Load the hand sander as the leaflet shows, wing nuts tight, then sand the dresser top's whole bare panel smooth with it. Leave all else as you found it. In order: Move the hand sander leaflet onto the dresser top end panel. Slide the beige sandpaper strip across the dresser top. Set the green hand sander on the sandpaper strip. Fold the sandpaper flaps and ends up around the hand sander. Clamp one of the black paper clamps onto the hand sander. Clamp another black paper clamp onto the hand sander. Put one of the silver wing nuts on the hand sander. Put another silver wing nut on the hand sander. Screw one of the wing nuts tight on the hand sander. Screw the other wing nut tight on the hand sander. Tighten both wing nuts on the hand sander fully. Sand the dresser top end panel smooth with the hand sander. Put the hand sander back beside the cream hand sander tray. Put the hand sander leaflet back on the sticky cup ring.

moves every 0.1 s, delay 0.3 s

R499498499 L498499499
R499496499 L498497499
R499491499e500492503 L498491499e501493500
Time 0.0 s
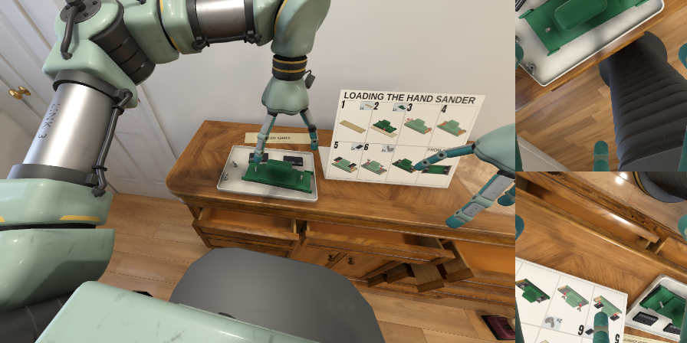C547 R602571300500600500402500521142t500418647i571541647m429541647e624494235 L514565335500600500598500479142t500582647i571459647m429459647e445515327 E512547

R498483499e500484504 L499483499e501485501
R498473499e499475504 L499473499e502476500
R498466499e498470503 L499466498e502470499
R499465499e498470502 L498466499e502469499
R499467499e499471503 L498468499e501471500
R499470499e499472503 L498470499e501472500
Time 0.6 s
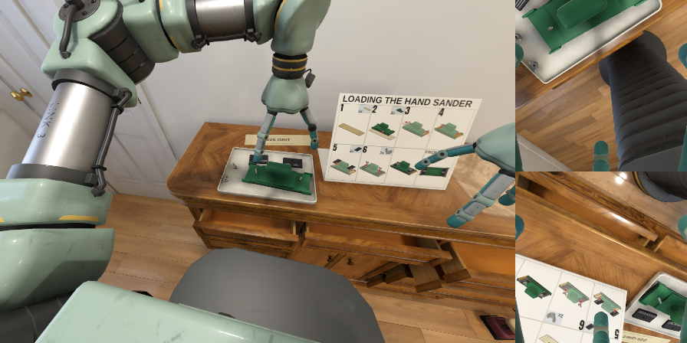C547 R602570300500600500402500521142t500418647i571541647m429541647e623494234 L514564335500600500598500480142t500582647i571459647m429459647e445514327 E512547

R499473499e500473504 L499473499e501475501
R499473499e500473504 L499473499e501475501
R498472499e500473504 L499473499e501474501
R498472498e500473504 L499472499e501474501
R498474498e500474504 L498474498e501475501
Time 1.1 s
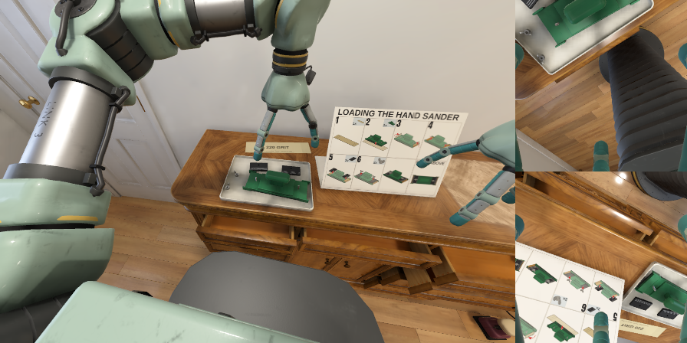C547 R602569300500600500402500521142t500418647i571541647m429541647e623493234 L514563335500600500598500480142t500582647i571459647m429459647e445513327 E512547

R498479498e502477505 L498479498e501479503
R499486499e502484505 L498487499e501487503
hold
hold
hold
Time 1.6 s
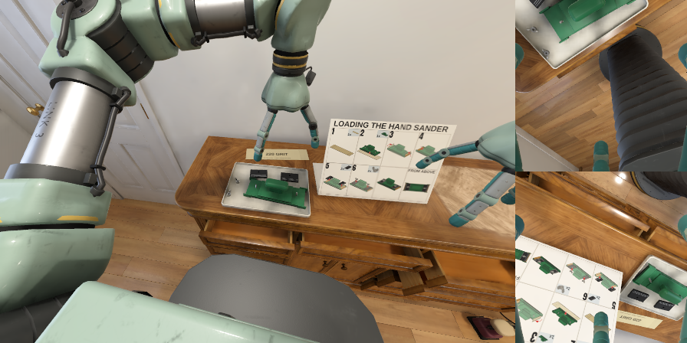C547 R602569300500600500402500521142t500418647i571541647m429541647e623493234 L514563335500600500598500480142t500582647i571459647m429459647e445513327 E512547

R498498499
hold
hold
hold
R499499499500498500500
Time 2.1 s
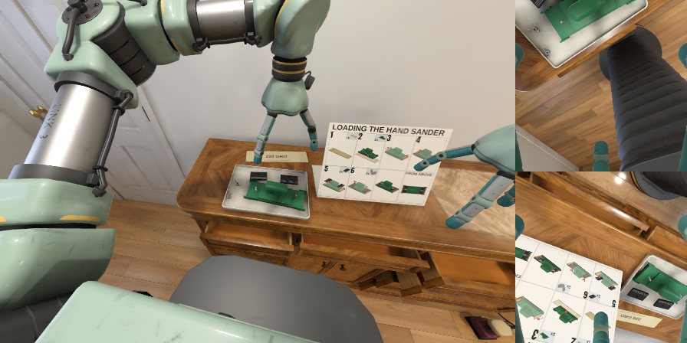C547 R602571300500600500402500521142t500418647i571541647m429541647e624494234 L514565335500600500598500479142t500582647i571459647m429459647e445515327 E512547

R500500498500495500500
R501503498500491499500
R501505497500486499500
R502508496500480499500
R502511494500475499500
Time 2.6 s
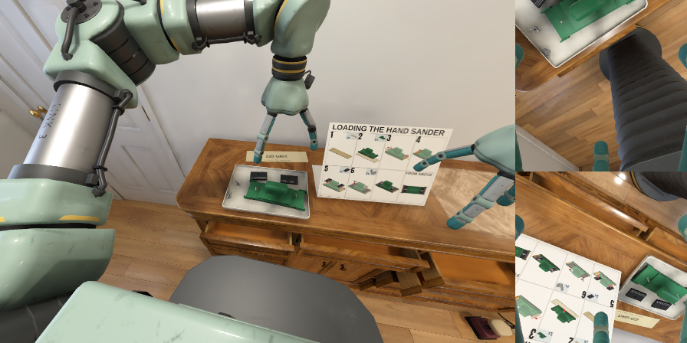C547 R602571300500600500402500519142t500418647i571541647m429541647e624494235 L514565335500600500598500480142t500582647i571459647m429459647e445515327 E512547

R503513494500471499500e503505502
R503515493499467499500
R504516493499463499500
R503518491499459499500
R503519491499456499500
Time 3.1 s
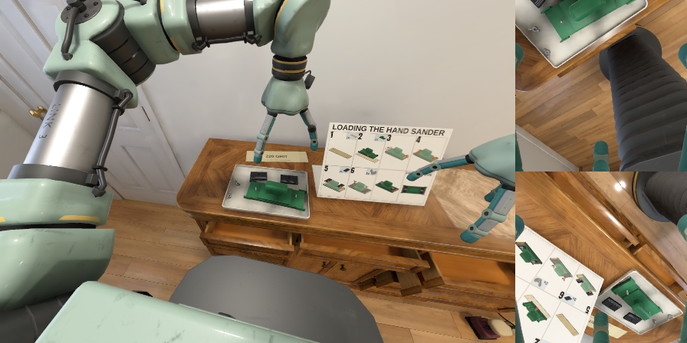C547 R603575299501600500400501491142t500418647i571541647m429541647e625496234 L514565335500600500598500480142t500582647i571459647m429459647e445515327 E512547

R503520490499454499500e506508502
R502521490499452500500e506508502
R501520489499451500500e505507501
R500520489499450500500
R499520489499451500500
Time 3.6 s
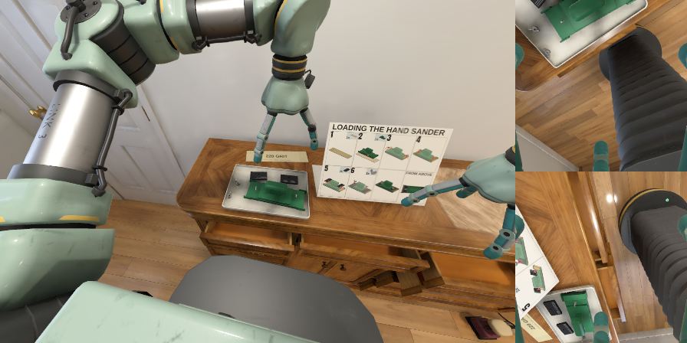C547 R605584295502600499426501433142t500418647i571541647m429541647e628500234 L514565335500600500598500480142t500582647i571459647m429459647e445515327 E512547

R499519488499452500500
R498518488499453501500
R498517489500455501500
R497516490500458501500
R496514490500462501500
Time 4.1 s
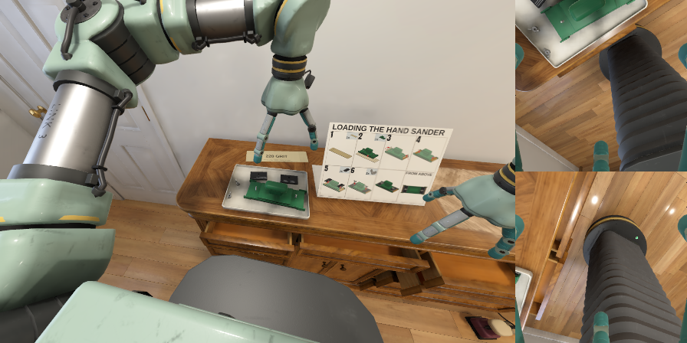C547 R606593291503600499486500401142t500418647i571541647m429541647e630503233 L514565335500600500598500480142t500582647i571459647m429459647e445515327 E512547

R496512491500466501500
R496510491500470501500
R496508493500475501500
R496506494500480501500
R497504495500485500500
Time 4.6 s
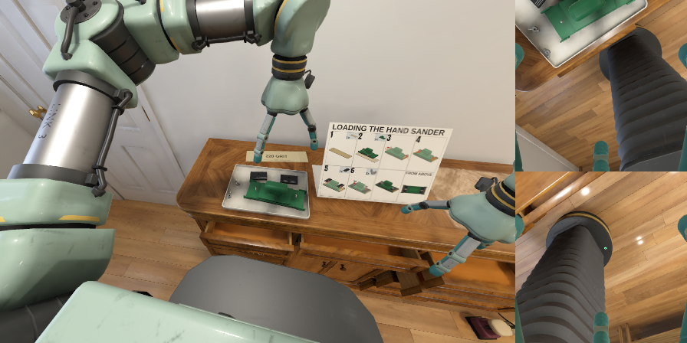C547 R605599288501600500541500409142t500418647i571541647m429541647e633507232 L514565335500600500598500480142t500582647i571459647m429459647e445515327 E512547

R498502497500491500500
hold
hold
hold
hold
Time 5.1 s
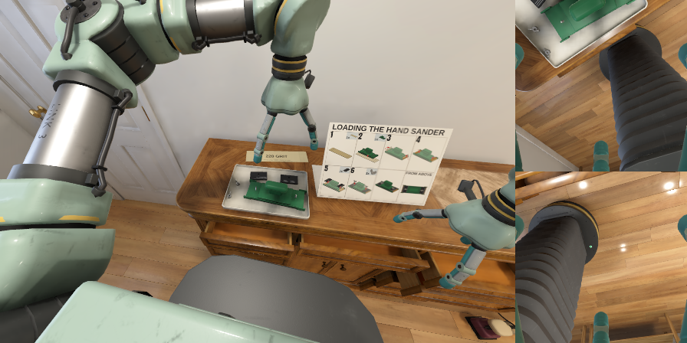C547 R604602286500600500561500421142t500418647i571541647m429541647e634508232 L514565335500600500598500480142t500582647i571459647m429459647e445515327 E512547

hold
hold
R498497498
R497497497
hold
R498498498
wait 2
E493500
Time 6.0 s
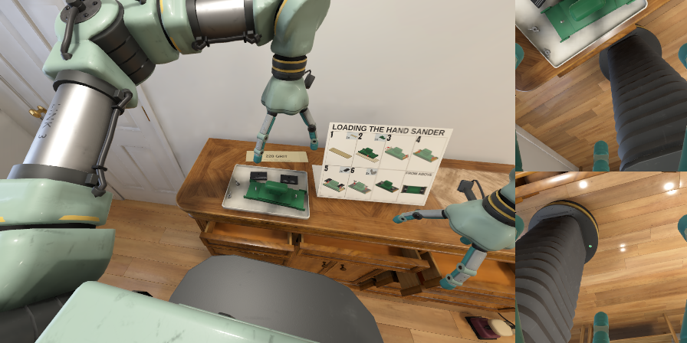C547 R604602286500600500562500421142t500418647i571541647m429541647e634508232 L514565335500600500598500480142t500582647i571459647m429459647e445515327 E512547

E472502
E444503
E426504
E428504
E452503
hold
L499499498
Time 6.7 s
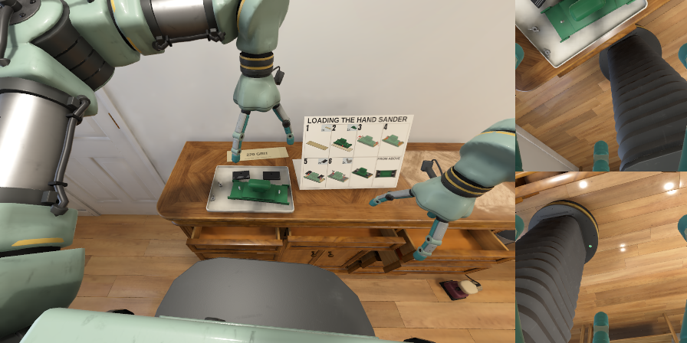C548 R592602303500600500575500433142t500418647i571541647m429541647e631508255 L495565336500600500600500497142t500582647i571459647m429459647e428514316 E502547

hold
hold
hold
hold
B500499499
B503494492
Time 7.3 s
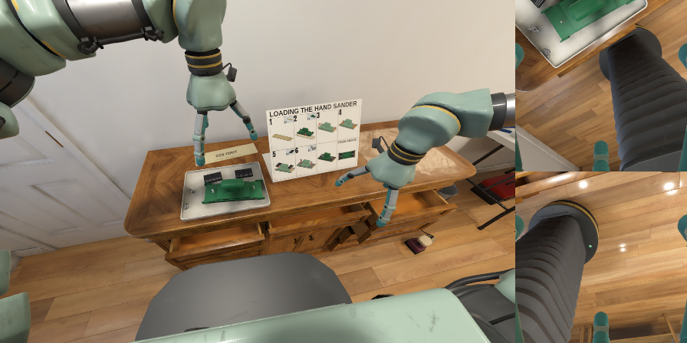C548 R579601317500600500585500447142t500418647i571541647m429541647e625508277 L478564334500600500599500514142t500582647i571459647m429459647e415514303 E492548

B509486480
B515476467
B520466455
B524457444
B528450434
B530445427
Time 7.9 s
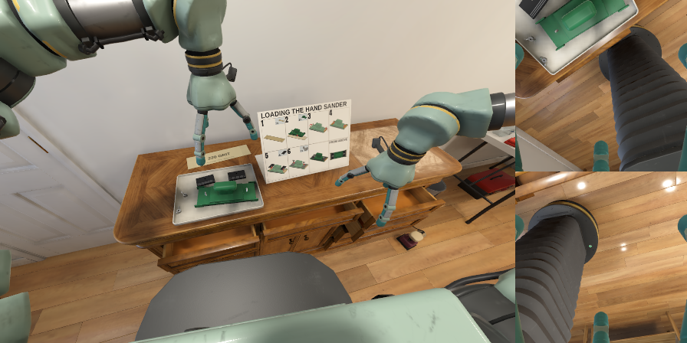C548 R580601318501600500585500447142t500418647i571541647m429541647e629508278 L478564334501600500599499514142t500582647i571459647m429459647e420514307 E492548

B531442424
B531441422
B531441423
B530444426
B528449433
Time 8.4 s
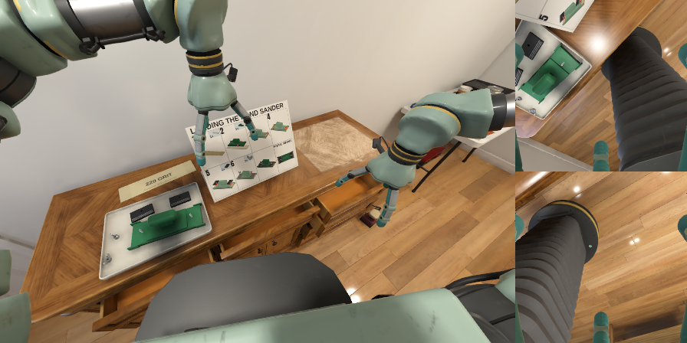C549 R579602317500600500585500447142t500418647i571541647m429541647e625508275 L478565333500600499599500514142t500582647i571459647m429459647e415514302 E492548

B525455441
B521463451
B516472462
B510482475
B505492489
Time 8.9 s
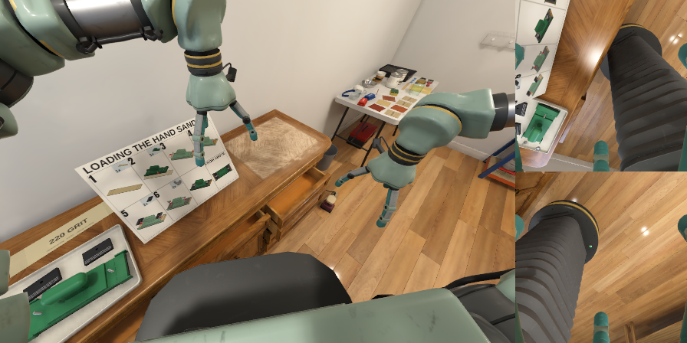C549 R578602317500600500585500447142t500418647i571541647m429541647e624508275 L477564333499600500599501514142t500582647i571459647m429459647e413514301 E492548

hold
hold
hold
hold
hold
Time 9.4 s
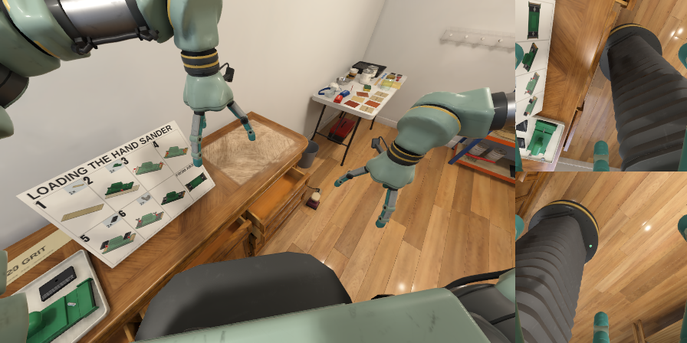C548 R577601317500600500585500447142t500418647i571541647m429541647e623507276 L476564333500600500599500514142t500582647i571459647m429459647e412514302 E492548

hold
hold
hold
hold
hold
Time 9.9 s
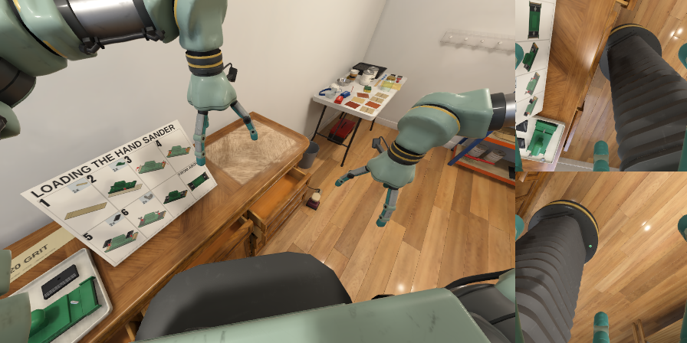C548 R579602318500600500585500447142t500418647i571541647m429541647e625508276 L478564334500600500599500514142t500582647i571459647m429459647e415514303 E492548

hold
hold
E501499
E515497
E544493
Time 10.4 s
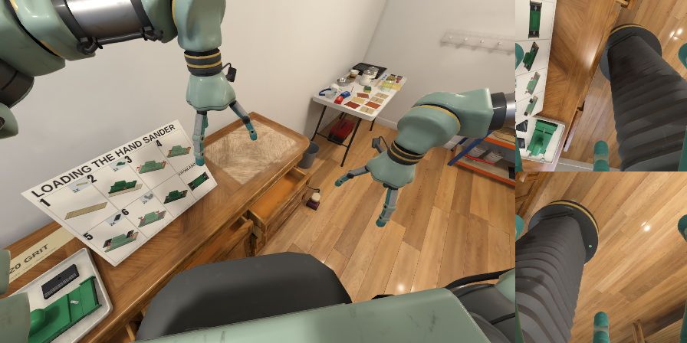C548 R579601318500600500585500447142t500418647i571541647m429541647e625508277 L478564334500600500599500514142t500582647i571459647m429459647e415514303 E492548

E578488
E606484
E618483
E612484
E587487
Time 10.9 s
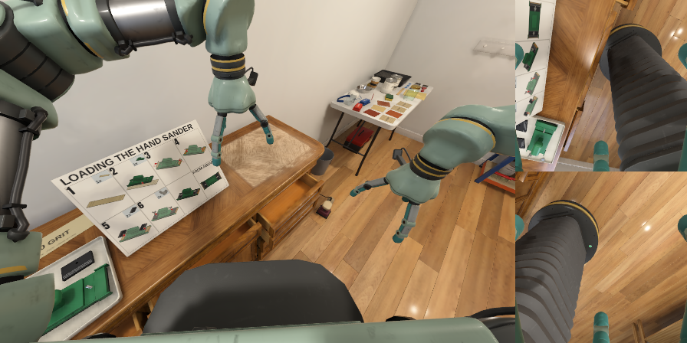C547 R590602305500600500576500435142t500418647i571541647m429541647e630508258 L493565336500600500600500500142t500582647i571459647m429459647e426515314 E500547

E552492
hold
hold
hold
hold
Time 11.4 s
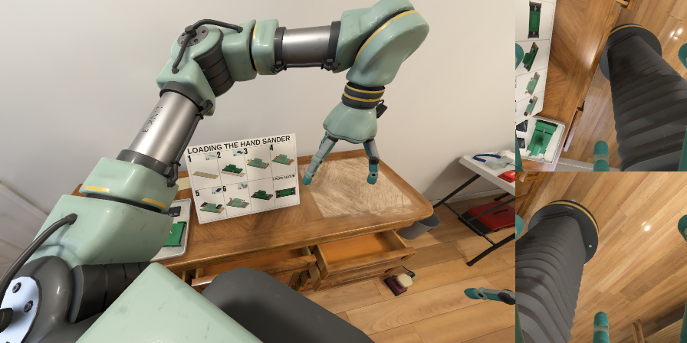C542 R617604249500600500534500406142t500418647i571541647m429541647e627510189 L547567324500600500586500450142t500582647i571459647m429459647e479516339 E530542

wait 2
L491500508499492501500t500494500i495503500m505503500
L484502516499484502500t500488500i489506500m511506500
L479503523498477502500t500488500i490506500m510506500
L477504525498476502500t500491500i491505500m509505500
L477503526498475503500t500494500i491506500m509506500
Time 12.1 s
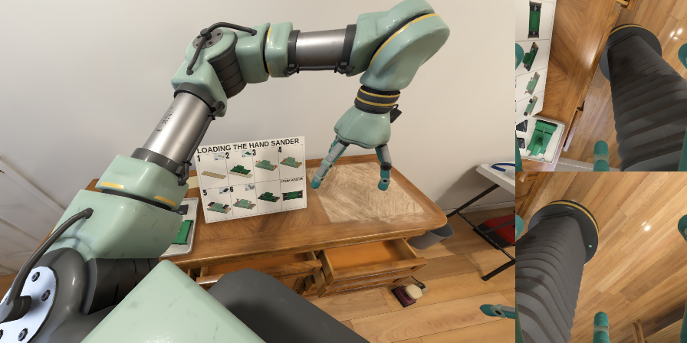C542 R617604246500600500531500405142t500418647i571541647m429541647e626510185 L550567323500600500586500448142t500581647i570460647m430460647e482517340 E532542

L477504525498475503500t500495500i490506500m510506500
L478504525498475503500t500495500i490505500m510505500
L477504525498475503500t500493500i490505500m510505500
L477503525498475503500t500493500i490506500m510506500
L477503525498475504500t500492500i490506500m510506500
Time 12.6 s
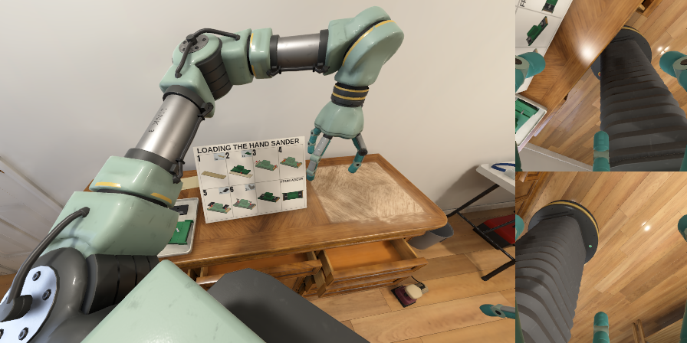C542 R617604246500600500531500405142t500418647i571541647m429541647e626510185 L542568332497600497597502476113t500566647i555468647m445468647e474519343 E532542

L477504526498475503500t500492500i490506500m510506500
L477504526498475503500t500491500i495503500m505503500
L477504526499475503500t500491500i496503500m505503500
L477504525499475503500t500490500i497502500
L477503525499475503500t500497499i495503499m505503499
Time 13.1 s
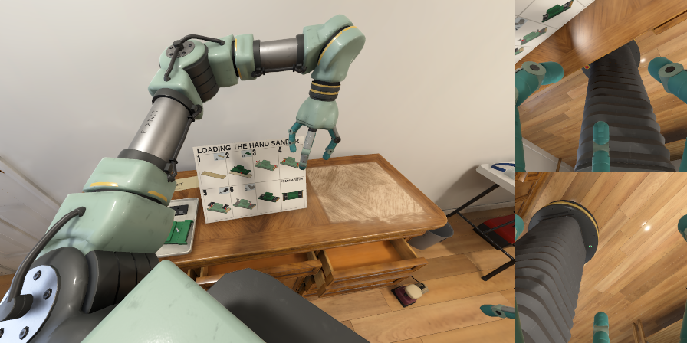C542 R617604246500600500531500405142t500418647i571541647m429541647e626510185 L533570344494599491599507514081t500555647i539477647m461477647e466521345 E532542

L477503525498475503500t500486497i479512494m520512494
L477503526498474503500t500497500i498501500m502501500
L477504525498475503500t500485497i486508495m514508495
L476504525498475503500t500502501i510494502m490494502
L477504525498475503500
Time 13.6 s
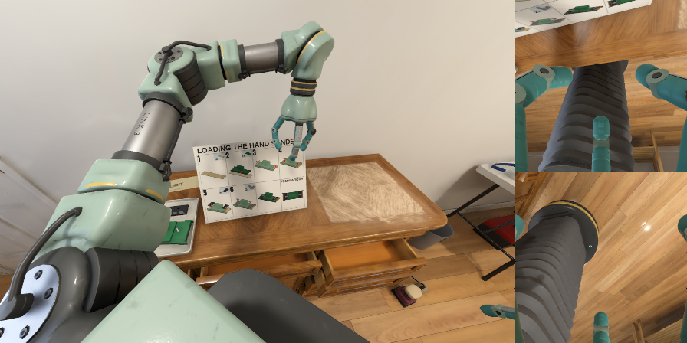C542 R617604246500600500531500405142t500418647i571541647m429541647e626510185 L524572354494599487587512548059t500542646i530483646m470483646e459523346 E532542

L477504525498475503500
L477504525498475503500
L477504525498475504500
L477504525498475504500
L477504525499475503500
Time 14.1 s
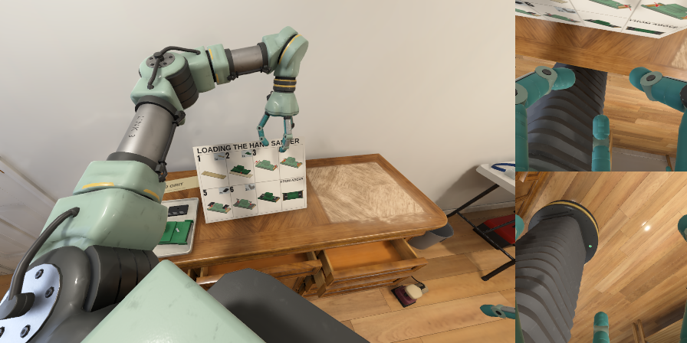C542 R617604246500600500531500405142t500418647i571541647m429541647e627510184 L515574365496598482564517575060t500538646i532481646m468481646e454526347 E532542

L477504525499475503500
L477504525499475503500
L477503525498475503500
L477503525498475503500
L477503524498475503500
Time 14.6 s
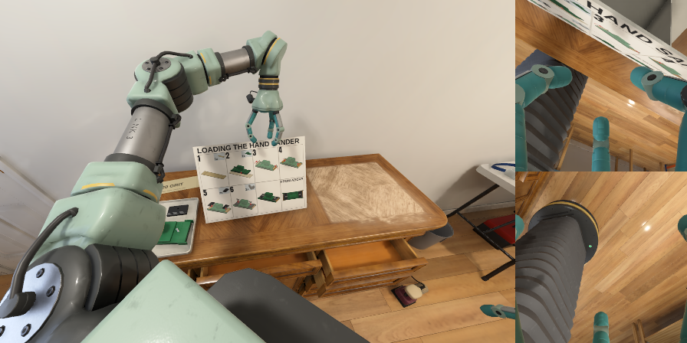C542 R617604246500600500531500405142t500418647i571541647m429541647e627510184 L508576374498598478536521591062t500539646i534481646m466480646e450528347 E532542

L477504524498474503500
L479503523499476503500
L484502516499483502500
L491501508
hold
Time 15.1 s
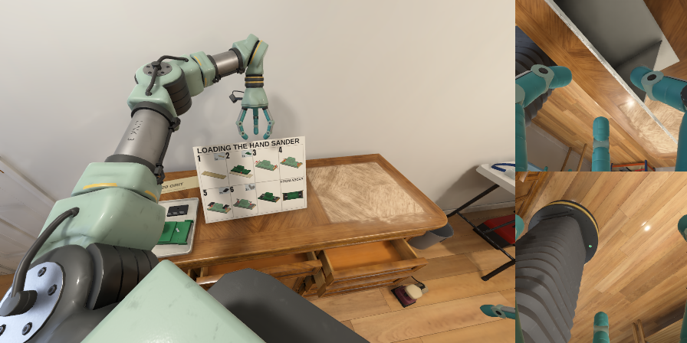C542 R617604246500600500531500405142t500418647i571541647m429541647e627510184 L498578386503597475498525597062t500539646i534481646m466480646e450530348 E532542

hold
hold
hold
hold
L499498498
L498498497
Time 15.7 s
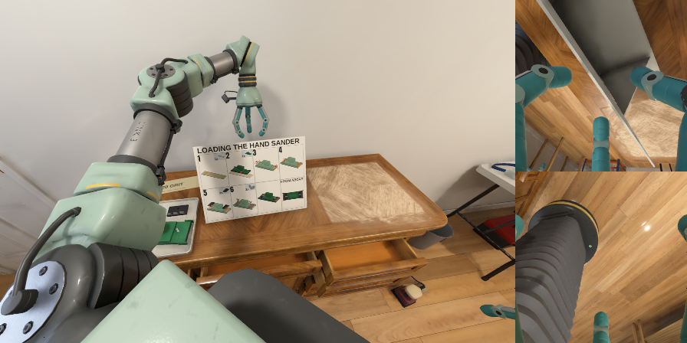C542 R617604246500600500531500405142t500418647i571541647m429541647e627510184 L494579390505597474483526595062t500539646i534481646m466480646e450531348 E532542

hold
L498498497
hold
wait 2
L500512492500499500500
L501524486
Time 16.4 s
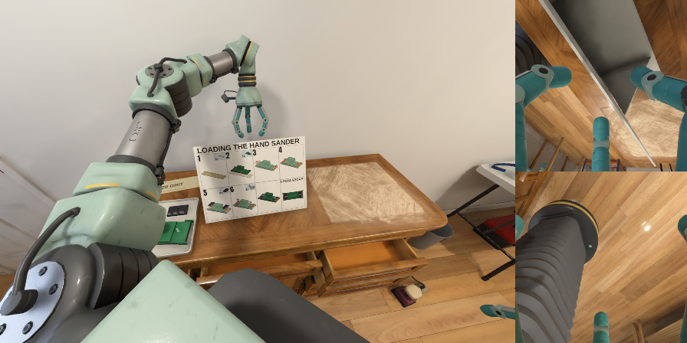C542 R617604246500600500531500405142t500418647i571541647m429541647e627510184 L494578390505597474483526595062t500539646i534481646m466480646e450531348 E532542

L501530484
L501526486500499500500
L501522488
L501519489e494518502
L501513492
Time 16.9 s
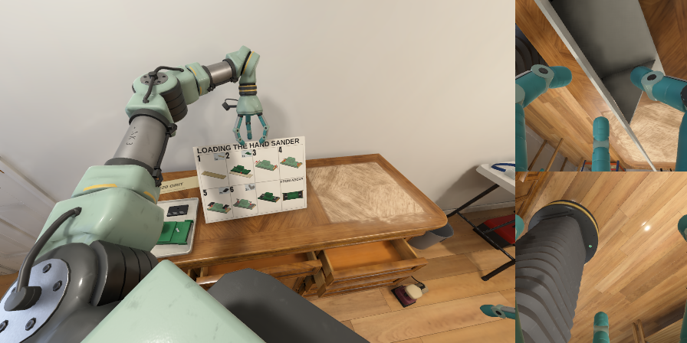C542 R617604246500600500531500405142t500418647i571541647m429541647e627510184 L495586387504597474482526595062t500539646i534481646m466480646e445535349 E532542

hold
hold
hold
hold
Lt500496500i496502500m504502500
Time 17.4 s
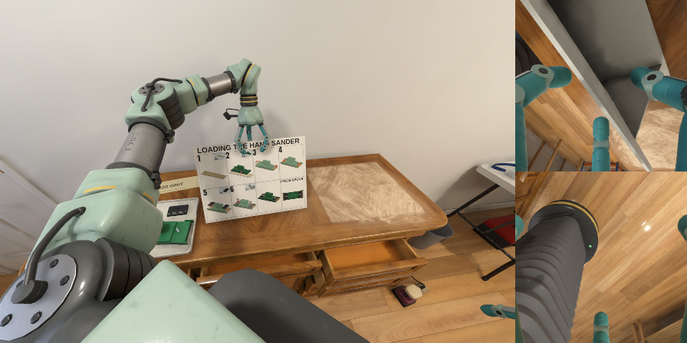C542 R617603246500600500531500405142t500418647i571541647m429541647e627510184 L495592384505597474482526595062t500539646i534481646m466480646e442540349 E532542

hold
Lt500496500
Lt500496500i496502500m504502500
Lt500496500i496502500m504502500
Lt500496500
Lt500496500i497502500m503502500
Lt500496500i497502500m503502500
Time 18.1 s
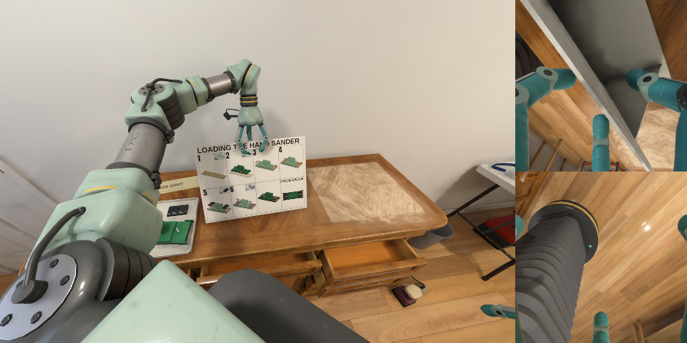C542 R617603246500600500531500405142t500418647i571541647m429541647e627510184 L495592384505597474482526595053t500534646i530483646m470483646e442540349 E532542

Lt500496500i497502500m503502500
Lt500496500i497502500m503502500
Lt500496500i497502500m503502500
Lt500496500i497502500m503502500
Lt500496500i497502500m503502500
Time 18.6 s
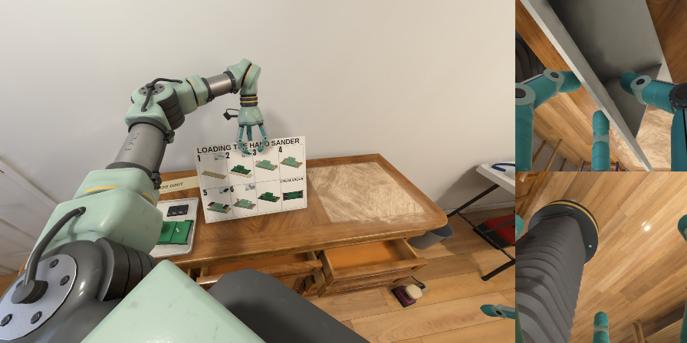C542 R617603246500600500531500405142t500418647i571541647m429541647e627510184 L495592384505597474482526595042t500528646i525485646m475485646e442540349 E532542

Lt500496500i497502500m503502500
Lt500496500i497502500m503502500
Lt500496500i497502500m503502500
Lt500496500i496502500m504502500
Lt500496500m504502500
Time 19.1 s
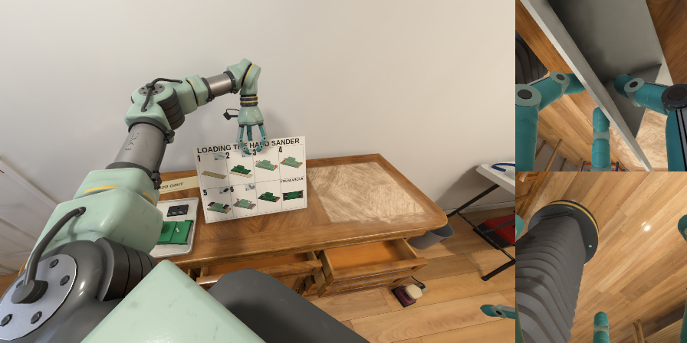C542 R617603246500600500531500405142t500418647i571541647m429541647e627510184 L495592384505597474482526595032t500522646i521488646m479488646e442540349 E532542

Lt500496500i496502500m504502500
Lt500496500i496503500m504503500
Lt500496500i496503500m504503500
Lt500496501i496503500m504504500
Lt500496501i495503500m505504500
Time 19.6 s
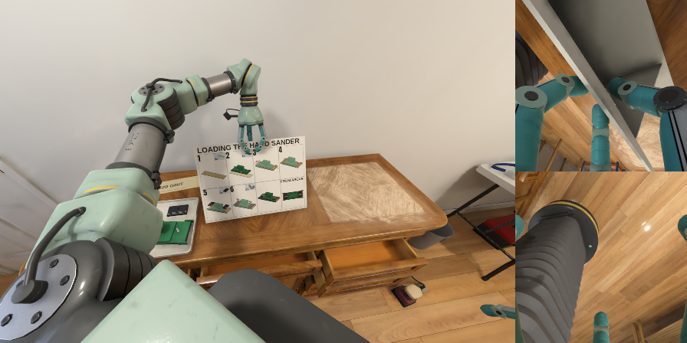C542 R617603246500600500531500405142t500418647i571541647m429541647e627510185 L495592384505597474482526595021t500516646i517490647m483489647e442540349 E532542

Lt500495500i495504499m505504499
Lt500494499i495504499m506504499
Lt500499499i495504499m506504499
Li495504499m506505499
Li494505499m506506499
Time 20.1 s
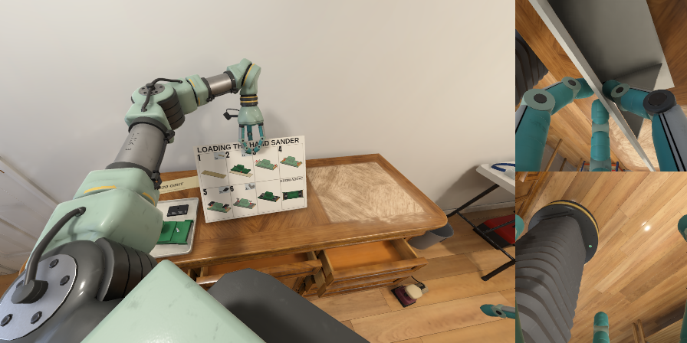C542 R617603246500600500531500405142t500418647i571541647m429541647e627510185 L495592384505597474482526595010t500510647i512492647m488492648e442540349 E532542

Li494505499m505505499
Lt500493497i491507495m509508494
Lt500480488i477515481m524516480
Lt500469478i466522464m535522463
Lt500466474i464522460m536523459
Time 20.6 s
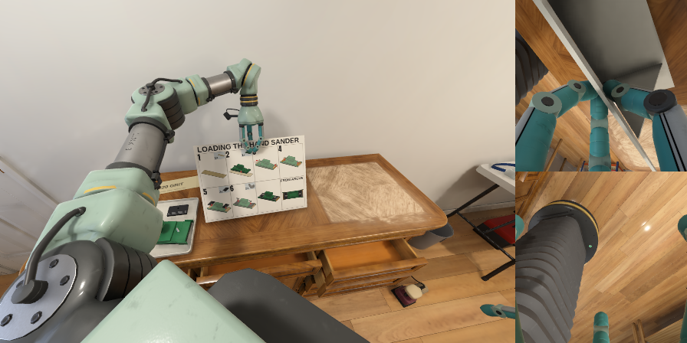C542 R617603246500600500531500405142t500418647i571541647m429541647e627510185 L495592384505596474482526595005t500511647i508494648m493493648e442540349 E532542

Lm536523460
Li465522461
Lm535523461
hold
hold
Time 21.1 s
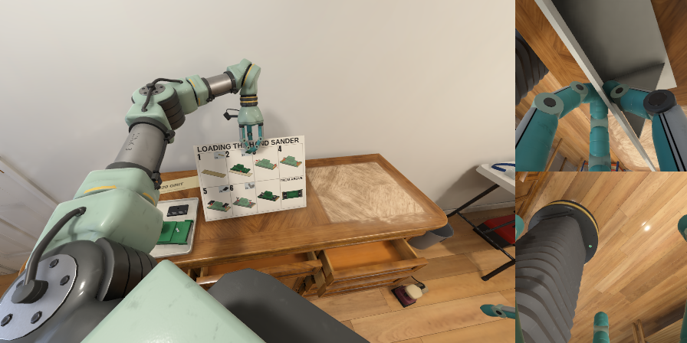C542 R617603246500600500531500405142t500418647i571541647m429541647e627510184 L495592384505596474482527595000t500510647i505495646m496495646e442540349 E532542

L500495491
L502490484
L503487478
L503485475t500467475
L504483474
L504480473
L505476472
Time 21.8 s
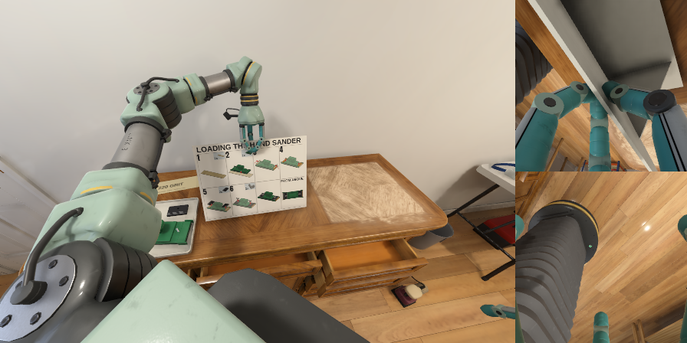C542 R617603246500600500531500405142t500418647i571541647m429541647e627510184 L496589379505596474482527595000t500509646i505495646m496495646e440540349 E532542

L504471472
L504463476t500469477
L502455482
L501448489
L500443494
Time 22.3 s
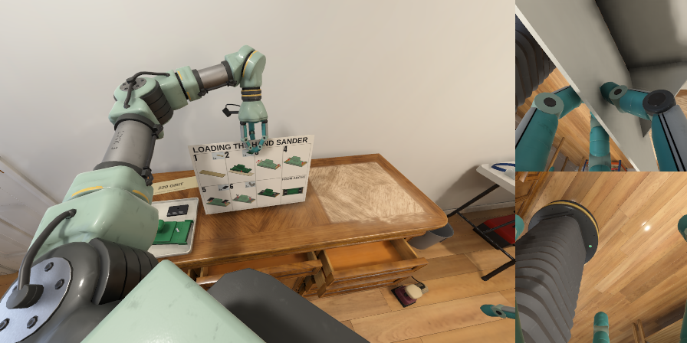C542 R617603246500600500531500405142t500418647i571541647m429541647e627510184 L498581368505597475482526595000t500508646i505496646m496495646e436537347 E532542

L500439497
L500441498
L500456498
L499475498
hold
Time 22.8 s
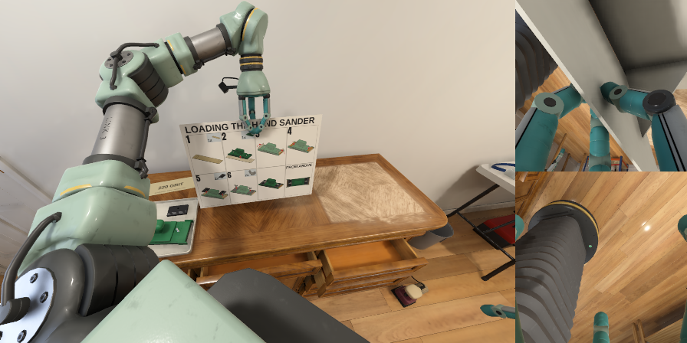C542 R617603246500600500531500405142t500418647i571541647m429541647e627510184 L499560365505597474482526595000t500508646i505496646m496495646e438525344 E532542

hold
hold
hold
hold
B497503505
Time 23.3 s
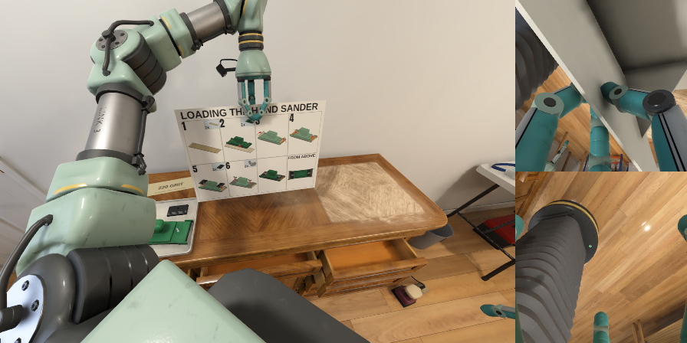C542 R617603246500600500531500405142t500418647i571541647m429541647e627510184 L499552365505597474482526595000t500508646i505496646m496495646e440517342 E532542

B490512518
B480524536
B470533551
B465538559
B465539559
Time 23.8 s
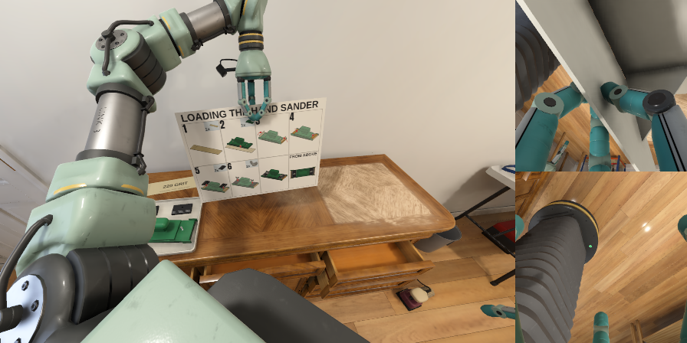C542 R616604246499600500531500405142t500418647i571541647m429541647e624510183 L498552365504597474482526595000t500508646i505496646m496495646e440517343 E532542

B470534552
B479524537
B490511518
Li465522462 B496509512
B496519521
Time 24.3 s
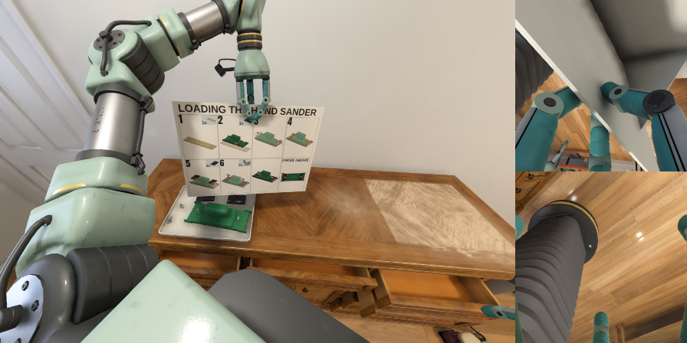C542 R619602245502600500531499405142t500418647i571541647m429541647e633510181 L499552365506596474482527595000t500508646i505496646m496495646e448517342 E532542

B493533537
B490544549
B487550555
B488551553
B490542545
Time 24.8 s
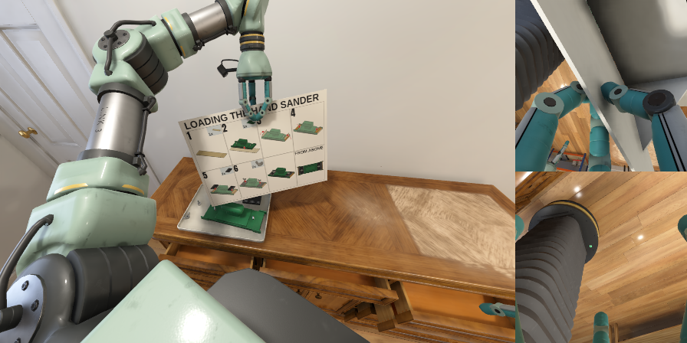C542 R614606247498600500531501405142t500418647i571541647m429541647e621510184 L497551366503597475482525595000t500508646i505496646m496495646e438517344 E532542

B493528530
B497511513
hold
hold
hold
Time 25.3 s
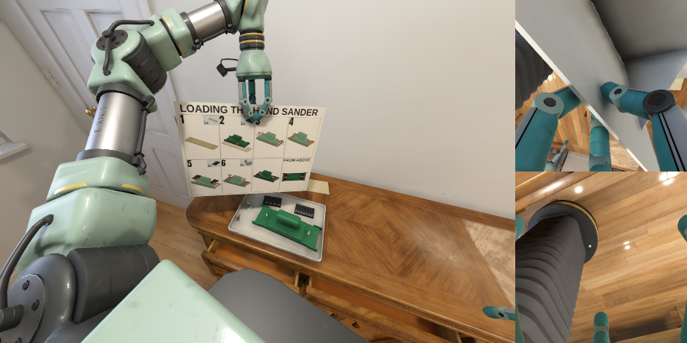C543 R620602244501600499531499405142t500418647i571541647m429541647e634510180 L501552364506596474482527595000t500508646i505496646m496495646e448517339 E532542

hold
hold
hold
hold
hold
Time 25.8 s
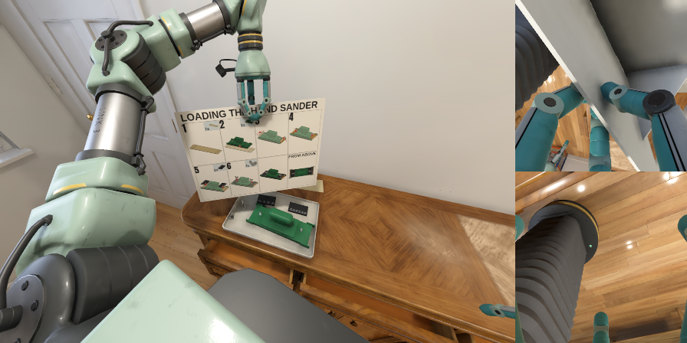C542 R616604246500600500531500405142t500418647i571541647m429541647e625510185 L498552366504597474482526595000t500508646i505496646m496495646e438517343 E532542

hold
hold
hold
hold
E498500
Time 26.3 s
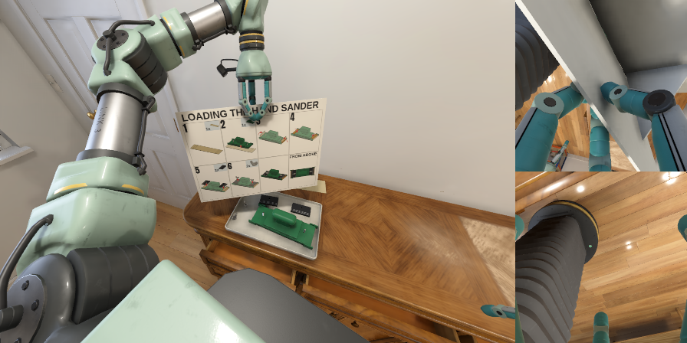C542 R617604246500600500531500405142t500418647i571541647m429541647e626510185 L499552365504597474482526595000t500508646i505496646m496495646e440517342 E532542

E483504
E457510
E435515
E430515
E449511
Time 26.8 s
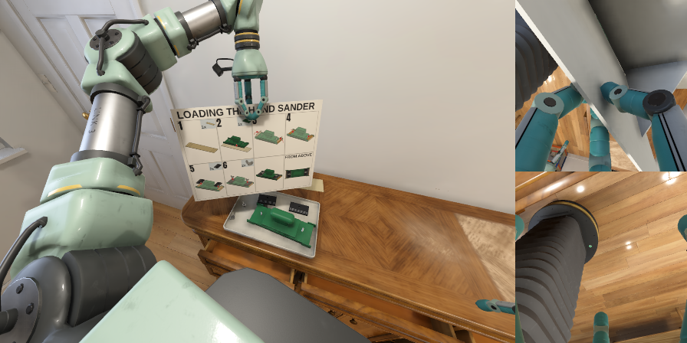C543 R617603249500600500534500406142t500418647i571541647m429541647e629510188 L494552365506597474479526594000t500508646i505496646m496495646e437517340 E530542

Li466522462
Lm534522461
Li467522462m533522461
Li468521462m532522461
Li469521462
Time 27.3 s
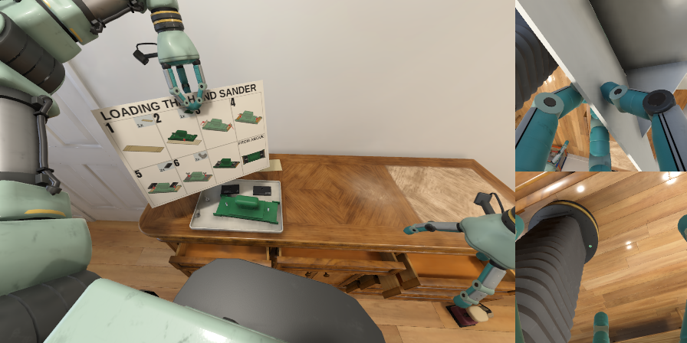C546 R607602281500600500558500419142t500418647i571541647m429541647e634508225 L457550359512597477454526585000t500508646i505496646m496495646e409516319 E514546

Lm531522462
L499498499500499500500
L490498501500493500500i468521464m532522463
L480498503500485500500i467521464
L471498505500479500500m533522463
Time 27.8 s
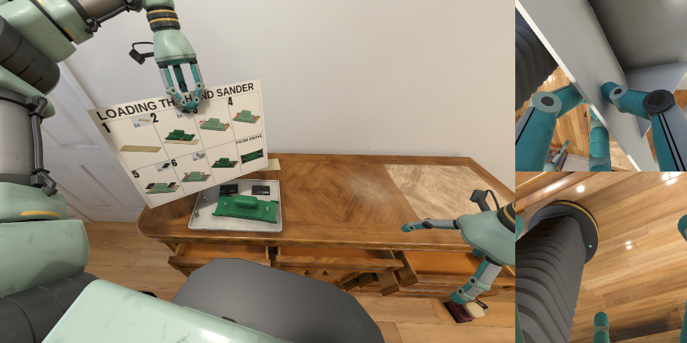C546 R606602281500600500559500419142t500418647i571541647m429541647e634508226 L457550359512597477453526585000t500508646i505496645m496495645e408516319 E514546

L466498505500476500500
L465498506500475500500i466522464
L465498506500475500500m534522463
L466498506501475500500
L467498506501476500500
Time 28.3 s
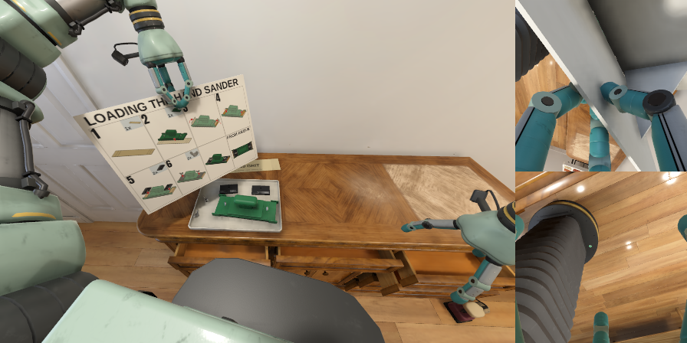C546 R606602281500600500559500419142t500418647i571541647m429541647e634508226 L449550361516597480438526574000t500508646i505496645m496495645e403517316 E514546

L467498505500476500500i465522464
L467498505500475500500
L467498505500475500500
L467499506500475501500i465522463m535523463
L468500506500476501500
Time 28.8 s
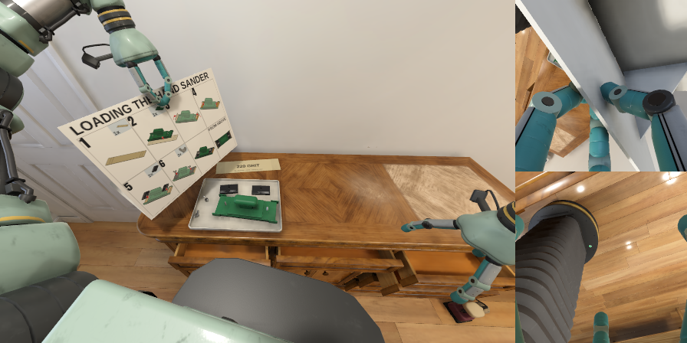C546 R606602281500600500559500419142t500418647i571541647m429541647e634509226 L434550364523597488415526545000t500507645i505495645m496495645e395520312 E514546

L470502506501476501500
L474510504501479500500m535523462
L480520502501484500500
L487533501500491500500
L493543500
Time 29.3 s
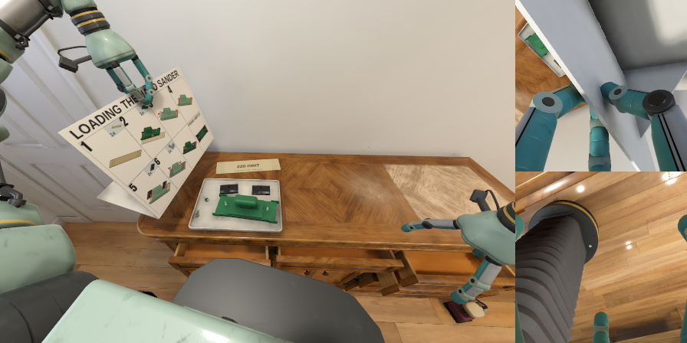C546 R606602281500600500559500419142t500418647i571541647m429541647e634509226 L422551368525597496404526513000t500507645i505495645m496495645e389523308 E514546

L497550499
L499552498500499500500
L500547498
L500540498
L497531498
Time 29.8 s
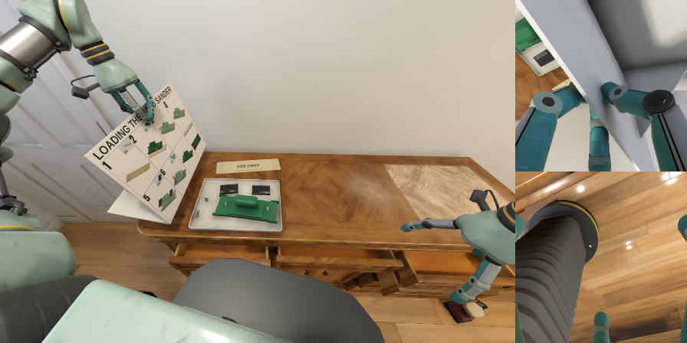C546 R606602282500600500559500419142t500418647i571541647m429541647e634509226 L417565369525597499403525503000t500507645i505495645m496495645e383533306 E514546

L493523498
L486515498
L479510498
L475508499
L474508499
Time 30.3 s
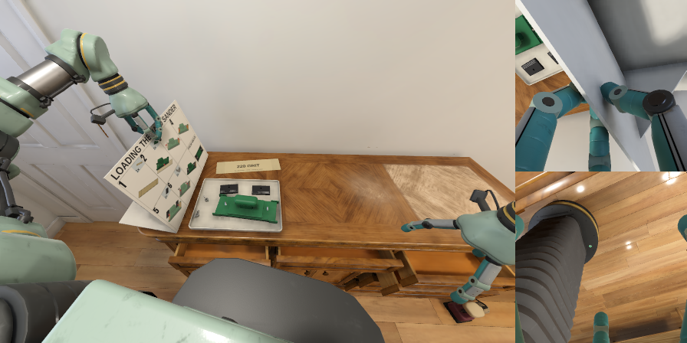C546 R606602281500600500559500419142t500418647i571541647m429541647e634508226 L416583369525597499403525502000t500507645i505495645m496495645e380542304 E514546

L474509499
L475510499
L476511499
L477511498
L483509498t500468476
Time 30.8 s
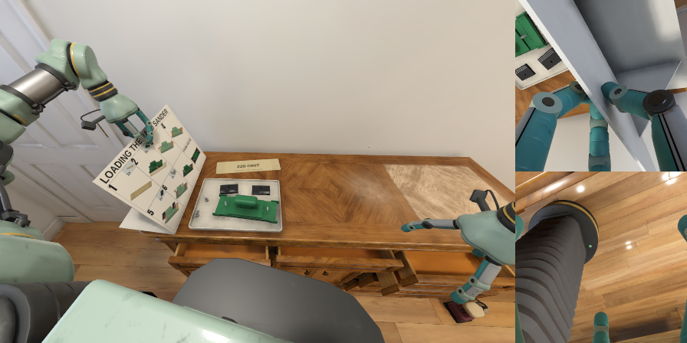C546 R606602282500600500559500419142t500418647i571541647m429541647e634509226 L406586369526596500404526502000t500508646i505495645m496495646e377544302 E514546

hold
hold
hold
hold
Lt500473481i470519472m530520471
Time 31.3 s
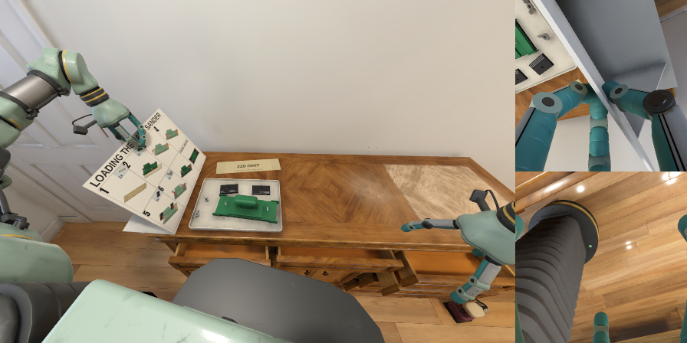C546 R606602282500600500559500419142t500418647i571541647m429541647e634509226 L398590369527596500404527502000t500509646i505495645m496495646e376545300 E514546

Lt500489494i487508491m513509491
Lt500501500i501500500m499500500
Lt500502500i502499500m498499500
Lt500503500i502498500m498498500
Lt500503500i502498500m497498500
Lt500510499i509495500m489495500
Lt500520498i517491500m482491500
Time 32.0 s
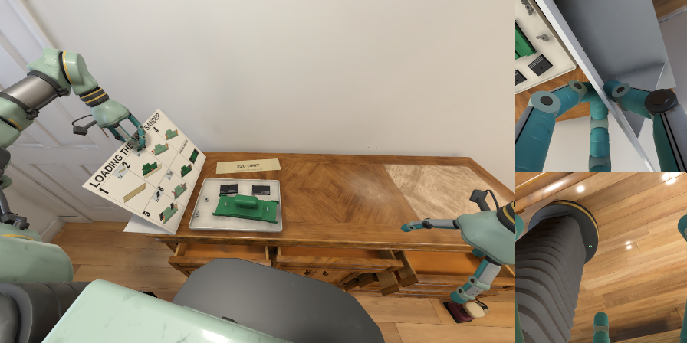C546 R606602282500600500559500419142t500418647i571541647m429541647e634509226 L398590369526597499403526502003t500512647i507495646m494494646e376546300 E514546

Lt500530497i523488501m476488501
Lt500523500i522488501m478488501
Lt500511501
Li508496500m492496500
hold
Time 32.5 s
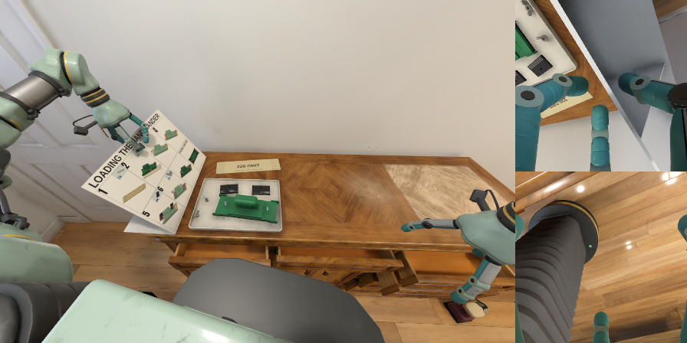C546 R606602282500600500559500419142t500418647i571541647m429541647e634508226 L398590369526597499403526502040t500532646i522486646m478486646e376546300 E514546

Lt500499500
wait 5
L497495498
L494491498
L490488499
L489486499
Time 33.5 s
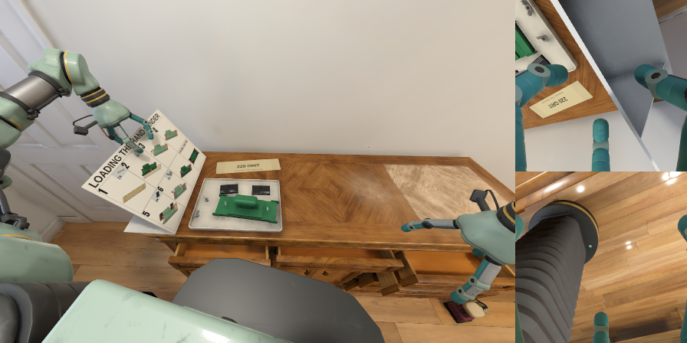C546 R606602282500600500559500419142t500418647i571541647m429541647e634508226 L398590369526597499403526502070t500543647i537479647m463478647e376546300 E514546

L488485499
L487481499
L486472499
L487462499
L503462498
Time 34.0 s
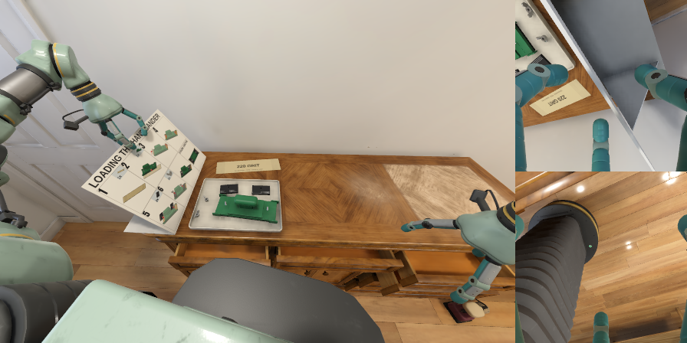C546 R606602282500600500559500419142t500418647i571541647m429541647e634509226 L394586369526597499403526502070t500543647i537479647m463478647e376544300 E514546

L524470498
L546481497
L561489497
L568493497
L567495496
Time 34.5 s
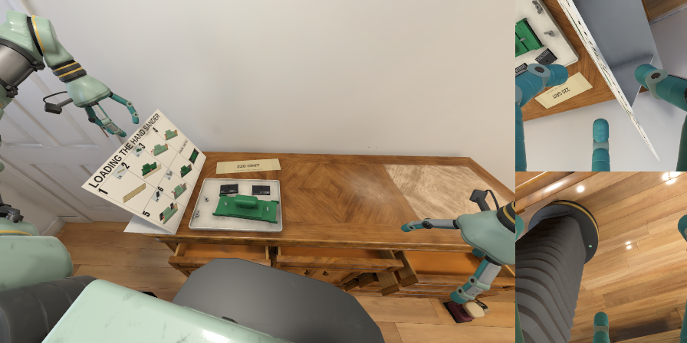C546 R606602282500600500559500419142t500418647i571541647m429541647e634508226 L395574369526597500403526502070t500543647i537479647m463478647e379538302 E514546

L550496496
L529498497
hold
hold
hold
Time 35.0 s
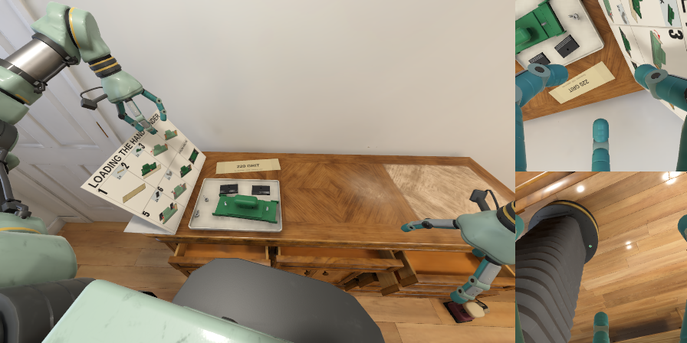C546 R606602282500600500559500419142t500418647i571541647m429541647e634508226 L417571369525597499403525502070t500543647i537479647m463478647e382538306 E514546

hold
hold
hold
L501498499
L501498499
L501498499
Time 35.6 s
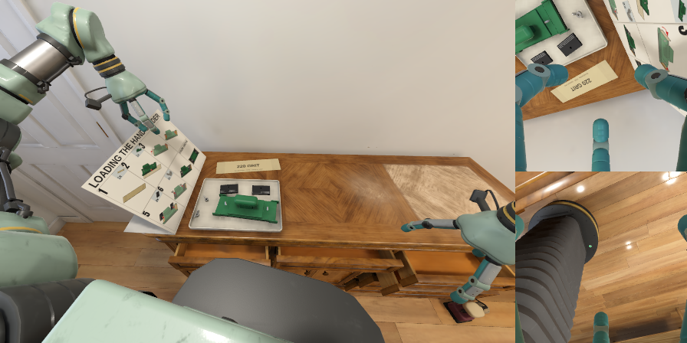C546 R606602282500600500559500419142t500418647i571541647m429541647e634509226 L420571369526597499403526502070t500543647i537479647m463478647e382538307 E514546

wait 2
L512506504503507503500t500507500i507496500m493496500
L524514509506513506500t500515500i513492500m487493500
L534521514508518508500
L537523515508520509500
L538524515509521509500
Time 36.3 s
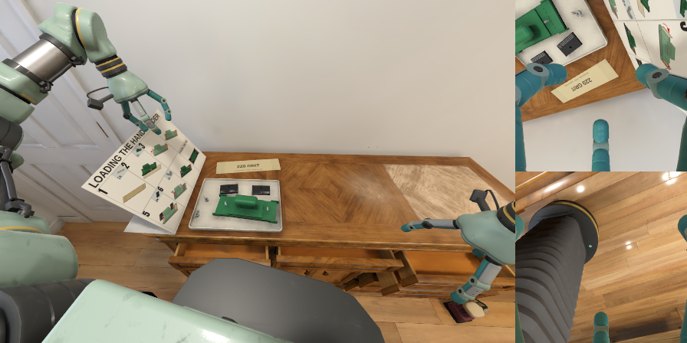C546 R606602282500600500559500419142t500418647i571541647m429541647e634508226 L422572370524597500403524506077t500546647i540477647m460477647e383538307 E514546

L538524515509521509500
L537524515509521509500i501500500
L537524515509520509500
L537523515509520509500
L537524515509520509500
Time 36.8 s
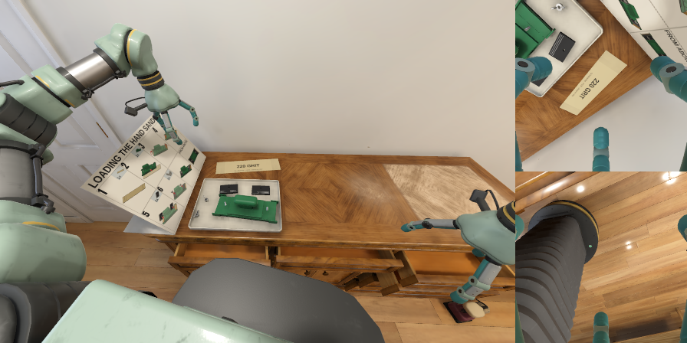C546 R606602282500600500559500419142t500418647i571541647m429541647e634508226 L435581376514599505406511532099t500558647i549471647m451471647e390541314 E514546

L537523515509521509500
L537524515509521509500
L537524515509521509500
L536524514509520509500
L536524515509520509500
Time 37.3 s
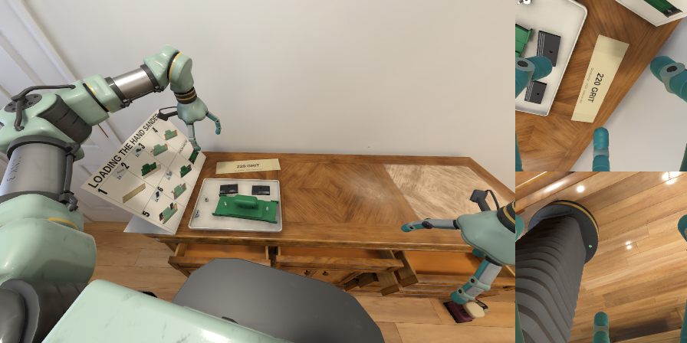C546 R606602281500600500559500419142t500418647i571541647m429541647e634508226 L451593384503599516421492561099t500558647i550471647m451471647e400543322 E514546

L536524515510520509500
L536524515510521509500
L536524515509521509500
L536524515509521509500
L536524515509520509500
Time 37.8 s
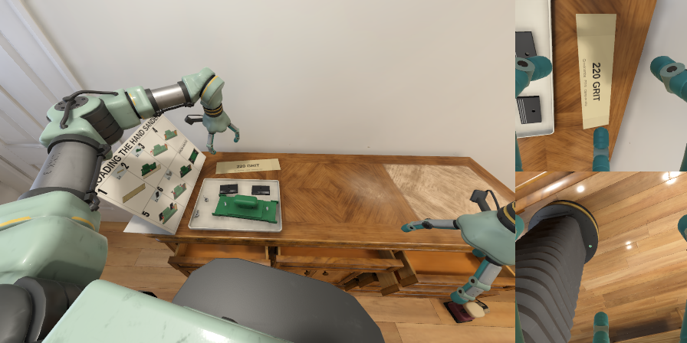C546 R606602281500600500559500419142t500418647i571541647m429541647e634508226 L466603391496596528443475578099t500558647i550471647m451471647e411547329 E514546

L536524515509520509500
L534525515509520509500
L531528517509519508500
L525533519508516507500
L516541524505511505500
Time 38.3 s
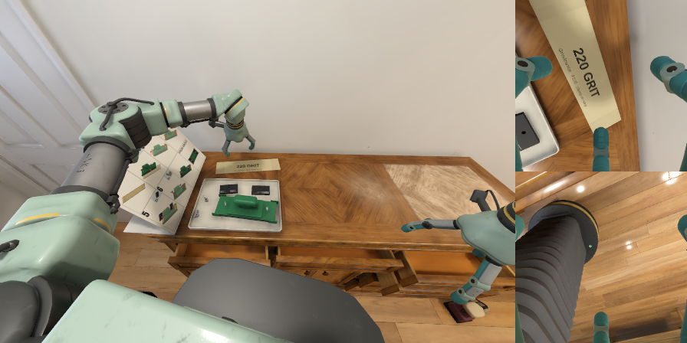C546 R606602281500600500559500419142t500418647i571541647m429541647e634508226 L480613398494591541472459587099t500558647i550471647m451471647e424552334 E514546

L507545526
L500535520
L498520511
hold
hold
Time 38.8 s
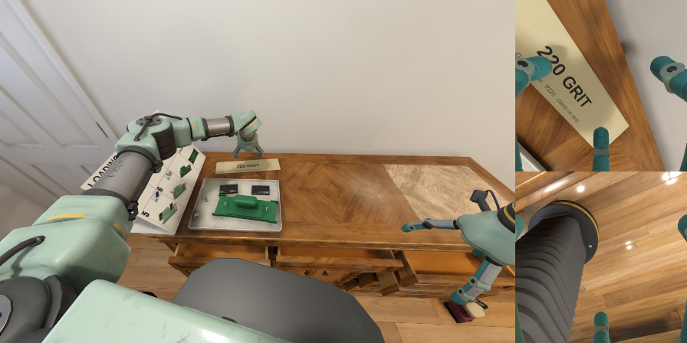C546 R606602281500600500559500419142t500418647i571541647m429541647e634508226 L489629407495587549492451587099t500558647i550471647m451471647e436562336 E514546

hold
hold
hold
hold
L498499499
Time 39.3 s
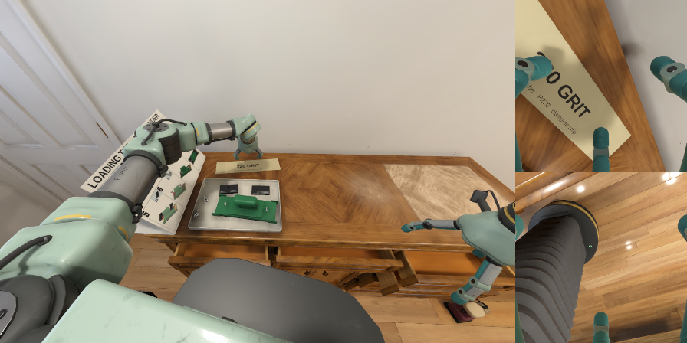C546 R606602281500600500559500419142t500418647i571541647m429541647e634509226 L489632409495587549492450586099t500558647i550471647m451471647e438566336 E514546

hold
L497498499
L498498499
hold
hold
hold
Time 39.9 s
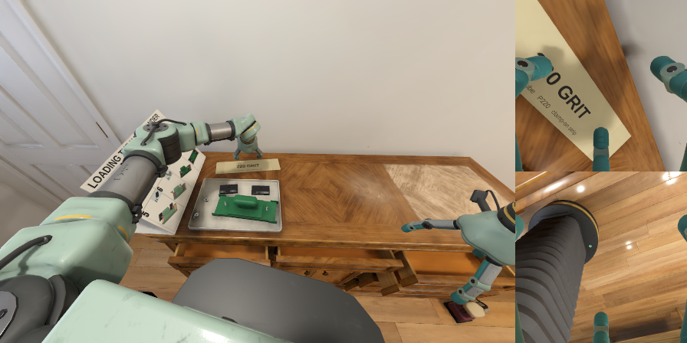C546 R606602281500600500559500419142t500418647i571541647m429541647e634508226 L488632409495587549492450586099t500558647i550471647m451471647e438566335 E514546

L499508499
L498517498501501499500
L498524498
L497525499
L498520499
L499516499
L499511499
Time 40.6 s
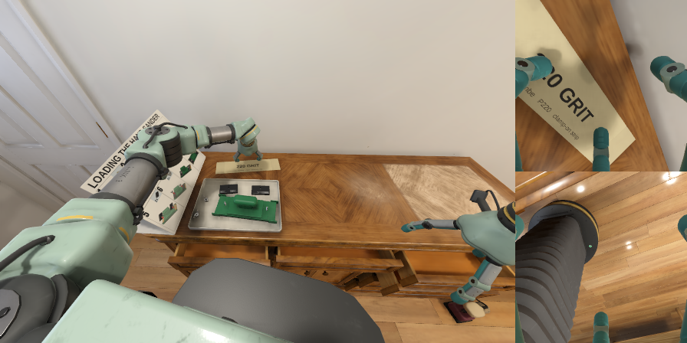C546 R606602281500600500559500419142t500418647i571541647m429541647e634508226 L488636409496587550492450586099t500558647i550471647m451471647e438569335 E514546

L499509498
L499505498
L501503498500501500500
L514503496500505500500m499499500
L529502494500508500500i500498500
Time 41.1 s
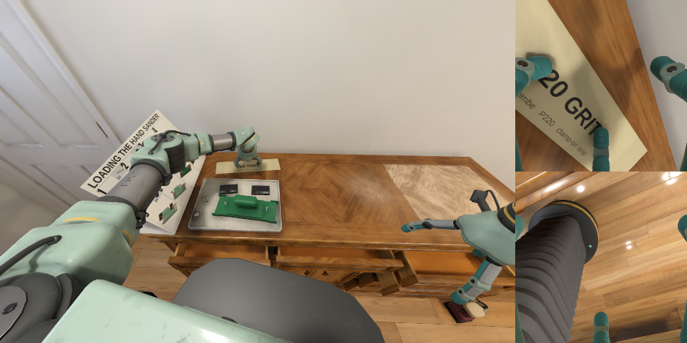C546 R606602281500600500559500419142t500418647i571541647m429541647e634508226 L488643410496587550492450586099t500558647i550472647m451471647e440573334 E514546

L543502492500511500500m498497500
L548502491500513500500i497497500m497496500
L551502490500513499500
L551502489500514499500i495497501m496495500
L550502488500513499500i495497501m496494500
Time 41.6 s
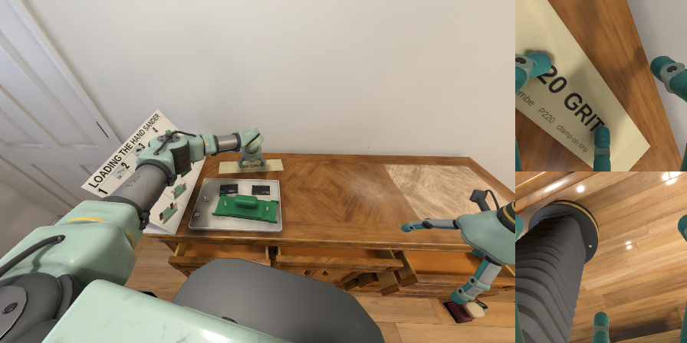C546 R606602282500600500559500419142t500418647i571541647m429541647e634509226 L495644409499587550498450587099t500558647i553473646m452474647e444574335 E514546

L549502487500513499500m496494499
L549502485500514499500i494497501m496494499
L548503483500515499500i494497501
L547503480500516499500i493497501
L546503477500517499500m497496500
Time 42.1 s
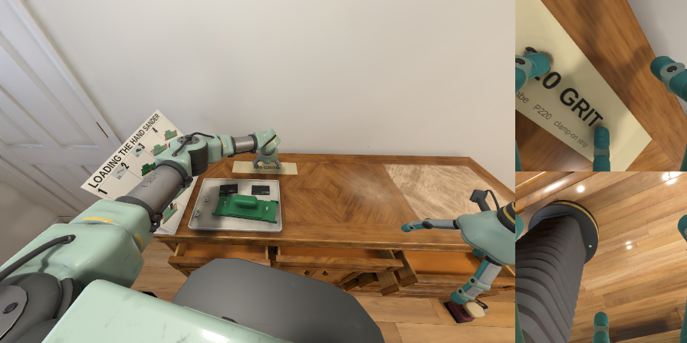C546 R606602282500600500559500419142t500418647i571541647m429541647e634509226 L515643405508587549514450586101t500558647i553471646m451472647e456574335 E514546

L545503475500517499500i492498500
L545503473500517499500
L545503473500517499500
L545503473500518499500
L544503471500518499500
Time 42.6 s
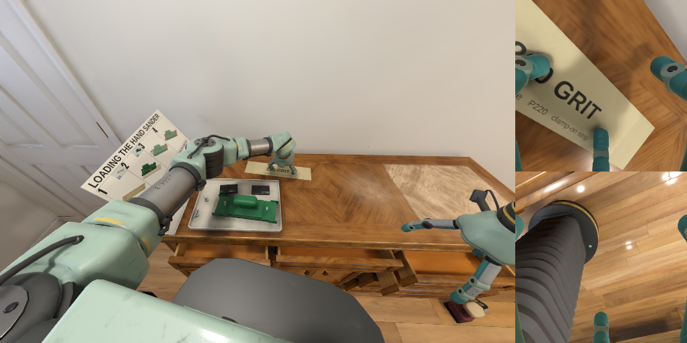C546 R606602282500600500559500419142t500418647i571541647m429541647e634508226 L532643400517587547530450581101t500558647i552470647m449471646e466575333 E514546

L542503470500517499500
L540503467499513499500i497499501
L539503465498509500500
L538503463498506501500i498500501
L537503461498505501500m497496501
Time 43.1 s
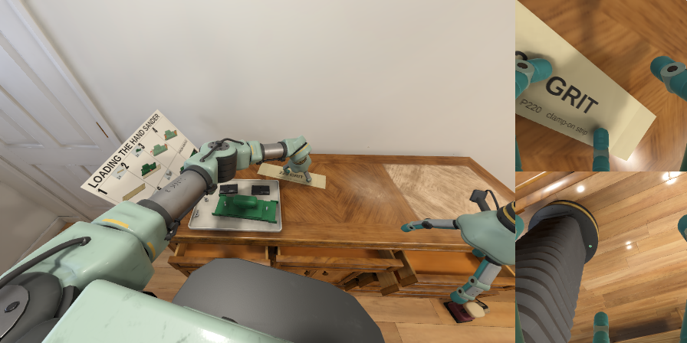C546 R606602282500600500559500419142t500418647i571541647m429541647e634508226 L552643389528587541550450571099t500558647i548470646m450471646e475576330 E514546

L535503460498505501500
L533503459497504501500
L529504457497500502500m495495500
L525504455496495502500i498498500m494494500
L519504452494489504500
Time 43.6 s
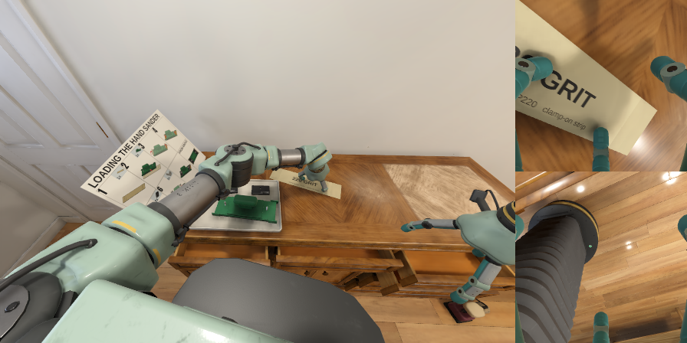C546 R606602282500600500559500419142t500418647i571541647m429541647e633508226 L567643375531588536558452566098t500558647i549471647m451472647e486576326 E514546

L514504449493483504500i499497500m493494499
R499499499 L508504450492479505500m495496499
L503504452492477504500i499495500
L498504456492476504500i500497500
L494503459492476503500i500496500m498497500
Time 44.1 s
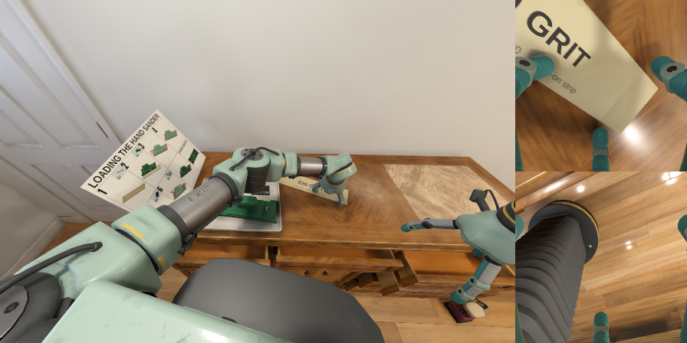C546 R606602282500600500559500419142t500418647i571541647m429541647e633508226 L577644358525591533554459574099t500558647i549473647m449470647e496574321 E514546

L491503462492476502500
L489503464492476502500m500498500
L489503465492475502500i501495500
L490503466493476502500i501494500m501499500
L492502475495483501500i502494500m501499500
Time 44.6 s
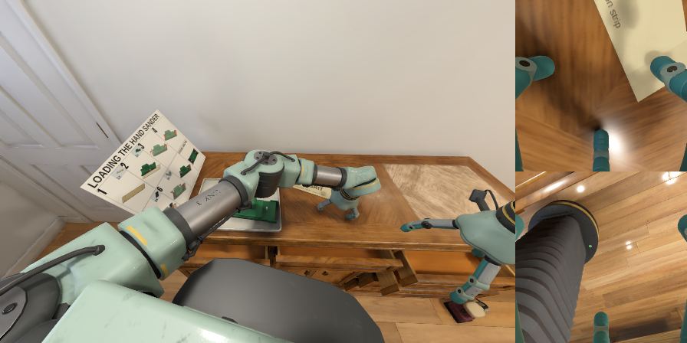C546 R606602282500600500559500419142t500418647i571541647m429541647e633508227 L577645341510595528529470591101t500558647i549473647m447469647e502573317 E514546

L494502485i502494500m502500500
hold
Li502495500m502500500
L497501498500499500500m503500500
hold
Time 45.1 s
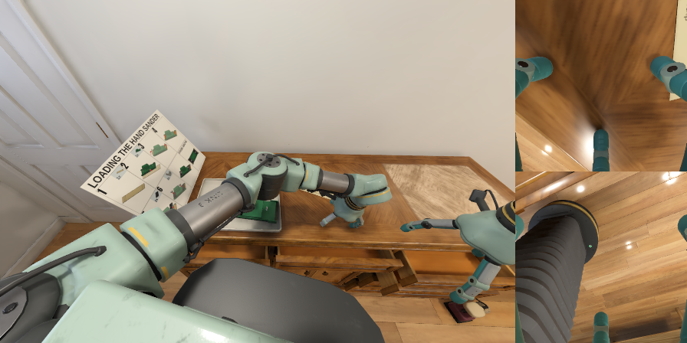C546 R606602282500600500559500419142t500418647i571541647m429541647e633508227 L573646330501598522503478598101t500558647i549471646m448470646e503574316 E514546

L498501498i503495500
L496491498m503501500
L492473499
L480456500499498499500i502499500m501501500
L463448500497495499500i499503500m499501500
L445448499495492499500i499504500
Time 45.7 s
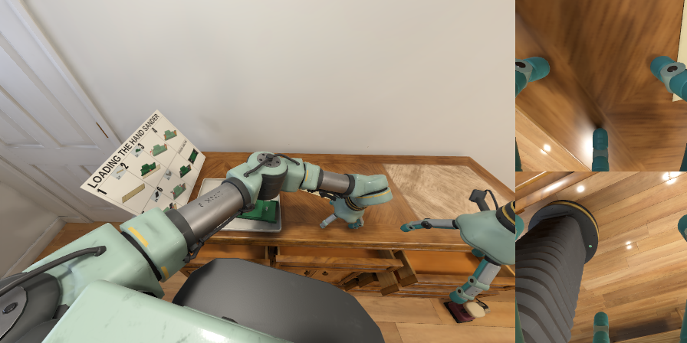C546 R606602282500600500559500419142t500418647i571541647m429541647e633508227 L573645330500598521502479598102t500558647i551467647m450470646e503573316 E514546

L431451499494490499500
L422453499492488499500i499502500
L418454499492487500500
L418454499491487500500
L418454498491487500500
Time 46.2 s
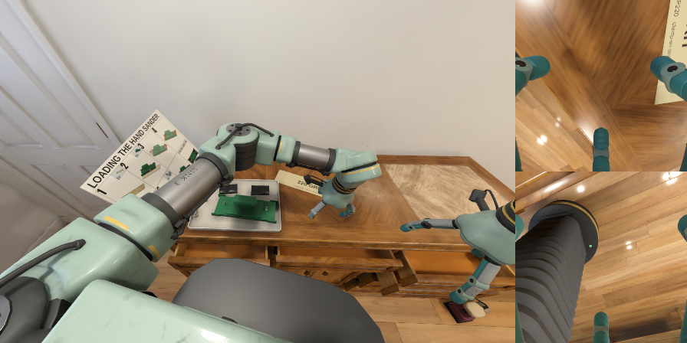C546 R606602282500600500559500419142t500418647i571541647m429541647e633508227 L555626330501599517493483598100t500558647i551470647m450471646e488562328 E514546

L417454498491487500500
L416455498492487500500
L416456499493487500500
L415459500495487500500
L414461500497487500500
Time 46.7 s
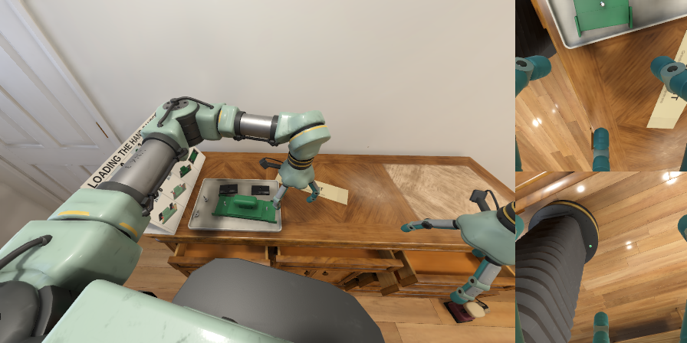C546 R606602281500600500559500419142t500418647i571541647m429541647e633508226 L526609329500600506477494597100t500558647i551471646m450471646e457552337 E514546

L413463500498487500500
L413464500499487500500
L413465500499488501500
L413465500500488501500
L413465500500488501500
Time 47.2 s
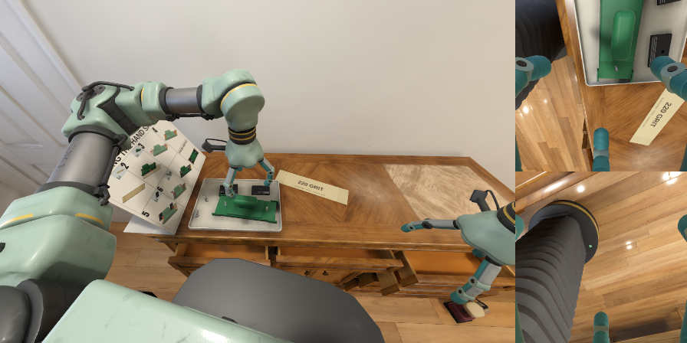C546 R606602281500600500559500419142t500418647i571541647m429541647e634509226 L493593329501600501460500592100t500558647i551471646m450471646e423543333 E514546

L413465500500487501500
L414465500499487500500
L429471500499489500500
L455481499
hold
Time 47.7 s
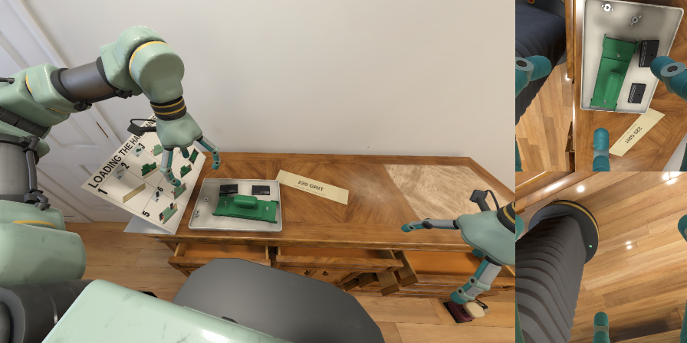C546 R606602282500600500559500419142t500418647i571541647m429541647e634509226 L454578330500600501443500582100t500558647i551471646m450471646e391537315 E514546

hold
hold
hold
hold
hold
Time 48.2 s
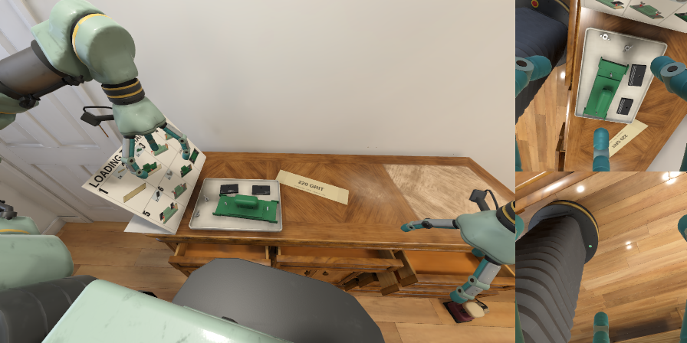C546 R606602282500600500559500419142t500418647i571541647m429541647e635509227 L440572331501600500437501578100t500558647i551471646m450471646e380535303 E514546

L498499498
L499499498
hold
hold
hold
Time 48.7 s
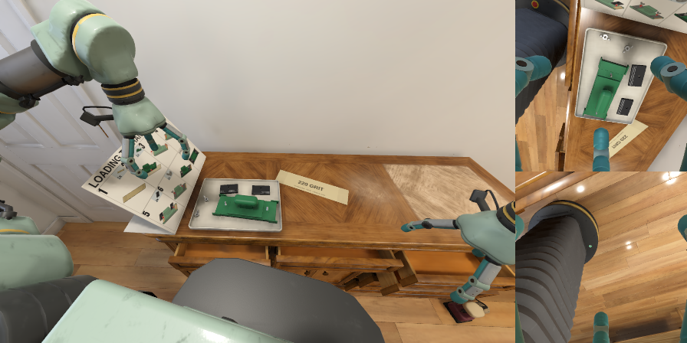C546 R606602282500600500559500419142t500418647i571541647m429541647e634509227 L440572331500600500437500578100t500558647i551471646m450471646e379535302 E514546

hold
R502498498500501500500
R505497498501503500500
R509496497501505500500
R512496496502507500500
R515495495502509500500
R517495494503511500500e505509481
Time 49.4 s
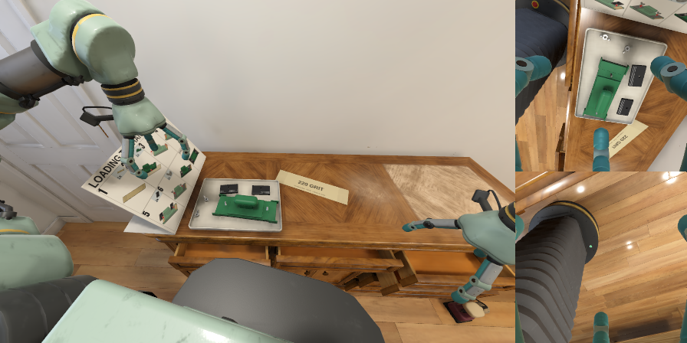C546 R607602282500600500557500418142t500418647i571541647m429541647e634509226 L440572330500600500437500578100t500558647i551471646m450471646e379535302 E514546

R519495494503512500500e507513479
R521496493503513501500e508517476
R522496493503514501500e508519476
R522498492503516502500e508522475
R521500491503517503500e508526474
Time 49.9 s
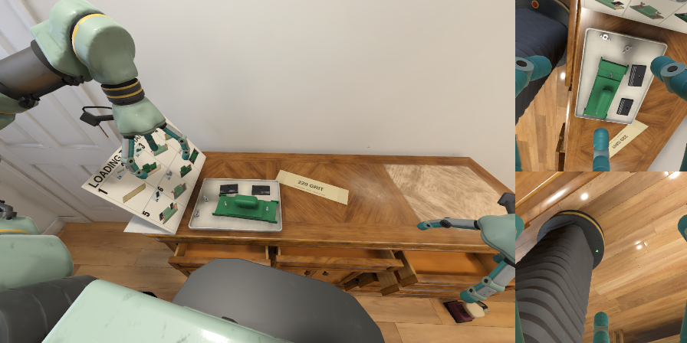C546 R614600280500600504545503411142t500418647i571541647m429541647e636512218 L440572330500600500437500578100t500558647i551471646m450471646e379535302 E514546

R519502492503517504500e508529476
R517504493503517505500e508533478
R514506495503517506500e508537482
R511509497502517508500e508540487
R508511500501516508500e509545491
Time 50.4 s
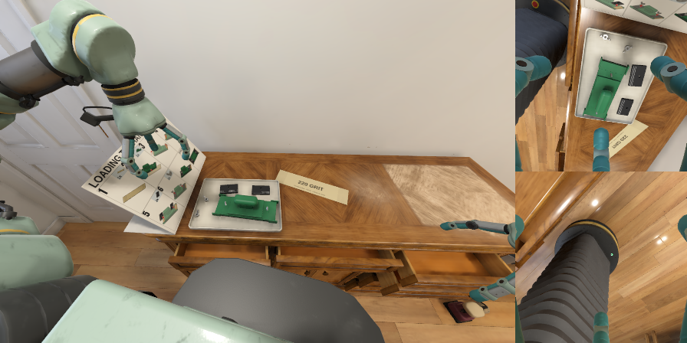C546 R622600278497600509524509403142t500418647i571541647m429541647e639521207 L440572330500600500437500578100t500558647i551471646m450471646e379535302 E514546

R504512503501514509500e508546497
R499513508501513509500e508549502
R494513512500511510500e507548510 L499499499
R490513517499510510500e506549518
R486511521498508510500e506547526
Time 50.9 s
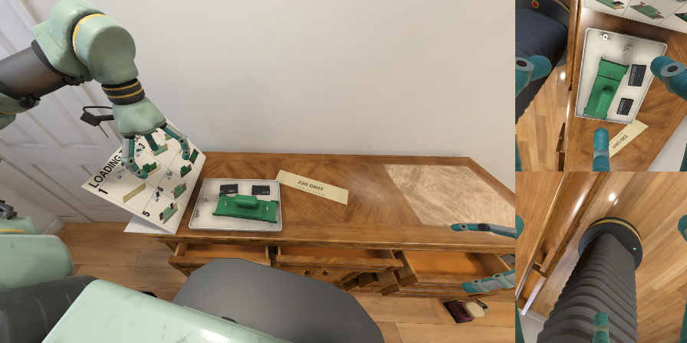C546 R626605278488598513500513401142t500418647i571541647m429541647e642538201 L440572331500600500437500578100t500558647i551471646m450471646e379535303 E514546

R483508526498506509500e505542532
R479504530498504508500e503536537
R477501533497503506500e501532546
R475497535496502505500e500525549
R474492535496501503500e498517553
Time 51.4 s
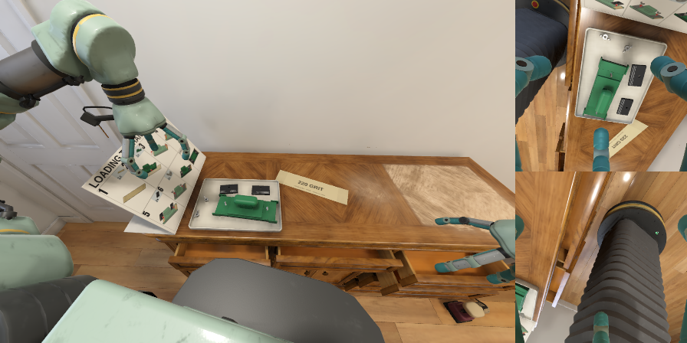C546 R622610286476596514486511402142t500418647i571541647m429541647e645556207 L440572331500600500437500578100t500558647i551471646m450471646e379535302 E514546

R473488535496500502500e496511554
R473484535496499500500e494504556
R473480534496499498500e493496554
R474478532496498496500e491489554
R476475530496499494500e490482551
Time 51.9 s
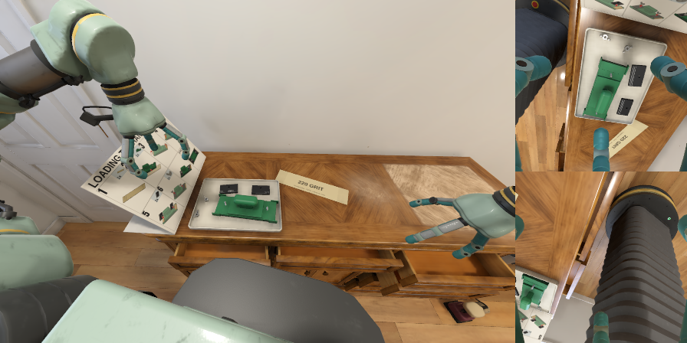C546 R611608300470595509483504401142t500418647i571541647m429541647e645565226 L440572330500600500437500578100t500558647i551471646m450471646e379535302 E514546

R478473527497499493500e488479549
R480471525497500492500e487477545
R481471522498500492500e486474542
R483471520498501491500e484471538
R485471517498501491500
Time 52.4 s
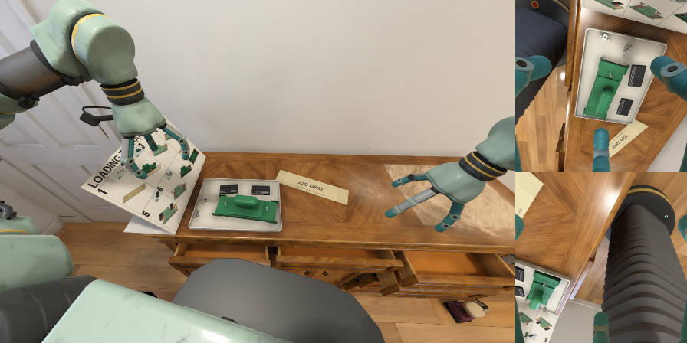C546 R602599313476597503485499401142t500418647i571541647m429541647e641561246 L440572330500600500437500578100t500558647i551471646m450471646e379535302 E514546

R488472514499501491500
R489473512499501491500
R491476509500502492500
R492478508500502493500e487475518
R494481506500502494500
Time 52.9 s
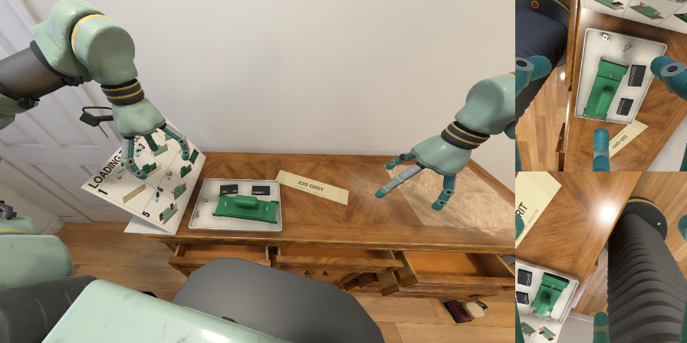C546 R596588321489599500484498401142t500418647i571541647m429541647e636550260 L440572330500600500437500578100t500558647i551471646m450471646e379535302 E514546

R495484504500501495500
R497488502500501496500
R498491501500501497500
hold
hold
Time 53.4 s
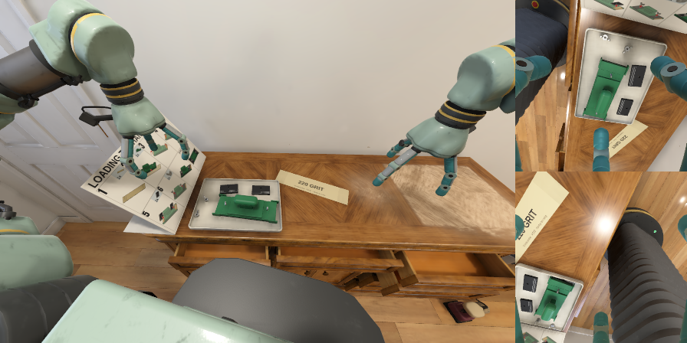C546 R594580324497600500482500402142t500418647i571541647m429541647e632540267 L440572330500600500437500578100t500558647i551471646m450471646e379535302 E514546

hold
hold
hold
R501499498
R502499498
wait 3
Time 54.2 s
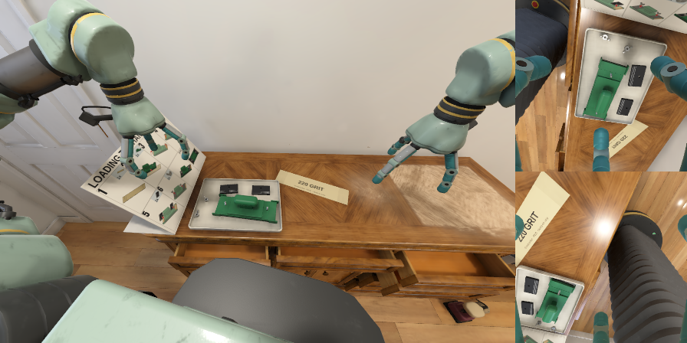C546 R593578325500600500481500402142t500418647i571541647m429541647e631538268 L440572330500600500437500578100t500558647i551471646m450471646e379535302 E514546

R490511511503502499500t500502500i499499500m501499500
R481523525506504498500t500510500i492495500m508495500
R472533536508505497500t500512500i490494500m510494500
R469536540509506497500t500511500i491495500m509495500
R468537541509506497500t500507499i491495499m509495499
R469537540510506498500t500506500i491495500m509495500
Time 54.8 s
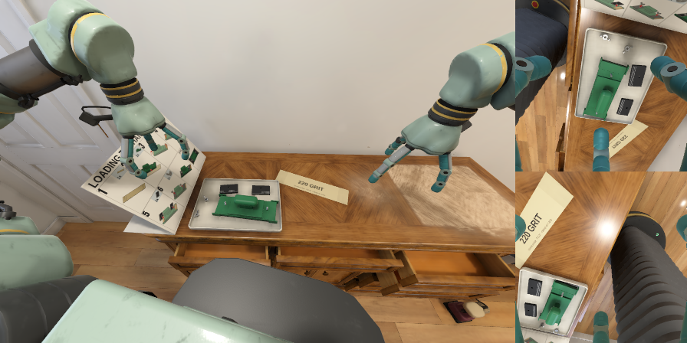C546 R591581328501600502479502402141t500421647i568539647m432539647e629540270 L440572330500600500437500578100t500558647i551471646m450471646e379535302 E514546

R469537539510505498500t500505500i491495500m509495500
R470536539510505498500t500506500i496498500m504498500
R470536539510506497500i500500499m500500499
R470537540509506497500t500505501i488493500m512493500
R469537540509506497500t500499500i499499500m501499500e464522526
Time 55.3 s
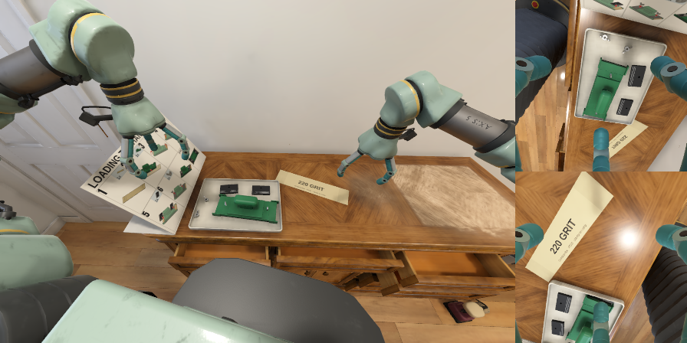C546 R581595343505599513472514405111t500435647i554531647m446531647e620551283 L440572330500600500437500578100t500558647i551471646m450471646e379535301 E514546

R470538540509505497500t500502500i494497500m506497500e462516526
R475539538509505498500i504503500m496503500e465514522
R483541536508504498500i503502500m497502500e466514520
R494545534e470521514
R503546530
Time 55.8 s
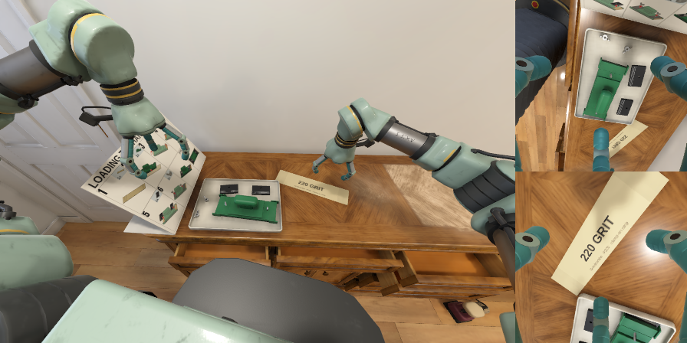C546 R567612362511596525465527410096t500440647i547527647m453527647e607561294 L440572330500600500437500578100t500558647i551471646m450471646e379535301 E514546

R507535520
hold
hold
hold
R501499498
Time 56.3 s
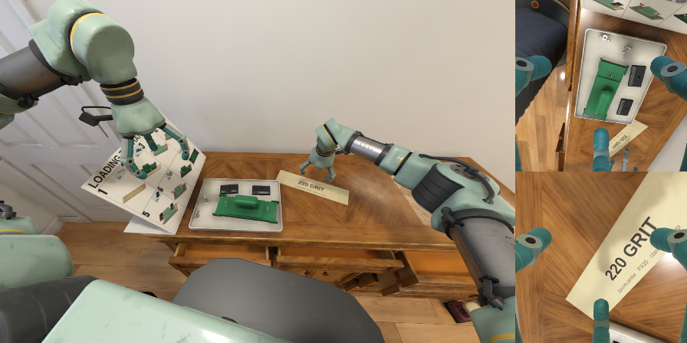C546 R564630376514594530462533414099t500442647i550529647m450529647e595568300 L440572330500600500437500577100t500558647i551471646m450471646e379535301 E514546

hold
R500504498
R500514498501501500500
R499522498
R499527498
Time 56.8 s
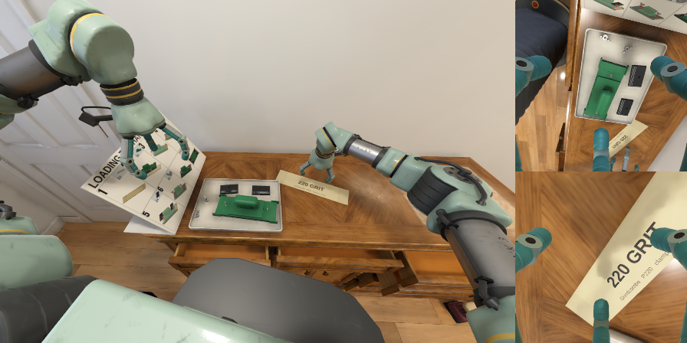C546 R564632377514594531462534414099t500442647i550529647m450529647e595569300 L440572330500600500437500578100t500558647i551471646m450471646e379535302 E514546

R499525498
R500520498
R500515498e494506501
R500511498e494503502
R501507498e495500503
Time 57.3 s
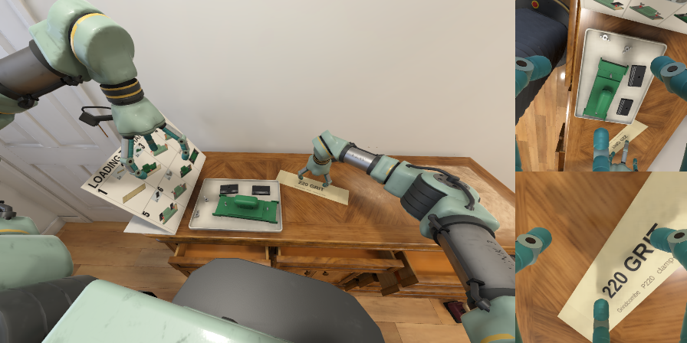C546 R564640377514594532461535414099t500442647i550529647m450529647e593574299 L440572330500600500437500578100t500558647i551471646m450471646e379535301 E514546

R501504498
R509504497
R522504495m499501500
R534503493
R542503491i503501500
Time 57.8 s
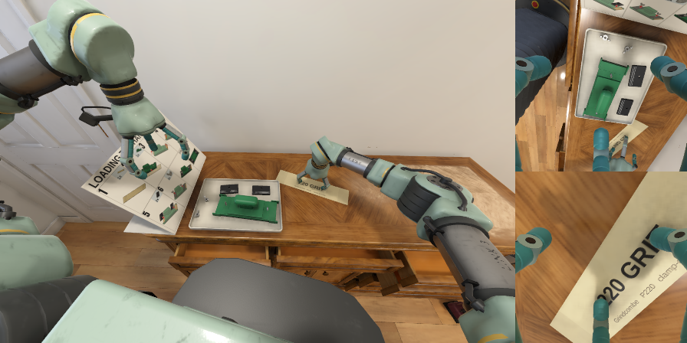C546 R563644377514594532462535414099t500442647i550528647m451528647e592575300 L440572330500600500437500578100t500558647i551471646m450471646e379535302 E514546

R539503485500499500500i504502500m502501500
R530504477499495500500
R518504468498492500500i505503500m503501500
R508504460497489501500i506504500
R502504456497488501500m503502501
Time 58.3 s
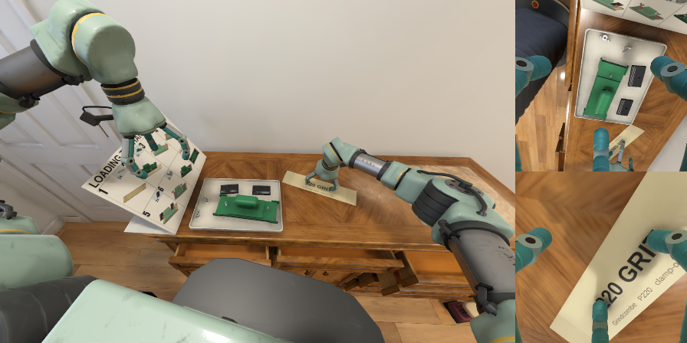C546 R574644375514594532462535414099t500442647i547527646m448529646e600575296 L440572330500600500437500578100t500558647i551471646m450471646e380535302 E514546

R499503453496488501500i506505500m502503501
R498504453496488501500i505506500
R498504453496488501500i504506500m500505500
R498504453496488501500i503506500
R497504453496489501500m498506500
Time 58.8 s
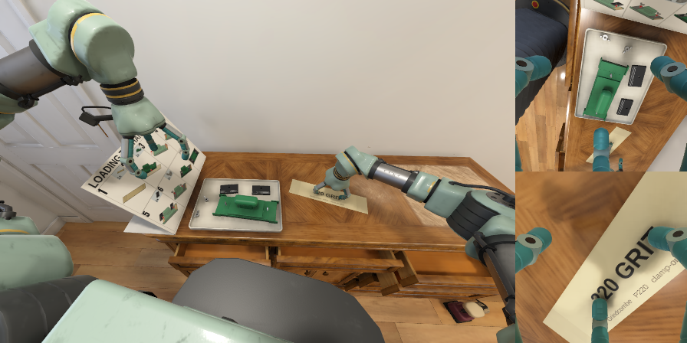C546 R578645362509595531473532409097t500442647i550527646m451526647e612574287 L440572330500600500437500578100t500558647i551471646m450471646e379535302 E514546

R496504453495491501500i502506500m498506500
R495504453495492501500m497506500
R495504453495492500500i501506500
R495504453495492500500m497505500
R496504460496493500500i501505500m496505500
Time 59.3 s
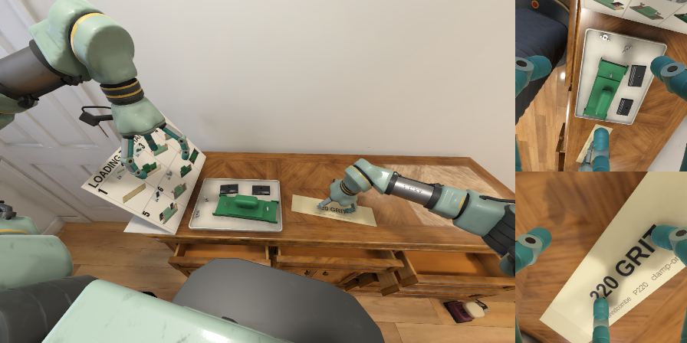C546 R576645344503596527488527405099t500442647i552528646m452528647e622573278 L440572330500600500437500578100t500558647i551471646m450471646e379535302 E514546

R498504473i500504500
hold
Rm497505500
Ri500502501
Ri499501501m498504500
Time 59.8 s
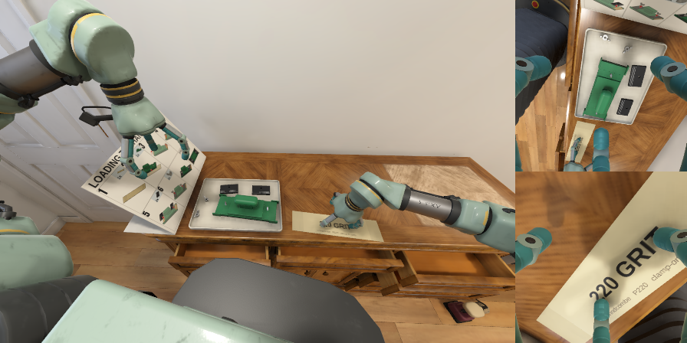C546 R574645329501598522497522403101t500442647i552531647m450529647e627572272 L440572330500600500437500577100t500558647i551471646m450471646e379535302 E514546

R501503496
R501497498500501501500i499500500m498503500
R501492501500503501500m499503500
R502492508500507501500i499500500
R503496514501511500500i499499500m501498500
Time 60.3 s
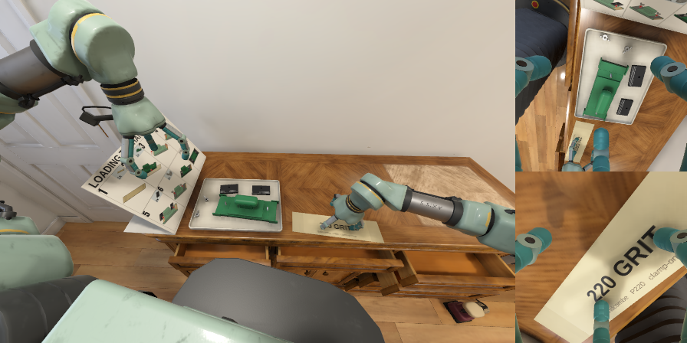C546 R574645328501598521497521402102t500442647i551531647m449530647e627572272 L440572330500600500437500578100t500558647i551471646m450471646e379535302 E514546

R503503512501510500500i500498500m502497500
R501508507m502497500
R501507502m501498500
R500504498500500500500
R500503492500497500500i499499500
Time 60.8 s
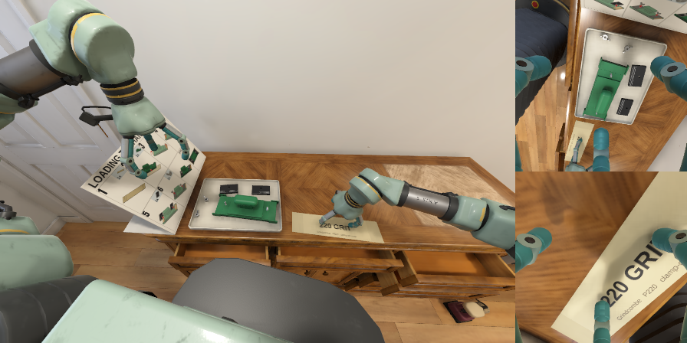C546 R574645332502598521487521403101t500442647i551530647m449531647e625572274 L440572330500600500437500578100t500558647i551471646m450471646e379535302 E514546

R499503486500495500500
R498503481500493500500i498500500
R497503478500492500500
R497503477500491500500
R497502477500491500500i499502501m500504500
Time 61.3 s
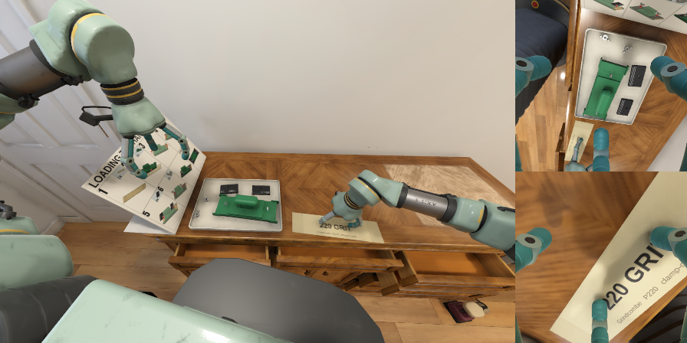C546 R574645330502598521489521403099t500442647i551528646m449527646e625573274 L440572330500600500437500577100t500558647i551471646m450471646e379535302 E514546

R498502482i500503501
Rm500505500
Ri500504501
R501503496
R501503496i501505500
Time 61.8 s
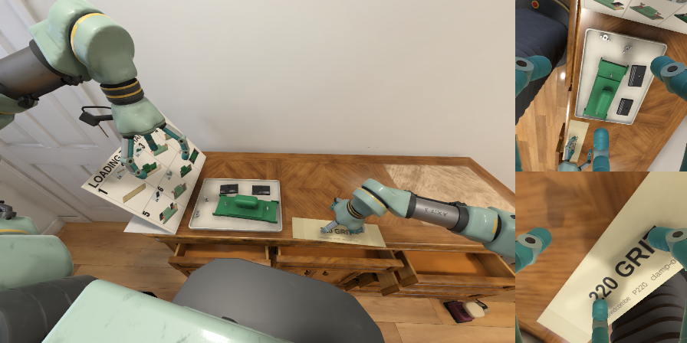C546 R573645324500598522499522402098t500442647i549527647m450528646e628573270 L440572330500600500437500578100t500558647i551471646m450471646e379535302 E514546

Rm500503501
R501500496i501506500
R501494496
R501491496m500504500
R500489497i501501500m500501500
R501490504500503500500i500498500m500498500
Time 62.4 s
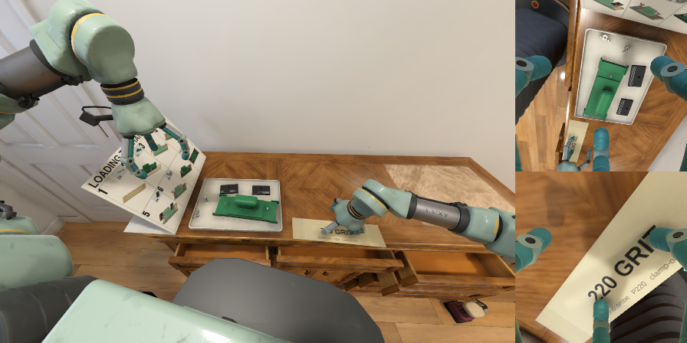C546 R573645323500598522500522402099t500442647i549528647m450529647e628573270 L440572330500600500437500578100t500558647i551471646m450471646e379535302 E514546

R502494514500508500500i500497500
R503499518500511500500
R502504514
R501508506
R501510501
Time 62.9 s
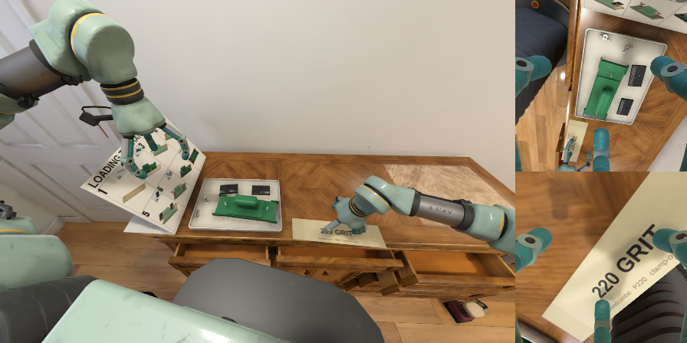C546 R573642323500598521498521402101t500442647i550531647m450531647e628571270 L440572330500600500437500578100t500558647i551471646m450471646e379535302 E514546

R500509499
R500506498
R500504497500499500500
R500503494500497500500m500499500
R500503491500496500500i499500500
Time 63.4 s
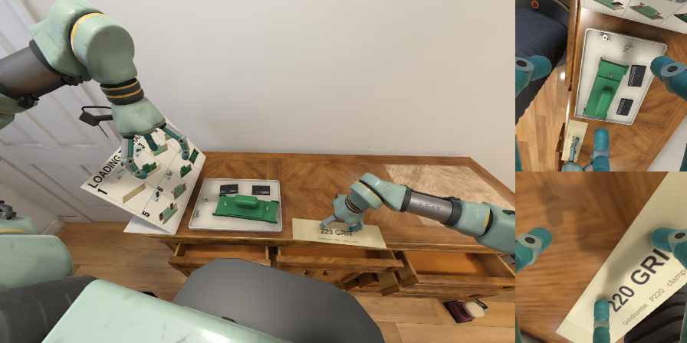C546 R574645328502598521490521403100t500442647i550530647m450530647e626573272 L440572330500600500437500578100t500558647i551471646m450471646e379535302 E514546

R500503489500494500500e503499496
R499503488500494500500m500503500e504497496
R499503486500494500500e504499495
R500503488500495500500i499503500m499505500
hold
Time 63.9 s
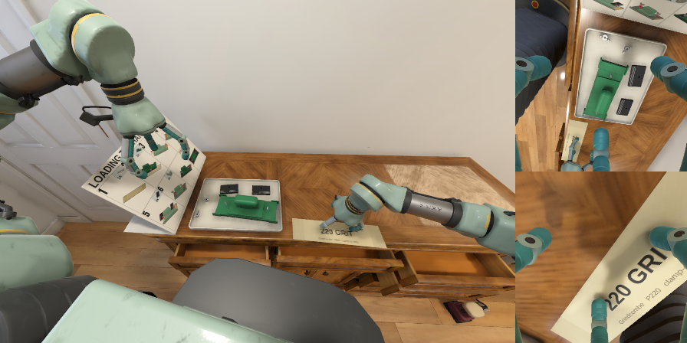C546 R573645327502598521493521402098t500442647i551527647m450526647e627573272 L440572330500600500437501578100t500558647i551471646m450471646e379535302 E514546

Ri500504500m499506500
R501503496
hold
Ri501504500m500506500
R501502496
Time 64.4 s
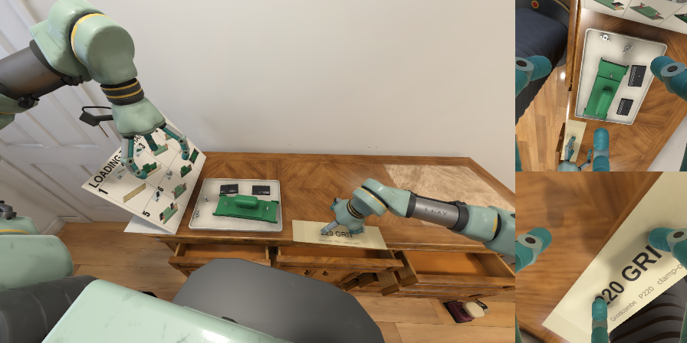C546 R573646324500598521499521402098t500442647i549527646m450527647e628572271 L440572330500600500437500578100t500558647i551471646m450471646e379535302 E514546

R500501496500500497500m500506500
R500500497500500494500m499505500
R499499497500500492500
R499498497500500492500i500499500
R499499494i500498500
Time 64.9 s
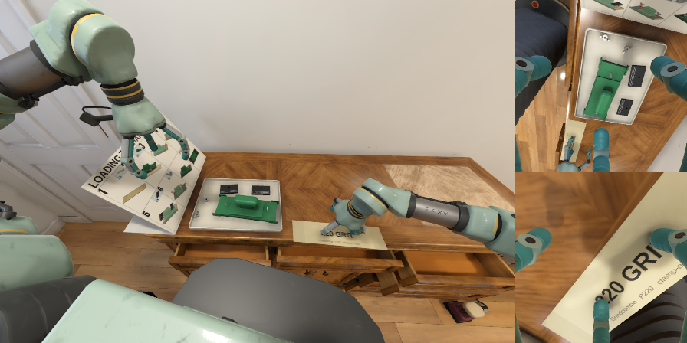C546 R573645323500598521499521402100t500442647i550530646m450529646e628572270 L440572330500600500437500578100t500558647i551471646m450471646e379535302 E514546

R500500490
R501501487
R501501486
R501501489
hold
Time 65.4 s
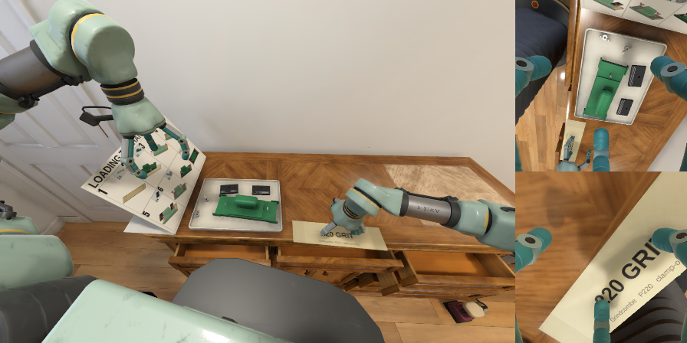C546 R572645322508598521501521402100t500442647i550530646m450530646e626571274 L440572330500600500437500578100t500558647i551471646m450471646e379535302 E514546

hold
Rm499503501
hold
Rm499502501
R501499497
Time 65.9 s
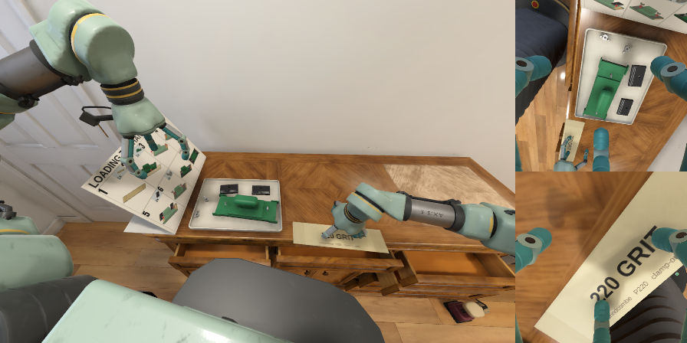C546 R572644320508597521501521402100t500442647i551530646m450530646e627571273 L440572330500600500437500578100t500558647i551471646m450471646e379535302 E514546

R501494497
R501490498
R501488499501499499500m499501500
R502491503501503502500m500498499
R504498510501509507500
R505503513501511509500
R505508509501508507500m500499500
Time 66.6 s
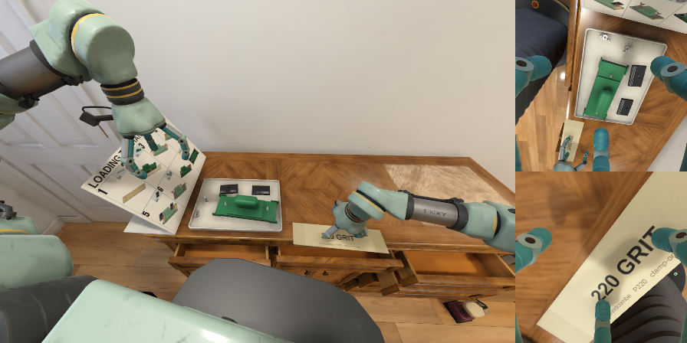C546 R572642319509597521501521402101t500442647i550530646m449532647e627569273 L440572330500600500437500578100t500558647i551471646m450471646e379535302 E514546

R503509504500504504500
R501511500
R500509499
hold
R503502499501499500500
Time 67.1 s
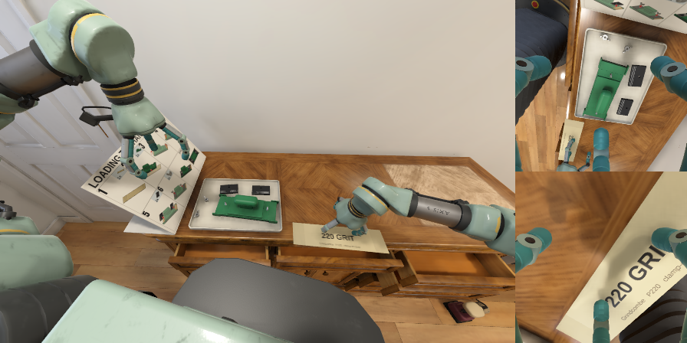C546 R574644323503598521490521403100t500442647i550530646m449529646e628572270 L440572330500600500437500578100t500558647i551471646m450471646e379535302 E514546

R509502499501497500500
R515502499501495500500
R520502499500494500500
R521502499500493500500i501499501m502500500
R522502499500493500500i502499501
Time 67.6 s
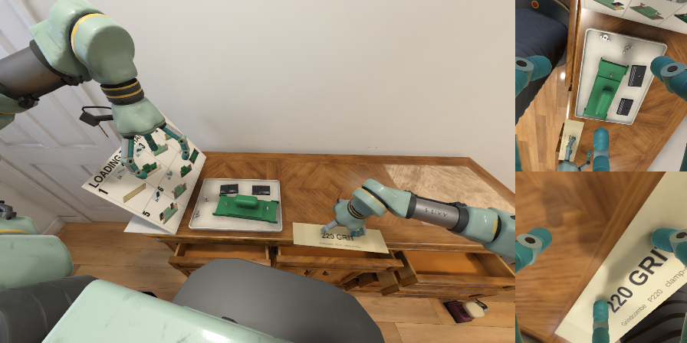C546 R574645323502598521490521403100t500442647i549530646m449529646e629573270 L440572330500600500437500577100t500558647i551471646m450471646e379535302 E514546

R518502499501494500500i503500501m503501500
R513502499i505500501
Ri506501501m502501501
Ri506501501
Ri505502500
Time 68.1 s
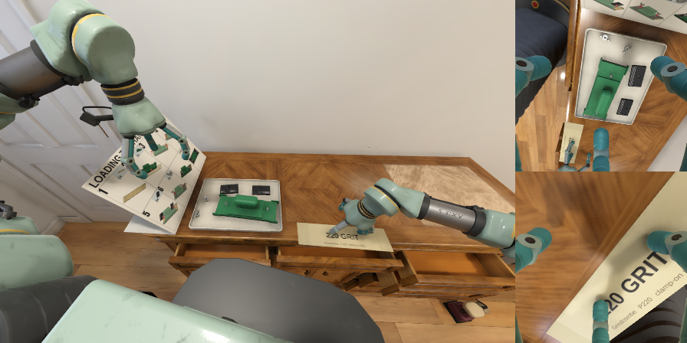C546 R581646324500598521498521402098t500442647i546528646m449529646e632571265 L440572330500600500437500578100t500558647i551471646m450471646e379535302 E514546

Ri505502500
R501503498i505503500
R494503497500498500500i505503500
R487503497500496500500m501500500
R480503497500495500500
R476503497500494500500m497501500
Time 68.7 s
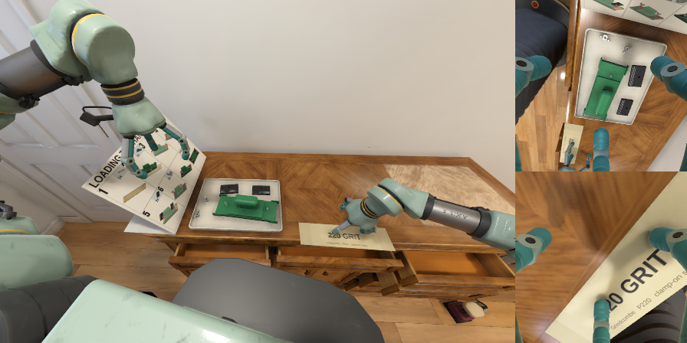C546 R582645324500598521500521402099t500442647i550528647m450529647e633571264 L440572330500600500437500578100t500558647i551471646m450471646e380535302 E514546

R473503497500494500500i497502500m496501500
R474502497500495500500i495501500m494502500
R481502498i493500500
R489502498501498501500i492499500m493503500
Ri493499500m493503500
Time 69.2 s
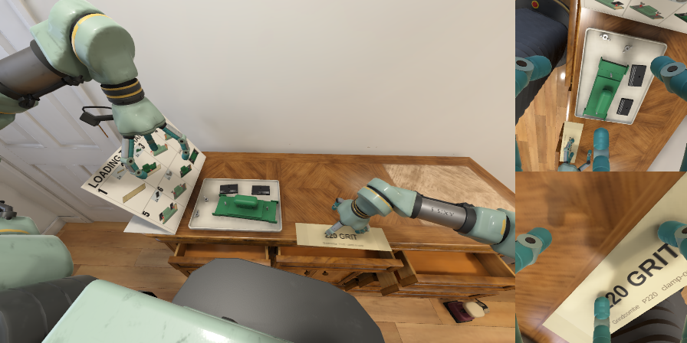C546 R575645324499598521506521402101t500442647i558531646m454528647e629572268 L440572330500600500437500578100t500558647i551471646m450471646e379535302 E514546

Ri494498501m493503500
R500502498i495498501m494503500
Ri495498501
R500495498t500508500i491494501m508497501
R499482498t500503500i494496501m505498501
R498470499500499500500t500515499i481488498m521489498e502480504
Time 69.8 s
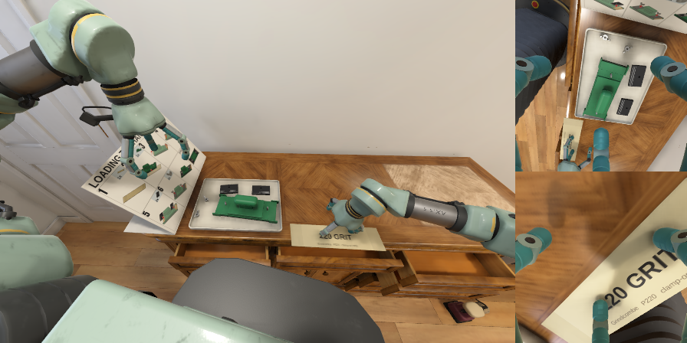C546 R571645324498598521509521403101t500442647i551531646m449528646e628573271 L440572330500600500437500578100t500558647i551471646m450471646e379535302 E514546

R495462500500498500500t500527495i466480490m536480490
R486464501498494499500t500497500i499499500m500500499
R472469504497488498500t500495501i509505502m492505502
R460475507495482497500m484509504
R453479509494479497500
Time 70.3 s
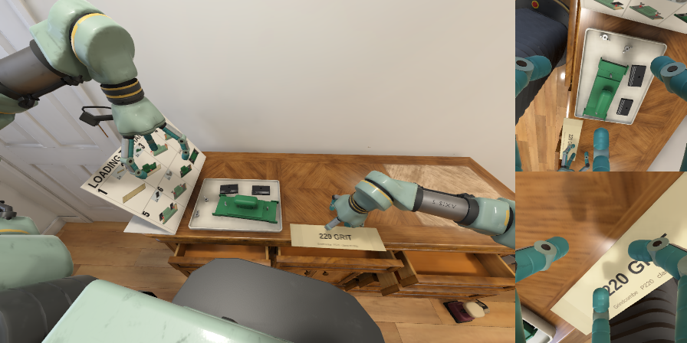C546 R570637323498598521510521403047t500464645i525515643m474515643e628568271 L440572330500600500437500578100t500558647i551471646m450471646e379535302 E514546

R450480510493478497500
R449480510493478497500
R449480509493477497500
R449481508494477497500
R449482508494477498500
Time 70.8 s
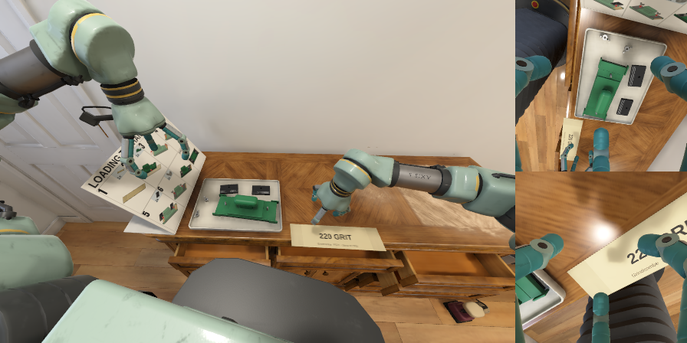C546 R553628327497599513535513407077t500453647i540523647m460523647e618560285 L440572330500600500437500578100t500558647i551471646m450471646e379535302 E514546

R449484508494478498500
R449486509495478498500
R448490509496477498500
R448494509498476499500
R447498509500476500500
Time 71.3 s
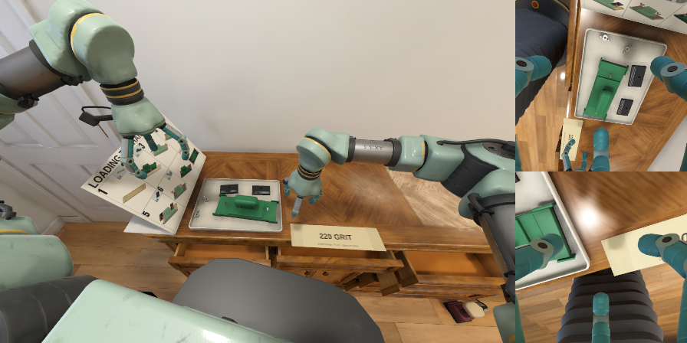C546 R532621331499600503563503423077t500453647i540523647m460523647e599553299 L440572330500600500437500578100t500558647i551471646m450471646e379535302 E514546

R447500509500476501500
R447501509501477501500
R448501508501477500500
R448502508501477500500
R447502509501476500500
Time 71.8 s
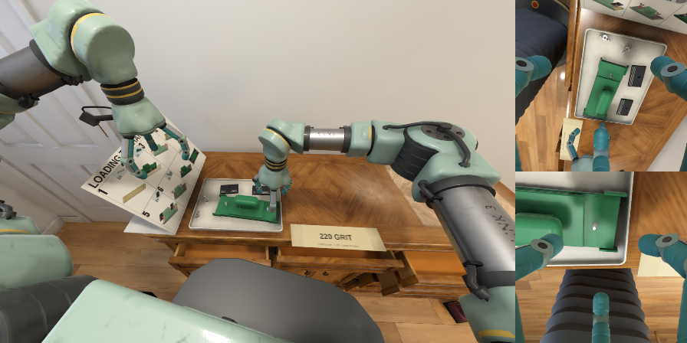C546 R513619334500600500584500445077t500453647i540523647m460523647e578549308 L440572330500600500437500578100t500558647i551471646m450471646e380535302 E514546

R447502509500476501500
R456501507500480501500
R473500503
hold
R498499499501498500500
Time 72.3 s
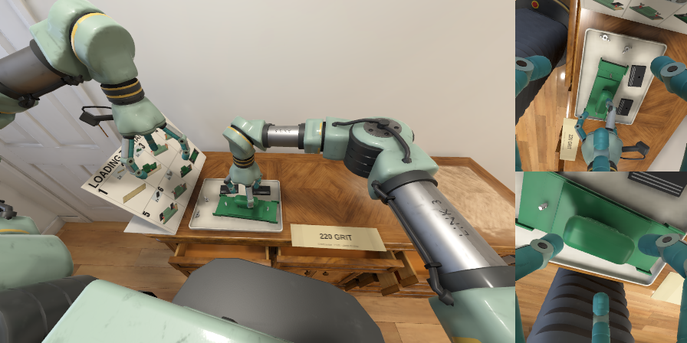C546 R489621339500600499598500479077t500453647i540523647m460523647e555549311 L440572330500600500437500578100t500558647i551471646m450471646e380535302 E514546

hold
hold
R502506499
R503514500
R503520500
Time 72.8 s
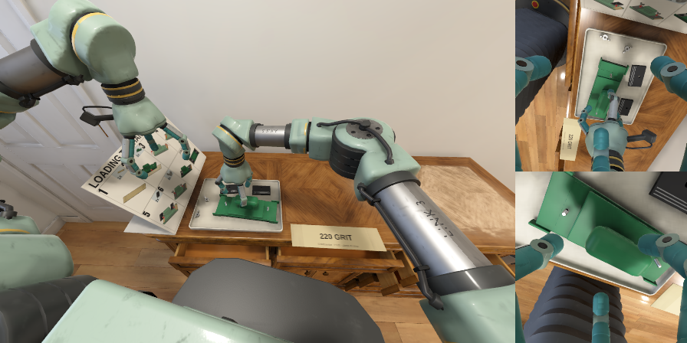C546 R484621340500600500599500486077t500453647i540523647m460523647e547549310 L440572330500600500437500578100t500558647i551471646m450471646e380535302 E514546

R503522501
R502521500
R502520499
R501514498
hold
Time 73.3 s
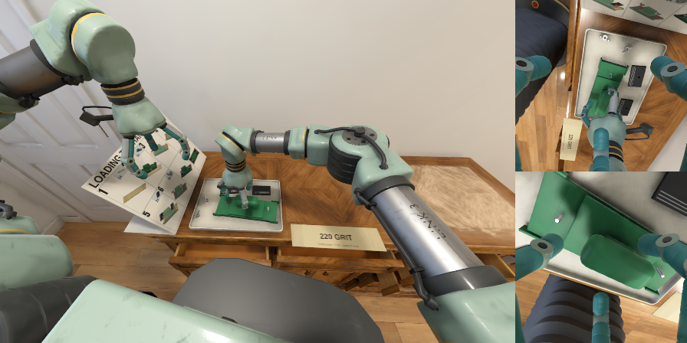C546 R485627341500600500599500487077t500453647i540523647m460523647e548553310 L440572330500600500437500577100t500558647i551471646m450471646e380535302 E514546

hold
hold
hold
hold
hold
R502498498
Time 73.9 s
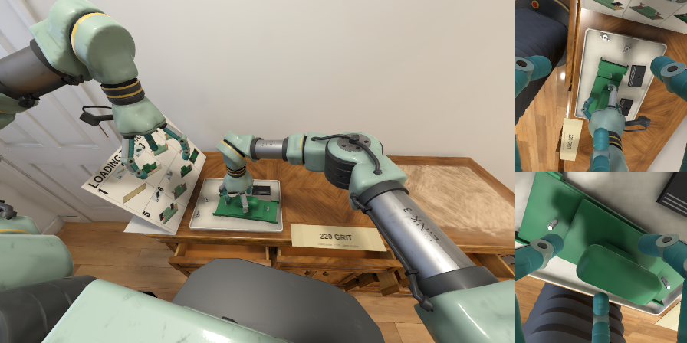C546 R485632341500600500599500486077t500453647i540523647m460523647e547557310 L440572330500600500437500578100t500558647i551471646m450471646e380535302 E514546

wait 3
Rt500504500i496498500m504498500
R501499499t500512500i490494500m510494500
Rt500512500i490494500m511494500
Rt500512500i490494500m511494500
Rt500513500i489494500m511494500
Rt500505498i494497498m506497498
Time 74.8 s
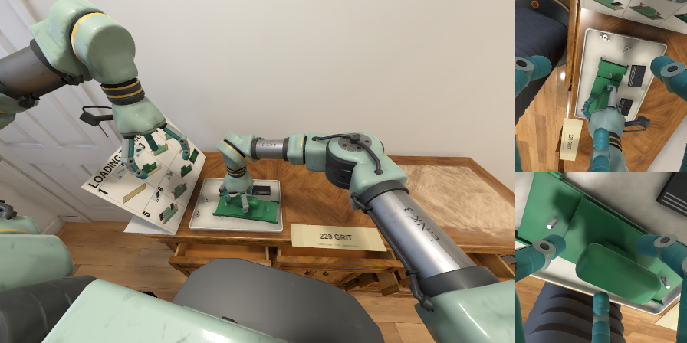C546 R485632341500600500599500486069t500457647i537522647m463521647e547557310 L440572330500600500437500578100t500558647i551471646m450471646e380535302 E514546

Rt500515494i481489492m519489492
Rt500525487i470482481m532481480
Rt500532483i463479473m539478472
Rt500529484
Rt500527485
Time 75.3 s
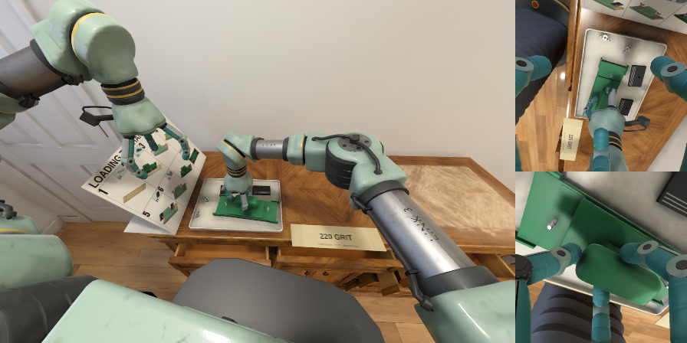C546 R485632341500600500599500486041t500472646i524514646m474515646e547557310 L440572330500600500437500578100t500558647i551471646m450471646e380535302 E514546

Ri463482475
Rt500526486m538482474
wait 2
R501485498
R502473498
R504464497i463482474m539482473
R510463495
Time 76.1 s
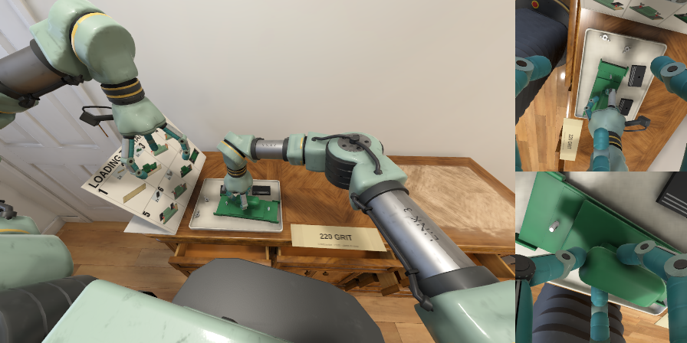C546 R485632341500600500599500486034t500477644i523512644m476512645e547557310 L440572330500600500437500578100t500558647i551471646m450471646e380535302 E514546

R525472490e526486501
R542482485500499500500e544491500
R556492481500498500500t500525486i462483474m539482473
R563496478500498500500
R566498477500498500500
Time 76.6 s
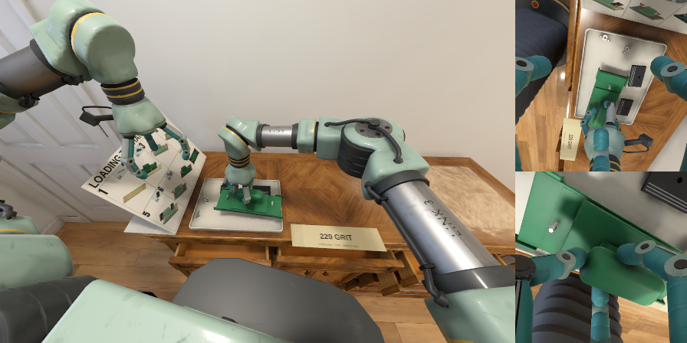C546 R489620339500600500599500487034t500477644i523512645m476513645e552549310 L440572330500600500437501578100t500558647i551471646m450471646e380535302 E514546

R565499476500498500500
R565499476500498499500
R564499476499498499500
R565498477499498499500t500524487i462483473m540483472
R565498477499498500500
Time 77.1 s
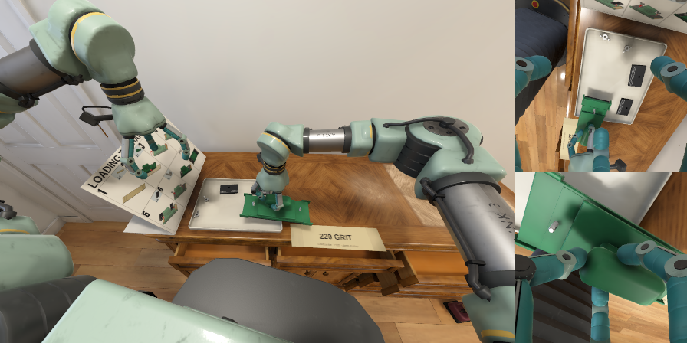C546 R514620331499600501599501489034t500477644i523512645m476513645e577547308 L440572330500600500437500578100t500558647i551471646m450471646e380535302 E514546

R566499477500498500500
R566499476500497500500
R565499476
R562499477499498499500
R554503480499498499500t500523488i461483473
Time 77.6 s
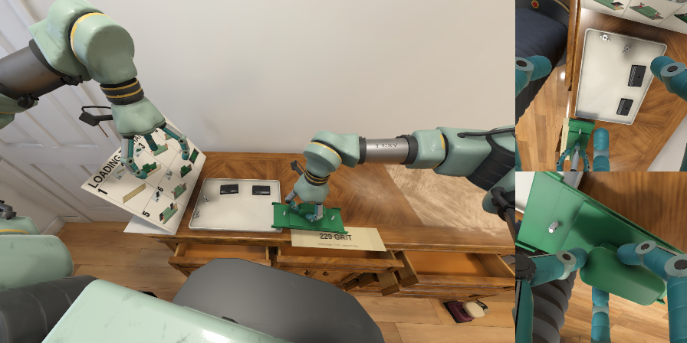C546 R538620323499600501600501492034t500477644i523512645m476513645e602545297 L440572330500600500437501578100t500558647i551471646m450471646e380535302 E514546

R543508484
R529514489
R516520493i460483472m541482471
R507524497
R502524498
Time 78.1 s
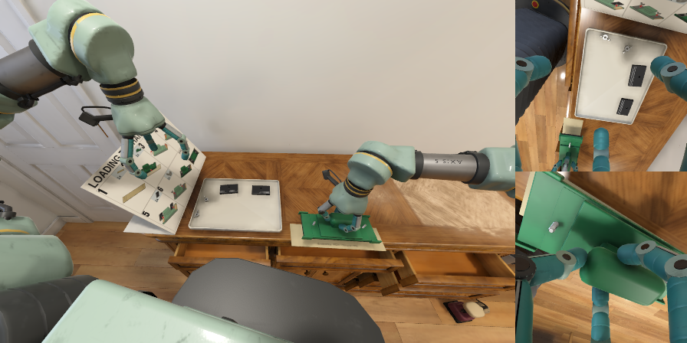C546 R562622315499600500600501495034t500477644i523512645m476513645e621544282 L439572330500600500437500577100t500558647i551471646m450471646e379535302 E514546

R501517499
hold
Rt500522489m541483471
R500499498
hold
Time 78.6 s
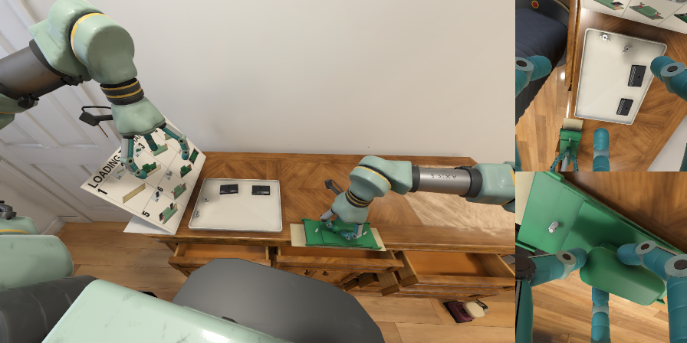C546 R565631314500600500600500495034t500477644i523512645m476513645e623550280 L440572330500600500437500578100t500558647i551471646m450471646e379535302 E514546

Ri459484471m541483470
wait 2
R500498499
hold
Rt500521490m542483470
hold
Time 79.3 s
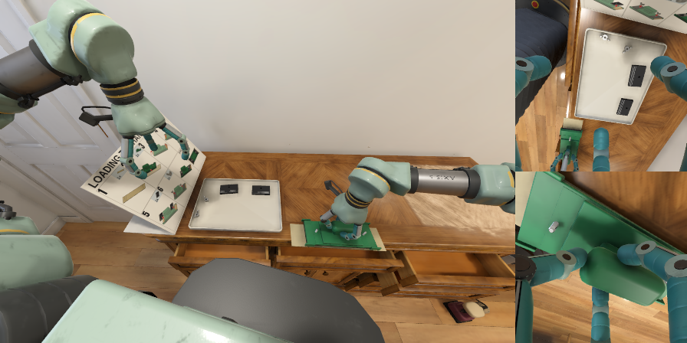C546 R565631314500600500600500495034t500477644i523513645m476513645e623550280 L440572330500600500437500578100t500558647i551471646m450471646e379535302 E514546

hold
R498500498
R497501497
R497503497
R498504498
R499505498
R500505499t500520490i459484470m542483469
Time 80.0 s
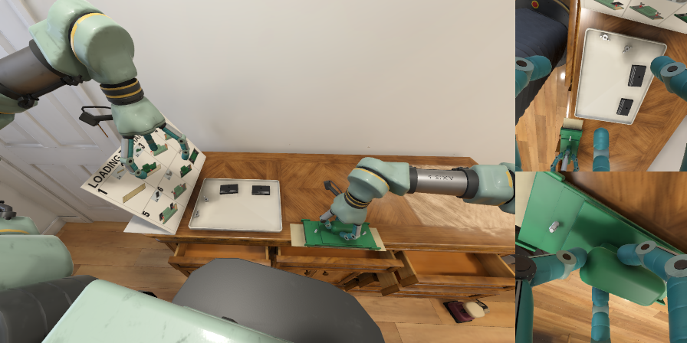C546 R565632314500600500600500495034t500477644i523513645m476513645e623551280 L440572330500600500437500578100t500558647i551471646m450471646e379535302 E514546

hold
hold
Ri459485471m542484470
hold
hold
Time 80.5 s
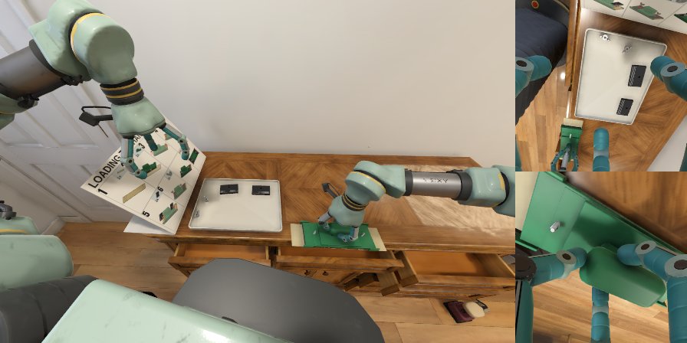C546 R564634314500600500600500495034t500477644i523512644m476513645e622552281 L440572330500600500437500578100t500558647i551471646m450471646e379535302 E514546

R501501498t500510496i477490489m523490489
Rt500499500i499500500m501500500
Rt500499500i501501500m499501500
Rt500498500i502501500m498501500
Rt500497500i502502500m498502500
R501500499t500490501i506505501m494504501
Rt500482502i515510501m487509501
Ri512508501m489507501
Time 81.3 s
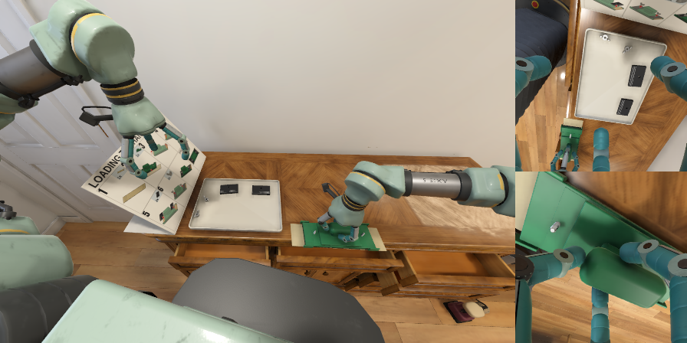C546 R564634314500600500600500495039t500475644i526513645m474514645e622552281 L440572330500600500437500578100t500558647i551471646m450471646e379535302 E514546

Rt500490501
Rt500496500m497502500
Rt500498500
hold
Rt500499500
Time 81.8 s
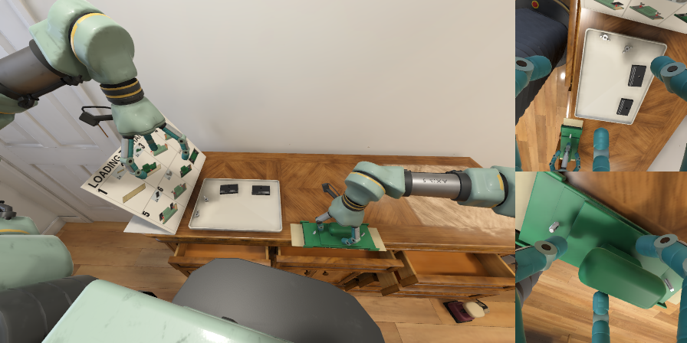C546 R564635314500600500600500495071t500457646i538522646m462522647e622552281 L440572330500600500437500578100t500558647i551471646m450471646e379535302 E514546

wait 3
R500493498
R500484498
R506474498
R516469498
R531469497500501500500
R544469497
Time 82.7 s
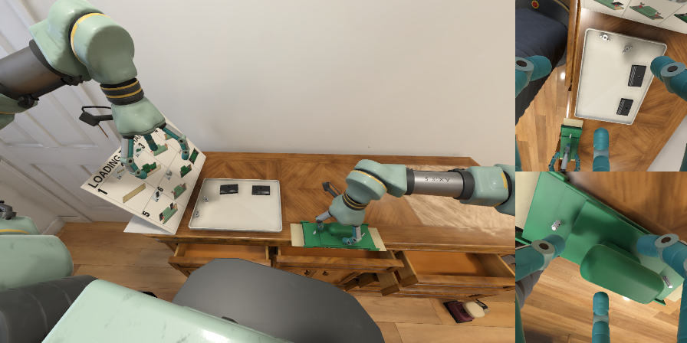C546 R564633314500600500600500495074t500455646i539523646m461522646e622551281 L440572330500600500437500578100t500558647i551471646m450471646e379535302 E514546

R543475496
R530484497
hold
R504497499
R500498499500500500500
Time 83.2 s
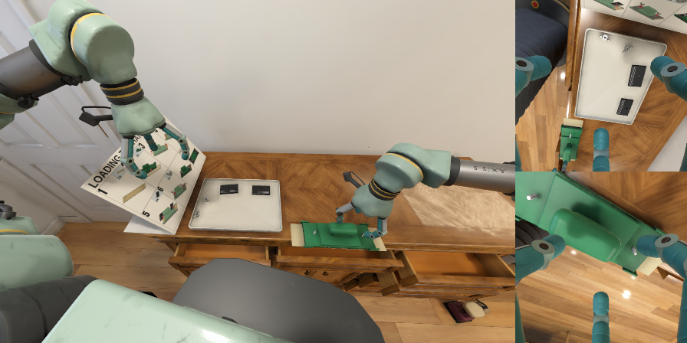C546 R576621313500600500600500495074t500455646i539523646m461522646e630543271 L440572330500600500437500578100t500558647i551471646m450471646e379535302 E514546

hold
B500499501
B500496510
B501490526
B501483544
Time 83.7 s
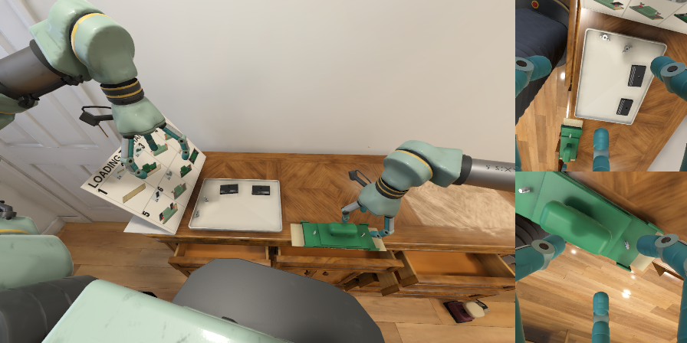C546 R579619313500600500600500495074t500455646i539523646m461522646e631542268 L440572330500600500437500578100t500558647i551471646m450471646e379535302 E514546

B502477557
B502475563
B502475563
B502477557
B501482545
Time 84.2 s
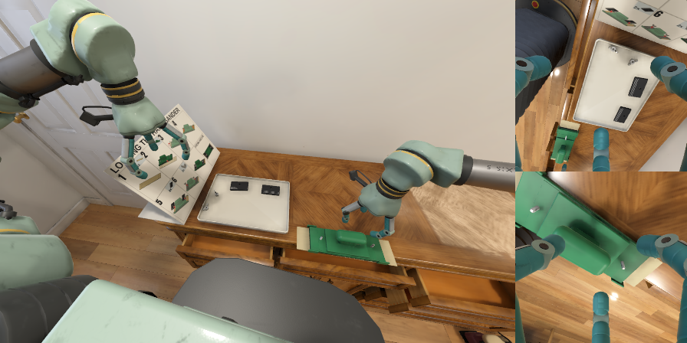C546 R580619313500600500600500495074t500455646i539523646m461522646e632542265 L440572330500600500437501578100t500558647i551471646m450471646e381535305 E514546

B501489528
hold
hold
hold
hold
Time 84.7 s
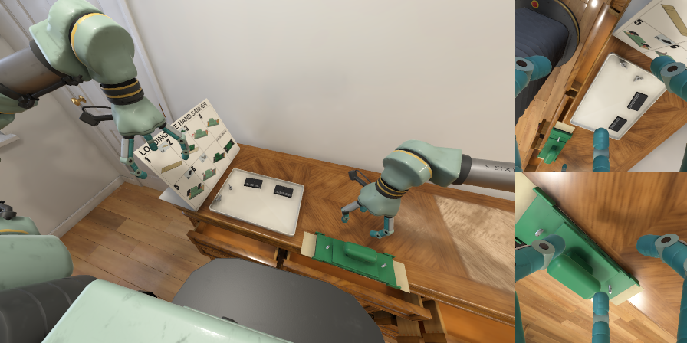C546 R579620313499600500600501495074t500455646i539523646m461522646e630543268 L439572330500600500437500577100t500558647i551471646m450471646e378535303 E514546

hold
hold
hold
hold
hold
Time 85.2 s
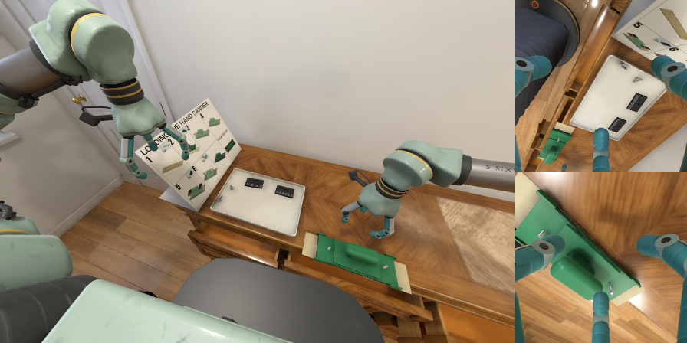C546 R579619313500600500600500495074t500455646i539523646m461522646e632542268 L440572330500600500437501578100t500558647i551471646m450471646e380535302 E514546

hold
R500499499
hold
hold
E494501
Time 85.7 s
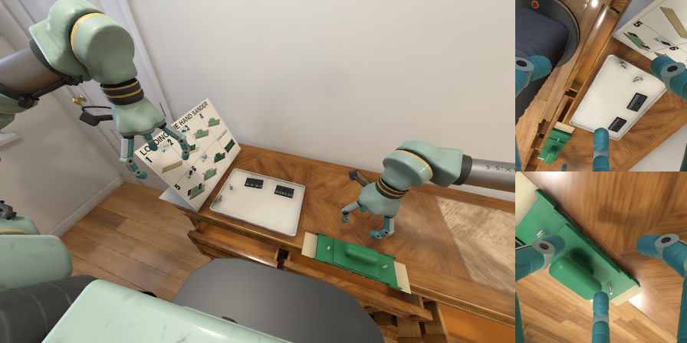C546 R579619313500600500600500495074t500455646i539523646m461522646e631542268 L440572330500600500437500578100t500558647i551471646m450471646e379535302 E514546

E475506
E449512
E431516
E434515
hold
hold
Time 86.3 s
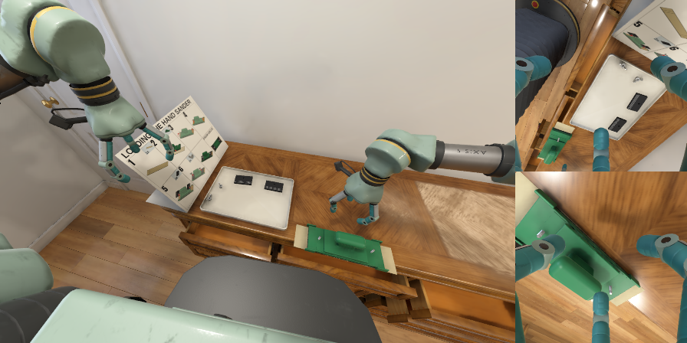C547 R572619319500600500600500503074t500455646i539523646m461522646e627542279 L431571325500600500431500572100t500558647i551471646m450471646e374535292 E509547

hold
hold
hold
hold
hold
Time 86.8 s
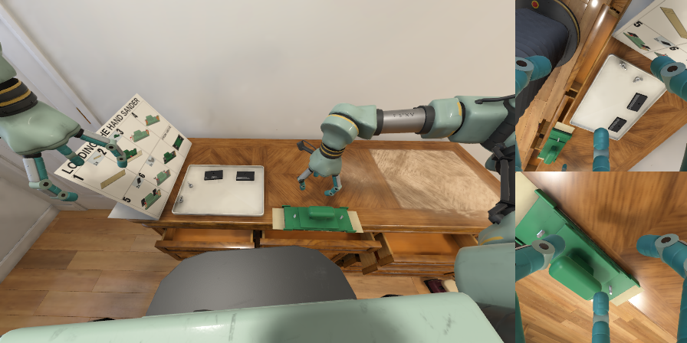C550 R550618334500600500597500526074t500455646i539523646m461522646e613541307 L411570307500600500416500554100t500558647i551471646m450471646e363534262 E496550

Lt500498501i499500501m500500501
Lt500479504i497501503m504502503
Lt500458505i483507508m516509508
Lt500437497i468514508m529518509
Lt500430481i469514506m527517506
Lm520512502
Lt500472483i490505500m509505500
Lt500494496i493504499m507503499
Lt500505504i493505495m507504495
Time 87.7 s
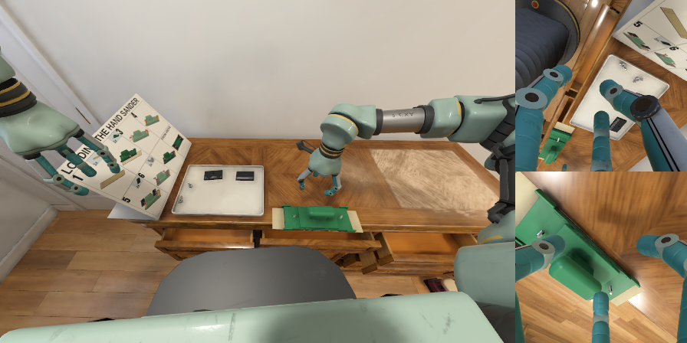C550 R550618334500600500597500526074t500455646i539523646m461522646e613541307 L411570307500600500416500554041t500507651i532478655m466481656e363534262 E496550

Lt500515510i493507481m509504481
Lt500524512i499504463m503501463
Lt500523509i506500459m496497459
Lt500518508i507496470
Lt500512506i499498483m501498483
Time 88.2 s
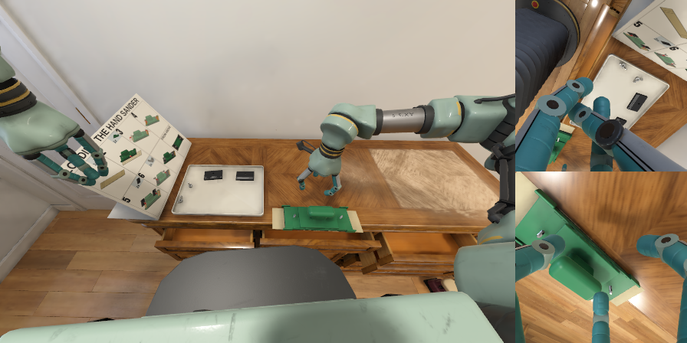C550 R550618334500600500597500526074t500455646i539523646m461522646e613541307 L411570307500600500416500554018t500475637i510491650m488494650e363534262 E496550

Lt500506502i503498497m497498497
Li502499498m498499498
Rt500501501i500500501
Rt500517503i493497503m504498503
Rt500538503i488495508m513493508
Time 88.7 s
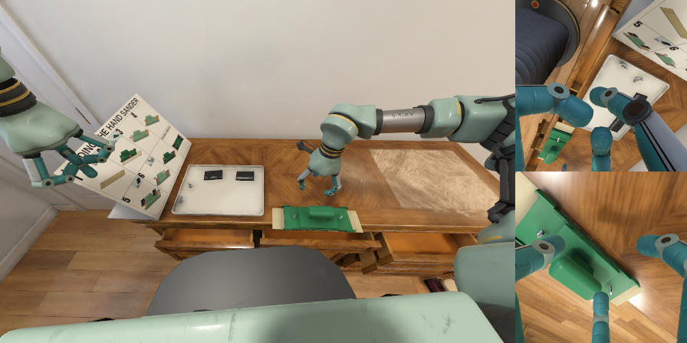C550 R550618334500600500597500526074t500455646i539523646m461522646e613541307 L411570307500600500416500554009t500496646i515492610m485492610e363534262 E496550

Rt500557495i483494509m519489508
Rt500563480i483494506m519488506
Rt500543481i483493502
hold
Rt500504497i496498500m506496499
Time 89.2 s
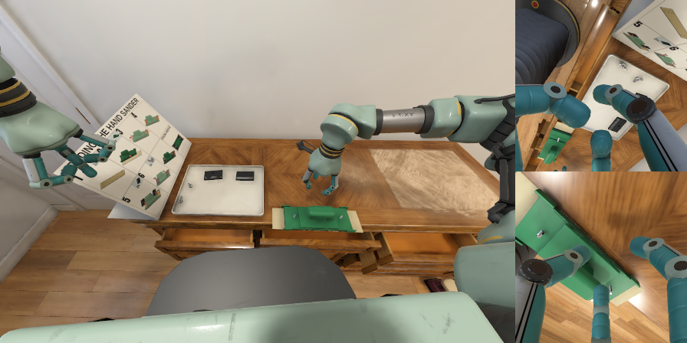C550 R550618334500600500597500526050t500479651i533521652m466520652e613541307 L411570307500600500416500554010t500500647i516491608m483491608e363534262 E496550

Rt500494504i496497495m507496495
Rt500483510i495495482m507497482
Rt500475513i498495463m502500463
Rt500479509i505499461m495504459
Rt500482508i506503470m492506470
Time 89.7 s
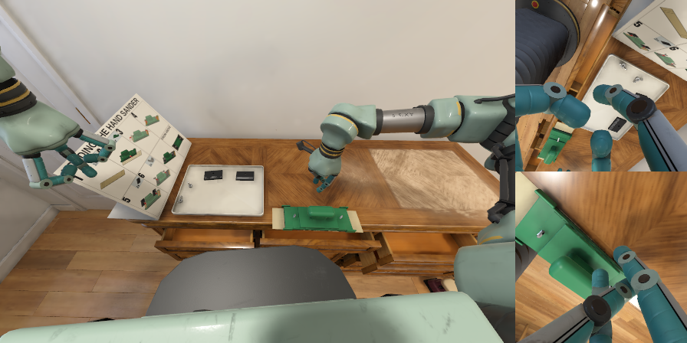C550 R550618334500600500597500526028t500530633i515513656m485508655e613541307 L411570307500600500416500554010t500500647i516491608m483491608e363534262 E496550

Rt500485507i499502482m498504483
Rt500493502i503502497m497502497
Ri502501497m499501498
R503499497500504500500i502501498 L506502499500499499500
R510500494500518500500 L522512499499496498500
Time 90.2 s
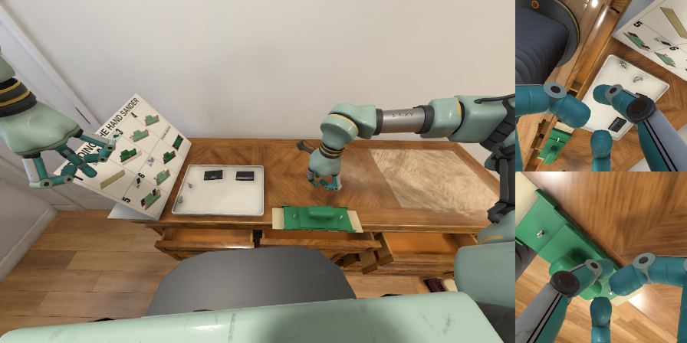C550 R550618334500600500597500526009t500503646i515509611m485509610e613541307 L411570307500600500416500554010t500500647i516491608m483491608e363534262 E496550

R518501490500532500500 L540522500499494496500
R524501487500543500500 L553529500498492494500
R526502486500547500500 L558532500498491493500
R527501486500548500500 L559532500498490493500
R526501485500548500500 L559533499498490493500
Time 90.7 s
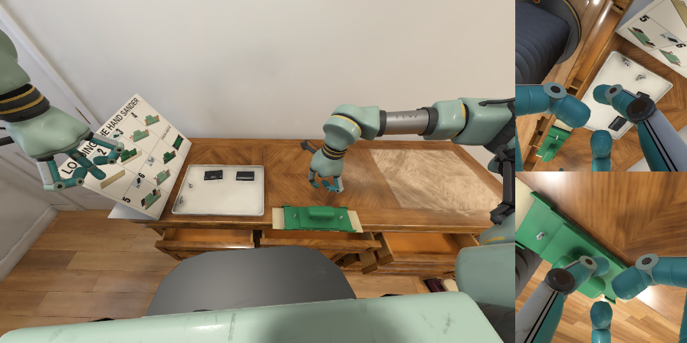C550 R552618333500600500599500511009t500500646i516510608m484510608e615542306 L417574308502600499414502552010t500500647i517491608m483491608e364535265 E496550

R526501485500548500500 L558533499498490493500
R525501485500548500500 L558533499498490493500
R525502486500548499500 L557533499498490493500
R525502486500548499500 L558533499498490492500
R525502486500548500500 L557533500499490492500
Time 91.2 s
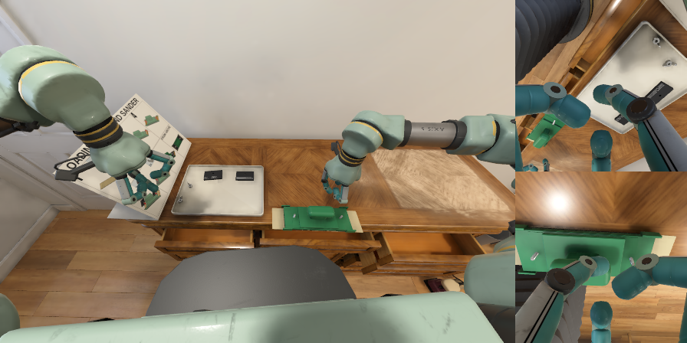C550 R562619327499600500585501447009t500500646i516510608m484510608e624546296 L440587308511599497409511540010t500500647i517491608m483491608e371545282 E496550

R526501486499548500500 L557533500499490493500
R525501486497548502500e515504473 L557533499498490493500
R525501486495547503500 L557533499498491493500
R525501486493547505500 L557533499498490493500
R526501486492546506500 L557533500499490493500
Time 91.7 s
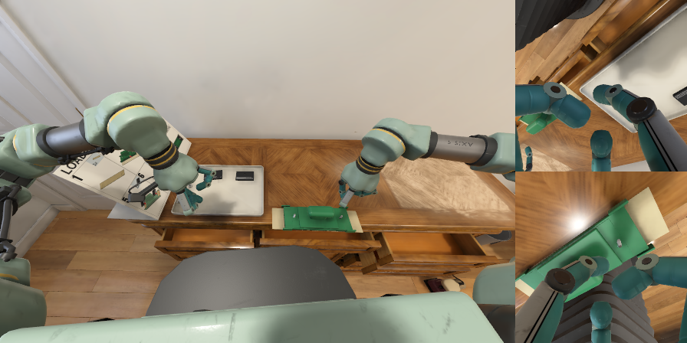C550 R572620322500600500532500405009t500500646i516510608m484510608e632550286 L464601309521598497406521526010t500500647i517491608m483491608e384559297 E496550

R526501486491546508500 L557533500499490493500e542536516
R526501486491546508500 L555533499499491493500e541537511
R525501486491546508500 L552533499499491493500e538538506
R525501486491546508500 L545534499499492494500e534538501
R525501486491547508500 L535536499499494495500e527534497
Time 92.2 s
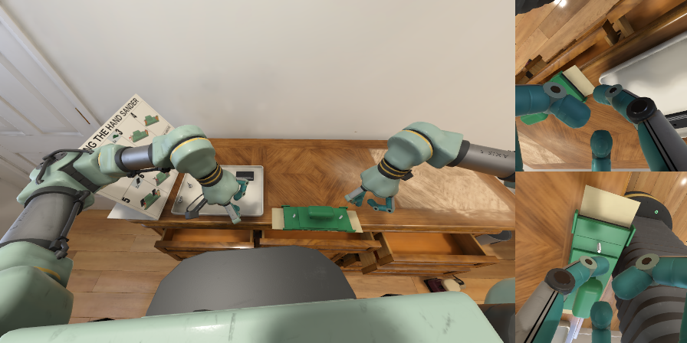C550 R583621317491599493467491406009t500500646i516510608m484510608e639552272 L487615309530595497405530512010t500500647i517491608m483491608e402575306 E496550

R525502486491547508500 L526537499
R524502486491546507500 L518538499
R523504486491545507500 L512535498
R519508488492541507500 L506524498
R514514490494535506500 L502512498
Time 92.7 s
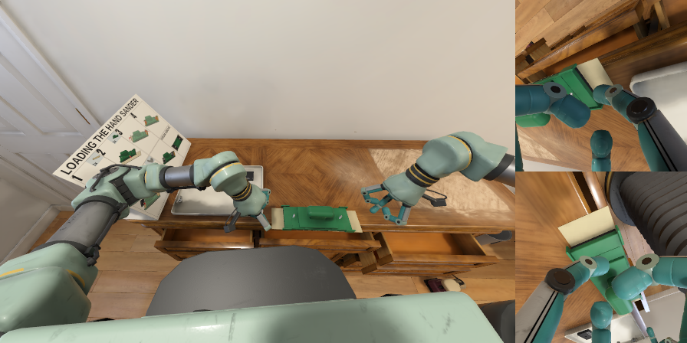C550 R593623312474596493419474447009t500500646i516510608m484510608e643553256 L505630309537593499407537502010t500500647i517491608m483491608e414589307 E496550

R506523492496522504500
R499530495
R494536497
R493535498500501500500
R494525499
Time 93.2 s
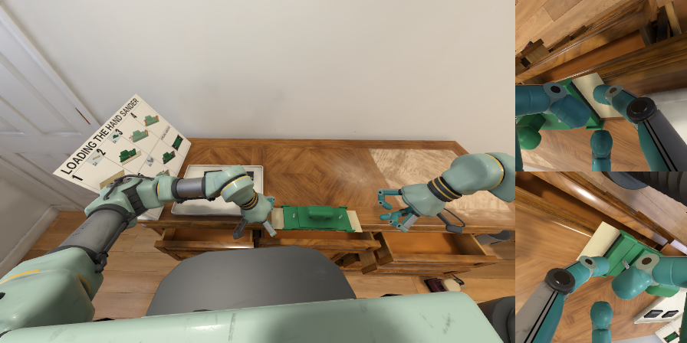C550 R600627308463593500407463499009t500500646i516510608m484510608e645553244 L509639309538593499407538502010t500500647i517491608m483491608e417595305 E496550

hold
hold
hold
hold
L499499499
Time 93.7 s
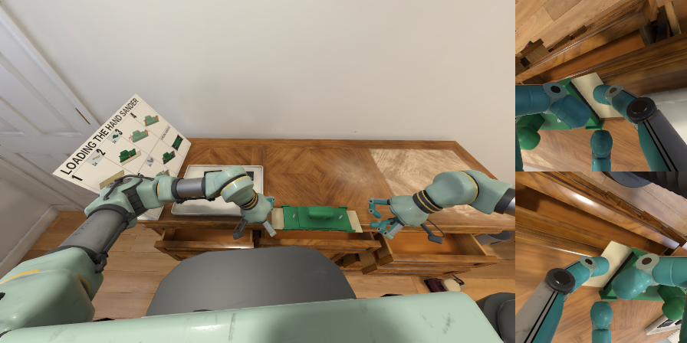C550 R598639307462593500407462502009t500500646i516510608m484510608e645554248 L509640309538593499407538502010t500500647i517491608m483491608e417595305 E496550

hold
R498498499
R497498499 L498499500
hold
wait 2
R498509498 L498509499
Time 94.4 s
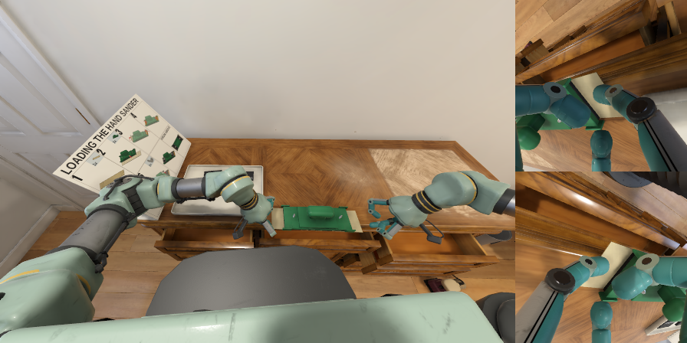C550 R598640307462593501407462502009t500500646i516510608m484510608e645554248 L509639309538593499407538502010t500500647i517491608m483491608e417595305 E496550

R498519498 L497519498
R498526498 L497527498
R498526498 L499527498
R497521498 L501522498
R495516499 L503516499
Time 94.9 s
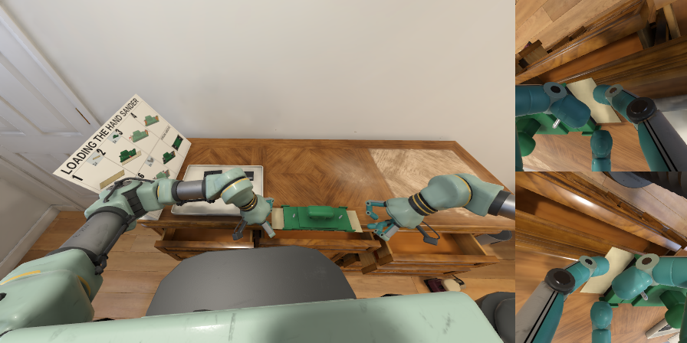C550 R597643307462593501407462502009t500500646i516510608m484510608e645555249 L508643310538593499407538502010t500500647i517491608m483491608e416596304 E496550

R492509499 L506509498
R489503499 L508503499
R487498499 L511499499
R486495499 L512496499
R487491499 L511491498
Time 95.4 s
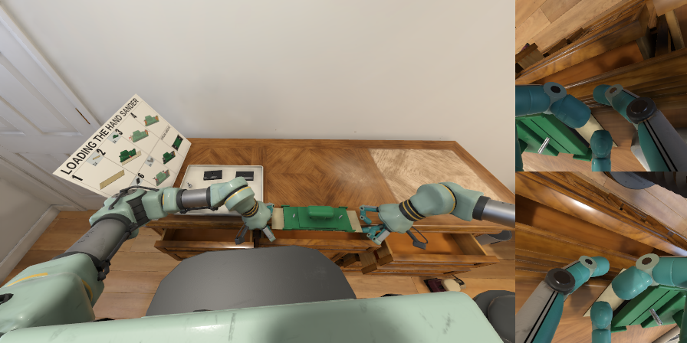C550 R596651307462593501407462502009t500500646i516510608m484510608e644557254 L509651309538593499407538502010t500500647i517491608m483491608e417602301 E496550

R489486499 L509486498
R490483499 L508483499
R490483499 L509483499
R489487500 L510487500
R487491500 L511491502
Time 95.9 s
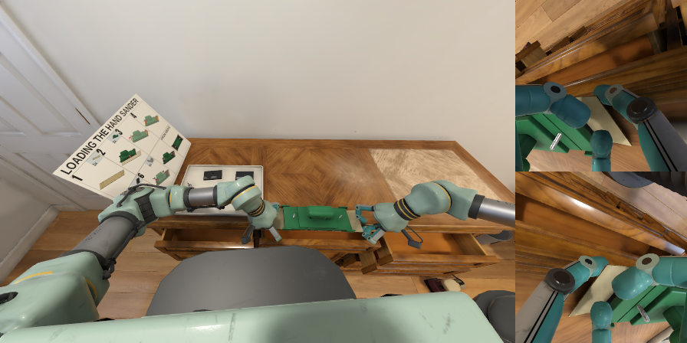C550 R591649307462593501407462502009t500500647i516510608m484510608e643557255 L514649309538593499407538502010t500500647i517491608m483491608e422602303 E496550

R487494501t500501500 L511494503t500499499
R487495502 L511495503
R488497501 L509497502
R489498501t500502499 L508498500
R492498500 L506499499
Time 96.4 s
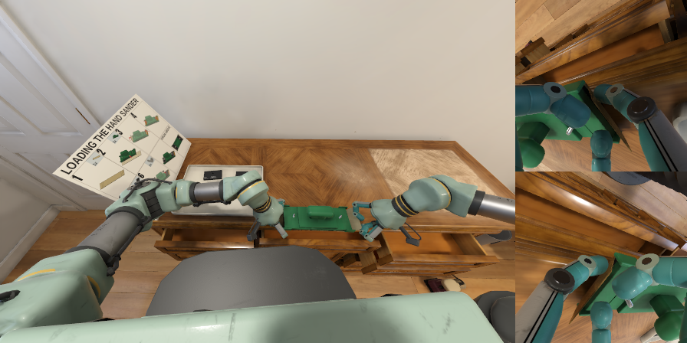C550 R587645307462593501407462502010t500499647i516510608m484510608e643557255 L518645310538593499407538502010t500501647i517491608m483491608e426599306 E496550

L503499500t500499499
R497498502 L501499503
R498499506t500502499 L500499507
R498499512e498499513 L500499511t500498500
R499499515 L500499514
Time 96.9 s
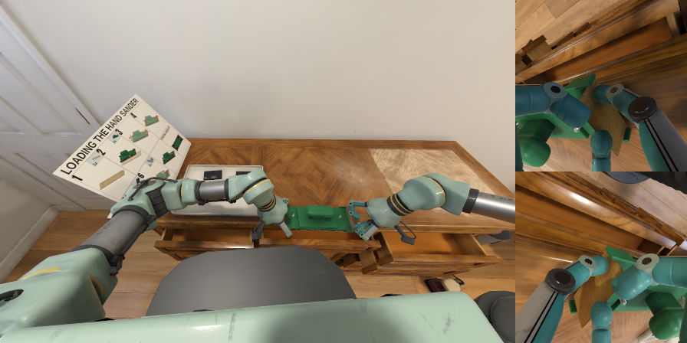C550 R584644308462593501407462502009t500499647i516510608m484510608e643557257 L521644311537593499407537502010t500500646i517491608m483491608e429599306 E496550

R499498515 L500499514
R499498511 L500498511
R501495507t500503499 L498496507
R503492503 L495492503
R503486503t500503498 L495487503
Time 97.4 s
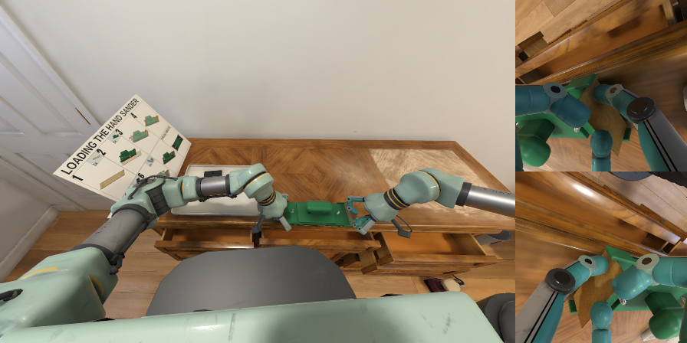C550 R584644313462593501407462502010t500499647i516510608m484510608e642557261 L521644316538593499407538502010t500500647i517491608m483491608e430598307 E496550

R501483504 L497483503
R496484505 L502484505
R493489506 L506489506
R490495507 L509494507
R489499507t500499500 L510499506
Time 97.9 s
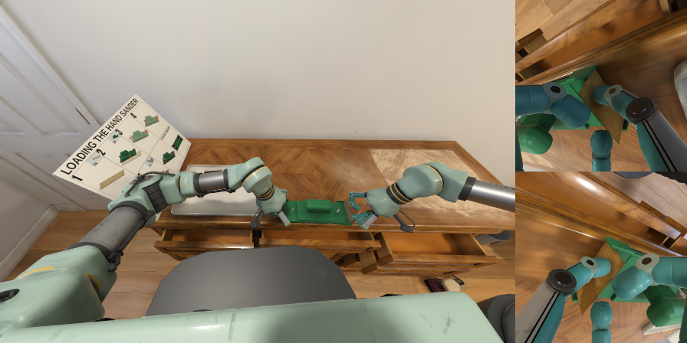C550 R585641315462593501407462502010t500502646i516510608m484510608e642557261 L520641318538593499407538502010t500499647i517491608m483491608e429596308 E496550

R489502506 L509502505
R490505505t500499501 L508505504t500500499
R492507503 L506507502
R495507501 L504508501
R497505499 L501506500
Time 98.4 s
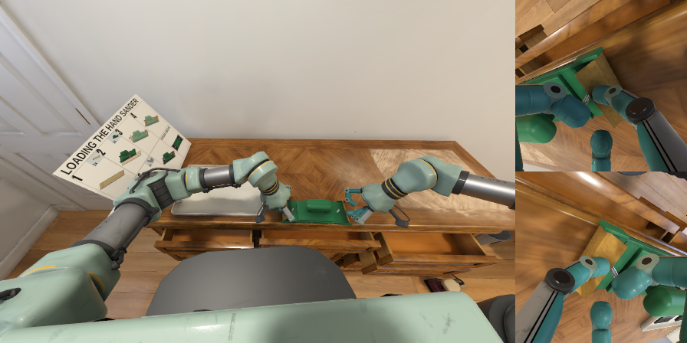C550 R582639318462593501407462502009t500501646i516510608m484510608e641557264 L524640321537593499407538502010t500499647i517491608m483491608e433594310 E496550

L499502499t500501501
R499493499 L498493498
R501484499 L496484499e499487507
R507474499t500499501 L491474499t500502501e494481509
R514467498 L484467499e488476510
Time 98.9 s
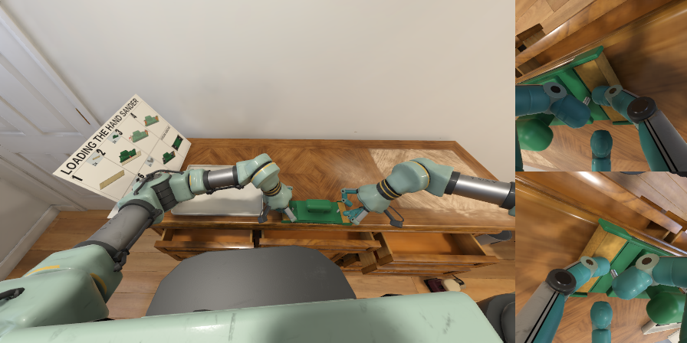C550 R580642319462593501407462502010t500501646i516510608m484510608e640558267 L526642321538593499407538502011t500499645i517491608m483491608e435596309 E496550

R525462498 L473463499t500500501e478477507
R532462497 L466462499e471478504
R527472498 L471472500t500499500
R515484498 L482484499
L493494499
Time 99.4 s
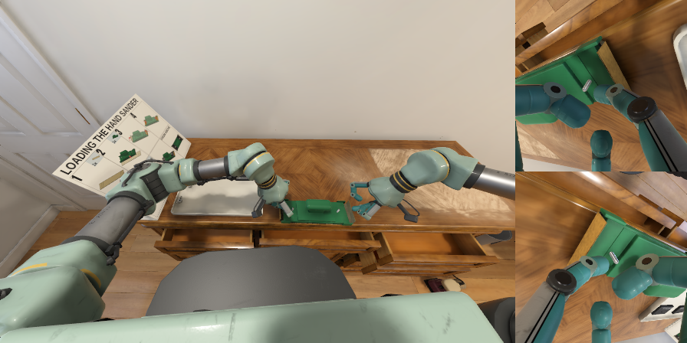C550 R586631319462593501407462502009t500500647i516510608m484510608e642555261 L520631322538593499407538502010t500500647i517491608m483491608e430589312 E496550

R501498499500500499500
hold
hold
hold
hold
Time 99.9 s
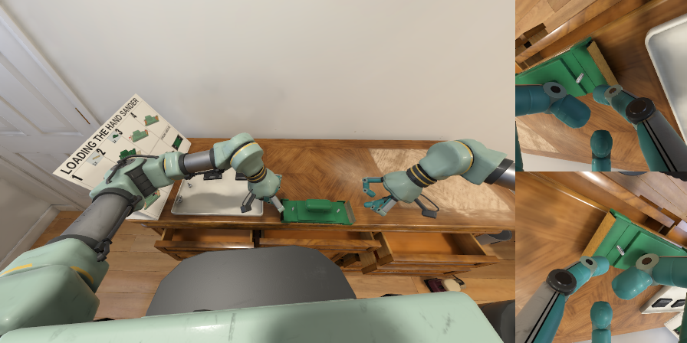C550 R591626319462593501407462502009t500500647i516510608m484510608e643554257 L514626322538593499407538502010t500500647i517491608m483491608e424585312 E496550

hold
L499499498
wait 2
Lt500501500i500500501m500500501
Lt500512504i503498511m497498511
Lt500539508i517490531m483490531
Lt500559505i540477537m460477537
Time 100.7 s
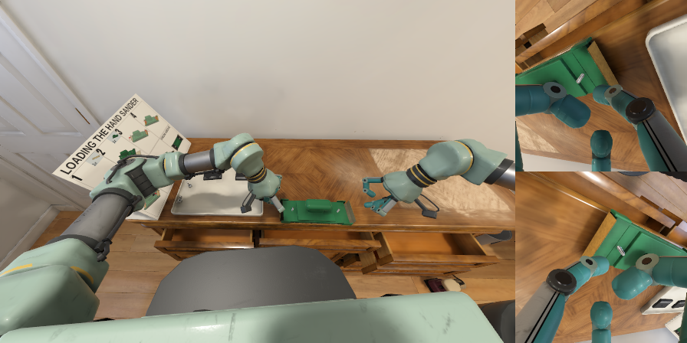C550 R591626319463593501407463502009t500500647i516510608m484510608e643554256 L514626322538593499407538502010t500500647i517491608m483491608e424585312 E496550

Lt500563497i548472526m452472526
Lt500546493i535480510m465479510
Lt500526493i520488500m480488500
Lm492495499
Li504498499
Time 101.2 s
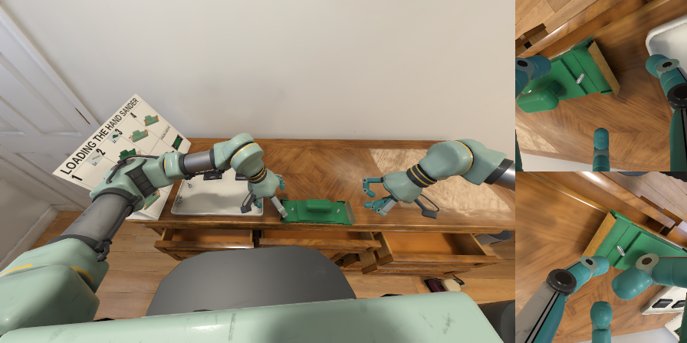C550 R591626319463593501407463502009t500500647i516510608m484510608e643554256 L514626321538593499407538502117t500565652i558466648m442466648e424585312 E496550

Ri500500501m500500501
Rt500488504i503502511m497502511
Rt500461508i517510531m482510531
Rt500441505i540523537m460523537
Rt500437497i549528526m451528526
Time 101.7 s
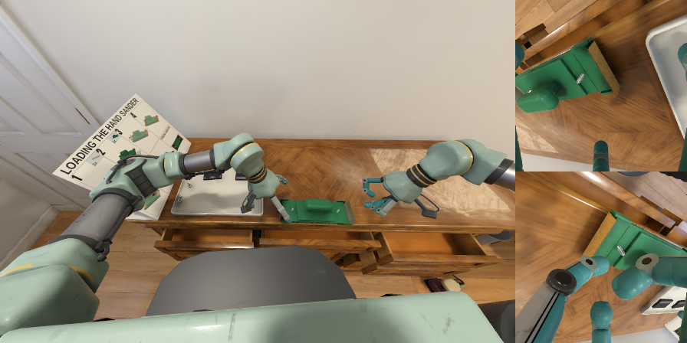C550 R591626319463593501407463502009t500500647i516510608m484510608e643554256 L514626321538593499407538502142t500582647i571459647m429459647e424585312 E496550

Rt500455493i536520510m465520510
Rt500474492i520511499m480512499
Rt500489496
Rm496502499
R497497499501498499500t500504500i497498500m503498500 L497498499501503501500t500496500i496502500m504503500
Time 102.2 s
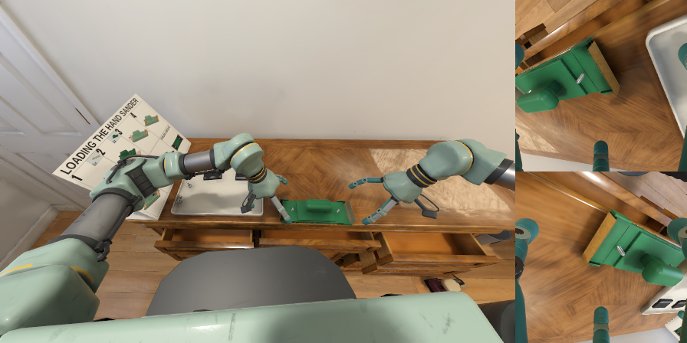C550 R591626319463593501407463502135t500425650i566538648m434538648e643554256 L514626321538593499407538502142t500582647i571459647m429459647e424585312 E496550

R488493503502488492500t500515500i490494500m510494500 L490498499503515502500t500488500i490506500m511506500
R477487508504476484500t500512500i490494500m510494500 L482498500506529503500t500488500i490506500
R469483512506466478500t500509499i491495499m509495499e483492556 L476499500508540503500t500490500i491505500m508505499
R465482514507462476500t500505499i491495499m509494499e477487562 L473499501508545503500t500494499i491505499m508505499e490482503
R464483514507460478500t500505500i490495500m510494500 L472498501509546504500t500495500i490505500m509505500e489473505
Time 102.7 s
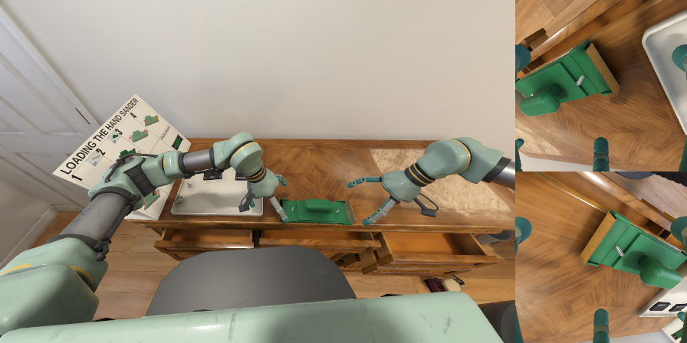C550 R591625319465594500406465499136t500424647i566538647m434538647e643553258 L514626321537593498407537507138t500577647i566462647m434462648e423584313 E496550

R464486514507458482500t500505500i489494500m511494500 L473499500509546504500t500495500i490506500m510506500e492470506
R465490514505456488500t500507500i489494500m511494500 L474498499510547504500t500493500i489506500m510506500e491467506
R465493514503455494500t500508500i490494500m510494500 L474497498509547504500t500492500i490506500m510506500
R464496514501454498500t500508500i495497500m505497500 L473498499509547504500t500492500i496502500m508505500
R463497515500453500500t500508500i497498500m503498500 L473498499509547504500t500492500i496503500m504502500
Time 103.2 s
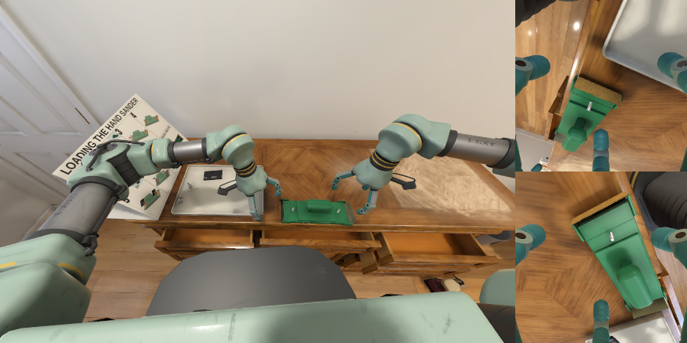C550 R577619325496600499417496444101t500437647i549528647m451528646e635549280 L503626322527596489431527567104t500563647i550471647m449471647e418574314 E496550

R462498516500453500500t500508500 L473498499509547504500t500492500m503502500
R461498516500453500500t500501500i494497500m506497500 L473498499509547504500t500502500i499501500m501500500
R462498516501453500500t500513499i480488496m521488496 L473498499509547504500t500494500i487507498m514508498
R462498515500452501500t500504500i495497500m505497500 L473498499509547504500t500497500i499500500m501500500
R463499515500452501500t500502500i505503501m495503501e466490529 L473498498509547504500
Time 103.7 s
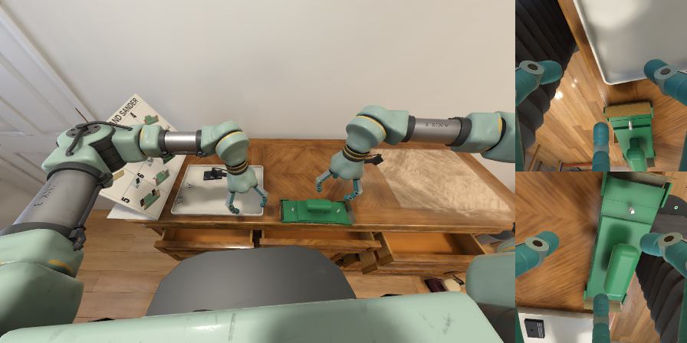C550 R564618331500600499463499407082t500449647i542524646m458524646e624545296 L493626322515598488480515597084t500552647i542476647m458476647e415562315 E496550

R462499515500452500500 L473498498509547504500t500498500
R462498515501453500500 L473498498508547503500
R462499516501453500500 L472497499507547502500
R462500516500453500500 L472496499504547501500
R462501516500453500500 L472495499502547501500
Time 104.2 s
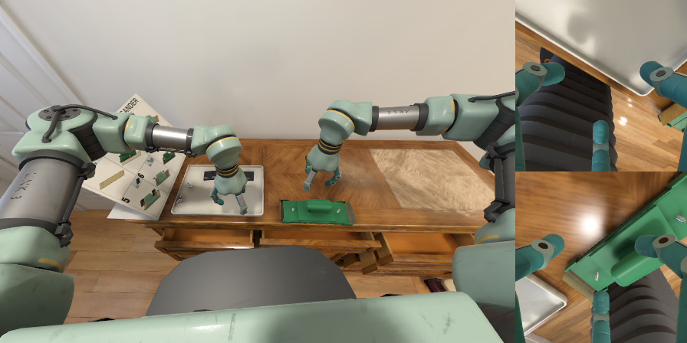C550 R548618338500600499535499406075t500453647i539522647m461523647e611542308 L481625322503600496550502587078t500548647i540477647m460477647e412552314 E496550

R462503515500453501500 L473495499501547500500
R463506515500453501500 L473495499500548500500
R463509515500452501500 L473495499500548500500
R463510515501452500500 L473495499500548500500
R463511516501452500500 L473494499500548500500
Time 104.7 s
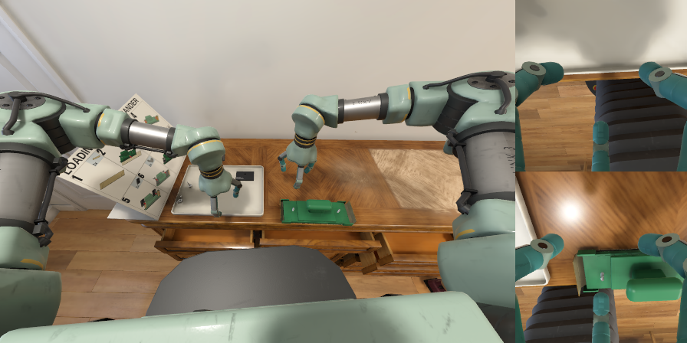C550 R533619345500600499585499448077t500453647i540523647m460523647e596539318 L470624322500600500593499537078t500547647i540477647m460476647e405544311 E496550

R463511516501453500500 L473494499500548500500
R463512516500453501500 L473494500500548500500
R464513515500453501500 L473494500500548500500
R464513515500452501500 L473494499500548500500
R464512516501452500500 L474494499500548500500
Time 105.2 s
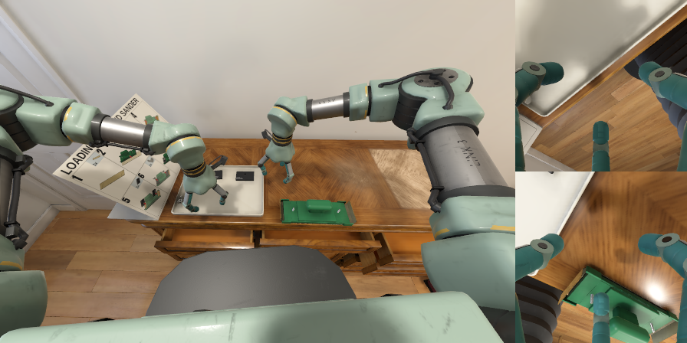C550 R518624352501600500599499512077t500453647i540523647m460523647e580540324 L459623322501600500596499471078t500547647i540476647m460476647e397537305 E496550

R464512515501452500500 L474494499500548500500
R464512515501452500500 L474494499500548501500
R464512515500452501500 L474494500500548500500
R464512516500452501500 L475494499500546500500
R464513516500453501500 L482496499500533500500
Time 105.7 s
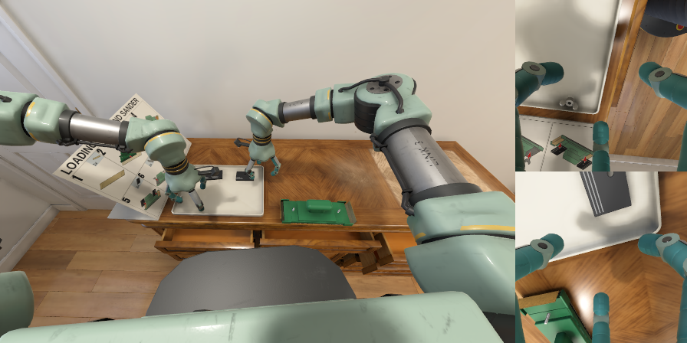C550 R505629358501600500575500567077t500453647i540523647m460523647e563544328 L449621322501600499562499422078t500547647i540476647m460476647e390532298 E496550

R466512515501455500500 L491497499
R476508510501467500500
hold
R497500500
hold
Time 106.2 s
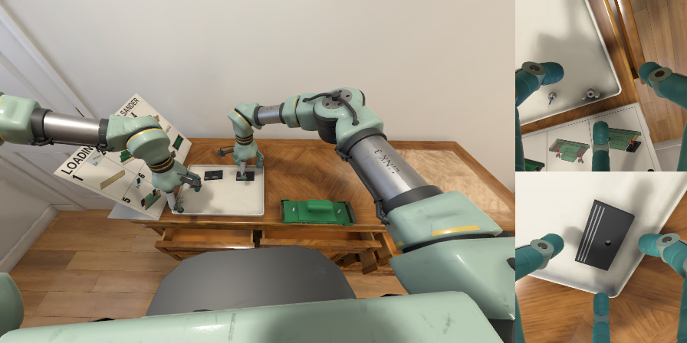C550 R489635366501600499512501599077t500453647i540523647m460523647e544551328 L440620323501600499511499401078t500547647i540476647m460476647e385529293 E496550

hold
hold
hold
hold
R503499499 L502499499
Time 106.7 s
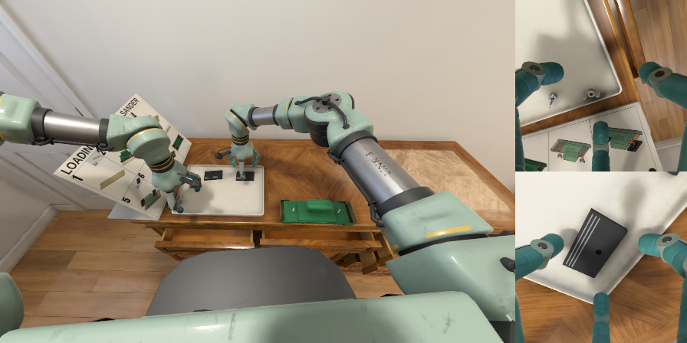C550 R486636367501600500501500600077t500453647i540523647m460523647e540552327 L440619322500600499511499401078t500547647i540476647m460476647e385528293 E496550

L503499499
hold
hold
hold
hold
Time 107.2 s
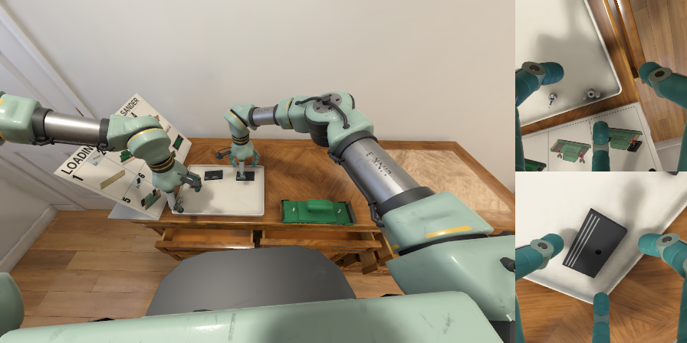C550 R487636367501600500502500600077t500453647i540523647m460523647e540552327 L441620323500600499511499401078t500547647i540476647m460476647e385528293 E496550

R503508499500500501500
R505518499
R506523499
R504521499
R503514499
hold
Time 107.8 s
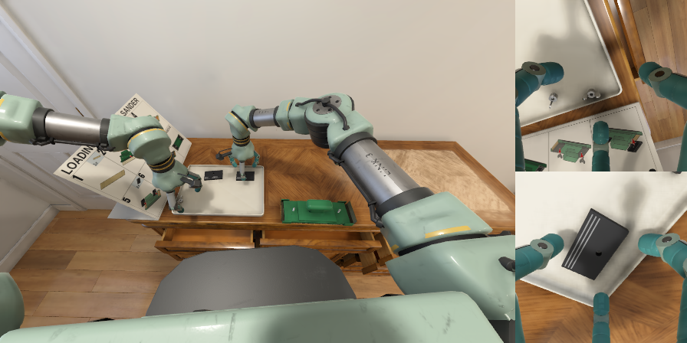C550 R487638367500600500502500600077t500453647i540523647m460523647e540554327 L441620323500600499511499401078t500547647i540476647m460476647e385529293 E496550

hold
hold
R501500498
hold
R501501498t500505497i496497497m504498497
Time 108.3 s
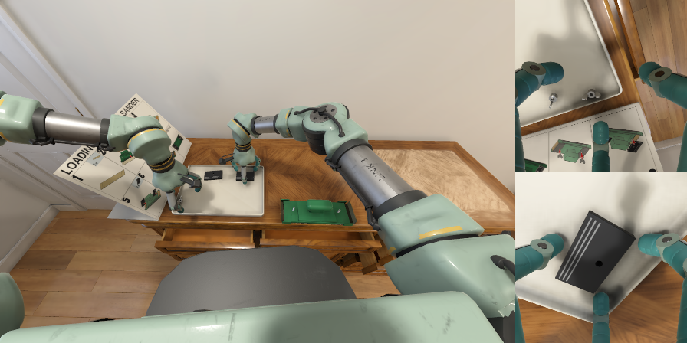C550 R488644367500600500502500600077t500453647i540523647m460523647e540558327 L441620323500600499511499401078t500547647i540476647m460476647e385529293 E496550

R501504498
R501505498t500505497i496497496m504498497
R501505498t500506494i495497494m505497494
R501505497i495498494m506497494
R500505497t500505494i495498494m506497494
R501503498t500500501i501500501m505496494
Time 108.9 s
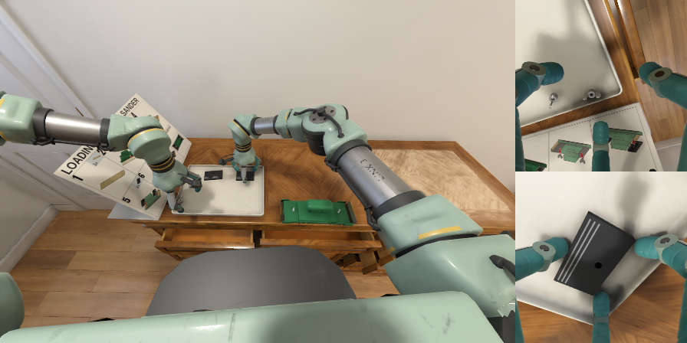C550 R488645368500600500502500600069t500458644i537521644m463521644e540559327 L441620323500600499511499401078t500547647i540476647m460476647e385529293 E496550

Ri502500503m505496494
Rm505496496
Rt500502501i499498499m501498500
Rt500505499i495496497m503497500
Rt500509498i491494496m505496499
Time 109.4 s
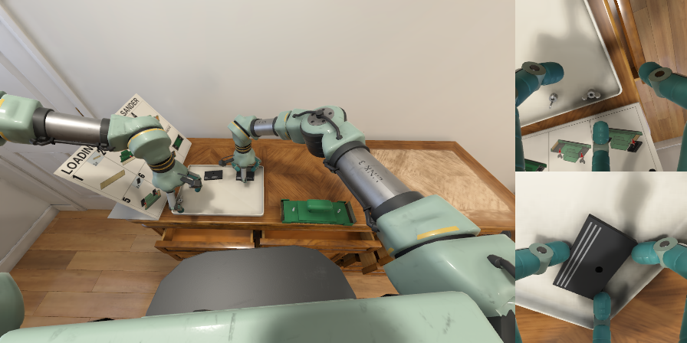C550 R488646367500600500501500600059t500461639i533520639m470519636e539560327 L441620323500600499511499401078t500547647i540476647m460476647e385529293 E496550

R501503499t500510498i491493497m507494498
Ri494494498
Rt500510496i496494497m505494496
hold
R501502499t500511497i498495498m502494497
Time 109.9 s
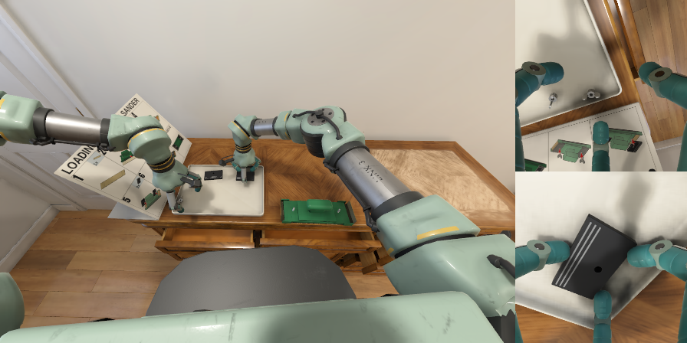C550 R488646367500600499501501600053t500461640i528518638m474517635e539560327 L441620323500600499511499401078t500547647i540476647m460476647e385529294 E496550

R501498499
R501494499
R501488499i499494499m501493499
R501481499
R501473498
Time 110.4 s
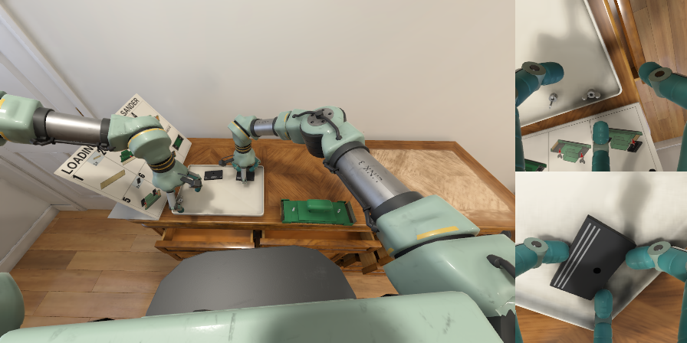C550 R488646367500600499501501600051t500460639i527518637m476517633e539560327 L441620323500600499511499401078t500547647i540476647m460476647e385529294 E496550

R502469498
R502475498t500511496i500493499m500492498
R502484498
hold
hold
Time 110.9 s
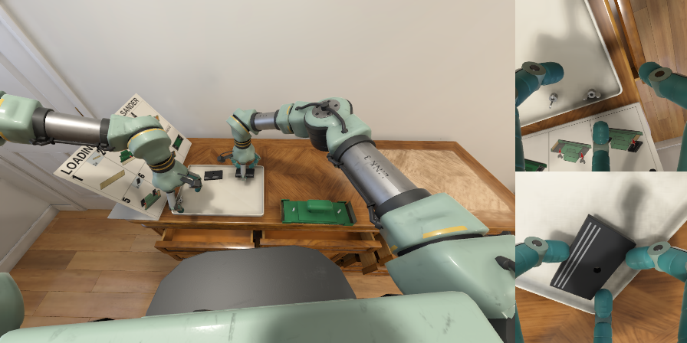C550 R487641367500600500501500600051t500460640i527518637m476517634e541554327 L441620322500600499511499401078t500547647i540476647m460476647e385529293 E496550

hold
hold
R513496494500515500500
R524493490500530500500
R534490487500542500500
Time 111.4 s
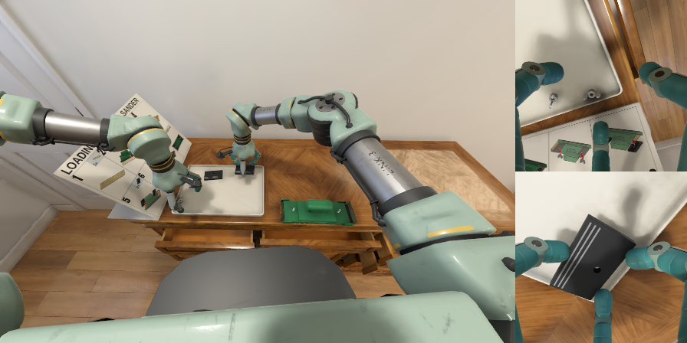C550 R488636367500600500502500600051t500460639i526518637m476517634e541552327 L441620323500600499511499401078t500547647i540476647m460476647e385529293 E496550

R537489486500545500500
R538488486500547500500
R537489486500547500500
R537489486500548500500
R537489486499548500500
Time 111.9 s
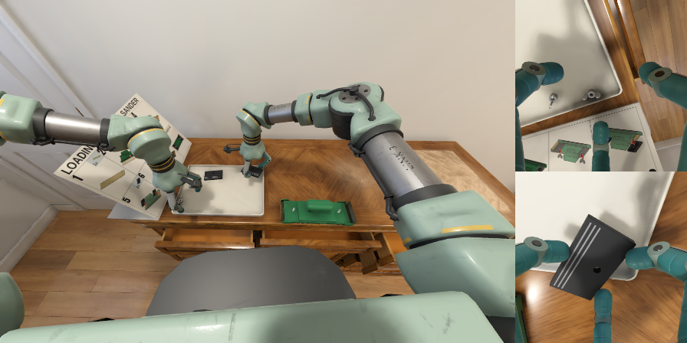C550 R497633364500600500544500590051t500460639i526518637m476517634e552548328 L441620323500600499511499401078t500547647i540476647m460476647e385529293 E496550

R537489486499548500500
R537489486500547500500
R537489486500547500500
R537489486500547500500
R537489486500548500500
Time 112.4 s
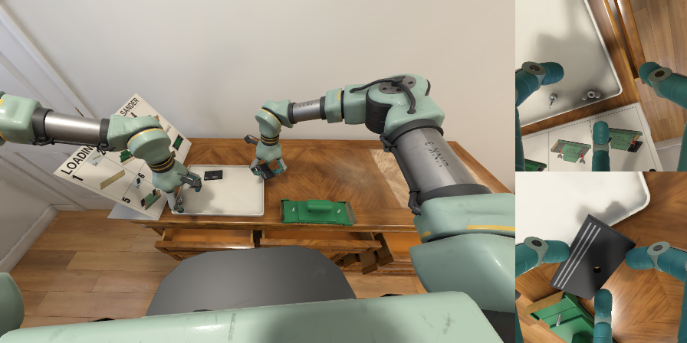C550 R511630359500600500587500548051t500460639i526518637m476517634e568544327 L440620323500600499511499401078t500547647i540476647m460476647e385529293 E496550

R537489486500548500500
R537489486500548500500
R536489486499547500500
R536489486499547500500
R536489485499547500500
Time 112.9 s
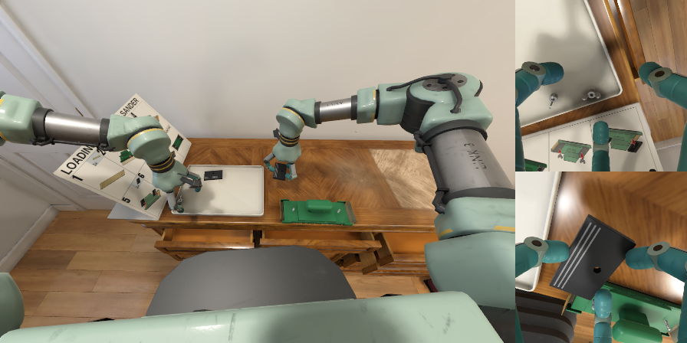C550 R525626354500600501599500484051t500460639i526518637m476517634e584542323 L440620323500600499511499401078t500547647i540476647m460476647e385529293 E496550

R537489486500547499500
R536490486500547499500
R536490486500547499500
R536492486500548500500 L501500503501501500500
R536493486500548500500 L505504524505501501500
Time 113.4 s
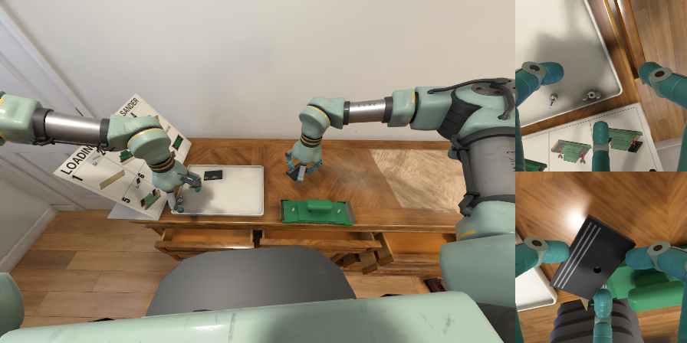C550 R541621348500600500562500422051t500460639i526518637m476517634e599541316 L440620323500600499511499401078t500547647i540476647m460476647e385529293 E496550

R536495486500548500500 L510509549510500501500
R536496487500547500500 L515512568514500502500
R537498487500547500500 L517514577516500502500
R536499487500547500500 L517515579516500502500
R536500485499547500500 L516515579516500502500
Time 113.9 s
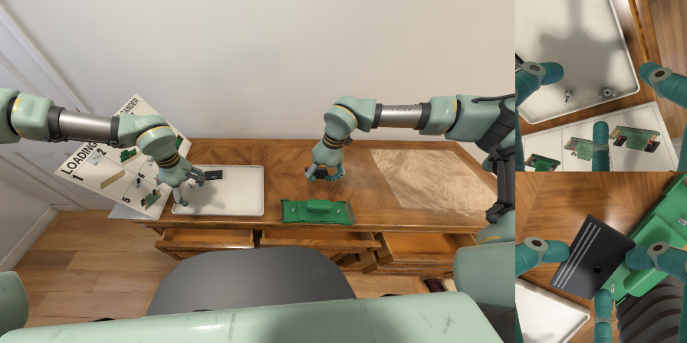C550 R555619344500600500507500400051t500460639i526518637m476517634e613542308 L442621329500600503510503401078t500547647i540476647m460476647e387530296 E496550

R535502485499547500500 L516515579517501501500
R534505486498546502500 L515514575516501501500
R533510487495544508500 L511510553512501501500
R533516488492542515500 L506504529
R534520488491540520500e527519458
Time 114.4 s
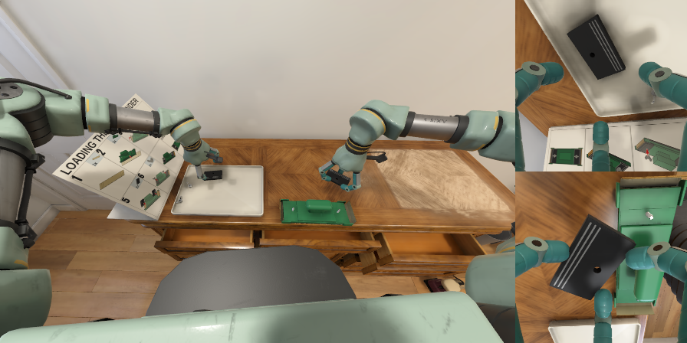C550 R571619338500600500438499421051t500460639i526518637m476517634e624546296 L449628365497596526510526404078t500547647i541476647m460476647e401537308 E496550

R534523488491540523500e524517458 L500498501502500500500
R533525487491540524500
R531525488492538523500
R522517492494527516500
R512508496497515509500
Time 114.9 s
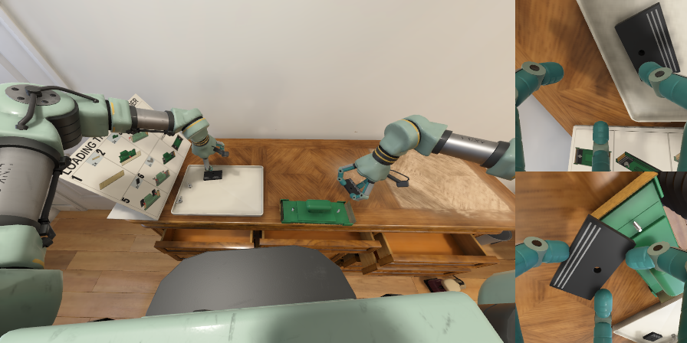C550 R583627333475597495408474470051t500460639i526518637m476517634e635553280 L451630376496594534509534406078t500547647i541476647m460476647e408542312 E496550

hold
hold
hold
R499499498
hold
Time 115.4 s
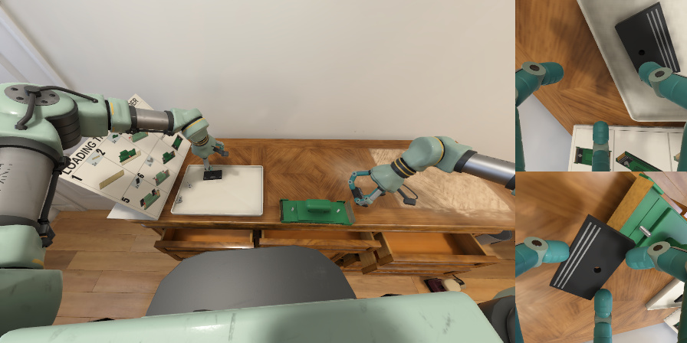C550 R590633331457590499410457500051t500460639i526518637m476517634e639556269 L450630376496594534509534407078t500547647i541476647m460476647e407542312 E496550

hold
hold
R499498499
L498499499
hold
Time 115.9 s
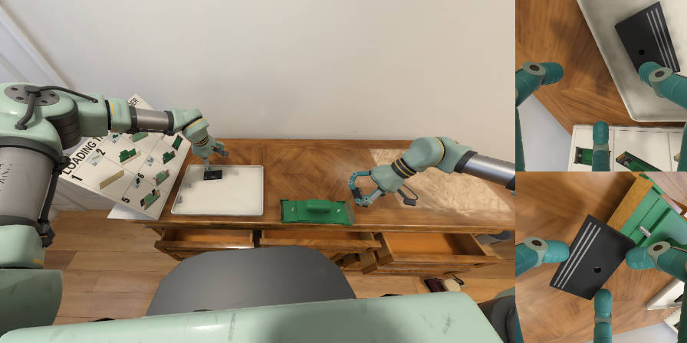C550 R590633331457590499410457500051t500460639i526518637m476517634e640557269 L451630376496594534509534407078t500547647i541476647m460476647e407542312 E496550

hold
L498510498
L498520499500499499500
L498526499
L499522499
L499514499
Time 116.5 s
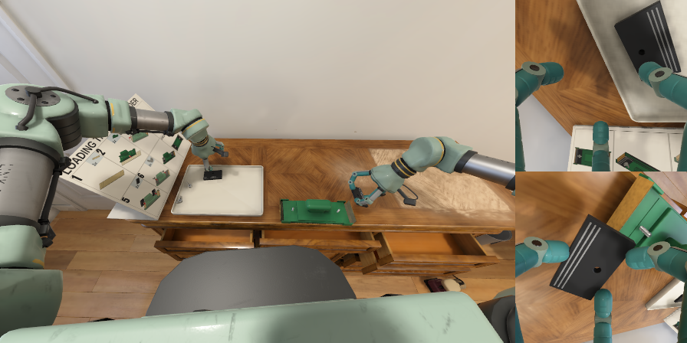C550 R590633331457590499410457499051t500460639i526518637m476517634e640557269 L450631376496594534509534407078t500547647i541476647m460476647e407542312 E496550

L499506497
L498501488
L498501480
L497500481t500502500
hold
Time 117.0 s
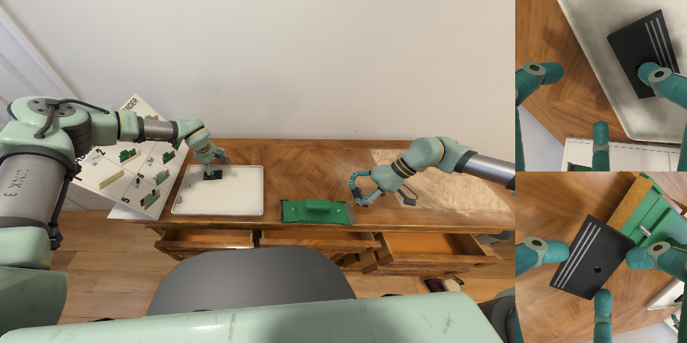C550 R590633331457590499410457499051t500460639i526518637m476517634e640557269 L450638376497594534510534407077t500546647i541476647m460476647e408548313 E496550

L498500494t500503500
Lt500503500
Lt500504500
hold
hold
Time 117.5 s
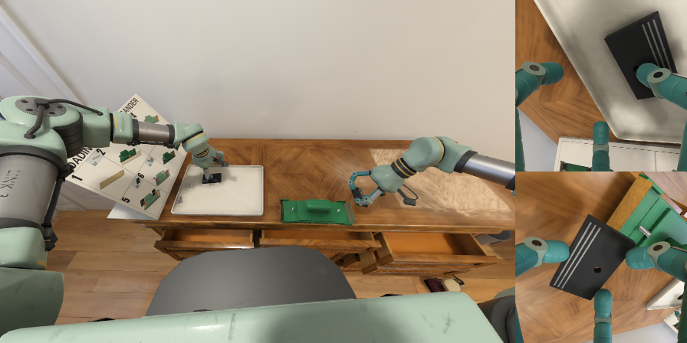C550 R590633331457590499410457499051t500460639i526518637m476517634e640557269 L450638372497594534510534407077t500545646i541476647m460476647e405547312 E496550

hold
Lt500503501
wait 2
L499499499
L499492499
L499486498499500500500
L499490492490500499500
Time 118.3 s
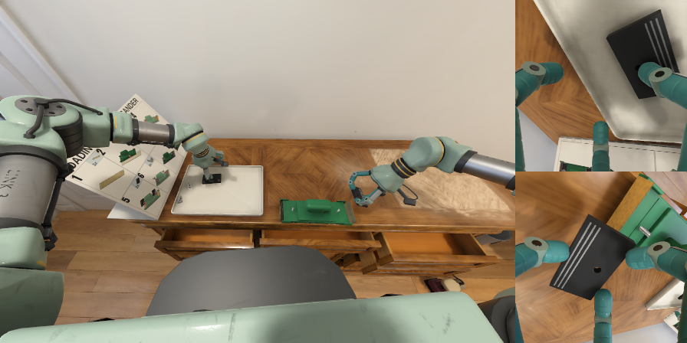C550 R590633331457590499410457499051t500460639i526518637m476517634e640557269 L450638371497594534510534406078t500547647i541476647m460476647e405547312 E496550

L500501486480501498500t500499500
L502512481473501498500t500498500
L503518481473501497500
L503519486480501497500
L502519491489500498500
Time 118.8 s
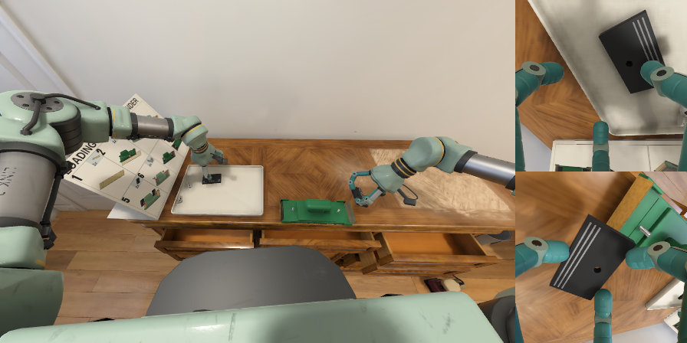C550 R590633331457590499410457499051t500460639i526518637m476517634e640557269 L450637369497598522510522403079t500549647i541476647m460476647e406545312 E496550

L500513495
hold
hold
hold
Lm499501500
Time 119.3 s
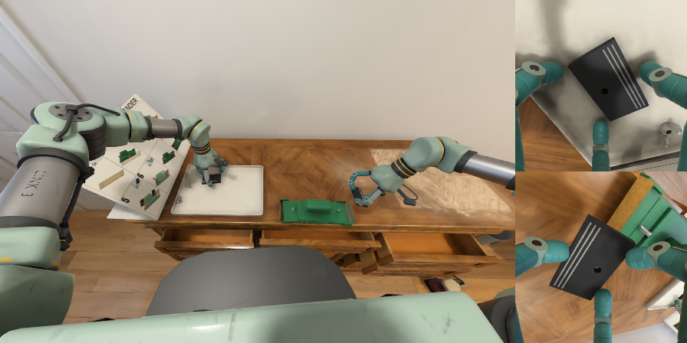C550 R590633331457590499410457499051t500460639i526518637m476517634e640557269 L451644364500600500510500400078t500548647i541477647m460476647e412551314 E496550

hold
L499502498t500495498i496503498m504503498
L499505497
L498506496t500495497i496503498m504503498
L498507496t500494494i494503494m506503494
L498507497m505503494
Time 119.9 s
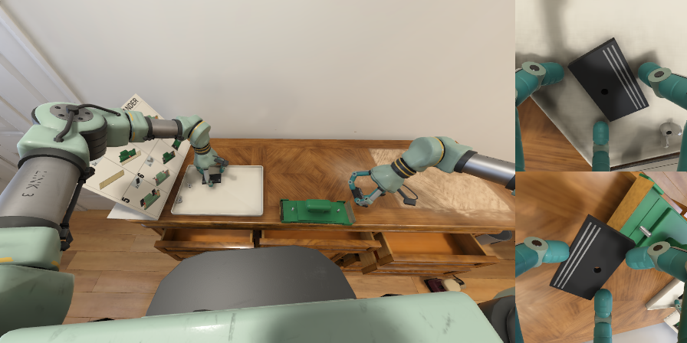C550 R590633331457590499410457499051t500460639i526518637m476517634e639557269 L451644364500600500510500400074t500545646i539477646m461477646e412551315 E496550

L499507497t500495494i495503494m505503494
L499505499t500498499i496503494m504503494
Lt500500502i496503494m505504494
Li495503495m505504495
Li495503497m505504497
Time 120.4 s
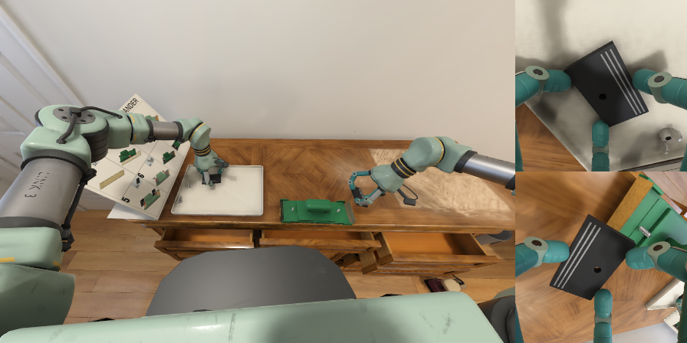C550 R590633331457590499410457499051t500460639i526518637m476517634e639557270 L451646363500600499510499400061t500540639i532481639m468480638e412552315 E496550

Lt500496500i499502500m501502500
Lt500493499i497503500m503503500
Lt500489497i495505498m505504498
Li494506498m506505498
Lt500488497i494506495m506506495
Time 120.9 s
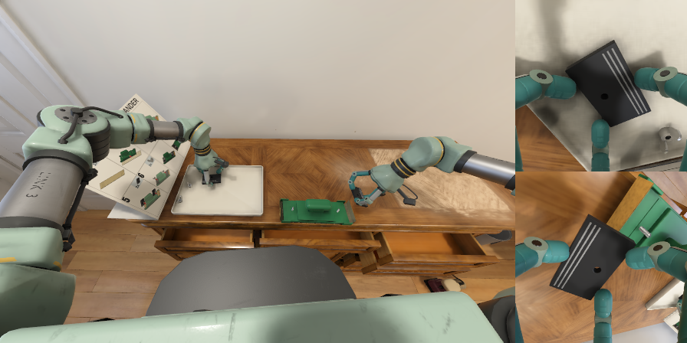C550 R590633332457590499410457499051t500460639i526518637m476517634e639557270 L451646364500600499510499401055t500541640i527483634m473483634e412553315 E496550

Lt500488496i495507496m505506496
hold
L498499500i498507498m502506498
L498495499i496506497m504506497
L498488499
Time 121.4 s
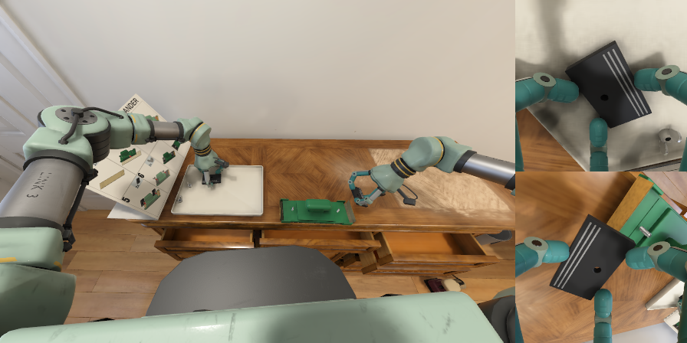C550 R590633332457590499410457499051t500460639i526518637m476517634e639557270 L451646363500600499510499401050t500540639i524483632m477483632e413553315 E496550

L499481499
L499473498
L499469498
L499475498
hold
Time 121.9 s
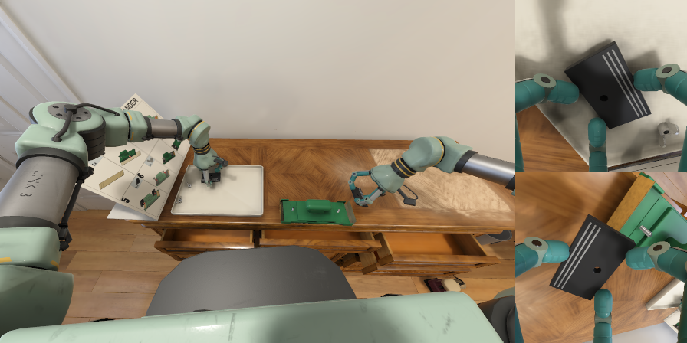C550 R590633331457590499410457499051t500460639i526518637m476517634e640557269 L451643363500600500510500400049t500540639i523483632m478483631e412551314 E496550

hold
hold
hold
L499498499
L503498497500492500500t500489497m502507498
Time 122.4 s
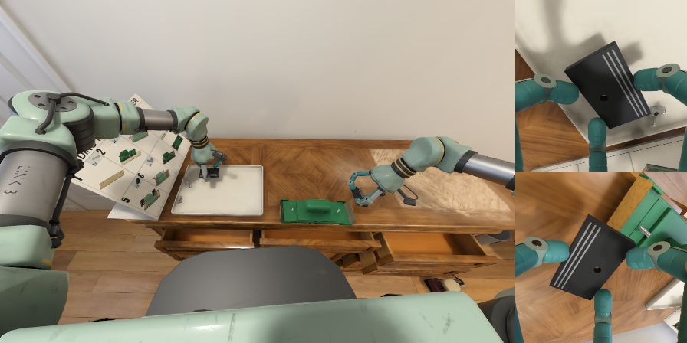C550 R590633331457590499410457499051t500460639i526518637m476517634e640557269 L451636363500600500510500400048t500540639i523483632m478483631e410545314 E496550

L511497493500478500500
L518497490500464500500
L522497488500456500500
L523497487500453500500
L523497487500452500500
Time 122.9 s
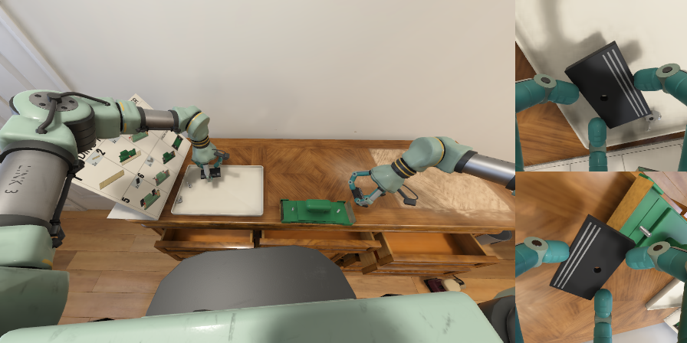C550 R590633331457590499410457499051t500460639i526518637m476517634e640557269 L453636362500600500523500403048t500540639i523483632m478483631e411545314 E496550

L523497487500452500500
L523497487500452500500
L523497487500452500500
L524497487500452500500
L523498487500452500500
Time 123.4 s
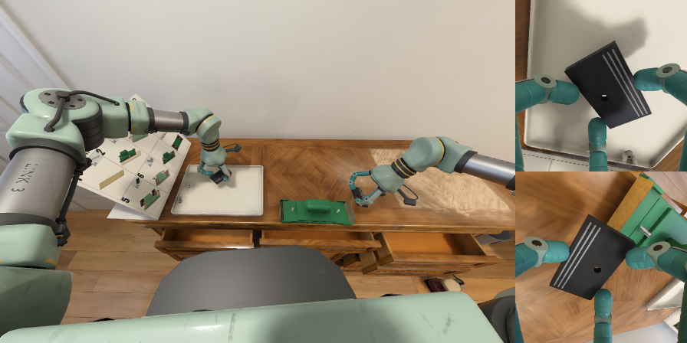C550 R590633331457590499410457499051t500460639i526518637m476517634e640557269 L461635358500600500573500432048t500540639i523483632m478483631e414545315 E496550

L523498487500452500500i498507498m501507498
L523497487501452500500
L524497487501452500500
L523497487501452500500
L523497487500452499500
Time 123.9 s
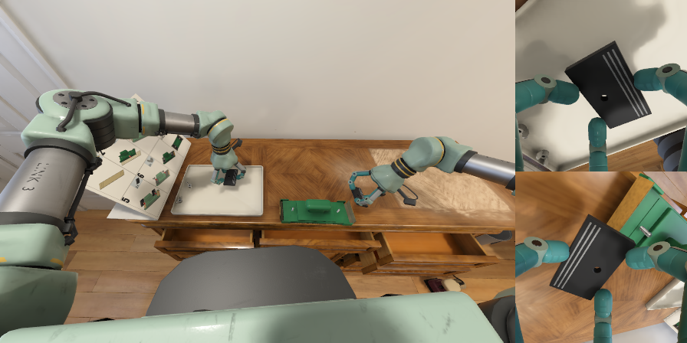C550 R590633331457590499410457499051t500460639i526518637m476517634e639557269 L472635353500600499600500499048t500540639i522483632m478483631e418546317 E496550

L523498487499452499500
L523498488497452499500
L523499488495452499500
L523499489493453498500
L522499488491453497500
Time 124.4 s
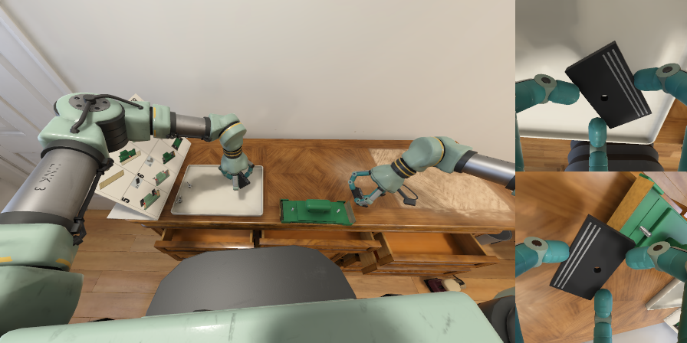C550 R590633331457590499410457499051t500460639i526518637m476517634e639557269 L481634349500600500583500556048t500540639i522483632m478483631e423548318 E496550

L522499488490453496500
L522499488490453496500
L522500487490453496500
L522500487490453496500i499507498m501507498
L522500488491453496500
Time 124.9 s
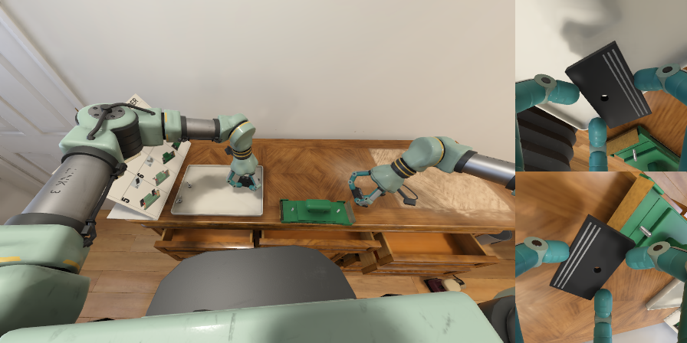C550 R590633331457590499410457499051t500460639i526518637m476517634e639557269 L491634345506599491530506595048t500540639i522483632m478483631e427554319 E496550

L521500488490454496500
L521500488490454496500
L522501487490453496500
L522501487490453496500
L522500487490453496500
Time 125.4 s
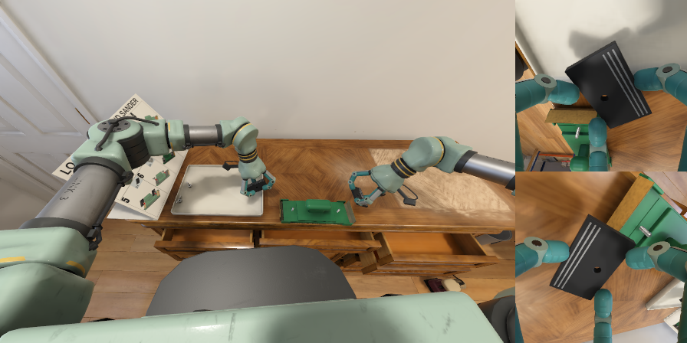C550 R590633331457590499410457499051t500460639i526518637m476517634e639557269 L501635339520597486461521589048t500540639i522483632m478483631e427562319 E496550

L522500487490453496500
L522500487490453496500
L522500486490453495500
L518499489492461496500
L511499492495475497500t500488496i500508498m500507498
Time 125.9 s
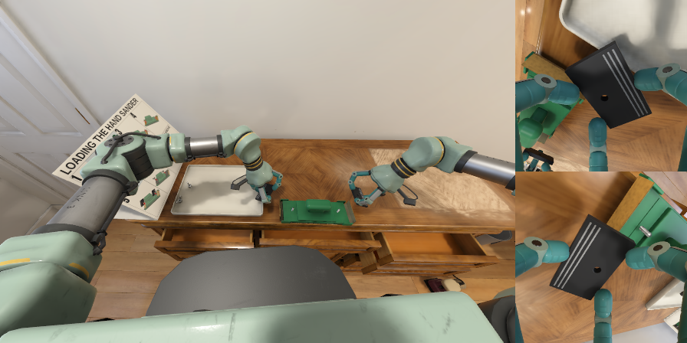C550 R590633331457590499410457499051t500460639i526518637m476517634e639557269 L511635335534594490417534543048t500540639i522483632m478483631e425571317 E496550

Lt500488497i497506498m503506498
hold
hold
hold
hold
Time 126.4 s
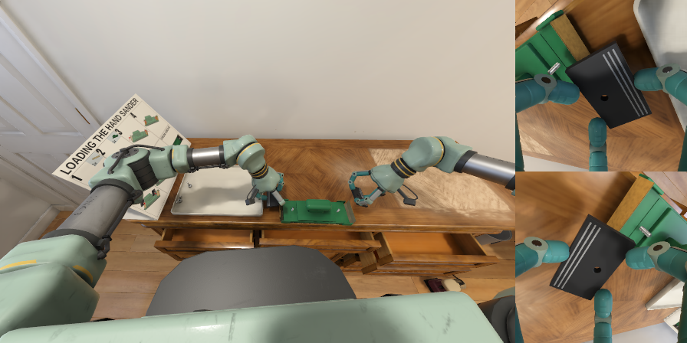C550 R590633331457590499410457499051t500460639i526518637m476517634e639557269 L517635332540592498408540503048t500540639i522483632m478483631e426579315 E496550

hold
hold
hold
L498499499
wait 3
R496502487 L501501485500499501500
R494506476 L504502474501499501500
R491509468 L510503470
R489509468 L515502476
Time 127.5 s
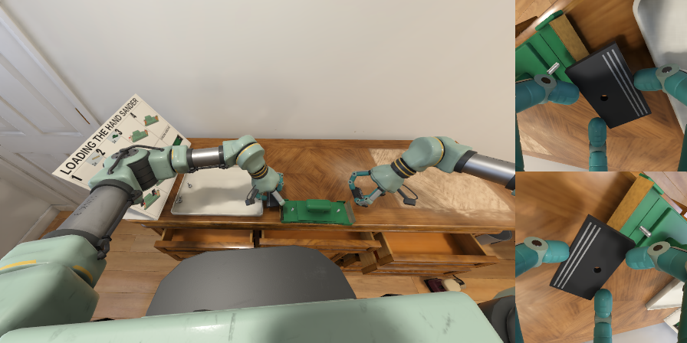C550 R590633331457590499410457499051t500460639i526518637m476517634e639557269 L517636332540592498408540503048t500540639i522483632m478483632e425579315 E496550

R485507477 L520501485
R480504487 L523501492
R477502496 L523501497
R475500499 L522501499
R477500500 L518500499
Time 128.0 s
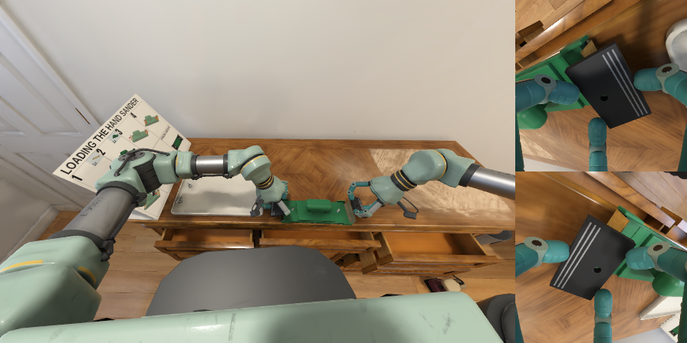C550 R587636322457590499410457499051t500460639i526518637m476517634e641557264 L521637324539592499408539503048t500540639i522483632m478483632e429581315 E496550

R479499499 L515499498
R482499499 L510498497
R484498498
hold
R494498499
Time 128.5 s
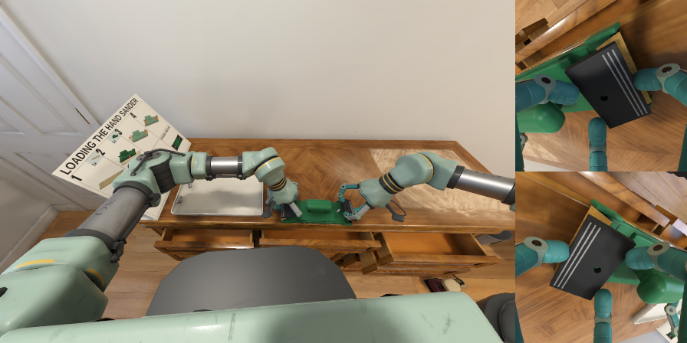C550 R578637321457590499410457499051t500460639i527518637m476517634e640558267 L530638323539592499408539502048t500540639i522483632m478483632e437582315 E496550

hold
hold
hold
hold
hold
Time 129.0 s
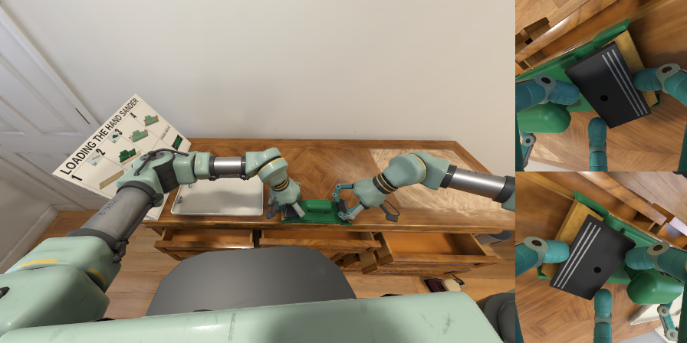C550 R574637321457590499410457499051t500460639i527518637m476517634e639559269 L532638323539592499408539502048t500540639i522483632m478483632e439582316 E496550

R498499499
R497499499
hold
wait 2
R498500499 L500500499
R498501499500501500500 L502501500501500499500
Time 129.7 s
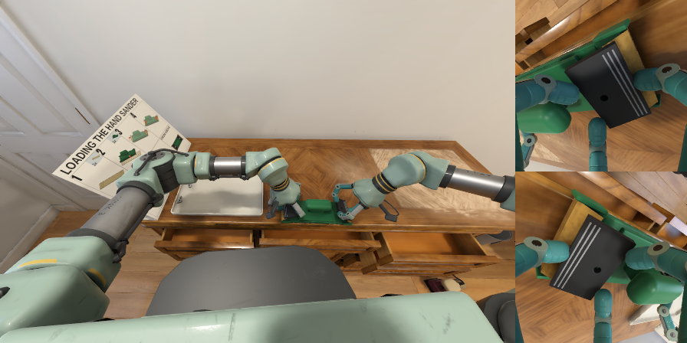C550 R574637321457590499410457500051t500460639i527518637m476517634e639559269 L532638323539592499408539503048t500540639i522483632m478483632e438582316 E496550

R497501500 L503502500
R497501500
R496501499500500499500 L502501499501500501500
R496500499500500498500 L502500499500500503500
R496501498500500495500 L502501499500500506500
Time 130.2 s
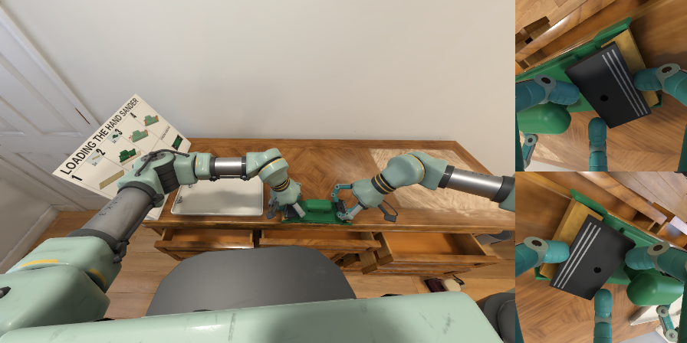C550 R573638321457590499410457500051t500460639i526518637m476517634e639559270 L532638323540592499408540503048t500540639i522483632m478483632e439583316 E496550

R496501499500500491500 L501501499500500509500
R496502499499500487500 L501502498501500512500
R496502499499500484500 L501502498501500515500
R496503499499500483500 L501503498501500516500
R497503499500500484500e487497526 L501503499501500516500
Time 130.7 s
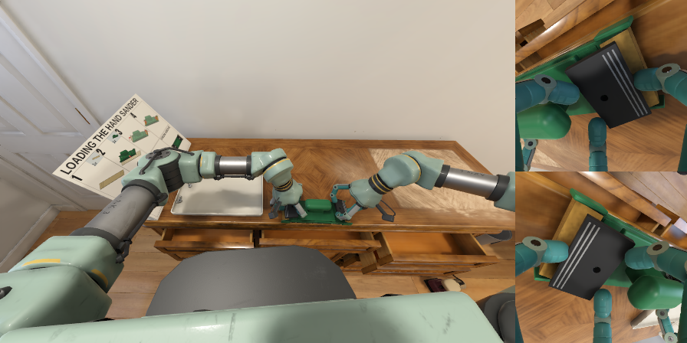C550 R573639321461592499408461500051t500460639i527517637m476516633e638559272 L533639323535594500406535503048t500540639i522483632m478483632e443581317 E496550

R497503499500500487500 L500503499501500513500
R498502499500500490500 L500503499501500510500
R498502499 L499503499
R499503498 L499503498
hold
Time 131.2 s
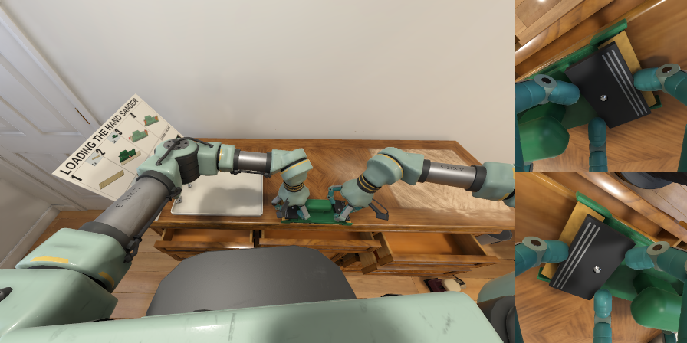C550 R572641321481598498402481501051t500460639i527517637m476516633e634558280 L533641323514599501401514503048t500540639i522483632m478483632e455574318 E496550

hold
hold
hold
hold
hold
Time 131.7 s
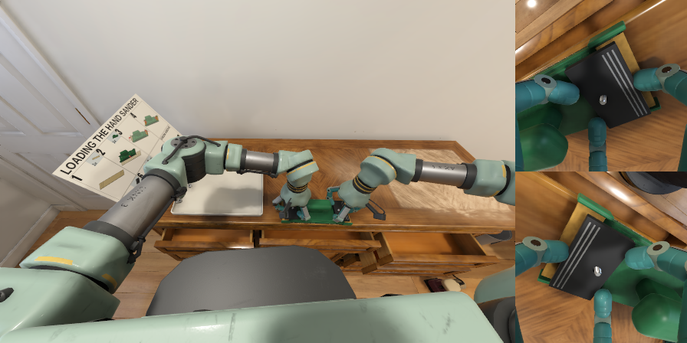C550 R572642321486599498401486501051t500460639i527517637m476516633e633559283 L533642323509600501400509503048t500540639i522483632m478483632e458573318 E496550

hold
R499499499
Rt500508498i500497500m501496499 Lt500492498i498504498m502504498
Rt500502500i500499500m500499500 Lt500498500i499501500m501501500
Rt500499501i501500501m499500500 Lt500501501i501500500m499500500
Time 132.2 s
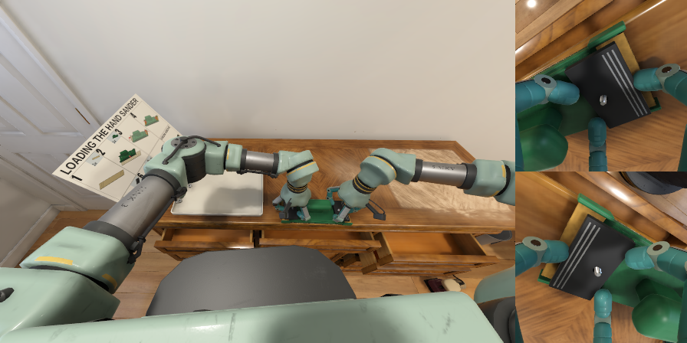C550 R573642321486599498401487500051t500460639i526517637m476516633e633559283 L533642323509600501400509503048t500540639i522483632m478483632e458573318 E496550

Rt500497503i502501503m498501500 Lt500504503i502499500m498499500
Rt500496504i503501505m496501500 Lt500505504i504499501m496499501
Rt500495505i504502506m495502503 Lt500506505i505498504m494497504
Rt500492507i508504507m488506513 Lt500510508i512495514m488495514
Rt500493506i507502504m489505512 Lt500508506i512496513m489496513
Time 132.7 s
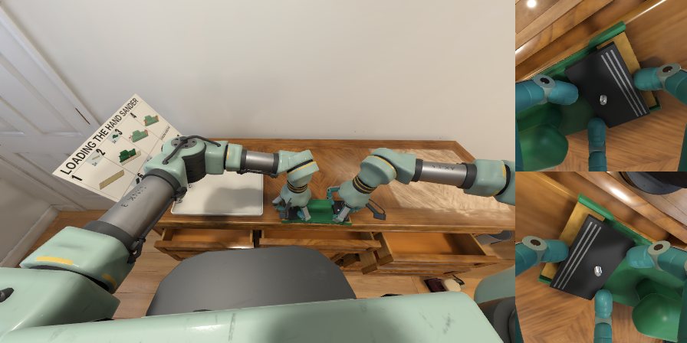C550 R573642321486599498401486501053t500459639i527518638m475517634e633559283 L533642323509600501400509503050t500541639i523482632m477482632e458573318 E496550

Rt500495504i508502503m493503508 L499503499t500505503i509498509m491499509
Rt500497502i506501502m498500502 Lt500503500i507499504
Rt500499501i503501501m498500502 Lt500497497i509499504m496501502
Rt500498501i500501500 Lt500497499i510499504m495501502
Rm498499502 Lt500499501i512499504
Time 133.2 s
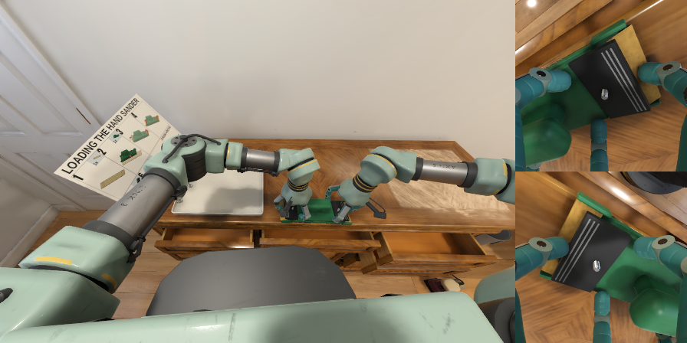C550 R573640322487599499401487500069t500458645i537522646m463522645e633558284 L534641324510600501401510503068t500547646i531479644m465477645e459572319 E496550

Ri499500500m497499502 Li513498504m494501502
Rt500497501 Lt500500502i514498504m494501502
Rm496499502 Li515497504
Rt500496501 Li516497503
Rm495499502 Li517497503m502500499
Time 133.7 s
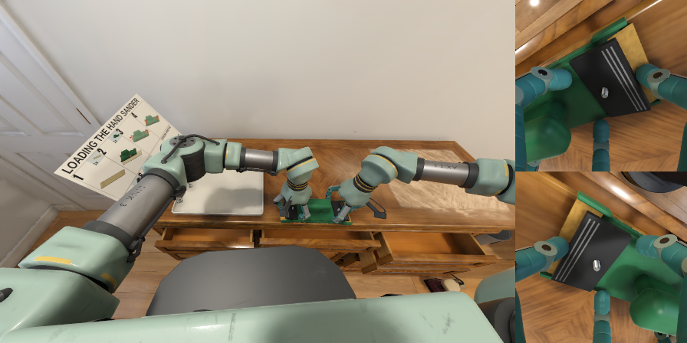C550 R573640322486599499401486500070t500458646i538522647m464522646e634558283 L534640324511599501401511503068t500544646i532479645m462478647e458572319 E496550

Rt500496501 Li518497503m503499499
Rt500496501 Li519496503
Rm494500501 Lt500500499i520496503
Rt500496501 Li521496503
Rm493500502 Li522496503
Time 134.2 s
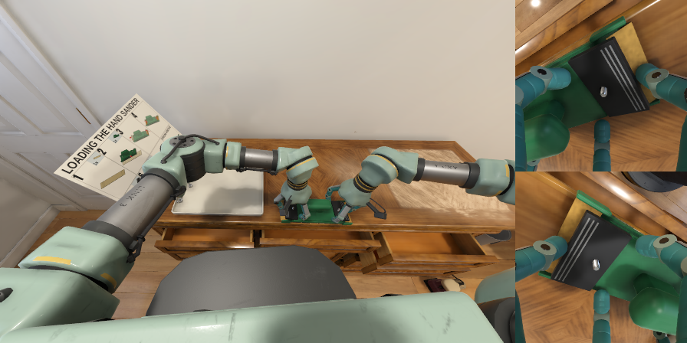C550 R573640322486599499401486500070t500457646i538522647m464522646e634558283 L534640324511599500401511503070t500544647i533479646m461479647e458572319 E496550

R500504498m492500502 L498506497i522495502
R500502498t500501500i500500499 L498505497i522495502
R500498498t500502500 L498501497
R500493499m492501502 L499495498501500500500i507498500
R501486500500502503500m492500501 L497484499500500494500t500499501i488502499m501500500
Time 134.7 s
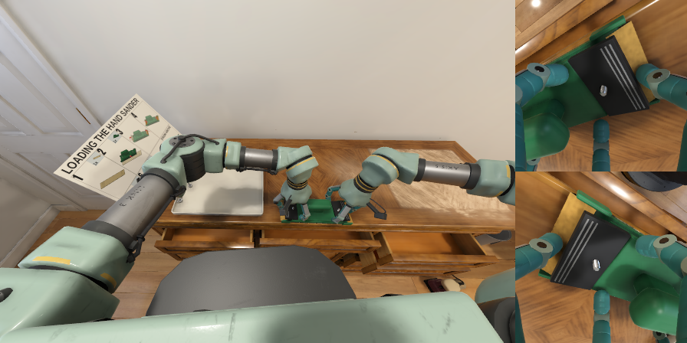C550 R573640322486599500401486500073t500452647i538522647m464522646e634558282 L534640324511599500401511503073t500544646i539478647m462478647e458572319 E496550

R501479501502503509500t500503500m499500500 L496477499499501487500i484503499
R497475499502503516500m504500499 L497474499499501480500i487503499
R492477498502502521500m506500499 L503476497499500476500i493502499e461517497
R488484498501501523500 L509483498499500475500
R487492500501501522500 L512492498499500477500
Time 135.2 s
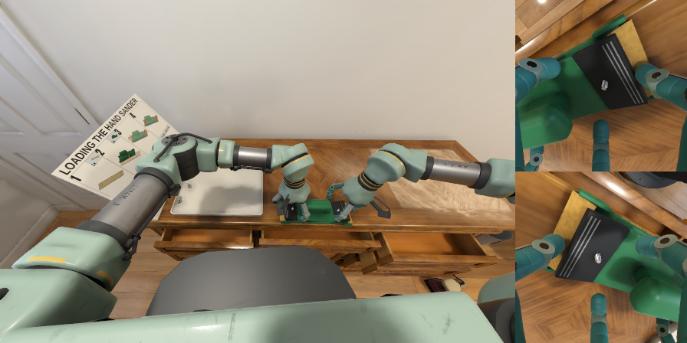C550 R573636321480598500402480502076t500455647i538522646m457522648e634557279 L533636323518598499402518503076t500544647i543477647m461478647e453572318 E496550

R490501501501500515500 L510502499499500484500
R493508501 L506509500
R496512500500500503500 L503512499
R497512498 L500512499
R498509498 L499509499t500501500
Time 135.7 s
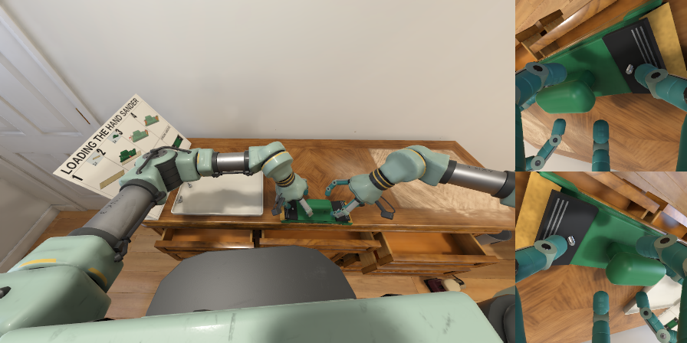C550 R568632322455589501411455503072t500456647i538522646m462522647e639557271 L538632323546589498411546503072t500543647i539478647m462478647e441581316 E496550

R499505498t500496500 L498506499t500504500
R501499498t500494501 L497499499t500506501
R504493498t500493501 L494493499t500508501
R513491498t500492502 L485491499t500509502
R521492497t500492501 L476492499t500508501
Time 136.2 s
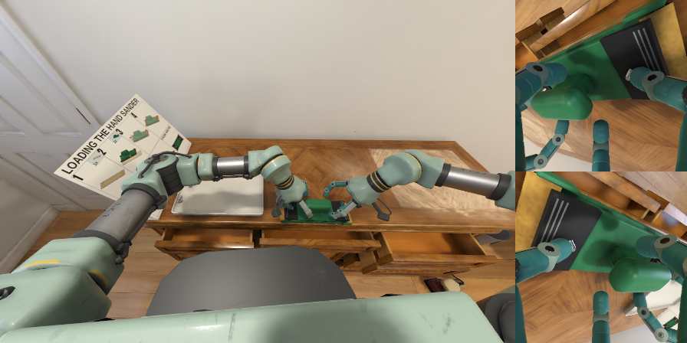C550 R568635323454589502411454503068t500461645i538522646m462522647e639559272 L538635324547588498412547503069t500538645i539478647m462478647e441584316 E496550

R525498497 L472498498t500506501
R524505497 L473505499
R518513498t500502500 L480513499t500498500
R511517498t500503500 L487518499t500496499
R503517499t500504500 L496518499t500496499
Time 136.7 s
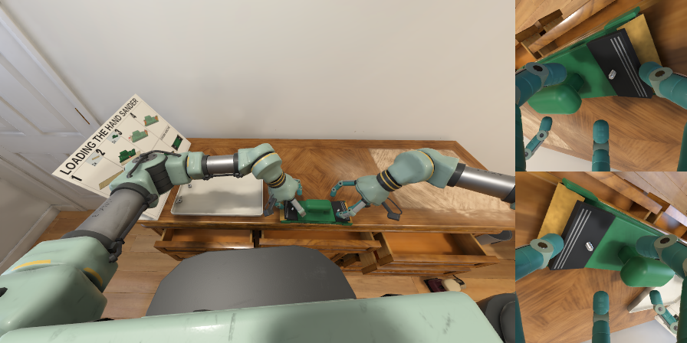C550 R574633322453588501412453503074t500452647i538522646m462522647e640558267 L531633323547588498412547503076t500548647i539478647m462478647e434583315 E496550

R496513499 L503513499
R490507499 L509507498t500499500
R487502499 L511502498
R487499499 L509499498
R490498499 L507498499
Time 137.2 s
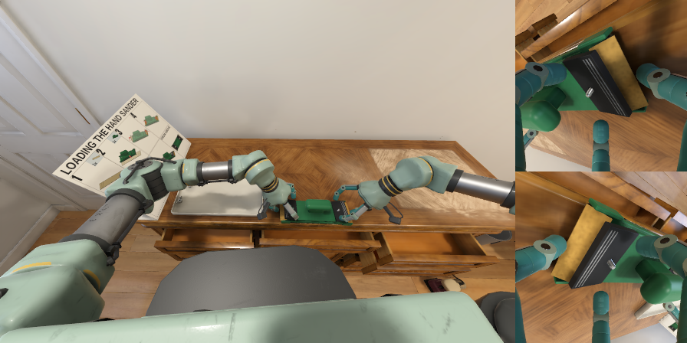C550 R578639321453588501412453503072t500456647i538522646m462522647e640559266 L528639323547588498412547503073t500545646i539478647m462478647e430587313 E496550

Lt500499500
R497497499 L500497499
R503493499t500502499 L494493499t500498500
R508486499t500503499 L489487499
R509474499 L489475499t500497500
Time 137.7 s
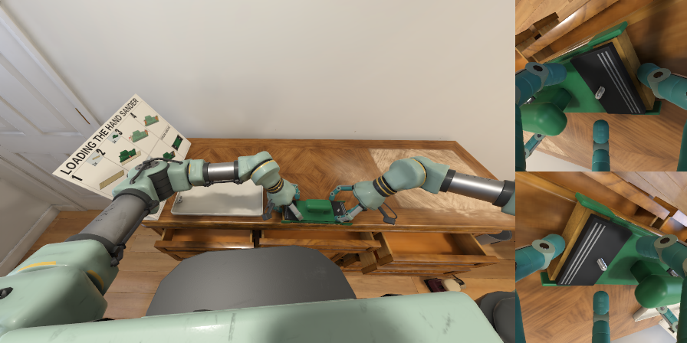C550 R574640322454589501411454503073t500454647i538522646m462522647e640560268 L531640323547588498412547503074t500546647i539478647m462478647e434588313 E496550

R506467498t500501500 L492467499t500499500
R502472498 L496472499
Rt500499501 Lt500501500
hold
hold
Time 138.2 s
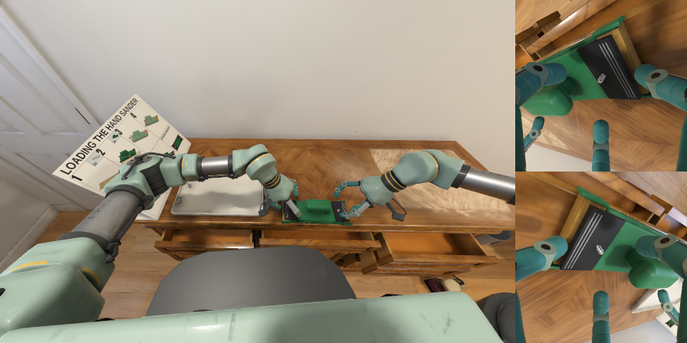C550 R577632322453588501412453503071t500457646i538522646m462522647e641558265 L529632323547588498412547503072t500543647i539478647m462478647e431584314 E496550

hold
L496498498t500499499i499500499
L482495498t500495494i495502494m504503494e484494499
L464492499m504503495
L448492503499501503500t500497499i496502499m504502499
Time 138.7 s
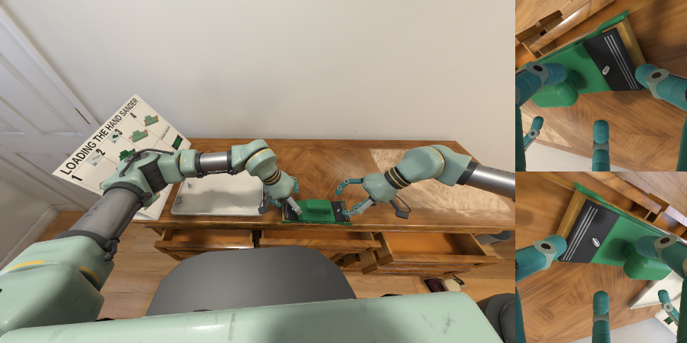C550 R577630322453588501412453503072t500456647i538522646m462522647e641557264 L528630324547588498412547503073t500544647i539478647m462478647e431582315 E496550

L439494506498503507500t500489496i486508495m515508495
L433497510496505511500t500500499i500500499m501500498
L430499514495506514500m498499498
L428501516494506516500
L427502516494507517500
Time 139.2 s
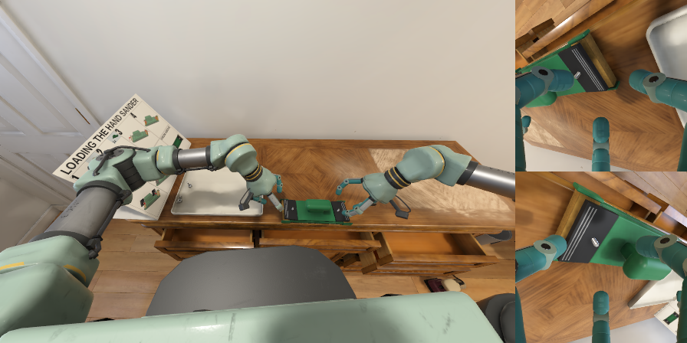C550 R577630322453588501412453503072t500456647i538522646m462522647e641557264 L512628325544590496410544504050t500534641i528484641m472484641e419578313 E496550

L426502516494507518500
L426502516494507518500
L426502517494507518500
L426502517494507518500
L426502517494507518500
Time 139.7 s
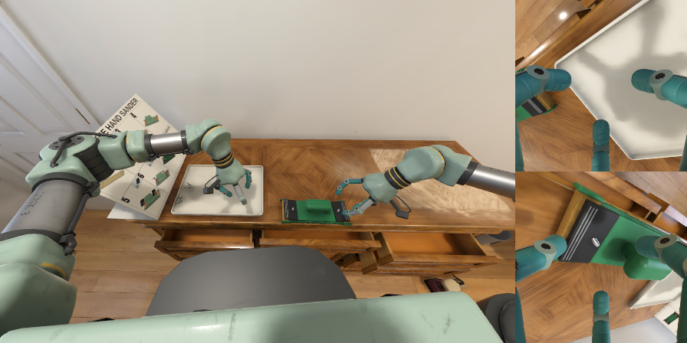C550 R577630322453588501412453503072t500456647i538522646m462522647e641557264 L482629331522597486403523510061t500539641i533481641m467481641e406567311 E496550

L426502516494507518500
L426502516494507518500
L426502516495507517500
L426502516495507517500
L430502515495506517500
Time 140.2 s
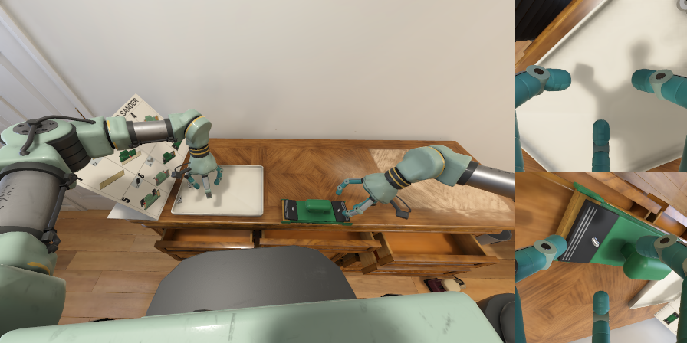C550 R577630321453588501412453503072t500456647i538522646m462522647e642557264 L452631338496597476402500519062t500539641i533481641m467481641e401556309 E496550

L449501511496504513500
hold
L489499501
hold
hold
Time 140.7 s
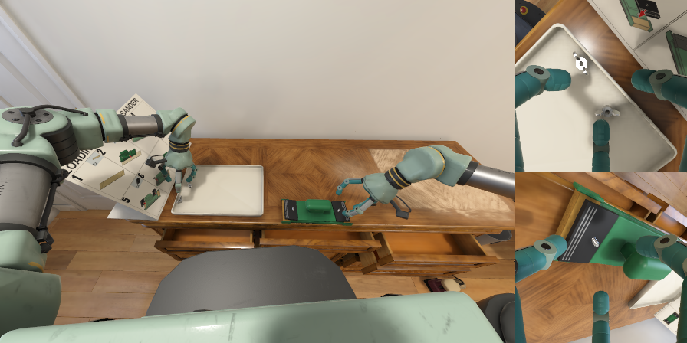C550 R578630321453588501412453503072t500456647i538522646m462522647e642557264 L426632344474592471405482527062t500539641i533481641m467481641e401550309 E496550

hold
L500509500
L501519501500501500500
L501524500
L501522500
L500514499
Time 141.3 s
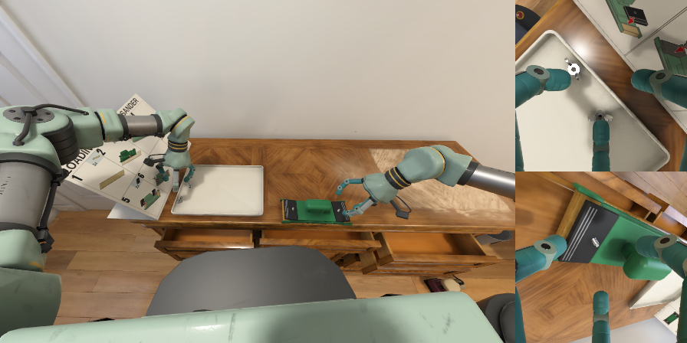C550 R578630321453588501412453503072t500456647i538522646m462522647e642557264 L423632345472591471406480527062t500539641i533481641m467481641e401550310 E496550

L501507498
L507501497
L514500497
L521499497
L524499497m498498501
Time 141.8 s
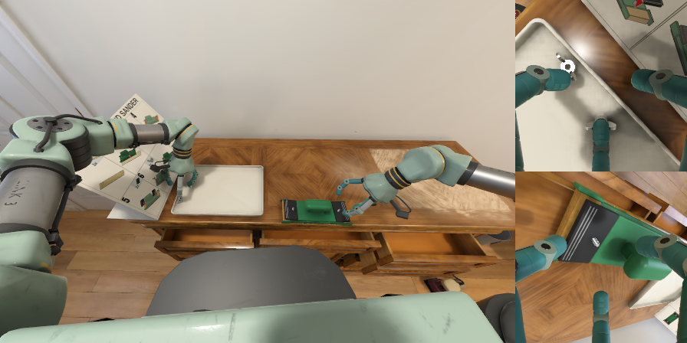C550 R578630321453588501412453503072t500456647i538522646m462522647e642557264 L424640345471591471406480528061t500539641i533481641m467481640e403555310 E496550

L525499496
L523499496
L517499496
hold
Lm498497501
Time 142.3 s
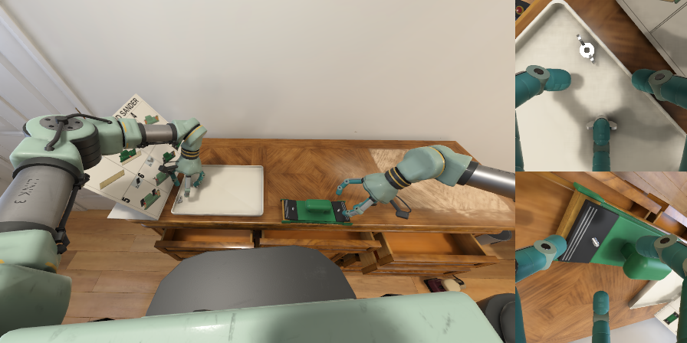C550 R578630321453588501412453503072t500456647i538522646m462522647e642557264 L432640345471591471406479528061t500539641i533481641m467482640e407556313 E496550

hold
L499500499m497497501
hold
Rt500507493i493495490m507496490 L506500498
Rt500511489i489493487m511494486 L518500497
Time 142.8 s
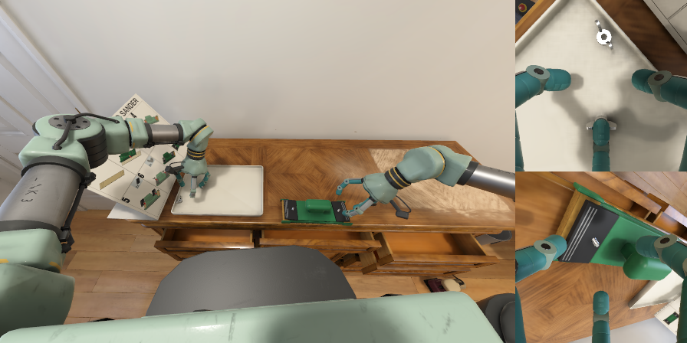C550 R577630321453588501412453503072t500456647i538522646m462522647e641557264 L436640344471591471406479528061t500539641i533481641m467481641e410556314 E496550

Rt500511486i490494488 L530500496
Rt500510491i491495494m509495493 L538500495
Ri496498498m505497498 L540500494m496497501
Ri495497499 L541500494
Rt500503500i497498500m504498500 L541500494
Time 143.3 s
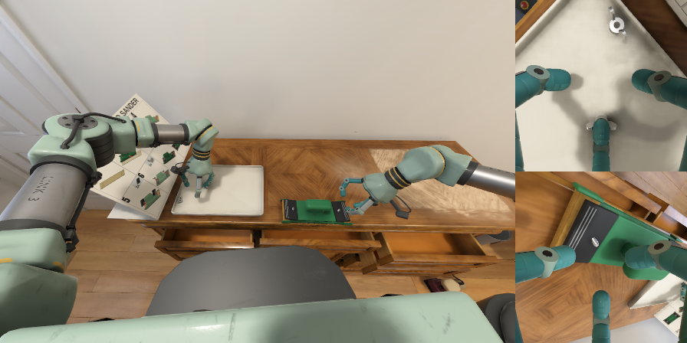C550 R578630322453588501412453503049t500466637i528516635m472516635e642557264 L441640344471591471406480528061t500539641i533481641m467481641e413557315 E496550

Rt500496503i497498499m503498499 L541500494m496496501
Rt500505498i487492493m514492493 L540500494
Rt500505498i496498498m504498498 L540500494
Rt500512493i490494494m510494494 L541499494m496495501
Rt500501501i506504504m494504504 L541500494
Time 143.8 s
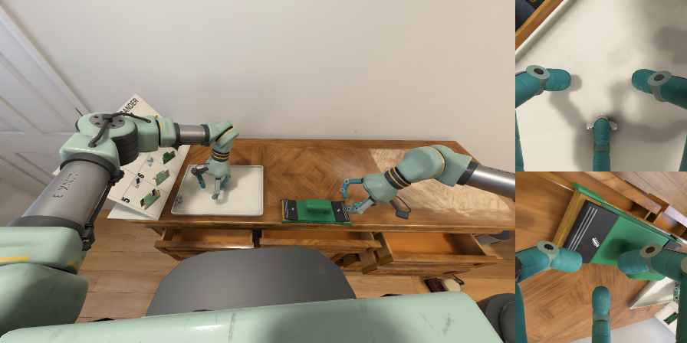C550 R577630321453588501412453503035t500471634i521512632m479512632e641557264 L459640342471591471406479528061t500539641i533481641m467482640e423558318 E496550

Rt500498502 L541500494m496495501
L540500494
R492492500501496493500 L534500495m496496502
R480481503502490480500e488491536
R468471507503484467500m499500500e474484565 L510496497
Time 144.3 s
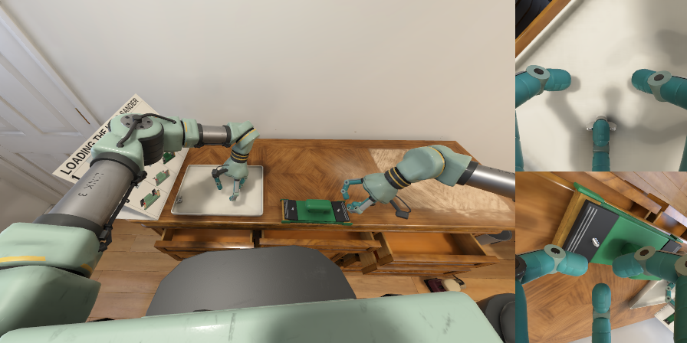C550 R577630321453588501412453503027t500477632i518511632m482511632e641557264 L475640340471591471406479528062t500539641i533481641m467481640e436560320 E496550

R459467510504481460500e456476586 L501489498m495496502
R451471514506476464500e444474592 L499482499
R442478516506467477500e439477583 L498476499
R433486517504459489500e438483571 L486478496502499496500m502502499
R427493518502454497500e436488562 L464486492505499489500m504503498
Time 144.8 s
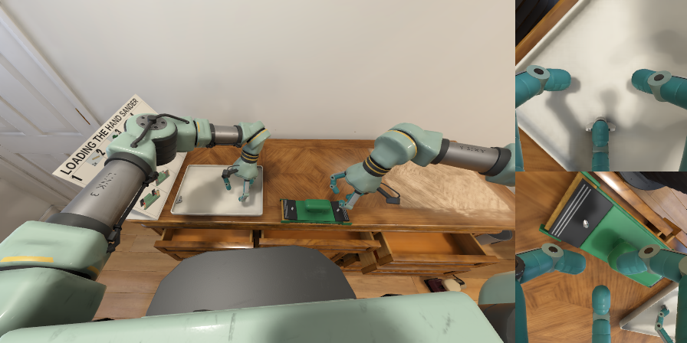C550 R568622324485599498402485485031t500476633i520512633m479512633e634553280 L482639340471591471406479528064t500539641i533481641m463478642e443560321 E496550

R423498518500452499500 L441494488508498482500
R419500520500452500500 L427498486510498478500
R417506520500452500500 L422499485511497477500m501501500
R418515520500452501500 L422500485511497477500
R421524519500452501500 L423500485511498477500
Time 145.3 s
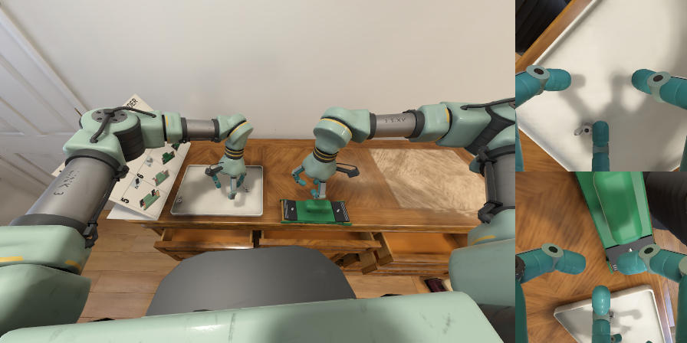C550 R544618331500600500421500438031t500476633i520512633m479512633e609545309 L474633338480595475405487527063t500539641i533481641m465479641e426556319 E496550

R422530520501452501500 L424500485511498477500
R423534520501451501500 L437499487509498481500
R422535520501451501500 L460498491
R436530517501460501500 L483498496
R460519511501475501500
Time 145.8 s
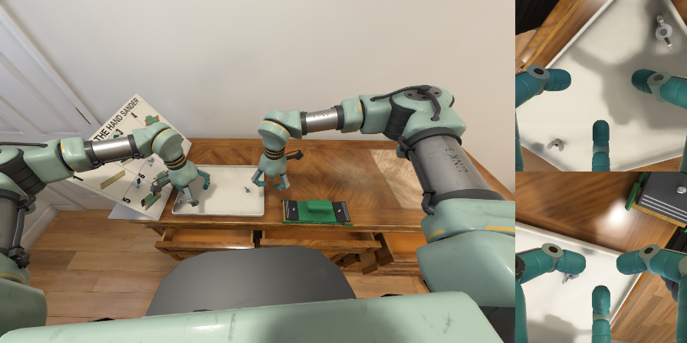C550 R510627340500600499485499401031t500476633i520512633m479512633e579548325 L442634333516598491405518524062t500539641i533481641m466480641e384561295 E496550

R484508506501488501500
L502498499500500500500
L502498498
hold
L500501498
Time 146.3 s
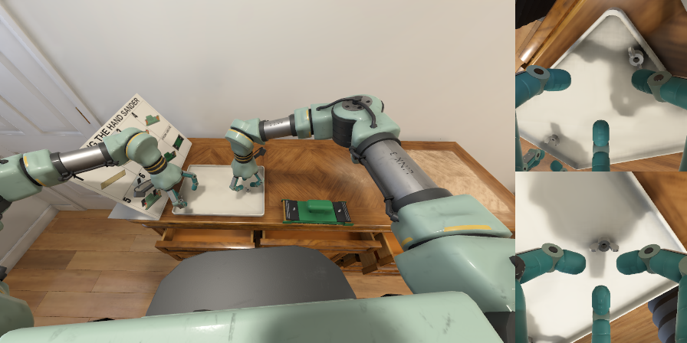C550 R490636346500600499527499404031t500476633i520512633m479512633e555554328 L435634332523597495406524524062t500539641i533481641m466480641e375562284 E496550

L501509499
R501499499 L502518499
L504522499499500500500
L503520499
L502513498
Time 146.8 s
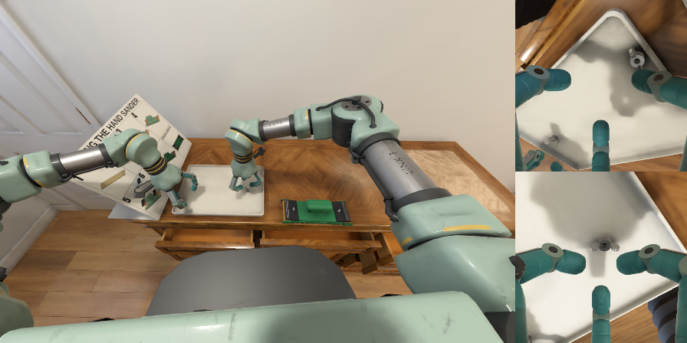C550 R489636346500600500528500404031t500476633i520512633m479512633e554554329 L435635332523597495406524524062t500539641i533481641m466480641e374563284 E496550

L502506498
L508501499
L516500500t500501501
L522500501500500499500
L524500502
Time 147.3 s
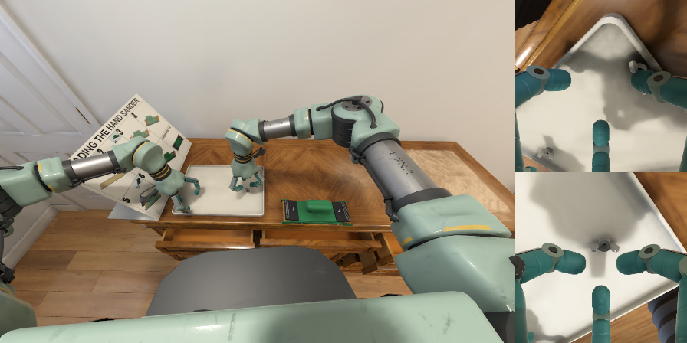C550 R489636346500600500528500404031t500476633i520512633m479512633e554554328 L435642332523597494406524523061t500538640i533481641m466480641e375566284 E496550

L525501501
L524501500t500501501e513503514
L518501499
hold
L506501499
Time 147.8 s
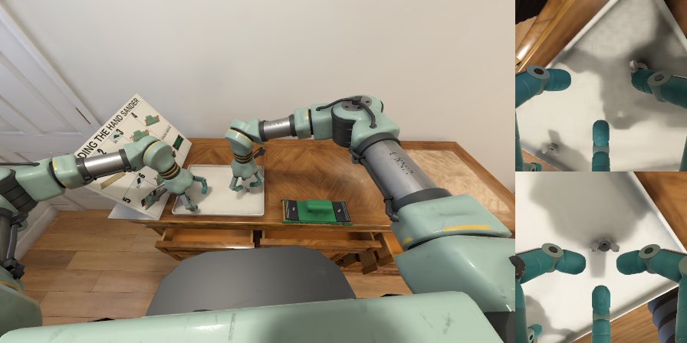C550 R489636346500600500528500404031t500476633i520512633m479512633e554554329 L443642333523597494406524523062t500539640i533481641m466480641e379568289 E496550

Lt500501502
hold
hold
R503505500500501500500 L502492498t500501501i499501498m502501498
R505512501 L502484498t500501500i492505492m509505492
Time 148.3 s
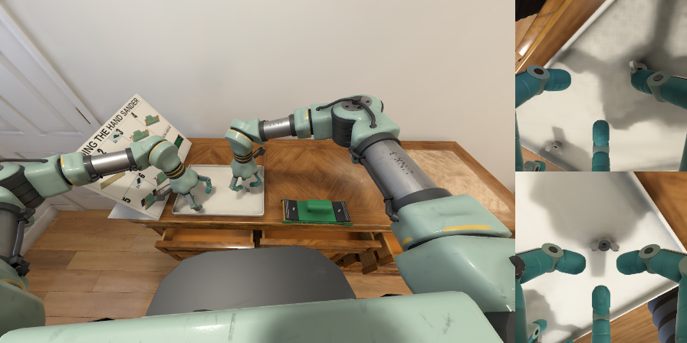C550 R489636346500600500528500404031t500476633i520512633m479512633e554554329 L446641333523597494406524523061t500538641i533481641m466480641e381567291 E496550

R506516500500502500500 L502482498t500500499i490506492m510506492
R505514500 L500488499501500501500i491505494m509506494
R503509499 L491498501502500509500t500496498i499500500m500501500
L481505504504500517500t500484490i490506493m510506493
L478511505505500520500t500495495i497502500m503501500
L481513504504500518500t500491494
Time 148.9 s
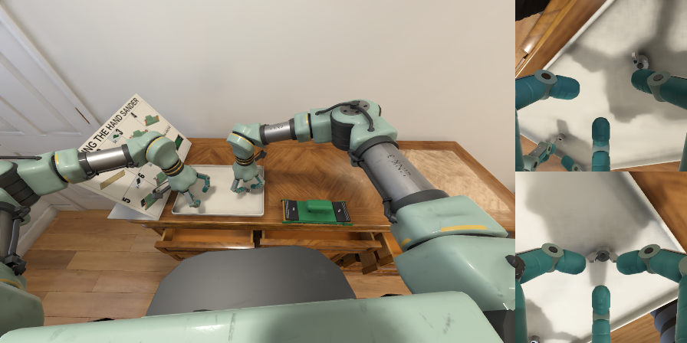C550 R490640346500600500527500404031t500476633i520512633m479512633e555557328 L446638333524597494406525523049t500539641i525485634m475485634e380565291 E496550

L488510502503500511500t500500499i495503499m505502499
Lt500489494i483510489m517510489
Lt500499500i501499501m499500501
L500499499t500499501
L501499499500500501500t500502502i511494506m489494506
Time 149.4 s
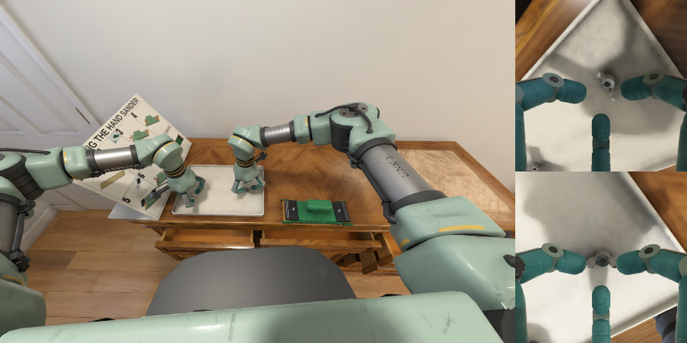C550 R491642346500600500526500403031t500476633i520512633m479512633e555558328 L438642335503600499403503524032t500527633i519489632m481488632e383563294 E496550

hold
hold
L501498499
hold
hold
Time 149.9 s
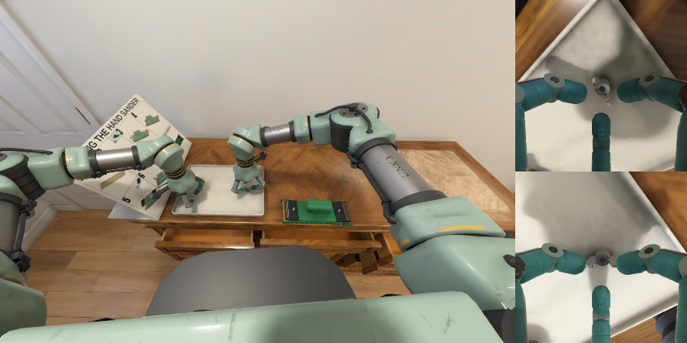C550 R491642346500600500526500403031t500476633i520512633m479512633e555558328 L438642335501600500403501524031t500524633i520489632m480489632e383563294 E496550

hold
hold
R503499498 L503498499
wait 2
L502499499
hold
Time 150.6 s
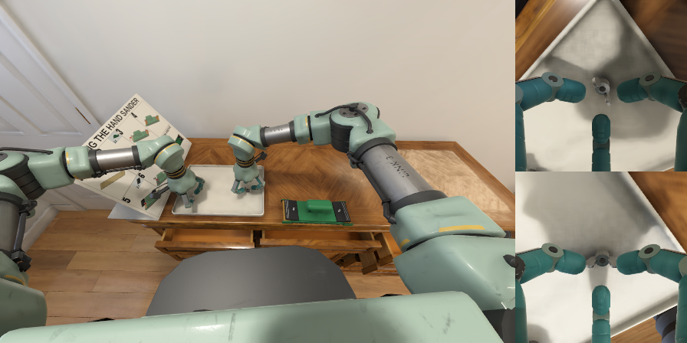C550 R491642346500600500526500403031t500476633i520512633m479512633e555558328 L438642335500600500403501524032t500524633i521488633m479488633e383563294 E496550

hold
R500505499t500505500i496497500m504497500 L499505499500501500500t500494500i496502500m504502500
R500511499501499500500 L498510500
R500514498t500505500i496497500m504498500 L497513500i496502500m504502500
R500513498t500504500i495498500m505498500 L499512499501501501500t500496500i496502500m504502500
R501510498t500503500i495498500m505498500 L500509499i496502500m504502500
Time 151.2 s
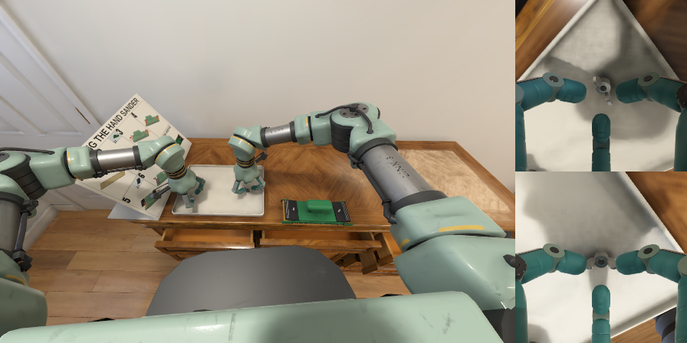C550 R491642346500600500526500403030t500477633i520512633m480512633e555558328 L438642335501600500403501524031t500523633i520489633m480488633e384563295 E496550

R501506499500500500500t500503500i495498500m504497500 L501506499t500497500i496502500m504503500
Rt500504500i495497500m504497500 L501503499500500500500t500496500i496503500m504503500
Rt500504500i496497500m500499500 Lt500496500i496503500m504503500
R501500499t500504500i500500499 Lt500501500i496503500m501500500
Rt500505499m500500499 Lt500499498i498501498m502501498
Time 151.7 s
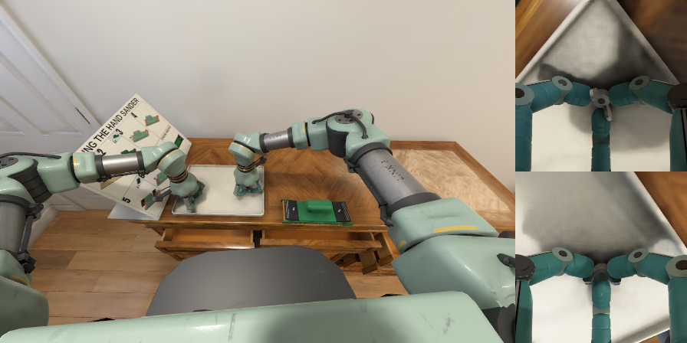C550 R491647346500600500527500404014t500484633i512508633m487508633e554562328 L437648335500600500403500526016t500516633i514492633m486492633e384566294 E496550

Rt500501499i496498498m504498498 Lt500497497i496503496m504503496
Rt500502497i493496496m507497496 Li498502497m503502498
Rt500500499i494497498m506497498 Lt500497499
Rt500501499m505498498 Li498502499m501501500
Ri496499498
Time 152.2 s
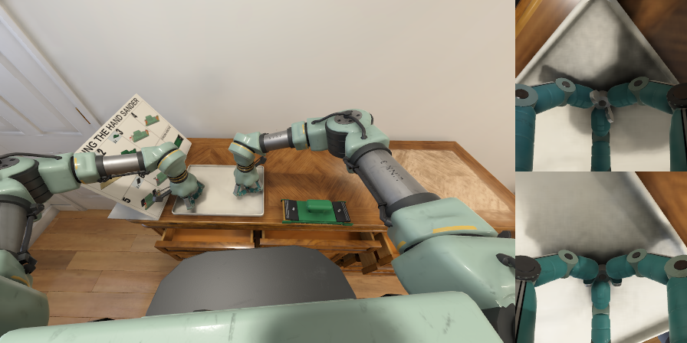C550 R491648346500600500527500404011t500488633i512507633m486508633e554562328 L437648335500600500403500525012t500515632i511493632m489493631e384566294 E496550

Ri495499498
Li498503498
Lm502502498
hold
Rm505498497
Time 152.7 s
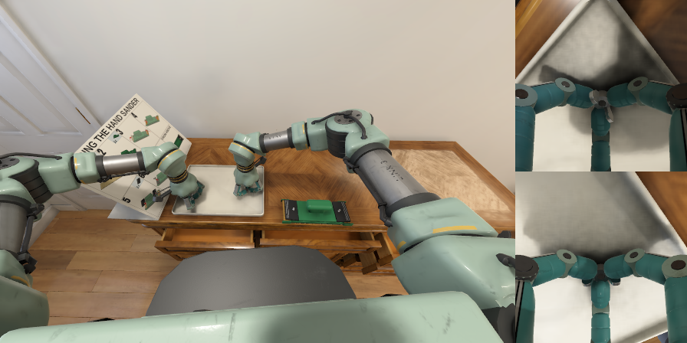C550 R491648346500600500527500404010t500487632i511505633m487507633e554562328 L437648335500600500403500525012t500515632i512493632m489493632e384566295 E496550

Rt500502499i494499497m506498497 Lt500497498
Li497503498
R501496499m505498497 L501496499
R501491499t500501499i495500498 L501491499
R501485499 L501485499i497504498
R501481499 L501480498t500496498m502503499
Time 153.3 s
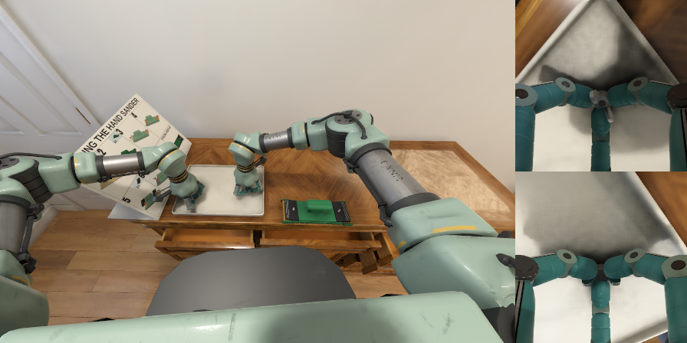C550 R491648346500600500527500404010t500487632i511505633m487507633e554562328 L437648335500600500403500525011t500515632i512493632m489493632e384566295 E496550

R501476498 L501475498
R501470498 L501469499
R502472498 L502472499
R502480499 L502480499
hold
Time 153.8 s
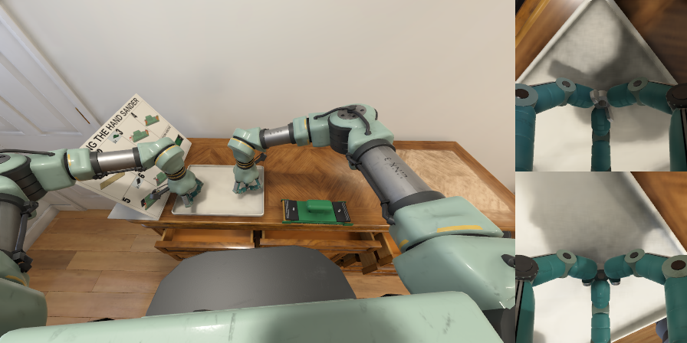C550 R491643346500600500527500404011t500487632i511506633m487507633e554558328 L437643335500600500403500525011t500515632i512493632m489494632e383563294 E496550

R501496499 L501496499
hold
hold
R515486494500499500500 L516487496500506500500
R532474489500498500500 L534477493500514500500e519484519
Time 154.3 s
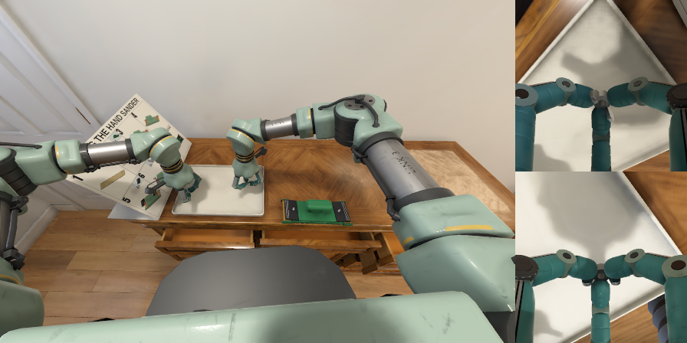C550 R491636346500600500527500404011t500487632i511506633m487507633e555554328 L437636335500600500403500525011t500515632i512493632m489494632e382559294 E496550

R552466483500497500500 L556474490500526500500
R566467478500496500500 L571478488500536501500
R574470476499495500500i494499497 L579483487500543501500
R577473475499495500500m506498497 L582485486500546500500
R577477474499494499500t500502499i493499496 L581486486500547500500
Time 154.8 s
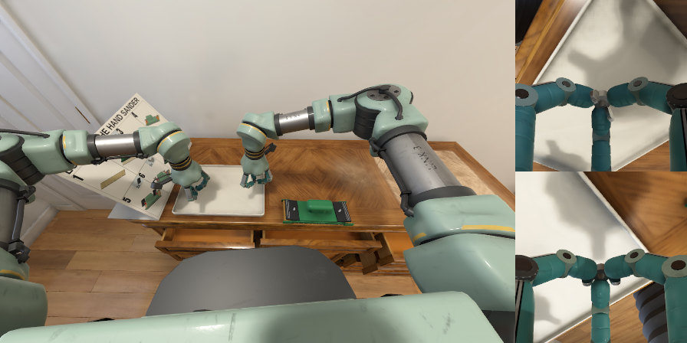C550 R501628343500600501529500404011t500487632i511506633m487507633e565548328 L448630334500600500409500542011t500515632i512493632m489494632e387555298 E496550

R577482473499494499500e571482467 L580486486500547499500
R577489473500494499500e571486461 L580486486500547499500
R578494473500495500500 L580486486500547499500
R577501473500495500500t500501499i494499497 L581486485500547500500
R575508474499495500500t500501500i495500498m505499498 L581486486500546500500
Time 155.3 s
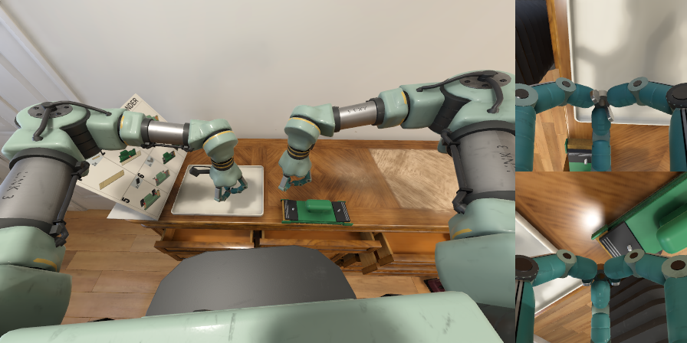C550 R531619333500600500536500407010t500487632i511506633m487507633e593539319 L480624329500600500453500588011t500515632i512493632m489494632e410550313 E496550

R568522476500495499500 L581488486500546500500
R559536479500495499500i495500497 L578493486501546499500
R545543483m505498497 L566513487503542498500
R532542487500498499500 L552534489504536497500
R518529493501499499500t500501499 L536548492504524497500
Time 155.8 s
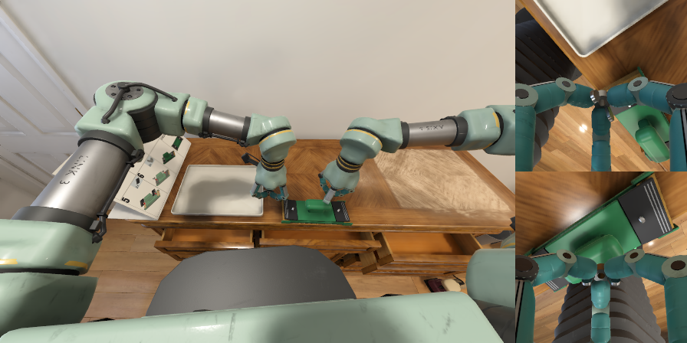C550 R562622324499600500543501410011t500487633i511506633m487507633e620539299 L513619324499600500517501599011t500515632i512493632m489494632e442544321 E496550

R508515496 L525547494503514497500
Rm505499497 L515533496
hold
L502505498501501499500
hold
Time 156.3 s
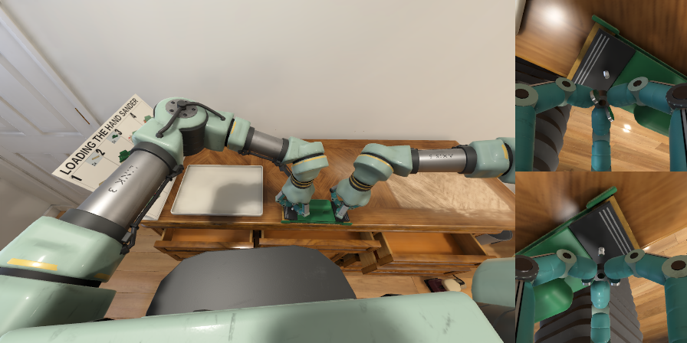C550 R572636320500600501545501411011t500487633i511506633m487507633e628547290 L532633321502600503554496584011t500515632i512493632m489494632e462551320 E496550

Li498504497m501502499
hold
hold
hold
R497499499 L497499499
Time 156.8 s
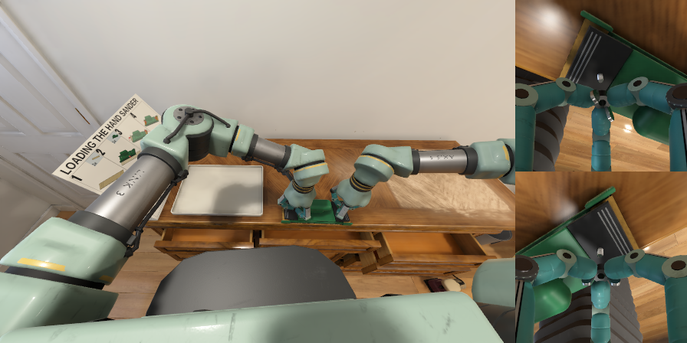C550 R573636320500600501545501411011t500487633i511506633m487507633e629548289 L533636320503600504555495583011t500515632i512493632m489494632e465555319 E496550

R496499499
hold
R498498499 L498498499
R499498499
hold
hold
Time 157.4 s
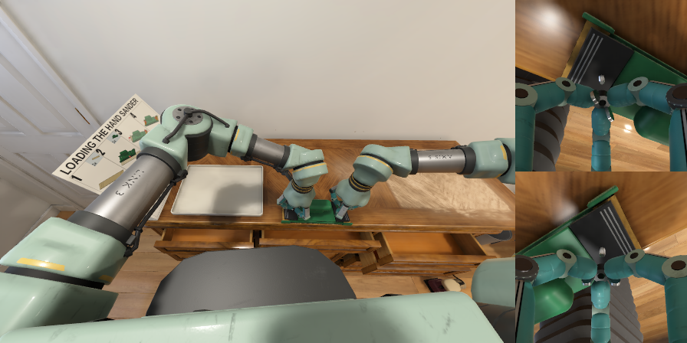C550 R572636320500600501545501411011t500487633i511506633m487507633e628548290 L533636321503600504555495583011t500515632i512493632m489494632e464555319 E496550

R501500501 L498500501501500499500
R503501503501500501500 L498502502501500498500
R504503504 L497504503
R504503503e502500498 L498504503501500498500
R502504501e500499501 L498504502
R500504500 L499504501
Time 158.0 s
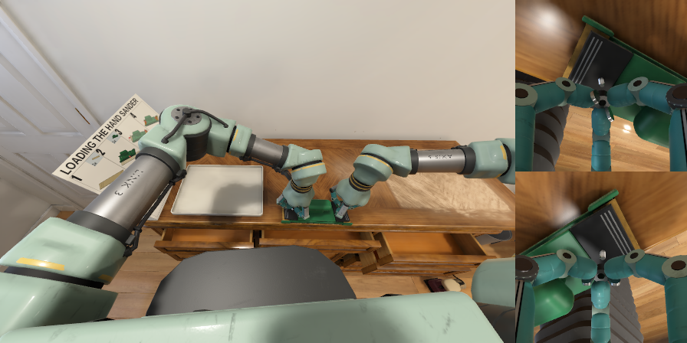C550 R573636321500600501545501411011t500487633i511506633m487507633e628548290 L533637321505600505555493583011t500515632i512493632m489494632e463555319 E496550

L499503500500499499500
R499501499 L499501499
hold
hold
hold
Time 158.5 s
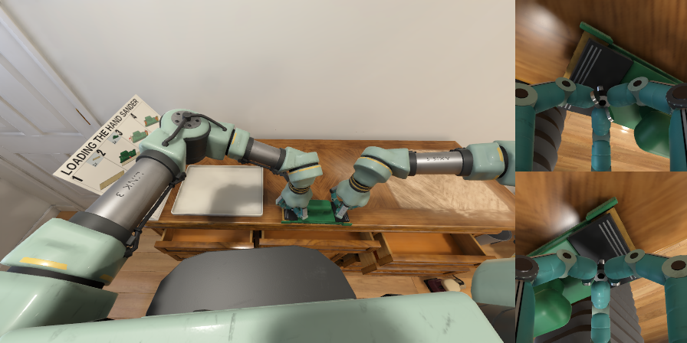C550 R574639322499600502545502411011t500487633i511506633m487507633e629549290 L532640322506600505555492583011t500515632i512493632m489494632e462557319 E496550

hold
L498499499500501500500
R499499499501500501500
hold
R499500499 L499500499
R499501498 L499501498
R499502498 L499502498
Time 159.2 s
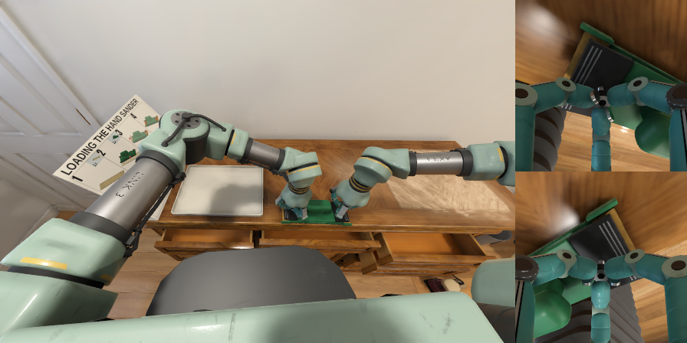C550 R574639322499600502545502411011t500487633i511506633m487507633e629549289 L532640322506600505555492583011t500515632i512493632m489494632e462558319 E496550

R499502498 L499502498
R499502499 L499502499
R499503499 L499503499
R499503499 L499503499
R499503499 L499503498
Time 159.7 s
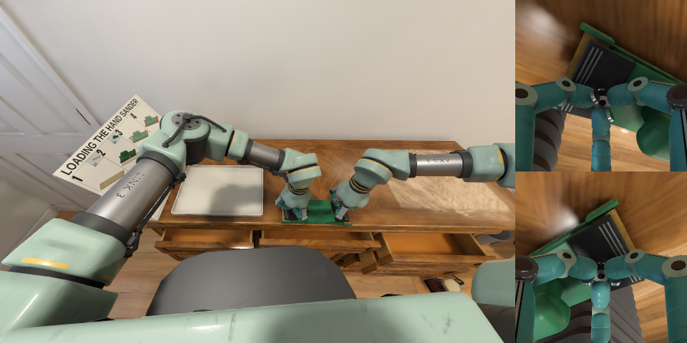C550 R574640322498600502545503411011t500487633i511506633m487507633e629549289 L532641322506600505555492583011t500515632i512493632m489494632e462558319 E496550

R499502499 L499502498
Ri496499498 Lt500496497i498503499
L499500499
hold
hold
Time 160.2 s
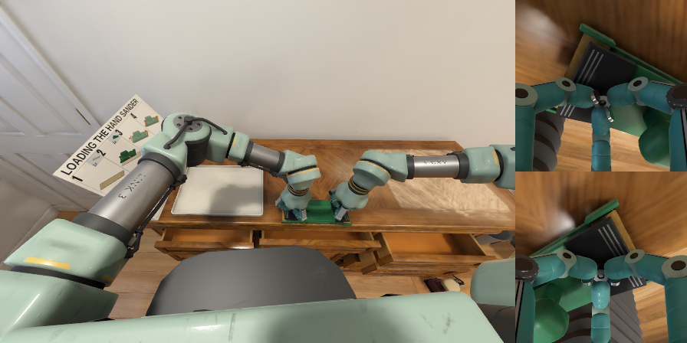C550 R574642322499600502545503411011t500487632i511506633m486507633e629550290 L532642322506600505555492583011t500515632i512493632m489494632e462559319 E496550

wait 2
Ri498500499m503499499 Lt500498499i499502500m500501500
Rt500500501i499500500m501500500 Lt500500501i500501500m501500500
Rt500498500i501501500m499501500 Lt500502500i501499500m499499500
Rt500497500i503501500m498502500 Lt500503500i503499500m497499500
Rt500495500i504502500m497502500 Lt500504499i504498500m496498500
Rt500492500i509505500m493504500 Lt500508500i508496500m491495500
Rt500492500i508505500 Lt500506500i507496500
Rm496502500
hold
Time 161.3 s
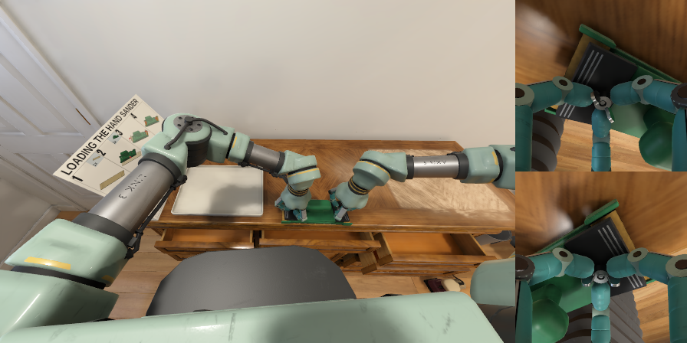C550 R574642322499600502545503411018t500483633i514507633m484509633e629550290 L532643322506600505555492583019t500519632i515492632m486492632e462560319 E496550

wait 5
R499495498 L499495498
R499488498 L499488498
R499481499 L499481498
R499477499 L499477499
R501478498501492502500 L496478499502508498500
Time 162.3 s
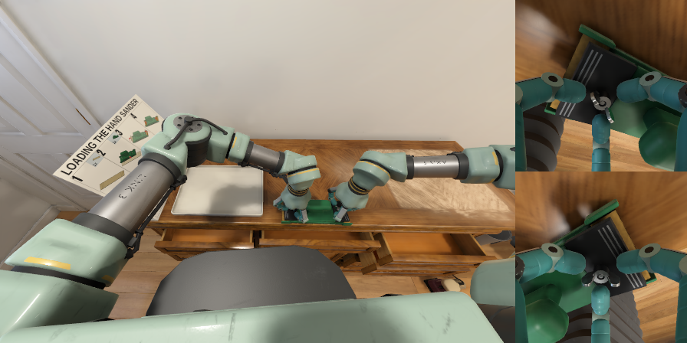C550 R574642322499600502545503411032t500476633i521512633m479512633e629550290 L532642322506600505555492583032t500524632i521488632m479488632e462560319 E496550

R505482498504478506500e515500476 L492482500504521494500
R509486497506465510500e520506465 L488486499506533491500
R511489497508458513500e522507459 L487488500507541489500
R512490498509455514500 L486489499507543488500
R512490498510454514500 L486489500507544487500
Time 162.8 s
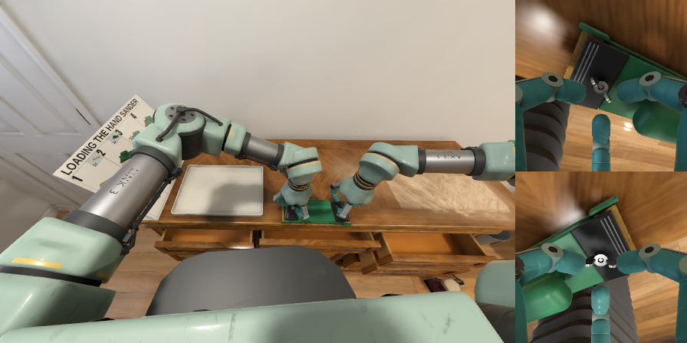C550 R574634322496600504552505415032t500476633i521512633m479512633e631547286 L532635322509599506561490578032t500524632i521488632m479488632e460554320 E496550

R512490499510453514500 L486489500507544487500
R512490499510453514500 L486490501507544487500
R510491499508461511500 L488491501507537490500
R506494499505475507500 L492494500504524493500
hold
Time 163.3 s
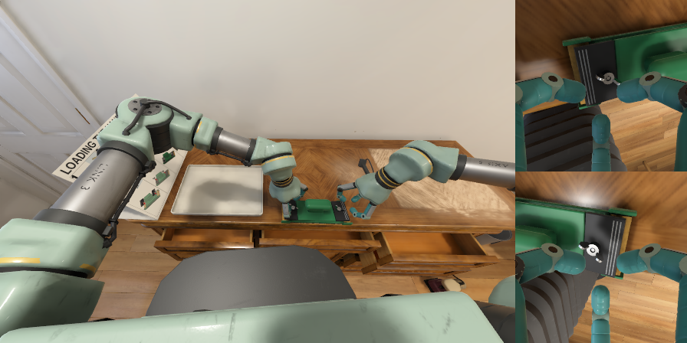C550 R579630322474596506589526462032t500476633i521512633m479512633e639549270 L527630323529596504591471530032t500524632i521488632m479488632e443552321 E496550

R500498498501496501500
hold
hold
Li500500501m500500501
Lt500494504i498500505m502501505
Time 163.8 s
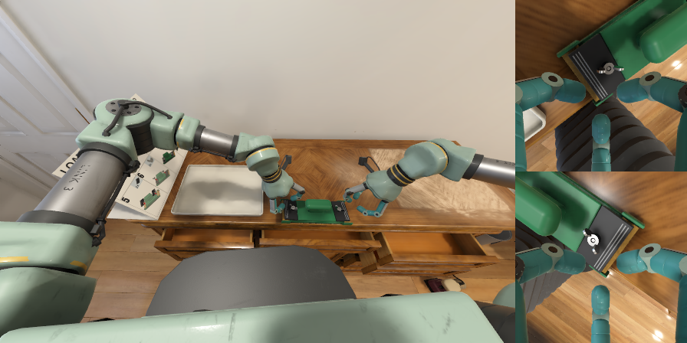C550 R581628321463593501593537496032t500476633i521512633m479512633e641550265 L525628323538592498592462497032t500524632i521488632m479488632e435552321 E496550

Lt500475508i496500515m503502515
Lt500458505i497498520m501501520
Lt500451493i493500517m505504517
Lt500465489
Lt500481490
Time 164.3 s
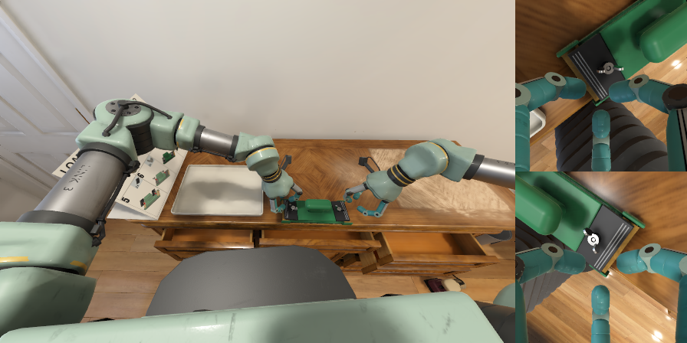C550 R581628321463593501593537496032t500476633i521512633m479512633e641550265 L525628323538592498592462497023t500510640i520487643m480488643e435552321 E496550

Lt500497498i496502499m503502499
Lt500503503i497502496m503502496
Lt500515510i497504485m504502485
Lt500520511i500504467m502500467
Lt500525511i505501461m499498459
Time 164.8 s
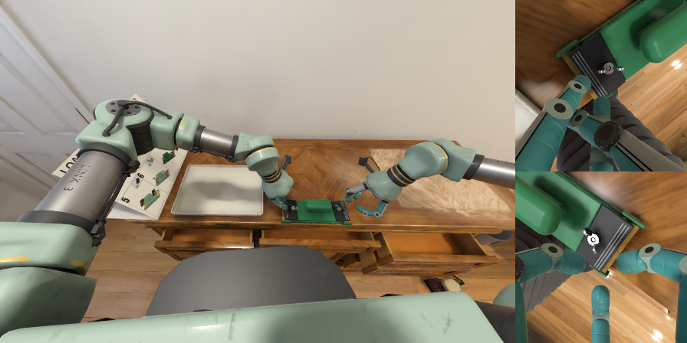C550 R581628321463593501593537496032t500476633i521512633m479512633e641550265 L525628323538592498592462497029t500469631i513488655m484492655e435552321 E496550

Lt500520508i508497468m494496468
Lt500516508m496495481
Lt500508503i503497496m496497496
Lt500503501i501499498m498498498
hold
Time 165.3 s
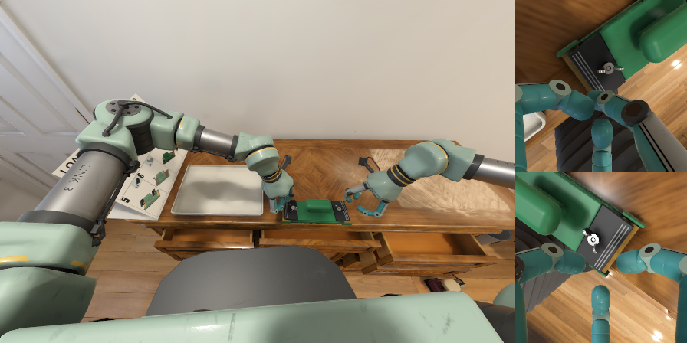C550 R581628321463593501593537496032t500476633i521512633m479512633e641550265 L525628323538592498592462497010t500492643i514493616m487494616e435552321 E496550

Rt500506504i496499503m504498503 Lm500500498
Rt500525508i496500514m503498514
Rt500542505i497502521m501499520
Rt500550492i493500517m504497517
Rt500535489
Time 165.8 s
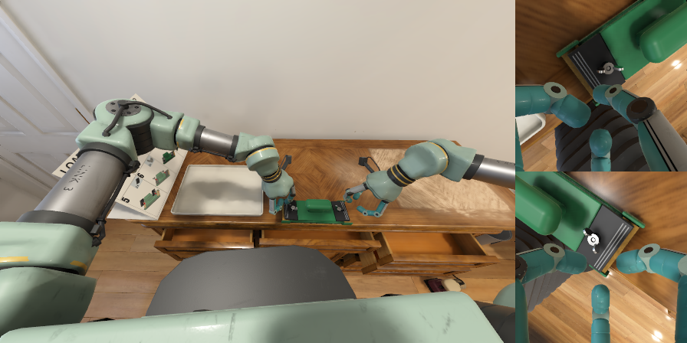C550 R581628321463593501593537496028t500479635i520512635m480511635e641550265 L525628323538592498592462497009t500500647i516490609m484490608e435552321 E496550

Rt500520488
Rt500503498i496499500
Rt500496503i497498496m504498496
Rt500485511i496496485m509496484
Rt500476513i500496467m503499467
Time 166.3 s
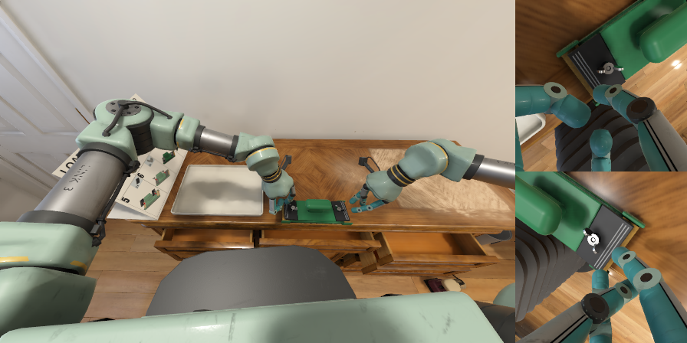C550 R581628321463593501593537496031t500533630i514513655m483509655e641550265 L525628323538592498592462497009t500500647i516490609m484491608e435552321 E496550

Rt500473513i504498460m495504460
Rt500483507i508502471m491506469
Rt500487507i504504481m496505481
Rt500492503i503503495m497503496
Ri502502497m498501498
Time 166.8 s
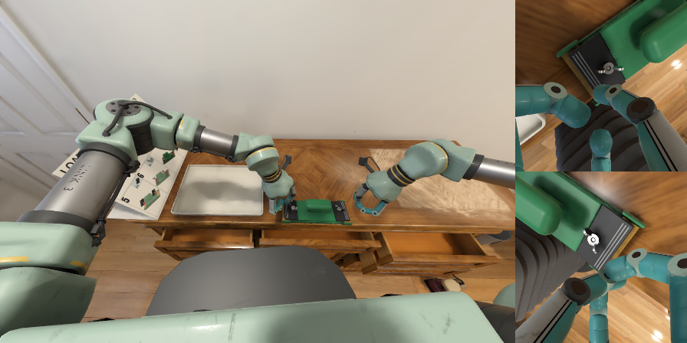C550 R581628321463593501593537496014t500519638i513505628m487504628e641550265 L525628323538592498592462497009t500500647i516490609m484491608e435552321 E496550

Rt500496501i501501498 L502497499
Rm500500498 L515490498501499499500
L532483497501499498500
L546481496501499497500
L553484495
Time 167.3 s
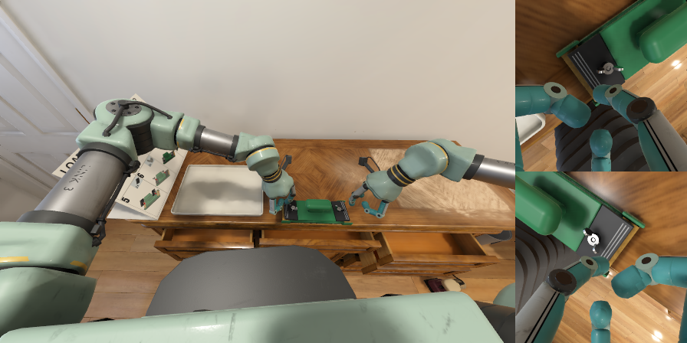C550 R581628321463593501593537496009t500500647i516510609m483509609e641550265 L525628323538592498592462497009t500500647i516490609m484491608e435552321 E496550

L556490496500500497500
L553494496
L538497497
L520499497
L506504498
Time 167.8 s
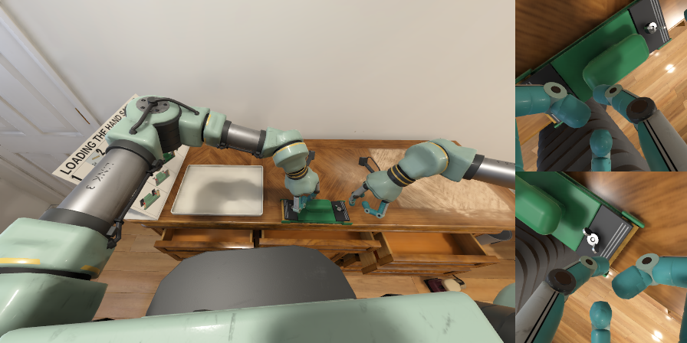C550 R581628321463593501593537496009t500500647i517510609m483509608e641550265 L544622322541591499591459497009t500500647i516490609m484491608e450551321 E496550

L500510498
L498514499
L499516499
L499516499
L499516499
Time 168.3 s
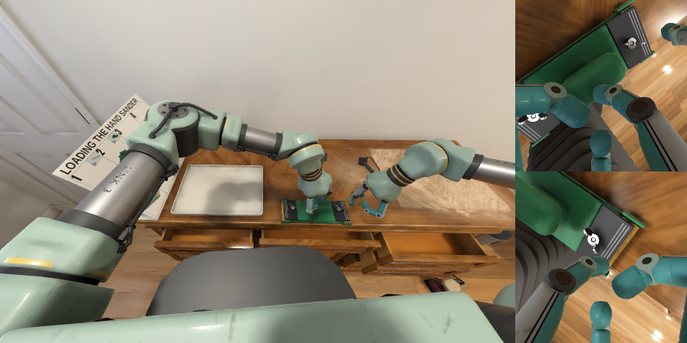C550 R581628321463593501593537496009t500500647i517510609m483509608e641550265 L552624322542591499591458497009t500500647i516490609m484491608e459553320 E496550

hold
L497516499t500502502
hold
Lt500502502
hold
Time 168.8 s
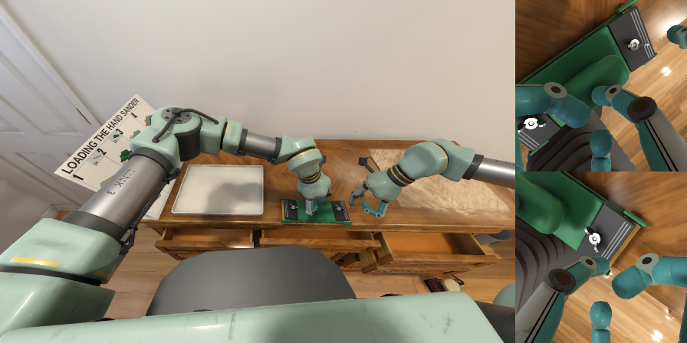C550 R581628322463593502593537496009t500500647i517510609m483509608e641550267 L553626323543590500590457497010t500499645i516490609m484491608e459556321 E496550

hold
R491508508500499501500 Lt500502503
R484517514500498501500
R484524515
R490525509 L497516499t500503504
R498517499 Lt500504504
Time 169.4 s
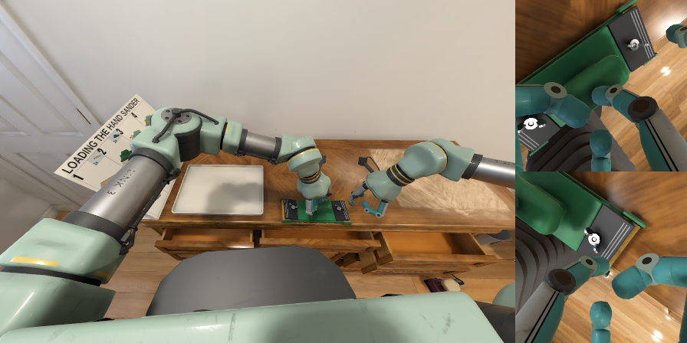C550 R581628323463593502593537497009t500500647i517510609m483509608e641550268 L553626323544590500590456497010t500499645i516490609m484491608e459556321 E496550

R502509491 L498516499500499502500
R502502487 Lt500505504
R500500486
R496500487
R492500487e502498498 Lt500506504
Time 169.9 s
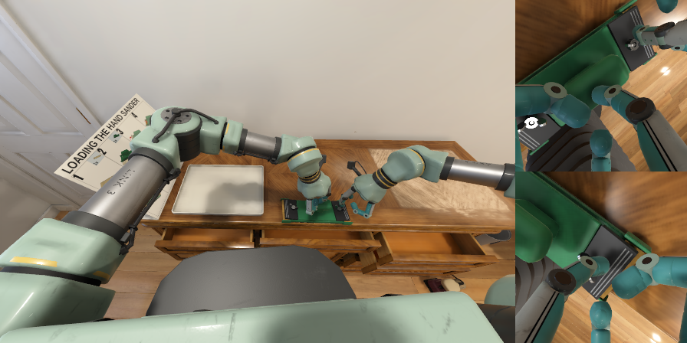C550 R578637325462593501593538498009t500500647i517510609m483509608e639552274 L553626323544590499590456497010t500499646i516490609m484491608e460556321 E496550

R489501487e499498502 L497517499t500507504
R487501488t500498501
R485501489t500496502
R485501492t500493504 Lt500507505
R486501500t500492505
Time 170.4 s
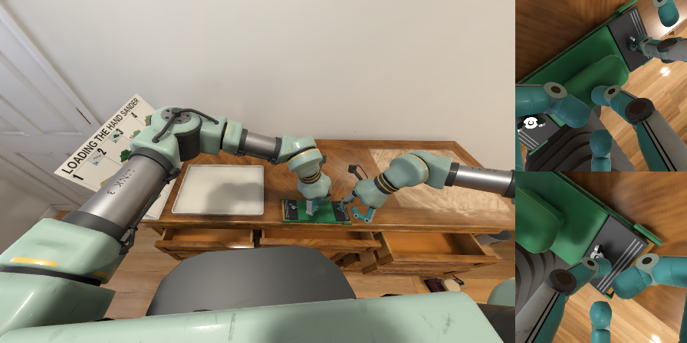C550 R576637321462593503593538498012t500503645i517510609m483509608e640552271 L553626322544590499590456497010t500498646i516490609m484491608e459556321 E496550

R488501508t500491505 Lt500508505
R492500513t500491505
R496499515t500492504
R501498514
R506498513 Lt500507504
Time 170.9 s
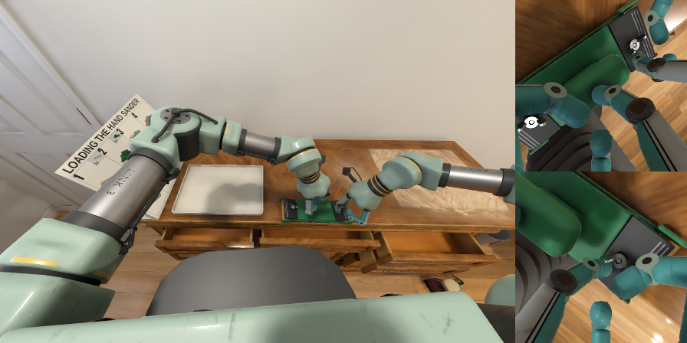C550 R571637320462593501593538498011t500502645i517510609m483509608e638552276 L553626324544590500590456497010t500499646i516490609m484491608e459556322 E496550

R509499511t500499500
R512500509
R513500504
R514500500
R513500496t500505498
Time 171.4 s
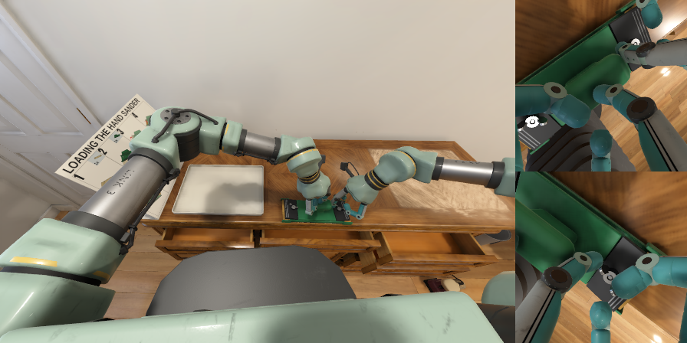C550 R572637325462593501593538498014t500493650i517510609m483509608e637552278 L553626323544590500590456497009t500500647i516490609m484491608e459556322 E496550

R511500493t500505498
R508500491t500505498
R504500489
R500501486
R497501483t500504498 Lt500506505
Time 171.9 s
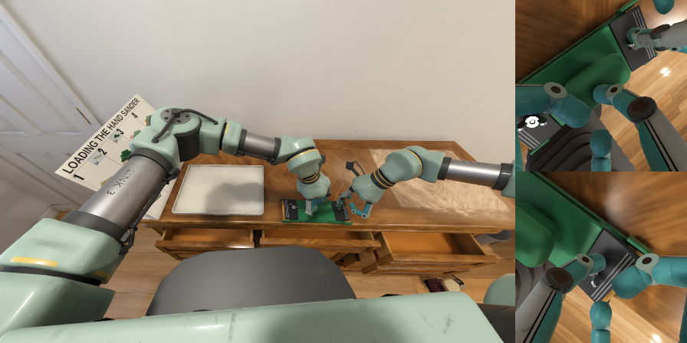C550 R577637326462593501593538498011t500497648i517510609m483509608e638552275 L553626323544590500590456497009t500500646i516490609m484491608e459556321 E496550

R493501481t500503498
R490500487
R487501491t500498501 Lt500507504
R485501496t500496502 Lt500508504
R485501501t500494503
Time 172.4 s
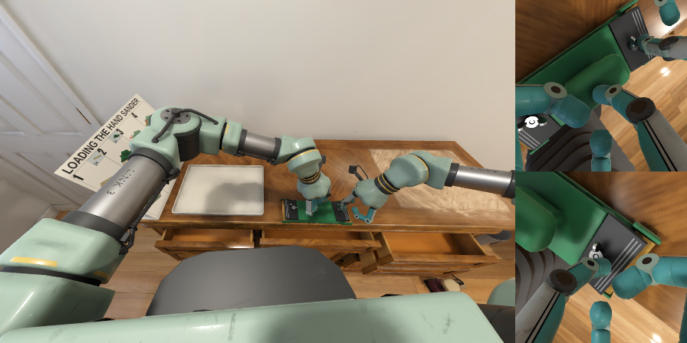C550 R577637321462593502593538498011t500503645i517510609m483509608e640552271 L553626323544590500590456497010t500499647i516490609m484491608e459556321 E496550

R486500505t500493504 Lt500509505
R489500509t500493504
R493499512t500494504
R497499514t500495503
R501499514e495496512
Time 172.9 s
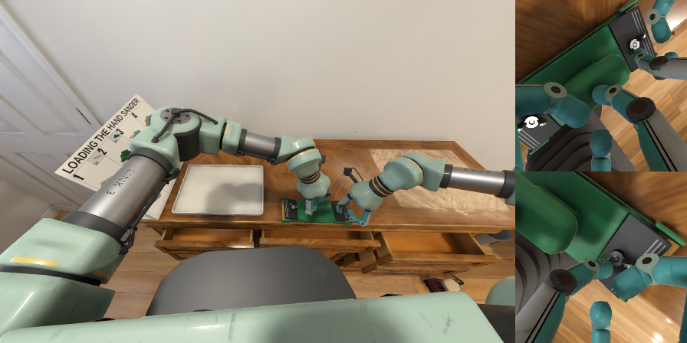C550 R572638320462593501593538498011t500503645i517510609m483509608e639553274 L553626323544590500590456497009t500499646i516490609m484491608e459556322 E496550

R505499513
R509499512 Lt500507504
R512500508t500502499
R514500505t500504498
R515500500t500505497
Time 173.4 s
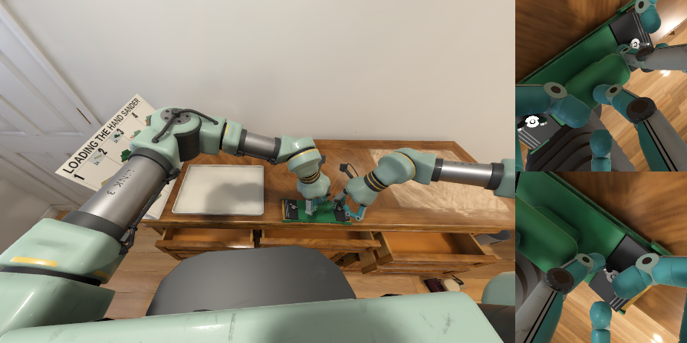C550 R571637324462593501593538498013t500495649i517510609m483509608e637552279 L553627323544590500590456497009t500500647i516490609m484491608e459556322 E496550

R514500496t500506497
R511500493t500505497
R508500491t500503499 Lt500506504
R504500489 Lt500506504
R500500487
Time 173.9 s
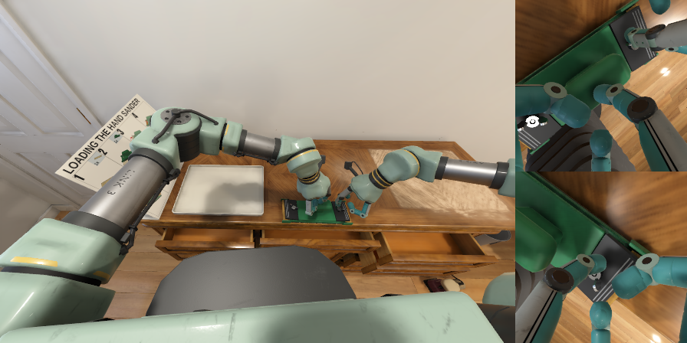C550 R576638326462593501593538498011t500497648i517510609m483509608e638552276 L553627323544590500590456497009t500500647i516490609m484491608e459557321 E496550

R496500487t500499500
R492500487
R489501488
R487501489t500497502e499505501 Lt500506504
R486501493
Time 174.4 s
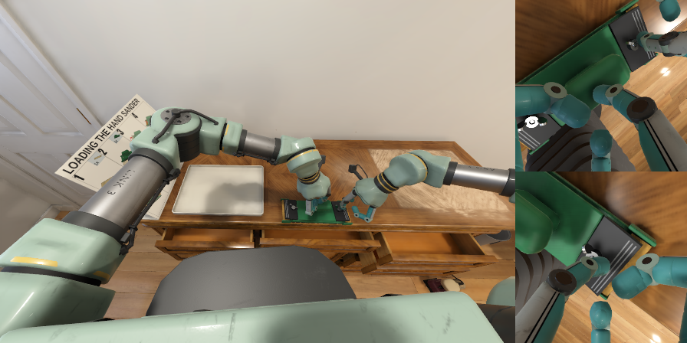C550 R578638323462593502593538498010t500501646i517510609m483509608e639552272 L553627323544590500590456497009t500500646i516490609m484491608e459557321 E496550

R485501498t500493504
R486501504t500492505
R488500509t500492504
R492500512t500494503
R497499513
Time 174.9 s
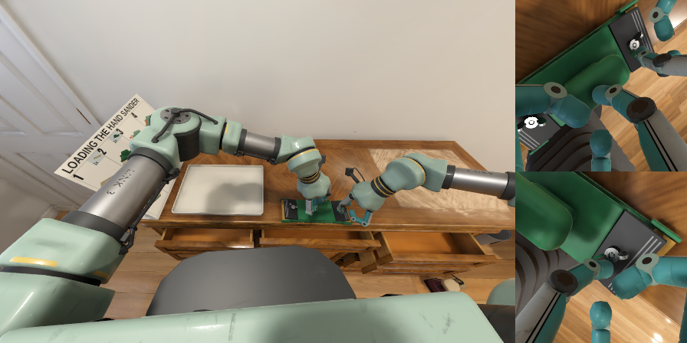C550 R574637319462593501593538498012t500505644i517510609m483509608e639553273 L553626323544590500590456497010t500499646i516490609m484491608e459556322 E496550

R501499514
R505499513
R509499512t500500499
R511499509t500503499
R513499505t500504498
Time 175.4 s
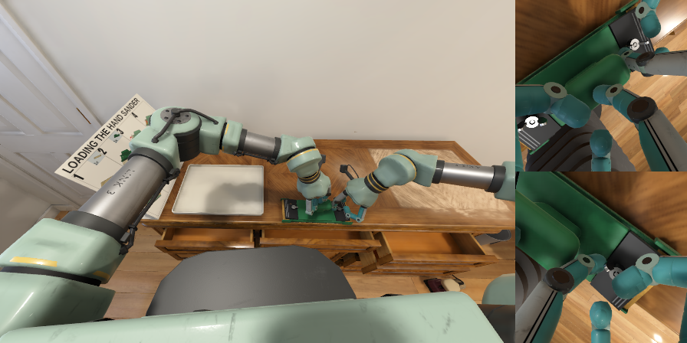C550 R571638323462593501593538498011t500497648i517510609m483509608e637553277 L553626323544590500590456497009t500500646i516490609m484491608e459556322 E496550

R514499501
R514500497t500506497 Lt500505503
R512500493t500507497
R509500490t500507496
R505500487t500508496 Lt500504503
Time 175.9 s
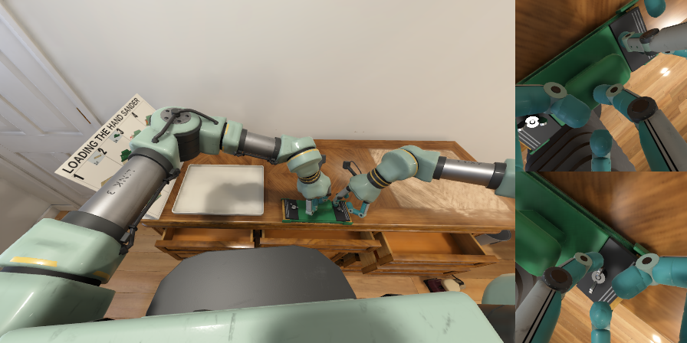C550 R575637326462593501593538498013t500494650i517510609m483509608e638553277 L553626323544590500590456497009t500500646i516490609m484491608e460556321 E496550

R501501485t500508496
R497501483t500508496 Lt500503503
R493501485t500504498
R490501486
R487501489t500499500
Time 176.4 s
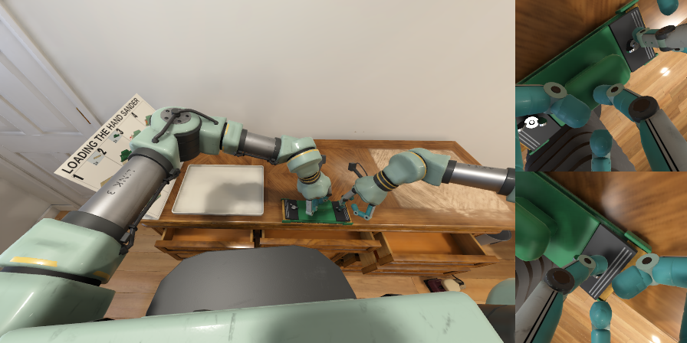C550 R578637323462593502593538498010t500501646i517510609m483509608e639553272 L553626323544590500590456497009t500500646i516490609m484491608e459556321 E496550

R485501493t500498501 Lt500504504
R484500499
R485500503t500495503
R488500508
R491500510t500493504 Lt500505504
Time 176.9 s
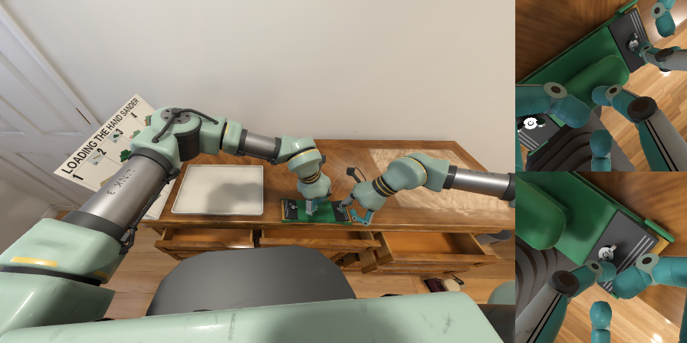C550 R575638320462593502593538498014t500508642i517510609m483509608e639554272 L553626323544590500590456497010t500499645i516490609m484491608e459556321 E496550

R494499510t500492505 Lt500505504
Rt500491505 Lt500505504
Rt500491505 Lt500505504
hold
hold
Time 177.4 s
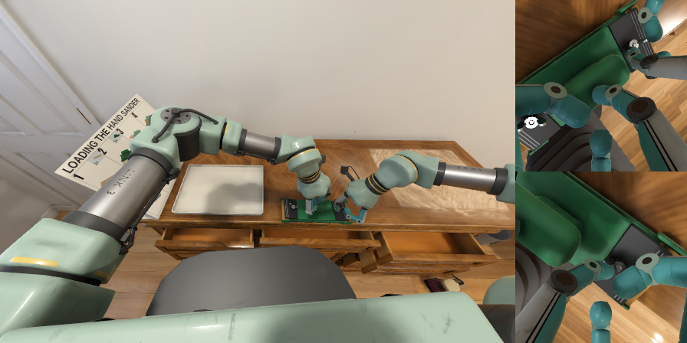C550 R571638322462593501593538498012t500504644i517510609m483509608e638554276 L553626323544590500590456497010t500499646i516490609m484491608e459556322 E496550

hold
R500499505
R502499509t500499500 Lt500506504
R505499512t500501500
R508499512t500502499
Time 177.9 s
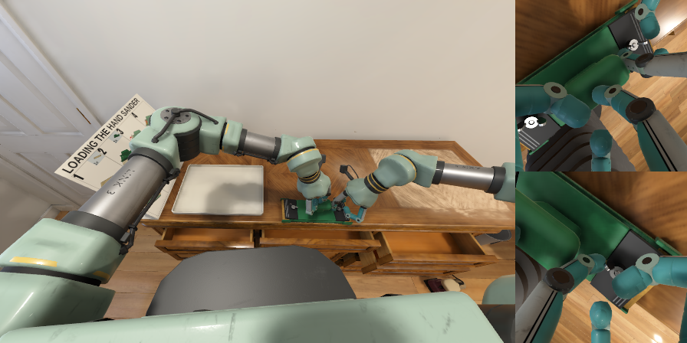C550 R570638322462593501593538498011t500497648i517510609m483509608e637554277 L553626323544590500590456497010t500499646i516490609m484491608e459556322 E496550

R511500509t500504498
R513500505
R514500501t500506497
R513500497t500506497
R511500494t500507497
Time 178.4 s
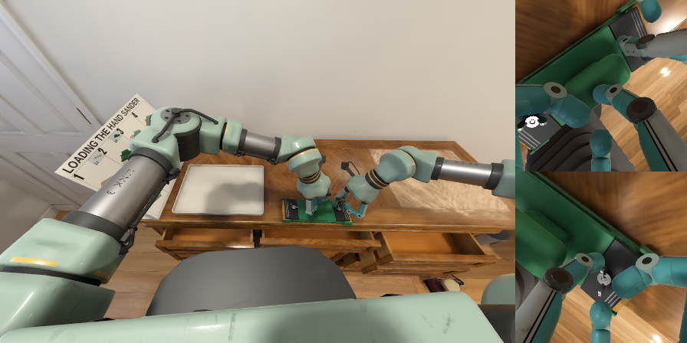C550 R573638326462593501593538498013t500495649i517510609m483509608e637554278 L553626323544590500590456497009t500500647i516490609m484491608e460556322 E496550

R509500491t500507496
R506500488t500507496 Lt500505503
R503501485t500507496
R499501484
R496501486
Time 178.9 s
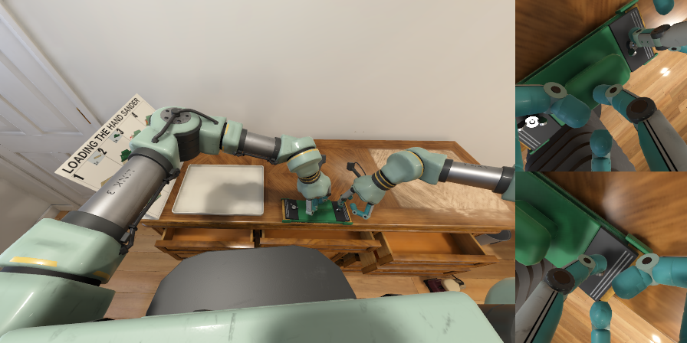C550 R578638325462593502593538498011t500498648i517510609m483509608e639554274 L553626323544590500590456497009t500500647i516490609m484491608e459556321 E496550

R492501488e500498501
R489501490t500499501
R488500493 Lt500505504
R488500495
R489501497t500495503
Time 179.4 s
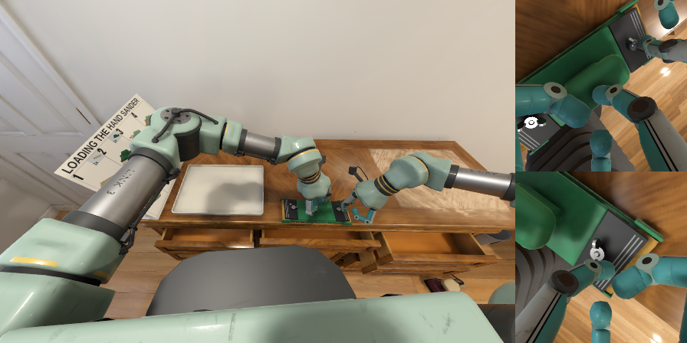C550 R577638321462593502593538498014t500507643i517510609m483509608e640554271 L553626323544590500590456497010t500499646i516490609m484491608e459556321 E496550

R490501498t500491505
Rt500489506
Rt500488506
R496500500t500490506
Rt500489506 Lt500506504
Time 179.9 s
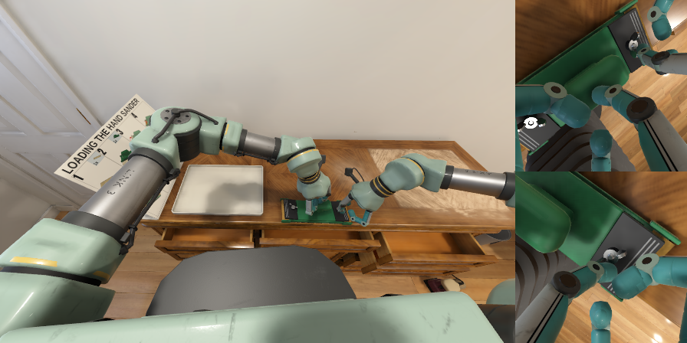C550 R573638320462593501593538498015t500508642i517510609m483509608e639554272 L553626323544590500590456497010t500499646i516490609m484491608e459556321 E496550

Rt500490505
Rt500491504 Lt500506504
Rt500493503
hold
R501499501t500497502
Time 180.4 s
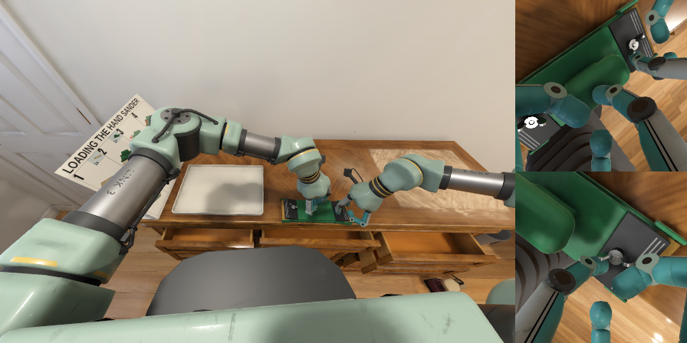C550 R573638319462593501593538498010t500500647i517510609m483509608e639554273 L553627323544590500590456497009t500499646i516490609m484491608e459556322 E496550

R505499500t500498501
R509499500t500499500 Lt500505504
R511499499t500501499
R510493499t500502499
R506482499t500504498
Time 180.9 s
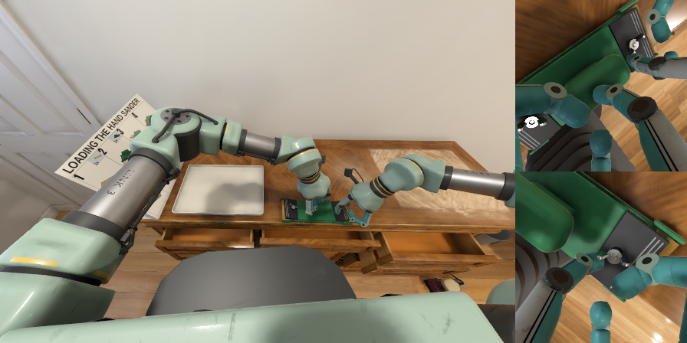C550 R574638319462593501593538498013t500494650i517510609m483509608e639554273 L553627323544590500590456497009t500500646i516490609m484491608e459556322 E496550

R508473504t500505498 Lt500505504
R514471511
R517476514
hold
R506493505
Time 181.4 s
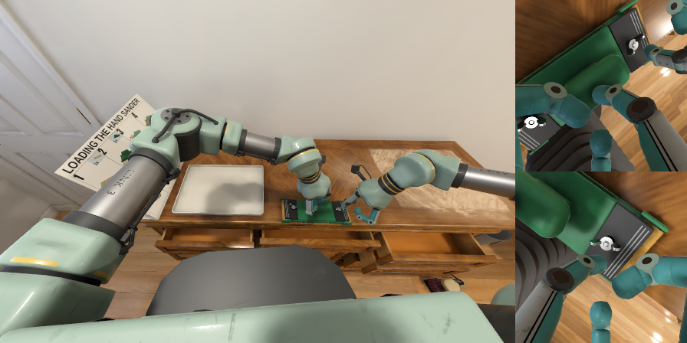C550 R578633319462593501593538498010t500499647i517510609m483509608e641553269 L553626323544590500590456497010t500499646i516490609m484491608e459556322 E496550

hold
hold
hold
hold
Lt500506504
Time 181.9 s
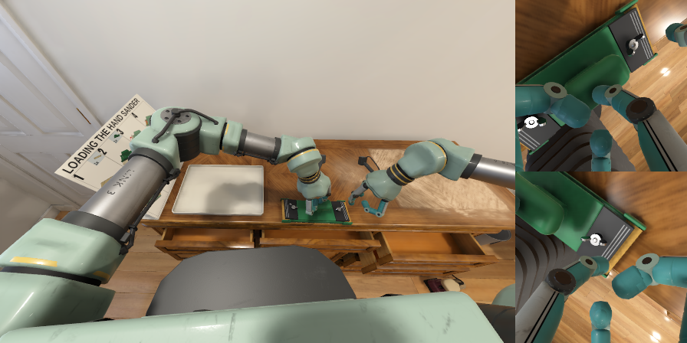C550 R582628323462593501593538498009t500500647i517510609m483509608e641552267 L553626323544590500590456497010t500499646i516490609m484491608e459556322 E496550

R501500501
R501501501
R501501501
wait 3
R487505507
R475510512
R472515513
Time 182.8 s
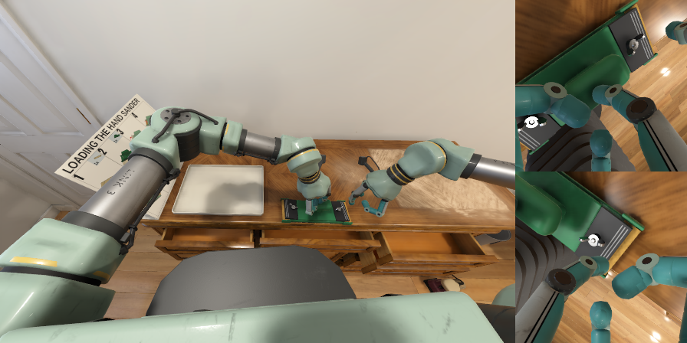C550 R582628323462593501593538498009t500500647i517510609m483509608e641552267 L553626323544590500590456497010t500499646i516490609m484491608e459556322 E496550

R478518510
R488520506e492502519
R496520502500500500500
R504514499 Lt500506503
R509507497
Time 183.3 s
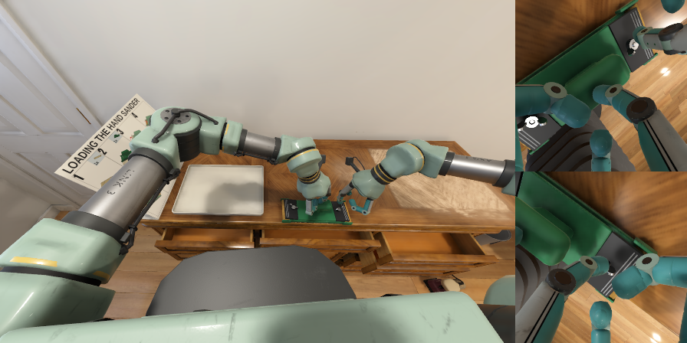C550 R574633327462593501593538498009t500500647i517510609m483509608e638552275 L553626323544590500590456497009t500500646i516490609m484491608e459556321 E496550

R511502495
R511500494 Lt500505504
R509500493
R506500491
R504501489 Lt500505504
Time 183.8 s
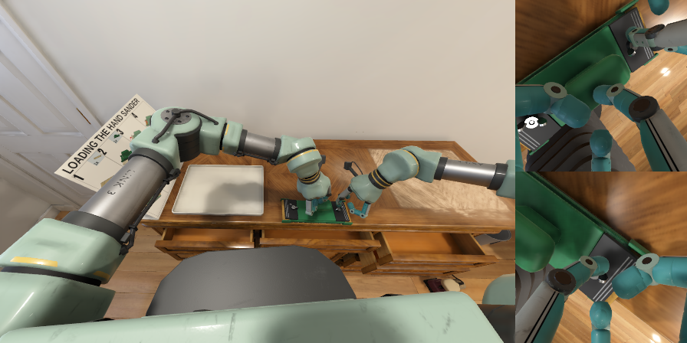C550 R575638326462593501593538498009t500500647i517510609m483509608e637553277 L553627323544590500590456497009t500500646i516490609m484491608e459556321 E496550

R502501485 Lt500504504
R499501483t500503498
R495501484
R492501486t500502499
R490501486
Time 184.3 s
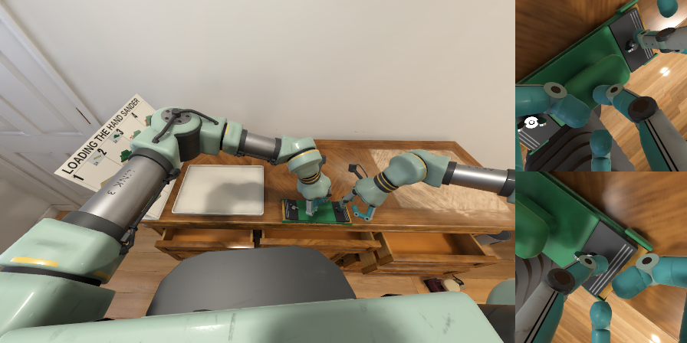C550 R578638323462593502593538498010t500499647i517510609m483509608e639553272 L553627322544590500590456497009t500500646i516490609m484491608e459556321 E496550

R489501487
R488501489t500497502 Lt500506504
R489501491t500495503
R490501492
hold
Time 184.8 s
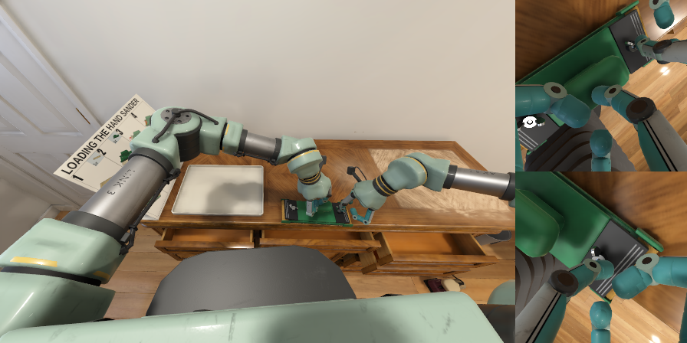C550 R576638321463593503593537499013t500506643i517510609m483509608e640554271 L553626322544590499590456497010t500498646i516490609m484491608e459556321 E496550

hold
Rt500489506 Lt500507505
Rt500488507
Rt500486508
R495501493t500485509 Lt500508505
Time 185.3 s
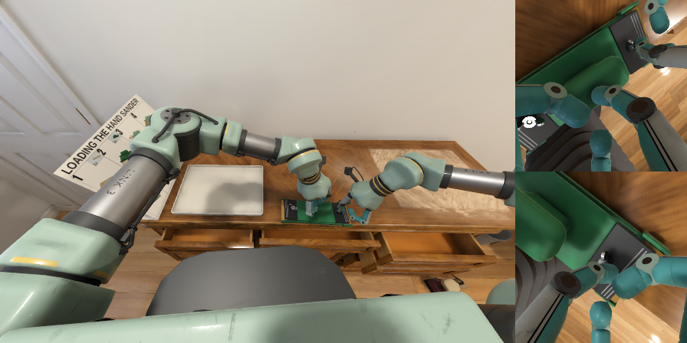C550 R574638321463593502593537499016t500510640i517510609m483509608e639554272 L553627322544590499590456497010t500498645i516490609m484491608e459556321 E496550

Rt500484509
Rt500482510
R497501492t500480511
R501501492t500479511
R505501491t500477512 Lt500508505
R507501491t500476512
R506495491t500474511
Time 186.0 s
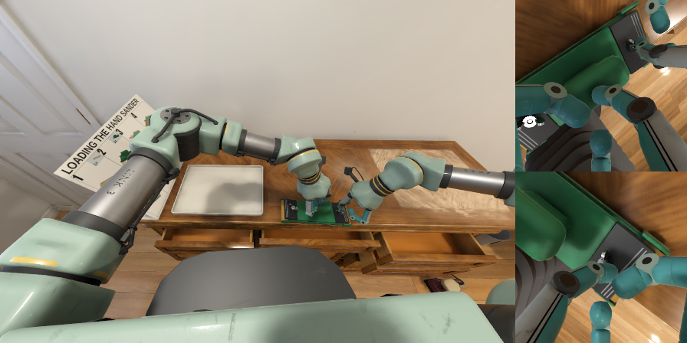C550 R574638321463593502593537499015t500509641i517510609m483509608e639554273 L552627322544590499590456497010t500499646i516490609m484491608e459556321 E496550

R503484491t500475510
R504474496 L498510502
R510470504t500483506 L498499502t500508505
R514476511t500500499 L494491502
R512486511t500513496 L487486502
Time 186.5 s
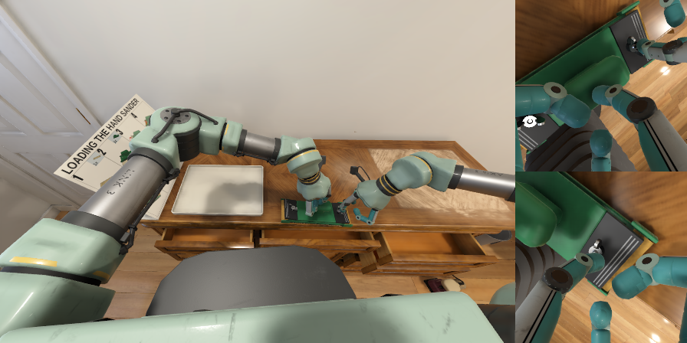C550 R578635320463593502593537498014t500493650i517510609m483509608e640553269 L552627322544590499590456497010t500499646i516490609m484491608e459556321 E496550

R506493506t500515495 L475485501t500500499
R501496500t500514495 L462489499t500495497
Rt500509496 L453496498t500494497
L450502498500500501500
L452508499500500502500t500498499
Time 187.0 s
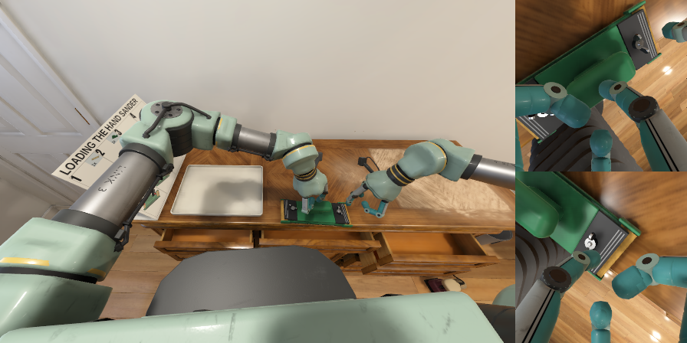C550 R581629321462593500593538498014t500493650i517510609m483509608e640552265 L547623322542591500591458498013t500506650i516490609m484491608e455553320 E496550

L455514500500500505500t500499499
L464515500500500505500
L477510499
hold
L496501498
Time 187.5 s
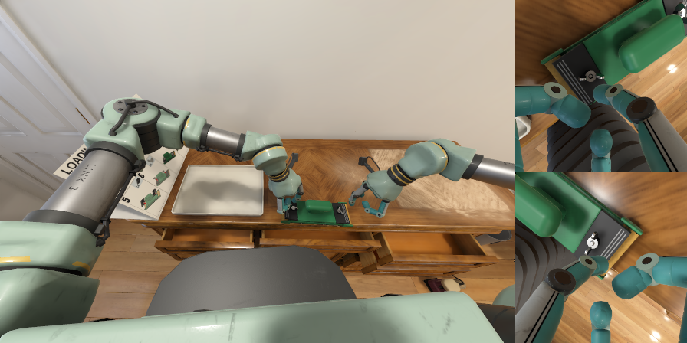C550 R582628322462593501593538498010t500500647i517510609m483509608e641552265 L531625323541591500591459498009t500500647i516490609m484491608e439552321 E496550

hold
hold
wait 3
R498498498
hold
hold
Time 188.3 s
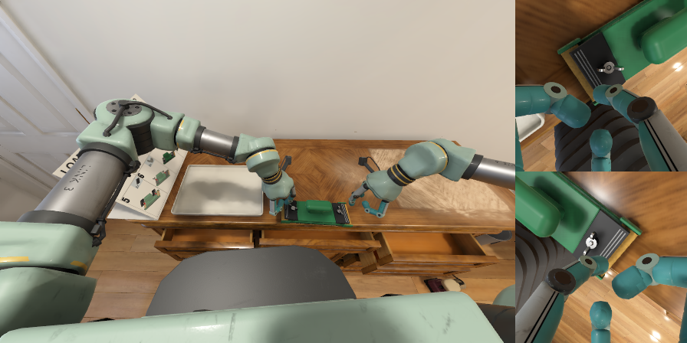C550 R581628322462593500593538498010t500500647i517510609m483509608e641552265 L525628323537593500593463498009t500500646i516490609m484491608e435552321 E496550

hold
R482490497500502501500
R465483496500503502500
R450480496500503503500
R445484497500503503500e488493530
R442490498500502503500e484494538 L499499499
R444495500e481494541
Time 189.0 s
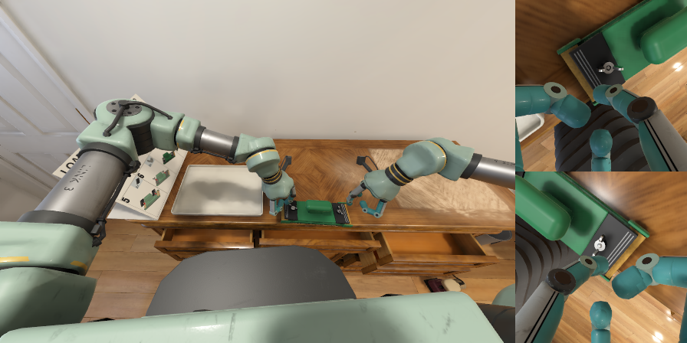C550 R577626321461592501592539497010t500500647i517510609m483509608e640551267 L525628323537593500593463498009t500500646i516490609m484491608e435552321 E496550

R459498500501500502500e485497531
R477500499
R491504498
R497509498
R499514498
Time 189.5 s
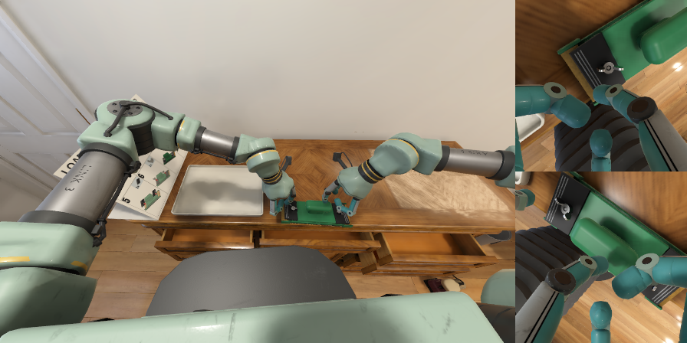C550 R556623321459591502591541494010t500500647i517510609m483509608e635549280 L525629323538593500593462498009t500500646i516490609m484491608e436553321 E496550

R499515499
R499516499
R499515499
R500516499
R501516499
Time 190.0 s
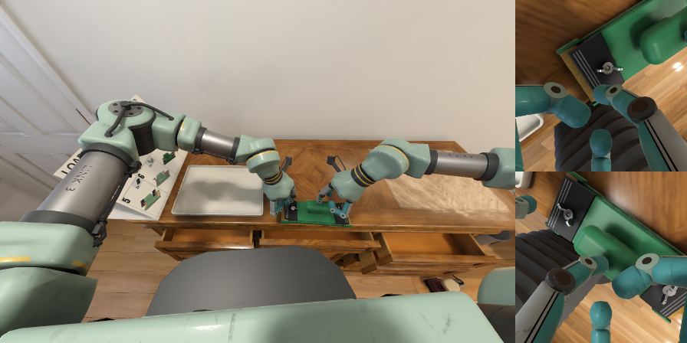C550 R554627321458591503590542495009t500500647i517510609m483509608e633551282 L525629323537593500593463498009t500500646i516490609m484491608e436553321 E496550

hold
hold
hold
hold
L508508494499502500500
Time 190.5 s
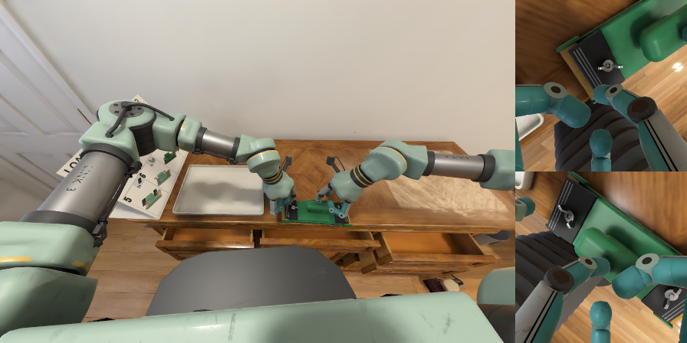C550 R554627323457590504590543495010t500501645i517510609m483509608e634552284 L525629324538593500593462498009t500500646i516490609m484491608e437553322 E496550

L516518490499504500500
Rt500499503 L516525489499504501500
L510525495
L502517503
Rt500498503 L499509509500501500500
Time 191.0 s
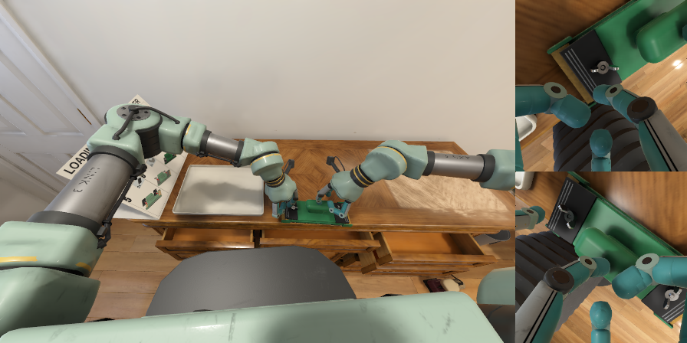C550 R554627323457590504590543495010t500501645i517510609m483509608e634552284 L528632322538593498593462496009t500500646i516490609m484491608e439555322 E496550

Rt500498503 L498503513
L500501514
Rt500497503 L504500514
L508499513
Rt500496504 L511499512t500501501
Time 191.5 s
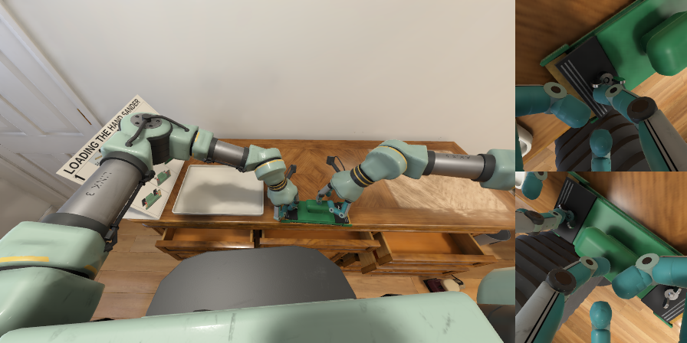C550 R554627323457590503590544495010t500501646i517510609m483509608e634552284 L529638324537593497593463494009t500500646i516490609m484491608e442560322 E496550

L513500510
Rt500495504 L514500506t500504503
L515500501t500506504
L513500496t500507504
L511500491t500507503
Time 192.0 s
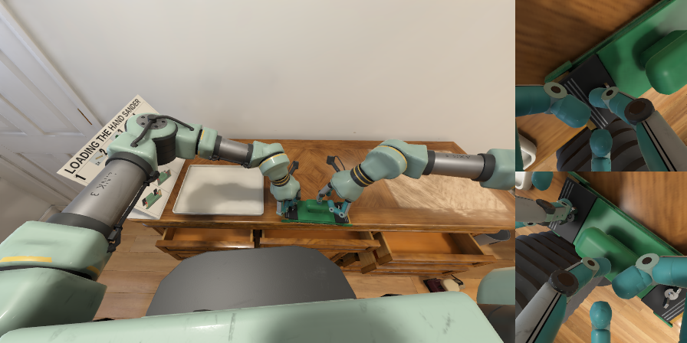C550 R554627323457590504590543495011t500502646i517510609m483509608e634552284 L532638328537593497593463494012t500495644i516490609m484491608e445560323 E496550

Rt500494503 L507499488t500507503
Rt500494503 L503499486
Rt500494503 L498499486
L494499487t500501500
L490499489
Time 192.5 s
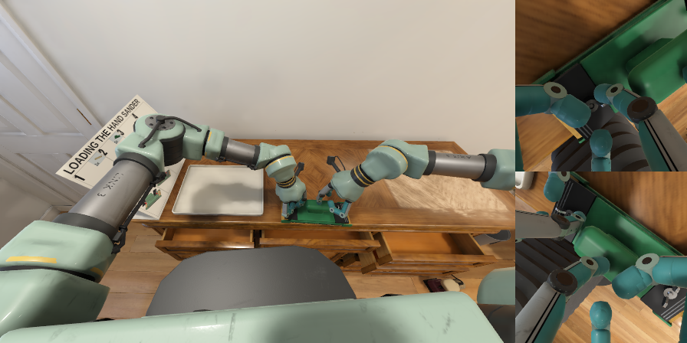C550 R554627322457590503590544495010t500501647i517510609m483509608e634552283 L536638326537593497593463494010t500501647i516490609m484491608e448561322 E496550

L487499492t500497499
L486499496t500496498
Rt500496503 L485500500
L486500505t500494497
L487500508t500493497
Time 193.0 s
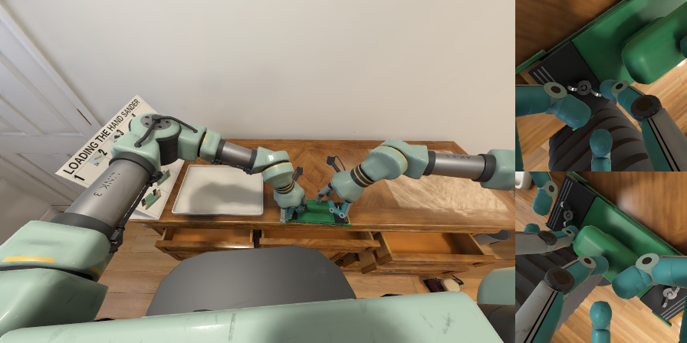C550 R554627323456590503590544495010t500499647i517510609m483509608e634552283 L534638320537593497593463494014t500507650i516490609m484491608e446560322 E496550

L491500512t500493496
Rt500496504 L494500514t500492496
L499500515t500492496
L502500518t500492496
L506500518
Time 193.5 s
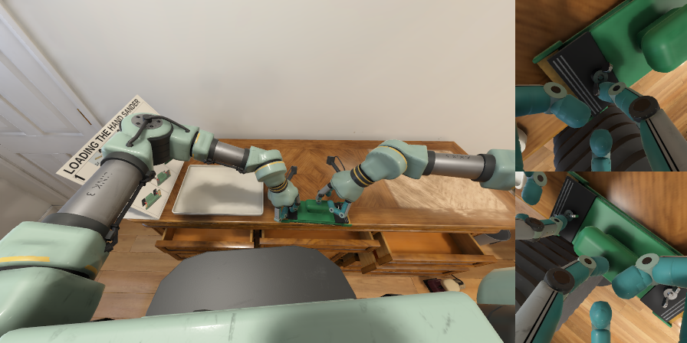C550 R554627323457590504590544495009t500500646i517510609m483509608e634552284 L530638322537593497593463494011t500503648i516490609m484491608e442560322 E496550

L509500514t500498499
L511500512
L512500510t500502501
L513500507t500503502
L513500504t500504503
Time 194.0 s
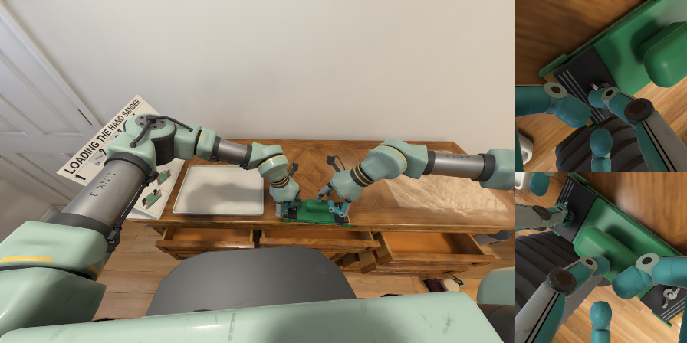C550 R554627323457590504590544495010t500500647i517510609m483509608e634552284 L531638326537593496593463494013t500494643i516490609m484491608e444560323 E496550

L512499499
L510499495t500510507
Rt500493504 L506499491t500514509e503498500
L503499488t500516510e500497500
Rt500493504 L496501487t500515509e496498501
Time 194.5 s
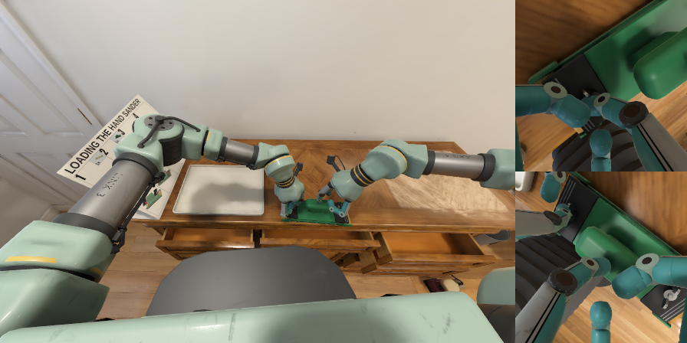C550 R554627323457590504590543495010t500502646i517510609m483509608e635552284 L535638326536593497593464495019t500486637i516490609m484491608e448561323 E496550

Re498505507 L493501485t500515509e492501500
L491501484t500516509e490503500
L489502484t500518509e491500500
L490503487t500516508e491500500
R501516499 L490503491t500514506e491502500
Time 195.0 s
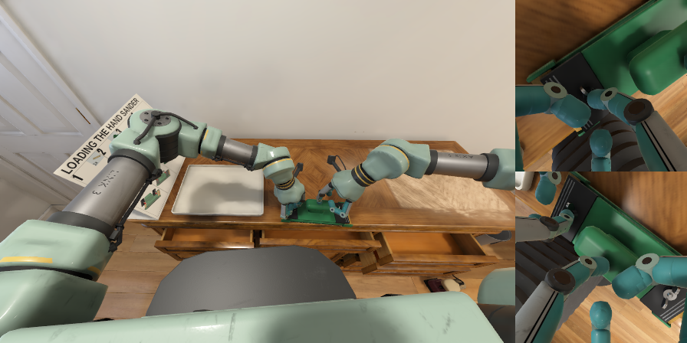C550 R554626322456590503590544495009t500500646i517510609m483509608e634551282 L535637324537593499593463494013t500494643i516490609m484491608e447558322 E496550

L491504495
Rt500495503 L493504498
L497504502t500506503
Rt500496503 L500504506498501500500t500501501
Rt500497503 L504504509t500499500
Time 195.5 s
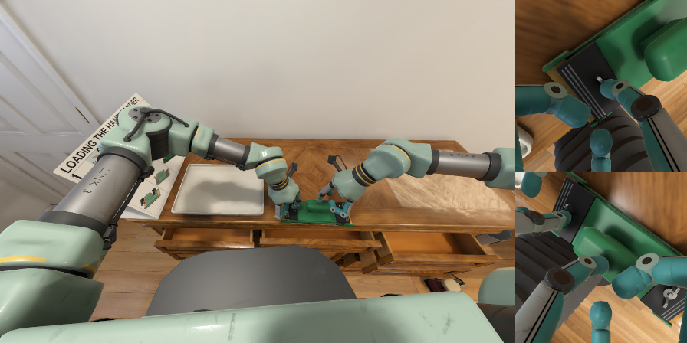C550 R554626322457590503590544495010t500500646i517510609m483509608e635551282 L530636323537593500593463494014t500508650i516490609m484491608e443556322 E496550

Rt500498503 L507504512
L510504512t500498499
Rt500498503 L512504511
L513504510t500498500
L514504508t500498500
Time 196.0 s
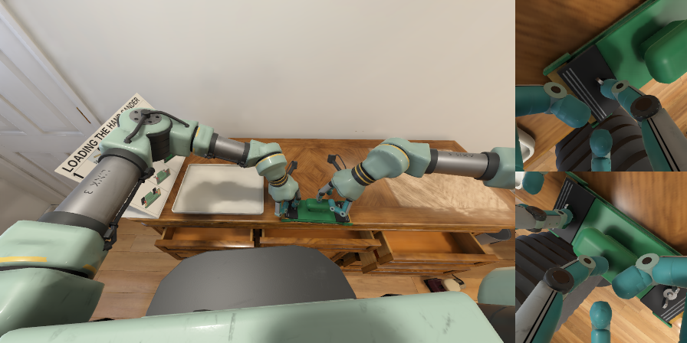C550 R554626323457590504590544496010t500500646i517510609m483509608e634551284 L531636325538593496592462494014t500507650i516490609m484491608e443557323 E496550

L512502498t500495498
L509500492t500495497
L505499488
Rt500498502 L502499488
L498499488
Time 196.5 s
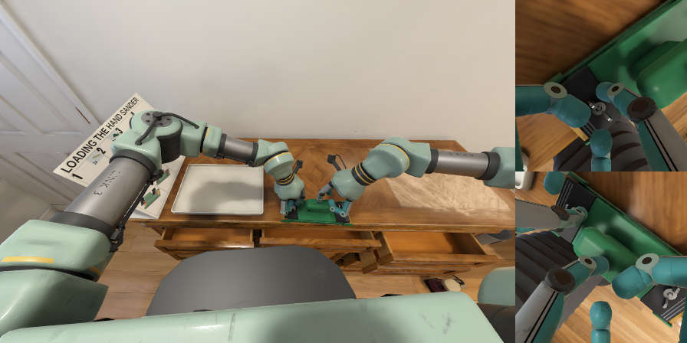C550 R554625322456590503590544495009t500500647i517510609m483509608e634551283 L535637327537593497593463494011t500503648i516490609m484491608e447559322 E496550

L495499489
L491499490
Rt500499502 L488499492
L487500496
L486500499
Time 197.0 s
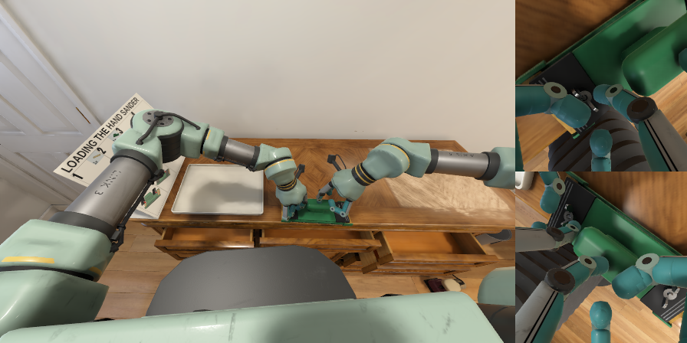C550 R554626323456590504590544495010t500500647i517510609m483509608e634551283 L536637322537593497593463494009t500500647i516490609m484491608e448558322 E496550

L486500503
L487500506t500496498
Rt500500501 L490500509t500495497
L493501512t500493497
L497501516t500493496
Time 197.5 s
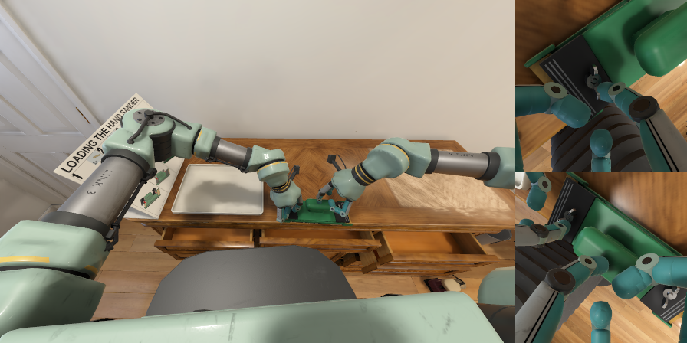C550 R554626323456590504590544495010t500500647i517510609m483509608e634551283 L531637321537593497593463494012t500504649i516490609m484491608e443558323 E496550

L502501518t500493497
L506501520t500494497
L510501514t500498499
L512501511
L514501505
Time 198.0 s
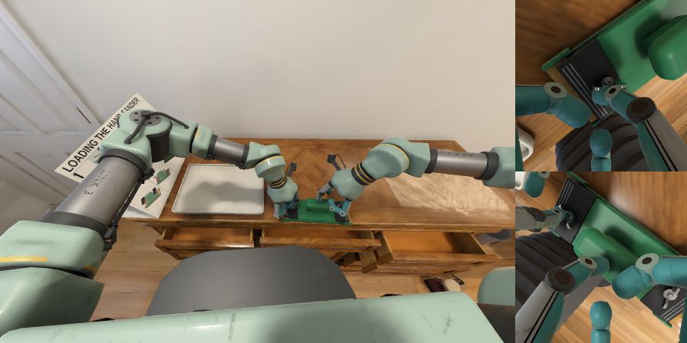C550 R554626323456590504590544495009t500500646i517510609m483509608e634551284 L530637325537593497593463494011t500498645i516490609m484491608e442558323 E496550

Rt500499502 L515500500
L514500496t500505503
L512500492
L509500489t500507504
L506500490t500508505
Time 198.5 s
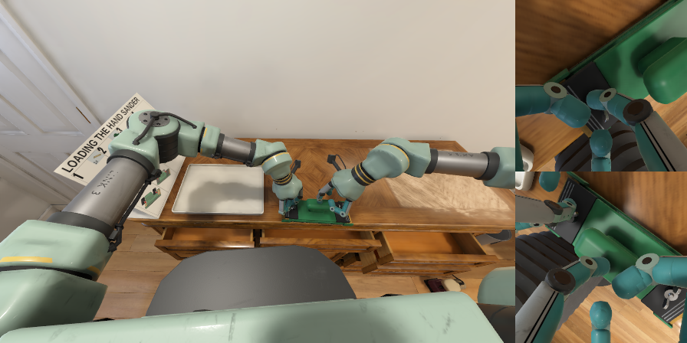C550 R554626323457590504590544495010t500501646i517510609m483509608e635551283 L534637327537593497593463494014t500493643i516490609m484491608e447558322 E496550

Lt500509505
Lt500507504
Lt500505502
hold
Lt500501500
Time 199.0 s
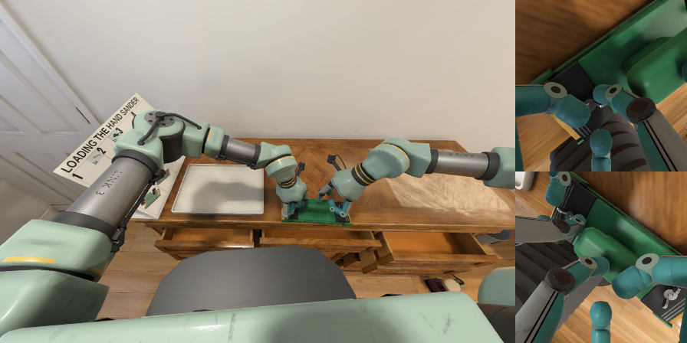C550 R554626322456590504590544495009t500500646i517510609m483509608e634551283 L537637325537593498593463494010t500501648i516490609m484491608e449559322 E496550

L500499497t500500499
L499499493t500499499
L496499490t500498499
L493499489t500498499
L490499490t500497499
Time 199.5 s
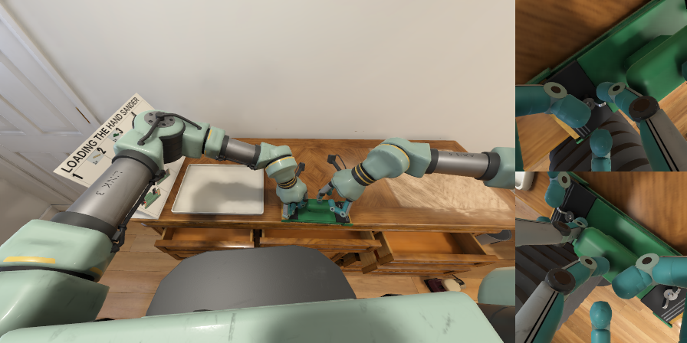C550 R554626322456590504590544495010t500500646i517510609m483509608e634551283 L537637324537593497593463494011t500503648i516490609m484491608e449559322 E496550

L488499493t500497499
L486500496t500496498
L486500500t500495498
Rt500500501 L487500505
L489500508t500494497
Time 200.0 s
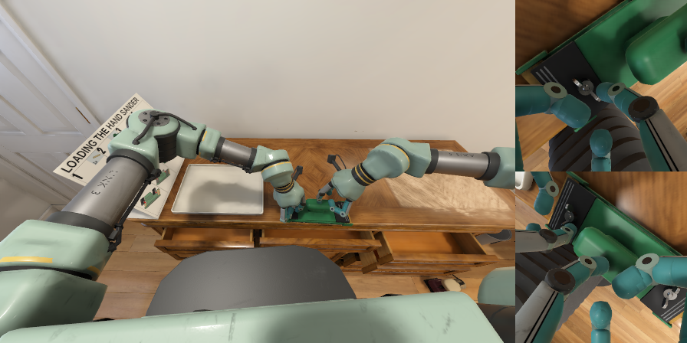C550 R554626323456590504590544495009t500500646i517510609m483509608e634551283 L533637320537593497593463494011t500503648i516490609m484491608e446558322 E496550

Rt500501501 L492500512
L494501514t500493496
L498501516
L502501518
L506500514t500498499
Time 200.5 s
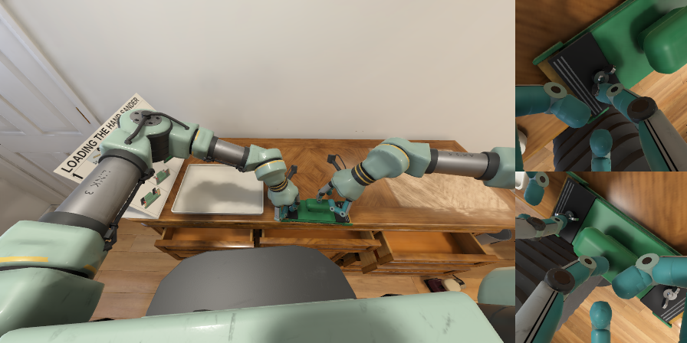C550 R554626323456590504590544495009t500500646i517510609m483509608e634551283 L530637322537593497593463494010t500502648i516490609m484491608e442558323 E496550

L509500511t500501500
L511500508
L512500506t500504502
L511500503t500505503
L510500501t500506504
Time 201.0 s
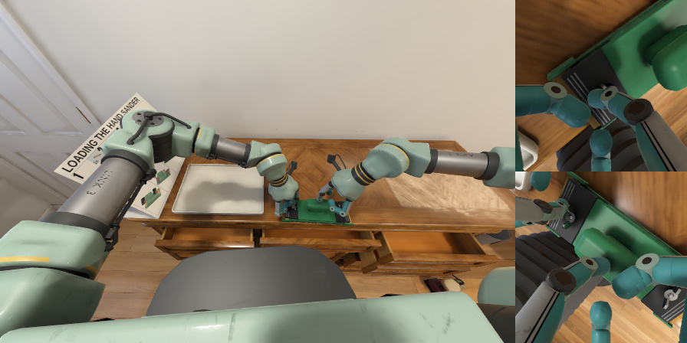C550 R554625323457590504590544495010t500501646i517510609m483509608e635551283 L531637327537593497593463494013t500494643i516490609m484491608e444558323 E496550

Lt500507504
Rt500499502 L506500500t500508505
Lt500509505
Lt500510505
Rt500498502 Lt500509504
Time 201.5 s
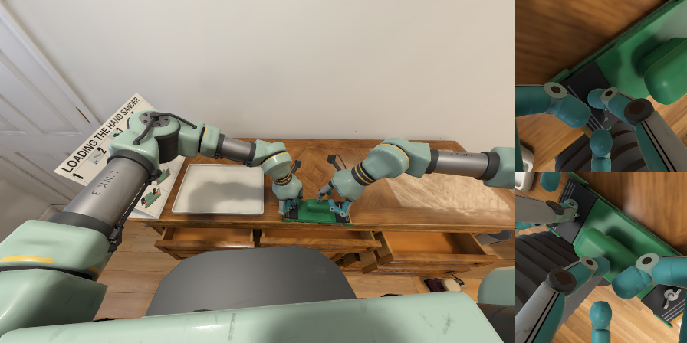C550 R554625323457590504590544495010t500501646i517510609m483509608e635551283 L534637328537593497593463494013t500494643i516490609m484491608e447559322 E496550

hold
hold
hold
Lt500502501
L501498499t500501501
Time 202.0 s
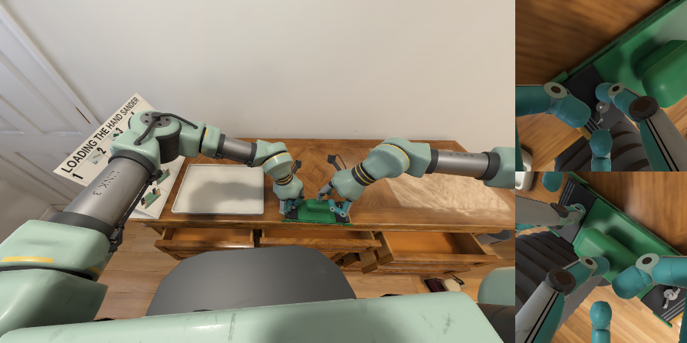C550 R554625323457590504590544495010t500500646i517510609m483509608e634551283 L534637328537593497593463494011t500503648i516490609m484491608e447559322 E496550

L500493500
L500488501t500500501
L500484501t500499500
Rt500499501 L500484496
L499486483t500498498
L499492473t500498498
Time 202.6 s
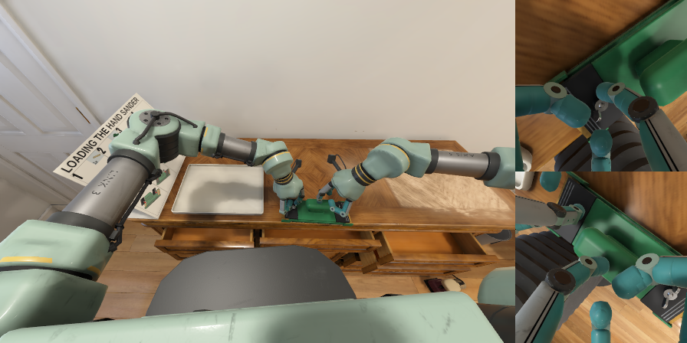C550 R554625322456590504590544495009t500500646i517510609m483509608e634551283 L534637328537593497593463494011t500503648i516490609m484491608e447558322 E496550

Rt500500501 L499501474t500498499
Rt500501501 L499510483
L500516492
L498517497
L494512501
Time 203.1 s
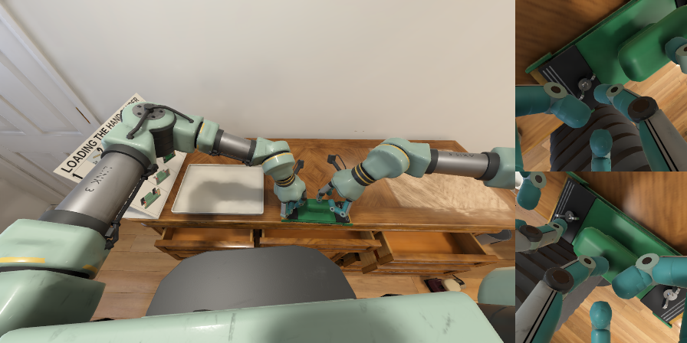C550 R554626323456590504590544495010t500500646i517510609m483509608e634551283 L534631322537593497593463494010t500501647i516490609m484491608e446554323 E496550

Rt500501501 L490506503
L488501505
Rt500502501 L489500506
L492500508
L495500509
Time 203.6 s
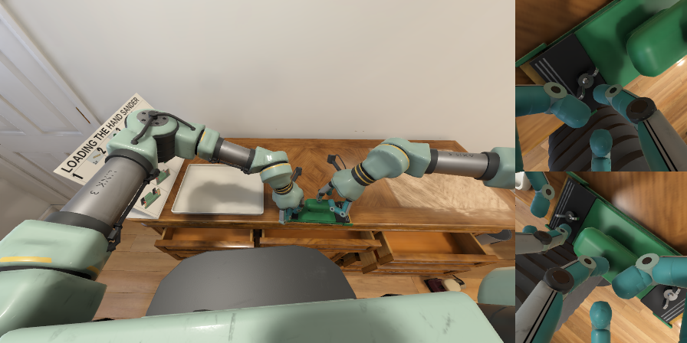C550 R554626323456590504590544495009t500500646i517510609m483509608e634551283 L533637319537593497593463494009t500500647i516490609m484491608e445558322 E496550

L497500512500499500500
L499500514t500499499
Rt500501501 L502501516
L505500517t500499499
L508500515
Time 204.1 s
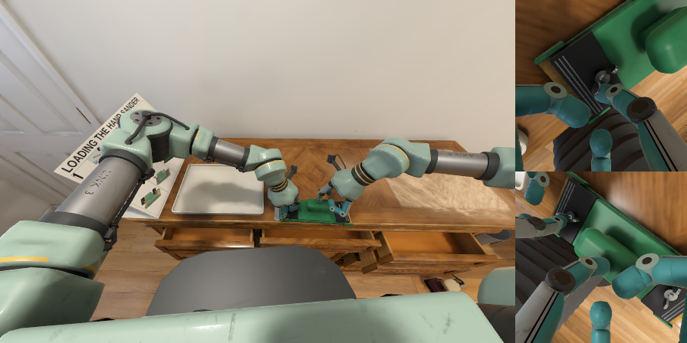C550 R554626323456590504590544496010t500501646i517510609m483509608e634551283 L530637322537593497593463494010t500501647i516490609m484491608e442558323 E496550

Rt500500502 L510500511t500502501
L511500509t500504502
L512500508
Rt500499502 L511500507t500507504
Rt500498502 L510500506
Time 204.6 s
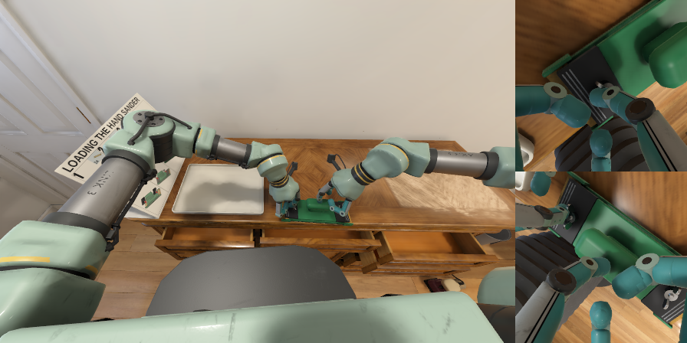C550 R554626323457590504590544495010t500502646i517510609m483509608e635551284 L531637326537593497593463495012t500495644i516490609m484491608e444559323 E496550

L508500506501500499500
Lt500511507
Rt500497502 Lt500513508
Rt500496502 Lt500516510
L505500505t500518511
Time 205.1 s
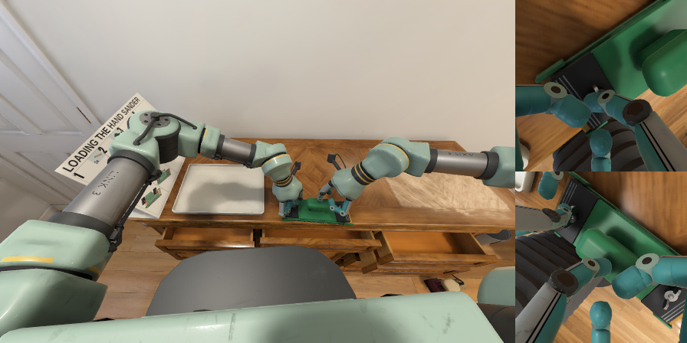C550 R554625324457590504590543495011t500503646i517510609m483509608e635551284 L534637326537593497593463495016t500490640i516490609m484491608e447559323 E496550

Rt500495503 Lt500520511
Lt500522512
Lt500524512
L503500505t500525513
L500501505t500527513
L496501506t500525512
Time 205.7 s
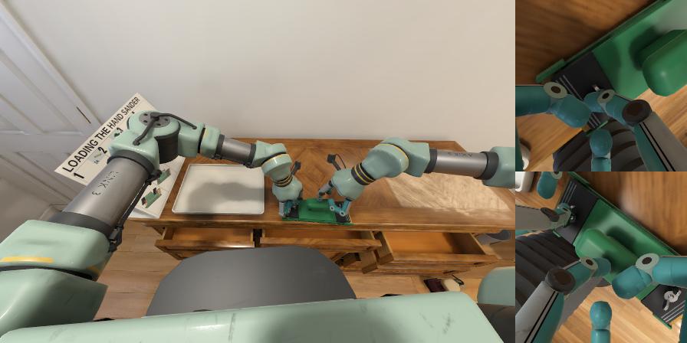C550 R554626324457590504590543495010t500502645i517510609m483509608e635551284 L534637326537593497593463495016t500490640i516490609m484491608e447559323 E496550

Rt500495504 L494501505t500526512
L496493504t500527511
L499482502
Rt500495504 L496473495t500521507
L489470487
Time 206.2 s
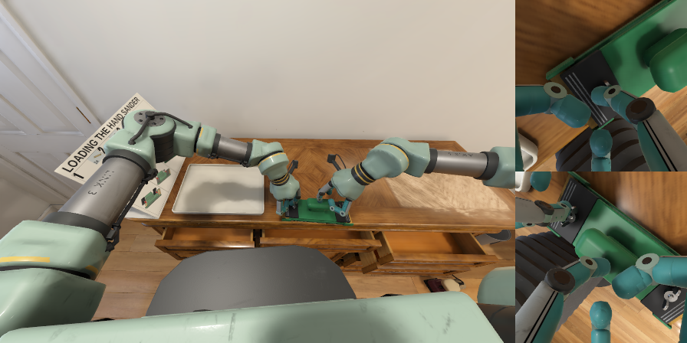C550 R554626323457590504590543495010t500501645i517510609m483509608e635551284 L531637327537593497593463495009t500500647i516490609m484491608e444558323 E496550

L486478485t500503501
Lt500484494
Rt500498503 L494495496t500480492
Lt500483493
Rt500498503
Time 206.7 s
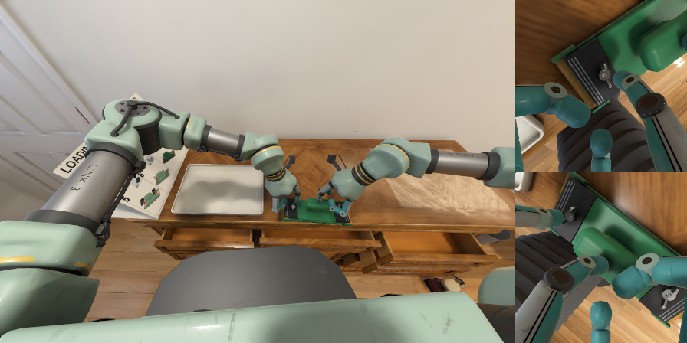C550 R554626323457590504590544495010t500499646i517510609m483509608e634551283 L528629325538593498592462494024t500523656i516490609m484491608e438552322 E496550

hold
hold
hold
L500499501
hold
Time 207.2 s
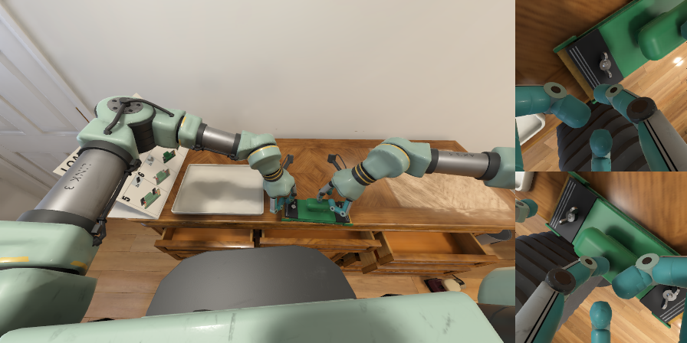C550 R554625323457590504590544495009t500500646i517510609m483509608e634551283 L526627324538593498592462495009t500500647i516490609m484491608e437551322 E496550

hold
L500500501
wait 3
L508505508
L515511515
L516516515
L512519511
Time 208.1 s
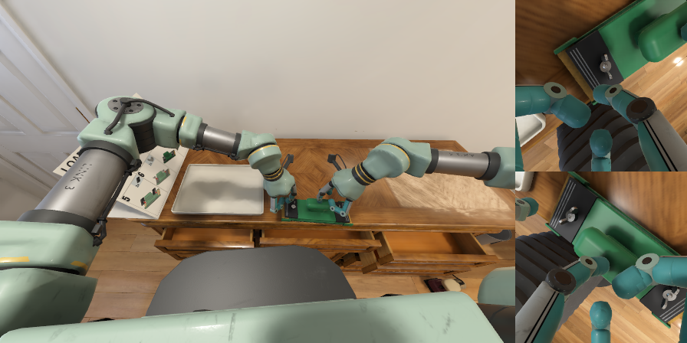C550 R554625323457590504590544495010t500500646i517510609m483509608e634551283 L526627324538593498592462495009t500500647i516490609m484491608e437551322 E496550

L506520505
L502519502501500500500
L502514499
L504507499
Rt500497502 L506502498
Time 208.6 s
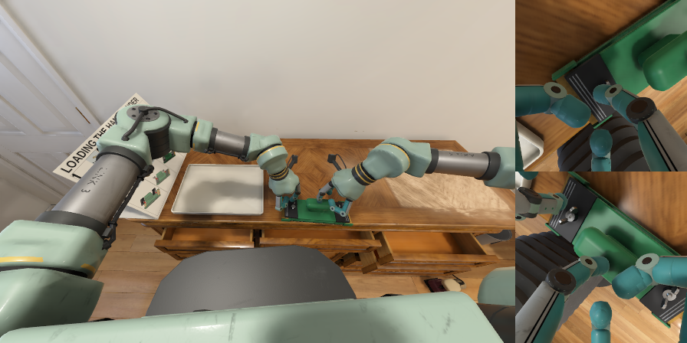C550 R554625323456590504590544495009t500500647i517510609m483509608e634550283 L531633329537593497593462495009t500500647i516490609m484491608e443556322 E496550

Rt500497502 L507500497
L507500496t500503501
L508501496t500505502
L508501495
Rt500497503 L508500495t500508504
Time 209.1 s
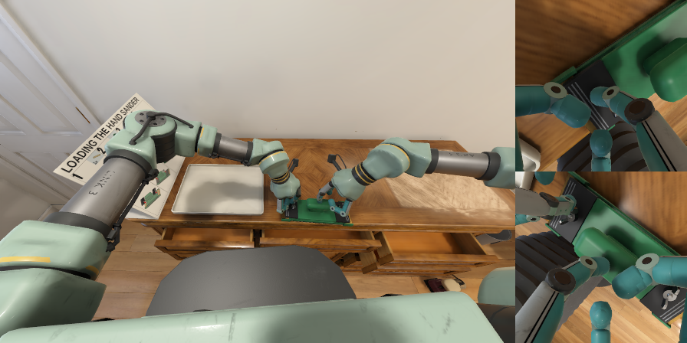C550 R554626323457590504590544495010t500501646i517510609m483509608e635551283 L532637329537593498593463494012t500496645i516490609m484491608e445558322 E496550

Lt500509505
L505500496t500510506
Lt500511506
Lt500513507
Lt500514507
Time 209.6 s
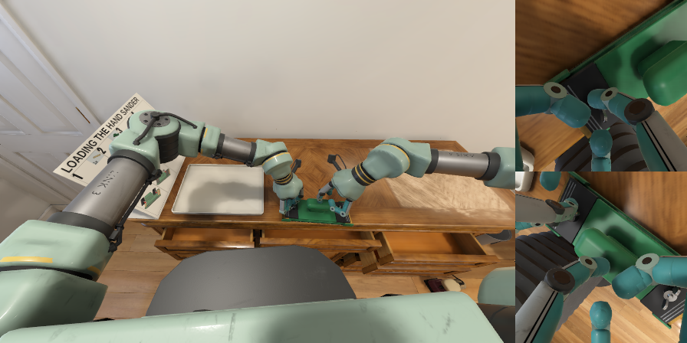C550 R554626323457590504590543495010t500501645i517510609m483509608e635551283 L534637328537593498593463494013t500494643i516490609m484491608e447559322 E496550

Lt500515507
Lt500515507
hold
Lt500511505
hold
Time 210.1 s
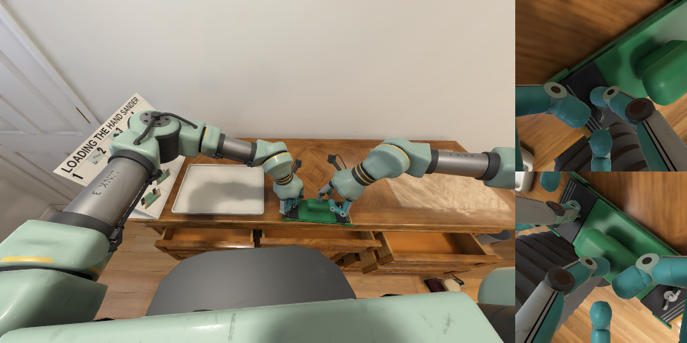C550 R554626323457590504590543495010t500501645i517510609m483509608e635551283 L534637328537593498593463495011t500497645i516490609m484491608e447559322 E496550

Lt500506502
Rt500497503 Lt500504502
Rt500498503 L502500496t500503501
L502500495t500501501
L501500495
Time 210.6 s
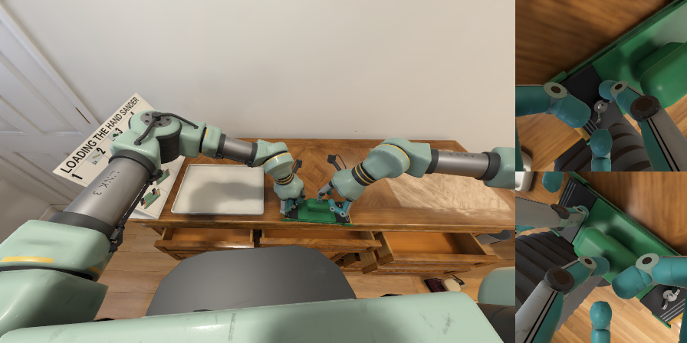C550 R554626323457590504590544495009t500500646i517510609m483509608e634551282 L535637328537593499593463494013t500506650i516490609m484491608e447559322 E496550

Rt500498503 L501499496t500498499
L501499497t500490496
Lt500494498
Lt500493497
Lt500492496
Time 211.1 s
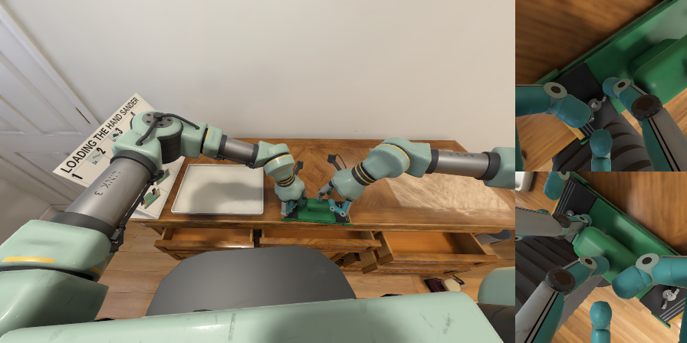C550 R554625323456590504590544495009t500500646i517510609m483509608e634551283 L535637326537593498593463494016t500511652i516490609m484491608e448559322 E496550

Lt500491495
Lt500490495
Lt500489494
Rt500498502 Lt500488493
L496495500t500488493
L496486500t500487492
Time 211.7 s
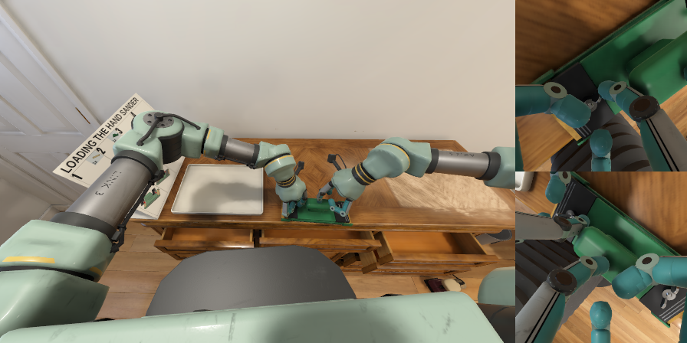C550 R554625323456590504590544495009t500500647i517510609m483509608e634550283 L536637326538593498592462494013t500505649i516490609m484491608e448559322 E496550

L493478500t500487492
Rt500498501 L486475501t500487492e488478501
L477479499t500492495
L470483497t500504503
L470488496t500508505
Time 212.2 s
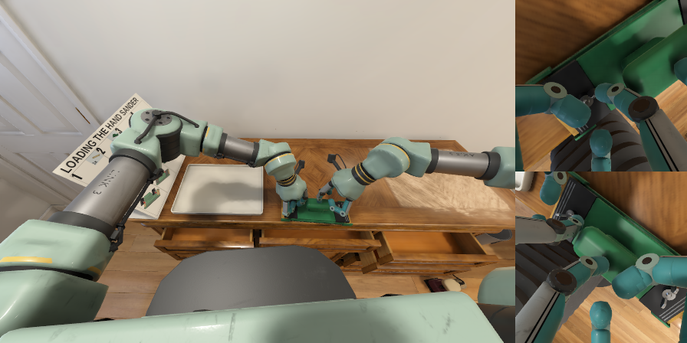C550 R553625323456590504590544495009t500500647i517510609m483509608e634550283 L536634325538593498592462494010t500498645i516490609m484491608e447557322 E496550

L479493497t500508505
hold
hold
hold
hold
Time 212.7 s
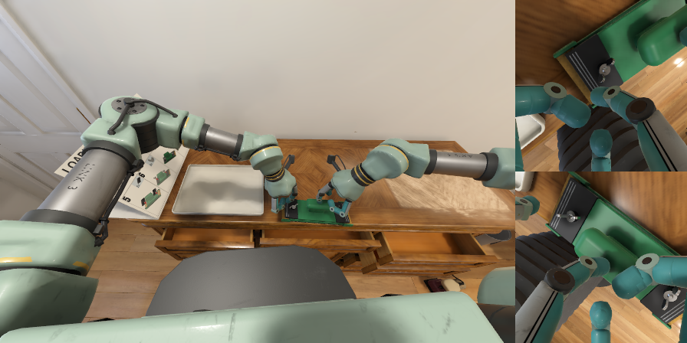C550 R554626323457590504590544495010t500501645i517510609m483509608e634551283 L526628325538593498592462494010t500498645i516490609m484491608e438551322 E496550

L508505493
L516511486499501500500
L519517484499502500500
Rt500498503 L515519488
L508520493
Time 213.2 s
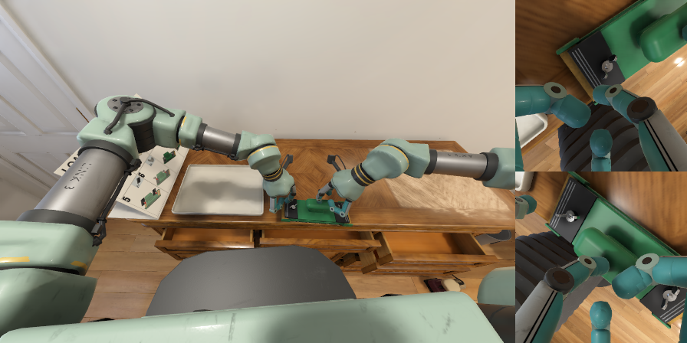C550 R554626323457590504590544495009t500500646i517510609m483509608e634551283 L526628324537593498593463494009t500500646i516490609m484491608e437551322 E496550

L503519497
Rt500499502 L499513501
L497507504
L496502506
L495500506
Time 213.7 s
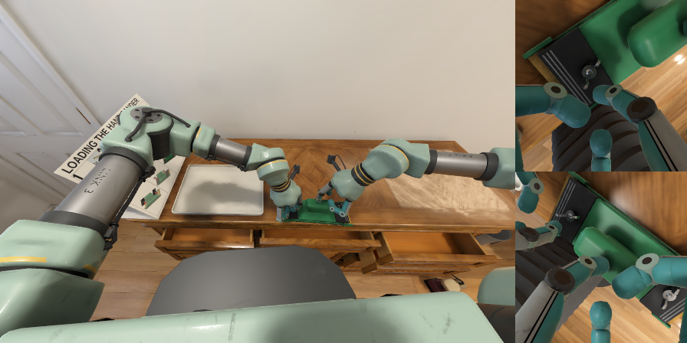C550 R554626323456590504590544495009t500500646i517510609m483509608e634551283 L531635320537593497593463493009t500500646i516490609m484491608e443557322 E496550

L495499505
L496499505
L497499505
hold
Lt500498499
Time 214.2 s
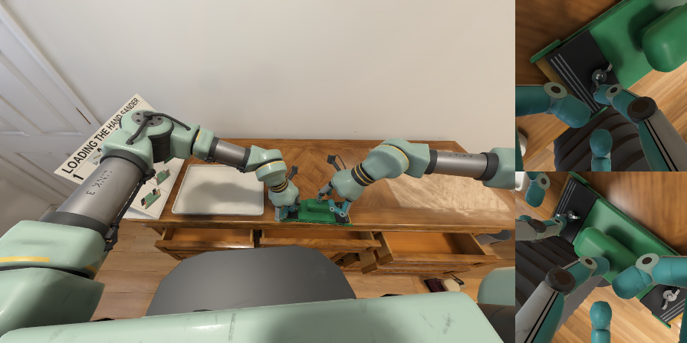C550 R554626323456590504590544495010t500500646i517510609m483509608e634551283 L530638321537593496592462493009t500501647i516490609m484491608e442558322 E496550

Lt500497499
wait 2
L498499505t500496498
L498499507
Rt500499502 L497500508
L497500509t500496497
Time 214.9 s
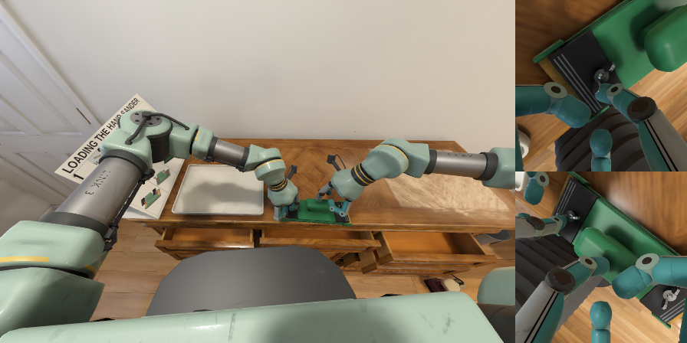C550 R554626323456590504590544495010t500500646i517510609m483509608e634551283 L530638322537593496592462493010t500502648i516490609m484491608e442558322 E496550

Lt500496497
hold
Lt500496498
hold
Lt500496498
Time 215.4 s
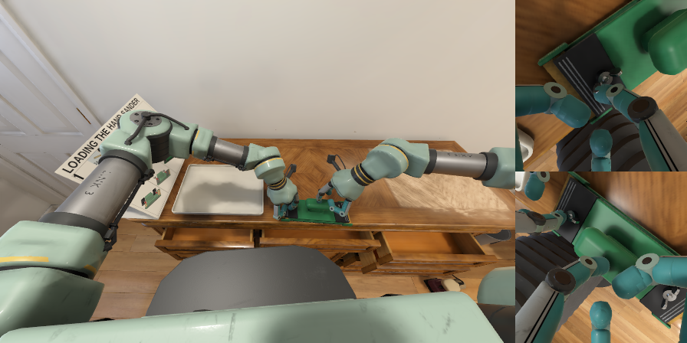C550 R554626323456590504590544496010t500500646i517510609m483509608e634551284 L529638323537593496592462493010t500501647i516490609m484491608e442559323 E496550

L498499505
Lt500495498
hold
L499499506
L500499507
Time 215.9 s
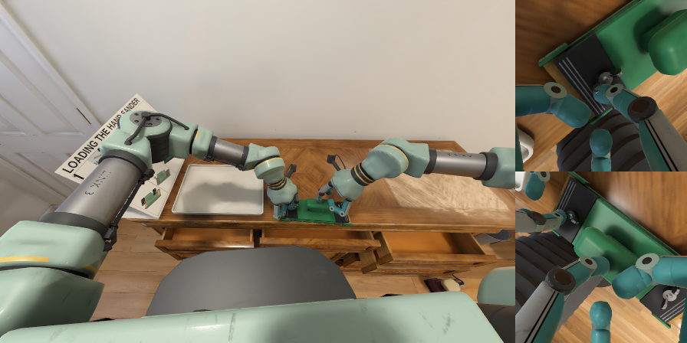C550 R554626323456590504590544496010t500500646i517510609m483509608e634551284 L529638324537593496592462493009t500501647i516490609m484491608e442559323 E496550

L501499508
L502499509
L502499509t500497498
hold
Lt500499499
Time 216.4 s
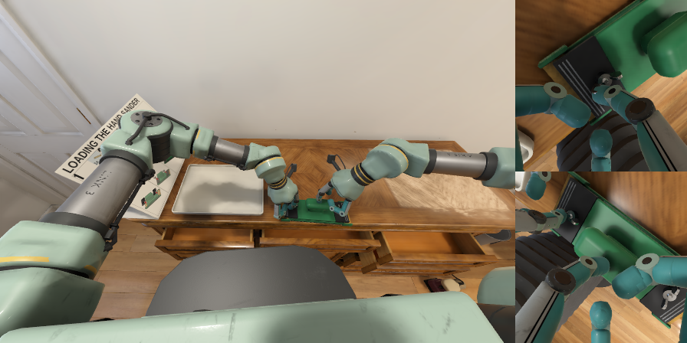C550 R554626324456590504590544496010t500501646i517510609m483509608e634551284 L530638324537593496592462493010t500498646i516490609m484491608e442559323 E496550

Lt500500499
Lt500501500
Lt500502501
hold
Lt500502501
Lt500503501
L501499507t500503502
Rt500498502 L502499508t500503502
L503499509t500503502
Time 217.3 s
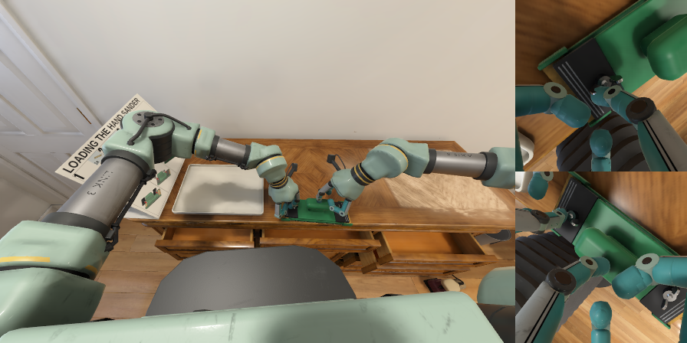C550 R554626324457590504590544496010t500501646i517510609m483509608e634551284 L530638325537593496592463493011t500498645i516490609m484491608e443559323 E496550

L504499510t500504502
L505499510t500505503
L505499509t500506503
L505499508t500507504
Rt500497503
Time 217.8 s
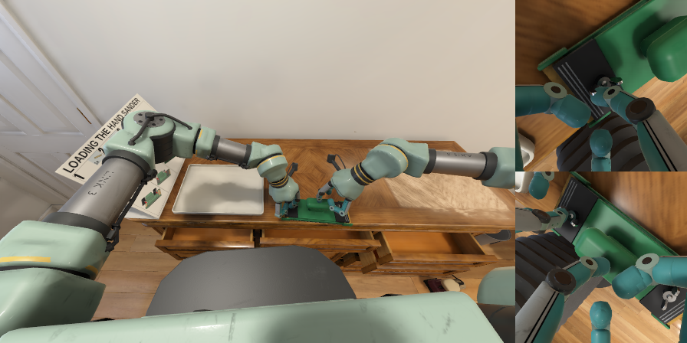C550 R554626324457590505590544496010t500501646i517510609m483509608e634551284 L531638325537593496593463493011t500497645i516490609m484491608e444559323 E496550

Lt500509505
Rt500496503 Lt500510505
Lt500511506
Lt500512506
Rt500495503 Lt500513507
hold
R501517493t500495504 Lt500514507
R501519493t500496504 Lt500515507
R501520493t500495504 L504499506t500515507
R502522493t500495505 Lt500516507
R502523493t500494505 L505499508501501499500t500516507
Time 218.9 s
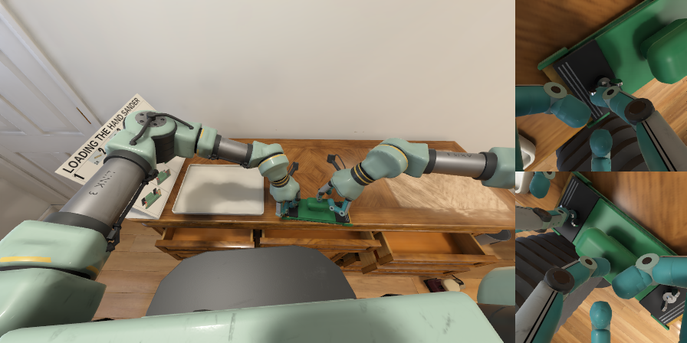C550 R554626324457590505590543496010t500502645i517510609m483509608e635551284 L531638326537593496593463493011t500497645i516490609m484491608e445559323 E496550

L506499511501502499500t500516507
L508499513t500517507
L510499513502502499500
Rt500493506 L511499513
Rt500492506 Lt500518508
Lt500519509
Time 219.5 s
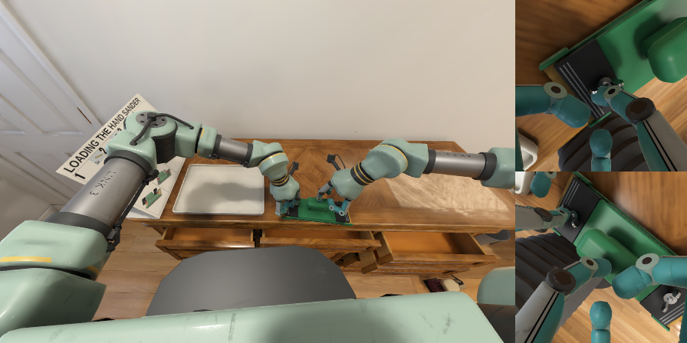C550 R554626325457590505590543496011t500502645i517510609m483509608e635551284 L532638327537593495593463492011t500498645i516490609m484491608e446559323 E496550

Rt500490507 Lt500520509
Lt500521509
Rt500489507 Lt500522510
hold
Rt500488507 Lt500523510
L507499507t500524510
R502523492t500487508 L504499504
L500499501t500525510
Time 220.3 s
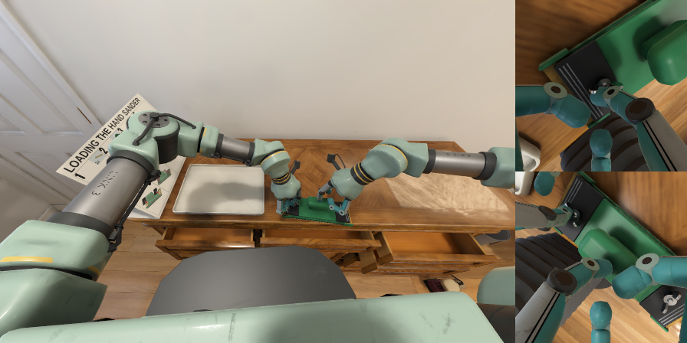C550 R554626325457590506590543496011t500503644i517510609m483509608e635551284 L533638328536593494593463491011t500497645i516490609m484491608e447559323 E496550

Rt500487508 L497499498t500525510
R502521492 L496497495t500524509
R501510492t500487508 L498489494
R502499492t500487508 L500479495t500520506
R506490492 L495472498t500515504
R512484492 L487472501t500503501
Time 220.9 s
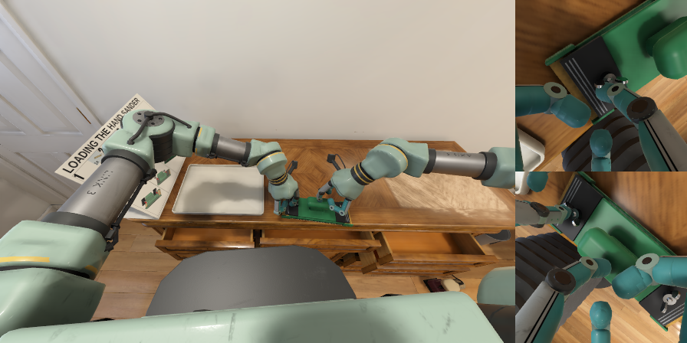C550 R554626324457590505590543496011t500502645i517510609m483509608e635551283 L530637327537593496592463491012t500504649i516490609m484491608e444558322 E496550

R524484495t500499500 L485479501t500487496
R536489496t500507497 Lt500485495
R545498496500501499500t500509495 Lt500484494
R549504497t500508496 L498498499t500489495
R549512496499503497500t500504497
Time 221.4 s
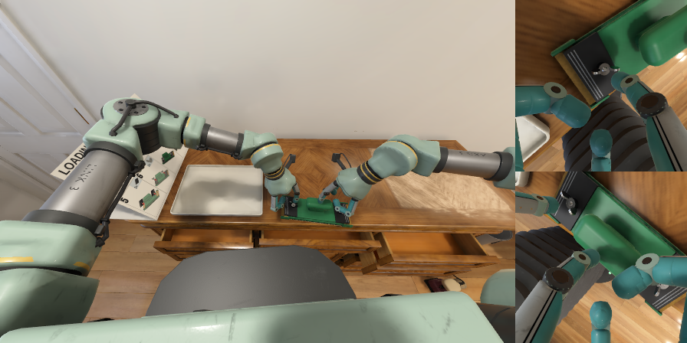C550 R556624321458591503590542495016t500490652i517510609m483509608e635549277 L527629325537593496592463490023t500520654i516490609m484491608e437551320 E496550

R545517496499504495500
R531514496
R515507497500502496500
R504502497
hold
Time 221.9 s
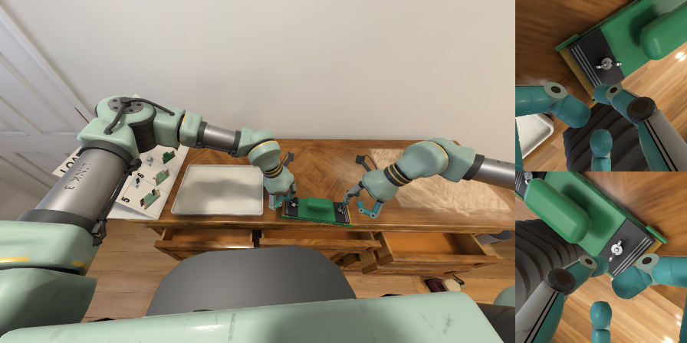C550 R575625320459591503591541493009t500500647i517510609m483509608e641552264 L525628326537593496592462490009t500500647i516490609m484491608e437551321 E496550

hold
hold
hold
hold
L499499497
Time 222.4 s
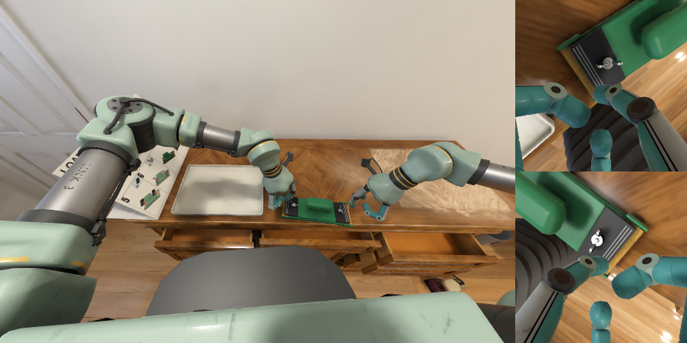C550 R581628320463593504592537490009t500500647i517510609m483509608e642552262 L525628326537593496592462490009t500500647i516490609m484491608e437551321 E496550

hold
hold
hold
hold
L516491498500501499500
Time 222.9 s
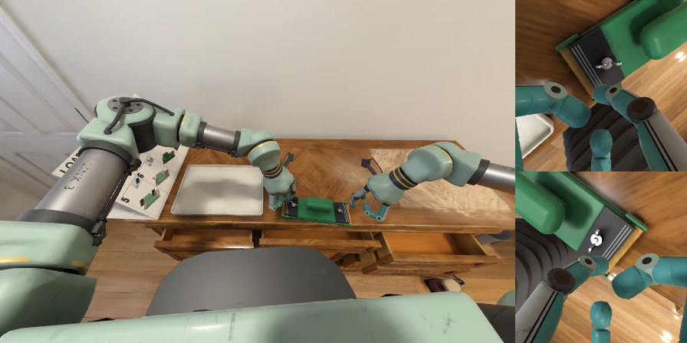C550 R581628319463593504592537490009t500500647i517510609m483509608e642552262 L525628326537593496592462490009t500500647i516490609m484491608e436551321 E496550

L533484498500501498500
L549481496500502497500
L555483495500502497500
L557490492500501497500
L554494492
L538498493500500498500
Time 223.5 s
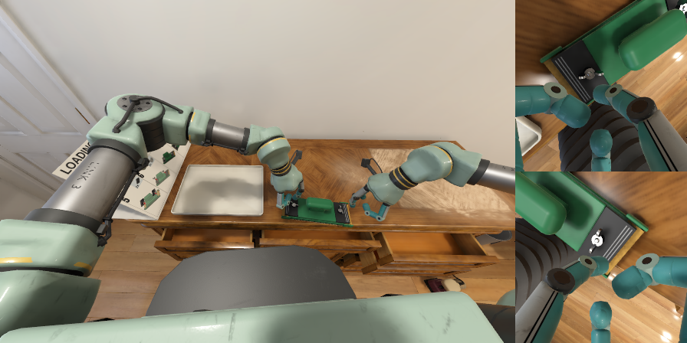C550 R581628320463593504592537490009t500500647i517510609m483509608e642552262 L532625326538592496592461490009t500500647i516490609m484491608e444550321 E496550

R498498499 L520499496
L506504498
L500509498
L499514498
L499516498
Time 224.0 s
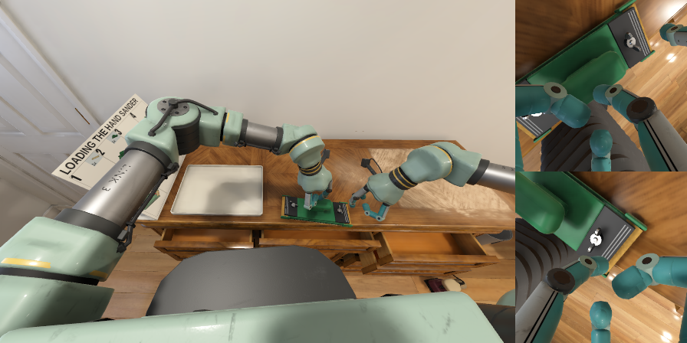C550 R581628320463593504592537490009t500500647i517510609m483509608e641552262 L552622323541591494590459488009t500500647i516490609m484491608e459551320 E496550

L499516499
L499516499
L497517499t500501501
hold
L497516499
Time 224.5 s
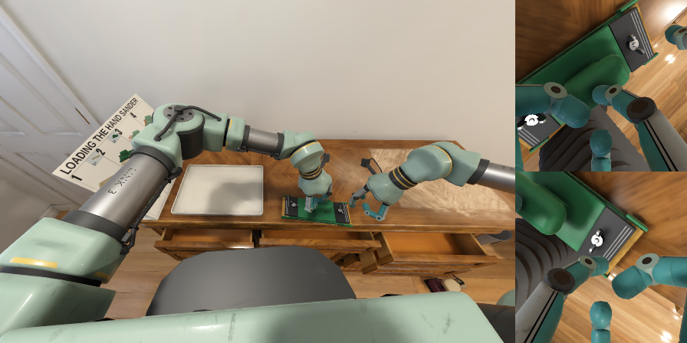C550 R581628320463593504592537490009t500500647i517510609m483509608e642552262 L553626323542591495590458488010t500499646i516490609m484491608e461555320 E496550

Lt500501502
hold
hold
R494510495500502500500 L497517499
R490520491500503501500 L497519499t500502503
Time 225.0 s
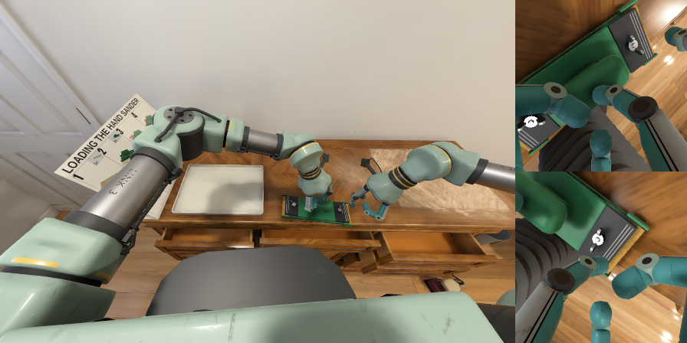C550 R581628320463593504592537490009t500500647i517510609m483509608e642552264 L554626324543590495589456488010t500499645i516490609m484491608e461556321 E496550

R490528491 L497520499
R493527495 L497522499
R494518498
R493509500 Lt500503503
R491503501
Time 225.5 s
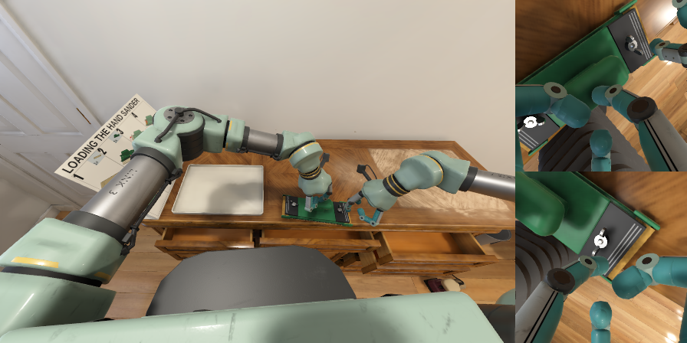C550 R579634318463593505592538488009t500500647i517510609m483509608e642553265 L554626325544590495589456488010t500499645i516490609m484491608e461556322 E496550

R489501500 Lt500503504
R488501500t500497502 Lt500504504
R488501501t500496503
R489500501t500494504
R491500501t500493504 Lt500505505
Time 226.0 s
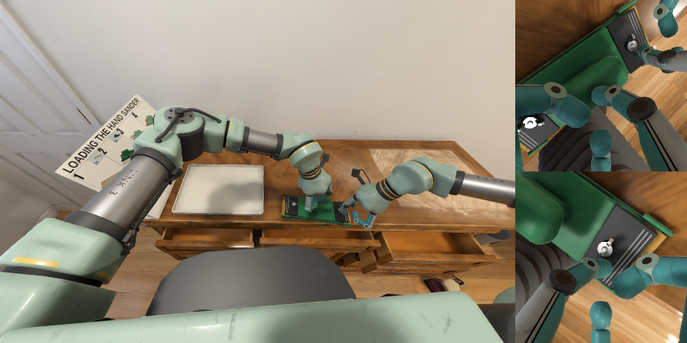C550 R576637319462593505592538488012t500504644i517510609m483509608e641555268 L554626325544590495589456488010t500498645i516490609m484491608e461556322 E496550

R493500501t500492504 Lt500506505
Rt500492504
R498499502 Lt500507505
Rt500495503
hold
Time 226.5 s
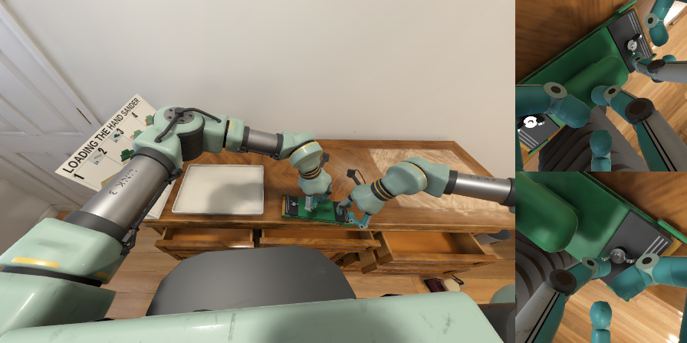C550 R573638318463593505592538488011t500502646i517510609m483509608e640555270 L554626325544590495589456488010t500498646i516490609m484491608e461556322 E496550

Rt500498501 Lt500507504
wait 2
R501487504t500499500
R503477507t500500499 Lt500506505
R509479519
R515492528t500502499e496493511 Le505512499
R513508525t500502499 Lt500507505
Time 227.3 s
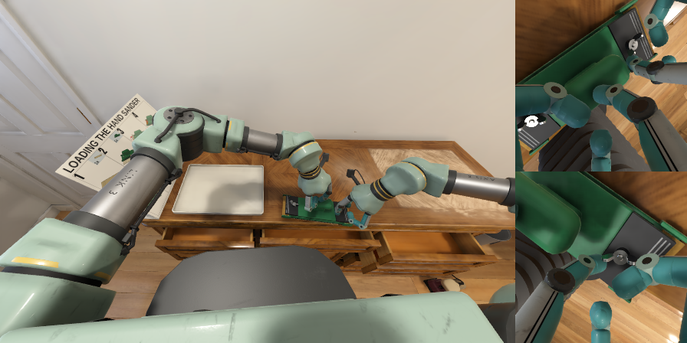C550 R573637318463593505592538488011t500497648i517510609m483509608e640555271 L554626325544590495589456488009t500500646i516490609m484491608e461556322 E496550

R509518516t500502499
R505516504
R505510498t500501500 Lt500508504
R506504494
R506501493
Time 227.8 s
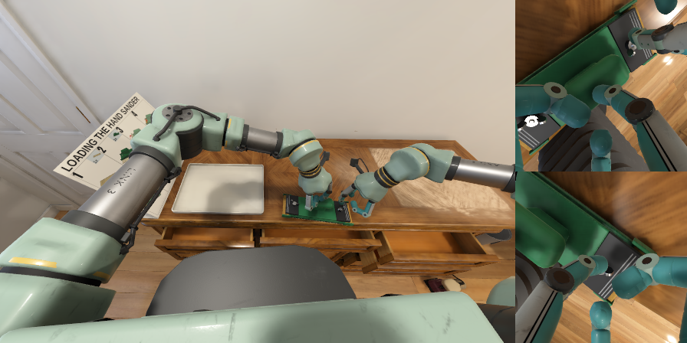C550 R577633326462593505592538488010t500499647i517510609m483509608e640552274 L554625325544590495589456488009t500499647i516490609m484491608e461554322 E496550

R506500493
R505500494
R504500493 Lt500506504
R502501493t500503498
Rt500504498 Lt500505504
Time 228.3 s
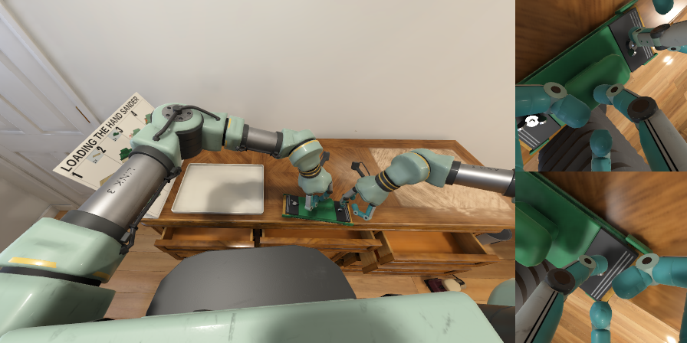C550 R578636325462593505592538488011t500498648i517510609m483509608e640552272 L554625325544590495589456488009t500500646i516490609m484491608e461555322 E496550

Rt500504498
Rt500504498 Lt500505504
Lt500505504
Rt500504498 Lt500505504
hold
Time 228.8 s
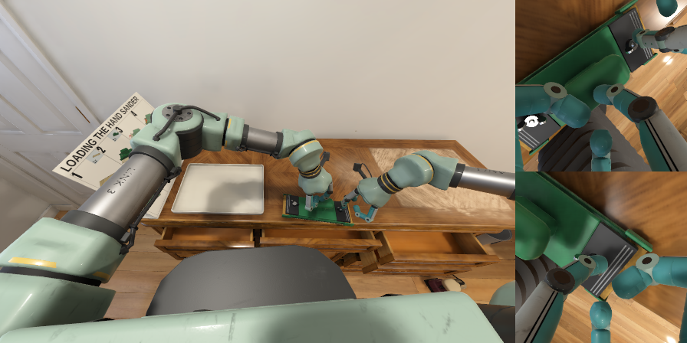C550 R579636323462593506592538488010t500499647i517510609m483509608e641553270 L554625324544590495589456488009t500500646i516490609m484491608e461555321 E496550

Lt500504504
Rt500504497
hold
hold
R500500495
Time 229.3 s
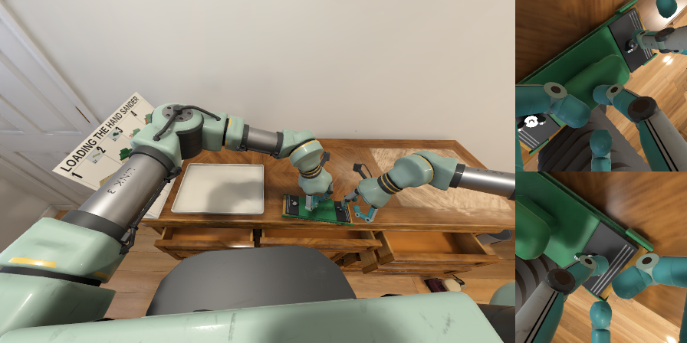C550 R579636323462593506592538488010t500499647i517510609m483509608e641553270 L554625324544590495589456488009t500500646i516490609m484491608e461554321 E496550

R498499493
R497499492
R497499492t500503499
R496500492
R496500492t500501500
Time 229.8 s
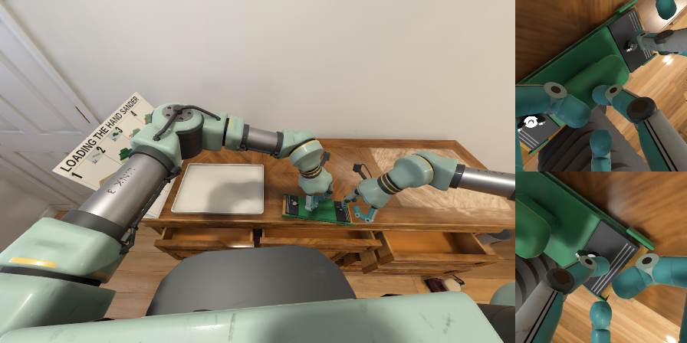C550 R579636322463593506592538488010t500501646i517510609m483509608e641553269 L554625324544590495589456488010t500499646i516490609m484491608e461554321 E496550

R496500492
R497500493498500500500t500499501
Rt500498501
Rt500497502
hold
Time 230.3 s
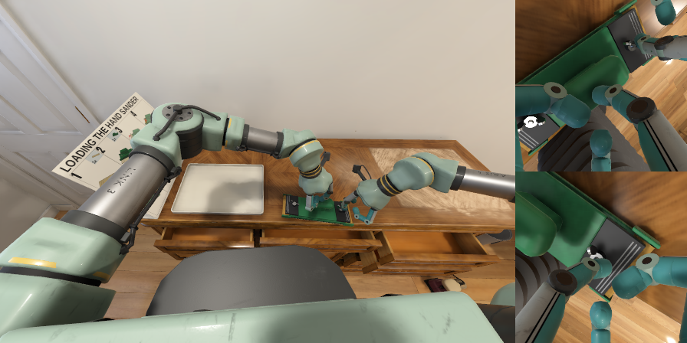C550 R578636321463593506592538488011t500503645i517510609m483509608e641553268 L554625324544590495589456488010t500499646i516490609m484491608e461554321 E496550

Rt500496502
Rt500495502 Lt500506505
Rt500495503
R500500494t500494503
R504500495 Lt500507505
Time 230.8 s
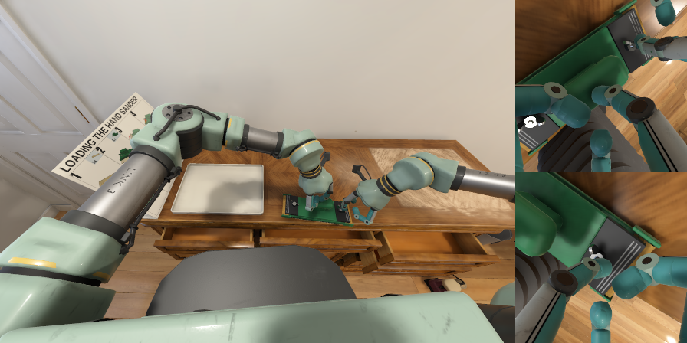C550 R577636321463593506592538488011t500503645i517510609m483509608e641553268 L554625324544590495589456488010t500499646i516490609m484491608e461554321 E496550

R507501495t500494503
R504501494 Lt500508505
R500501493
R495501492
R492501490
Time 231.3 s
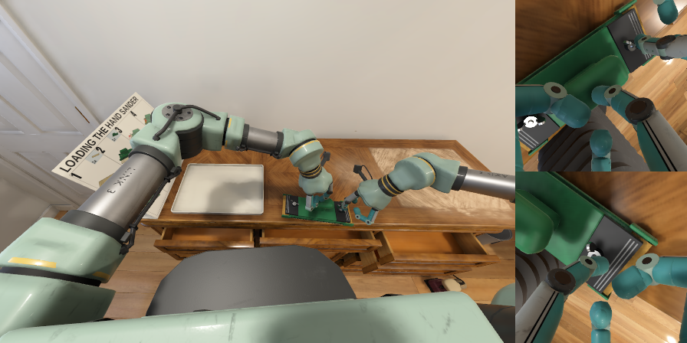C550 R579636321463593506592538488010t500499647i517510609m483509608e641553268 L554625324544590495589456488010t500499646i516490609m484491608e461554321 E496550

R490501489t500499500
R489501488t500499501
R489501488
R490501488t500496502
R492501489t500493503
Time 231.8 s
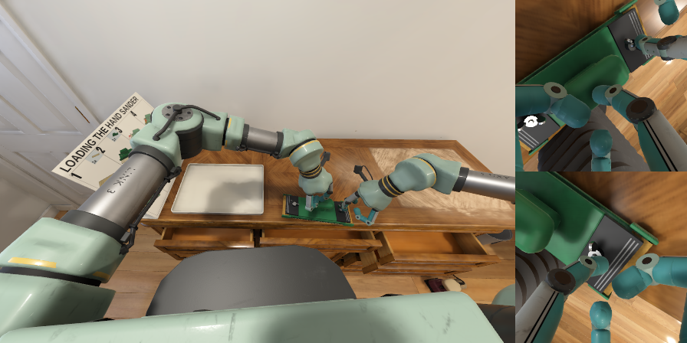C550 R578636320463593507592537488009t500500647i517510609m483509608e641553267 L554625324544590495589456488010t500499646i516490609m484491608e461554321 E496550

Lt500508505
Rt500491505
Rt500489506
Rt500488506
Rt500487507
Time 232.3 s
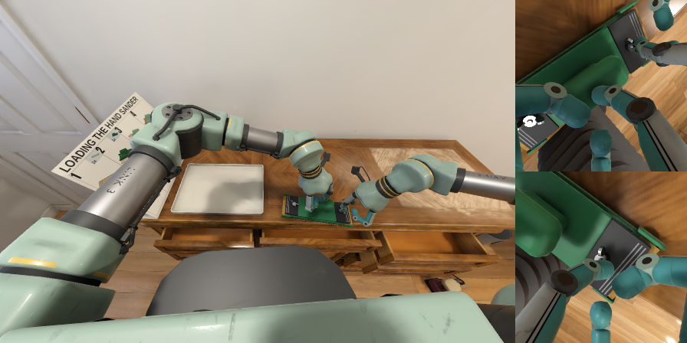C550 R576636320463593507592537488013t500505643i517510609m483509608e641553268 L554625323544590494589456488010t500498646i516490609m484491608e461554321 E496550

Rt500486507
Rt500485507 Lt500509505
R500501495t500484508
R506501498497501501500t500483508 Lt500509506
R510502498t500483508
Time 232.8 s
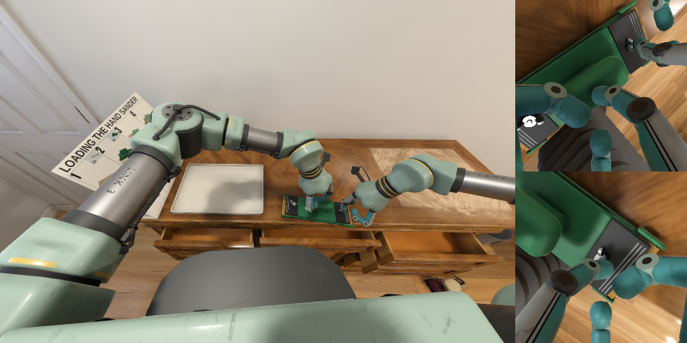C550 R576636320463593507592537488012t500505644i517510609m483509608e641553268 L554625323543590494589456488010t500498645i516490609m484491608e460554321 E496550

R511502495t500485507
R508502492
R504502488
R498502488
R492502488498500500500t500495502 Lt500507505
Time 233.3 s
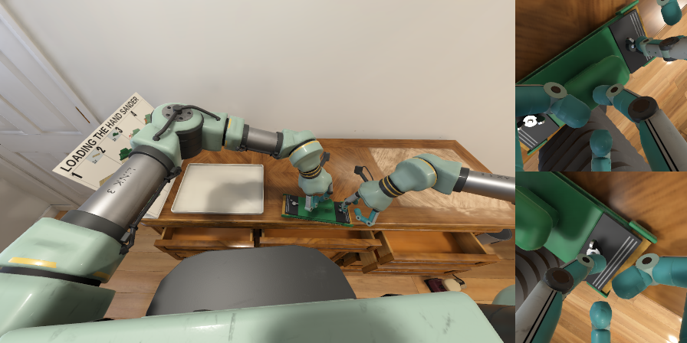C550 R579636320463593506592538487012t500495649i517510609m483509608e641553267 L554625324544590495589456488009t500500646i516490609m484491608e461554322 E496550

R488502489t500496501
R486502490t500498501
R485502490t500499500
R485502491t500499501
R486503491t500497501 Lt500508506
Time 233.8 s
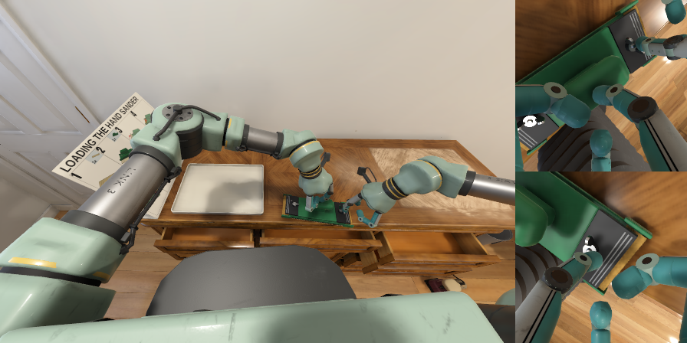C550 R580636319463593508592538486014t500493650i517510609m483509608e642553264 L554625323544590494589456488009t500499645i516490609m484491608e461554321 E496550

R487503491
hold
Rt500489506
R493502490
Rt500486507
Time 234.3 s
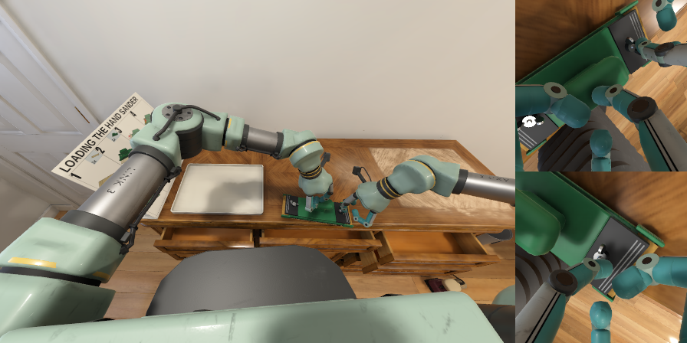C550 R576636319463593508592537486012t500505644i517510609m483509608e641553267 L554625323543590494589456488010t500499645i516490609m484491608e460554321 E496550

Rt500485508 Lt500509507
Rt500484508
Rt500483509
Rt500482509
R496502493t500481509 Lt500510506
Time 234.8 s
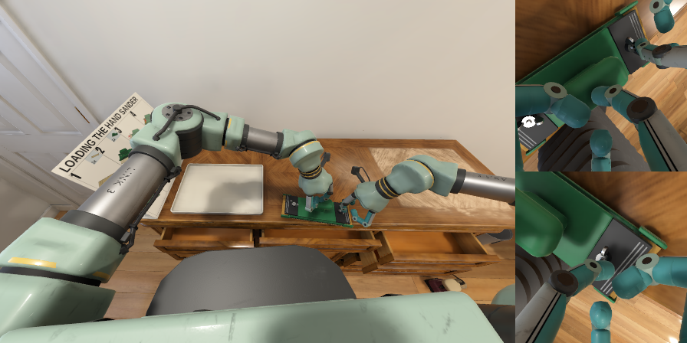C550 R575636319463593508592537487013t500506643i517510609m483509608e641553268 L554625323543590494589456488010t500498645i516490609m484491608e460554321 E496550

R503500498t500480509 Lt500511506
R509496501t500479510
R511488503498500501500t500479509 Lt500511506
R509480504e503493492 L498517501
R506473503t500488504 L499502501
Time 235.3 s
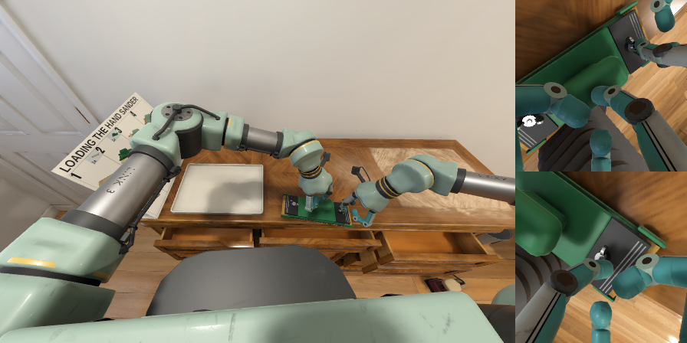C550 R576636319464593507592537487012t500505644i517510609m483509608e641553268 L554625323543590494589456488011t500498646i516490609m484491608e460554321 E496550

R503473503499504498500t500510496 L496490502
R499480502496514494500t500515494 L487483502
R494489499493524490500t500515494 L474480502t500501501
R489494497492532487500t500508496 L456484501t500494497
R486497497492535485500 L449492501500498501500t500493496
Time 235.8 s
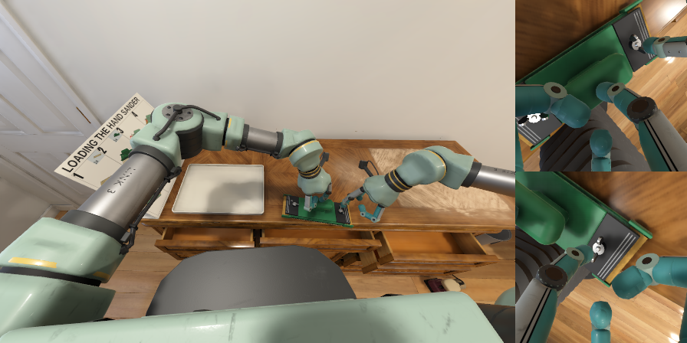C550 R580629321463593506592537485020t500484653i517510609m483509608e642552264 L553625324542591494590458488013t500506650i516490609m484491608e461554321 E496550

R487500498491536484500e485492538 L454499502498491503500t500494496
R489502500491536485500e481491542 L467503502497483507500
R491503501491536485500 L483506501495473511500t500498499
R493503501492532487500 L494508500494465514500
R496501500495522491500 L500509498493460516500
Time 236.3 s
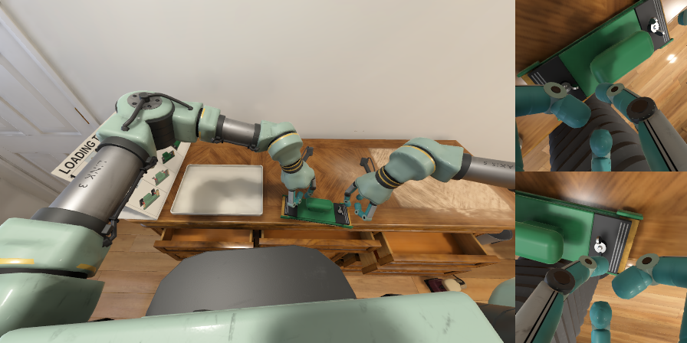C550 R577627320482598507582519446009t500500647i517510609m483509608e639550272 L538621325541591496591459491010t500502648i516490609m484491608e446549322 E496550

R497500499 L501509498493459517500
L500508497493458517500
L500508498494458517500
L500508498494458517500
L500507499494463514500
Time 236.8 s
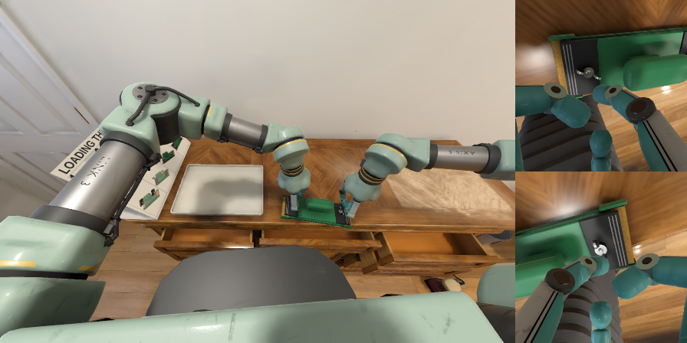C550 R575628320499600500557501418009t500500646i517510609m483509608e632547284 L534624325524597502590477537009t500500647i516490609m484491608e453545320 E496550

L500504499496475509500
hold
L499500498
hold
hold
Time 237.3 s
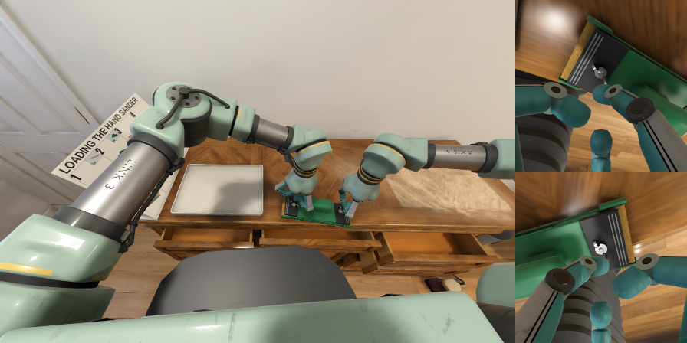C550 R574628320499600500556501417009t500500646i517510609m483509608e632547285 L533628325502600501563498578009t500500647i516490609m484491608e466545319 E496550

hold
Lt500509503i502499507m498499508
Lt500533508i514492527m486492527
L499499499t500560506i536479538m464479538
Lt500566498i550471529m450471529
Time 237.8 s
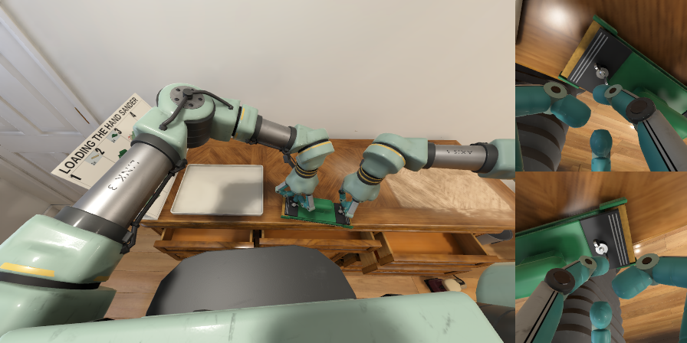C550 R574628320499600500557501418009t500500646i517510609m483509608e632547285 L533628325500600500557500582009t500500647i516490609m484491608e467545318 E496550

Lt500546494i539478513m461478513
Lt500527492i524487500m476486500
Lm491495498
hold
hold
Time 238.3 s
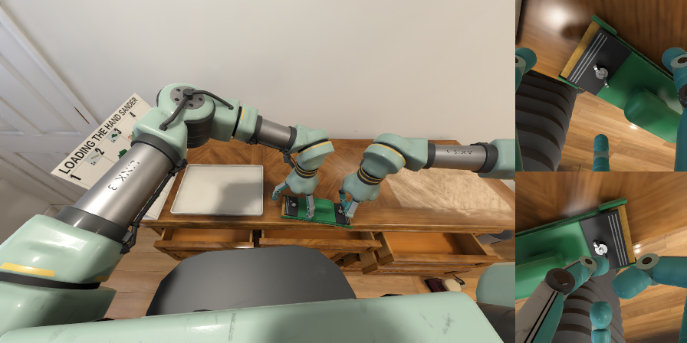C550 R574628320499600500556501417009t500500646i517510609m483509608e632547285 L533628325500600500558500582134t500573650i565462648m435462648e467545318 E496550

Rt500492504i502501508m498501508 Lt500501500
Rt500468508i513508527m487508527
Rt500442507i536521538m464521538
Rt500435499i550528529m451529529
Rt500448492i539522513m462522513
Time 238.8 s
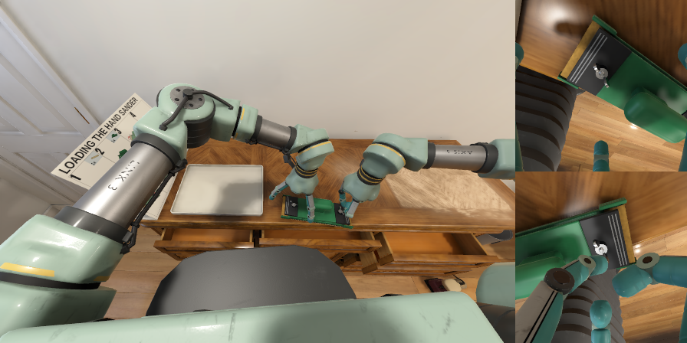C550 R574628320499600500557501418011t500499647i517510610m483510610e632547285 L533628325500600500558500582142t500582647i571459647m429459647e467545318 E496550

Ri523513500m477514500
Ri508505498m491505498
hold
Rt500502499i499500499m501499499 Lt500497500i497501500m502501500
R498499498499500499500t500512500i491495500m509495500 L499500499500501500500t500489500i490505500m510505500
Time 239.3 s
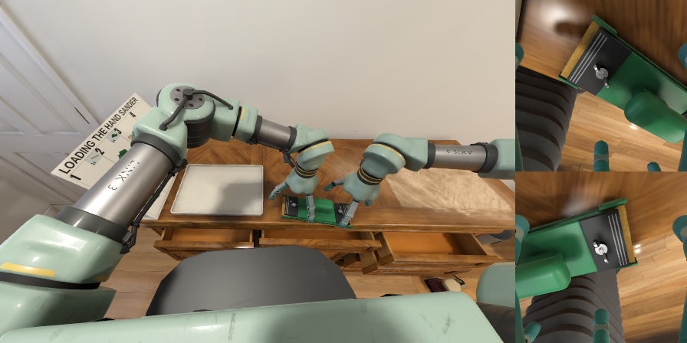C550 R574628320499600500557501418142t500420648i569540648m432540648e632547285 L533628325500600500558500582142t500582647i571459647m429459647e467545318 E496550

R498500497t500513500i490494500m510494500 L499500500t500488500i490506500m510506500
R498501497t500511500i491494500m510494500 L499501500501501501500t500490499i491505499m510506499
Rt500506499i491495499m509495499 L499501500t500493499i492505499m509506499
R499501498t500504500i491495500m509494500 L499501499t500494500i491505500m510506500
R499501498t500504500i491495500m510494500 L499501499500500500500t500495500i490506500m511506500
R499501499t500506500i490494500m511494500 L499501498t500494500i490506500m511506500
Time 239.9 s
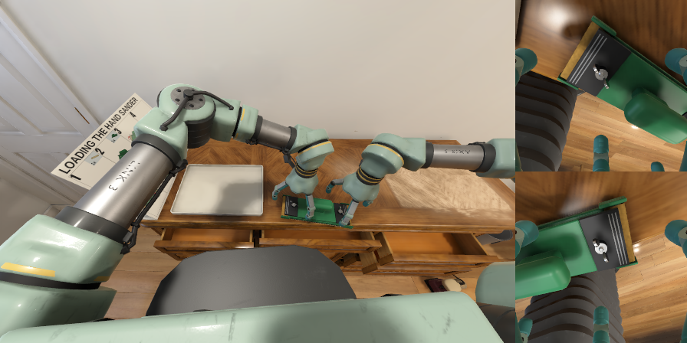C550 R574629320500600499556499417122t500432647i560535647m440535647e631547286 L533628326500600500558500581124t500570647i560465647m440465647e467545318 E496550

R499501499t500508500i490494500m510494500 L499501499t500493500i490506500m511506500
R499501499t500508500i490494500m510494500 L499501499t500492500i490506500m511506499
R499501499t500508500i490494497m510494495 L499501499t500492500i490506497m511506495
R499501499t500508500i490494493m510494492 L499501498t500491500i490506493m511506491
R499501499t500509500i490494490m511494488 L499501498t500491500i490506490m512507488
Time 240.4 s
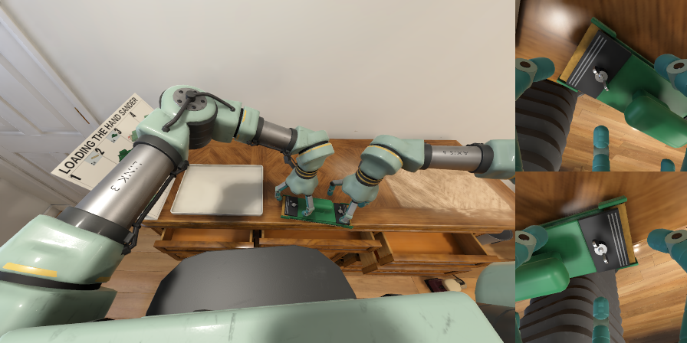C550 R574629320500600499557499418097t500439647i548528647m453527647e631548286 L533629326499600500559500581098t500561646i548472647m454473646e468546318 E496550

R499501498t500509499i489494489m511494490 L499501498t500490499i489506489m510506491
R499501498t500512493i490494492m510494494 L499502499t500488493i490506492m509505495
R499501499t500512489i491495495m508496497 Lt500488490i491505496m504502498
R499501499t500512488i498499498m504498499 L499501499t500488488i498501498m504502499
R499501499t500511492i496498500m503499500 L499501498t500489492i496502499
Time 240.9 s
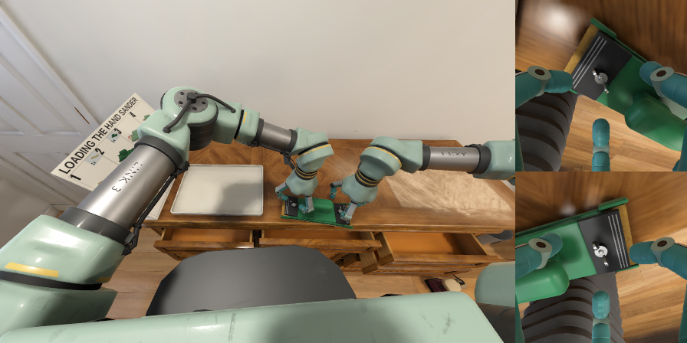C550 R574631320500600499557499417060t500453647i530517637m471516635e631548286 L534630326499600500559500581059t500546646i530483637m473484635e468546318 E496550

R499501499t500509496i498499500m501499500 L499501498t500492496
R499501499t500507499 L499501498t500494499m501501500
R499501499t500495503i498499499m503498499 L499501499t500503502i496503498m505503497
R498501498t500501500i489494494m511494494 L498502499t500507502i500500501m500501500
R498501498t500503499i499500500m500501500 Lt500497499
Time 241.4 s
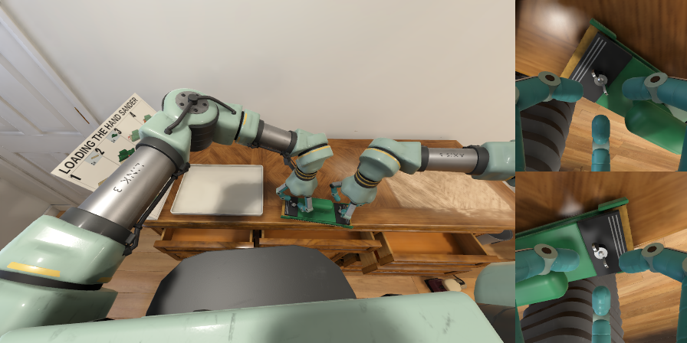C550 R574631319500600499557499418037t500470633i523513633m479513633e631549286 L534631326499600500559500581038t500529633i523487632m478487633e468547318 E496550

R499501499i502501501m497502501 L498501498t500494498i501499501
R499501499 L499501498m499499501
R499501499m497501501 L499501498
R499501498 L499502499
R499501499
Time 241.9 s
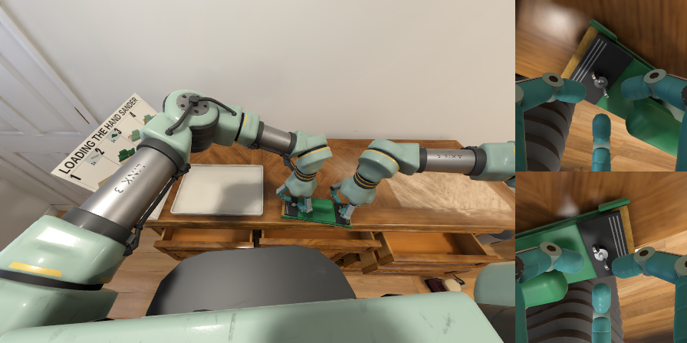C550 R574633319500600499557499418028t500475633i518511631m482511631e631549287 L533632326499600500559500581033t500526633i521488633m479489632e468548318 E496550

R499501499 L499501499
R499501499 L499501498
R499501499 L499501498
R499501499 L499501498
R499501498 L499501499
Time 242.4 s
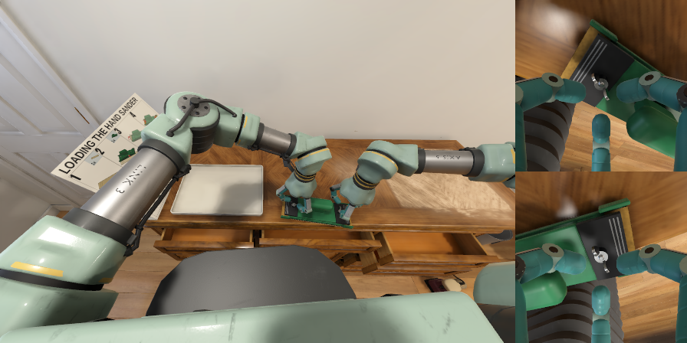C550 R574634320500600499557499418031t500476633i521512632m479512632e630550287 L533634326499600500559500581032t500524633i520488633m479488633e468548318 E496550

R499502498 L499502499
R499503498 L499503499
R499505499 L499505499
R499506499 L499506499
R499507499 L499507499
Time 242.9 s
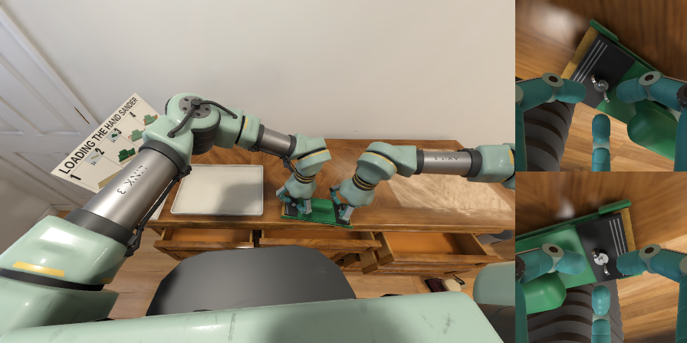C550 R574635319500600499557499417031t500476633i521512632m479512632e630550287 L533635326499600500558500581032t500524633i520488633m479488633e469549318 E496550

R499507499 L499508499
R499507499 L499508498
R499507499 L499507498
R499506498 L499506498
R499505499 L498504499
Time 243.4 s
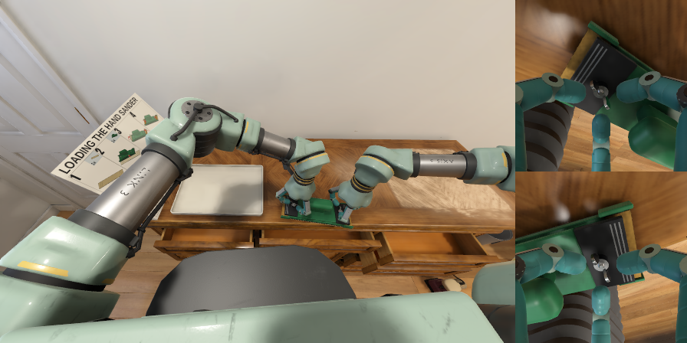C550 R574637319500600499556499417031t500476633i521512632m479512632e630552287 L534637326499600500559500581032t500524633i520488633m479488633e469551318 E496550

L498503499
hold
hold
hold
R499499498t500503500i498499500m502499500 Lt500498500i498501500m502501500
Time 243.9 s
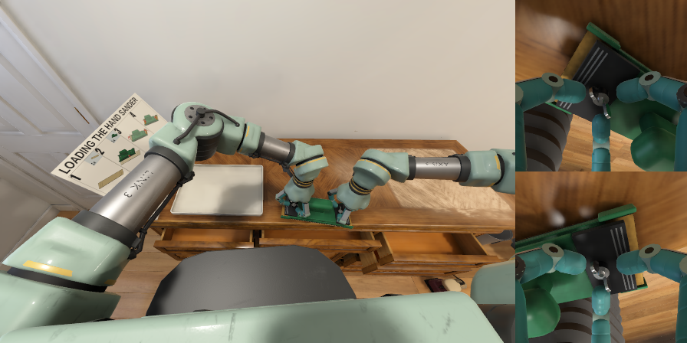C550 R574641320500600499557499418031t500476633i521512632m479512632e630553288 L533640326499600500559500581032t500524633i520488633m479488633e469553318 E496550

R499500498t500505500i496498500m504498500 L499499498t500496500i496503500m505503500
Rt500505500 Lt500496500
Rt500504500i496498500m504498500 Lt500496500i496503500m505503500
Rt500503500i496498500m504498500 Lt500497500i496502500m505503500
Rt500498500i496498500m504498500 Lt500497500i496502500m505503500
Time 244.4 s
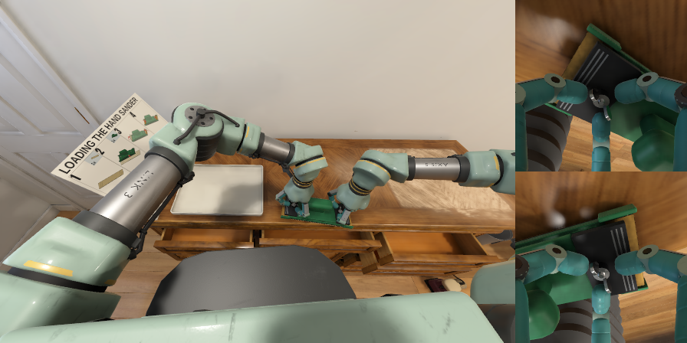C550 R574641319500600499557499418027t500479633i519511632m481511632e630553288 L533641326499600500559500581028t500522633i519489633m481489633e469554318 E496550

Ri496498500m504498500 Lt500496500i495502500m505503500
Ri496497500m504497500 Lt500496500i496502500m501500500
Ri496497500m505497500 Lt500496500i496503500
R499498499500501500500i496497500 L499499499500501500500t500501500i496503500
R499498499500508500500t500501500i499500500m502500499 L499499499500506500500t500500499i499501499m501501499
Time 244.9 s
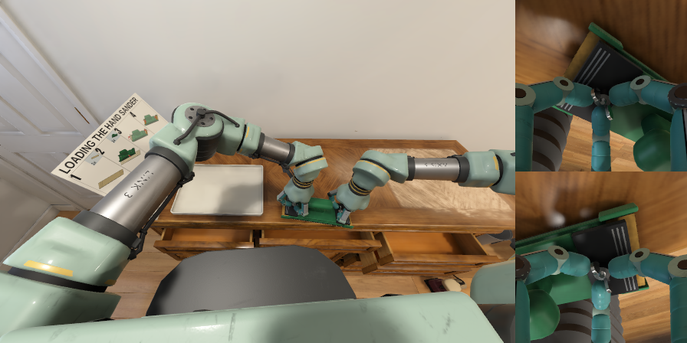C550 R574641319500600499557499418018t500480633i513508632m486508633e630553288 L533641326499600500559500581014t500516633i513493633m488493633e469554318 E496550

R499499500500515500500t500508496i491495493m510496492 L499499499500512500500t500493495i491506492m510506493
R499499500500520500500t500515491i483490485m518491484 L500499499500516500500t500485490i483510484m518511485
R499499499500522500500t500518488i477487478m523488478 L500499499500518499500t500485490i482512483m518511484
R499499499500523500500 L499499499500518499500t500487492i486511487m515509488
R499498499500523500500m521488480e499501501 L499499498500518500500m516509487
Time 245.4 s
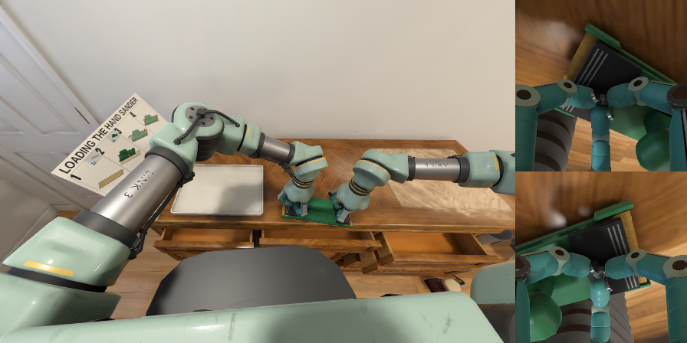C550 R574641319500600499548499412013t500482632i512506633m489506632e630554288 L533641326499600500565500576010t500515632i509493632m490494632e470554318 E496550

R499498499500523500500 L499499498500519500500t500486490i484513484m518510485
R500499499500522500500i475489478m519487480 L499499498500518500500t500487491i486512487m516509487
R500499499500517500500 L499499498500513500500t500486490i484513485m518510485
Ri473491477m516486481 L498499498t500484488i483514482m520511482
Li483514481
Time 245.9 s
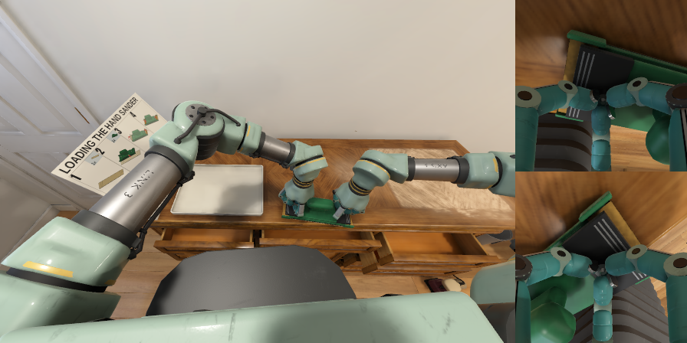C550 R574641319500600499522499403012t500483632i514505633m492507632e630555288 L534641326500600500580500560009t500514632i509493632m490494632e470553318 E496550

Rt500517487i471492477m514486483 Lt500483487i482515480m521511480
hold
Lt500482486i481515479m522512479
hold
hold
Rt500509494i484494490m508492492 Lt500491494i490509491m512507491
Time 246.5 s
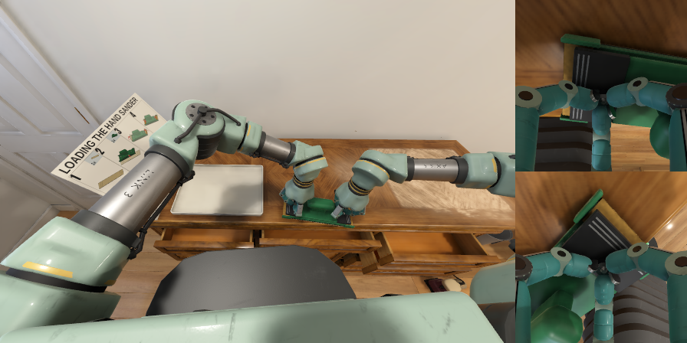C550 R574641319501600499509499400013t500483633i516504633m494507631e630555288 L534641326500600500587500550009t500514632i508493632m489494632e470552318 E496550

Rt500499500i499500500m501500500 Lt500500499i499500500m501500500
Rt500498500i501500500m499501500 Lt500502500i501499500m499499500
Rt500497500i502501500m497502500 Lt500503500i503498500m497498500
Rt500496500i502502500m495503500 Lt500503500i504498500m496497500
Rt500492501i505506500m488506501 Lt500507500i509495500m492495500
R500499499t500487500i509509499m485507501 Lt500512500i512495500m490494500
Rt500489500i506508499m487505501 L499499499t500509500
Rt500498499i502505499 Lt500503500
Lt500498500
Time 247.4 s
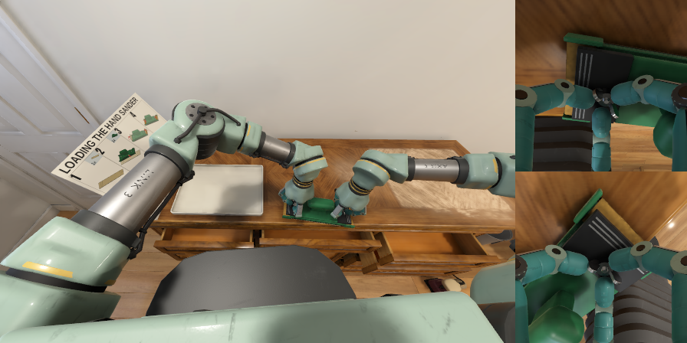C550 R574641320500600499508499400022t500477633i520506633m489510631e630555287 L534641326500600500587500550018t500520633i512491632m486492632e470552318 E496550

Rm498500500
Rt500502500
hold
hold
hold
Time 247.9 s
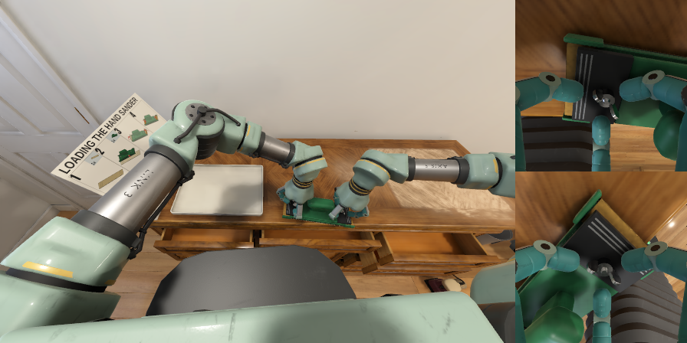C550 R574641320500600499507499400040t500471632i525514632m476514632e630555287 L534641326500600500586500550036t500526633i522487632m478487632e470552318 E496550

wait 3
R499499499500496500500 L499498499500490500500
R499500499500489500500 L499498499500471500500
R499502499501484500500 L499498499500452500500
R499503499501483500500 L499499499500439500500
R499504498500487500500 L499499498500445500500
R499502498500492500500 L499499498500464500500
R499501498
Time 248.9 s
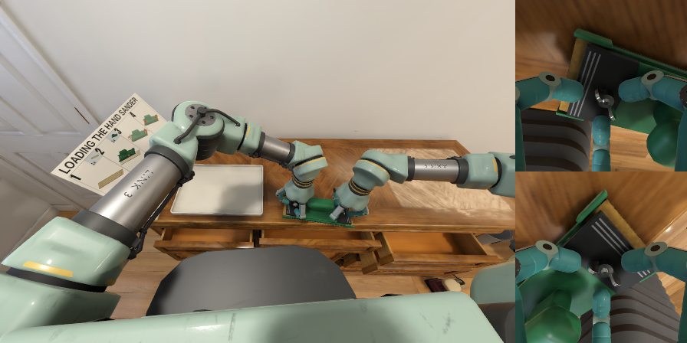C550 R574641320500600499516499401040t500472633i525514632m476514632e630555287 L534641326500600500572500570036t500526633i522487632m477487632e470553318 E496550

Ri500500501m500500501
hold
hold
R499502498t500500501 L502499500t500495500i497502500m503502500
R499504498m499501501 L504499501i496503500m504502500
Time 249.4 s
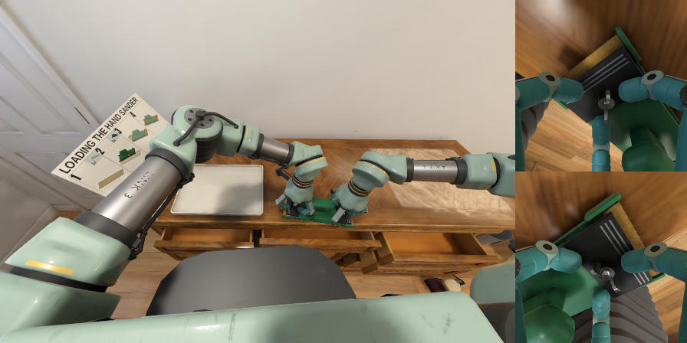C550 R574642320500600500528500404039t500472632i524514632m476514632e630555288 L534641326500600500530500595036t500526633i522487632m477487632e469555318 E496550

L504499501t500495500m500500501
Rt500499501i500500502 Lt500497500i496502500m499499500
Rm499501502 Lt500497500i496502500m498499500
Lt500497500i496502500
L499499499500504500500t500497500i496502500
L499499499501509500500t500497500i496502500
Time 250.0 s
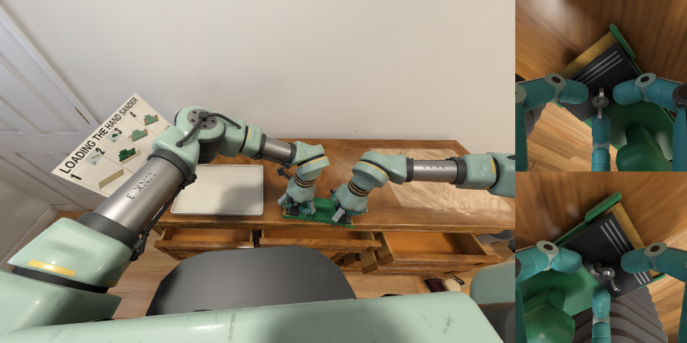C550 R574642320500600500528500404039t500473632i524514632m476514632e630555288 L535641326500600500530500595028t500520633i518490632m479487633e470555318 E496550

Rm498501502 L499499499501518500500t500496500i496503500
Rt500499502i501500503 L499498499500526500500i496503500
Rt500498502 L499498499500535500500t500496500i500501500
L499499499500540500500t500496500i501500500
L499499498500543500500t500496500
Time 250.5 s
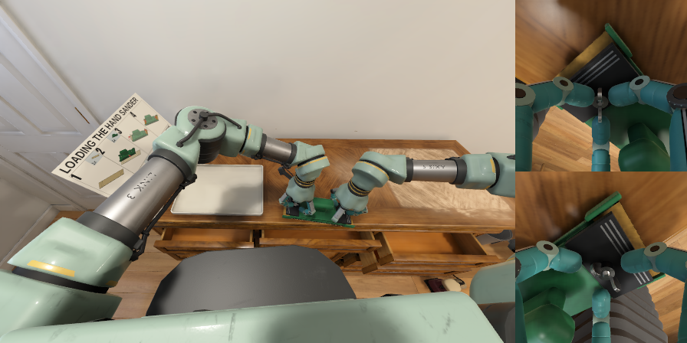C550 R574642320500600500528500404039t500473632i524514632m476514632e630555288 L535641327500600500538500592022t500516633i513492633m477487633e471555318 E496550

Rm498501503 L499499498500541500500t500499498i495503497m504502498
L498499498500530500500t500493494i487509491m512507493
Lt500488489i481513483m519511487
L499499498t500485488i482514482m517510487
Rm497502503 Lt500484488i483515483m511508493
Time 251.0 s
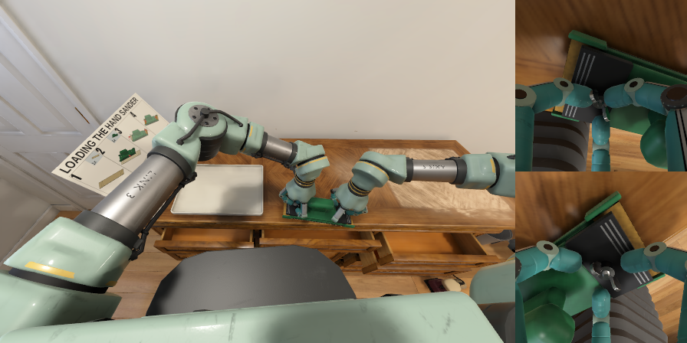C550 R574642320500600500528500404039t500473632i524514632m476514632e630555288 L535641327500600500580500560019t500512633i512491633m478487632e471553318 E496550

Lt500483488i484517483m503505500
Rm497501502 L500499498500500500500i485518483m496501507
Rm496501502 Lt500483487i485519481
hold
Rt500497501 Lt500491493i491509491m497500503
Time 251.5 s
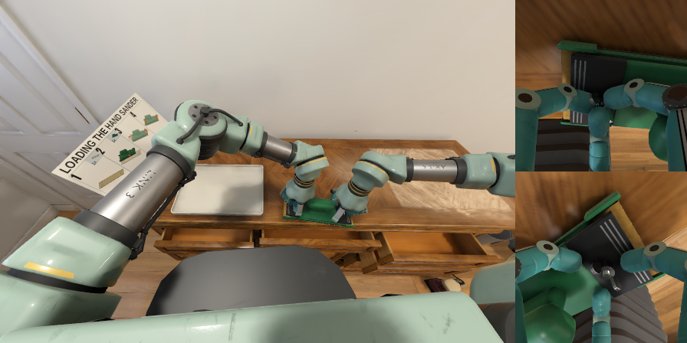C550 R574642320500600500528500404039t500472633i524514633m477514633e630555288 L535641327500600501588500548003t500511632i506491632m497496621e471552318 E496550

Lt500500499i499500500m500500499
Lt500502500i501499500m499499500
Ri502501503 Lt500503500i503499500m497499500
Lt500504500i504498500m496498501
Rt500499502m496502503 Lt500510501i510497500m489495505
Lt500513500i515496500m479490509
Lt500510500i512498500m475488511
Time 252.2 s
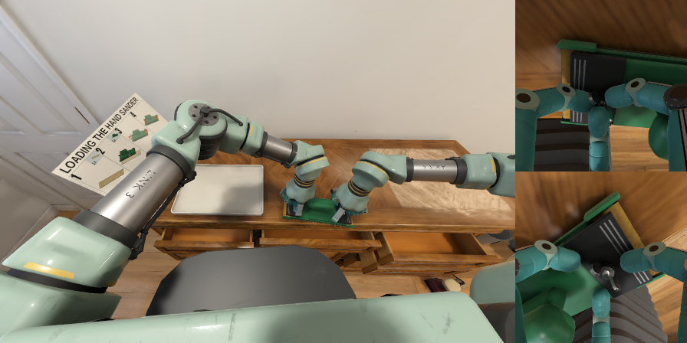C550 R574642320500600500528500404040t500471633i524514632m476514632e630555288 L535641326500600500588500547005t500513633i507489632m496495621e471552318 E496550

Rm495502502 Lm479491508
Lm495498503
Rt500499501i503501502 Lm505503501
Li500501500
Rm496501502 Lt500499500
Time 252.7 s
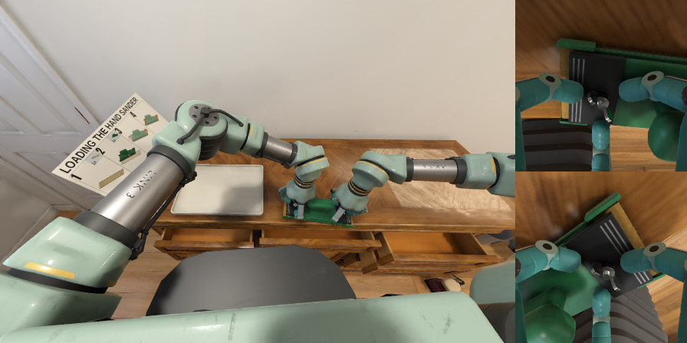C550 R574642320500600500528500404040t500472633i524514633m476514633e630555288 L535641326500600500588500548042t500526633i522486632m471483632e472552318 E496550

hold
hold
hold
Rm497500502 L499499498500488500500
L500500497500466500500
Ri504501503 L501500497500446500500
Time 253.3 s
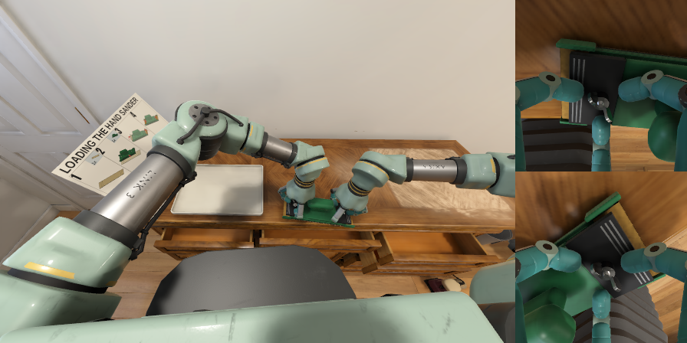C550 R574642320500600500528500404040t500472633i524514632m475515632e630555288 L535641326500600500588500548036t500526633i522487632m477487633e472552318 E496550

L502500499500436500500
Rm497500503 L501499500500444500500
L501499500500464500500
hold
L499499499
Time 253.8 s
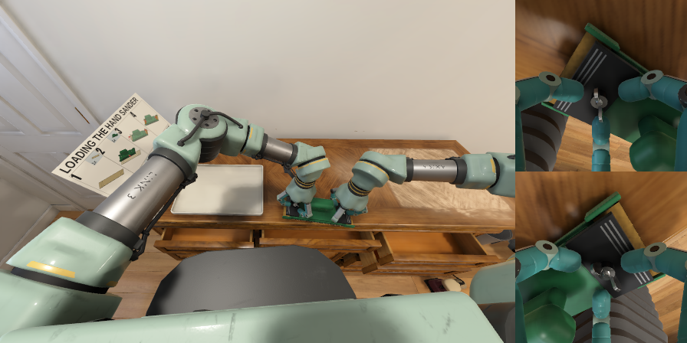C550 R574642320500600500528500404040t500472633i524514632m475515632e630555288 L535641326499600500549500587036t500526633i522487632m477487633e471554318 E496550

hold
L499499499
Rm497500502
hold
hold
Rm497499502 L499499500
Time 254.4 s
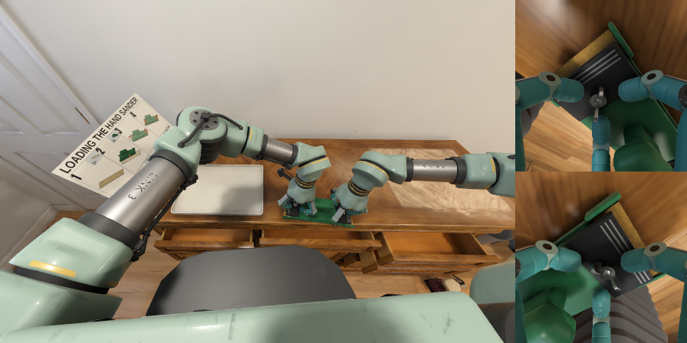C550 R574642320500600500528500404040t500472633i524514632m476514633e630555288 L536641326499600500528500596036t500526633i522487632m477487633e471555318 E496550

hold
Ri504501503
Rt500500501
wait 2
L499499500t500496500i496502500m505503500
hold
L499499501i496502500
Lt500497500i496502500m499500500
L498499500t500497499i496503500
L498499499500501500500t500496499i496503500m499500499
L498498498500502500500t500496500i496503500
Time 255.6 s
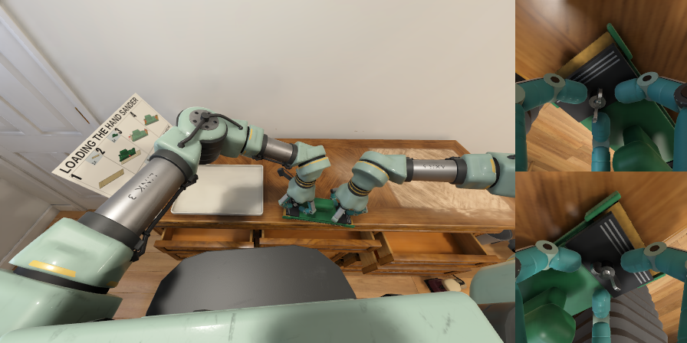C550 R574642320500600500528500404040t500472633i524514632m476514633e630555288 L536641326499600500528500596028t500522633i519489632m481489633e471555318 E496550

L498498498500506500500i496502500
L497498498500514500500t500497500i496502500
L497499498500524500500t500496500i500499500
L498499498500534500500t500496500i501499500
L498499498500541500500t500496500
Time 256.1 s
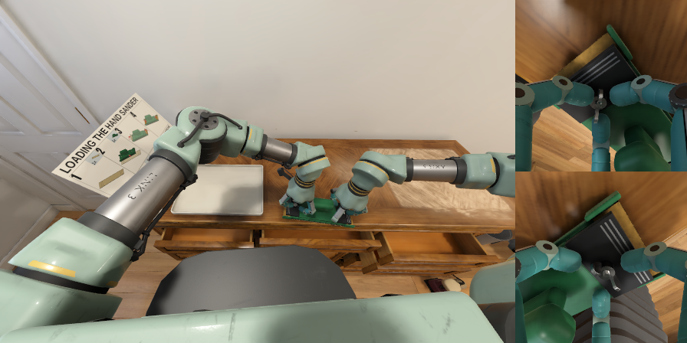C550 R574642320500600500528500404040t500472633i524514632m476514633e630555288 L535641326499600500530500596022t500517632i514492633m480488633e471555318 E496550

L499499499500546500500t500496500
L499499499500545499500t500498498i495503497m505502498
Rm498499502 L499499499500533500500t500493493i487508490m513507492
Ri505502503 L499499498t500488489i481511484m519511486
Lt500486490i482512484m516510488
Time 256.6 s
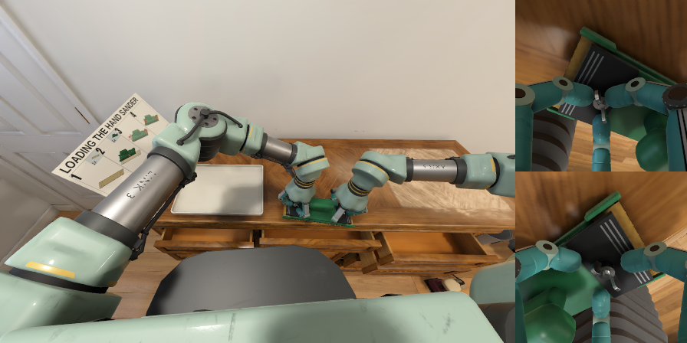C550 R574642320500600500528500404040t500472633i524514632m476514633e630555288 L535641326499600501569500572019t500512633i514492633m479488633e471553318 E496550

Rt500499500 Lt500485490i482513484m512509492
hold
hold
Rm497499502 Lt500485489i483513482m511511491
hold
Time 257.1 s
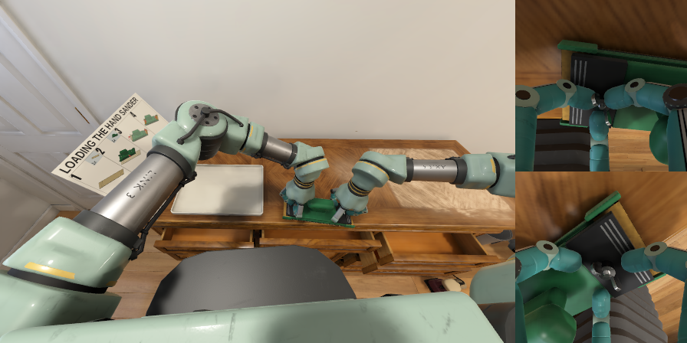C550 R574642320500600500528500404040t500472633i524514632m476514633e630555288 L535641326500600501587500549011t500512632i510493632m487490629e472552318 E496550

Ri504502504 Lt500492495i490507492m506506496
Rt500500501 Lt500499500i499500500m501500500
Lt500502500i501499500m499499500
Lt500503500i503498500m497498500
Lt500504500i504498500m496498500
Lt500510500i510495499m492496501
Lt500511500i511495499m490496502
Lm493498503
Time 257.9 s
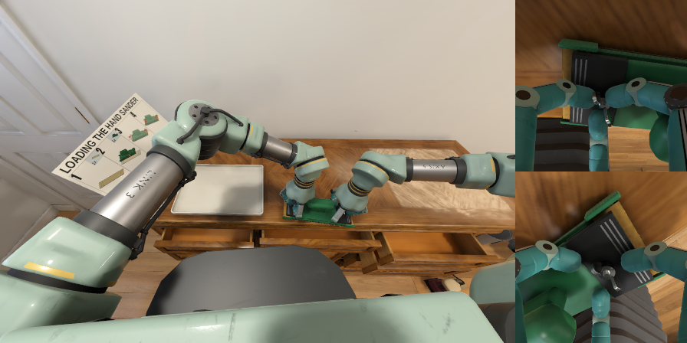C550 R574642320500600500529500404040t500472633i525514632m476514633e630555288 L535641326500600501587500549013t500514632i511492633m487490629e472552318 E496550

Lm497501502
Lm500501501
Rm497500502
hold
Li500501500
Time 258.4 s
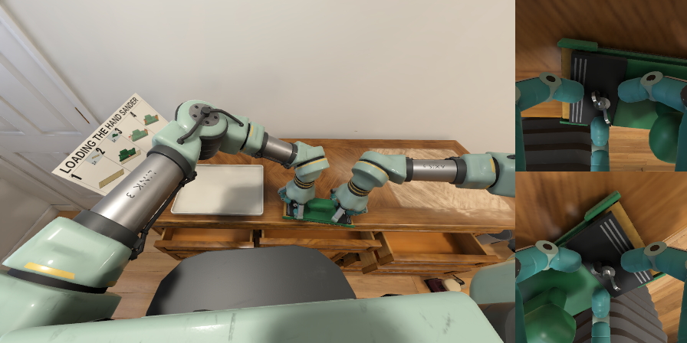C550 R574642320500600500529500404040t500472633i524514632m476514633e630555288 L535641326499600501587500549036t500526632i522487632m477486632e472552318 E496550

hold
L500499499500489500500
L500499499500468500500
L500499499500449499500
L500499499500438499500
L499499500500445500500
L500499500500464500500
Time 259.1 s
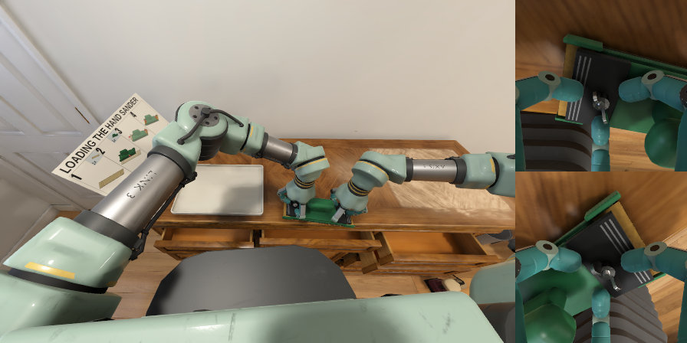C550 R574642320500600500529500404040t500472633i524514633m476514633e630555288 L535641326499600501576500564036t500526632i523487632m478487632e472553318 E496550

hold
L499499499
hold
Rm497501502
Ri504503503 Lt500496500i497502500m503502500
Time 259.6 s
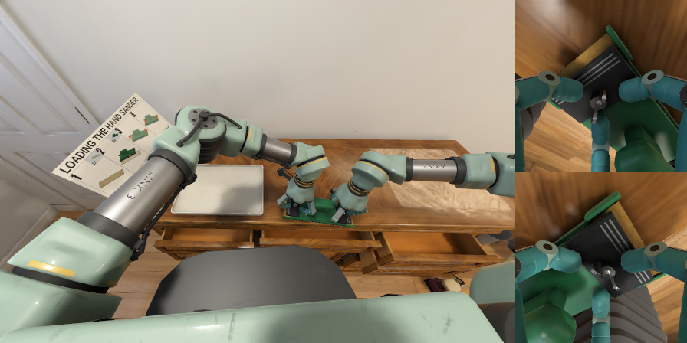C550 R574642320500600500529500404040t500472633i524514633m476514633e630555288 L535641326500600500529500596036t500526632i523487632m478487632e471555318 E496550

L499499499t500495500i496502500
L499499498500499500500i496502500m503503500
Ri504502504 Lt500497500i496502500m504503500
Lt500497500i496502500
Lt500497500i496502500m504502500
Lt500497500i496502500m499499500
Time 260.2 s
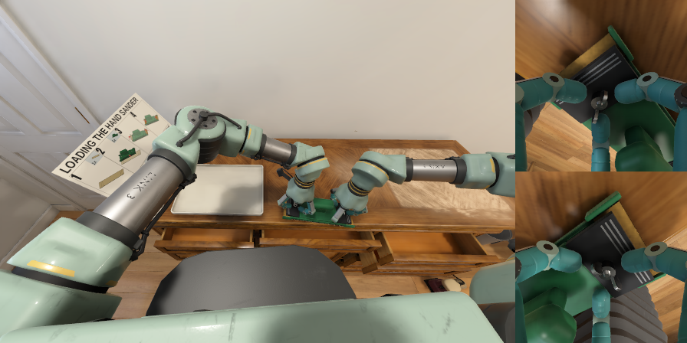C550 R574642320500600500529500404040t500472633i524514632m476514632e630555288 L535641326500600500529500596029t500522632i520489632m480488632e471555318 E496550

Lt500496500i496502500m499499500
Lt500496500i496502500
Lt500496500i496502500
Lt500496500i496502500
Lt500496500i501500500
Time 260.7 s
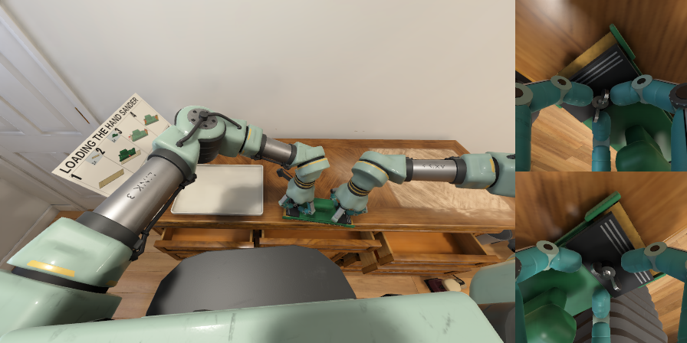C550 R574642320500600500529500404040t500472633i524514633m476514633e630555289 L535641326500600500528500596021t500517633i514492632m481490633e471555318 E496550

Rt500499500 L499499498t500500499i499501499m501501499
Lt500496496i491505494m509505495
Lt500490492i484509487m516509489
L499499499t500490493i485508488m515508490
Lt500489493i485509488
Lt500488491i483510486m515506490
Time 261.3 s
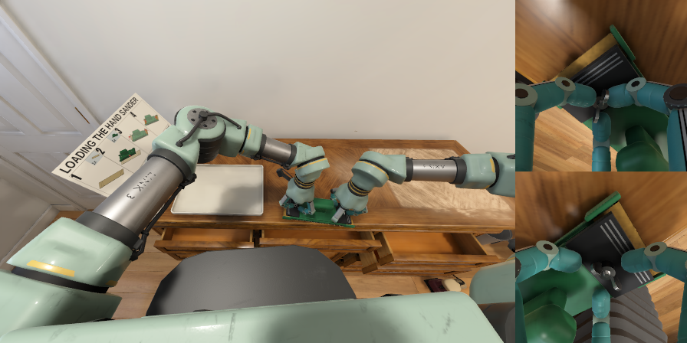C550 R574642320500600500529500404040t500472633i524514632m476514633e630555288 L535641326500600500528500596017t500513633i512493633m481489633e471555318 E496550

Rm498500503 Lt500487490i481511483m517507488
L499499499500505500500t500486489i480511482m518508487
L499499499500516500500
L499498499500525500500
L499498499500531500500t500490492i484510487m514505491
L499498499500533500500
L499498499500534500500t500488491i483511484m517505489
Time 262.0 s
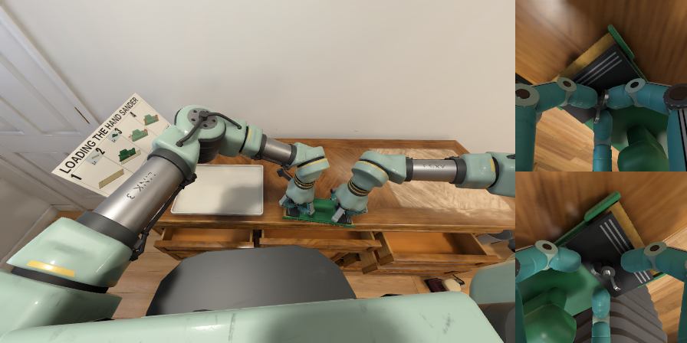C550 R574642320500600499528499404040t500472633i524514633m476514633e630555288 L535641326499600500531500595013t500512632i511494632m484492631e471555318 E496550

Rm498501502 L498499499500534500500t500487489i481512482m519506487
L498498499500534500500t500490493i485510487m514504492
L498498499500528500500t500489492i484511486m515504491
L498498499500518500500t500488491i483512484m517505489
Rm498501502 Lt500486489i481513482m519506487
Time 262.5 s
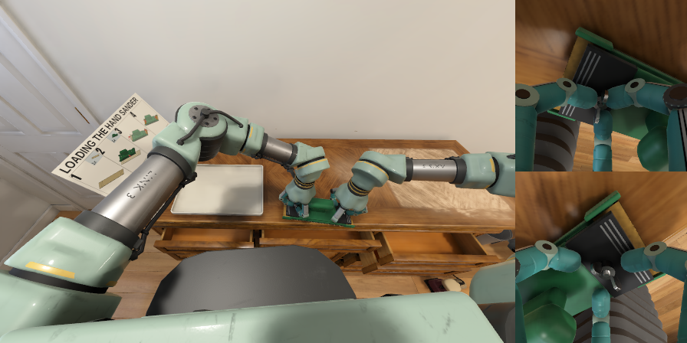C550 R574642320500600499528499404040t500472633i524514633m476514633e630555288 L535641326499600500571500570013t500512632i511494632m483493631e471553318 E496550

hold
hold
Lm519505488
Rt500501500 Lt500490492i485510487m514505491
R500506498 Lt500496497i494504496m505502497
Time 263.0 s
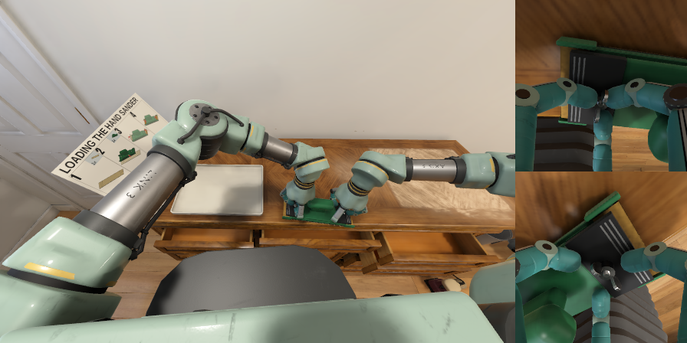C550 R574642320500600499528499404040t500472633i524514633m475514633e630555288 L535641326499600501587500550013t500512632i511494632m484493631e472552318 E496550

R500507499 Lt500501500i501500500m499500500
R500509499 Lt500502500i502499500m498499500
R500510498 Lt500504500i503498500m497497500
Rt500499500 Lt500504500i504497500m496496500
L499500500500496499500t500512501i510494500m491492501
Rt500499501i504502504 L500500500500477499500t500513501m491491501
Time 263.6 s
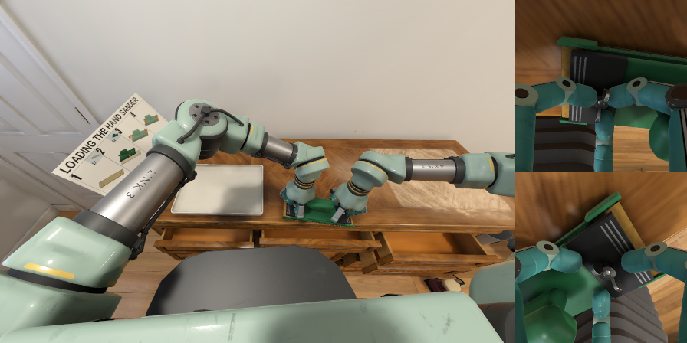C550 R574642320500600499528499404040t500473632i524514632m476514632e630555289 L535641326499600501587500550016t500514632i512493632m482494631e472552318 E496550

L500499500500455500500t500509500m495494501
L496499500500441500500t500502499m501499500
Ri504502505 L492499500500440500500m504502500
R501509498t500498502m497500504 L489499496500456500500t500498500
L490499491
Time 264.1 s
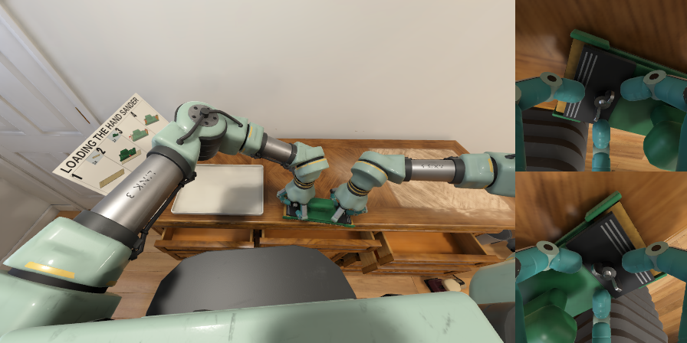C550 R574642321500600500528499404040t500473632i525514632m476514632e630556289 L535641326500600500575500566040t500528633i521488632m473485632e471553318 E496550

L498499490500497500500
L504499492500509500500
L507499496500516500500
Ri503502505m497500504 L506499497500519500500
Rt500497502 L504499497500520500500
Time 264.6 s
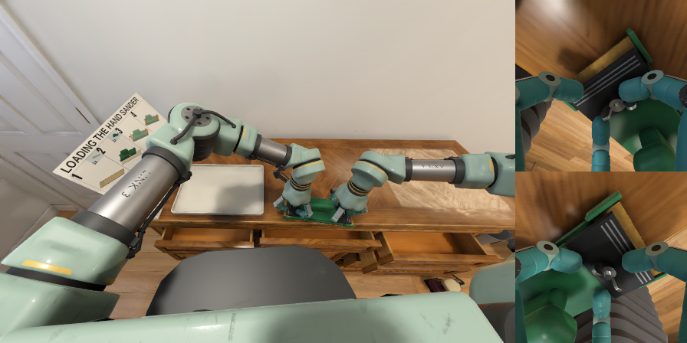C550 R574642321500600500528500404040t500473632i525514632m476514632e630556289 L532641324500600500530500596036t500526632i522487632m477487632e468554319 E496550

Ri503501506 L503499497500520500500
Rt500497503 L502499496499520500500
L502499496499520500500
L501499495499520500500
Rm496500504 L501499495500521500500
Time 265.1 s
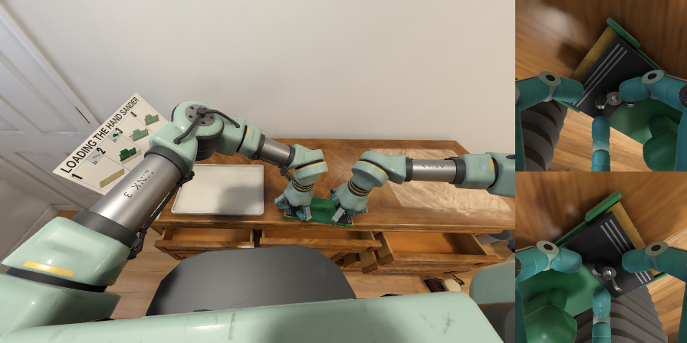C550 R574642320500600499528499404040t500473632i525514632m476514632e630556289 L533641324499600501551500586037t500526633i522487632m477487632e470553319 E496550

Rt500497502 L500500494500521500500
L500500494500520499500
L500500495500514499500t500498499
Rt500497502 L500499497
L502499503499499500500t500497499
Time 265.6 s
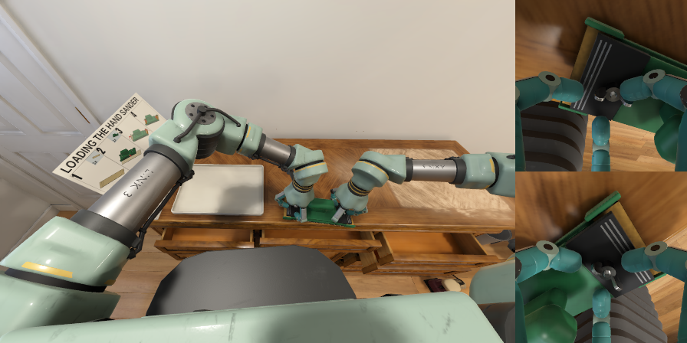C550 R574642320500600500528499404040t500472633i525514633m476514633e630555289 L533641323499600501574500568037t500527633i522487632m477487632e471552319 E496550

L504499509499491500500
Rm496500504 L506499510500478500500t500497499
L504499509500467500500
L503499505500459500500t500501500
L501500503500458500500
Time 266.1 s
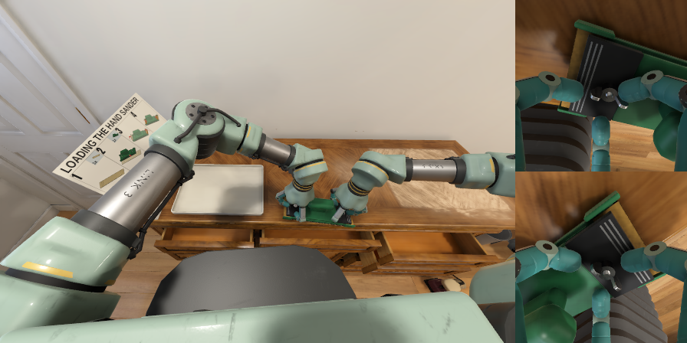C550 R574642320500600500528500404040t500472633i524514633m476514633e630555289 L534641324500600500575500566036t500525632i522487632m477487632e471552319 E496550

Ri504502505 L500500501500468500500
hold
hold
hold
Ri504503505
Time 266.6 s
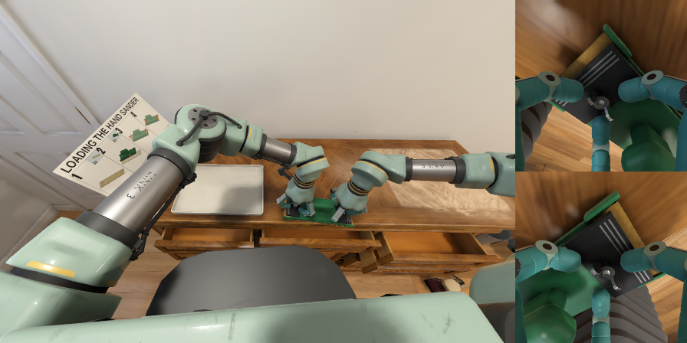C550 R574642321500600500528500404040t500472633i524514633m476514633e630555289 L535641326500600500534500594036t500526632i522487632m477487632e471554319 E496550

L499499500
Rt500498502 L499499500500498500500t500495500i496502500m504502500
L499499500500495500500
L499499499500494500500m504502500
Lt500497500i496502500m504503500
Li496502500m504503500
Lt500497500i496502500m504503500
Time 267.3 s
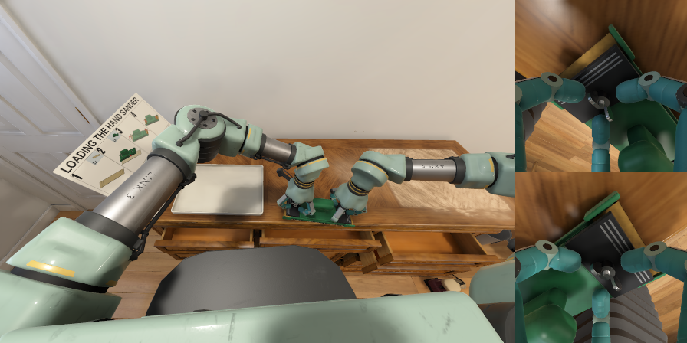C550 R574642321500600500528500404040t500472633i524514633m476514633e630555289 L535641326500600500529500596030t500522632i520488632m480488632e471555319 E496550

Lt500497500i496502500m504502500
Lt500496500i496503500m504502500
Lt500496500i496503500m504502500
Lt500496500i496503500m504502500
Rm496500503 Lt500496500i496503500m504502500
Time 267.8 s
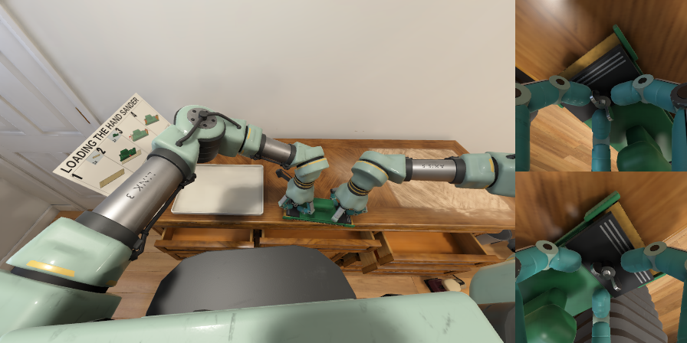C550 R574642321500600500528500404040t500472633i524514633m476514633e630555289 L535641326500600500526500597021t500519632i516491632m484491632e471555319 E496550

Lt500501500i495503499m499500500
Ri505503504 Li495504499m499500500
Li495504499
L500500500500506500500t500496498i496504496m505503497
Rm497500502 L500499500500518500500t500489494i488508489m513507490
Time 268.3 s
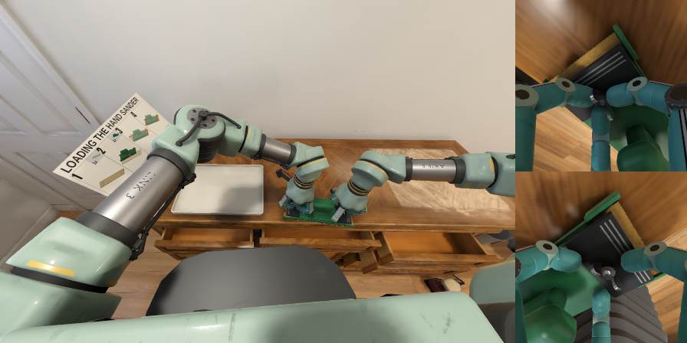C550 R574642321500600500528500404040t500472633i524514633m476514633e630555289 L535641326500600500526500597012t500515633i510492634m488493633e471555319 E496550

L500499501500528500500t500484489i482512481m520511483
Rm498500502 L500499500500534500500t500483488i480514479m521512481
L500499500500536500500t500487491i485513485m518510486
Ri505502505 L500499500500537500500t500488492i486513486m517509487
L500499500500538500500t500486490i485514484m519510484
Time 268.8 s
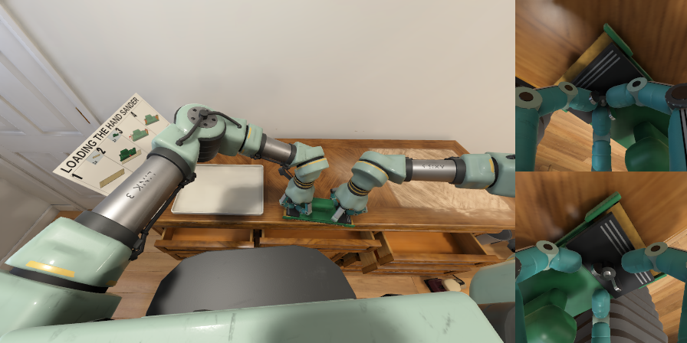C550 R574642321500600500528500404040t500472632i524515632m475514633e630556289 L535641326500600500544500590009t500514632i507492633m488494632e471554319 E496550

L500499499500538500500t500485488i483515481m521511481
L500499499500531500500t500484488i482516480m522511480
L500499499500520500500
Rt500497503i505502506m499500502 Li483517480
Rt500496503
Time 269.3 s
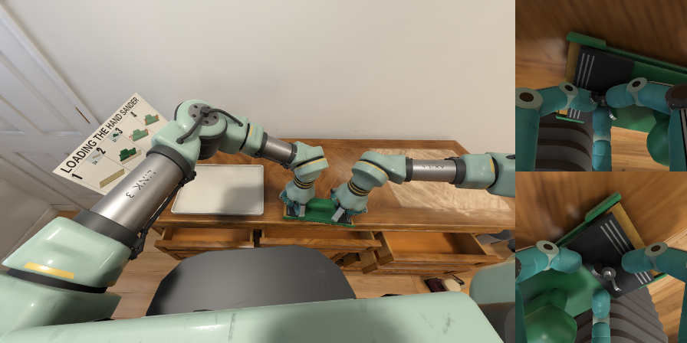C550 R574642321500600500528500404040t500472632i524515632m475514633e630556289 L535641326500600500583500556009t500514632i507492633m488495632e472552319 E496550

hold
Ri505501506
L500499499500500499500i485518480m524509480
L500499499499500493500
L500499499498501485500
Rm500500501 L500499499497503479500i485519480m524508480
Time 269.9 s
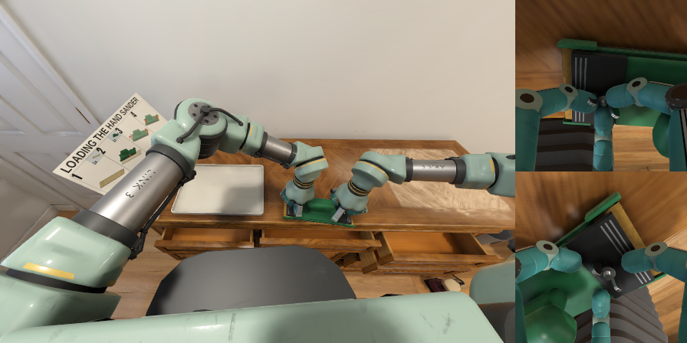C550 R574642321500600500528500404040t500472632i524514632m475514633e630556289 L535641326500600501589500546009t500514632i506491633m487496632e472552318 E496550

L500498499497505476500
L500498499498509477500
L501498499501513479500i485520481
L501498499503517483500
L502498499505518487500t500483485i486520482m524507479
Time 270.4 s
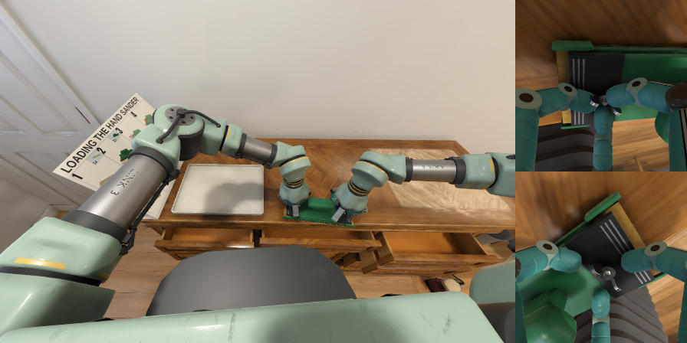C550 R575642321501600500528500404040t500472632i524514632m475514633e630556289 L535641326522598498588481543009t500514633i507491632m488496633e460556321 E496550

L503498499504514492500
Li488521483m523506480
Rm500500501
Lt499482483i489522484
hold
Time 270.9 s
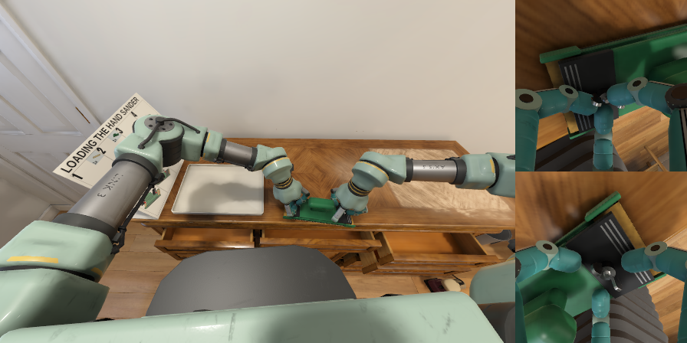C550 R575642321501600500528500404040t500472632i524514632m475514633e631556289 L535641326538592496590464524009t500515634i505491631m489497633e448561322 E496550

Lt499481483i490523485m523505480
Rm501500500 L503498498500505498500
L502499498503510498500
L502500499505514498500t499481482i491524485
L501500499506517498500
L501500499505515498500
Ri506501506 L501500499503511498500t499481482i493525485m523504481
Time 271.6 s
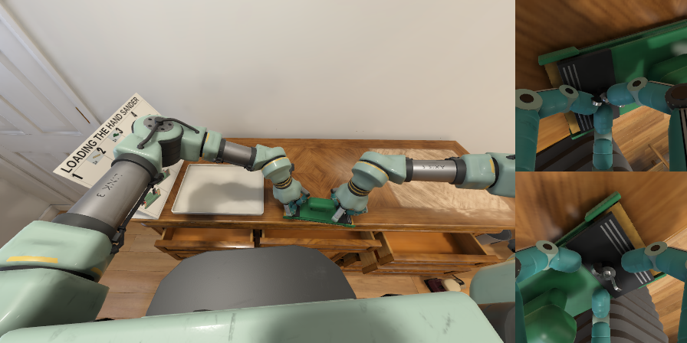C550 R575642321501600500528500404040t500472632i524514632m476514633e631556289 L535641326539592496591463520008t500515635i505491631m490496632e447561322 E496550

hold
hold
Lt499480481i496525486m524502481
hold
L502500498500501500500t499484486i496519490m518505486
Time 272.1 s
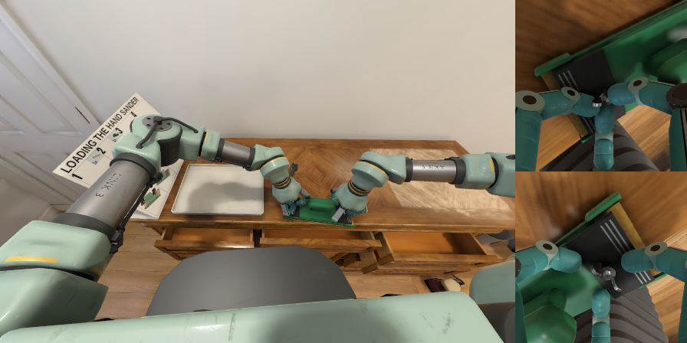C550 R575642321501600500528500404040t500472632i524514632m476514633e631556289 L535641326540591495592460503008t500516635i502491631m489497632e446561322 E496550

L502499498498496500500t500494496i498505497m507501496
L502499498496492501500t500501500i501500500m499500500
L502499498495490501500t500502500i502499500m498499500
L502499498495490501500t500504500i504499500m497499500
Lt500505500i505498500m496498500
L500498499498496500500t500505499i511497501m496496500
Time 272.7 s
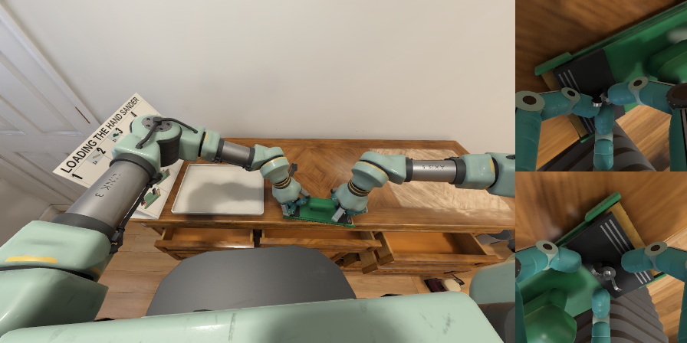C550 R575642321501600500528500404040t500472632i524514632m476514633e631556289 L535641326540591495591460507009t500516635i502491631m489497632e446561322 E496550

L499491500t500504498i513499502m497496500
R500509498m501501500 L498481500500499501500i513500502m499496500
R500503498 L493470501501500506500t500501499i511503502
R500495498 L487463502502501513500i506504501
R499486498t500497502 L476456502504503524500t500497500i499503500
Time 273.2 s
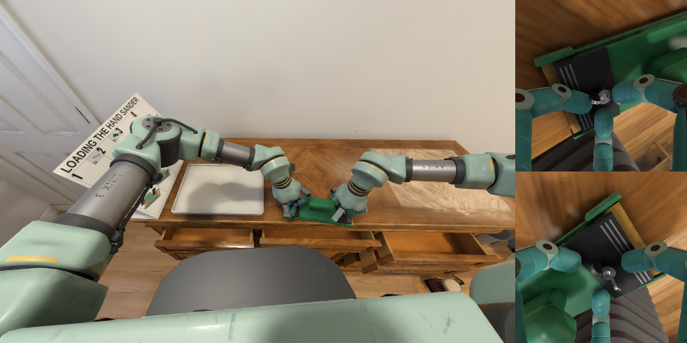C550 R575642321501600500528500404040t500472632i524514632m476514633e630556289 L535640326540591495591461516021t500521633i511487631m484493632e446562322 E496550

R499477499 L465452501505504532500i496501500
R499466498t500502499i503501502m500499500 L451454496504501530500
R499459497t500503498i496499496 L439460490503495523500t500499500i497500500
R498455497i495499495e502480495 L427470485501490513500
R495456499500501499500e501479498 L419477483500487506500
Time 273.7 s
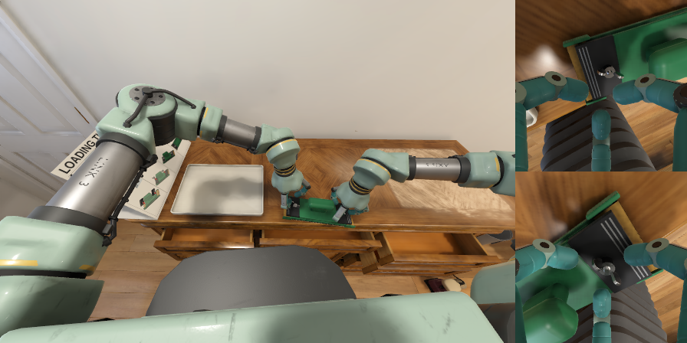C550 R574639320500600499528499404045t500469635i529515638m476515633e630554287 L528626326520598498597480513024t500520632i519491633m484491632e450543320 E496550

R488464500500506499500i498500498 L415482482500486502500
R480473502499512499500i499500499 L415484481500485501500
R470484503499519500500 L417484480499485501500
R463492504500524500500 L418484479499485501500
R458497503500526500500 L418484479499485500500
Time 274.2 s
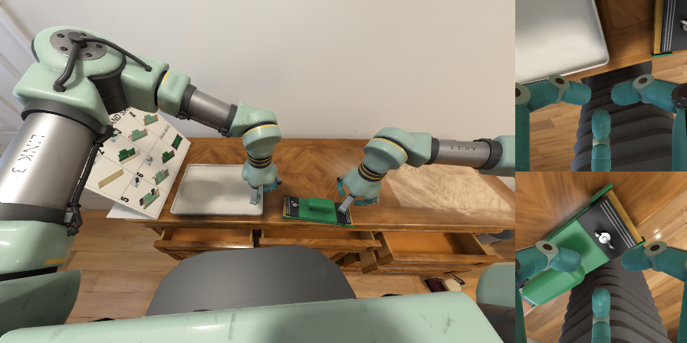C550 R573623320500600500527500404040t500472633i525514633m476514633e631547286 L499614322500600501597499524022t500519632i516491633m484491632e434525317 E496550

R458498503500526500500 L417483479500485500500
R468499502500519500500 L416483482500485500500
L416484484500485501500e429495440
R493499499 L416484486499485501500
L417484487499485501500e435510429
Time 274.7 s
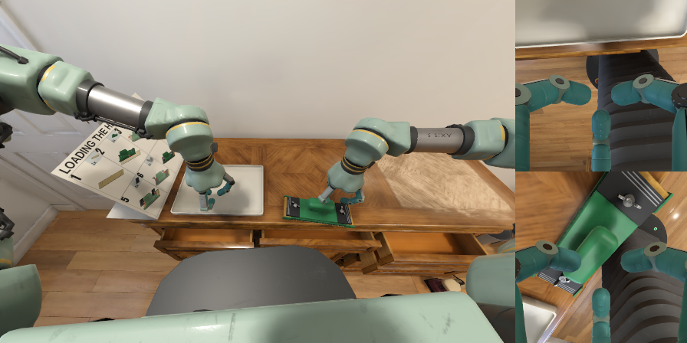C550 R559619321500600499496499400040t500472633i524514633m476514633e623546297 L465608314500600501590500544021t500519632i516491633m484491632e402520303 E496550

L417483483499485500500e436527423
L421485480500486501500e444536424
L442489483500490501500e463531445
L468494489e482517471
hold
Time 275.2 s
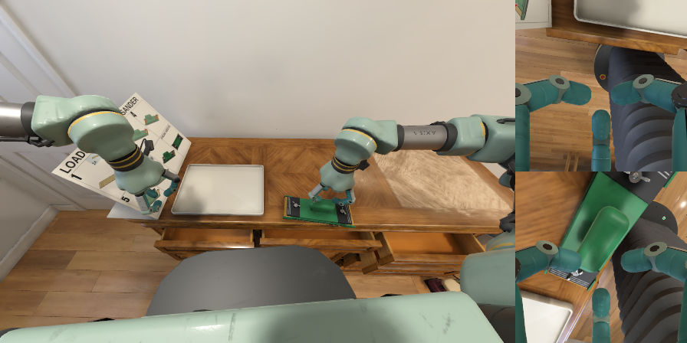C550 R555619322500600499486499401040t500472633i524514633m476514633e621547300 L432601309500600500578500562021t500519632i516491633m484491632e373522275 E496550

hold
hold
hold
hold
hold
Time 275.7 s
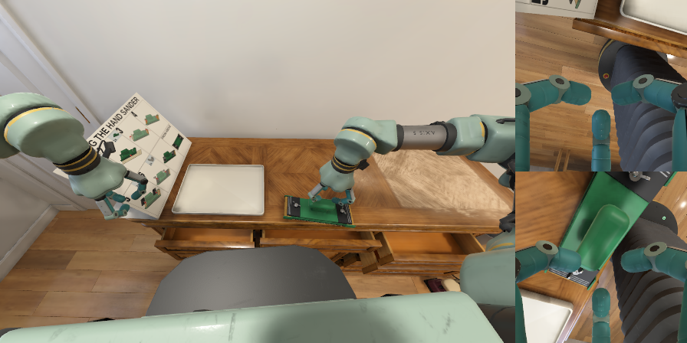C550 R555619322500600499487499401040t500472633i524514633m476514633e621547301 L417599305500600500573500569021t500519632i516491633m484491632e363530261 E496550

R501498498 L500498498
L500498498
hold
hold
hold
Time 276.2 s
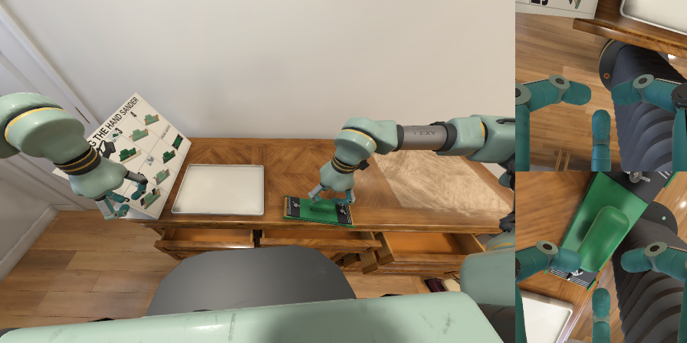C550 R555619322500600499487499401040t500472633i524514633m476514633e621547301 L417599305500600500573500569021t500519632i516491633m484491632e363530261 E496550

hold
R500499498t500493505i493496504m507496504
Rt500493504i508505505m491505505
Rt500494504i512507506m487507506
Ri516509505m484509505
Rt500499501i511506504m489507504
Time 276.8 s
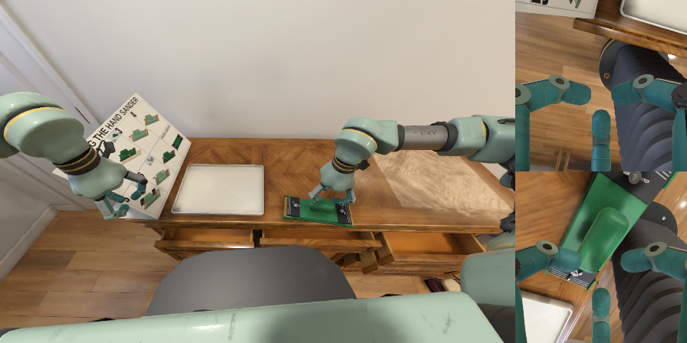C550 R556619322500600499487499401039t500472633i524514633m476514633e621547300 L417599305499600500573500569021t500519632i516491633m484491632e363530261 E496550

Rt500499501i508505504m492505504
Ri507504503m493504503
Rt500497503i507504503m493504503
Rt500494505i507504503m493504503
Rt500492506i506504502m493504502
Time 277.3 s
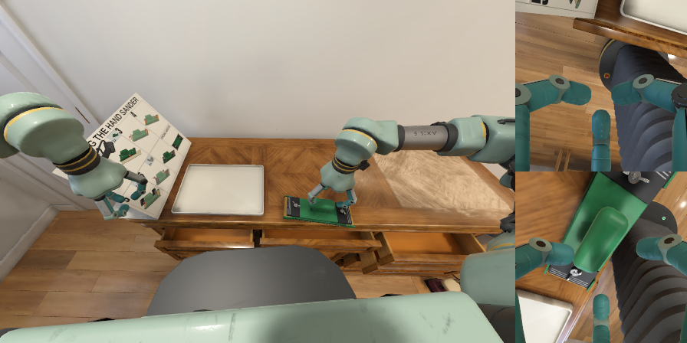C550 R556619322500600499487499401067t500465638i539522642m461523642e621547300 L417599305500600500573500569021t500519632i516491633m484491632e363530261 E496550

Rt500491506i505503502m495503502
Rt500493503
hold
hold
hold
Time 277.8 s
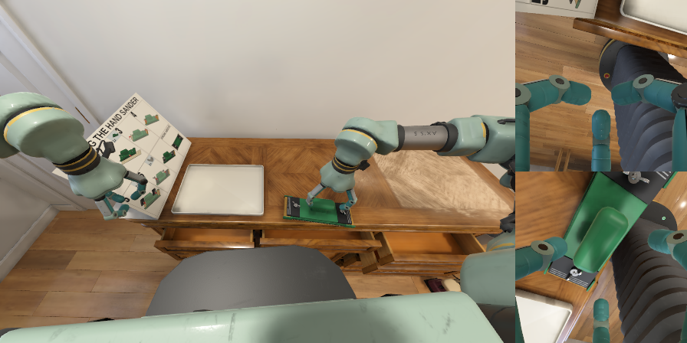C550 R556619322500600499487499401087t500457644i548528646m452528646e621547300 L417599305500600500573500569021t500519632i516491633m484491632e363530261 E496550

hold
R501499500
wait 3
R501510499501501500500
R501520500
R501527500
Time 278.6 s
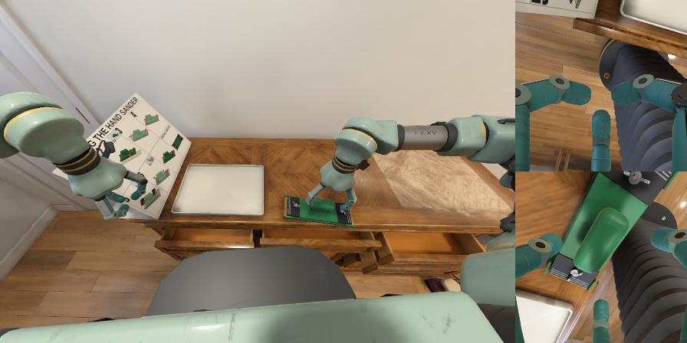C550 R556619322500600499487499401094t500452646i550529647m450529647e621547300 L417599305500600500573500569021t500519632i516491633m484491632e363530261 E496550

R501527500500501501500
R501526500e497512503
R501525499
R500524499501500500500
R500522499
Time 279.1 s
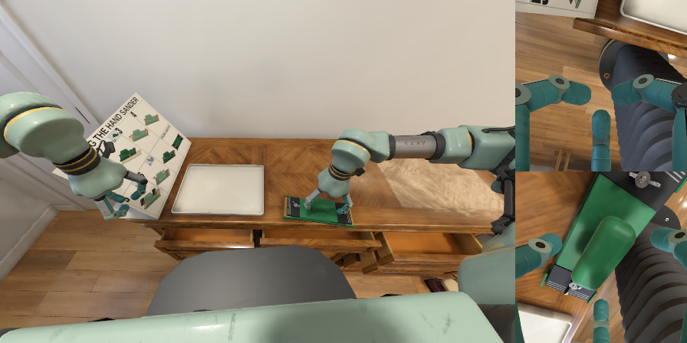C550 R556628323500600500485500401094t500452646i550529647m450529647e621551301 L417599305500600500573500569021t500519632i516491633m484491632e363530261 E496550

R500516499
hold
hold
hold
hold
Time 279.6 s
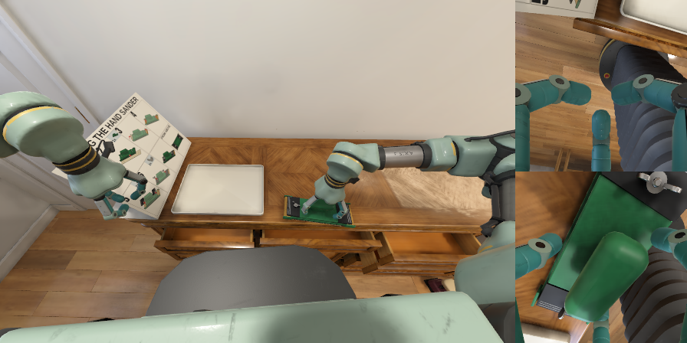C550 R556637323500600500485500401094t500452646i550529647m450529647e620556302 L417598305500600500573500569021t500519632i516491633m484491632e363530261 E496550

Rt500510501i492495500m508495500
Rt500517503i482490501m518489501
Rt500518503i485491502m515491502
Rt500519500i486492501m514492501
Rt500518498i487492500m514492500
Ri486491499m515491499
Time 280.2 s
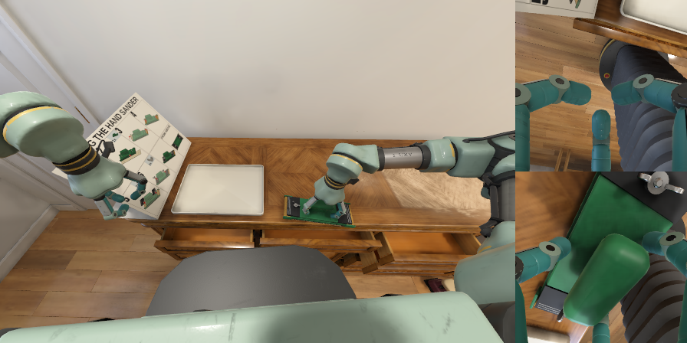C550 R556637323500600500485500401078t500460648i544525647m456525647e620556302 L417598305500600500573500569021t500519632i516491633m484491632e363530261 E496550

Rt500509498i486491499m515491498
Rt500512496i487489498m514489497
Rt500517494i487487497m514486496
Rt500522491i487485495m514484494
Rt500526488m514481492
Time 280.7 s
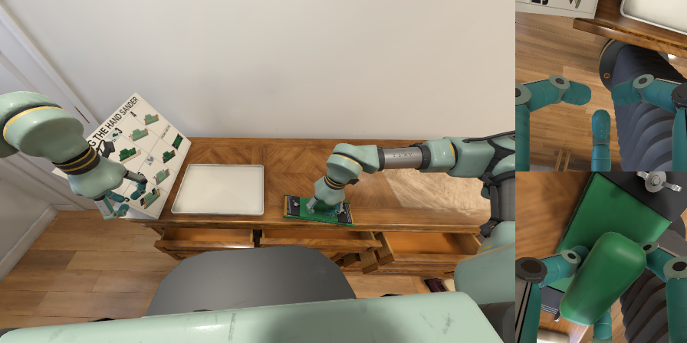C550 R556637323500600500485500401036t500479648i524516649m477516648e620556302 L417598305500600500573500569021t500519632i516491633m484491632e363530261 E496550

hold
Rt500507497
Rt500511495
Rt500515493i490486495
Rt500524489i494488497m509485494
R500495499t500531485i496489497m508486494
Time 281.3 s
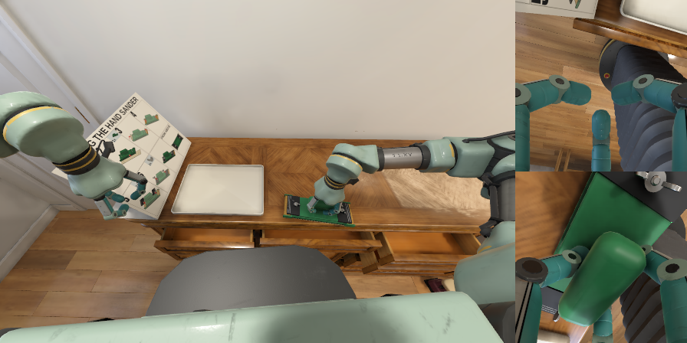C550 R556637323500600500485500401029t500478649i519514648m482513648e620556302 L417598305500600500573500569021t500519632i516491633m484491632e363530260 E496550

R500485499t500531484m507486495
R499477505500497500500
R495478520500486500500
R491483538500475500500
R487490552500466500500
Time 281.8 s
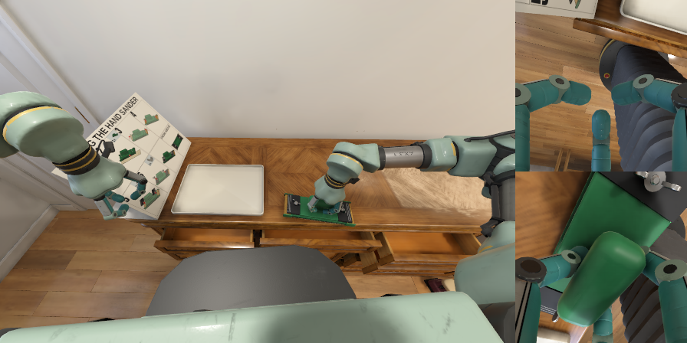C550 R556635323500600500485500401027t500479648i518514648m483513647e620556301 L417598305499600500573500569021t500519632i516491633m484491632e363530260 E496550

R486493560500462500500
R485495562500460500500
R485495563501459500500
R485495562501459500500
R486495561501458500500
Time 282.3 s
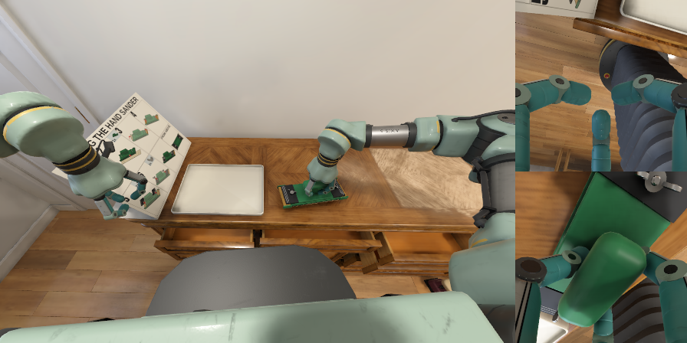C550 R552631340500600499523499403027t500480648i518515648m483514647e613550308 L417598305499600500573500569021t500519632i516491633m484491632e363529260 E496550

R486495562501458501500
R486495562501458501500
R486496562501459500500
R487496556501463500500
R491496538501474500500
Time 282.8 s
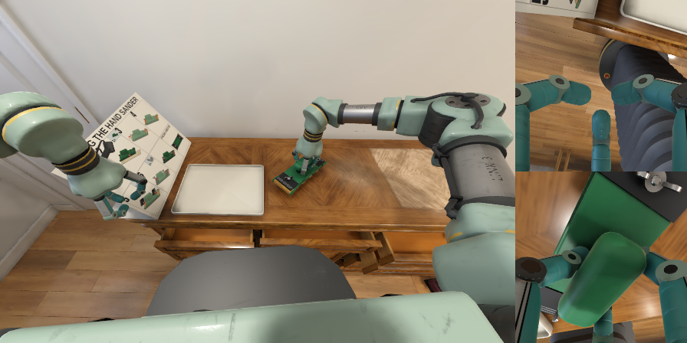C550 R546630366500600499573499431027t500480648i518515648m483514647e596548319 L417598304499600500573500569021t500519632i516491633m484491632e363530260 E496550

hold
hold
hold
hold
R501498499501500500500
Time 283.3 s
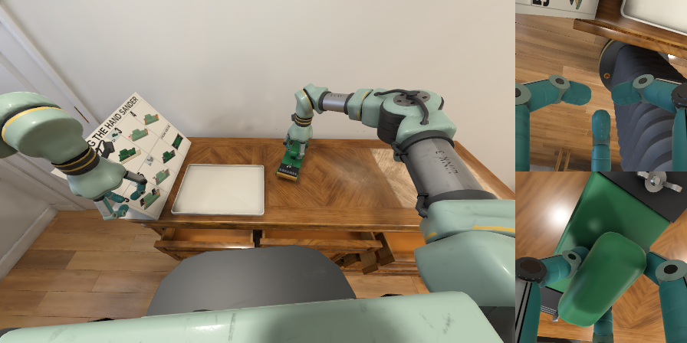C550 R542629383500600499593499464027t500480648i518515648m483514647e578550325 L417598304500600500573500569021t500519632i516491633m484491632e363529259 E496550

hold
hold
hold
hold
hold
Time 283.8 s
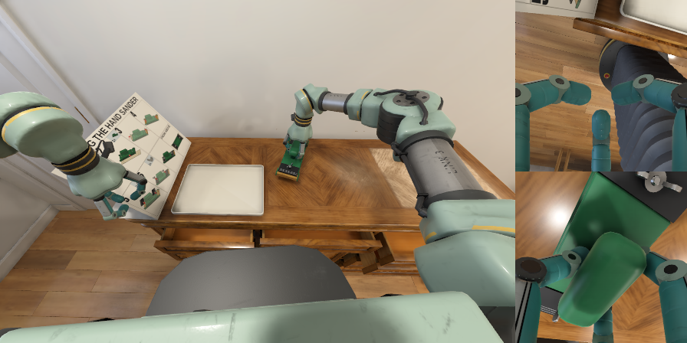C550 R542629384500600500594500465027t500480648i518515648m483514647e578550326 L417598304500600500573500569021t500519632i516491633m484491632e363530260 E496550

hold
B499497501
B497492504
B494485508
R504497497 B492479511
B489472514
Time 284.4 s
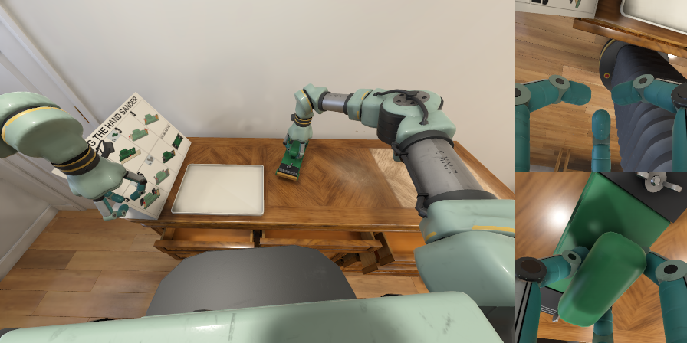C550 R542629384500600500594500465027t500480648i518515648m483514647e578550325 L417598304500600500573500569021t500519632i516491633m484491632e364530260 E496550

B487465517
B484459520
B483454523
B481449526
B480444528
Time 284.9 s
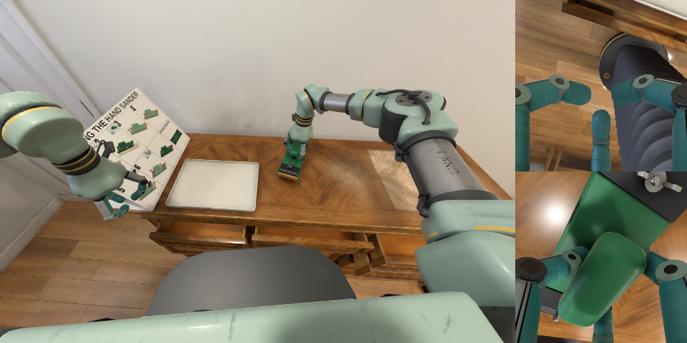C550 R543629383500600500594500465027t500480648i518515648m483514647e580550325 L418598304500600500573500569021t500519632i516491633m484491632e365529260 E496550

B478440530
B477437531
B476434533
B475432534
B475431535
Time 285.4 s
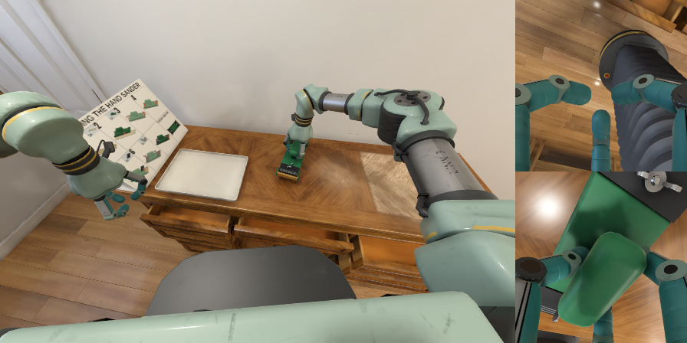C550 R542629384500600500594500465027t500480648i518515648m483514647e577550325 L418598304500600500573500569021t500519632i516491633m484491632e361529263 E496550

B475430535
B475430535
B475431534
B475432534
B476434533
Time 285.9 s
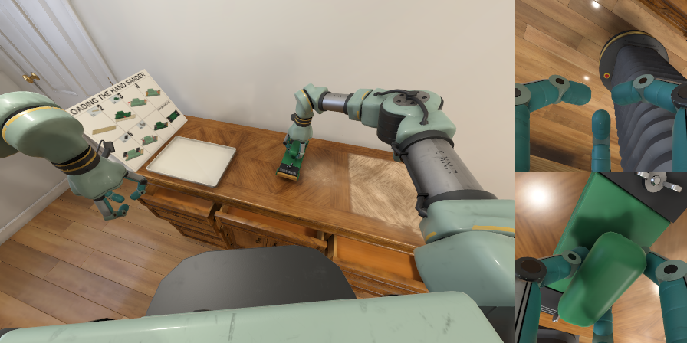C550 R542629384500600500594500465027t500480648i518515648m483514647e576550326 L417598305500600500573500569021t500519632i516491633m484491632e360529263 E496550

B477437531
B478441529
B480445528
B482450526
B483455523
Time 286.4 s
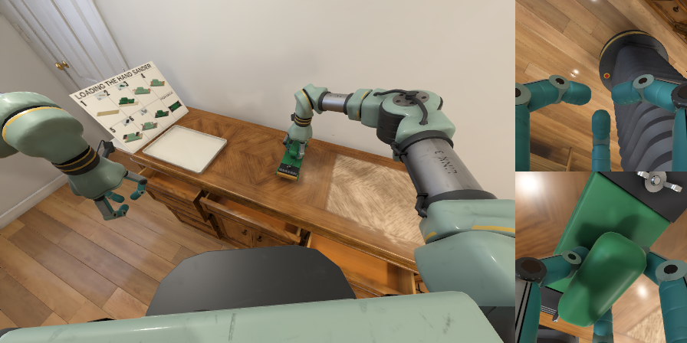C550 R542629384500600500594500465027t500480648i518515648m483514647e575550326 L417598305499600500573500569021t500519632i516491633m484491632e360530263 E496550

B485460520
B487466517
B489473514
B492479510
B495486507
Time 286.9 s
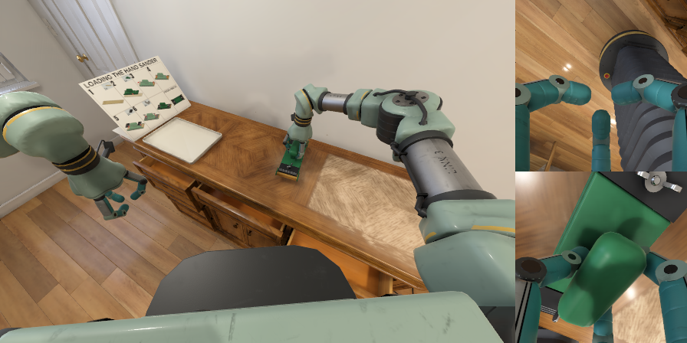C550 R541629384500600500594500465027t500480648i518515648m483514647e576550326 L417598305499600500573500569021t500519632i516491633m484491632e361530262 E496550

B497493504
hold
hold
hold
hold
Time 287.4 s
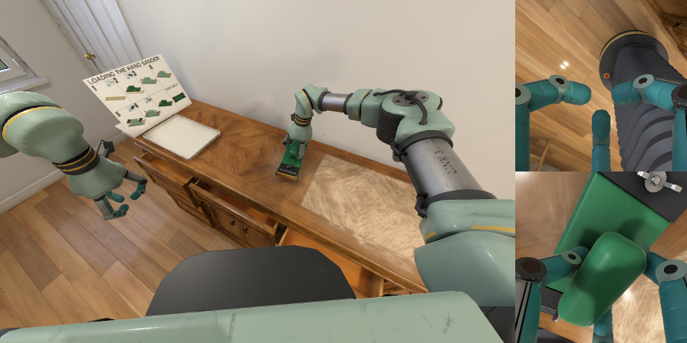C550 R541629384500600500594500465027t500480648i518515648m483514647e576550326 L417598305499600500573500569021t500519632i516491633m484491632e362530260 E496550

hold
hold
hold
hold
hold
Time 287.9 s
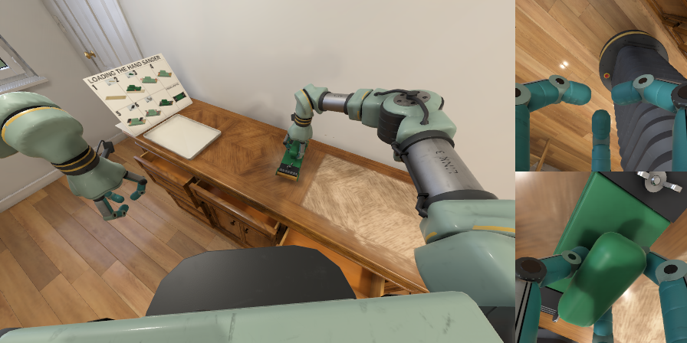C550 R542629384500600500594500465027t500480648i518515648m483514647e578550325 L417598304500600500572500569021t500519632i516491633m484491632e363530260 E496550

E496499
E478494
E448487
E416479
E397474
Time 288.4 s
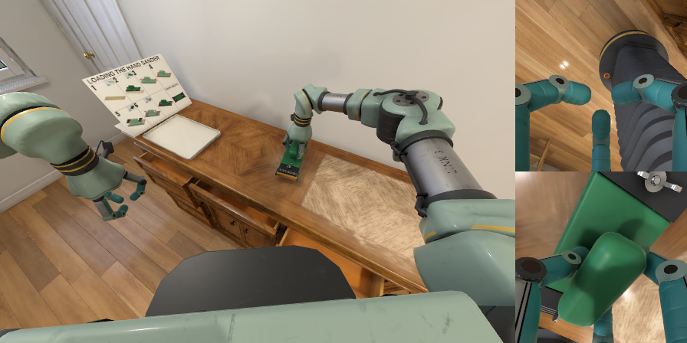C550 R541629384500600500594500466027t500480648i518515648m483514647e577550326 L416598304500600500572500569021t500519632i516491633m484491632e363530259 E496550

E398474
E421480
hold
hold
hold
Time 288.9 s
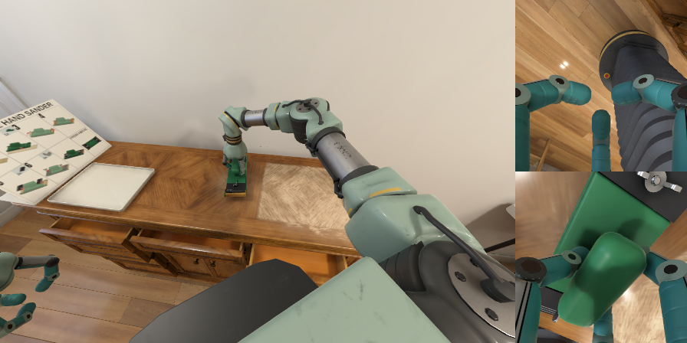C544 R471632385500600500600500509027t500480648i518515648m483514647e529553348 L393601259500600500536500593021t500519632i516491633m484491632e364532196 E470544

hold
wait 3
R518502509500505500500
R534506520500509500500
R548510529500513500500
R550512530500513501500
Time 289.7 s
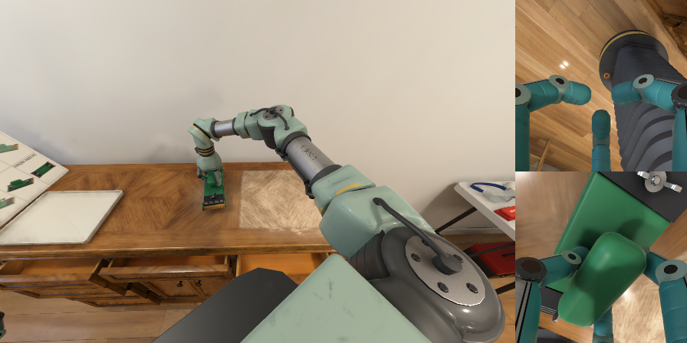C542 R454632380500600500598500520027t500480648i518515648m483514647e515553350 L390601247500600500525500597021t500519632i516491633m484491632e368533180 E464542

R540515523500510501500
R525517513500506500500
R511513505500503500500
R504507501
hold
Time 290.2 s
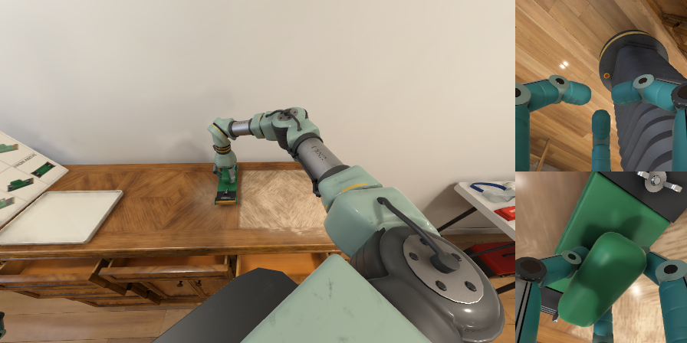C542 R467636389500600500600500507027t500480648i518515648m483514647e526556353 L390601247500600500525500597021t500519632i516491633m484491632e368533180 E464542

hold
hold
hold
R502503498
R509508499
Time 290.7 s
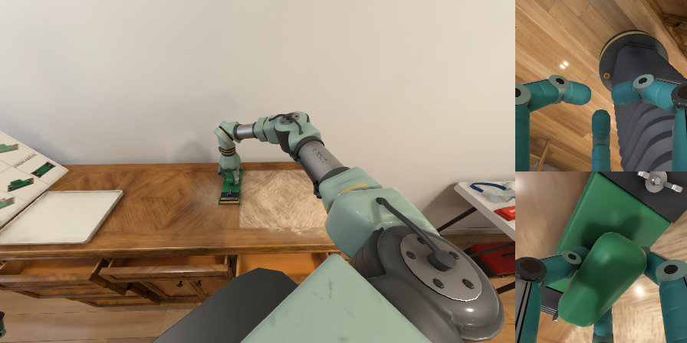C542 R471641392500600500600500503027t500480648i518515648m483514647e527559353 L390601247500600500525500597021t500519632i516491633m484491632e368533181 E464542

R546510500
R591512502
R639512504
R669512505
R681512504
R680511502t500508498
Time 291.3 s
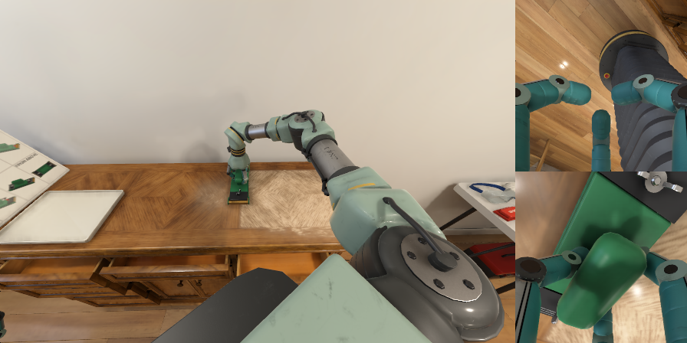C542 R481641393499600501600500504026t500480647i517514648m483513647e538558355 L390602247500600500525500597021t500519632i516491633m484491632e369533181 E464542

R658511500t500512497
R628511499t500518496
R600511499t500522495
R583512499t500523493
R575512499t500526490
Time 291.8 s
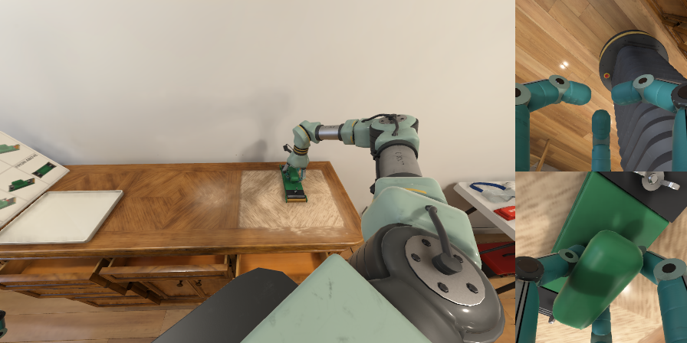C542 R544641396498600501600502504025t500477648i517511647m484510647e586556344 L390601247499600500525500597021t500519632i516491633m484491632e368532182 E464542

R572512500
R572512499
R571512499
R569512499
R563512499
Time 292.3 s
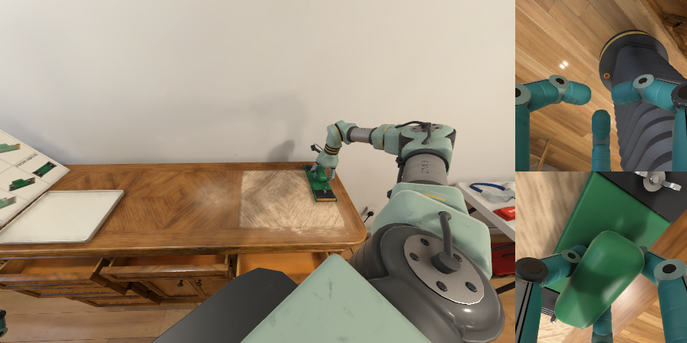C542 R579641397497600501600503504025t500479649i517512648m484512647e601557335 L390602248500600500525500597021t500519632i516491633m484491632e369532183 E464542

R524512498
R468512496
R404512495e475495522
R348512494t500506496
R312511493t500506495
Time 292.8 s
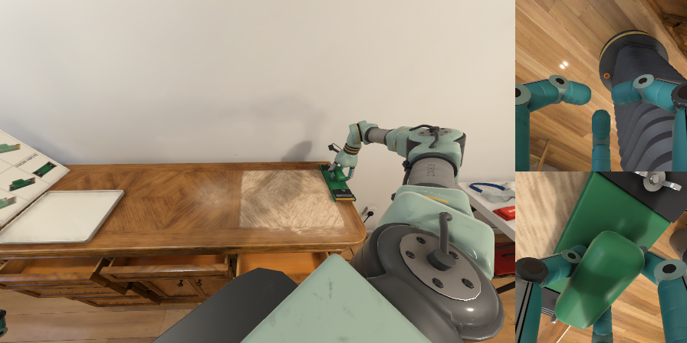C542 R597641398498600501600502503025t500480649i517513648m484513647e605558332 L390602248500600500525500597021t500519632i516491633m484491632e368532183 E464542

R297511491t500507494
R298511489t500512493
R307511488t500517492
R325510487t500522492
R348510486
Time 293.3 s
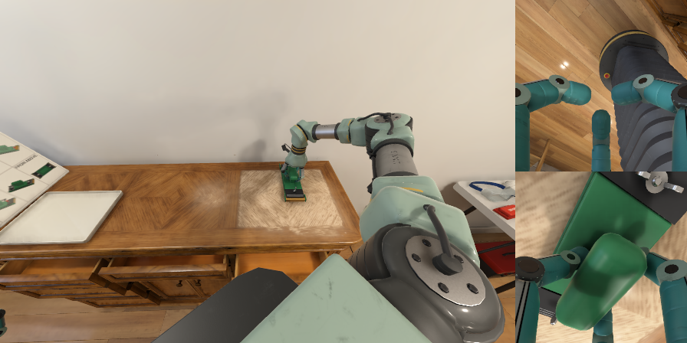C542 R542641397499600501600501503025t500479647i516514647m484513646e582556346 L389601248499600500525500597021t500519632i516491633m484491632e366532183 E464542

R376510487
R442511490t500507499
R514511494t500511498
R576511498t500514497
R625511501t500520495e606492503
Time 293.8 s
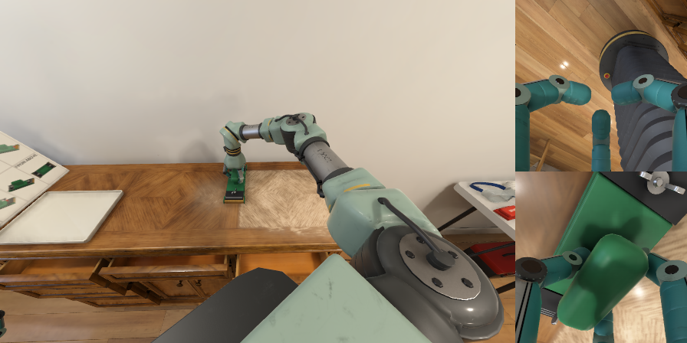C542 R476641394500600501600500502025t500481647i516515647m484514647e530560355 L390601248499600500525500597021t500519632i516491633m484491632e367532182 E464542

R660512504t500524492e626491490
R678512503t500526490e628495476
R683512502e619498463
R666512500
R638512499t500507497
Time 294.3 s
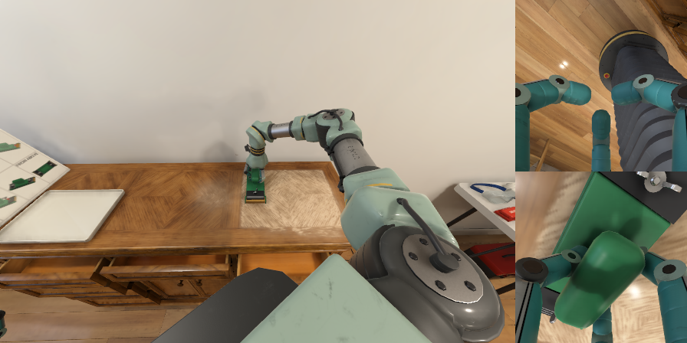C542 R507641395497600501600503504025t500479649i517513648m484511647e556556355 L391601247500600500525500597021t500519632i516491633m484491632e369532182 E464542

R607512499t500512494
R588512499t500516491
R578511499t500525489
R575511499t500528488
R575511499t500526490
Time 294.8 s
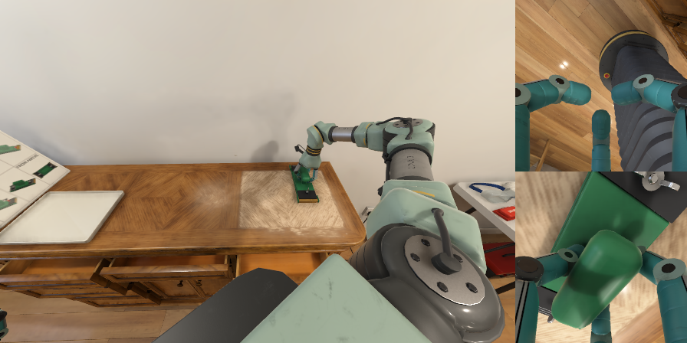C542 R561642397497600501600503504025t500476648i516510647m484509647e593556341 L390602248500600500525500597021t500519632i516491633m484491632e368533182 E464542

R575511499
R571511499
R566511499
R531511498
R475511497
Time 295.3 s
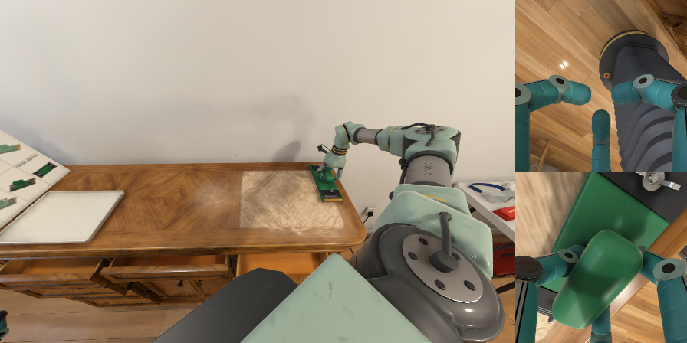C542 R587642397498600501600502504024t500477648i516510647m484509647e603557334 L390602248500600500525500597021t500519632i516491633m484491632e368533183 E464542

R410511495
R353511494t500507499e453496536
R315511493t500509499e421496553
R298510491t500512498
R298511490t500515496
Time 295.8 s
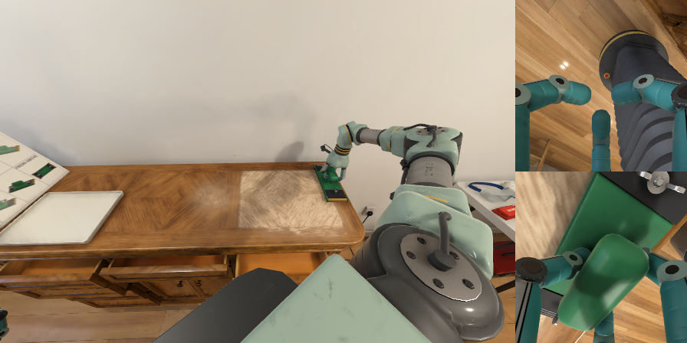C542 R582642398499600501600501502025t500481647i516515647m485514646e601558334 L389602248499600500525500597021t500519632i516491633m484491632e366533183 E464542

R307511489t500517495
R323511487t500519493
R346511486
R371512487
R435511490
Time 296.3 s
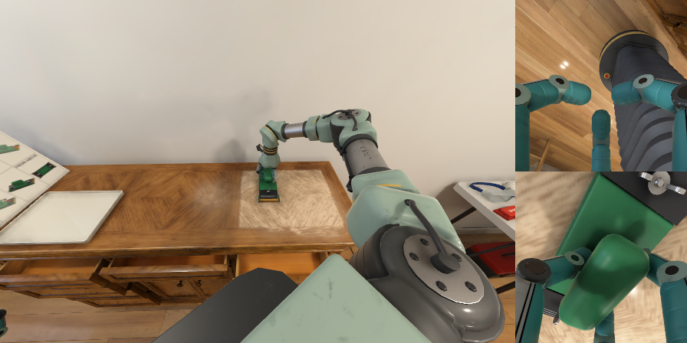C542 R506641396499600501600501503025t500483648i516516647m484515647e564556353 L390602248499600500525500597021t500519632i516491633m484491632e368532182 E464542

R507512494
R571512498
R621512501
R658512503t500506496
R678512503t500509494
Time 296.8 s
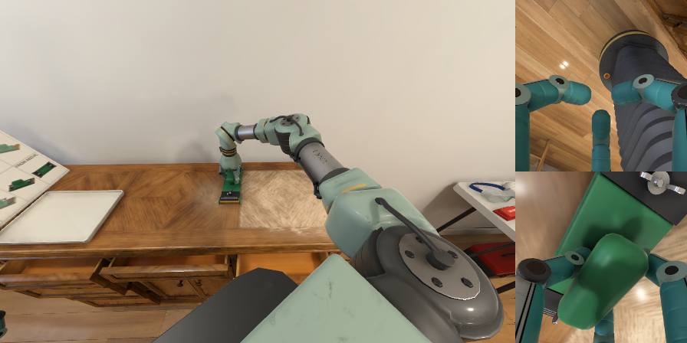C542 R474641393498600501600502503025t500481649i516515647m484514647e528560354 L390602248500600500525500597021t500519632i516491633m484491632e369533182 E464542

R683511502t500514492
R668511501t500523490
R639511499t500526490
R609511498t500525491
R588511499
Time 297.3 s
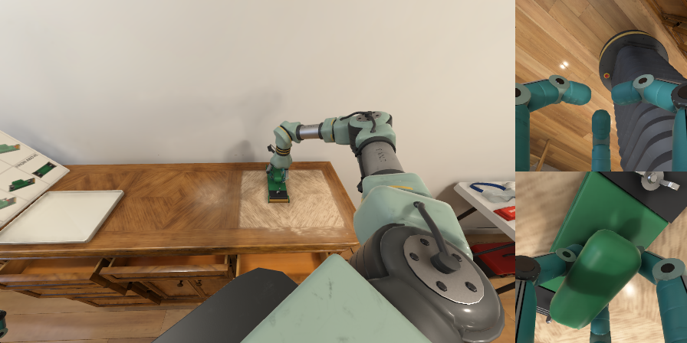C542 R533642396498600501600502503024t500475648i516509647m484508646e574556350 L390601247499600500525500597021t500519632i516491633m484491632e368532182 E464542

R579511499
R576511500
R575511500
R575511500
R572511499t500511498
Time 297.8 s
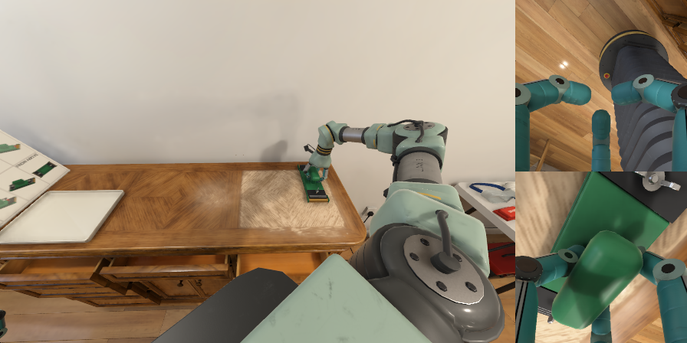C542 R572642397498600501600502504024t500477648i516510647m485509646e599557337 L390602248500600500525500597021t500519632i516491633m484491632e369533182 E464542

R565510499t500517497
R537510498t500520496
R483511497
R421512495t500523493e480497518
R366512494t500525490e458495533
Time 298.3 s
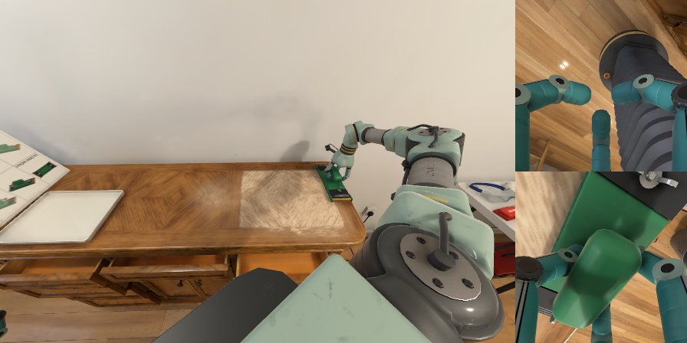C542 R596641398497600501600503504024t500477649i516510647m485510647e604558333 L390602248500600500525500597021t500519632i516491633m484491632e368532183 E464542

R326512493e429496550
R308511492e400498558
R304511491
R309511489
R322511488
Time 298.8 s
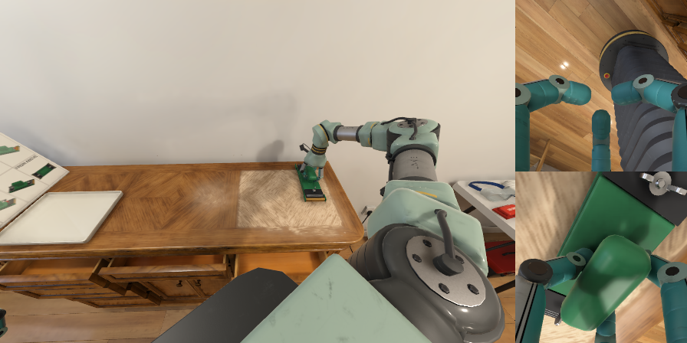C542 R563641398498600501600502503025t500484648i515518647m485517647e593556340 L389601248499600500525500597021t500519632i516491633m484491632e366533184 E464542

R340511487
R367511487
R412511488
R453511491
hold
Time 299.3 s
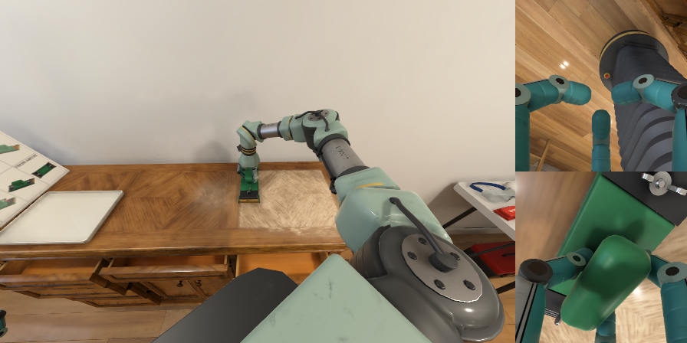C542 R486641395498600501600502503025t500484648i515518647m485517647e545557355 L390602248499600500525500597021t500519632i516491633m484491632e367533182 E464542

hold
hold
R540512498
R582512499
R630512501
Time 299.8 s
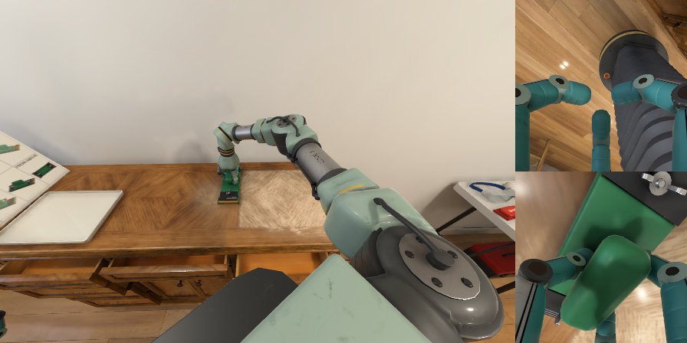C542 R469641394498600501600502502025t500484648i515518647m485517647e524560354 L390601248499600500525500597021t500519632i516491633m484491632e367533182 E464542

R663512503t500505496
R680513503t500507494
R682512502t500511491
R668512500t500521490
R638511499t500527490
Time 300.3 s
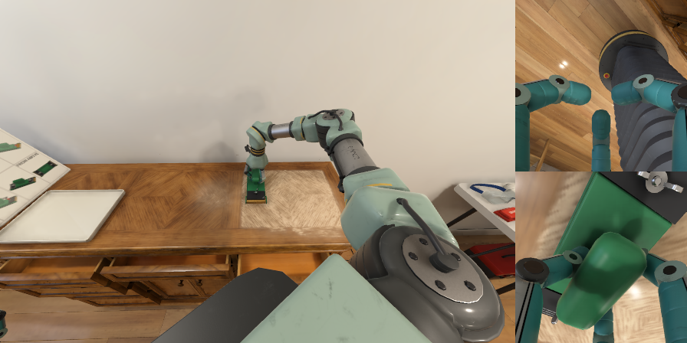C542 R501641395497600501600503504024t500480649i515514647m485513647e557557355 L391602247500600500525500597021t500519632i516491633m484491632e370532182 E464542

R608511499t500525492
R587511499
R577511499
R573511500
R573511500
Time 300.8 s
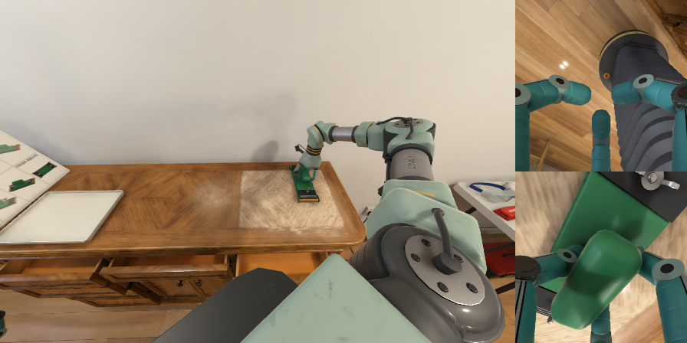C542 R561642397498600501600502504023t500476647i515509646m485508646e593556341 L390602248500600500525500597021t500519632i516491633m484491632e368533182 E464542

R572511499
R570511499
R564511499
R539511498
R485511497
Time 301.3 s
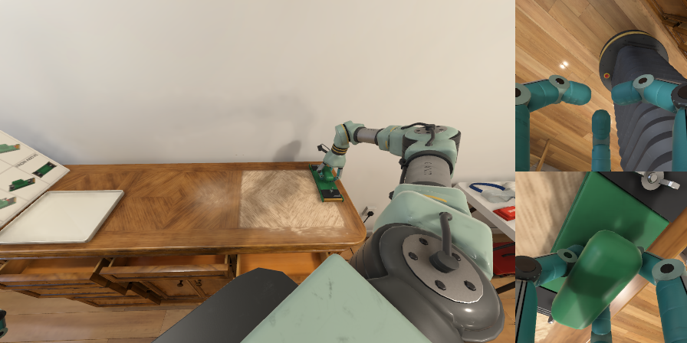C542 R587642397497600501600503503023t500476648i515510646m485509646e603557334 L390602248500600500525500597021t500519632i516491633m484491632e368532183 E464542

R424512495e481496517
R365511494e457495534
R321511493t500520492e427496550
R301511492t500521491e397500559
R297511490e375505555
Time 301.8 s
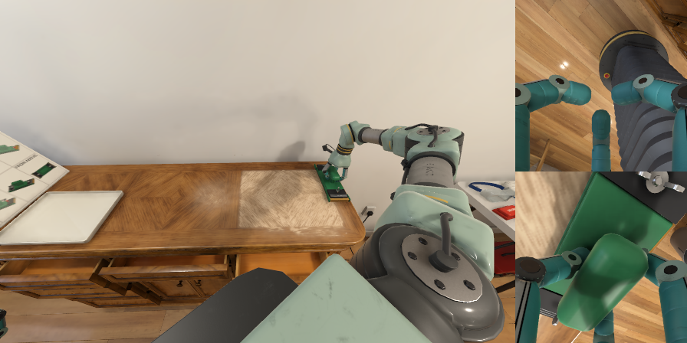C542 R584642398499600501600501502023t500481647i515514646m486514646e602558333 L390601248499600500525500597021t500519632i516491633m484491632e367533183 E464542

R304511488t500521491e360510543
R318511487
R341511486
R363511487
R421511489
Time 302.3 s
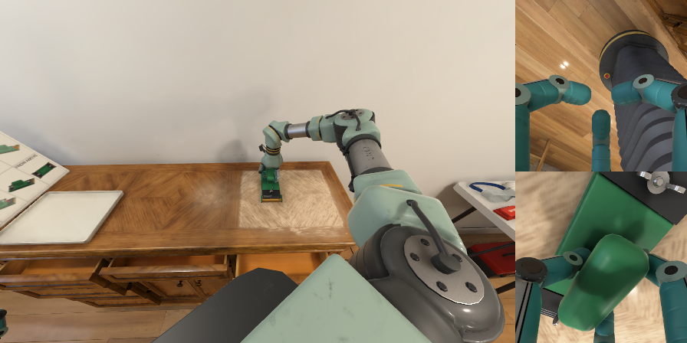C542 R509642396499600501600501503024t500482647i515515646m486514646e566556352 L390602248499600500525500597021t500519632i516491633m484491632e367532182 E464542

R493511493
R560511497
R611512500
R651512503
R674512503
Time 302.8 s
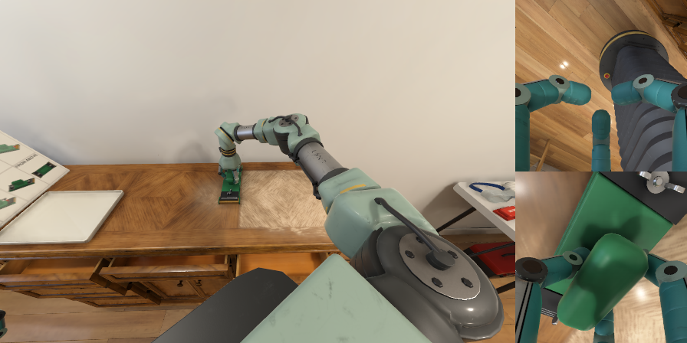C542 R473642393498600501600502503023t500480648i515514647m485513646e527560354 L390602248500600500525500597021t500519632i516491633m484491632e369533182 E464542

R683512503
R674512501
R646512500
R616512499
R593512499
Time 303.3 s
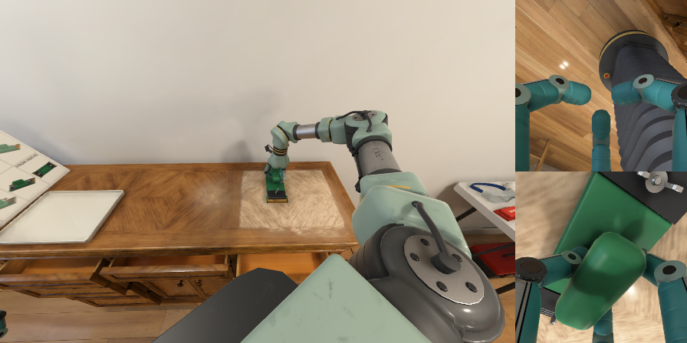C542 R530642396497600501600503503023t500480648i515513647m485512646e572556350 L390601247499600500525500597021t500519632i516491633m484491632e368532182 E464542

R581512499
R577512499
R576512500
R575512499
R573512499
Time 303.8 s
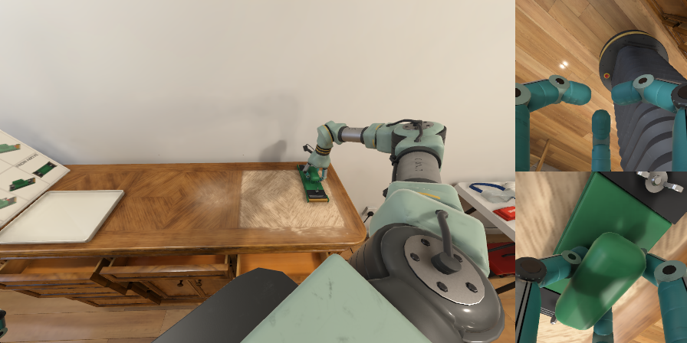C542 R570642397498600501600502504023t500480648i515513647m485512646e598557338 L390602248500600500525500597021t500519632i516491633m484491632e369533182 E464542

R568512499
R547512499
R493512497
R431512495e482497514
R370512494e460495532
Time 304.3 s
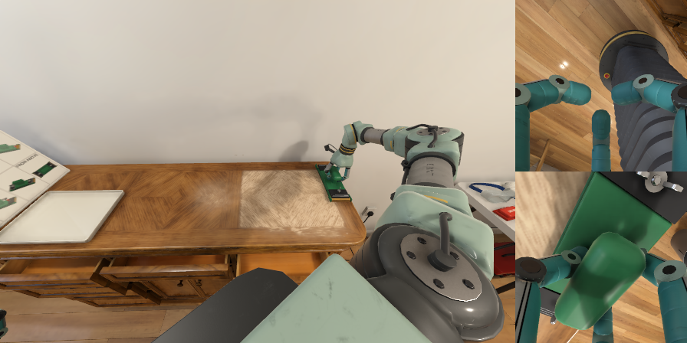C542 R595642398497600501600503503023t500480648i515513647m485512646e604558333 L390602248500600500525500597021t500519632i516491633m484491632e368532183 E464542

R324511493e430495549
R302511492e400498558
R297511490
R303511489
R316511487
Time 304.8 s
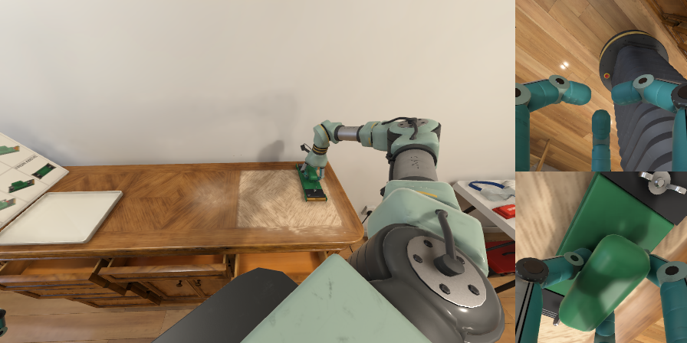C542 R564641398498600501600502503024t500482647i515516646m486515646e593556340 L389601248499600500525500597021t500519632i516491633m484491632e365533183 E464542

R339511486
R361511486
R414511489
R486511493
R553511497
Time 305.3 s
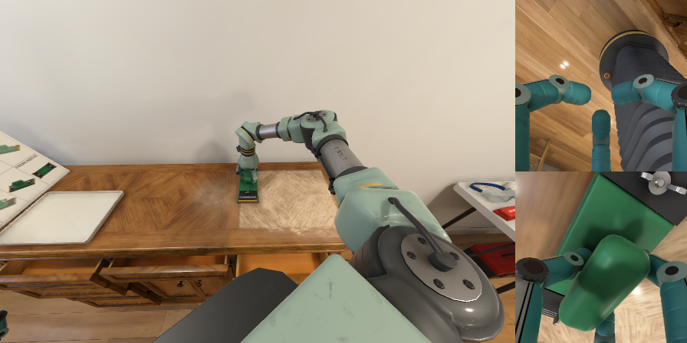C542 R485642395499600501600501503024t500482647i515516646m486515646e544558355 L390602248499600500525500597021t500519632i516491633m484491632e367533182 E464542

R606511500
R648512503
R673512503
R682512502
R676512501
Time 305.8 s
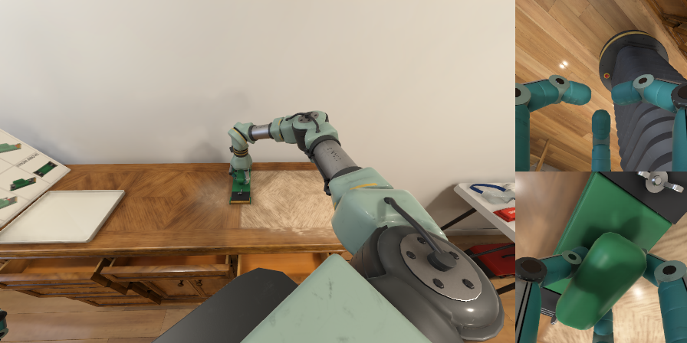C542 R489642394498600501600502504023t500480648i515513647m485512646e541559355 L391602247500600500525500597021t500519632i516491633m484491632e370533182 E464542

R649512500
R619512499
R594512499
R582512499
R577512500
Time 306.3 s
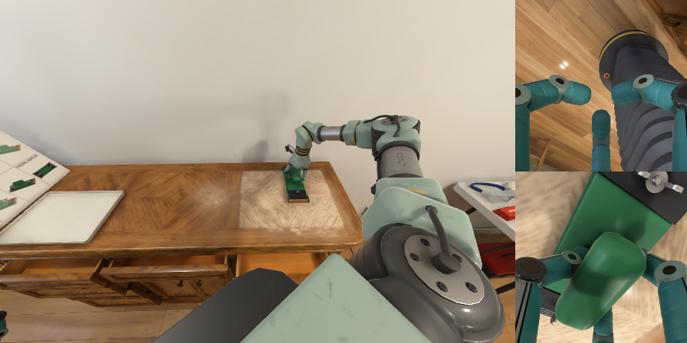C542 R551642396497600501600503504023t500480648i515513647m485512646e587556344 L390602248500600500525500597021t500519632i516491633m484491632e367533182 E464542

R576512500
R575512499
R574512499
R569512499
R552512499
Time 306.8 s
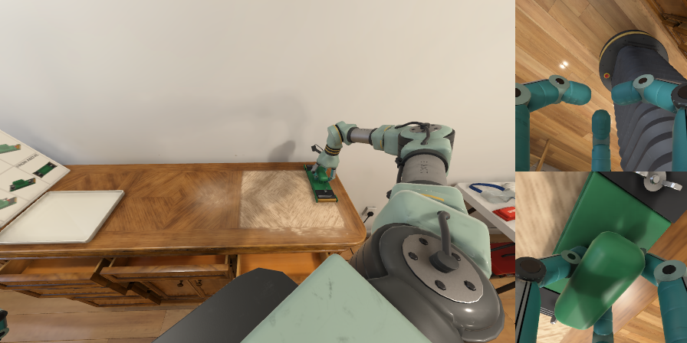C542 R580642397497600501600503504023t500479648i515512647m485511646e601557335 L390602248500600500525500597021t500519632i516491633m484491632e369533183 E464542

R501512497
R442512496
R382512494e466495528
R334511493e439495544
R310511492e409497556
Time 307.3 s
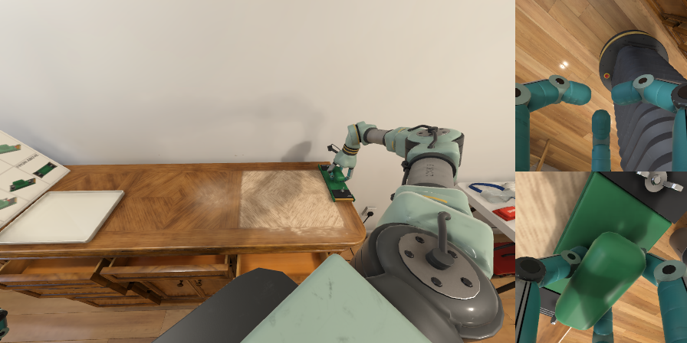C542 R597642398498600501600502503023t500479648i515513647m485512646e604558333 L390602248500600500525500597021t500519632i516491633m484491632e368533183 E464542

R303511491e384503557
R307511490e367509548
R317511488e357514533
R335511487e357518515
R356511487e362522499
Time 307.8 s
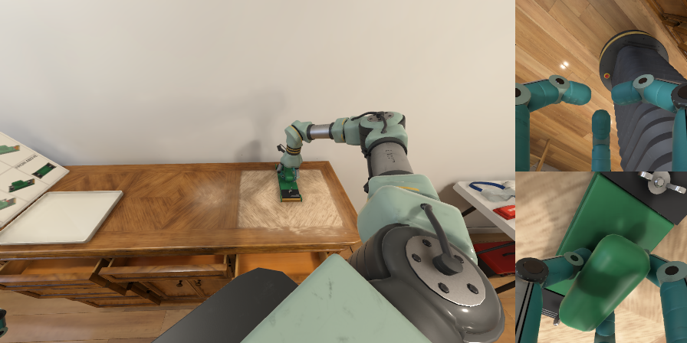C542 R537642397499600501600501503024t500482647i515516646m486515646e579555348 L389601248499600500525500597021t500519632i516491633m484491632e366533183 E464542

R398511488e396520491
R442511490
hold
hold
hold
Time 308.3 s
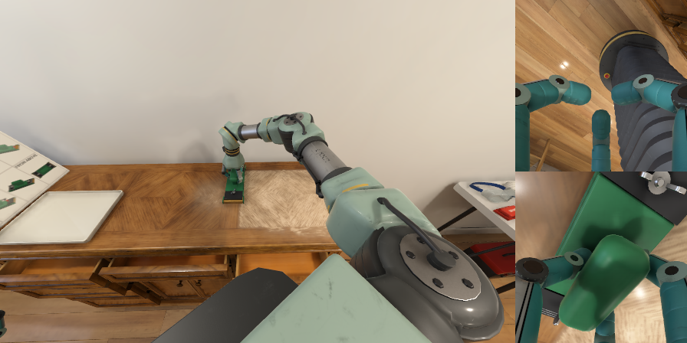C542 R472641394499600501600501503024t500482647i515516646m486515646e529559355 L390601248499600500525500597021t500519632i516491633m484491632e368532182 E464542

hold
R540512498499498498500
R581512499
R630512502499497498500
R663513503
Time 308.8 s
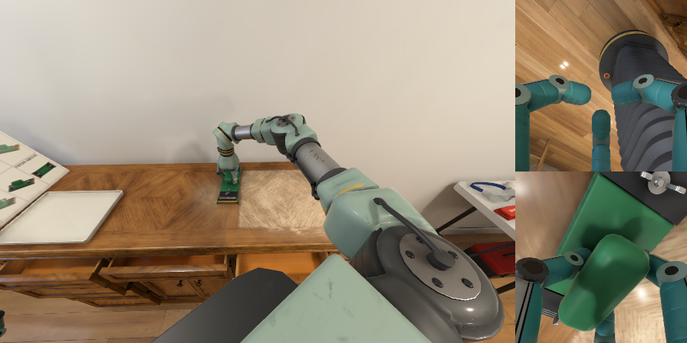C542 R469641393498600501600502503024t500482647i515515646m486515646e523560353 L390601248499600500525500597021t500519632i516491633m484491632e367532182 E464542

R680513503499497498500
R683513502499497497500
R668513501
R639513499
R609513499499499497500
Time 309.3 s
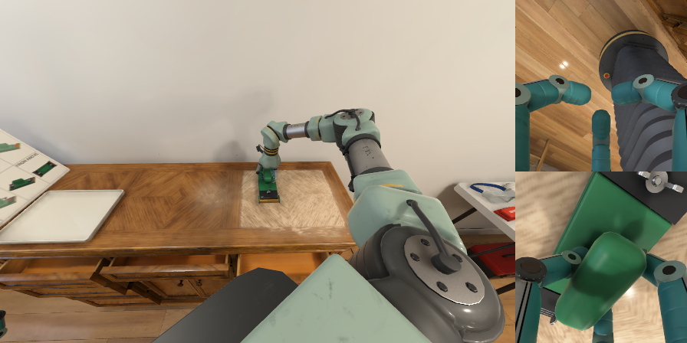C542 R514641395497600501600503506023t500480648i514513647m485512646e567556353 L391601248500600500525500597021t500519632i516491633m484491632e369532182 E464542

R588513499
R578513500
R575513500
R574513499
R574513499
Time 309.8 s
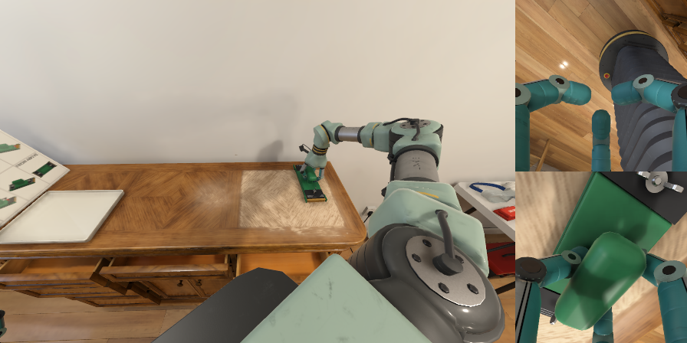C542 R567641397497600501600503509023t500480648i514513647m485512646e597556339 L390602248500600500525500597021t500519632i516491633m484491632e369532183 E464542

R570512499
R566512499
R540513499
R486513497e493499507
R425513495499500497500e480496518
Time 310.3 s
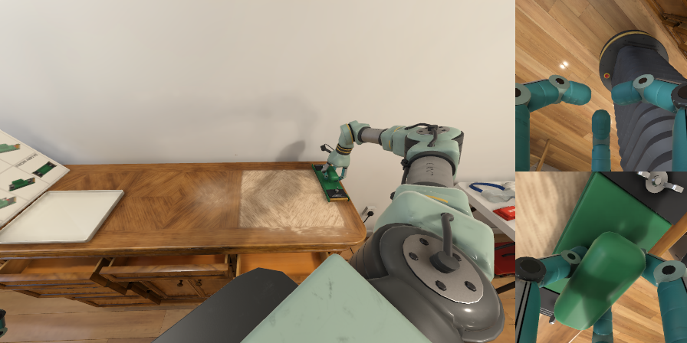C542 R591641398497600501600503509023t500479648i514513647m485511646e604557333 L390601248500600500525500597021t500519632i516491633m484491632e368532183 E464542

R365513494e456494535
R322512493
R300512491
R297512490
R304512489
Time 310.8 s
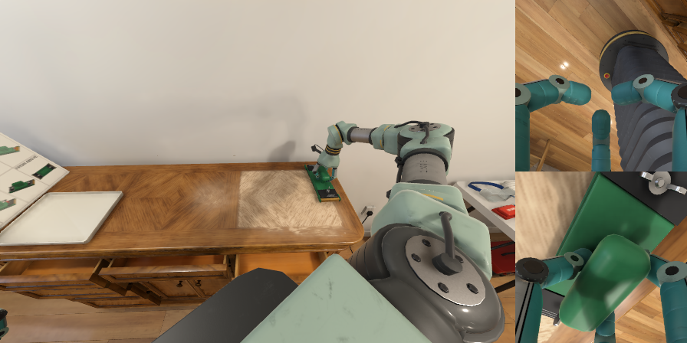C542 R578642398498600501600502508024t500483647i515516646m486515646e598557336 L389601248499600500525500597021t500519632i516491633m484491632e366533184 E464542

R319512487
R342512486
R363512486
R421512489
R493512493
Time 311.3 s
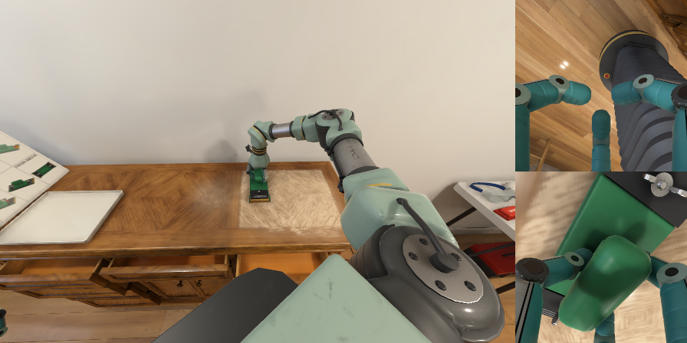C542 R496642396499600501600501508024t500483647i514517646m485515646e554557355 L390602248499600500525500597021t500519632i516491633m484491632e368532182 E464542

R559512498
R611512501
R652512503e622490495
R675512503
R683512502
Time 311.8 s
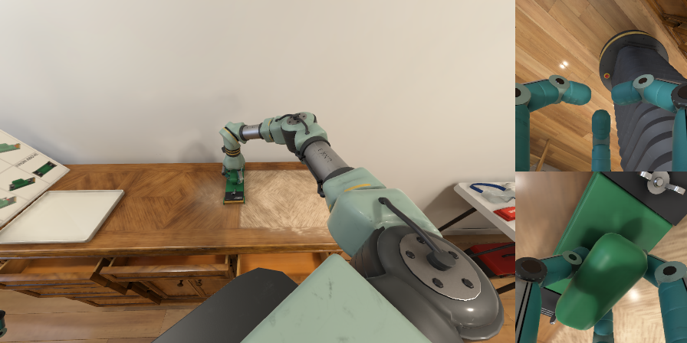C542 R480641393498600501600502509023t500480648i514514647m486512646e533559355 L390602248500600500525500597021t500519632i516491633m484491632e369532182 E464542

R674512501
R646512499
R616512499
R592512499
R580512500
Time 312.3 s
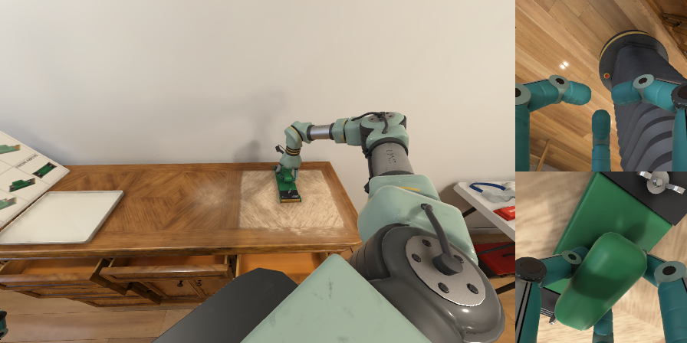C542 R542642396497600501600502509023t500480648i514514647m486512646e581555347 L390602247499600500525500597021t500519632i516491633m484491632e367533182 E464542

R577512500
R576512499
R576512499
R573512499
R567512499
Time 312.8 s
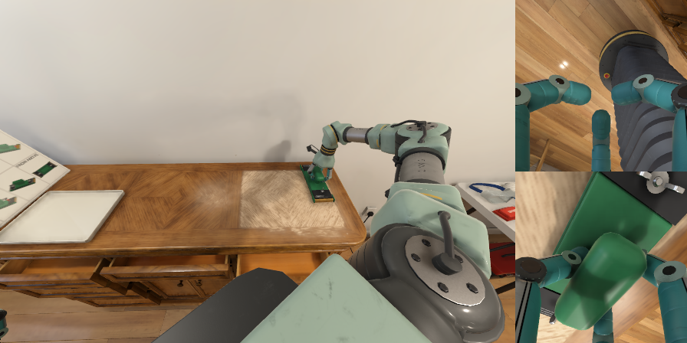C542 R576642397498600501600502509023t500480648i514514647m486512646e600557336 L390602248500600500525500597021t500519632i516491633m484491632e369533183 E464542

R546512499
R493513497
R432513496
R371512494e461495532
R324512493
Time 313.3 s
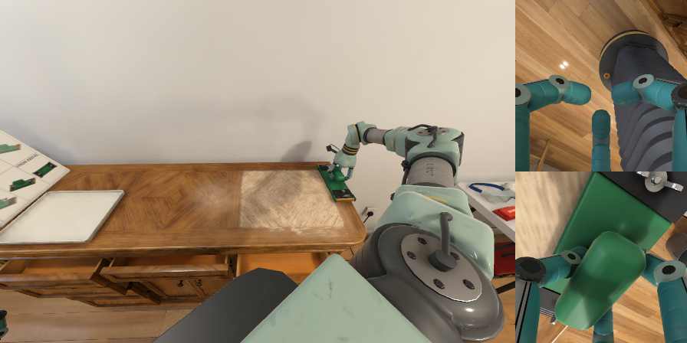C542 R597642398497600501600503509022t500480648i514513647m486512646e604558333 L390602248500600500525500597021t500519632i516491633m484491632e368533183 E464542

R302512492
R297512490
R305512489
R317512487
R343512487
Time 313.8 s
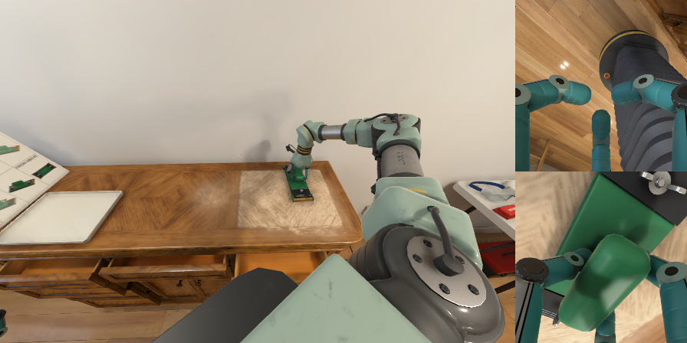C542 R548642398499600501600501509023t500483647i514516646m487515646e585555345 L389601248499600500525500597021t500519632i516491633m484491632e366533183 E464542

R362512487
R414512489
R485512492
R552512497
R605512500
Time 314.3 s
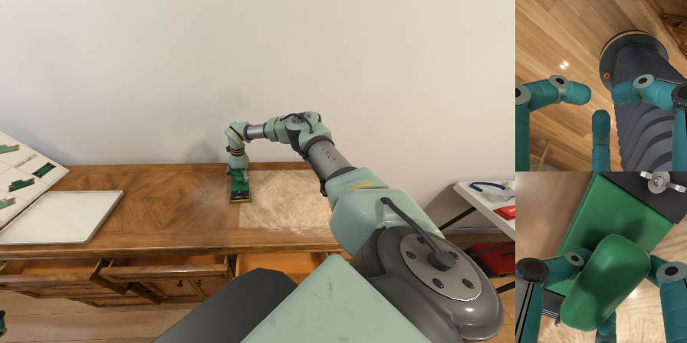C542 R475641395499600501600501508023t500483647i514516646m487516646e534559355 L390601248499600500525500597021t500519632i516491633m484491632e367532182 E464542

R648512503e619491497
R674512503e630493482
R683512502e625496468
R677512501e608501460
R649512500e580503463
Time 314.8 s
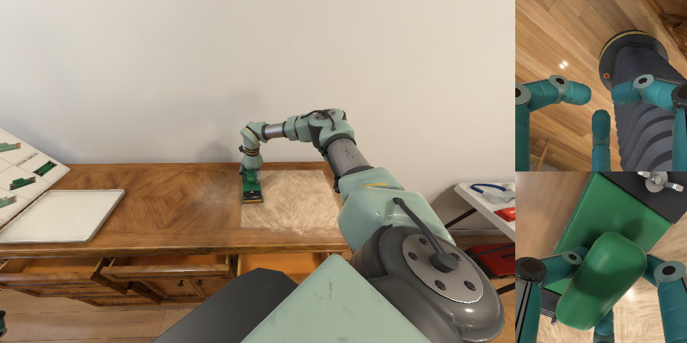C542 R502641395498600502600502509022t500480647i514513647m487513646e551557355 L391601247500600500525500597021t500519632i516491633m484491632e370532182 E464542

R619512499
R593512498
R581512499
R576512499
R576512500
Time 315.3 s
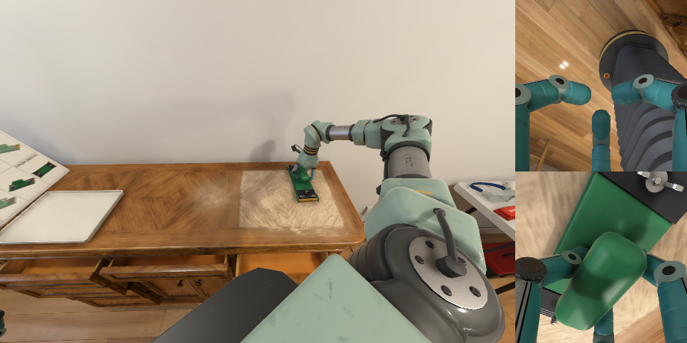C542 R558641397497600501600502509022t500480647i514513647m487513646e592555342 L390601248500600500525500597021t500519632i516491633m484491632e368532182 E464542

R576512499
R574512499
R569512499
R551512499
R500513497
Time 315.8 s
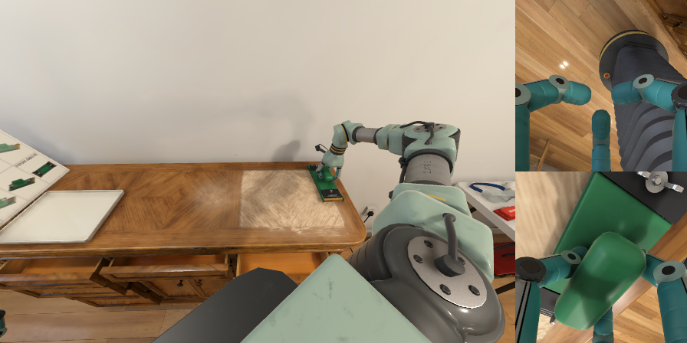C542 R585641397497600501600503509022t500480648i514513647m486512646e602556334 L390601248500600500525500597021t500519632i516491633m484491632e369532183 E464542

R442513495
R382512494e465496529
R335512493e437494546
R310512493
R304512491
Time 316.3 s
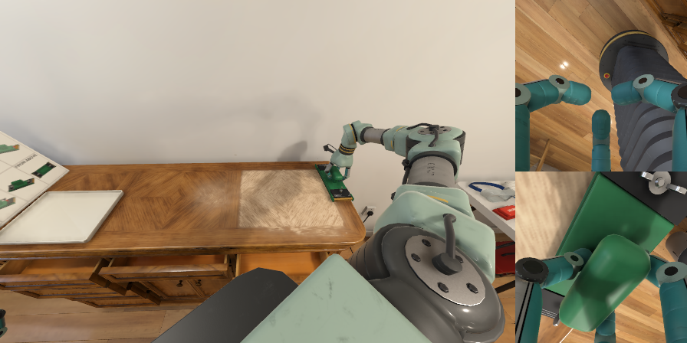C542 R588641398498600501600501508023t500483647i514516646m487515646e603557333 L390601248499600500525500597021t500519632i516491633m484491632e367532183 E464542

R307512489
R318512488
R335512487
R355512487
R398512488
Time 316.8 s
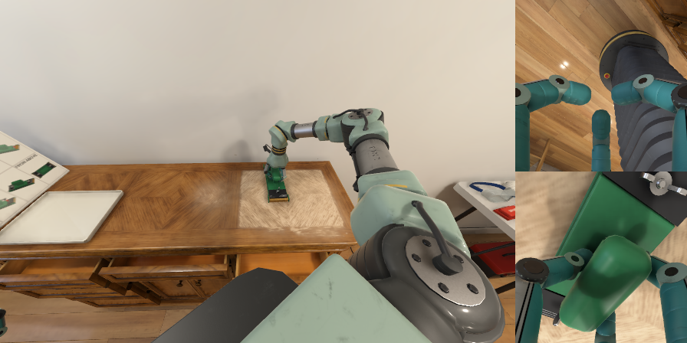C542 R515641396499600501600501508023t500483647i514517646m487516646e570555351 L390601248499600500525500597021t500519632i516491633m484491632e368532183 E464542

R441512490
hold
hold
hold
hold
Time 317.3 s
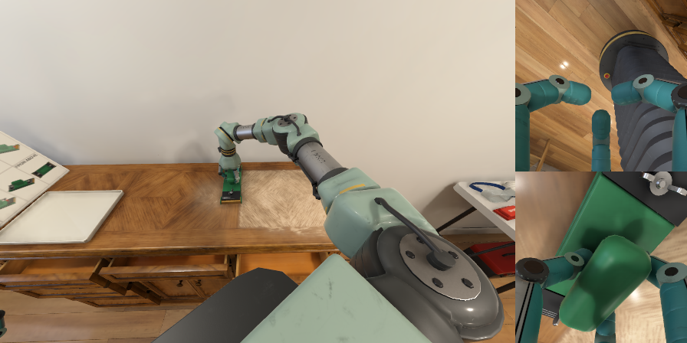C542 R470641394499600501600501508023t500483647i514517646m487515646e525560354 L390601248499600500525500597021t500519632i516491633m484491632e368532182 E464542

R540512498
R582512499
R630512501
R663513503
R680513503
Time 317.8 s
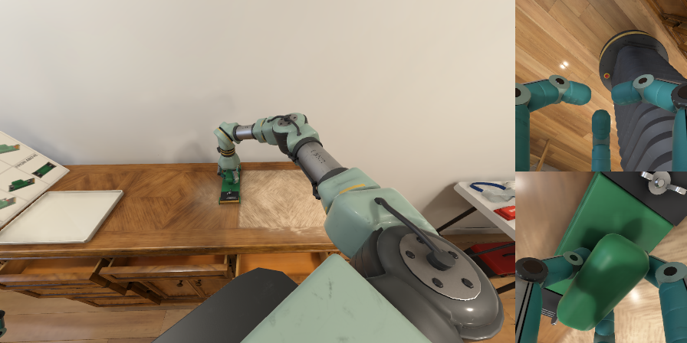C542 R473641393498600501600502509022t500481647i514514646m487513646e526560354 L390601248500600500525500597021t500519632i516491633m484491632e368532182 E464542

R683513502
R669513501
R639513499
R609512499
R587513499
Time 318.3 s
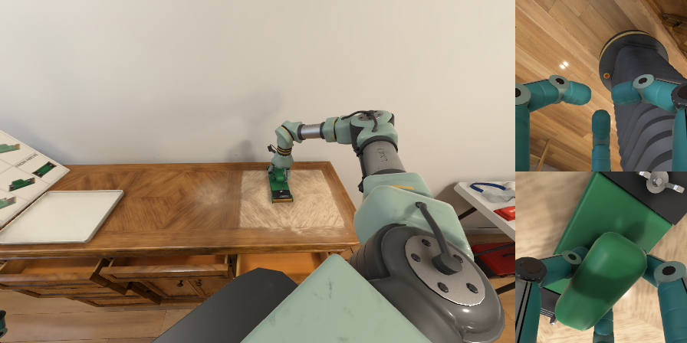C542 R534641396497600501600503509022t500480647i514514646m487512646e575555349 L390601248499600500525500597021t500519632i516491633m484491632e368532182 E464542

R578513500
R575513500
R574513499
R573513499
R569512498
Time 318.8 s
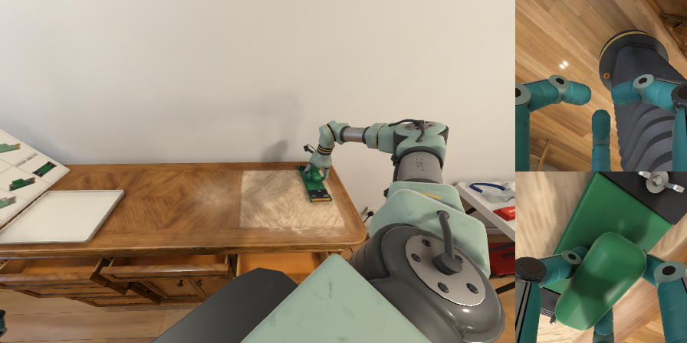C542 R572641397497600501600503509022t500480647i514513647m487512646e599556337 L390602248500600500525500597021t500519632i516491633m484491632e369532183 E464542

R566512499
R541512498
R486513497e493498507
R424513495e480495518
R365513494e456493535
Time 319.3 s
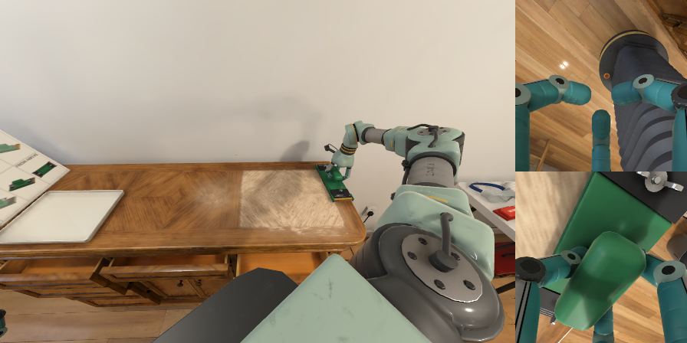C542 R595641398497600501600503509022t500480648i514513646m487512646e604558333 L390601248500600500525500597021t500519632i516491633m484491632e369532183 E464542

R322512493
R301512491
R297512490
R304512489
R319512487
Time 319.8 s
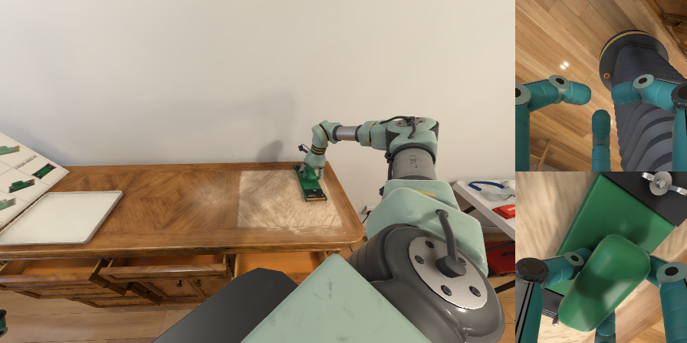C542 R563642398498600501600502508022t500483647i514516646m487515646e592555341 L389601248499600500525500597021t500519632i516491633m484491632e365533184 E464542

R342512486
R363512487
R420512489
R493512493
R559512497
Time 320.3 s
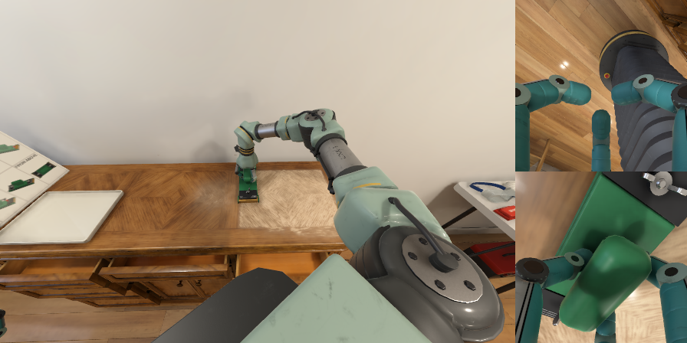C542 R484641395499600501600501508023t500483647i513517646m487515646e543557355 L390601248499600500525500597021t500519632i516491633m484491632e367532182 E464542

R611512500
R652512503
R675512503
R683512502
R674512501e605500460
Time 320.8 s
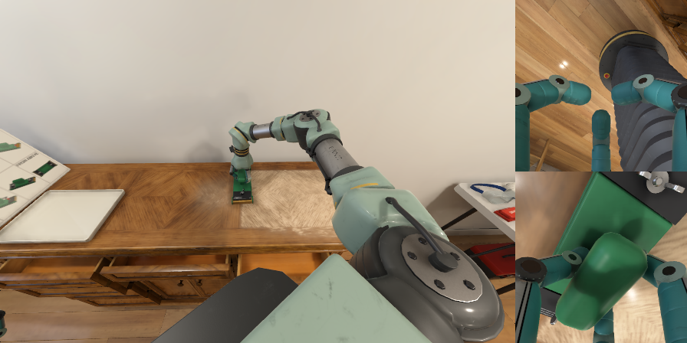C542 R490641394498600501600502509022t500480647i513514647m487513646e542557355 L391602247500600500525500597021t500519632i516491633m484491632e370532182 E464542

R646513500e577502463
R616513499
R592512499
R581512499
R577513500
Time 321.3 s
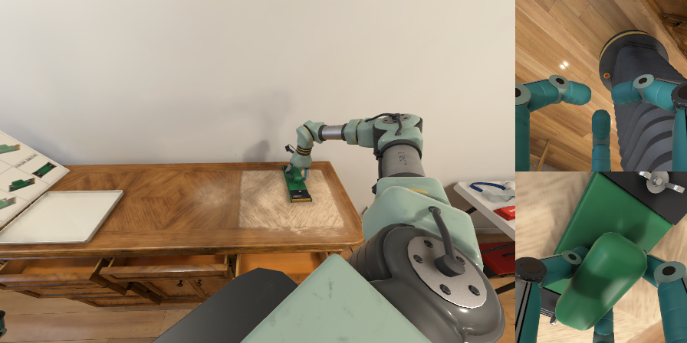C542 R547641396497600501600503509022t500480647i513514646m487512646e587555344 L390601248499600500525500597021t500519632i516491633m484491632e367532182 E464542

R576513500
R575513499
R574512499
R568512498
R547512498
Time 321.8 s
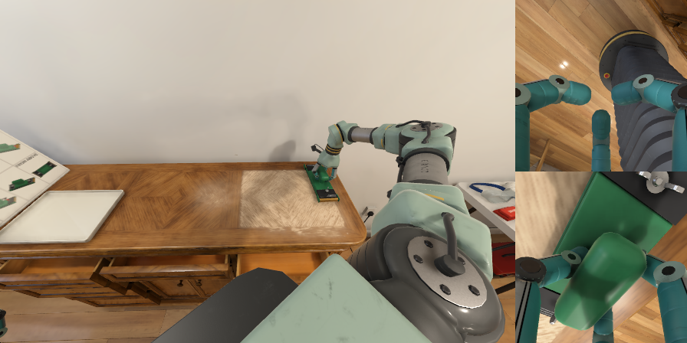C542 R581642397497600501600503509022t500480647i514513647m487513646e601556335 L390602248500600500525500597021t500519632i516491633m484491632e369532183 E464542

R492513497
R432513496
R371513494e460495532
R325512493e430495549
R301512492e400497558
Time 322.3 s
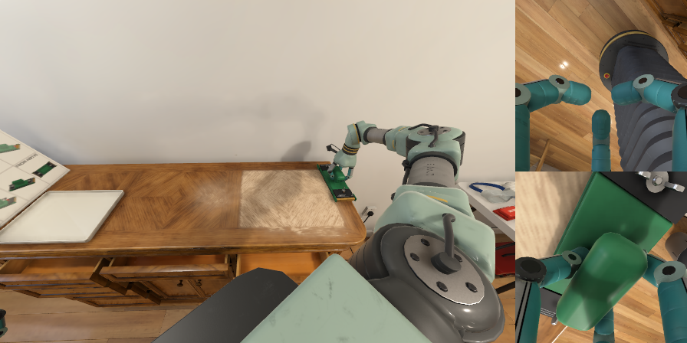C542 R595641398499600501600501508022t500482647i514515646m487515646e604557333 L390601248500600500525500597021t500519632i516491633m484491632e368532183 E464542

R297512490e374503557
R303512489
R318512487
R341512486
R361512486
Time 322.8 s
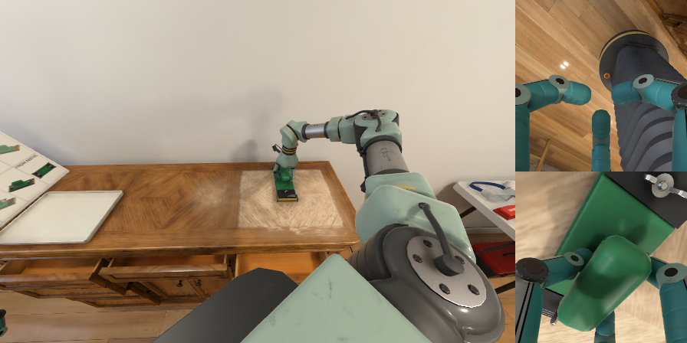C542 R532641397498600501600501508023t500483647i513517646m487515646e576555349 L389601248499600500525500597021t500519632i516491633m484491632e367532183 E464542

R413512489
R485512493
R552512497
R605512500
R648513503
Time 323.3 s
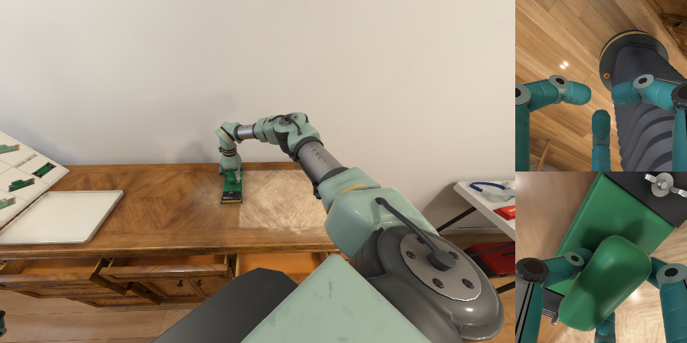C542 R470641394499600501600501509023t500483647i513518646m487515646e526559354 L390601248499600500525500597021t500519632i516491633m484491632e368532182 E464542

R674513503
R684512503
R677512501
R649512500
R619512499
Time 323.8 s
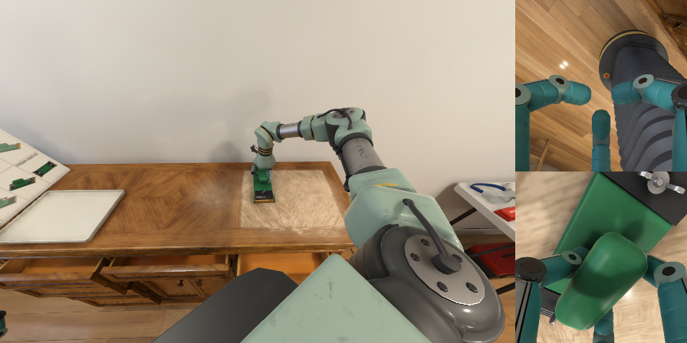C542 R515641395497600501600503509022t500480647i513514646m487512646e561555354 L391601247500600500525500597021t500519632i516491633m484491632e369532182 E464542

R594512499
R582512499
R577513499
R575513499
R575513499
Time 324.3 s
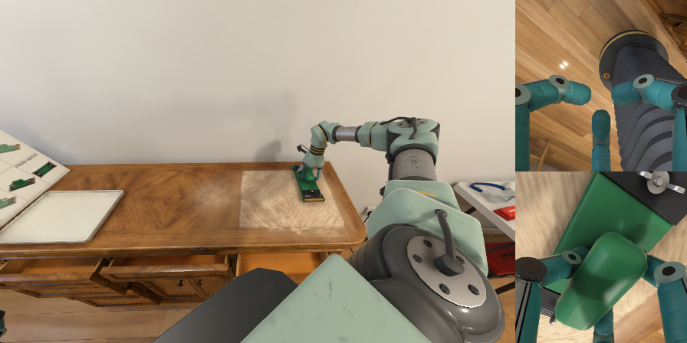C542 R564641397497600501600502509022t500480647i513514646m487512646e595556340 L390602248500600500525500597021t500519632i516491633m484491632e368533182 E464542

R574512499
R568512499
R552512499
R500513498
R442513496e485497514
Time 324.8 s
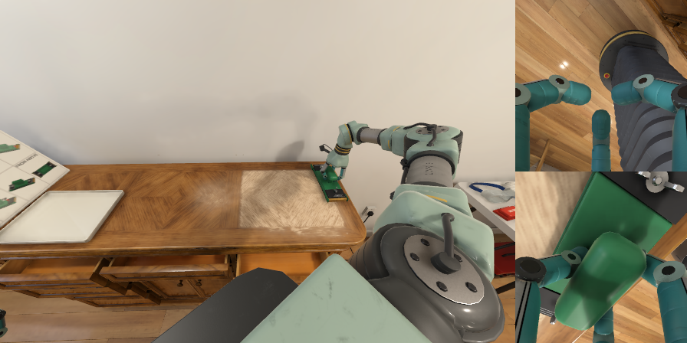C542 R590641398497600501600503509021t500480647i514513646m487512646e603557333 L390601248500600500525500597021t500519632i516491633m484491632e368532183 E464542

R382513494e464494530
R335512494
R311512492
R304512491
R307512489
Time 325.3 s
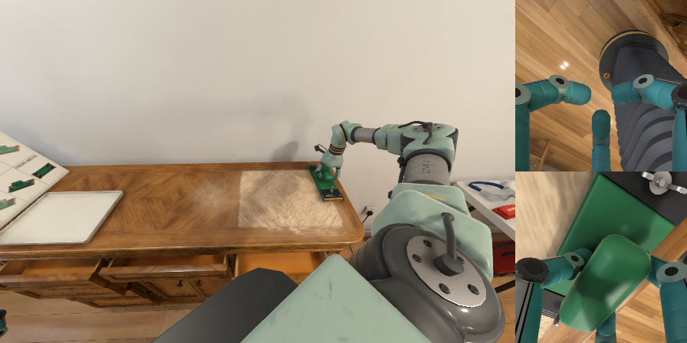C542 R582642398498600501600502508022t500483647i514516646m488516646e600557335 L390601248499600500525500597021t500519632i516491633m484491632e366532183 E464542

R318512488
R335512487
R355512487
R398512488
R441512490
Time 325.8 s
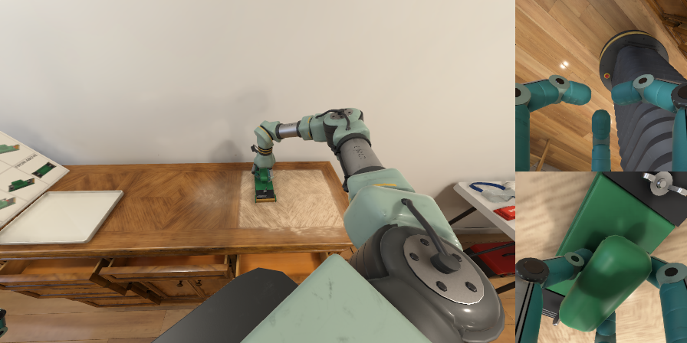C542 R501642396499600501600501508023t500483647i513517646m487516646e559556354 L390602248499600500525500597021t500519632i516491633m484491632e368532182 E464542

hold
hold
hold
hold
R506512496
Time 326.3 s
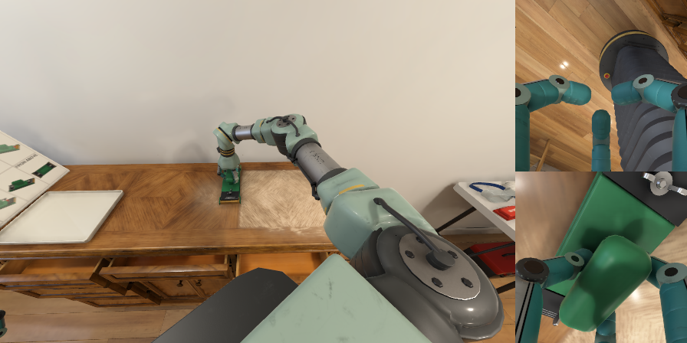C542 R470642394499600501600501508023t500483647i513517646m487516646e524560354 L390601248499600500525500597021t500519632i516491633m484491632e368533182 E464542

R540512498
R581512499e572493508
R629512501e609490504
R663513503e628490491
R680513503
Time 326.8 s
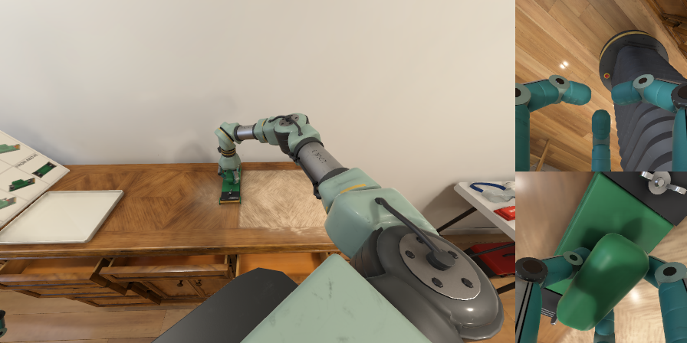C542 R473641393498600501600502509022t500481647i513514646m487513646e527560354 L390602248500600500525500597021t500519632i516491633m484491632e368532182 E464542

R682513502
R668513501
R639513499
R610513499
R588513499
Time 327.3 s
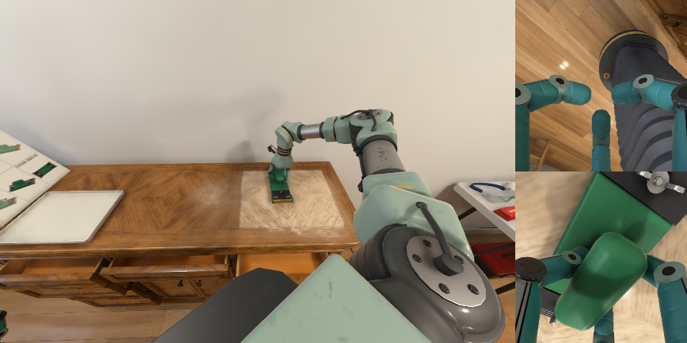C542 R534642396497600501600503509021t500480647i513514646m487512646e575555350 L390601248499600500525500597021t500519632i516491633m484491632e368532182 E464542

R578513500
R575513499
R574513499
R573513499
R569512499
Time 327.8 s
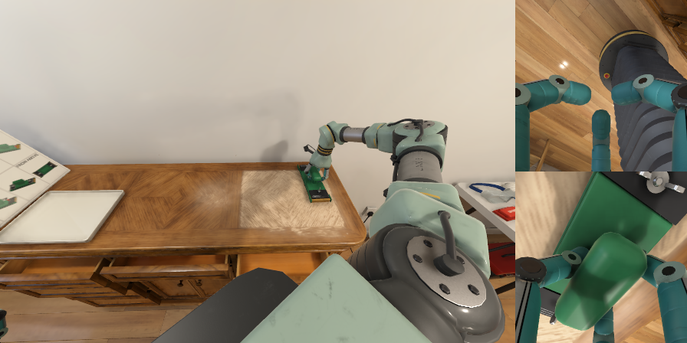C542 R572642397497600501600503509021t500480647i513514646m487512646e599556338 L390602248500600500525500597021t500519632i516491633m484491632e369533183 E464542

R565512499
R541512498
R486513497
R425513495
R365513494e457494534
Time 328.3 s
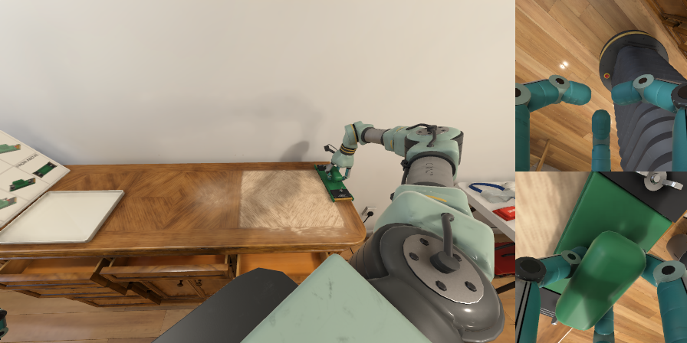C542 R595642398497600501600503509021t500480647i514513646m488512646e604558333 L390602248500600500525500597021t500519632i516491633m484491632e369533183 E464542

R321512493
R300512492
R297512490
R307512488
R321512487
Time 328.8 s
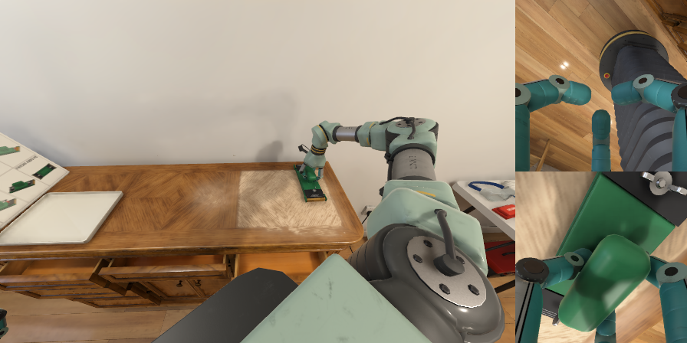C542 R554642398498600501600502508022t500483647i512517646m487515646e592556341 L389601248499600500525500597021t500519632i516491633m484491632e365533184 E464542

R344512487
R364512487
R420512489
R493512493
R558512497
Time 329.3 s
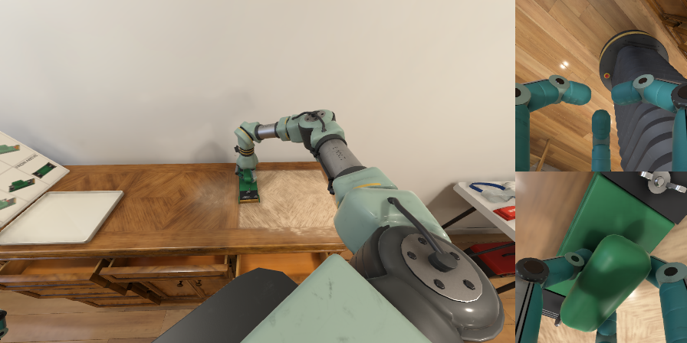C542 R484642395499600501600501508022t500483647i513516646m488516646e543558355 L390602248499600500525500597021t500519632i516491633m484491632e367533182 E464542

R610512500e595491506
R652512503e620489496
R676512503
R684512502
R674512501
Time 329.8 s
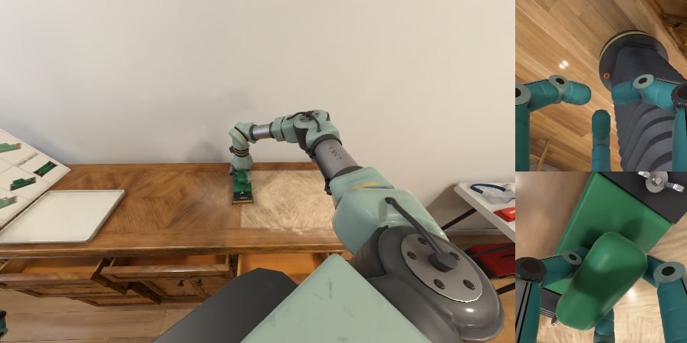C542 R490642394498600501600502509021t500481647i513514646m487513646e542558355 L391602247500600500525500597021t500519632i516491633m484491632e370532182 E464542

R646512499
R616512498
R592512499
R580513500
R576513500
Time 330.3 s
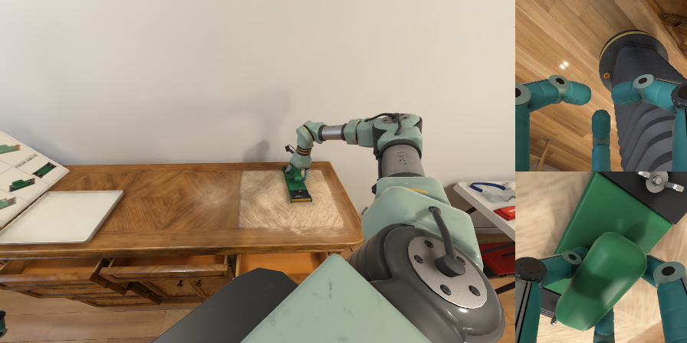C542 R552642396497600501600503509021t500480647i513514646m487513646e587555344 L390601248499600500525500597021t500519632i516491633m484491632e367533182 E464542

R576513499
R576513499
R575512499
R570513499
R547513498
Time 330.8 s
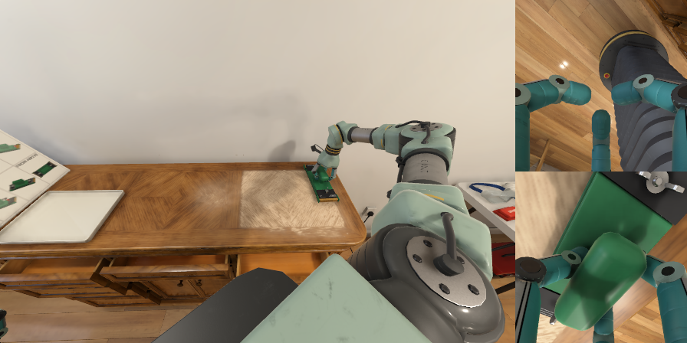C542 R581642397497600501600503509021t500480647i513513646m487512646e601556335 L390602248500600500525500597021t500519632i516491633m484491632e369532183 E464542

R493513497
R432513495
R371513494e460495532
R325512493e430494549
R302512492e399496559
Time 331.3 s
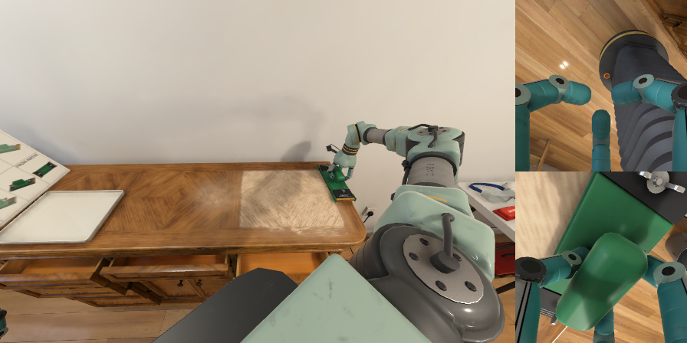C542 R595642398498600501600501508022t500482647i513515646m488514646e604558333 L390602248500600500525500597021t500519632i516491633m484491632e368532183 E464542

R297512490
R303512489
R317512487
R339512486
R361512487
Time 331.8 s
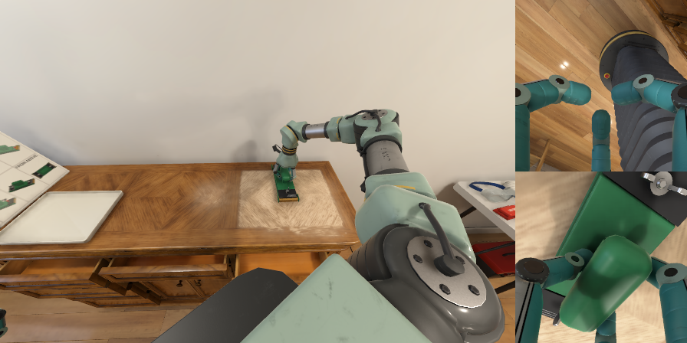C542 R533642397499600501600501508022t500483647i513517646m488516646e576555349 L389601248499600500525500597021t500519632i516491633m484491632e366533183 E464542

R413512489
R486512493
R553512497
R605512500
R648512502
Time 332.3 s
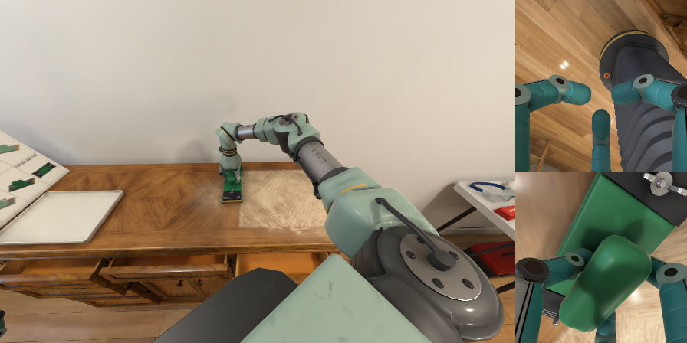C542 R470641394499600501600501509022t500483647i513517646m488516646e526559354 L390601248499600500525500597021t500519632i516491633m484491632e368532182 E464542

R673512503
R683512502
R677512501
R649512500
R619512499
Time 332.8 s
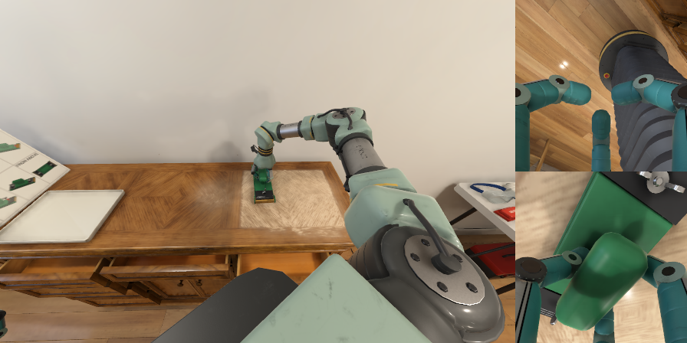C542 R515641395497600501600503509021t500481647i513514646m487513646e561555354 L391601247500600500525500597021t500519632i516491633m484491632e369532182 E464542

R593512499
R581512499
R577513500
R576513499
R576512499
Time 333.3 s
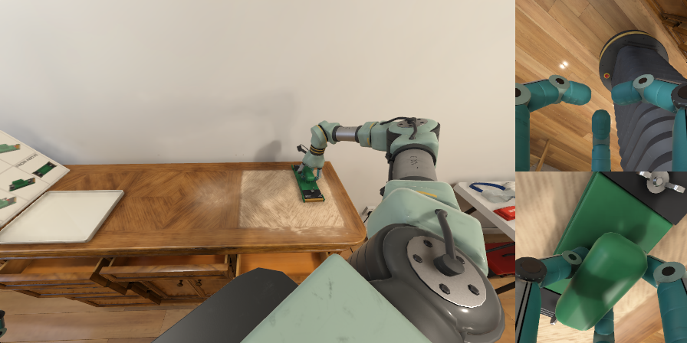C542 R564641397497600501600503509021t500480647i513514646m487513646e595556340 L390602248500600500525500597021t500519632i516491633m484491632e368533182 E464542

R575512499
R570512499
R551512499
R500513497e494499505 Le500501501
R441513496
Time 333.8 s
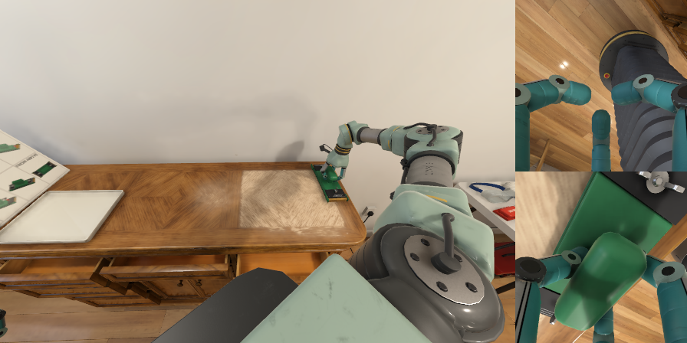C542 R588641397497600501600503509021t500480647i513513646m487512646e603557333 L390601248500600500525500597021t500519632i516491633m484491632e369532183 E464542

R382513494
R335512493
R311512492
R304512491e384500556
R307512489
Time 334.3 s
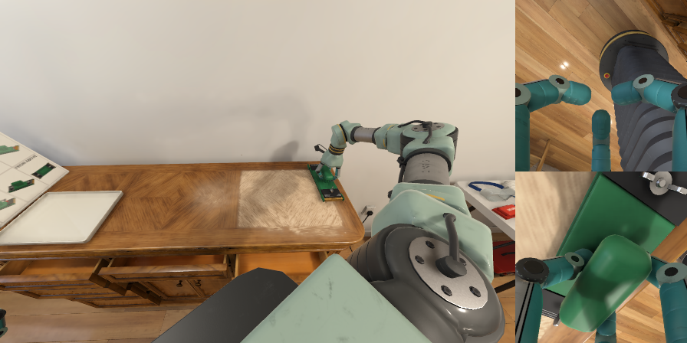C542 R581642398498600501600502508022t500483647i513517646m488516646e600556335 L389601248499600500525500597021t500519632i516491633m484491632e366533183 E464542

R318512488
R335512487
R355512487
R398512488
R442512490
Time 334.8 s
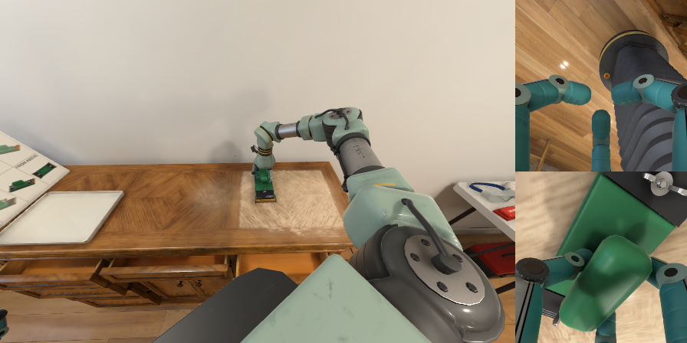C542 R501642396499600501600501508022t500483647i513517646m488516646e559556354 L390602248500600500525500597021t500519632i516491633m484491632e367533183 E464542

hold
hold
hold
hold
R540512498499500498500
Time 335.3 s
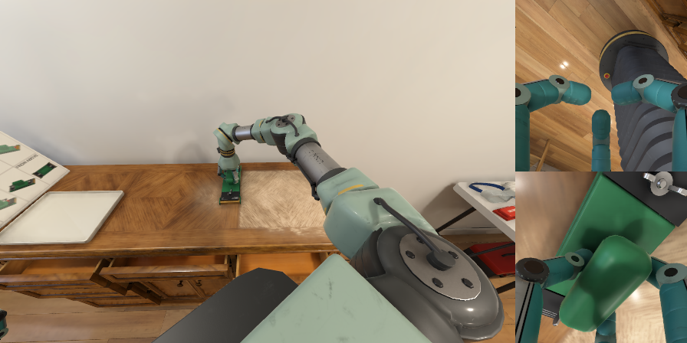C542 R470642394499600501600501508022t500483647i513517646m488516646e524560354 L390602248499600500525500597021t500519632i516491633m484491632e368533182 E464542

R581512499499501498500
R629512501499502498500
R663512503499503498500
R680512503499504498500
R683512502
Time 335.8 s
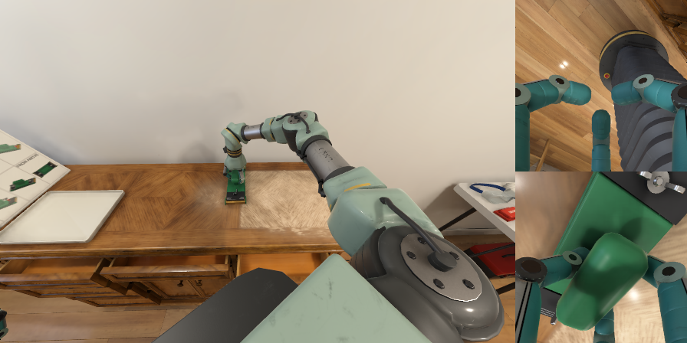C542 R482642394498600501600502508021t500481647i513514646m487513646e534558355 L390603248500600500525500597021t500519632i516491633m484491632e369533182 E464542

R668512500498503497500
R639512499
R609512499
R587512499499501497500
R577513499
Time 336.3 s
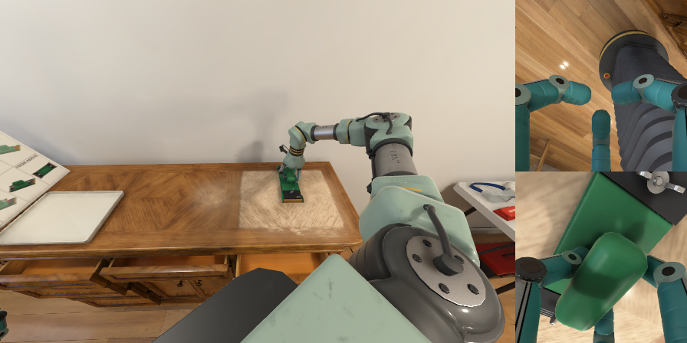C542 R540642396497600502600503505021t500480647i513514646m487512646e583555346 L390602247499600500525500597021t500519632i516491633m484491632e367533182 E464542

R574513499
R574513499
R574513499
R571512499
R565512499
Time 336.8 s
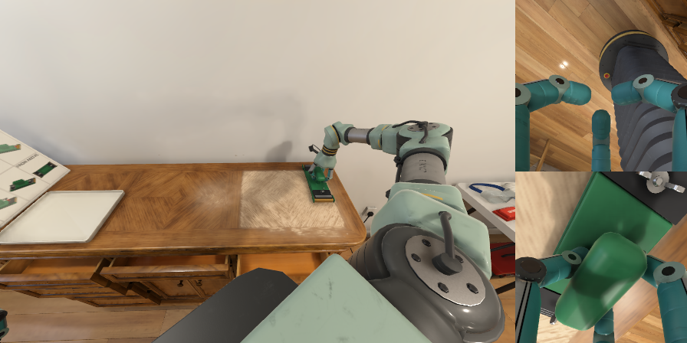C542 R577642397497600501600503504021t500480647i513513646m488512646e601557336 L390602248500600500525500597021t500519632i516491633m484491632e369533183 E464542

R540512499
R483512498
R423512496e480497518
R364512494e456495535
R322512493e426494552
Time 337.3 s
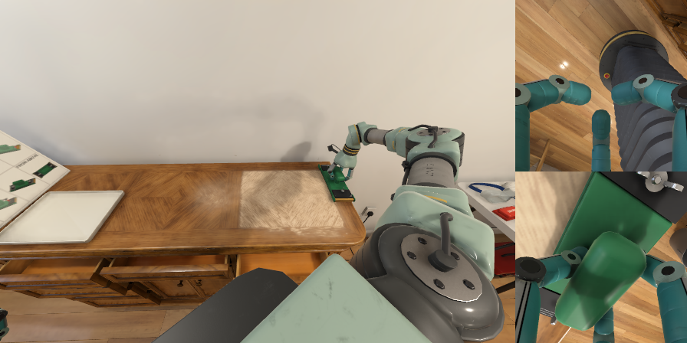C542 R597642398497600501600503503021t500480647i513513646m488512646e604558333 L390602248500600500525500597021t500519632i516491633m484491632e368533183 E464542

R301512491
R297512490
R305512489
R318512487
R342512487
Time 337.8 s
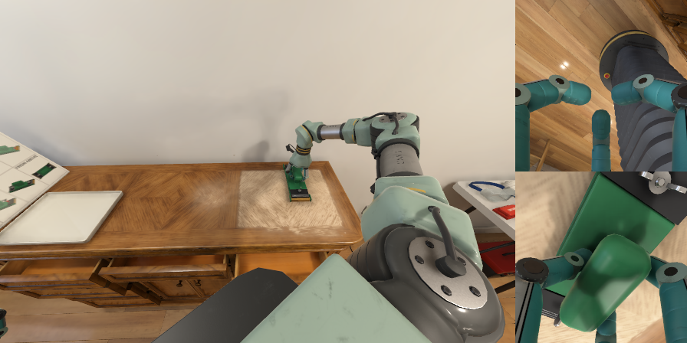C542 R539641397498600502600502503022t500483647i513516646m488516646e585554345 L389601248499600500525500597021t500519632i516491633m484491632e366532183 E464542

R363512487
R420512489
R493512492
R559512496
R611512499
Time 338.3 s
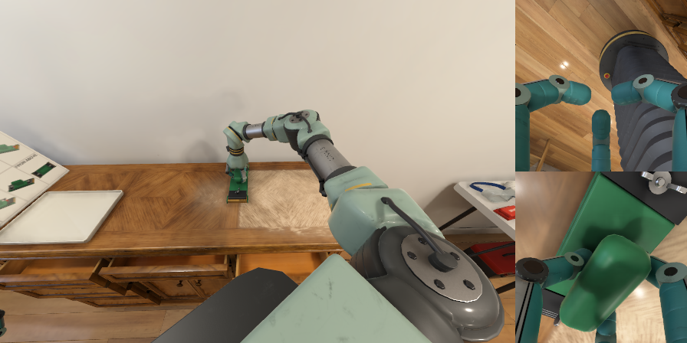C542 R474641395498600501600502502022t500483647i513516646m488516646e533558355 L390601248499600500525500597021t500519632i516491633m484491632e367532182 E464542

R652512503
R675513503
R683512503
R674512501
R646513500e578503462
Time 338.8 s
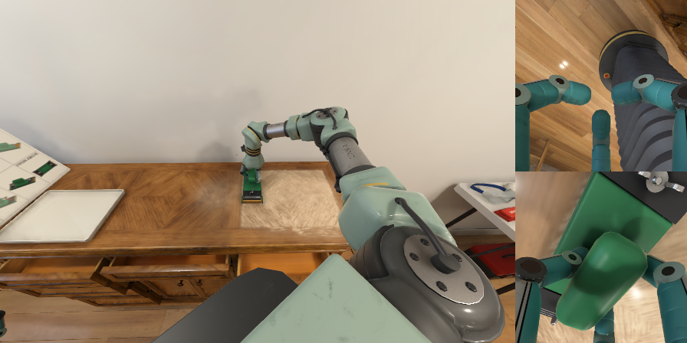C542 R503641395497600502600503503021t500480647i513514646m488513646e552556355 L391601247500600500525500597021t500519632i516491633m484491632e369532182 E464542

R616513498e553502470
R592513499e533504479
R581513499
R577513500
R577513499
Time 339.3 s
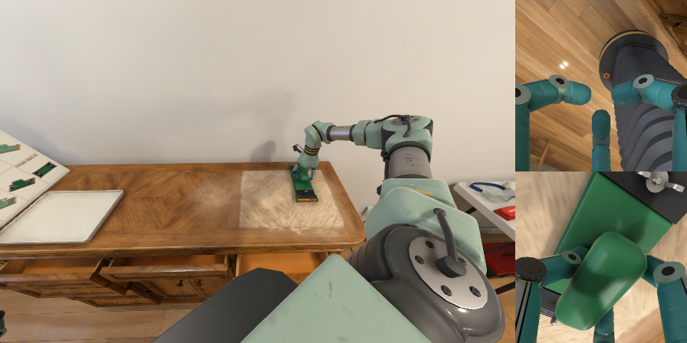C542 R559642397497600501600503504021t500480647i513513646m488512646e592555341 L390601248500600500525500597021t500519632i516491633m484491632e368533182 E464542

R576513499
R575512499
R568512499
R547512498
R492513497
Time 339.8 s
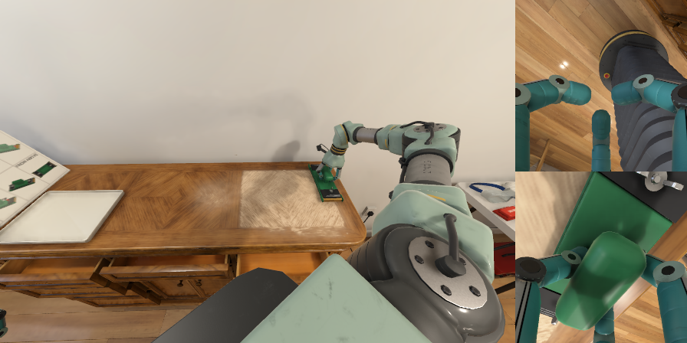C542 R583642397497600501600503504021t500480647i513513646m488512646e602556334 L390602248500600500525500597021t500519632i516491633m484491632e369532183 E464542

R432513495
R371513494e459495533
R325512493e428493551
R302512492e398497559 Le500500500
R297512490e374503556
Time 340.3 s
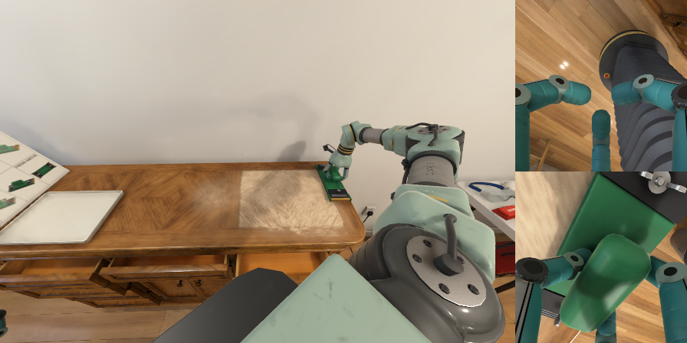C542 R586642398498600501600502502022t500483647i513516646m488516646e602557333 L390601248499600500525500597021t500519632i516491633m484491632e367533183 E464542

R303512489e360510544
R316512487e350517528
R339512486e354521510
R361512486
R414512488
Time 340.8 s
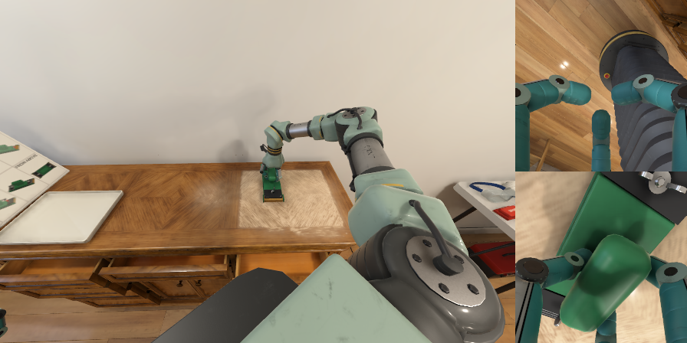C542 R518642396498600501600502503022t500483647i513516646m488516646e566555352 L389601248499600500525500597021t500519632i516491633m484491632e367533183 E464542

R486512492
R553512497
R605512500
R648512503
R673512503
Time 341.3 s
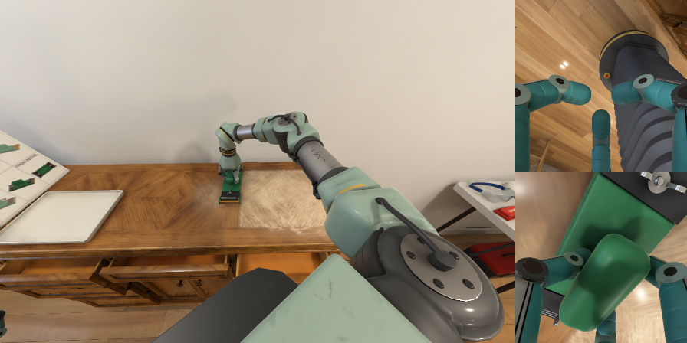C542 R472641394498600501600502503021t500481647i513514646m488514646e526559354 L390602248500600500525500597021t500519632i516491633m484491632e368533182 E464542

R683512502
R677512501
R649513499
R619513499
R594513499
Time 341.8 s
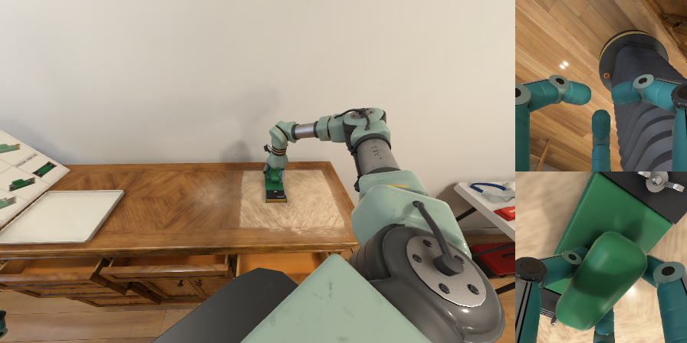C542 R528641396497600502600503503021t500480647i513513646m488513646e571555351 L390601247499600500525500597021t500519632i516491633m484491632e368532182 E464542

R582513500
R577513500
R577513499
R576513499
R575513499
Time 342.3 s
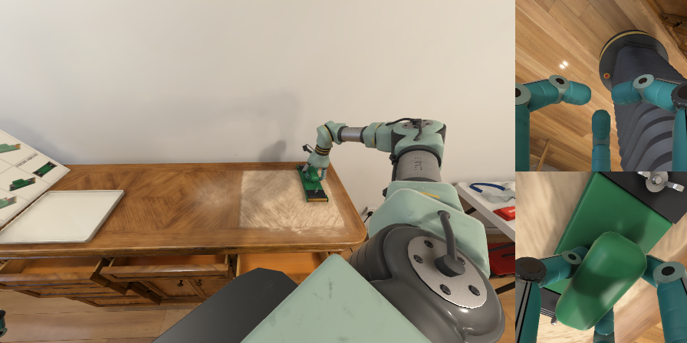C542 R570642397497600501600503504021t500480647i513513646m488512646e598556338 L390602248500600500525500597021t500519632i516491633m484491632e369533183 E464542

R570512499
R552512498
R501513497
R442513496e484496514 Le500501501
R382513494e463494530
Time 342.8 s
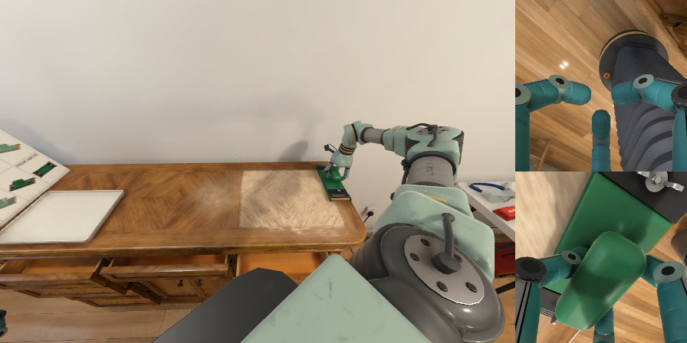C542 R594642398497600501600503503021t500480647i513513646m488512646e604557333 L390602248500600500525500597021t500519632i516491633m484491632e369532183 E464542

R334512493e436493546
R311512492e408496556
R303512490
R305512489
R313512487
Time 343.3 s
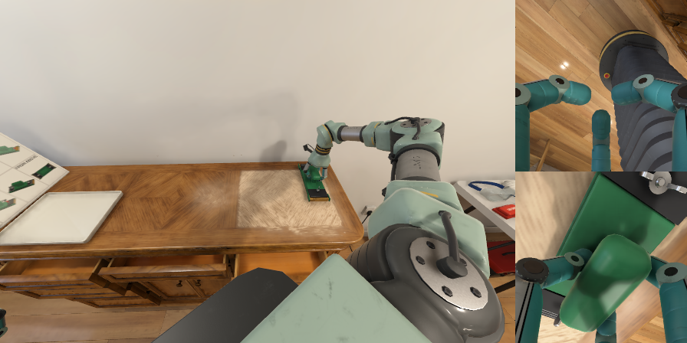C542 R567642398498600502600502503022t500483647i513516646m488516646e594555339 L389601248499600500525500597021t500519632i516491633m484491632e366533184 E464542

R331512487
R355512487
R401512488
R445512490
hold
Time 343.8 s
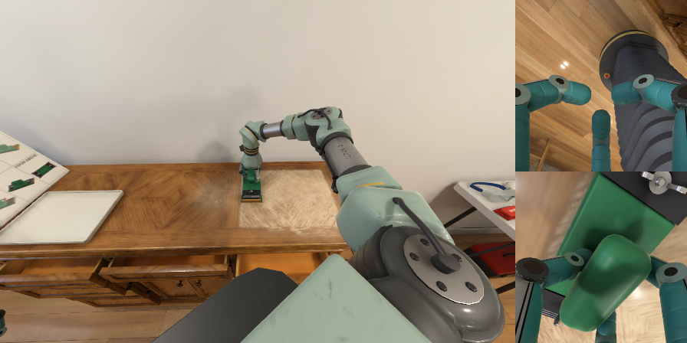C542 R494641395498600501600502503022t500483647i513516646m488516646e547556355 L390601248499600500525500597021t500519632i516491633m484491632e367532182 E464542

hold
hold
hold
R540512498
R582512499
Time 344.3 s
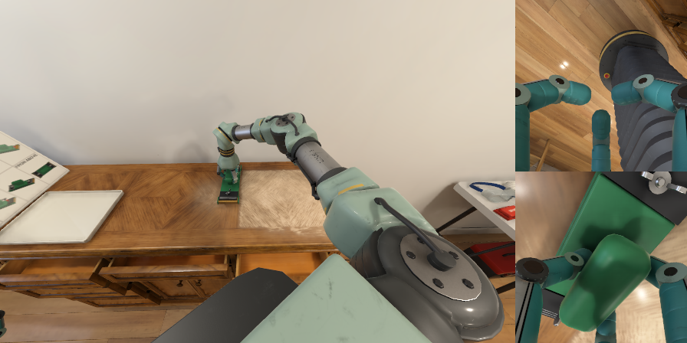C542 R469641394498600501600502502022t500483647i513516646m488516646e524559354 L390601248499600500525500597021t500519632i516491633m484491632e367533182 E464542

R630512501
R663512503
R680513503
R683513502
R669513500
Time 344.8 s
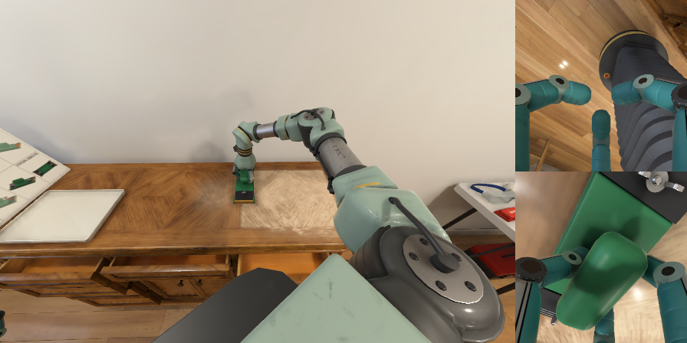C542 R494641394498600501600502504021t500480647i513514646m488513646e545556355 L391602247500600500525500597021t500519632i516491633m484491632e370533182 E464542

R639512499
R609512499e547504472
R587513499e530503481
R577513500
R574513500
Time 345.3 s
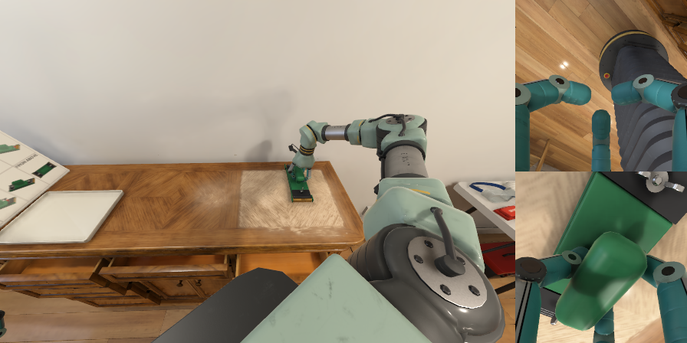C542 R554641396497600501600503503021t500480647i513513646m488512646e589555343 L390601248500600500525500597021t500519632i516491633m484491632e368533182 E464542

R574513499
R574513499
R571513499
R567512499
R541512498
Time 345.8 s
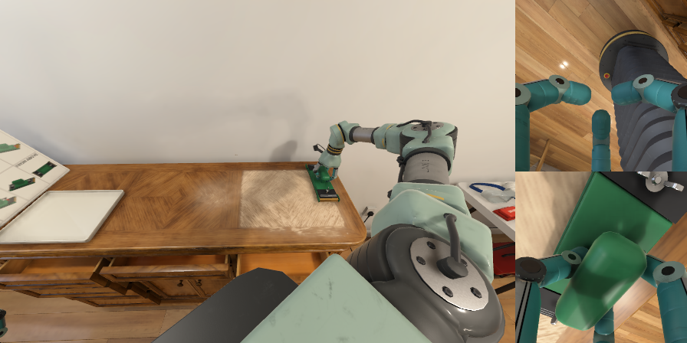C542 R582641397497600501600503504021t500480647i513513646m488512646e602556335 L390602248500600500525500597021t500519632i516491633m484491632e369533183 E464542

R486513496
R424513495
R365512493e457495534
R322512493e426494551
R300512492e395497559
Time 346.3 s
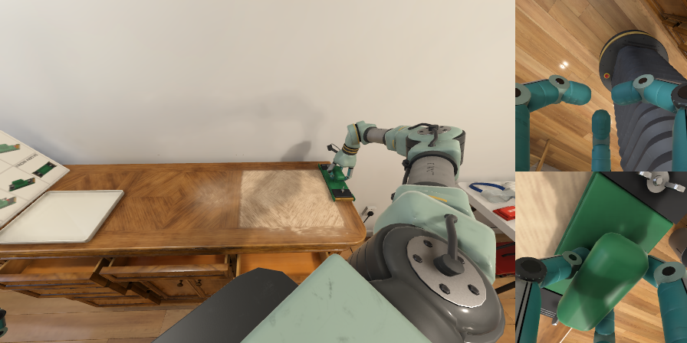C542 R594642398498600502600501503022t500482647i513516646m488515646e604557333 L390601248500600500525500597021t500519632i516491633m484491632e368532183 E464542

R297512490e371502556
R304512488
R318512486
R342512486
R363512487
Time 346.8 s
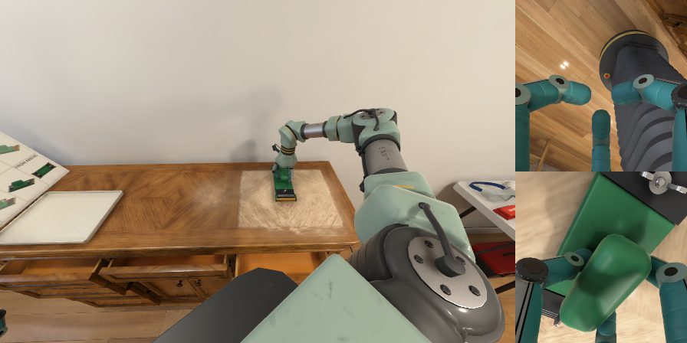C542 R524642397498600501600501503022t500483647i513516646m488516646e576554349 L389601248499600500525500597021t500519632i516491633m484491632e367533183 E464542

R421512489
R493512493
R559512497
R611512500
R652512503
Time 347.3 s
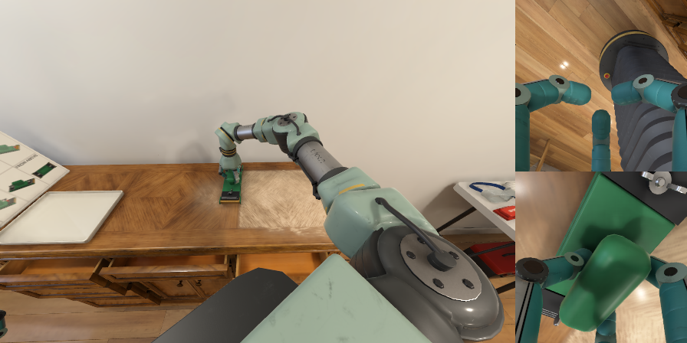C542 R470642394498600501600502503022t500483647i513516646m488516646e525559354 L390602248499600500525500597021t500519632i516491633m484491632e368533182 E464542

R675512503
R683512502
R674512501
R646513499
R616512498
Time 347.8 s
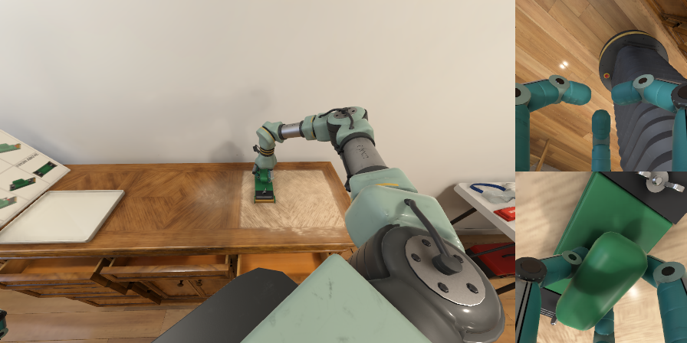C542 R516642395497600502600503503021t500480647i513514646m488513646e562555353 L391602247500600500525500597021t500519632i516491633m484491632e369532182 E464542

R592512499
R581513500
R577513500
R576513500
R576513499
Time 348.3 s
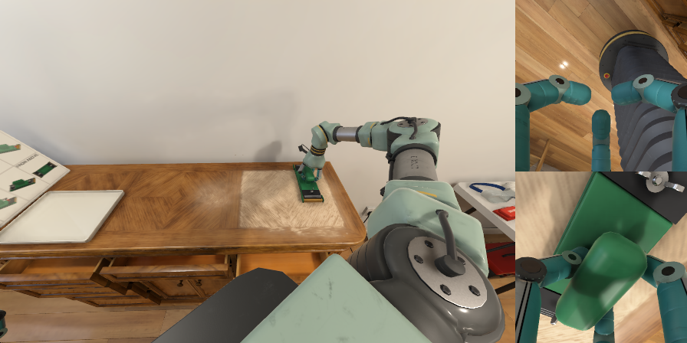C542 R565642397497600501600503504021t500480647i513513646m488513646e596556340 L390602248500600500525500597021t500519632i516491633m484491632e368533183 E464542

R574512499
R570512498
R547512498
R493513497
R432513496e480496517 Le500501500
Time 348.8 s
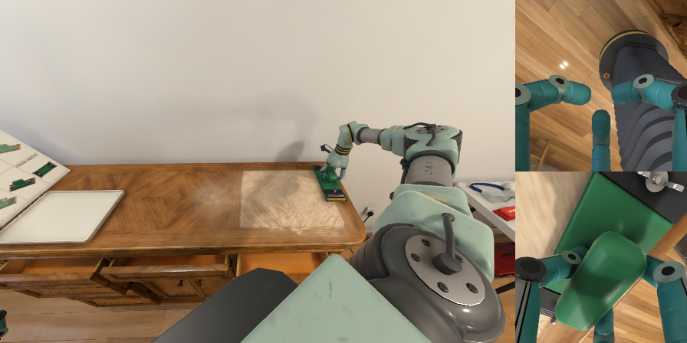C542 R591642398497600501600503503021t500480647i513513646m488512646e603557334 L390602248500600500525500597021t500519632i516491633m484491632e368533183 E464542

R371512494
R324512493
R302512492
R296512490e375503556
R303512488e358507545
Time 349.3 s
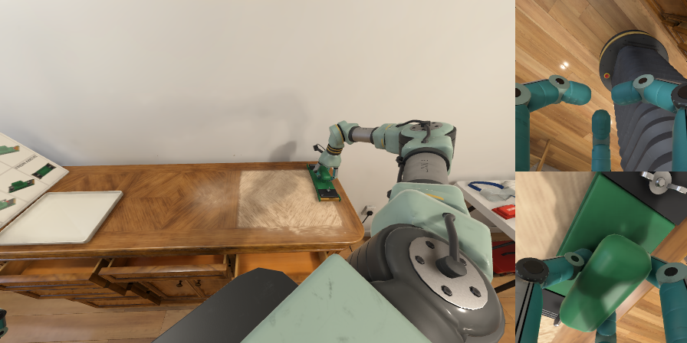C542 R572642398498600502600502503022t500483647i513516646m488516646e598556336 L389601248499600500525500597021t500519632i516491633m484491632e366533184 E464542

R316512487
R340512486
R361512487
R413512489
R486512493
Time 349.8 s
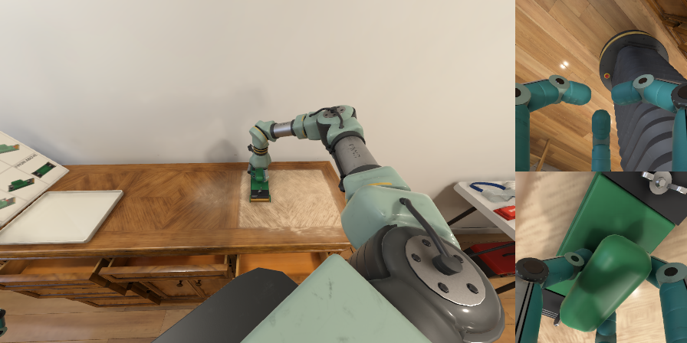C542 R497641396499600501600501503022t500483647i513516646m488516646e555555355 L390601248499600500525500597021t500519632i516491633m484491632e368532182 E464542

R553512496
R606512500
R648512502
R673512503
R683512502
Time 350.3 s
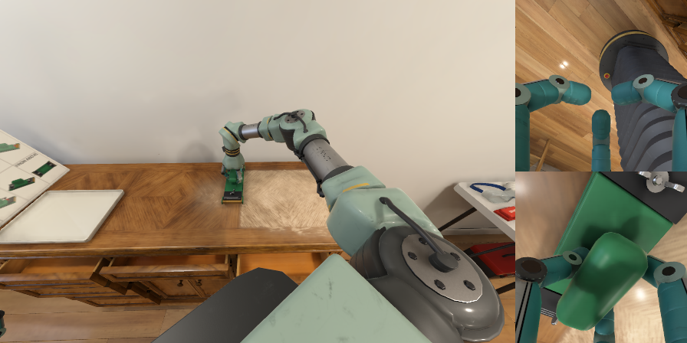C542 R479641393498600501600502503021t500480647i513514646m488513646e532557355 L390601247500600500525500597021t500519632i516491633m484491632e369532182 E464542

R677512501
R649513500
R619512499
R594512499
R582513499
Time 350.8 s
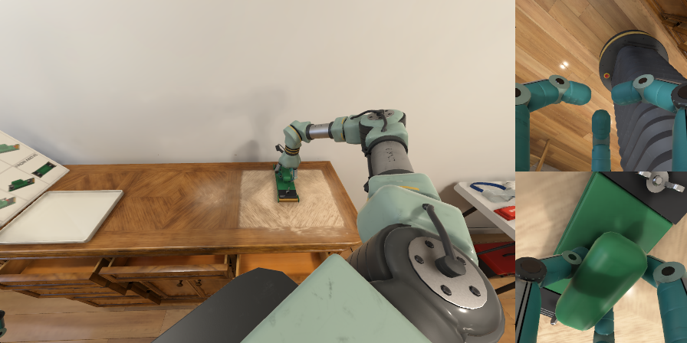C542 R541641396497600501600503503021t500480647i513514646m488513646e580554347 L390601247499600500525500597021t500519632i516491633m484491632e368532182 E464542

R576513499
R576513499
R576513499
R574512499
R570512499
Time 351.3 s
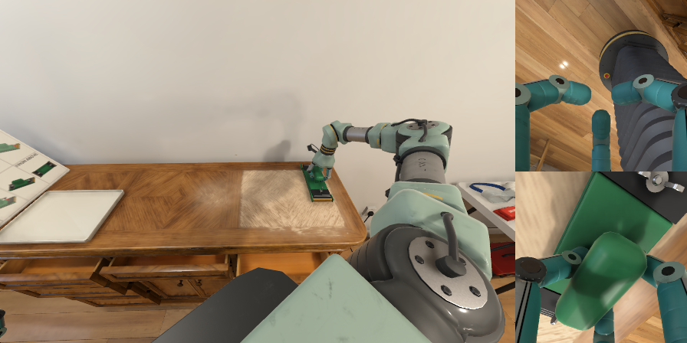C542 R575641397497600501600503504021t500480647i513513646m488512646e600556336 L390601248500600500525500597021t500519632i516491633m484491632e369532183 E464542

R552512499
R501513497e494499505 Le500501501
R442513496
R382513494
R335512493
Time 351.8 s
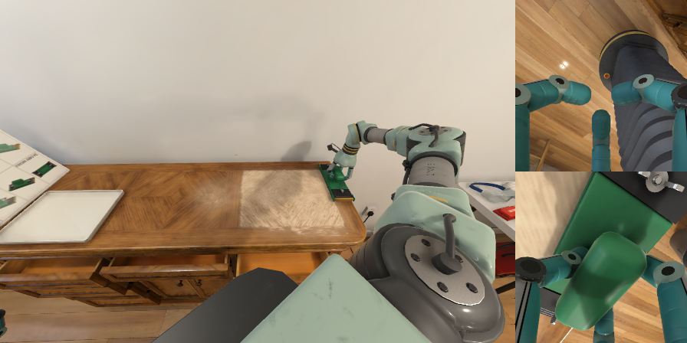C542 R596641398497600501600503503021t500480647i513513646m488512646e604557332 L390601248500600500525500597021t500519632i516491633m484491632e368532183 E464542

R311512492
R303512490e384501556
R304512489e364507548
R312512488e350512533
R331512487
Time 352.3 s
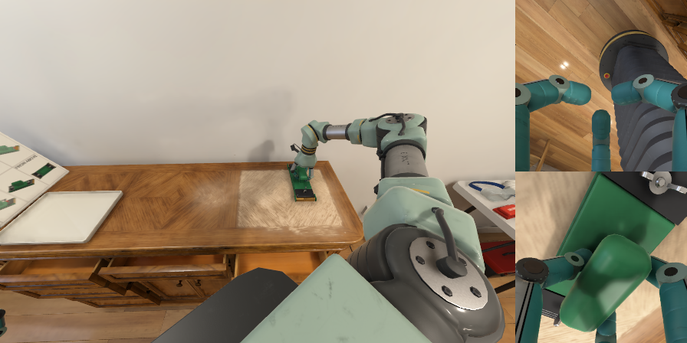C542 R552641398498600501600502503022t500483647i513516646m488516646e587555344 L389601248499600500525500597021t500519632i516491633m484491632e366533183 E464542

R355512486
R401512488
R445512490
hold
hold
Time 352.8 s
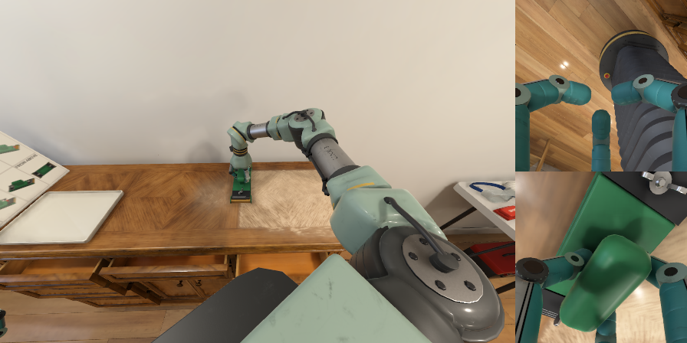C542 R478642395498600501600502502022t500483647i513516646m488516646e536557355 L390601248499600500525500597021t500519632i516491633m484491632e367533182 E464542

hold
hold
R541512498
R582512499
R630512501
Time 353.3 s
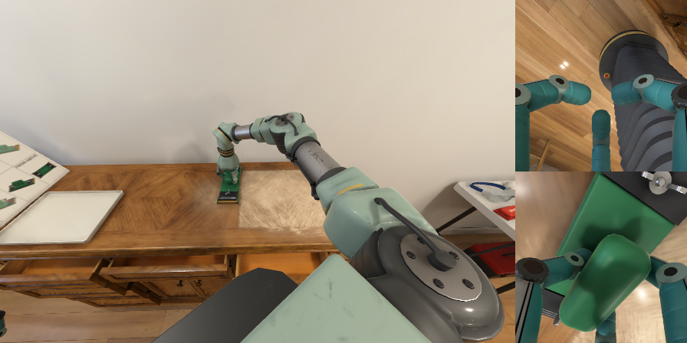C542 R469642393498600501600502502022t500483647i513516646m488515646e523559353 L390601248499600500525500597021t500519632i516491633m484491632e367533182 E464542

R663513503
R680513503
R683513502
R669513501
R639513499
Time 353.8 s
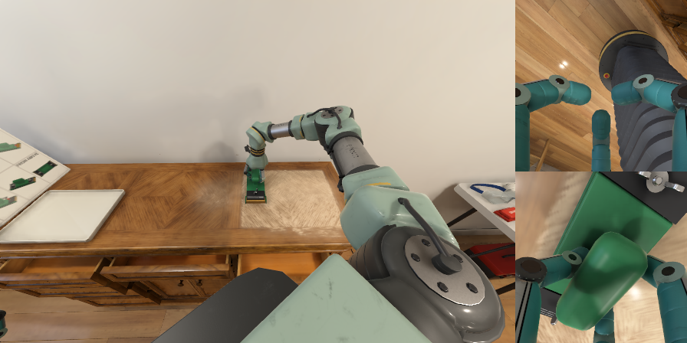C542 R500641395497600502600503504021t500480647i513514646m488513646e556555355 L391602248500600500525500597021t500519632i516491633m484491632e370533182 E464542

R609513499
R588513499
R578513499
R575513499
R574513499
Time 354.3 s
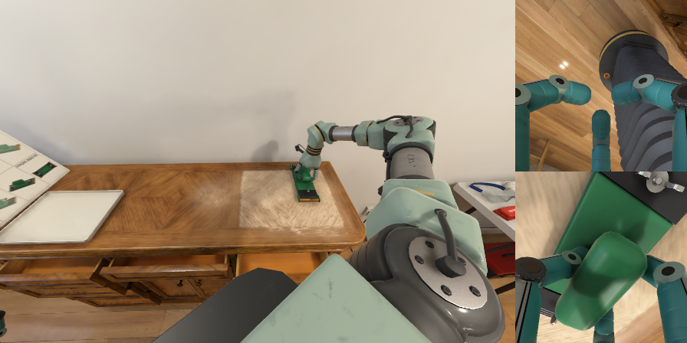C542 R561642397497600501600503504021t500480647i513513646m487512646e593555341 L390602248500600500525500597021t500519632i516491633m484491632e368533183 E464542

R574513499
R571513499
R565512499
R540513498
R486513497e493499507
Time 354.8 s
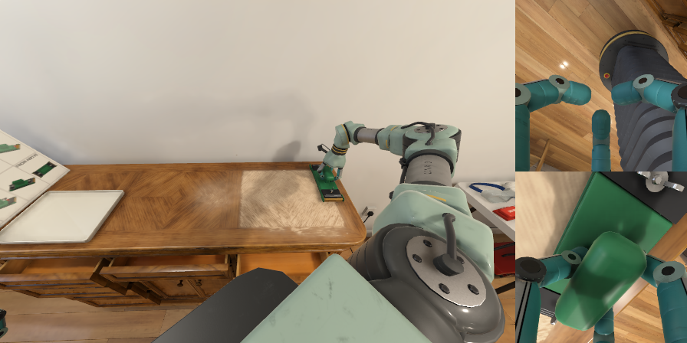C542 R587642398497600501600503503021t500480647i513513646m488512646e603557334 L390602248500600500525500597021t500519632i516491633m484491632e368533183 E464542

R425513495e479495518 Le500499499
R366513494e455493535
R322512493e425494551
R301512491e395498559
R296512490e373503554
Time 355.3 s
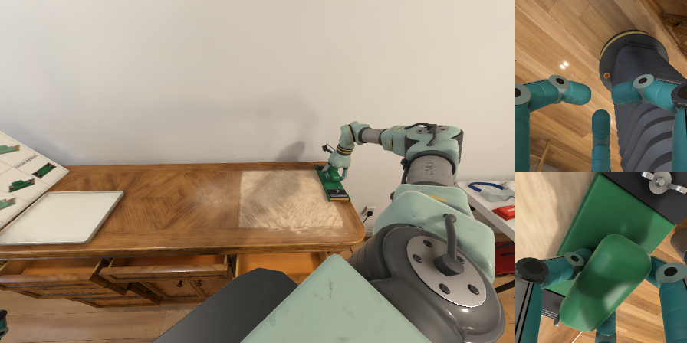C542 R584642398498600501600502502022t500483647i513516646m488516646e602557334 L390601248499600500525500597021t500519632i516491633m484491632e367533183 E464542

R304512488e358511543
R318512487e350518526
R342512486e356522508
R363512487e364526491
R421512489e417518490
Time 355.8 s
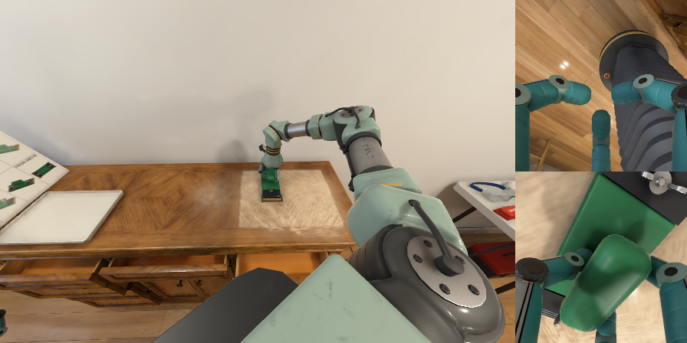C542 R509641396498600501600502503022t500483647i513516646m488516646e565554353 L390601248499600500525500597021t500519632i516491633m484491632e368532182 E464542

R493512493
R560512497
R611512500
R651513502
R675513503
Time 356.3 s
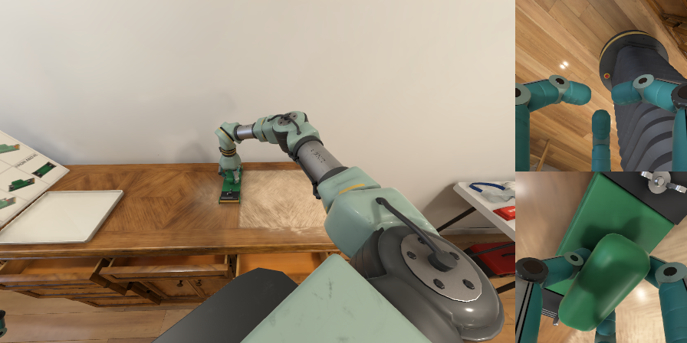C542 R473641394498600501600502503021t500481647i513514646m488514646e526558354 L390602248500600500525500597021t500519632i516491633m484491632e369532182 E464542

R683513502
R675513501
R646513499
R617513499
R593513499
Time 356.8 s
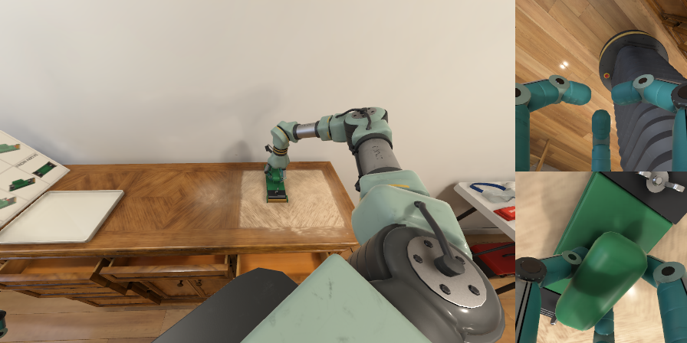C542 R530642396497600502600503503021t500480647i513513646m488512646e572554351 L390601248499600500525500597021t500519632i516491633m484491632e368532182 E464542

R582513499
R577513499
R576513499
R576513499
R574513499
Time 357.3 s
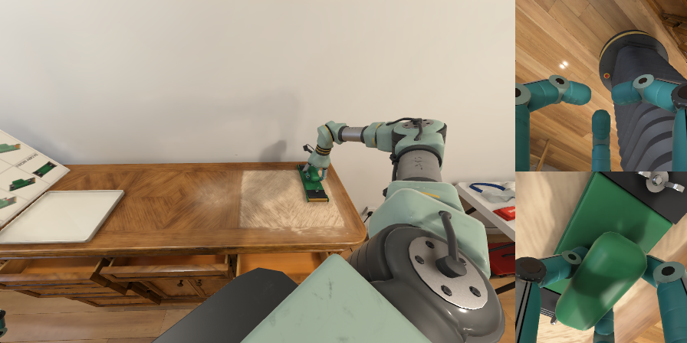C542 R570642397497600501600503504021t500480647i513513646m488512646e598556338 L390602248500600500525500597021t500519632i516491633m484491632e369532183 E464542

R569513499
R547513499
R494513497
R432513495
R372513494
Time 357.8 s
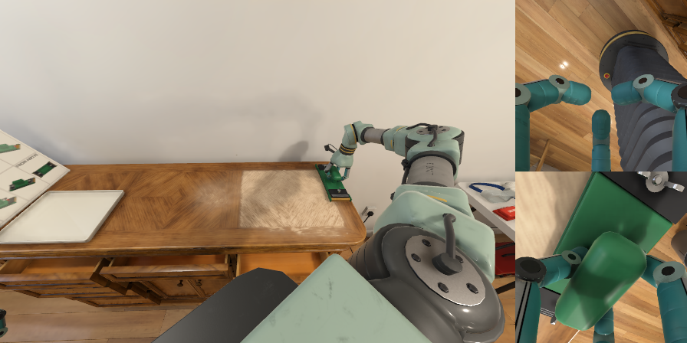C542 R595642398497600501600503503021t500480647i513513646m488512646e604557333 L390602248500600500525500597021t500519632i516491633m484491632e369532183 E464542

R325512493e430497550
R301512492
R296512490
R303512489
R316512487
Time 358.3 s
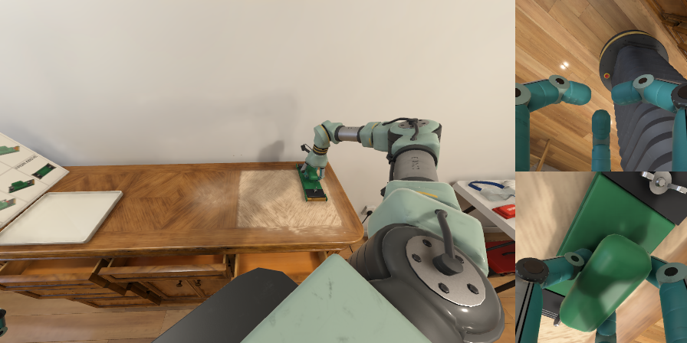C542 R564642398498600502600502502022t500483647i513516646m488516646e593556340 L389601248499600500525500597021t500519632i516491633m484491632e365532184 E464542

R339512486
R361512487
R414512489
R486512492
R553512496
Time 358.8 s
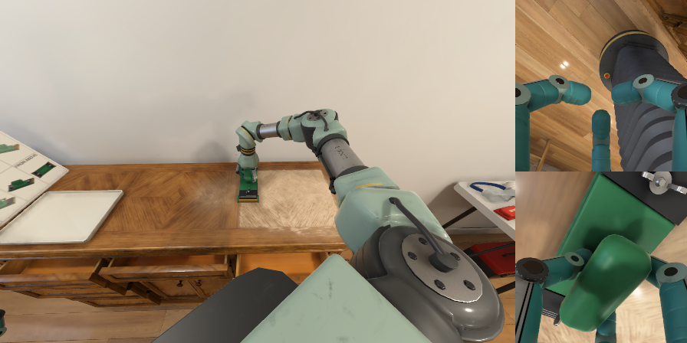C542 R485641395498600501600502502022t500483647i513516646m488516646e544557355 L390601248499600500525500597021t500519632i516491633m484491632e368532182 E464542

R605512500
R648513503
R673513503
R683513502
R677513501
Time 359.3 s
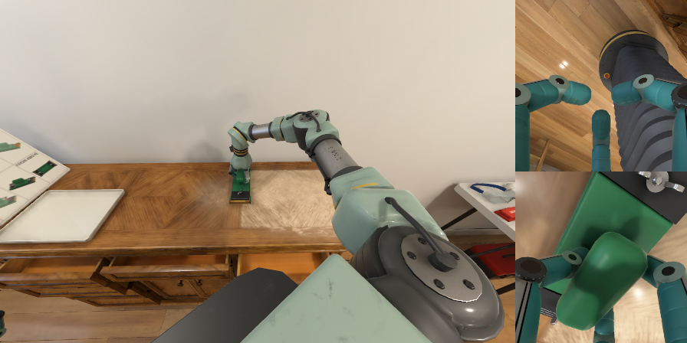C542 R489641394498600501600502504021t500480647i513514646m488513646e541558355 L391601247500600500525500597021t500519632i516491633m484491632e370532182 E464542

R650513500
R620513499e555502469
R595513499
R582513500
R577513500
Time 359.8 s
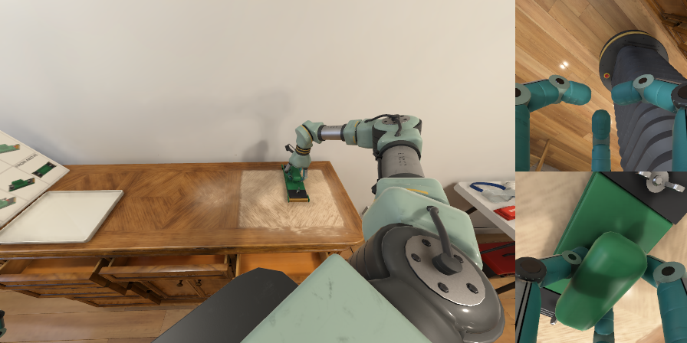C542 R546641396497600501600503503021t500480647i513514646m487512646e587556344 L390601248499600500525500597021t500519632i516491633m484491632e368532182 E464542

R576513499
R576513499
R575513499
R570513499
R552513499
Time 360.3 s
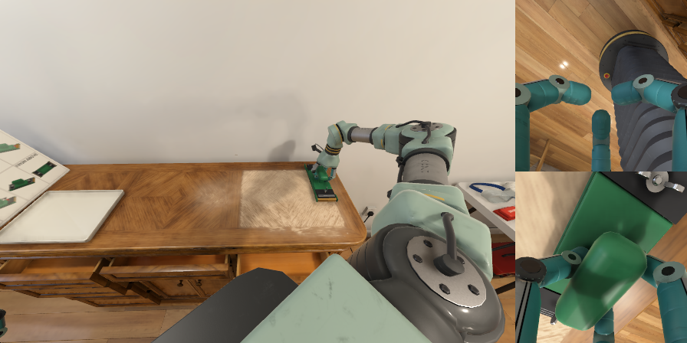C542 R580641397497600501600503504021t500480647i513513646m488512646e601556335 L390601248500600500525500597021t500519632i516491633m484491632e369532183 E464542

R501513497
R443513496
R383513494e466495528
R335512493
R310512492
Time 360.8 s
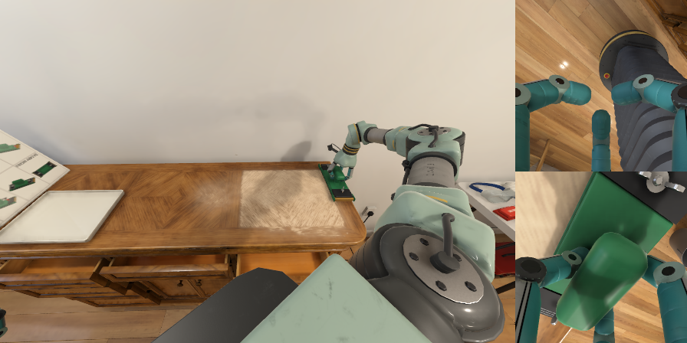C542 R595641398498600501600502503022t500482647i513515646m488514646e604558333 L390601248500600500525500597021t500519632i516491633m484491632e368532183 E464542

R303512490
R307512489
R316512488
R334512487
R355512487
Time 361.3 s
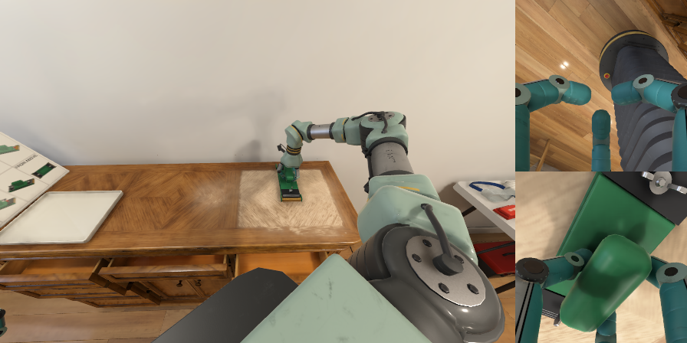C542 R537641397498600501600502503022t500483647i513516646m488516646e579555348 L389601248499600500525500597021t500519632i516491633m484491632e366532183 E464542

R398512488
R442512490
hold
hold
hold
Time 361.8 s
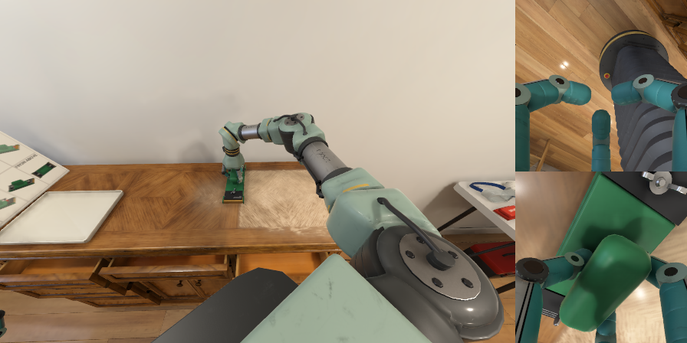C542 R472641394498600501600502503022t500483647i513516646m488516646e529560355 L390601248499600500525500597021t500519632i516491633m484491632e368532182 E464542

R499512496
hold
hold
R540512498
R582512499
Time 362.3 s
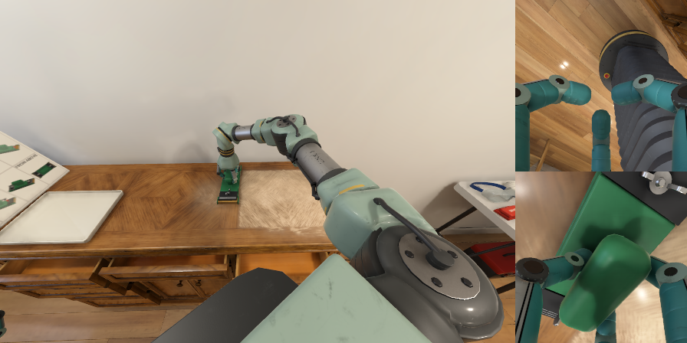C542 R469641393498600501600502502022t500483647i513516646m488516646e524560354 L390601248499600500525500597021t500519632i516491633m484491632e367532182 E464542

R630513502
R663513503e628490491
R680513503
R683513502
R669513500
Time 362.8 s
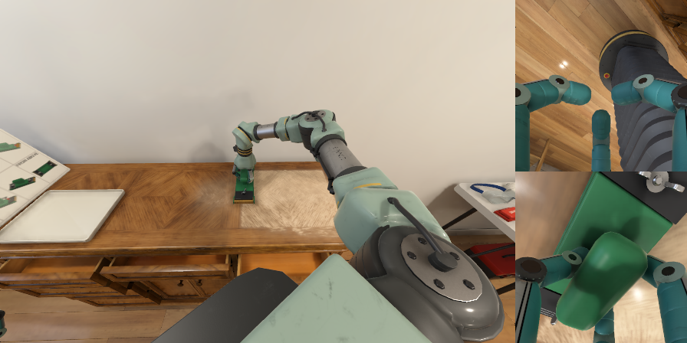C542 R494641394497600501600503504021t500480647i513514646m488513646e545558355 L391602247500600500525500597021t500519632i516491633m484491632e370532182 E464542

R639513499
R610513498
R588513499
R578513500
R575513500
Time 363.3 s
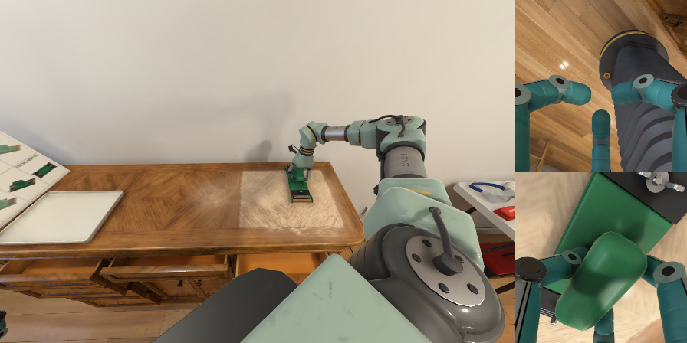C542 R554642396497600501600503503021t500480647i513513646m487512646e589556343 L390602248500600500525500597021t500519632i516491633m484491632e368533183 E464542

R574513500
R574513499
R570512499
R565512499
R539513498
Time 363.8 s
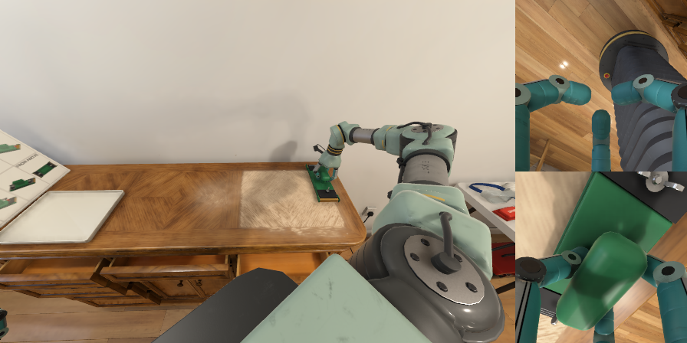C542 R582642397497600501600503503021t500480647i513513646m487512646e602557335 L390602248500600500525500597021t500519632i516491633m484491632e369532183 E464542

R486513497
R425513495
R366513494e457496534
R321512493e427496551
R300512492e397498559
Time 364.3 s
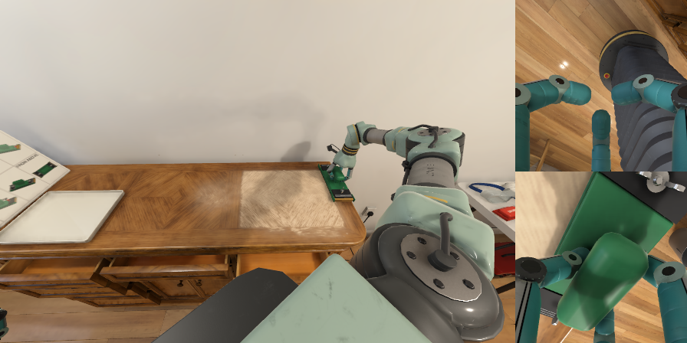C542 R594642398498600501600501502022t500482647i513515646m488515646e604558333 L390602248500600500525500597021t500519632i516491633m484491632e368532183 E464542

R296512490e373505556
R304512489e358512544
R318512487e350516527
R342512487
R364512487
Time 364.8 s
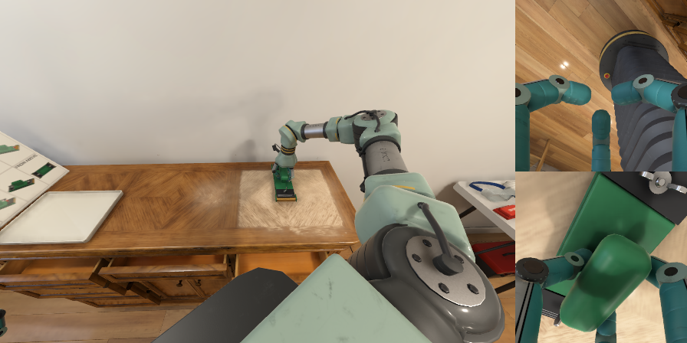C542 R524641397498600501600502503022t500483647i513516646m488516646e576555349 L389601248499600500525500597021t500519632i516491633m484491632e367532183 E464542

R421512489
R493512492
R559512497
R610512500
R651513503
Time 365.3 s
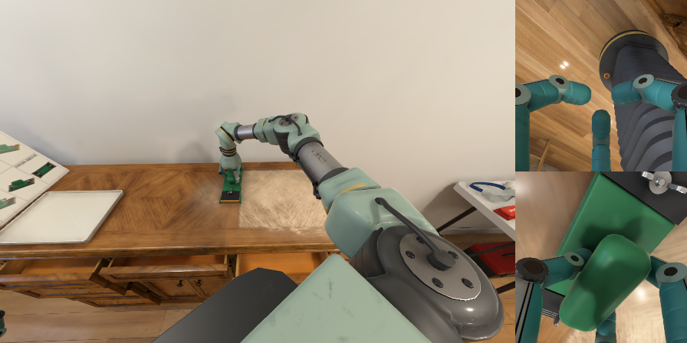C542 R470641394498600501600502503022t500483647i513516646m488516646e526560354 L390601248499600500525500597021t500519632i516491633m484491632e368532182 E464542

R675513503
R684513502
R675513501
R647513499
R616513499
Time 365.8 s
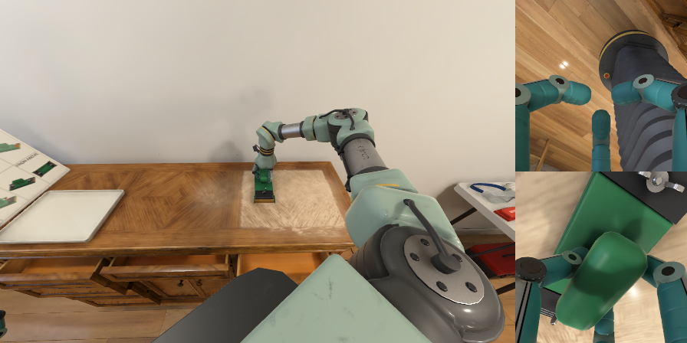C542 R516641395497600502600503503021t500480647i513514646m488513646e563556353 L391601247500600500525500597021t500519632i516491633m484491632e369532182 E464542

R592513499
R581513500
R578513500
R577513499
R576513499
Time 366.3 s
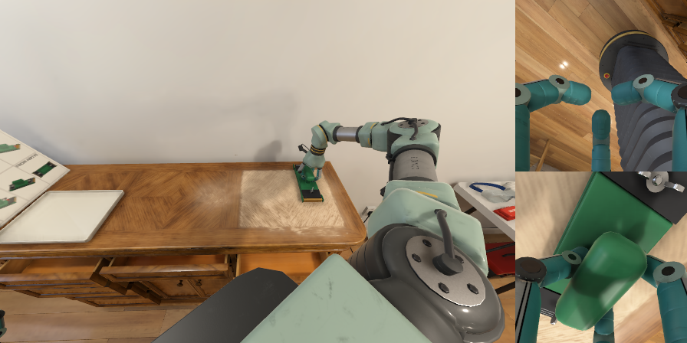C542 R565641397497600501600503504021t500480647i513513646m487512646e596556339 L390601248500600500525500597021t500519632i516491633m484491632e369532183 E464542

R574513499
R569513499
R547513498
R494513497e495498506
R432513495
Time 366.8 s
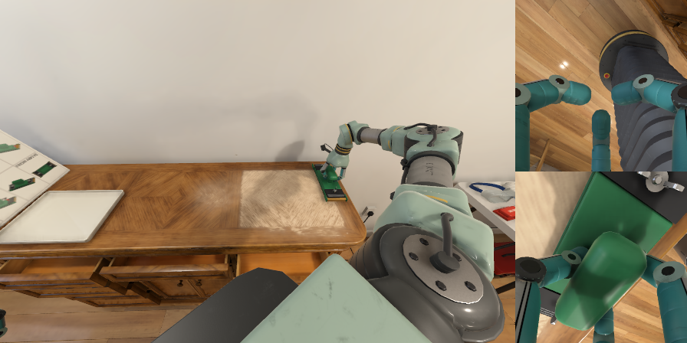C542 R590641398497600501600503503021t500480647i513513646m488512646e604557333 L390601248500600500525500597021t500519632i516491633m484491632e369532183 E464542

R372513494
R325512493
R302512492
R296512490e375505557
R303512488e359510546
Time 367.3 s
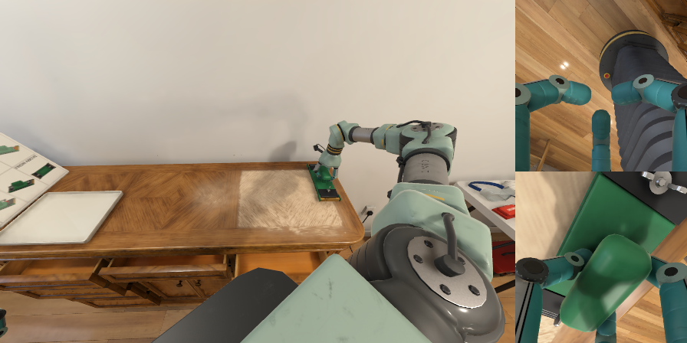C542 R572642398498600502600502502022t500483647i513516646m488516646e599556336 L389601248499600500525500597021t500519632i516491633m484491632e366532184 E464542

R315512487e350513528
R339512486
R361512487
R414512489
R486512493
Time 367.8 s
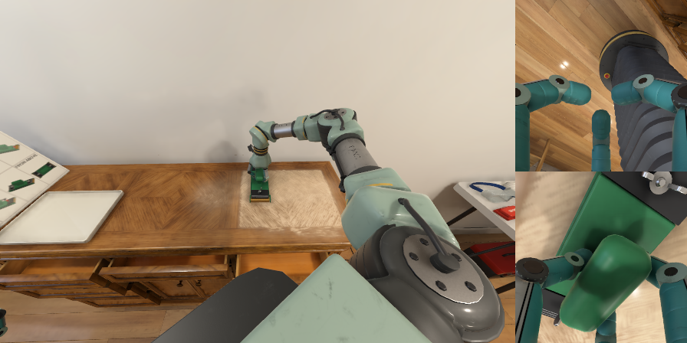C542 R497642396499600501600501502022t500483647i513516646m488516646e556556355 L390602248499600500525500597021t500519632i516491633m484491632e368532183 E464542

R553512496
R605512499
R648513502
R673513503
R683513503
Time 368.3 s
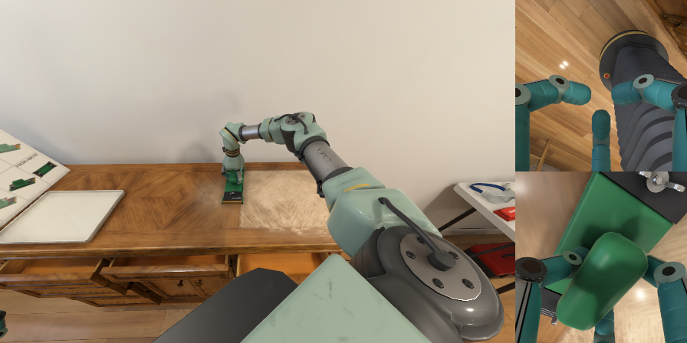C542 R479642393497600501600503504021t500480647i513514646m488513646e532559355 L390602247500600500525500597021t500519632i516491633m484491632e369533182 E464542

R677513502
R650513500
R620513499
R595513499
R582513499
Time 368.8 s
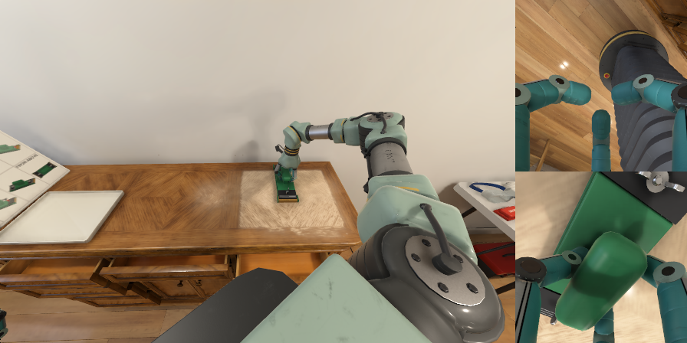C542 R535642396497600502600503503021t500480647i513514646m487512646e580556347 L390601248499600500525500597021t500519632i516491633m484491632e368532182 E464542

R578513499
R576513499
R576513499
R574513499
R570513499
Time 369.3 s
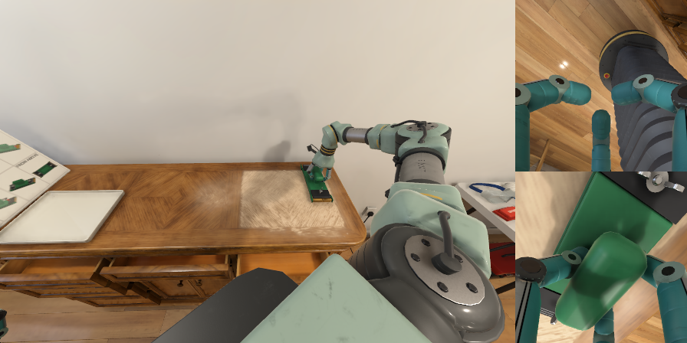C542 R572642397497600501600503504021t500480647i513513646m487512646e600557336 L390602248500600500525500597021t500519632i516491633m484491632e369532183 E464542

R552513499
R501513497
R443513496e485498514
R383513494e465496529
R335512494e436495547
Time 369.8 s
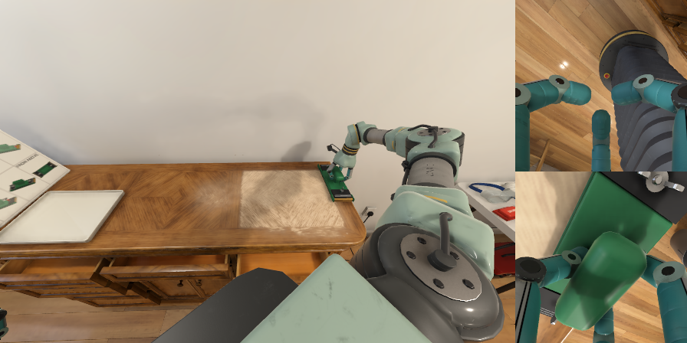C542 R597642398497600501600503503021t500480647i513513646m487512646e604558333 L390602248500600500525500597021t500519632i516491633m484491632e369532183 E464542

R310512492
R303512491
R307512489
R317512488
R335512487
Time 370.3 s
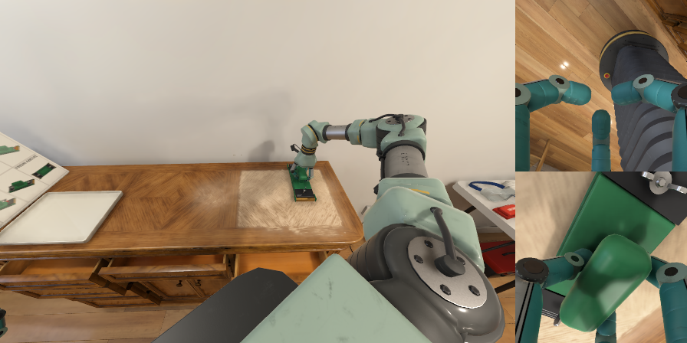C542 R552642398498600501600502503022t500483647i513516646m488516646e587555344 L389601248499600500525500597021t500519632i516491633m484491632e366532183 E464542

R355512487
R398512488
R442512490
hold
hold
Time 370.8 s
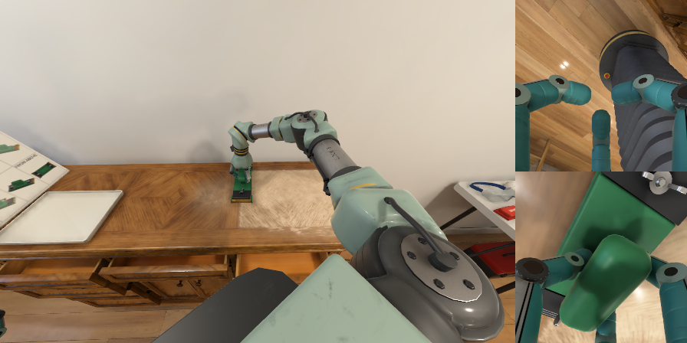C542 R478641395498600501600502502022t500483647i513516646m488516646e537558355 L390601248499600500525500597021t500519632i516491633m484491632e367532182 E464542

R498512495
hold
R517512497
R556512498
R600512500
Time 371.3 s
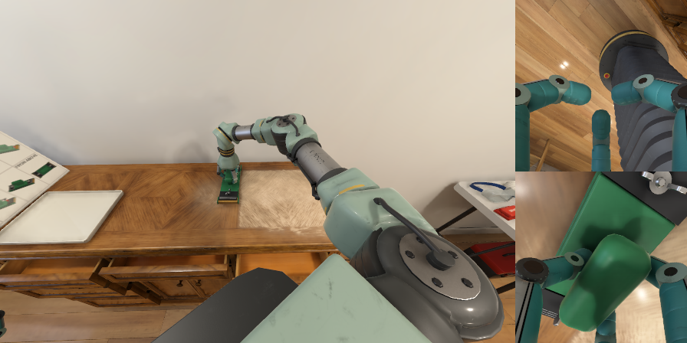C542 R469641394498600501600502503022t500483647i513516646m488515646e524560354 L390601248499600500525500597021t500519632i516491633m484491632e367532182 E464542

R645513502
R671513503
R682513503
R681513502e611498461
R657513500
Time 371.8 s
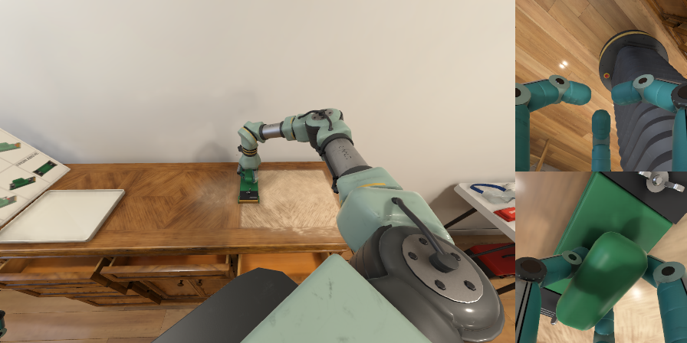C542 R499641394497600502600503503021t500480647i513514646m488513646e550557355 L391602247500600500525500597021t500519632i516491633m484491632e370532182 E464542

R626513499
R598513498
R583513499
R576513500
R574513500
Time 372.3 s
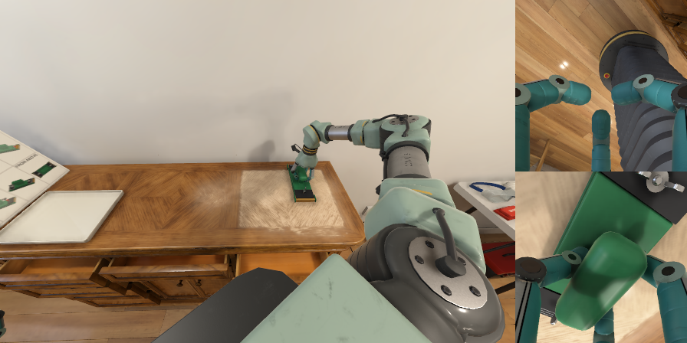C542 R553641396497600501600503503021t500480647i513513646m487512646e591555342 L390601248500600500525500597021t500519632i516491633m484491632e368532182 E464542

R574513499
R573513499
R570513499
R562513499
R520513498
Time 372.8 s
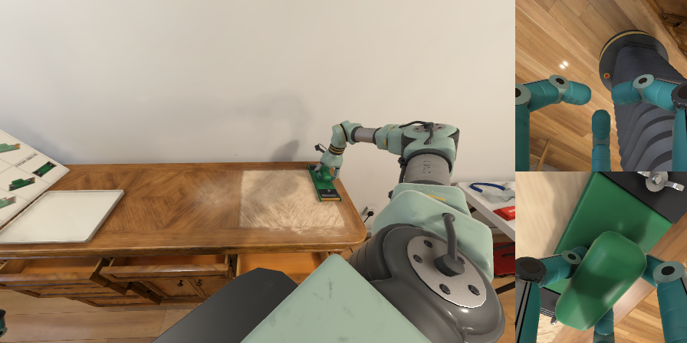C542 R584641397497600501600503504021t500480647i513513646m488512646e602556335 L390601248500600500525500597021t500519632i516491633m484491632e369532183 E464542

R463513496
R399513494e472496524
R344512493e445493542
R311512492
R297512491
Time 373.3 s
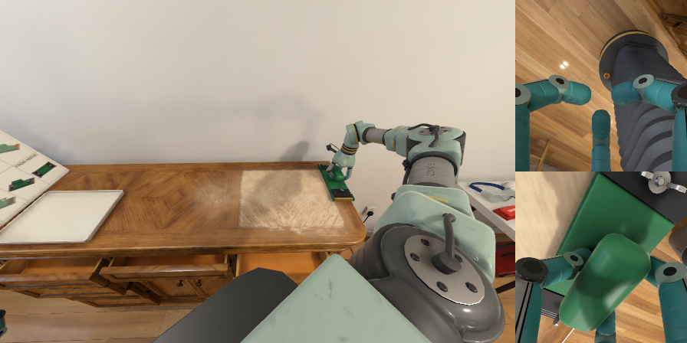C542 R591641398498600501600502502022t500483647i513516646m488516646e603557333 L390601248499600500525500597021t500519632i516491633m484491632e368532183 E464542

R298512489
R308512488
R327512487
R351512487
R381512487
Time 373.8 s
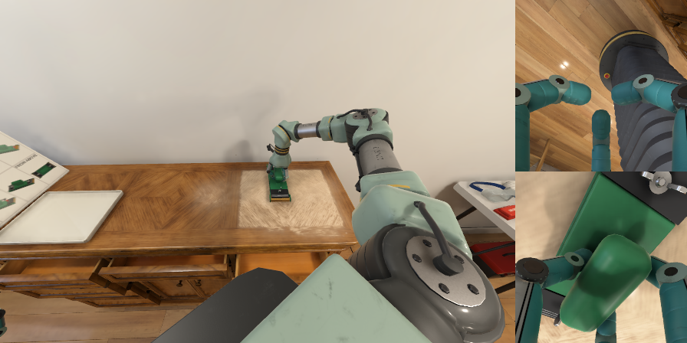C542 R518641396498600501600502503022t500483647i513516646m488516646e572555351 L389601248499600500525500597021t500519632i516491633m484491632e367532183 E464542

R450512490
R521512494
R581512499
R629513501
R663513503
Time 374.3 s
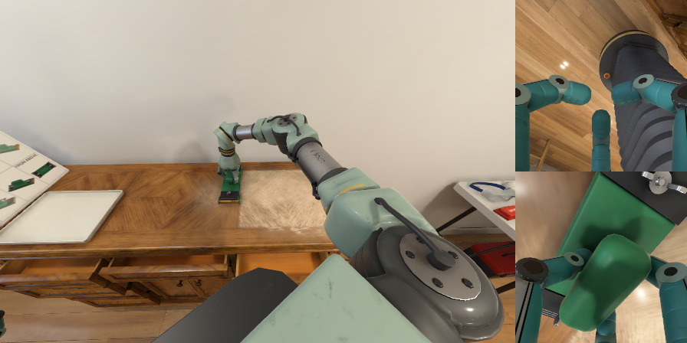C542 R470641394498600501600502503022t500483647i513516646m488516646e525560354 L390601248499600500525500597021t500519632i516491633m484491632e368532182 E464542

R680513503
R684513502
R664513501
R635513499e567502466
R605513499
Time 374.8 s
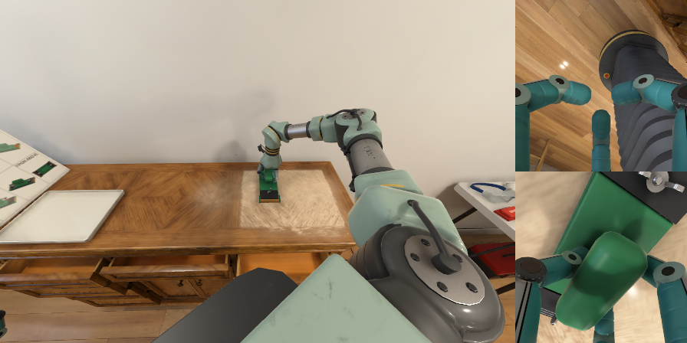C542 R522641396497600502600503503021t500480647i513514646m487512646e567556352 L391601248499600500525500597021t500519632i516491633m484491632e368532182 E464542

R587513499
R579513500
R577513499
R576513499
R576513499
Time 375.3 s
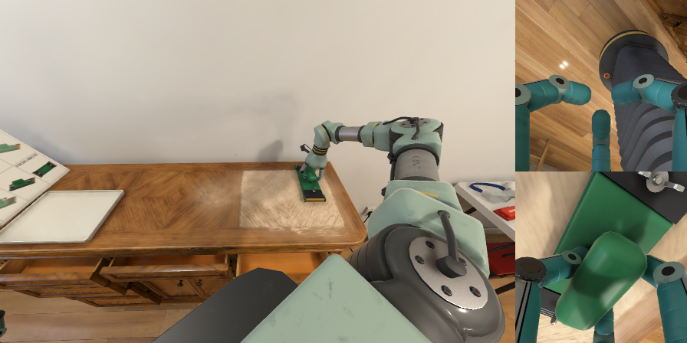C542 R567641397497600501600503504021t500480647i513513646m487512646e597555339 L390602248500600500525500597021t500519632i516491633m484491632e369532183 E464542

R572513499
R566513499
R527513498
R470513496
R406513495
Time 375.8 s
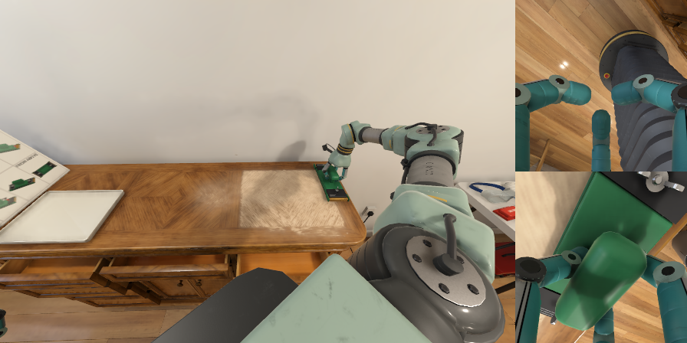C542 R592641398497600501600503503021t500480647i513513646m487512646e604557333 L390601248500600500525500597021t500519632i516491633m484491632e369532183 E464542

R349512493e448494540
R313512493
R297512491
R298512489
R307512488
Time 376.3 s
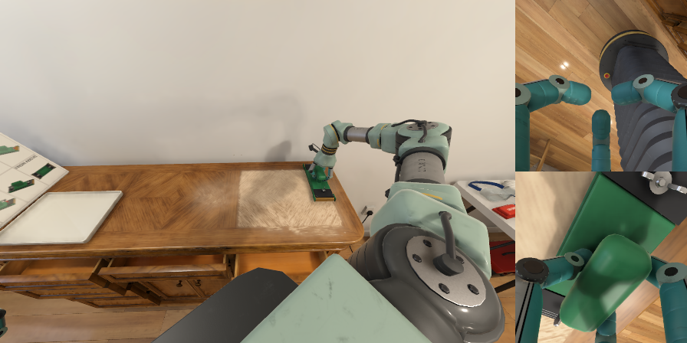C542 R573642398498600502600502502022t500483647i513516646m488516646e597556337 L389601248499600500525500597021t500519632i516491633m484491632e366532184 E464542

R325512487
R348512486
R375512487
R442512490
R514512494
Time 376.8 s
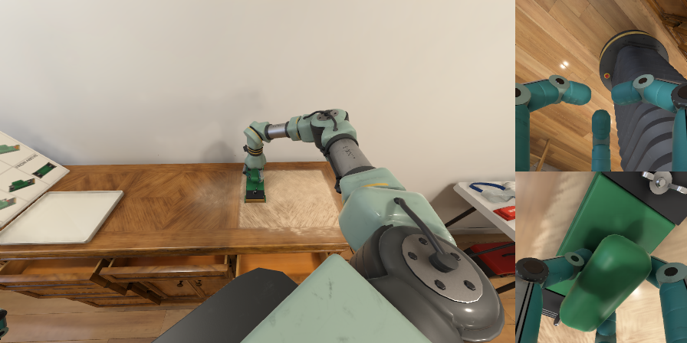C542 R492642395498600501600502503022t500483647i513516646m488516646e551557355 L390602248499600500525500597021t500519632i516491633m484491632e368532183 E464542

R576512498
R625513501e604491503
R660513503e624491491
R679513503e629494476
R685513502e620499464
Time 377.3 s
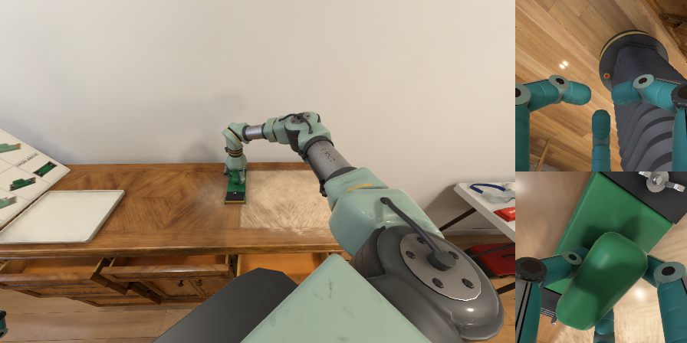C542 R482642394498600501600502504021t500480647i513514646m487513646e536559355 L391602247500600500525500597021t500519632i516491633m484491632e370533182 E464542

R667513501
R638513499
R608513498
R588513499
R579513499
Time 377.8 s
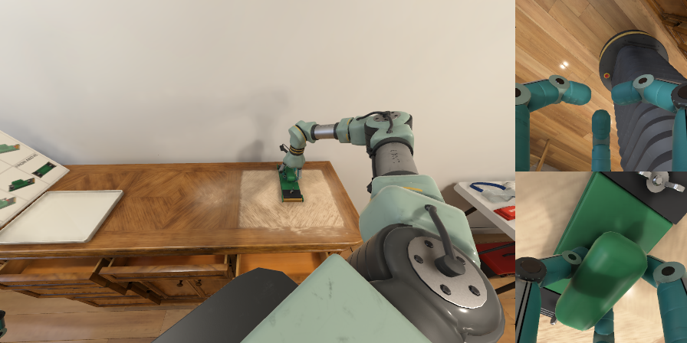C542 R545641396497600501600503503021t500480647i513513646m487512646e583555346 L390601248499600500525500597021t500519632i516491633m484491632e368532182 E464542

R577513500
R577513499
R576513499
R573513499
R565512499
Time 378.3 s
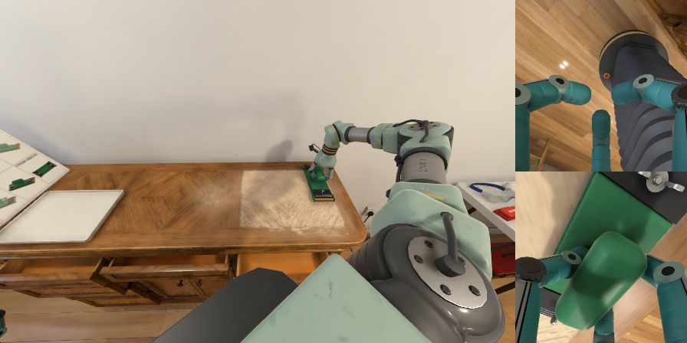C542 R574641397497600501600503504021t500480647i513513646m487512646e600556336 L390601248500600500525500597021t500519632i516491633m484491632e369532183 E464542

R532513498
R478513497
R416513495e477496520
R361513494e454494536
R323512493e425495551
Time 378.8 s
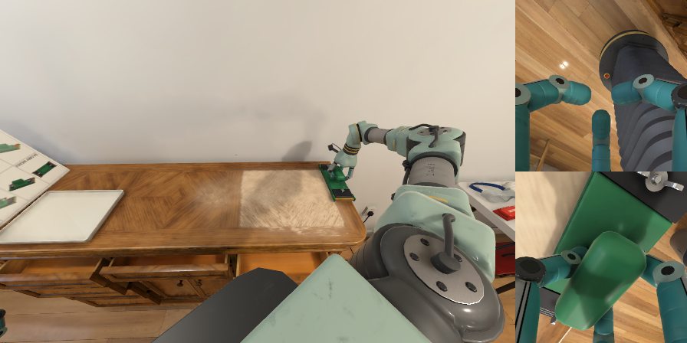C542 R597641398497600501600503503021t500480647i513513646m488512646e604557332 L390601248500600500525500597021t500519632i516491633m484491632e369532183 E464542

R306512492e397499558
R304512490
R310512489
R324512487
R341512487
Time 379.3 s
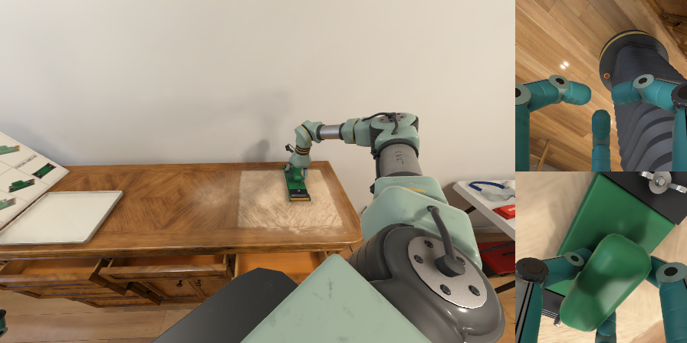C542 R538642397498600501600502503022t500483647i513516646m488516646e585555345 L389601248499600500525500597021t500519632i516491633m484491632e366532183 E464542

R371512487
R416512489
R457512491
hold
hold
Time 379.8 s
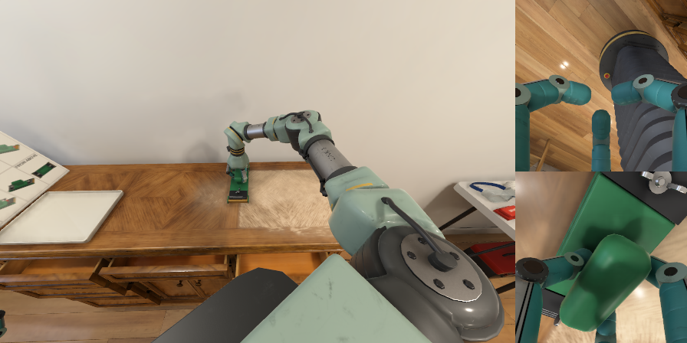C542 R475641394498600501600502502022t500483647i513516646m488516646e534558355 L390601248499600500525500597021t500519632i516491633m484491632e367532182 E464542

hold
hold
R541512498
R582512499
R631513501
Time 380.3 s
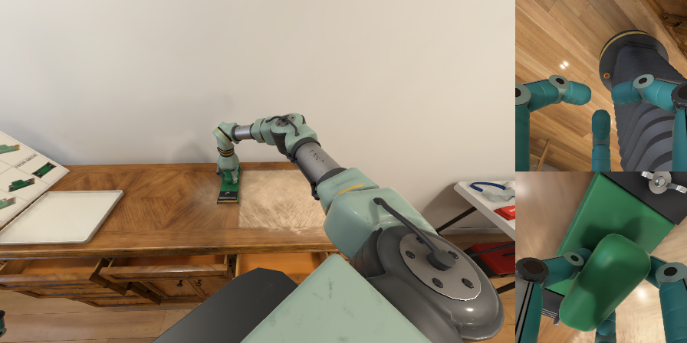C542 R469641394498600501600502503022t500483647i513516646m488515646e523560354 L390601248499600500525500597021t500519632i516491633m484491632e367532182 E464542

R663513503
R680513503
R683513502
R669513501
R639513499
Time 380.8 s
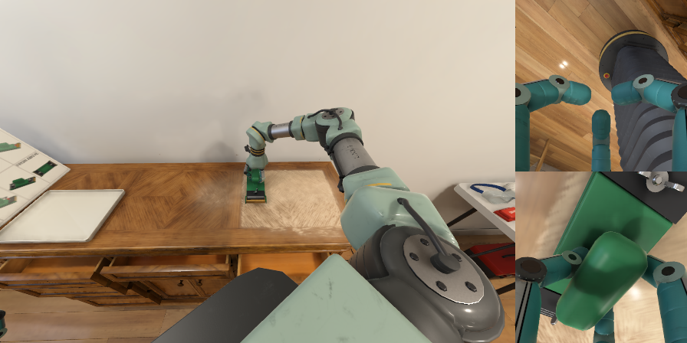C542 R500641395497600502600503504021t500480647i513514646m487513646e556556355 L391602247500600500525500597021t500519632i516491633m484491632e370532182 E464542

R609513498
R588513499
R578513500
R575513500
R574513499
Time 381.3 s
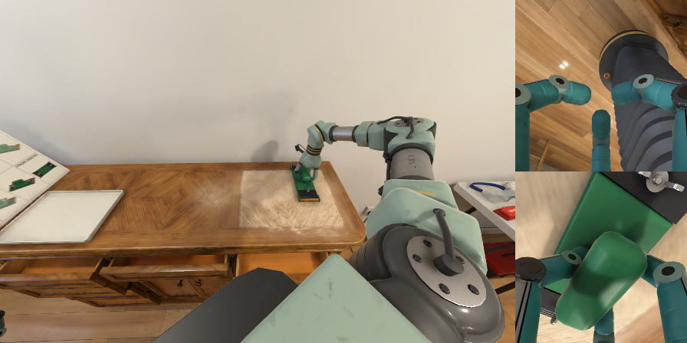C542 R558641397497600501600503503021t500480647i513513646m487512646e593556341 L390601248500600500525500597021t500519632i516491633m484491632e368532182 E464542

R574513499
R571513499
R566513499
R541513498
R487513497e493498507
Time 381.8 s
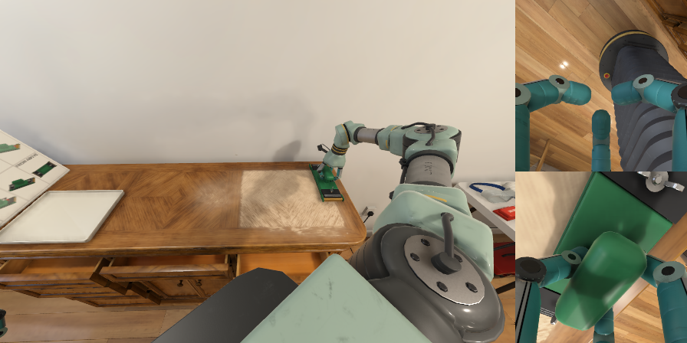C542 R587641398497600501600503503021t500480648i513513646m487512646e603557334 L390601248500600500525500597021t500519632i516491633m484491632e369532183 E464542

R425513495e480495518
R366513494e457493533
R322512493e427495550
R301512491e395500560
R296512490
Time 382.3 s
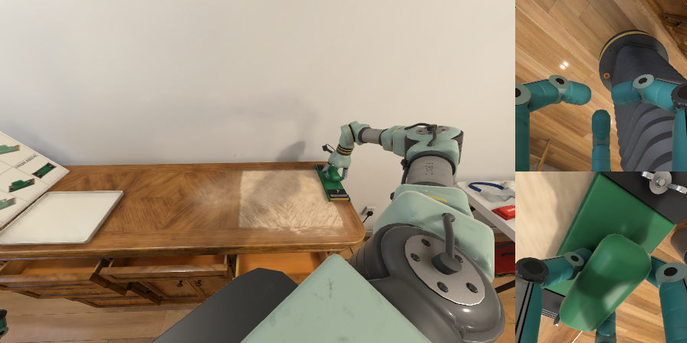C542 R584642398498600502600502502022t500483647i513516646m488516646e602557334 L390601248499600500525500597021t500519632i516491633m484491632e367532183 E464542

R304512488
R318512487
R341512486
R363512487
R420512489
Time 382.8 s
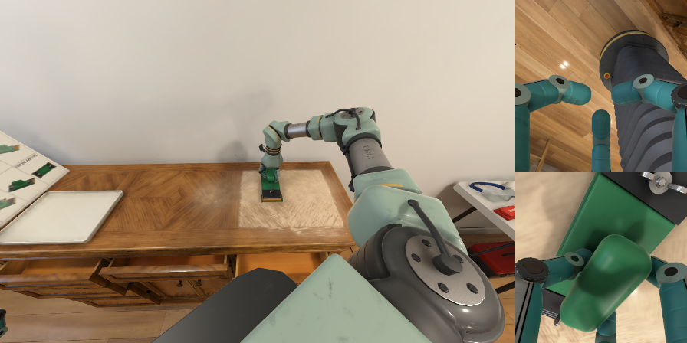C542 R509642396498600501600501503022t500483647i513516646m488516646e566555352 L390602248499600500525500597021t500519632i516491633m484491632e368532182 E464542

R493512493
R559512497
R611512500
R652513503
R675513503
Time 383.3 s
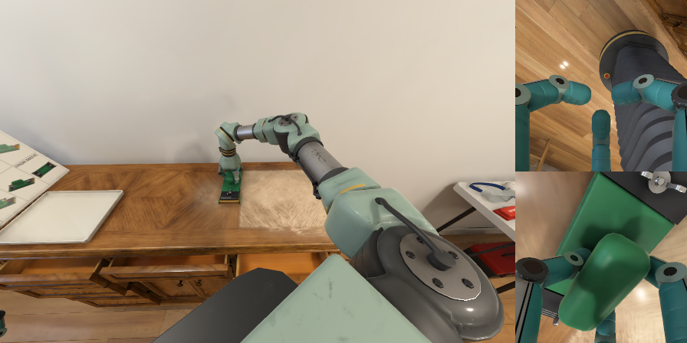C542 R473641394498600501600502503021t500481647i513514646m488514646e527559354 L390602248500600500525500597021t500519632i516491633m484491632e369532182 E464542

R684513502
R675513501
R647513499
R617513499
R592513499
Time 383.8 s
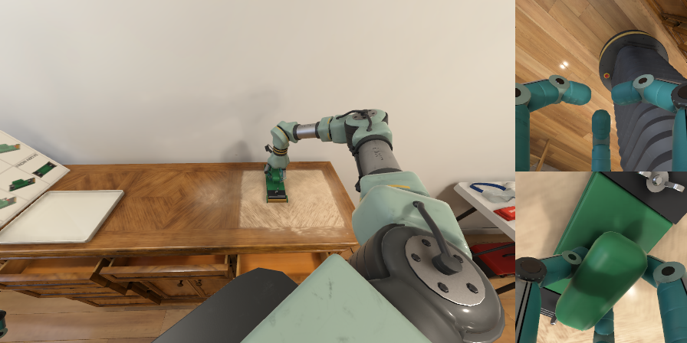C542 R523641396497600502600503503021t500480647i513514646m487512646e573555351 L391601247499600500525500597021t500519632i516491633m484491632e368532182 E464542

R581513500
R577513499
R577513499
R576513499
R574513499
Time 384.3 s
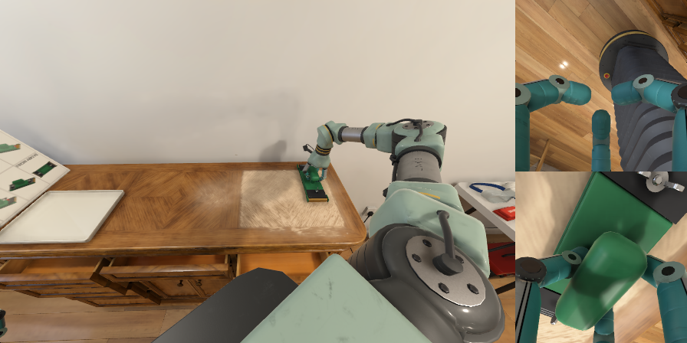C542 R570642397497600501600503504021t500480647i513513646m487512646e598556338 L390602248500600500525500597021t500519632i516491633m484491632e369532183 E464542

R569513499
R548513499
R494513497e493499505
R432513496e481496516
R371513494e459493533
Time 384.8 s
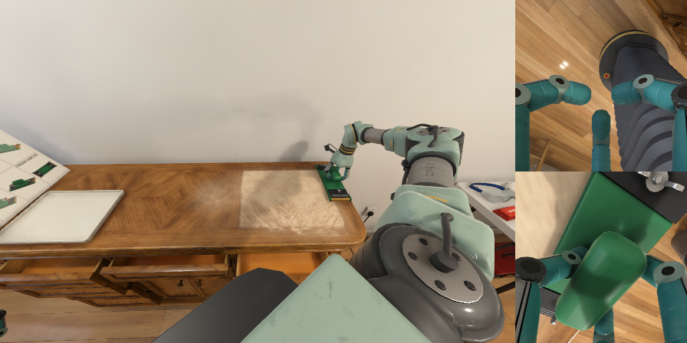C542 R595642398497600501600503503021t500480647i513513646m487512646e604558333 L390602248500600500525500597021t500519632i516491633m484491632e369532183 E464542

R325512493
R302512491
R297512490
R303512488
R316512487
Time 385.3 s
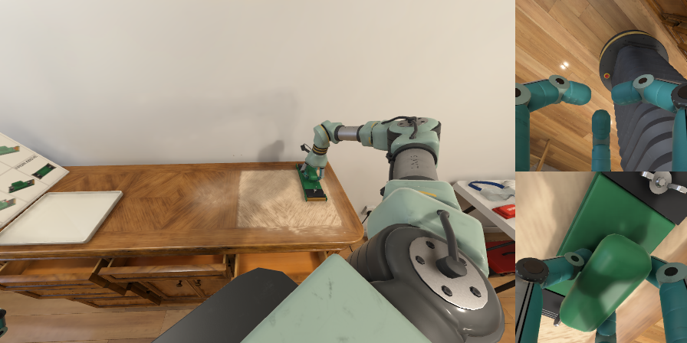C542 R564642398498600502600502503022t500483647i513516646m488516646e593555340 L389601248499600500525500597021t500519632i516491633m484491632e365532184 E464542

R339512486
R361512487
R413512489
R486512492
R553512496
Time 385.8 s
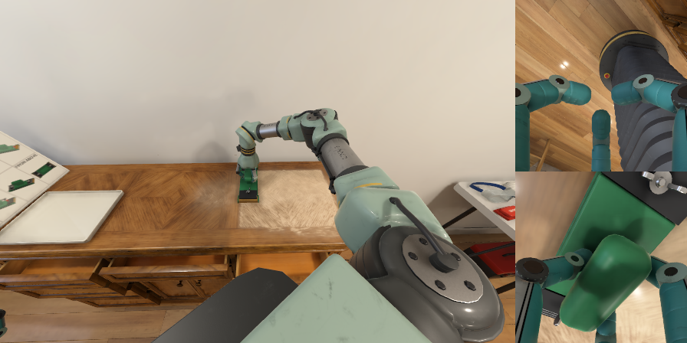C542 R491641395498600501600502503022t500483647i513516646m488516646e544557355 L390601248499600500525500597021t500519632i516491633m484491632e368532182 E464542

R606512500
R648513503
R673513503e628493483
R683513502e623496469
R677513501
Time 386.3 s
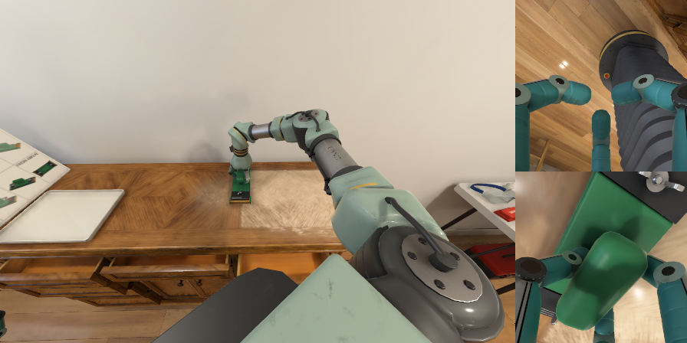C542 R483641394497600501600502504021t500480647i513514646m487513646e541557355 L391602247500600500525500597021t500519632i516491633m484491632e370532182 E464542

R650513499
R620513499
R594513499
R582513499
R577513499
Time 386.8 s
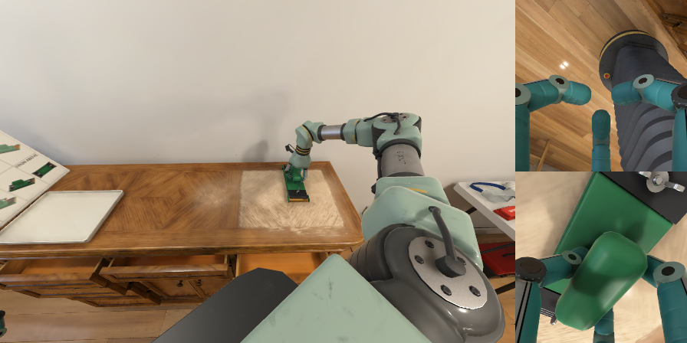C542 R546641396497600501600503503021t500480647i513514646m487512646e587555344 L390601248499600500525500597021t500519632i516491633m484491632e368532182 E464542

R577513500
R576513500
R575513499
R569513499
R552513498
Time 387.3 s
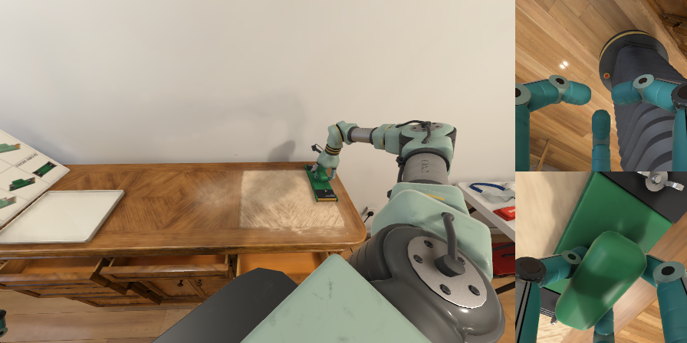C542 R580641397497600501600503504021t500480647i513513646m488512646e601556335 L390602248500600500525500597021t500519632i516491633m484491632e369532183 E464542

R501513497
R443513495
R383513494e465495529
R335512493e436493547
R310512492
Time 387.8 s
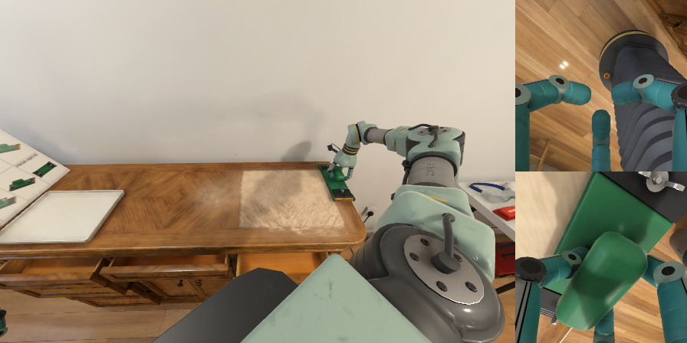C542 R596642398497600501600503503021t500480647i513513646m488513646e604557333 L390602248500600500525500597021t500519632i516491633m484491632e369532183 E464542

R303512491
R307512489
R317512488
R335512487
R355512487
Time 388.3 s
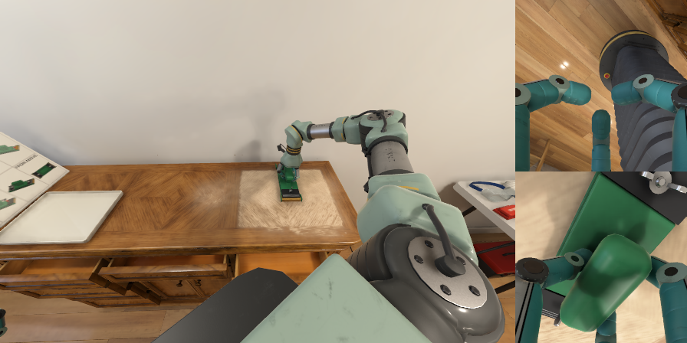C542 R529641397498600501600502503022t500483647i513516646m488516646e580554348 L389601248499600500525500597021t500519632i516491633m484491632e367532183 E464542

R398512488
R442512490
hold
hold
hold
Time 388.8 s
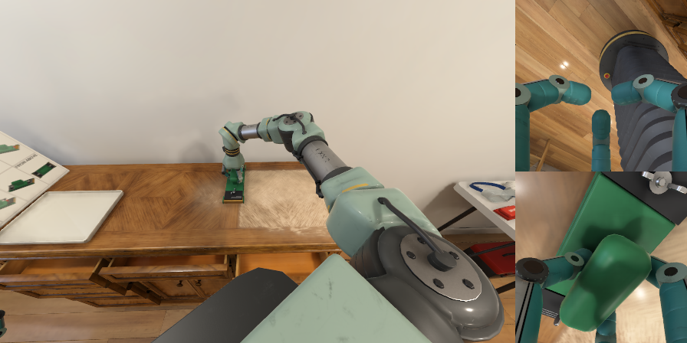C542 R472641394498600501600502503022t500483647i513516646m488516646e529559355 L390601248499600500525500597021t500519632i516491633m484491632e368532182 E464542

hold
R540512498
R582512499
R630513501
R663513503
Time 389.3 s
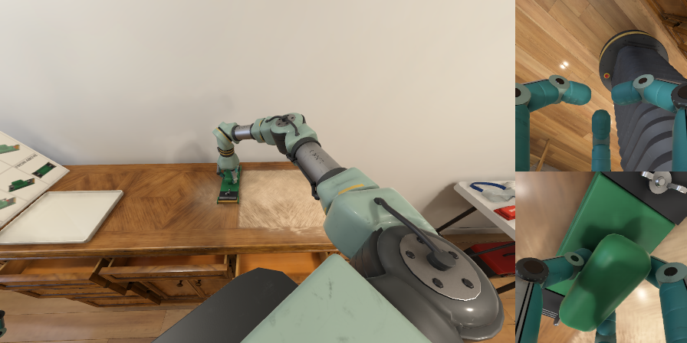C542 R469641394498600501600502503022t500483647i513516646m488515646e523559354 L390601248499600500525500597021t500519632i516491633m484491632e367532182 E464542

R680513503
R683513502e618497465
R669513501
R639513499
R609513498
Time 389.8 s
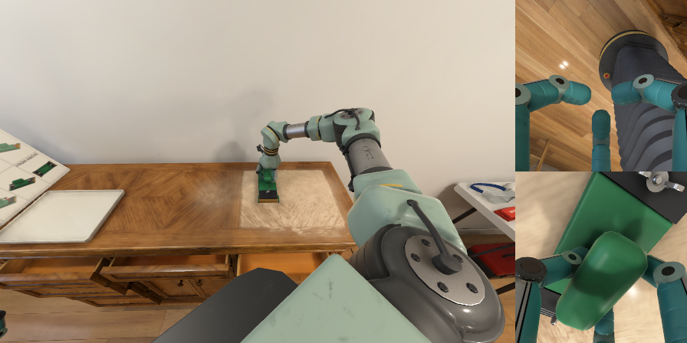C542 R521641396497600502600503503021t500480647i513513646m487512646e566555353 L391601248500600500525500597021t500519632i516491633m484491632e369532182 E464542

R588513498
R578513499
R575513500
R574513500
R574513499
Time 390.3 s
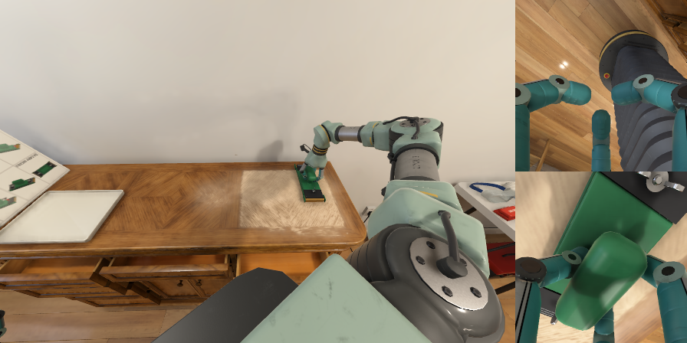C542 R567641397497600501600503504021t500480647i513513646m487512646e596555339 L390602248500600500525500597021t500519632i516491633m484491632e369532183 E464542

R571513499
R566513499
R540513498
R487513496
R425513495e480496517
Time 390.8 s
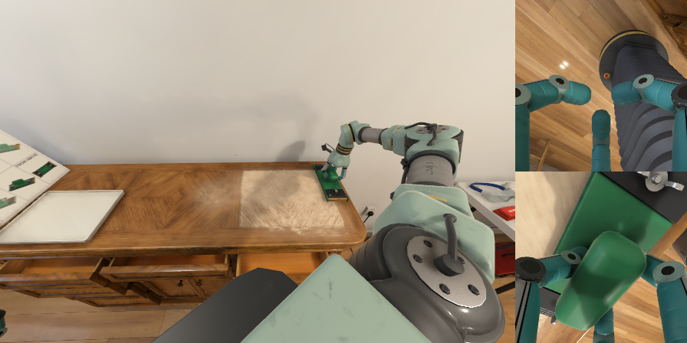C542 R591641398497600501600503503021t500480648i513513646m488512646e603557333 L390601248500600500525500597021t500519632i516491633m484491632e369532183 E464542

R366513494e457493534
R321512493
R301512491
R297512489
R304512488
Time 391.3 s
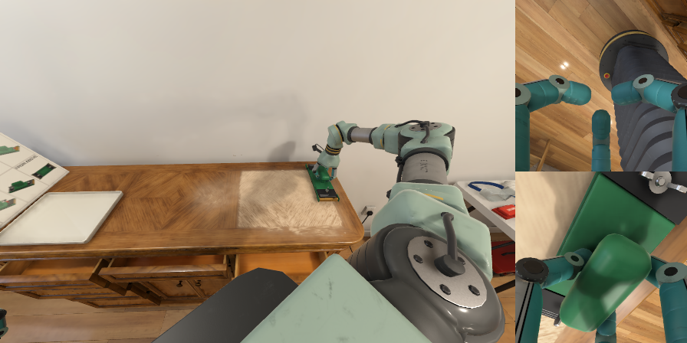C542 R570642398498600502600502502022t500483647i513516646m488516646e598556336 L389601248499600500525500597021t500519632i516491633m484491632e366532184 E464542

R318512487
R342512487
R363512487
R420512489
R493512492
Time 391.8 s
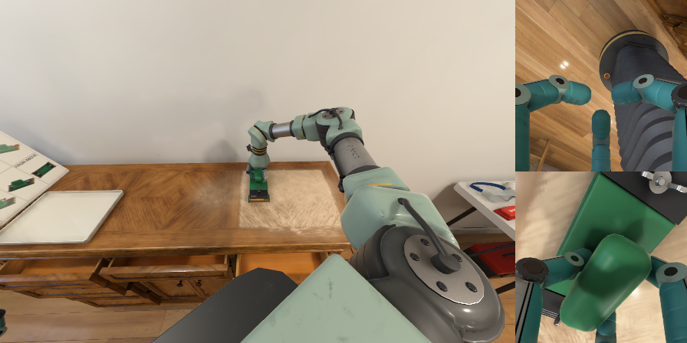C542 R496641395498600501600502503022t500483647i513516646m488516646e554556355 L390601248499600500525500597021t500519632i516491633m484491632e368532182 E464542

R560512497
R611512500e594490505
R652513503
R675513503
R683513502
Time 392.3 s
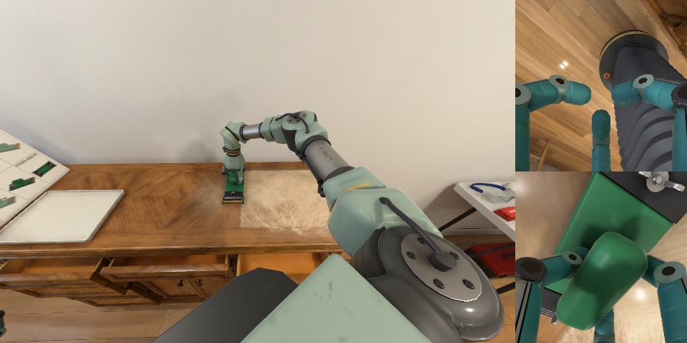C542 R480641393497600501600503504021t500480647i513514646m488513646e533558355 L390602247500600500525500597021t500519632i516491633m484491632e369532182 E464542

R674513501
R647513500
R617513499
R593513499
R581513499
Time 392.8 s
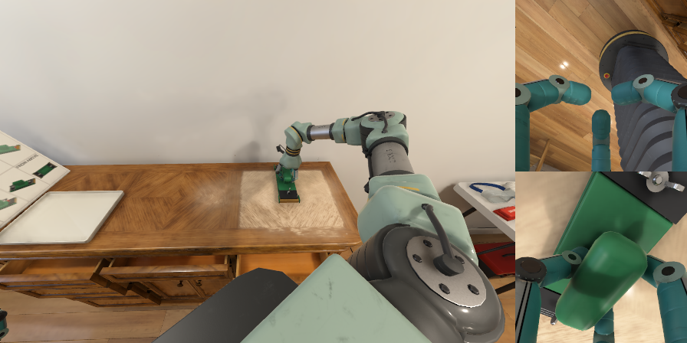C542 R542642396497600501600503503021t500480647i513513646m487512646e581555347 L390602248499600500525500597021t500519632i516491633m484491632e368533182 E464542

R577513499
R577513499
R576513499
R574513499
R569513499
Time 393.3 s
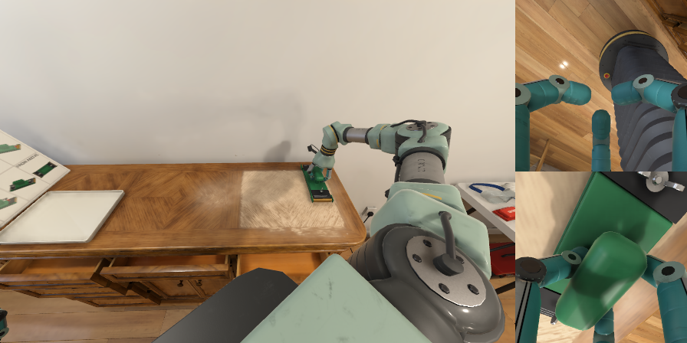C542 R575642397497600501600503504021t500480647i513513646m487512646e600556336 L390602248500600500525500597021t500519632i516491633m484491632e369533183 E464542

R548513499
R494513497
R432513495
R371513494e460494532
R325512493e429494550
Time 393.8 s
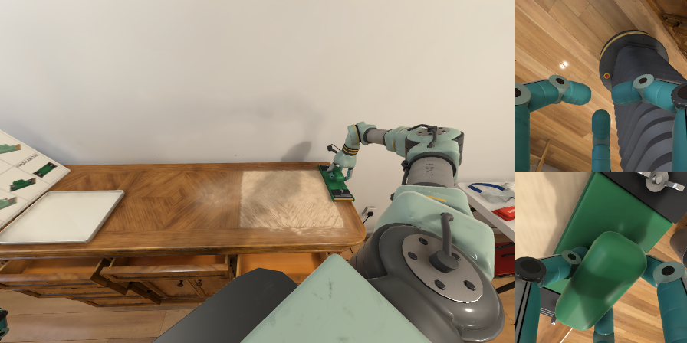C542 R597642398497600501600503503021t500480647i513513646m487512646e604558333 L390602248500600500525500597021t500519632i516491633m484491632e369532183 E464542

R302512492e397497560
R297512490e374504557
R303512489e359510545
R315512487e350517528
R339512486e354520510
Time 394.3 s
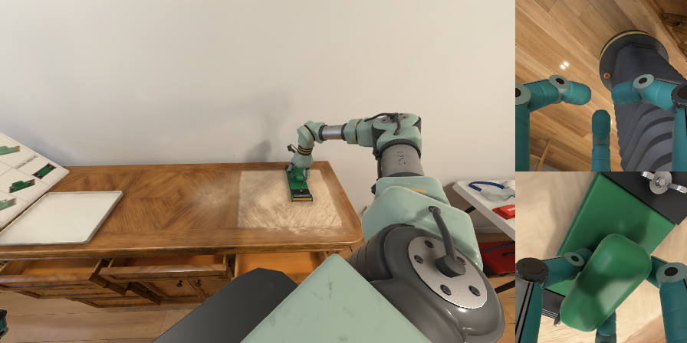C542 R541642397498600501600502503022t500483647i513516646m488516646e586555345 L389601248499600500525500597021t500519632i516491633m484491632e366532183 E464542

R360512487
R414512489
R487512492
R553512496
R605512499
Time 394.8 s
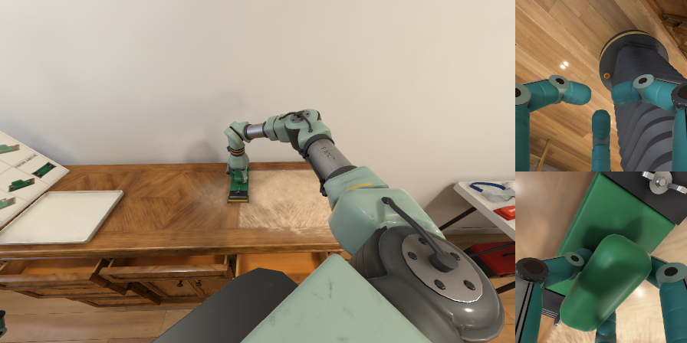C542 R475642395498600501600502503022t500483647i513516646m488516646e533558355 L390601248499600500525500597021t500519632i516491633m484491632e367532182 E464542

R648513503
R673513503
R683513503
R677513501
R650513500
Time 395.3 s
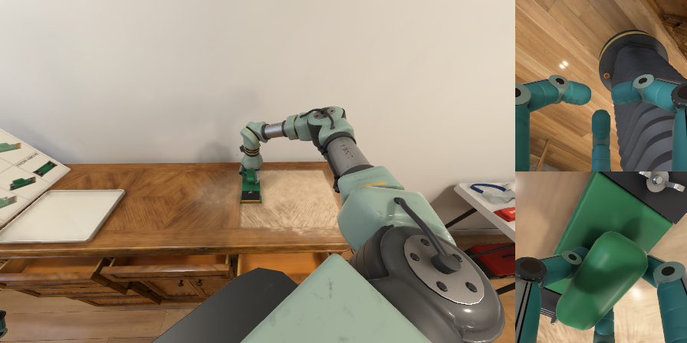C542 R501641395497600501600503503021t500480647i513514646m487513646e551556355 L391602247500600500525500597021t500519632i516491633m484491632e370532182 E464542

R620513499
R595513499
R582513499
R577513499
R576513499
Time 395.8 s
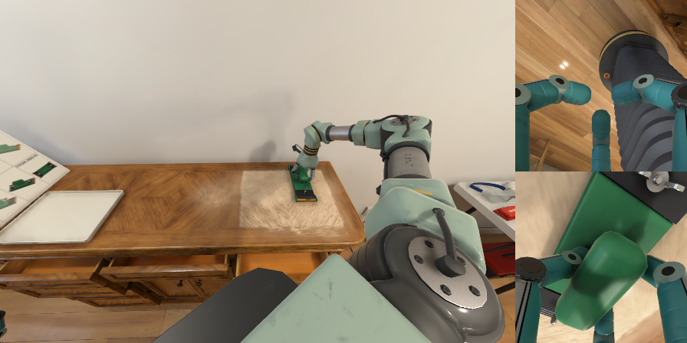C542 R555642397497600501600503503021t500480647i513513646m487512646e591555342 L390601248500600500525500597021t500519632i516491633m484491632e368532182 E464542

R576513499
R575513499
R570513499
R552513499
R501513497
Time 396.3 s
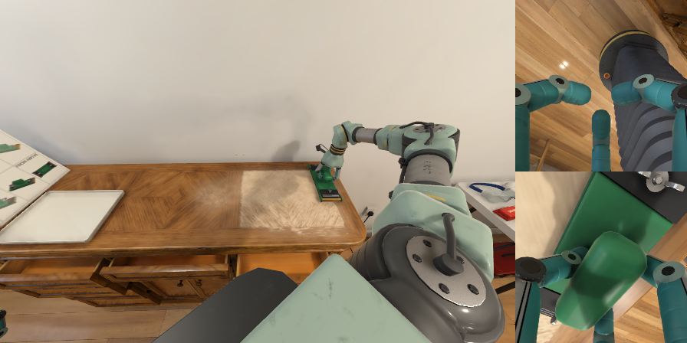C542 R582642397497600501600503504021t500480647i513513646m487512646e602557334 L390602248500600500525500597021t500519632i516491633m484491632e369532183 E464542

R443513496e485497514
R383513494e464494530
R335512493e436493546
R311512492e408496556
R303512490e382502557
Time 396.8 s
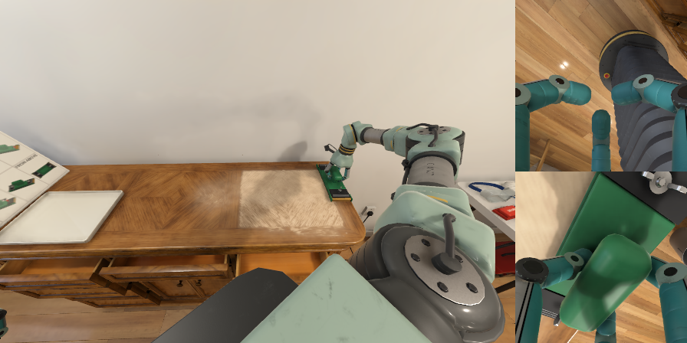C542 R588642398498600501600502502022t500483647i513516646m488516646e603557333 L390601248499600500525500597021t500519632i516491633m484491632e367532183 E464542

R304512489
R312512487
R331512487
R356512487
R402512488
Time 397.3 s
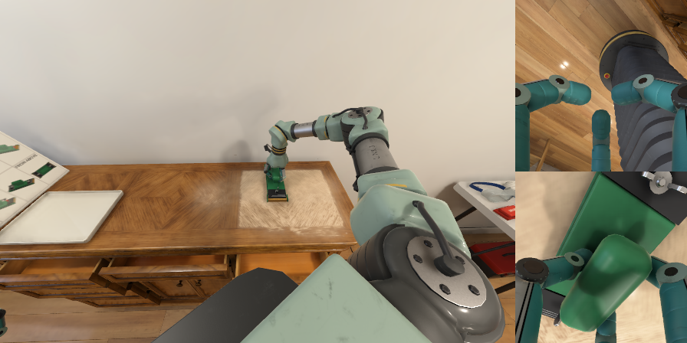C542 R515641396498600501600502503022t500483647i513516646m488516646e569554351 L389601248499600500525500597021t500519632i516491633m484491632e367532183 E464542

R445512490
hold
hold
hold
hold
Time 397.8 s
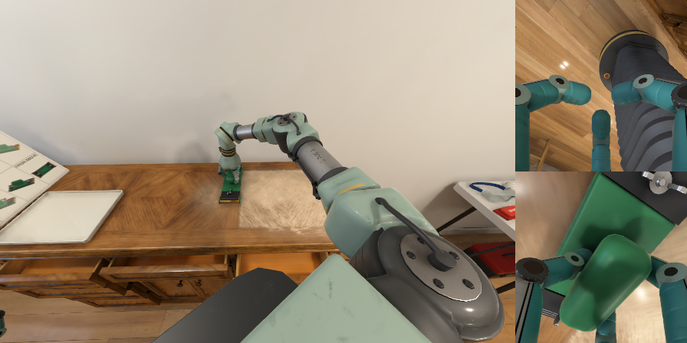C542 R470641394498600501600502502022t500483647i513516646m488516646e525559354 L390601248499600500525500597021t500519632i516491633m484491632e368532182 E464542

R540512498
R582512499
R630512501
R663513503
R680513503
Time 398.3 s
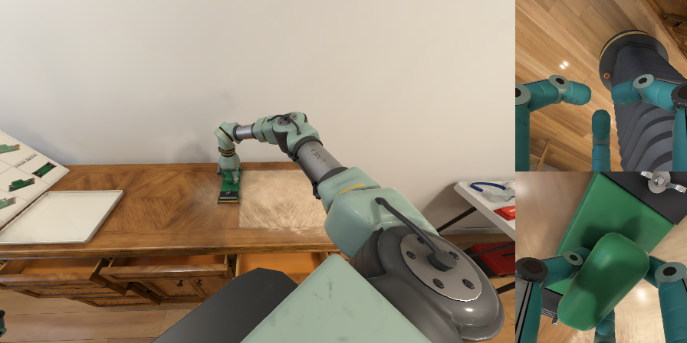C542 R472641393497600501600503503021t500481647i513514646m488513646e526559354 L390601248500600500525500597021t500519632i516491633m484491632e368532182 E464542

R683513502
R669513500
R639513499
R609513499
R588513499
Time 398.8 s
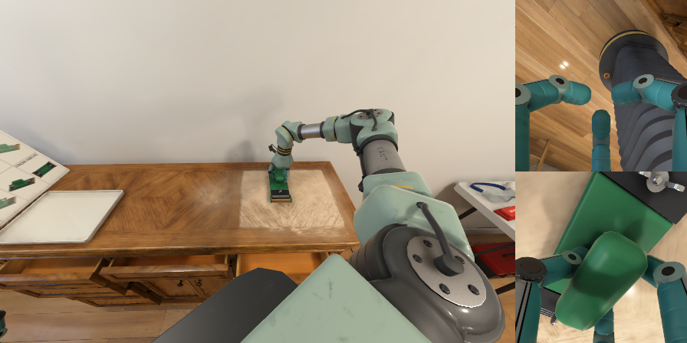C542 R534641396497600502600503503021t500480647i513514646m487512646e575555350 L390601248499600500525500597021t500519632i516491633m484491632e368532182 E464542

R578513500
R575513500
R574513500
R574513499
R571513498
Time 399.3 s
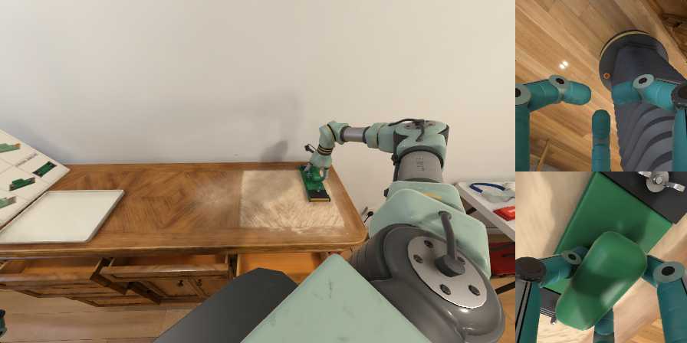C542 R572641397497600501600503504021t500480647i513513646m487512646e599556337 L390602248500600500525500597021t500519632i516491633m484491632e369532183 E464542

R566513498
R541513498
R487513497e493498507
R425513496e479495518
R366513494e456493535
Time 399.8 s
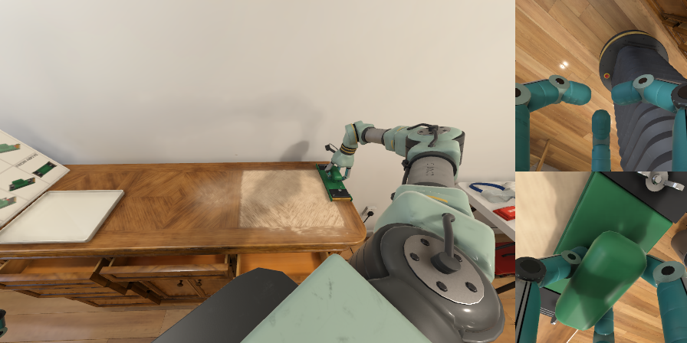C542 R595641398497600501600503503021t500480648i513513646m488512646e604557333 L390601248500600500525500597021t500519632i516491633m484491632e369532183 E464542

R322512493e426494551
R301512491e395497559
R296512490
R304512488
R318512487
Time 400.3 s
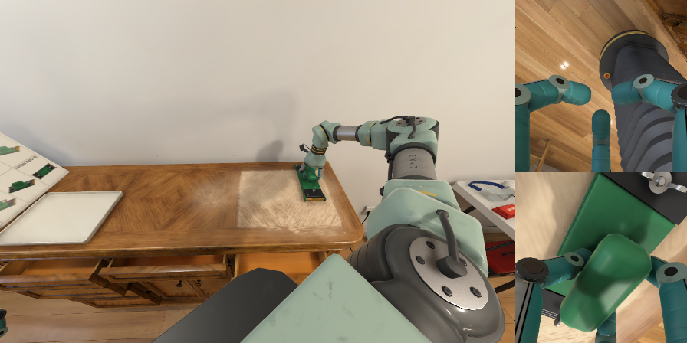C542 R555642398498600501600502503022t500483647i513516646m488516646e592555341 L389601248499600500525500597021t500519632i516491633m484491632e365532184 E464542

R342512486
R363512487
R421512489
R493512493
R559512497
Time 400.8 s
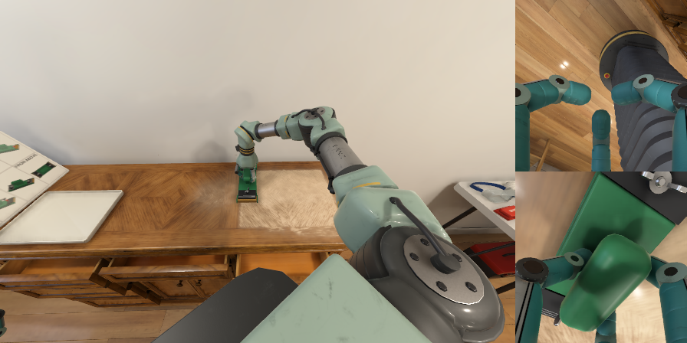C542 R484641395498600501600502502022t500483647i513516646m488516646e543556355 L390601248499600500525500597021t500519632i516491633m484491632e368532182 E464542

R611512500
R652513503
R675513503
R683513502
R675513501
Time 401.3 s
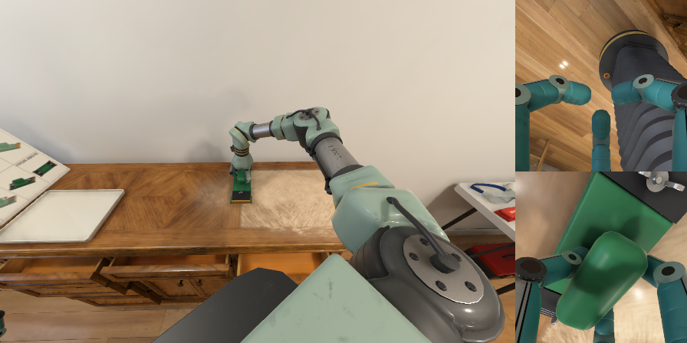C542 R490641394497600501600502504021t500480647i513514646m487513646e541556355 L391601247500600500525500597021t500519632i516491633m484491632e370532182 E464542

R647513499
R617513499
R592513499
R581513499
R577513499
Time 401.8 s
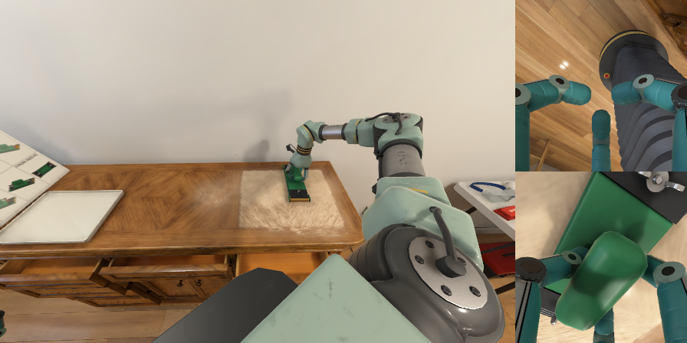C542 R552641396497600501600503503021t500480647i513513646m487512646e588555344 L390601248500600500525500597021t500519632i516491633m484491632e368532182 E464542

R577513499
R576513499
R574513499
R569513499
R547513499
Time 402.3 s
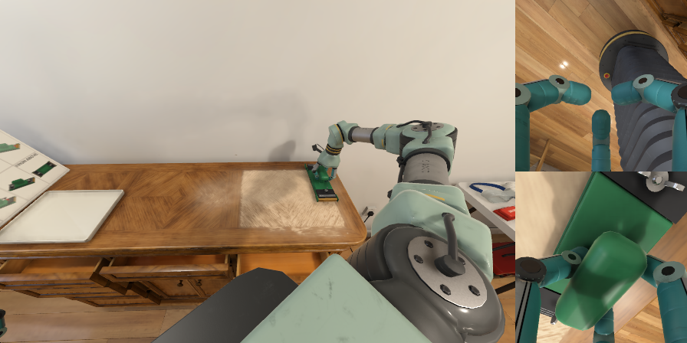C542 R581641397497600501600503504021t500480647i513513646m487512646e602556335 L390601248500600500525500597021t500519632i516491633m484491632e369532183 E464542

R494513497e494498506
R432513496e481495517
R372513494e458492534
R325512493
R302512491
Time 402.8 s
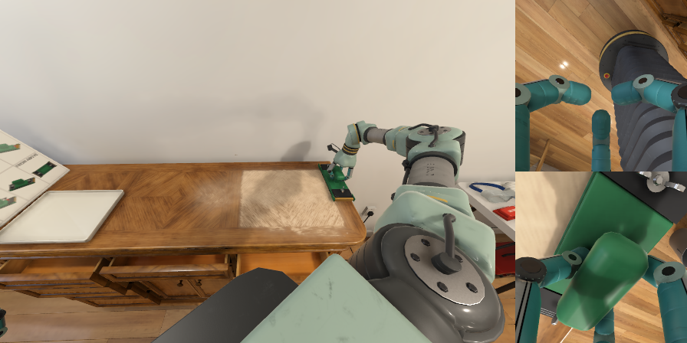C542 R595642398498600501600502503022t500482647i513515646m488515646e604558333 L390601248500600500525500597021t500519632i516491633m484491632e368532183 E464542

R296512490
R303512488
R316512487
R339512486
R361512487
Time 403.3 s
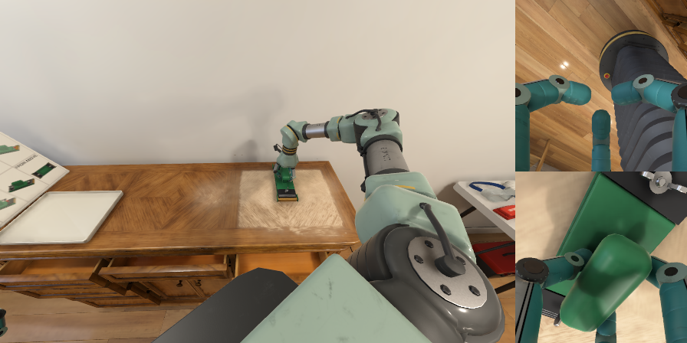C542 R525642397498600501600502503022t500483647i513516646m488516646e577554349 L389601248499600500525500597021t500519632i516491633m484491632e367532183 E464542

R413512489
R486512492
R553512496
R606512499
R648513502e618490497
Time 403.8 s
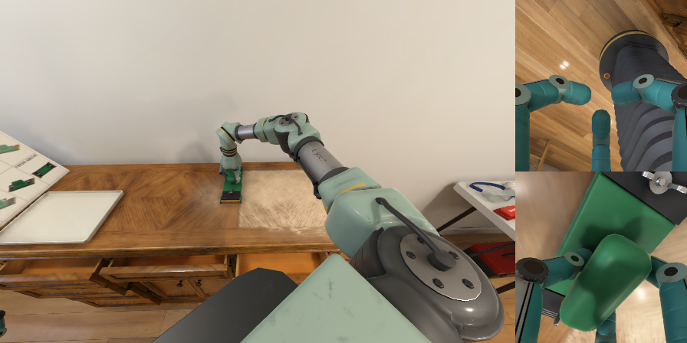C542 R470642394498600501600502503022t500483647i513516646m488516646e526559354 L390601248499600500525500597021t500519632i516491633m484491632e368532182 E464542

R673513503e628493483
R683513503e623496470
R677513501
R650513500
R619513498
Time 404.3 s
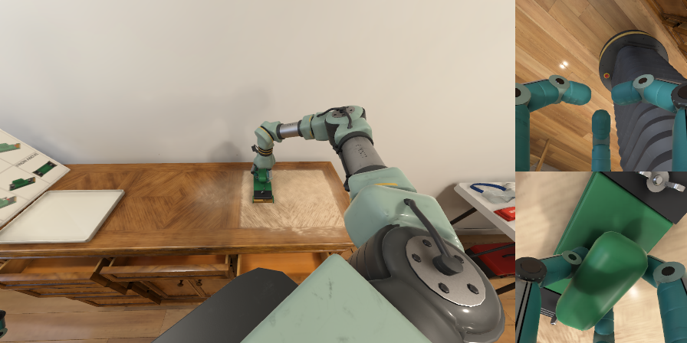C542 R515641395497600502600503503021t500480647i513514646m487513646e561554354 L391601247500600500525500597021t500519632i516491633m484491632e369532182 E464542

R594513499
R582513499
R578513500
R577513499
R576513499
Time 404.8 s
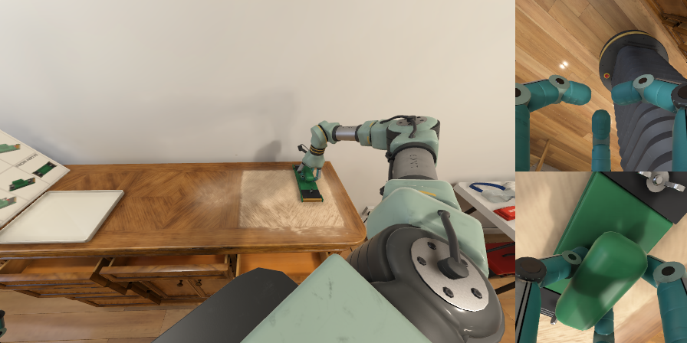C542 R564641397497600501600503504021t500480647i513513646m487512646e595555340 L390601248500600500525500597021t500519632i516491633m484491632e368532183 E464542

R574513499
R569513499
R552513499
R501513497
R443513495
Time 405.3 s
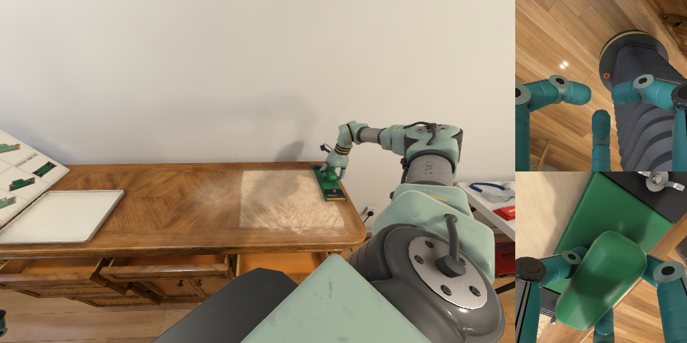C542 R590641398497600501600503503021t500480647i513513646m487512646e603556334 L390601248500600500525500597021t500519632i516491633m484491632e369532183 E464542

R383513494e465493529
R336512493
R311512492
R303512491
R304512489
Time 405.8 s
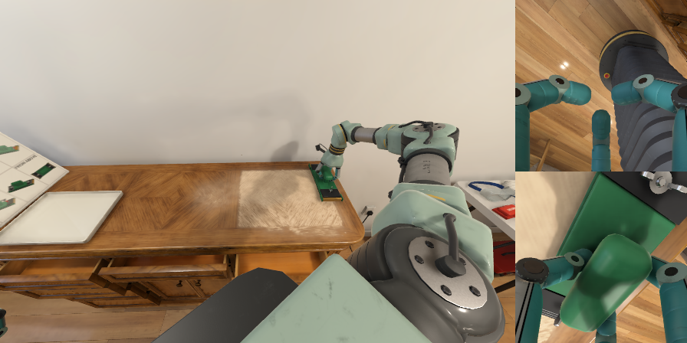C542 R575642398498600502600502502022t500483647i513516646m488516645e599556335 L389601248499600500525500597021t500519632i516491633m484491632e366532184 E464542

R312512487
R331512486
R355512486
R402512488
R445512490
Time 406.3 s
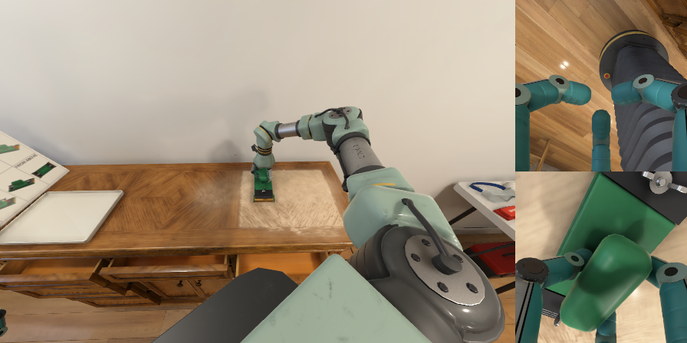C542 R500642396498600501600502503022t500483647i513516646m488516646e558555354 L390601248499600500525500597021t500519632i516491633m484491632e368532182 E464542

hold
R494512495
hold
hold
R541512498
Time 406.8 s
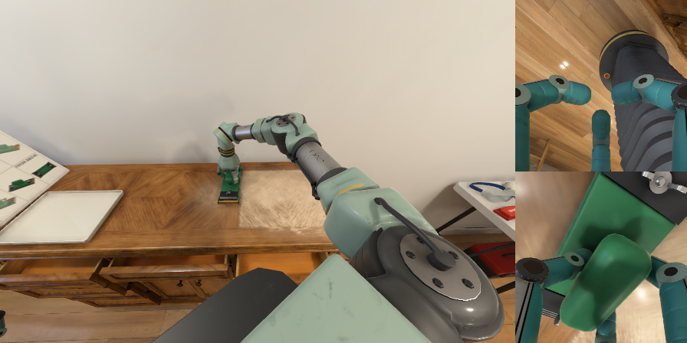C542 R470642394498600501600502502022t500483647i513516646m488516646e524559354 L390601248499600500525500597021t500519632i516491633m484491632e368532182 E464542

R582512500e571493508
R630512502e609489505
R663513503e628489492
R680513502
R683513501
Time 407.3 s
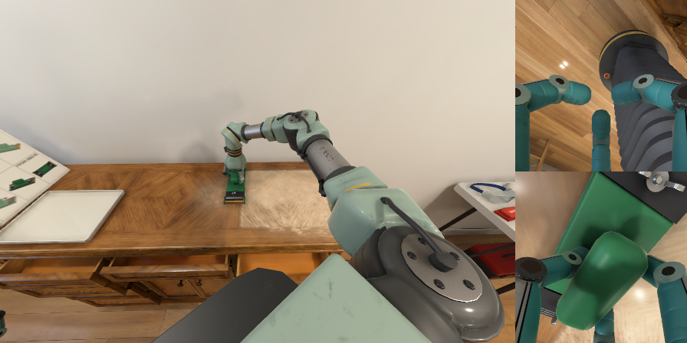C542 R477641393497600501600503504021t500480647i513514646m487513646e534558355 L390602248500600500525500597021t500519632i516491633m484491632e369532182 E464542

R669513500
R639513499
R609513499
R588513499
R578513500
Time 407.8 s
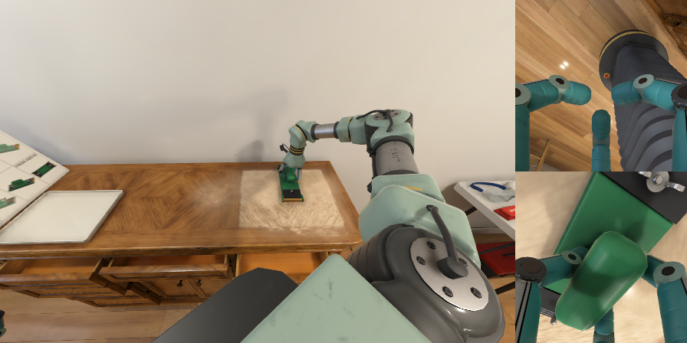C542 R540641396497600501600503503021t500480647i513513646m487512646e583554346 L390601247499600500525500597021t500519632i516491633m484491632e368532182 E464542

R575513499
R574513499
R574513499
R571513499
R566513499
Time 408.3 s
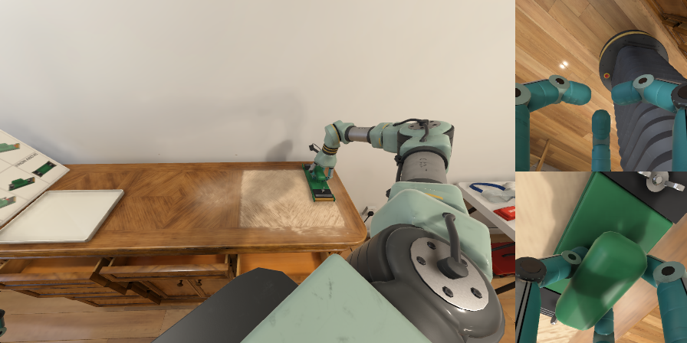C542 R575641397497600501600503504021t500480647i513513646m487512646e600556336 L390601248500600500525500597021t500519632i516491633m484491632e369532183 E464542

R540513498
R487513497
R425513495
R366513493
R322512493
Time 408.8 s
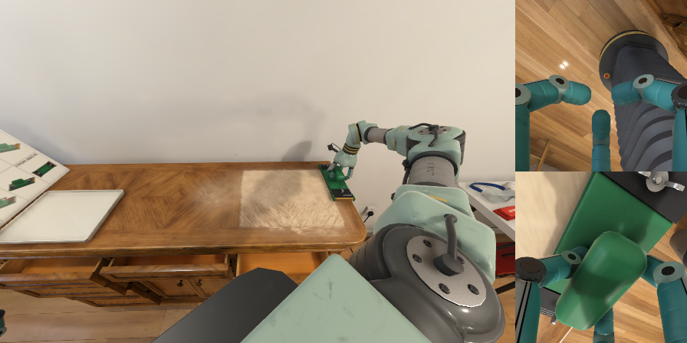C542 R596641398497600501600503503021t500480647i513513646m487512646e604557333 L390601248500600500525500597021t500519632i516491633m484491632e369532183 E464542

R300512492e397500559
R296512490e372505557
R303512488e358508544
R318512487
R342512486
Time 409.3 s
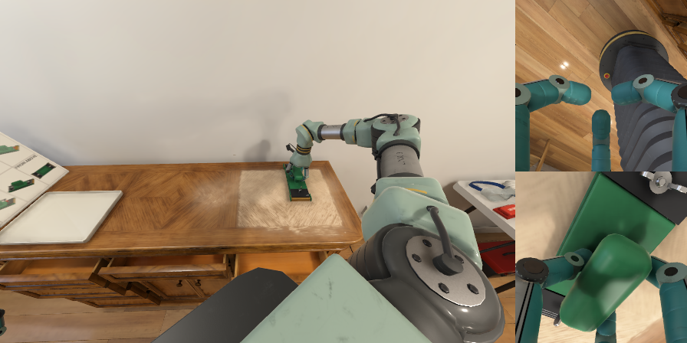C542 R539641397498600501600502503022t500483647i513516646m488516646e585556345 L389601248499600500525500597021t500519632i516491633m484491632e366532183 E464542

R363512487
R421512489
R493512493
R559512497
R611512500
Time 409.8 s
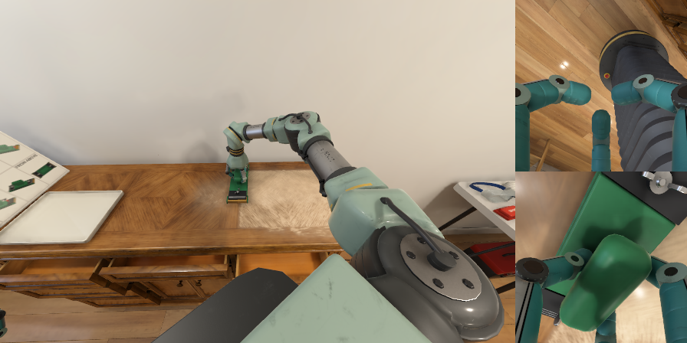C542 R474642394498600501600502503022t500483647i513516646m488516646e533559355 L390601248499600500525500597021t500519632i516491633m484491632e367532182 E464542

R652513503
R675513503
R683513502
R675513501
R647513500
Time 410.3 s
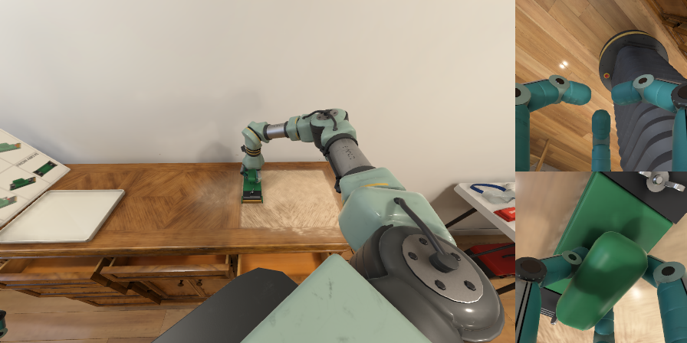C542 R503641395497600502600503504021t500480647i513514646m487513646e552557355 L391602247500600500525500597021t500519632i516491633m484491632e370532182 E464542

R617513499
R593513499
R581513499
R577513499
R576513499
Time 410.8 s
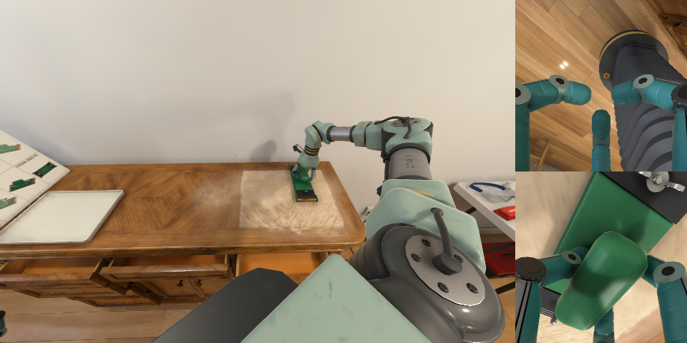C542 R555642397497600501600503504021t500480647i513513646m487512646e592556341 L390601248500600500525500597021t500519632i516491633m484491632e368532183 E464542

R576513499
R574513499
R569513499
R547513499
R494513497
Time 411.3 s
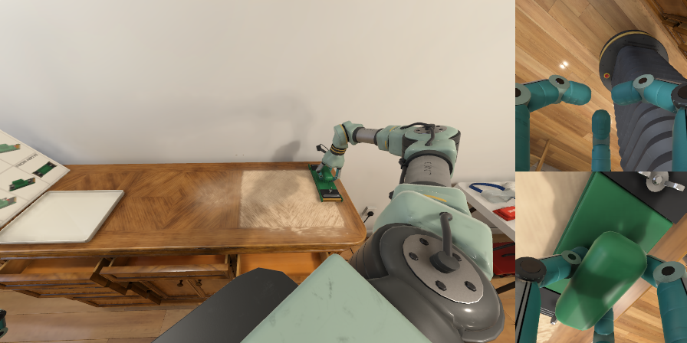C542 R586642397497600501600503503021t500480647i513513646m487512646e603557334 L390602248500600500525500597021t500519632i516491633m484491632e369532183 E464542

R433513496e482497516
R372513494e460495532
R324512493e429494551
R301512492e399500558
R296512490e375506557
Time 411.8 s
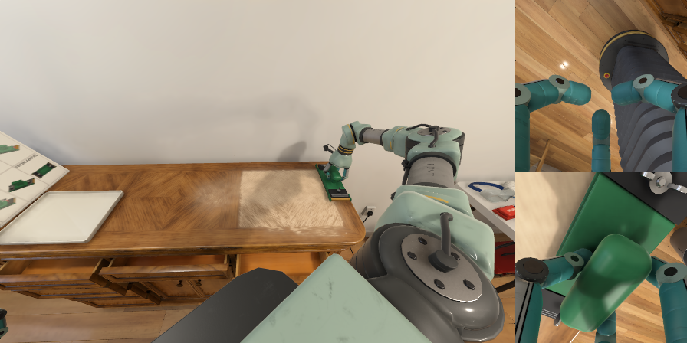C542 R591642398498600501600501502022t500483647i513516646m488516646e603558333 L390601248500600500525500597021t500519632i516491633m484491632e368532183 E464542

R303512489e360510545
R316512487
R339512486
R361512487
R413512489
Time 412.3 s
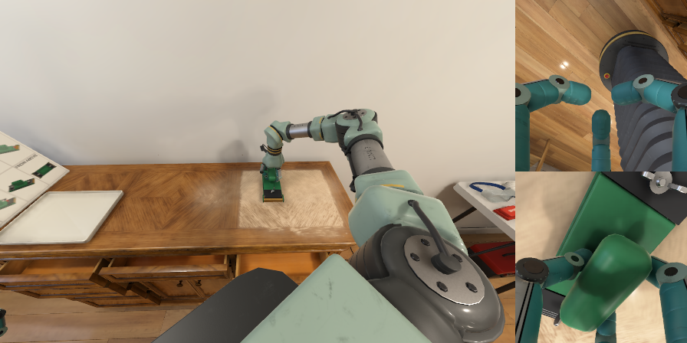C542 R518642396498600501600502503022t500483647i513516646m488516646e567556352 L389601248499600500525500597021t500519632i516491633m484491632e367532183 E464542

R486512493
R553512496
R606512499
R648513502
R674513503
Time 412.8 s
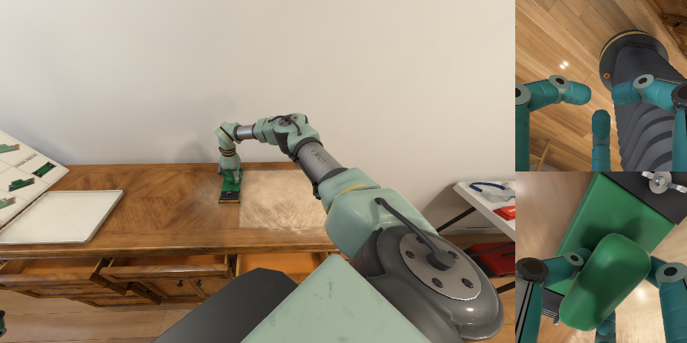C542 R472641394498600501600502503022t500481647i513515646m488514646e526560354 L390601248500600500525500597021t500519632i516491633m484491632e368532182 E464542

R683513503
R677513501
R649513500
R620513499
R595513499
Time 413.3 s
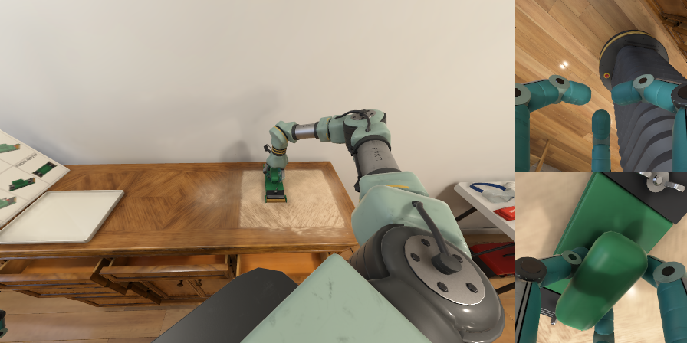C542 R522641396497600502600503503021t500480647i513514646m487512646e572556351 L391601247499600500525500597021t500519632i516491633m484491632e368532182 E464542

R582513499
R577513500
R576513500
R576513499
R575513499
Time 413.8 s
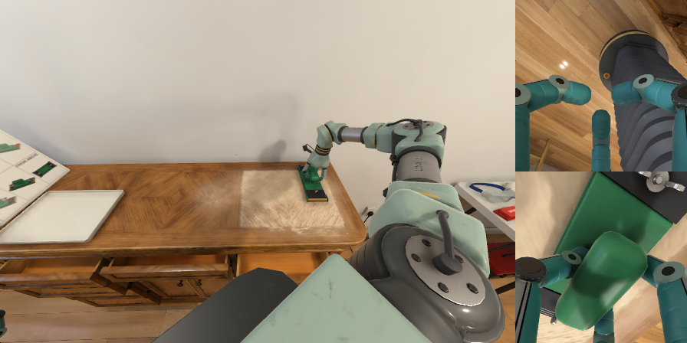C542 R570641397497600501600503504021t500480647i513513646m487512646e598556338 L390602248500600500525500597021t500519632i516491633m484491632e369532183 E464542

R570513499
R552513499
R501513497
R443513496e485497514
R383513494e464495530
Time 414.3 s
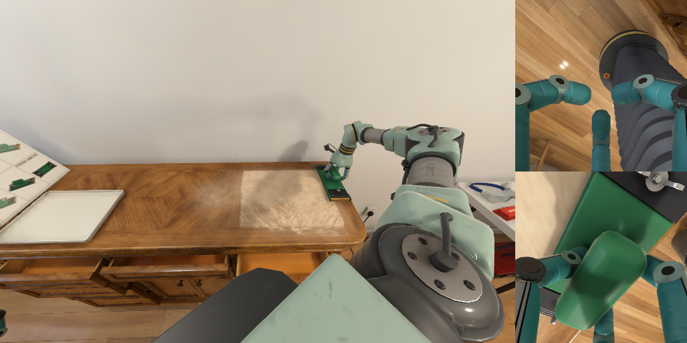C542 R592641398497600501600503503021t500480647i513513646m487512646e604558333 L390601248500600500525500597021t500519632i516491633m484491632e369532183 E464542

R335512493e437495546
R311512492e409498556
R303512490
R307512489
R316512488
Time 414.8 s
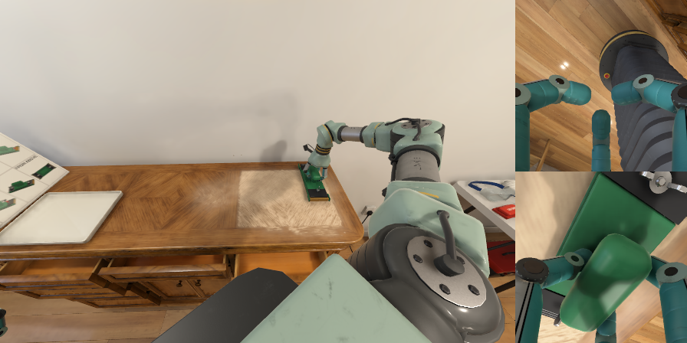C542 R560642398498600502600502503022t500483647i513516646m488516646e594556339 L389601248499600500525500597021t500519632i516491633m484491632e365532184 E464542

R334512487
R355512487
R398512488
R442512490
hold
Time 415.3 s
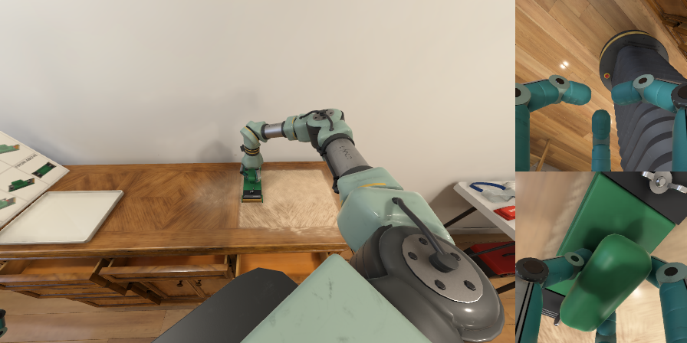C542 R489641395498600501600502503022t500483647i513516646m488516646e548557355 L390601248499600500525500597021t500519632i516491633m484491632e367532182 E464542

hold
hold
hold
R540512498
R582512499
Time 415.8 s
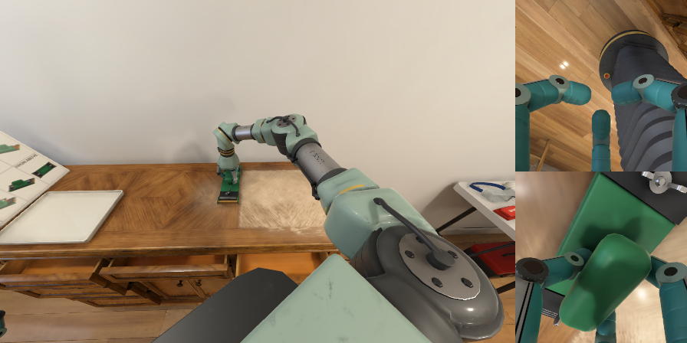C542 R469641394498600501600502503022t500483647i513516646m488515646e524560354 L390601248499600500525500597021t500519632i516491633m484491632e367532182 E464542

R631513502
R665513503
R680513503
R680513502
R659513500
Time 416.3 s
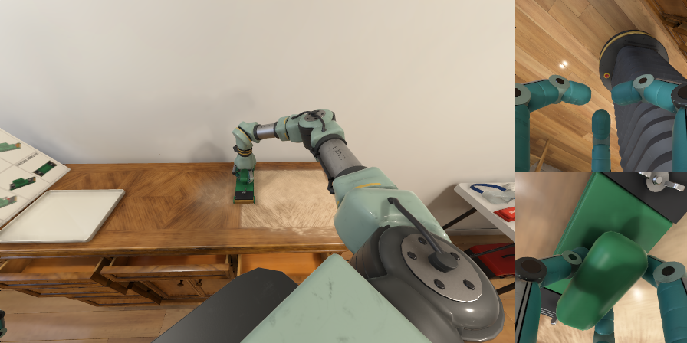C542 R494641394497600501600503504021t500480647i513514646m487513646e545558355 L391602247500600500525500597021t500519632i516491633m484491632e370532182 E464542

R628513499
R599513498
R581513499
R574513500
R572513500
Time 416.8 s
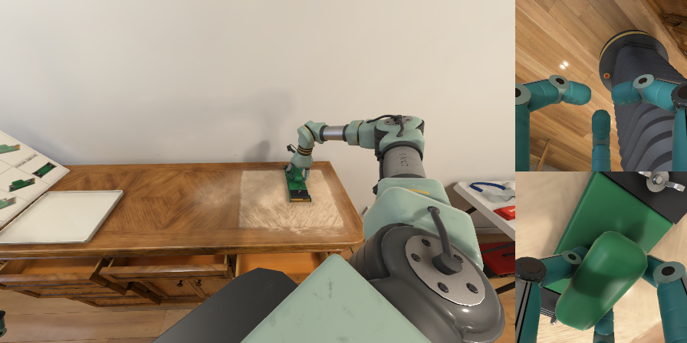C542 R552641396497600501600503504021t500480647i513513646m487512646e589556343 L390601248500600500525500597021t500519632i516491633m484491632e368532182 E464542

R572513499
R571513499
R568513499
R563513499
R551509499
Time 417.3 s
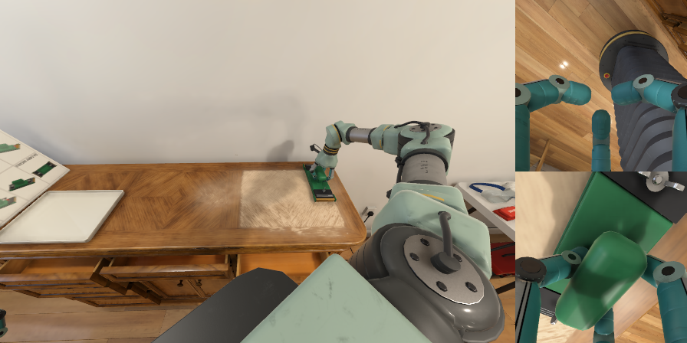C542 R578641397497600501600503504021t500480648i513513646m487512646e601557336 L390601248500600500525500597021t500519632i516491633m484491632e369532183 E464542

R536502498
R522498498
hold
hold
hold
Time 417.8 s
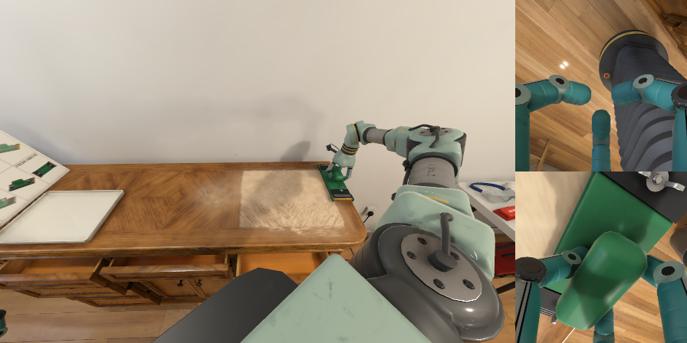C542 R595641397497600501600502503021t500480648i513513646m487512646e605558332 L390601248500600500525500597021t500519632i516491633m484491632e369532183 E464542

hold
hold
R500495498
R501492498
R500491498
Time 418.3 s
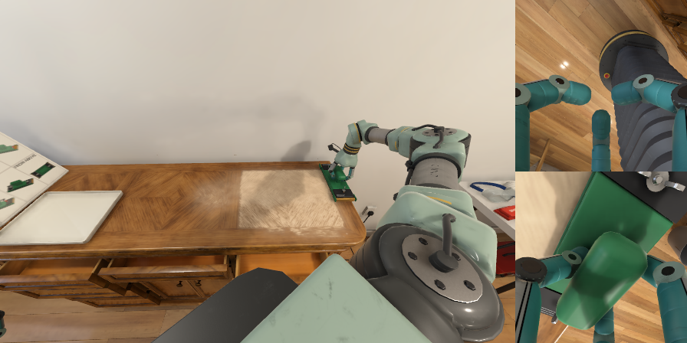C542 R597641396499600500600501503021t500480648i513513647m487513646e605557330 L390601247499600500525500597021t500519632i516491633m484491632e367532181 E464542

hold
hold
hold
hold
hold
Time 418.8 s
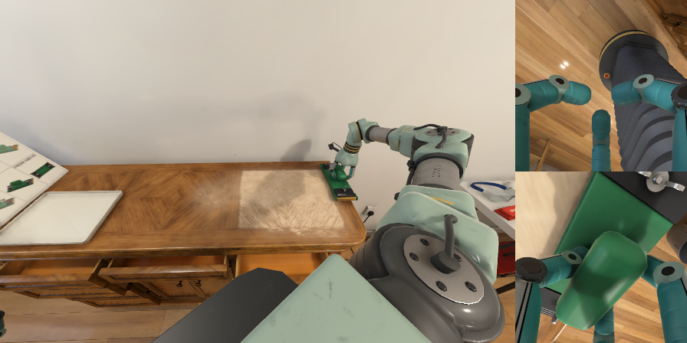C542 R597640396500600500600500503022t500480648i513514647m487513646e605557329 L390601247499600500525500597021t500519632i516491633m484491632e367532181 E464542

hold
hold
R499497498
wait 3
B499501500
B493505500
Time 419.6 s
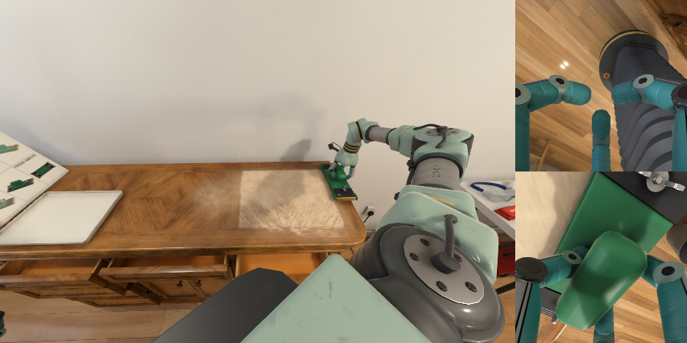C542 R596639396500600500600500503022t500480648i513514647m487513646e605557329 L390601247499600500525500597021t500519632i516491633m484491632e367532181 E464542

B481514500
B469524499
B460530499
B456533500
B458531500
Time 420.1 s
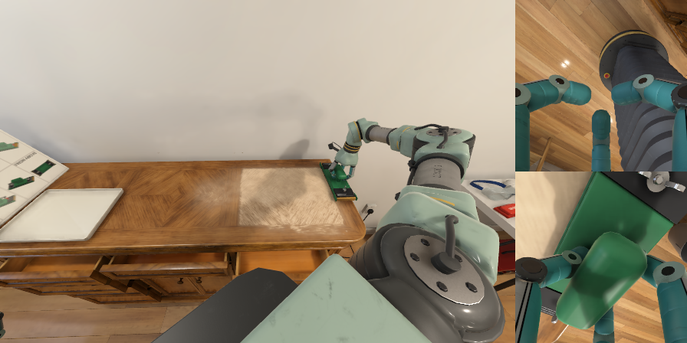C543 R596640394500600499600500503022t500480648i513513647m487513646e605557325 L390601246499600499525501597021t500519632i516491633m484491632e367532177 E464542

B467525499
R499503507 B479516499
hold
hold
hold
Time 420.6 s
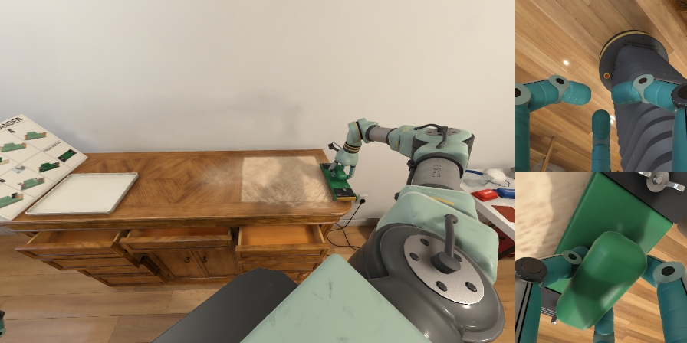C541 R596638398500600501600500503022t500480648i513514647m487513646e605557336 L389601249499600501525499597021t500519632i516491633m484491632e367533187 E464542

hold
hold
hold
hold
hold
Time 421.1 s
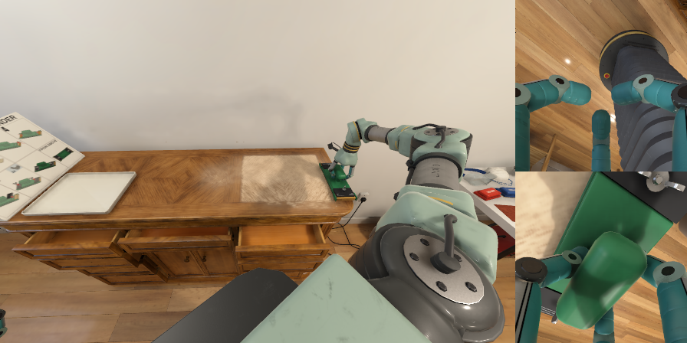C543 R596640395500600500600500503022t500480648i513513647m487513646e604557327 L390601247499600499525501597021t500519632i516491633m484491632e367532179 E464542

hold
hold
hold
hold
hold
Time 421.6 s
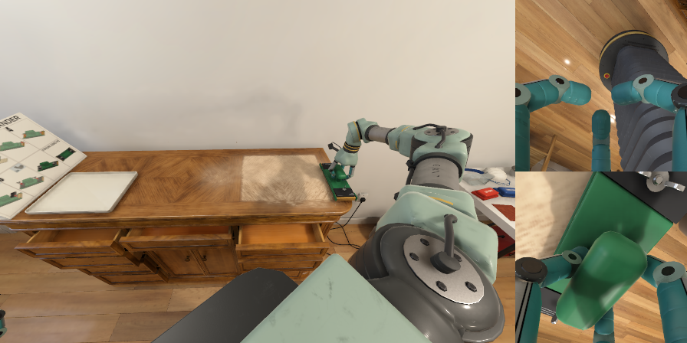C542 R596639396500600500600500503022t500480648i513513647m487513646e605557330 L390601247499600500525500597021t500519632i516491633m484491632e367532181 E464542

hold
hold
hold
R500501501
R500504501
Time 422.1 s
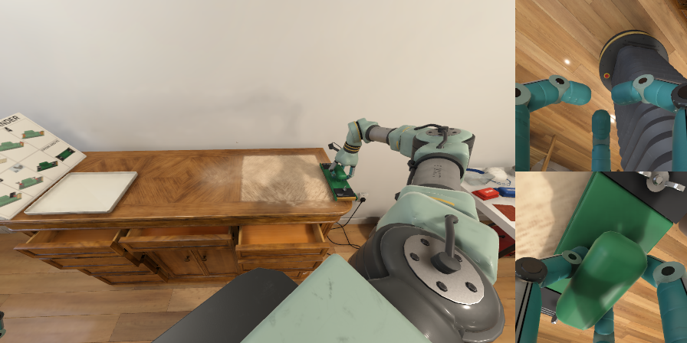C542 R596639396500600500600500503022t500480648i513513647m487513646e605557329 L390601247499600500525500597021t500519632i516491633m484491632e367532181 E464542

R500507500
R494509498
R460510496
R418511495
R368511495
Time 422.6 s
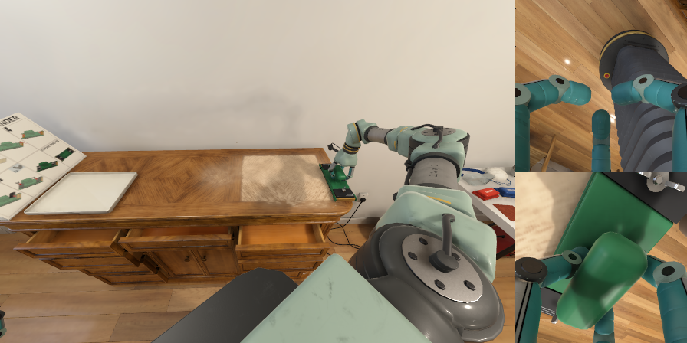C542 R596641397499600500600501503022t500480648i513514647m487513646e604557330 L390601247499600500525500597021t500519632i516491633m484491632e367532181 E464542

R335510494e433500547
R314510492499499498500
R306510490
R310510488 L499500501
R318510486
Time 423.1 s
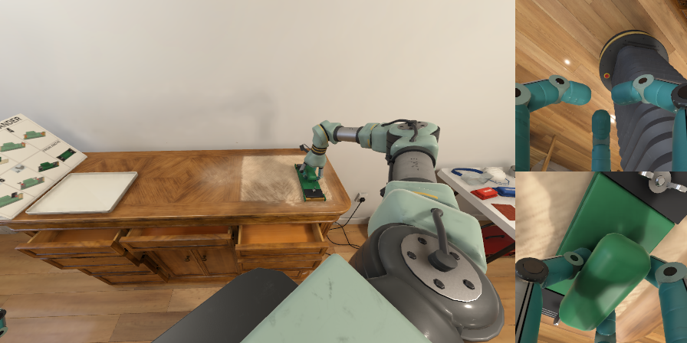C542 R556642398498600501600502503022t500482647i513516646m488515646e594558340 L389601248499600500525500597021t500519632i516491633m484491632e366533183 E464542

R336510486
R356510486
R415510489
R493510493
R562510497
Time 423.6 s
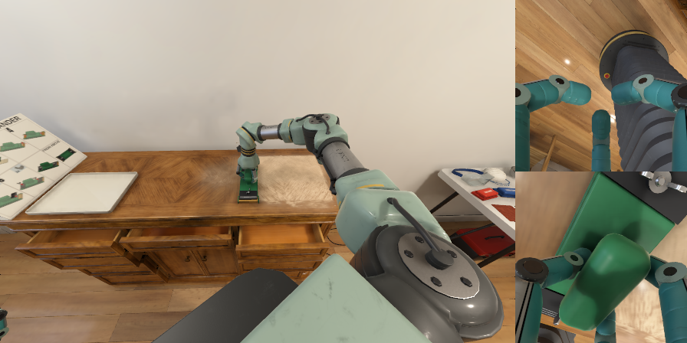C542 R485642395498600501600502503022t500482647i513515646m488515646e545560355 L390602248499600500525500597021t500519632i516491633m484491632e367533182 E464542

R616510501
R655510504
R676510505
R683510503
R671510502499500497500
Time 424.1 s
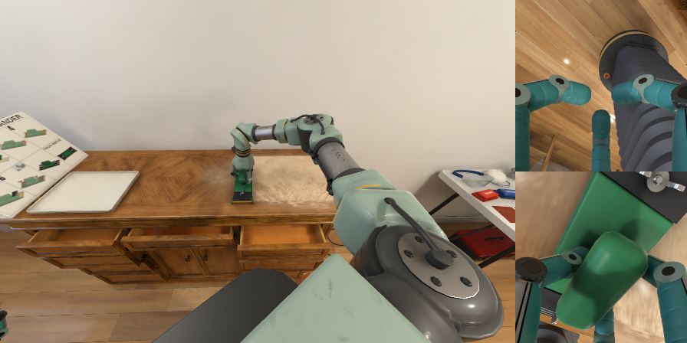C542 R492642394498600501600502504021t500480648i513514647m487513646e544560355 L391602247500600500525500597021t500519632i516491633m484491632e370532182 E464542

R642510501
R612510500
R590510500
R579510500
R576510500
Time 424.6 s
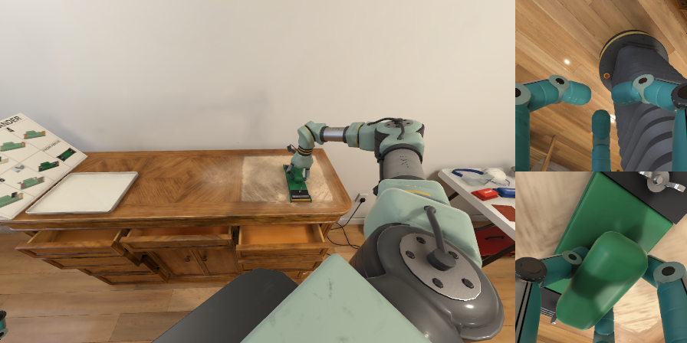C542 R553642396497600501600503504021t500480648i513514646m487513646e589558343 L390602248500600500525500597021t500519632i516491633m484491632e367533182 E464542

R575510500
R574510500
R572510500
R567510500
R541510499
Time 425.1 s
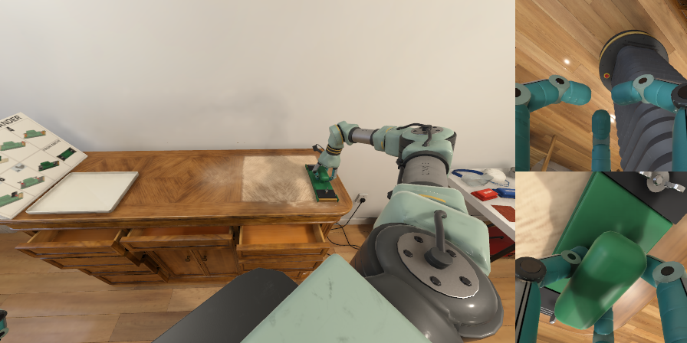C542 R581642397497600501600503504021t500479648i513513647m487512646e602558334 L390602248500600500525500597021t500519632i516491633m484491632e368533182 E464542

R486511497
R423511495e481498516 Le501500501
R364510493
R321510492
R302510491
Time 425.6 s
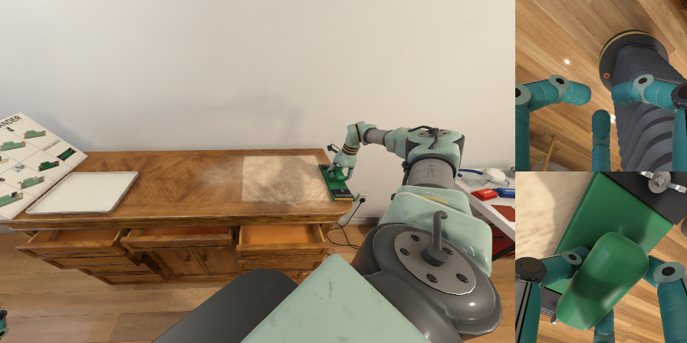C542 R594642398498600501600502503022t500482647i513515646m488514646e604559332 L390602248500600500525500597021t500519632i516491633m484491632e368533183 E464542

R297510489
R305510488
R318510487
R341510486
R362510486
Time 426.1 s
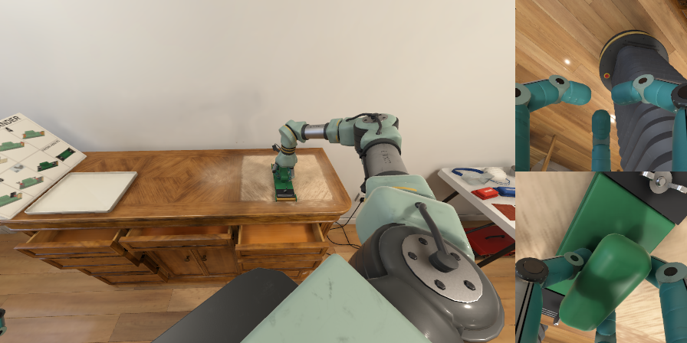C542 R531641397498600501600502503022t500483647i513516646m488515646e577557349 L389601248499600500525500597021t500519632i516491633m484491632e367532183 E464542

R425510489
R500510493
R569510499
R621510502
R658510505e623491491
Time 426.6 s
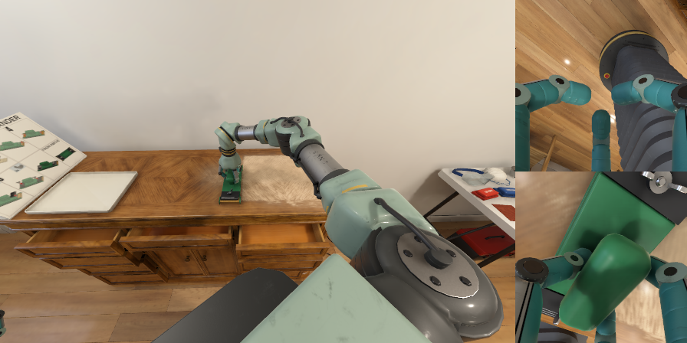C542 R471641393498600501600501503022t500482647i513516646m488515646e527561354 L390601248499600500525500597021t500519632i516491633m484491632e368532182 E464542

R677510504e628491476
R682510503
R668510502
R639510500
R609510500
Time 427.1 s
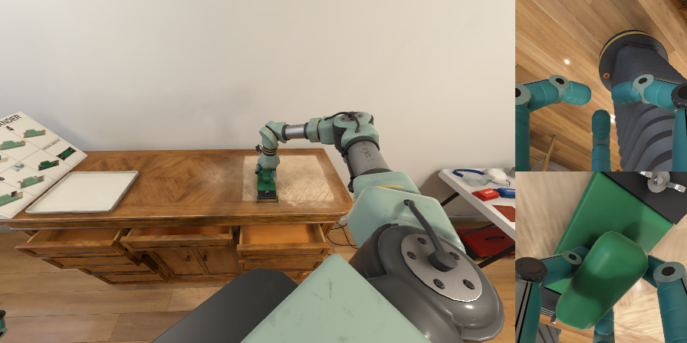C542 R519641395497600501600503504021t500480648i513514647m488513646e566558352 L391601247499600500525500597021t500519632i516491633m484491632e368532182 E464542

R588510500
R578510500
R577510500
R575511500
R575511500
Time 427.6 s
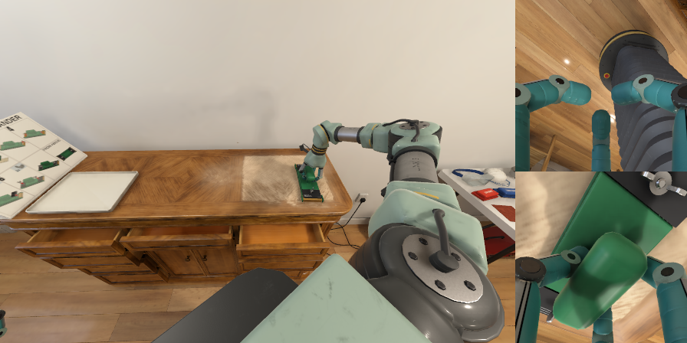C542 R563641397497600501600503504021t500479648i512514646m487511646e596557339 L390602248500600500525500597021t500519632i516491633m484491632e368532182 E464542

R570510500
R566510500
R537510499
R483511497
R421511495
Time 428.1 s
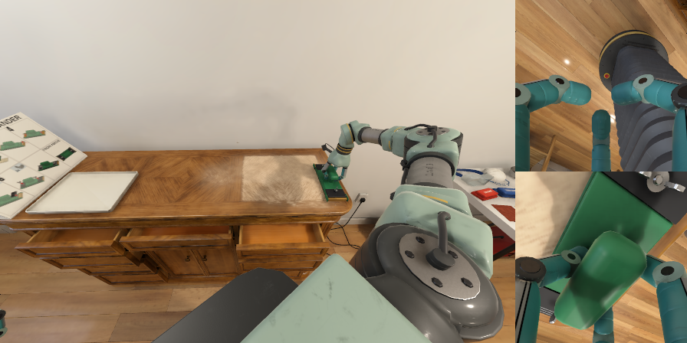C542 R592641398497600501600503504021t500479648i513513646m488512646e603558333 L390601248500600500525500597021t500519632i516491633m484491632e368532183 E464542

R365510493e460496532
R325510492
R307510491
R304510490
R310510488
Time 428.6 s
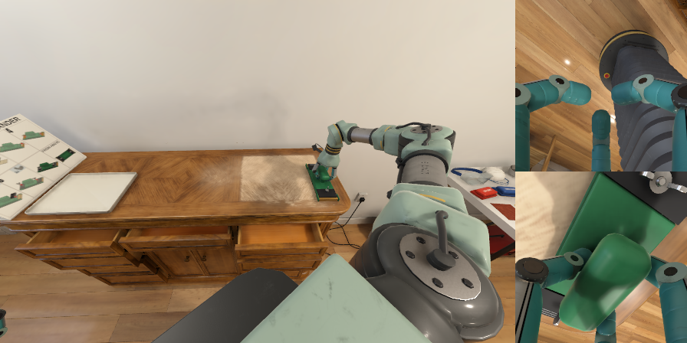C542 R570642398498600501600502503022t500482647i513516646m488515646e599558336 L389601248499600500525500597021t500519632i516491633m484491632e366532183 E464542

R323510487
R340510486
R367510487
R412510489
R454510491
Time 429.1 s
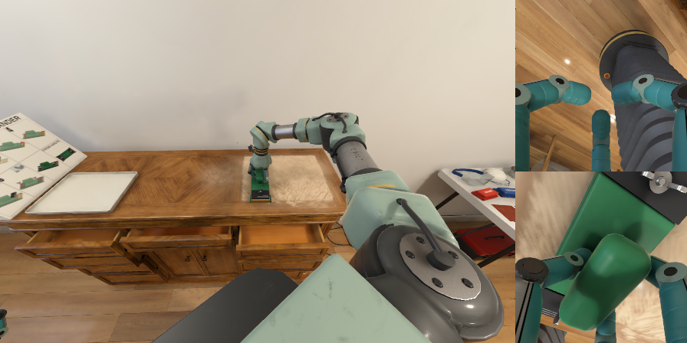C542 R504642395498600501600502503022t500482647i513516646m488515646e557559354 L390602248499600500525500597021t500519632i516491633m484491632e368532182 E464542

R484510494
hold
hold
hold
R543510499
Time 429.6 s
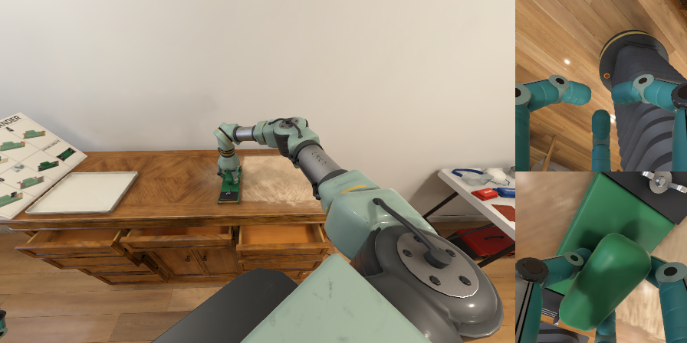C542 R469642393498600501600502503022t500482647i513516646m488515646e526562354 L390602248499600500525500597021t500519632i516491633m484491632e368532182 E464542

R586510501
R635511503
R666511504
R681511504
R683511503
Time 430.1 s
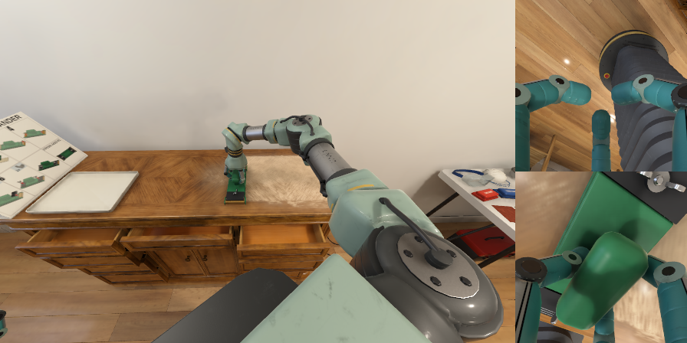C542 R483642393498600501600502504021t500480648i513514647m488513646e536561355 L390602247500600500525500597021t500519632i516491633m484491632e370532182 E464542

R665511502
R635511500
R606511500
R586511500
R577511500
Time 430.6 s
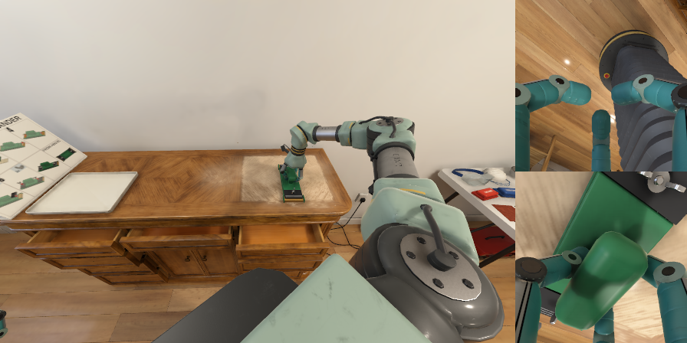C542 R546642396497600501600503504021t500480648i513514646m488512646e585558345 L390601248499600500525500597021t500519632i516491633m484491632e367532182 E464542

R574511499
R573511500
R572511500
R570511500
R564511500
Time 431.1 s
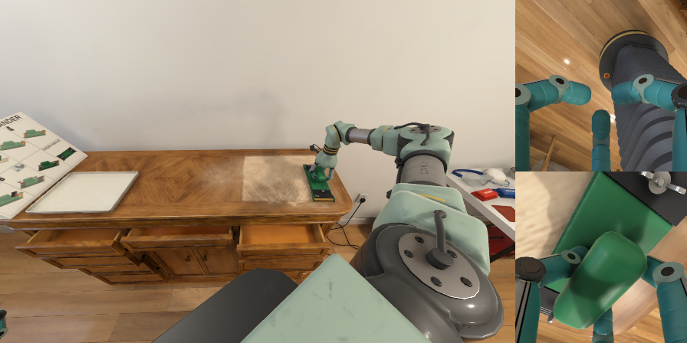C542 R578642397497600501600503504021t500479648i513513647m487511646e601558335 L390602248500600500525500597021t500519632i516491633m484491632e369532182 E464542

R535511499
R480511497
R417511495e480497518
R359511493e457497534
R318510492e426497551
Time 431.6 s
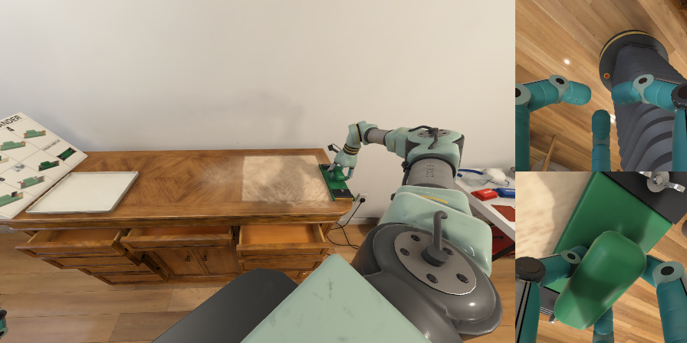C542 R597642398497600501600503504021t500479648i513513647m488512646e604559332 L390602248500600500525500597021t500519632i516491633m484491632e369532183 E464542

R300510491
R297510489
R306510488
R321510486
R343510486
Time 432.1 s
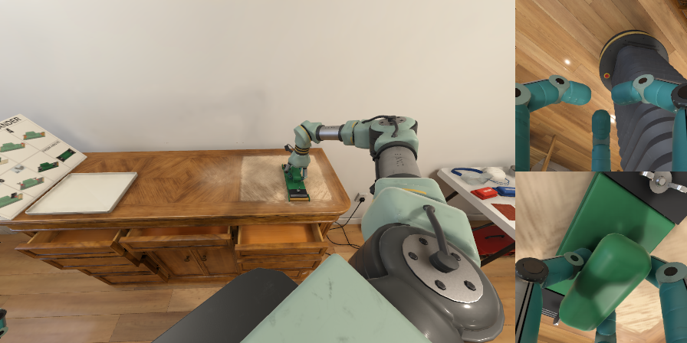C542 R538642397498600501600502503022t500483647i513516646m488515646e585557345 L389601248499600500525500597021t500519632i516491633m484491632e366532183 E464542

R366510486
R432510490
R507510494
R575510499
R625511502
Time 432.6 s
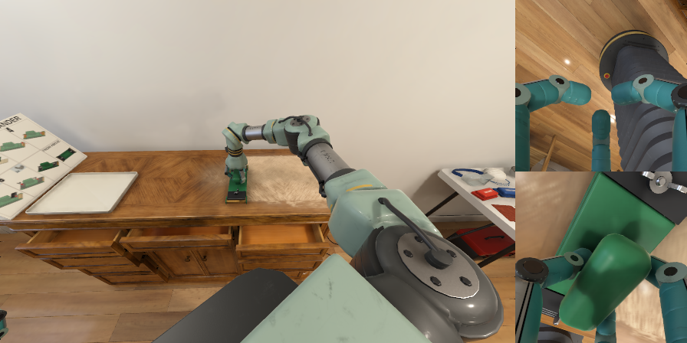C542 R473642394498600501600502503022t500482647i513516646m488515646e533561355 L390602248499600500525500597021t500519632i516491633m484491632e367532182 E464542

R661511504
R678511504
R683511504
R666511502
R637511500
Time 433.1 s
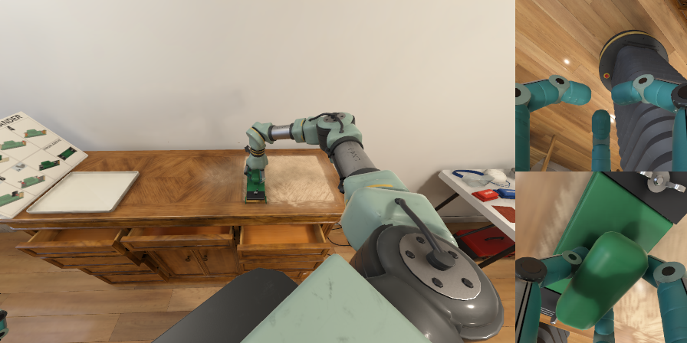C542 R507642395497600501600503504021t500480648i513514647m488512646e556559354 L391602247500600500525500597021t500519632i516491633m484491632e369532182 E464542

R607511499
R588511500
R579511500
R577511500
R575511500
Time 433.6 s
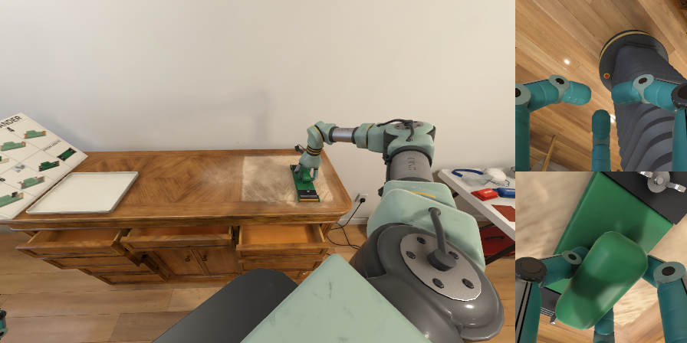C542 R561642397497600501600503504021t500479648i512514646m487511646e594558340 L390602248500600500525500597021t500519632i516491633m484491632e368532183 E464542

R575511500
R572511500
R566511500
R531511499
R475511497
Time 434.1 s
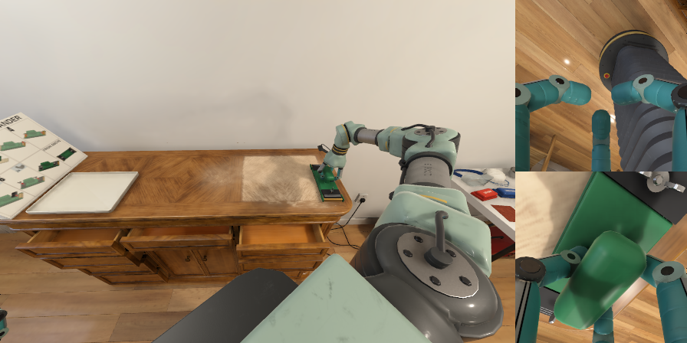C542 R585642398497600501600503504021t500479648i513513647m488511646e603558334 L390602248500600500525500597021t500519632i516491633m484491632e369532183 E464542

R411511495e479497519
R353511493
R315510492
R299510490
R298510489
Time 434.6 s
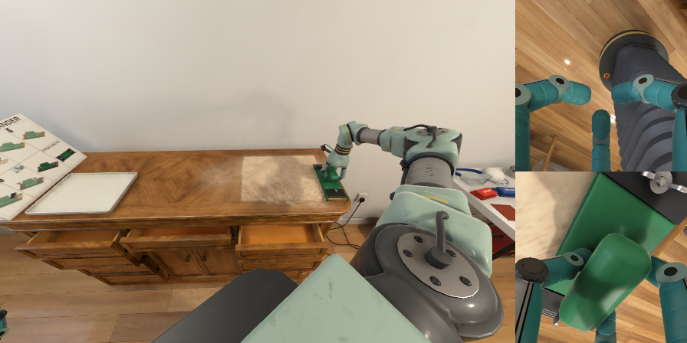C542 R582642398498600501600502503022t500483647i513516646m488515646e601558333 L389601248499600500525500597021t500519632i516491633m484491632e367532183 E464542

R307510487
R323510486
R345510486
R371510487
R440510490
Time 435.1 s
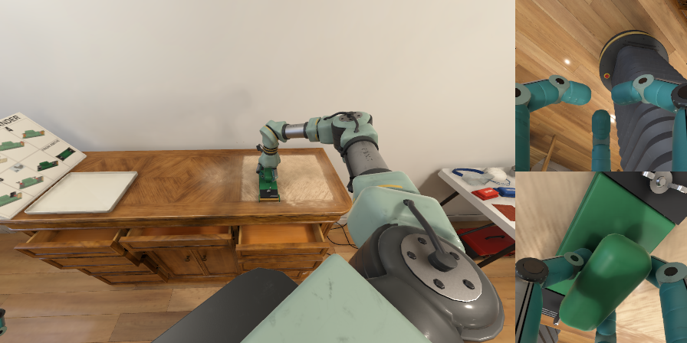C542 R506641396499600501600501503022t500483647i513516646m488515646e565558352 L390601248499600500525500597021t500519632i516491633m484491632e368532182 E464542

R514510494
R580510499
R630511503e607491501
R663511505
R679511504
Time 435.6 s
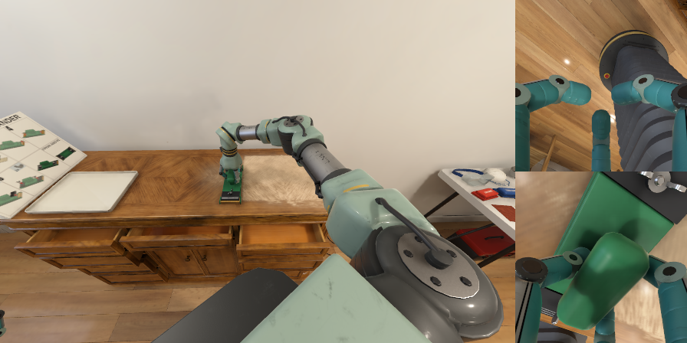C542 R475641393498600501600502504021t500481648i513514646m488513646e530561354 L390601248500600500525500597021t500519632i516491633m484491632e369532182 E464542

R683511503
R663511501
R634511500
R604511500
R586511500
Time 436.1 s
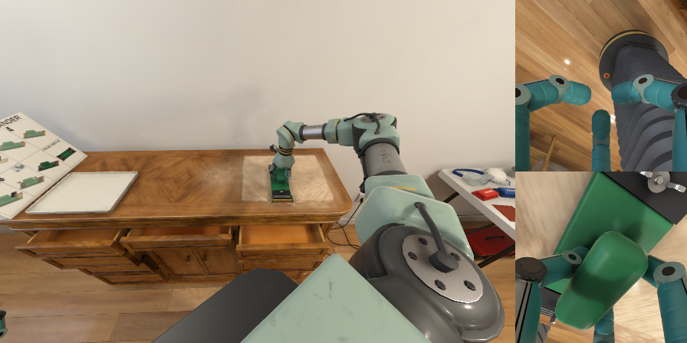C542 R529642396497600501600503504021t500480648i513514646m488512646e577557349 L390601247499600500525500597021t500519632i516491633m484491632e368532182 E464542

R578511500
R576511500
R575511500
R575511500
R571511500
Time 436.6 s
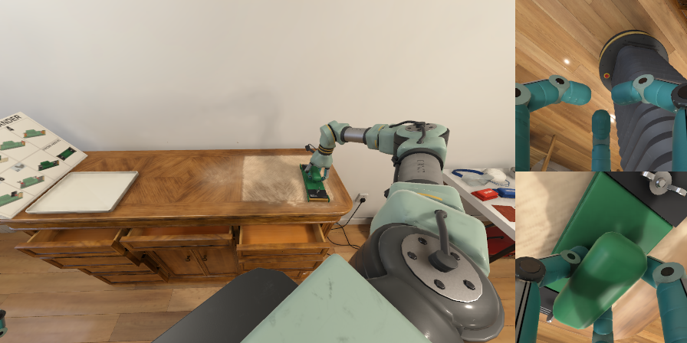C542 R573641397497600501600503504021t500479648i512514646m487511646e599557337 L390602248500600500525500597021t500519632i516491633m484491632e369532182 E464542

R565511500
R527511498
R472511496
R409511494e478497519
R354511493e453497537
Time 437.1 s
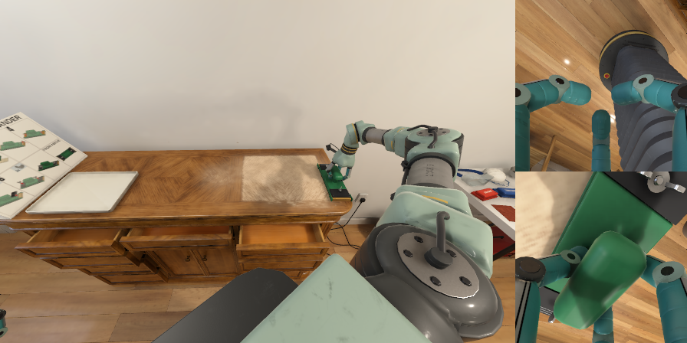C542 R596641398497600501600503504021t500479648i513513647m488511646e604558333 L390602248500600500525500597021t500519632i516491633m484491632e369532183 E464542

R320510492e425498551
R306510491e399504557
R305510489e378506553
R312510488
R326510486
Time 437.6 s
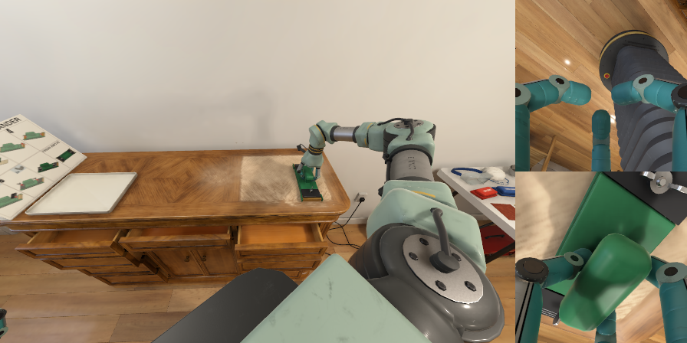C542 R552642398498600501600502503022t500483647i513516646m489515646e592557341 L389601248499600500525500597021t500519632i516491633m484491632e366532183 E464542

R344510486
R376510487
R421510489
hold
R487510495
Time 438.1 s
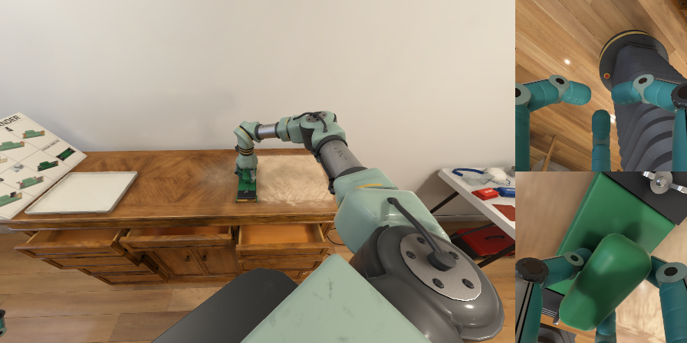C542 R483641394499600501600501503022t500482647i513516646m488515646e543559355 L390601248499600500525500597021t500519632i516491633m484491632e368532182 E464542

hold
hold
hold
R543510499499498498500
R586510501
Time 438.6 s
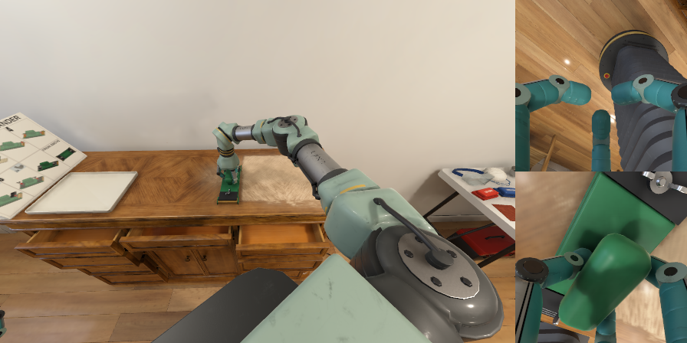C542 R469641393498600501600502503022t500482647i513516646m488515646e525561354 L390601248499600500525500597021t500519632i516491633m484491632e368532182 E464542

R636511503499498497500
R666511505500497498500
R681511504
R682511503499497497500
R665511501
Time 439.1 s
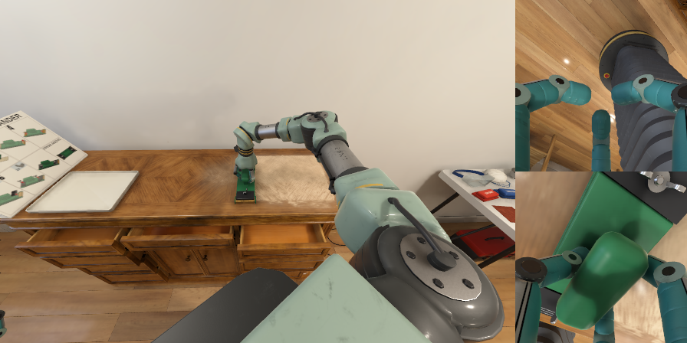C542 R495641394498600501600502506021t500480648i513514647m488513646e547558355 L391602247500600500525500597021t500519632i516491633m484491632e370532182 E464542

R635511500499498497500
R606511500
R586511500
R577511500
R572511500
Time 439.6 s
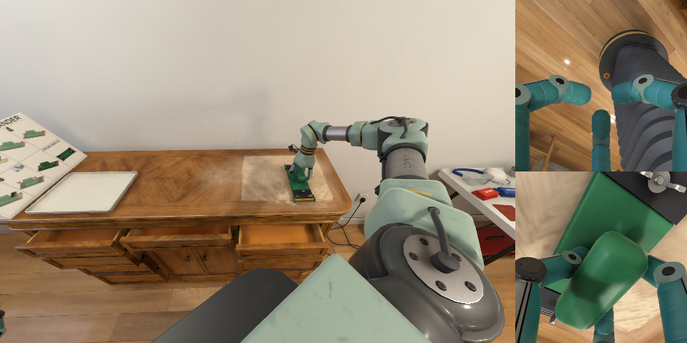C542 R551641396497600501600503509021t500480648i513514646m488512646e590557342 L390601248499600500525500597021t500519632i516491633m484491632e368532182 E464542

R572511500
R572511500
R570511500
R564511500
R535511499
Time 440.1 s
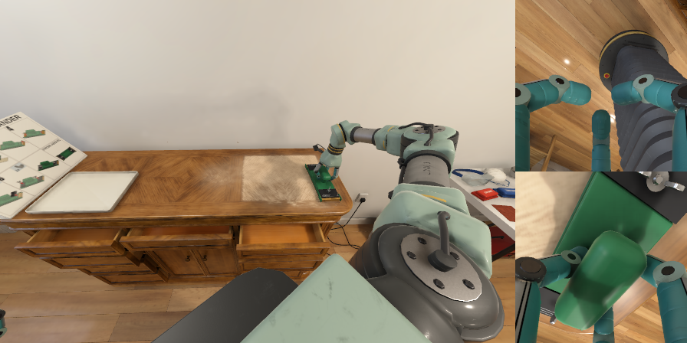C542 R583641397497600501599503510021t500479648i513513646m488512646e602558334 L390601248500600500525500597021t500519632i516491633m484491632e369532183 E464542

R480511497499500496500
R417511495e480496517
R358511493e455496535
R318510492e426498551
R300510490e396502559
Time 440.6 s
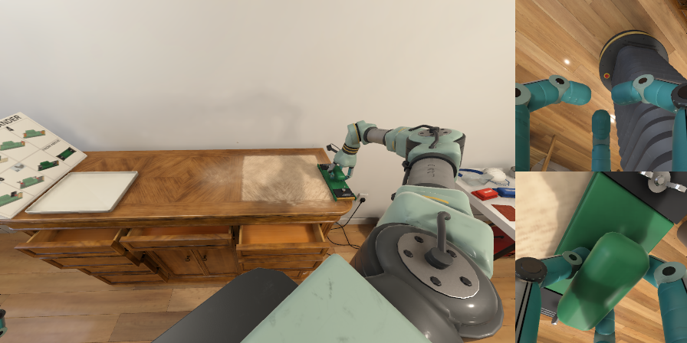C542 R596641398498600501600502509021t500481647i513514646m488513646e604558332 L390601248500600500525500597021t500519632i516491633m484491632e368532183 E464542

R298510488e374506555
R306510487
R321510486
R343510486
R367510487
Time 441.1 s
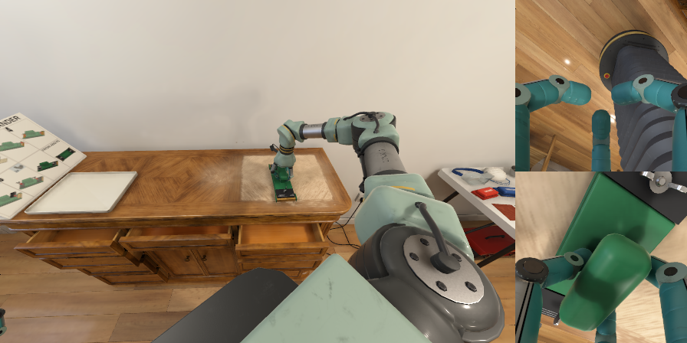C542 R522641396499600501600501509022t500483647i513516646m488515646e576556349 L389601248499600500525500597021t500519632i516491633m484491632e367532183 E464542

R432510490
R507510494
R574510499
R625511502
R661511504
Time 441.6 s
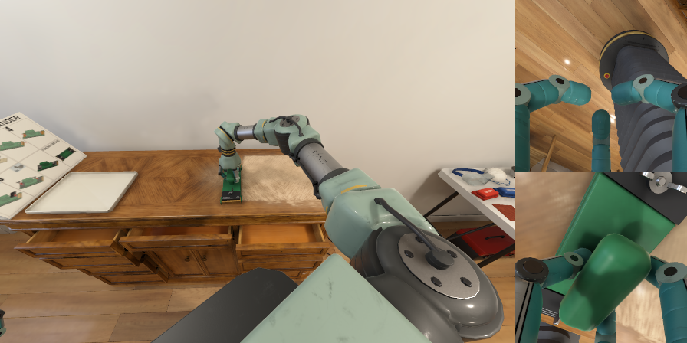C542 R471641393498600501600501509022t500482647i513516646m488515646e527561354 L390601248500600500525500597021t500519632i516491633m484491632e368532182 E464542

R679511504
R683511503
R666511501
R636511500
R607511500
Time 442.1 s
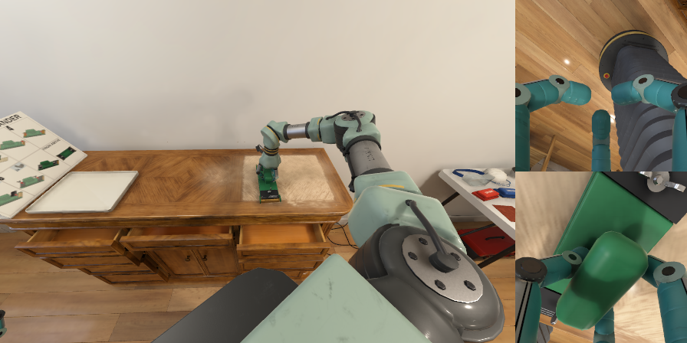C542 R521641395497600501599503510021t500480648i513514646m488513646e567557352 L391601247499600500525500597021t500519632i516491633m484491632e368531182 E464542

R587511500
R579511500
R576511500
R575511500
R575511500
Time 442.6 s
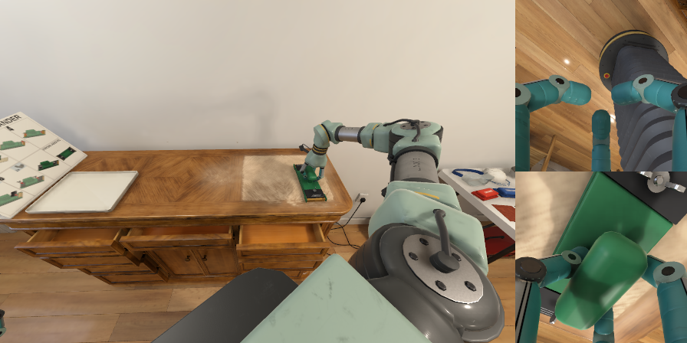C542 R567641397497600501599503510021t500480648i513514647m488512646e597557338 L390601248500600500525500597021t500519632i516491633m484491632e369532182 E464542

R572511499
R566511500
R531511499
R475511497e493497506
R411511495e477496519
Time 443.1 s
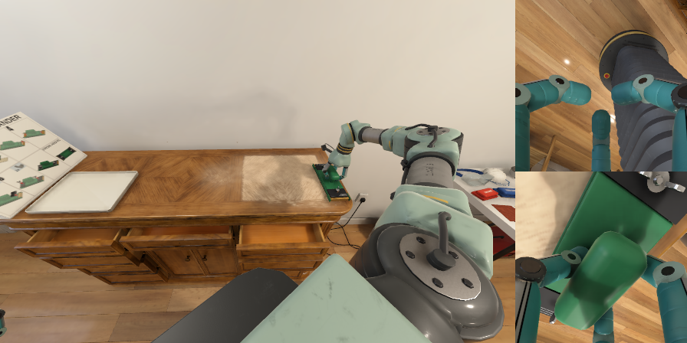C542 R592641398497600501599503510021t500480648i513513647m488512646e604558333 L390601248500600500525500597021t500519632i516491633m484491632e369532183 E464542

R353511493e454496535
R316510492e424499551
R298510490e393503559
R297510488e372507554
R307510487e358510541
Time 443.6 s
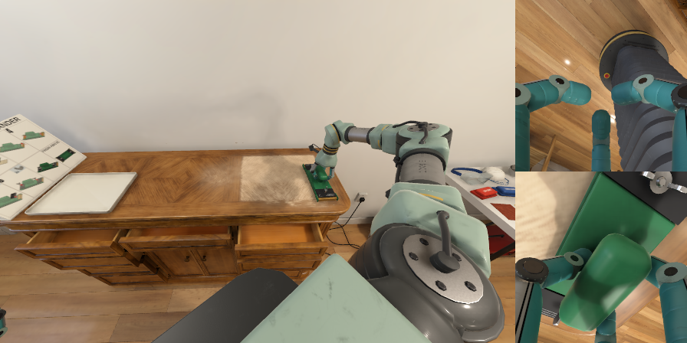C542 R567642398498600501600502509022t500483647i513516646m488515646e597557337 L389601248499600500525500597021t500519632i516491633m484491632e366532183 E464542

R323510486
R345510486
R371510487
R440510490
R515510494
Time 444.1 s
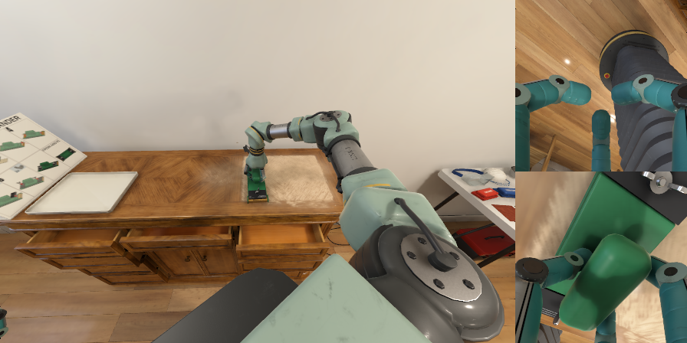C542 R493642395499600501600501509022t500482647i513516646m488515646e553558355 L390602248499600500525500597021t500519632i516491633m484491632e368532182 E464542

R580510499
R630511502
R663511504
R679511504
R683511503
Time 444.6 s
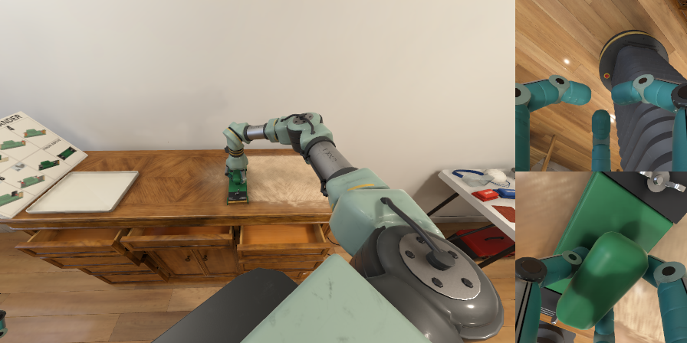C542 R484642393498600501599502510021t500480648i513514647m488513646e537560355 L391602247500600500525500597021t500519632i516491633m484491632e370532182 E464542

R663511502
R634511500
R604511500
R586511500
R578511500
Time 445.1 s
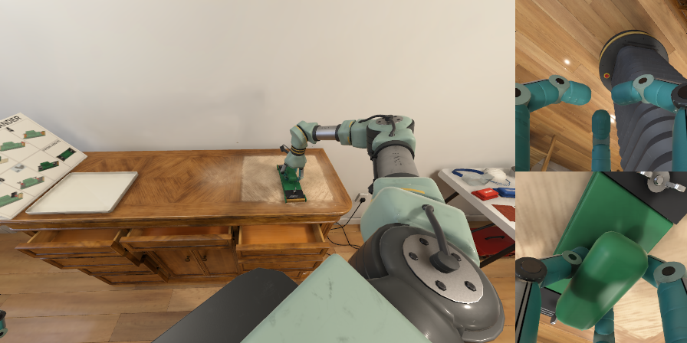C542 R546642396497600501599503510021t500480648i513514646m488512646e585557345 L390601248499600500525500597021t500519632i516491633m484491632e368532182 E464542

R575511500
R575511500
R575511500
R572511500
R565511500
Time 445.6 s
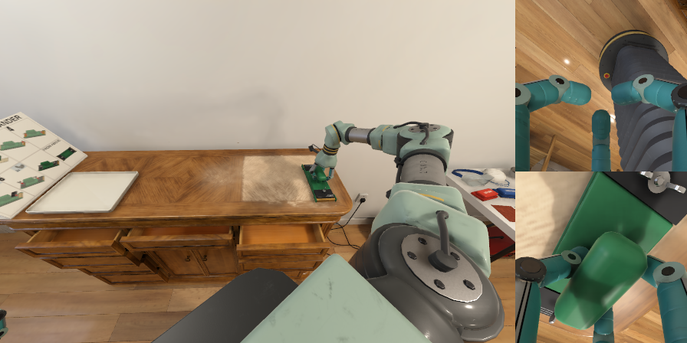C542 R578642397497600501599503510021t500480648i513514646m487511646e601557336 L390602248500600500525500597021t500519632i516491633m484491632e369532183 E464542

R527511498
R472511496
R409511494e478497519
R354511493e453497537
R320510492e425497551
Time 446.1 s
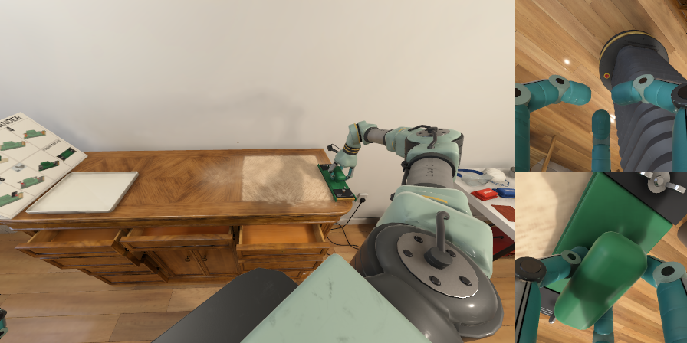C542 R597642398498600501600502509021t500480647i513514646m488512646e604558333 L390602248500600500525500597021t500519632i516491633m484491632e368532183 E464542

R306510491
R305510489
R312510488
R326510487
R344510486
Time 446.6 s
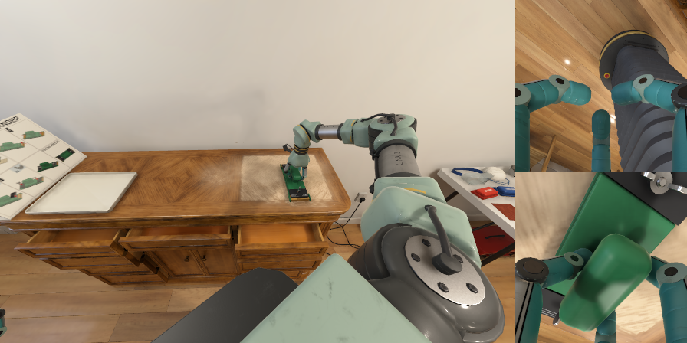C542 R537641397499600501600501509022t500483647i513516646m488515646e585556345 L389601248499600500525500597021t500519632i516491633m484491632e367532183 E464542

R376510487
R421510489
R461510492
hold
hold
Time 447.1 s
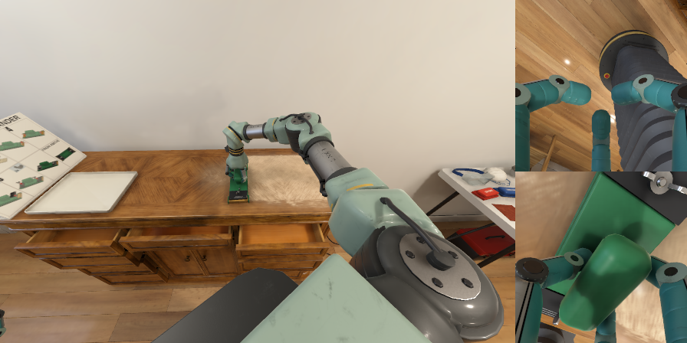C542 R479641394499600501600501509022t500483647i513516646m488515646e534559355 L390601248499600500525500597021t500519632i516491633m484491632e368532182 E464542

hold
hold
R543510499500500498500
R587510500500501498500
R636511503499503497500
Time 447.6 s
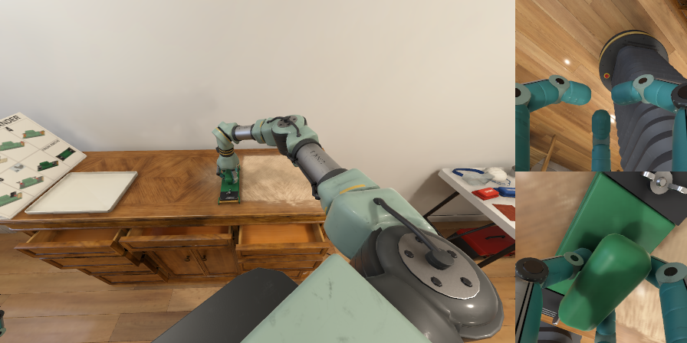C542 R469641393498600501600502509022t500482647i513516646m488515646e524561353 L390601248499600500525500597021t500519632i516491633m484491632e367532182 E464542

R667511504499503498500
R681511504499503498500
R682511503499504497500
R665511502
R635511501
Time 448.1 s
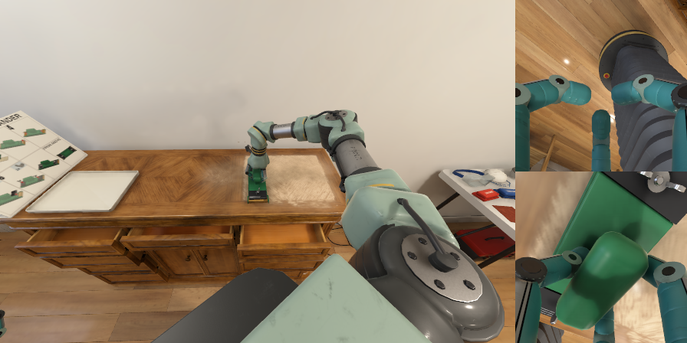C542 R509641395497600501600502507021t500480648i513514647m488512646e558557354 L391601247500600500525500597021t500519632i516491633m484491632e370531182 E464542

R606511500499501497500
R585511500
R576511500
R573511499
R573511499
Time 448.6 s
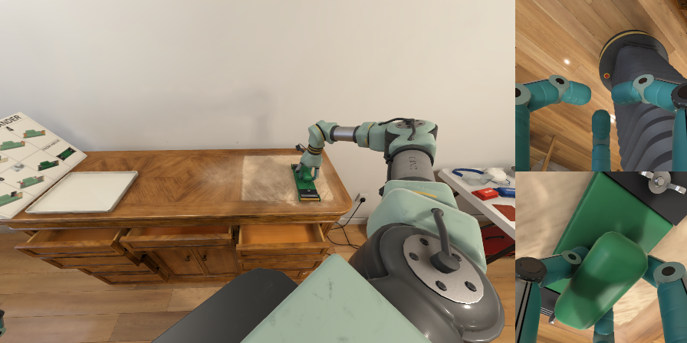C542 R562641397497600501600503504021t500479648i512514646m487510646e594557340 L390601248500600500525500597021t500519632i516491633m484491632e368532182 E464542

R572511499
R569511500
R564511500
R535511499
R480511497e493498507
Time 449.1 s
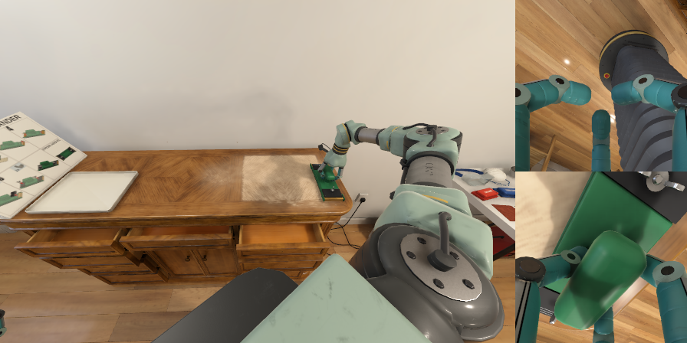C542 R587641398497600501600503504021t500479648i513513646m488511646e603558333 L390601248500600500525500597021t500519632i516491633m484491632e369532183 E464542

R417511495e479496519
R358511493e456495534
R319510492e426498551
R300510490e396502559
R298510489
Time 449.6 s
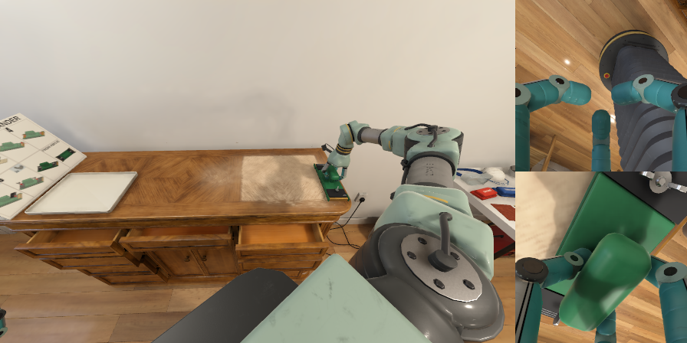C542 R583642398498600501600502503022t500482647i513516646m489515646e602558333 L390601248499600500525500597021t500519632i516491633m484491632e367532183 E464542

R306510487
R320510486
R343510485
R366510486
R433510490
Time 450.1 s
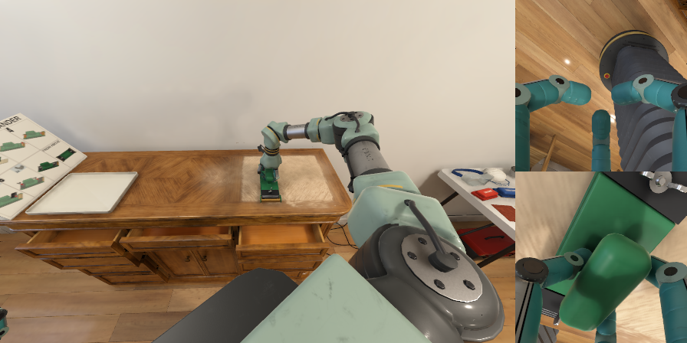C542 R508642396499600501600501503022t500482647i513516646m489515646e565557352 L389602248499600500525500597021t500519632i516491633m484491632e368532182 E464542

R507510494
R574510499
R625511502
R661511505
R679511504
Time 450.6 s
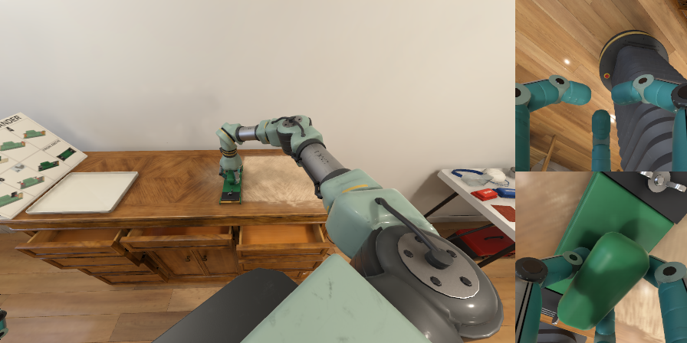C542 R474642393498600501600502504021t500481648i513514646m488513646e529561354 L390602248500600500525500597021t500519632i516491633m484491632e369532182 E464542

R683511503
R666511502
R637511501
R607511500
R587511500
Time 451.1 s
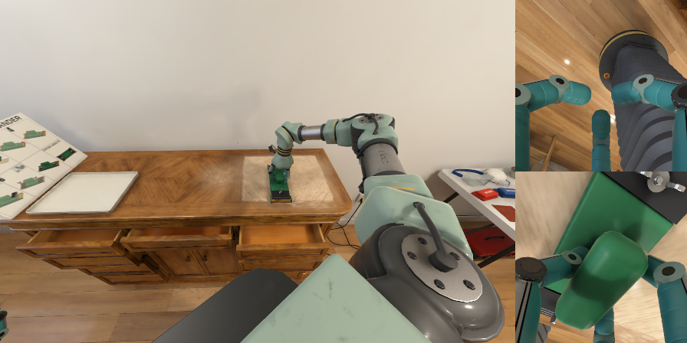C542 R527642395497600502600503504021t500480648i513514646m488512646e576557349 L390602247499600500525500597021t500519632i516491633m484491632e368532182 E464542

R578511500
R577511500
R576511500
R575511500
R572511500
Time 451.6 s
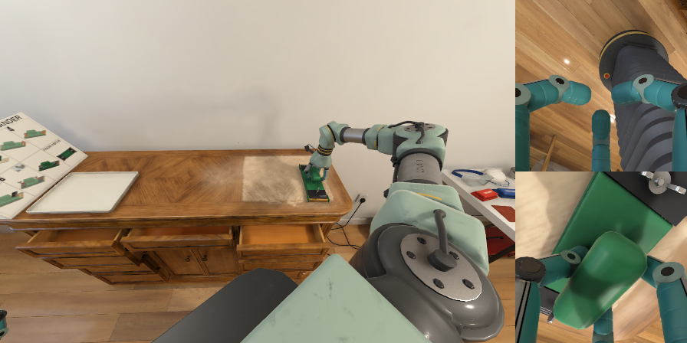C542 R572642397497600501600503504021t500479648i512514647m487511646e599558337 L390602248500600500525500597021t500519632i516491633m484491632e369532182 E464542

R566511500
R531511498
R475511496
R411511495e478497519 Le501500501
R353511493 Le500504501
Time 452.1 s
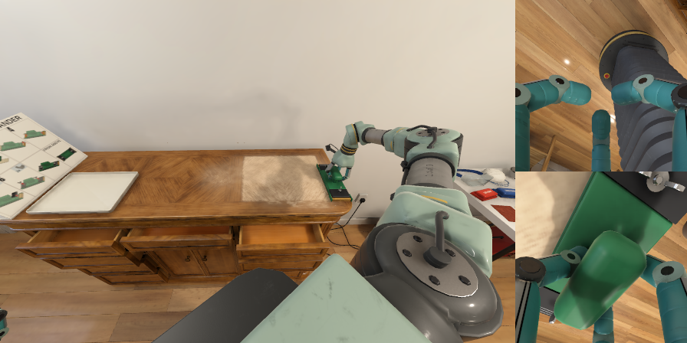C542 R596642398497600501600503504021t500479648i513513647m488511646e604559333 L390602248500600500525500597021t500519632i516491633m484491632e368532183 E464542

R316510492
R299510490
R298510489
R307510487
R323510486
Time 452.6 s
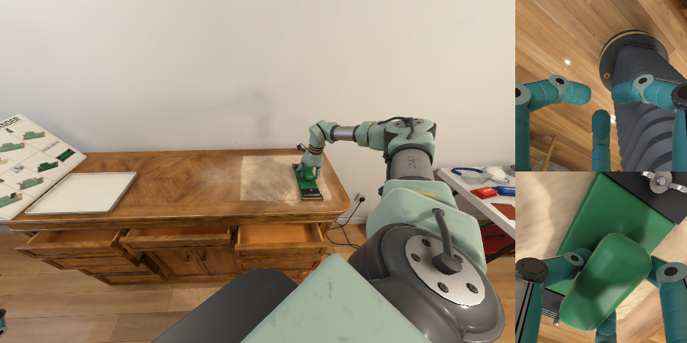C542 R560641398498600502600502503022t500483647i513516646m489515646e591556341 L389601248499600500525500597021t500519632i516491633m484491632e366532184 E464542

R345510486
R371510487
R440510490
R514510494
R580510499
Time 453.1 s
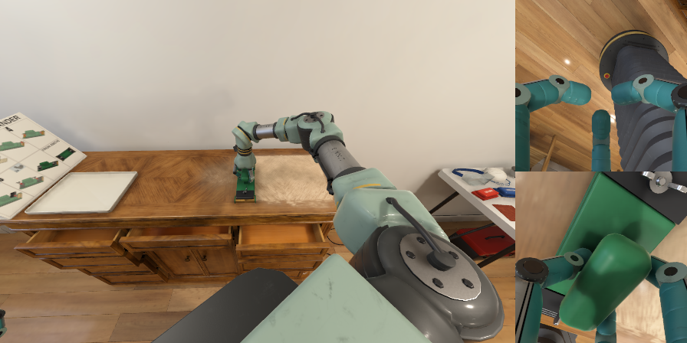C542 R482641394498600501600501503022t500483647i513516646m489515646e542559355 L390601248499600500525500597021t500519632i516491633m484491632e367532182 E464542

R630511502
R663511505
R679511504
R683511503
R663511502
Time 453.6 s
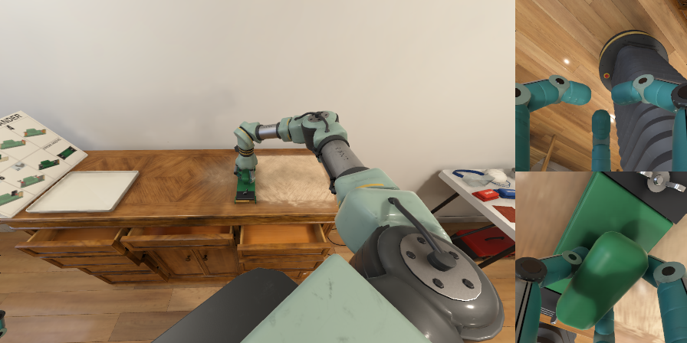C542 R495641394498600501600502504021t500480648i513514647m488513646e547558355 L391602247500600500525500597021t500519632i516491633m484491632e370532182 E464542

R634511500
R604511500
R586511500
R578511500
R577511500
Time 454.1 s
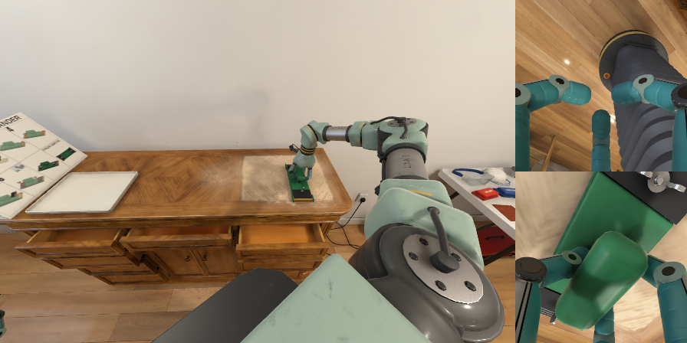C542 R555641396497600501600503504021t500480648i513514646m488512646e590557342 L390601248500600500525500597021t500519632i516491633m484491632e368532182 E464542

R575511500
R574511500
R571511500
R565511500
R527511498
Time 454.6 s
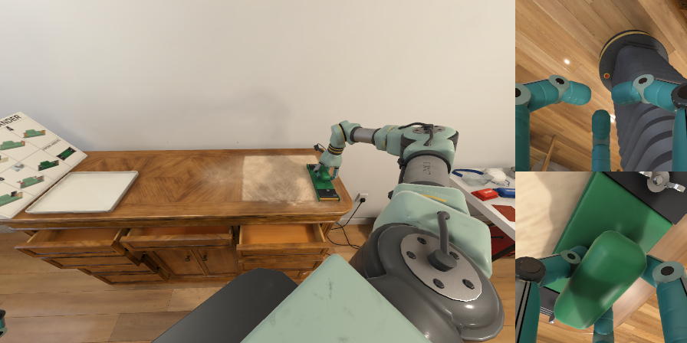C542 R583641398497600501600503504021t500479648i513513647m488511646e602558334 L390601248500600500525500597021t500519632i516491633m484491632e369532183 E464542

R472511496e491498508 Le500500501
R409511494e477494520
R354511493
R321510492
R306510490
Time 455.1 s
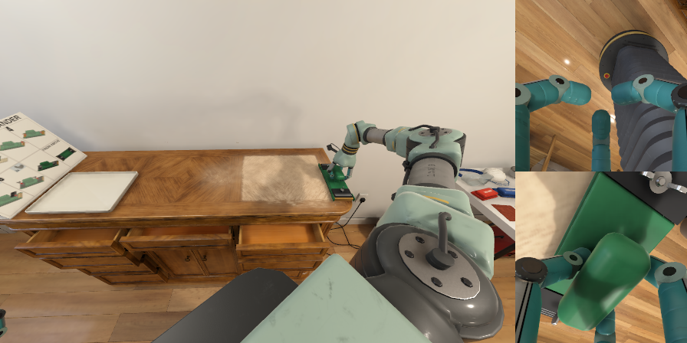C542 R593641398498600501600502503022t500482647i513516646m489515646e604558332 L390601248499600500525500597021t500519632i516491633m484491632e368532183 E464542

R305510489
R312510488
R326510487
R344510486
R375510487
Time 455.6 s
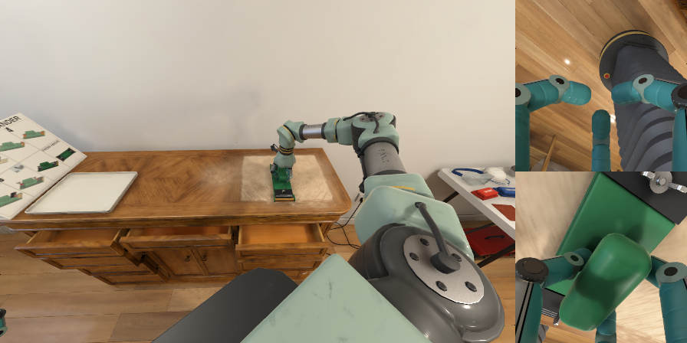C542 R522641396499600501600501503022t500483647i513516646m489515646e576556349 L389601248499600500525500597021t500519632i516491633m484491632e367532183 E464542

R421510489
R461510492
hold
hold
hold
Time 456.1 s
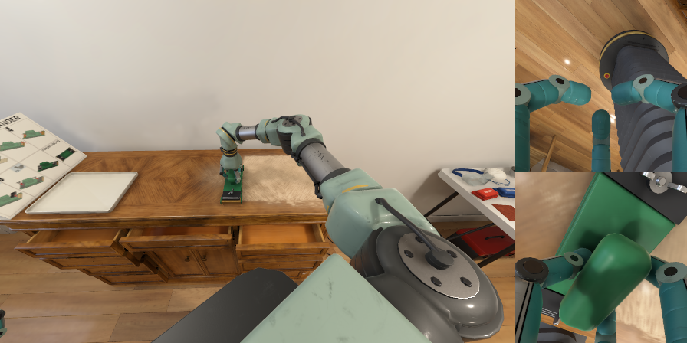C542 R471641393498600501600501503022t500482647i513516646m489515646e528561354 L390601248499600500525500597021t500519632i516491633m484491632e368532182 E464542

R542510499499499498500
R586510500499498498500
R635511503499497497500
R666511504
R681511504499497497500
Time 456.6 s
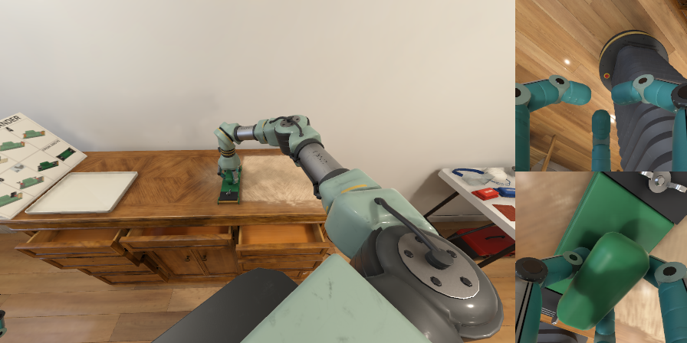C542 R470641393497600501600502504021t500481647i513515646m488514646e526561354 L390601248499600500525500597021t500519632i516491633m484491632e367532182 E464542

R683511503499497497500
R666511502499497497500
R635511500
R605511500
R585511500
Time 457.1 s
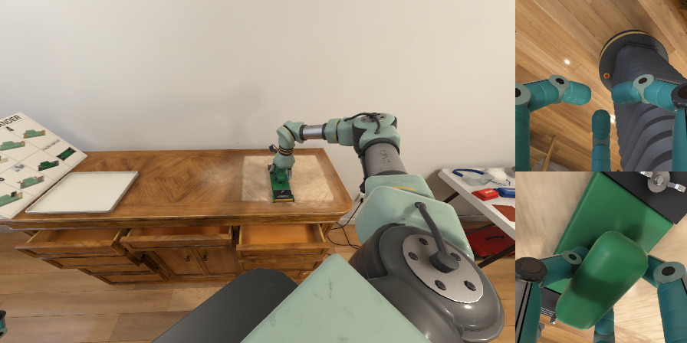C542 R535641396497600501600503509021t500480648i513514647m488512646e577557349 L390601247499600500525500597021t500519632i516491633m484491632e368532182 E464542

R577511500
R573511500
R573511500
R572511500
R570511500
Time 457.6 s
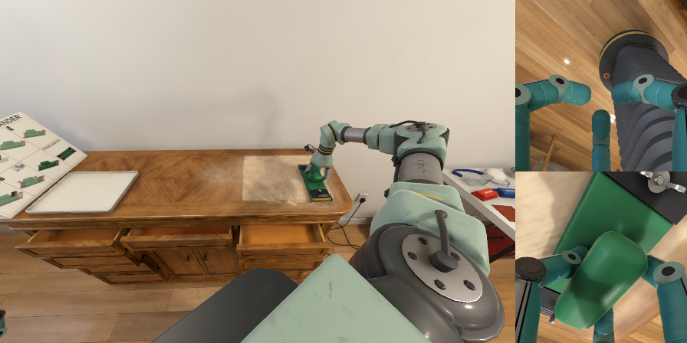C542 R573641397497600501599503510021t500480648i513514647m488512646e599557337 L390602248500600500525500597021t500519632i516491633m484491632e369532182 E464542

R564511500
R535511498
R480511497e494498506
R417511495e479496518
R359511493e456495534
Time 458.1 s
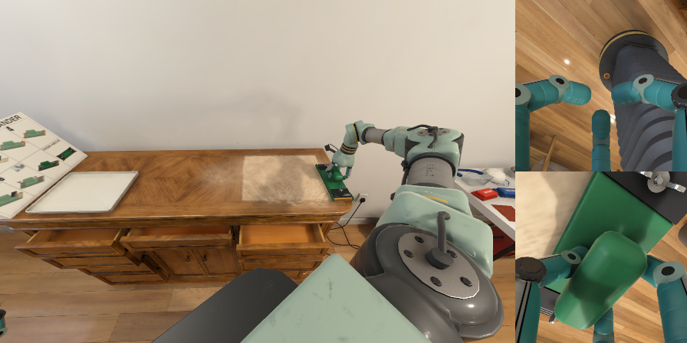C542 R596641398497600501599503510021t500480648i513513647m488512646e604558333 L390601248500600500525500597021t500519632i516491633m484491632e368532183 E464542

R319510492e427499550
R300510490e397501558
R297510488e374507555
R306510487e358509543
R321510486
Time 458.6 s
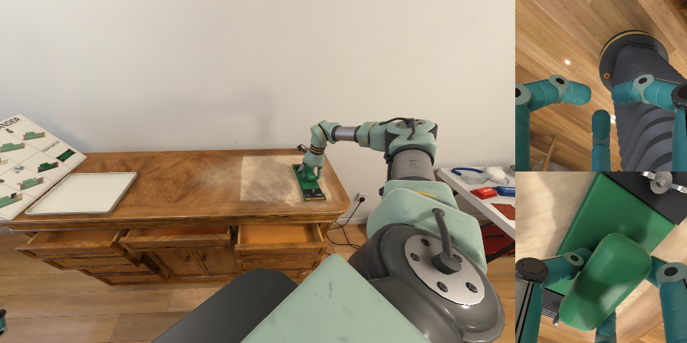C542 R553642398498600501600502509022t500483647i513516646m489515646e592556340 L389601248499600500525500597021t500519632i516491633m484491632e366532183 E464542

R343510486
R366510487
R432510490
R508510494
R574510498
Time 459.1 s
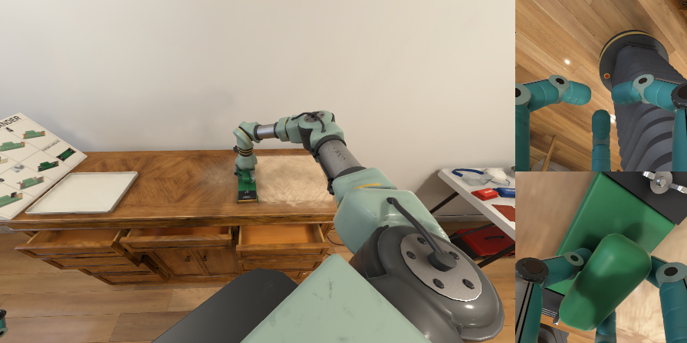C542 R483642394499600501600501509022t500482647i513516646m488515646e543558355 L390602248499600500525500597021t500519632i516491633m484491632e368532182 E464542

R625511502
R660511504
R678511504
R683511503
R666511502
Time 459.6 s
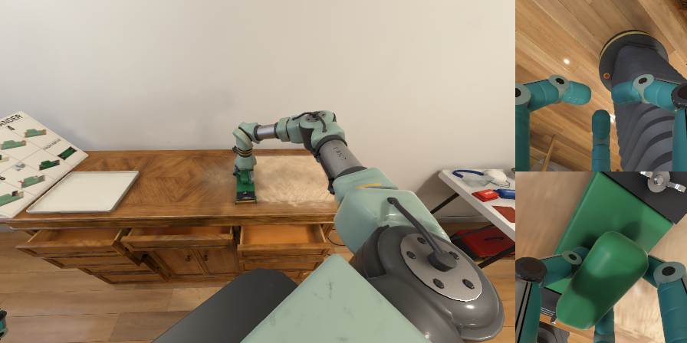C542 R488642394498600501599502510021t500480648i513514647m488513646e545558355 L391602247500600500525500597021t500519632i516491633m484491632e370532182 E464542

R637511500
R607511500
R588511500
R579511500
R575511500
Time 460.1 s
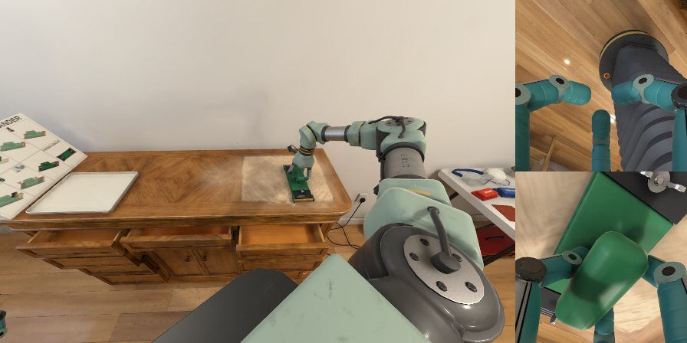C542 R554642396497600501599503510021t500480648i513514646m488512646e590557343 L390602248500600500525500597021t500519632i516491633m484491632e368532182 E464542

R574511500
R574511500
R571511500
R567511500
R532511498
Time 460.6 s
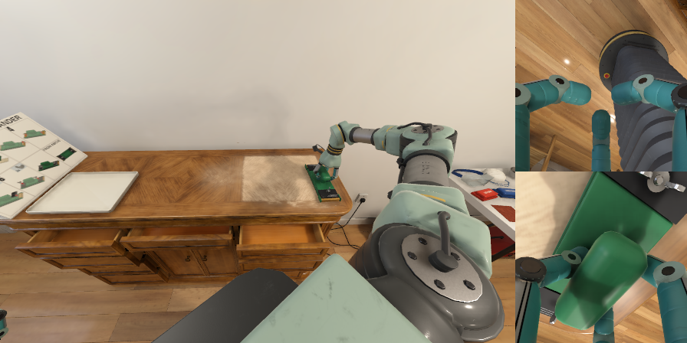C542 R582642397497600501599503510021t500480648i513513647m488512646e602557335 L390602248500600500525500597021t500519632i516491633m484491632e369532183 E464542

R475511496
R411511494e478497519 Le500500500
R353511493e453496536
R316510492e423498552
R298510490e393501559
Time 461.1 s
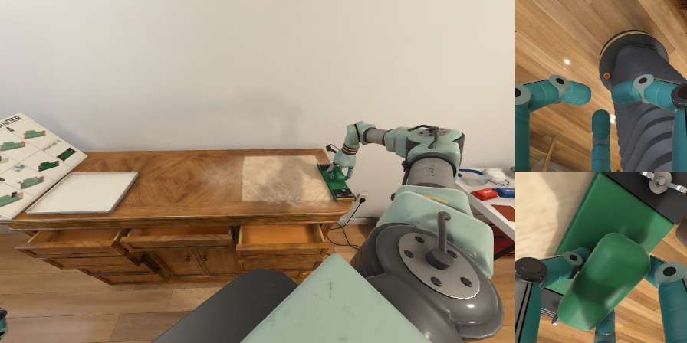C542 R596642398498600501600501509022t500482647i513515646m488514646e604558332 L390602248500600500525500597021t500519632i516491633m484491632e368532183 E464542

R298510488
R307510487
R323510486
R345510486
R371510487
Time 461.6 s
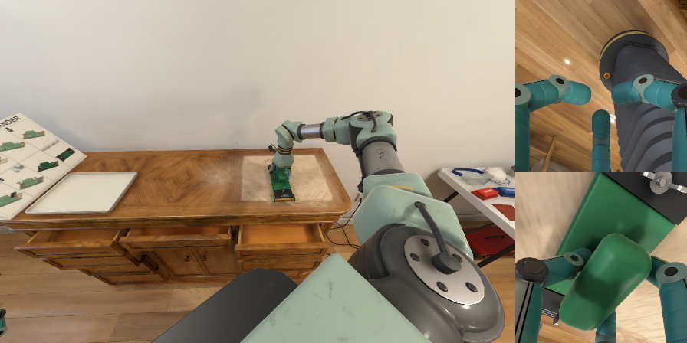C542 R521641396499600501600501509022t500483647i513516646m488515646e575556349 L389601248499600500525500597021t500519632i516491633m484491632e367532183 E464542

R440510490
R515510495
R580510499
R629511502
R663511504
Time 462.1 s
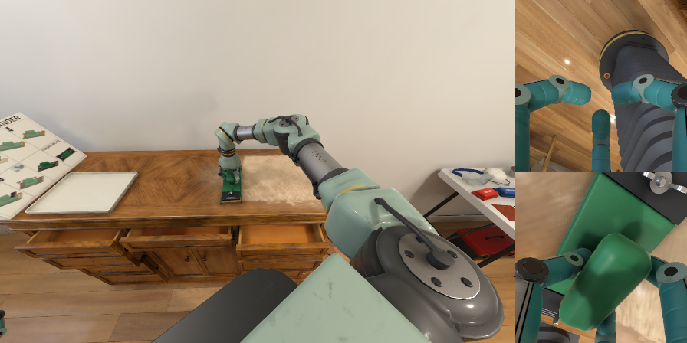C542 R471641393499600501600501510022t500482647i513516646m488515646e526560354 L390601248500600500525500597021t500519632i516491633m484491632e368532182 E464542

R679511504
R683511504
R663511502
R634511500
R604511499
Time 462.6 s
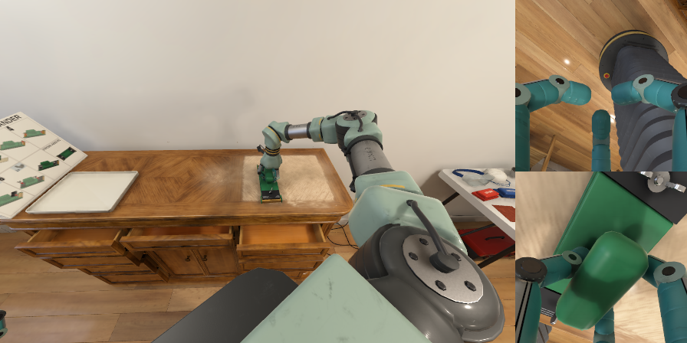C542 R522641395497600501599503510021t500480648i513514647m488512646e567557352 L391601247499600500525500597021t500519632i516491633m484491632e368532182 E464542

R586511500
R578511501
R575511500
R575511500
R575511500
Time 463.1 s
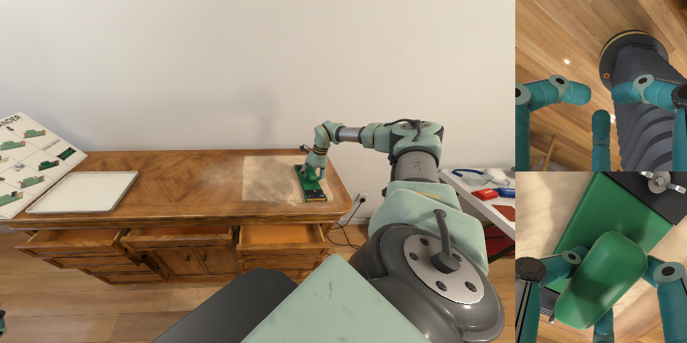C542 R565641397497600501599503510021t500480648i513514647m488512646e597557338 L390602248500600500525500597021t500519632i516491633m484491632e368532182 E464542

R570510500
R563510500
R525511498
R470511496e492498508
R408511494e478495519
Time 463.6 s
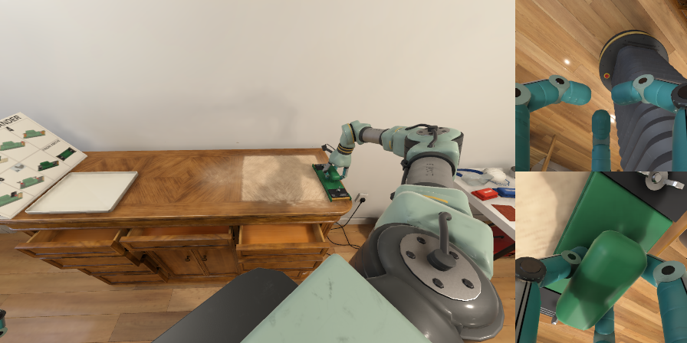C542 R593641398497600501599503510021t500480648i513513647m488512646e603558333 L390601248500600500525500597021t500519632i516491633m484491632e368532183 E464542

R354511493
R321510492
R306510491
R305510489
R312510488e361508542
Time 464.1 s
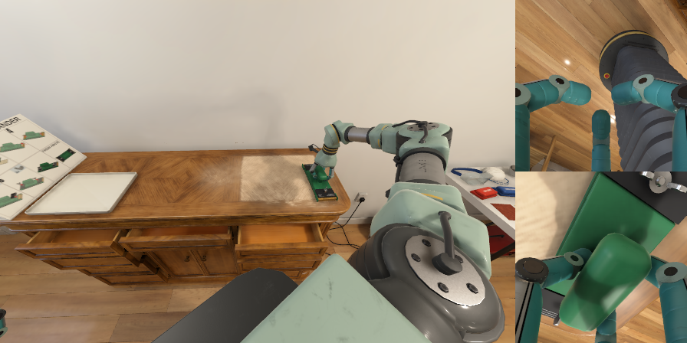C542 R567642398498600501600502509022t500483647i513516646m489515646e597557337 L389601248499600500525500597021t500519632i516491633m484491632e366532183 E464542

R326510486
R344510486
R376510487
R421510489
hold
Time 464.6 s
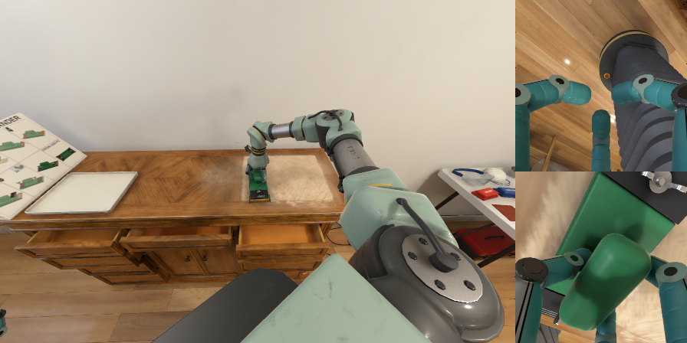C542 R495642395499600501600501509022t500482647i513516646m489515646e554557354 L390601248499600500525500597021t500519632i516491633m484491632e368532182 E464542

hold
hold
hold
R543511499499500498500
R586511501499501498500
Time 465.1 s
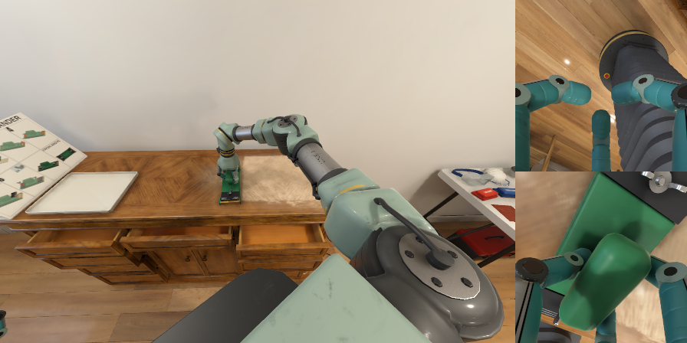C542 R469642393498600501600502509022t500482647i513516646m489515646e525560354 L390602248499600500525500597021t500519632i516491633m484491632e368532182 E464542

R635511503499503497500
R666511504
R681511504499504497500
R683511503499504498500
R666511502499504497500
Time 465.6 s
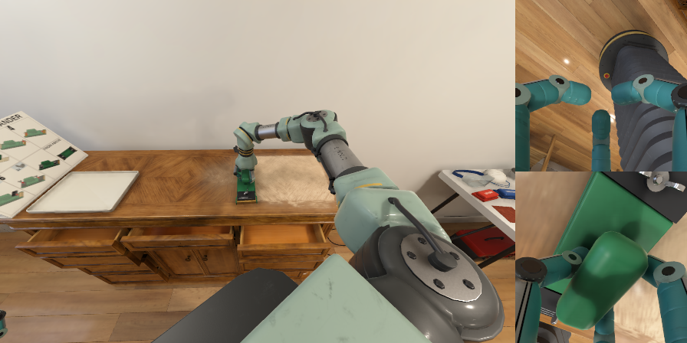C542 R495642394498600501600502508021t500480648i513514647m488513646e546558355 L391602247500600500525500597021t500519632i516491633m484491632e370532182 E464542

R635511500
R605511499
R585511500
R577511500
R574511500
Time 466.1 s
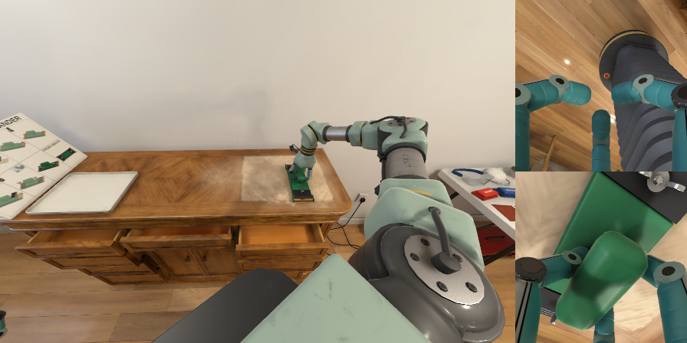C542 R555642397497600501600503504021t500480648i513514646m488512646e590556342 L390602248499600500525500597021t500519632i516491633m484491632e367532182 E464542

R573511500
R572511500
R570511500
R565511500
R535511498
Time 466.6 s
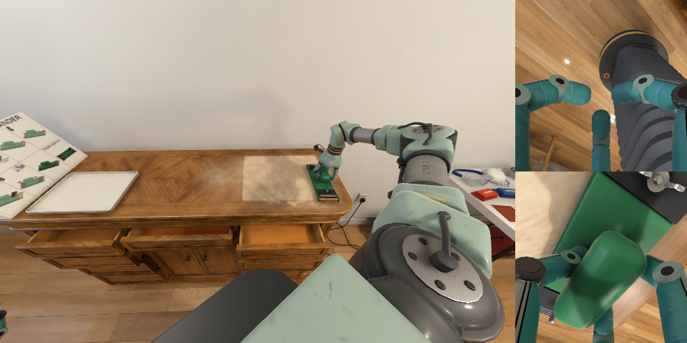C542 R583642398497600501600503504021t500479648i513513647m488511646e602557335 L390602248500600500525500597021t500519632i516491633m484491632e369532183 E464542

R480511496
R417511494e480497518
R359511493e455496536
R319510492
R300510491
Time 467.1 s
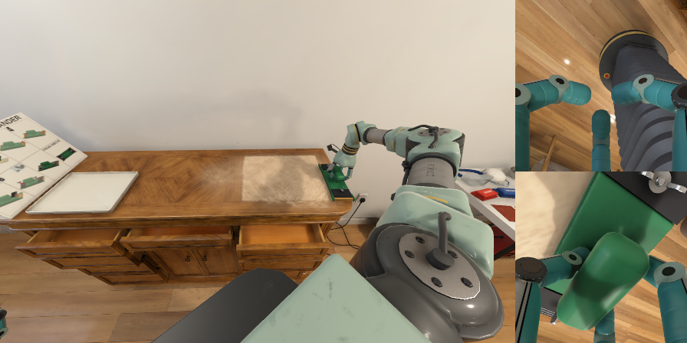C542 R594642398498600501600502503022t500482647i513516646m489515646e604558332 L390602248500600500525500597021t500519632i516491633m484491632e368532183 E464542

R297510489
R305510488
R321510486
R343511485
R367511486
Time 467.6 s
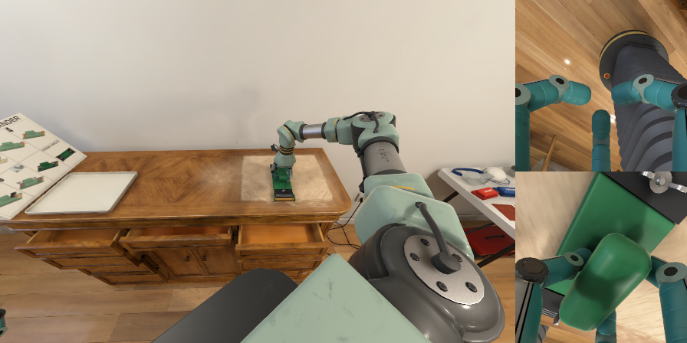C542 R522641397499600501600501503022t500483647i513516646m489515646e576556349 L389601248499600500525500597021t500519632i516491633m484491632e367532183 E464542

R432511490
R507511494
R574511499
R625511502
R661511504
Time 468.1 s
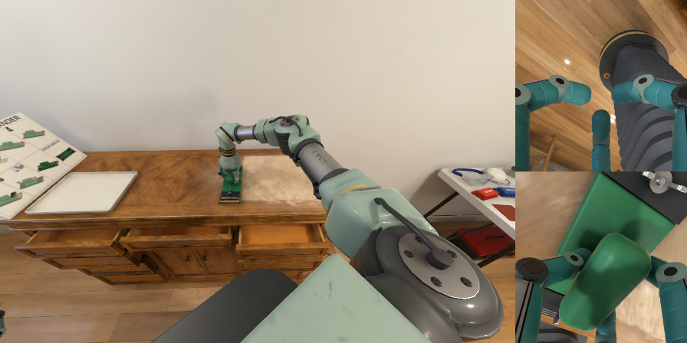C542 R471641393499600501600501503022t500482647i513516646m489515646e527561354 L390601248499600500525500597021t500519632i516491633m484491632e368532182 E464542

R679511504e629493475
R684511503e618495463
R666511502
R637511500
R606511499
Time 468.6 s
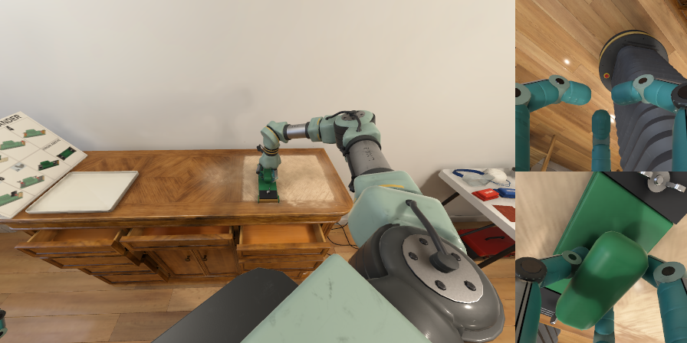C542 R521641395497600502600503504021t500480648i513514647m488512646e566557352 L391601247499600500525500597021t500519632i516491633m484491632e368532182 E464542

R587511500
R578511500
R577511500
R576511500
R575511500
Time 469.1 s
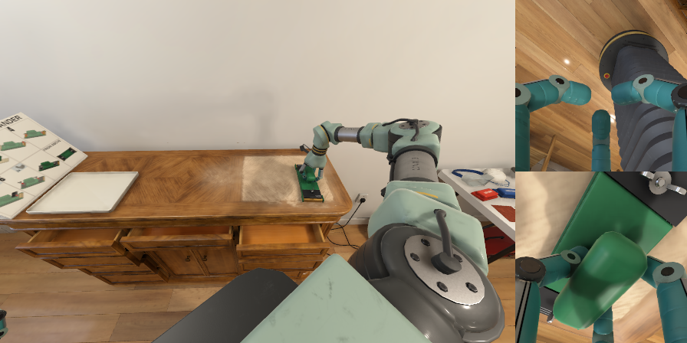C542 R567642397497600501600503504021t500479648i512514647m488511646e596557339 L390602248500600500525500597021t500519632i516491633m484491632e369532182 E464542

R572511500
R566511499
R531511498
R475511496
R411511495
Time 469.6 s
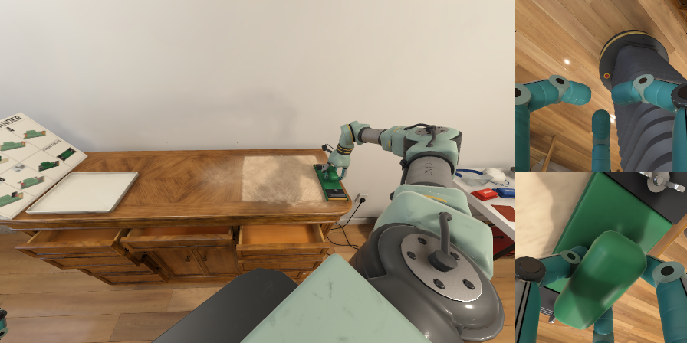C542 R590642398497600501600503504021t500479648i513513647m488511646e603558333 L390602248500600500525500597021t500519632i516491633m484491632e368532183 E464542

R354511493e453496537
R316510492
R299510490
R298510489
R307510488
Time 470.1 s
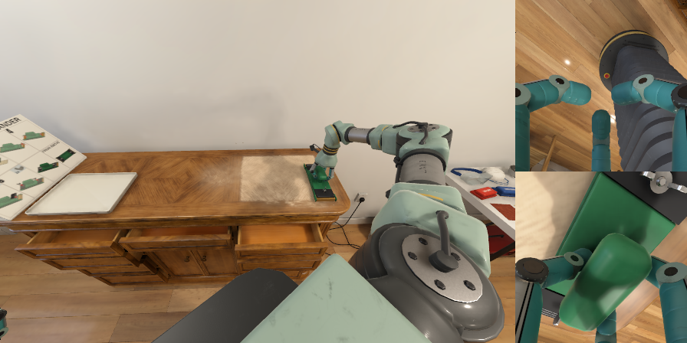C542 R575642398498600502600502503022t500483647i513516646m489515646e598557336 L389601248499600500525500597021t500519632i516491633m484491632e366532183 E464542

R323510486
R345511486
R371510486
R440511490
R514511494
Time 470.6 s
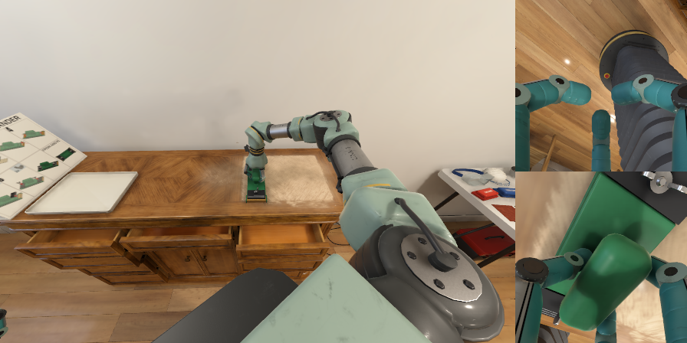C542 R493642395499600501600501503022t500483647i513516646m489515646e553558355 L390602248499600500525500597021t500519632i516491633m484491632e368532182 E464542

R580511499
R630511503
R663511505
R680511504
R683511503
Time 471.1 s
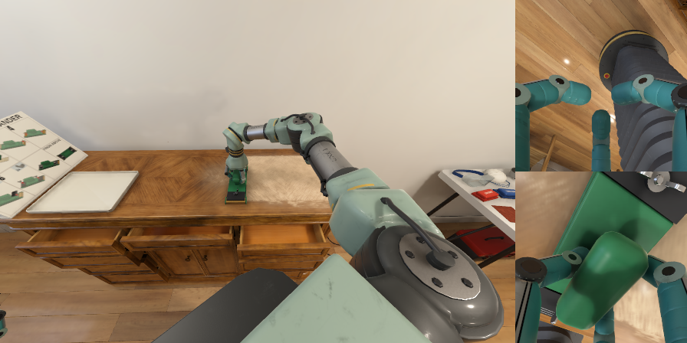C542 R484642393498600501600502504021t500480648i513514647m488513646e537560355 L391602248500600500525500597021t500519632i516491633m484491632e370532182 E464542

R663511501
R633511500
R604511499
R586511500
R578511501
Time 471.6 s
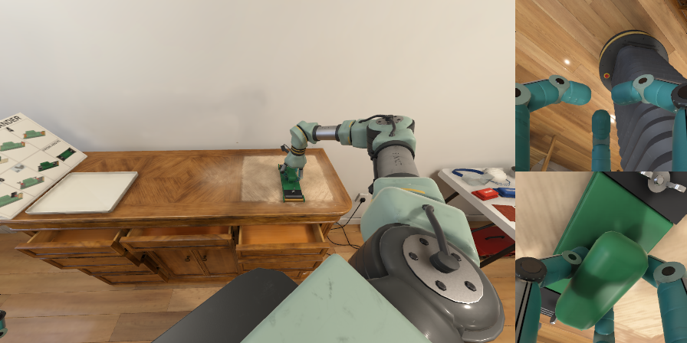C542 R546642396497600501600503504021t500480648i513514646m488512646e585557345 L390601248499600500525500597021t500519632i516491633m484491632e367532182 E464542

R577511500
R576511500
R575511500
R571511500
R565511500
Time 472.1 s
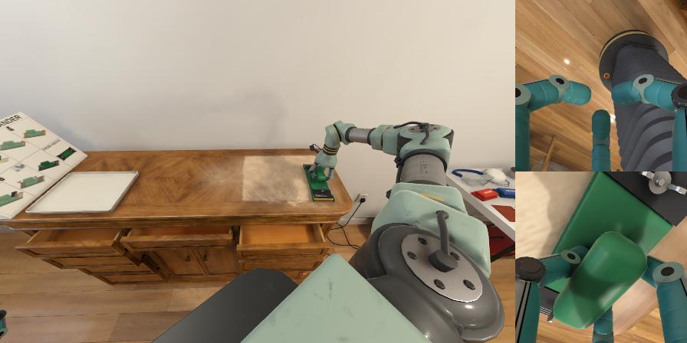C542 R575642397497600501600503504021t500479648i512514647m488511646e601557335 L390602248500600500525500597021t500519632i516491633m484491632e369532182 E464542

R527511498
R472511496e491498508 Le500500500
R409511494
R354511493
R321510492
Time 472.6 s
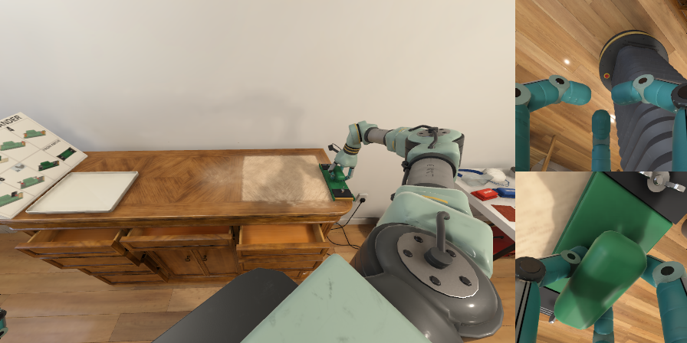C542 R597642398498600501600502503021t500480648i513514647m488512646e604558332 L390602248500600500525500597021t500519632i516491633m484491632e368532183 E464542

R305510491e398502557
R305510489e377503553
R312510487
R326510486
R344511486
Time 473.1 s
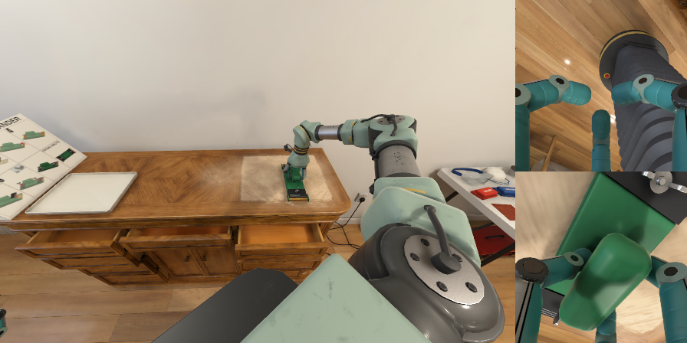C542 R537642397498600501600502503022t500483647i513516646m489515646e585556345 L389601248499600500525500597021t500519632i516491633m484491632e367532183 E464542

R376511487
R421510489
hold
hold
hold
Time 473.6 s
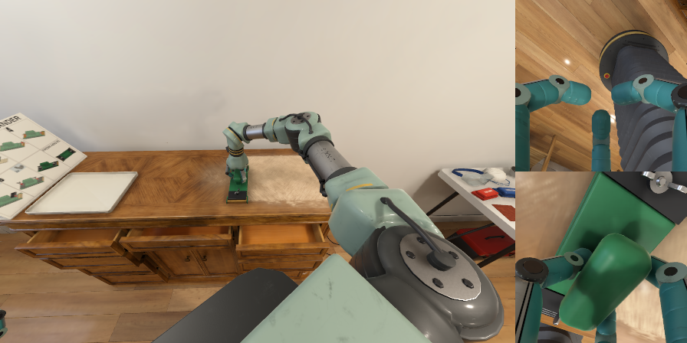C542 R475642394499600501600501503022t500482647i513516646m489515646e534559355 L390601248499600500525500597021t500519632i516491633m484491632e368532182 E464542

hold
R542511499499498498500
R585510501499497498500
R635511503499497497500
R666511504
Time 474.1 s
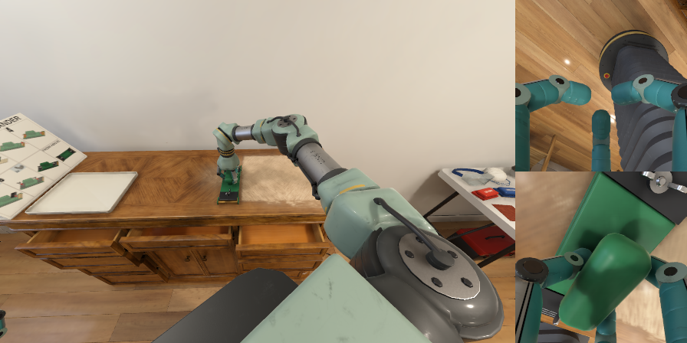C542 R469642393498600501600502503022t500482647i513516646m489515646e524560354 L390601248499600500525500597021t500519632i516491633m484491632e367532182 E464542

R681511504499497498500
R682511503499497498500
R666511502499497497500
R635511500
R606511499
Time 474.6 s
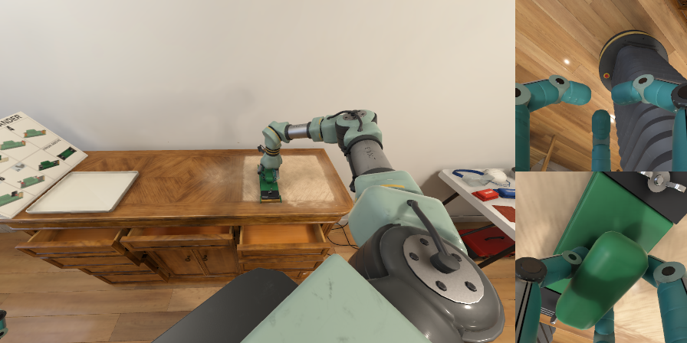C542 R522642395497600501600503508021t500480648i513514647m488512646e568556352 L391601247500600500525500597021t500519632i516491633m484491632e369532182 E464542

R585511500
R577511500
R573511500
R573511500
R572511500
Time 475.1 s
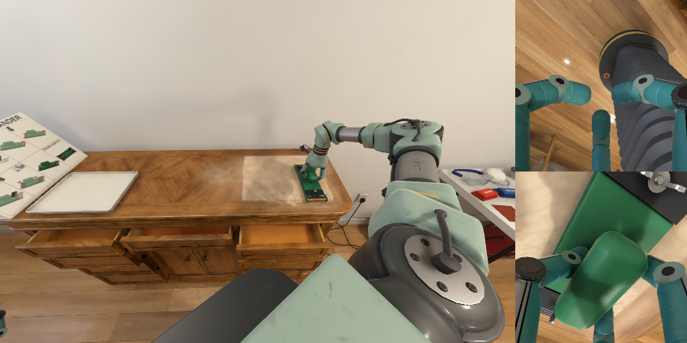C542 R568642397497600501599503510021t500480648i513514647m488512646e597557338 L390602248500600500525500597021t500519632i516491633m484491632e369532183 E464542

R568511500
R561510500
R534510498
R479511497
R418511495e480496518
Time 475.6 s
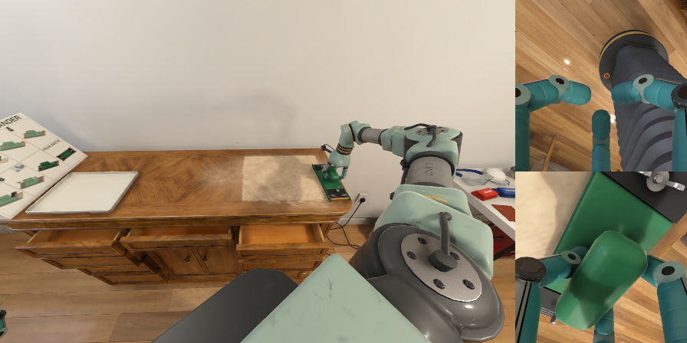C542 R592642398497600501599503510021t500480648i513513646m488512646e603558333 L390602248500600500525500597021t500519632i516491633m484491632e368532183 E464542

R359511493e456495534
R319510492e425495551
R300510490
R297510488
R306510487
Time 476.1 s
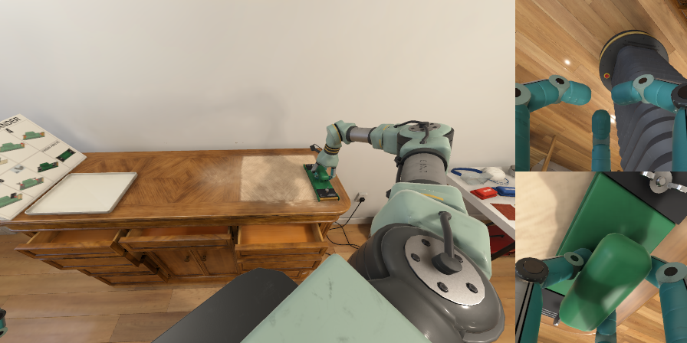C542 R569642398498600501600502509022t500483647i513516646m489515646e598557336 L389601248499600500525500597021t500519632i516491633m484491632e366532183 E464542

R321510486
R343510486
R366510487
R432510490
R508510494
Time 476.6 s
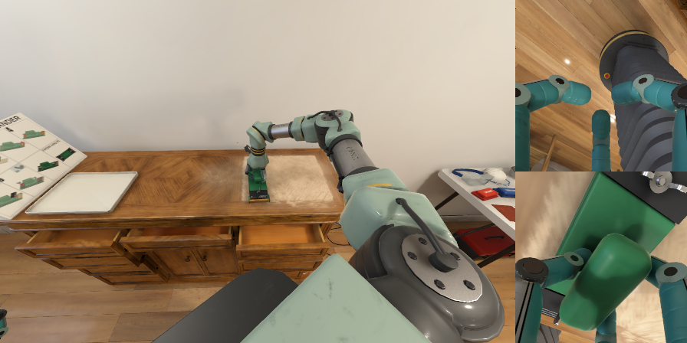C542 R494642395499600501600501509022t500483647i513516646m489515646e554557354 L390602248499600500525500597021t500519632i516491633m484491632e368532182 E464542

R574510498
R625511502
R660511504
R679511504
R683511503
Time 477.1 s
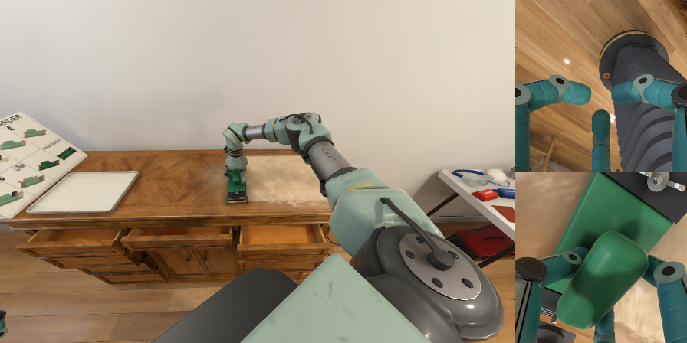C542 R478642393498600501599502510021t500480648i513514647m488513646e536559355 L390602247500600500525500597021t500519632i516491633m484491632e369532182 E464542

R666511502
R637511500
R607511500
R587511500
R579511500
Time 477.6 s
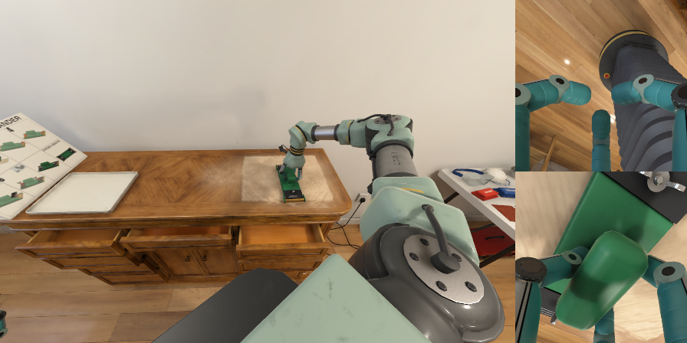C542 R545642396497600501599503510021t500480648i513514646m488512646e584556346 L390602248499600500525500597021t500519632i516491633m484491632e368532182 E464542

R575511500
R575511500
R575511500
R572511500
R566511500
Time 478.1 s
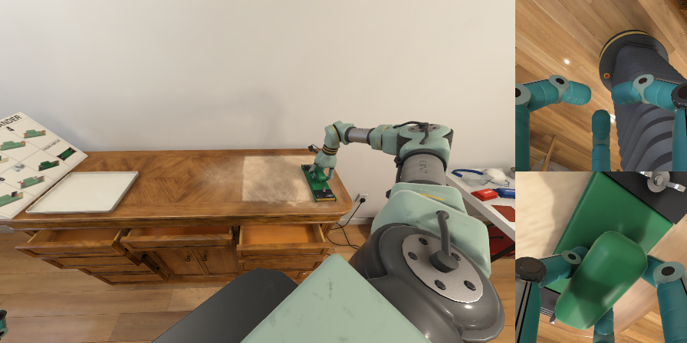C542 R577642397497600501599503510021t500480648i513513646m488512646e601557336 L390602248500600500525500597021t500519632i516491633m484491632e369532183 E464542

R531511498
R475511496
R411511494e477496519 Le500500500
R353511493e452495537
R316510492e422496553
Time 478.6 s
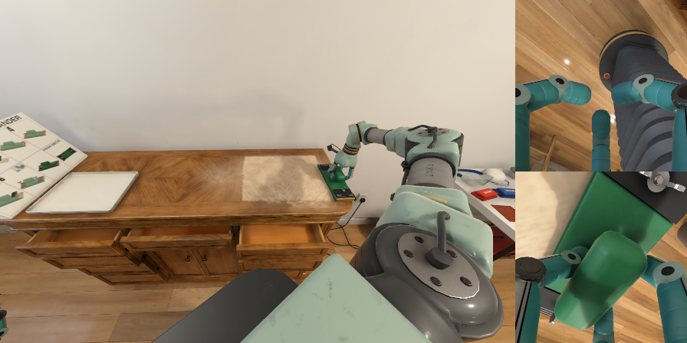C542 R597642398497600501599503510021t500480648i513513647m488512646e604558333 L390602248500600500525500597021t500519632i516491633m484491632e368532183 E464542

R299510490e394500558
R298510489e372505553
R307510487e357510541
R323510486
R345510486
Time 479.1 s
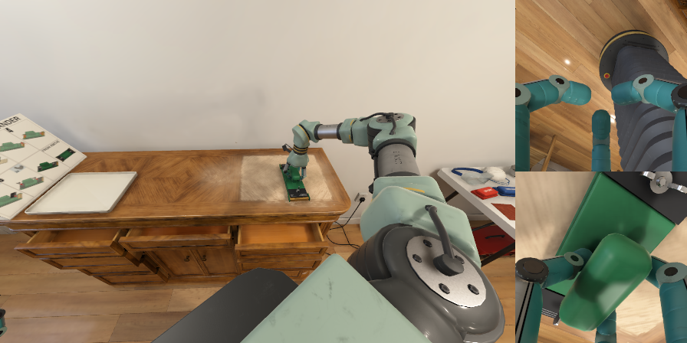C542 R536641397498600501600501509022t500483647i513516646m489515646e584555345 L389601248499600500525500597021t500519632i516491633m484491632e367531183 E464542

R371510486
R440510490
R515510494
R580510499
R630511502
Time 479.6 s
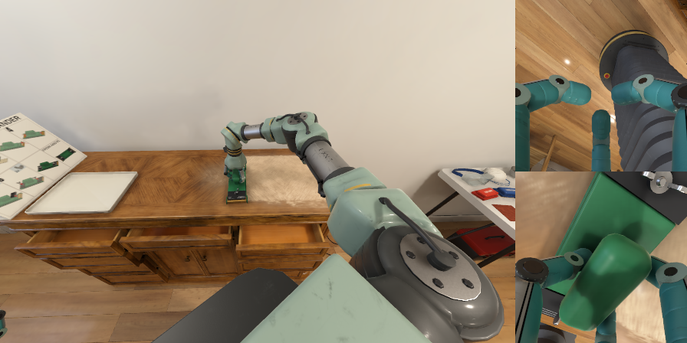C542 R473642394498600501600501509022t500483647i513516646m489515646e531559355 L390601248499600500525500597021t500519632i516491633m484491632e368532182 E464542

R663511505
R679511504
R683511503
R663511501
R634511500
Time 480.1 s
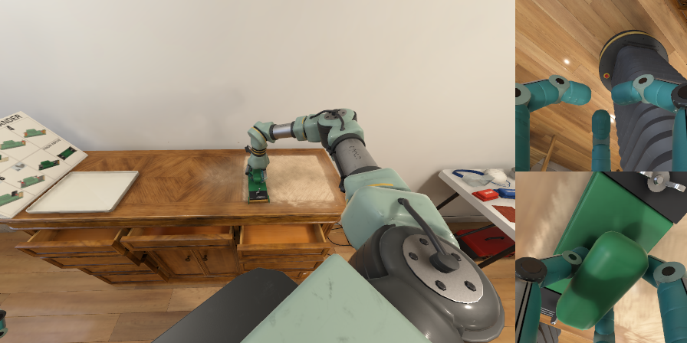C542 R502641394498600501599502510021t500480648i513514647m488513646e557557354 L391602247500600500525500597021t500519632i516491633m484491632e370532182 E464542

R604511500
R586511500
R578511500
R575511500
R575511500
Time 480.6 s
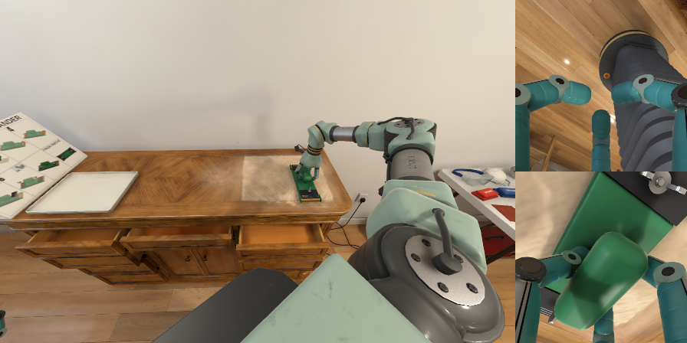C542 R562641397497600501599503510021t500480648i513514646m488512646e594556340 L390602248500600500525500597021t500519632i516491633m484491632e368532182 E464542

R575511500
R571511500
R565511500
R527511498
R472511496
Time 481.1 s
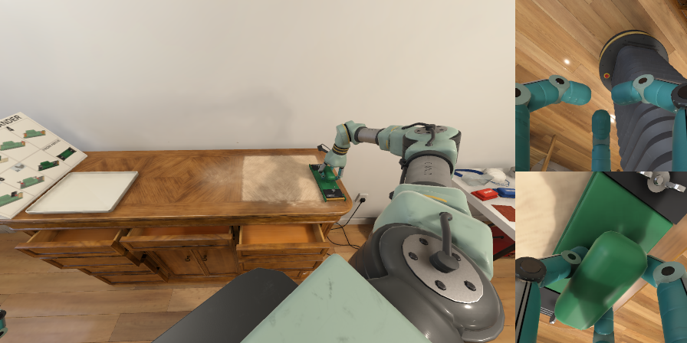C542 R588641398497600501599503510021t500480648i513513646m488512646e603557334 L390602248500600500525500597021t500519632i516491633m484491632e369532183 E464542

R409511494e478496519
R354511493e453494536
R320510492e424495551
R306510490e398501557
R304510489e376506553
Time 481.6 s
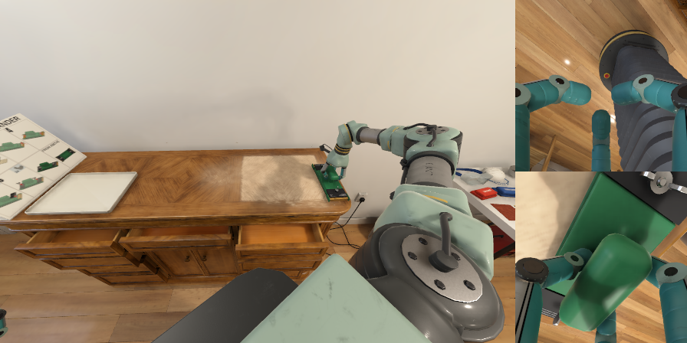C542 R581642398498600501600502509022t500483647i513516646m489515646e601558334 L389601248499600500525500597021t500519632i516491633m484491632e367532183 E464542

R308510488e359509541
R322510486
R341510486
R378510487
R425510489
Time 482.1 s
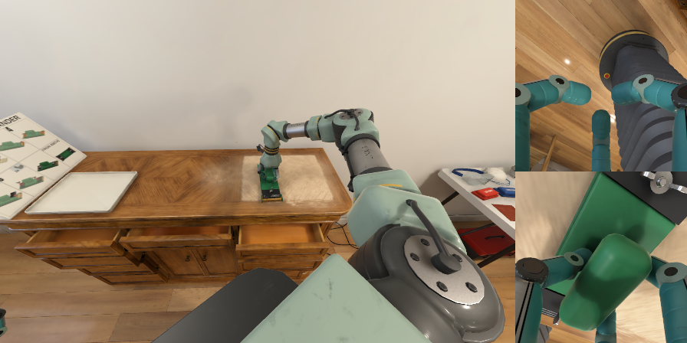C542 R507641396499600501600501509022t500483647i513516646m489515646e565556353 L390601248499600500525500597021t500519632i516491633m484491632e368532182 E464542

hold
hold
hold
R499510496
hold
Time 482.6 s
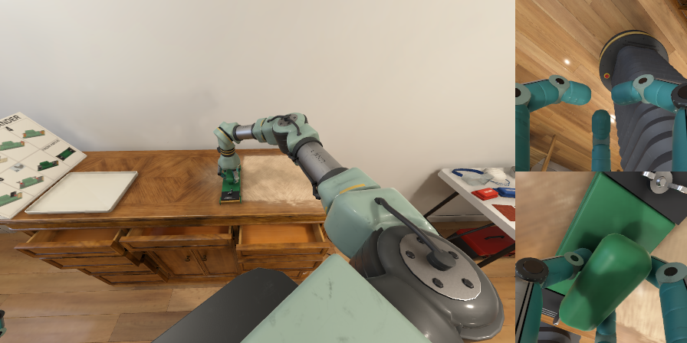C542 R470641393498600501600501509022t500483647i513516646m489515646e525559354 L390601248500600500525500597021t500519632i516491633m484491632e368532182 E464542

R507510496
R543510498
R586511500
R634511503
R666511505
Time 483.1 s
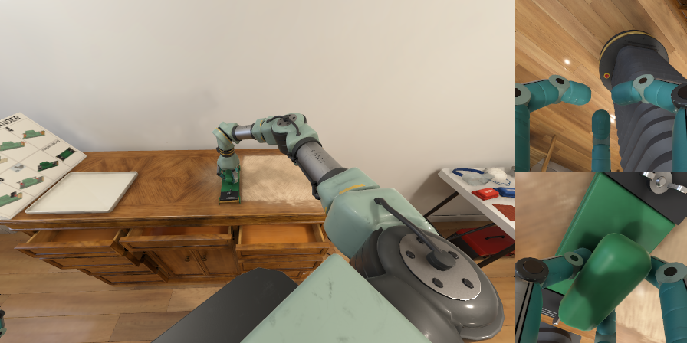C542 R470641393498600501600502509022t500482647i513515646m488514646e525560354 L390601248499600500525500597021t500519632i516491633m484491632e368532182 E464542

R680511504
R682511503
R664511502
R635511500
R605511499
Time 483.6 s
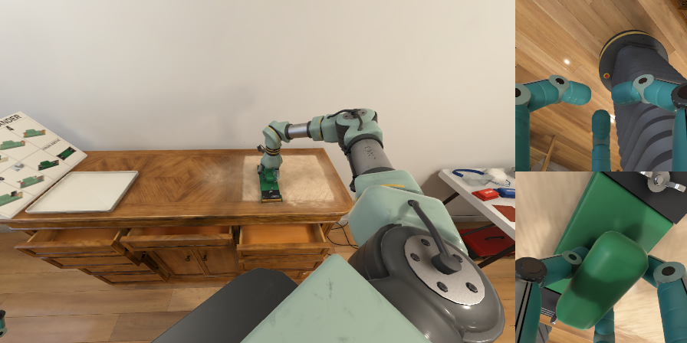C542 R516641395497600501599503510021t500480648i513514647m488513646e568556352 L391601247500600500525500597021t500519632i516491633m484491632e369531182 E464542

R586511499
R577511500
R574511500
R573511500
R572511500
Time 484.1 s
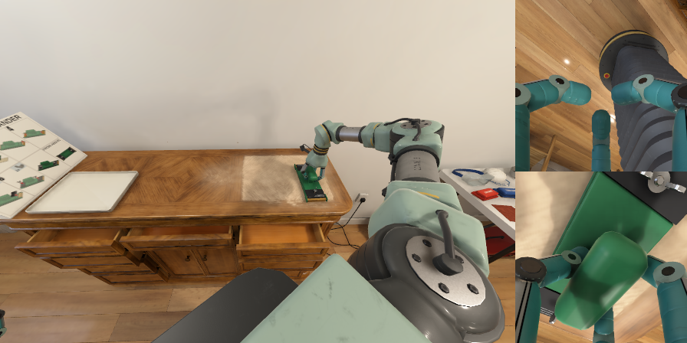C542 R565641397497600501599503510021t500480648i513514647m488512646e597556338 L390601248500600500525500597021t500519632i516491633m484491632e369532182 E464542

R569511500
R564511500
R535511499
R480511497e493498507
R417511495e479495518
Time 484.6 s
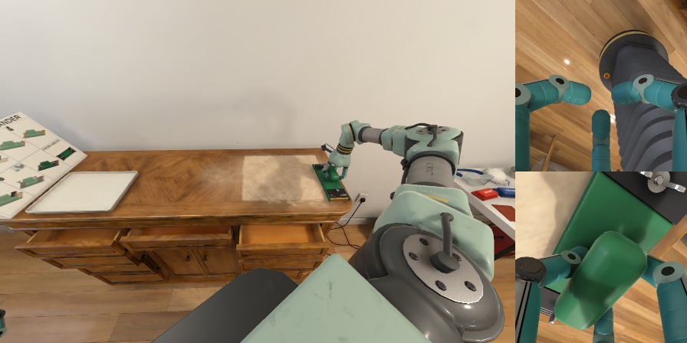C542 R592641398497600501599503510021t500480648i513513646m488512646e603557333 L390601248500600500525500597021t500519632i516491633m484491632e369532183 E464542

R359511493e455493535
R319510492
R300510490
R297510488
R306510487499499498500
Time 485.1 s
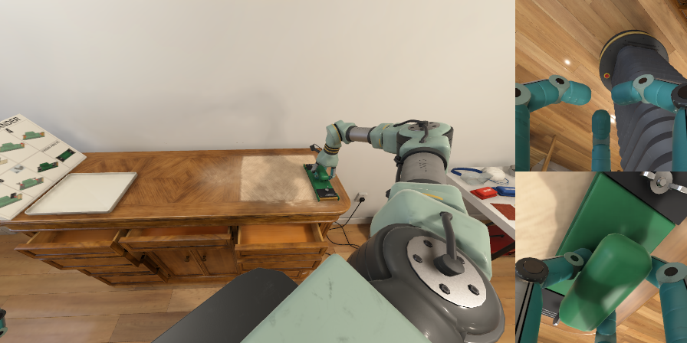C542 R576642398498600501600502509022t500483647i513516646m489515646e598556336 L389601248499600500525500597021t500519632i516491633m484491632e366532183 E464542

R321510486
R343511485
R366511486
R432511489
R507511494
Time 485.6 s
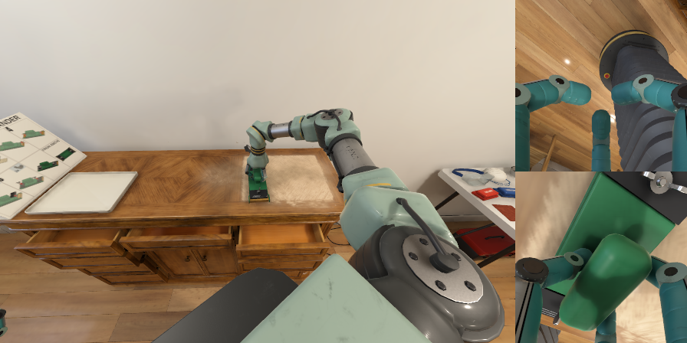C542 R494641395499600501600501510022t500483647i513516646m489515646e553557355 L390601248499600500525500597021t500519632i516491633m484491632e368532182 E464542

R574511499
R625511502
R661511504
R680511504
R684511503
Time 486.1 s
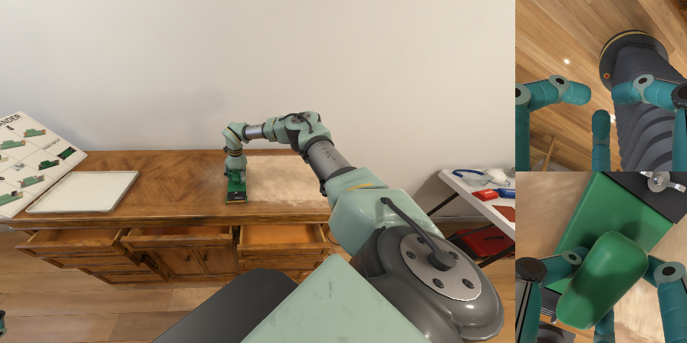C542 R482641393498600501599502510021t500480648i513514647m488513646e536559355 L391602248500600500525500597021t500519632i516491633m484491632e370532182 E464542

R667511502
R636511500
R607511499
R587511500
R579511500
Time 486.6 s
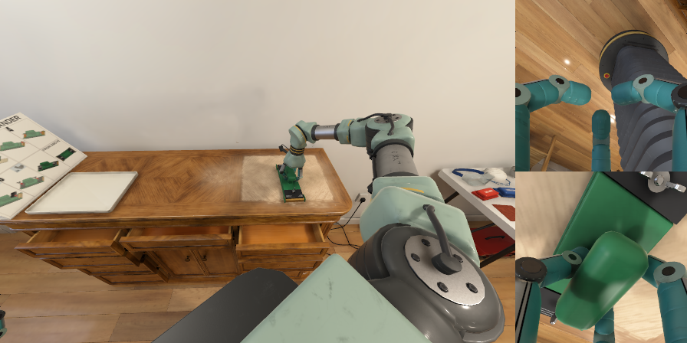C542 R540641396497600501599503510021t500480648i513514646m488512646e584556345 L390601247499600500525500597021t500519632i516491633m484491632e368532182 E464542

R575511500
R575511500
R574511500
R572511500
R566511500
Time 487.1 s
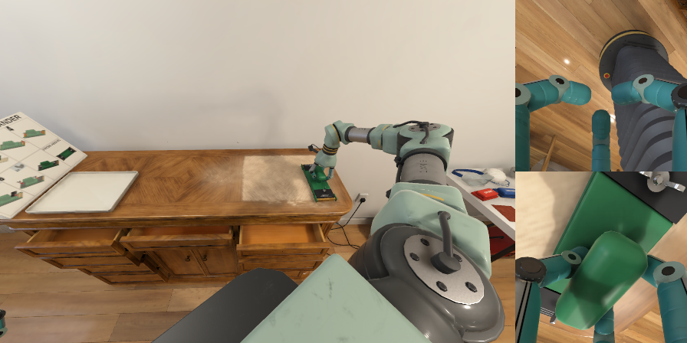C542 R575641397497600501599502510021t500480648i513514647m488512646e600557336 L390602248500600500525500597021t500519632i516491633m484491632e369532182 E464542

R531511498
R475511496e493498507
R411511494e476494519
R353511493
R316510492
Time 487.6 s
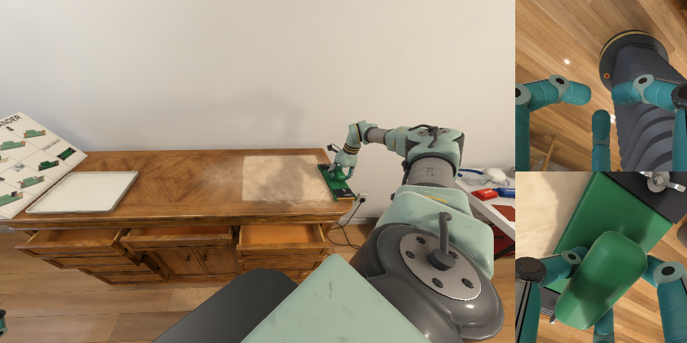C542 R597641398498600501599502510021t500480647i513514647m488512646e604558333 L390601248500600500525500597021t500519632i516491633m484491632e369532183 E464542

R299510490
R298510488e371505554
R307510487e357511541
R323510486e351513523
R345510486
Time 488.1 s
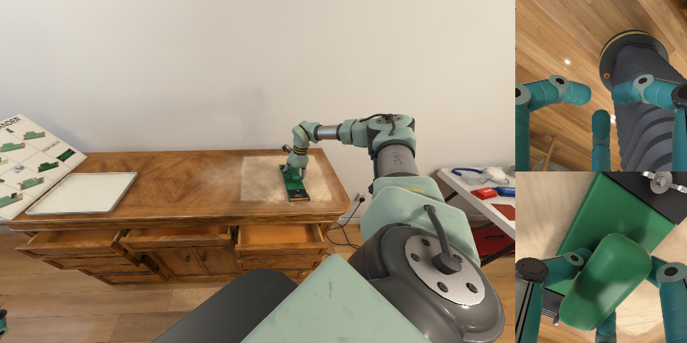C542 R536642397499600501600501510022t500483647i513516646m489515646e584556345 L389602248499600500525500597021t500519632i516491633m484491632e367532183 E464542

R371510487
R440511490
R515511494
R580511499
R630511502
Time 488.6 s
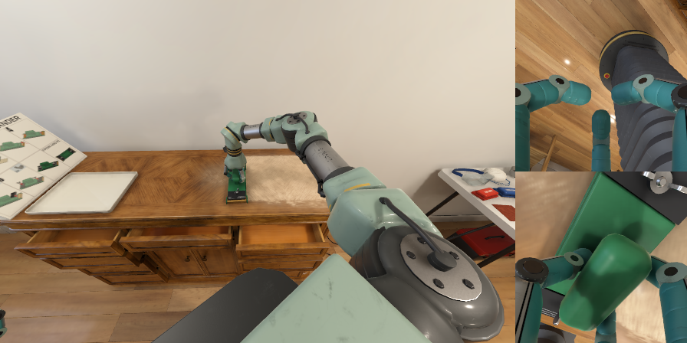C542 R473642394499600501600501510022t500483647i513516646m488515646e531559355 L390601248499600500525500597021t500519632i516491633m484491632e368532182 E464542

R663511505
R680511504
R683511503
R663511501
R633511500
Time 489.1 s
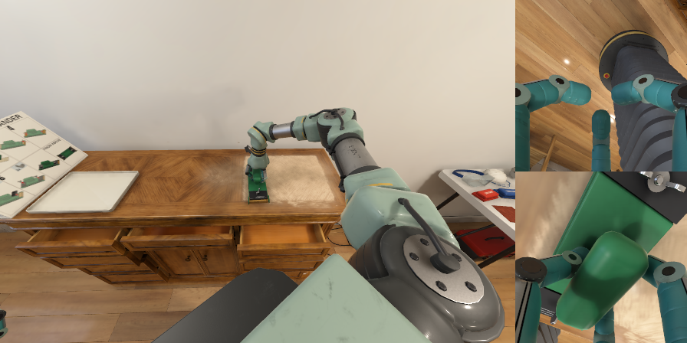C542 R508641395497600501599502510021t500480648i513514647m488513646e556556354 L391601248500600500525500597021t500519632i516491633m484491632e369532182 E464542

R604511499
R586511500
R579511500
R576511500
R575511500
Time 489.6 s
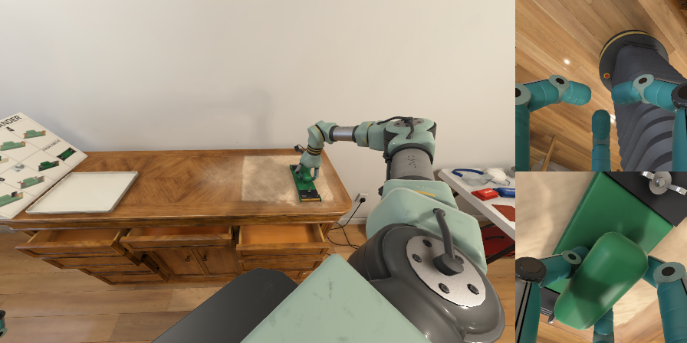C542 R558642397497600501599503510021t500480648i513514646m488512646e593556340 L390602248500600500525500597021t500519632i516491633m484491632e368532182 E464542

R575511500
R571511500
R565511500
R527511498
R471511496
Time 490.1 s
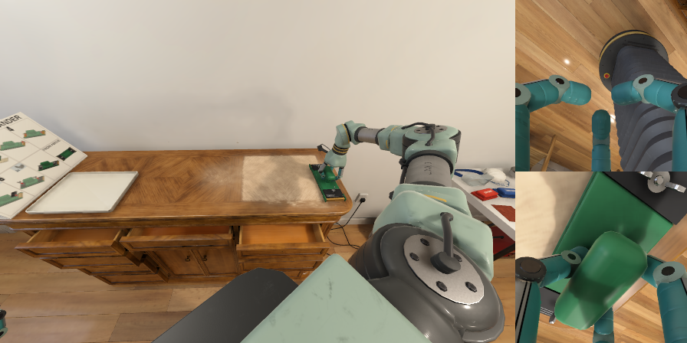C542 R588641398497600501599503510021t500480648i513513647m488512646e603557334 L390602248500600500525500597021t500519632i516491633m484491632e369532183 E464542

R409511494e478496519
R355511493e453494536
R321510492e424495551
R306510490e397498557
R303510489
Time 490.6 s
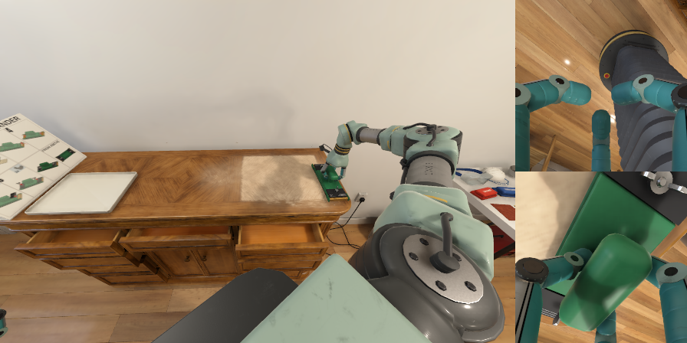C542 R581642398498600501600502509022t500483647i513516646m489515646e601557334 L389601248499600500525500597021t500519632i516491633m484491632e367532183 E464542

R308510487
R322510486
R341510486
R378510487
R425510489
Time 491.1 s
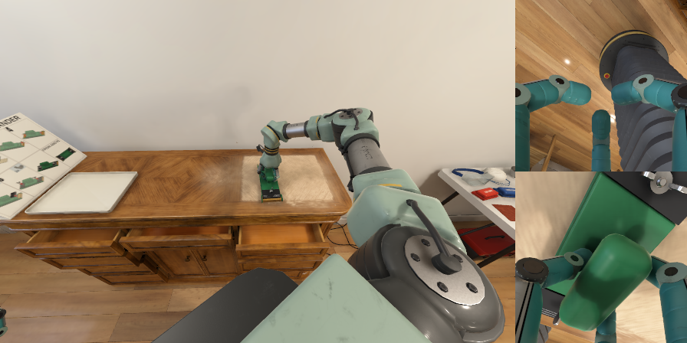C542 R507641396499600501600501510022t500483647i513516646m488515646e564555353 L390601248499600500525500597021t500519632i516491633m484491632e368532182 E464542

hold
hold
hold
hold
R543511498
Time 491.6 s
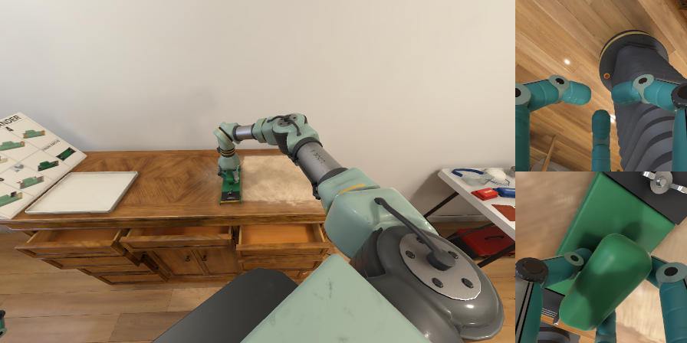C542 R470641393499600501600501509022t500483647i513516646m488515646e525560354 L390601248500600500525500597021t500519632i516491633m484491632e368532182 E464542

R586511500
R635511503
R666511505
R681511504
R683511503
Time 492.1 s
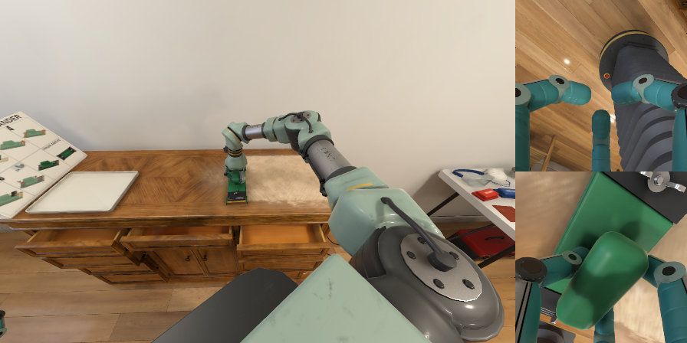C542 R483641393498600501599502510021t500480648i513514647m488513646e535558355 L390602247500600500525500597021t500519632i516491633m484491632e370532182 E464542

R665511501
R635511500
R605511499
R585511500
R577511500
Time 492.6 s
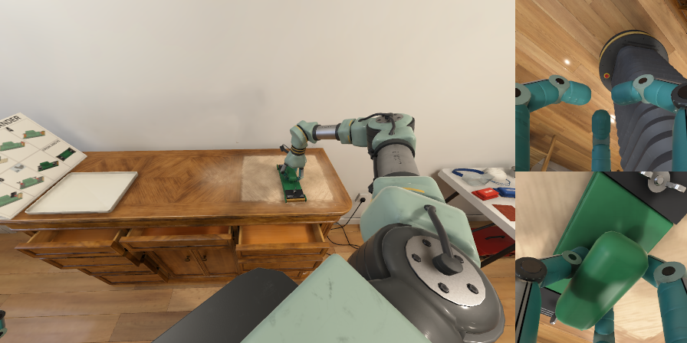C542 R547641396497600501599503510021t500480648i513514647m488512646e584556345 L390601247499600500525500597021t500519632i516491633m484491632e367532182 E464542

R574511500
R573511500
R572511500
R569511500
R564511500
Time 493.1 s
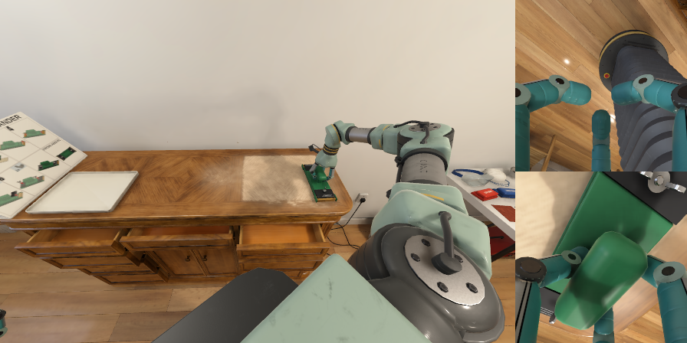C542 R578641397497600501599503510021t500480648i513514647m488512646e601557336 L390602248500600500525500597021t500519632i516491633m484491632e369532182 E464542

R535511499
R480511496e492497506
R418511494e479495518
R359511493
R320510492
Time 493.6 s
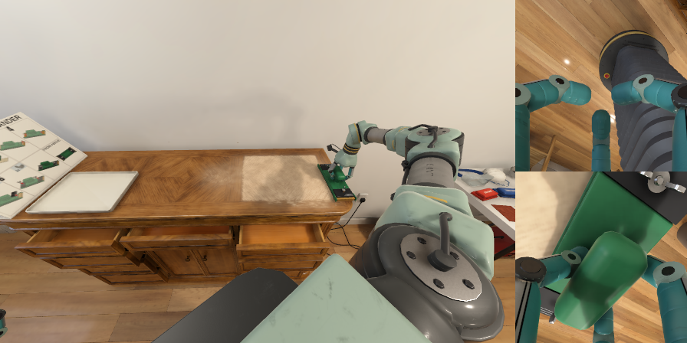C542 R597641398497600501599503510021t500480648i513514647m488512646e604558333 L390602248500600500525500597021t500519632i516491633m484491632e369532183 E464542

R300510490
R297510488e372504555
R305510487
R320510486
R343510486
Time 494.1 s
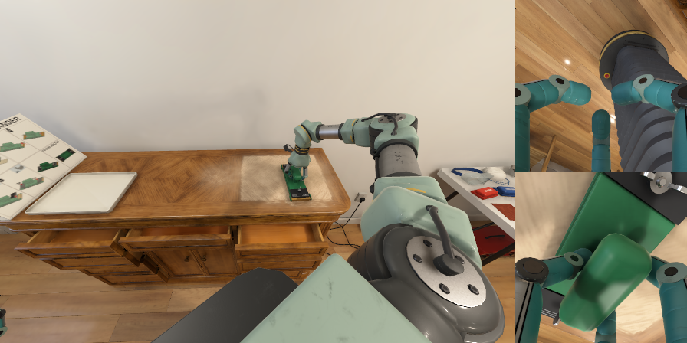C542 R538641397499600501600501510022t500483647i513516646m489515646e585555345 L389601248499600500525500597021t500519632i516491633m484491632e367532183 E464542

R368510487
R434510490
R509511494
R574511499
R625511502
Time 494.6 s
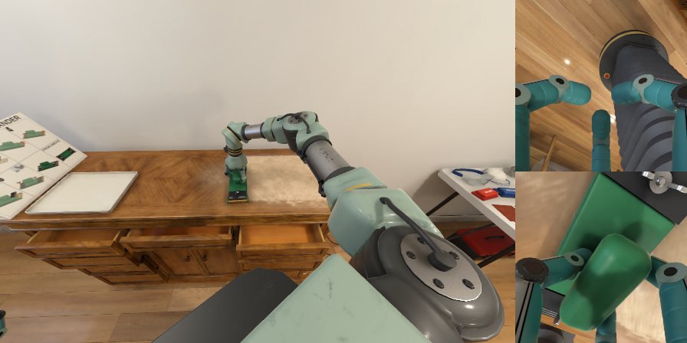C542 R473642394499600501600501510022t500483647i513516646m489516646e532559355 L390601248499600500525500597021t500519632i516491633m484491632e368532182 E464542

R660511504
R679511504
R684511503
R666511502
R637511500
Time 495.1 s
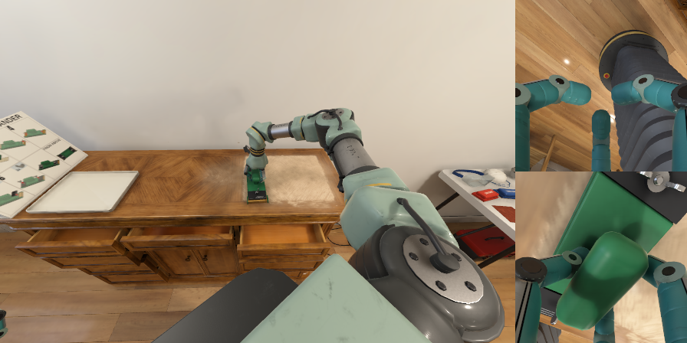C542 R507641395498600501599502510021t500481647i513514647m488513646e555556355 L391602248500600500525500597021t500519632i516491633m484491632e369532182 E464542

R607511499
R587511500
R578511500
R575511500
R575511500
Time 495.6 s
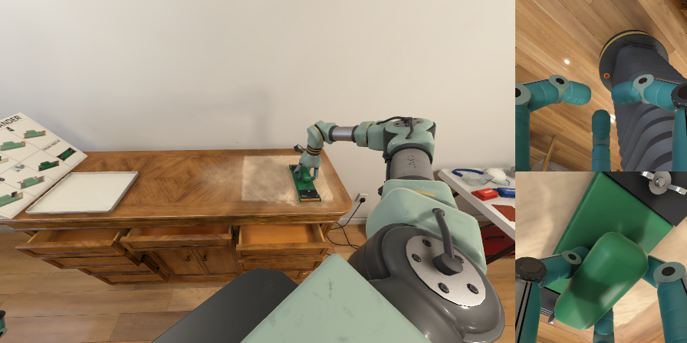C542 R561642397497600501599503510021t500480648i513514646m488512646e593556341 L390602248500600500525500597021t500519632i516491633m484491632e368532182 E464542

R575511500
R570510500
R565510500
R530511498
R474511496e493498507
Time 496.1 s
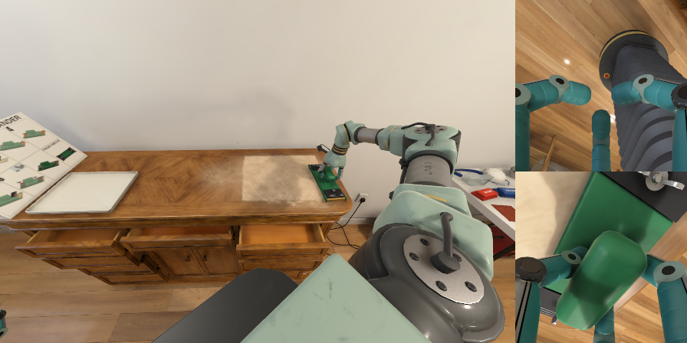C542 R588642398497600501599503510021t500480648i513513646m488512646e602557334 L390602248500600500525500597021t500519632i516491633m484491632e368532183 E464542

R411511494e478494519
R353511493
R317510492
R300510490
R298510489
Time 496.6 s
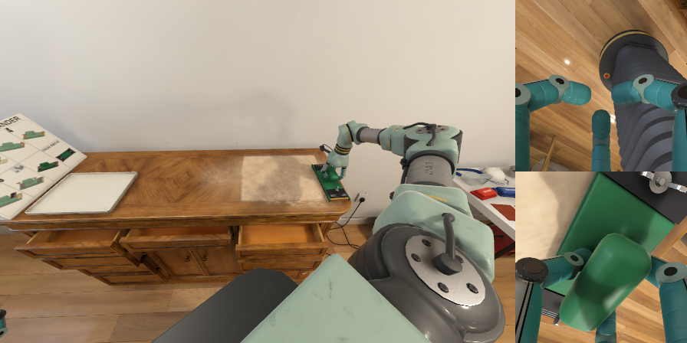C542 R582642398498600501600502509022t500483647i513516646m489515646e601557334 L389601248499600500525500597021t500519632i516491633m484491632e367532183 E464542

R307510487
R323510486
R345510485
R371510486
R440510490
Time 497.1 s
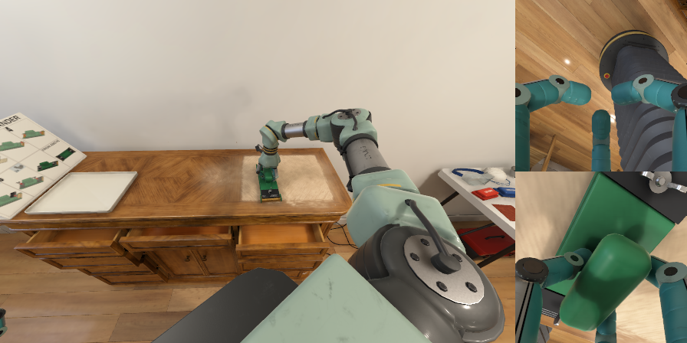C542 R513641396499600501600501510022t500483647i513516646m489516646e563556353 L389601248499600500525500597021t500519632i516491633m484491632e368532182 E464542

R515511494e507500501
R580511500e569493506
R630511503e606491502
R663511504e627493489
R680511504e628496475
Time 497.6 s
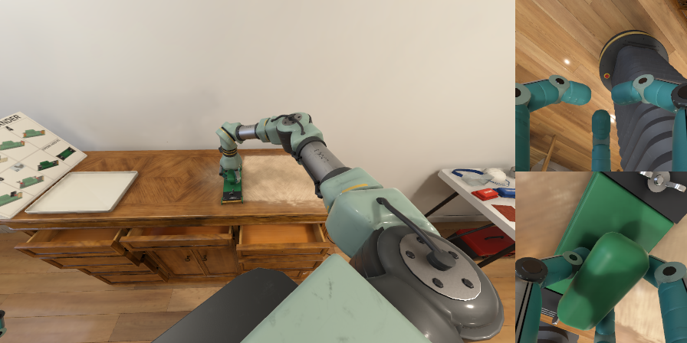C542 R475641393498600501599502510021t500481647i513514646m488513646e529559354 L390602248500600500525500597021t500519632i516491633m484491632e369532182 E464542

R683511503
R664511501
R633511500
R604511499
R586511500
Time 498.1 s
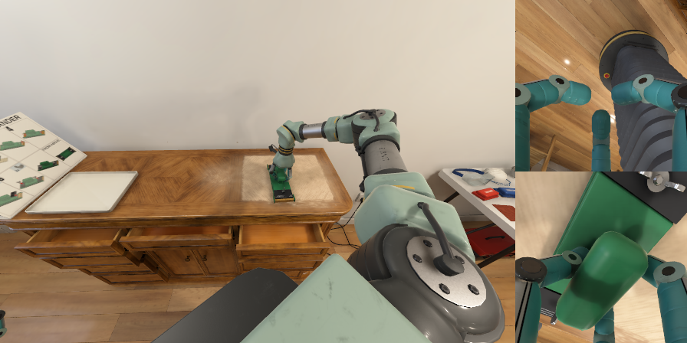C542 R529641396497600501599503510021t500480648i513514646m488513646e576555349 L390601247499600500525500597021t500519632i516491633m484491632e368531182 E464542

R578511500
R575511500
R575511500
R575511500
R571511500
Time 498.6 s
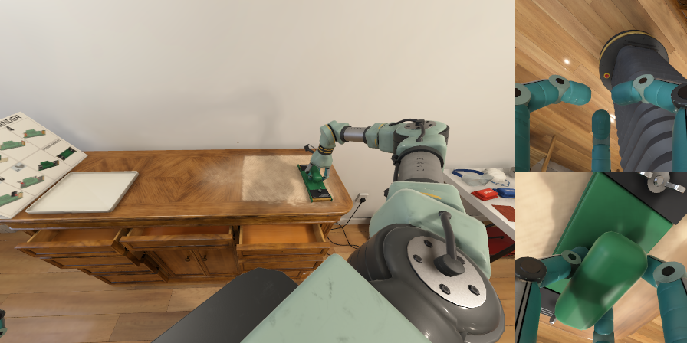C542 R573641397497600501599503510021t500480648i513514647m488512646e599556337 L390602248500600500525500597021t500519632i516491633m484491632e369532182 E464542

R565511500
R527511498
R472511496
R410511494e477496520
R355511493e453494536
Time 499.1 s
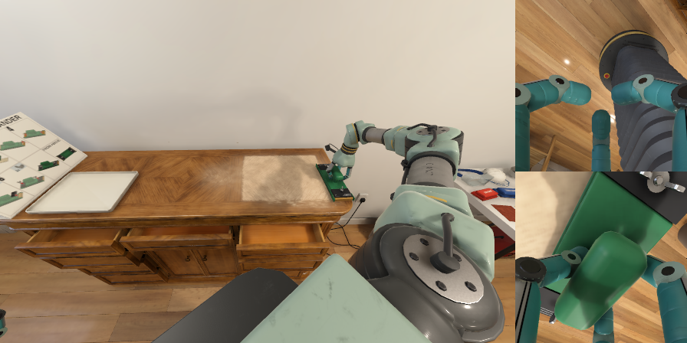C542 R596641398497600501599503510021t500480648i513513647m488512646e604557333 L390601248500600500525500597021t500519632i516491633m484491632e369532183 E464542

R320510492e423495552
R305510490e398499556
R304510488e375503553
R308510487
R323510487
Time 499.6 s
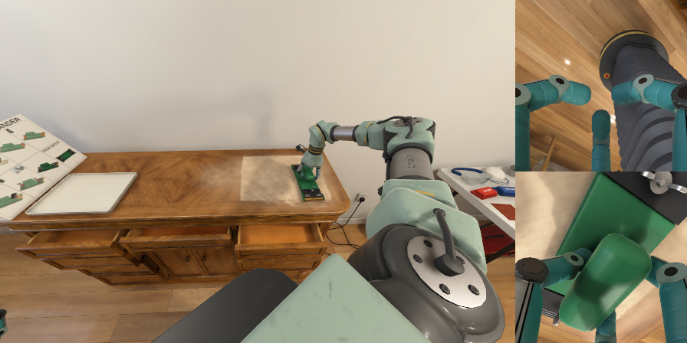C542 R552642398498600501600502510022t500483647i513516646m488515646e591556341 L389601248499600500525500597021t500519632i516491633m484491632e366532183 E464542

R341511486
R378510487
R425510489
R465510492
hold
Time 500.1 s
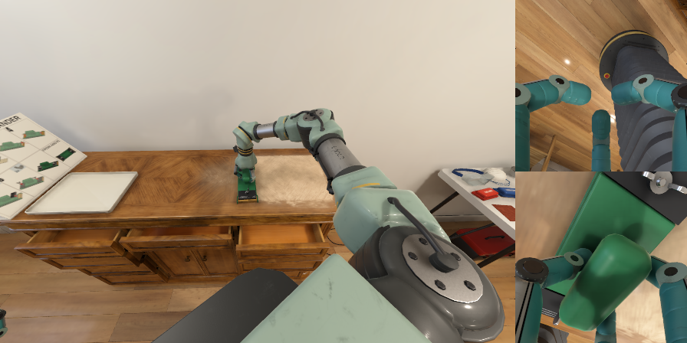C542 R483642395499600501600501509022t500483647i513516646m488515646e542557355 L390601248499600500525500597021t500519632i516491633m484491632e368532182 E464542

hold
hold
hold
R543511498499501498500
R587511500
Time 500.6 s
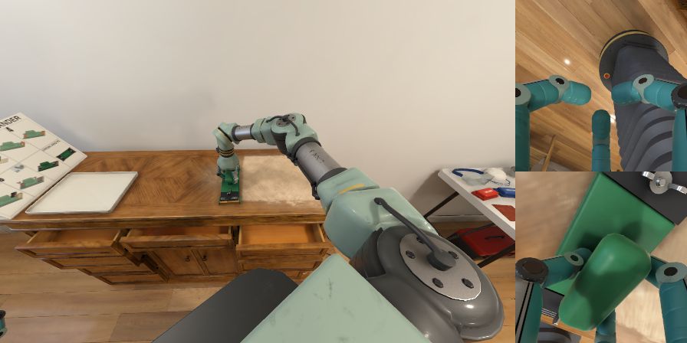C542 R469642393498600501600502510022t500482647i513516646m488515646e524560353 L390601248499600500525500597021t500519632i516491633m484491632e368532182 E464542

R636511503499503497500
R667511505499503497500
R681511504499504498500
R682511503499504498500
R665511501499503497500
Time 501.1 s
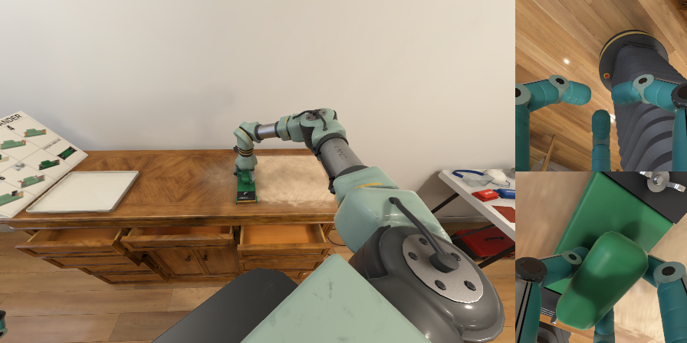C542 R489641394498600501600502509021t500480648i513514647m488513646e546557355 L391602247500600500525500597021t500519632i516491633m484491632e370532182 E464542

R635511500
R606511499
R585511500499501497500
R576511500
R574511500
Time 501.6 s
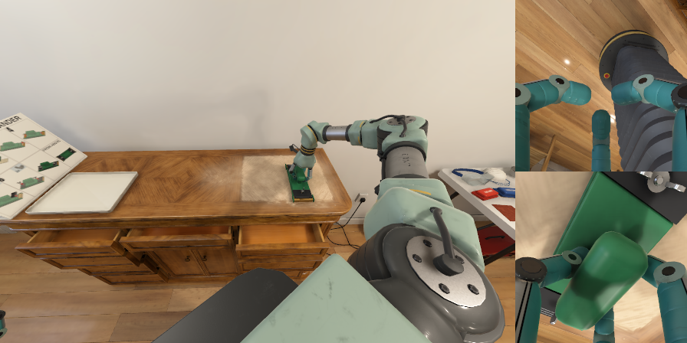C542 R555642397497600501600503505021t500480648i513514646m488512646e590556342 L390601248500600500525500597021t500519632i516491633m484491632e368532182 E464542

R573511500
R573511500
R570511499
R565511499
R535511499
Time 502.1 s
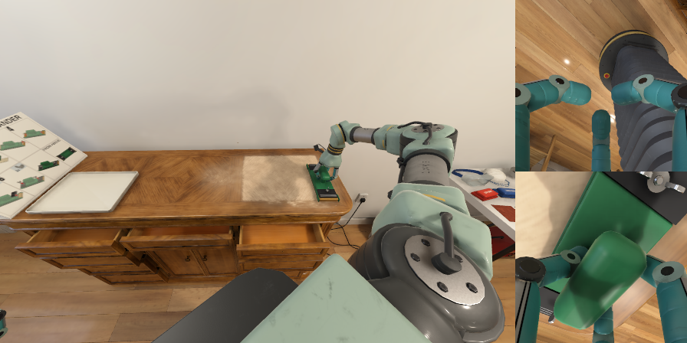C542 R583642398497600501600503504021t500479648i513513647m488511646e602557335 L390602248500600500525500597021t500519632i516491633m484491632e369532183 E464542

R480511497
R417511495e479496519
R359511493e454494535 Le500499500
R319510492e424494551 Le500502501
R300510490e396499558
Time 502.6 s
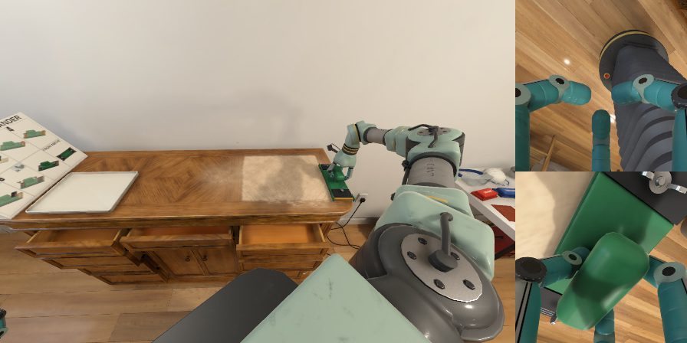C542 R596642398498600501600502503021t500481647i513514646m488513646e604558332 L390602248500600500525500597021t500519632i516491633m484491632e368532183 E464542

R299510489e372504555
R308510487
R324510486
R344510486
R366510487
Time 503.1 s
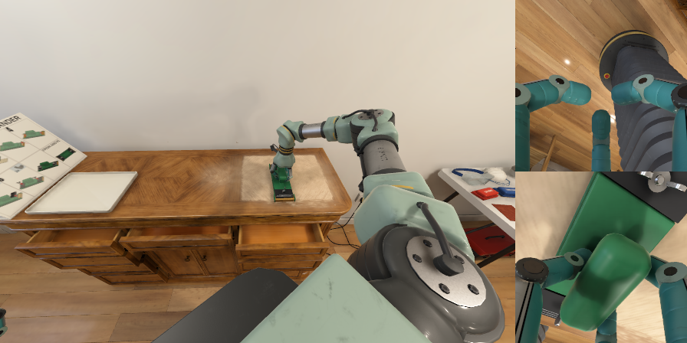C542 R522641396499600501600501504022t500483647i513516646m489516646e575555349 L389601248499600500525500597021t500519632i516491633m484491632e368532183 E464542

R432510490
R507510494
R574510498
R625511502
R660511504
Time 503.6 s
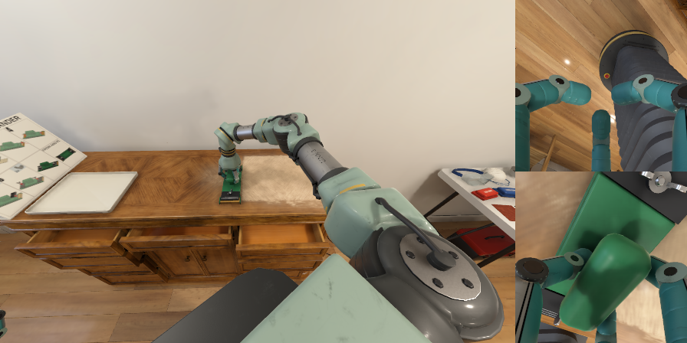C542 R471642393498600501600502504022t500483647i513516646m489516646e525559354 L390601248499600500525500597021t500519632i516491633m484491632e368532182 E464542

R679511504
R683511503
R666511502
R636511500
R607511499
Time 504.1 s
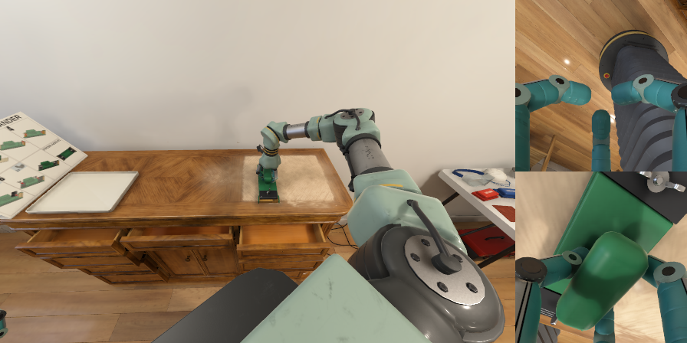C542 R514642395497600502600503504021t500481647i513514646m488513646e566555352 L391601247500600500525500597021t500519632i516491633m484491632e369532182 E464542

R587511500
R579511500
R577511500
R576511500
R575511500
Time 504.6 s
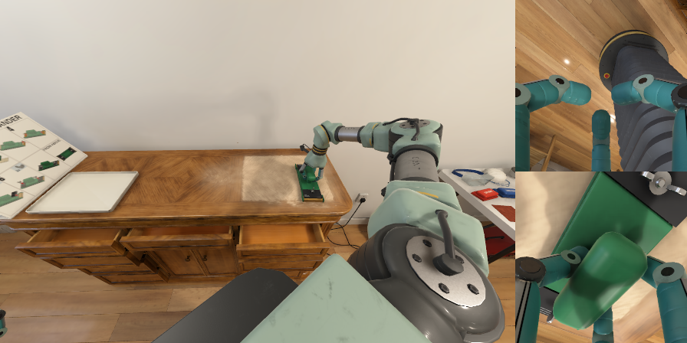C542 R567641397497600501600503504021t500479648i512514646m487511646e597556339 L390602248500600500525500597021t500519632i516491633m484491632e369532182 E464542

R572511500
R566511499
R531511498
R475511496
R411511495e476495520 Le500501501
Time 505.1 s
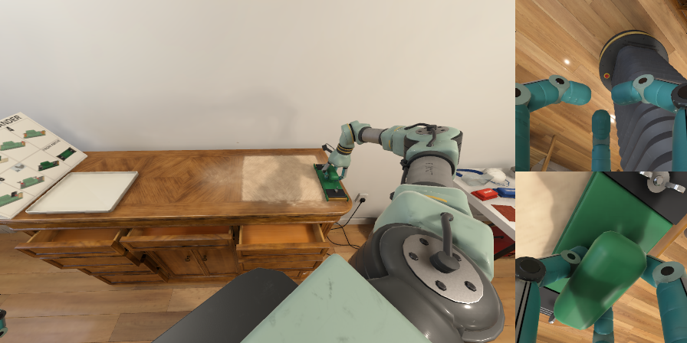C542 R590642398497600501600503504021t500479648i513513646m488511646e603557333 L390602248500600500525500597021t500519632i516491633m484491632e368532183 E464542

R353511493e451492538
R316510492e420494553
R299510490
R299510488
R307510487
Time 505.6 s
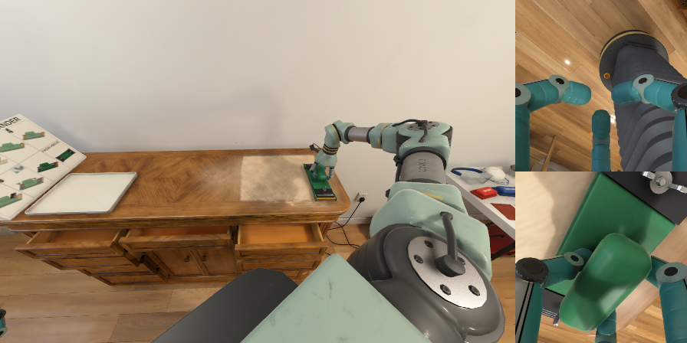C542 R567642398498600502600502503022t500483647i513516646m489515646e597556337 L389601248499600500525500597021t500519632i516491633m484491632e366532183 E464542

R323510486
R345510486
R371510486
R440510490
R515510494
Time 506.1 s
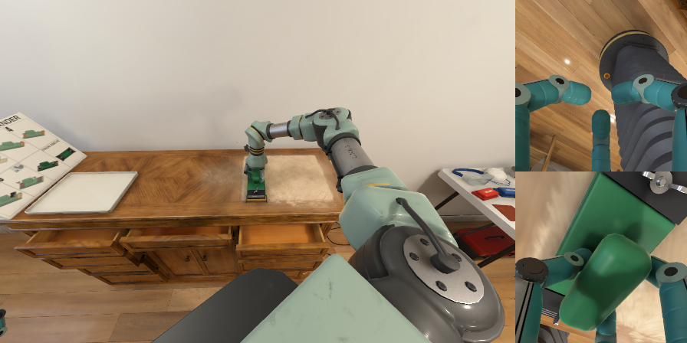C542 R493641395498600501600501503022t500483647i513516646m489515646e552556355 L390601248499600500525500597021t500519632i516491633m484491632e368532182 E464542

R580510499
R630511503
R663511505
R679511504
R683511503
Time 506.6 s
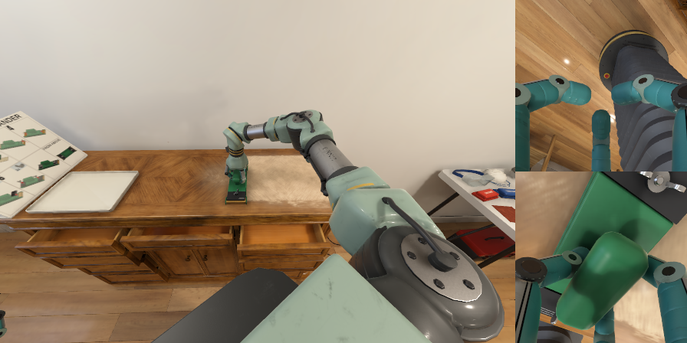C542 R484641393498600501600502504021t500480648i513514646m488513646e537558355 L391602247500600500525500597021t500519632i516491633m484491632e370532182 E464542

R663511501
R633511500e566502466
R604511499
R586511500
R578511501
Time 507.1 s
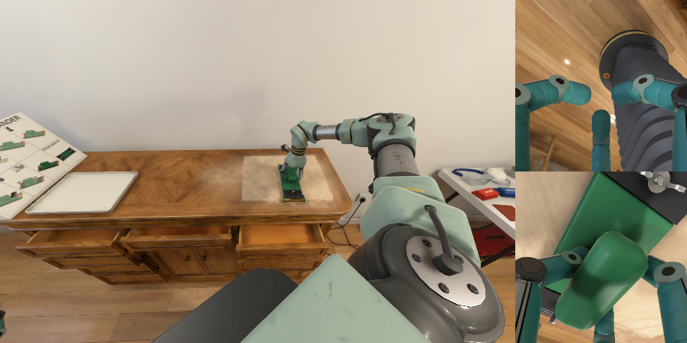C542 R547641396497600501600503504021t500480648i513514646m488512646e584555345 L390601248499600500525500597021t500519632i516491633m484491632e368532182 E464542

R575511500
R575511500
R575511499
R570510499
R563510499
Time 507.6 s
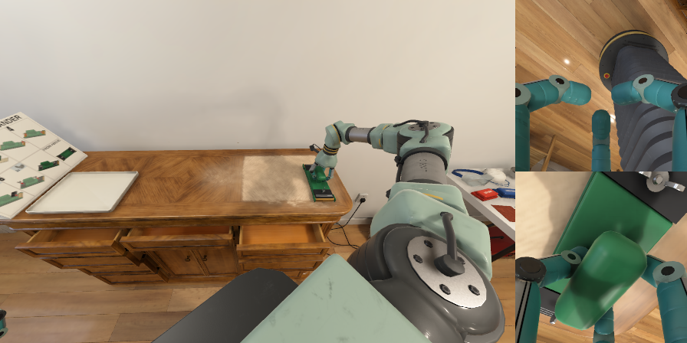C542 R578642397497600501600503504021t500479648i513513646m488512646e600556336 L390602248500600500525500597021t500519632i516491633m484491632e369532182 E464542

R523510499
R470511496
R408511495
R354511493e451495537 Le500500500
R321510492e423495552
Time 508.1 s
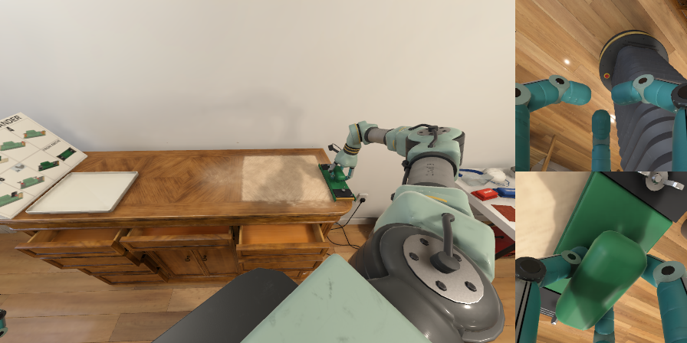C542 R597642398497600501600503504021t500480648i513513646m489512646e604558332 L390602248500600500525500597021t500519632i516491633m484491632e368532183 E464542

R306510490e394497559
R304510489
R308510488
R323510486
R343510486
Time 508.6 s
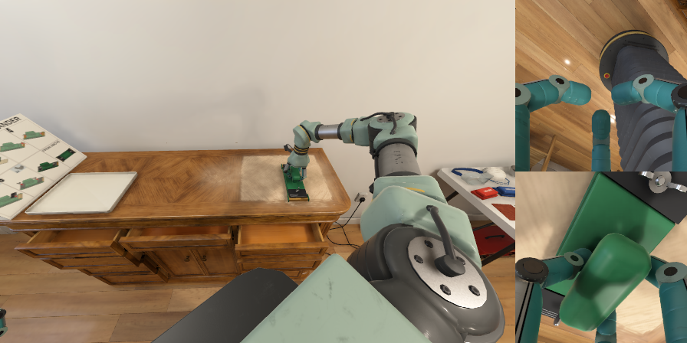C542 R537641397498600501600502503022t500483647i513516646m489515646e584555345 L389601248499600500525500597021t500519632i516491633m484491632e367532183 E464542

R379510486
R428510490
R466510492
hold
hold
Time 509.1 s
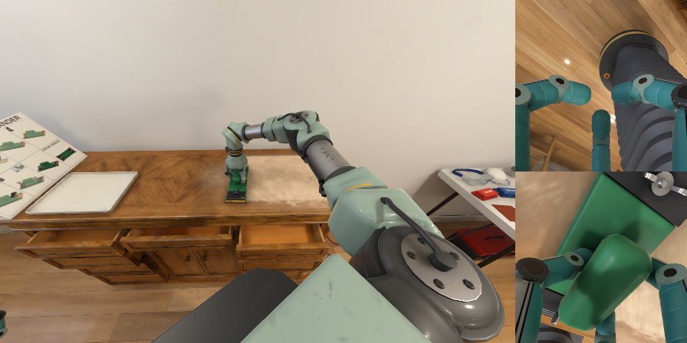C542 R475642394499600501600501503022t500483647i512517646m488515646e533558355 L390602248499600500525500597021t500519632i516491633m484491632e368532182 E464542

hold
R542511499499498498500
R585510501499497498500
R635511503499497498500
R666511504499497498500
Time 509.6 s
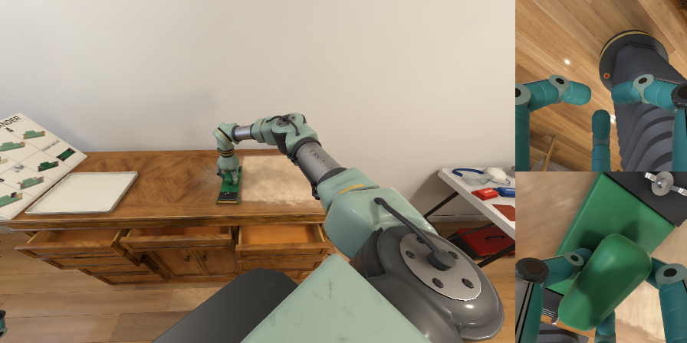C542 R469642393498600501600502503022t500483647i512517646m488515646e524560353 L390601248499600500525500597021t500519632i516491633m484491632e367532182 E464542

R681511504499497498500
R682511503499497497500
R665511502499497497500
R635511500
R606511499
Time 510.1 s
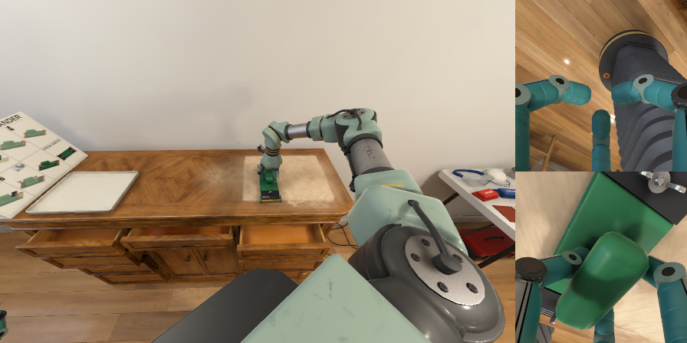C542 R522642395497600502600503508021t500481647i512514646m488513646e567555352 L391601247500600500525500597021t500519632i516491633m484491632e369532182 E464542

R586511499
R577511500
R573511500
R572511500
R572511500
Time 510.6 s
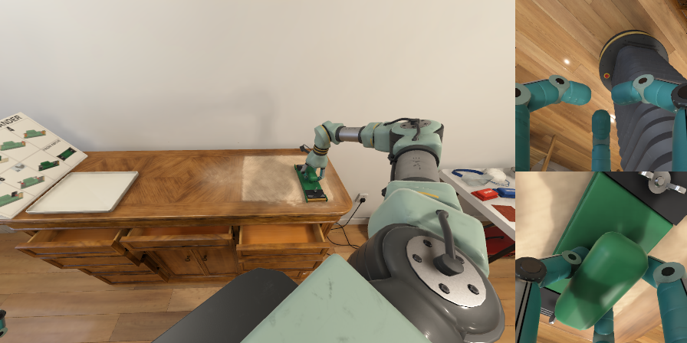C542 R568642397498600501599502511021t500480647i512514646m488512646e597556338 L390602248500600500525500597021t500519632i516491633m484491632e369532183 E464542

R568510499
R563510500
R534511498
R479511497
R417511495499500497500e479495519
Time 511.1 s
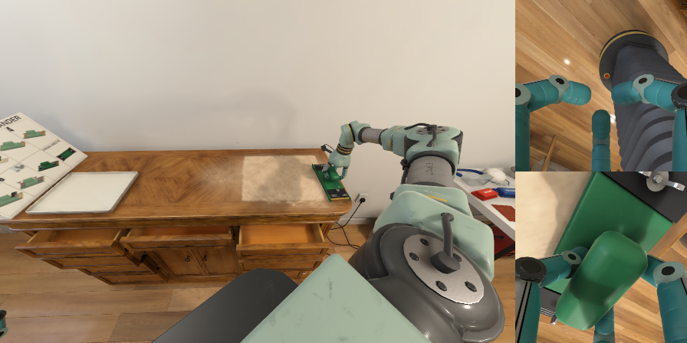C542 R592642398497600501599503510021t500480647i513513646m488512646e603557333 L390602248500600500525500597021t500519632i516491633m484491632e368532183 E464542

R358511493e453493537
R319510492
R300510490
R298510488
R306510487
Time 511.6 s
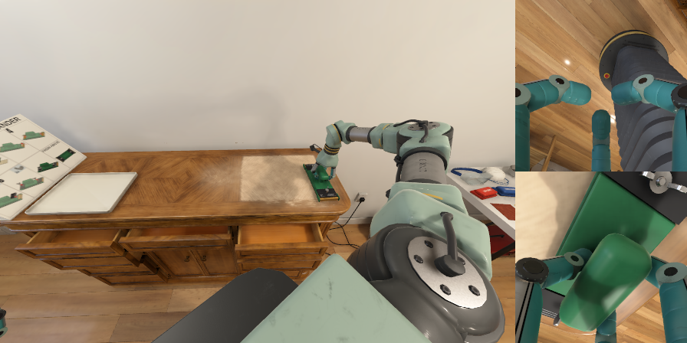C542 R576642398498600501600502510022t500483647i513516646m489515646e598556337 L389601248499600500525500597021t500519632i516491633m484491632e366532183 E464542

R321510486
R343510486
R367510486
R432510490
R508510494
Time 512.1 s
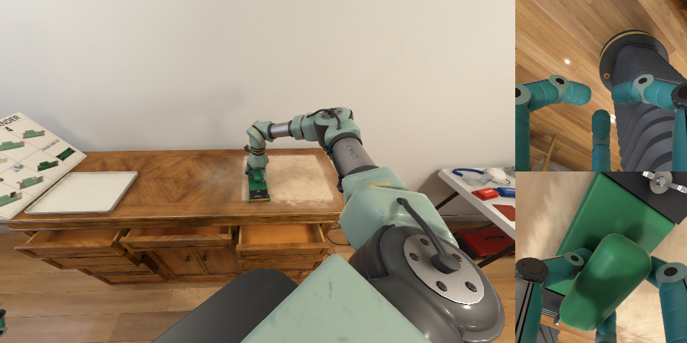C542 R494641395499600501600501510022t500483647i513516646m489515646e553556355 L390601248499600500525500597021t500519632i516491633m484491632e368532182 E464542

R574510499
R625511502
R660511504e624490491
R679511504
R683511503
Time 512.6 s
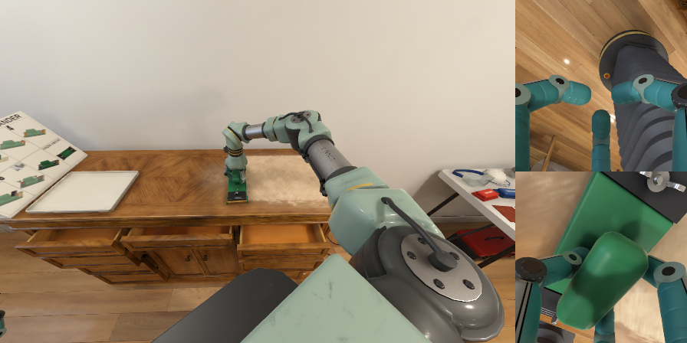C542 R483641393498600501599502511021t500481647i513514646m488513646e536558355 L391602247500600500525500597021t500519632i516491633m484491632e370532182 E464542

R666511501
R636511500
R607511499
R587511500
R579511500
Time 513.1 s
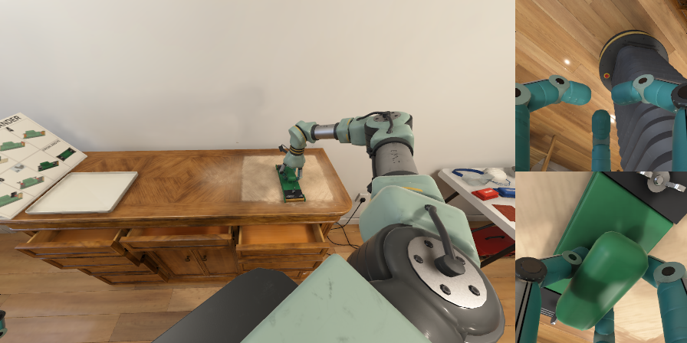C542 R540642396497600501599503510021t500480647i513514646m488513646e583555346 L390601247499600500525500597021t500519632i516491633m484491632e368532182 E464542

R576511500
R575511500
R575511500
R570510499
R565510499
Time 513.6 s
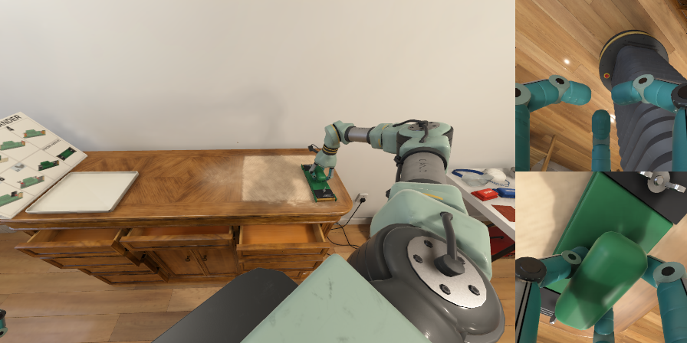C542 R575641397497600501599503511021t500480648i513514646m488512646e600556336 L390602248500600500525500597021t500519632i516491633m484491632e369532183 E464542

R530511498
R473511497
R410511495e477495520
R352510494e451492538
R316510492
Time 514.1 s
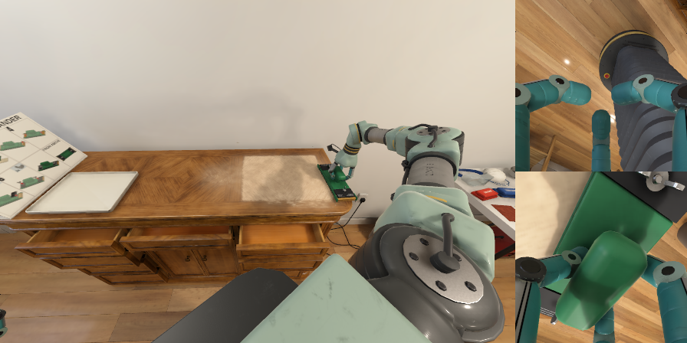C542 R597642398497600501599502510021t500480647i513514646m488513646e604558333 L390602248500600500525500597021t500519632i516491633m484491632e368532183 E464542

R300510490
R299510488
R308510487
R323510486
R345510486
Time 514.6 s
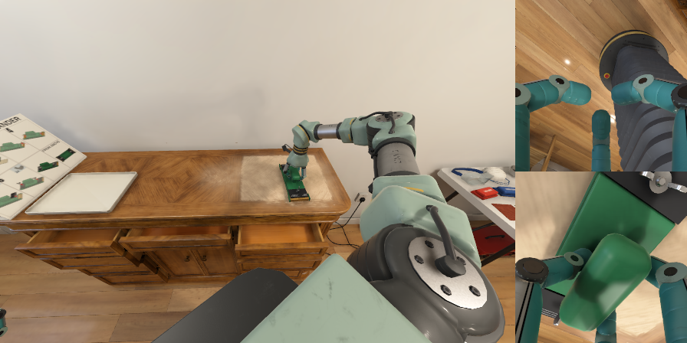C542 R536641397498600501600502510022t500483647i513516646m489515646e583555346 L389601248499600500525500597021t500519632i516491633m484491632e367532183 E464542

R371510486
R440510490
R514510494
R580510499
R630511502
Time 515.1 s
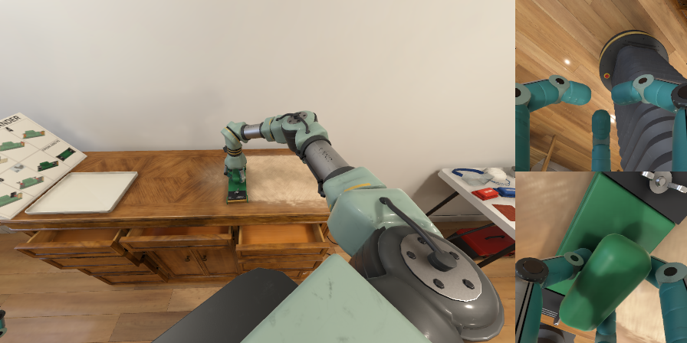C542 R473641394498600501600502510022t500483647i513516646m488515646e531559355 L390601248499600500525500597021t500519632i516491633m484491632e368532182 E464542

R663511504e625491490
R679511504e627494475
R682511503e617497463
R663511501
R634511500
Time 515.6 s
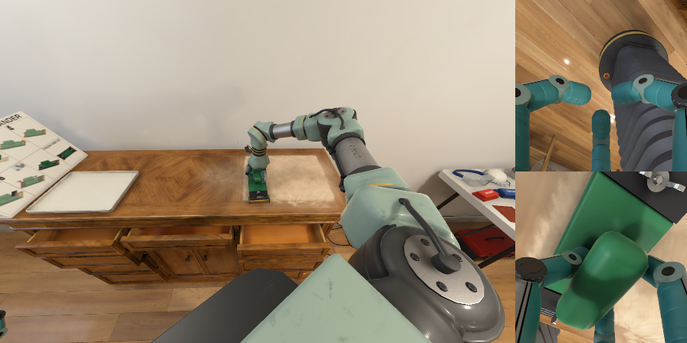C542 R509641395497600501599502511021t500480648i513514646m488513646e557556354 L391601247500600500525500597021t500519632i516491633m484491632e369532182 E464542

R604511499
R586511500
R578511500
R575511500
R575511500
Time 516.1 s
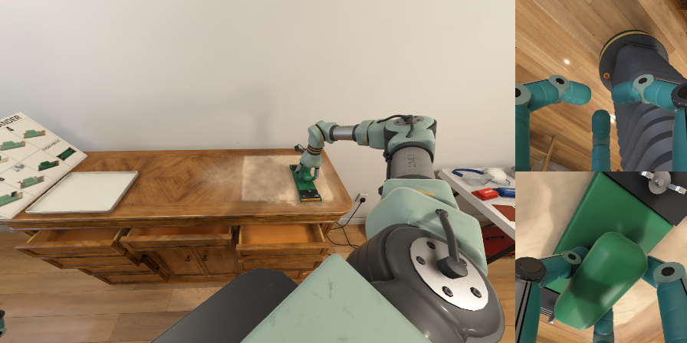C542 R562641397497600501599503511021t500480648i513514647m488512646e593555341 L390601248500600500525500597021t500519632i516491633m484491632e368532182 E464542

R575511500
R571511499
R565511499
R527511498
R472511496
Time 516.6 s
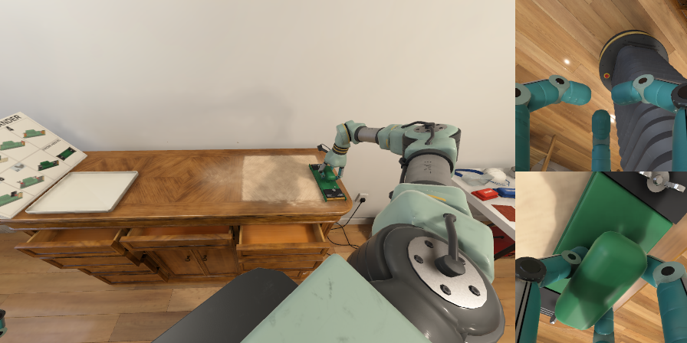C542 R588641398497600501599503511021t500480648i513513646m488512646e602556334 L390601248500600500525500597021t500519632i516491633m484491632e369532183 E464542

R409511495e477494520
R354510493
R321510492
R306510490
R304510489
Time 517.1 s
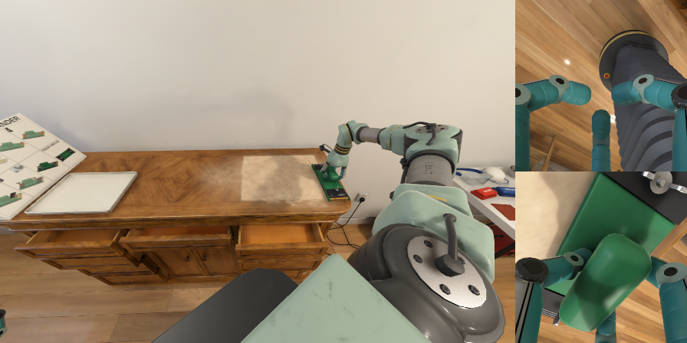C542 R581641398498600501600502510022t500483647i513516646m489515646e601557334 L389601248499600500525500597021t500519632i516491633m484491632e366532183 E464542

R308510487
R322510486e352514524
R341510486e353518506
R378510487
R425510489
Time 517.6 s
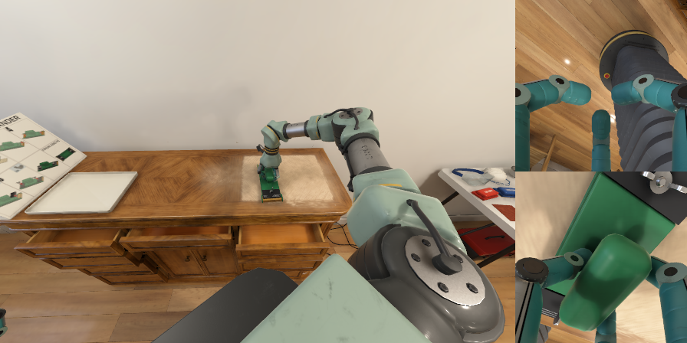C542 R515641396499600501600501510022t500483647i513516646m488515646e564555353 L389601248499600500525500597021t500519632i516491633m484491632e368532182 E464542

hold
R489510495
hold
hold
hold
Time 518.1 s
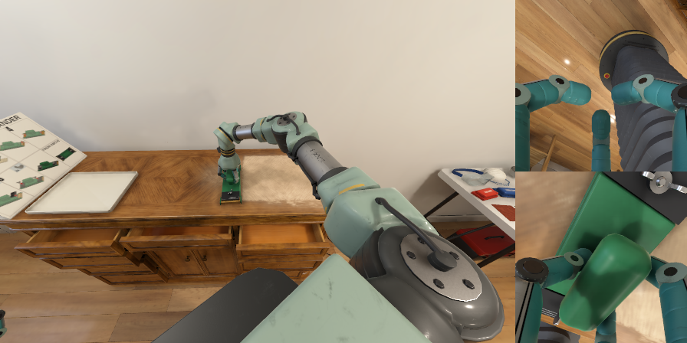C542 R470641393498600501600501510022t500483647i513516646m488515646e525559354 L390601248500600500525500597021t500519632i516491633m484491632e368532182 E464542

R543510499499500498500
R586510501499501498500
R637511503499503497500
R671511504499504497500
R686511504499504498500
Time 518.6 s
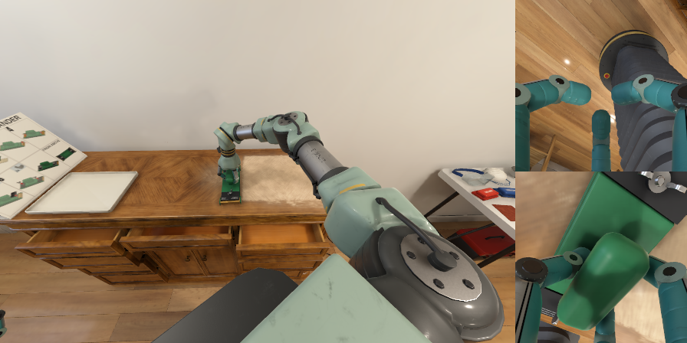C542 R470641393498600501599502510021t500481647i513515646m488514646e525559354 L390601248499600500525500597021t500519632i516491633m484491632e368532182 E464542

R686511503499504498500
R664511501499504497500
R632511499
R603511499
R584511500
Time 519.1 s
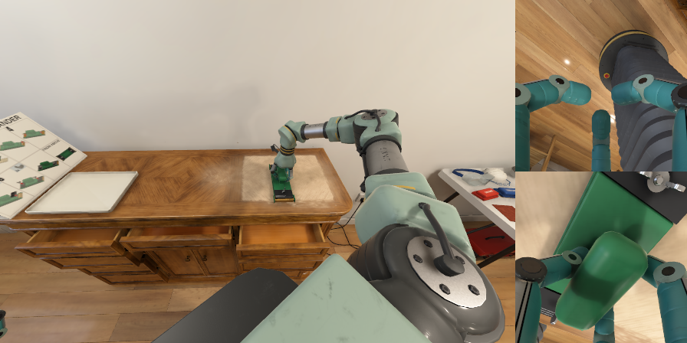C542 R530641396497600501600503506021t500480648i513514646m488512646e577554349 L391601247499600500525500597021t500519632i516491633m484491632e368532182 E464542

R576511500
R574511499
R573511500
R573511500
R569511500
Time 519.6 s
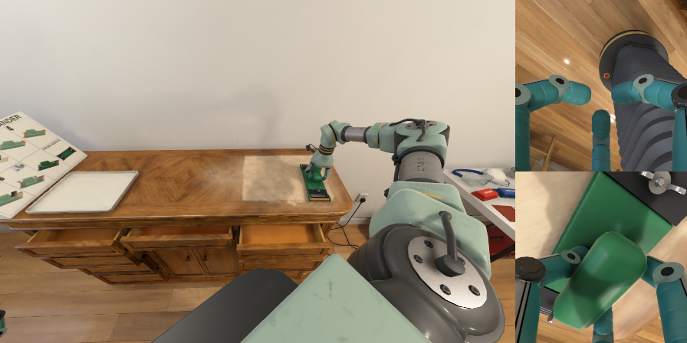C542 R571641397497600501600503504021t500479648i512514647m487511646e599556337 L390602248500600500525500597021t500519632i516491633m484491632e369532182 E464542

R564511499
R529511498
R474511496e493498507
R411511495e477494520
R353511493e451493537
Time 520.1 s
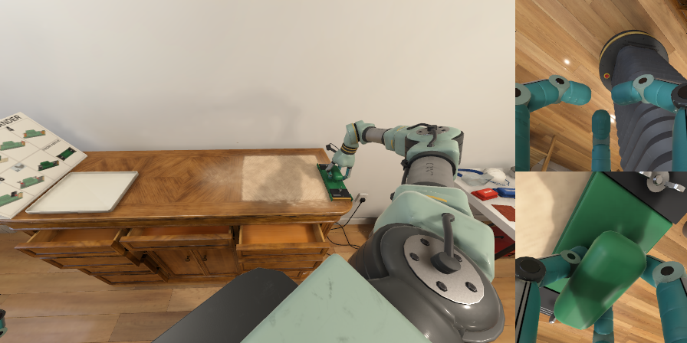C542 R596641398497600501600503504021t500479648i513513647m488511646e604557333 L390601248500600500525500597021t500519632i516491633m484491632e369532183 E464542

R317510492e421494553
R299510490
R298510488
R307510487
R323510486
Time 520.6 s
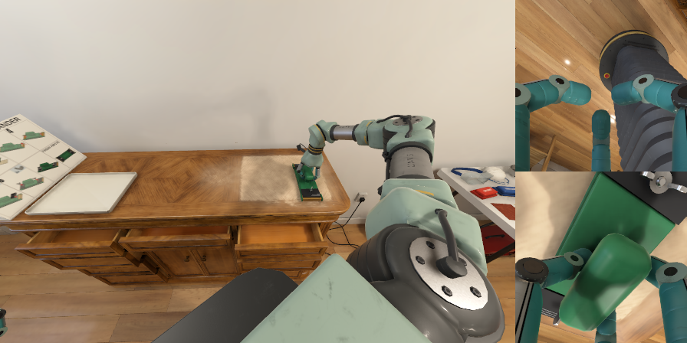C542 R552641398498600501600502503022t500483647i513516646m489515646e591555341 L389601248499600500525500597021t500519632i516491633m484491632e366532183 E464542

R345510486
R371510486
R440511490
R515511494
R580511499
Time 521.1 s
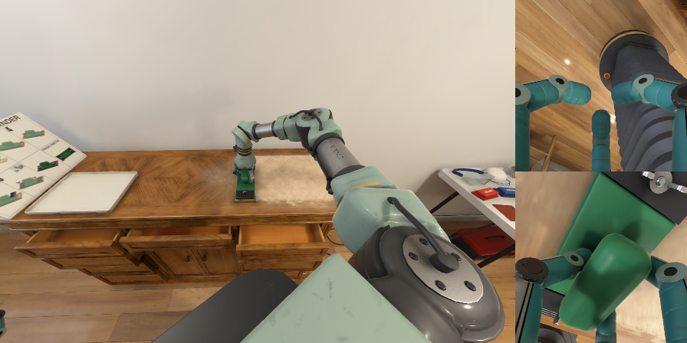C542 R482641394499600501600501503022t500482647i513516646m489515646e541557355 L390601248499600500525500597021t500519632i516491633m484491632e368532182 E464542

R630511502
R663511504
R680511504
R683511503
R663511502e594501460
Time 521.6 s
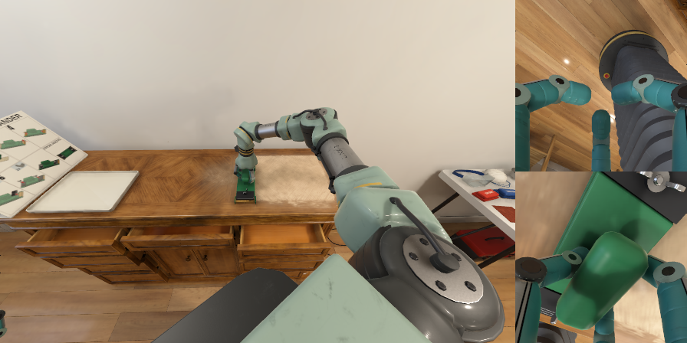C542 R495641394498600501600502504021t500480648i513514647m488513646e546556355 L391601248500600500525500597021t500519632i516491633m484491632e370532182 E464542

R633511500e566502466
R604511499
R586511500
R578511500
R577511500
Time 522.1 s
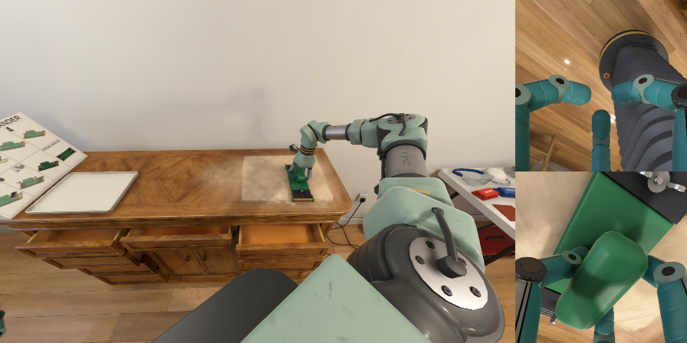C542 R555641397497600501600503504021t500480648i513514646m488512646e589555343 L390601248500600500525500597021t500519632i516491633m484491632e368532182 E464542

R575511500
R575511500
R571511500
R565511499
R526511498
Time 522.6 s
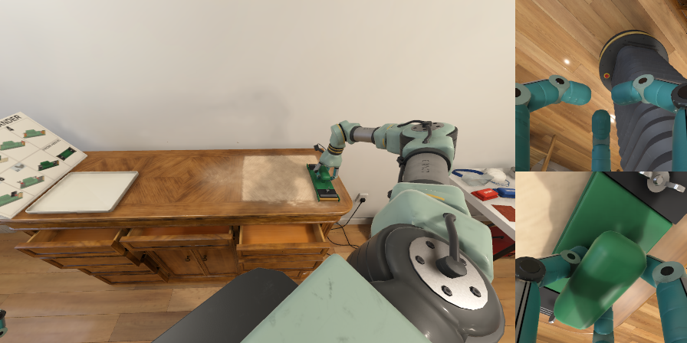C542 R583641398497600501600503504021t500479648i513513647m488511646e601556335 L390601248500600500525500597021t500519632i516491633m484491632e369532183 E464542

R469511496
R405511494
R349511493e449494539
R314510492e418494554
R298510490e388498558
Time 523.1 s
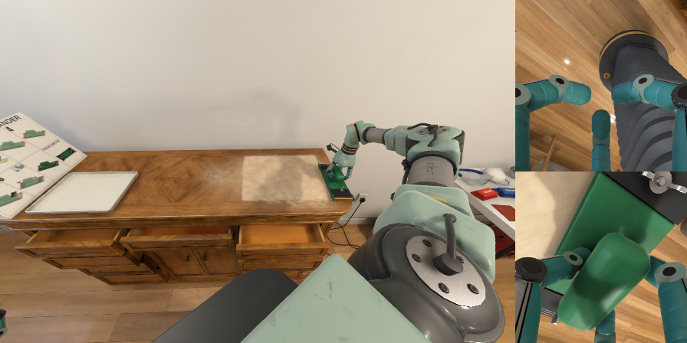C542 R592642398498600501600502503022t500482647i513516646m489515646e603557333 L390601248499600500525500597021t500519632i516491633m484491632e368532183 E464542

R299510488e368504553
R308510487e356509538
R325510486
R347510486
R377511487
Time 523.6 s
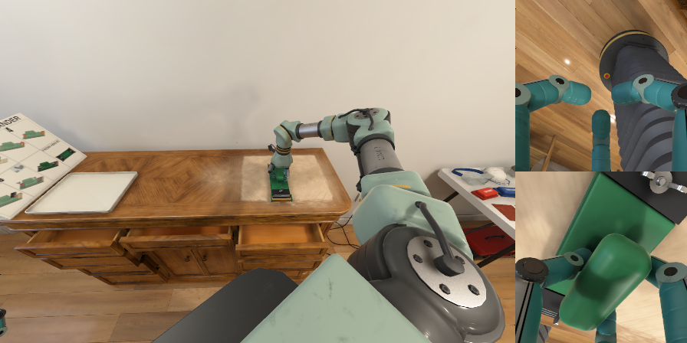C542 R519641396499600501600501503022t500483647i513516646m489515646e573554350 L389601248499600500525500597021t500519632i516491633m484491632e367532183 E464542

R447511490
R522511494
R585510499
R634511503
R665511505
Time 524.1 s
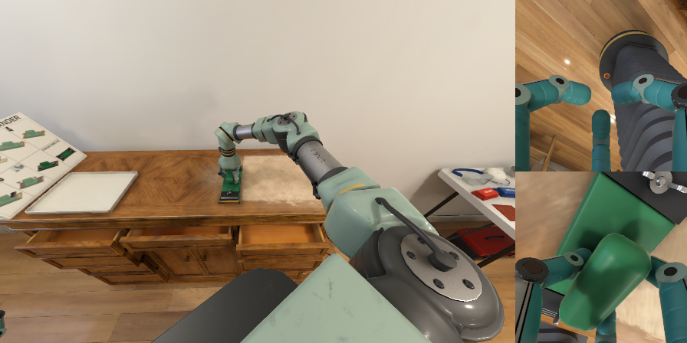C542 R471641393498600501600502503022t500482647i513516646m489515646e526559354 L390601248500600500525500597021t500519632i516491633m484491632e368532182 E464542

R680511504
R682511503
R661511501
R631511500
R602511499
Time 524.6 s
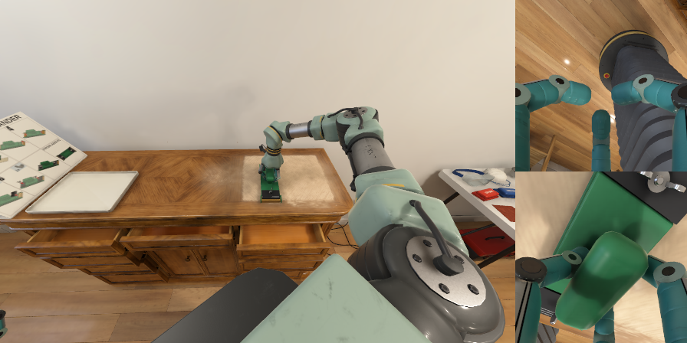C542 R523641395497600501600503504021t500480648i513514646m488512646e567554352 L391601247499600500525500597021t500519632i516491633m484491632e368532182 E464542

R585511500
R577511500
R573510499
R573510499
R574511499
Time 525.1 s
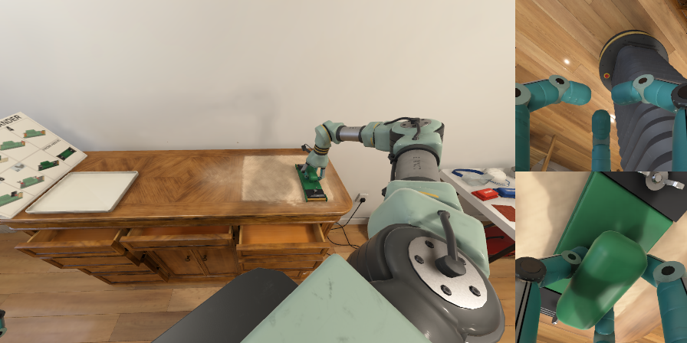C542 R566641397498600501600502504021t500480648i513513647m489512646e597556338 L390601248500600500525500597021t500519632i516491633m484491632e368532182 E464542

R569510500
R563511500
R521511498
R466511496e490497509 Le500500502
R404511494e474493522
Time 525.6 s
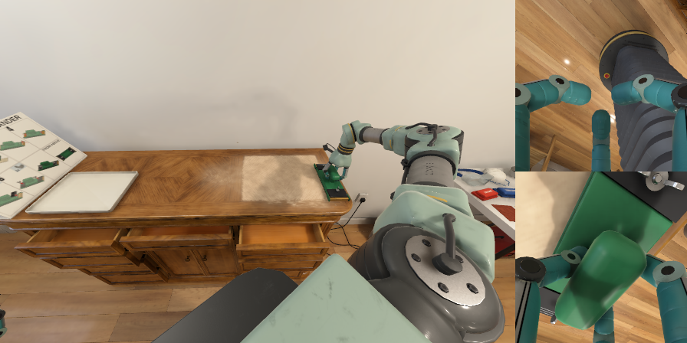C542 R593641398497600501600503504021t500479648i513513647m488512646e603557333 L390601248500600500525500597021t500519632i516491633m484491632e368532183 E464542

R350511493
R319510492
R305510490
R304510488
R309510487e357508539
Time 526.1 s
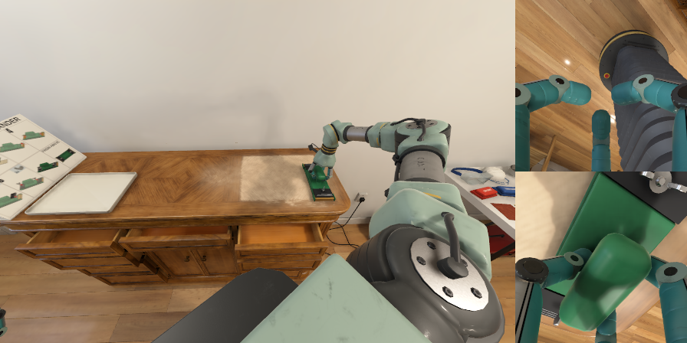C542 R566642398498600501600502503022t500483647i513516646m489515646e596555337 L389601248499600500525500597021t500519632i516491633m484491632e366532183 E464542

R324510486
R343510486
R383510487
R429510489
hold
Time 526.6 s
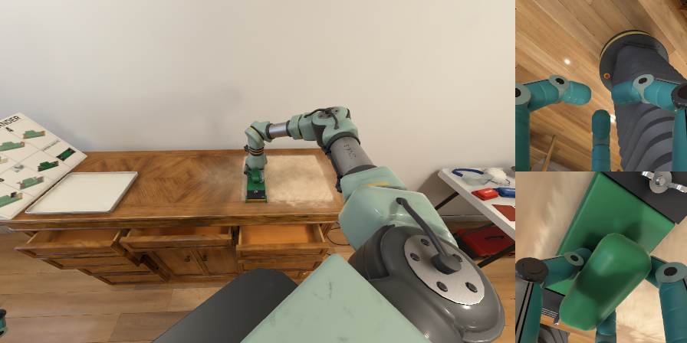C542 R499642395498600501600501503022t500482647i513516646m489515646e552556355 L390602248499600500525500597021t500519632i516491633m484491632e368532182 E464542

hold
hold
hold
R542511499
R586511500
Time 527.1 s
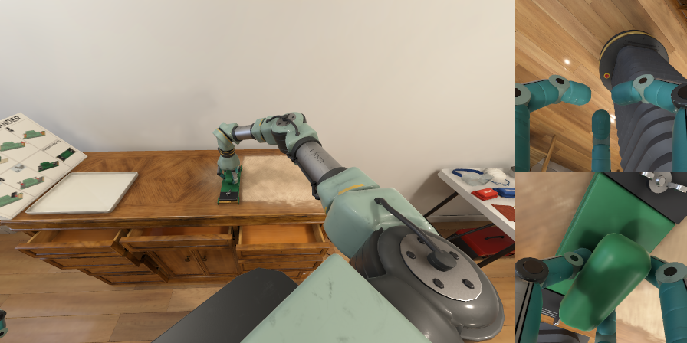C542 R469642393498600501600502503022t500482647i513516646m489515646e524559354 L390602248499600500525500597021t500519632i516491633m484491632e368532182 E464542

R637511503
R671511504
R686511504
R686511503
R665511501
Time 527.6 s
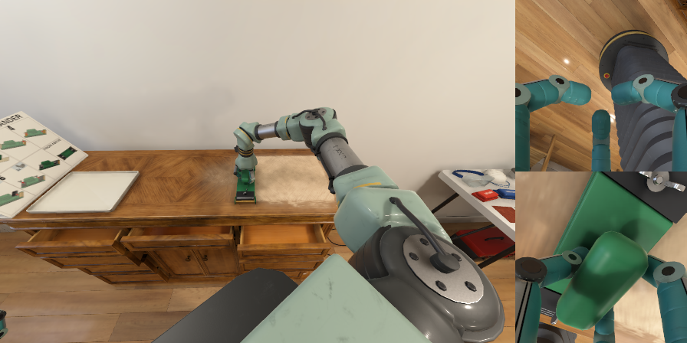C542 R496642394498600501600502504021t500480648i513514647m488513646e546556355 L391602247500600500525500597021t500519632i516491633m484491632e370532182 E464542

R633511500
R603511499
R584511500
R576511500
R574511500
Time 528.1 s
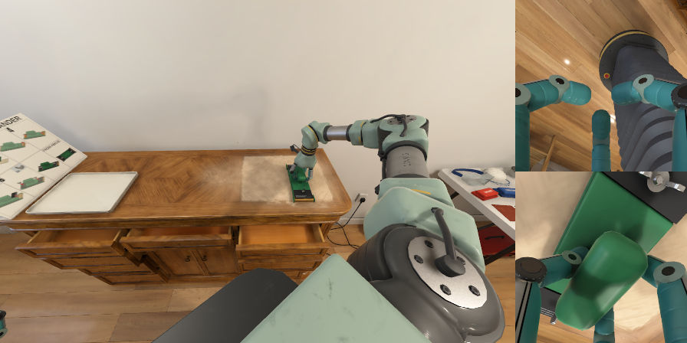C542 R556642397497600501600503504021t500480648i513514646m488512646e590555342 L390602248499600500525500597021t500519632i516491633m484491632e367532182 E464542

R573511500
R572511499
R569511499
R564511499
R529511499
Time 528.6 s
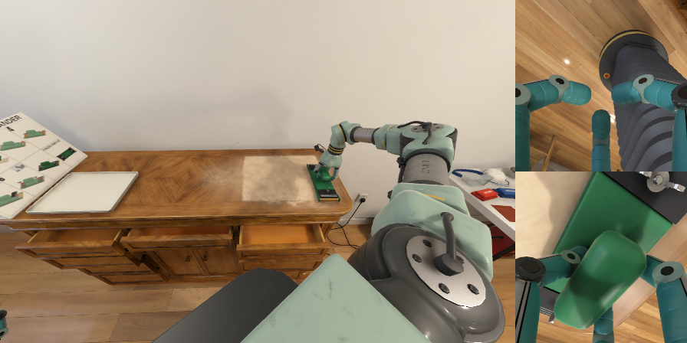C542 R583642398497600501600503504021t500479648i513513647m488511646e601557335 L390602248500600500525500597021t500519632i516491633m484491632e369532183 E464542

R474511497
R411511495e476495520 Le500500500
R353511493e451492538
R316510492
R299510490
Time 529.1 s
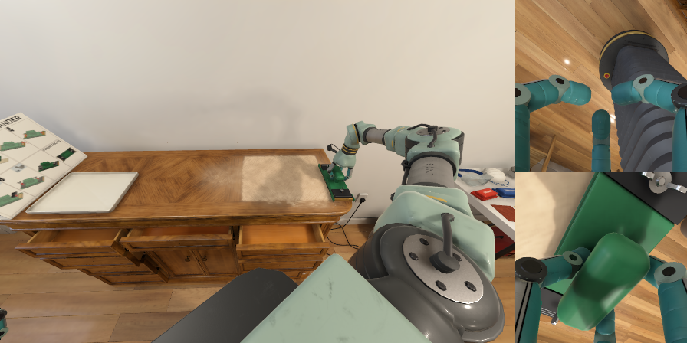C542 R593642398498600501600502503022t500482647i513516646m489515646e603558333 L390602248500600500525500597021t500519632i516491633m484491632e368532183 E464542

R300510489
R309510487
R324510485
R347510485
R371510486
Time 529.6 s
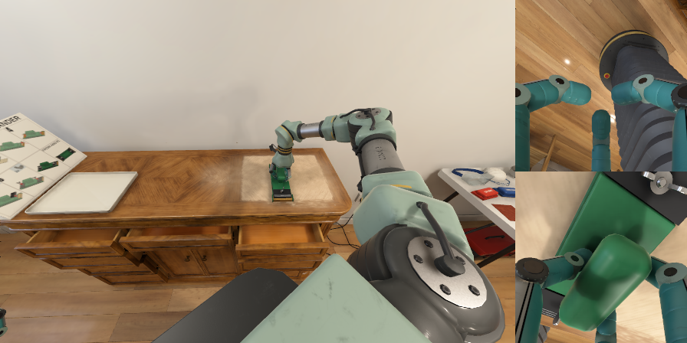C542 R528641397499600501600501503022t500483647i513516646m489515646e574554350 L389601248499600500525500597021t500519632i516491633m484491632e367532183 E464542

R440511490
R514511494
R580510499
R630511503
R663511505e626490490
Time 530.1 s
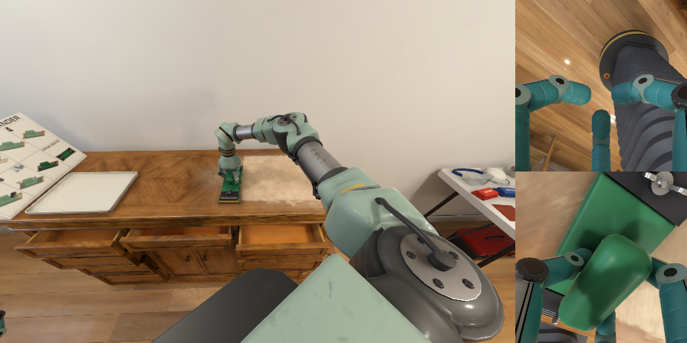C542 R471641393499600501600501503022t500483647i512517646m488515646e525559354 L390601248500600500525500597021t500519632i516491633m484491632e368532182 E464542

R679511504
R682511503
R663511501
R634511500
R604511499
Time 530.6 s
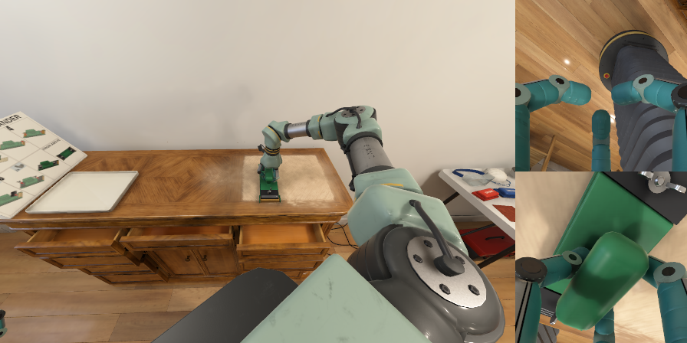C542 R522641395497600502600503504021t500481647i513514646m488513646e566554352 L391601247499600500525500597021t500519632i516491633m484491632e368531182 E464542

R586511499
R578511500
R577511499
R575511500
R574511500
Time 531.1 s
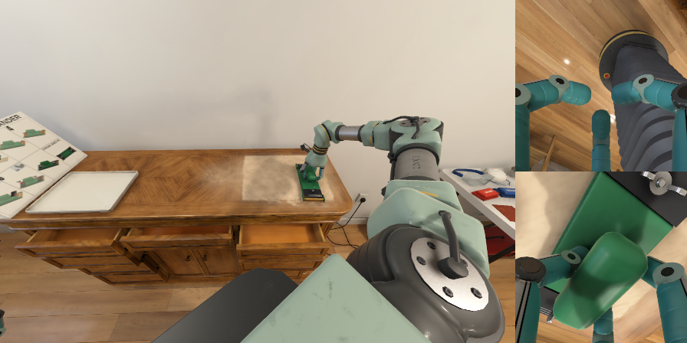C542 R567641397497600501600503504021t500479648i512514646m488511646e596555339 L390601248500600500525500597021t500519632i516491633m484491632e369532182 E464542

R571511500
R565511499
R526511498
R469511496e491497509
R405511494e475494521
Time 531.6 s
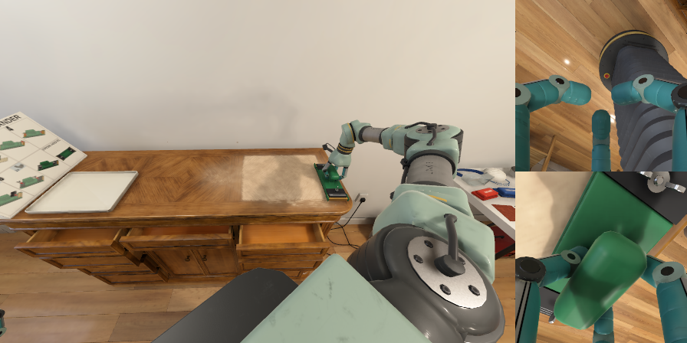C542 R593641398497600501600503504020t500479648i512513646m488511646e603557333 L390601248500600500525500597021t500519632i516491633m484491632e369531183 E464542

R348511493e448492539
R314510492e418494553
R298510490e389497559
R299510488
R308510487
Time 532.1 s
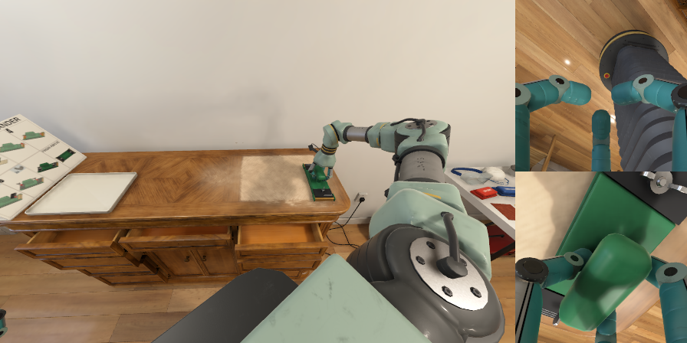C542 R566642398498600501600502503022t500483647i513516646m489515646e596556337 L389601248499600500525500597021t500519632i516491633m484491632e366532183 E464542

R326510486
R347510486
R377510486
R448510490
R521510494
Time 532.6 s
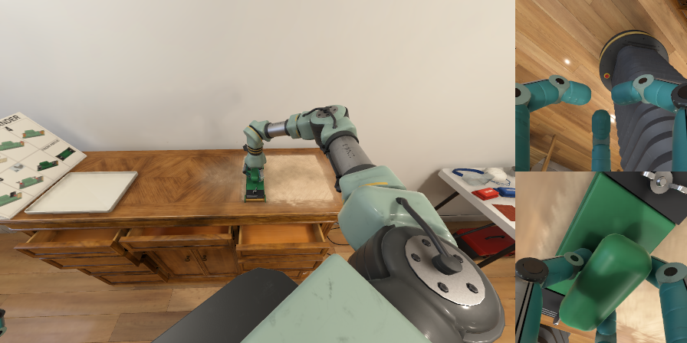C542 R492641395499600501600501503022t500483647i513516646m489515646e550555355 L390601248499600500525500597021t500519632i516491633m484491632e368532182 E464542

R585510500
R634511503
R665511505
R680511504
R682511503
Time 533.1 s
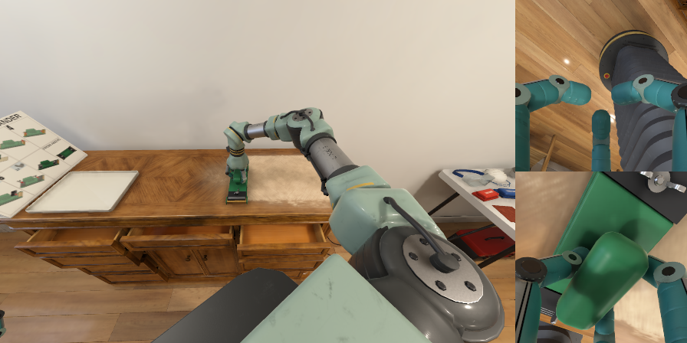C542 R485641393498600501600502504021t500480648i513514646m488513646e537556355 L391601247500600500525500597021t500519632i516491633m484491632e370532182 E464542

R660511501
R631511500
R602511499
R585511500e529503481
R577511500
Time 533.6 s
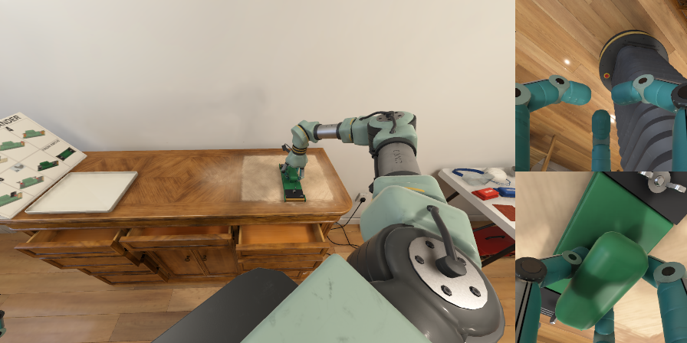C542 R547641396497600501600503504021t500480648i513514646m488512646e585554345 L390601247499600500525500597021t500519632i516491633m484491632e368532182 E464542

R574510499
R574510500
R574511499
R571511499
R564511499
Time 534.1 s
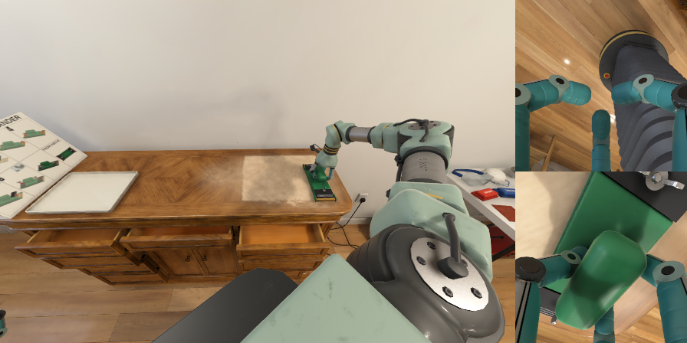C542 R576642397497600501600503504021t500479648i513513646m489512646e600556336 L390602248500600500525500597021t500519632i516491633m484491632e369532182 E464542

R522511498
R466511496
R403511494
R350511493e449493539
R318510492e420493553
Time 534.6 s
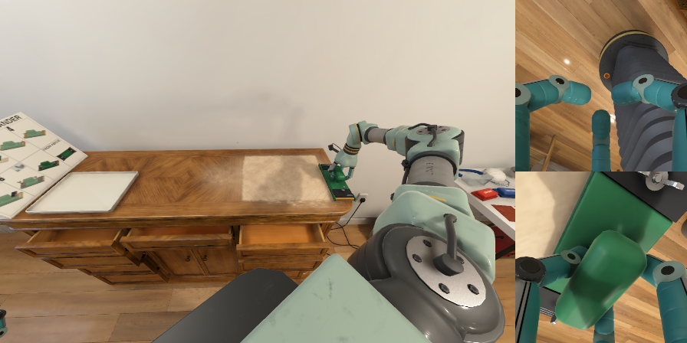C542 R597642398498600501600502503021t500480647i513513647m489513646e604557333 L390602248500600500525500597021t500519632i516491633m484491632e368532183 E464542

R305510490e392495559
R305510489
R311510487
R325510486
R344510486
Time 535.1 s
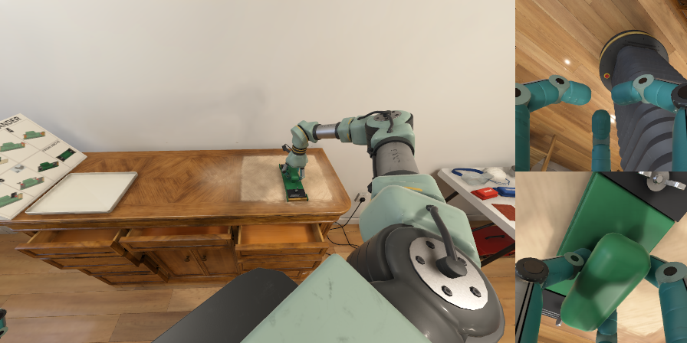C542 R536642397499600501600501503022t500483647i513516646m489516646e583554346 L389601248499600500525500597021t500519632i516491633m484491632e367532183 E464542

R383510487
R429510489
hold
hold
hold
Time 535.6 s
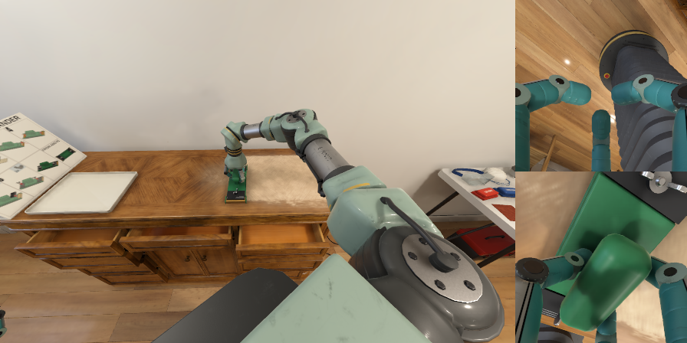C542 R474641394499600501600501503022t500483647i513516646m489516646e531557355 L390601248499600500525500597021t500519632i516491633m484491632e368532182 E464542

hold
R542510498
R586510500
R637511503
R670511504
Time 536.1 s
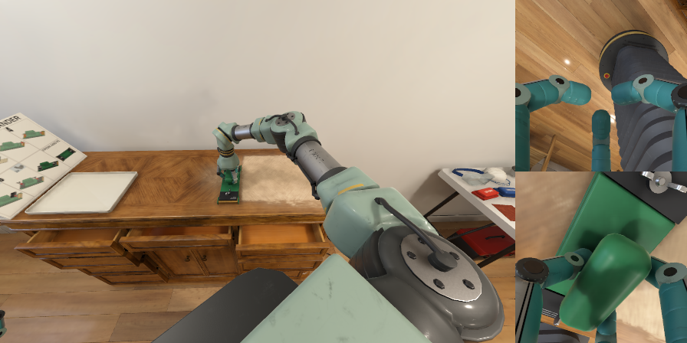C542 R469641393498600501600502503022t500483647i513516646m489515646e523558353 L390601248499600500525500597021t500519632i516491633m484491632e367532182 E464542

R686511504
R686511503
R664511501
R632511500
R602511499
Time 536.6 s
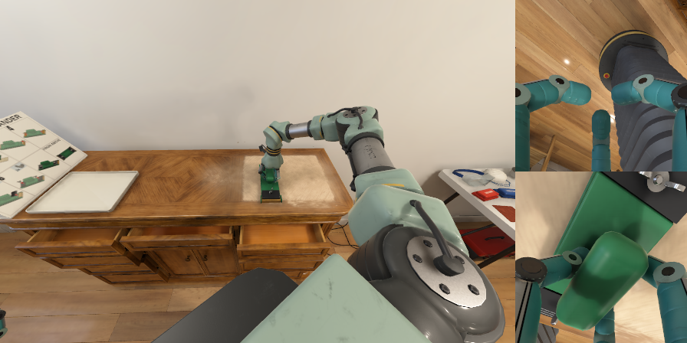C542 R523641395497600502600503504021t500481647i513514646m488513646e567554352 L391601247500600500525500597021t500519632i516491633m484491632e369532182 E464542

R584511500
R576511500
R573510499
R572510499
R572511499
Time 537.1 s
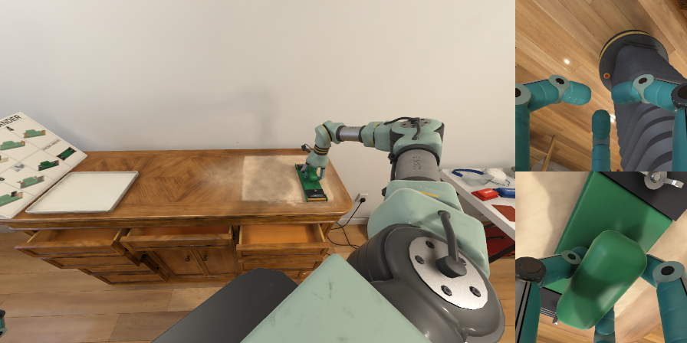C542 R569641397498600501600502504021t500480648i513512647m489513646e597555338 L390602248500600500525500597021t500519632i516491633m484491632e369532182 E464542

R571511499
R562510499
R526510499
R473511497
R409511495
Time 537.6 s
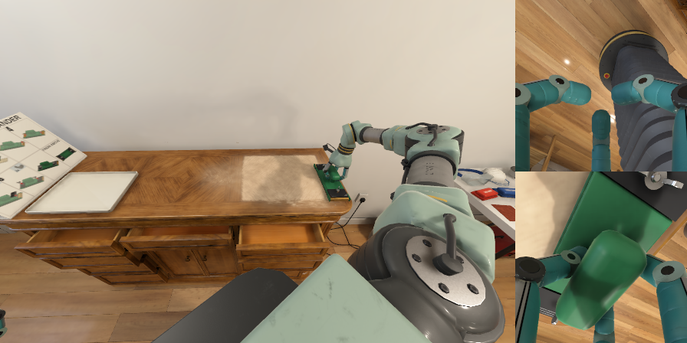C542 R592641398497600501600503504021t500479648i513512647m489512646e603557333 L390601248500600500525500597021t500519632i516491633m484491632e368532183 E464542

R352511493
R316510492e423497552
R299510490e392498559
R299510488
R308510487
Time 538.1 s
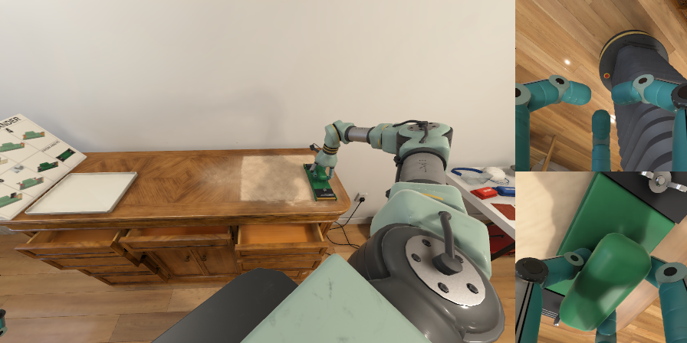C542 R567641398498600501600502503022t500483647i513516646m489515646e597557337 L389601248499600500525500597021t500519632i516491633m484491632e366532183 E464542

R323511486
R345511486
R371511486
R440511490
R514511494
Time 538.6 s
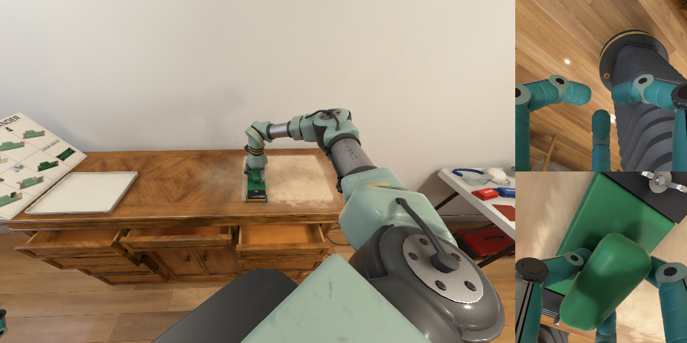C542 R500642395499600501600501503022t500483647i513516646m489515646e552557355 L390602248499600500525500597021t500519632i516491633m484491632e368532182 E464542

R580511499
R630511502
R663511504
R680511504
R683511503
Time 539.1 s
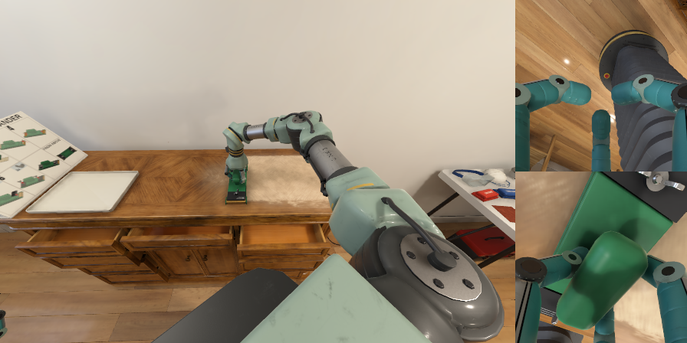C542 R484641393498600501600502504021t500480648i513514647m488513646e537558355 L391602248500600500525500597021t500519632i516491633m484491632e370532182 E464542

R663511502
R633511500
R604511499
R586511500
R578511500
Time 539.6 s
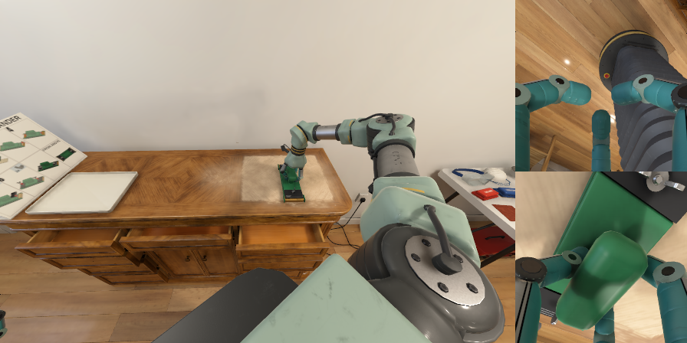C542 R546641396497600501600503504021t500480648i513513646m488513646e584556345 L390601248499600500525500597021t500519632i516491633m484491632e368532182 E464542

R577511500
R576511500
R575511500
R571511500
R565511500
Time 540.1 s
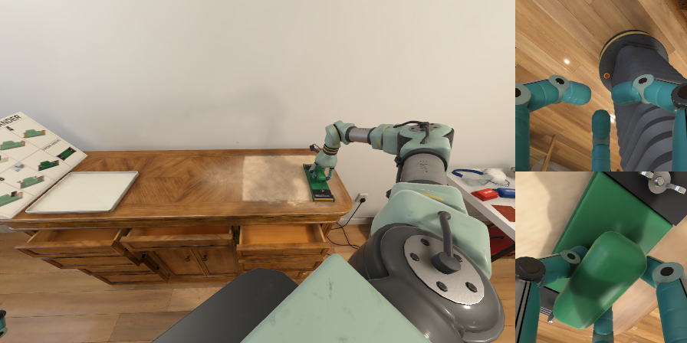C542 R578641397497600501600503504021t500479648i512513647m488511646e601557336 L390602248500600500525500597021t500519632i516491633m484491632e369532182 E464542

R526511498
R469511496e492498508
R405511494e476494521
R348511493
R314510492
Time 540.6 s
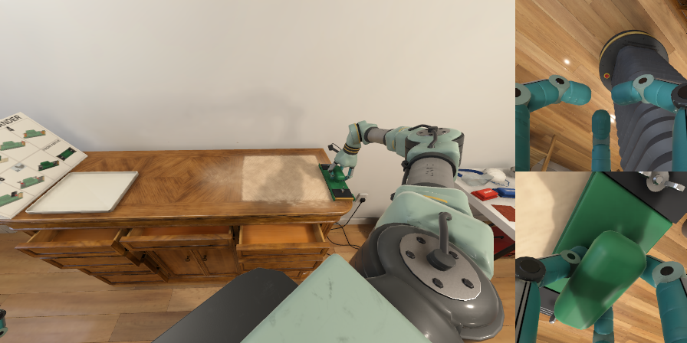C542 R597642398497600501600502503021t500480648i513513646m488512646e604558333 L390602248500600500525500597021t500519632i516491633m484491632e368532183 E464542

R298510490
R299510488
R308510487
R325511486
R347511486
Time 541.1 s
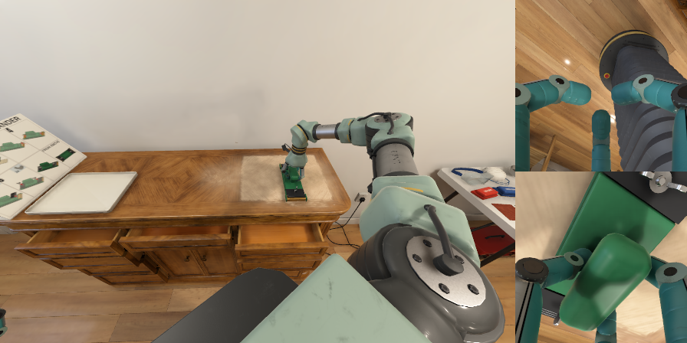C542 R534641397498600501600502503022t500483647i513516646m489515646e583555346 L389601248499600500525500597021t500519632i516491633m484491632e367532183 E464542

R377511486
R447511490
R521511495
R585511500
R634511503e609489501
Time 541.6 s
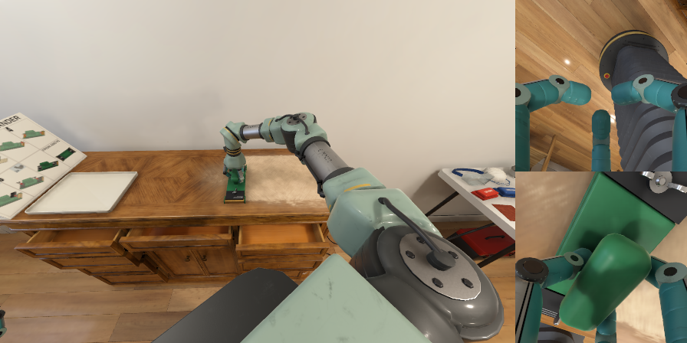C542 R472641394498600501600502503022t500482647i513516646m489515646e531559355 L390601248499600500525500597021t500519632i516491633m484491632e368532182 E464542

R666511504
R681511504
R682511503
R660511501
R631511499
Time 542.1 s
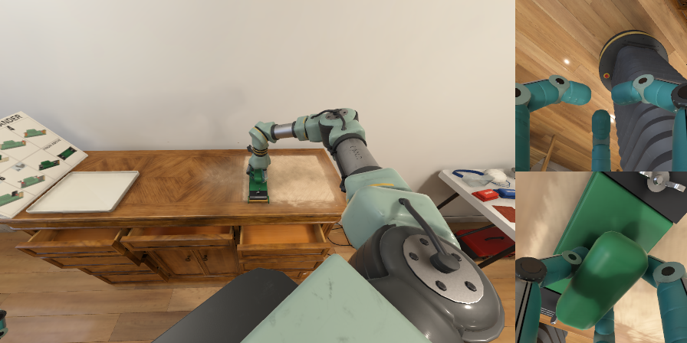C542 R510642395497600501600502504021t500480648i513514647m488512646e558556354 L391602248500600500525500597021t500519632i516491633m484491632e369532182 E464542

R602511499
R585511500
R578511500
R575511499
R575511500
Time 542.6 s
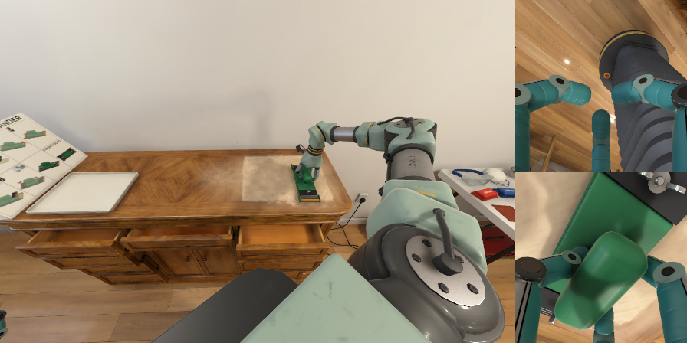C542 R562642397497600501600503504021t500479648i512514646m487511646e594556340 L390602248500600500525500597021t500519632i516491633m484491632e368532183 E464542

R574511500
R570511500
R561510500
R520511498
R465511496
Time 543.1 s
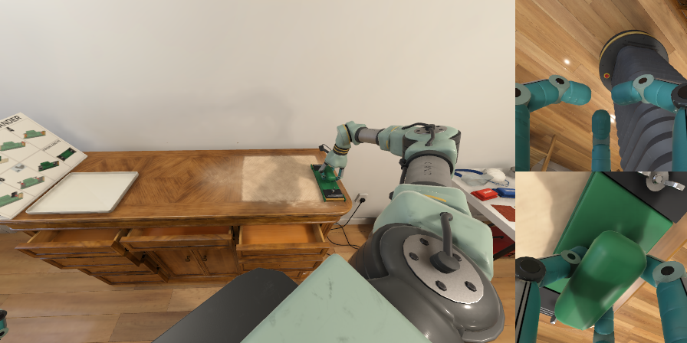C542 R589642398497600501600503504020t500479648i513513646m489512646e602557334 L390602248500600500525500597021t500519632i516491633m484491632e368532183 E464542

R403511494e475497521 Le500500500
R350511493e450495538
R319510492e421495553
R305510490
R304510489
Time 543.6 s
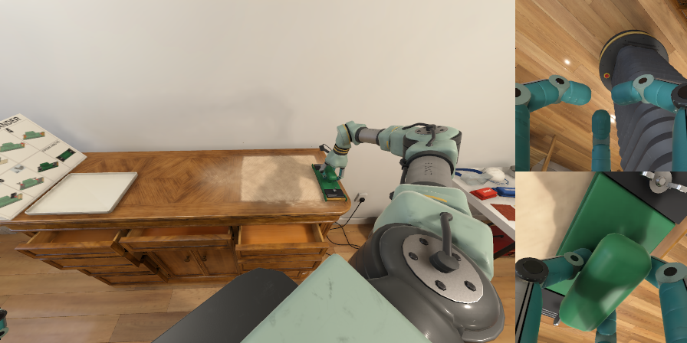C542 R580642398498600501600502503022t500483647i513516646m489515646e601557334 L389601248499600500525500597021t500519632i516491633m484491632e366532183 E464542

R309510488
R325511487
R343511486
R383511486
R429511488
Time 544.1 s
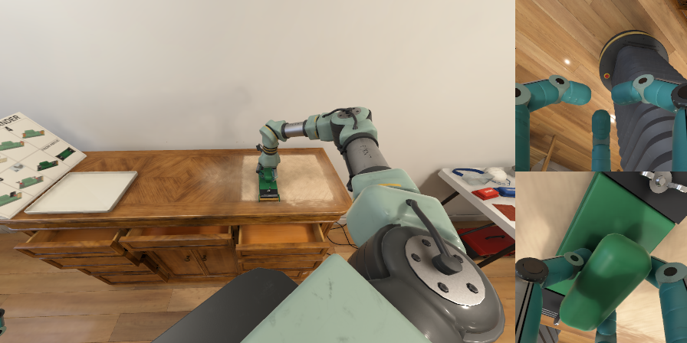C542 R506641396499600501600501503022t500483647i513516646m489515646e563555353 L390601248499600500525500597021t500519632i516491633m484491632e368531182 E464542

R469511492
hold
hold
hold
hold
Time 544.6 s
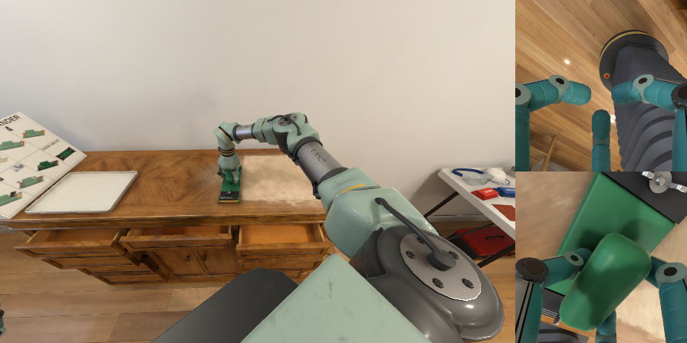C542 R470641393498600501600502503022t500483647i513516646m489515646e525559354 L390601248499600500525500597021t500519632i516491633m484491632e368531182 E464542

R543511499
R586510501
R636511503
R667511504
R681511504
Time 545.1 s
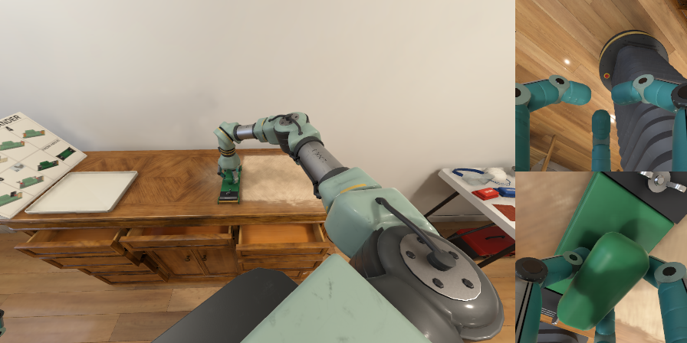C542 R473641393498600501600502504021t500481648i513514646m489513646e527559354 L390601248500600500525500597021t500519632i516491633m484491632e369531182 E464542

R682511503
R665511501
R635511500
R605511499e545503472
R585511500e528503481
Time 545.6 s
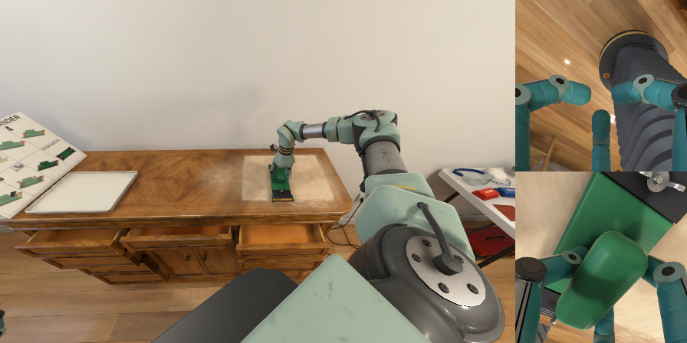C542 R535641396497600501600503504021t500480648i513514646m488512646e576555349 L390600247499600500525500597021t500519632i516491633m484491632e368531182 E464542

R576511500e521502485
R575511499
R573511499
R573511499
R570511500
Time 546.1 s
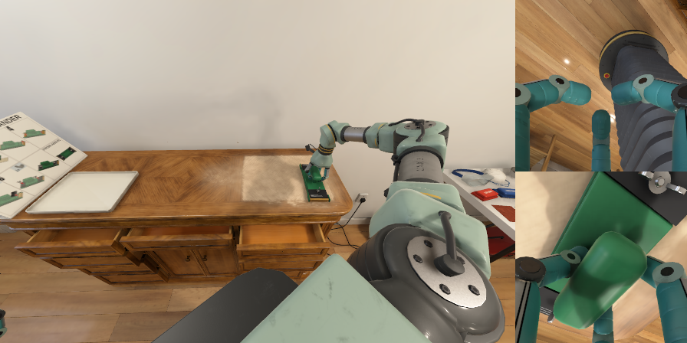C542 R573641397497600501600503504021t500479648i512513647m488511646e599556337 L390602248500600500525500597021t500519632i516491633m484491632e369532182 E464542

R564511500
R534511499
R480511497
R418511495
R359511493e456496534
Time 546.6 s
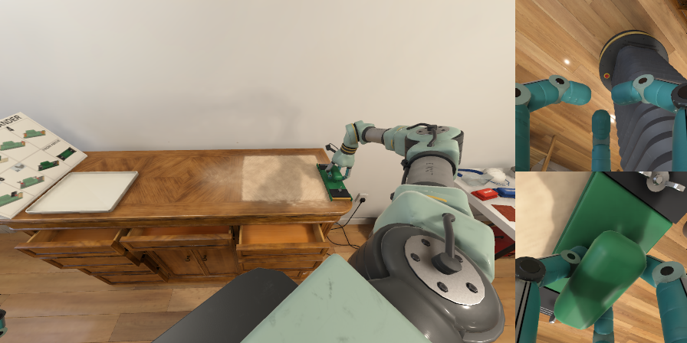C542 R596641398497600501600503504020t500479648i513513647m488511646e604557333 L390601248500600500525500597021t500519632i516491633m484491632e369531183 E464542

R319510492e425496551
R300510490e395498559 Le499504500
R299510489e373502554
R308510487
R323510486
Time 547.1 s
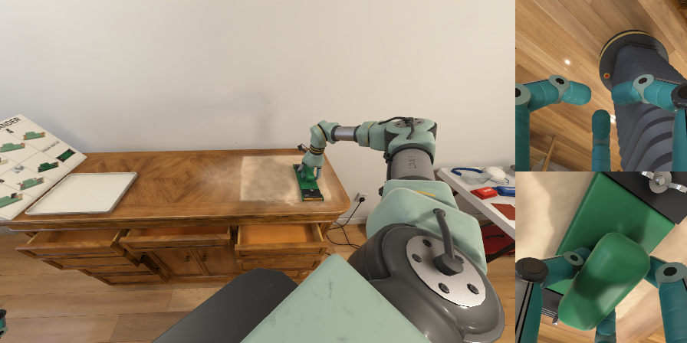C542 R561642398498600501600502503021t500482647i513515646m489515646e591556341 L389601248499600500525500597021t500519632i516491633m484491632e366532183 E464542

R344510486
R367510487
R432510490
R507510494
R574510498
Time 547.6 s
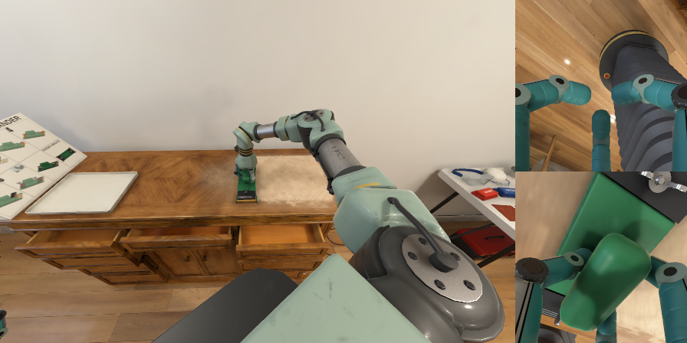C542 R483642394499600501600501503022t500483647i513516646m489516646e542557355 L390602248499600500525500597021t500519632i516491633m484491632e367533182 E464542

R625511501
R660511504
R679511504
R683511503
R666511502
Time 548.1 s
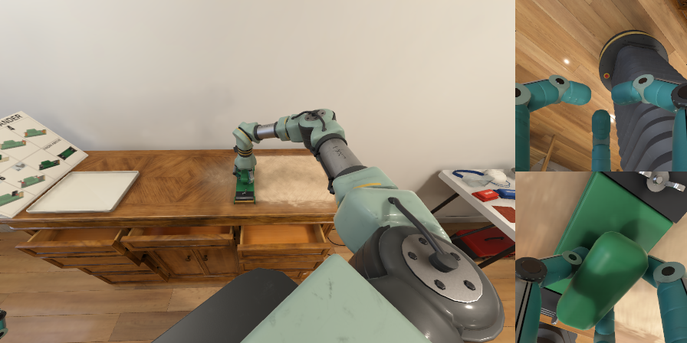C542 R488642394498600501600502504021t500481647i513514647m489513646e545557355 L391602247500600500525500597021t500519632i516491633m484491632e370533182 E464542

R636511500
R607511499
R587511500
R579511500
R577511500
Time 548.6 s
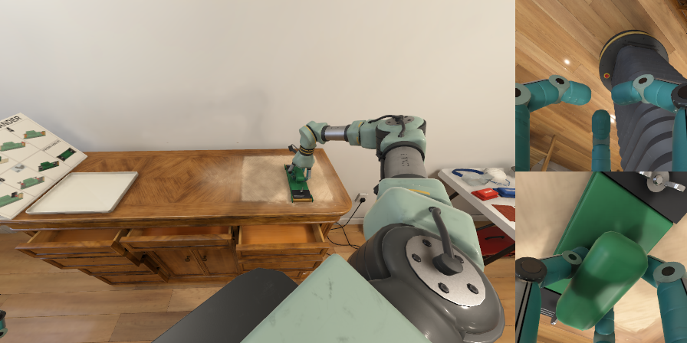C542 R554642397497600501600503504021t500480647i513514646m488513646e589556343 L390602248500600500525500597021t500519632i516491633m484491632e368533182 E464542

R576511500
R575511500
R572511500
R566511500
R531511498
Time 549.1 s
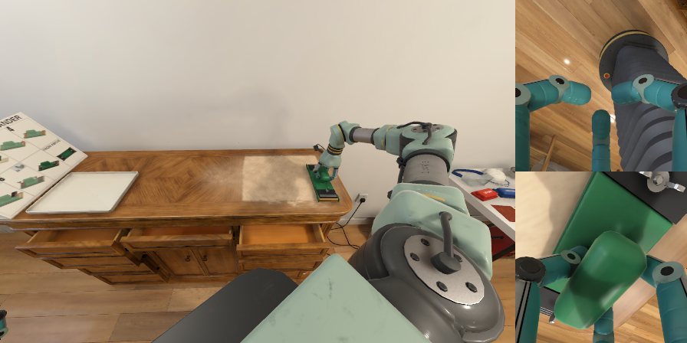C542 R582642397497600501600503504020t500479648i512513646m488511646e601557335 L390602248500600500525500597021t500519632i516491633m484491632e368533183 E464542

R475511496
R411511494e477496519 Le500500500
R353511493e452494537
R316510492e421494553
R299510490
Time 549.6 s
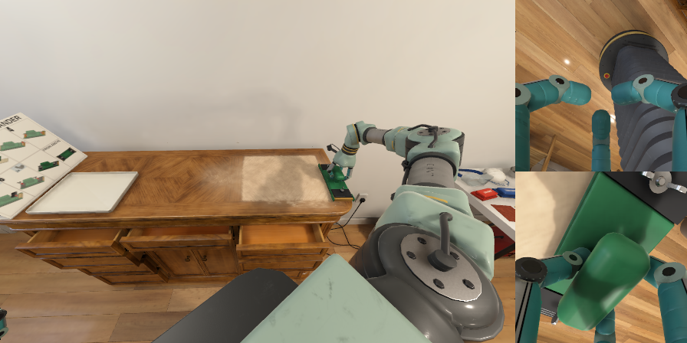C542 R596642398498600501600502503021t500481647i513515646m489514646e604558332 L390602248500600500525500597021t500519632i516491633m484491632e368533183 E464542

R299510488
R307510488
R323510486
R345510486
R371510486
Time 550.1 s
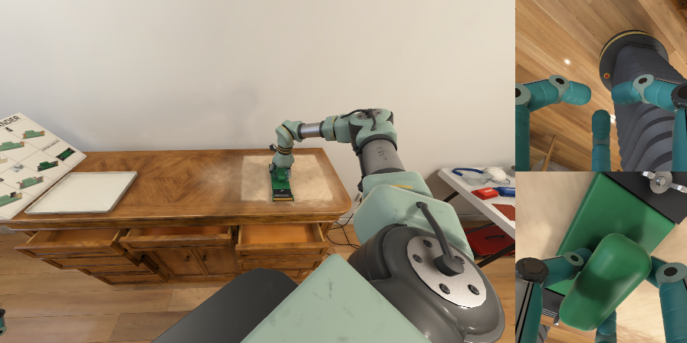C542 R528641397499600501600501503022t500483647i513516646m489515646e574555350 L389601248499600500525500597021t500519632i516491633m484491632e367532183 E464542

R440510490
R515510494
R580511499
R630511502
R663511505
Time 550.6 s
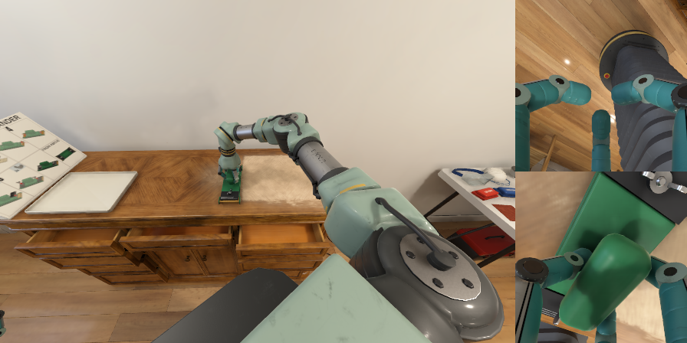C542 R471641393498600501600502503022t500482647i513516646m489515646e526559354 L390601248500600500525500597021t500519632i516491633m484491632e368532182 E464542

R680511504
R683511504
R663511501
R633511500
R604511499
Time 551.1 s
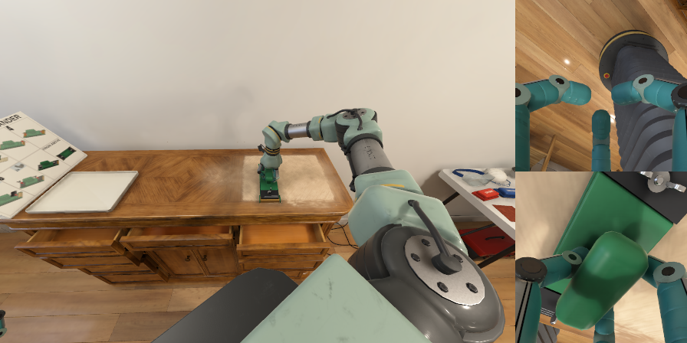C542 R522641395497600501600503504021t500480648i513514646m488512646e567555352 L391601247499600500525500597021t500519632i516491633m484491632e368532182 E464542

R586511500
R578511500
R575511499
R574510499
R574511499
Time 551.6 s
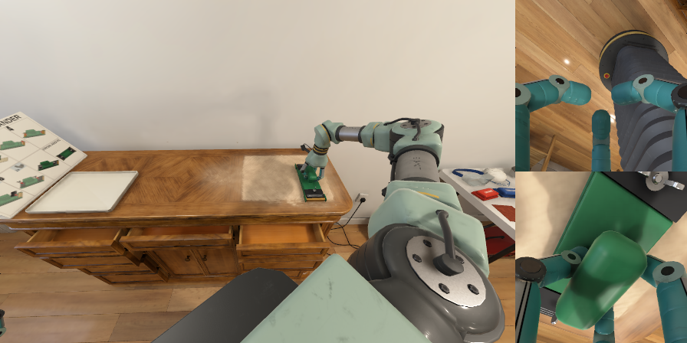C542 R568641397498600501600502504021t500480648i514512647m489513646e597556338 L390601248500600500525500597021t500519632i516491633m484491632e369532182 E464542

R576511500
R582515501e505503496
R552521500
R501526498
R507507506499500500500 L510496506 B500500500
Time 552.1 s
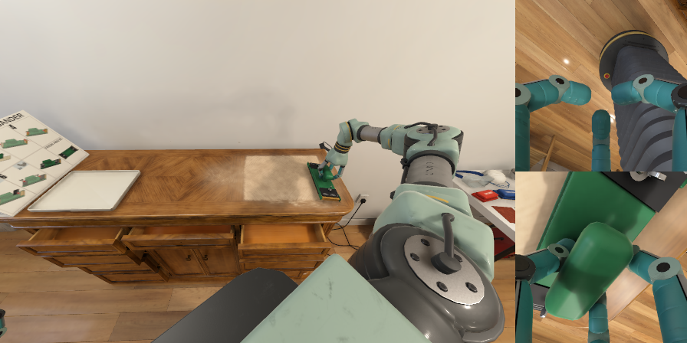C542 R589638399493600501600506505028t500462651i514504646m487502645e606557335 L391602248500600500525499597021t500519632i516491633m484491632e372532184 E464542

hold
hold
Rt500523491i499487497m502485495
R495492495t500523491 L494501493
Rt500523492
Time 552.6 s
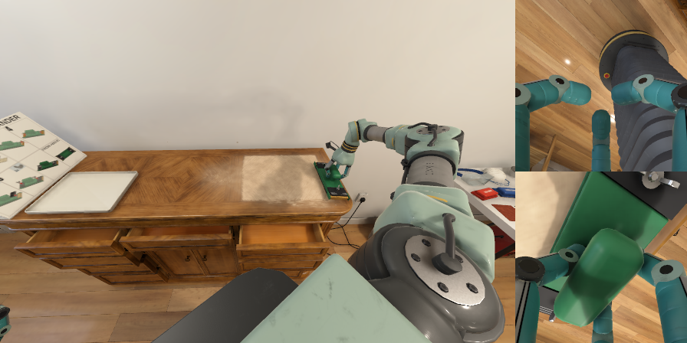C542 R591640398489599500599510504021t500477649i514511647m488510645e602557332 L391601248499600499525501597021t500519632i516491633m484491632e367531183 E464542

R496499494501500496500
R499510493500501491500i498486496
R489515492500501489500
R467511493
R444507493
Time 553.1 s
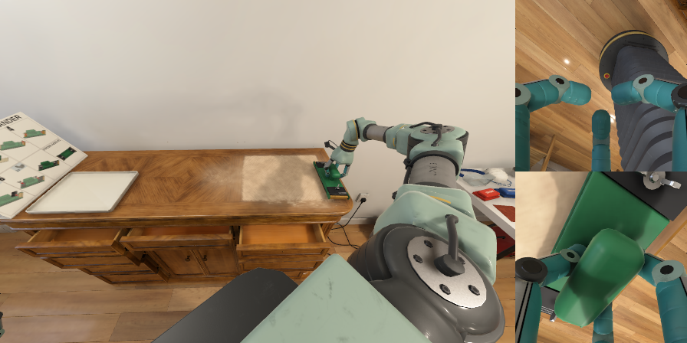C542 R591639398493600501600507505022t500477650i514511647m488510645e604556332 L390601247500600500525500597021t500519632i516491633m484491632e368533181 E464542

R428507494
R422507495499499498500
R421507496
R424507495
R423507494
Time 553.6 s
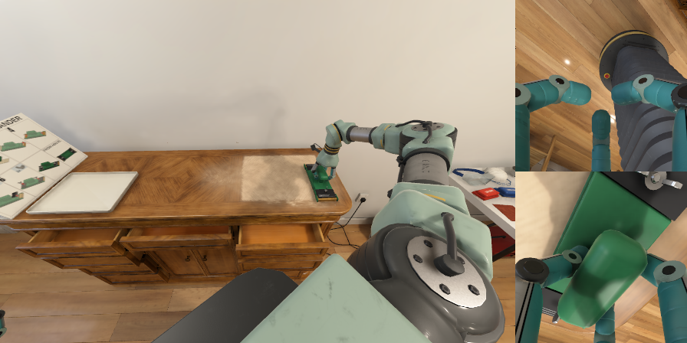C542 R573641397499600501600500504022t500479649i514513647m489512645e599556335 L389601248499600500525500597021t500519632i516491633m484491632e367532182 E464542

R425507494
R424508494e450500526
R423508495
R423508495
R423508495
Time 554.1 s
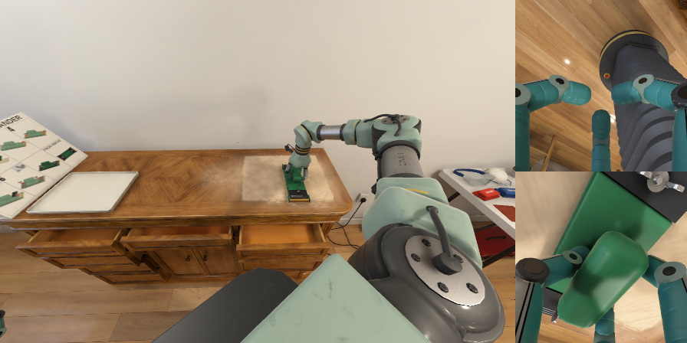C542 R543641396500600501600500504022t500480649i513514647m488513645e587556344 L389601248499600500525500597021t500519632i516491633m484491632e367532182 E464542

R423508494
R423508494
R423508494
R423508494
R423508494
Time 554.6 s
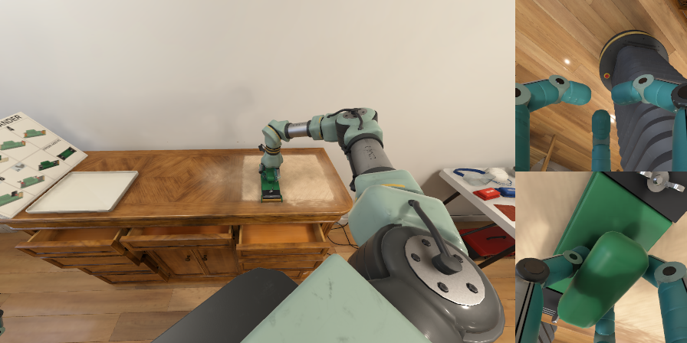C542 R513640395500600501600500504022t500480649i514515647m488513645e566555352 L389601248499600500525500597021t500519632i516491633m484491632e367532182 E464542

R423508494
R423508494
R436508494
R458508494
hold
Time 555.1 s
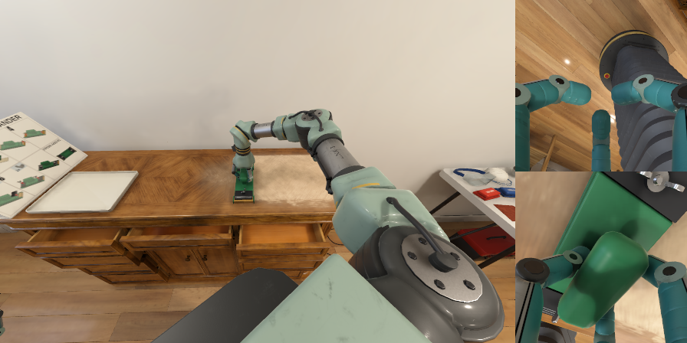C542 R486640394500600501600500504022t500480649i514515647m488513645e540557355 L389601248499600500525500597021t500519632i516491633m484491632e367532182 E464542

hold
hold
hold
R542507499
R585506501
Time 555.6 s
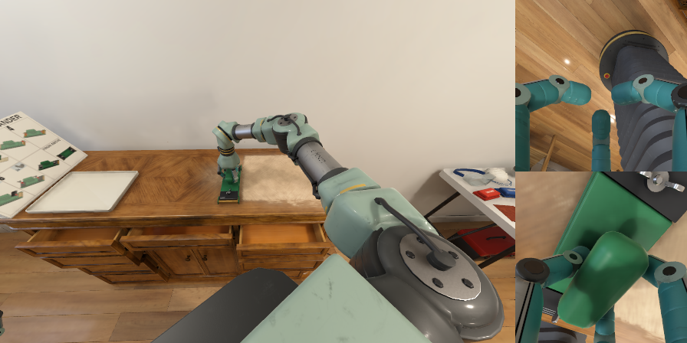C542 R470640393500600501600500504022t500480649i514515647m488513645e525559353 L390601247499600500525500597021t500519632i516491633m484491632e368532182 E464542

R634506503
R663506504
R675506503
R673506503
R650506501
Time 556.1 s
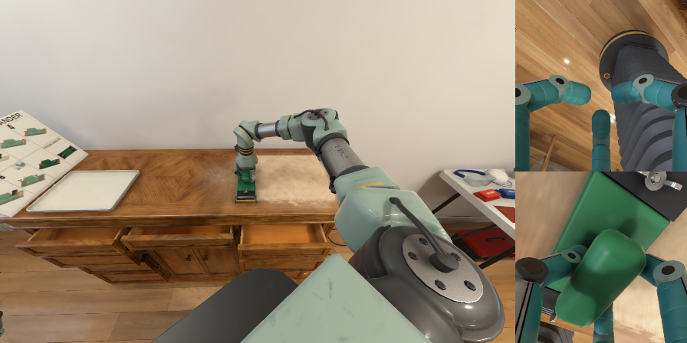C542 R496640394500600501600500505021t500478649i514512647m488511645e546557355 L390601247500600500525500597021t500519632i516491633m484491632e370532181 E464542

R619505500
R592505499
R575505500
R567506500e522500485
R567506500
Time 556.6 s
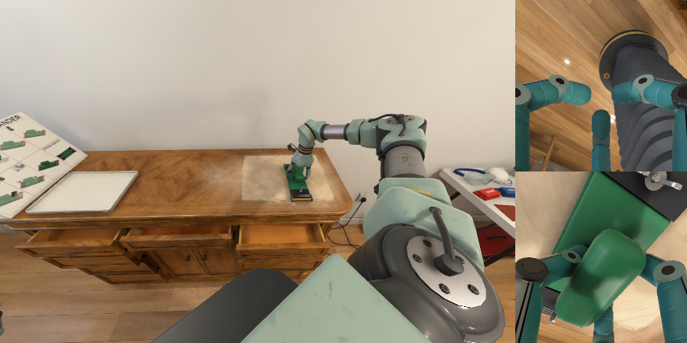C542 R553640396499600501600501505021t500478649i514512647m488511645e589555342 L389600247499600500525500597021t500519632i516491633m484491632e367532181 E464542

R565505499
R565506500
R561506500
R560506500
R544500500
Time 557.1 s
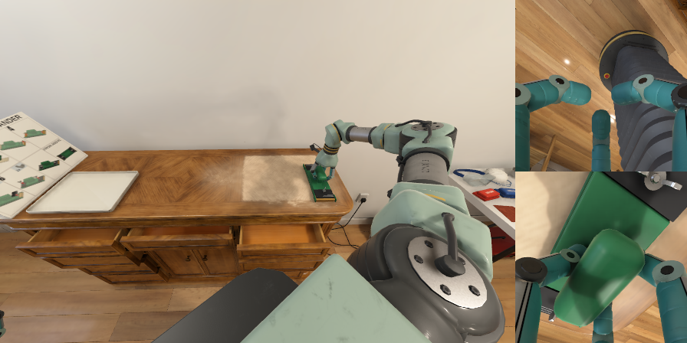C542 R578641396499600501600501505021t500477650i513512646m488510645e600556335 L390601247500600500525500597021t500519632i516491633m484491632e368532181 E464542

R529493499
R515490499
R505490499
hold
hold
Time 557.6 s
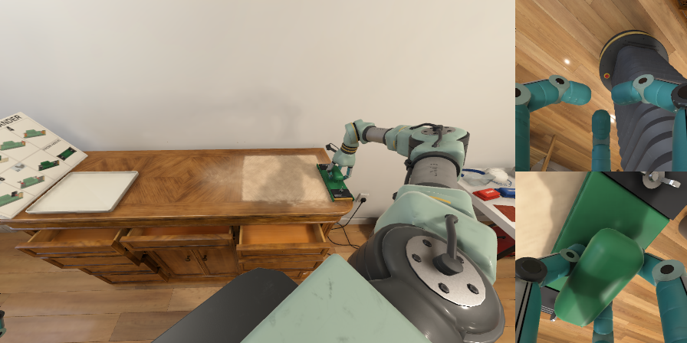C542 R595640396500600500600500505021t500477650i514511646m489510645e604557331 L390601247499600500525500597021t500519632i516491633m484491632e367532181 E464542

hold
R500496498
hold
hold
hold
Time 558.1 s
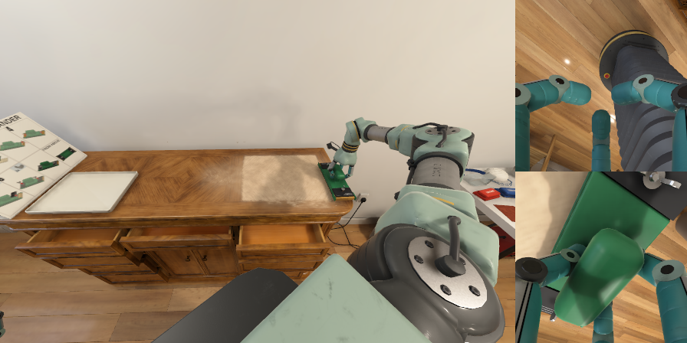C542 R595639396501600501600498505021t500477650i514511646m489510645e605556330 L389601247499600500525500597021t500519632i516491633m484491632e367532181 E464542

hold
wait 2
Lt500505505i504498505m495497505
Lt500521513i519489513m481489514
Lt500539516i539477516m461477517
Lt500550510i548472509m452472509
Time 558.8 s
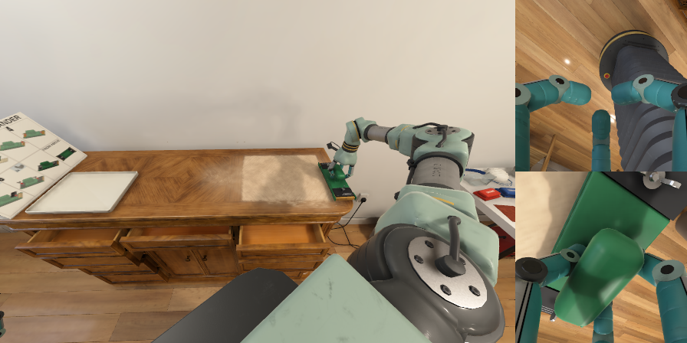C542 R596639396502600501600498505021t500477650i514511646m489510645e605556330 L389601247499600500525500597021t500519632i516491633m484491632e367532181 E464542

Lt500539502i535480501m465480501
Lt500526497i520488496m479488496
hold
hold
Li502499500
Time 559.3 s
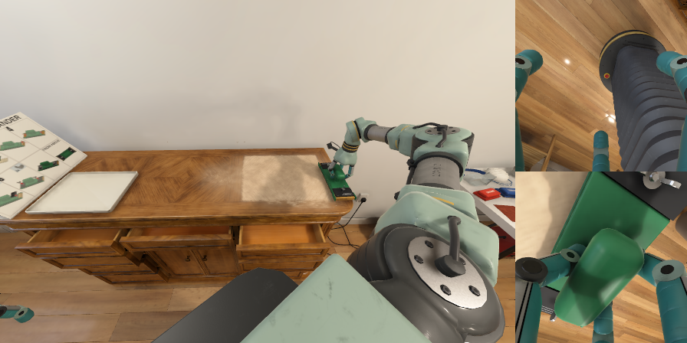C542 R596639396501600500600499505021t500477650i514511646m489510645e605556329 L390601247499600500525500597128t500570649i563464649m437464649e367532181 E464542

R498494497 L498498498500497500500t500495500i496503500m504502500
R487483492 L487494498499485498500t500486500i489507500m511506500
R473470485 L475488499498472497500
R459464478500501500500 L465484499498461495500t500490500i490505500m510506500
R450465472501503500500 L461482498498456495500t500494500i490506500m510506500
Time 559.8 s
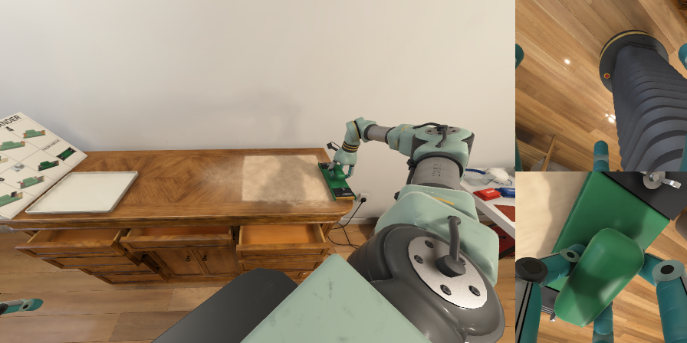C542 R596639396502600501600498505021t500477650i514511646m489510645e605556329 L390601247499600500525500597142t500582646i571459646m429459646e367532181 E464542

R440476467500506500500 L460482498498455495500t500496500i490506500m510506500
R432486463500509500500 L460482498497455495500t500496500i490506500m510506500
R426493461500511501500 L460482499497455495500t500494500i490506500m510506500
R424497459500512501500 L460482499497455495500t500492500i490506500m510506500e500496505
R424497458500512501500e479493520 L460482499497454495500t500491500i490506500m510506500e500495505
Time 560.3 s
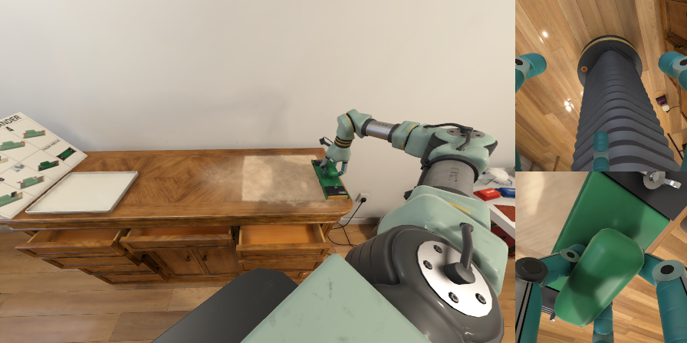C542 R580628388502600501600498502021t500477650i514511646m489510645e609555325 L377596247506600498475503597109t500564647i553470647m447469647e368534178 E464542

R423497458499512501500 L460482498497455495500t500491500i490506500m510506500e500493507
R424497458500512501500 L461482498497455495500t500491500i496502500m504502500
R423497458500512501500 L461482498497455495500t500492500i496502500m504503500
R424498458500512501500 L461481498497454495500t500489500i497501500m503502500
R423498458499512501500 L461481498497454495500t500497500i493504499m507504499
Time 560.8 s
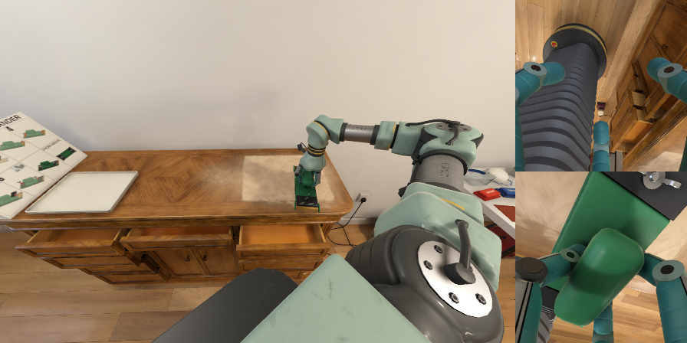C542 R550627373502600501599499486021t500477650i514511646m489510645e604553330 L361589248514599501423511562079t500553647i538478647m461478647e368533178 E464542

R424498458499512501500 L461482499497455495500t500485497i478512493m522512493
R424498458499512501500e429497533 L462482499497455495500t500497499i497502499m504502499
R424498458500512501500e425500530 L462482499497455495500t500498500i505497501m495497501
R424497458500512501500e421501525 L462481498497455495500
R424497458500512501500 L462481498497455495500
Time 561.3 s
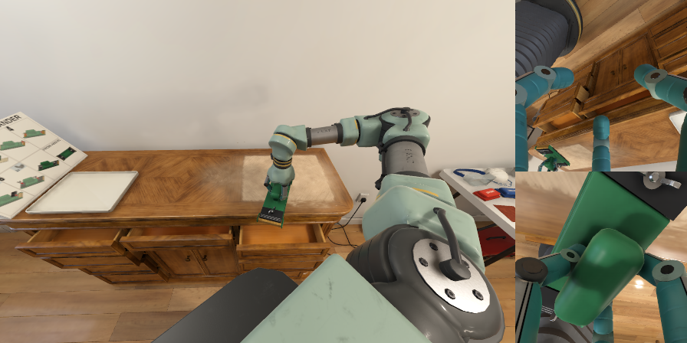C542 R518627356501600501595499470021t500477650i514511646m489510645e585551344 L345581248520598508402520503056t500541646i528483645m471484645e368531181 E464542

R425498458500512501500 L465483498497457495500
R425498458500512501500 L475487499498469497500
R424497459500512501500 L488491500499483499500
R424498459500512501500 L497496499
R425498459500512501500
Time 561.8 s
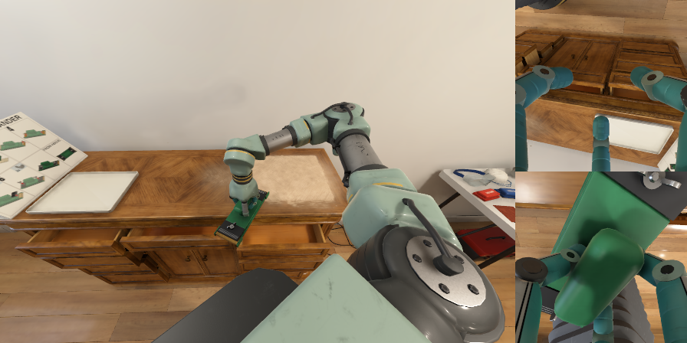C542 R487627340501600500589499455021t500477650i514511646m489510645e554553354 L330575248520597516422526444061t500539646i533481646m467481646e368529189 E464542

R425498459500511501500
R425498459500511501500
R425498459500511501500
R425497459500512501500
R425497459500512501500
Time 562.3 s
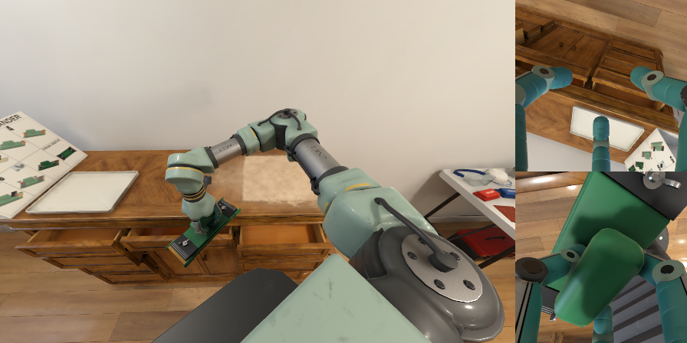C542 R456627323501600500580499440021t500477650i514511646m489510645e519556351 L326573248519597518431526432062t500539646i533481646m467481646e368528191 E464542

R430497461500511501500
R450497471500508501500
R474497484
hold
hold
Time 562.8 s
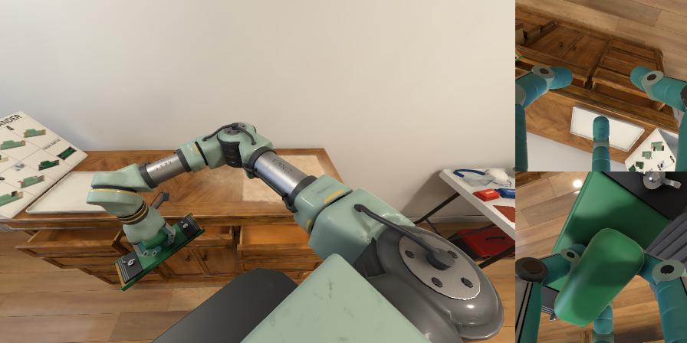C542 R425627307501600500569499428021t500477650i514511646m489510645e488559336 L326573248518597518431526432062t500539646i533481646m467481646e369528191 E464542

hold
hold
hold
hold
R502498500
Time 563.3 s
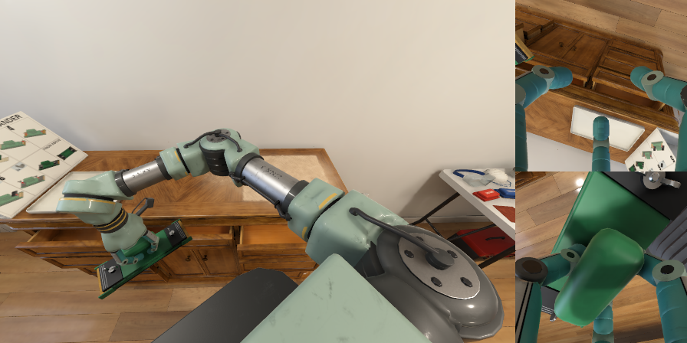C542 R418627303501600500567499425021t500477650i514511646m489510645e482559331 L327573248518597518431526432062t500539646i533481646m467481646e369528191 E464542

L503499499
hold
hold
hold
L503498499
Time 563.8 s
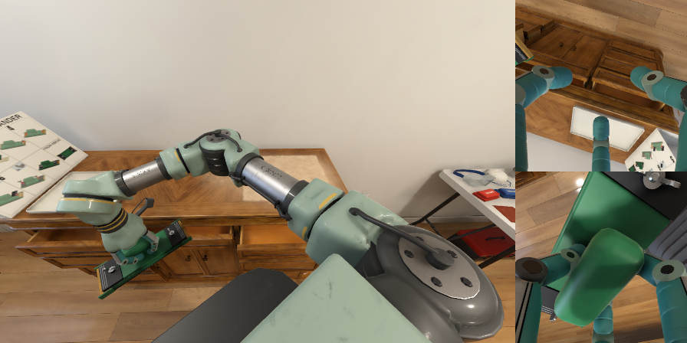C542 R418627304501600500567500425021t500477650i514511646m489510645e483559332 L327573248519597518431526432062t500539646i533481646m467481646e369528191 E464542

hold
B500501500
B502504498
B504508495
B506513491
B508518489
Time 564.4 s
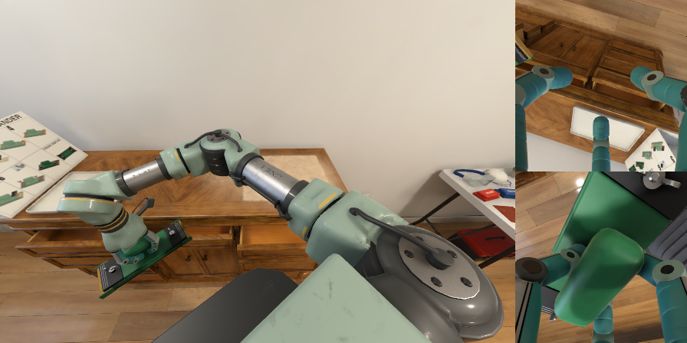C542 R418627304500600500567500425021t500477650i514511646m489510645e483559331 L327573248518597518431526432062t500539646i533481646m467481646e369528190 E464542

B510523486
B512527483
B514531481
B516535479
B517539476
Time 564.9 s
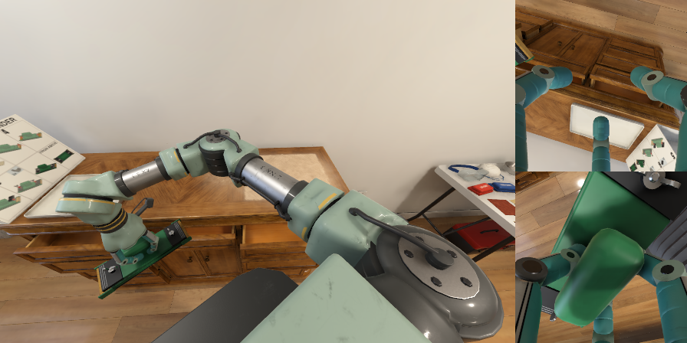C542 R417627304500600500567500425021t500477650i514511646m489510645e481559331 L326573248518597518431526432062t500539646i533481646m467481646e368528191 E464542

B519542473
B521545471
B523548470
B524551468
B525554466
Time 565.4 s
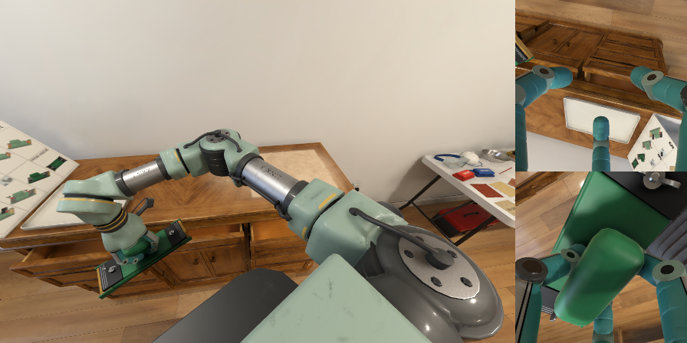C542 R418627304500600500567500425021t500477650i514511646m489510645e482559331 L326573248518597518431526432062t500539646i533481646m467481646e368528191 E464542

B526556465
B527558464
B528559463
B528561462
B529561461
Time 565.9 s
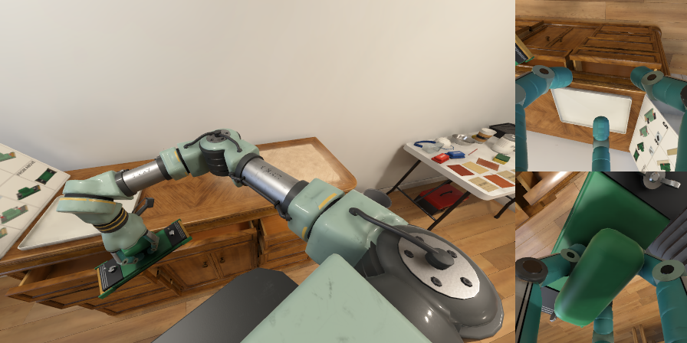C542 R418627304500600500567500425021t500477650i514511646m489510645e482559331 L326573248518597518431526432062t500539646i533481646m467481646e368528191 E464542

B529562461
B529562461
B529562461
B529561461
B529560462
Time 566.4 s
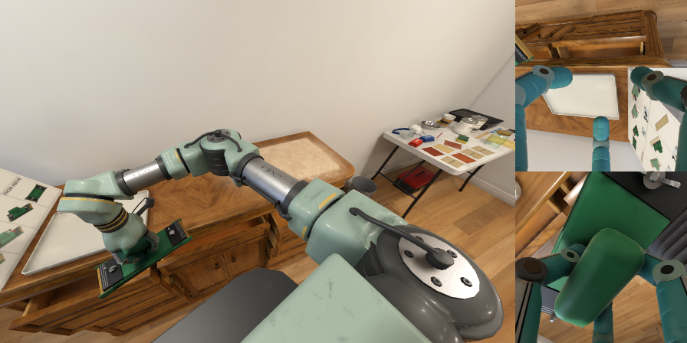C542 R418627304500600500567500425021t500477650i514511646m489510645e483559332 L327573248519597518431526432062t500539646i533481646m467481646e369528191 E464542

B528559463
B527558464
B526556465
B525553466
B524551468
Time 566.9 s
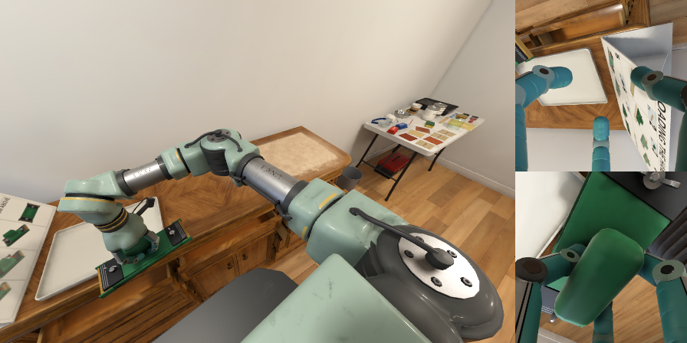C542 R418627304501600500567500425021t500477650i514511646m489510645e483559332 L327573248519597518431526432062t500539646i533481646m467481646e369528191 E464542

B522549470
B521545472
B519542473
B518539476
B516535478
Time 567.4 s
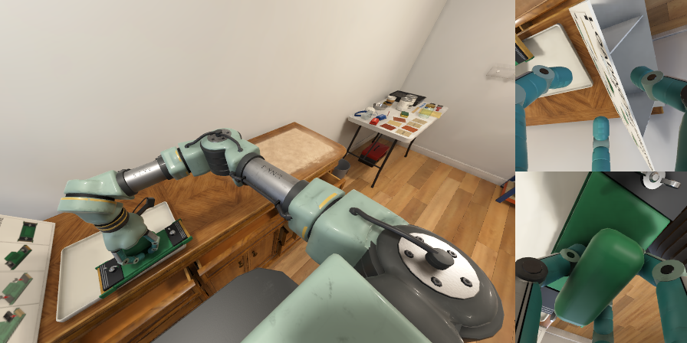C542 R419627304501600500567500425021t500477650i514511646m489510645e483559332 L327573248519597518431526432062t500539646i533481646m467481646e369528191 E464542

B514530481
B512526483
B510522486
B508518489
B505514492
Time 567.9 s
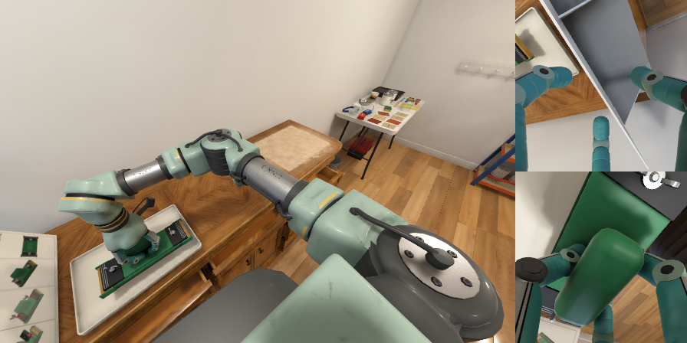C542 R419627304501600500567500425021t500477650i514511646m489510645e483559332 L327573248519597518431526432062t500539646i533481646m467481646e368528191 E464542

B503509495
B502504497
hold
hold
hold
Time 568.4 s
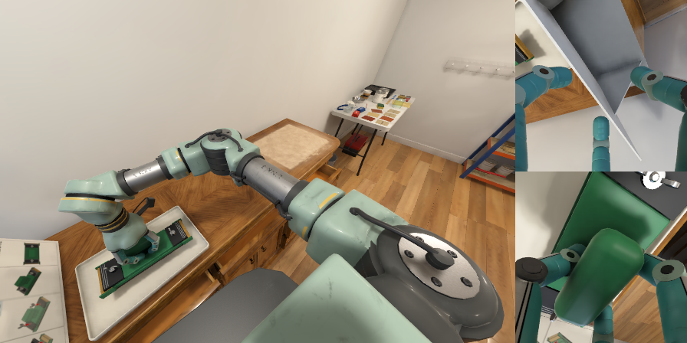C542 R419627304501600500567499425021t500477650i514511646m489510645e484559332 L327573248519597518431526432062t500539646i533481646m467481646e369528190 E464542

hold
hold
hold
hold
hold
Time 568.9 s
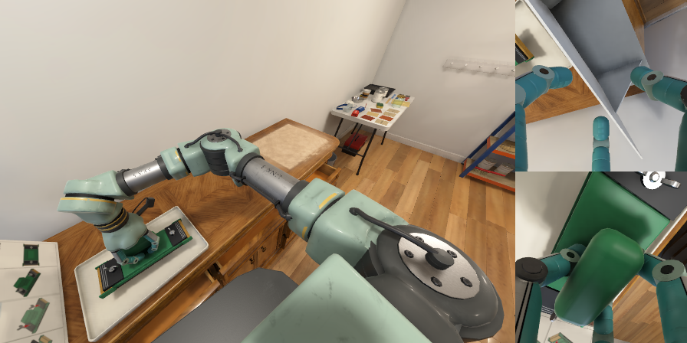C542 R418627304500600500567500425021t500477650i514511646m489510645e482559331 L327573248518597518431526432062t500539646i533481646m467481646e368528190 E464542

hold
E505500
E524500
L502499499 E555500
E590500
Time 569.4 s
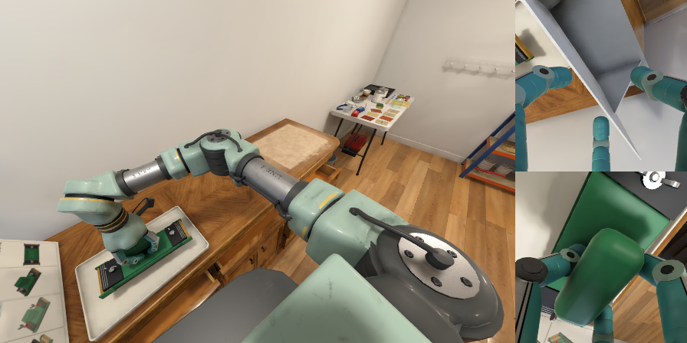C542 R418627304501600500567500425021t500477650i514511646m489510645e483559332 L327573248518597518431526432062t500539646i533481646m467481646e369528190 E464542

E619500
E637500
E641500
E631500
E608500
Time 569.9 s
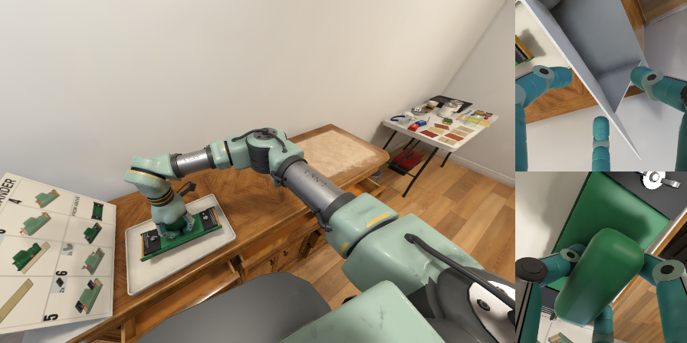C542 R445627325500600500541500409021t500477650i514511646m489510645e515559332 L341573300523597512414526457062t500539646i533481646m467481646e363528233 E482542

E573500
hold
hold
hold
hold
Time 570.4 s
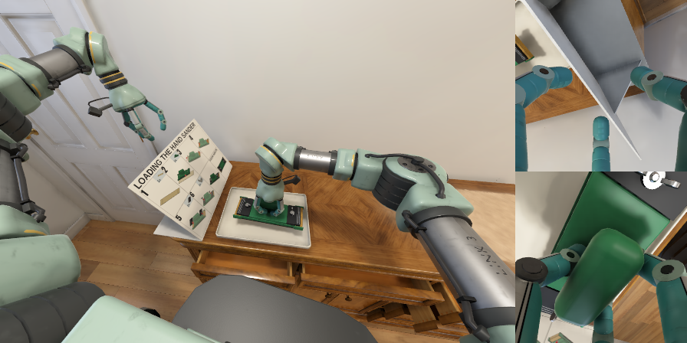C542 R515627339500600500477500403021t500477650i514511646m489510645e575559303 L416573382525597495405526517062t500539646i533481646m467481646e394528314 E519542

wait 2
R501499498 L503500497
R504508500500499500500 L516512496
R508519501501498500500 L529525494
R509526501 L533532494
R506528500 L528531494
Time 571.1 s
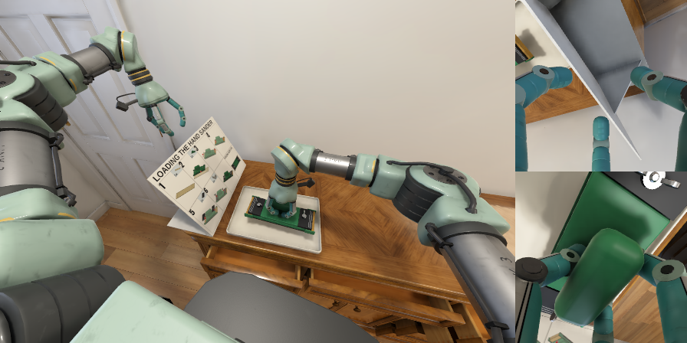C542 R521627338500600500472500404021t500477650i514511646m489510645e579559298 L425573386525597494406526523062t500539646i533481646m467481646e399528320 E522542

R503522499500499500500 L521528495
R500516498 L514525494
R500508498 L509517495
hold
hold
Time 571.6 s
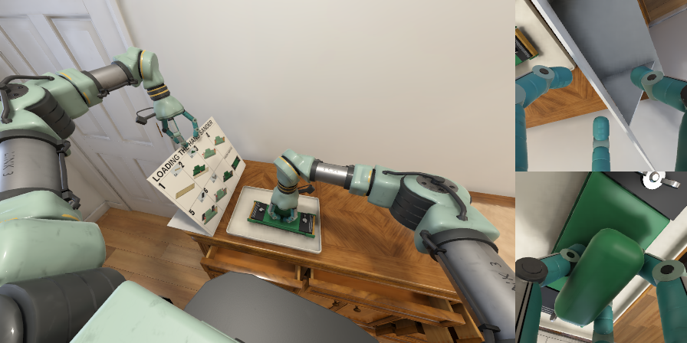C542 R523636339500600500474500404021t500477650i514511646m489510645e579565297 L435584385525597494406526523062t500539646i533481646m466481646e398534321 E522542

hold
L501499498
hold
hold
hold
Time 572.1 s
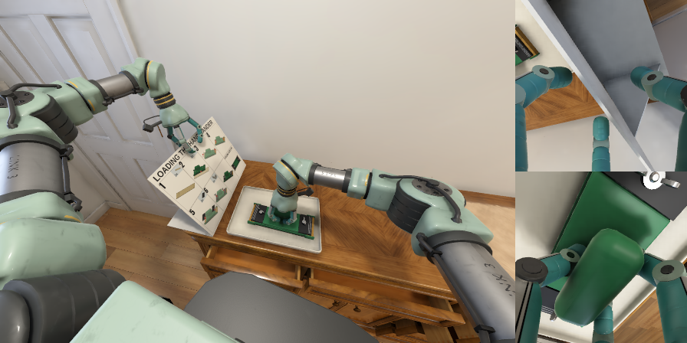C542 R523639339500600500474500403021t500477650i514511646m489510645e579567298 L438590385525597494406526523062t500539646i533481646m466481646e397536322 E522542

L502498498
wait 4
Rt500506497i508503500m494501500
Rt500481499i512507500m489506500
Rt500484498i515508502m486507501
Rt500483498i518509503m484507502
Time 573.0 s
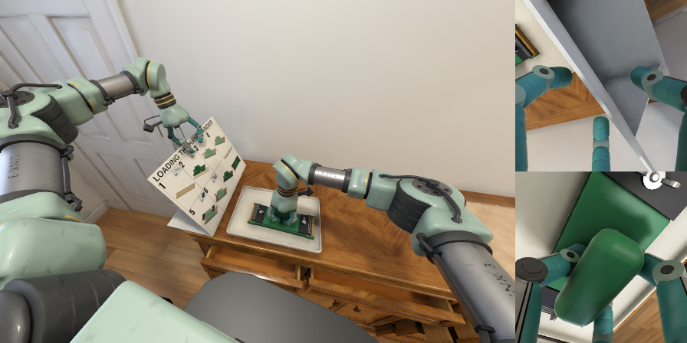C542 R523639339500600500474500403021t500477650i514511646m489510645e579567298 L438590385525597494406526523062t500539646i533481646m466481646e397536322 E522542

R500499499t500479497i518509501m483509502
Rt500484499i517508500m482509502
Rt500492499i516507498m482509500
Rt500501500i512505498m484507499
Rt500504500
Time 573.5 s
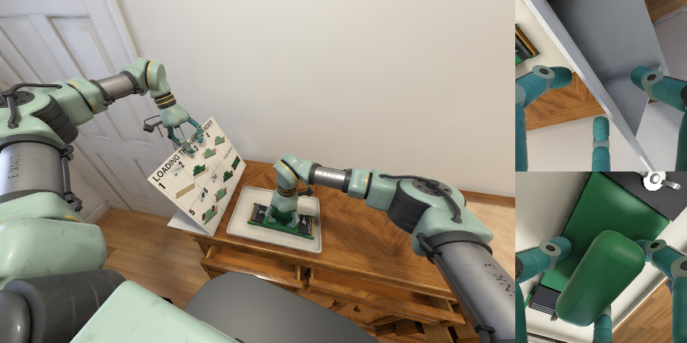C542 R523639339500600500474500403056t500460648i531521649m474518646e579567297 L438590385525597494406526523062t500539646i533481646m466481646e397536322 E522542

Ri503501499 L501498498
hold
Rm499500500
hold
hold
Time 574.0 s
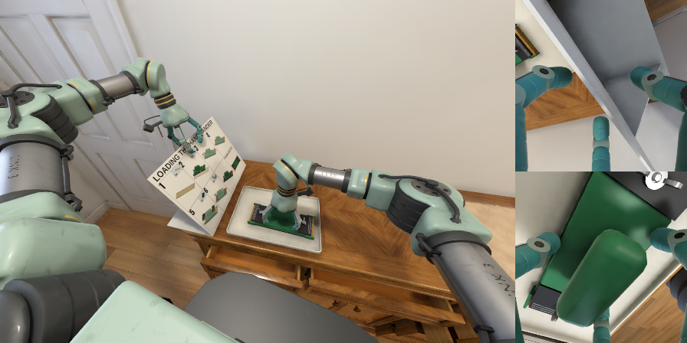C542 R523639339500600500474500403094t500451647i550529646m450529647e579567298 L438590385525597494406526523062t500539646i533481646m466481646e397536322 E522542

hold
hold
R501498498
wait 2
R501499498 Lt500495500i496502500m504502500
hold
R501499498 Lt500495500i496502500m504502500
Lt500495500i496503500m504502500
Lt500495500m504502500
Lt500495500i496502500m504502500
Lt500495500i496502500m504502500
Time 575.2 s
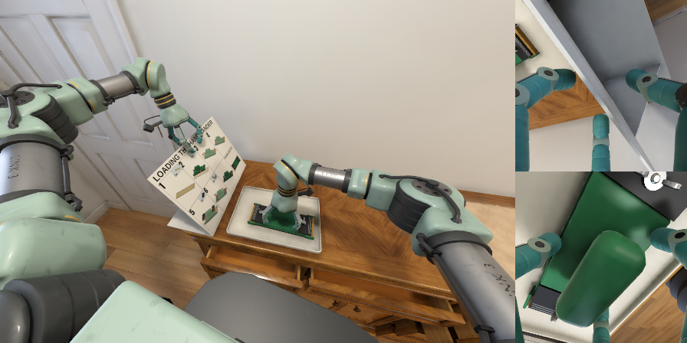C542 R523639339500600500474500403094t500451647i550529646m450529647e579567297 L438590385525597494406526523052t500534646i529483646m470483646e397536322 E522542

Lt500495500i496502500m504502500
Lt500496500i496502500m504502500
Lt500496500i496502500m504503500
Lt500496500i496502500m504503500
Lt500496500i496502500m504503500
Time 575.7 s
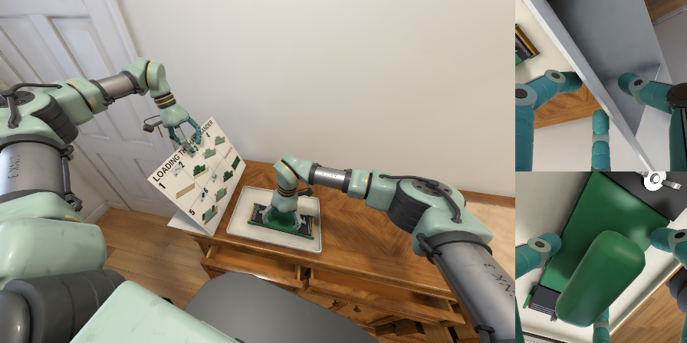C542 R523639339500600500474500403094t500451647i550529646m450529647e579567297 L438590385525597494406526523040t500527646i524486646m475485646e397536322 E522542

Lt500496500i496502500m504502500
Lt500496500i496503500m504502500
Lt500496500i496503500m504502500
Lt500496500i496503500m504503500
Lt500496500i496503500m504503500
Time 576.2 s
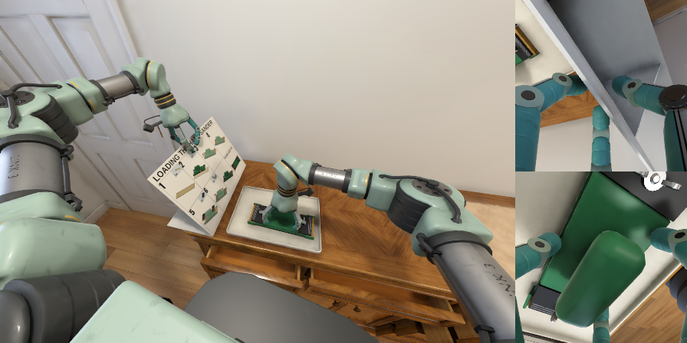C542 R523639339500600500474500403094t500451647i550529646m450529647e579567297 L438590385525597494406526523026t500520646i518489646m481489646e397536322 E522542

Lt500496500i496503500m504503500
Lt500496500i496503500m505503500
Lt500496500i495503499m505503499
Lt500496500i495503499m505504499
Lt500496500i495503499m505504499
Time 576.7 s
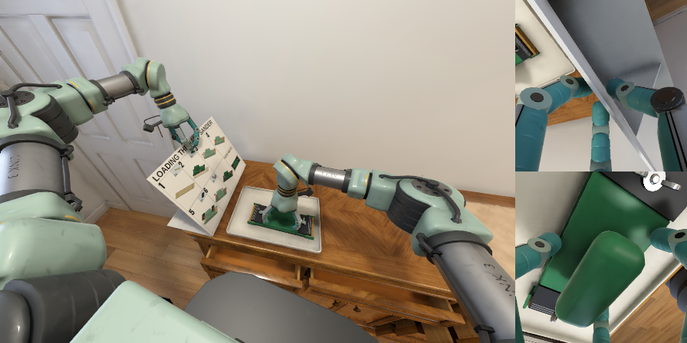C542 R523639339500600500474500403094t500451647i550529646m450529647e579567298 L438589385525597494406526523015t500514646i514492647m486491647e397536322 E522542

Lt500501500i496503500
Lt500501500i496504500m505504500
Li495504499m505504499
Lt500499499i497503499
Lt500486493i484510489m516510489
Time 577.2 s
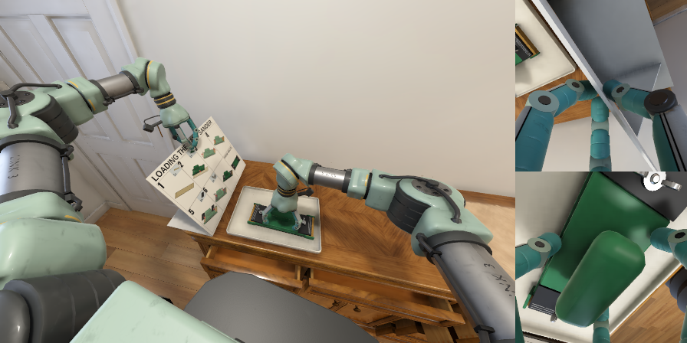C542 R523639339500600500474500403094t500451647i550529646m450529647e579567298 L438589385525597494406526523006t500511647i509494647m491493647e397536322 E522542

Lt500474484i471518474m529518474
Lt500467475i463522459m536522459
Lt500468476i465522461m535522461
Li465522461
Lt500468476i465522462
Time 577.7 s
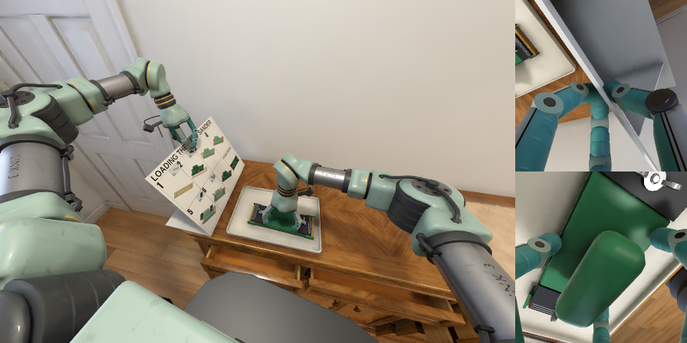C542 R523639339500600500474500403094t500451647i550529646m450529647e579567297 L438590385525597494406526523000t500510646i505495646m495495646e397536322 E522542

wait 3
R500485498 L507494496
R500471498 L515489495
R501458498 L522485493
R502453497 L525484492
R506447494 L526482491
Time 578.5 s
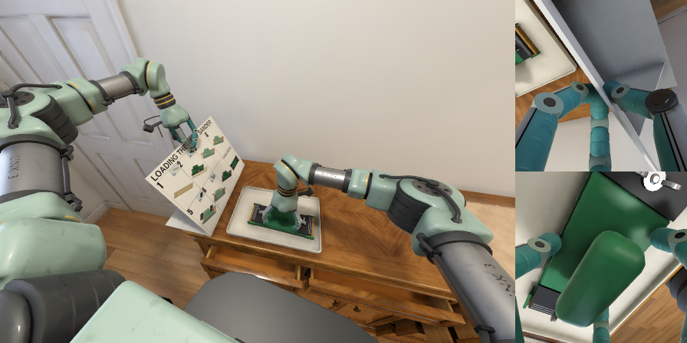C542 R523639339500600500474500403094t500451647i550529646m450529647e579567297 L438589384526596494406527522000t500510646i505496646m495495646e397536322 E522542

R513444488 L527480491
R530453474 L527476491
R547468459 L527471491t500470478
R560481447 L523462492
R566487443 L519454493
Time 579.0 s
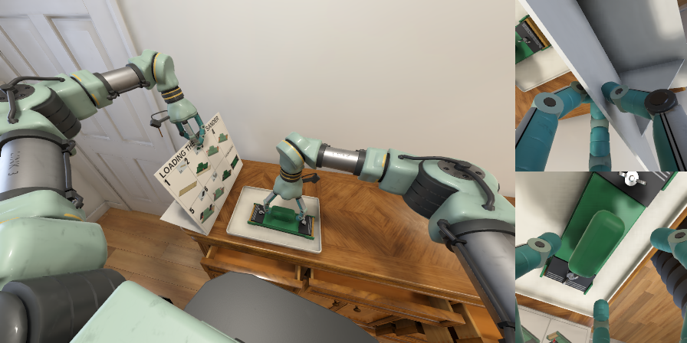C542 R525620338500600500474500403094t500451647i550529646m450529647e582554297 L448584382525597494406526523000t500508645i505496646m496496646e400533323 E522542

R568489441e569498452 L511447495
R568490441e566498446 L505442497
R567490441 L500439498
R566490442 L499441498
R567489441 L500456498
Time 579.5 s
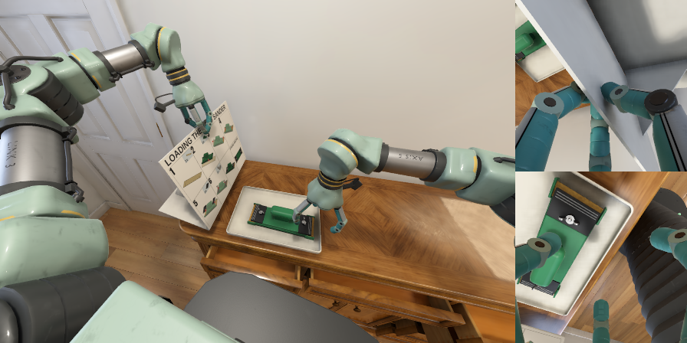C542 R547611320500600501474501403094t500451647i550529646m450529647e608547283 L456569380525597494406526523000t500508645i505496646m496496646e404526324 E522542

R567490441
R568490441
R567490442 L501496498
R567489443
R567489443
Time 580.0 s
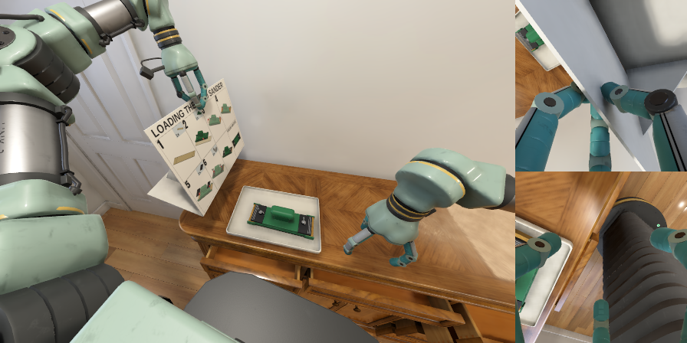C542 R574607297500600501474501403094t500451647i550529646m450529647e632545256 L456550380525597494406526523000t500508645i505496646m496496646e411515323 E522542

R566489442
R562490444
R544493459
R524496477
hold
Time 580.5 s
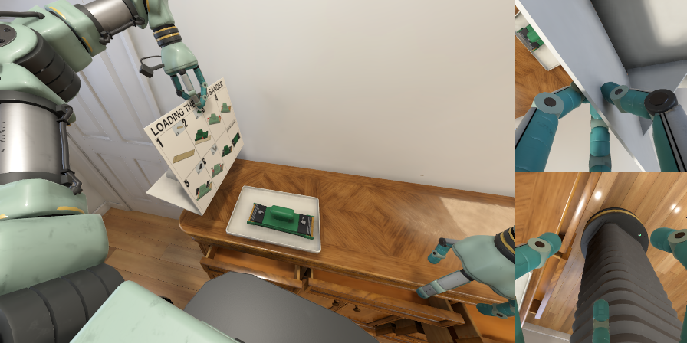C542 R599603276500600500474500403094t500451647i550529646m450529647e643545217 L456549381525597494406526523000t500508645i505496646m496496646e411514323 E522542

hold
hold
R499499499500500500500
hold
hold
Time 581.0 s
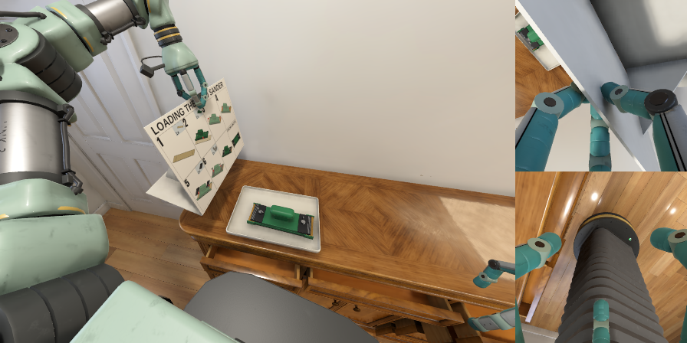C542 R613601264500600500474500403094t500451647i550529646m450529647e643548201 L456549381525597494406526523000t500508645i505496646m496496646e412514324 E522542

hold
L499497497
R499499499
hold
hold
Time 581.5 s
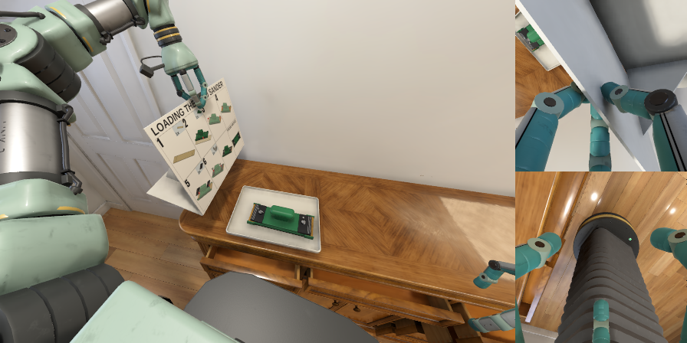C542 R613601264500600500474500403094t500451647i550529646m450529647e643548200 L456549381525597494406526523000t500508645i505496646m496496646e411514324 E522542

hold
hold
L503498481500511500500
L507498466500522500500
L509498457500531500500
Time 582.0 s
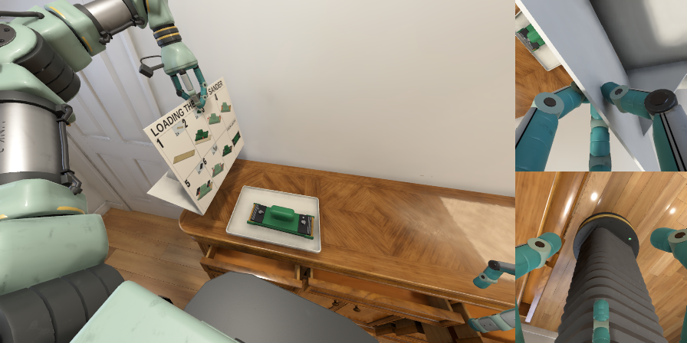C542 R612601264500600500474500403094t500451647i550529646m450529647e643548200 L456549381525597494406526523000t500508645i505496646m496496646e411514323 E522542

L509498457500534500500
L508498463500535500500
L506498470500534500500
L505498476499534500500
R500499499 L505498479499534500500
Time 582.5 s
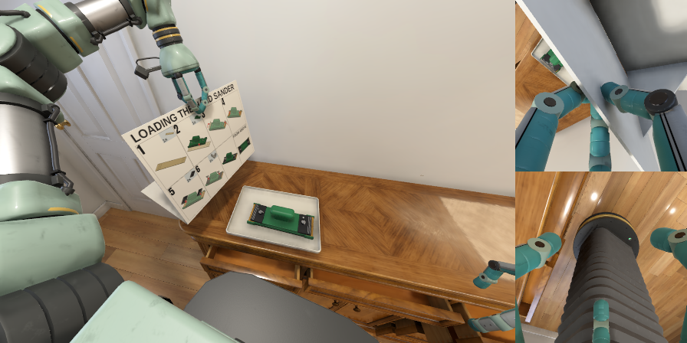C542 R612601264500600500474500403094t500451647i550529646m450529647e643548200 L458549371523597489414526544000t500508645i505496646m496496646e407514321 E522542

L505498480499535500500
L504498481500533500500
L503498486500524500500
L501498491
hold
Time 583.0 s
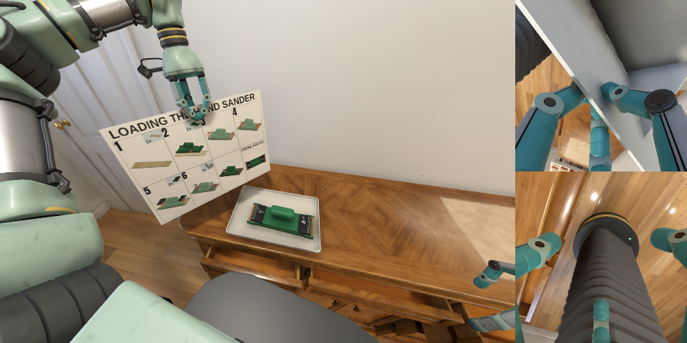C542 R613601264500600500474500403094t500451647i550529646m450529647e643548200 L460549359514597478448526582000t500508645i505496646m496496646e408511320 E522542

hold
hold
hold
hold
L499498499
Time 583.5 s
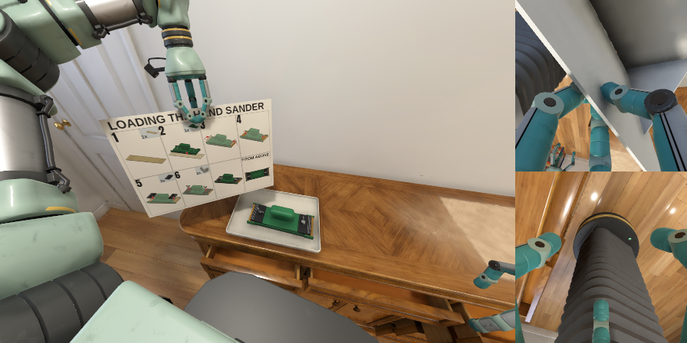C542 R613601264500600500474500403094t500451647i550529646m450529647e643548200 L461549356509597476467526591000t500508645i505496646m496496646e409509320 E522542

L499499500
hold
hold
hold
hold
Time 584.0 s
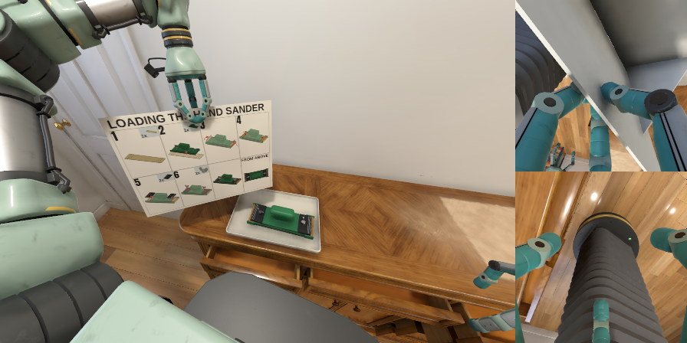C542 R613601264500600500474500403094t500451647i550529646m450529647e643548200 L461549356509597476466526591000t500508645i505496646m496496646e410509319 E522542

hold
B501497497
B502487489
B505474478
B507462468
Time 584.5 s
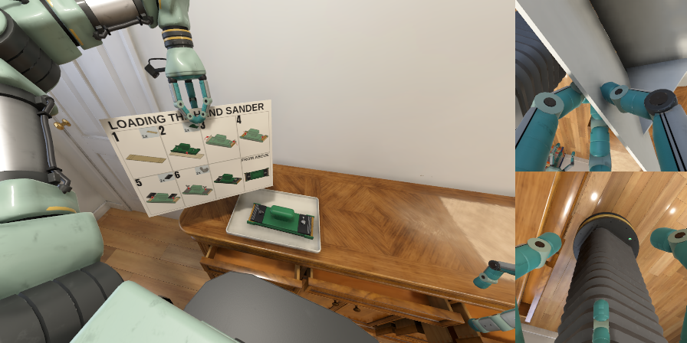C542 R613601264500600500474500403094t500451647i550529646m450529647e643548200 L461549356509597476466526591000t500508645i505496646m496496646e410509320 E522542

B508452459
B509445454
B509443452
B509445454
B508451459
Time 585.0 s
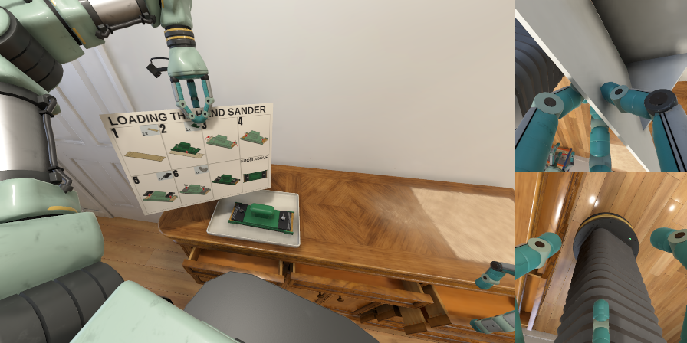C542 R615601263500600500474500403094t500451647i550529646m450529647e646548198 L463550356509597475466526590000t500508645i505496646m496496646e414509319 E522542

B506461467
B504474477
B503488488
B505493492
L494500502500500499500 B512487486
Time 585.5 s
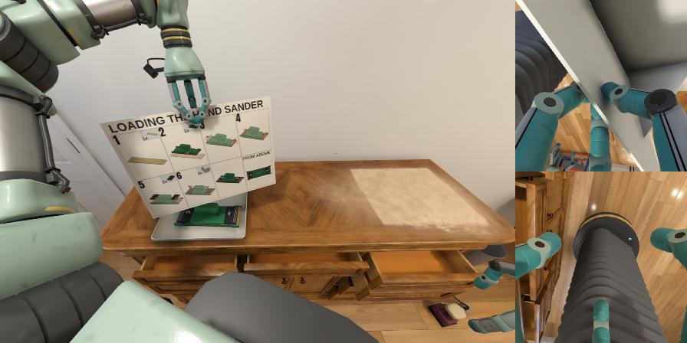C542 R611602264499600500474500403094t500451647i550529646m450529647e642548199 L460549356508597476466526591000t500508645i505496646m496496645e409509320 E522542

B521475474
B530465462
B536458454
B539454450
B538453451
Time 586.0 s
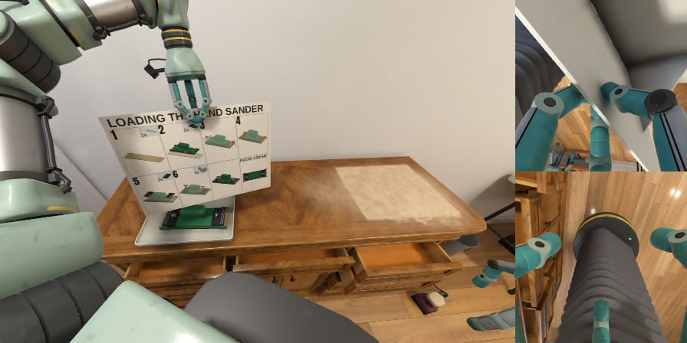C542 R614600264501600500474500403094t500451647i550529646m450529647e649548202 L462550357511596476467526591000t500508645i505496646m496496646e415510321 E522542

B534457455
B528466462
B520476473
B511488486
hold
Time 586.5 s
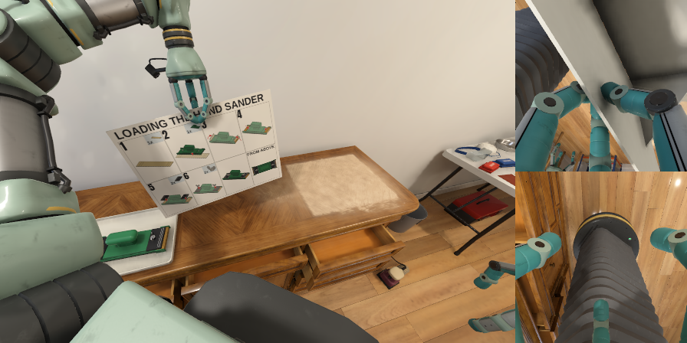C542 R612602263499600500474499403094t500451647i550529646m450529647e640548198 L460549356508597475466526591000t500508645i505496646m496496645e406509318 E522542

hold
hold
hold
hold
hold
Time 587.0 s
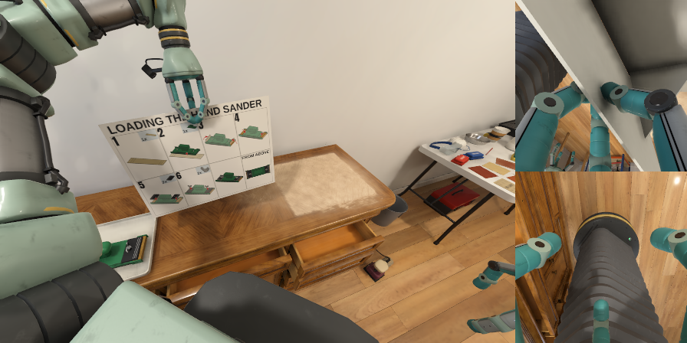C542 R611601264500600500474500403094t500451647i550529646m450529647e642548201 L459549356509597476466526591000t500508645i505496646m496496645e407510319 E522542

hold
hold
hold
hold
hold
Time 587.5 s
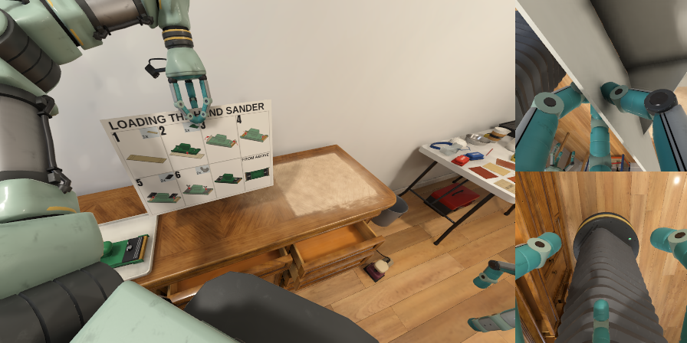C542 R613602264500600500474500403094t500451647i550529646m450529647e643548200 L461549356509597476466526591000t500508645i505496646m496496645e409509320 E522542

hold
hold
E510500
E534500
E561500
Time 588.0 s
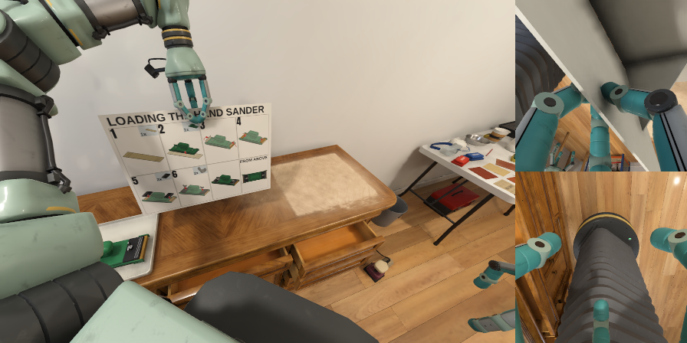C542 R613601264500600500474500403094t500451647i550529646m450529647e643548200 L461549356509597476467526591000t500508645i505496646m496496645e410509320 E522542

E576500
E568500
hold
Li466522462m533522462
Li467522462m532522462
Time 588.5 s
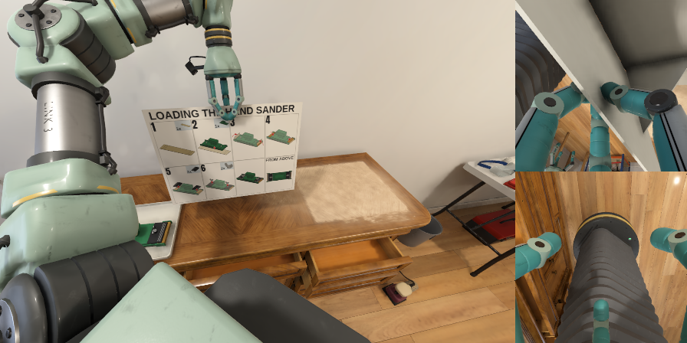C542 R617601242500600500456500410094t500451647i550529646m450529647e635548173 L487549362504597474485526595000t500508645i505496646m496496645e429509336 E533542

Li468522462
Lm531521463
Li469521463m530521463
Li470521463
L499504498i469521463
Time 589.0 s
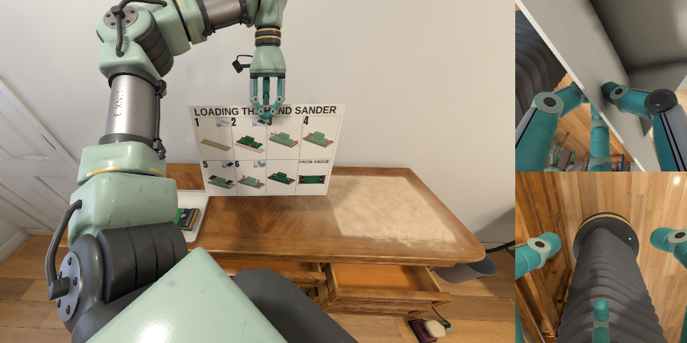C542 R618601224500600500443500418094t500451647i550529646m450529647e625548154 L507549362500597474499526597000t500508645i505496645m496496645e446509345 E542542

L501518496m531521464
L502535495i468521464m532521464
L501546496i467521464
L500552498m533521464
L499551499
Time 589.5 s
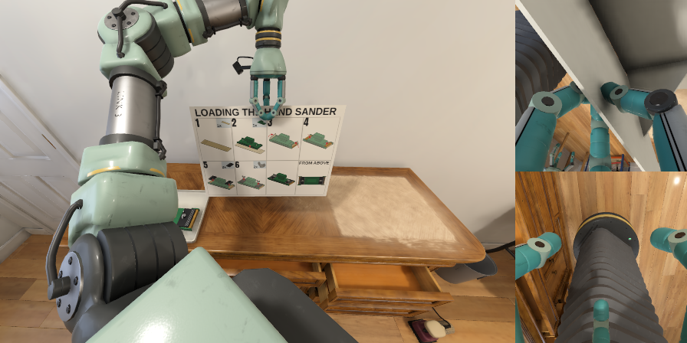C542 R618601224500600500443500418094t500451647i550529646m450529647e625548154 L507551362500597474499526597000t500508645i505496644m495496644e445511346 E542542

L498548498i466522464
L498540498
L498532500
L499524505m534522464
L499517512i465522464
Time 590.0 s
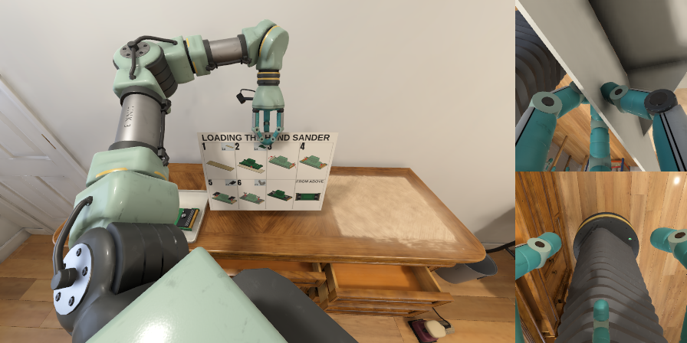C542 R618601224500600500443500418094t500451647i550529646m450529647e625548154 L508572361500597474499526597000t500508645i505496645m496496644e442523350 E542542

L499512519
L499508523i465522463
L499507524
L499508524
L499509523
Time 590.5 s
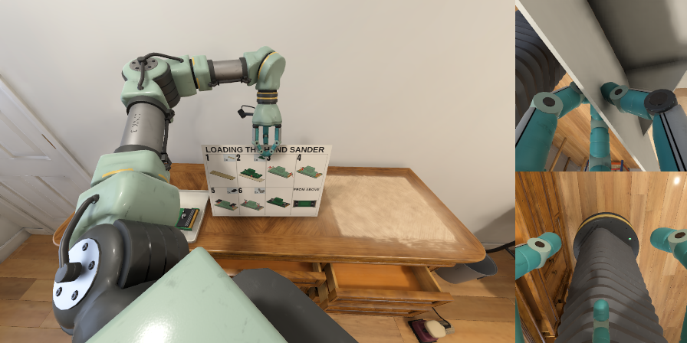C542 R618601224500600500443500418094t500451647i550529646m450529647e625548154 L507583365500597474499526597000t500508645i505496645m495495645e442528352 E542542

L499510522
L499511522
L499511519t500470477
L499508512
L499505505
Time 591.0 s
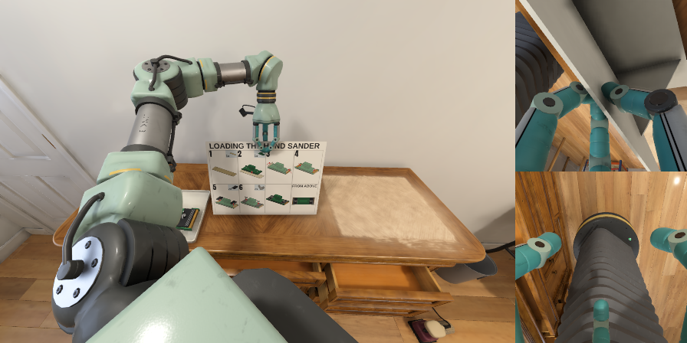C542 R618601224500600500443500418094t500451647i550529646m450529647e625548154 L507586375500596473499527596000t500508645i505495645m495495645e446529354 E542542

hold
hold
hold
L499502498t500472479i468521466m532521467
Lt500490492i486510486m514510486
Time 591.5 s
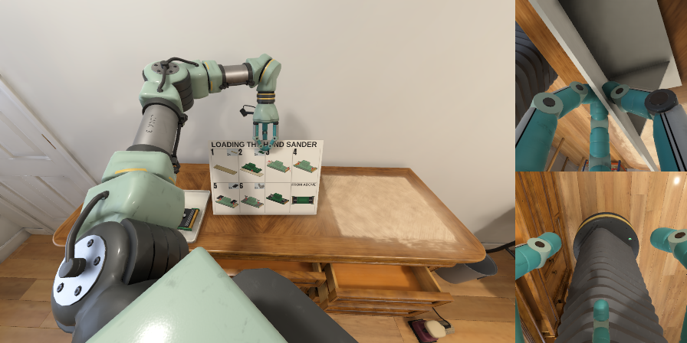C542 R618601224500600500443500418094t500451647i550529646m450529647e625548154 L507588380500596473499527596000t500509646i505495645m495495645e449530354 E542542

Lt500519500i516493500m484493500
Lt500528501i532483502m468483502
Lt500530502m469482504
Lt500527500i522487502m478487502
Lt500511500
Lt500502500
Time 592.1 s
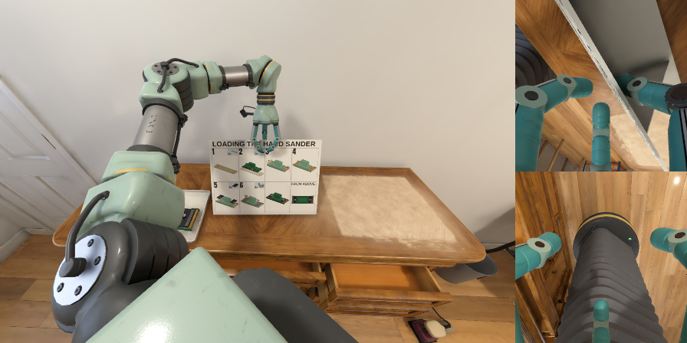C542 R618601224500600500443500418094t500451647i550529646m450529647e625548154 L507589380500596474499526596024t500524646i515491645m485491644e449531354 E542542

L499499499t500496500
hold
hold
hold
hold
hold
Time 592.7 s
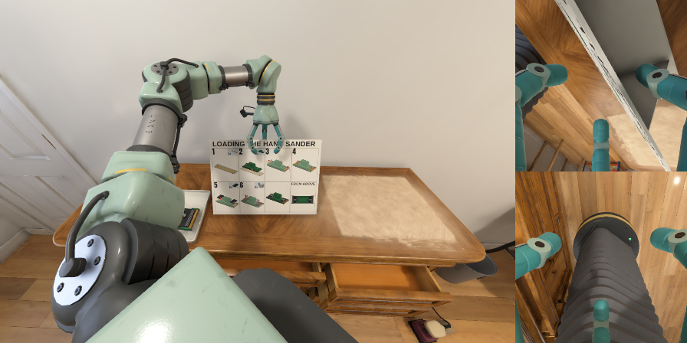C542 R618601224500600500443500418094t500451647i550529646m450529647e625548154 L507589380500597474499526597070t500544646i537479647m463478646e449531354 E542542

L499497500
L499494504
L499490507
L499487510
L499485511
L499483512
L499477513
L498466514
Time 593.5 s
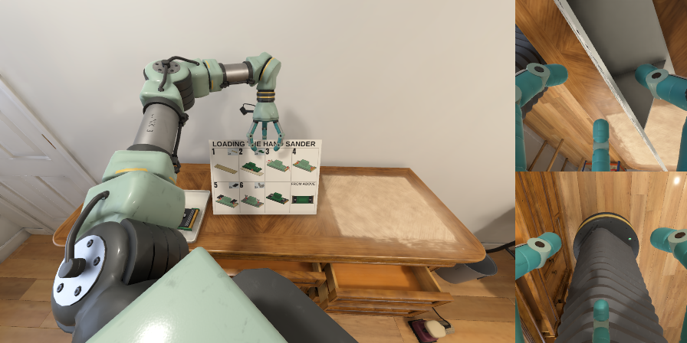C542 R618601224500600500443500418094t500451647i550529646m450529647e625548154 L507587382500597474499526597070t500544646i537479647m463478646e450530354 E542542

L495455509
L490451493
L484452475
L479457458
L475463449
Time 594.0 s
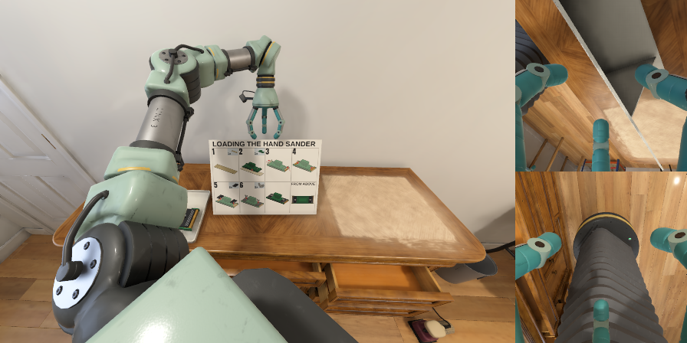C542 R618601224500600500443500418094t500451647i550529646m450529647e625548154 L507577388500597474499526597070t500544646i537479647m463478646e456524353 E542542

L473472443
L472481440
L471490438
L470496436
L469498435e457515488
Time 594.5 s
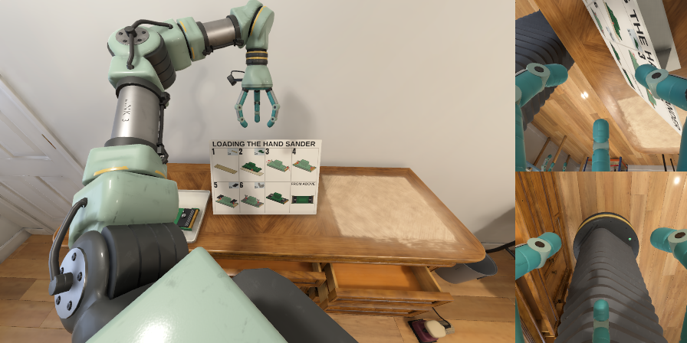C542 R618601224500600500443500418094t500451647i550529646m450529647e625548154 L499560373501597475499525597070t500543646i537478647m463478646e442516348 E542542

L468499435e460516487
L468499435
L472500442
L481500461
hold
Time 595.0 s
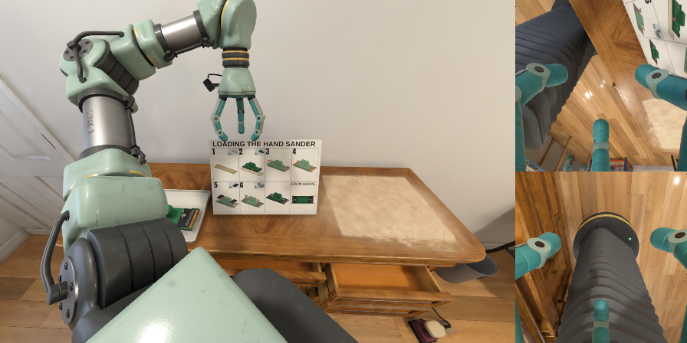C542 R618601224500600500443500418094t500451647i550529646m450529647e625548154 L488558348501597475499525597070t500543646i537478647m463478646e423521342 E542542

L497499493
hold
hold
hold
hold
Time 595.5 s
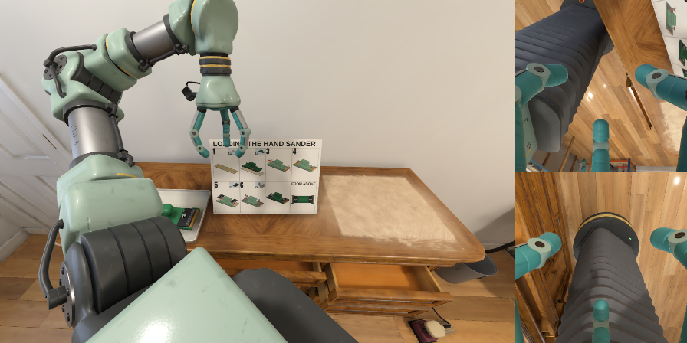C542 R618601224500600500443500418094t500451647i550529646m450529647e626548155 L481558334501597475499525597070t500543646i537478647m463478646e415525340 E542542

hold
hold
hold
hold
hold
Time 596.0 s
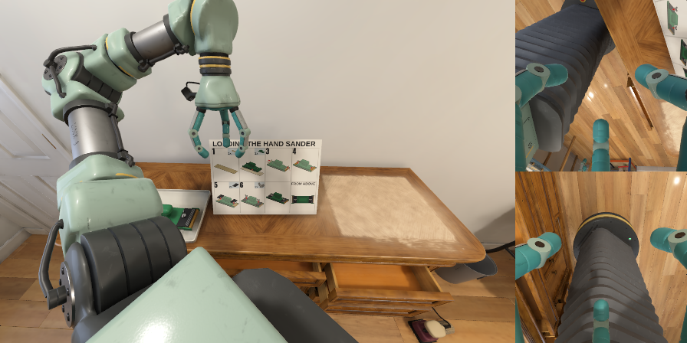C542 R618601224500600500443500418094t500451647i550529646m450529647e625548154 L481557333500597474499526597070t500543646i537478647m463478646e415525340 E542542

hold
hold
hold
hold
hold
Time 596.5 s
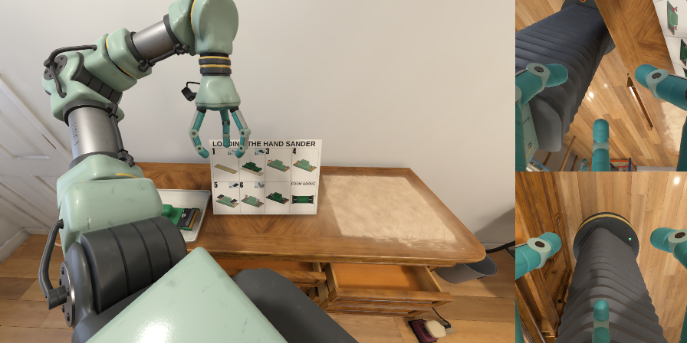C542 R618601224500600500443500418094t500451647i550529646m450529647e625548154 L481558333500597474499526597070t500543646i537478647m463478646e415525340 E542542

hold
hold
hold
hold
hold
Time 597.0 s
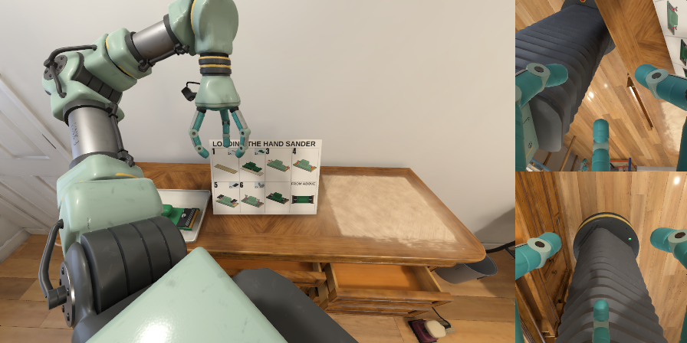C542 R618601224500600500443500418094t500451647i550529646m450529647e625548154 L481558333500597474499526597070t500543646i537478647m463478646e415525340 E542542

done
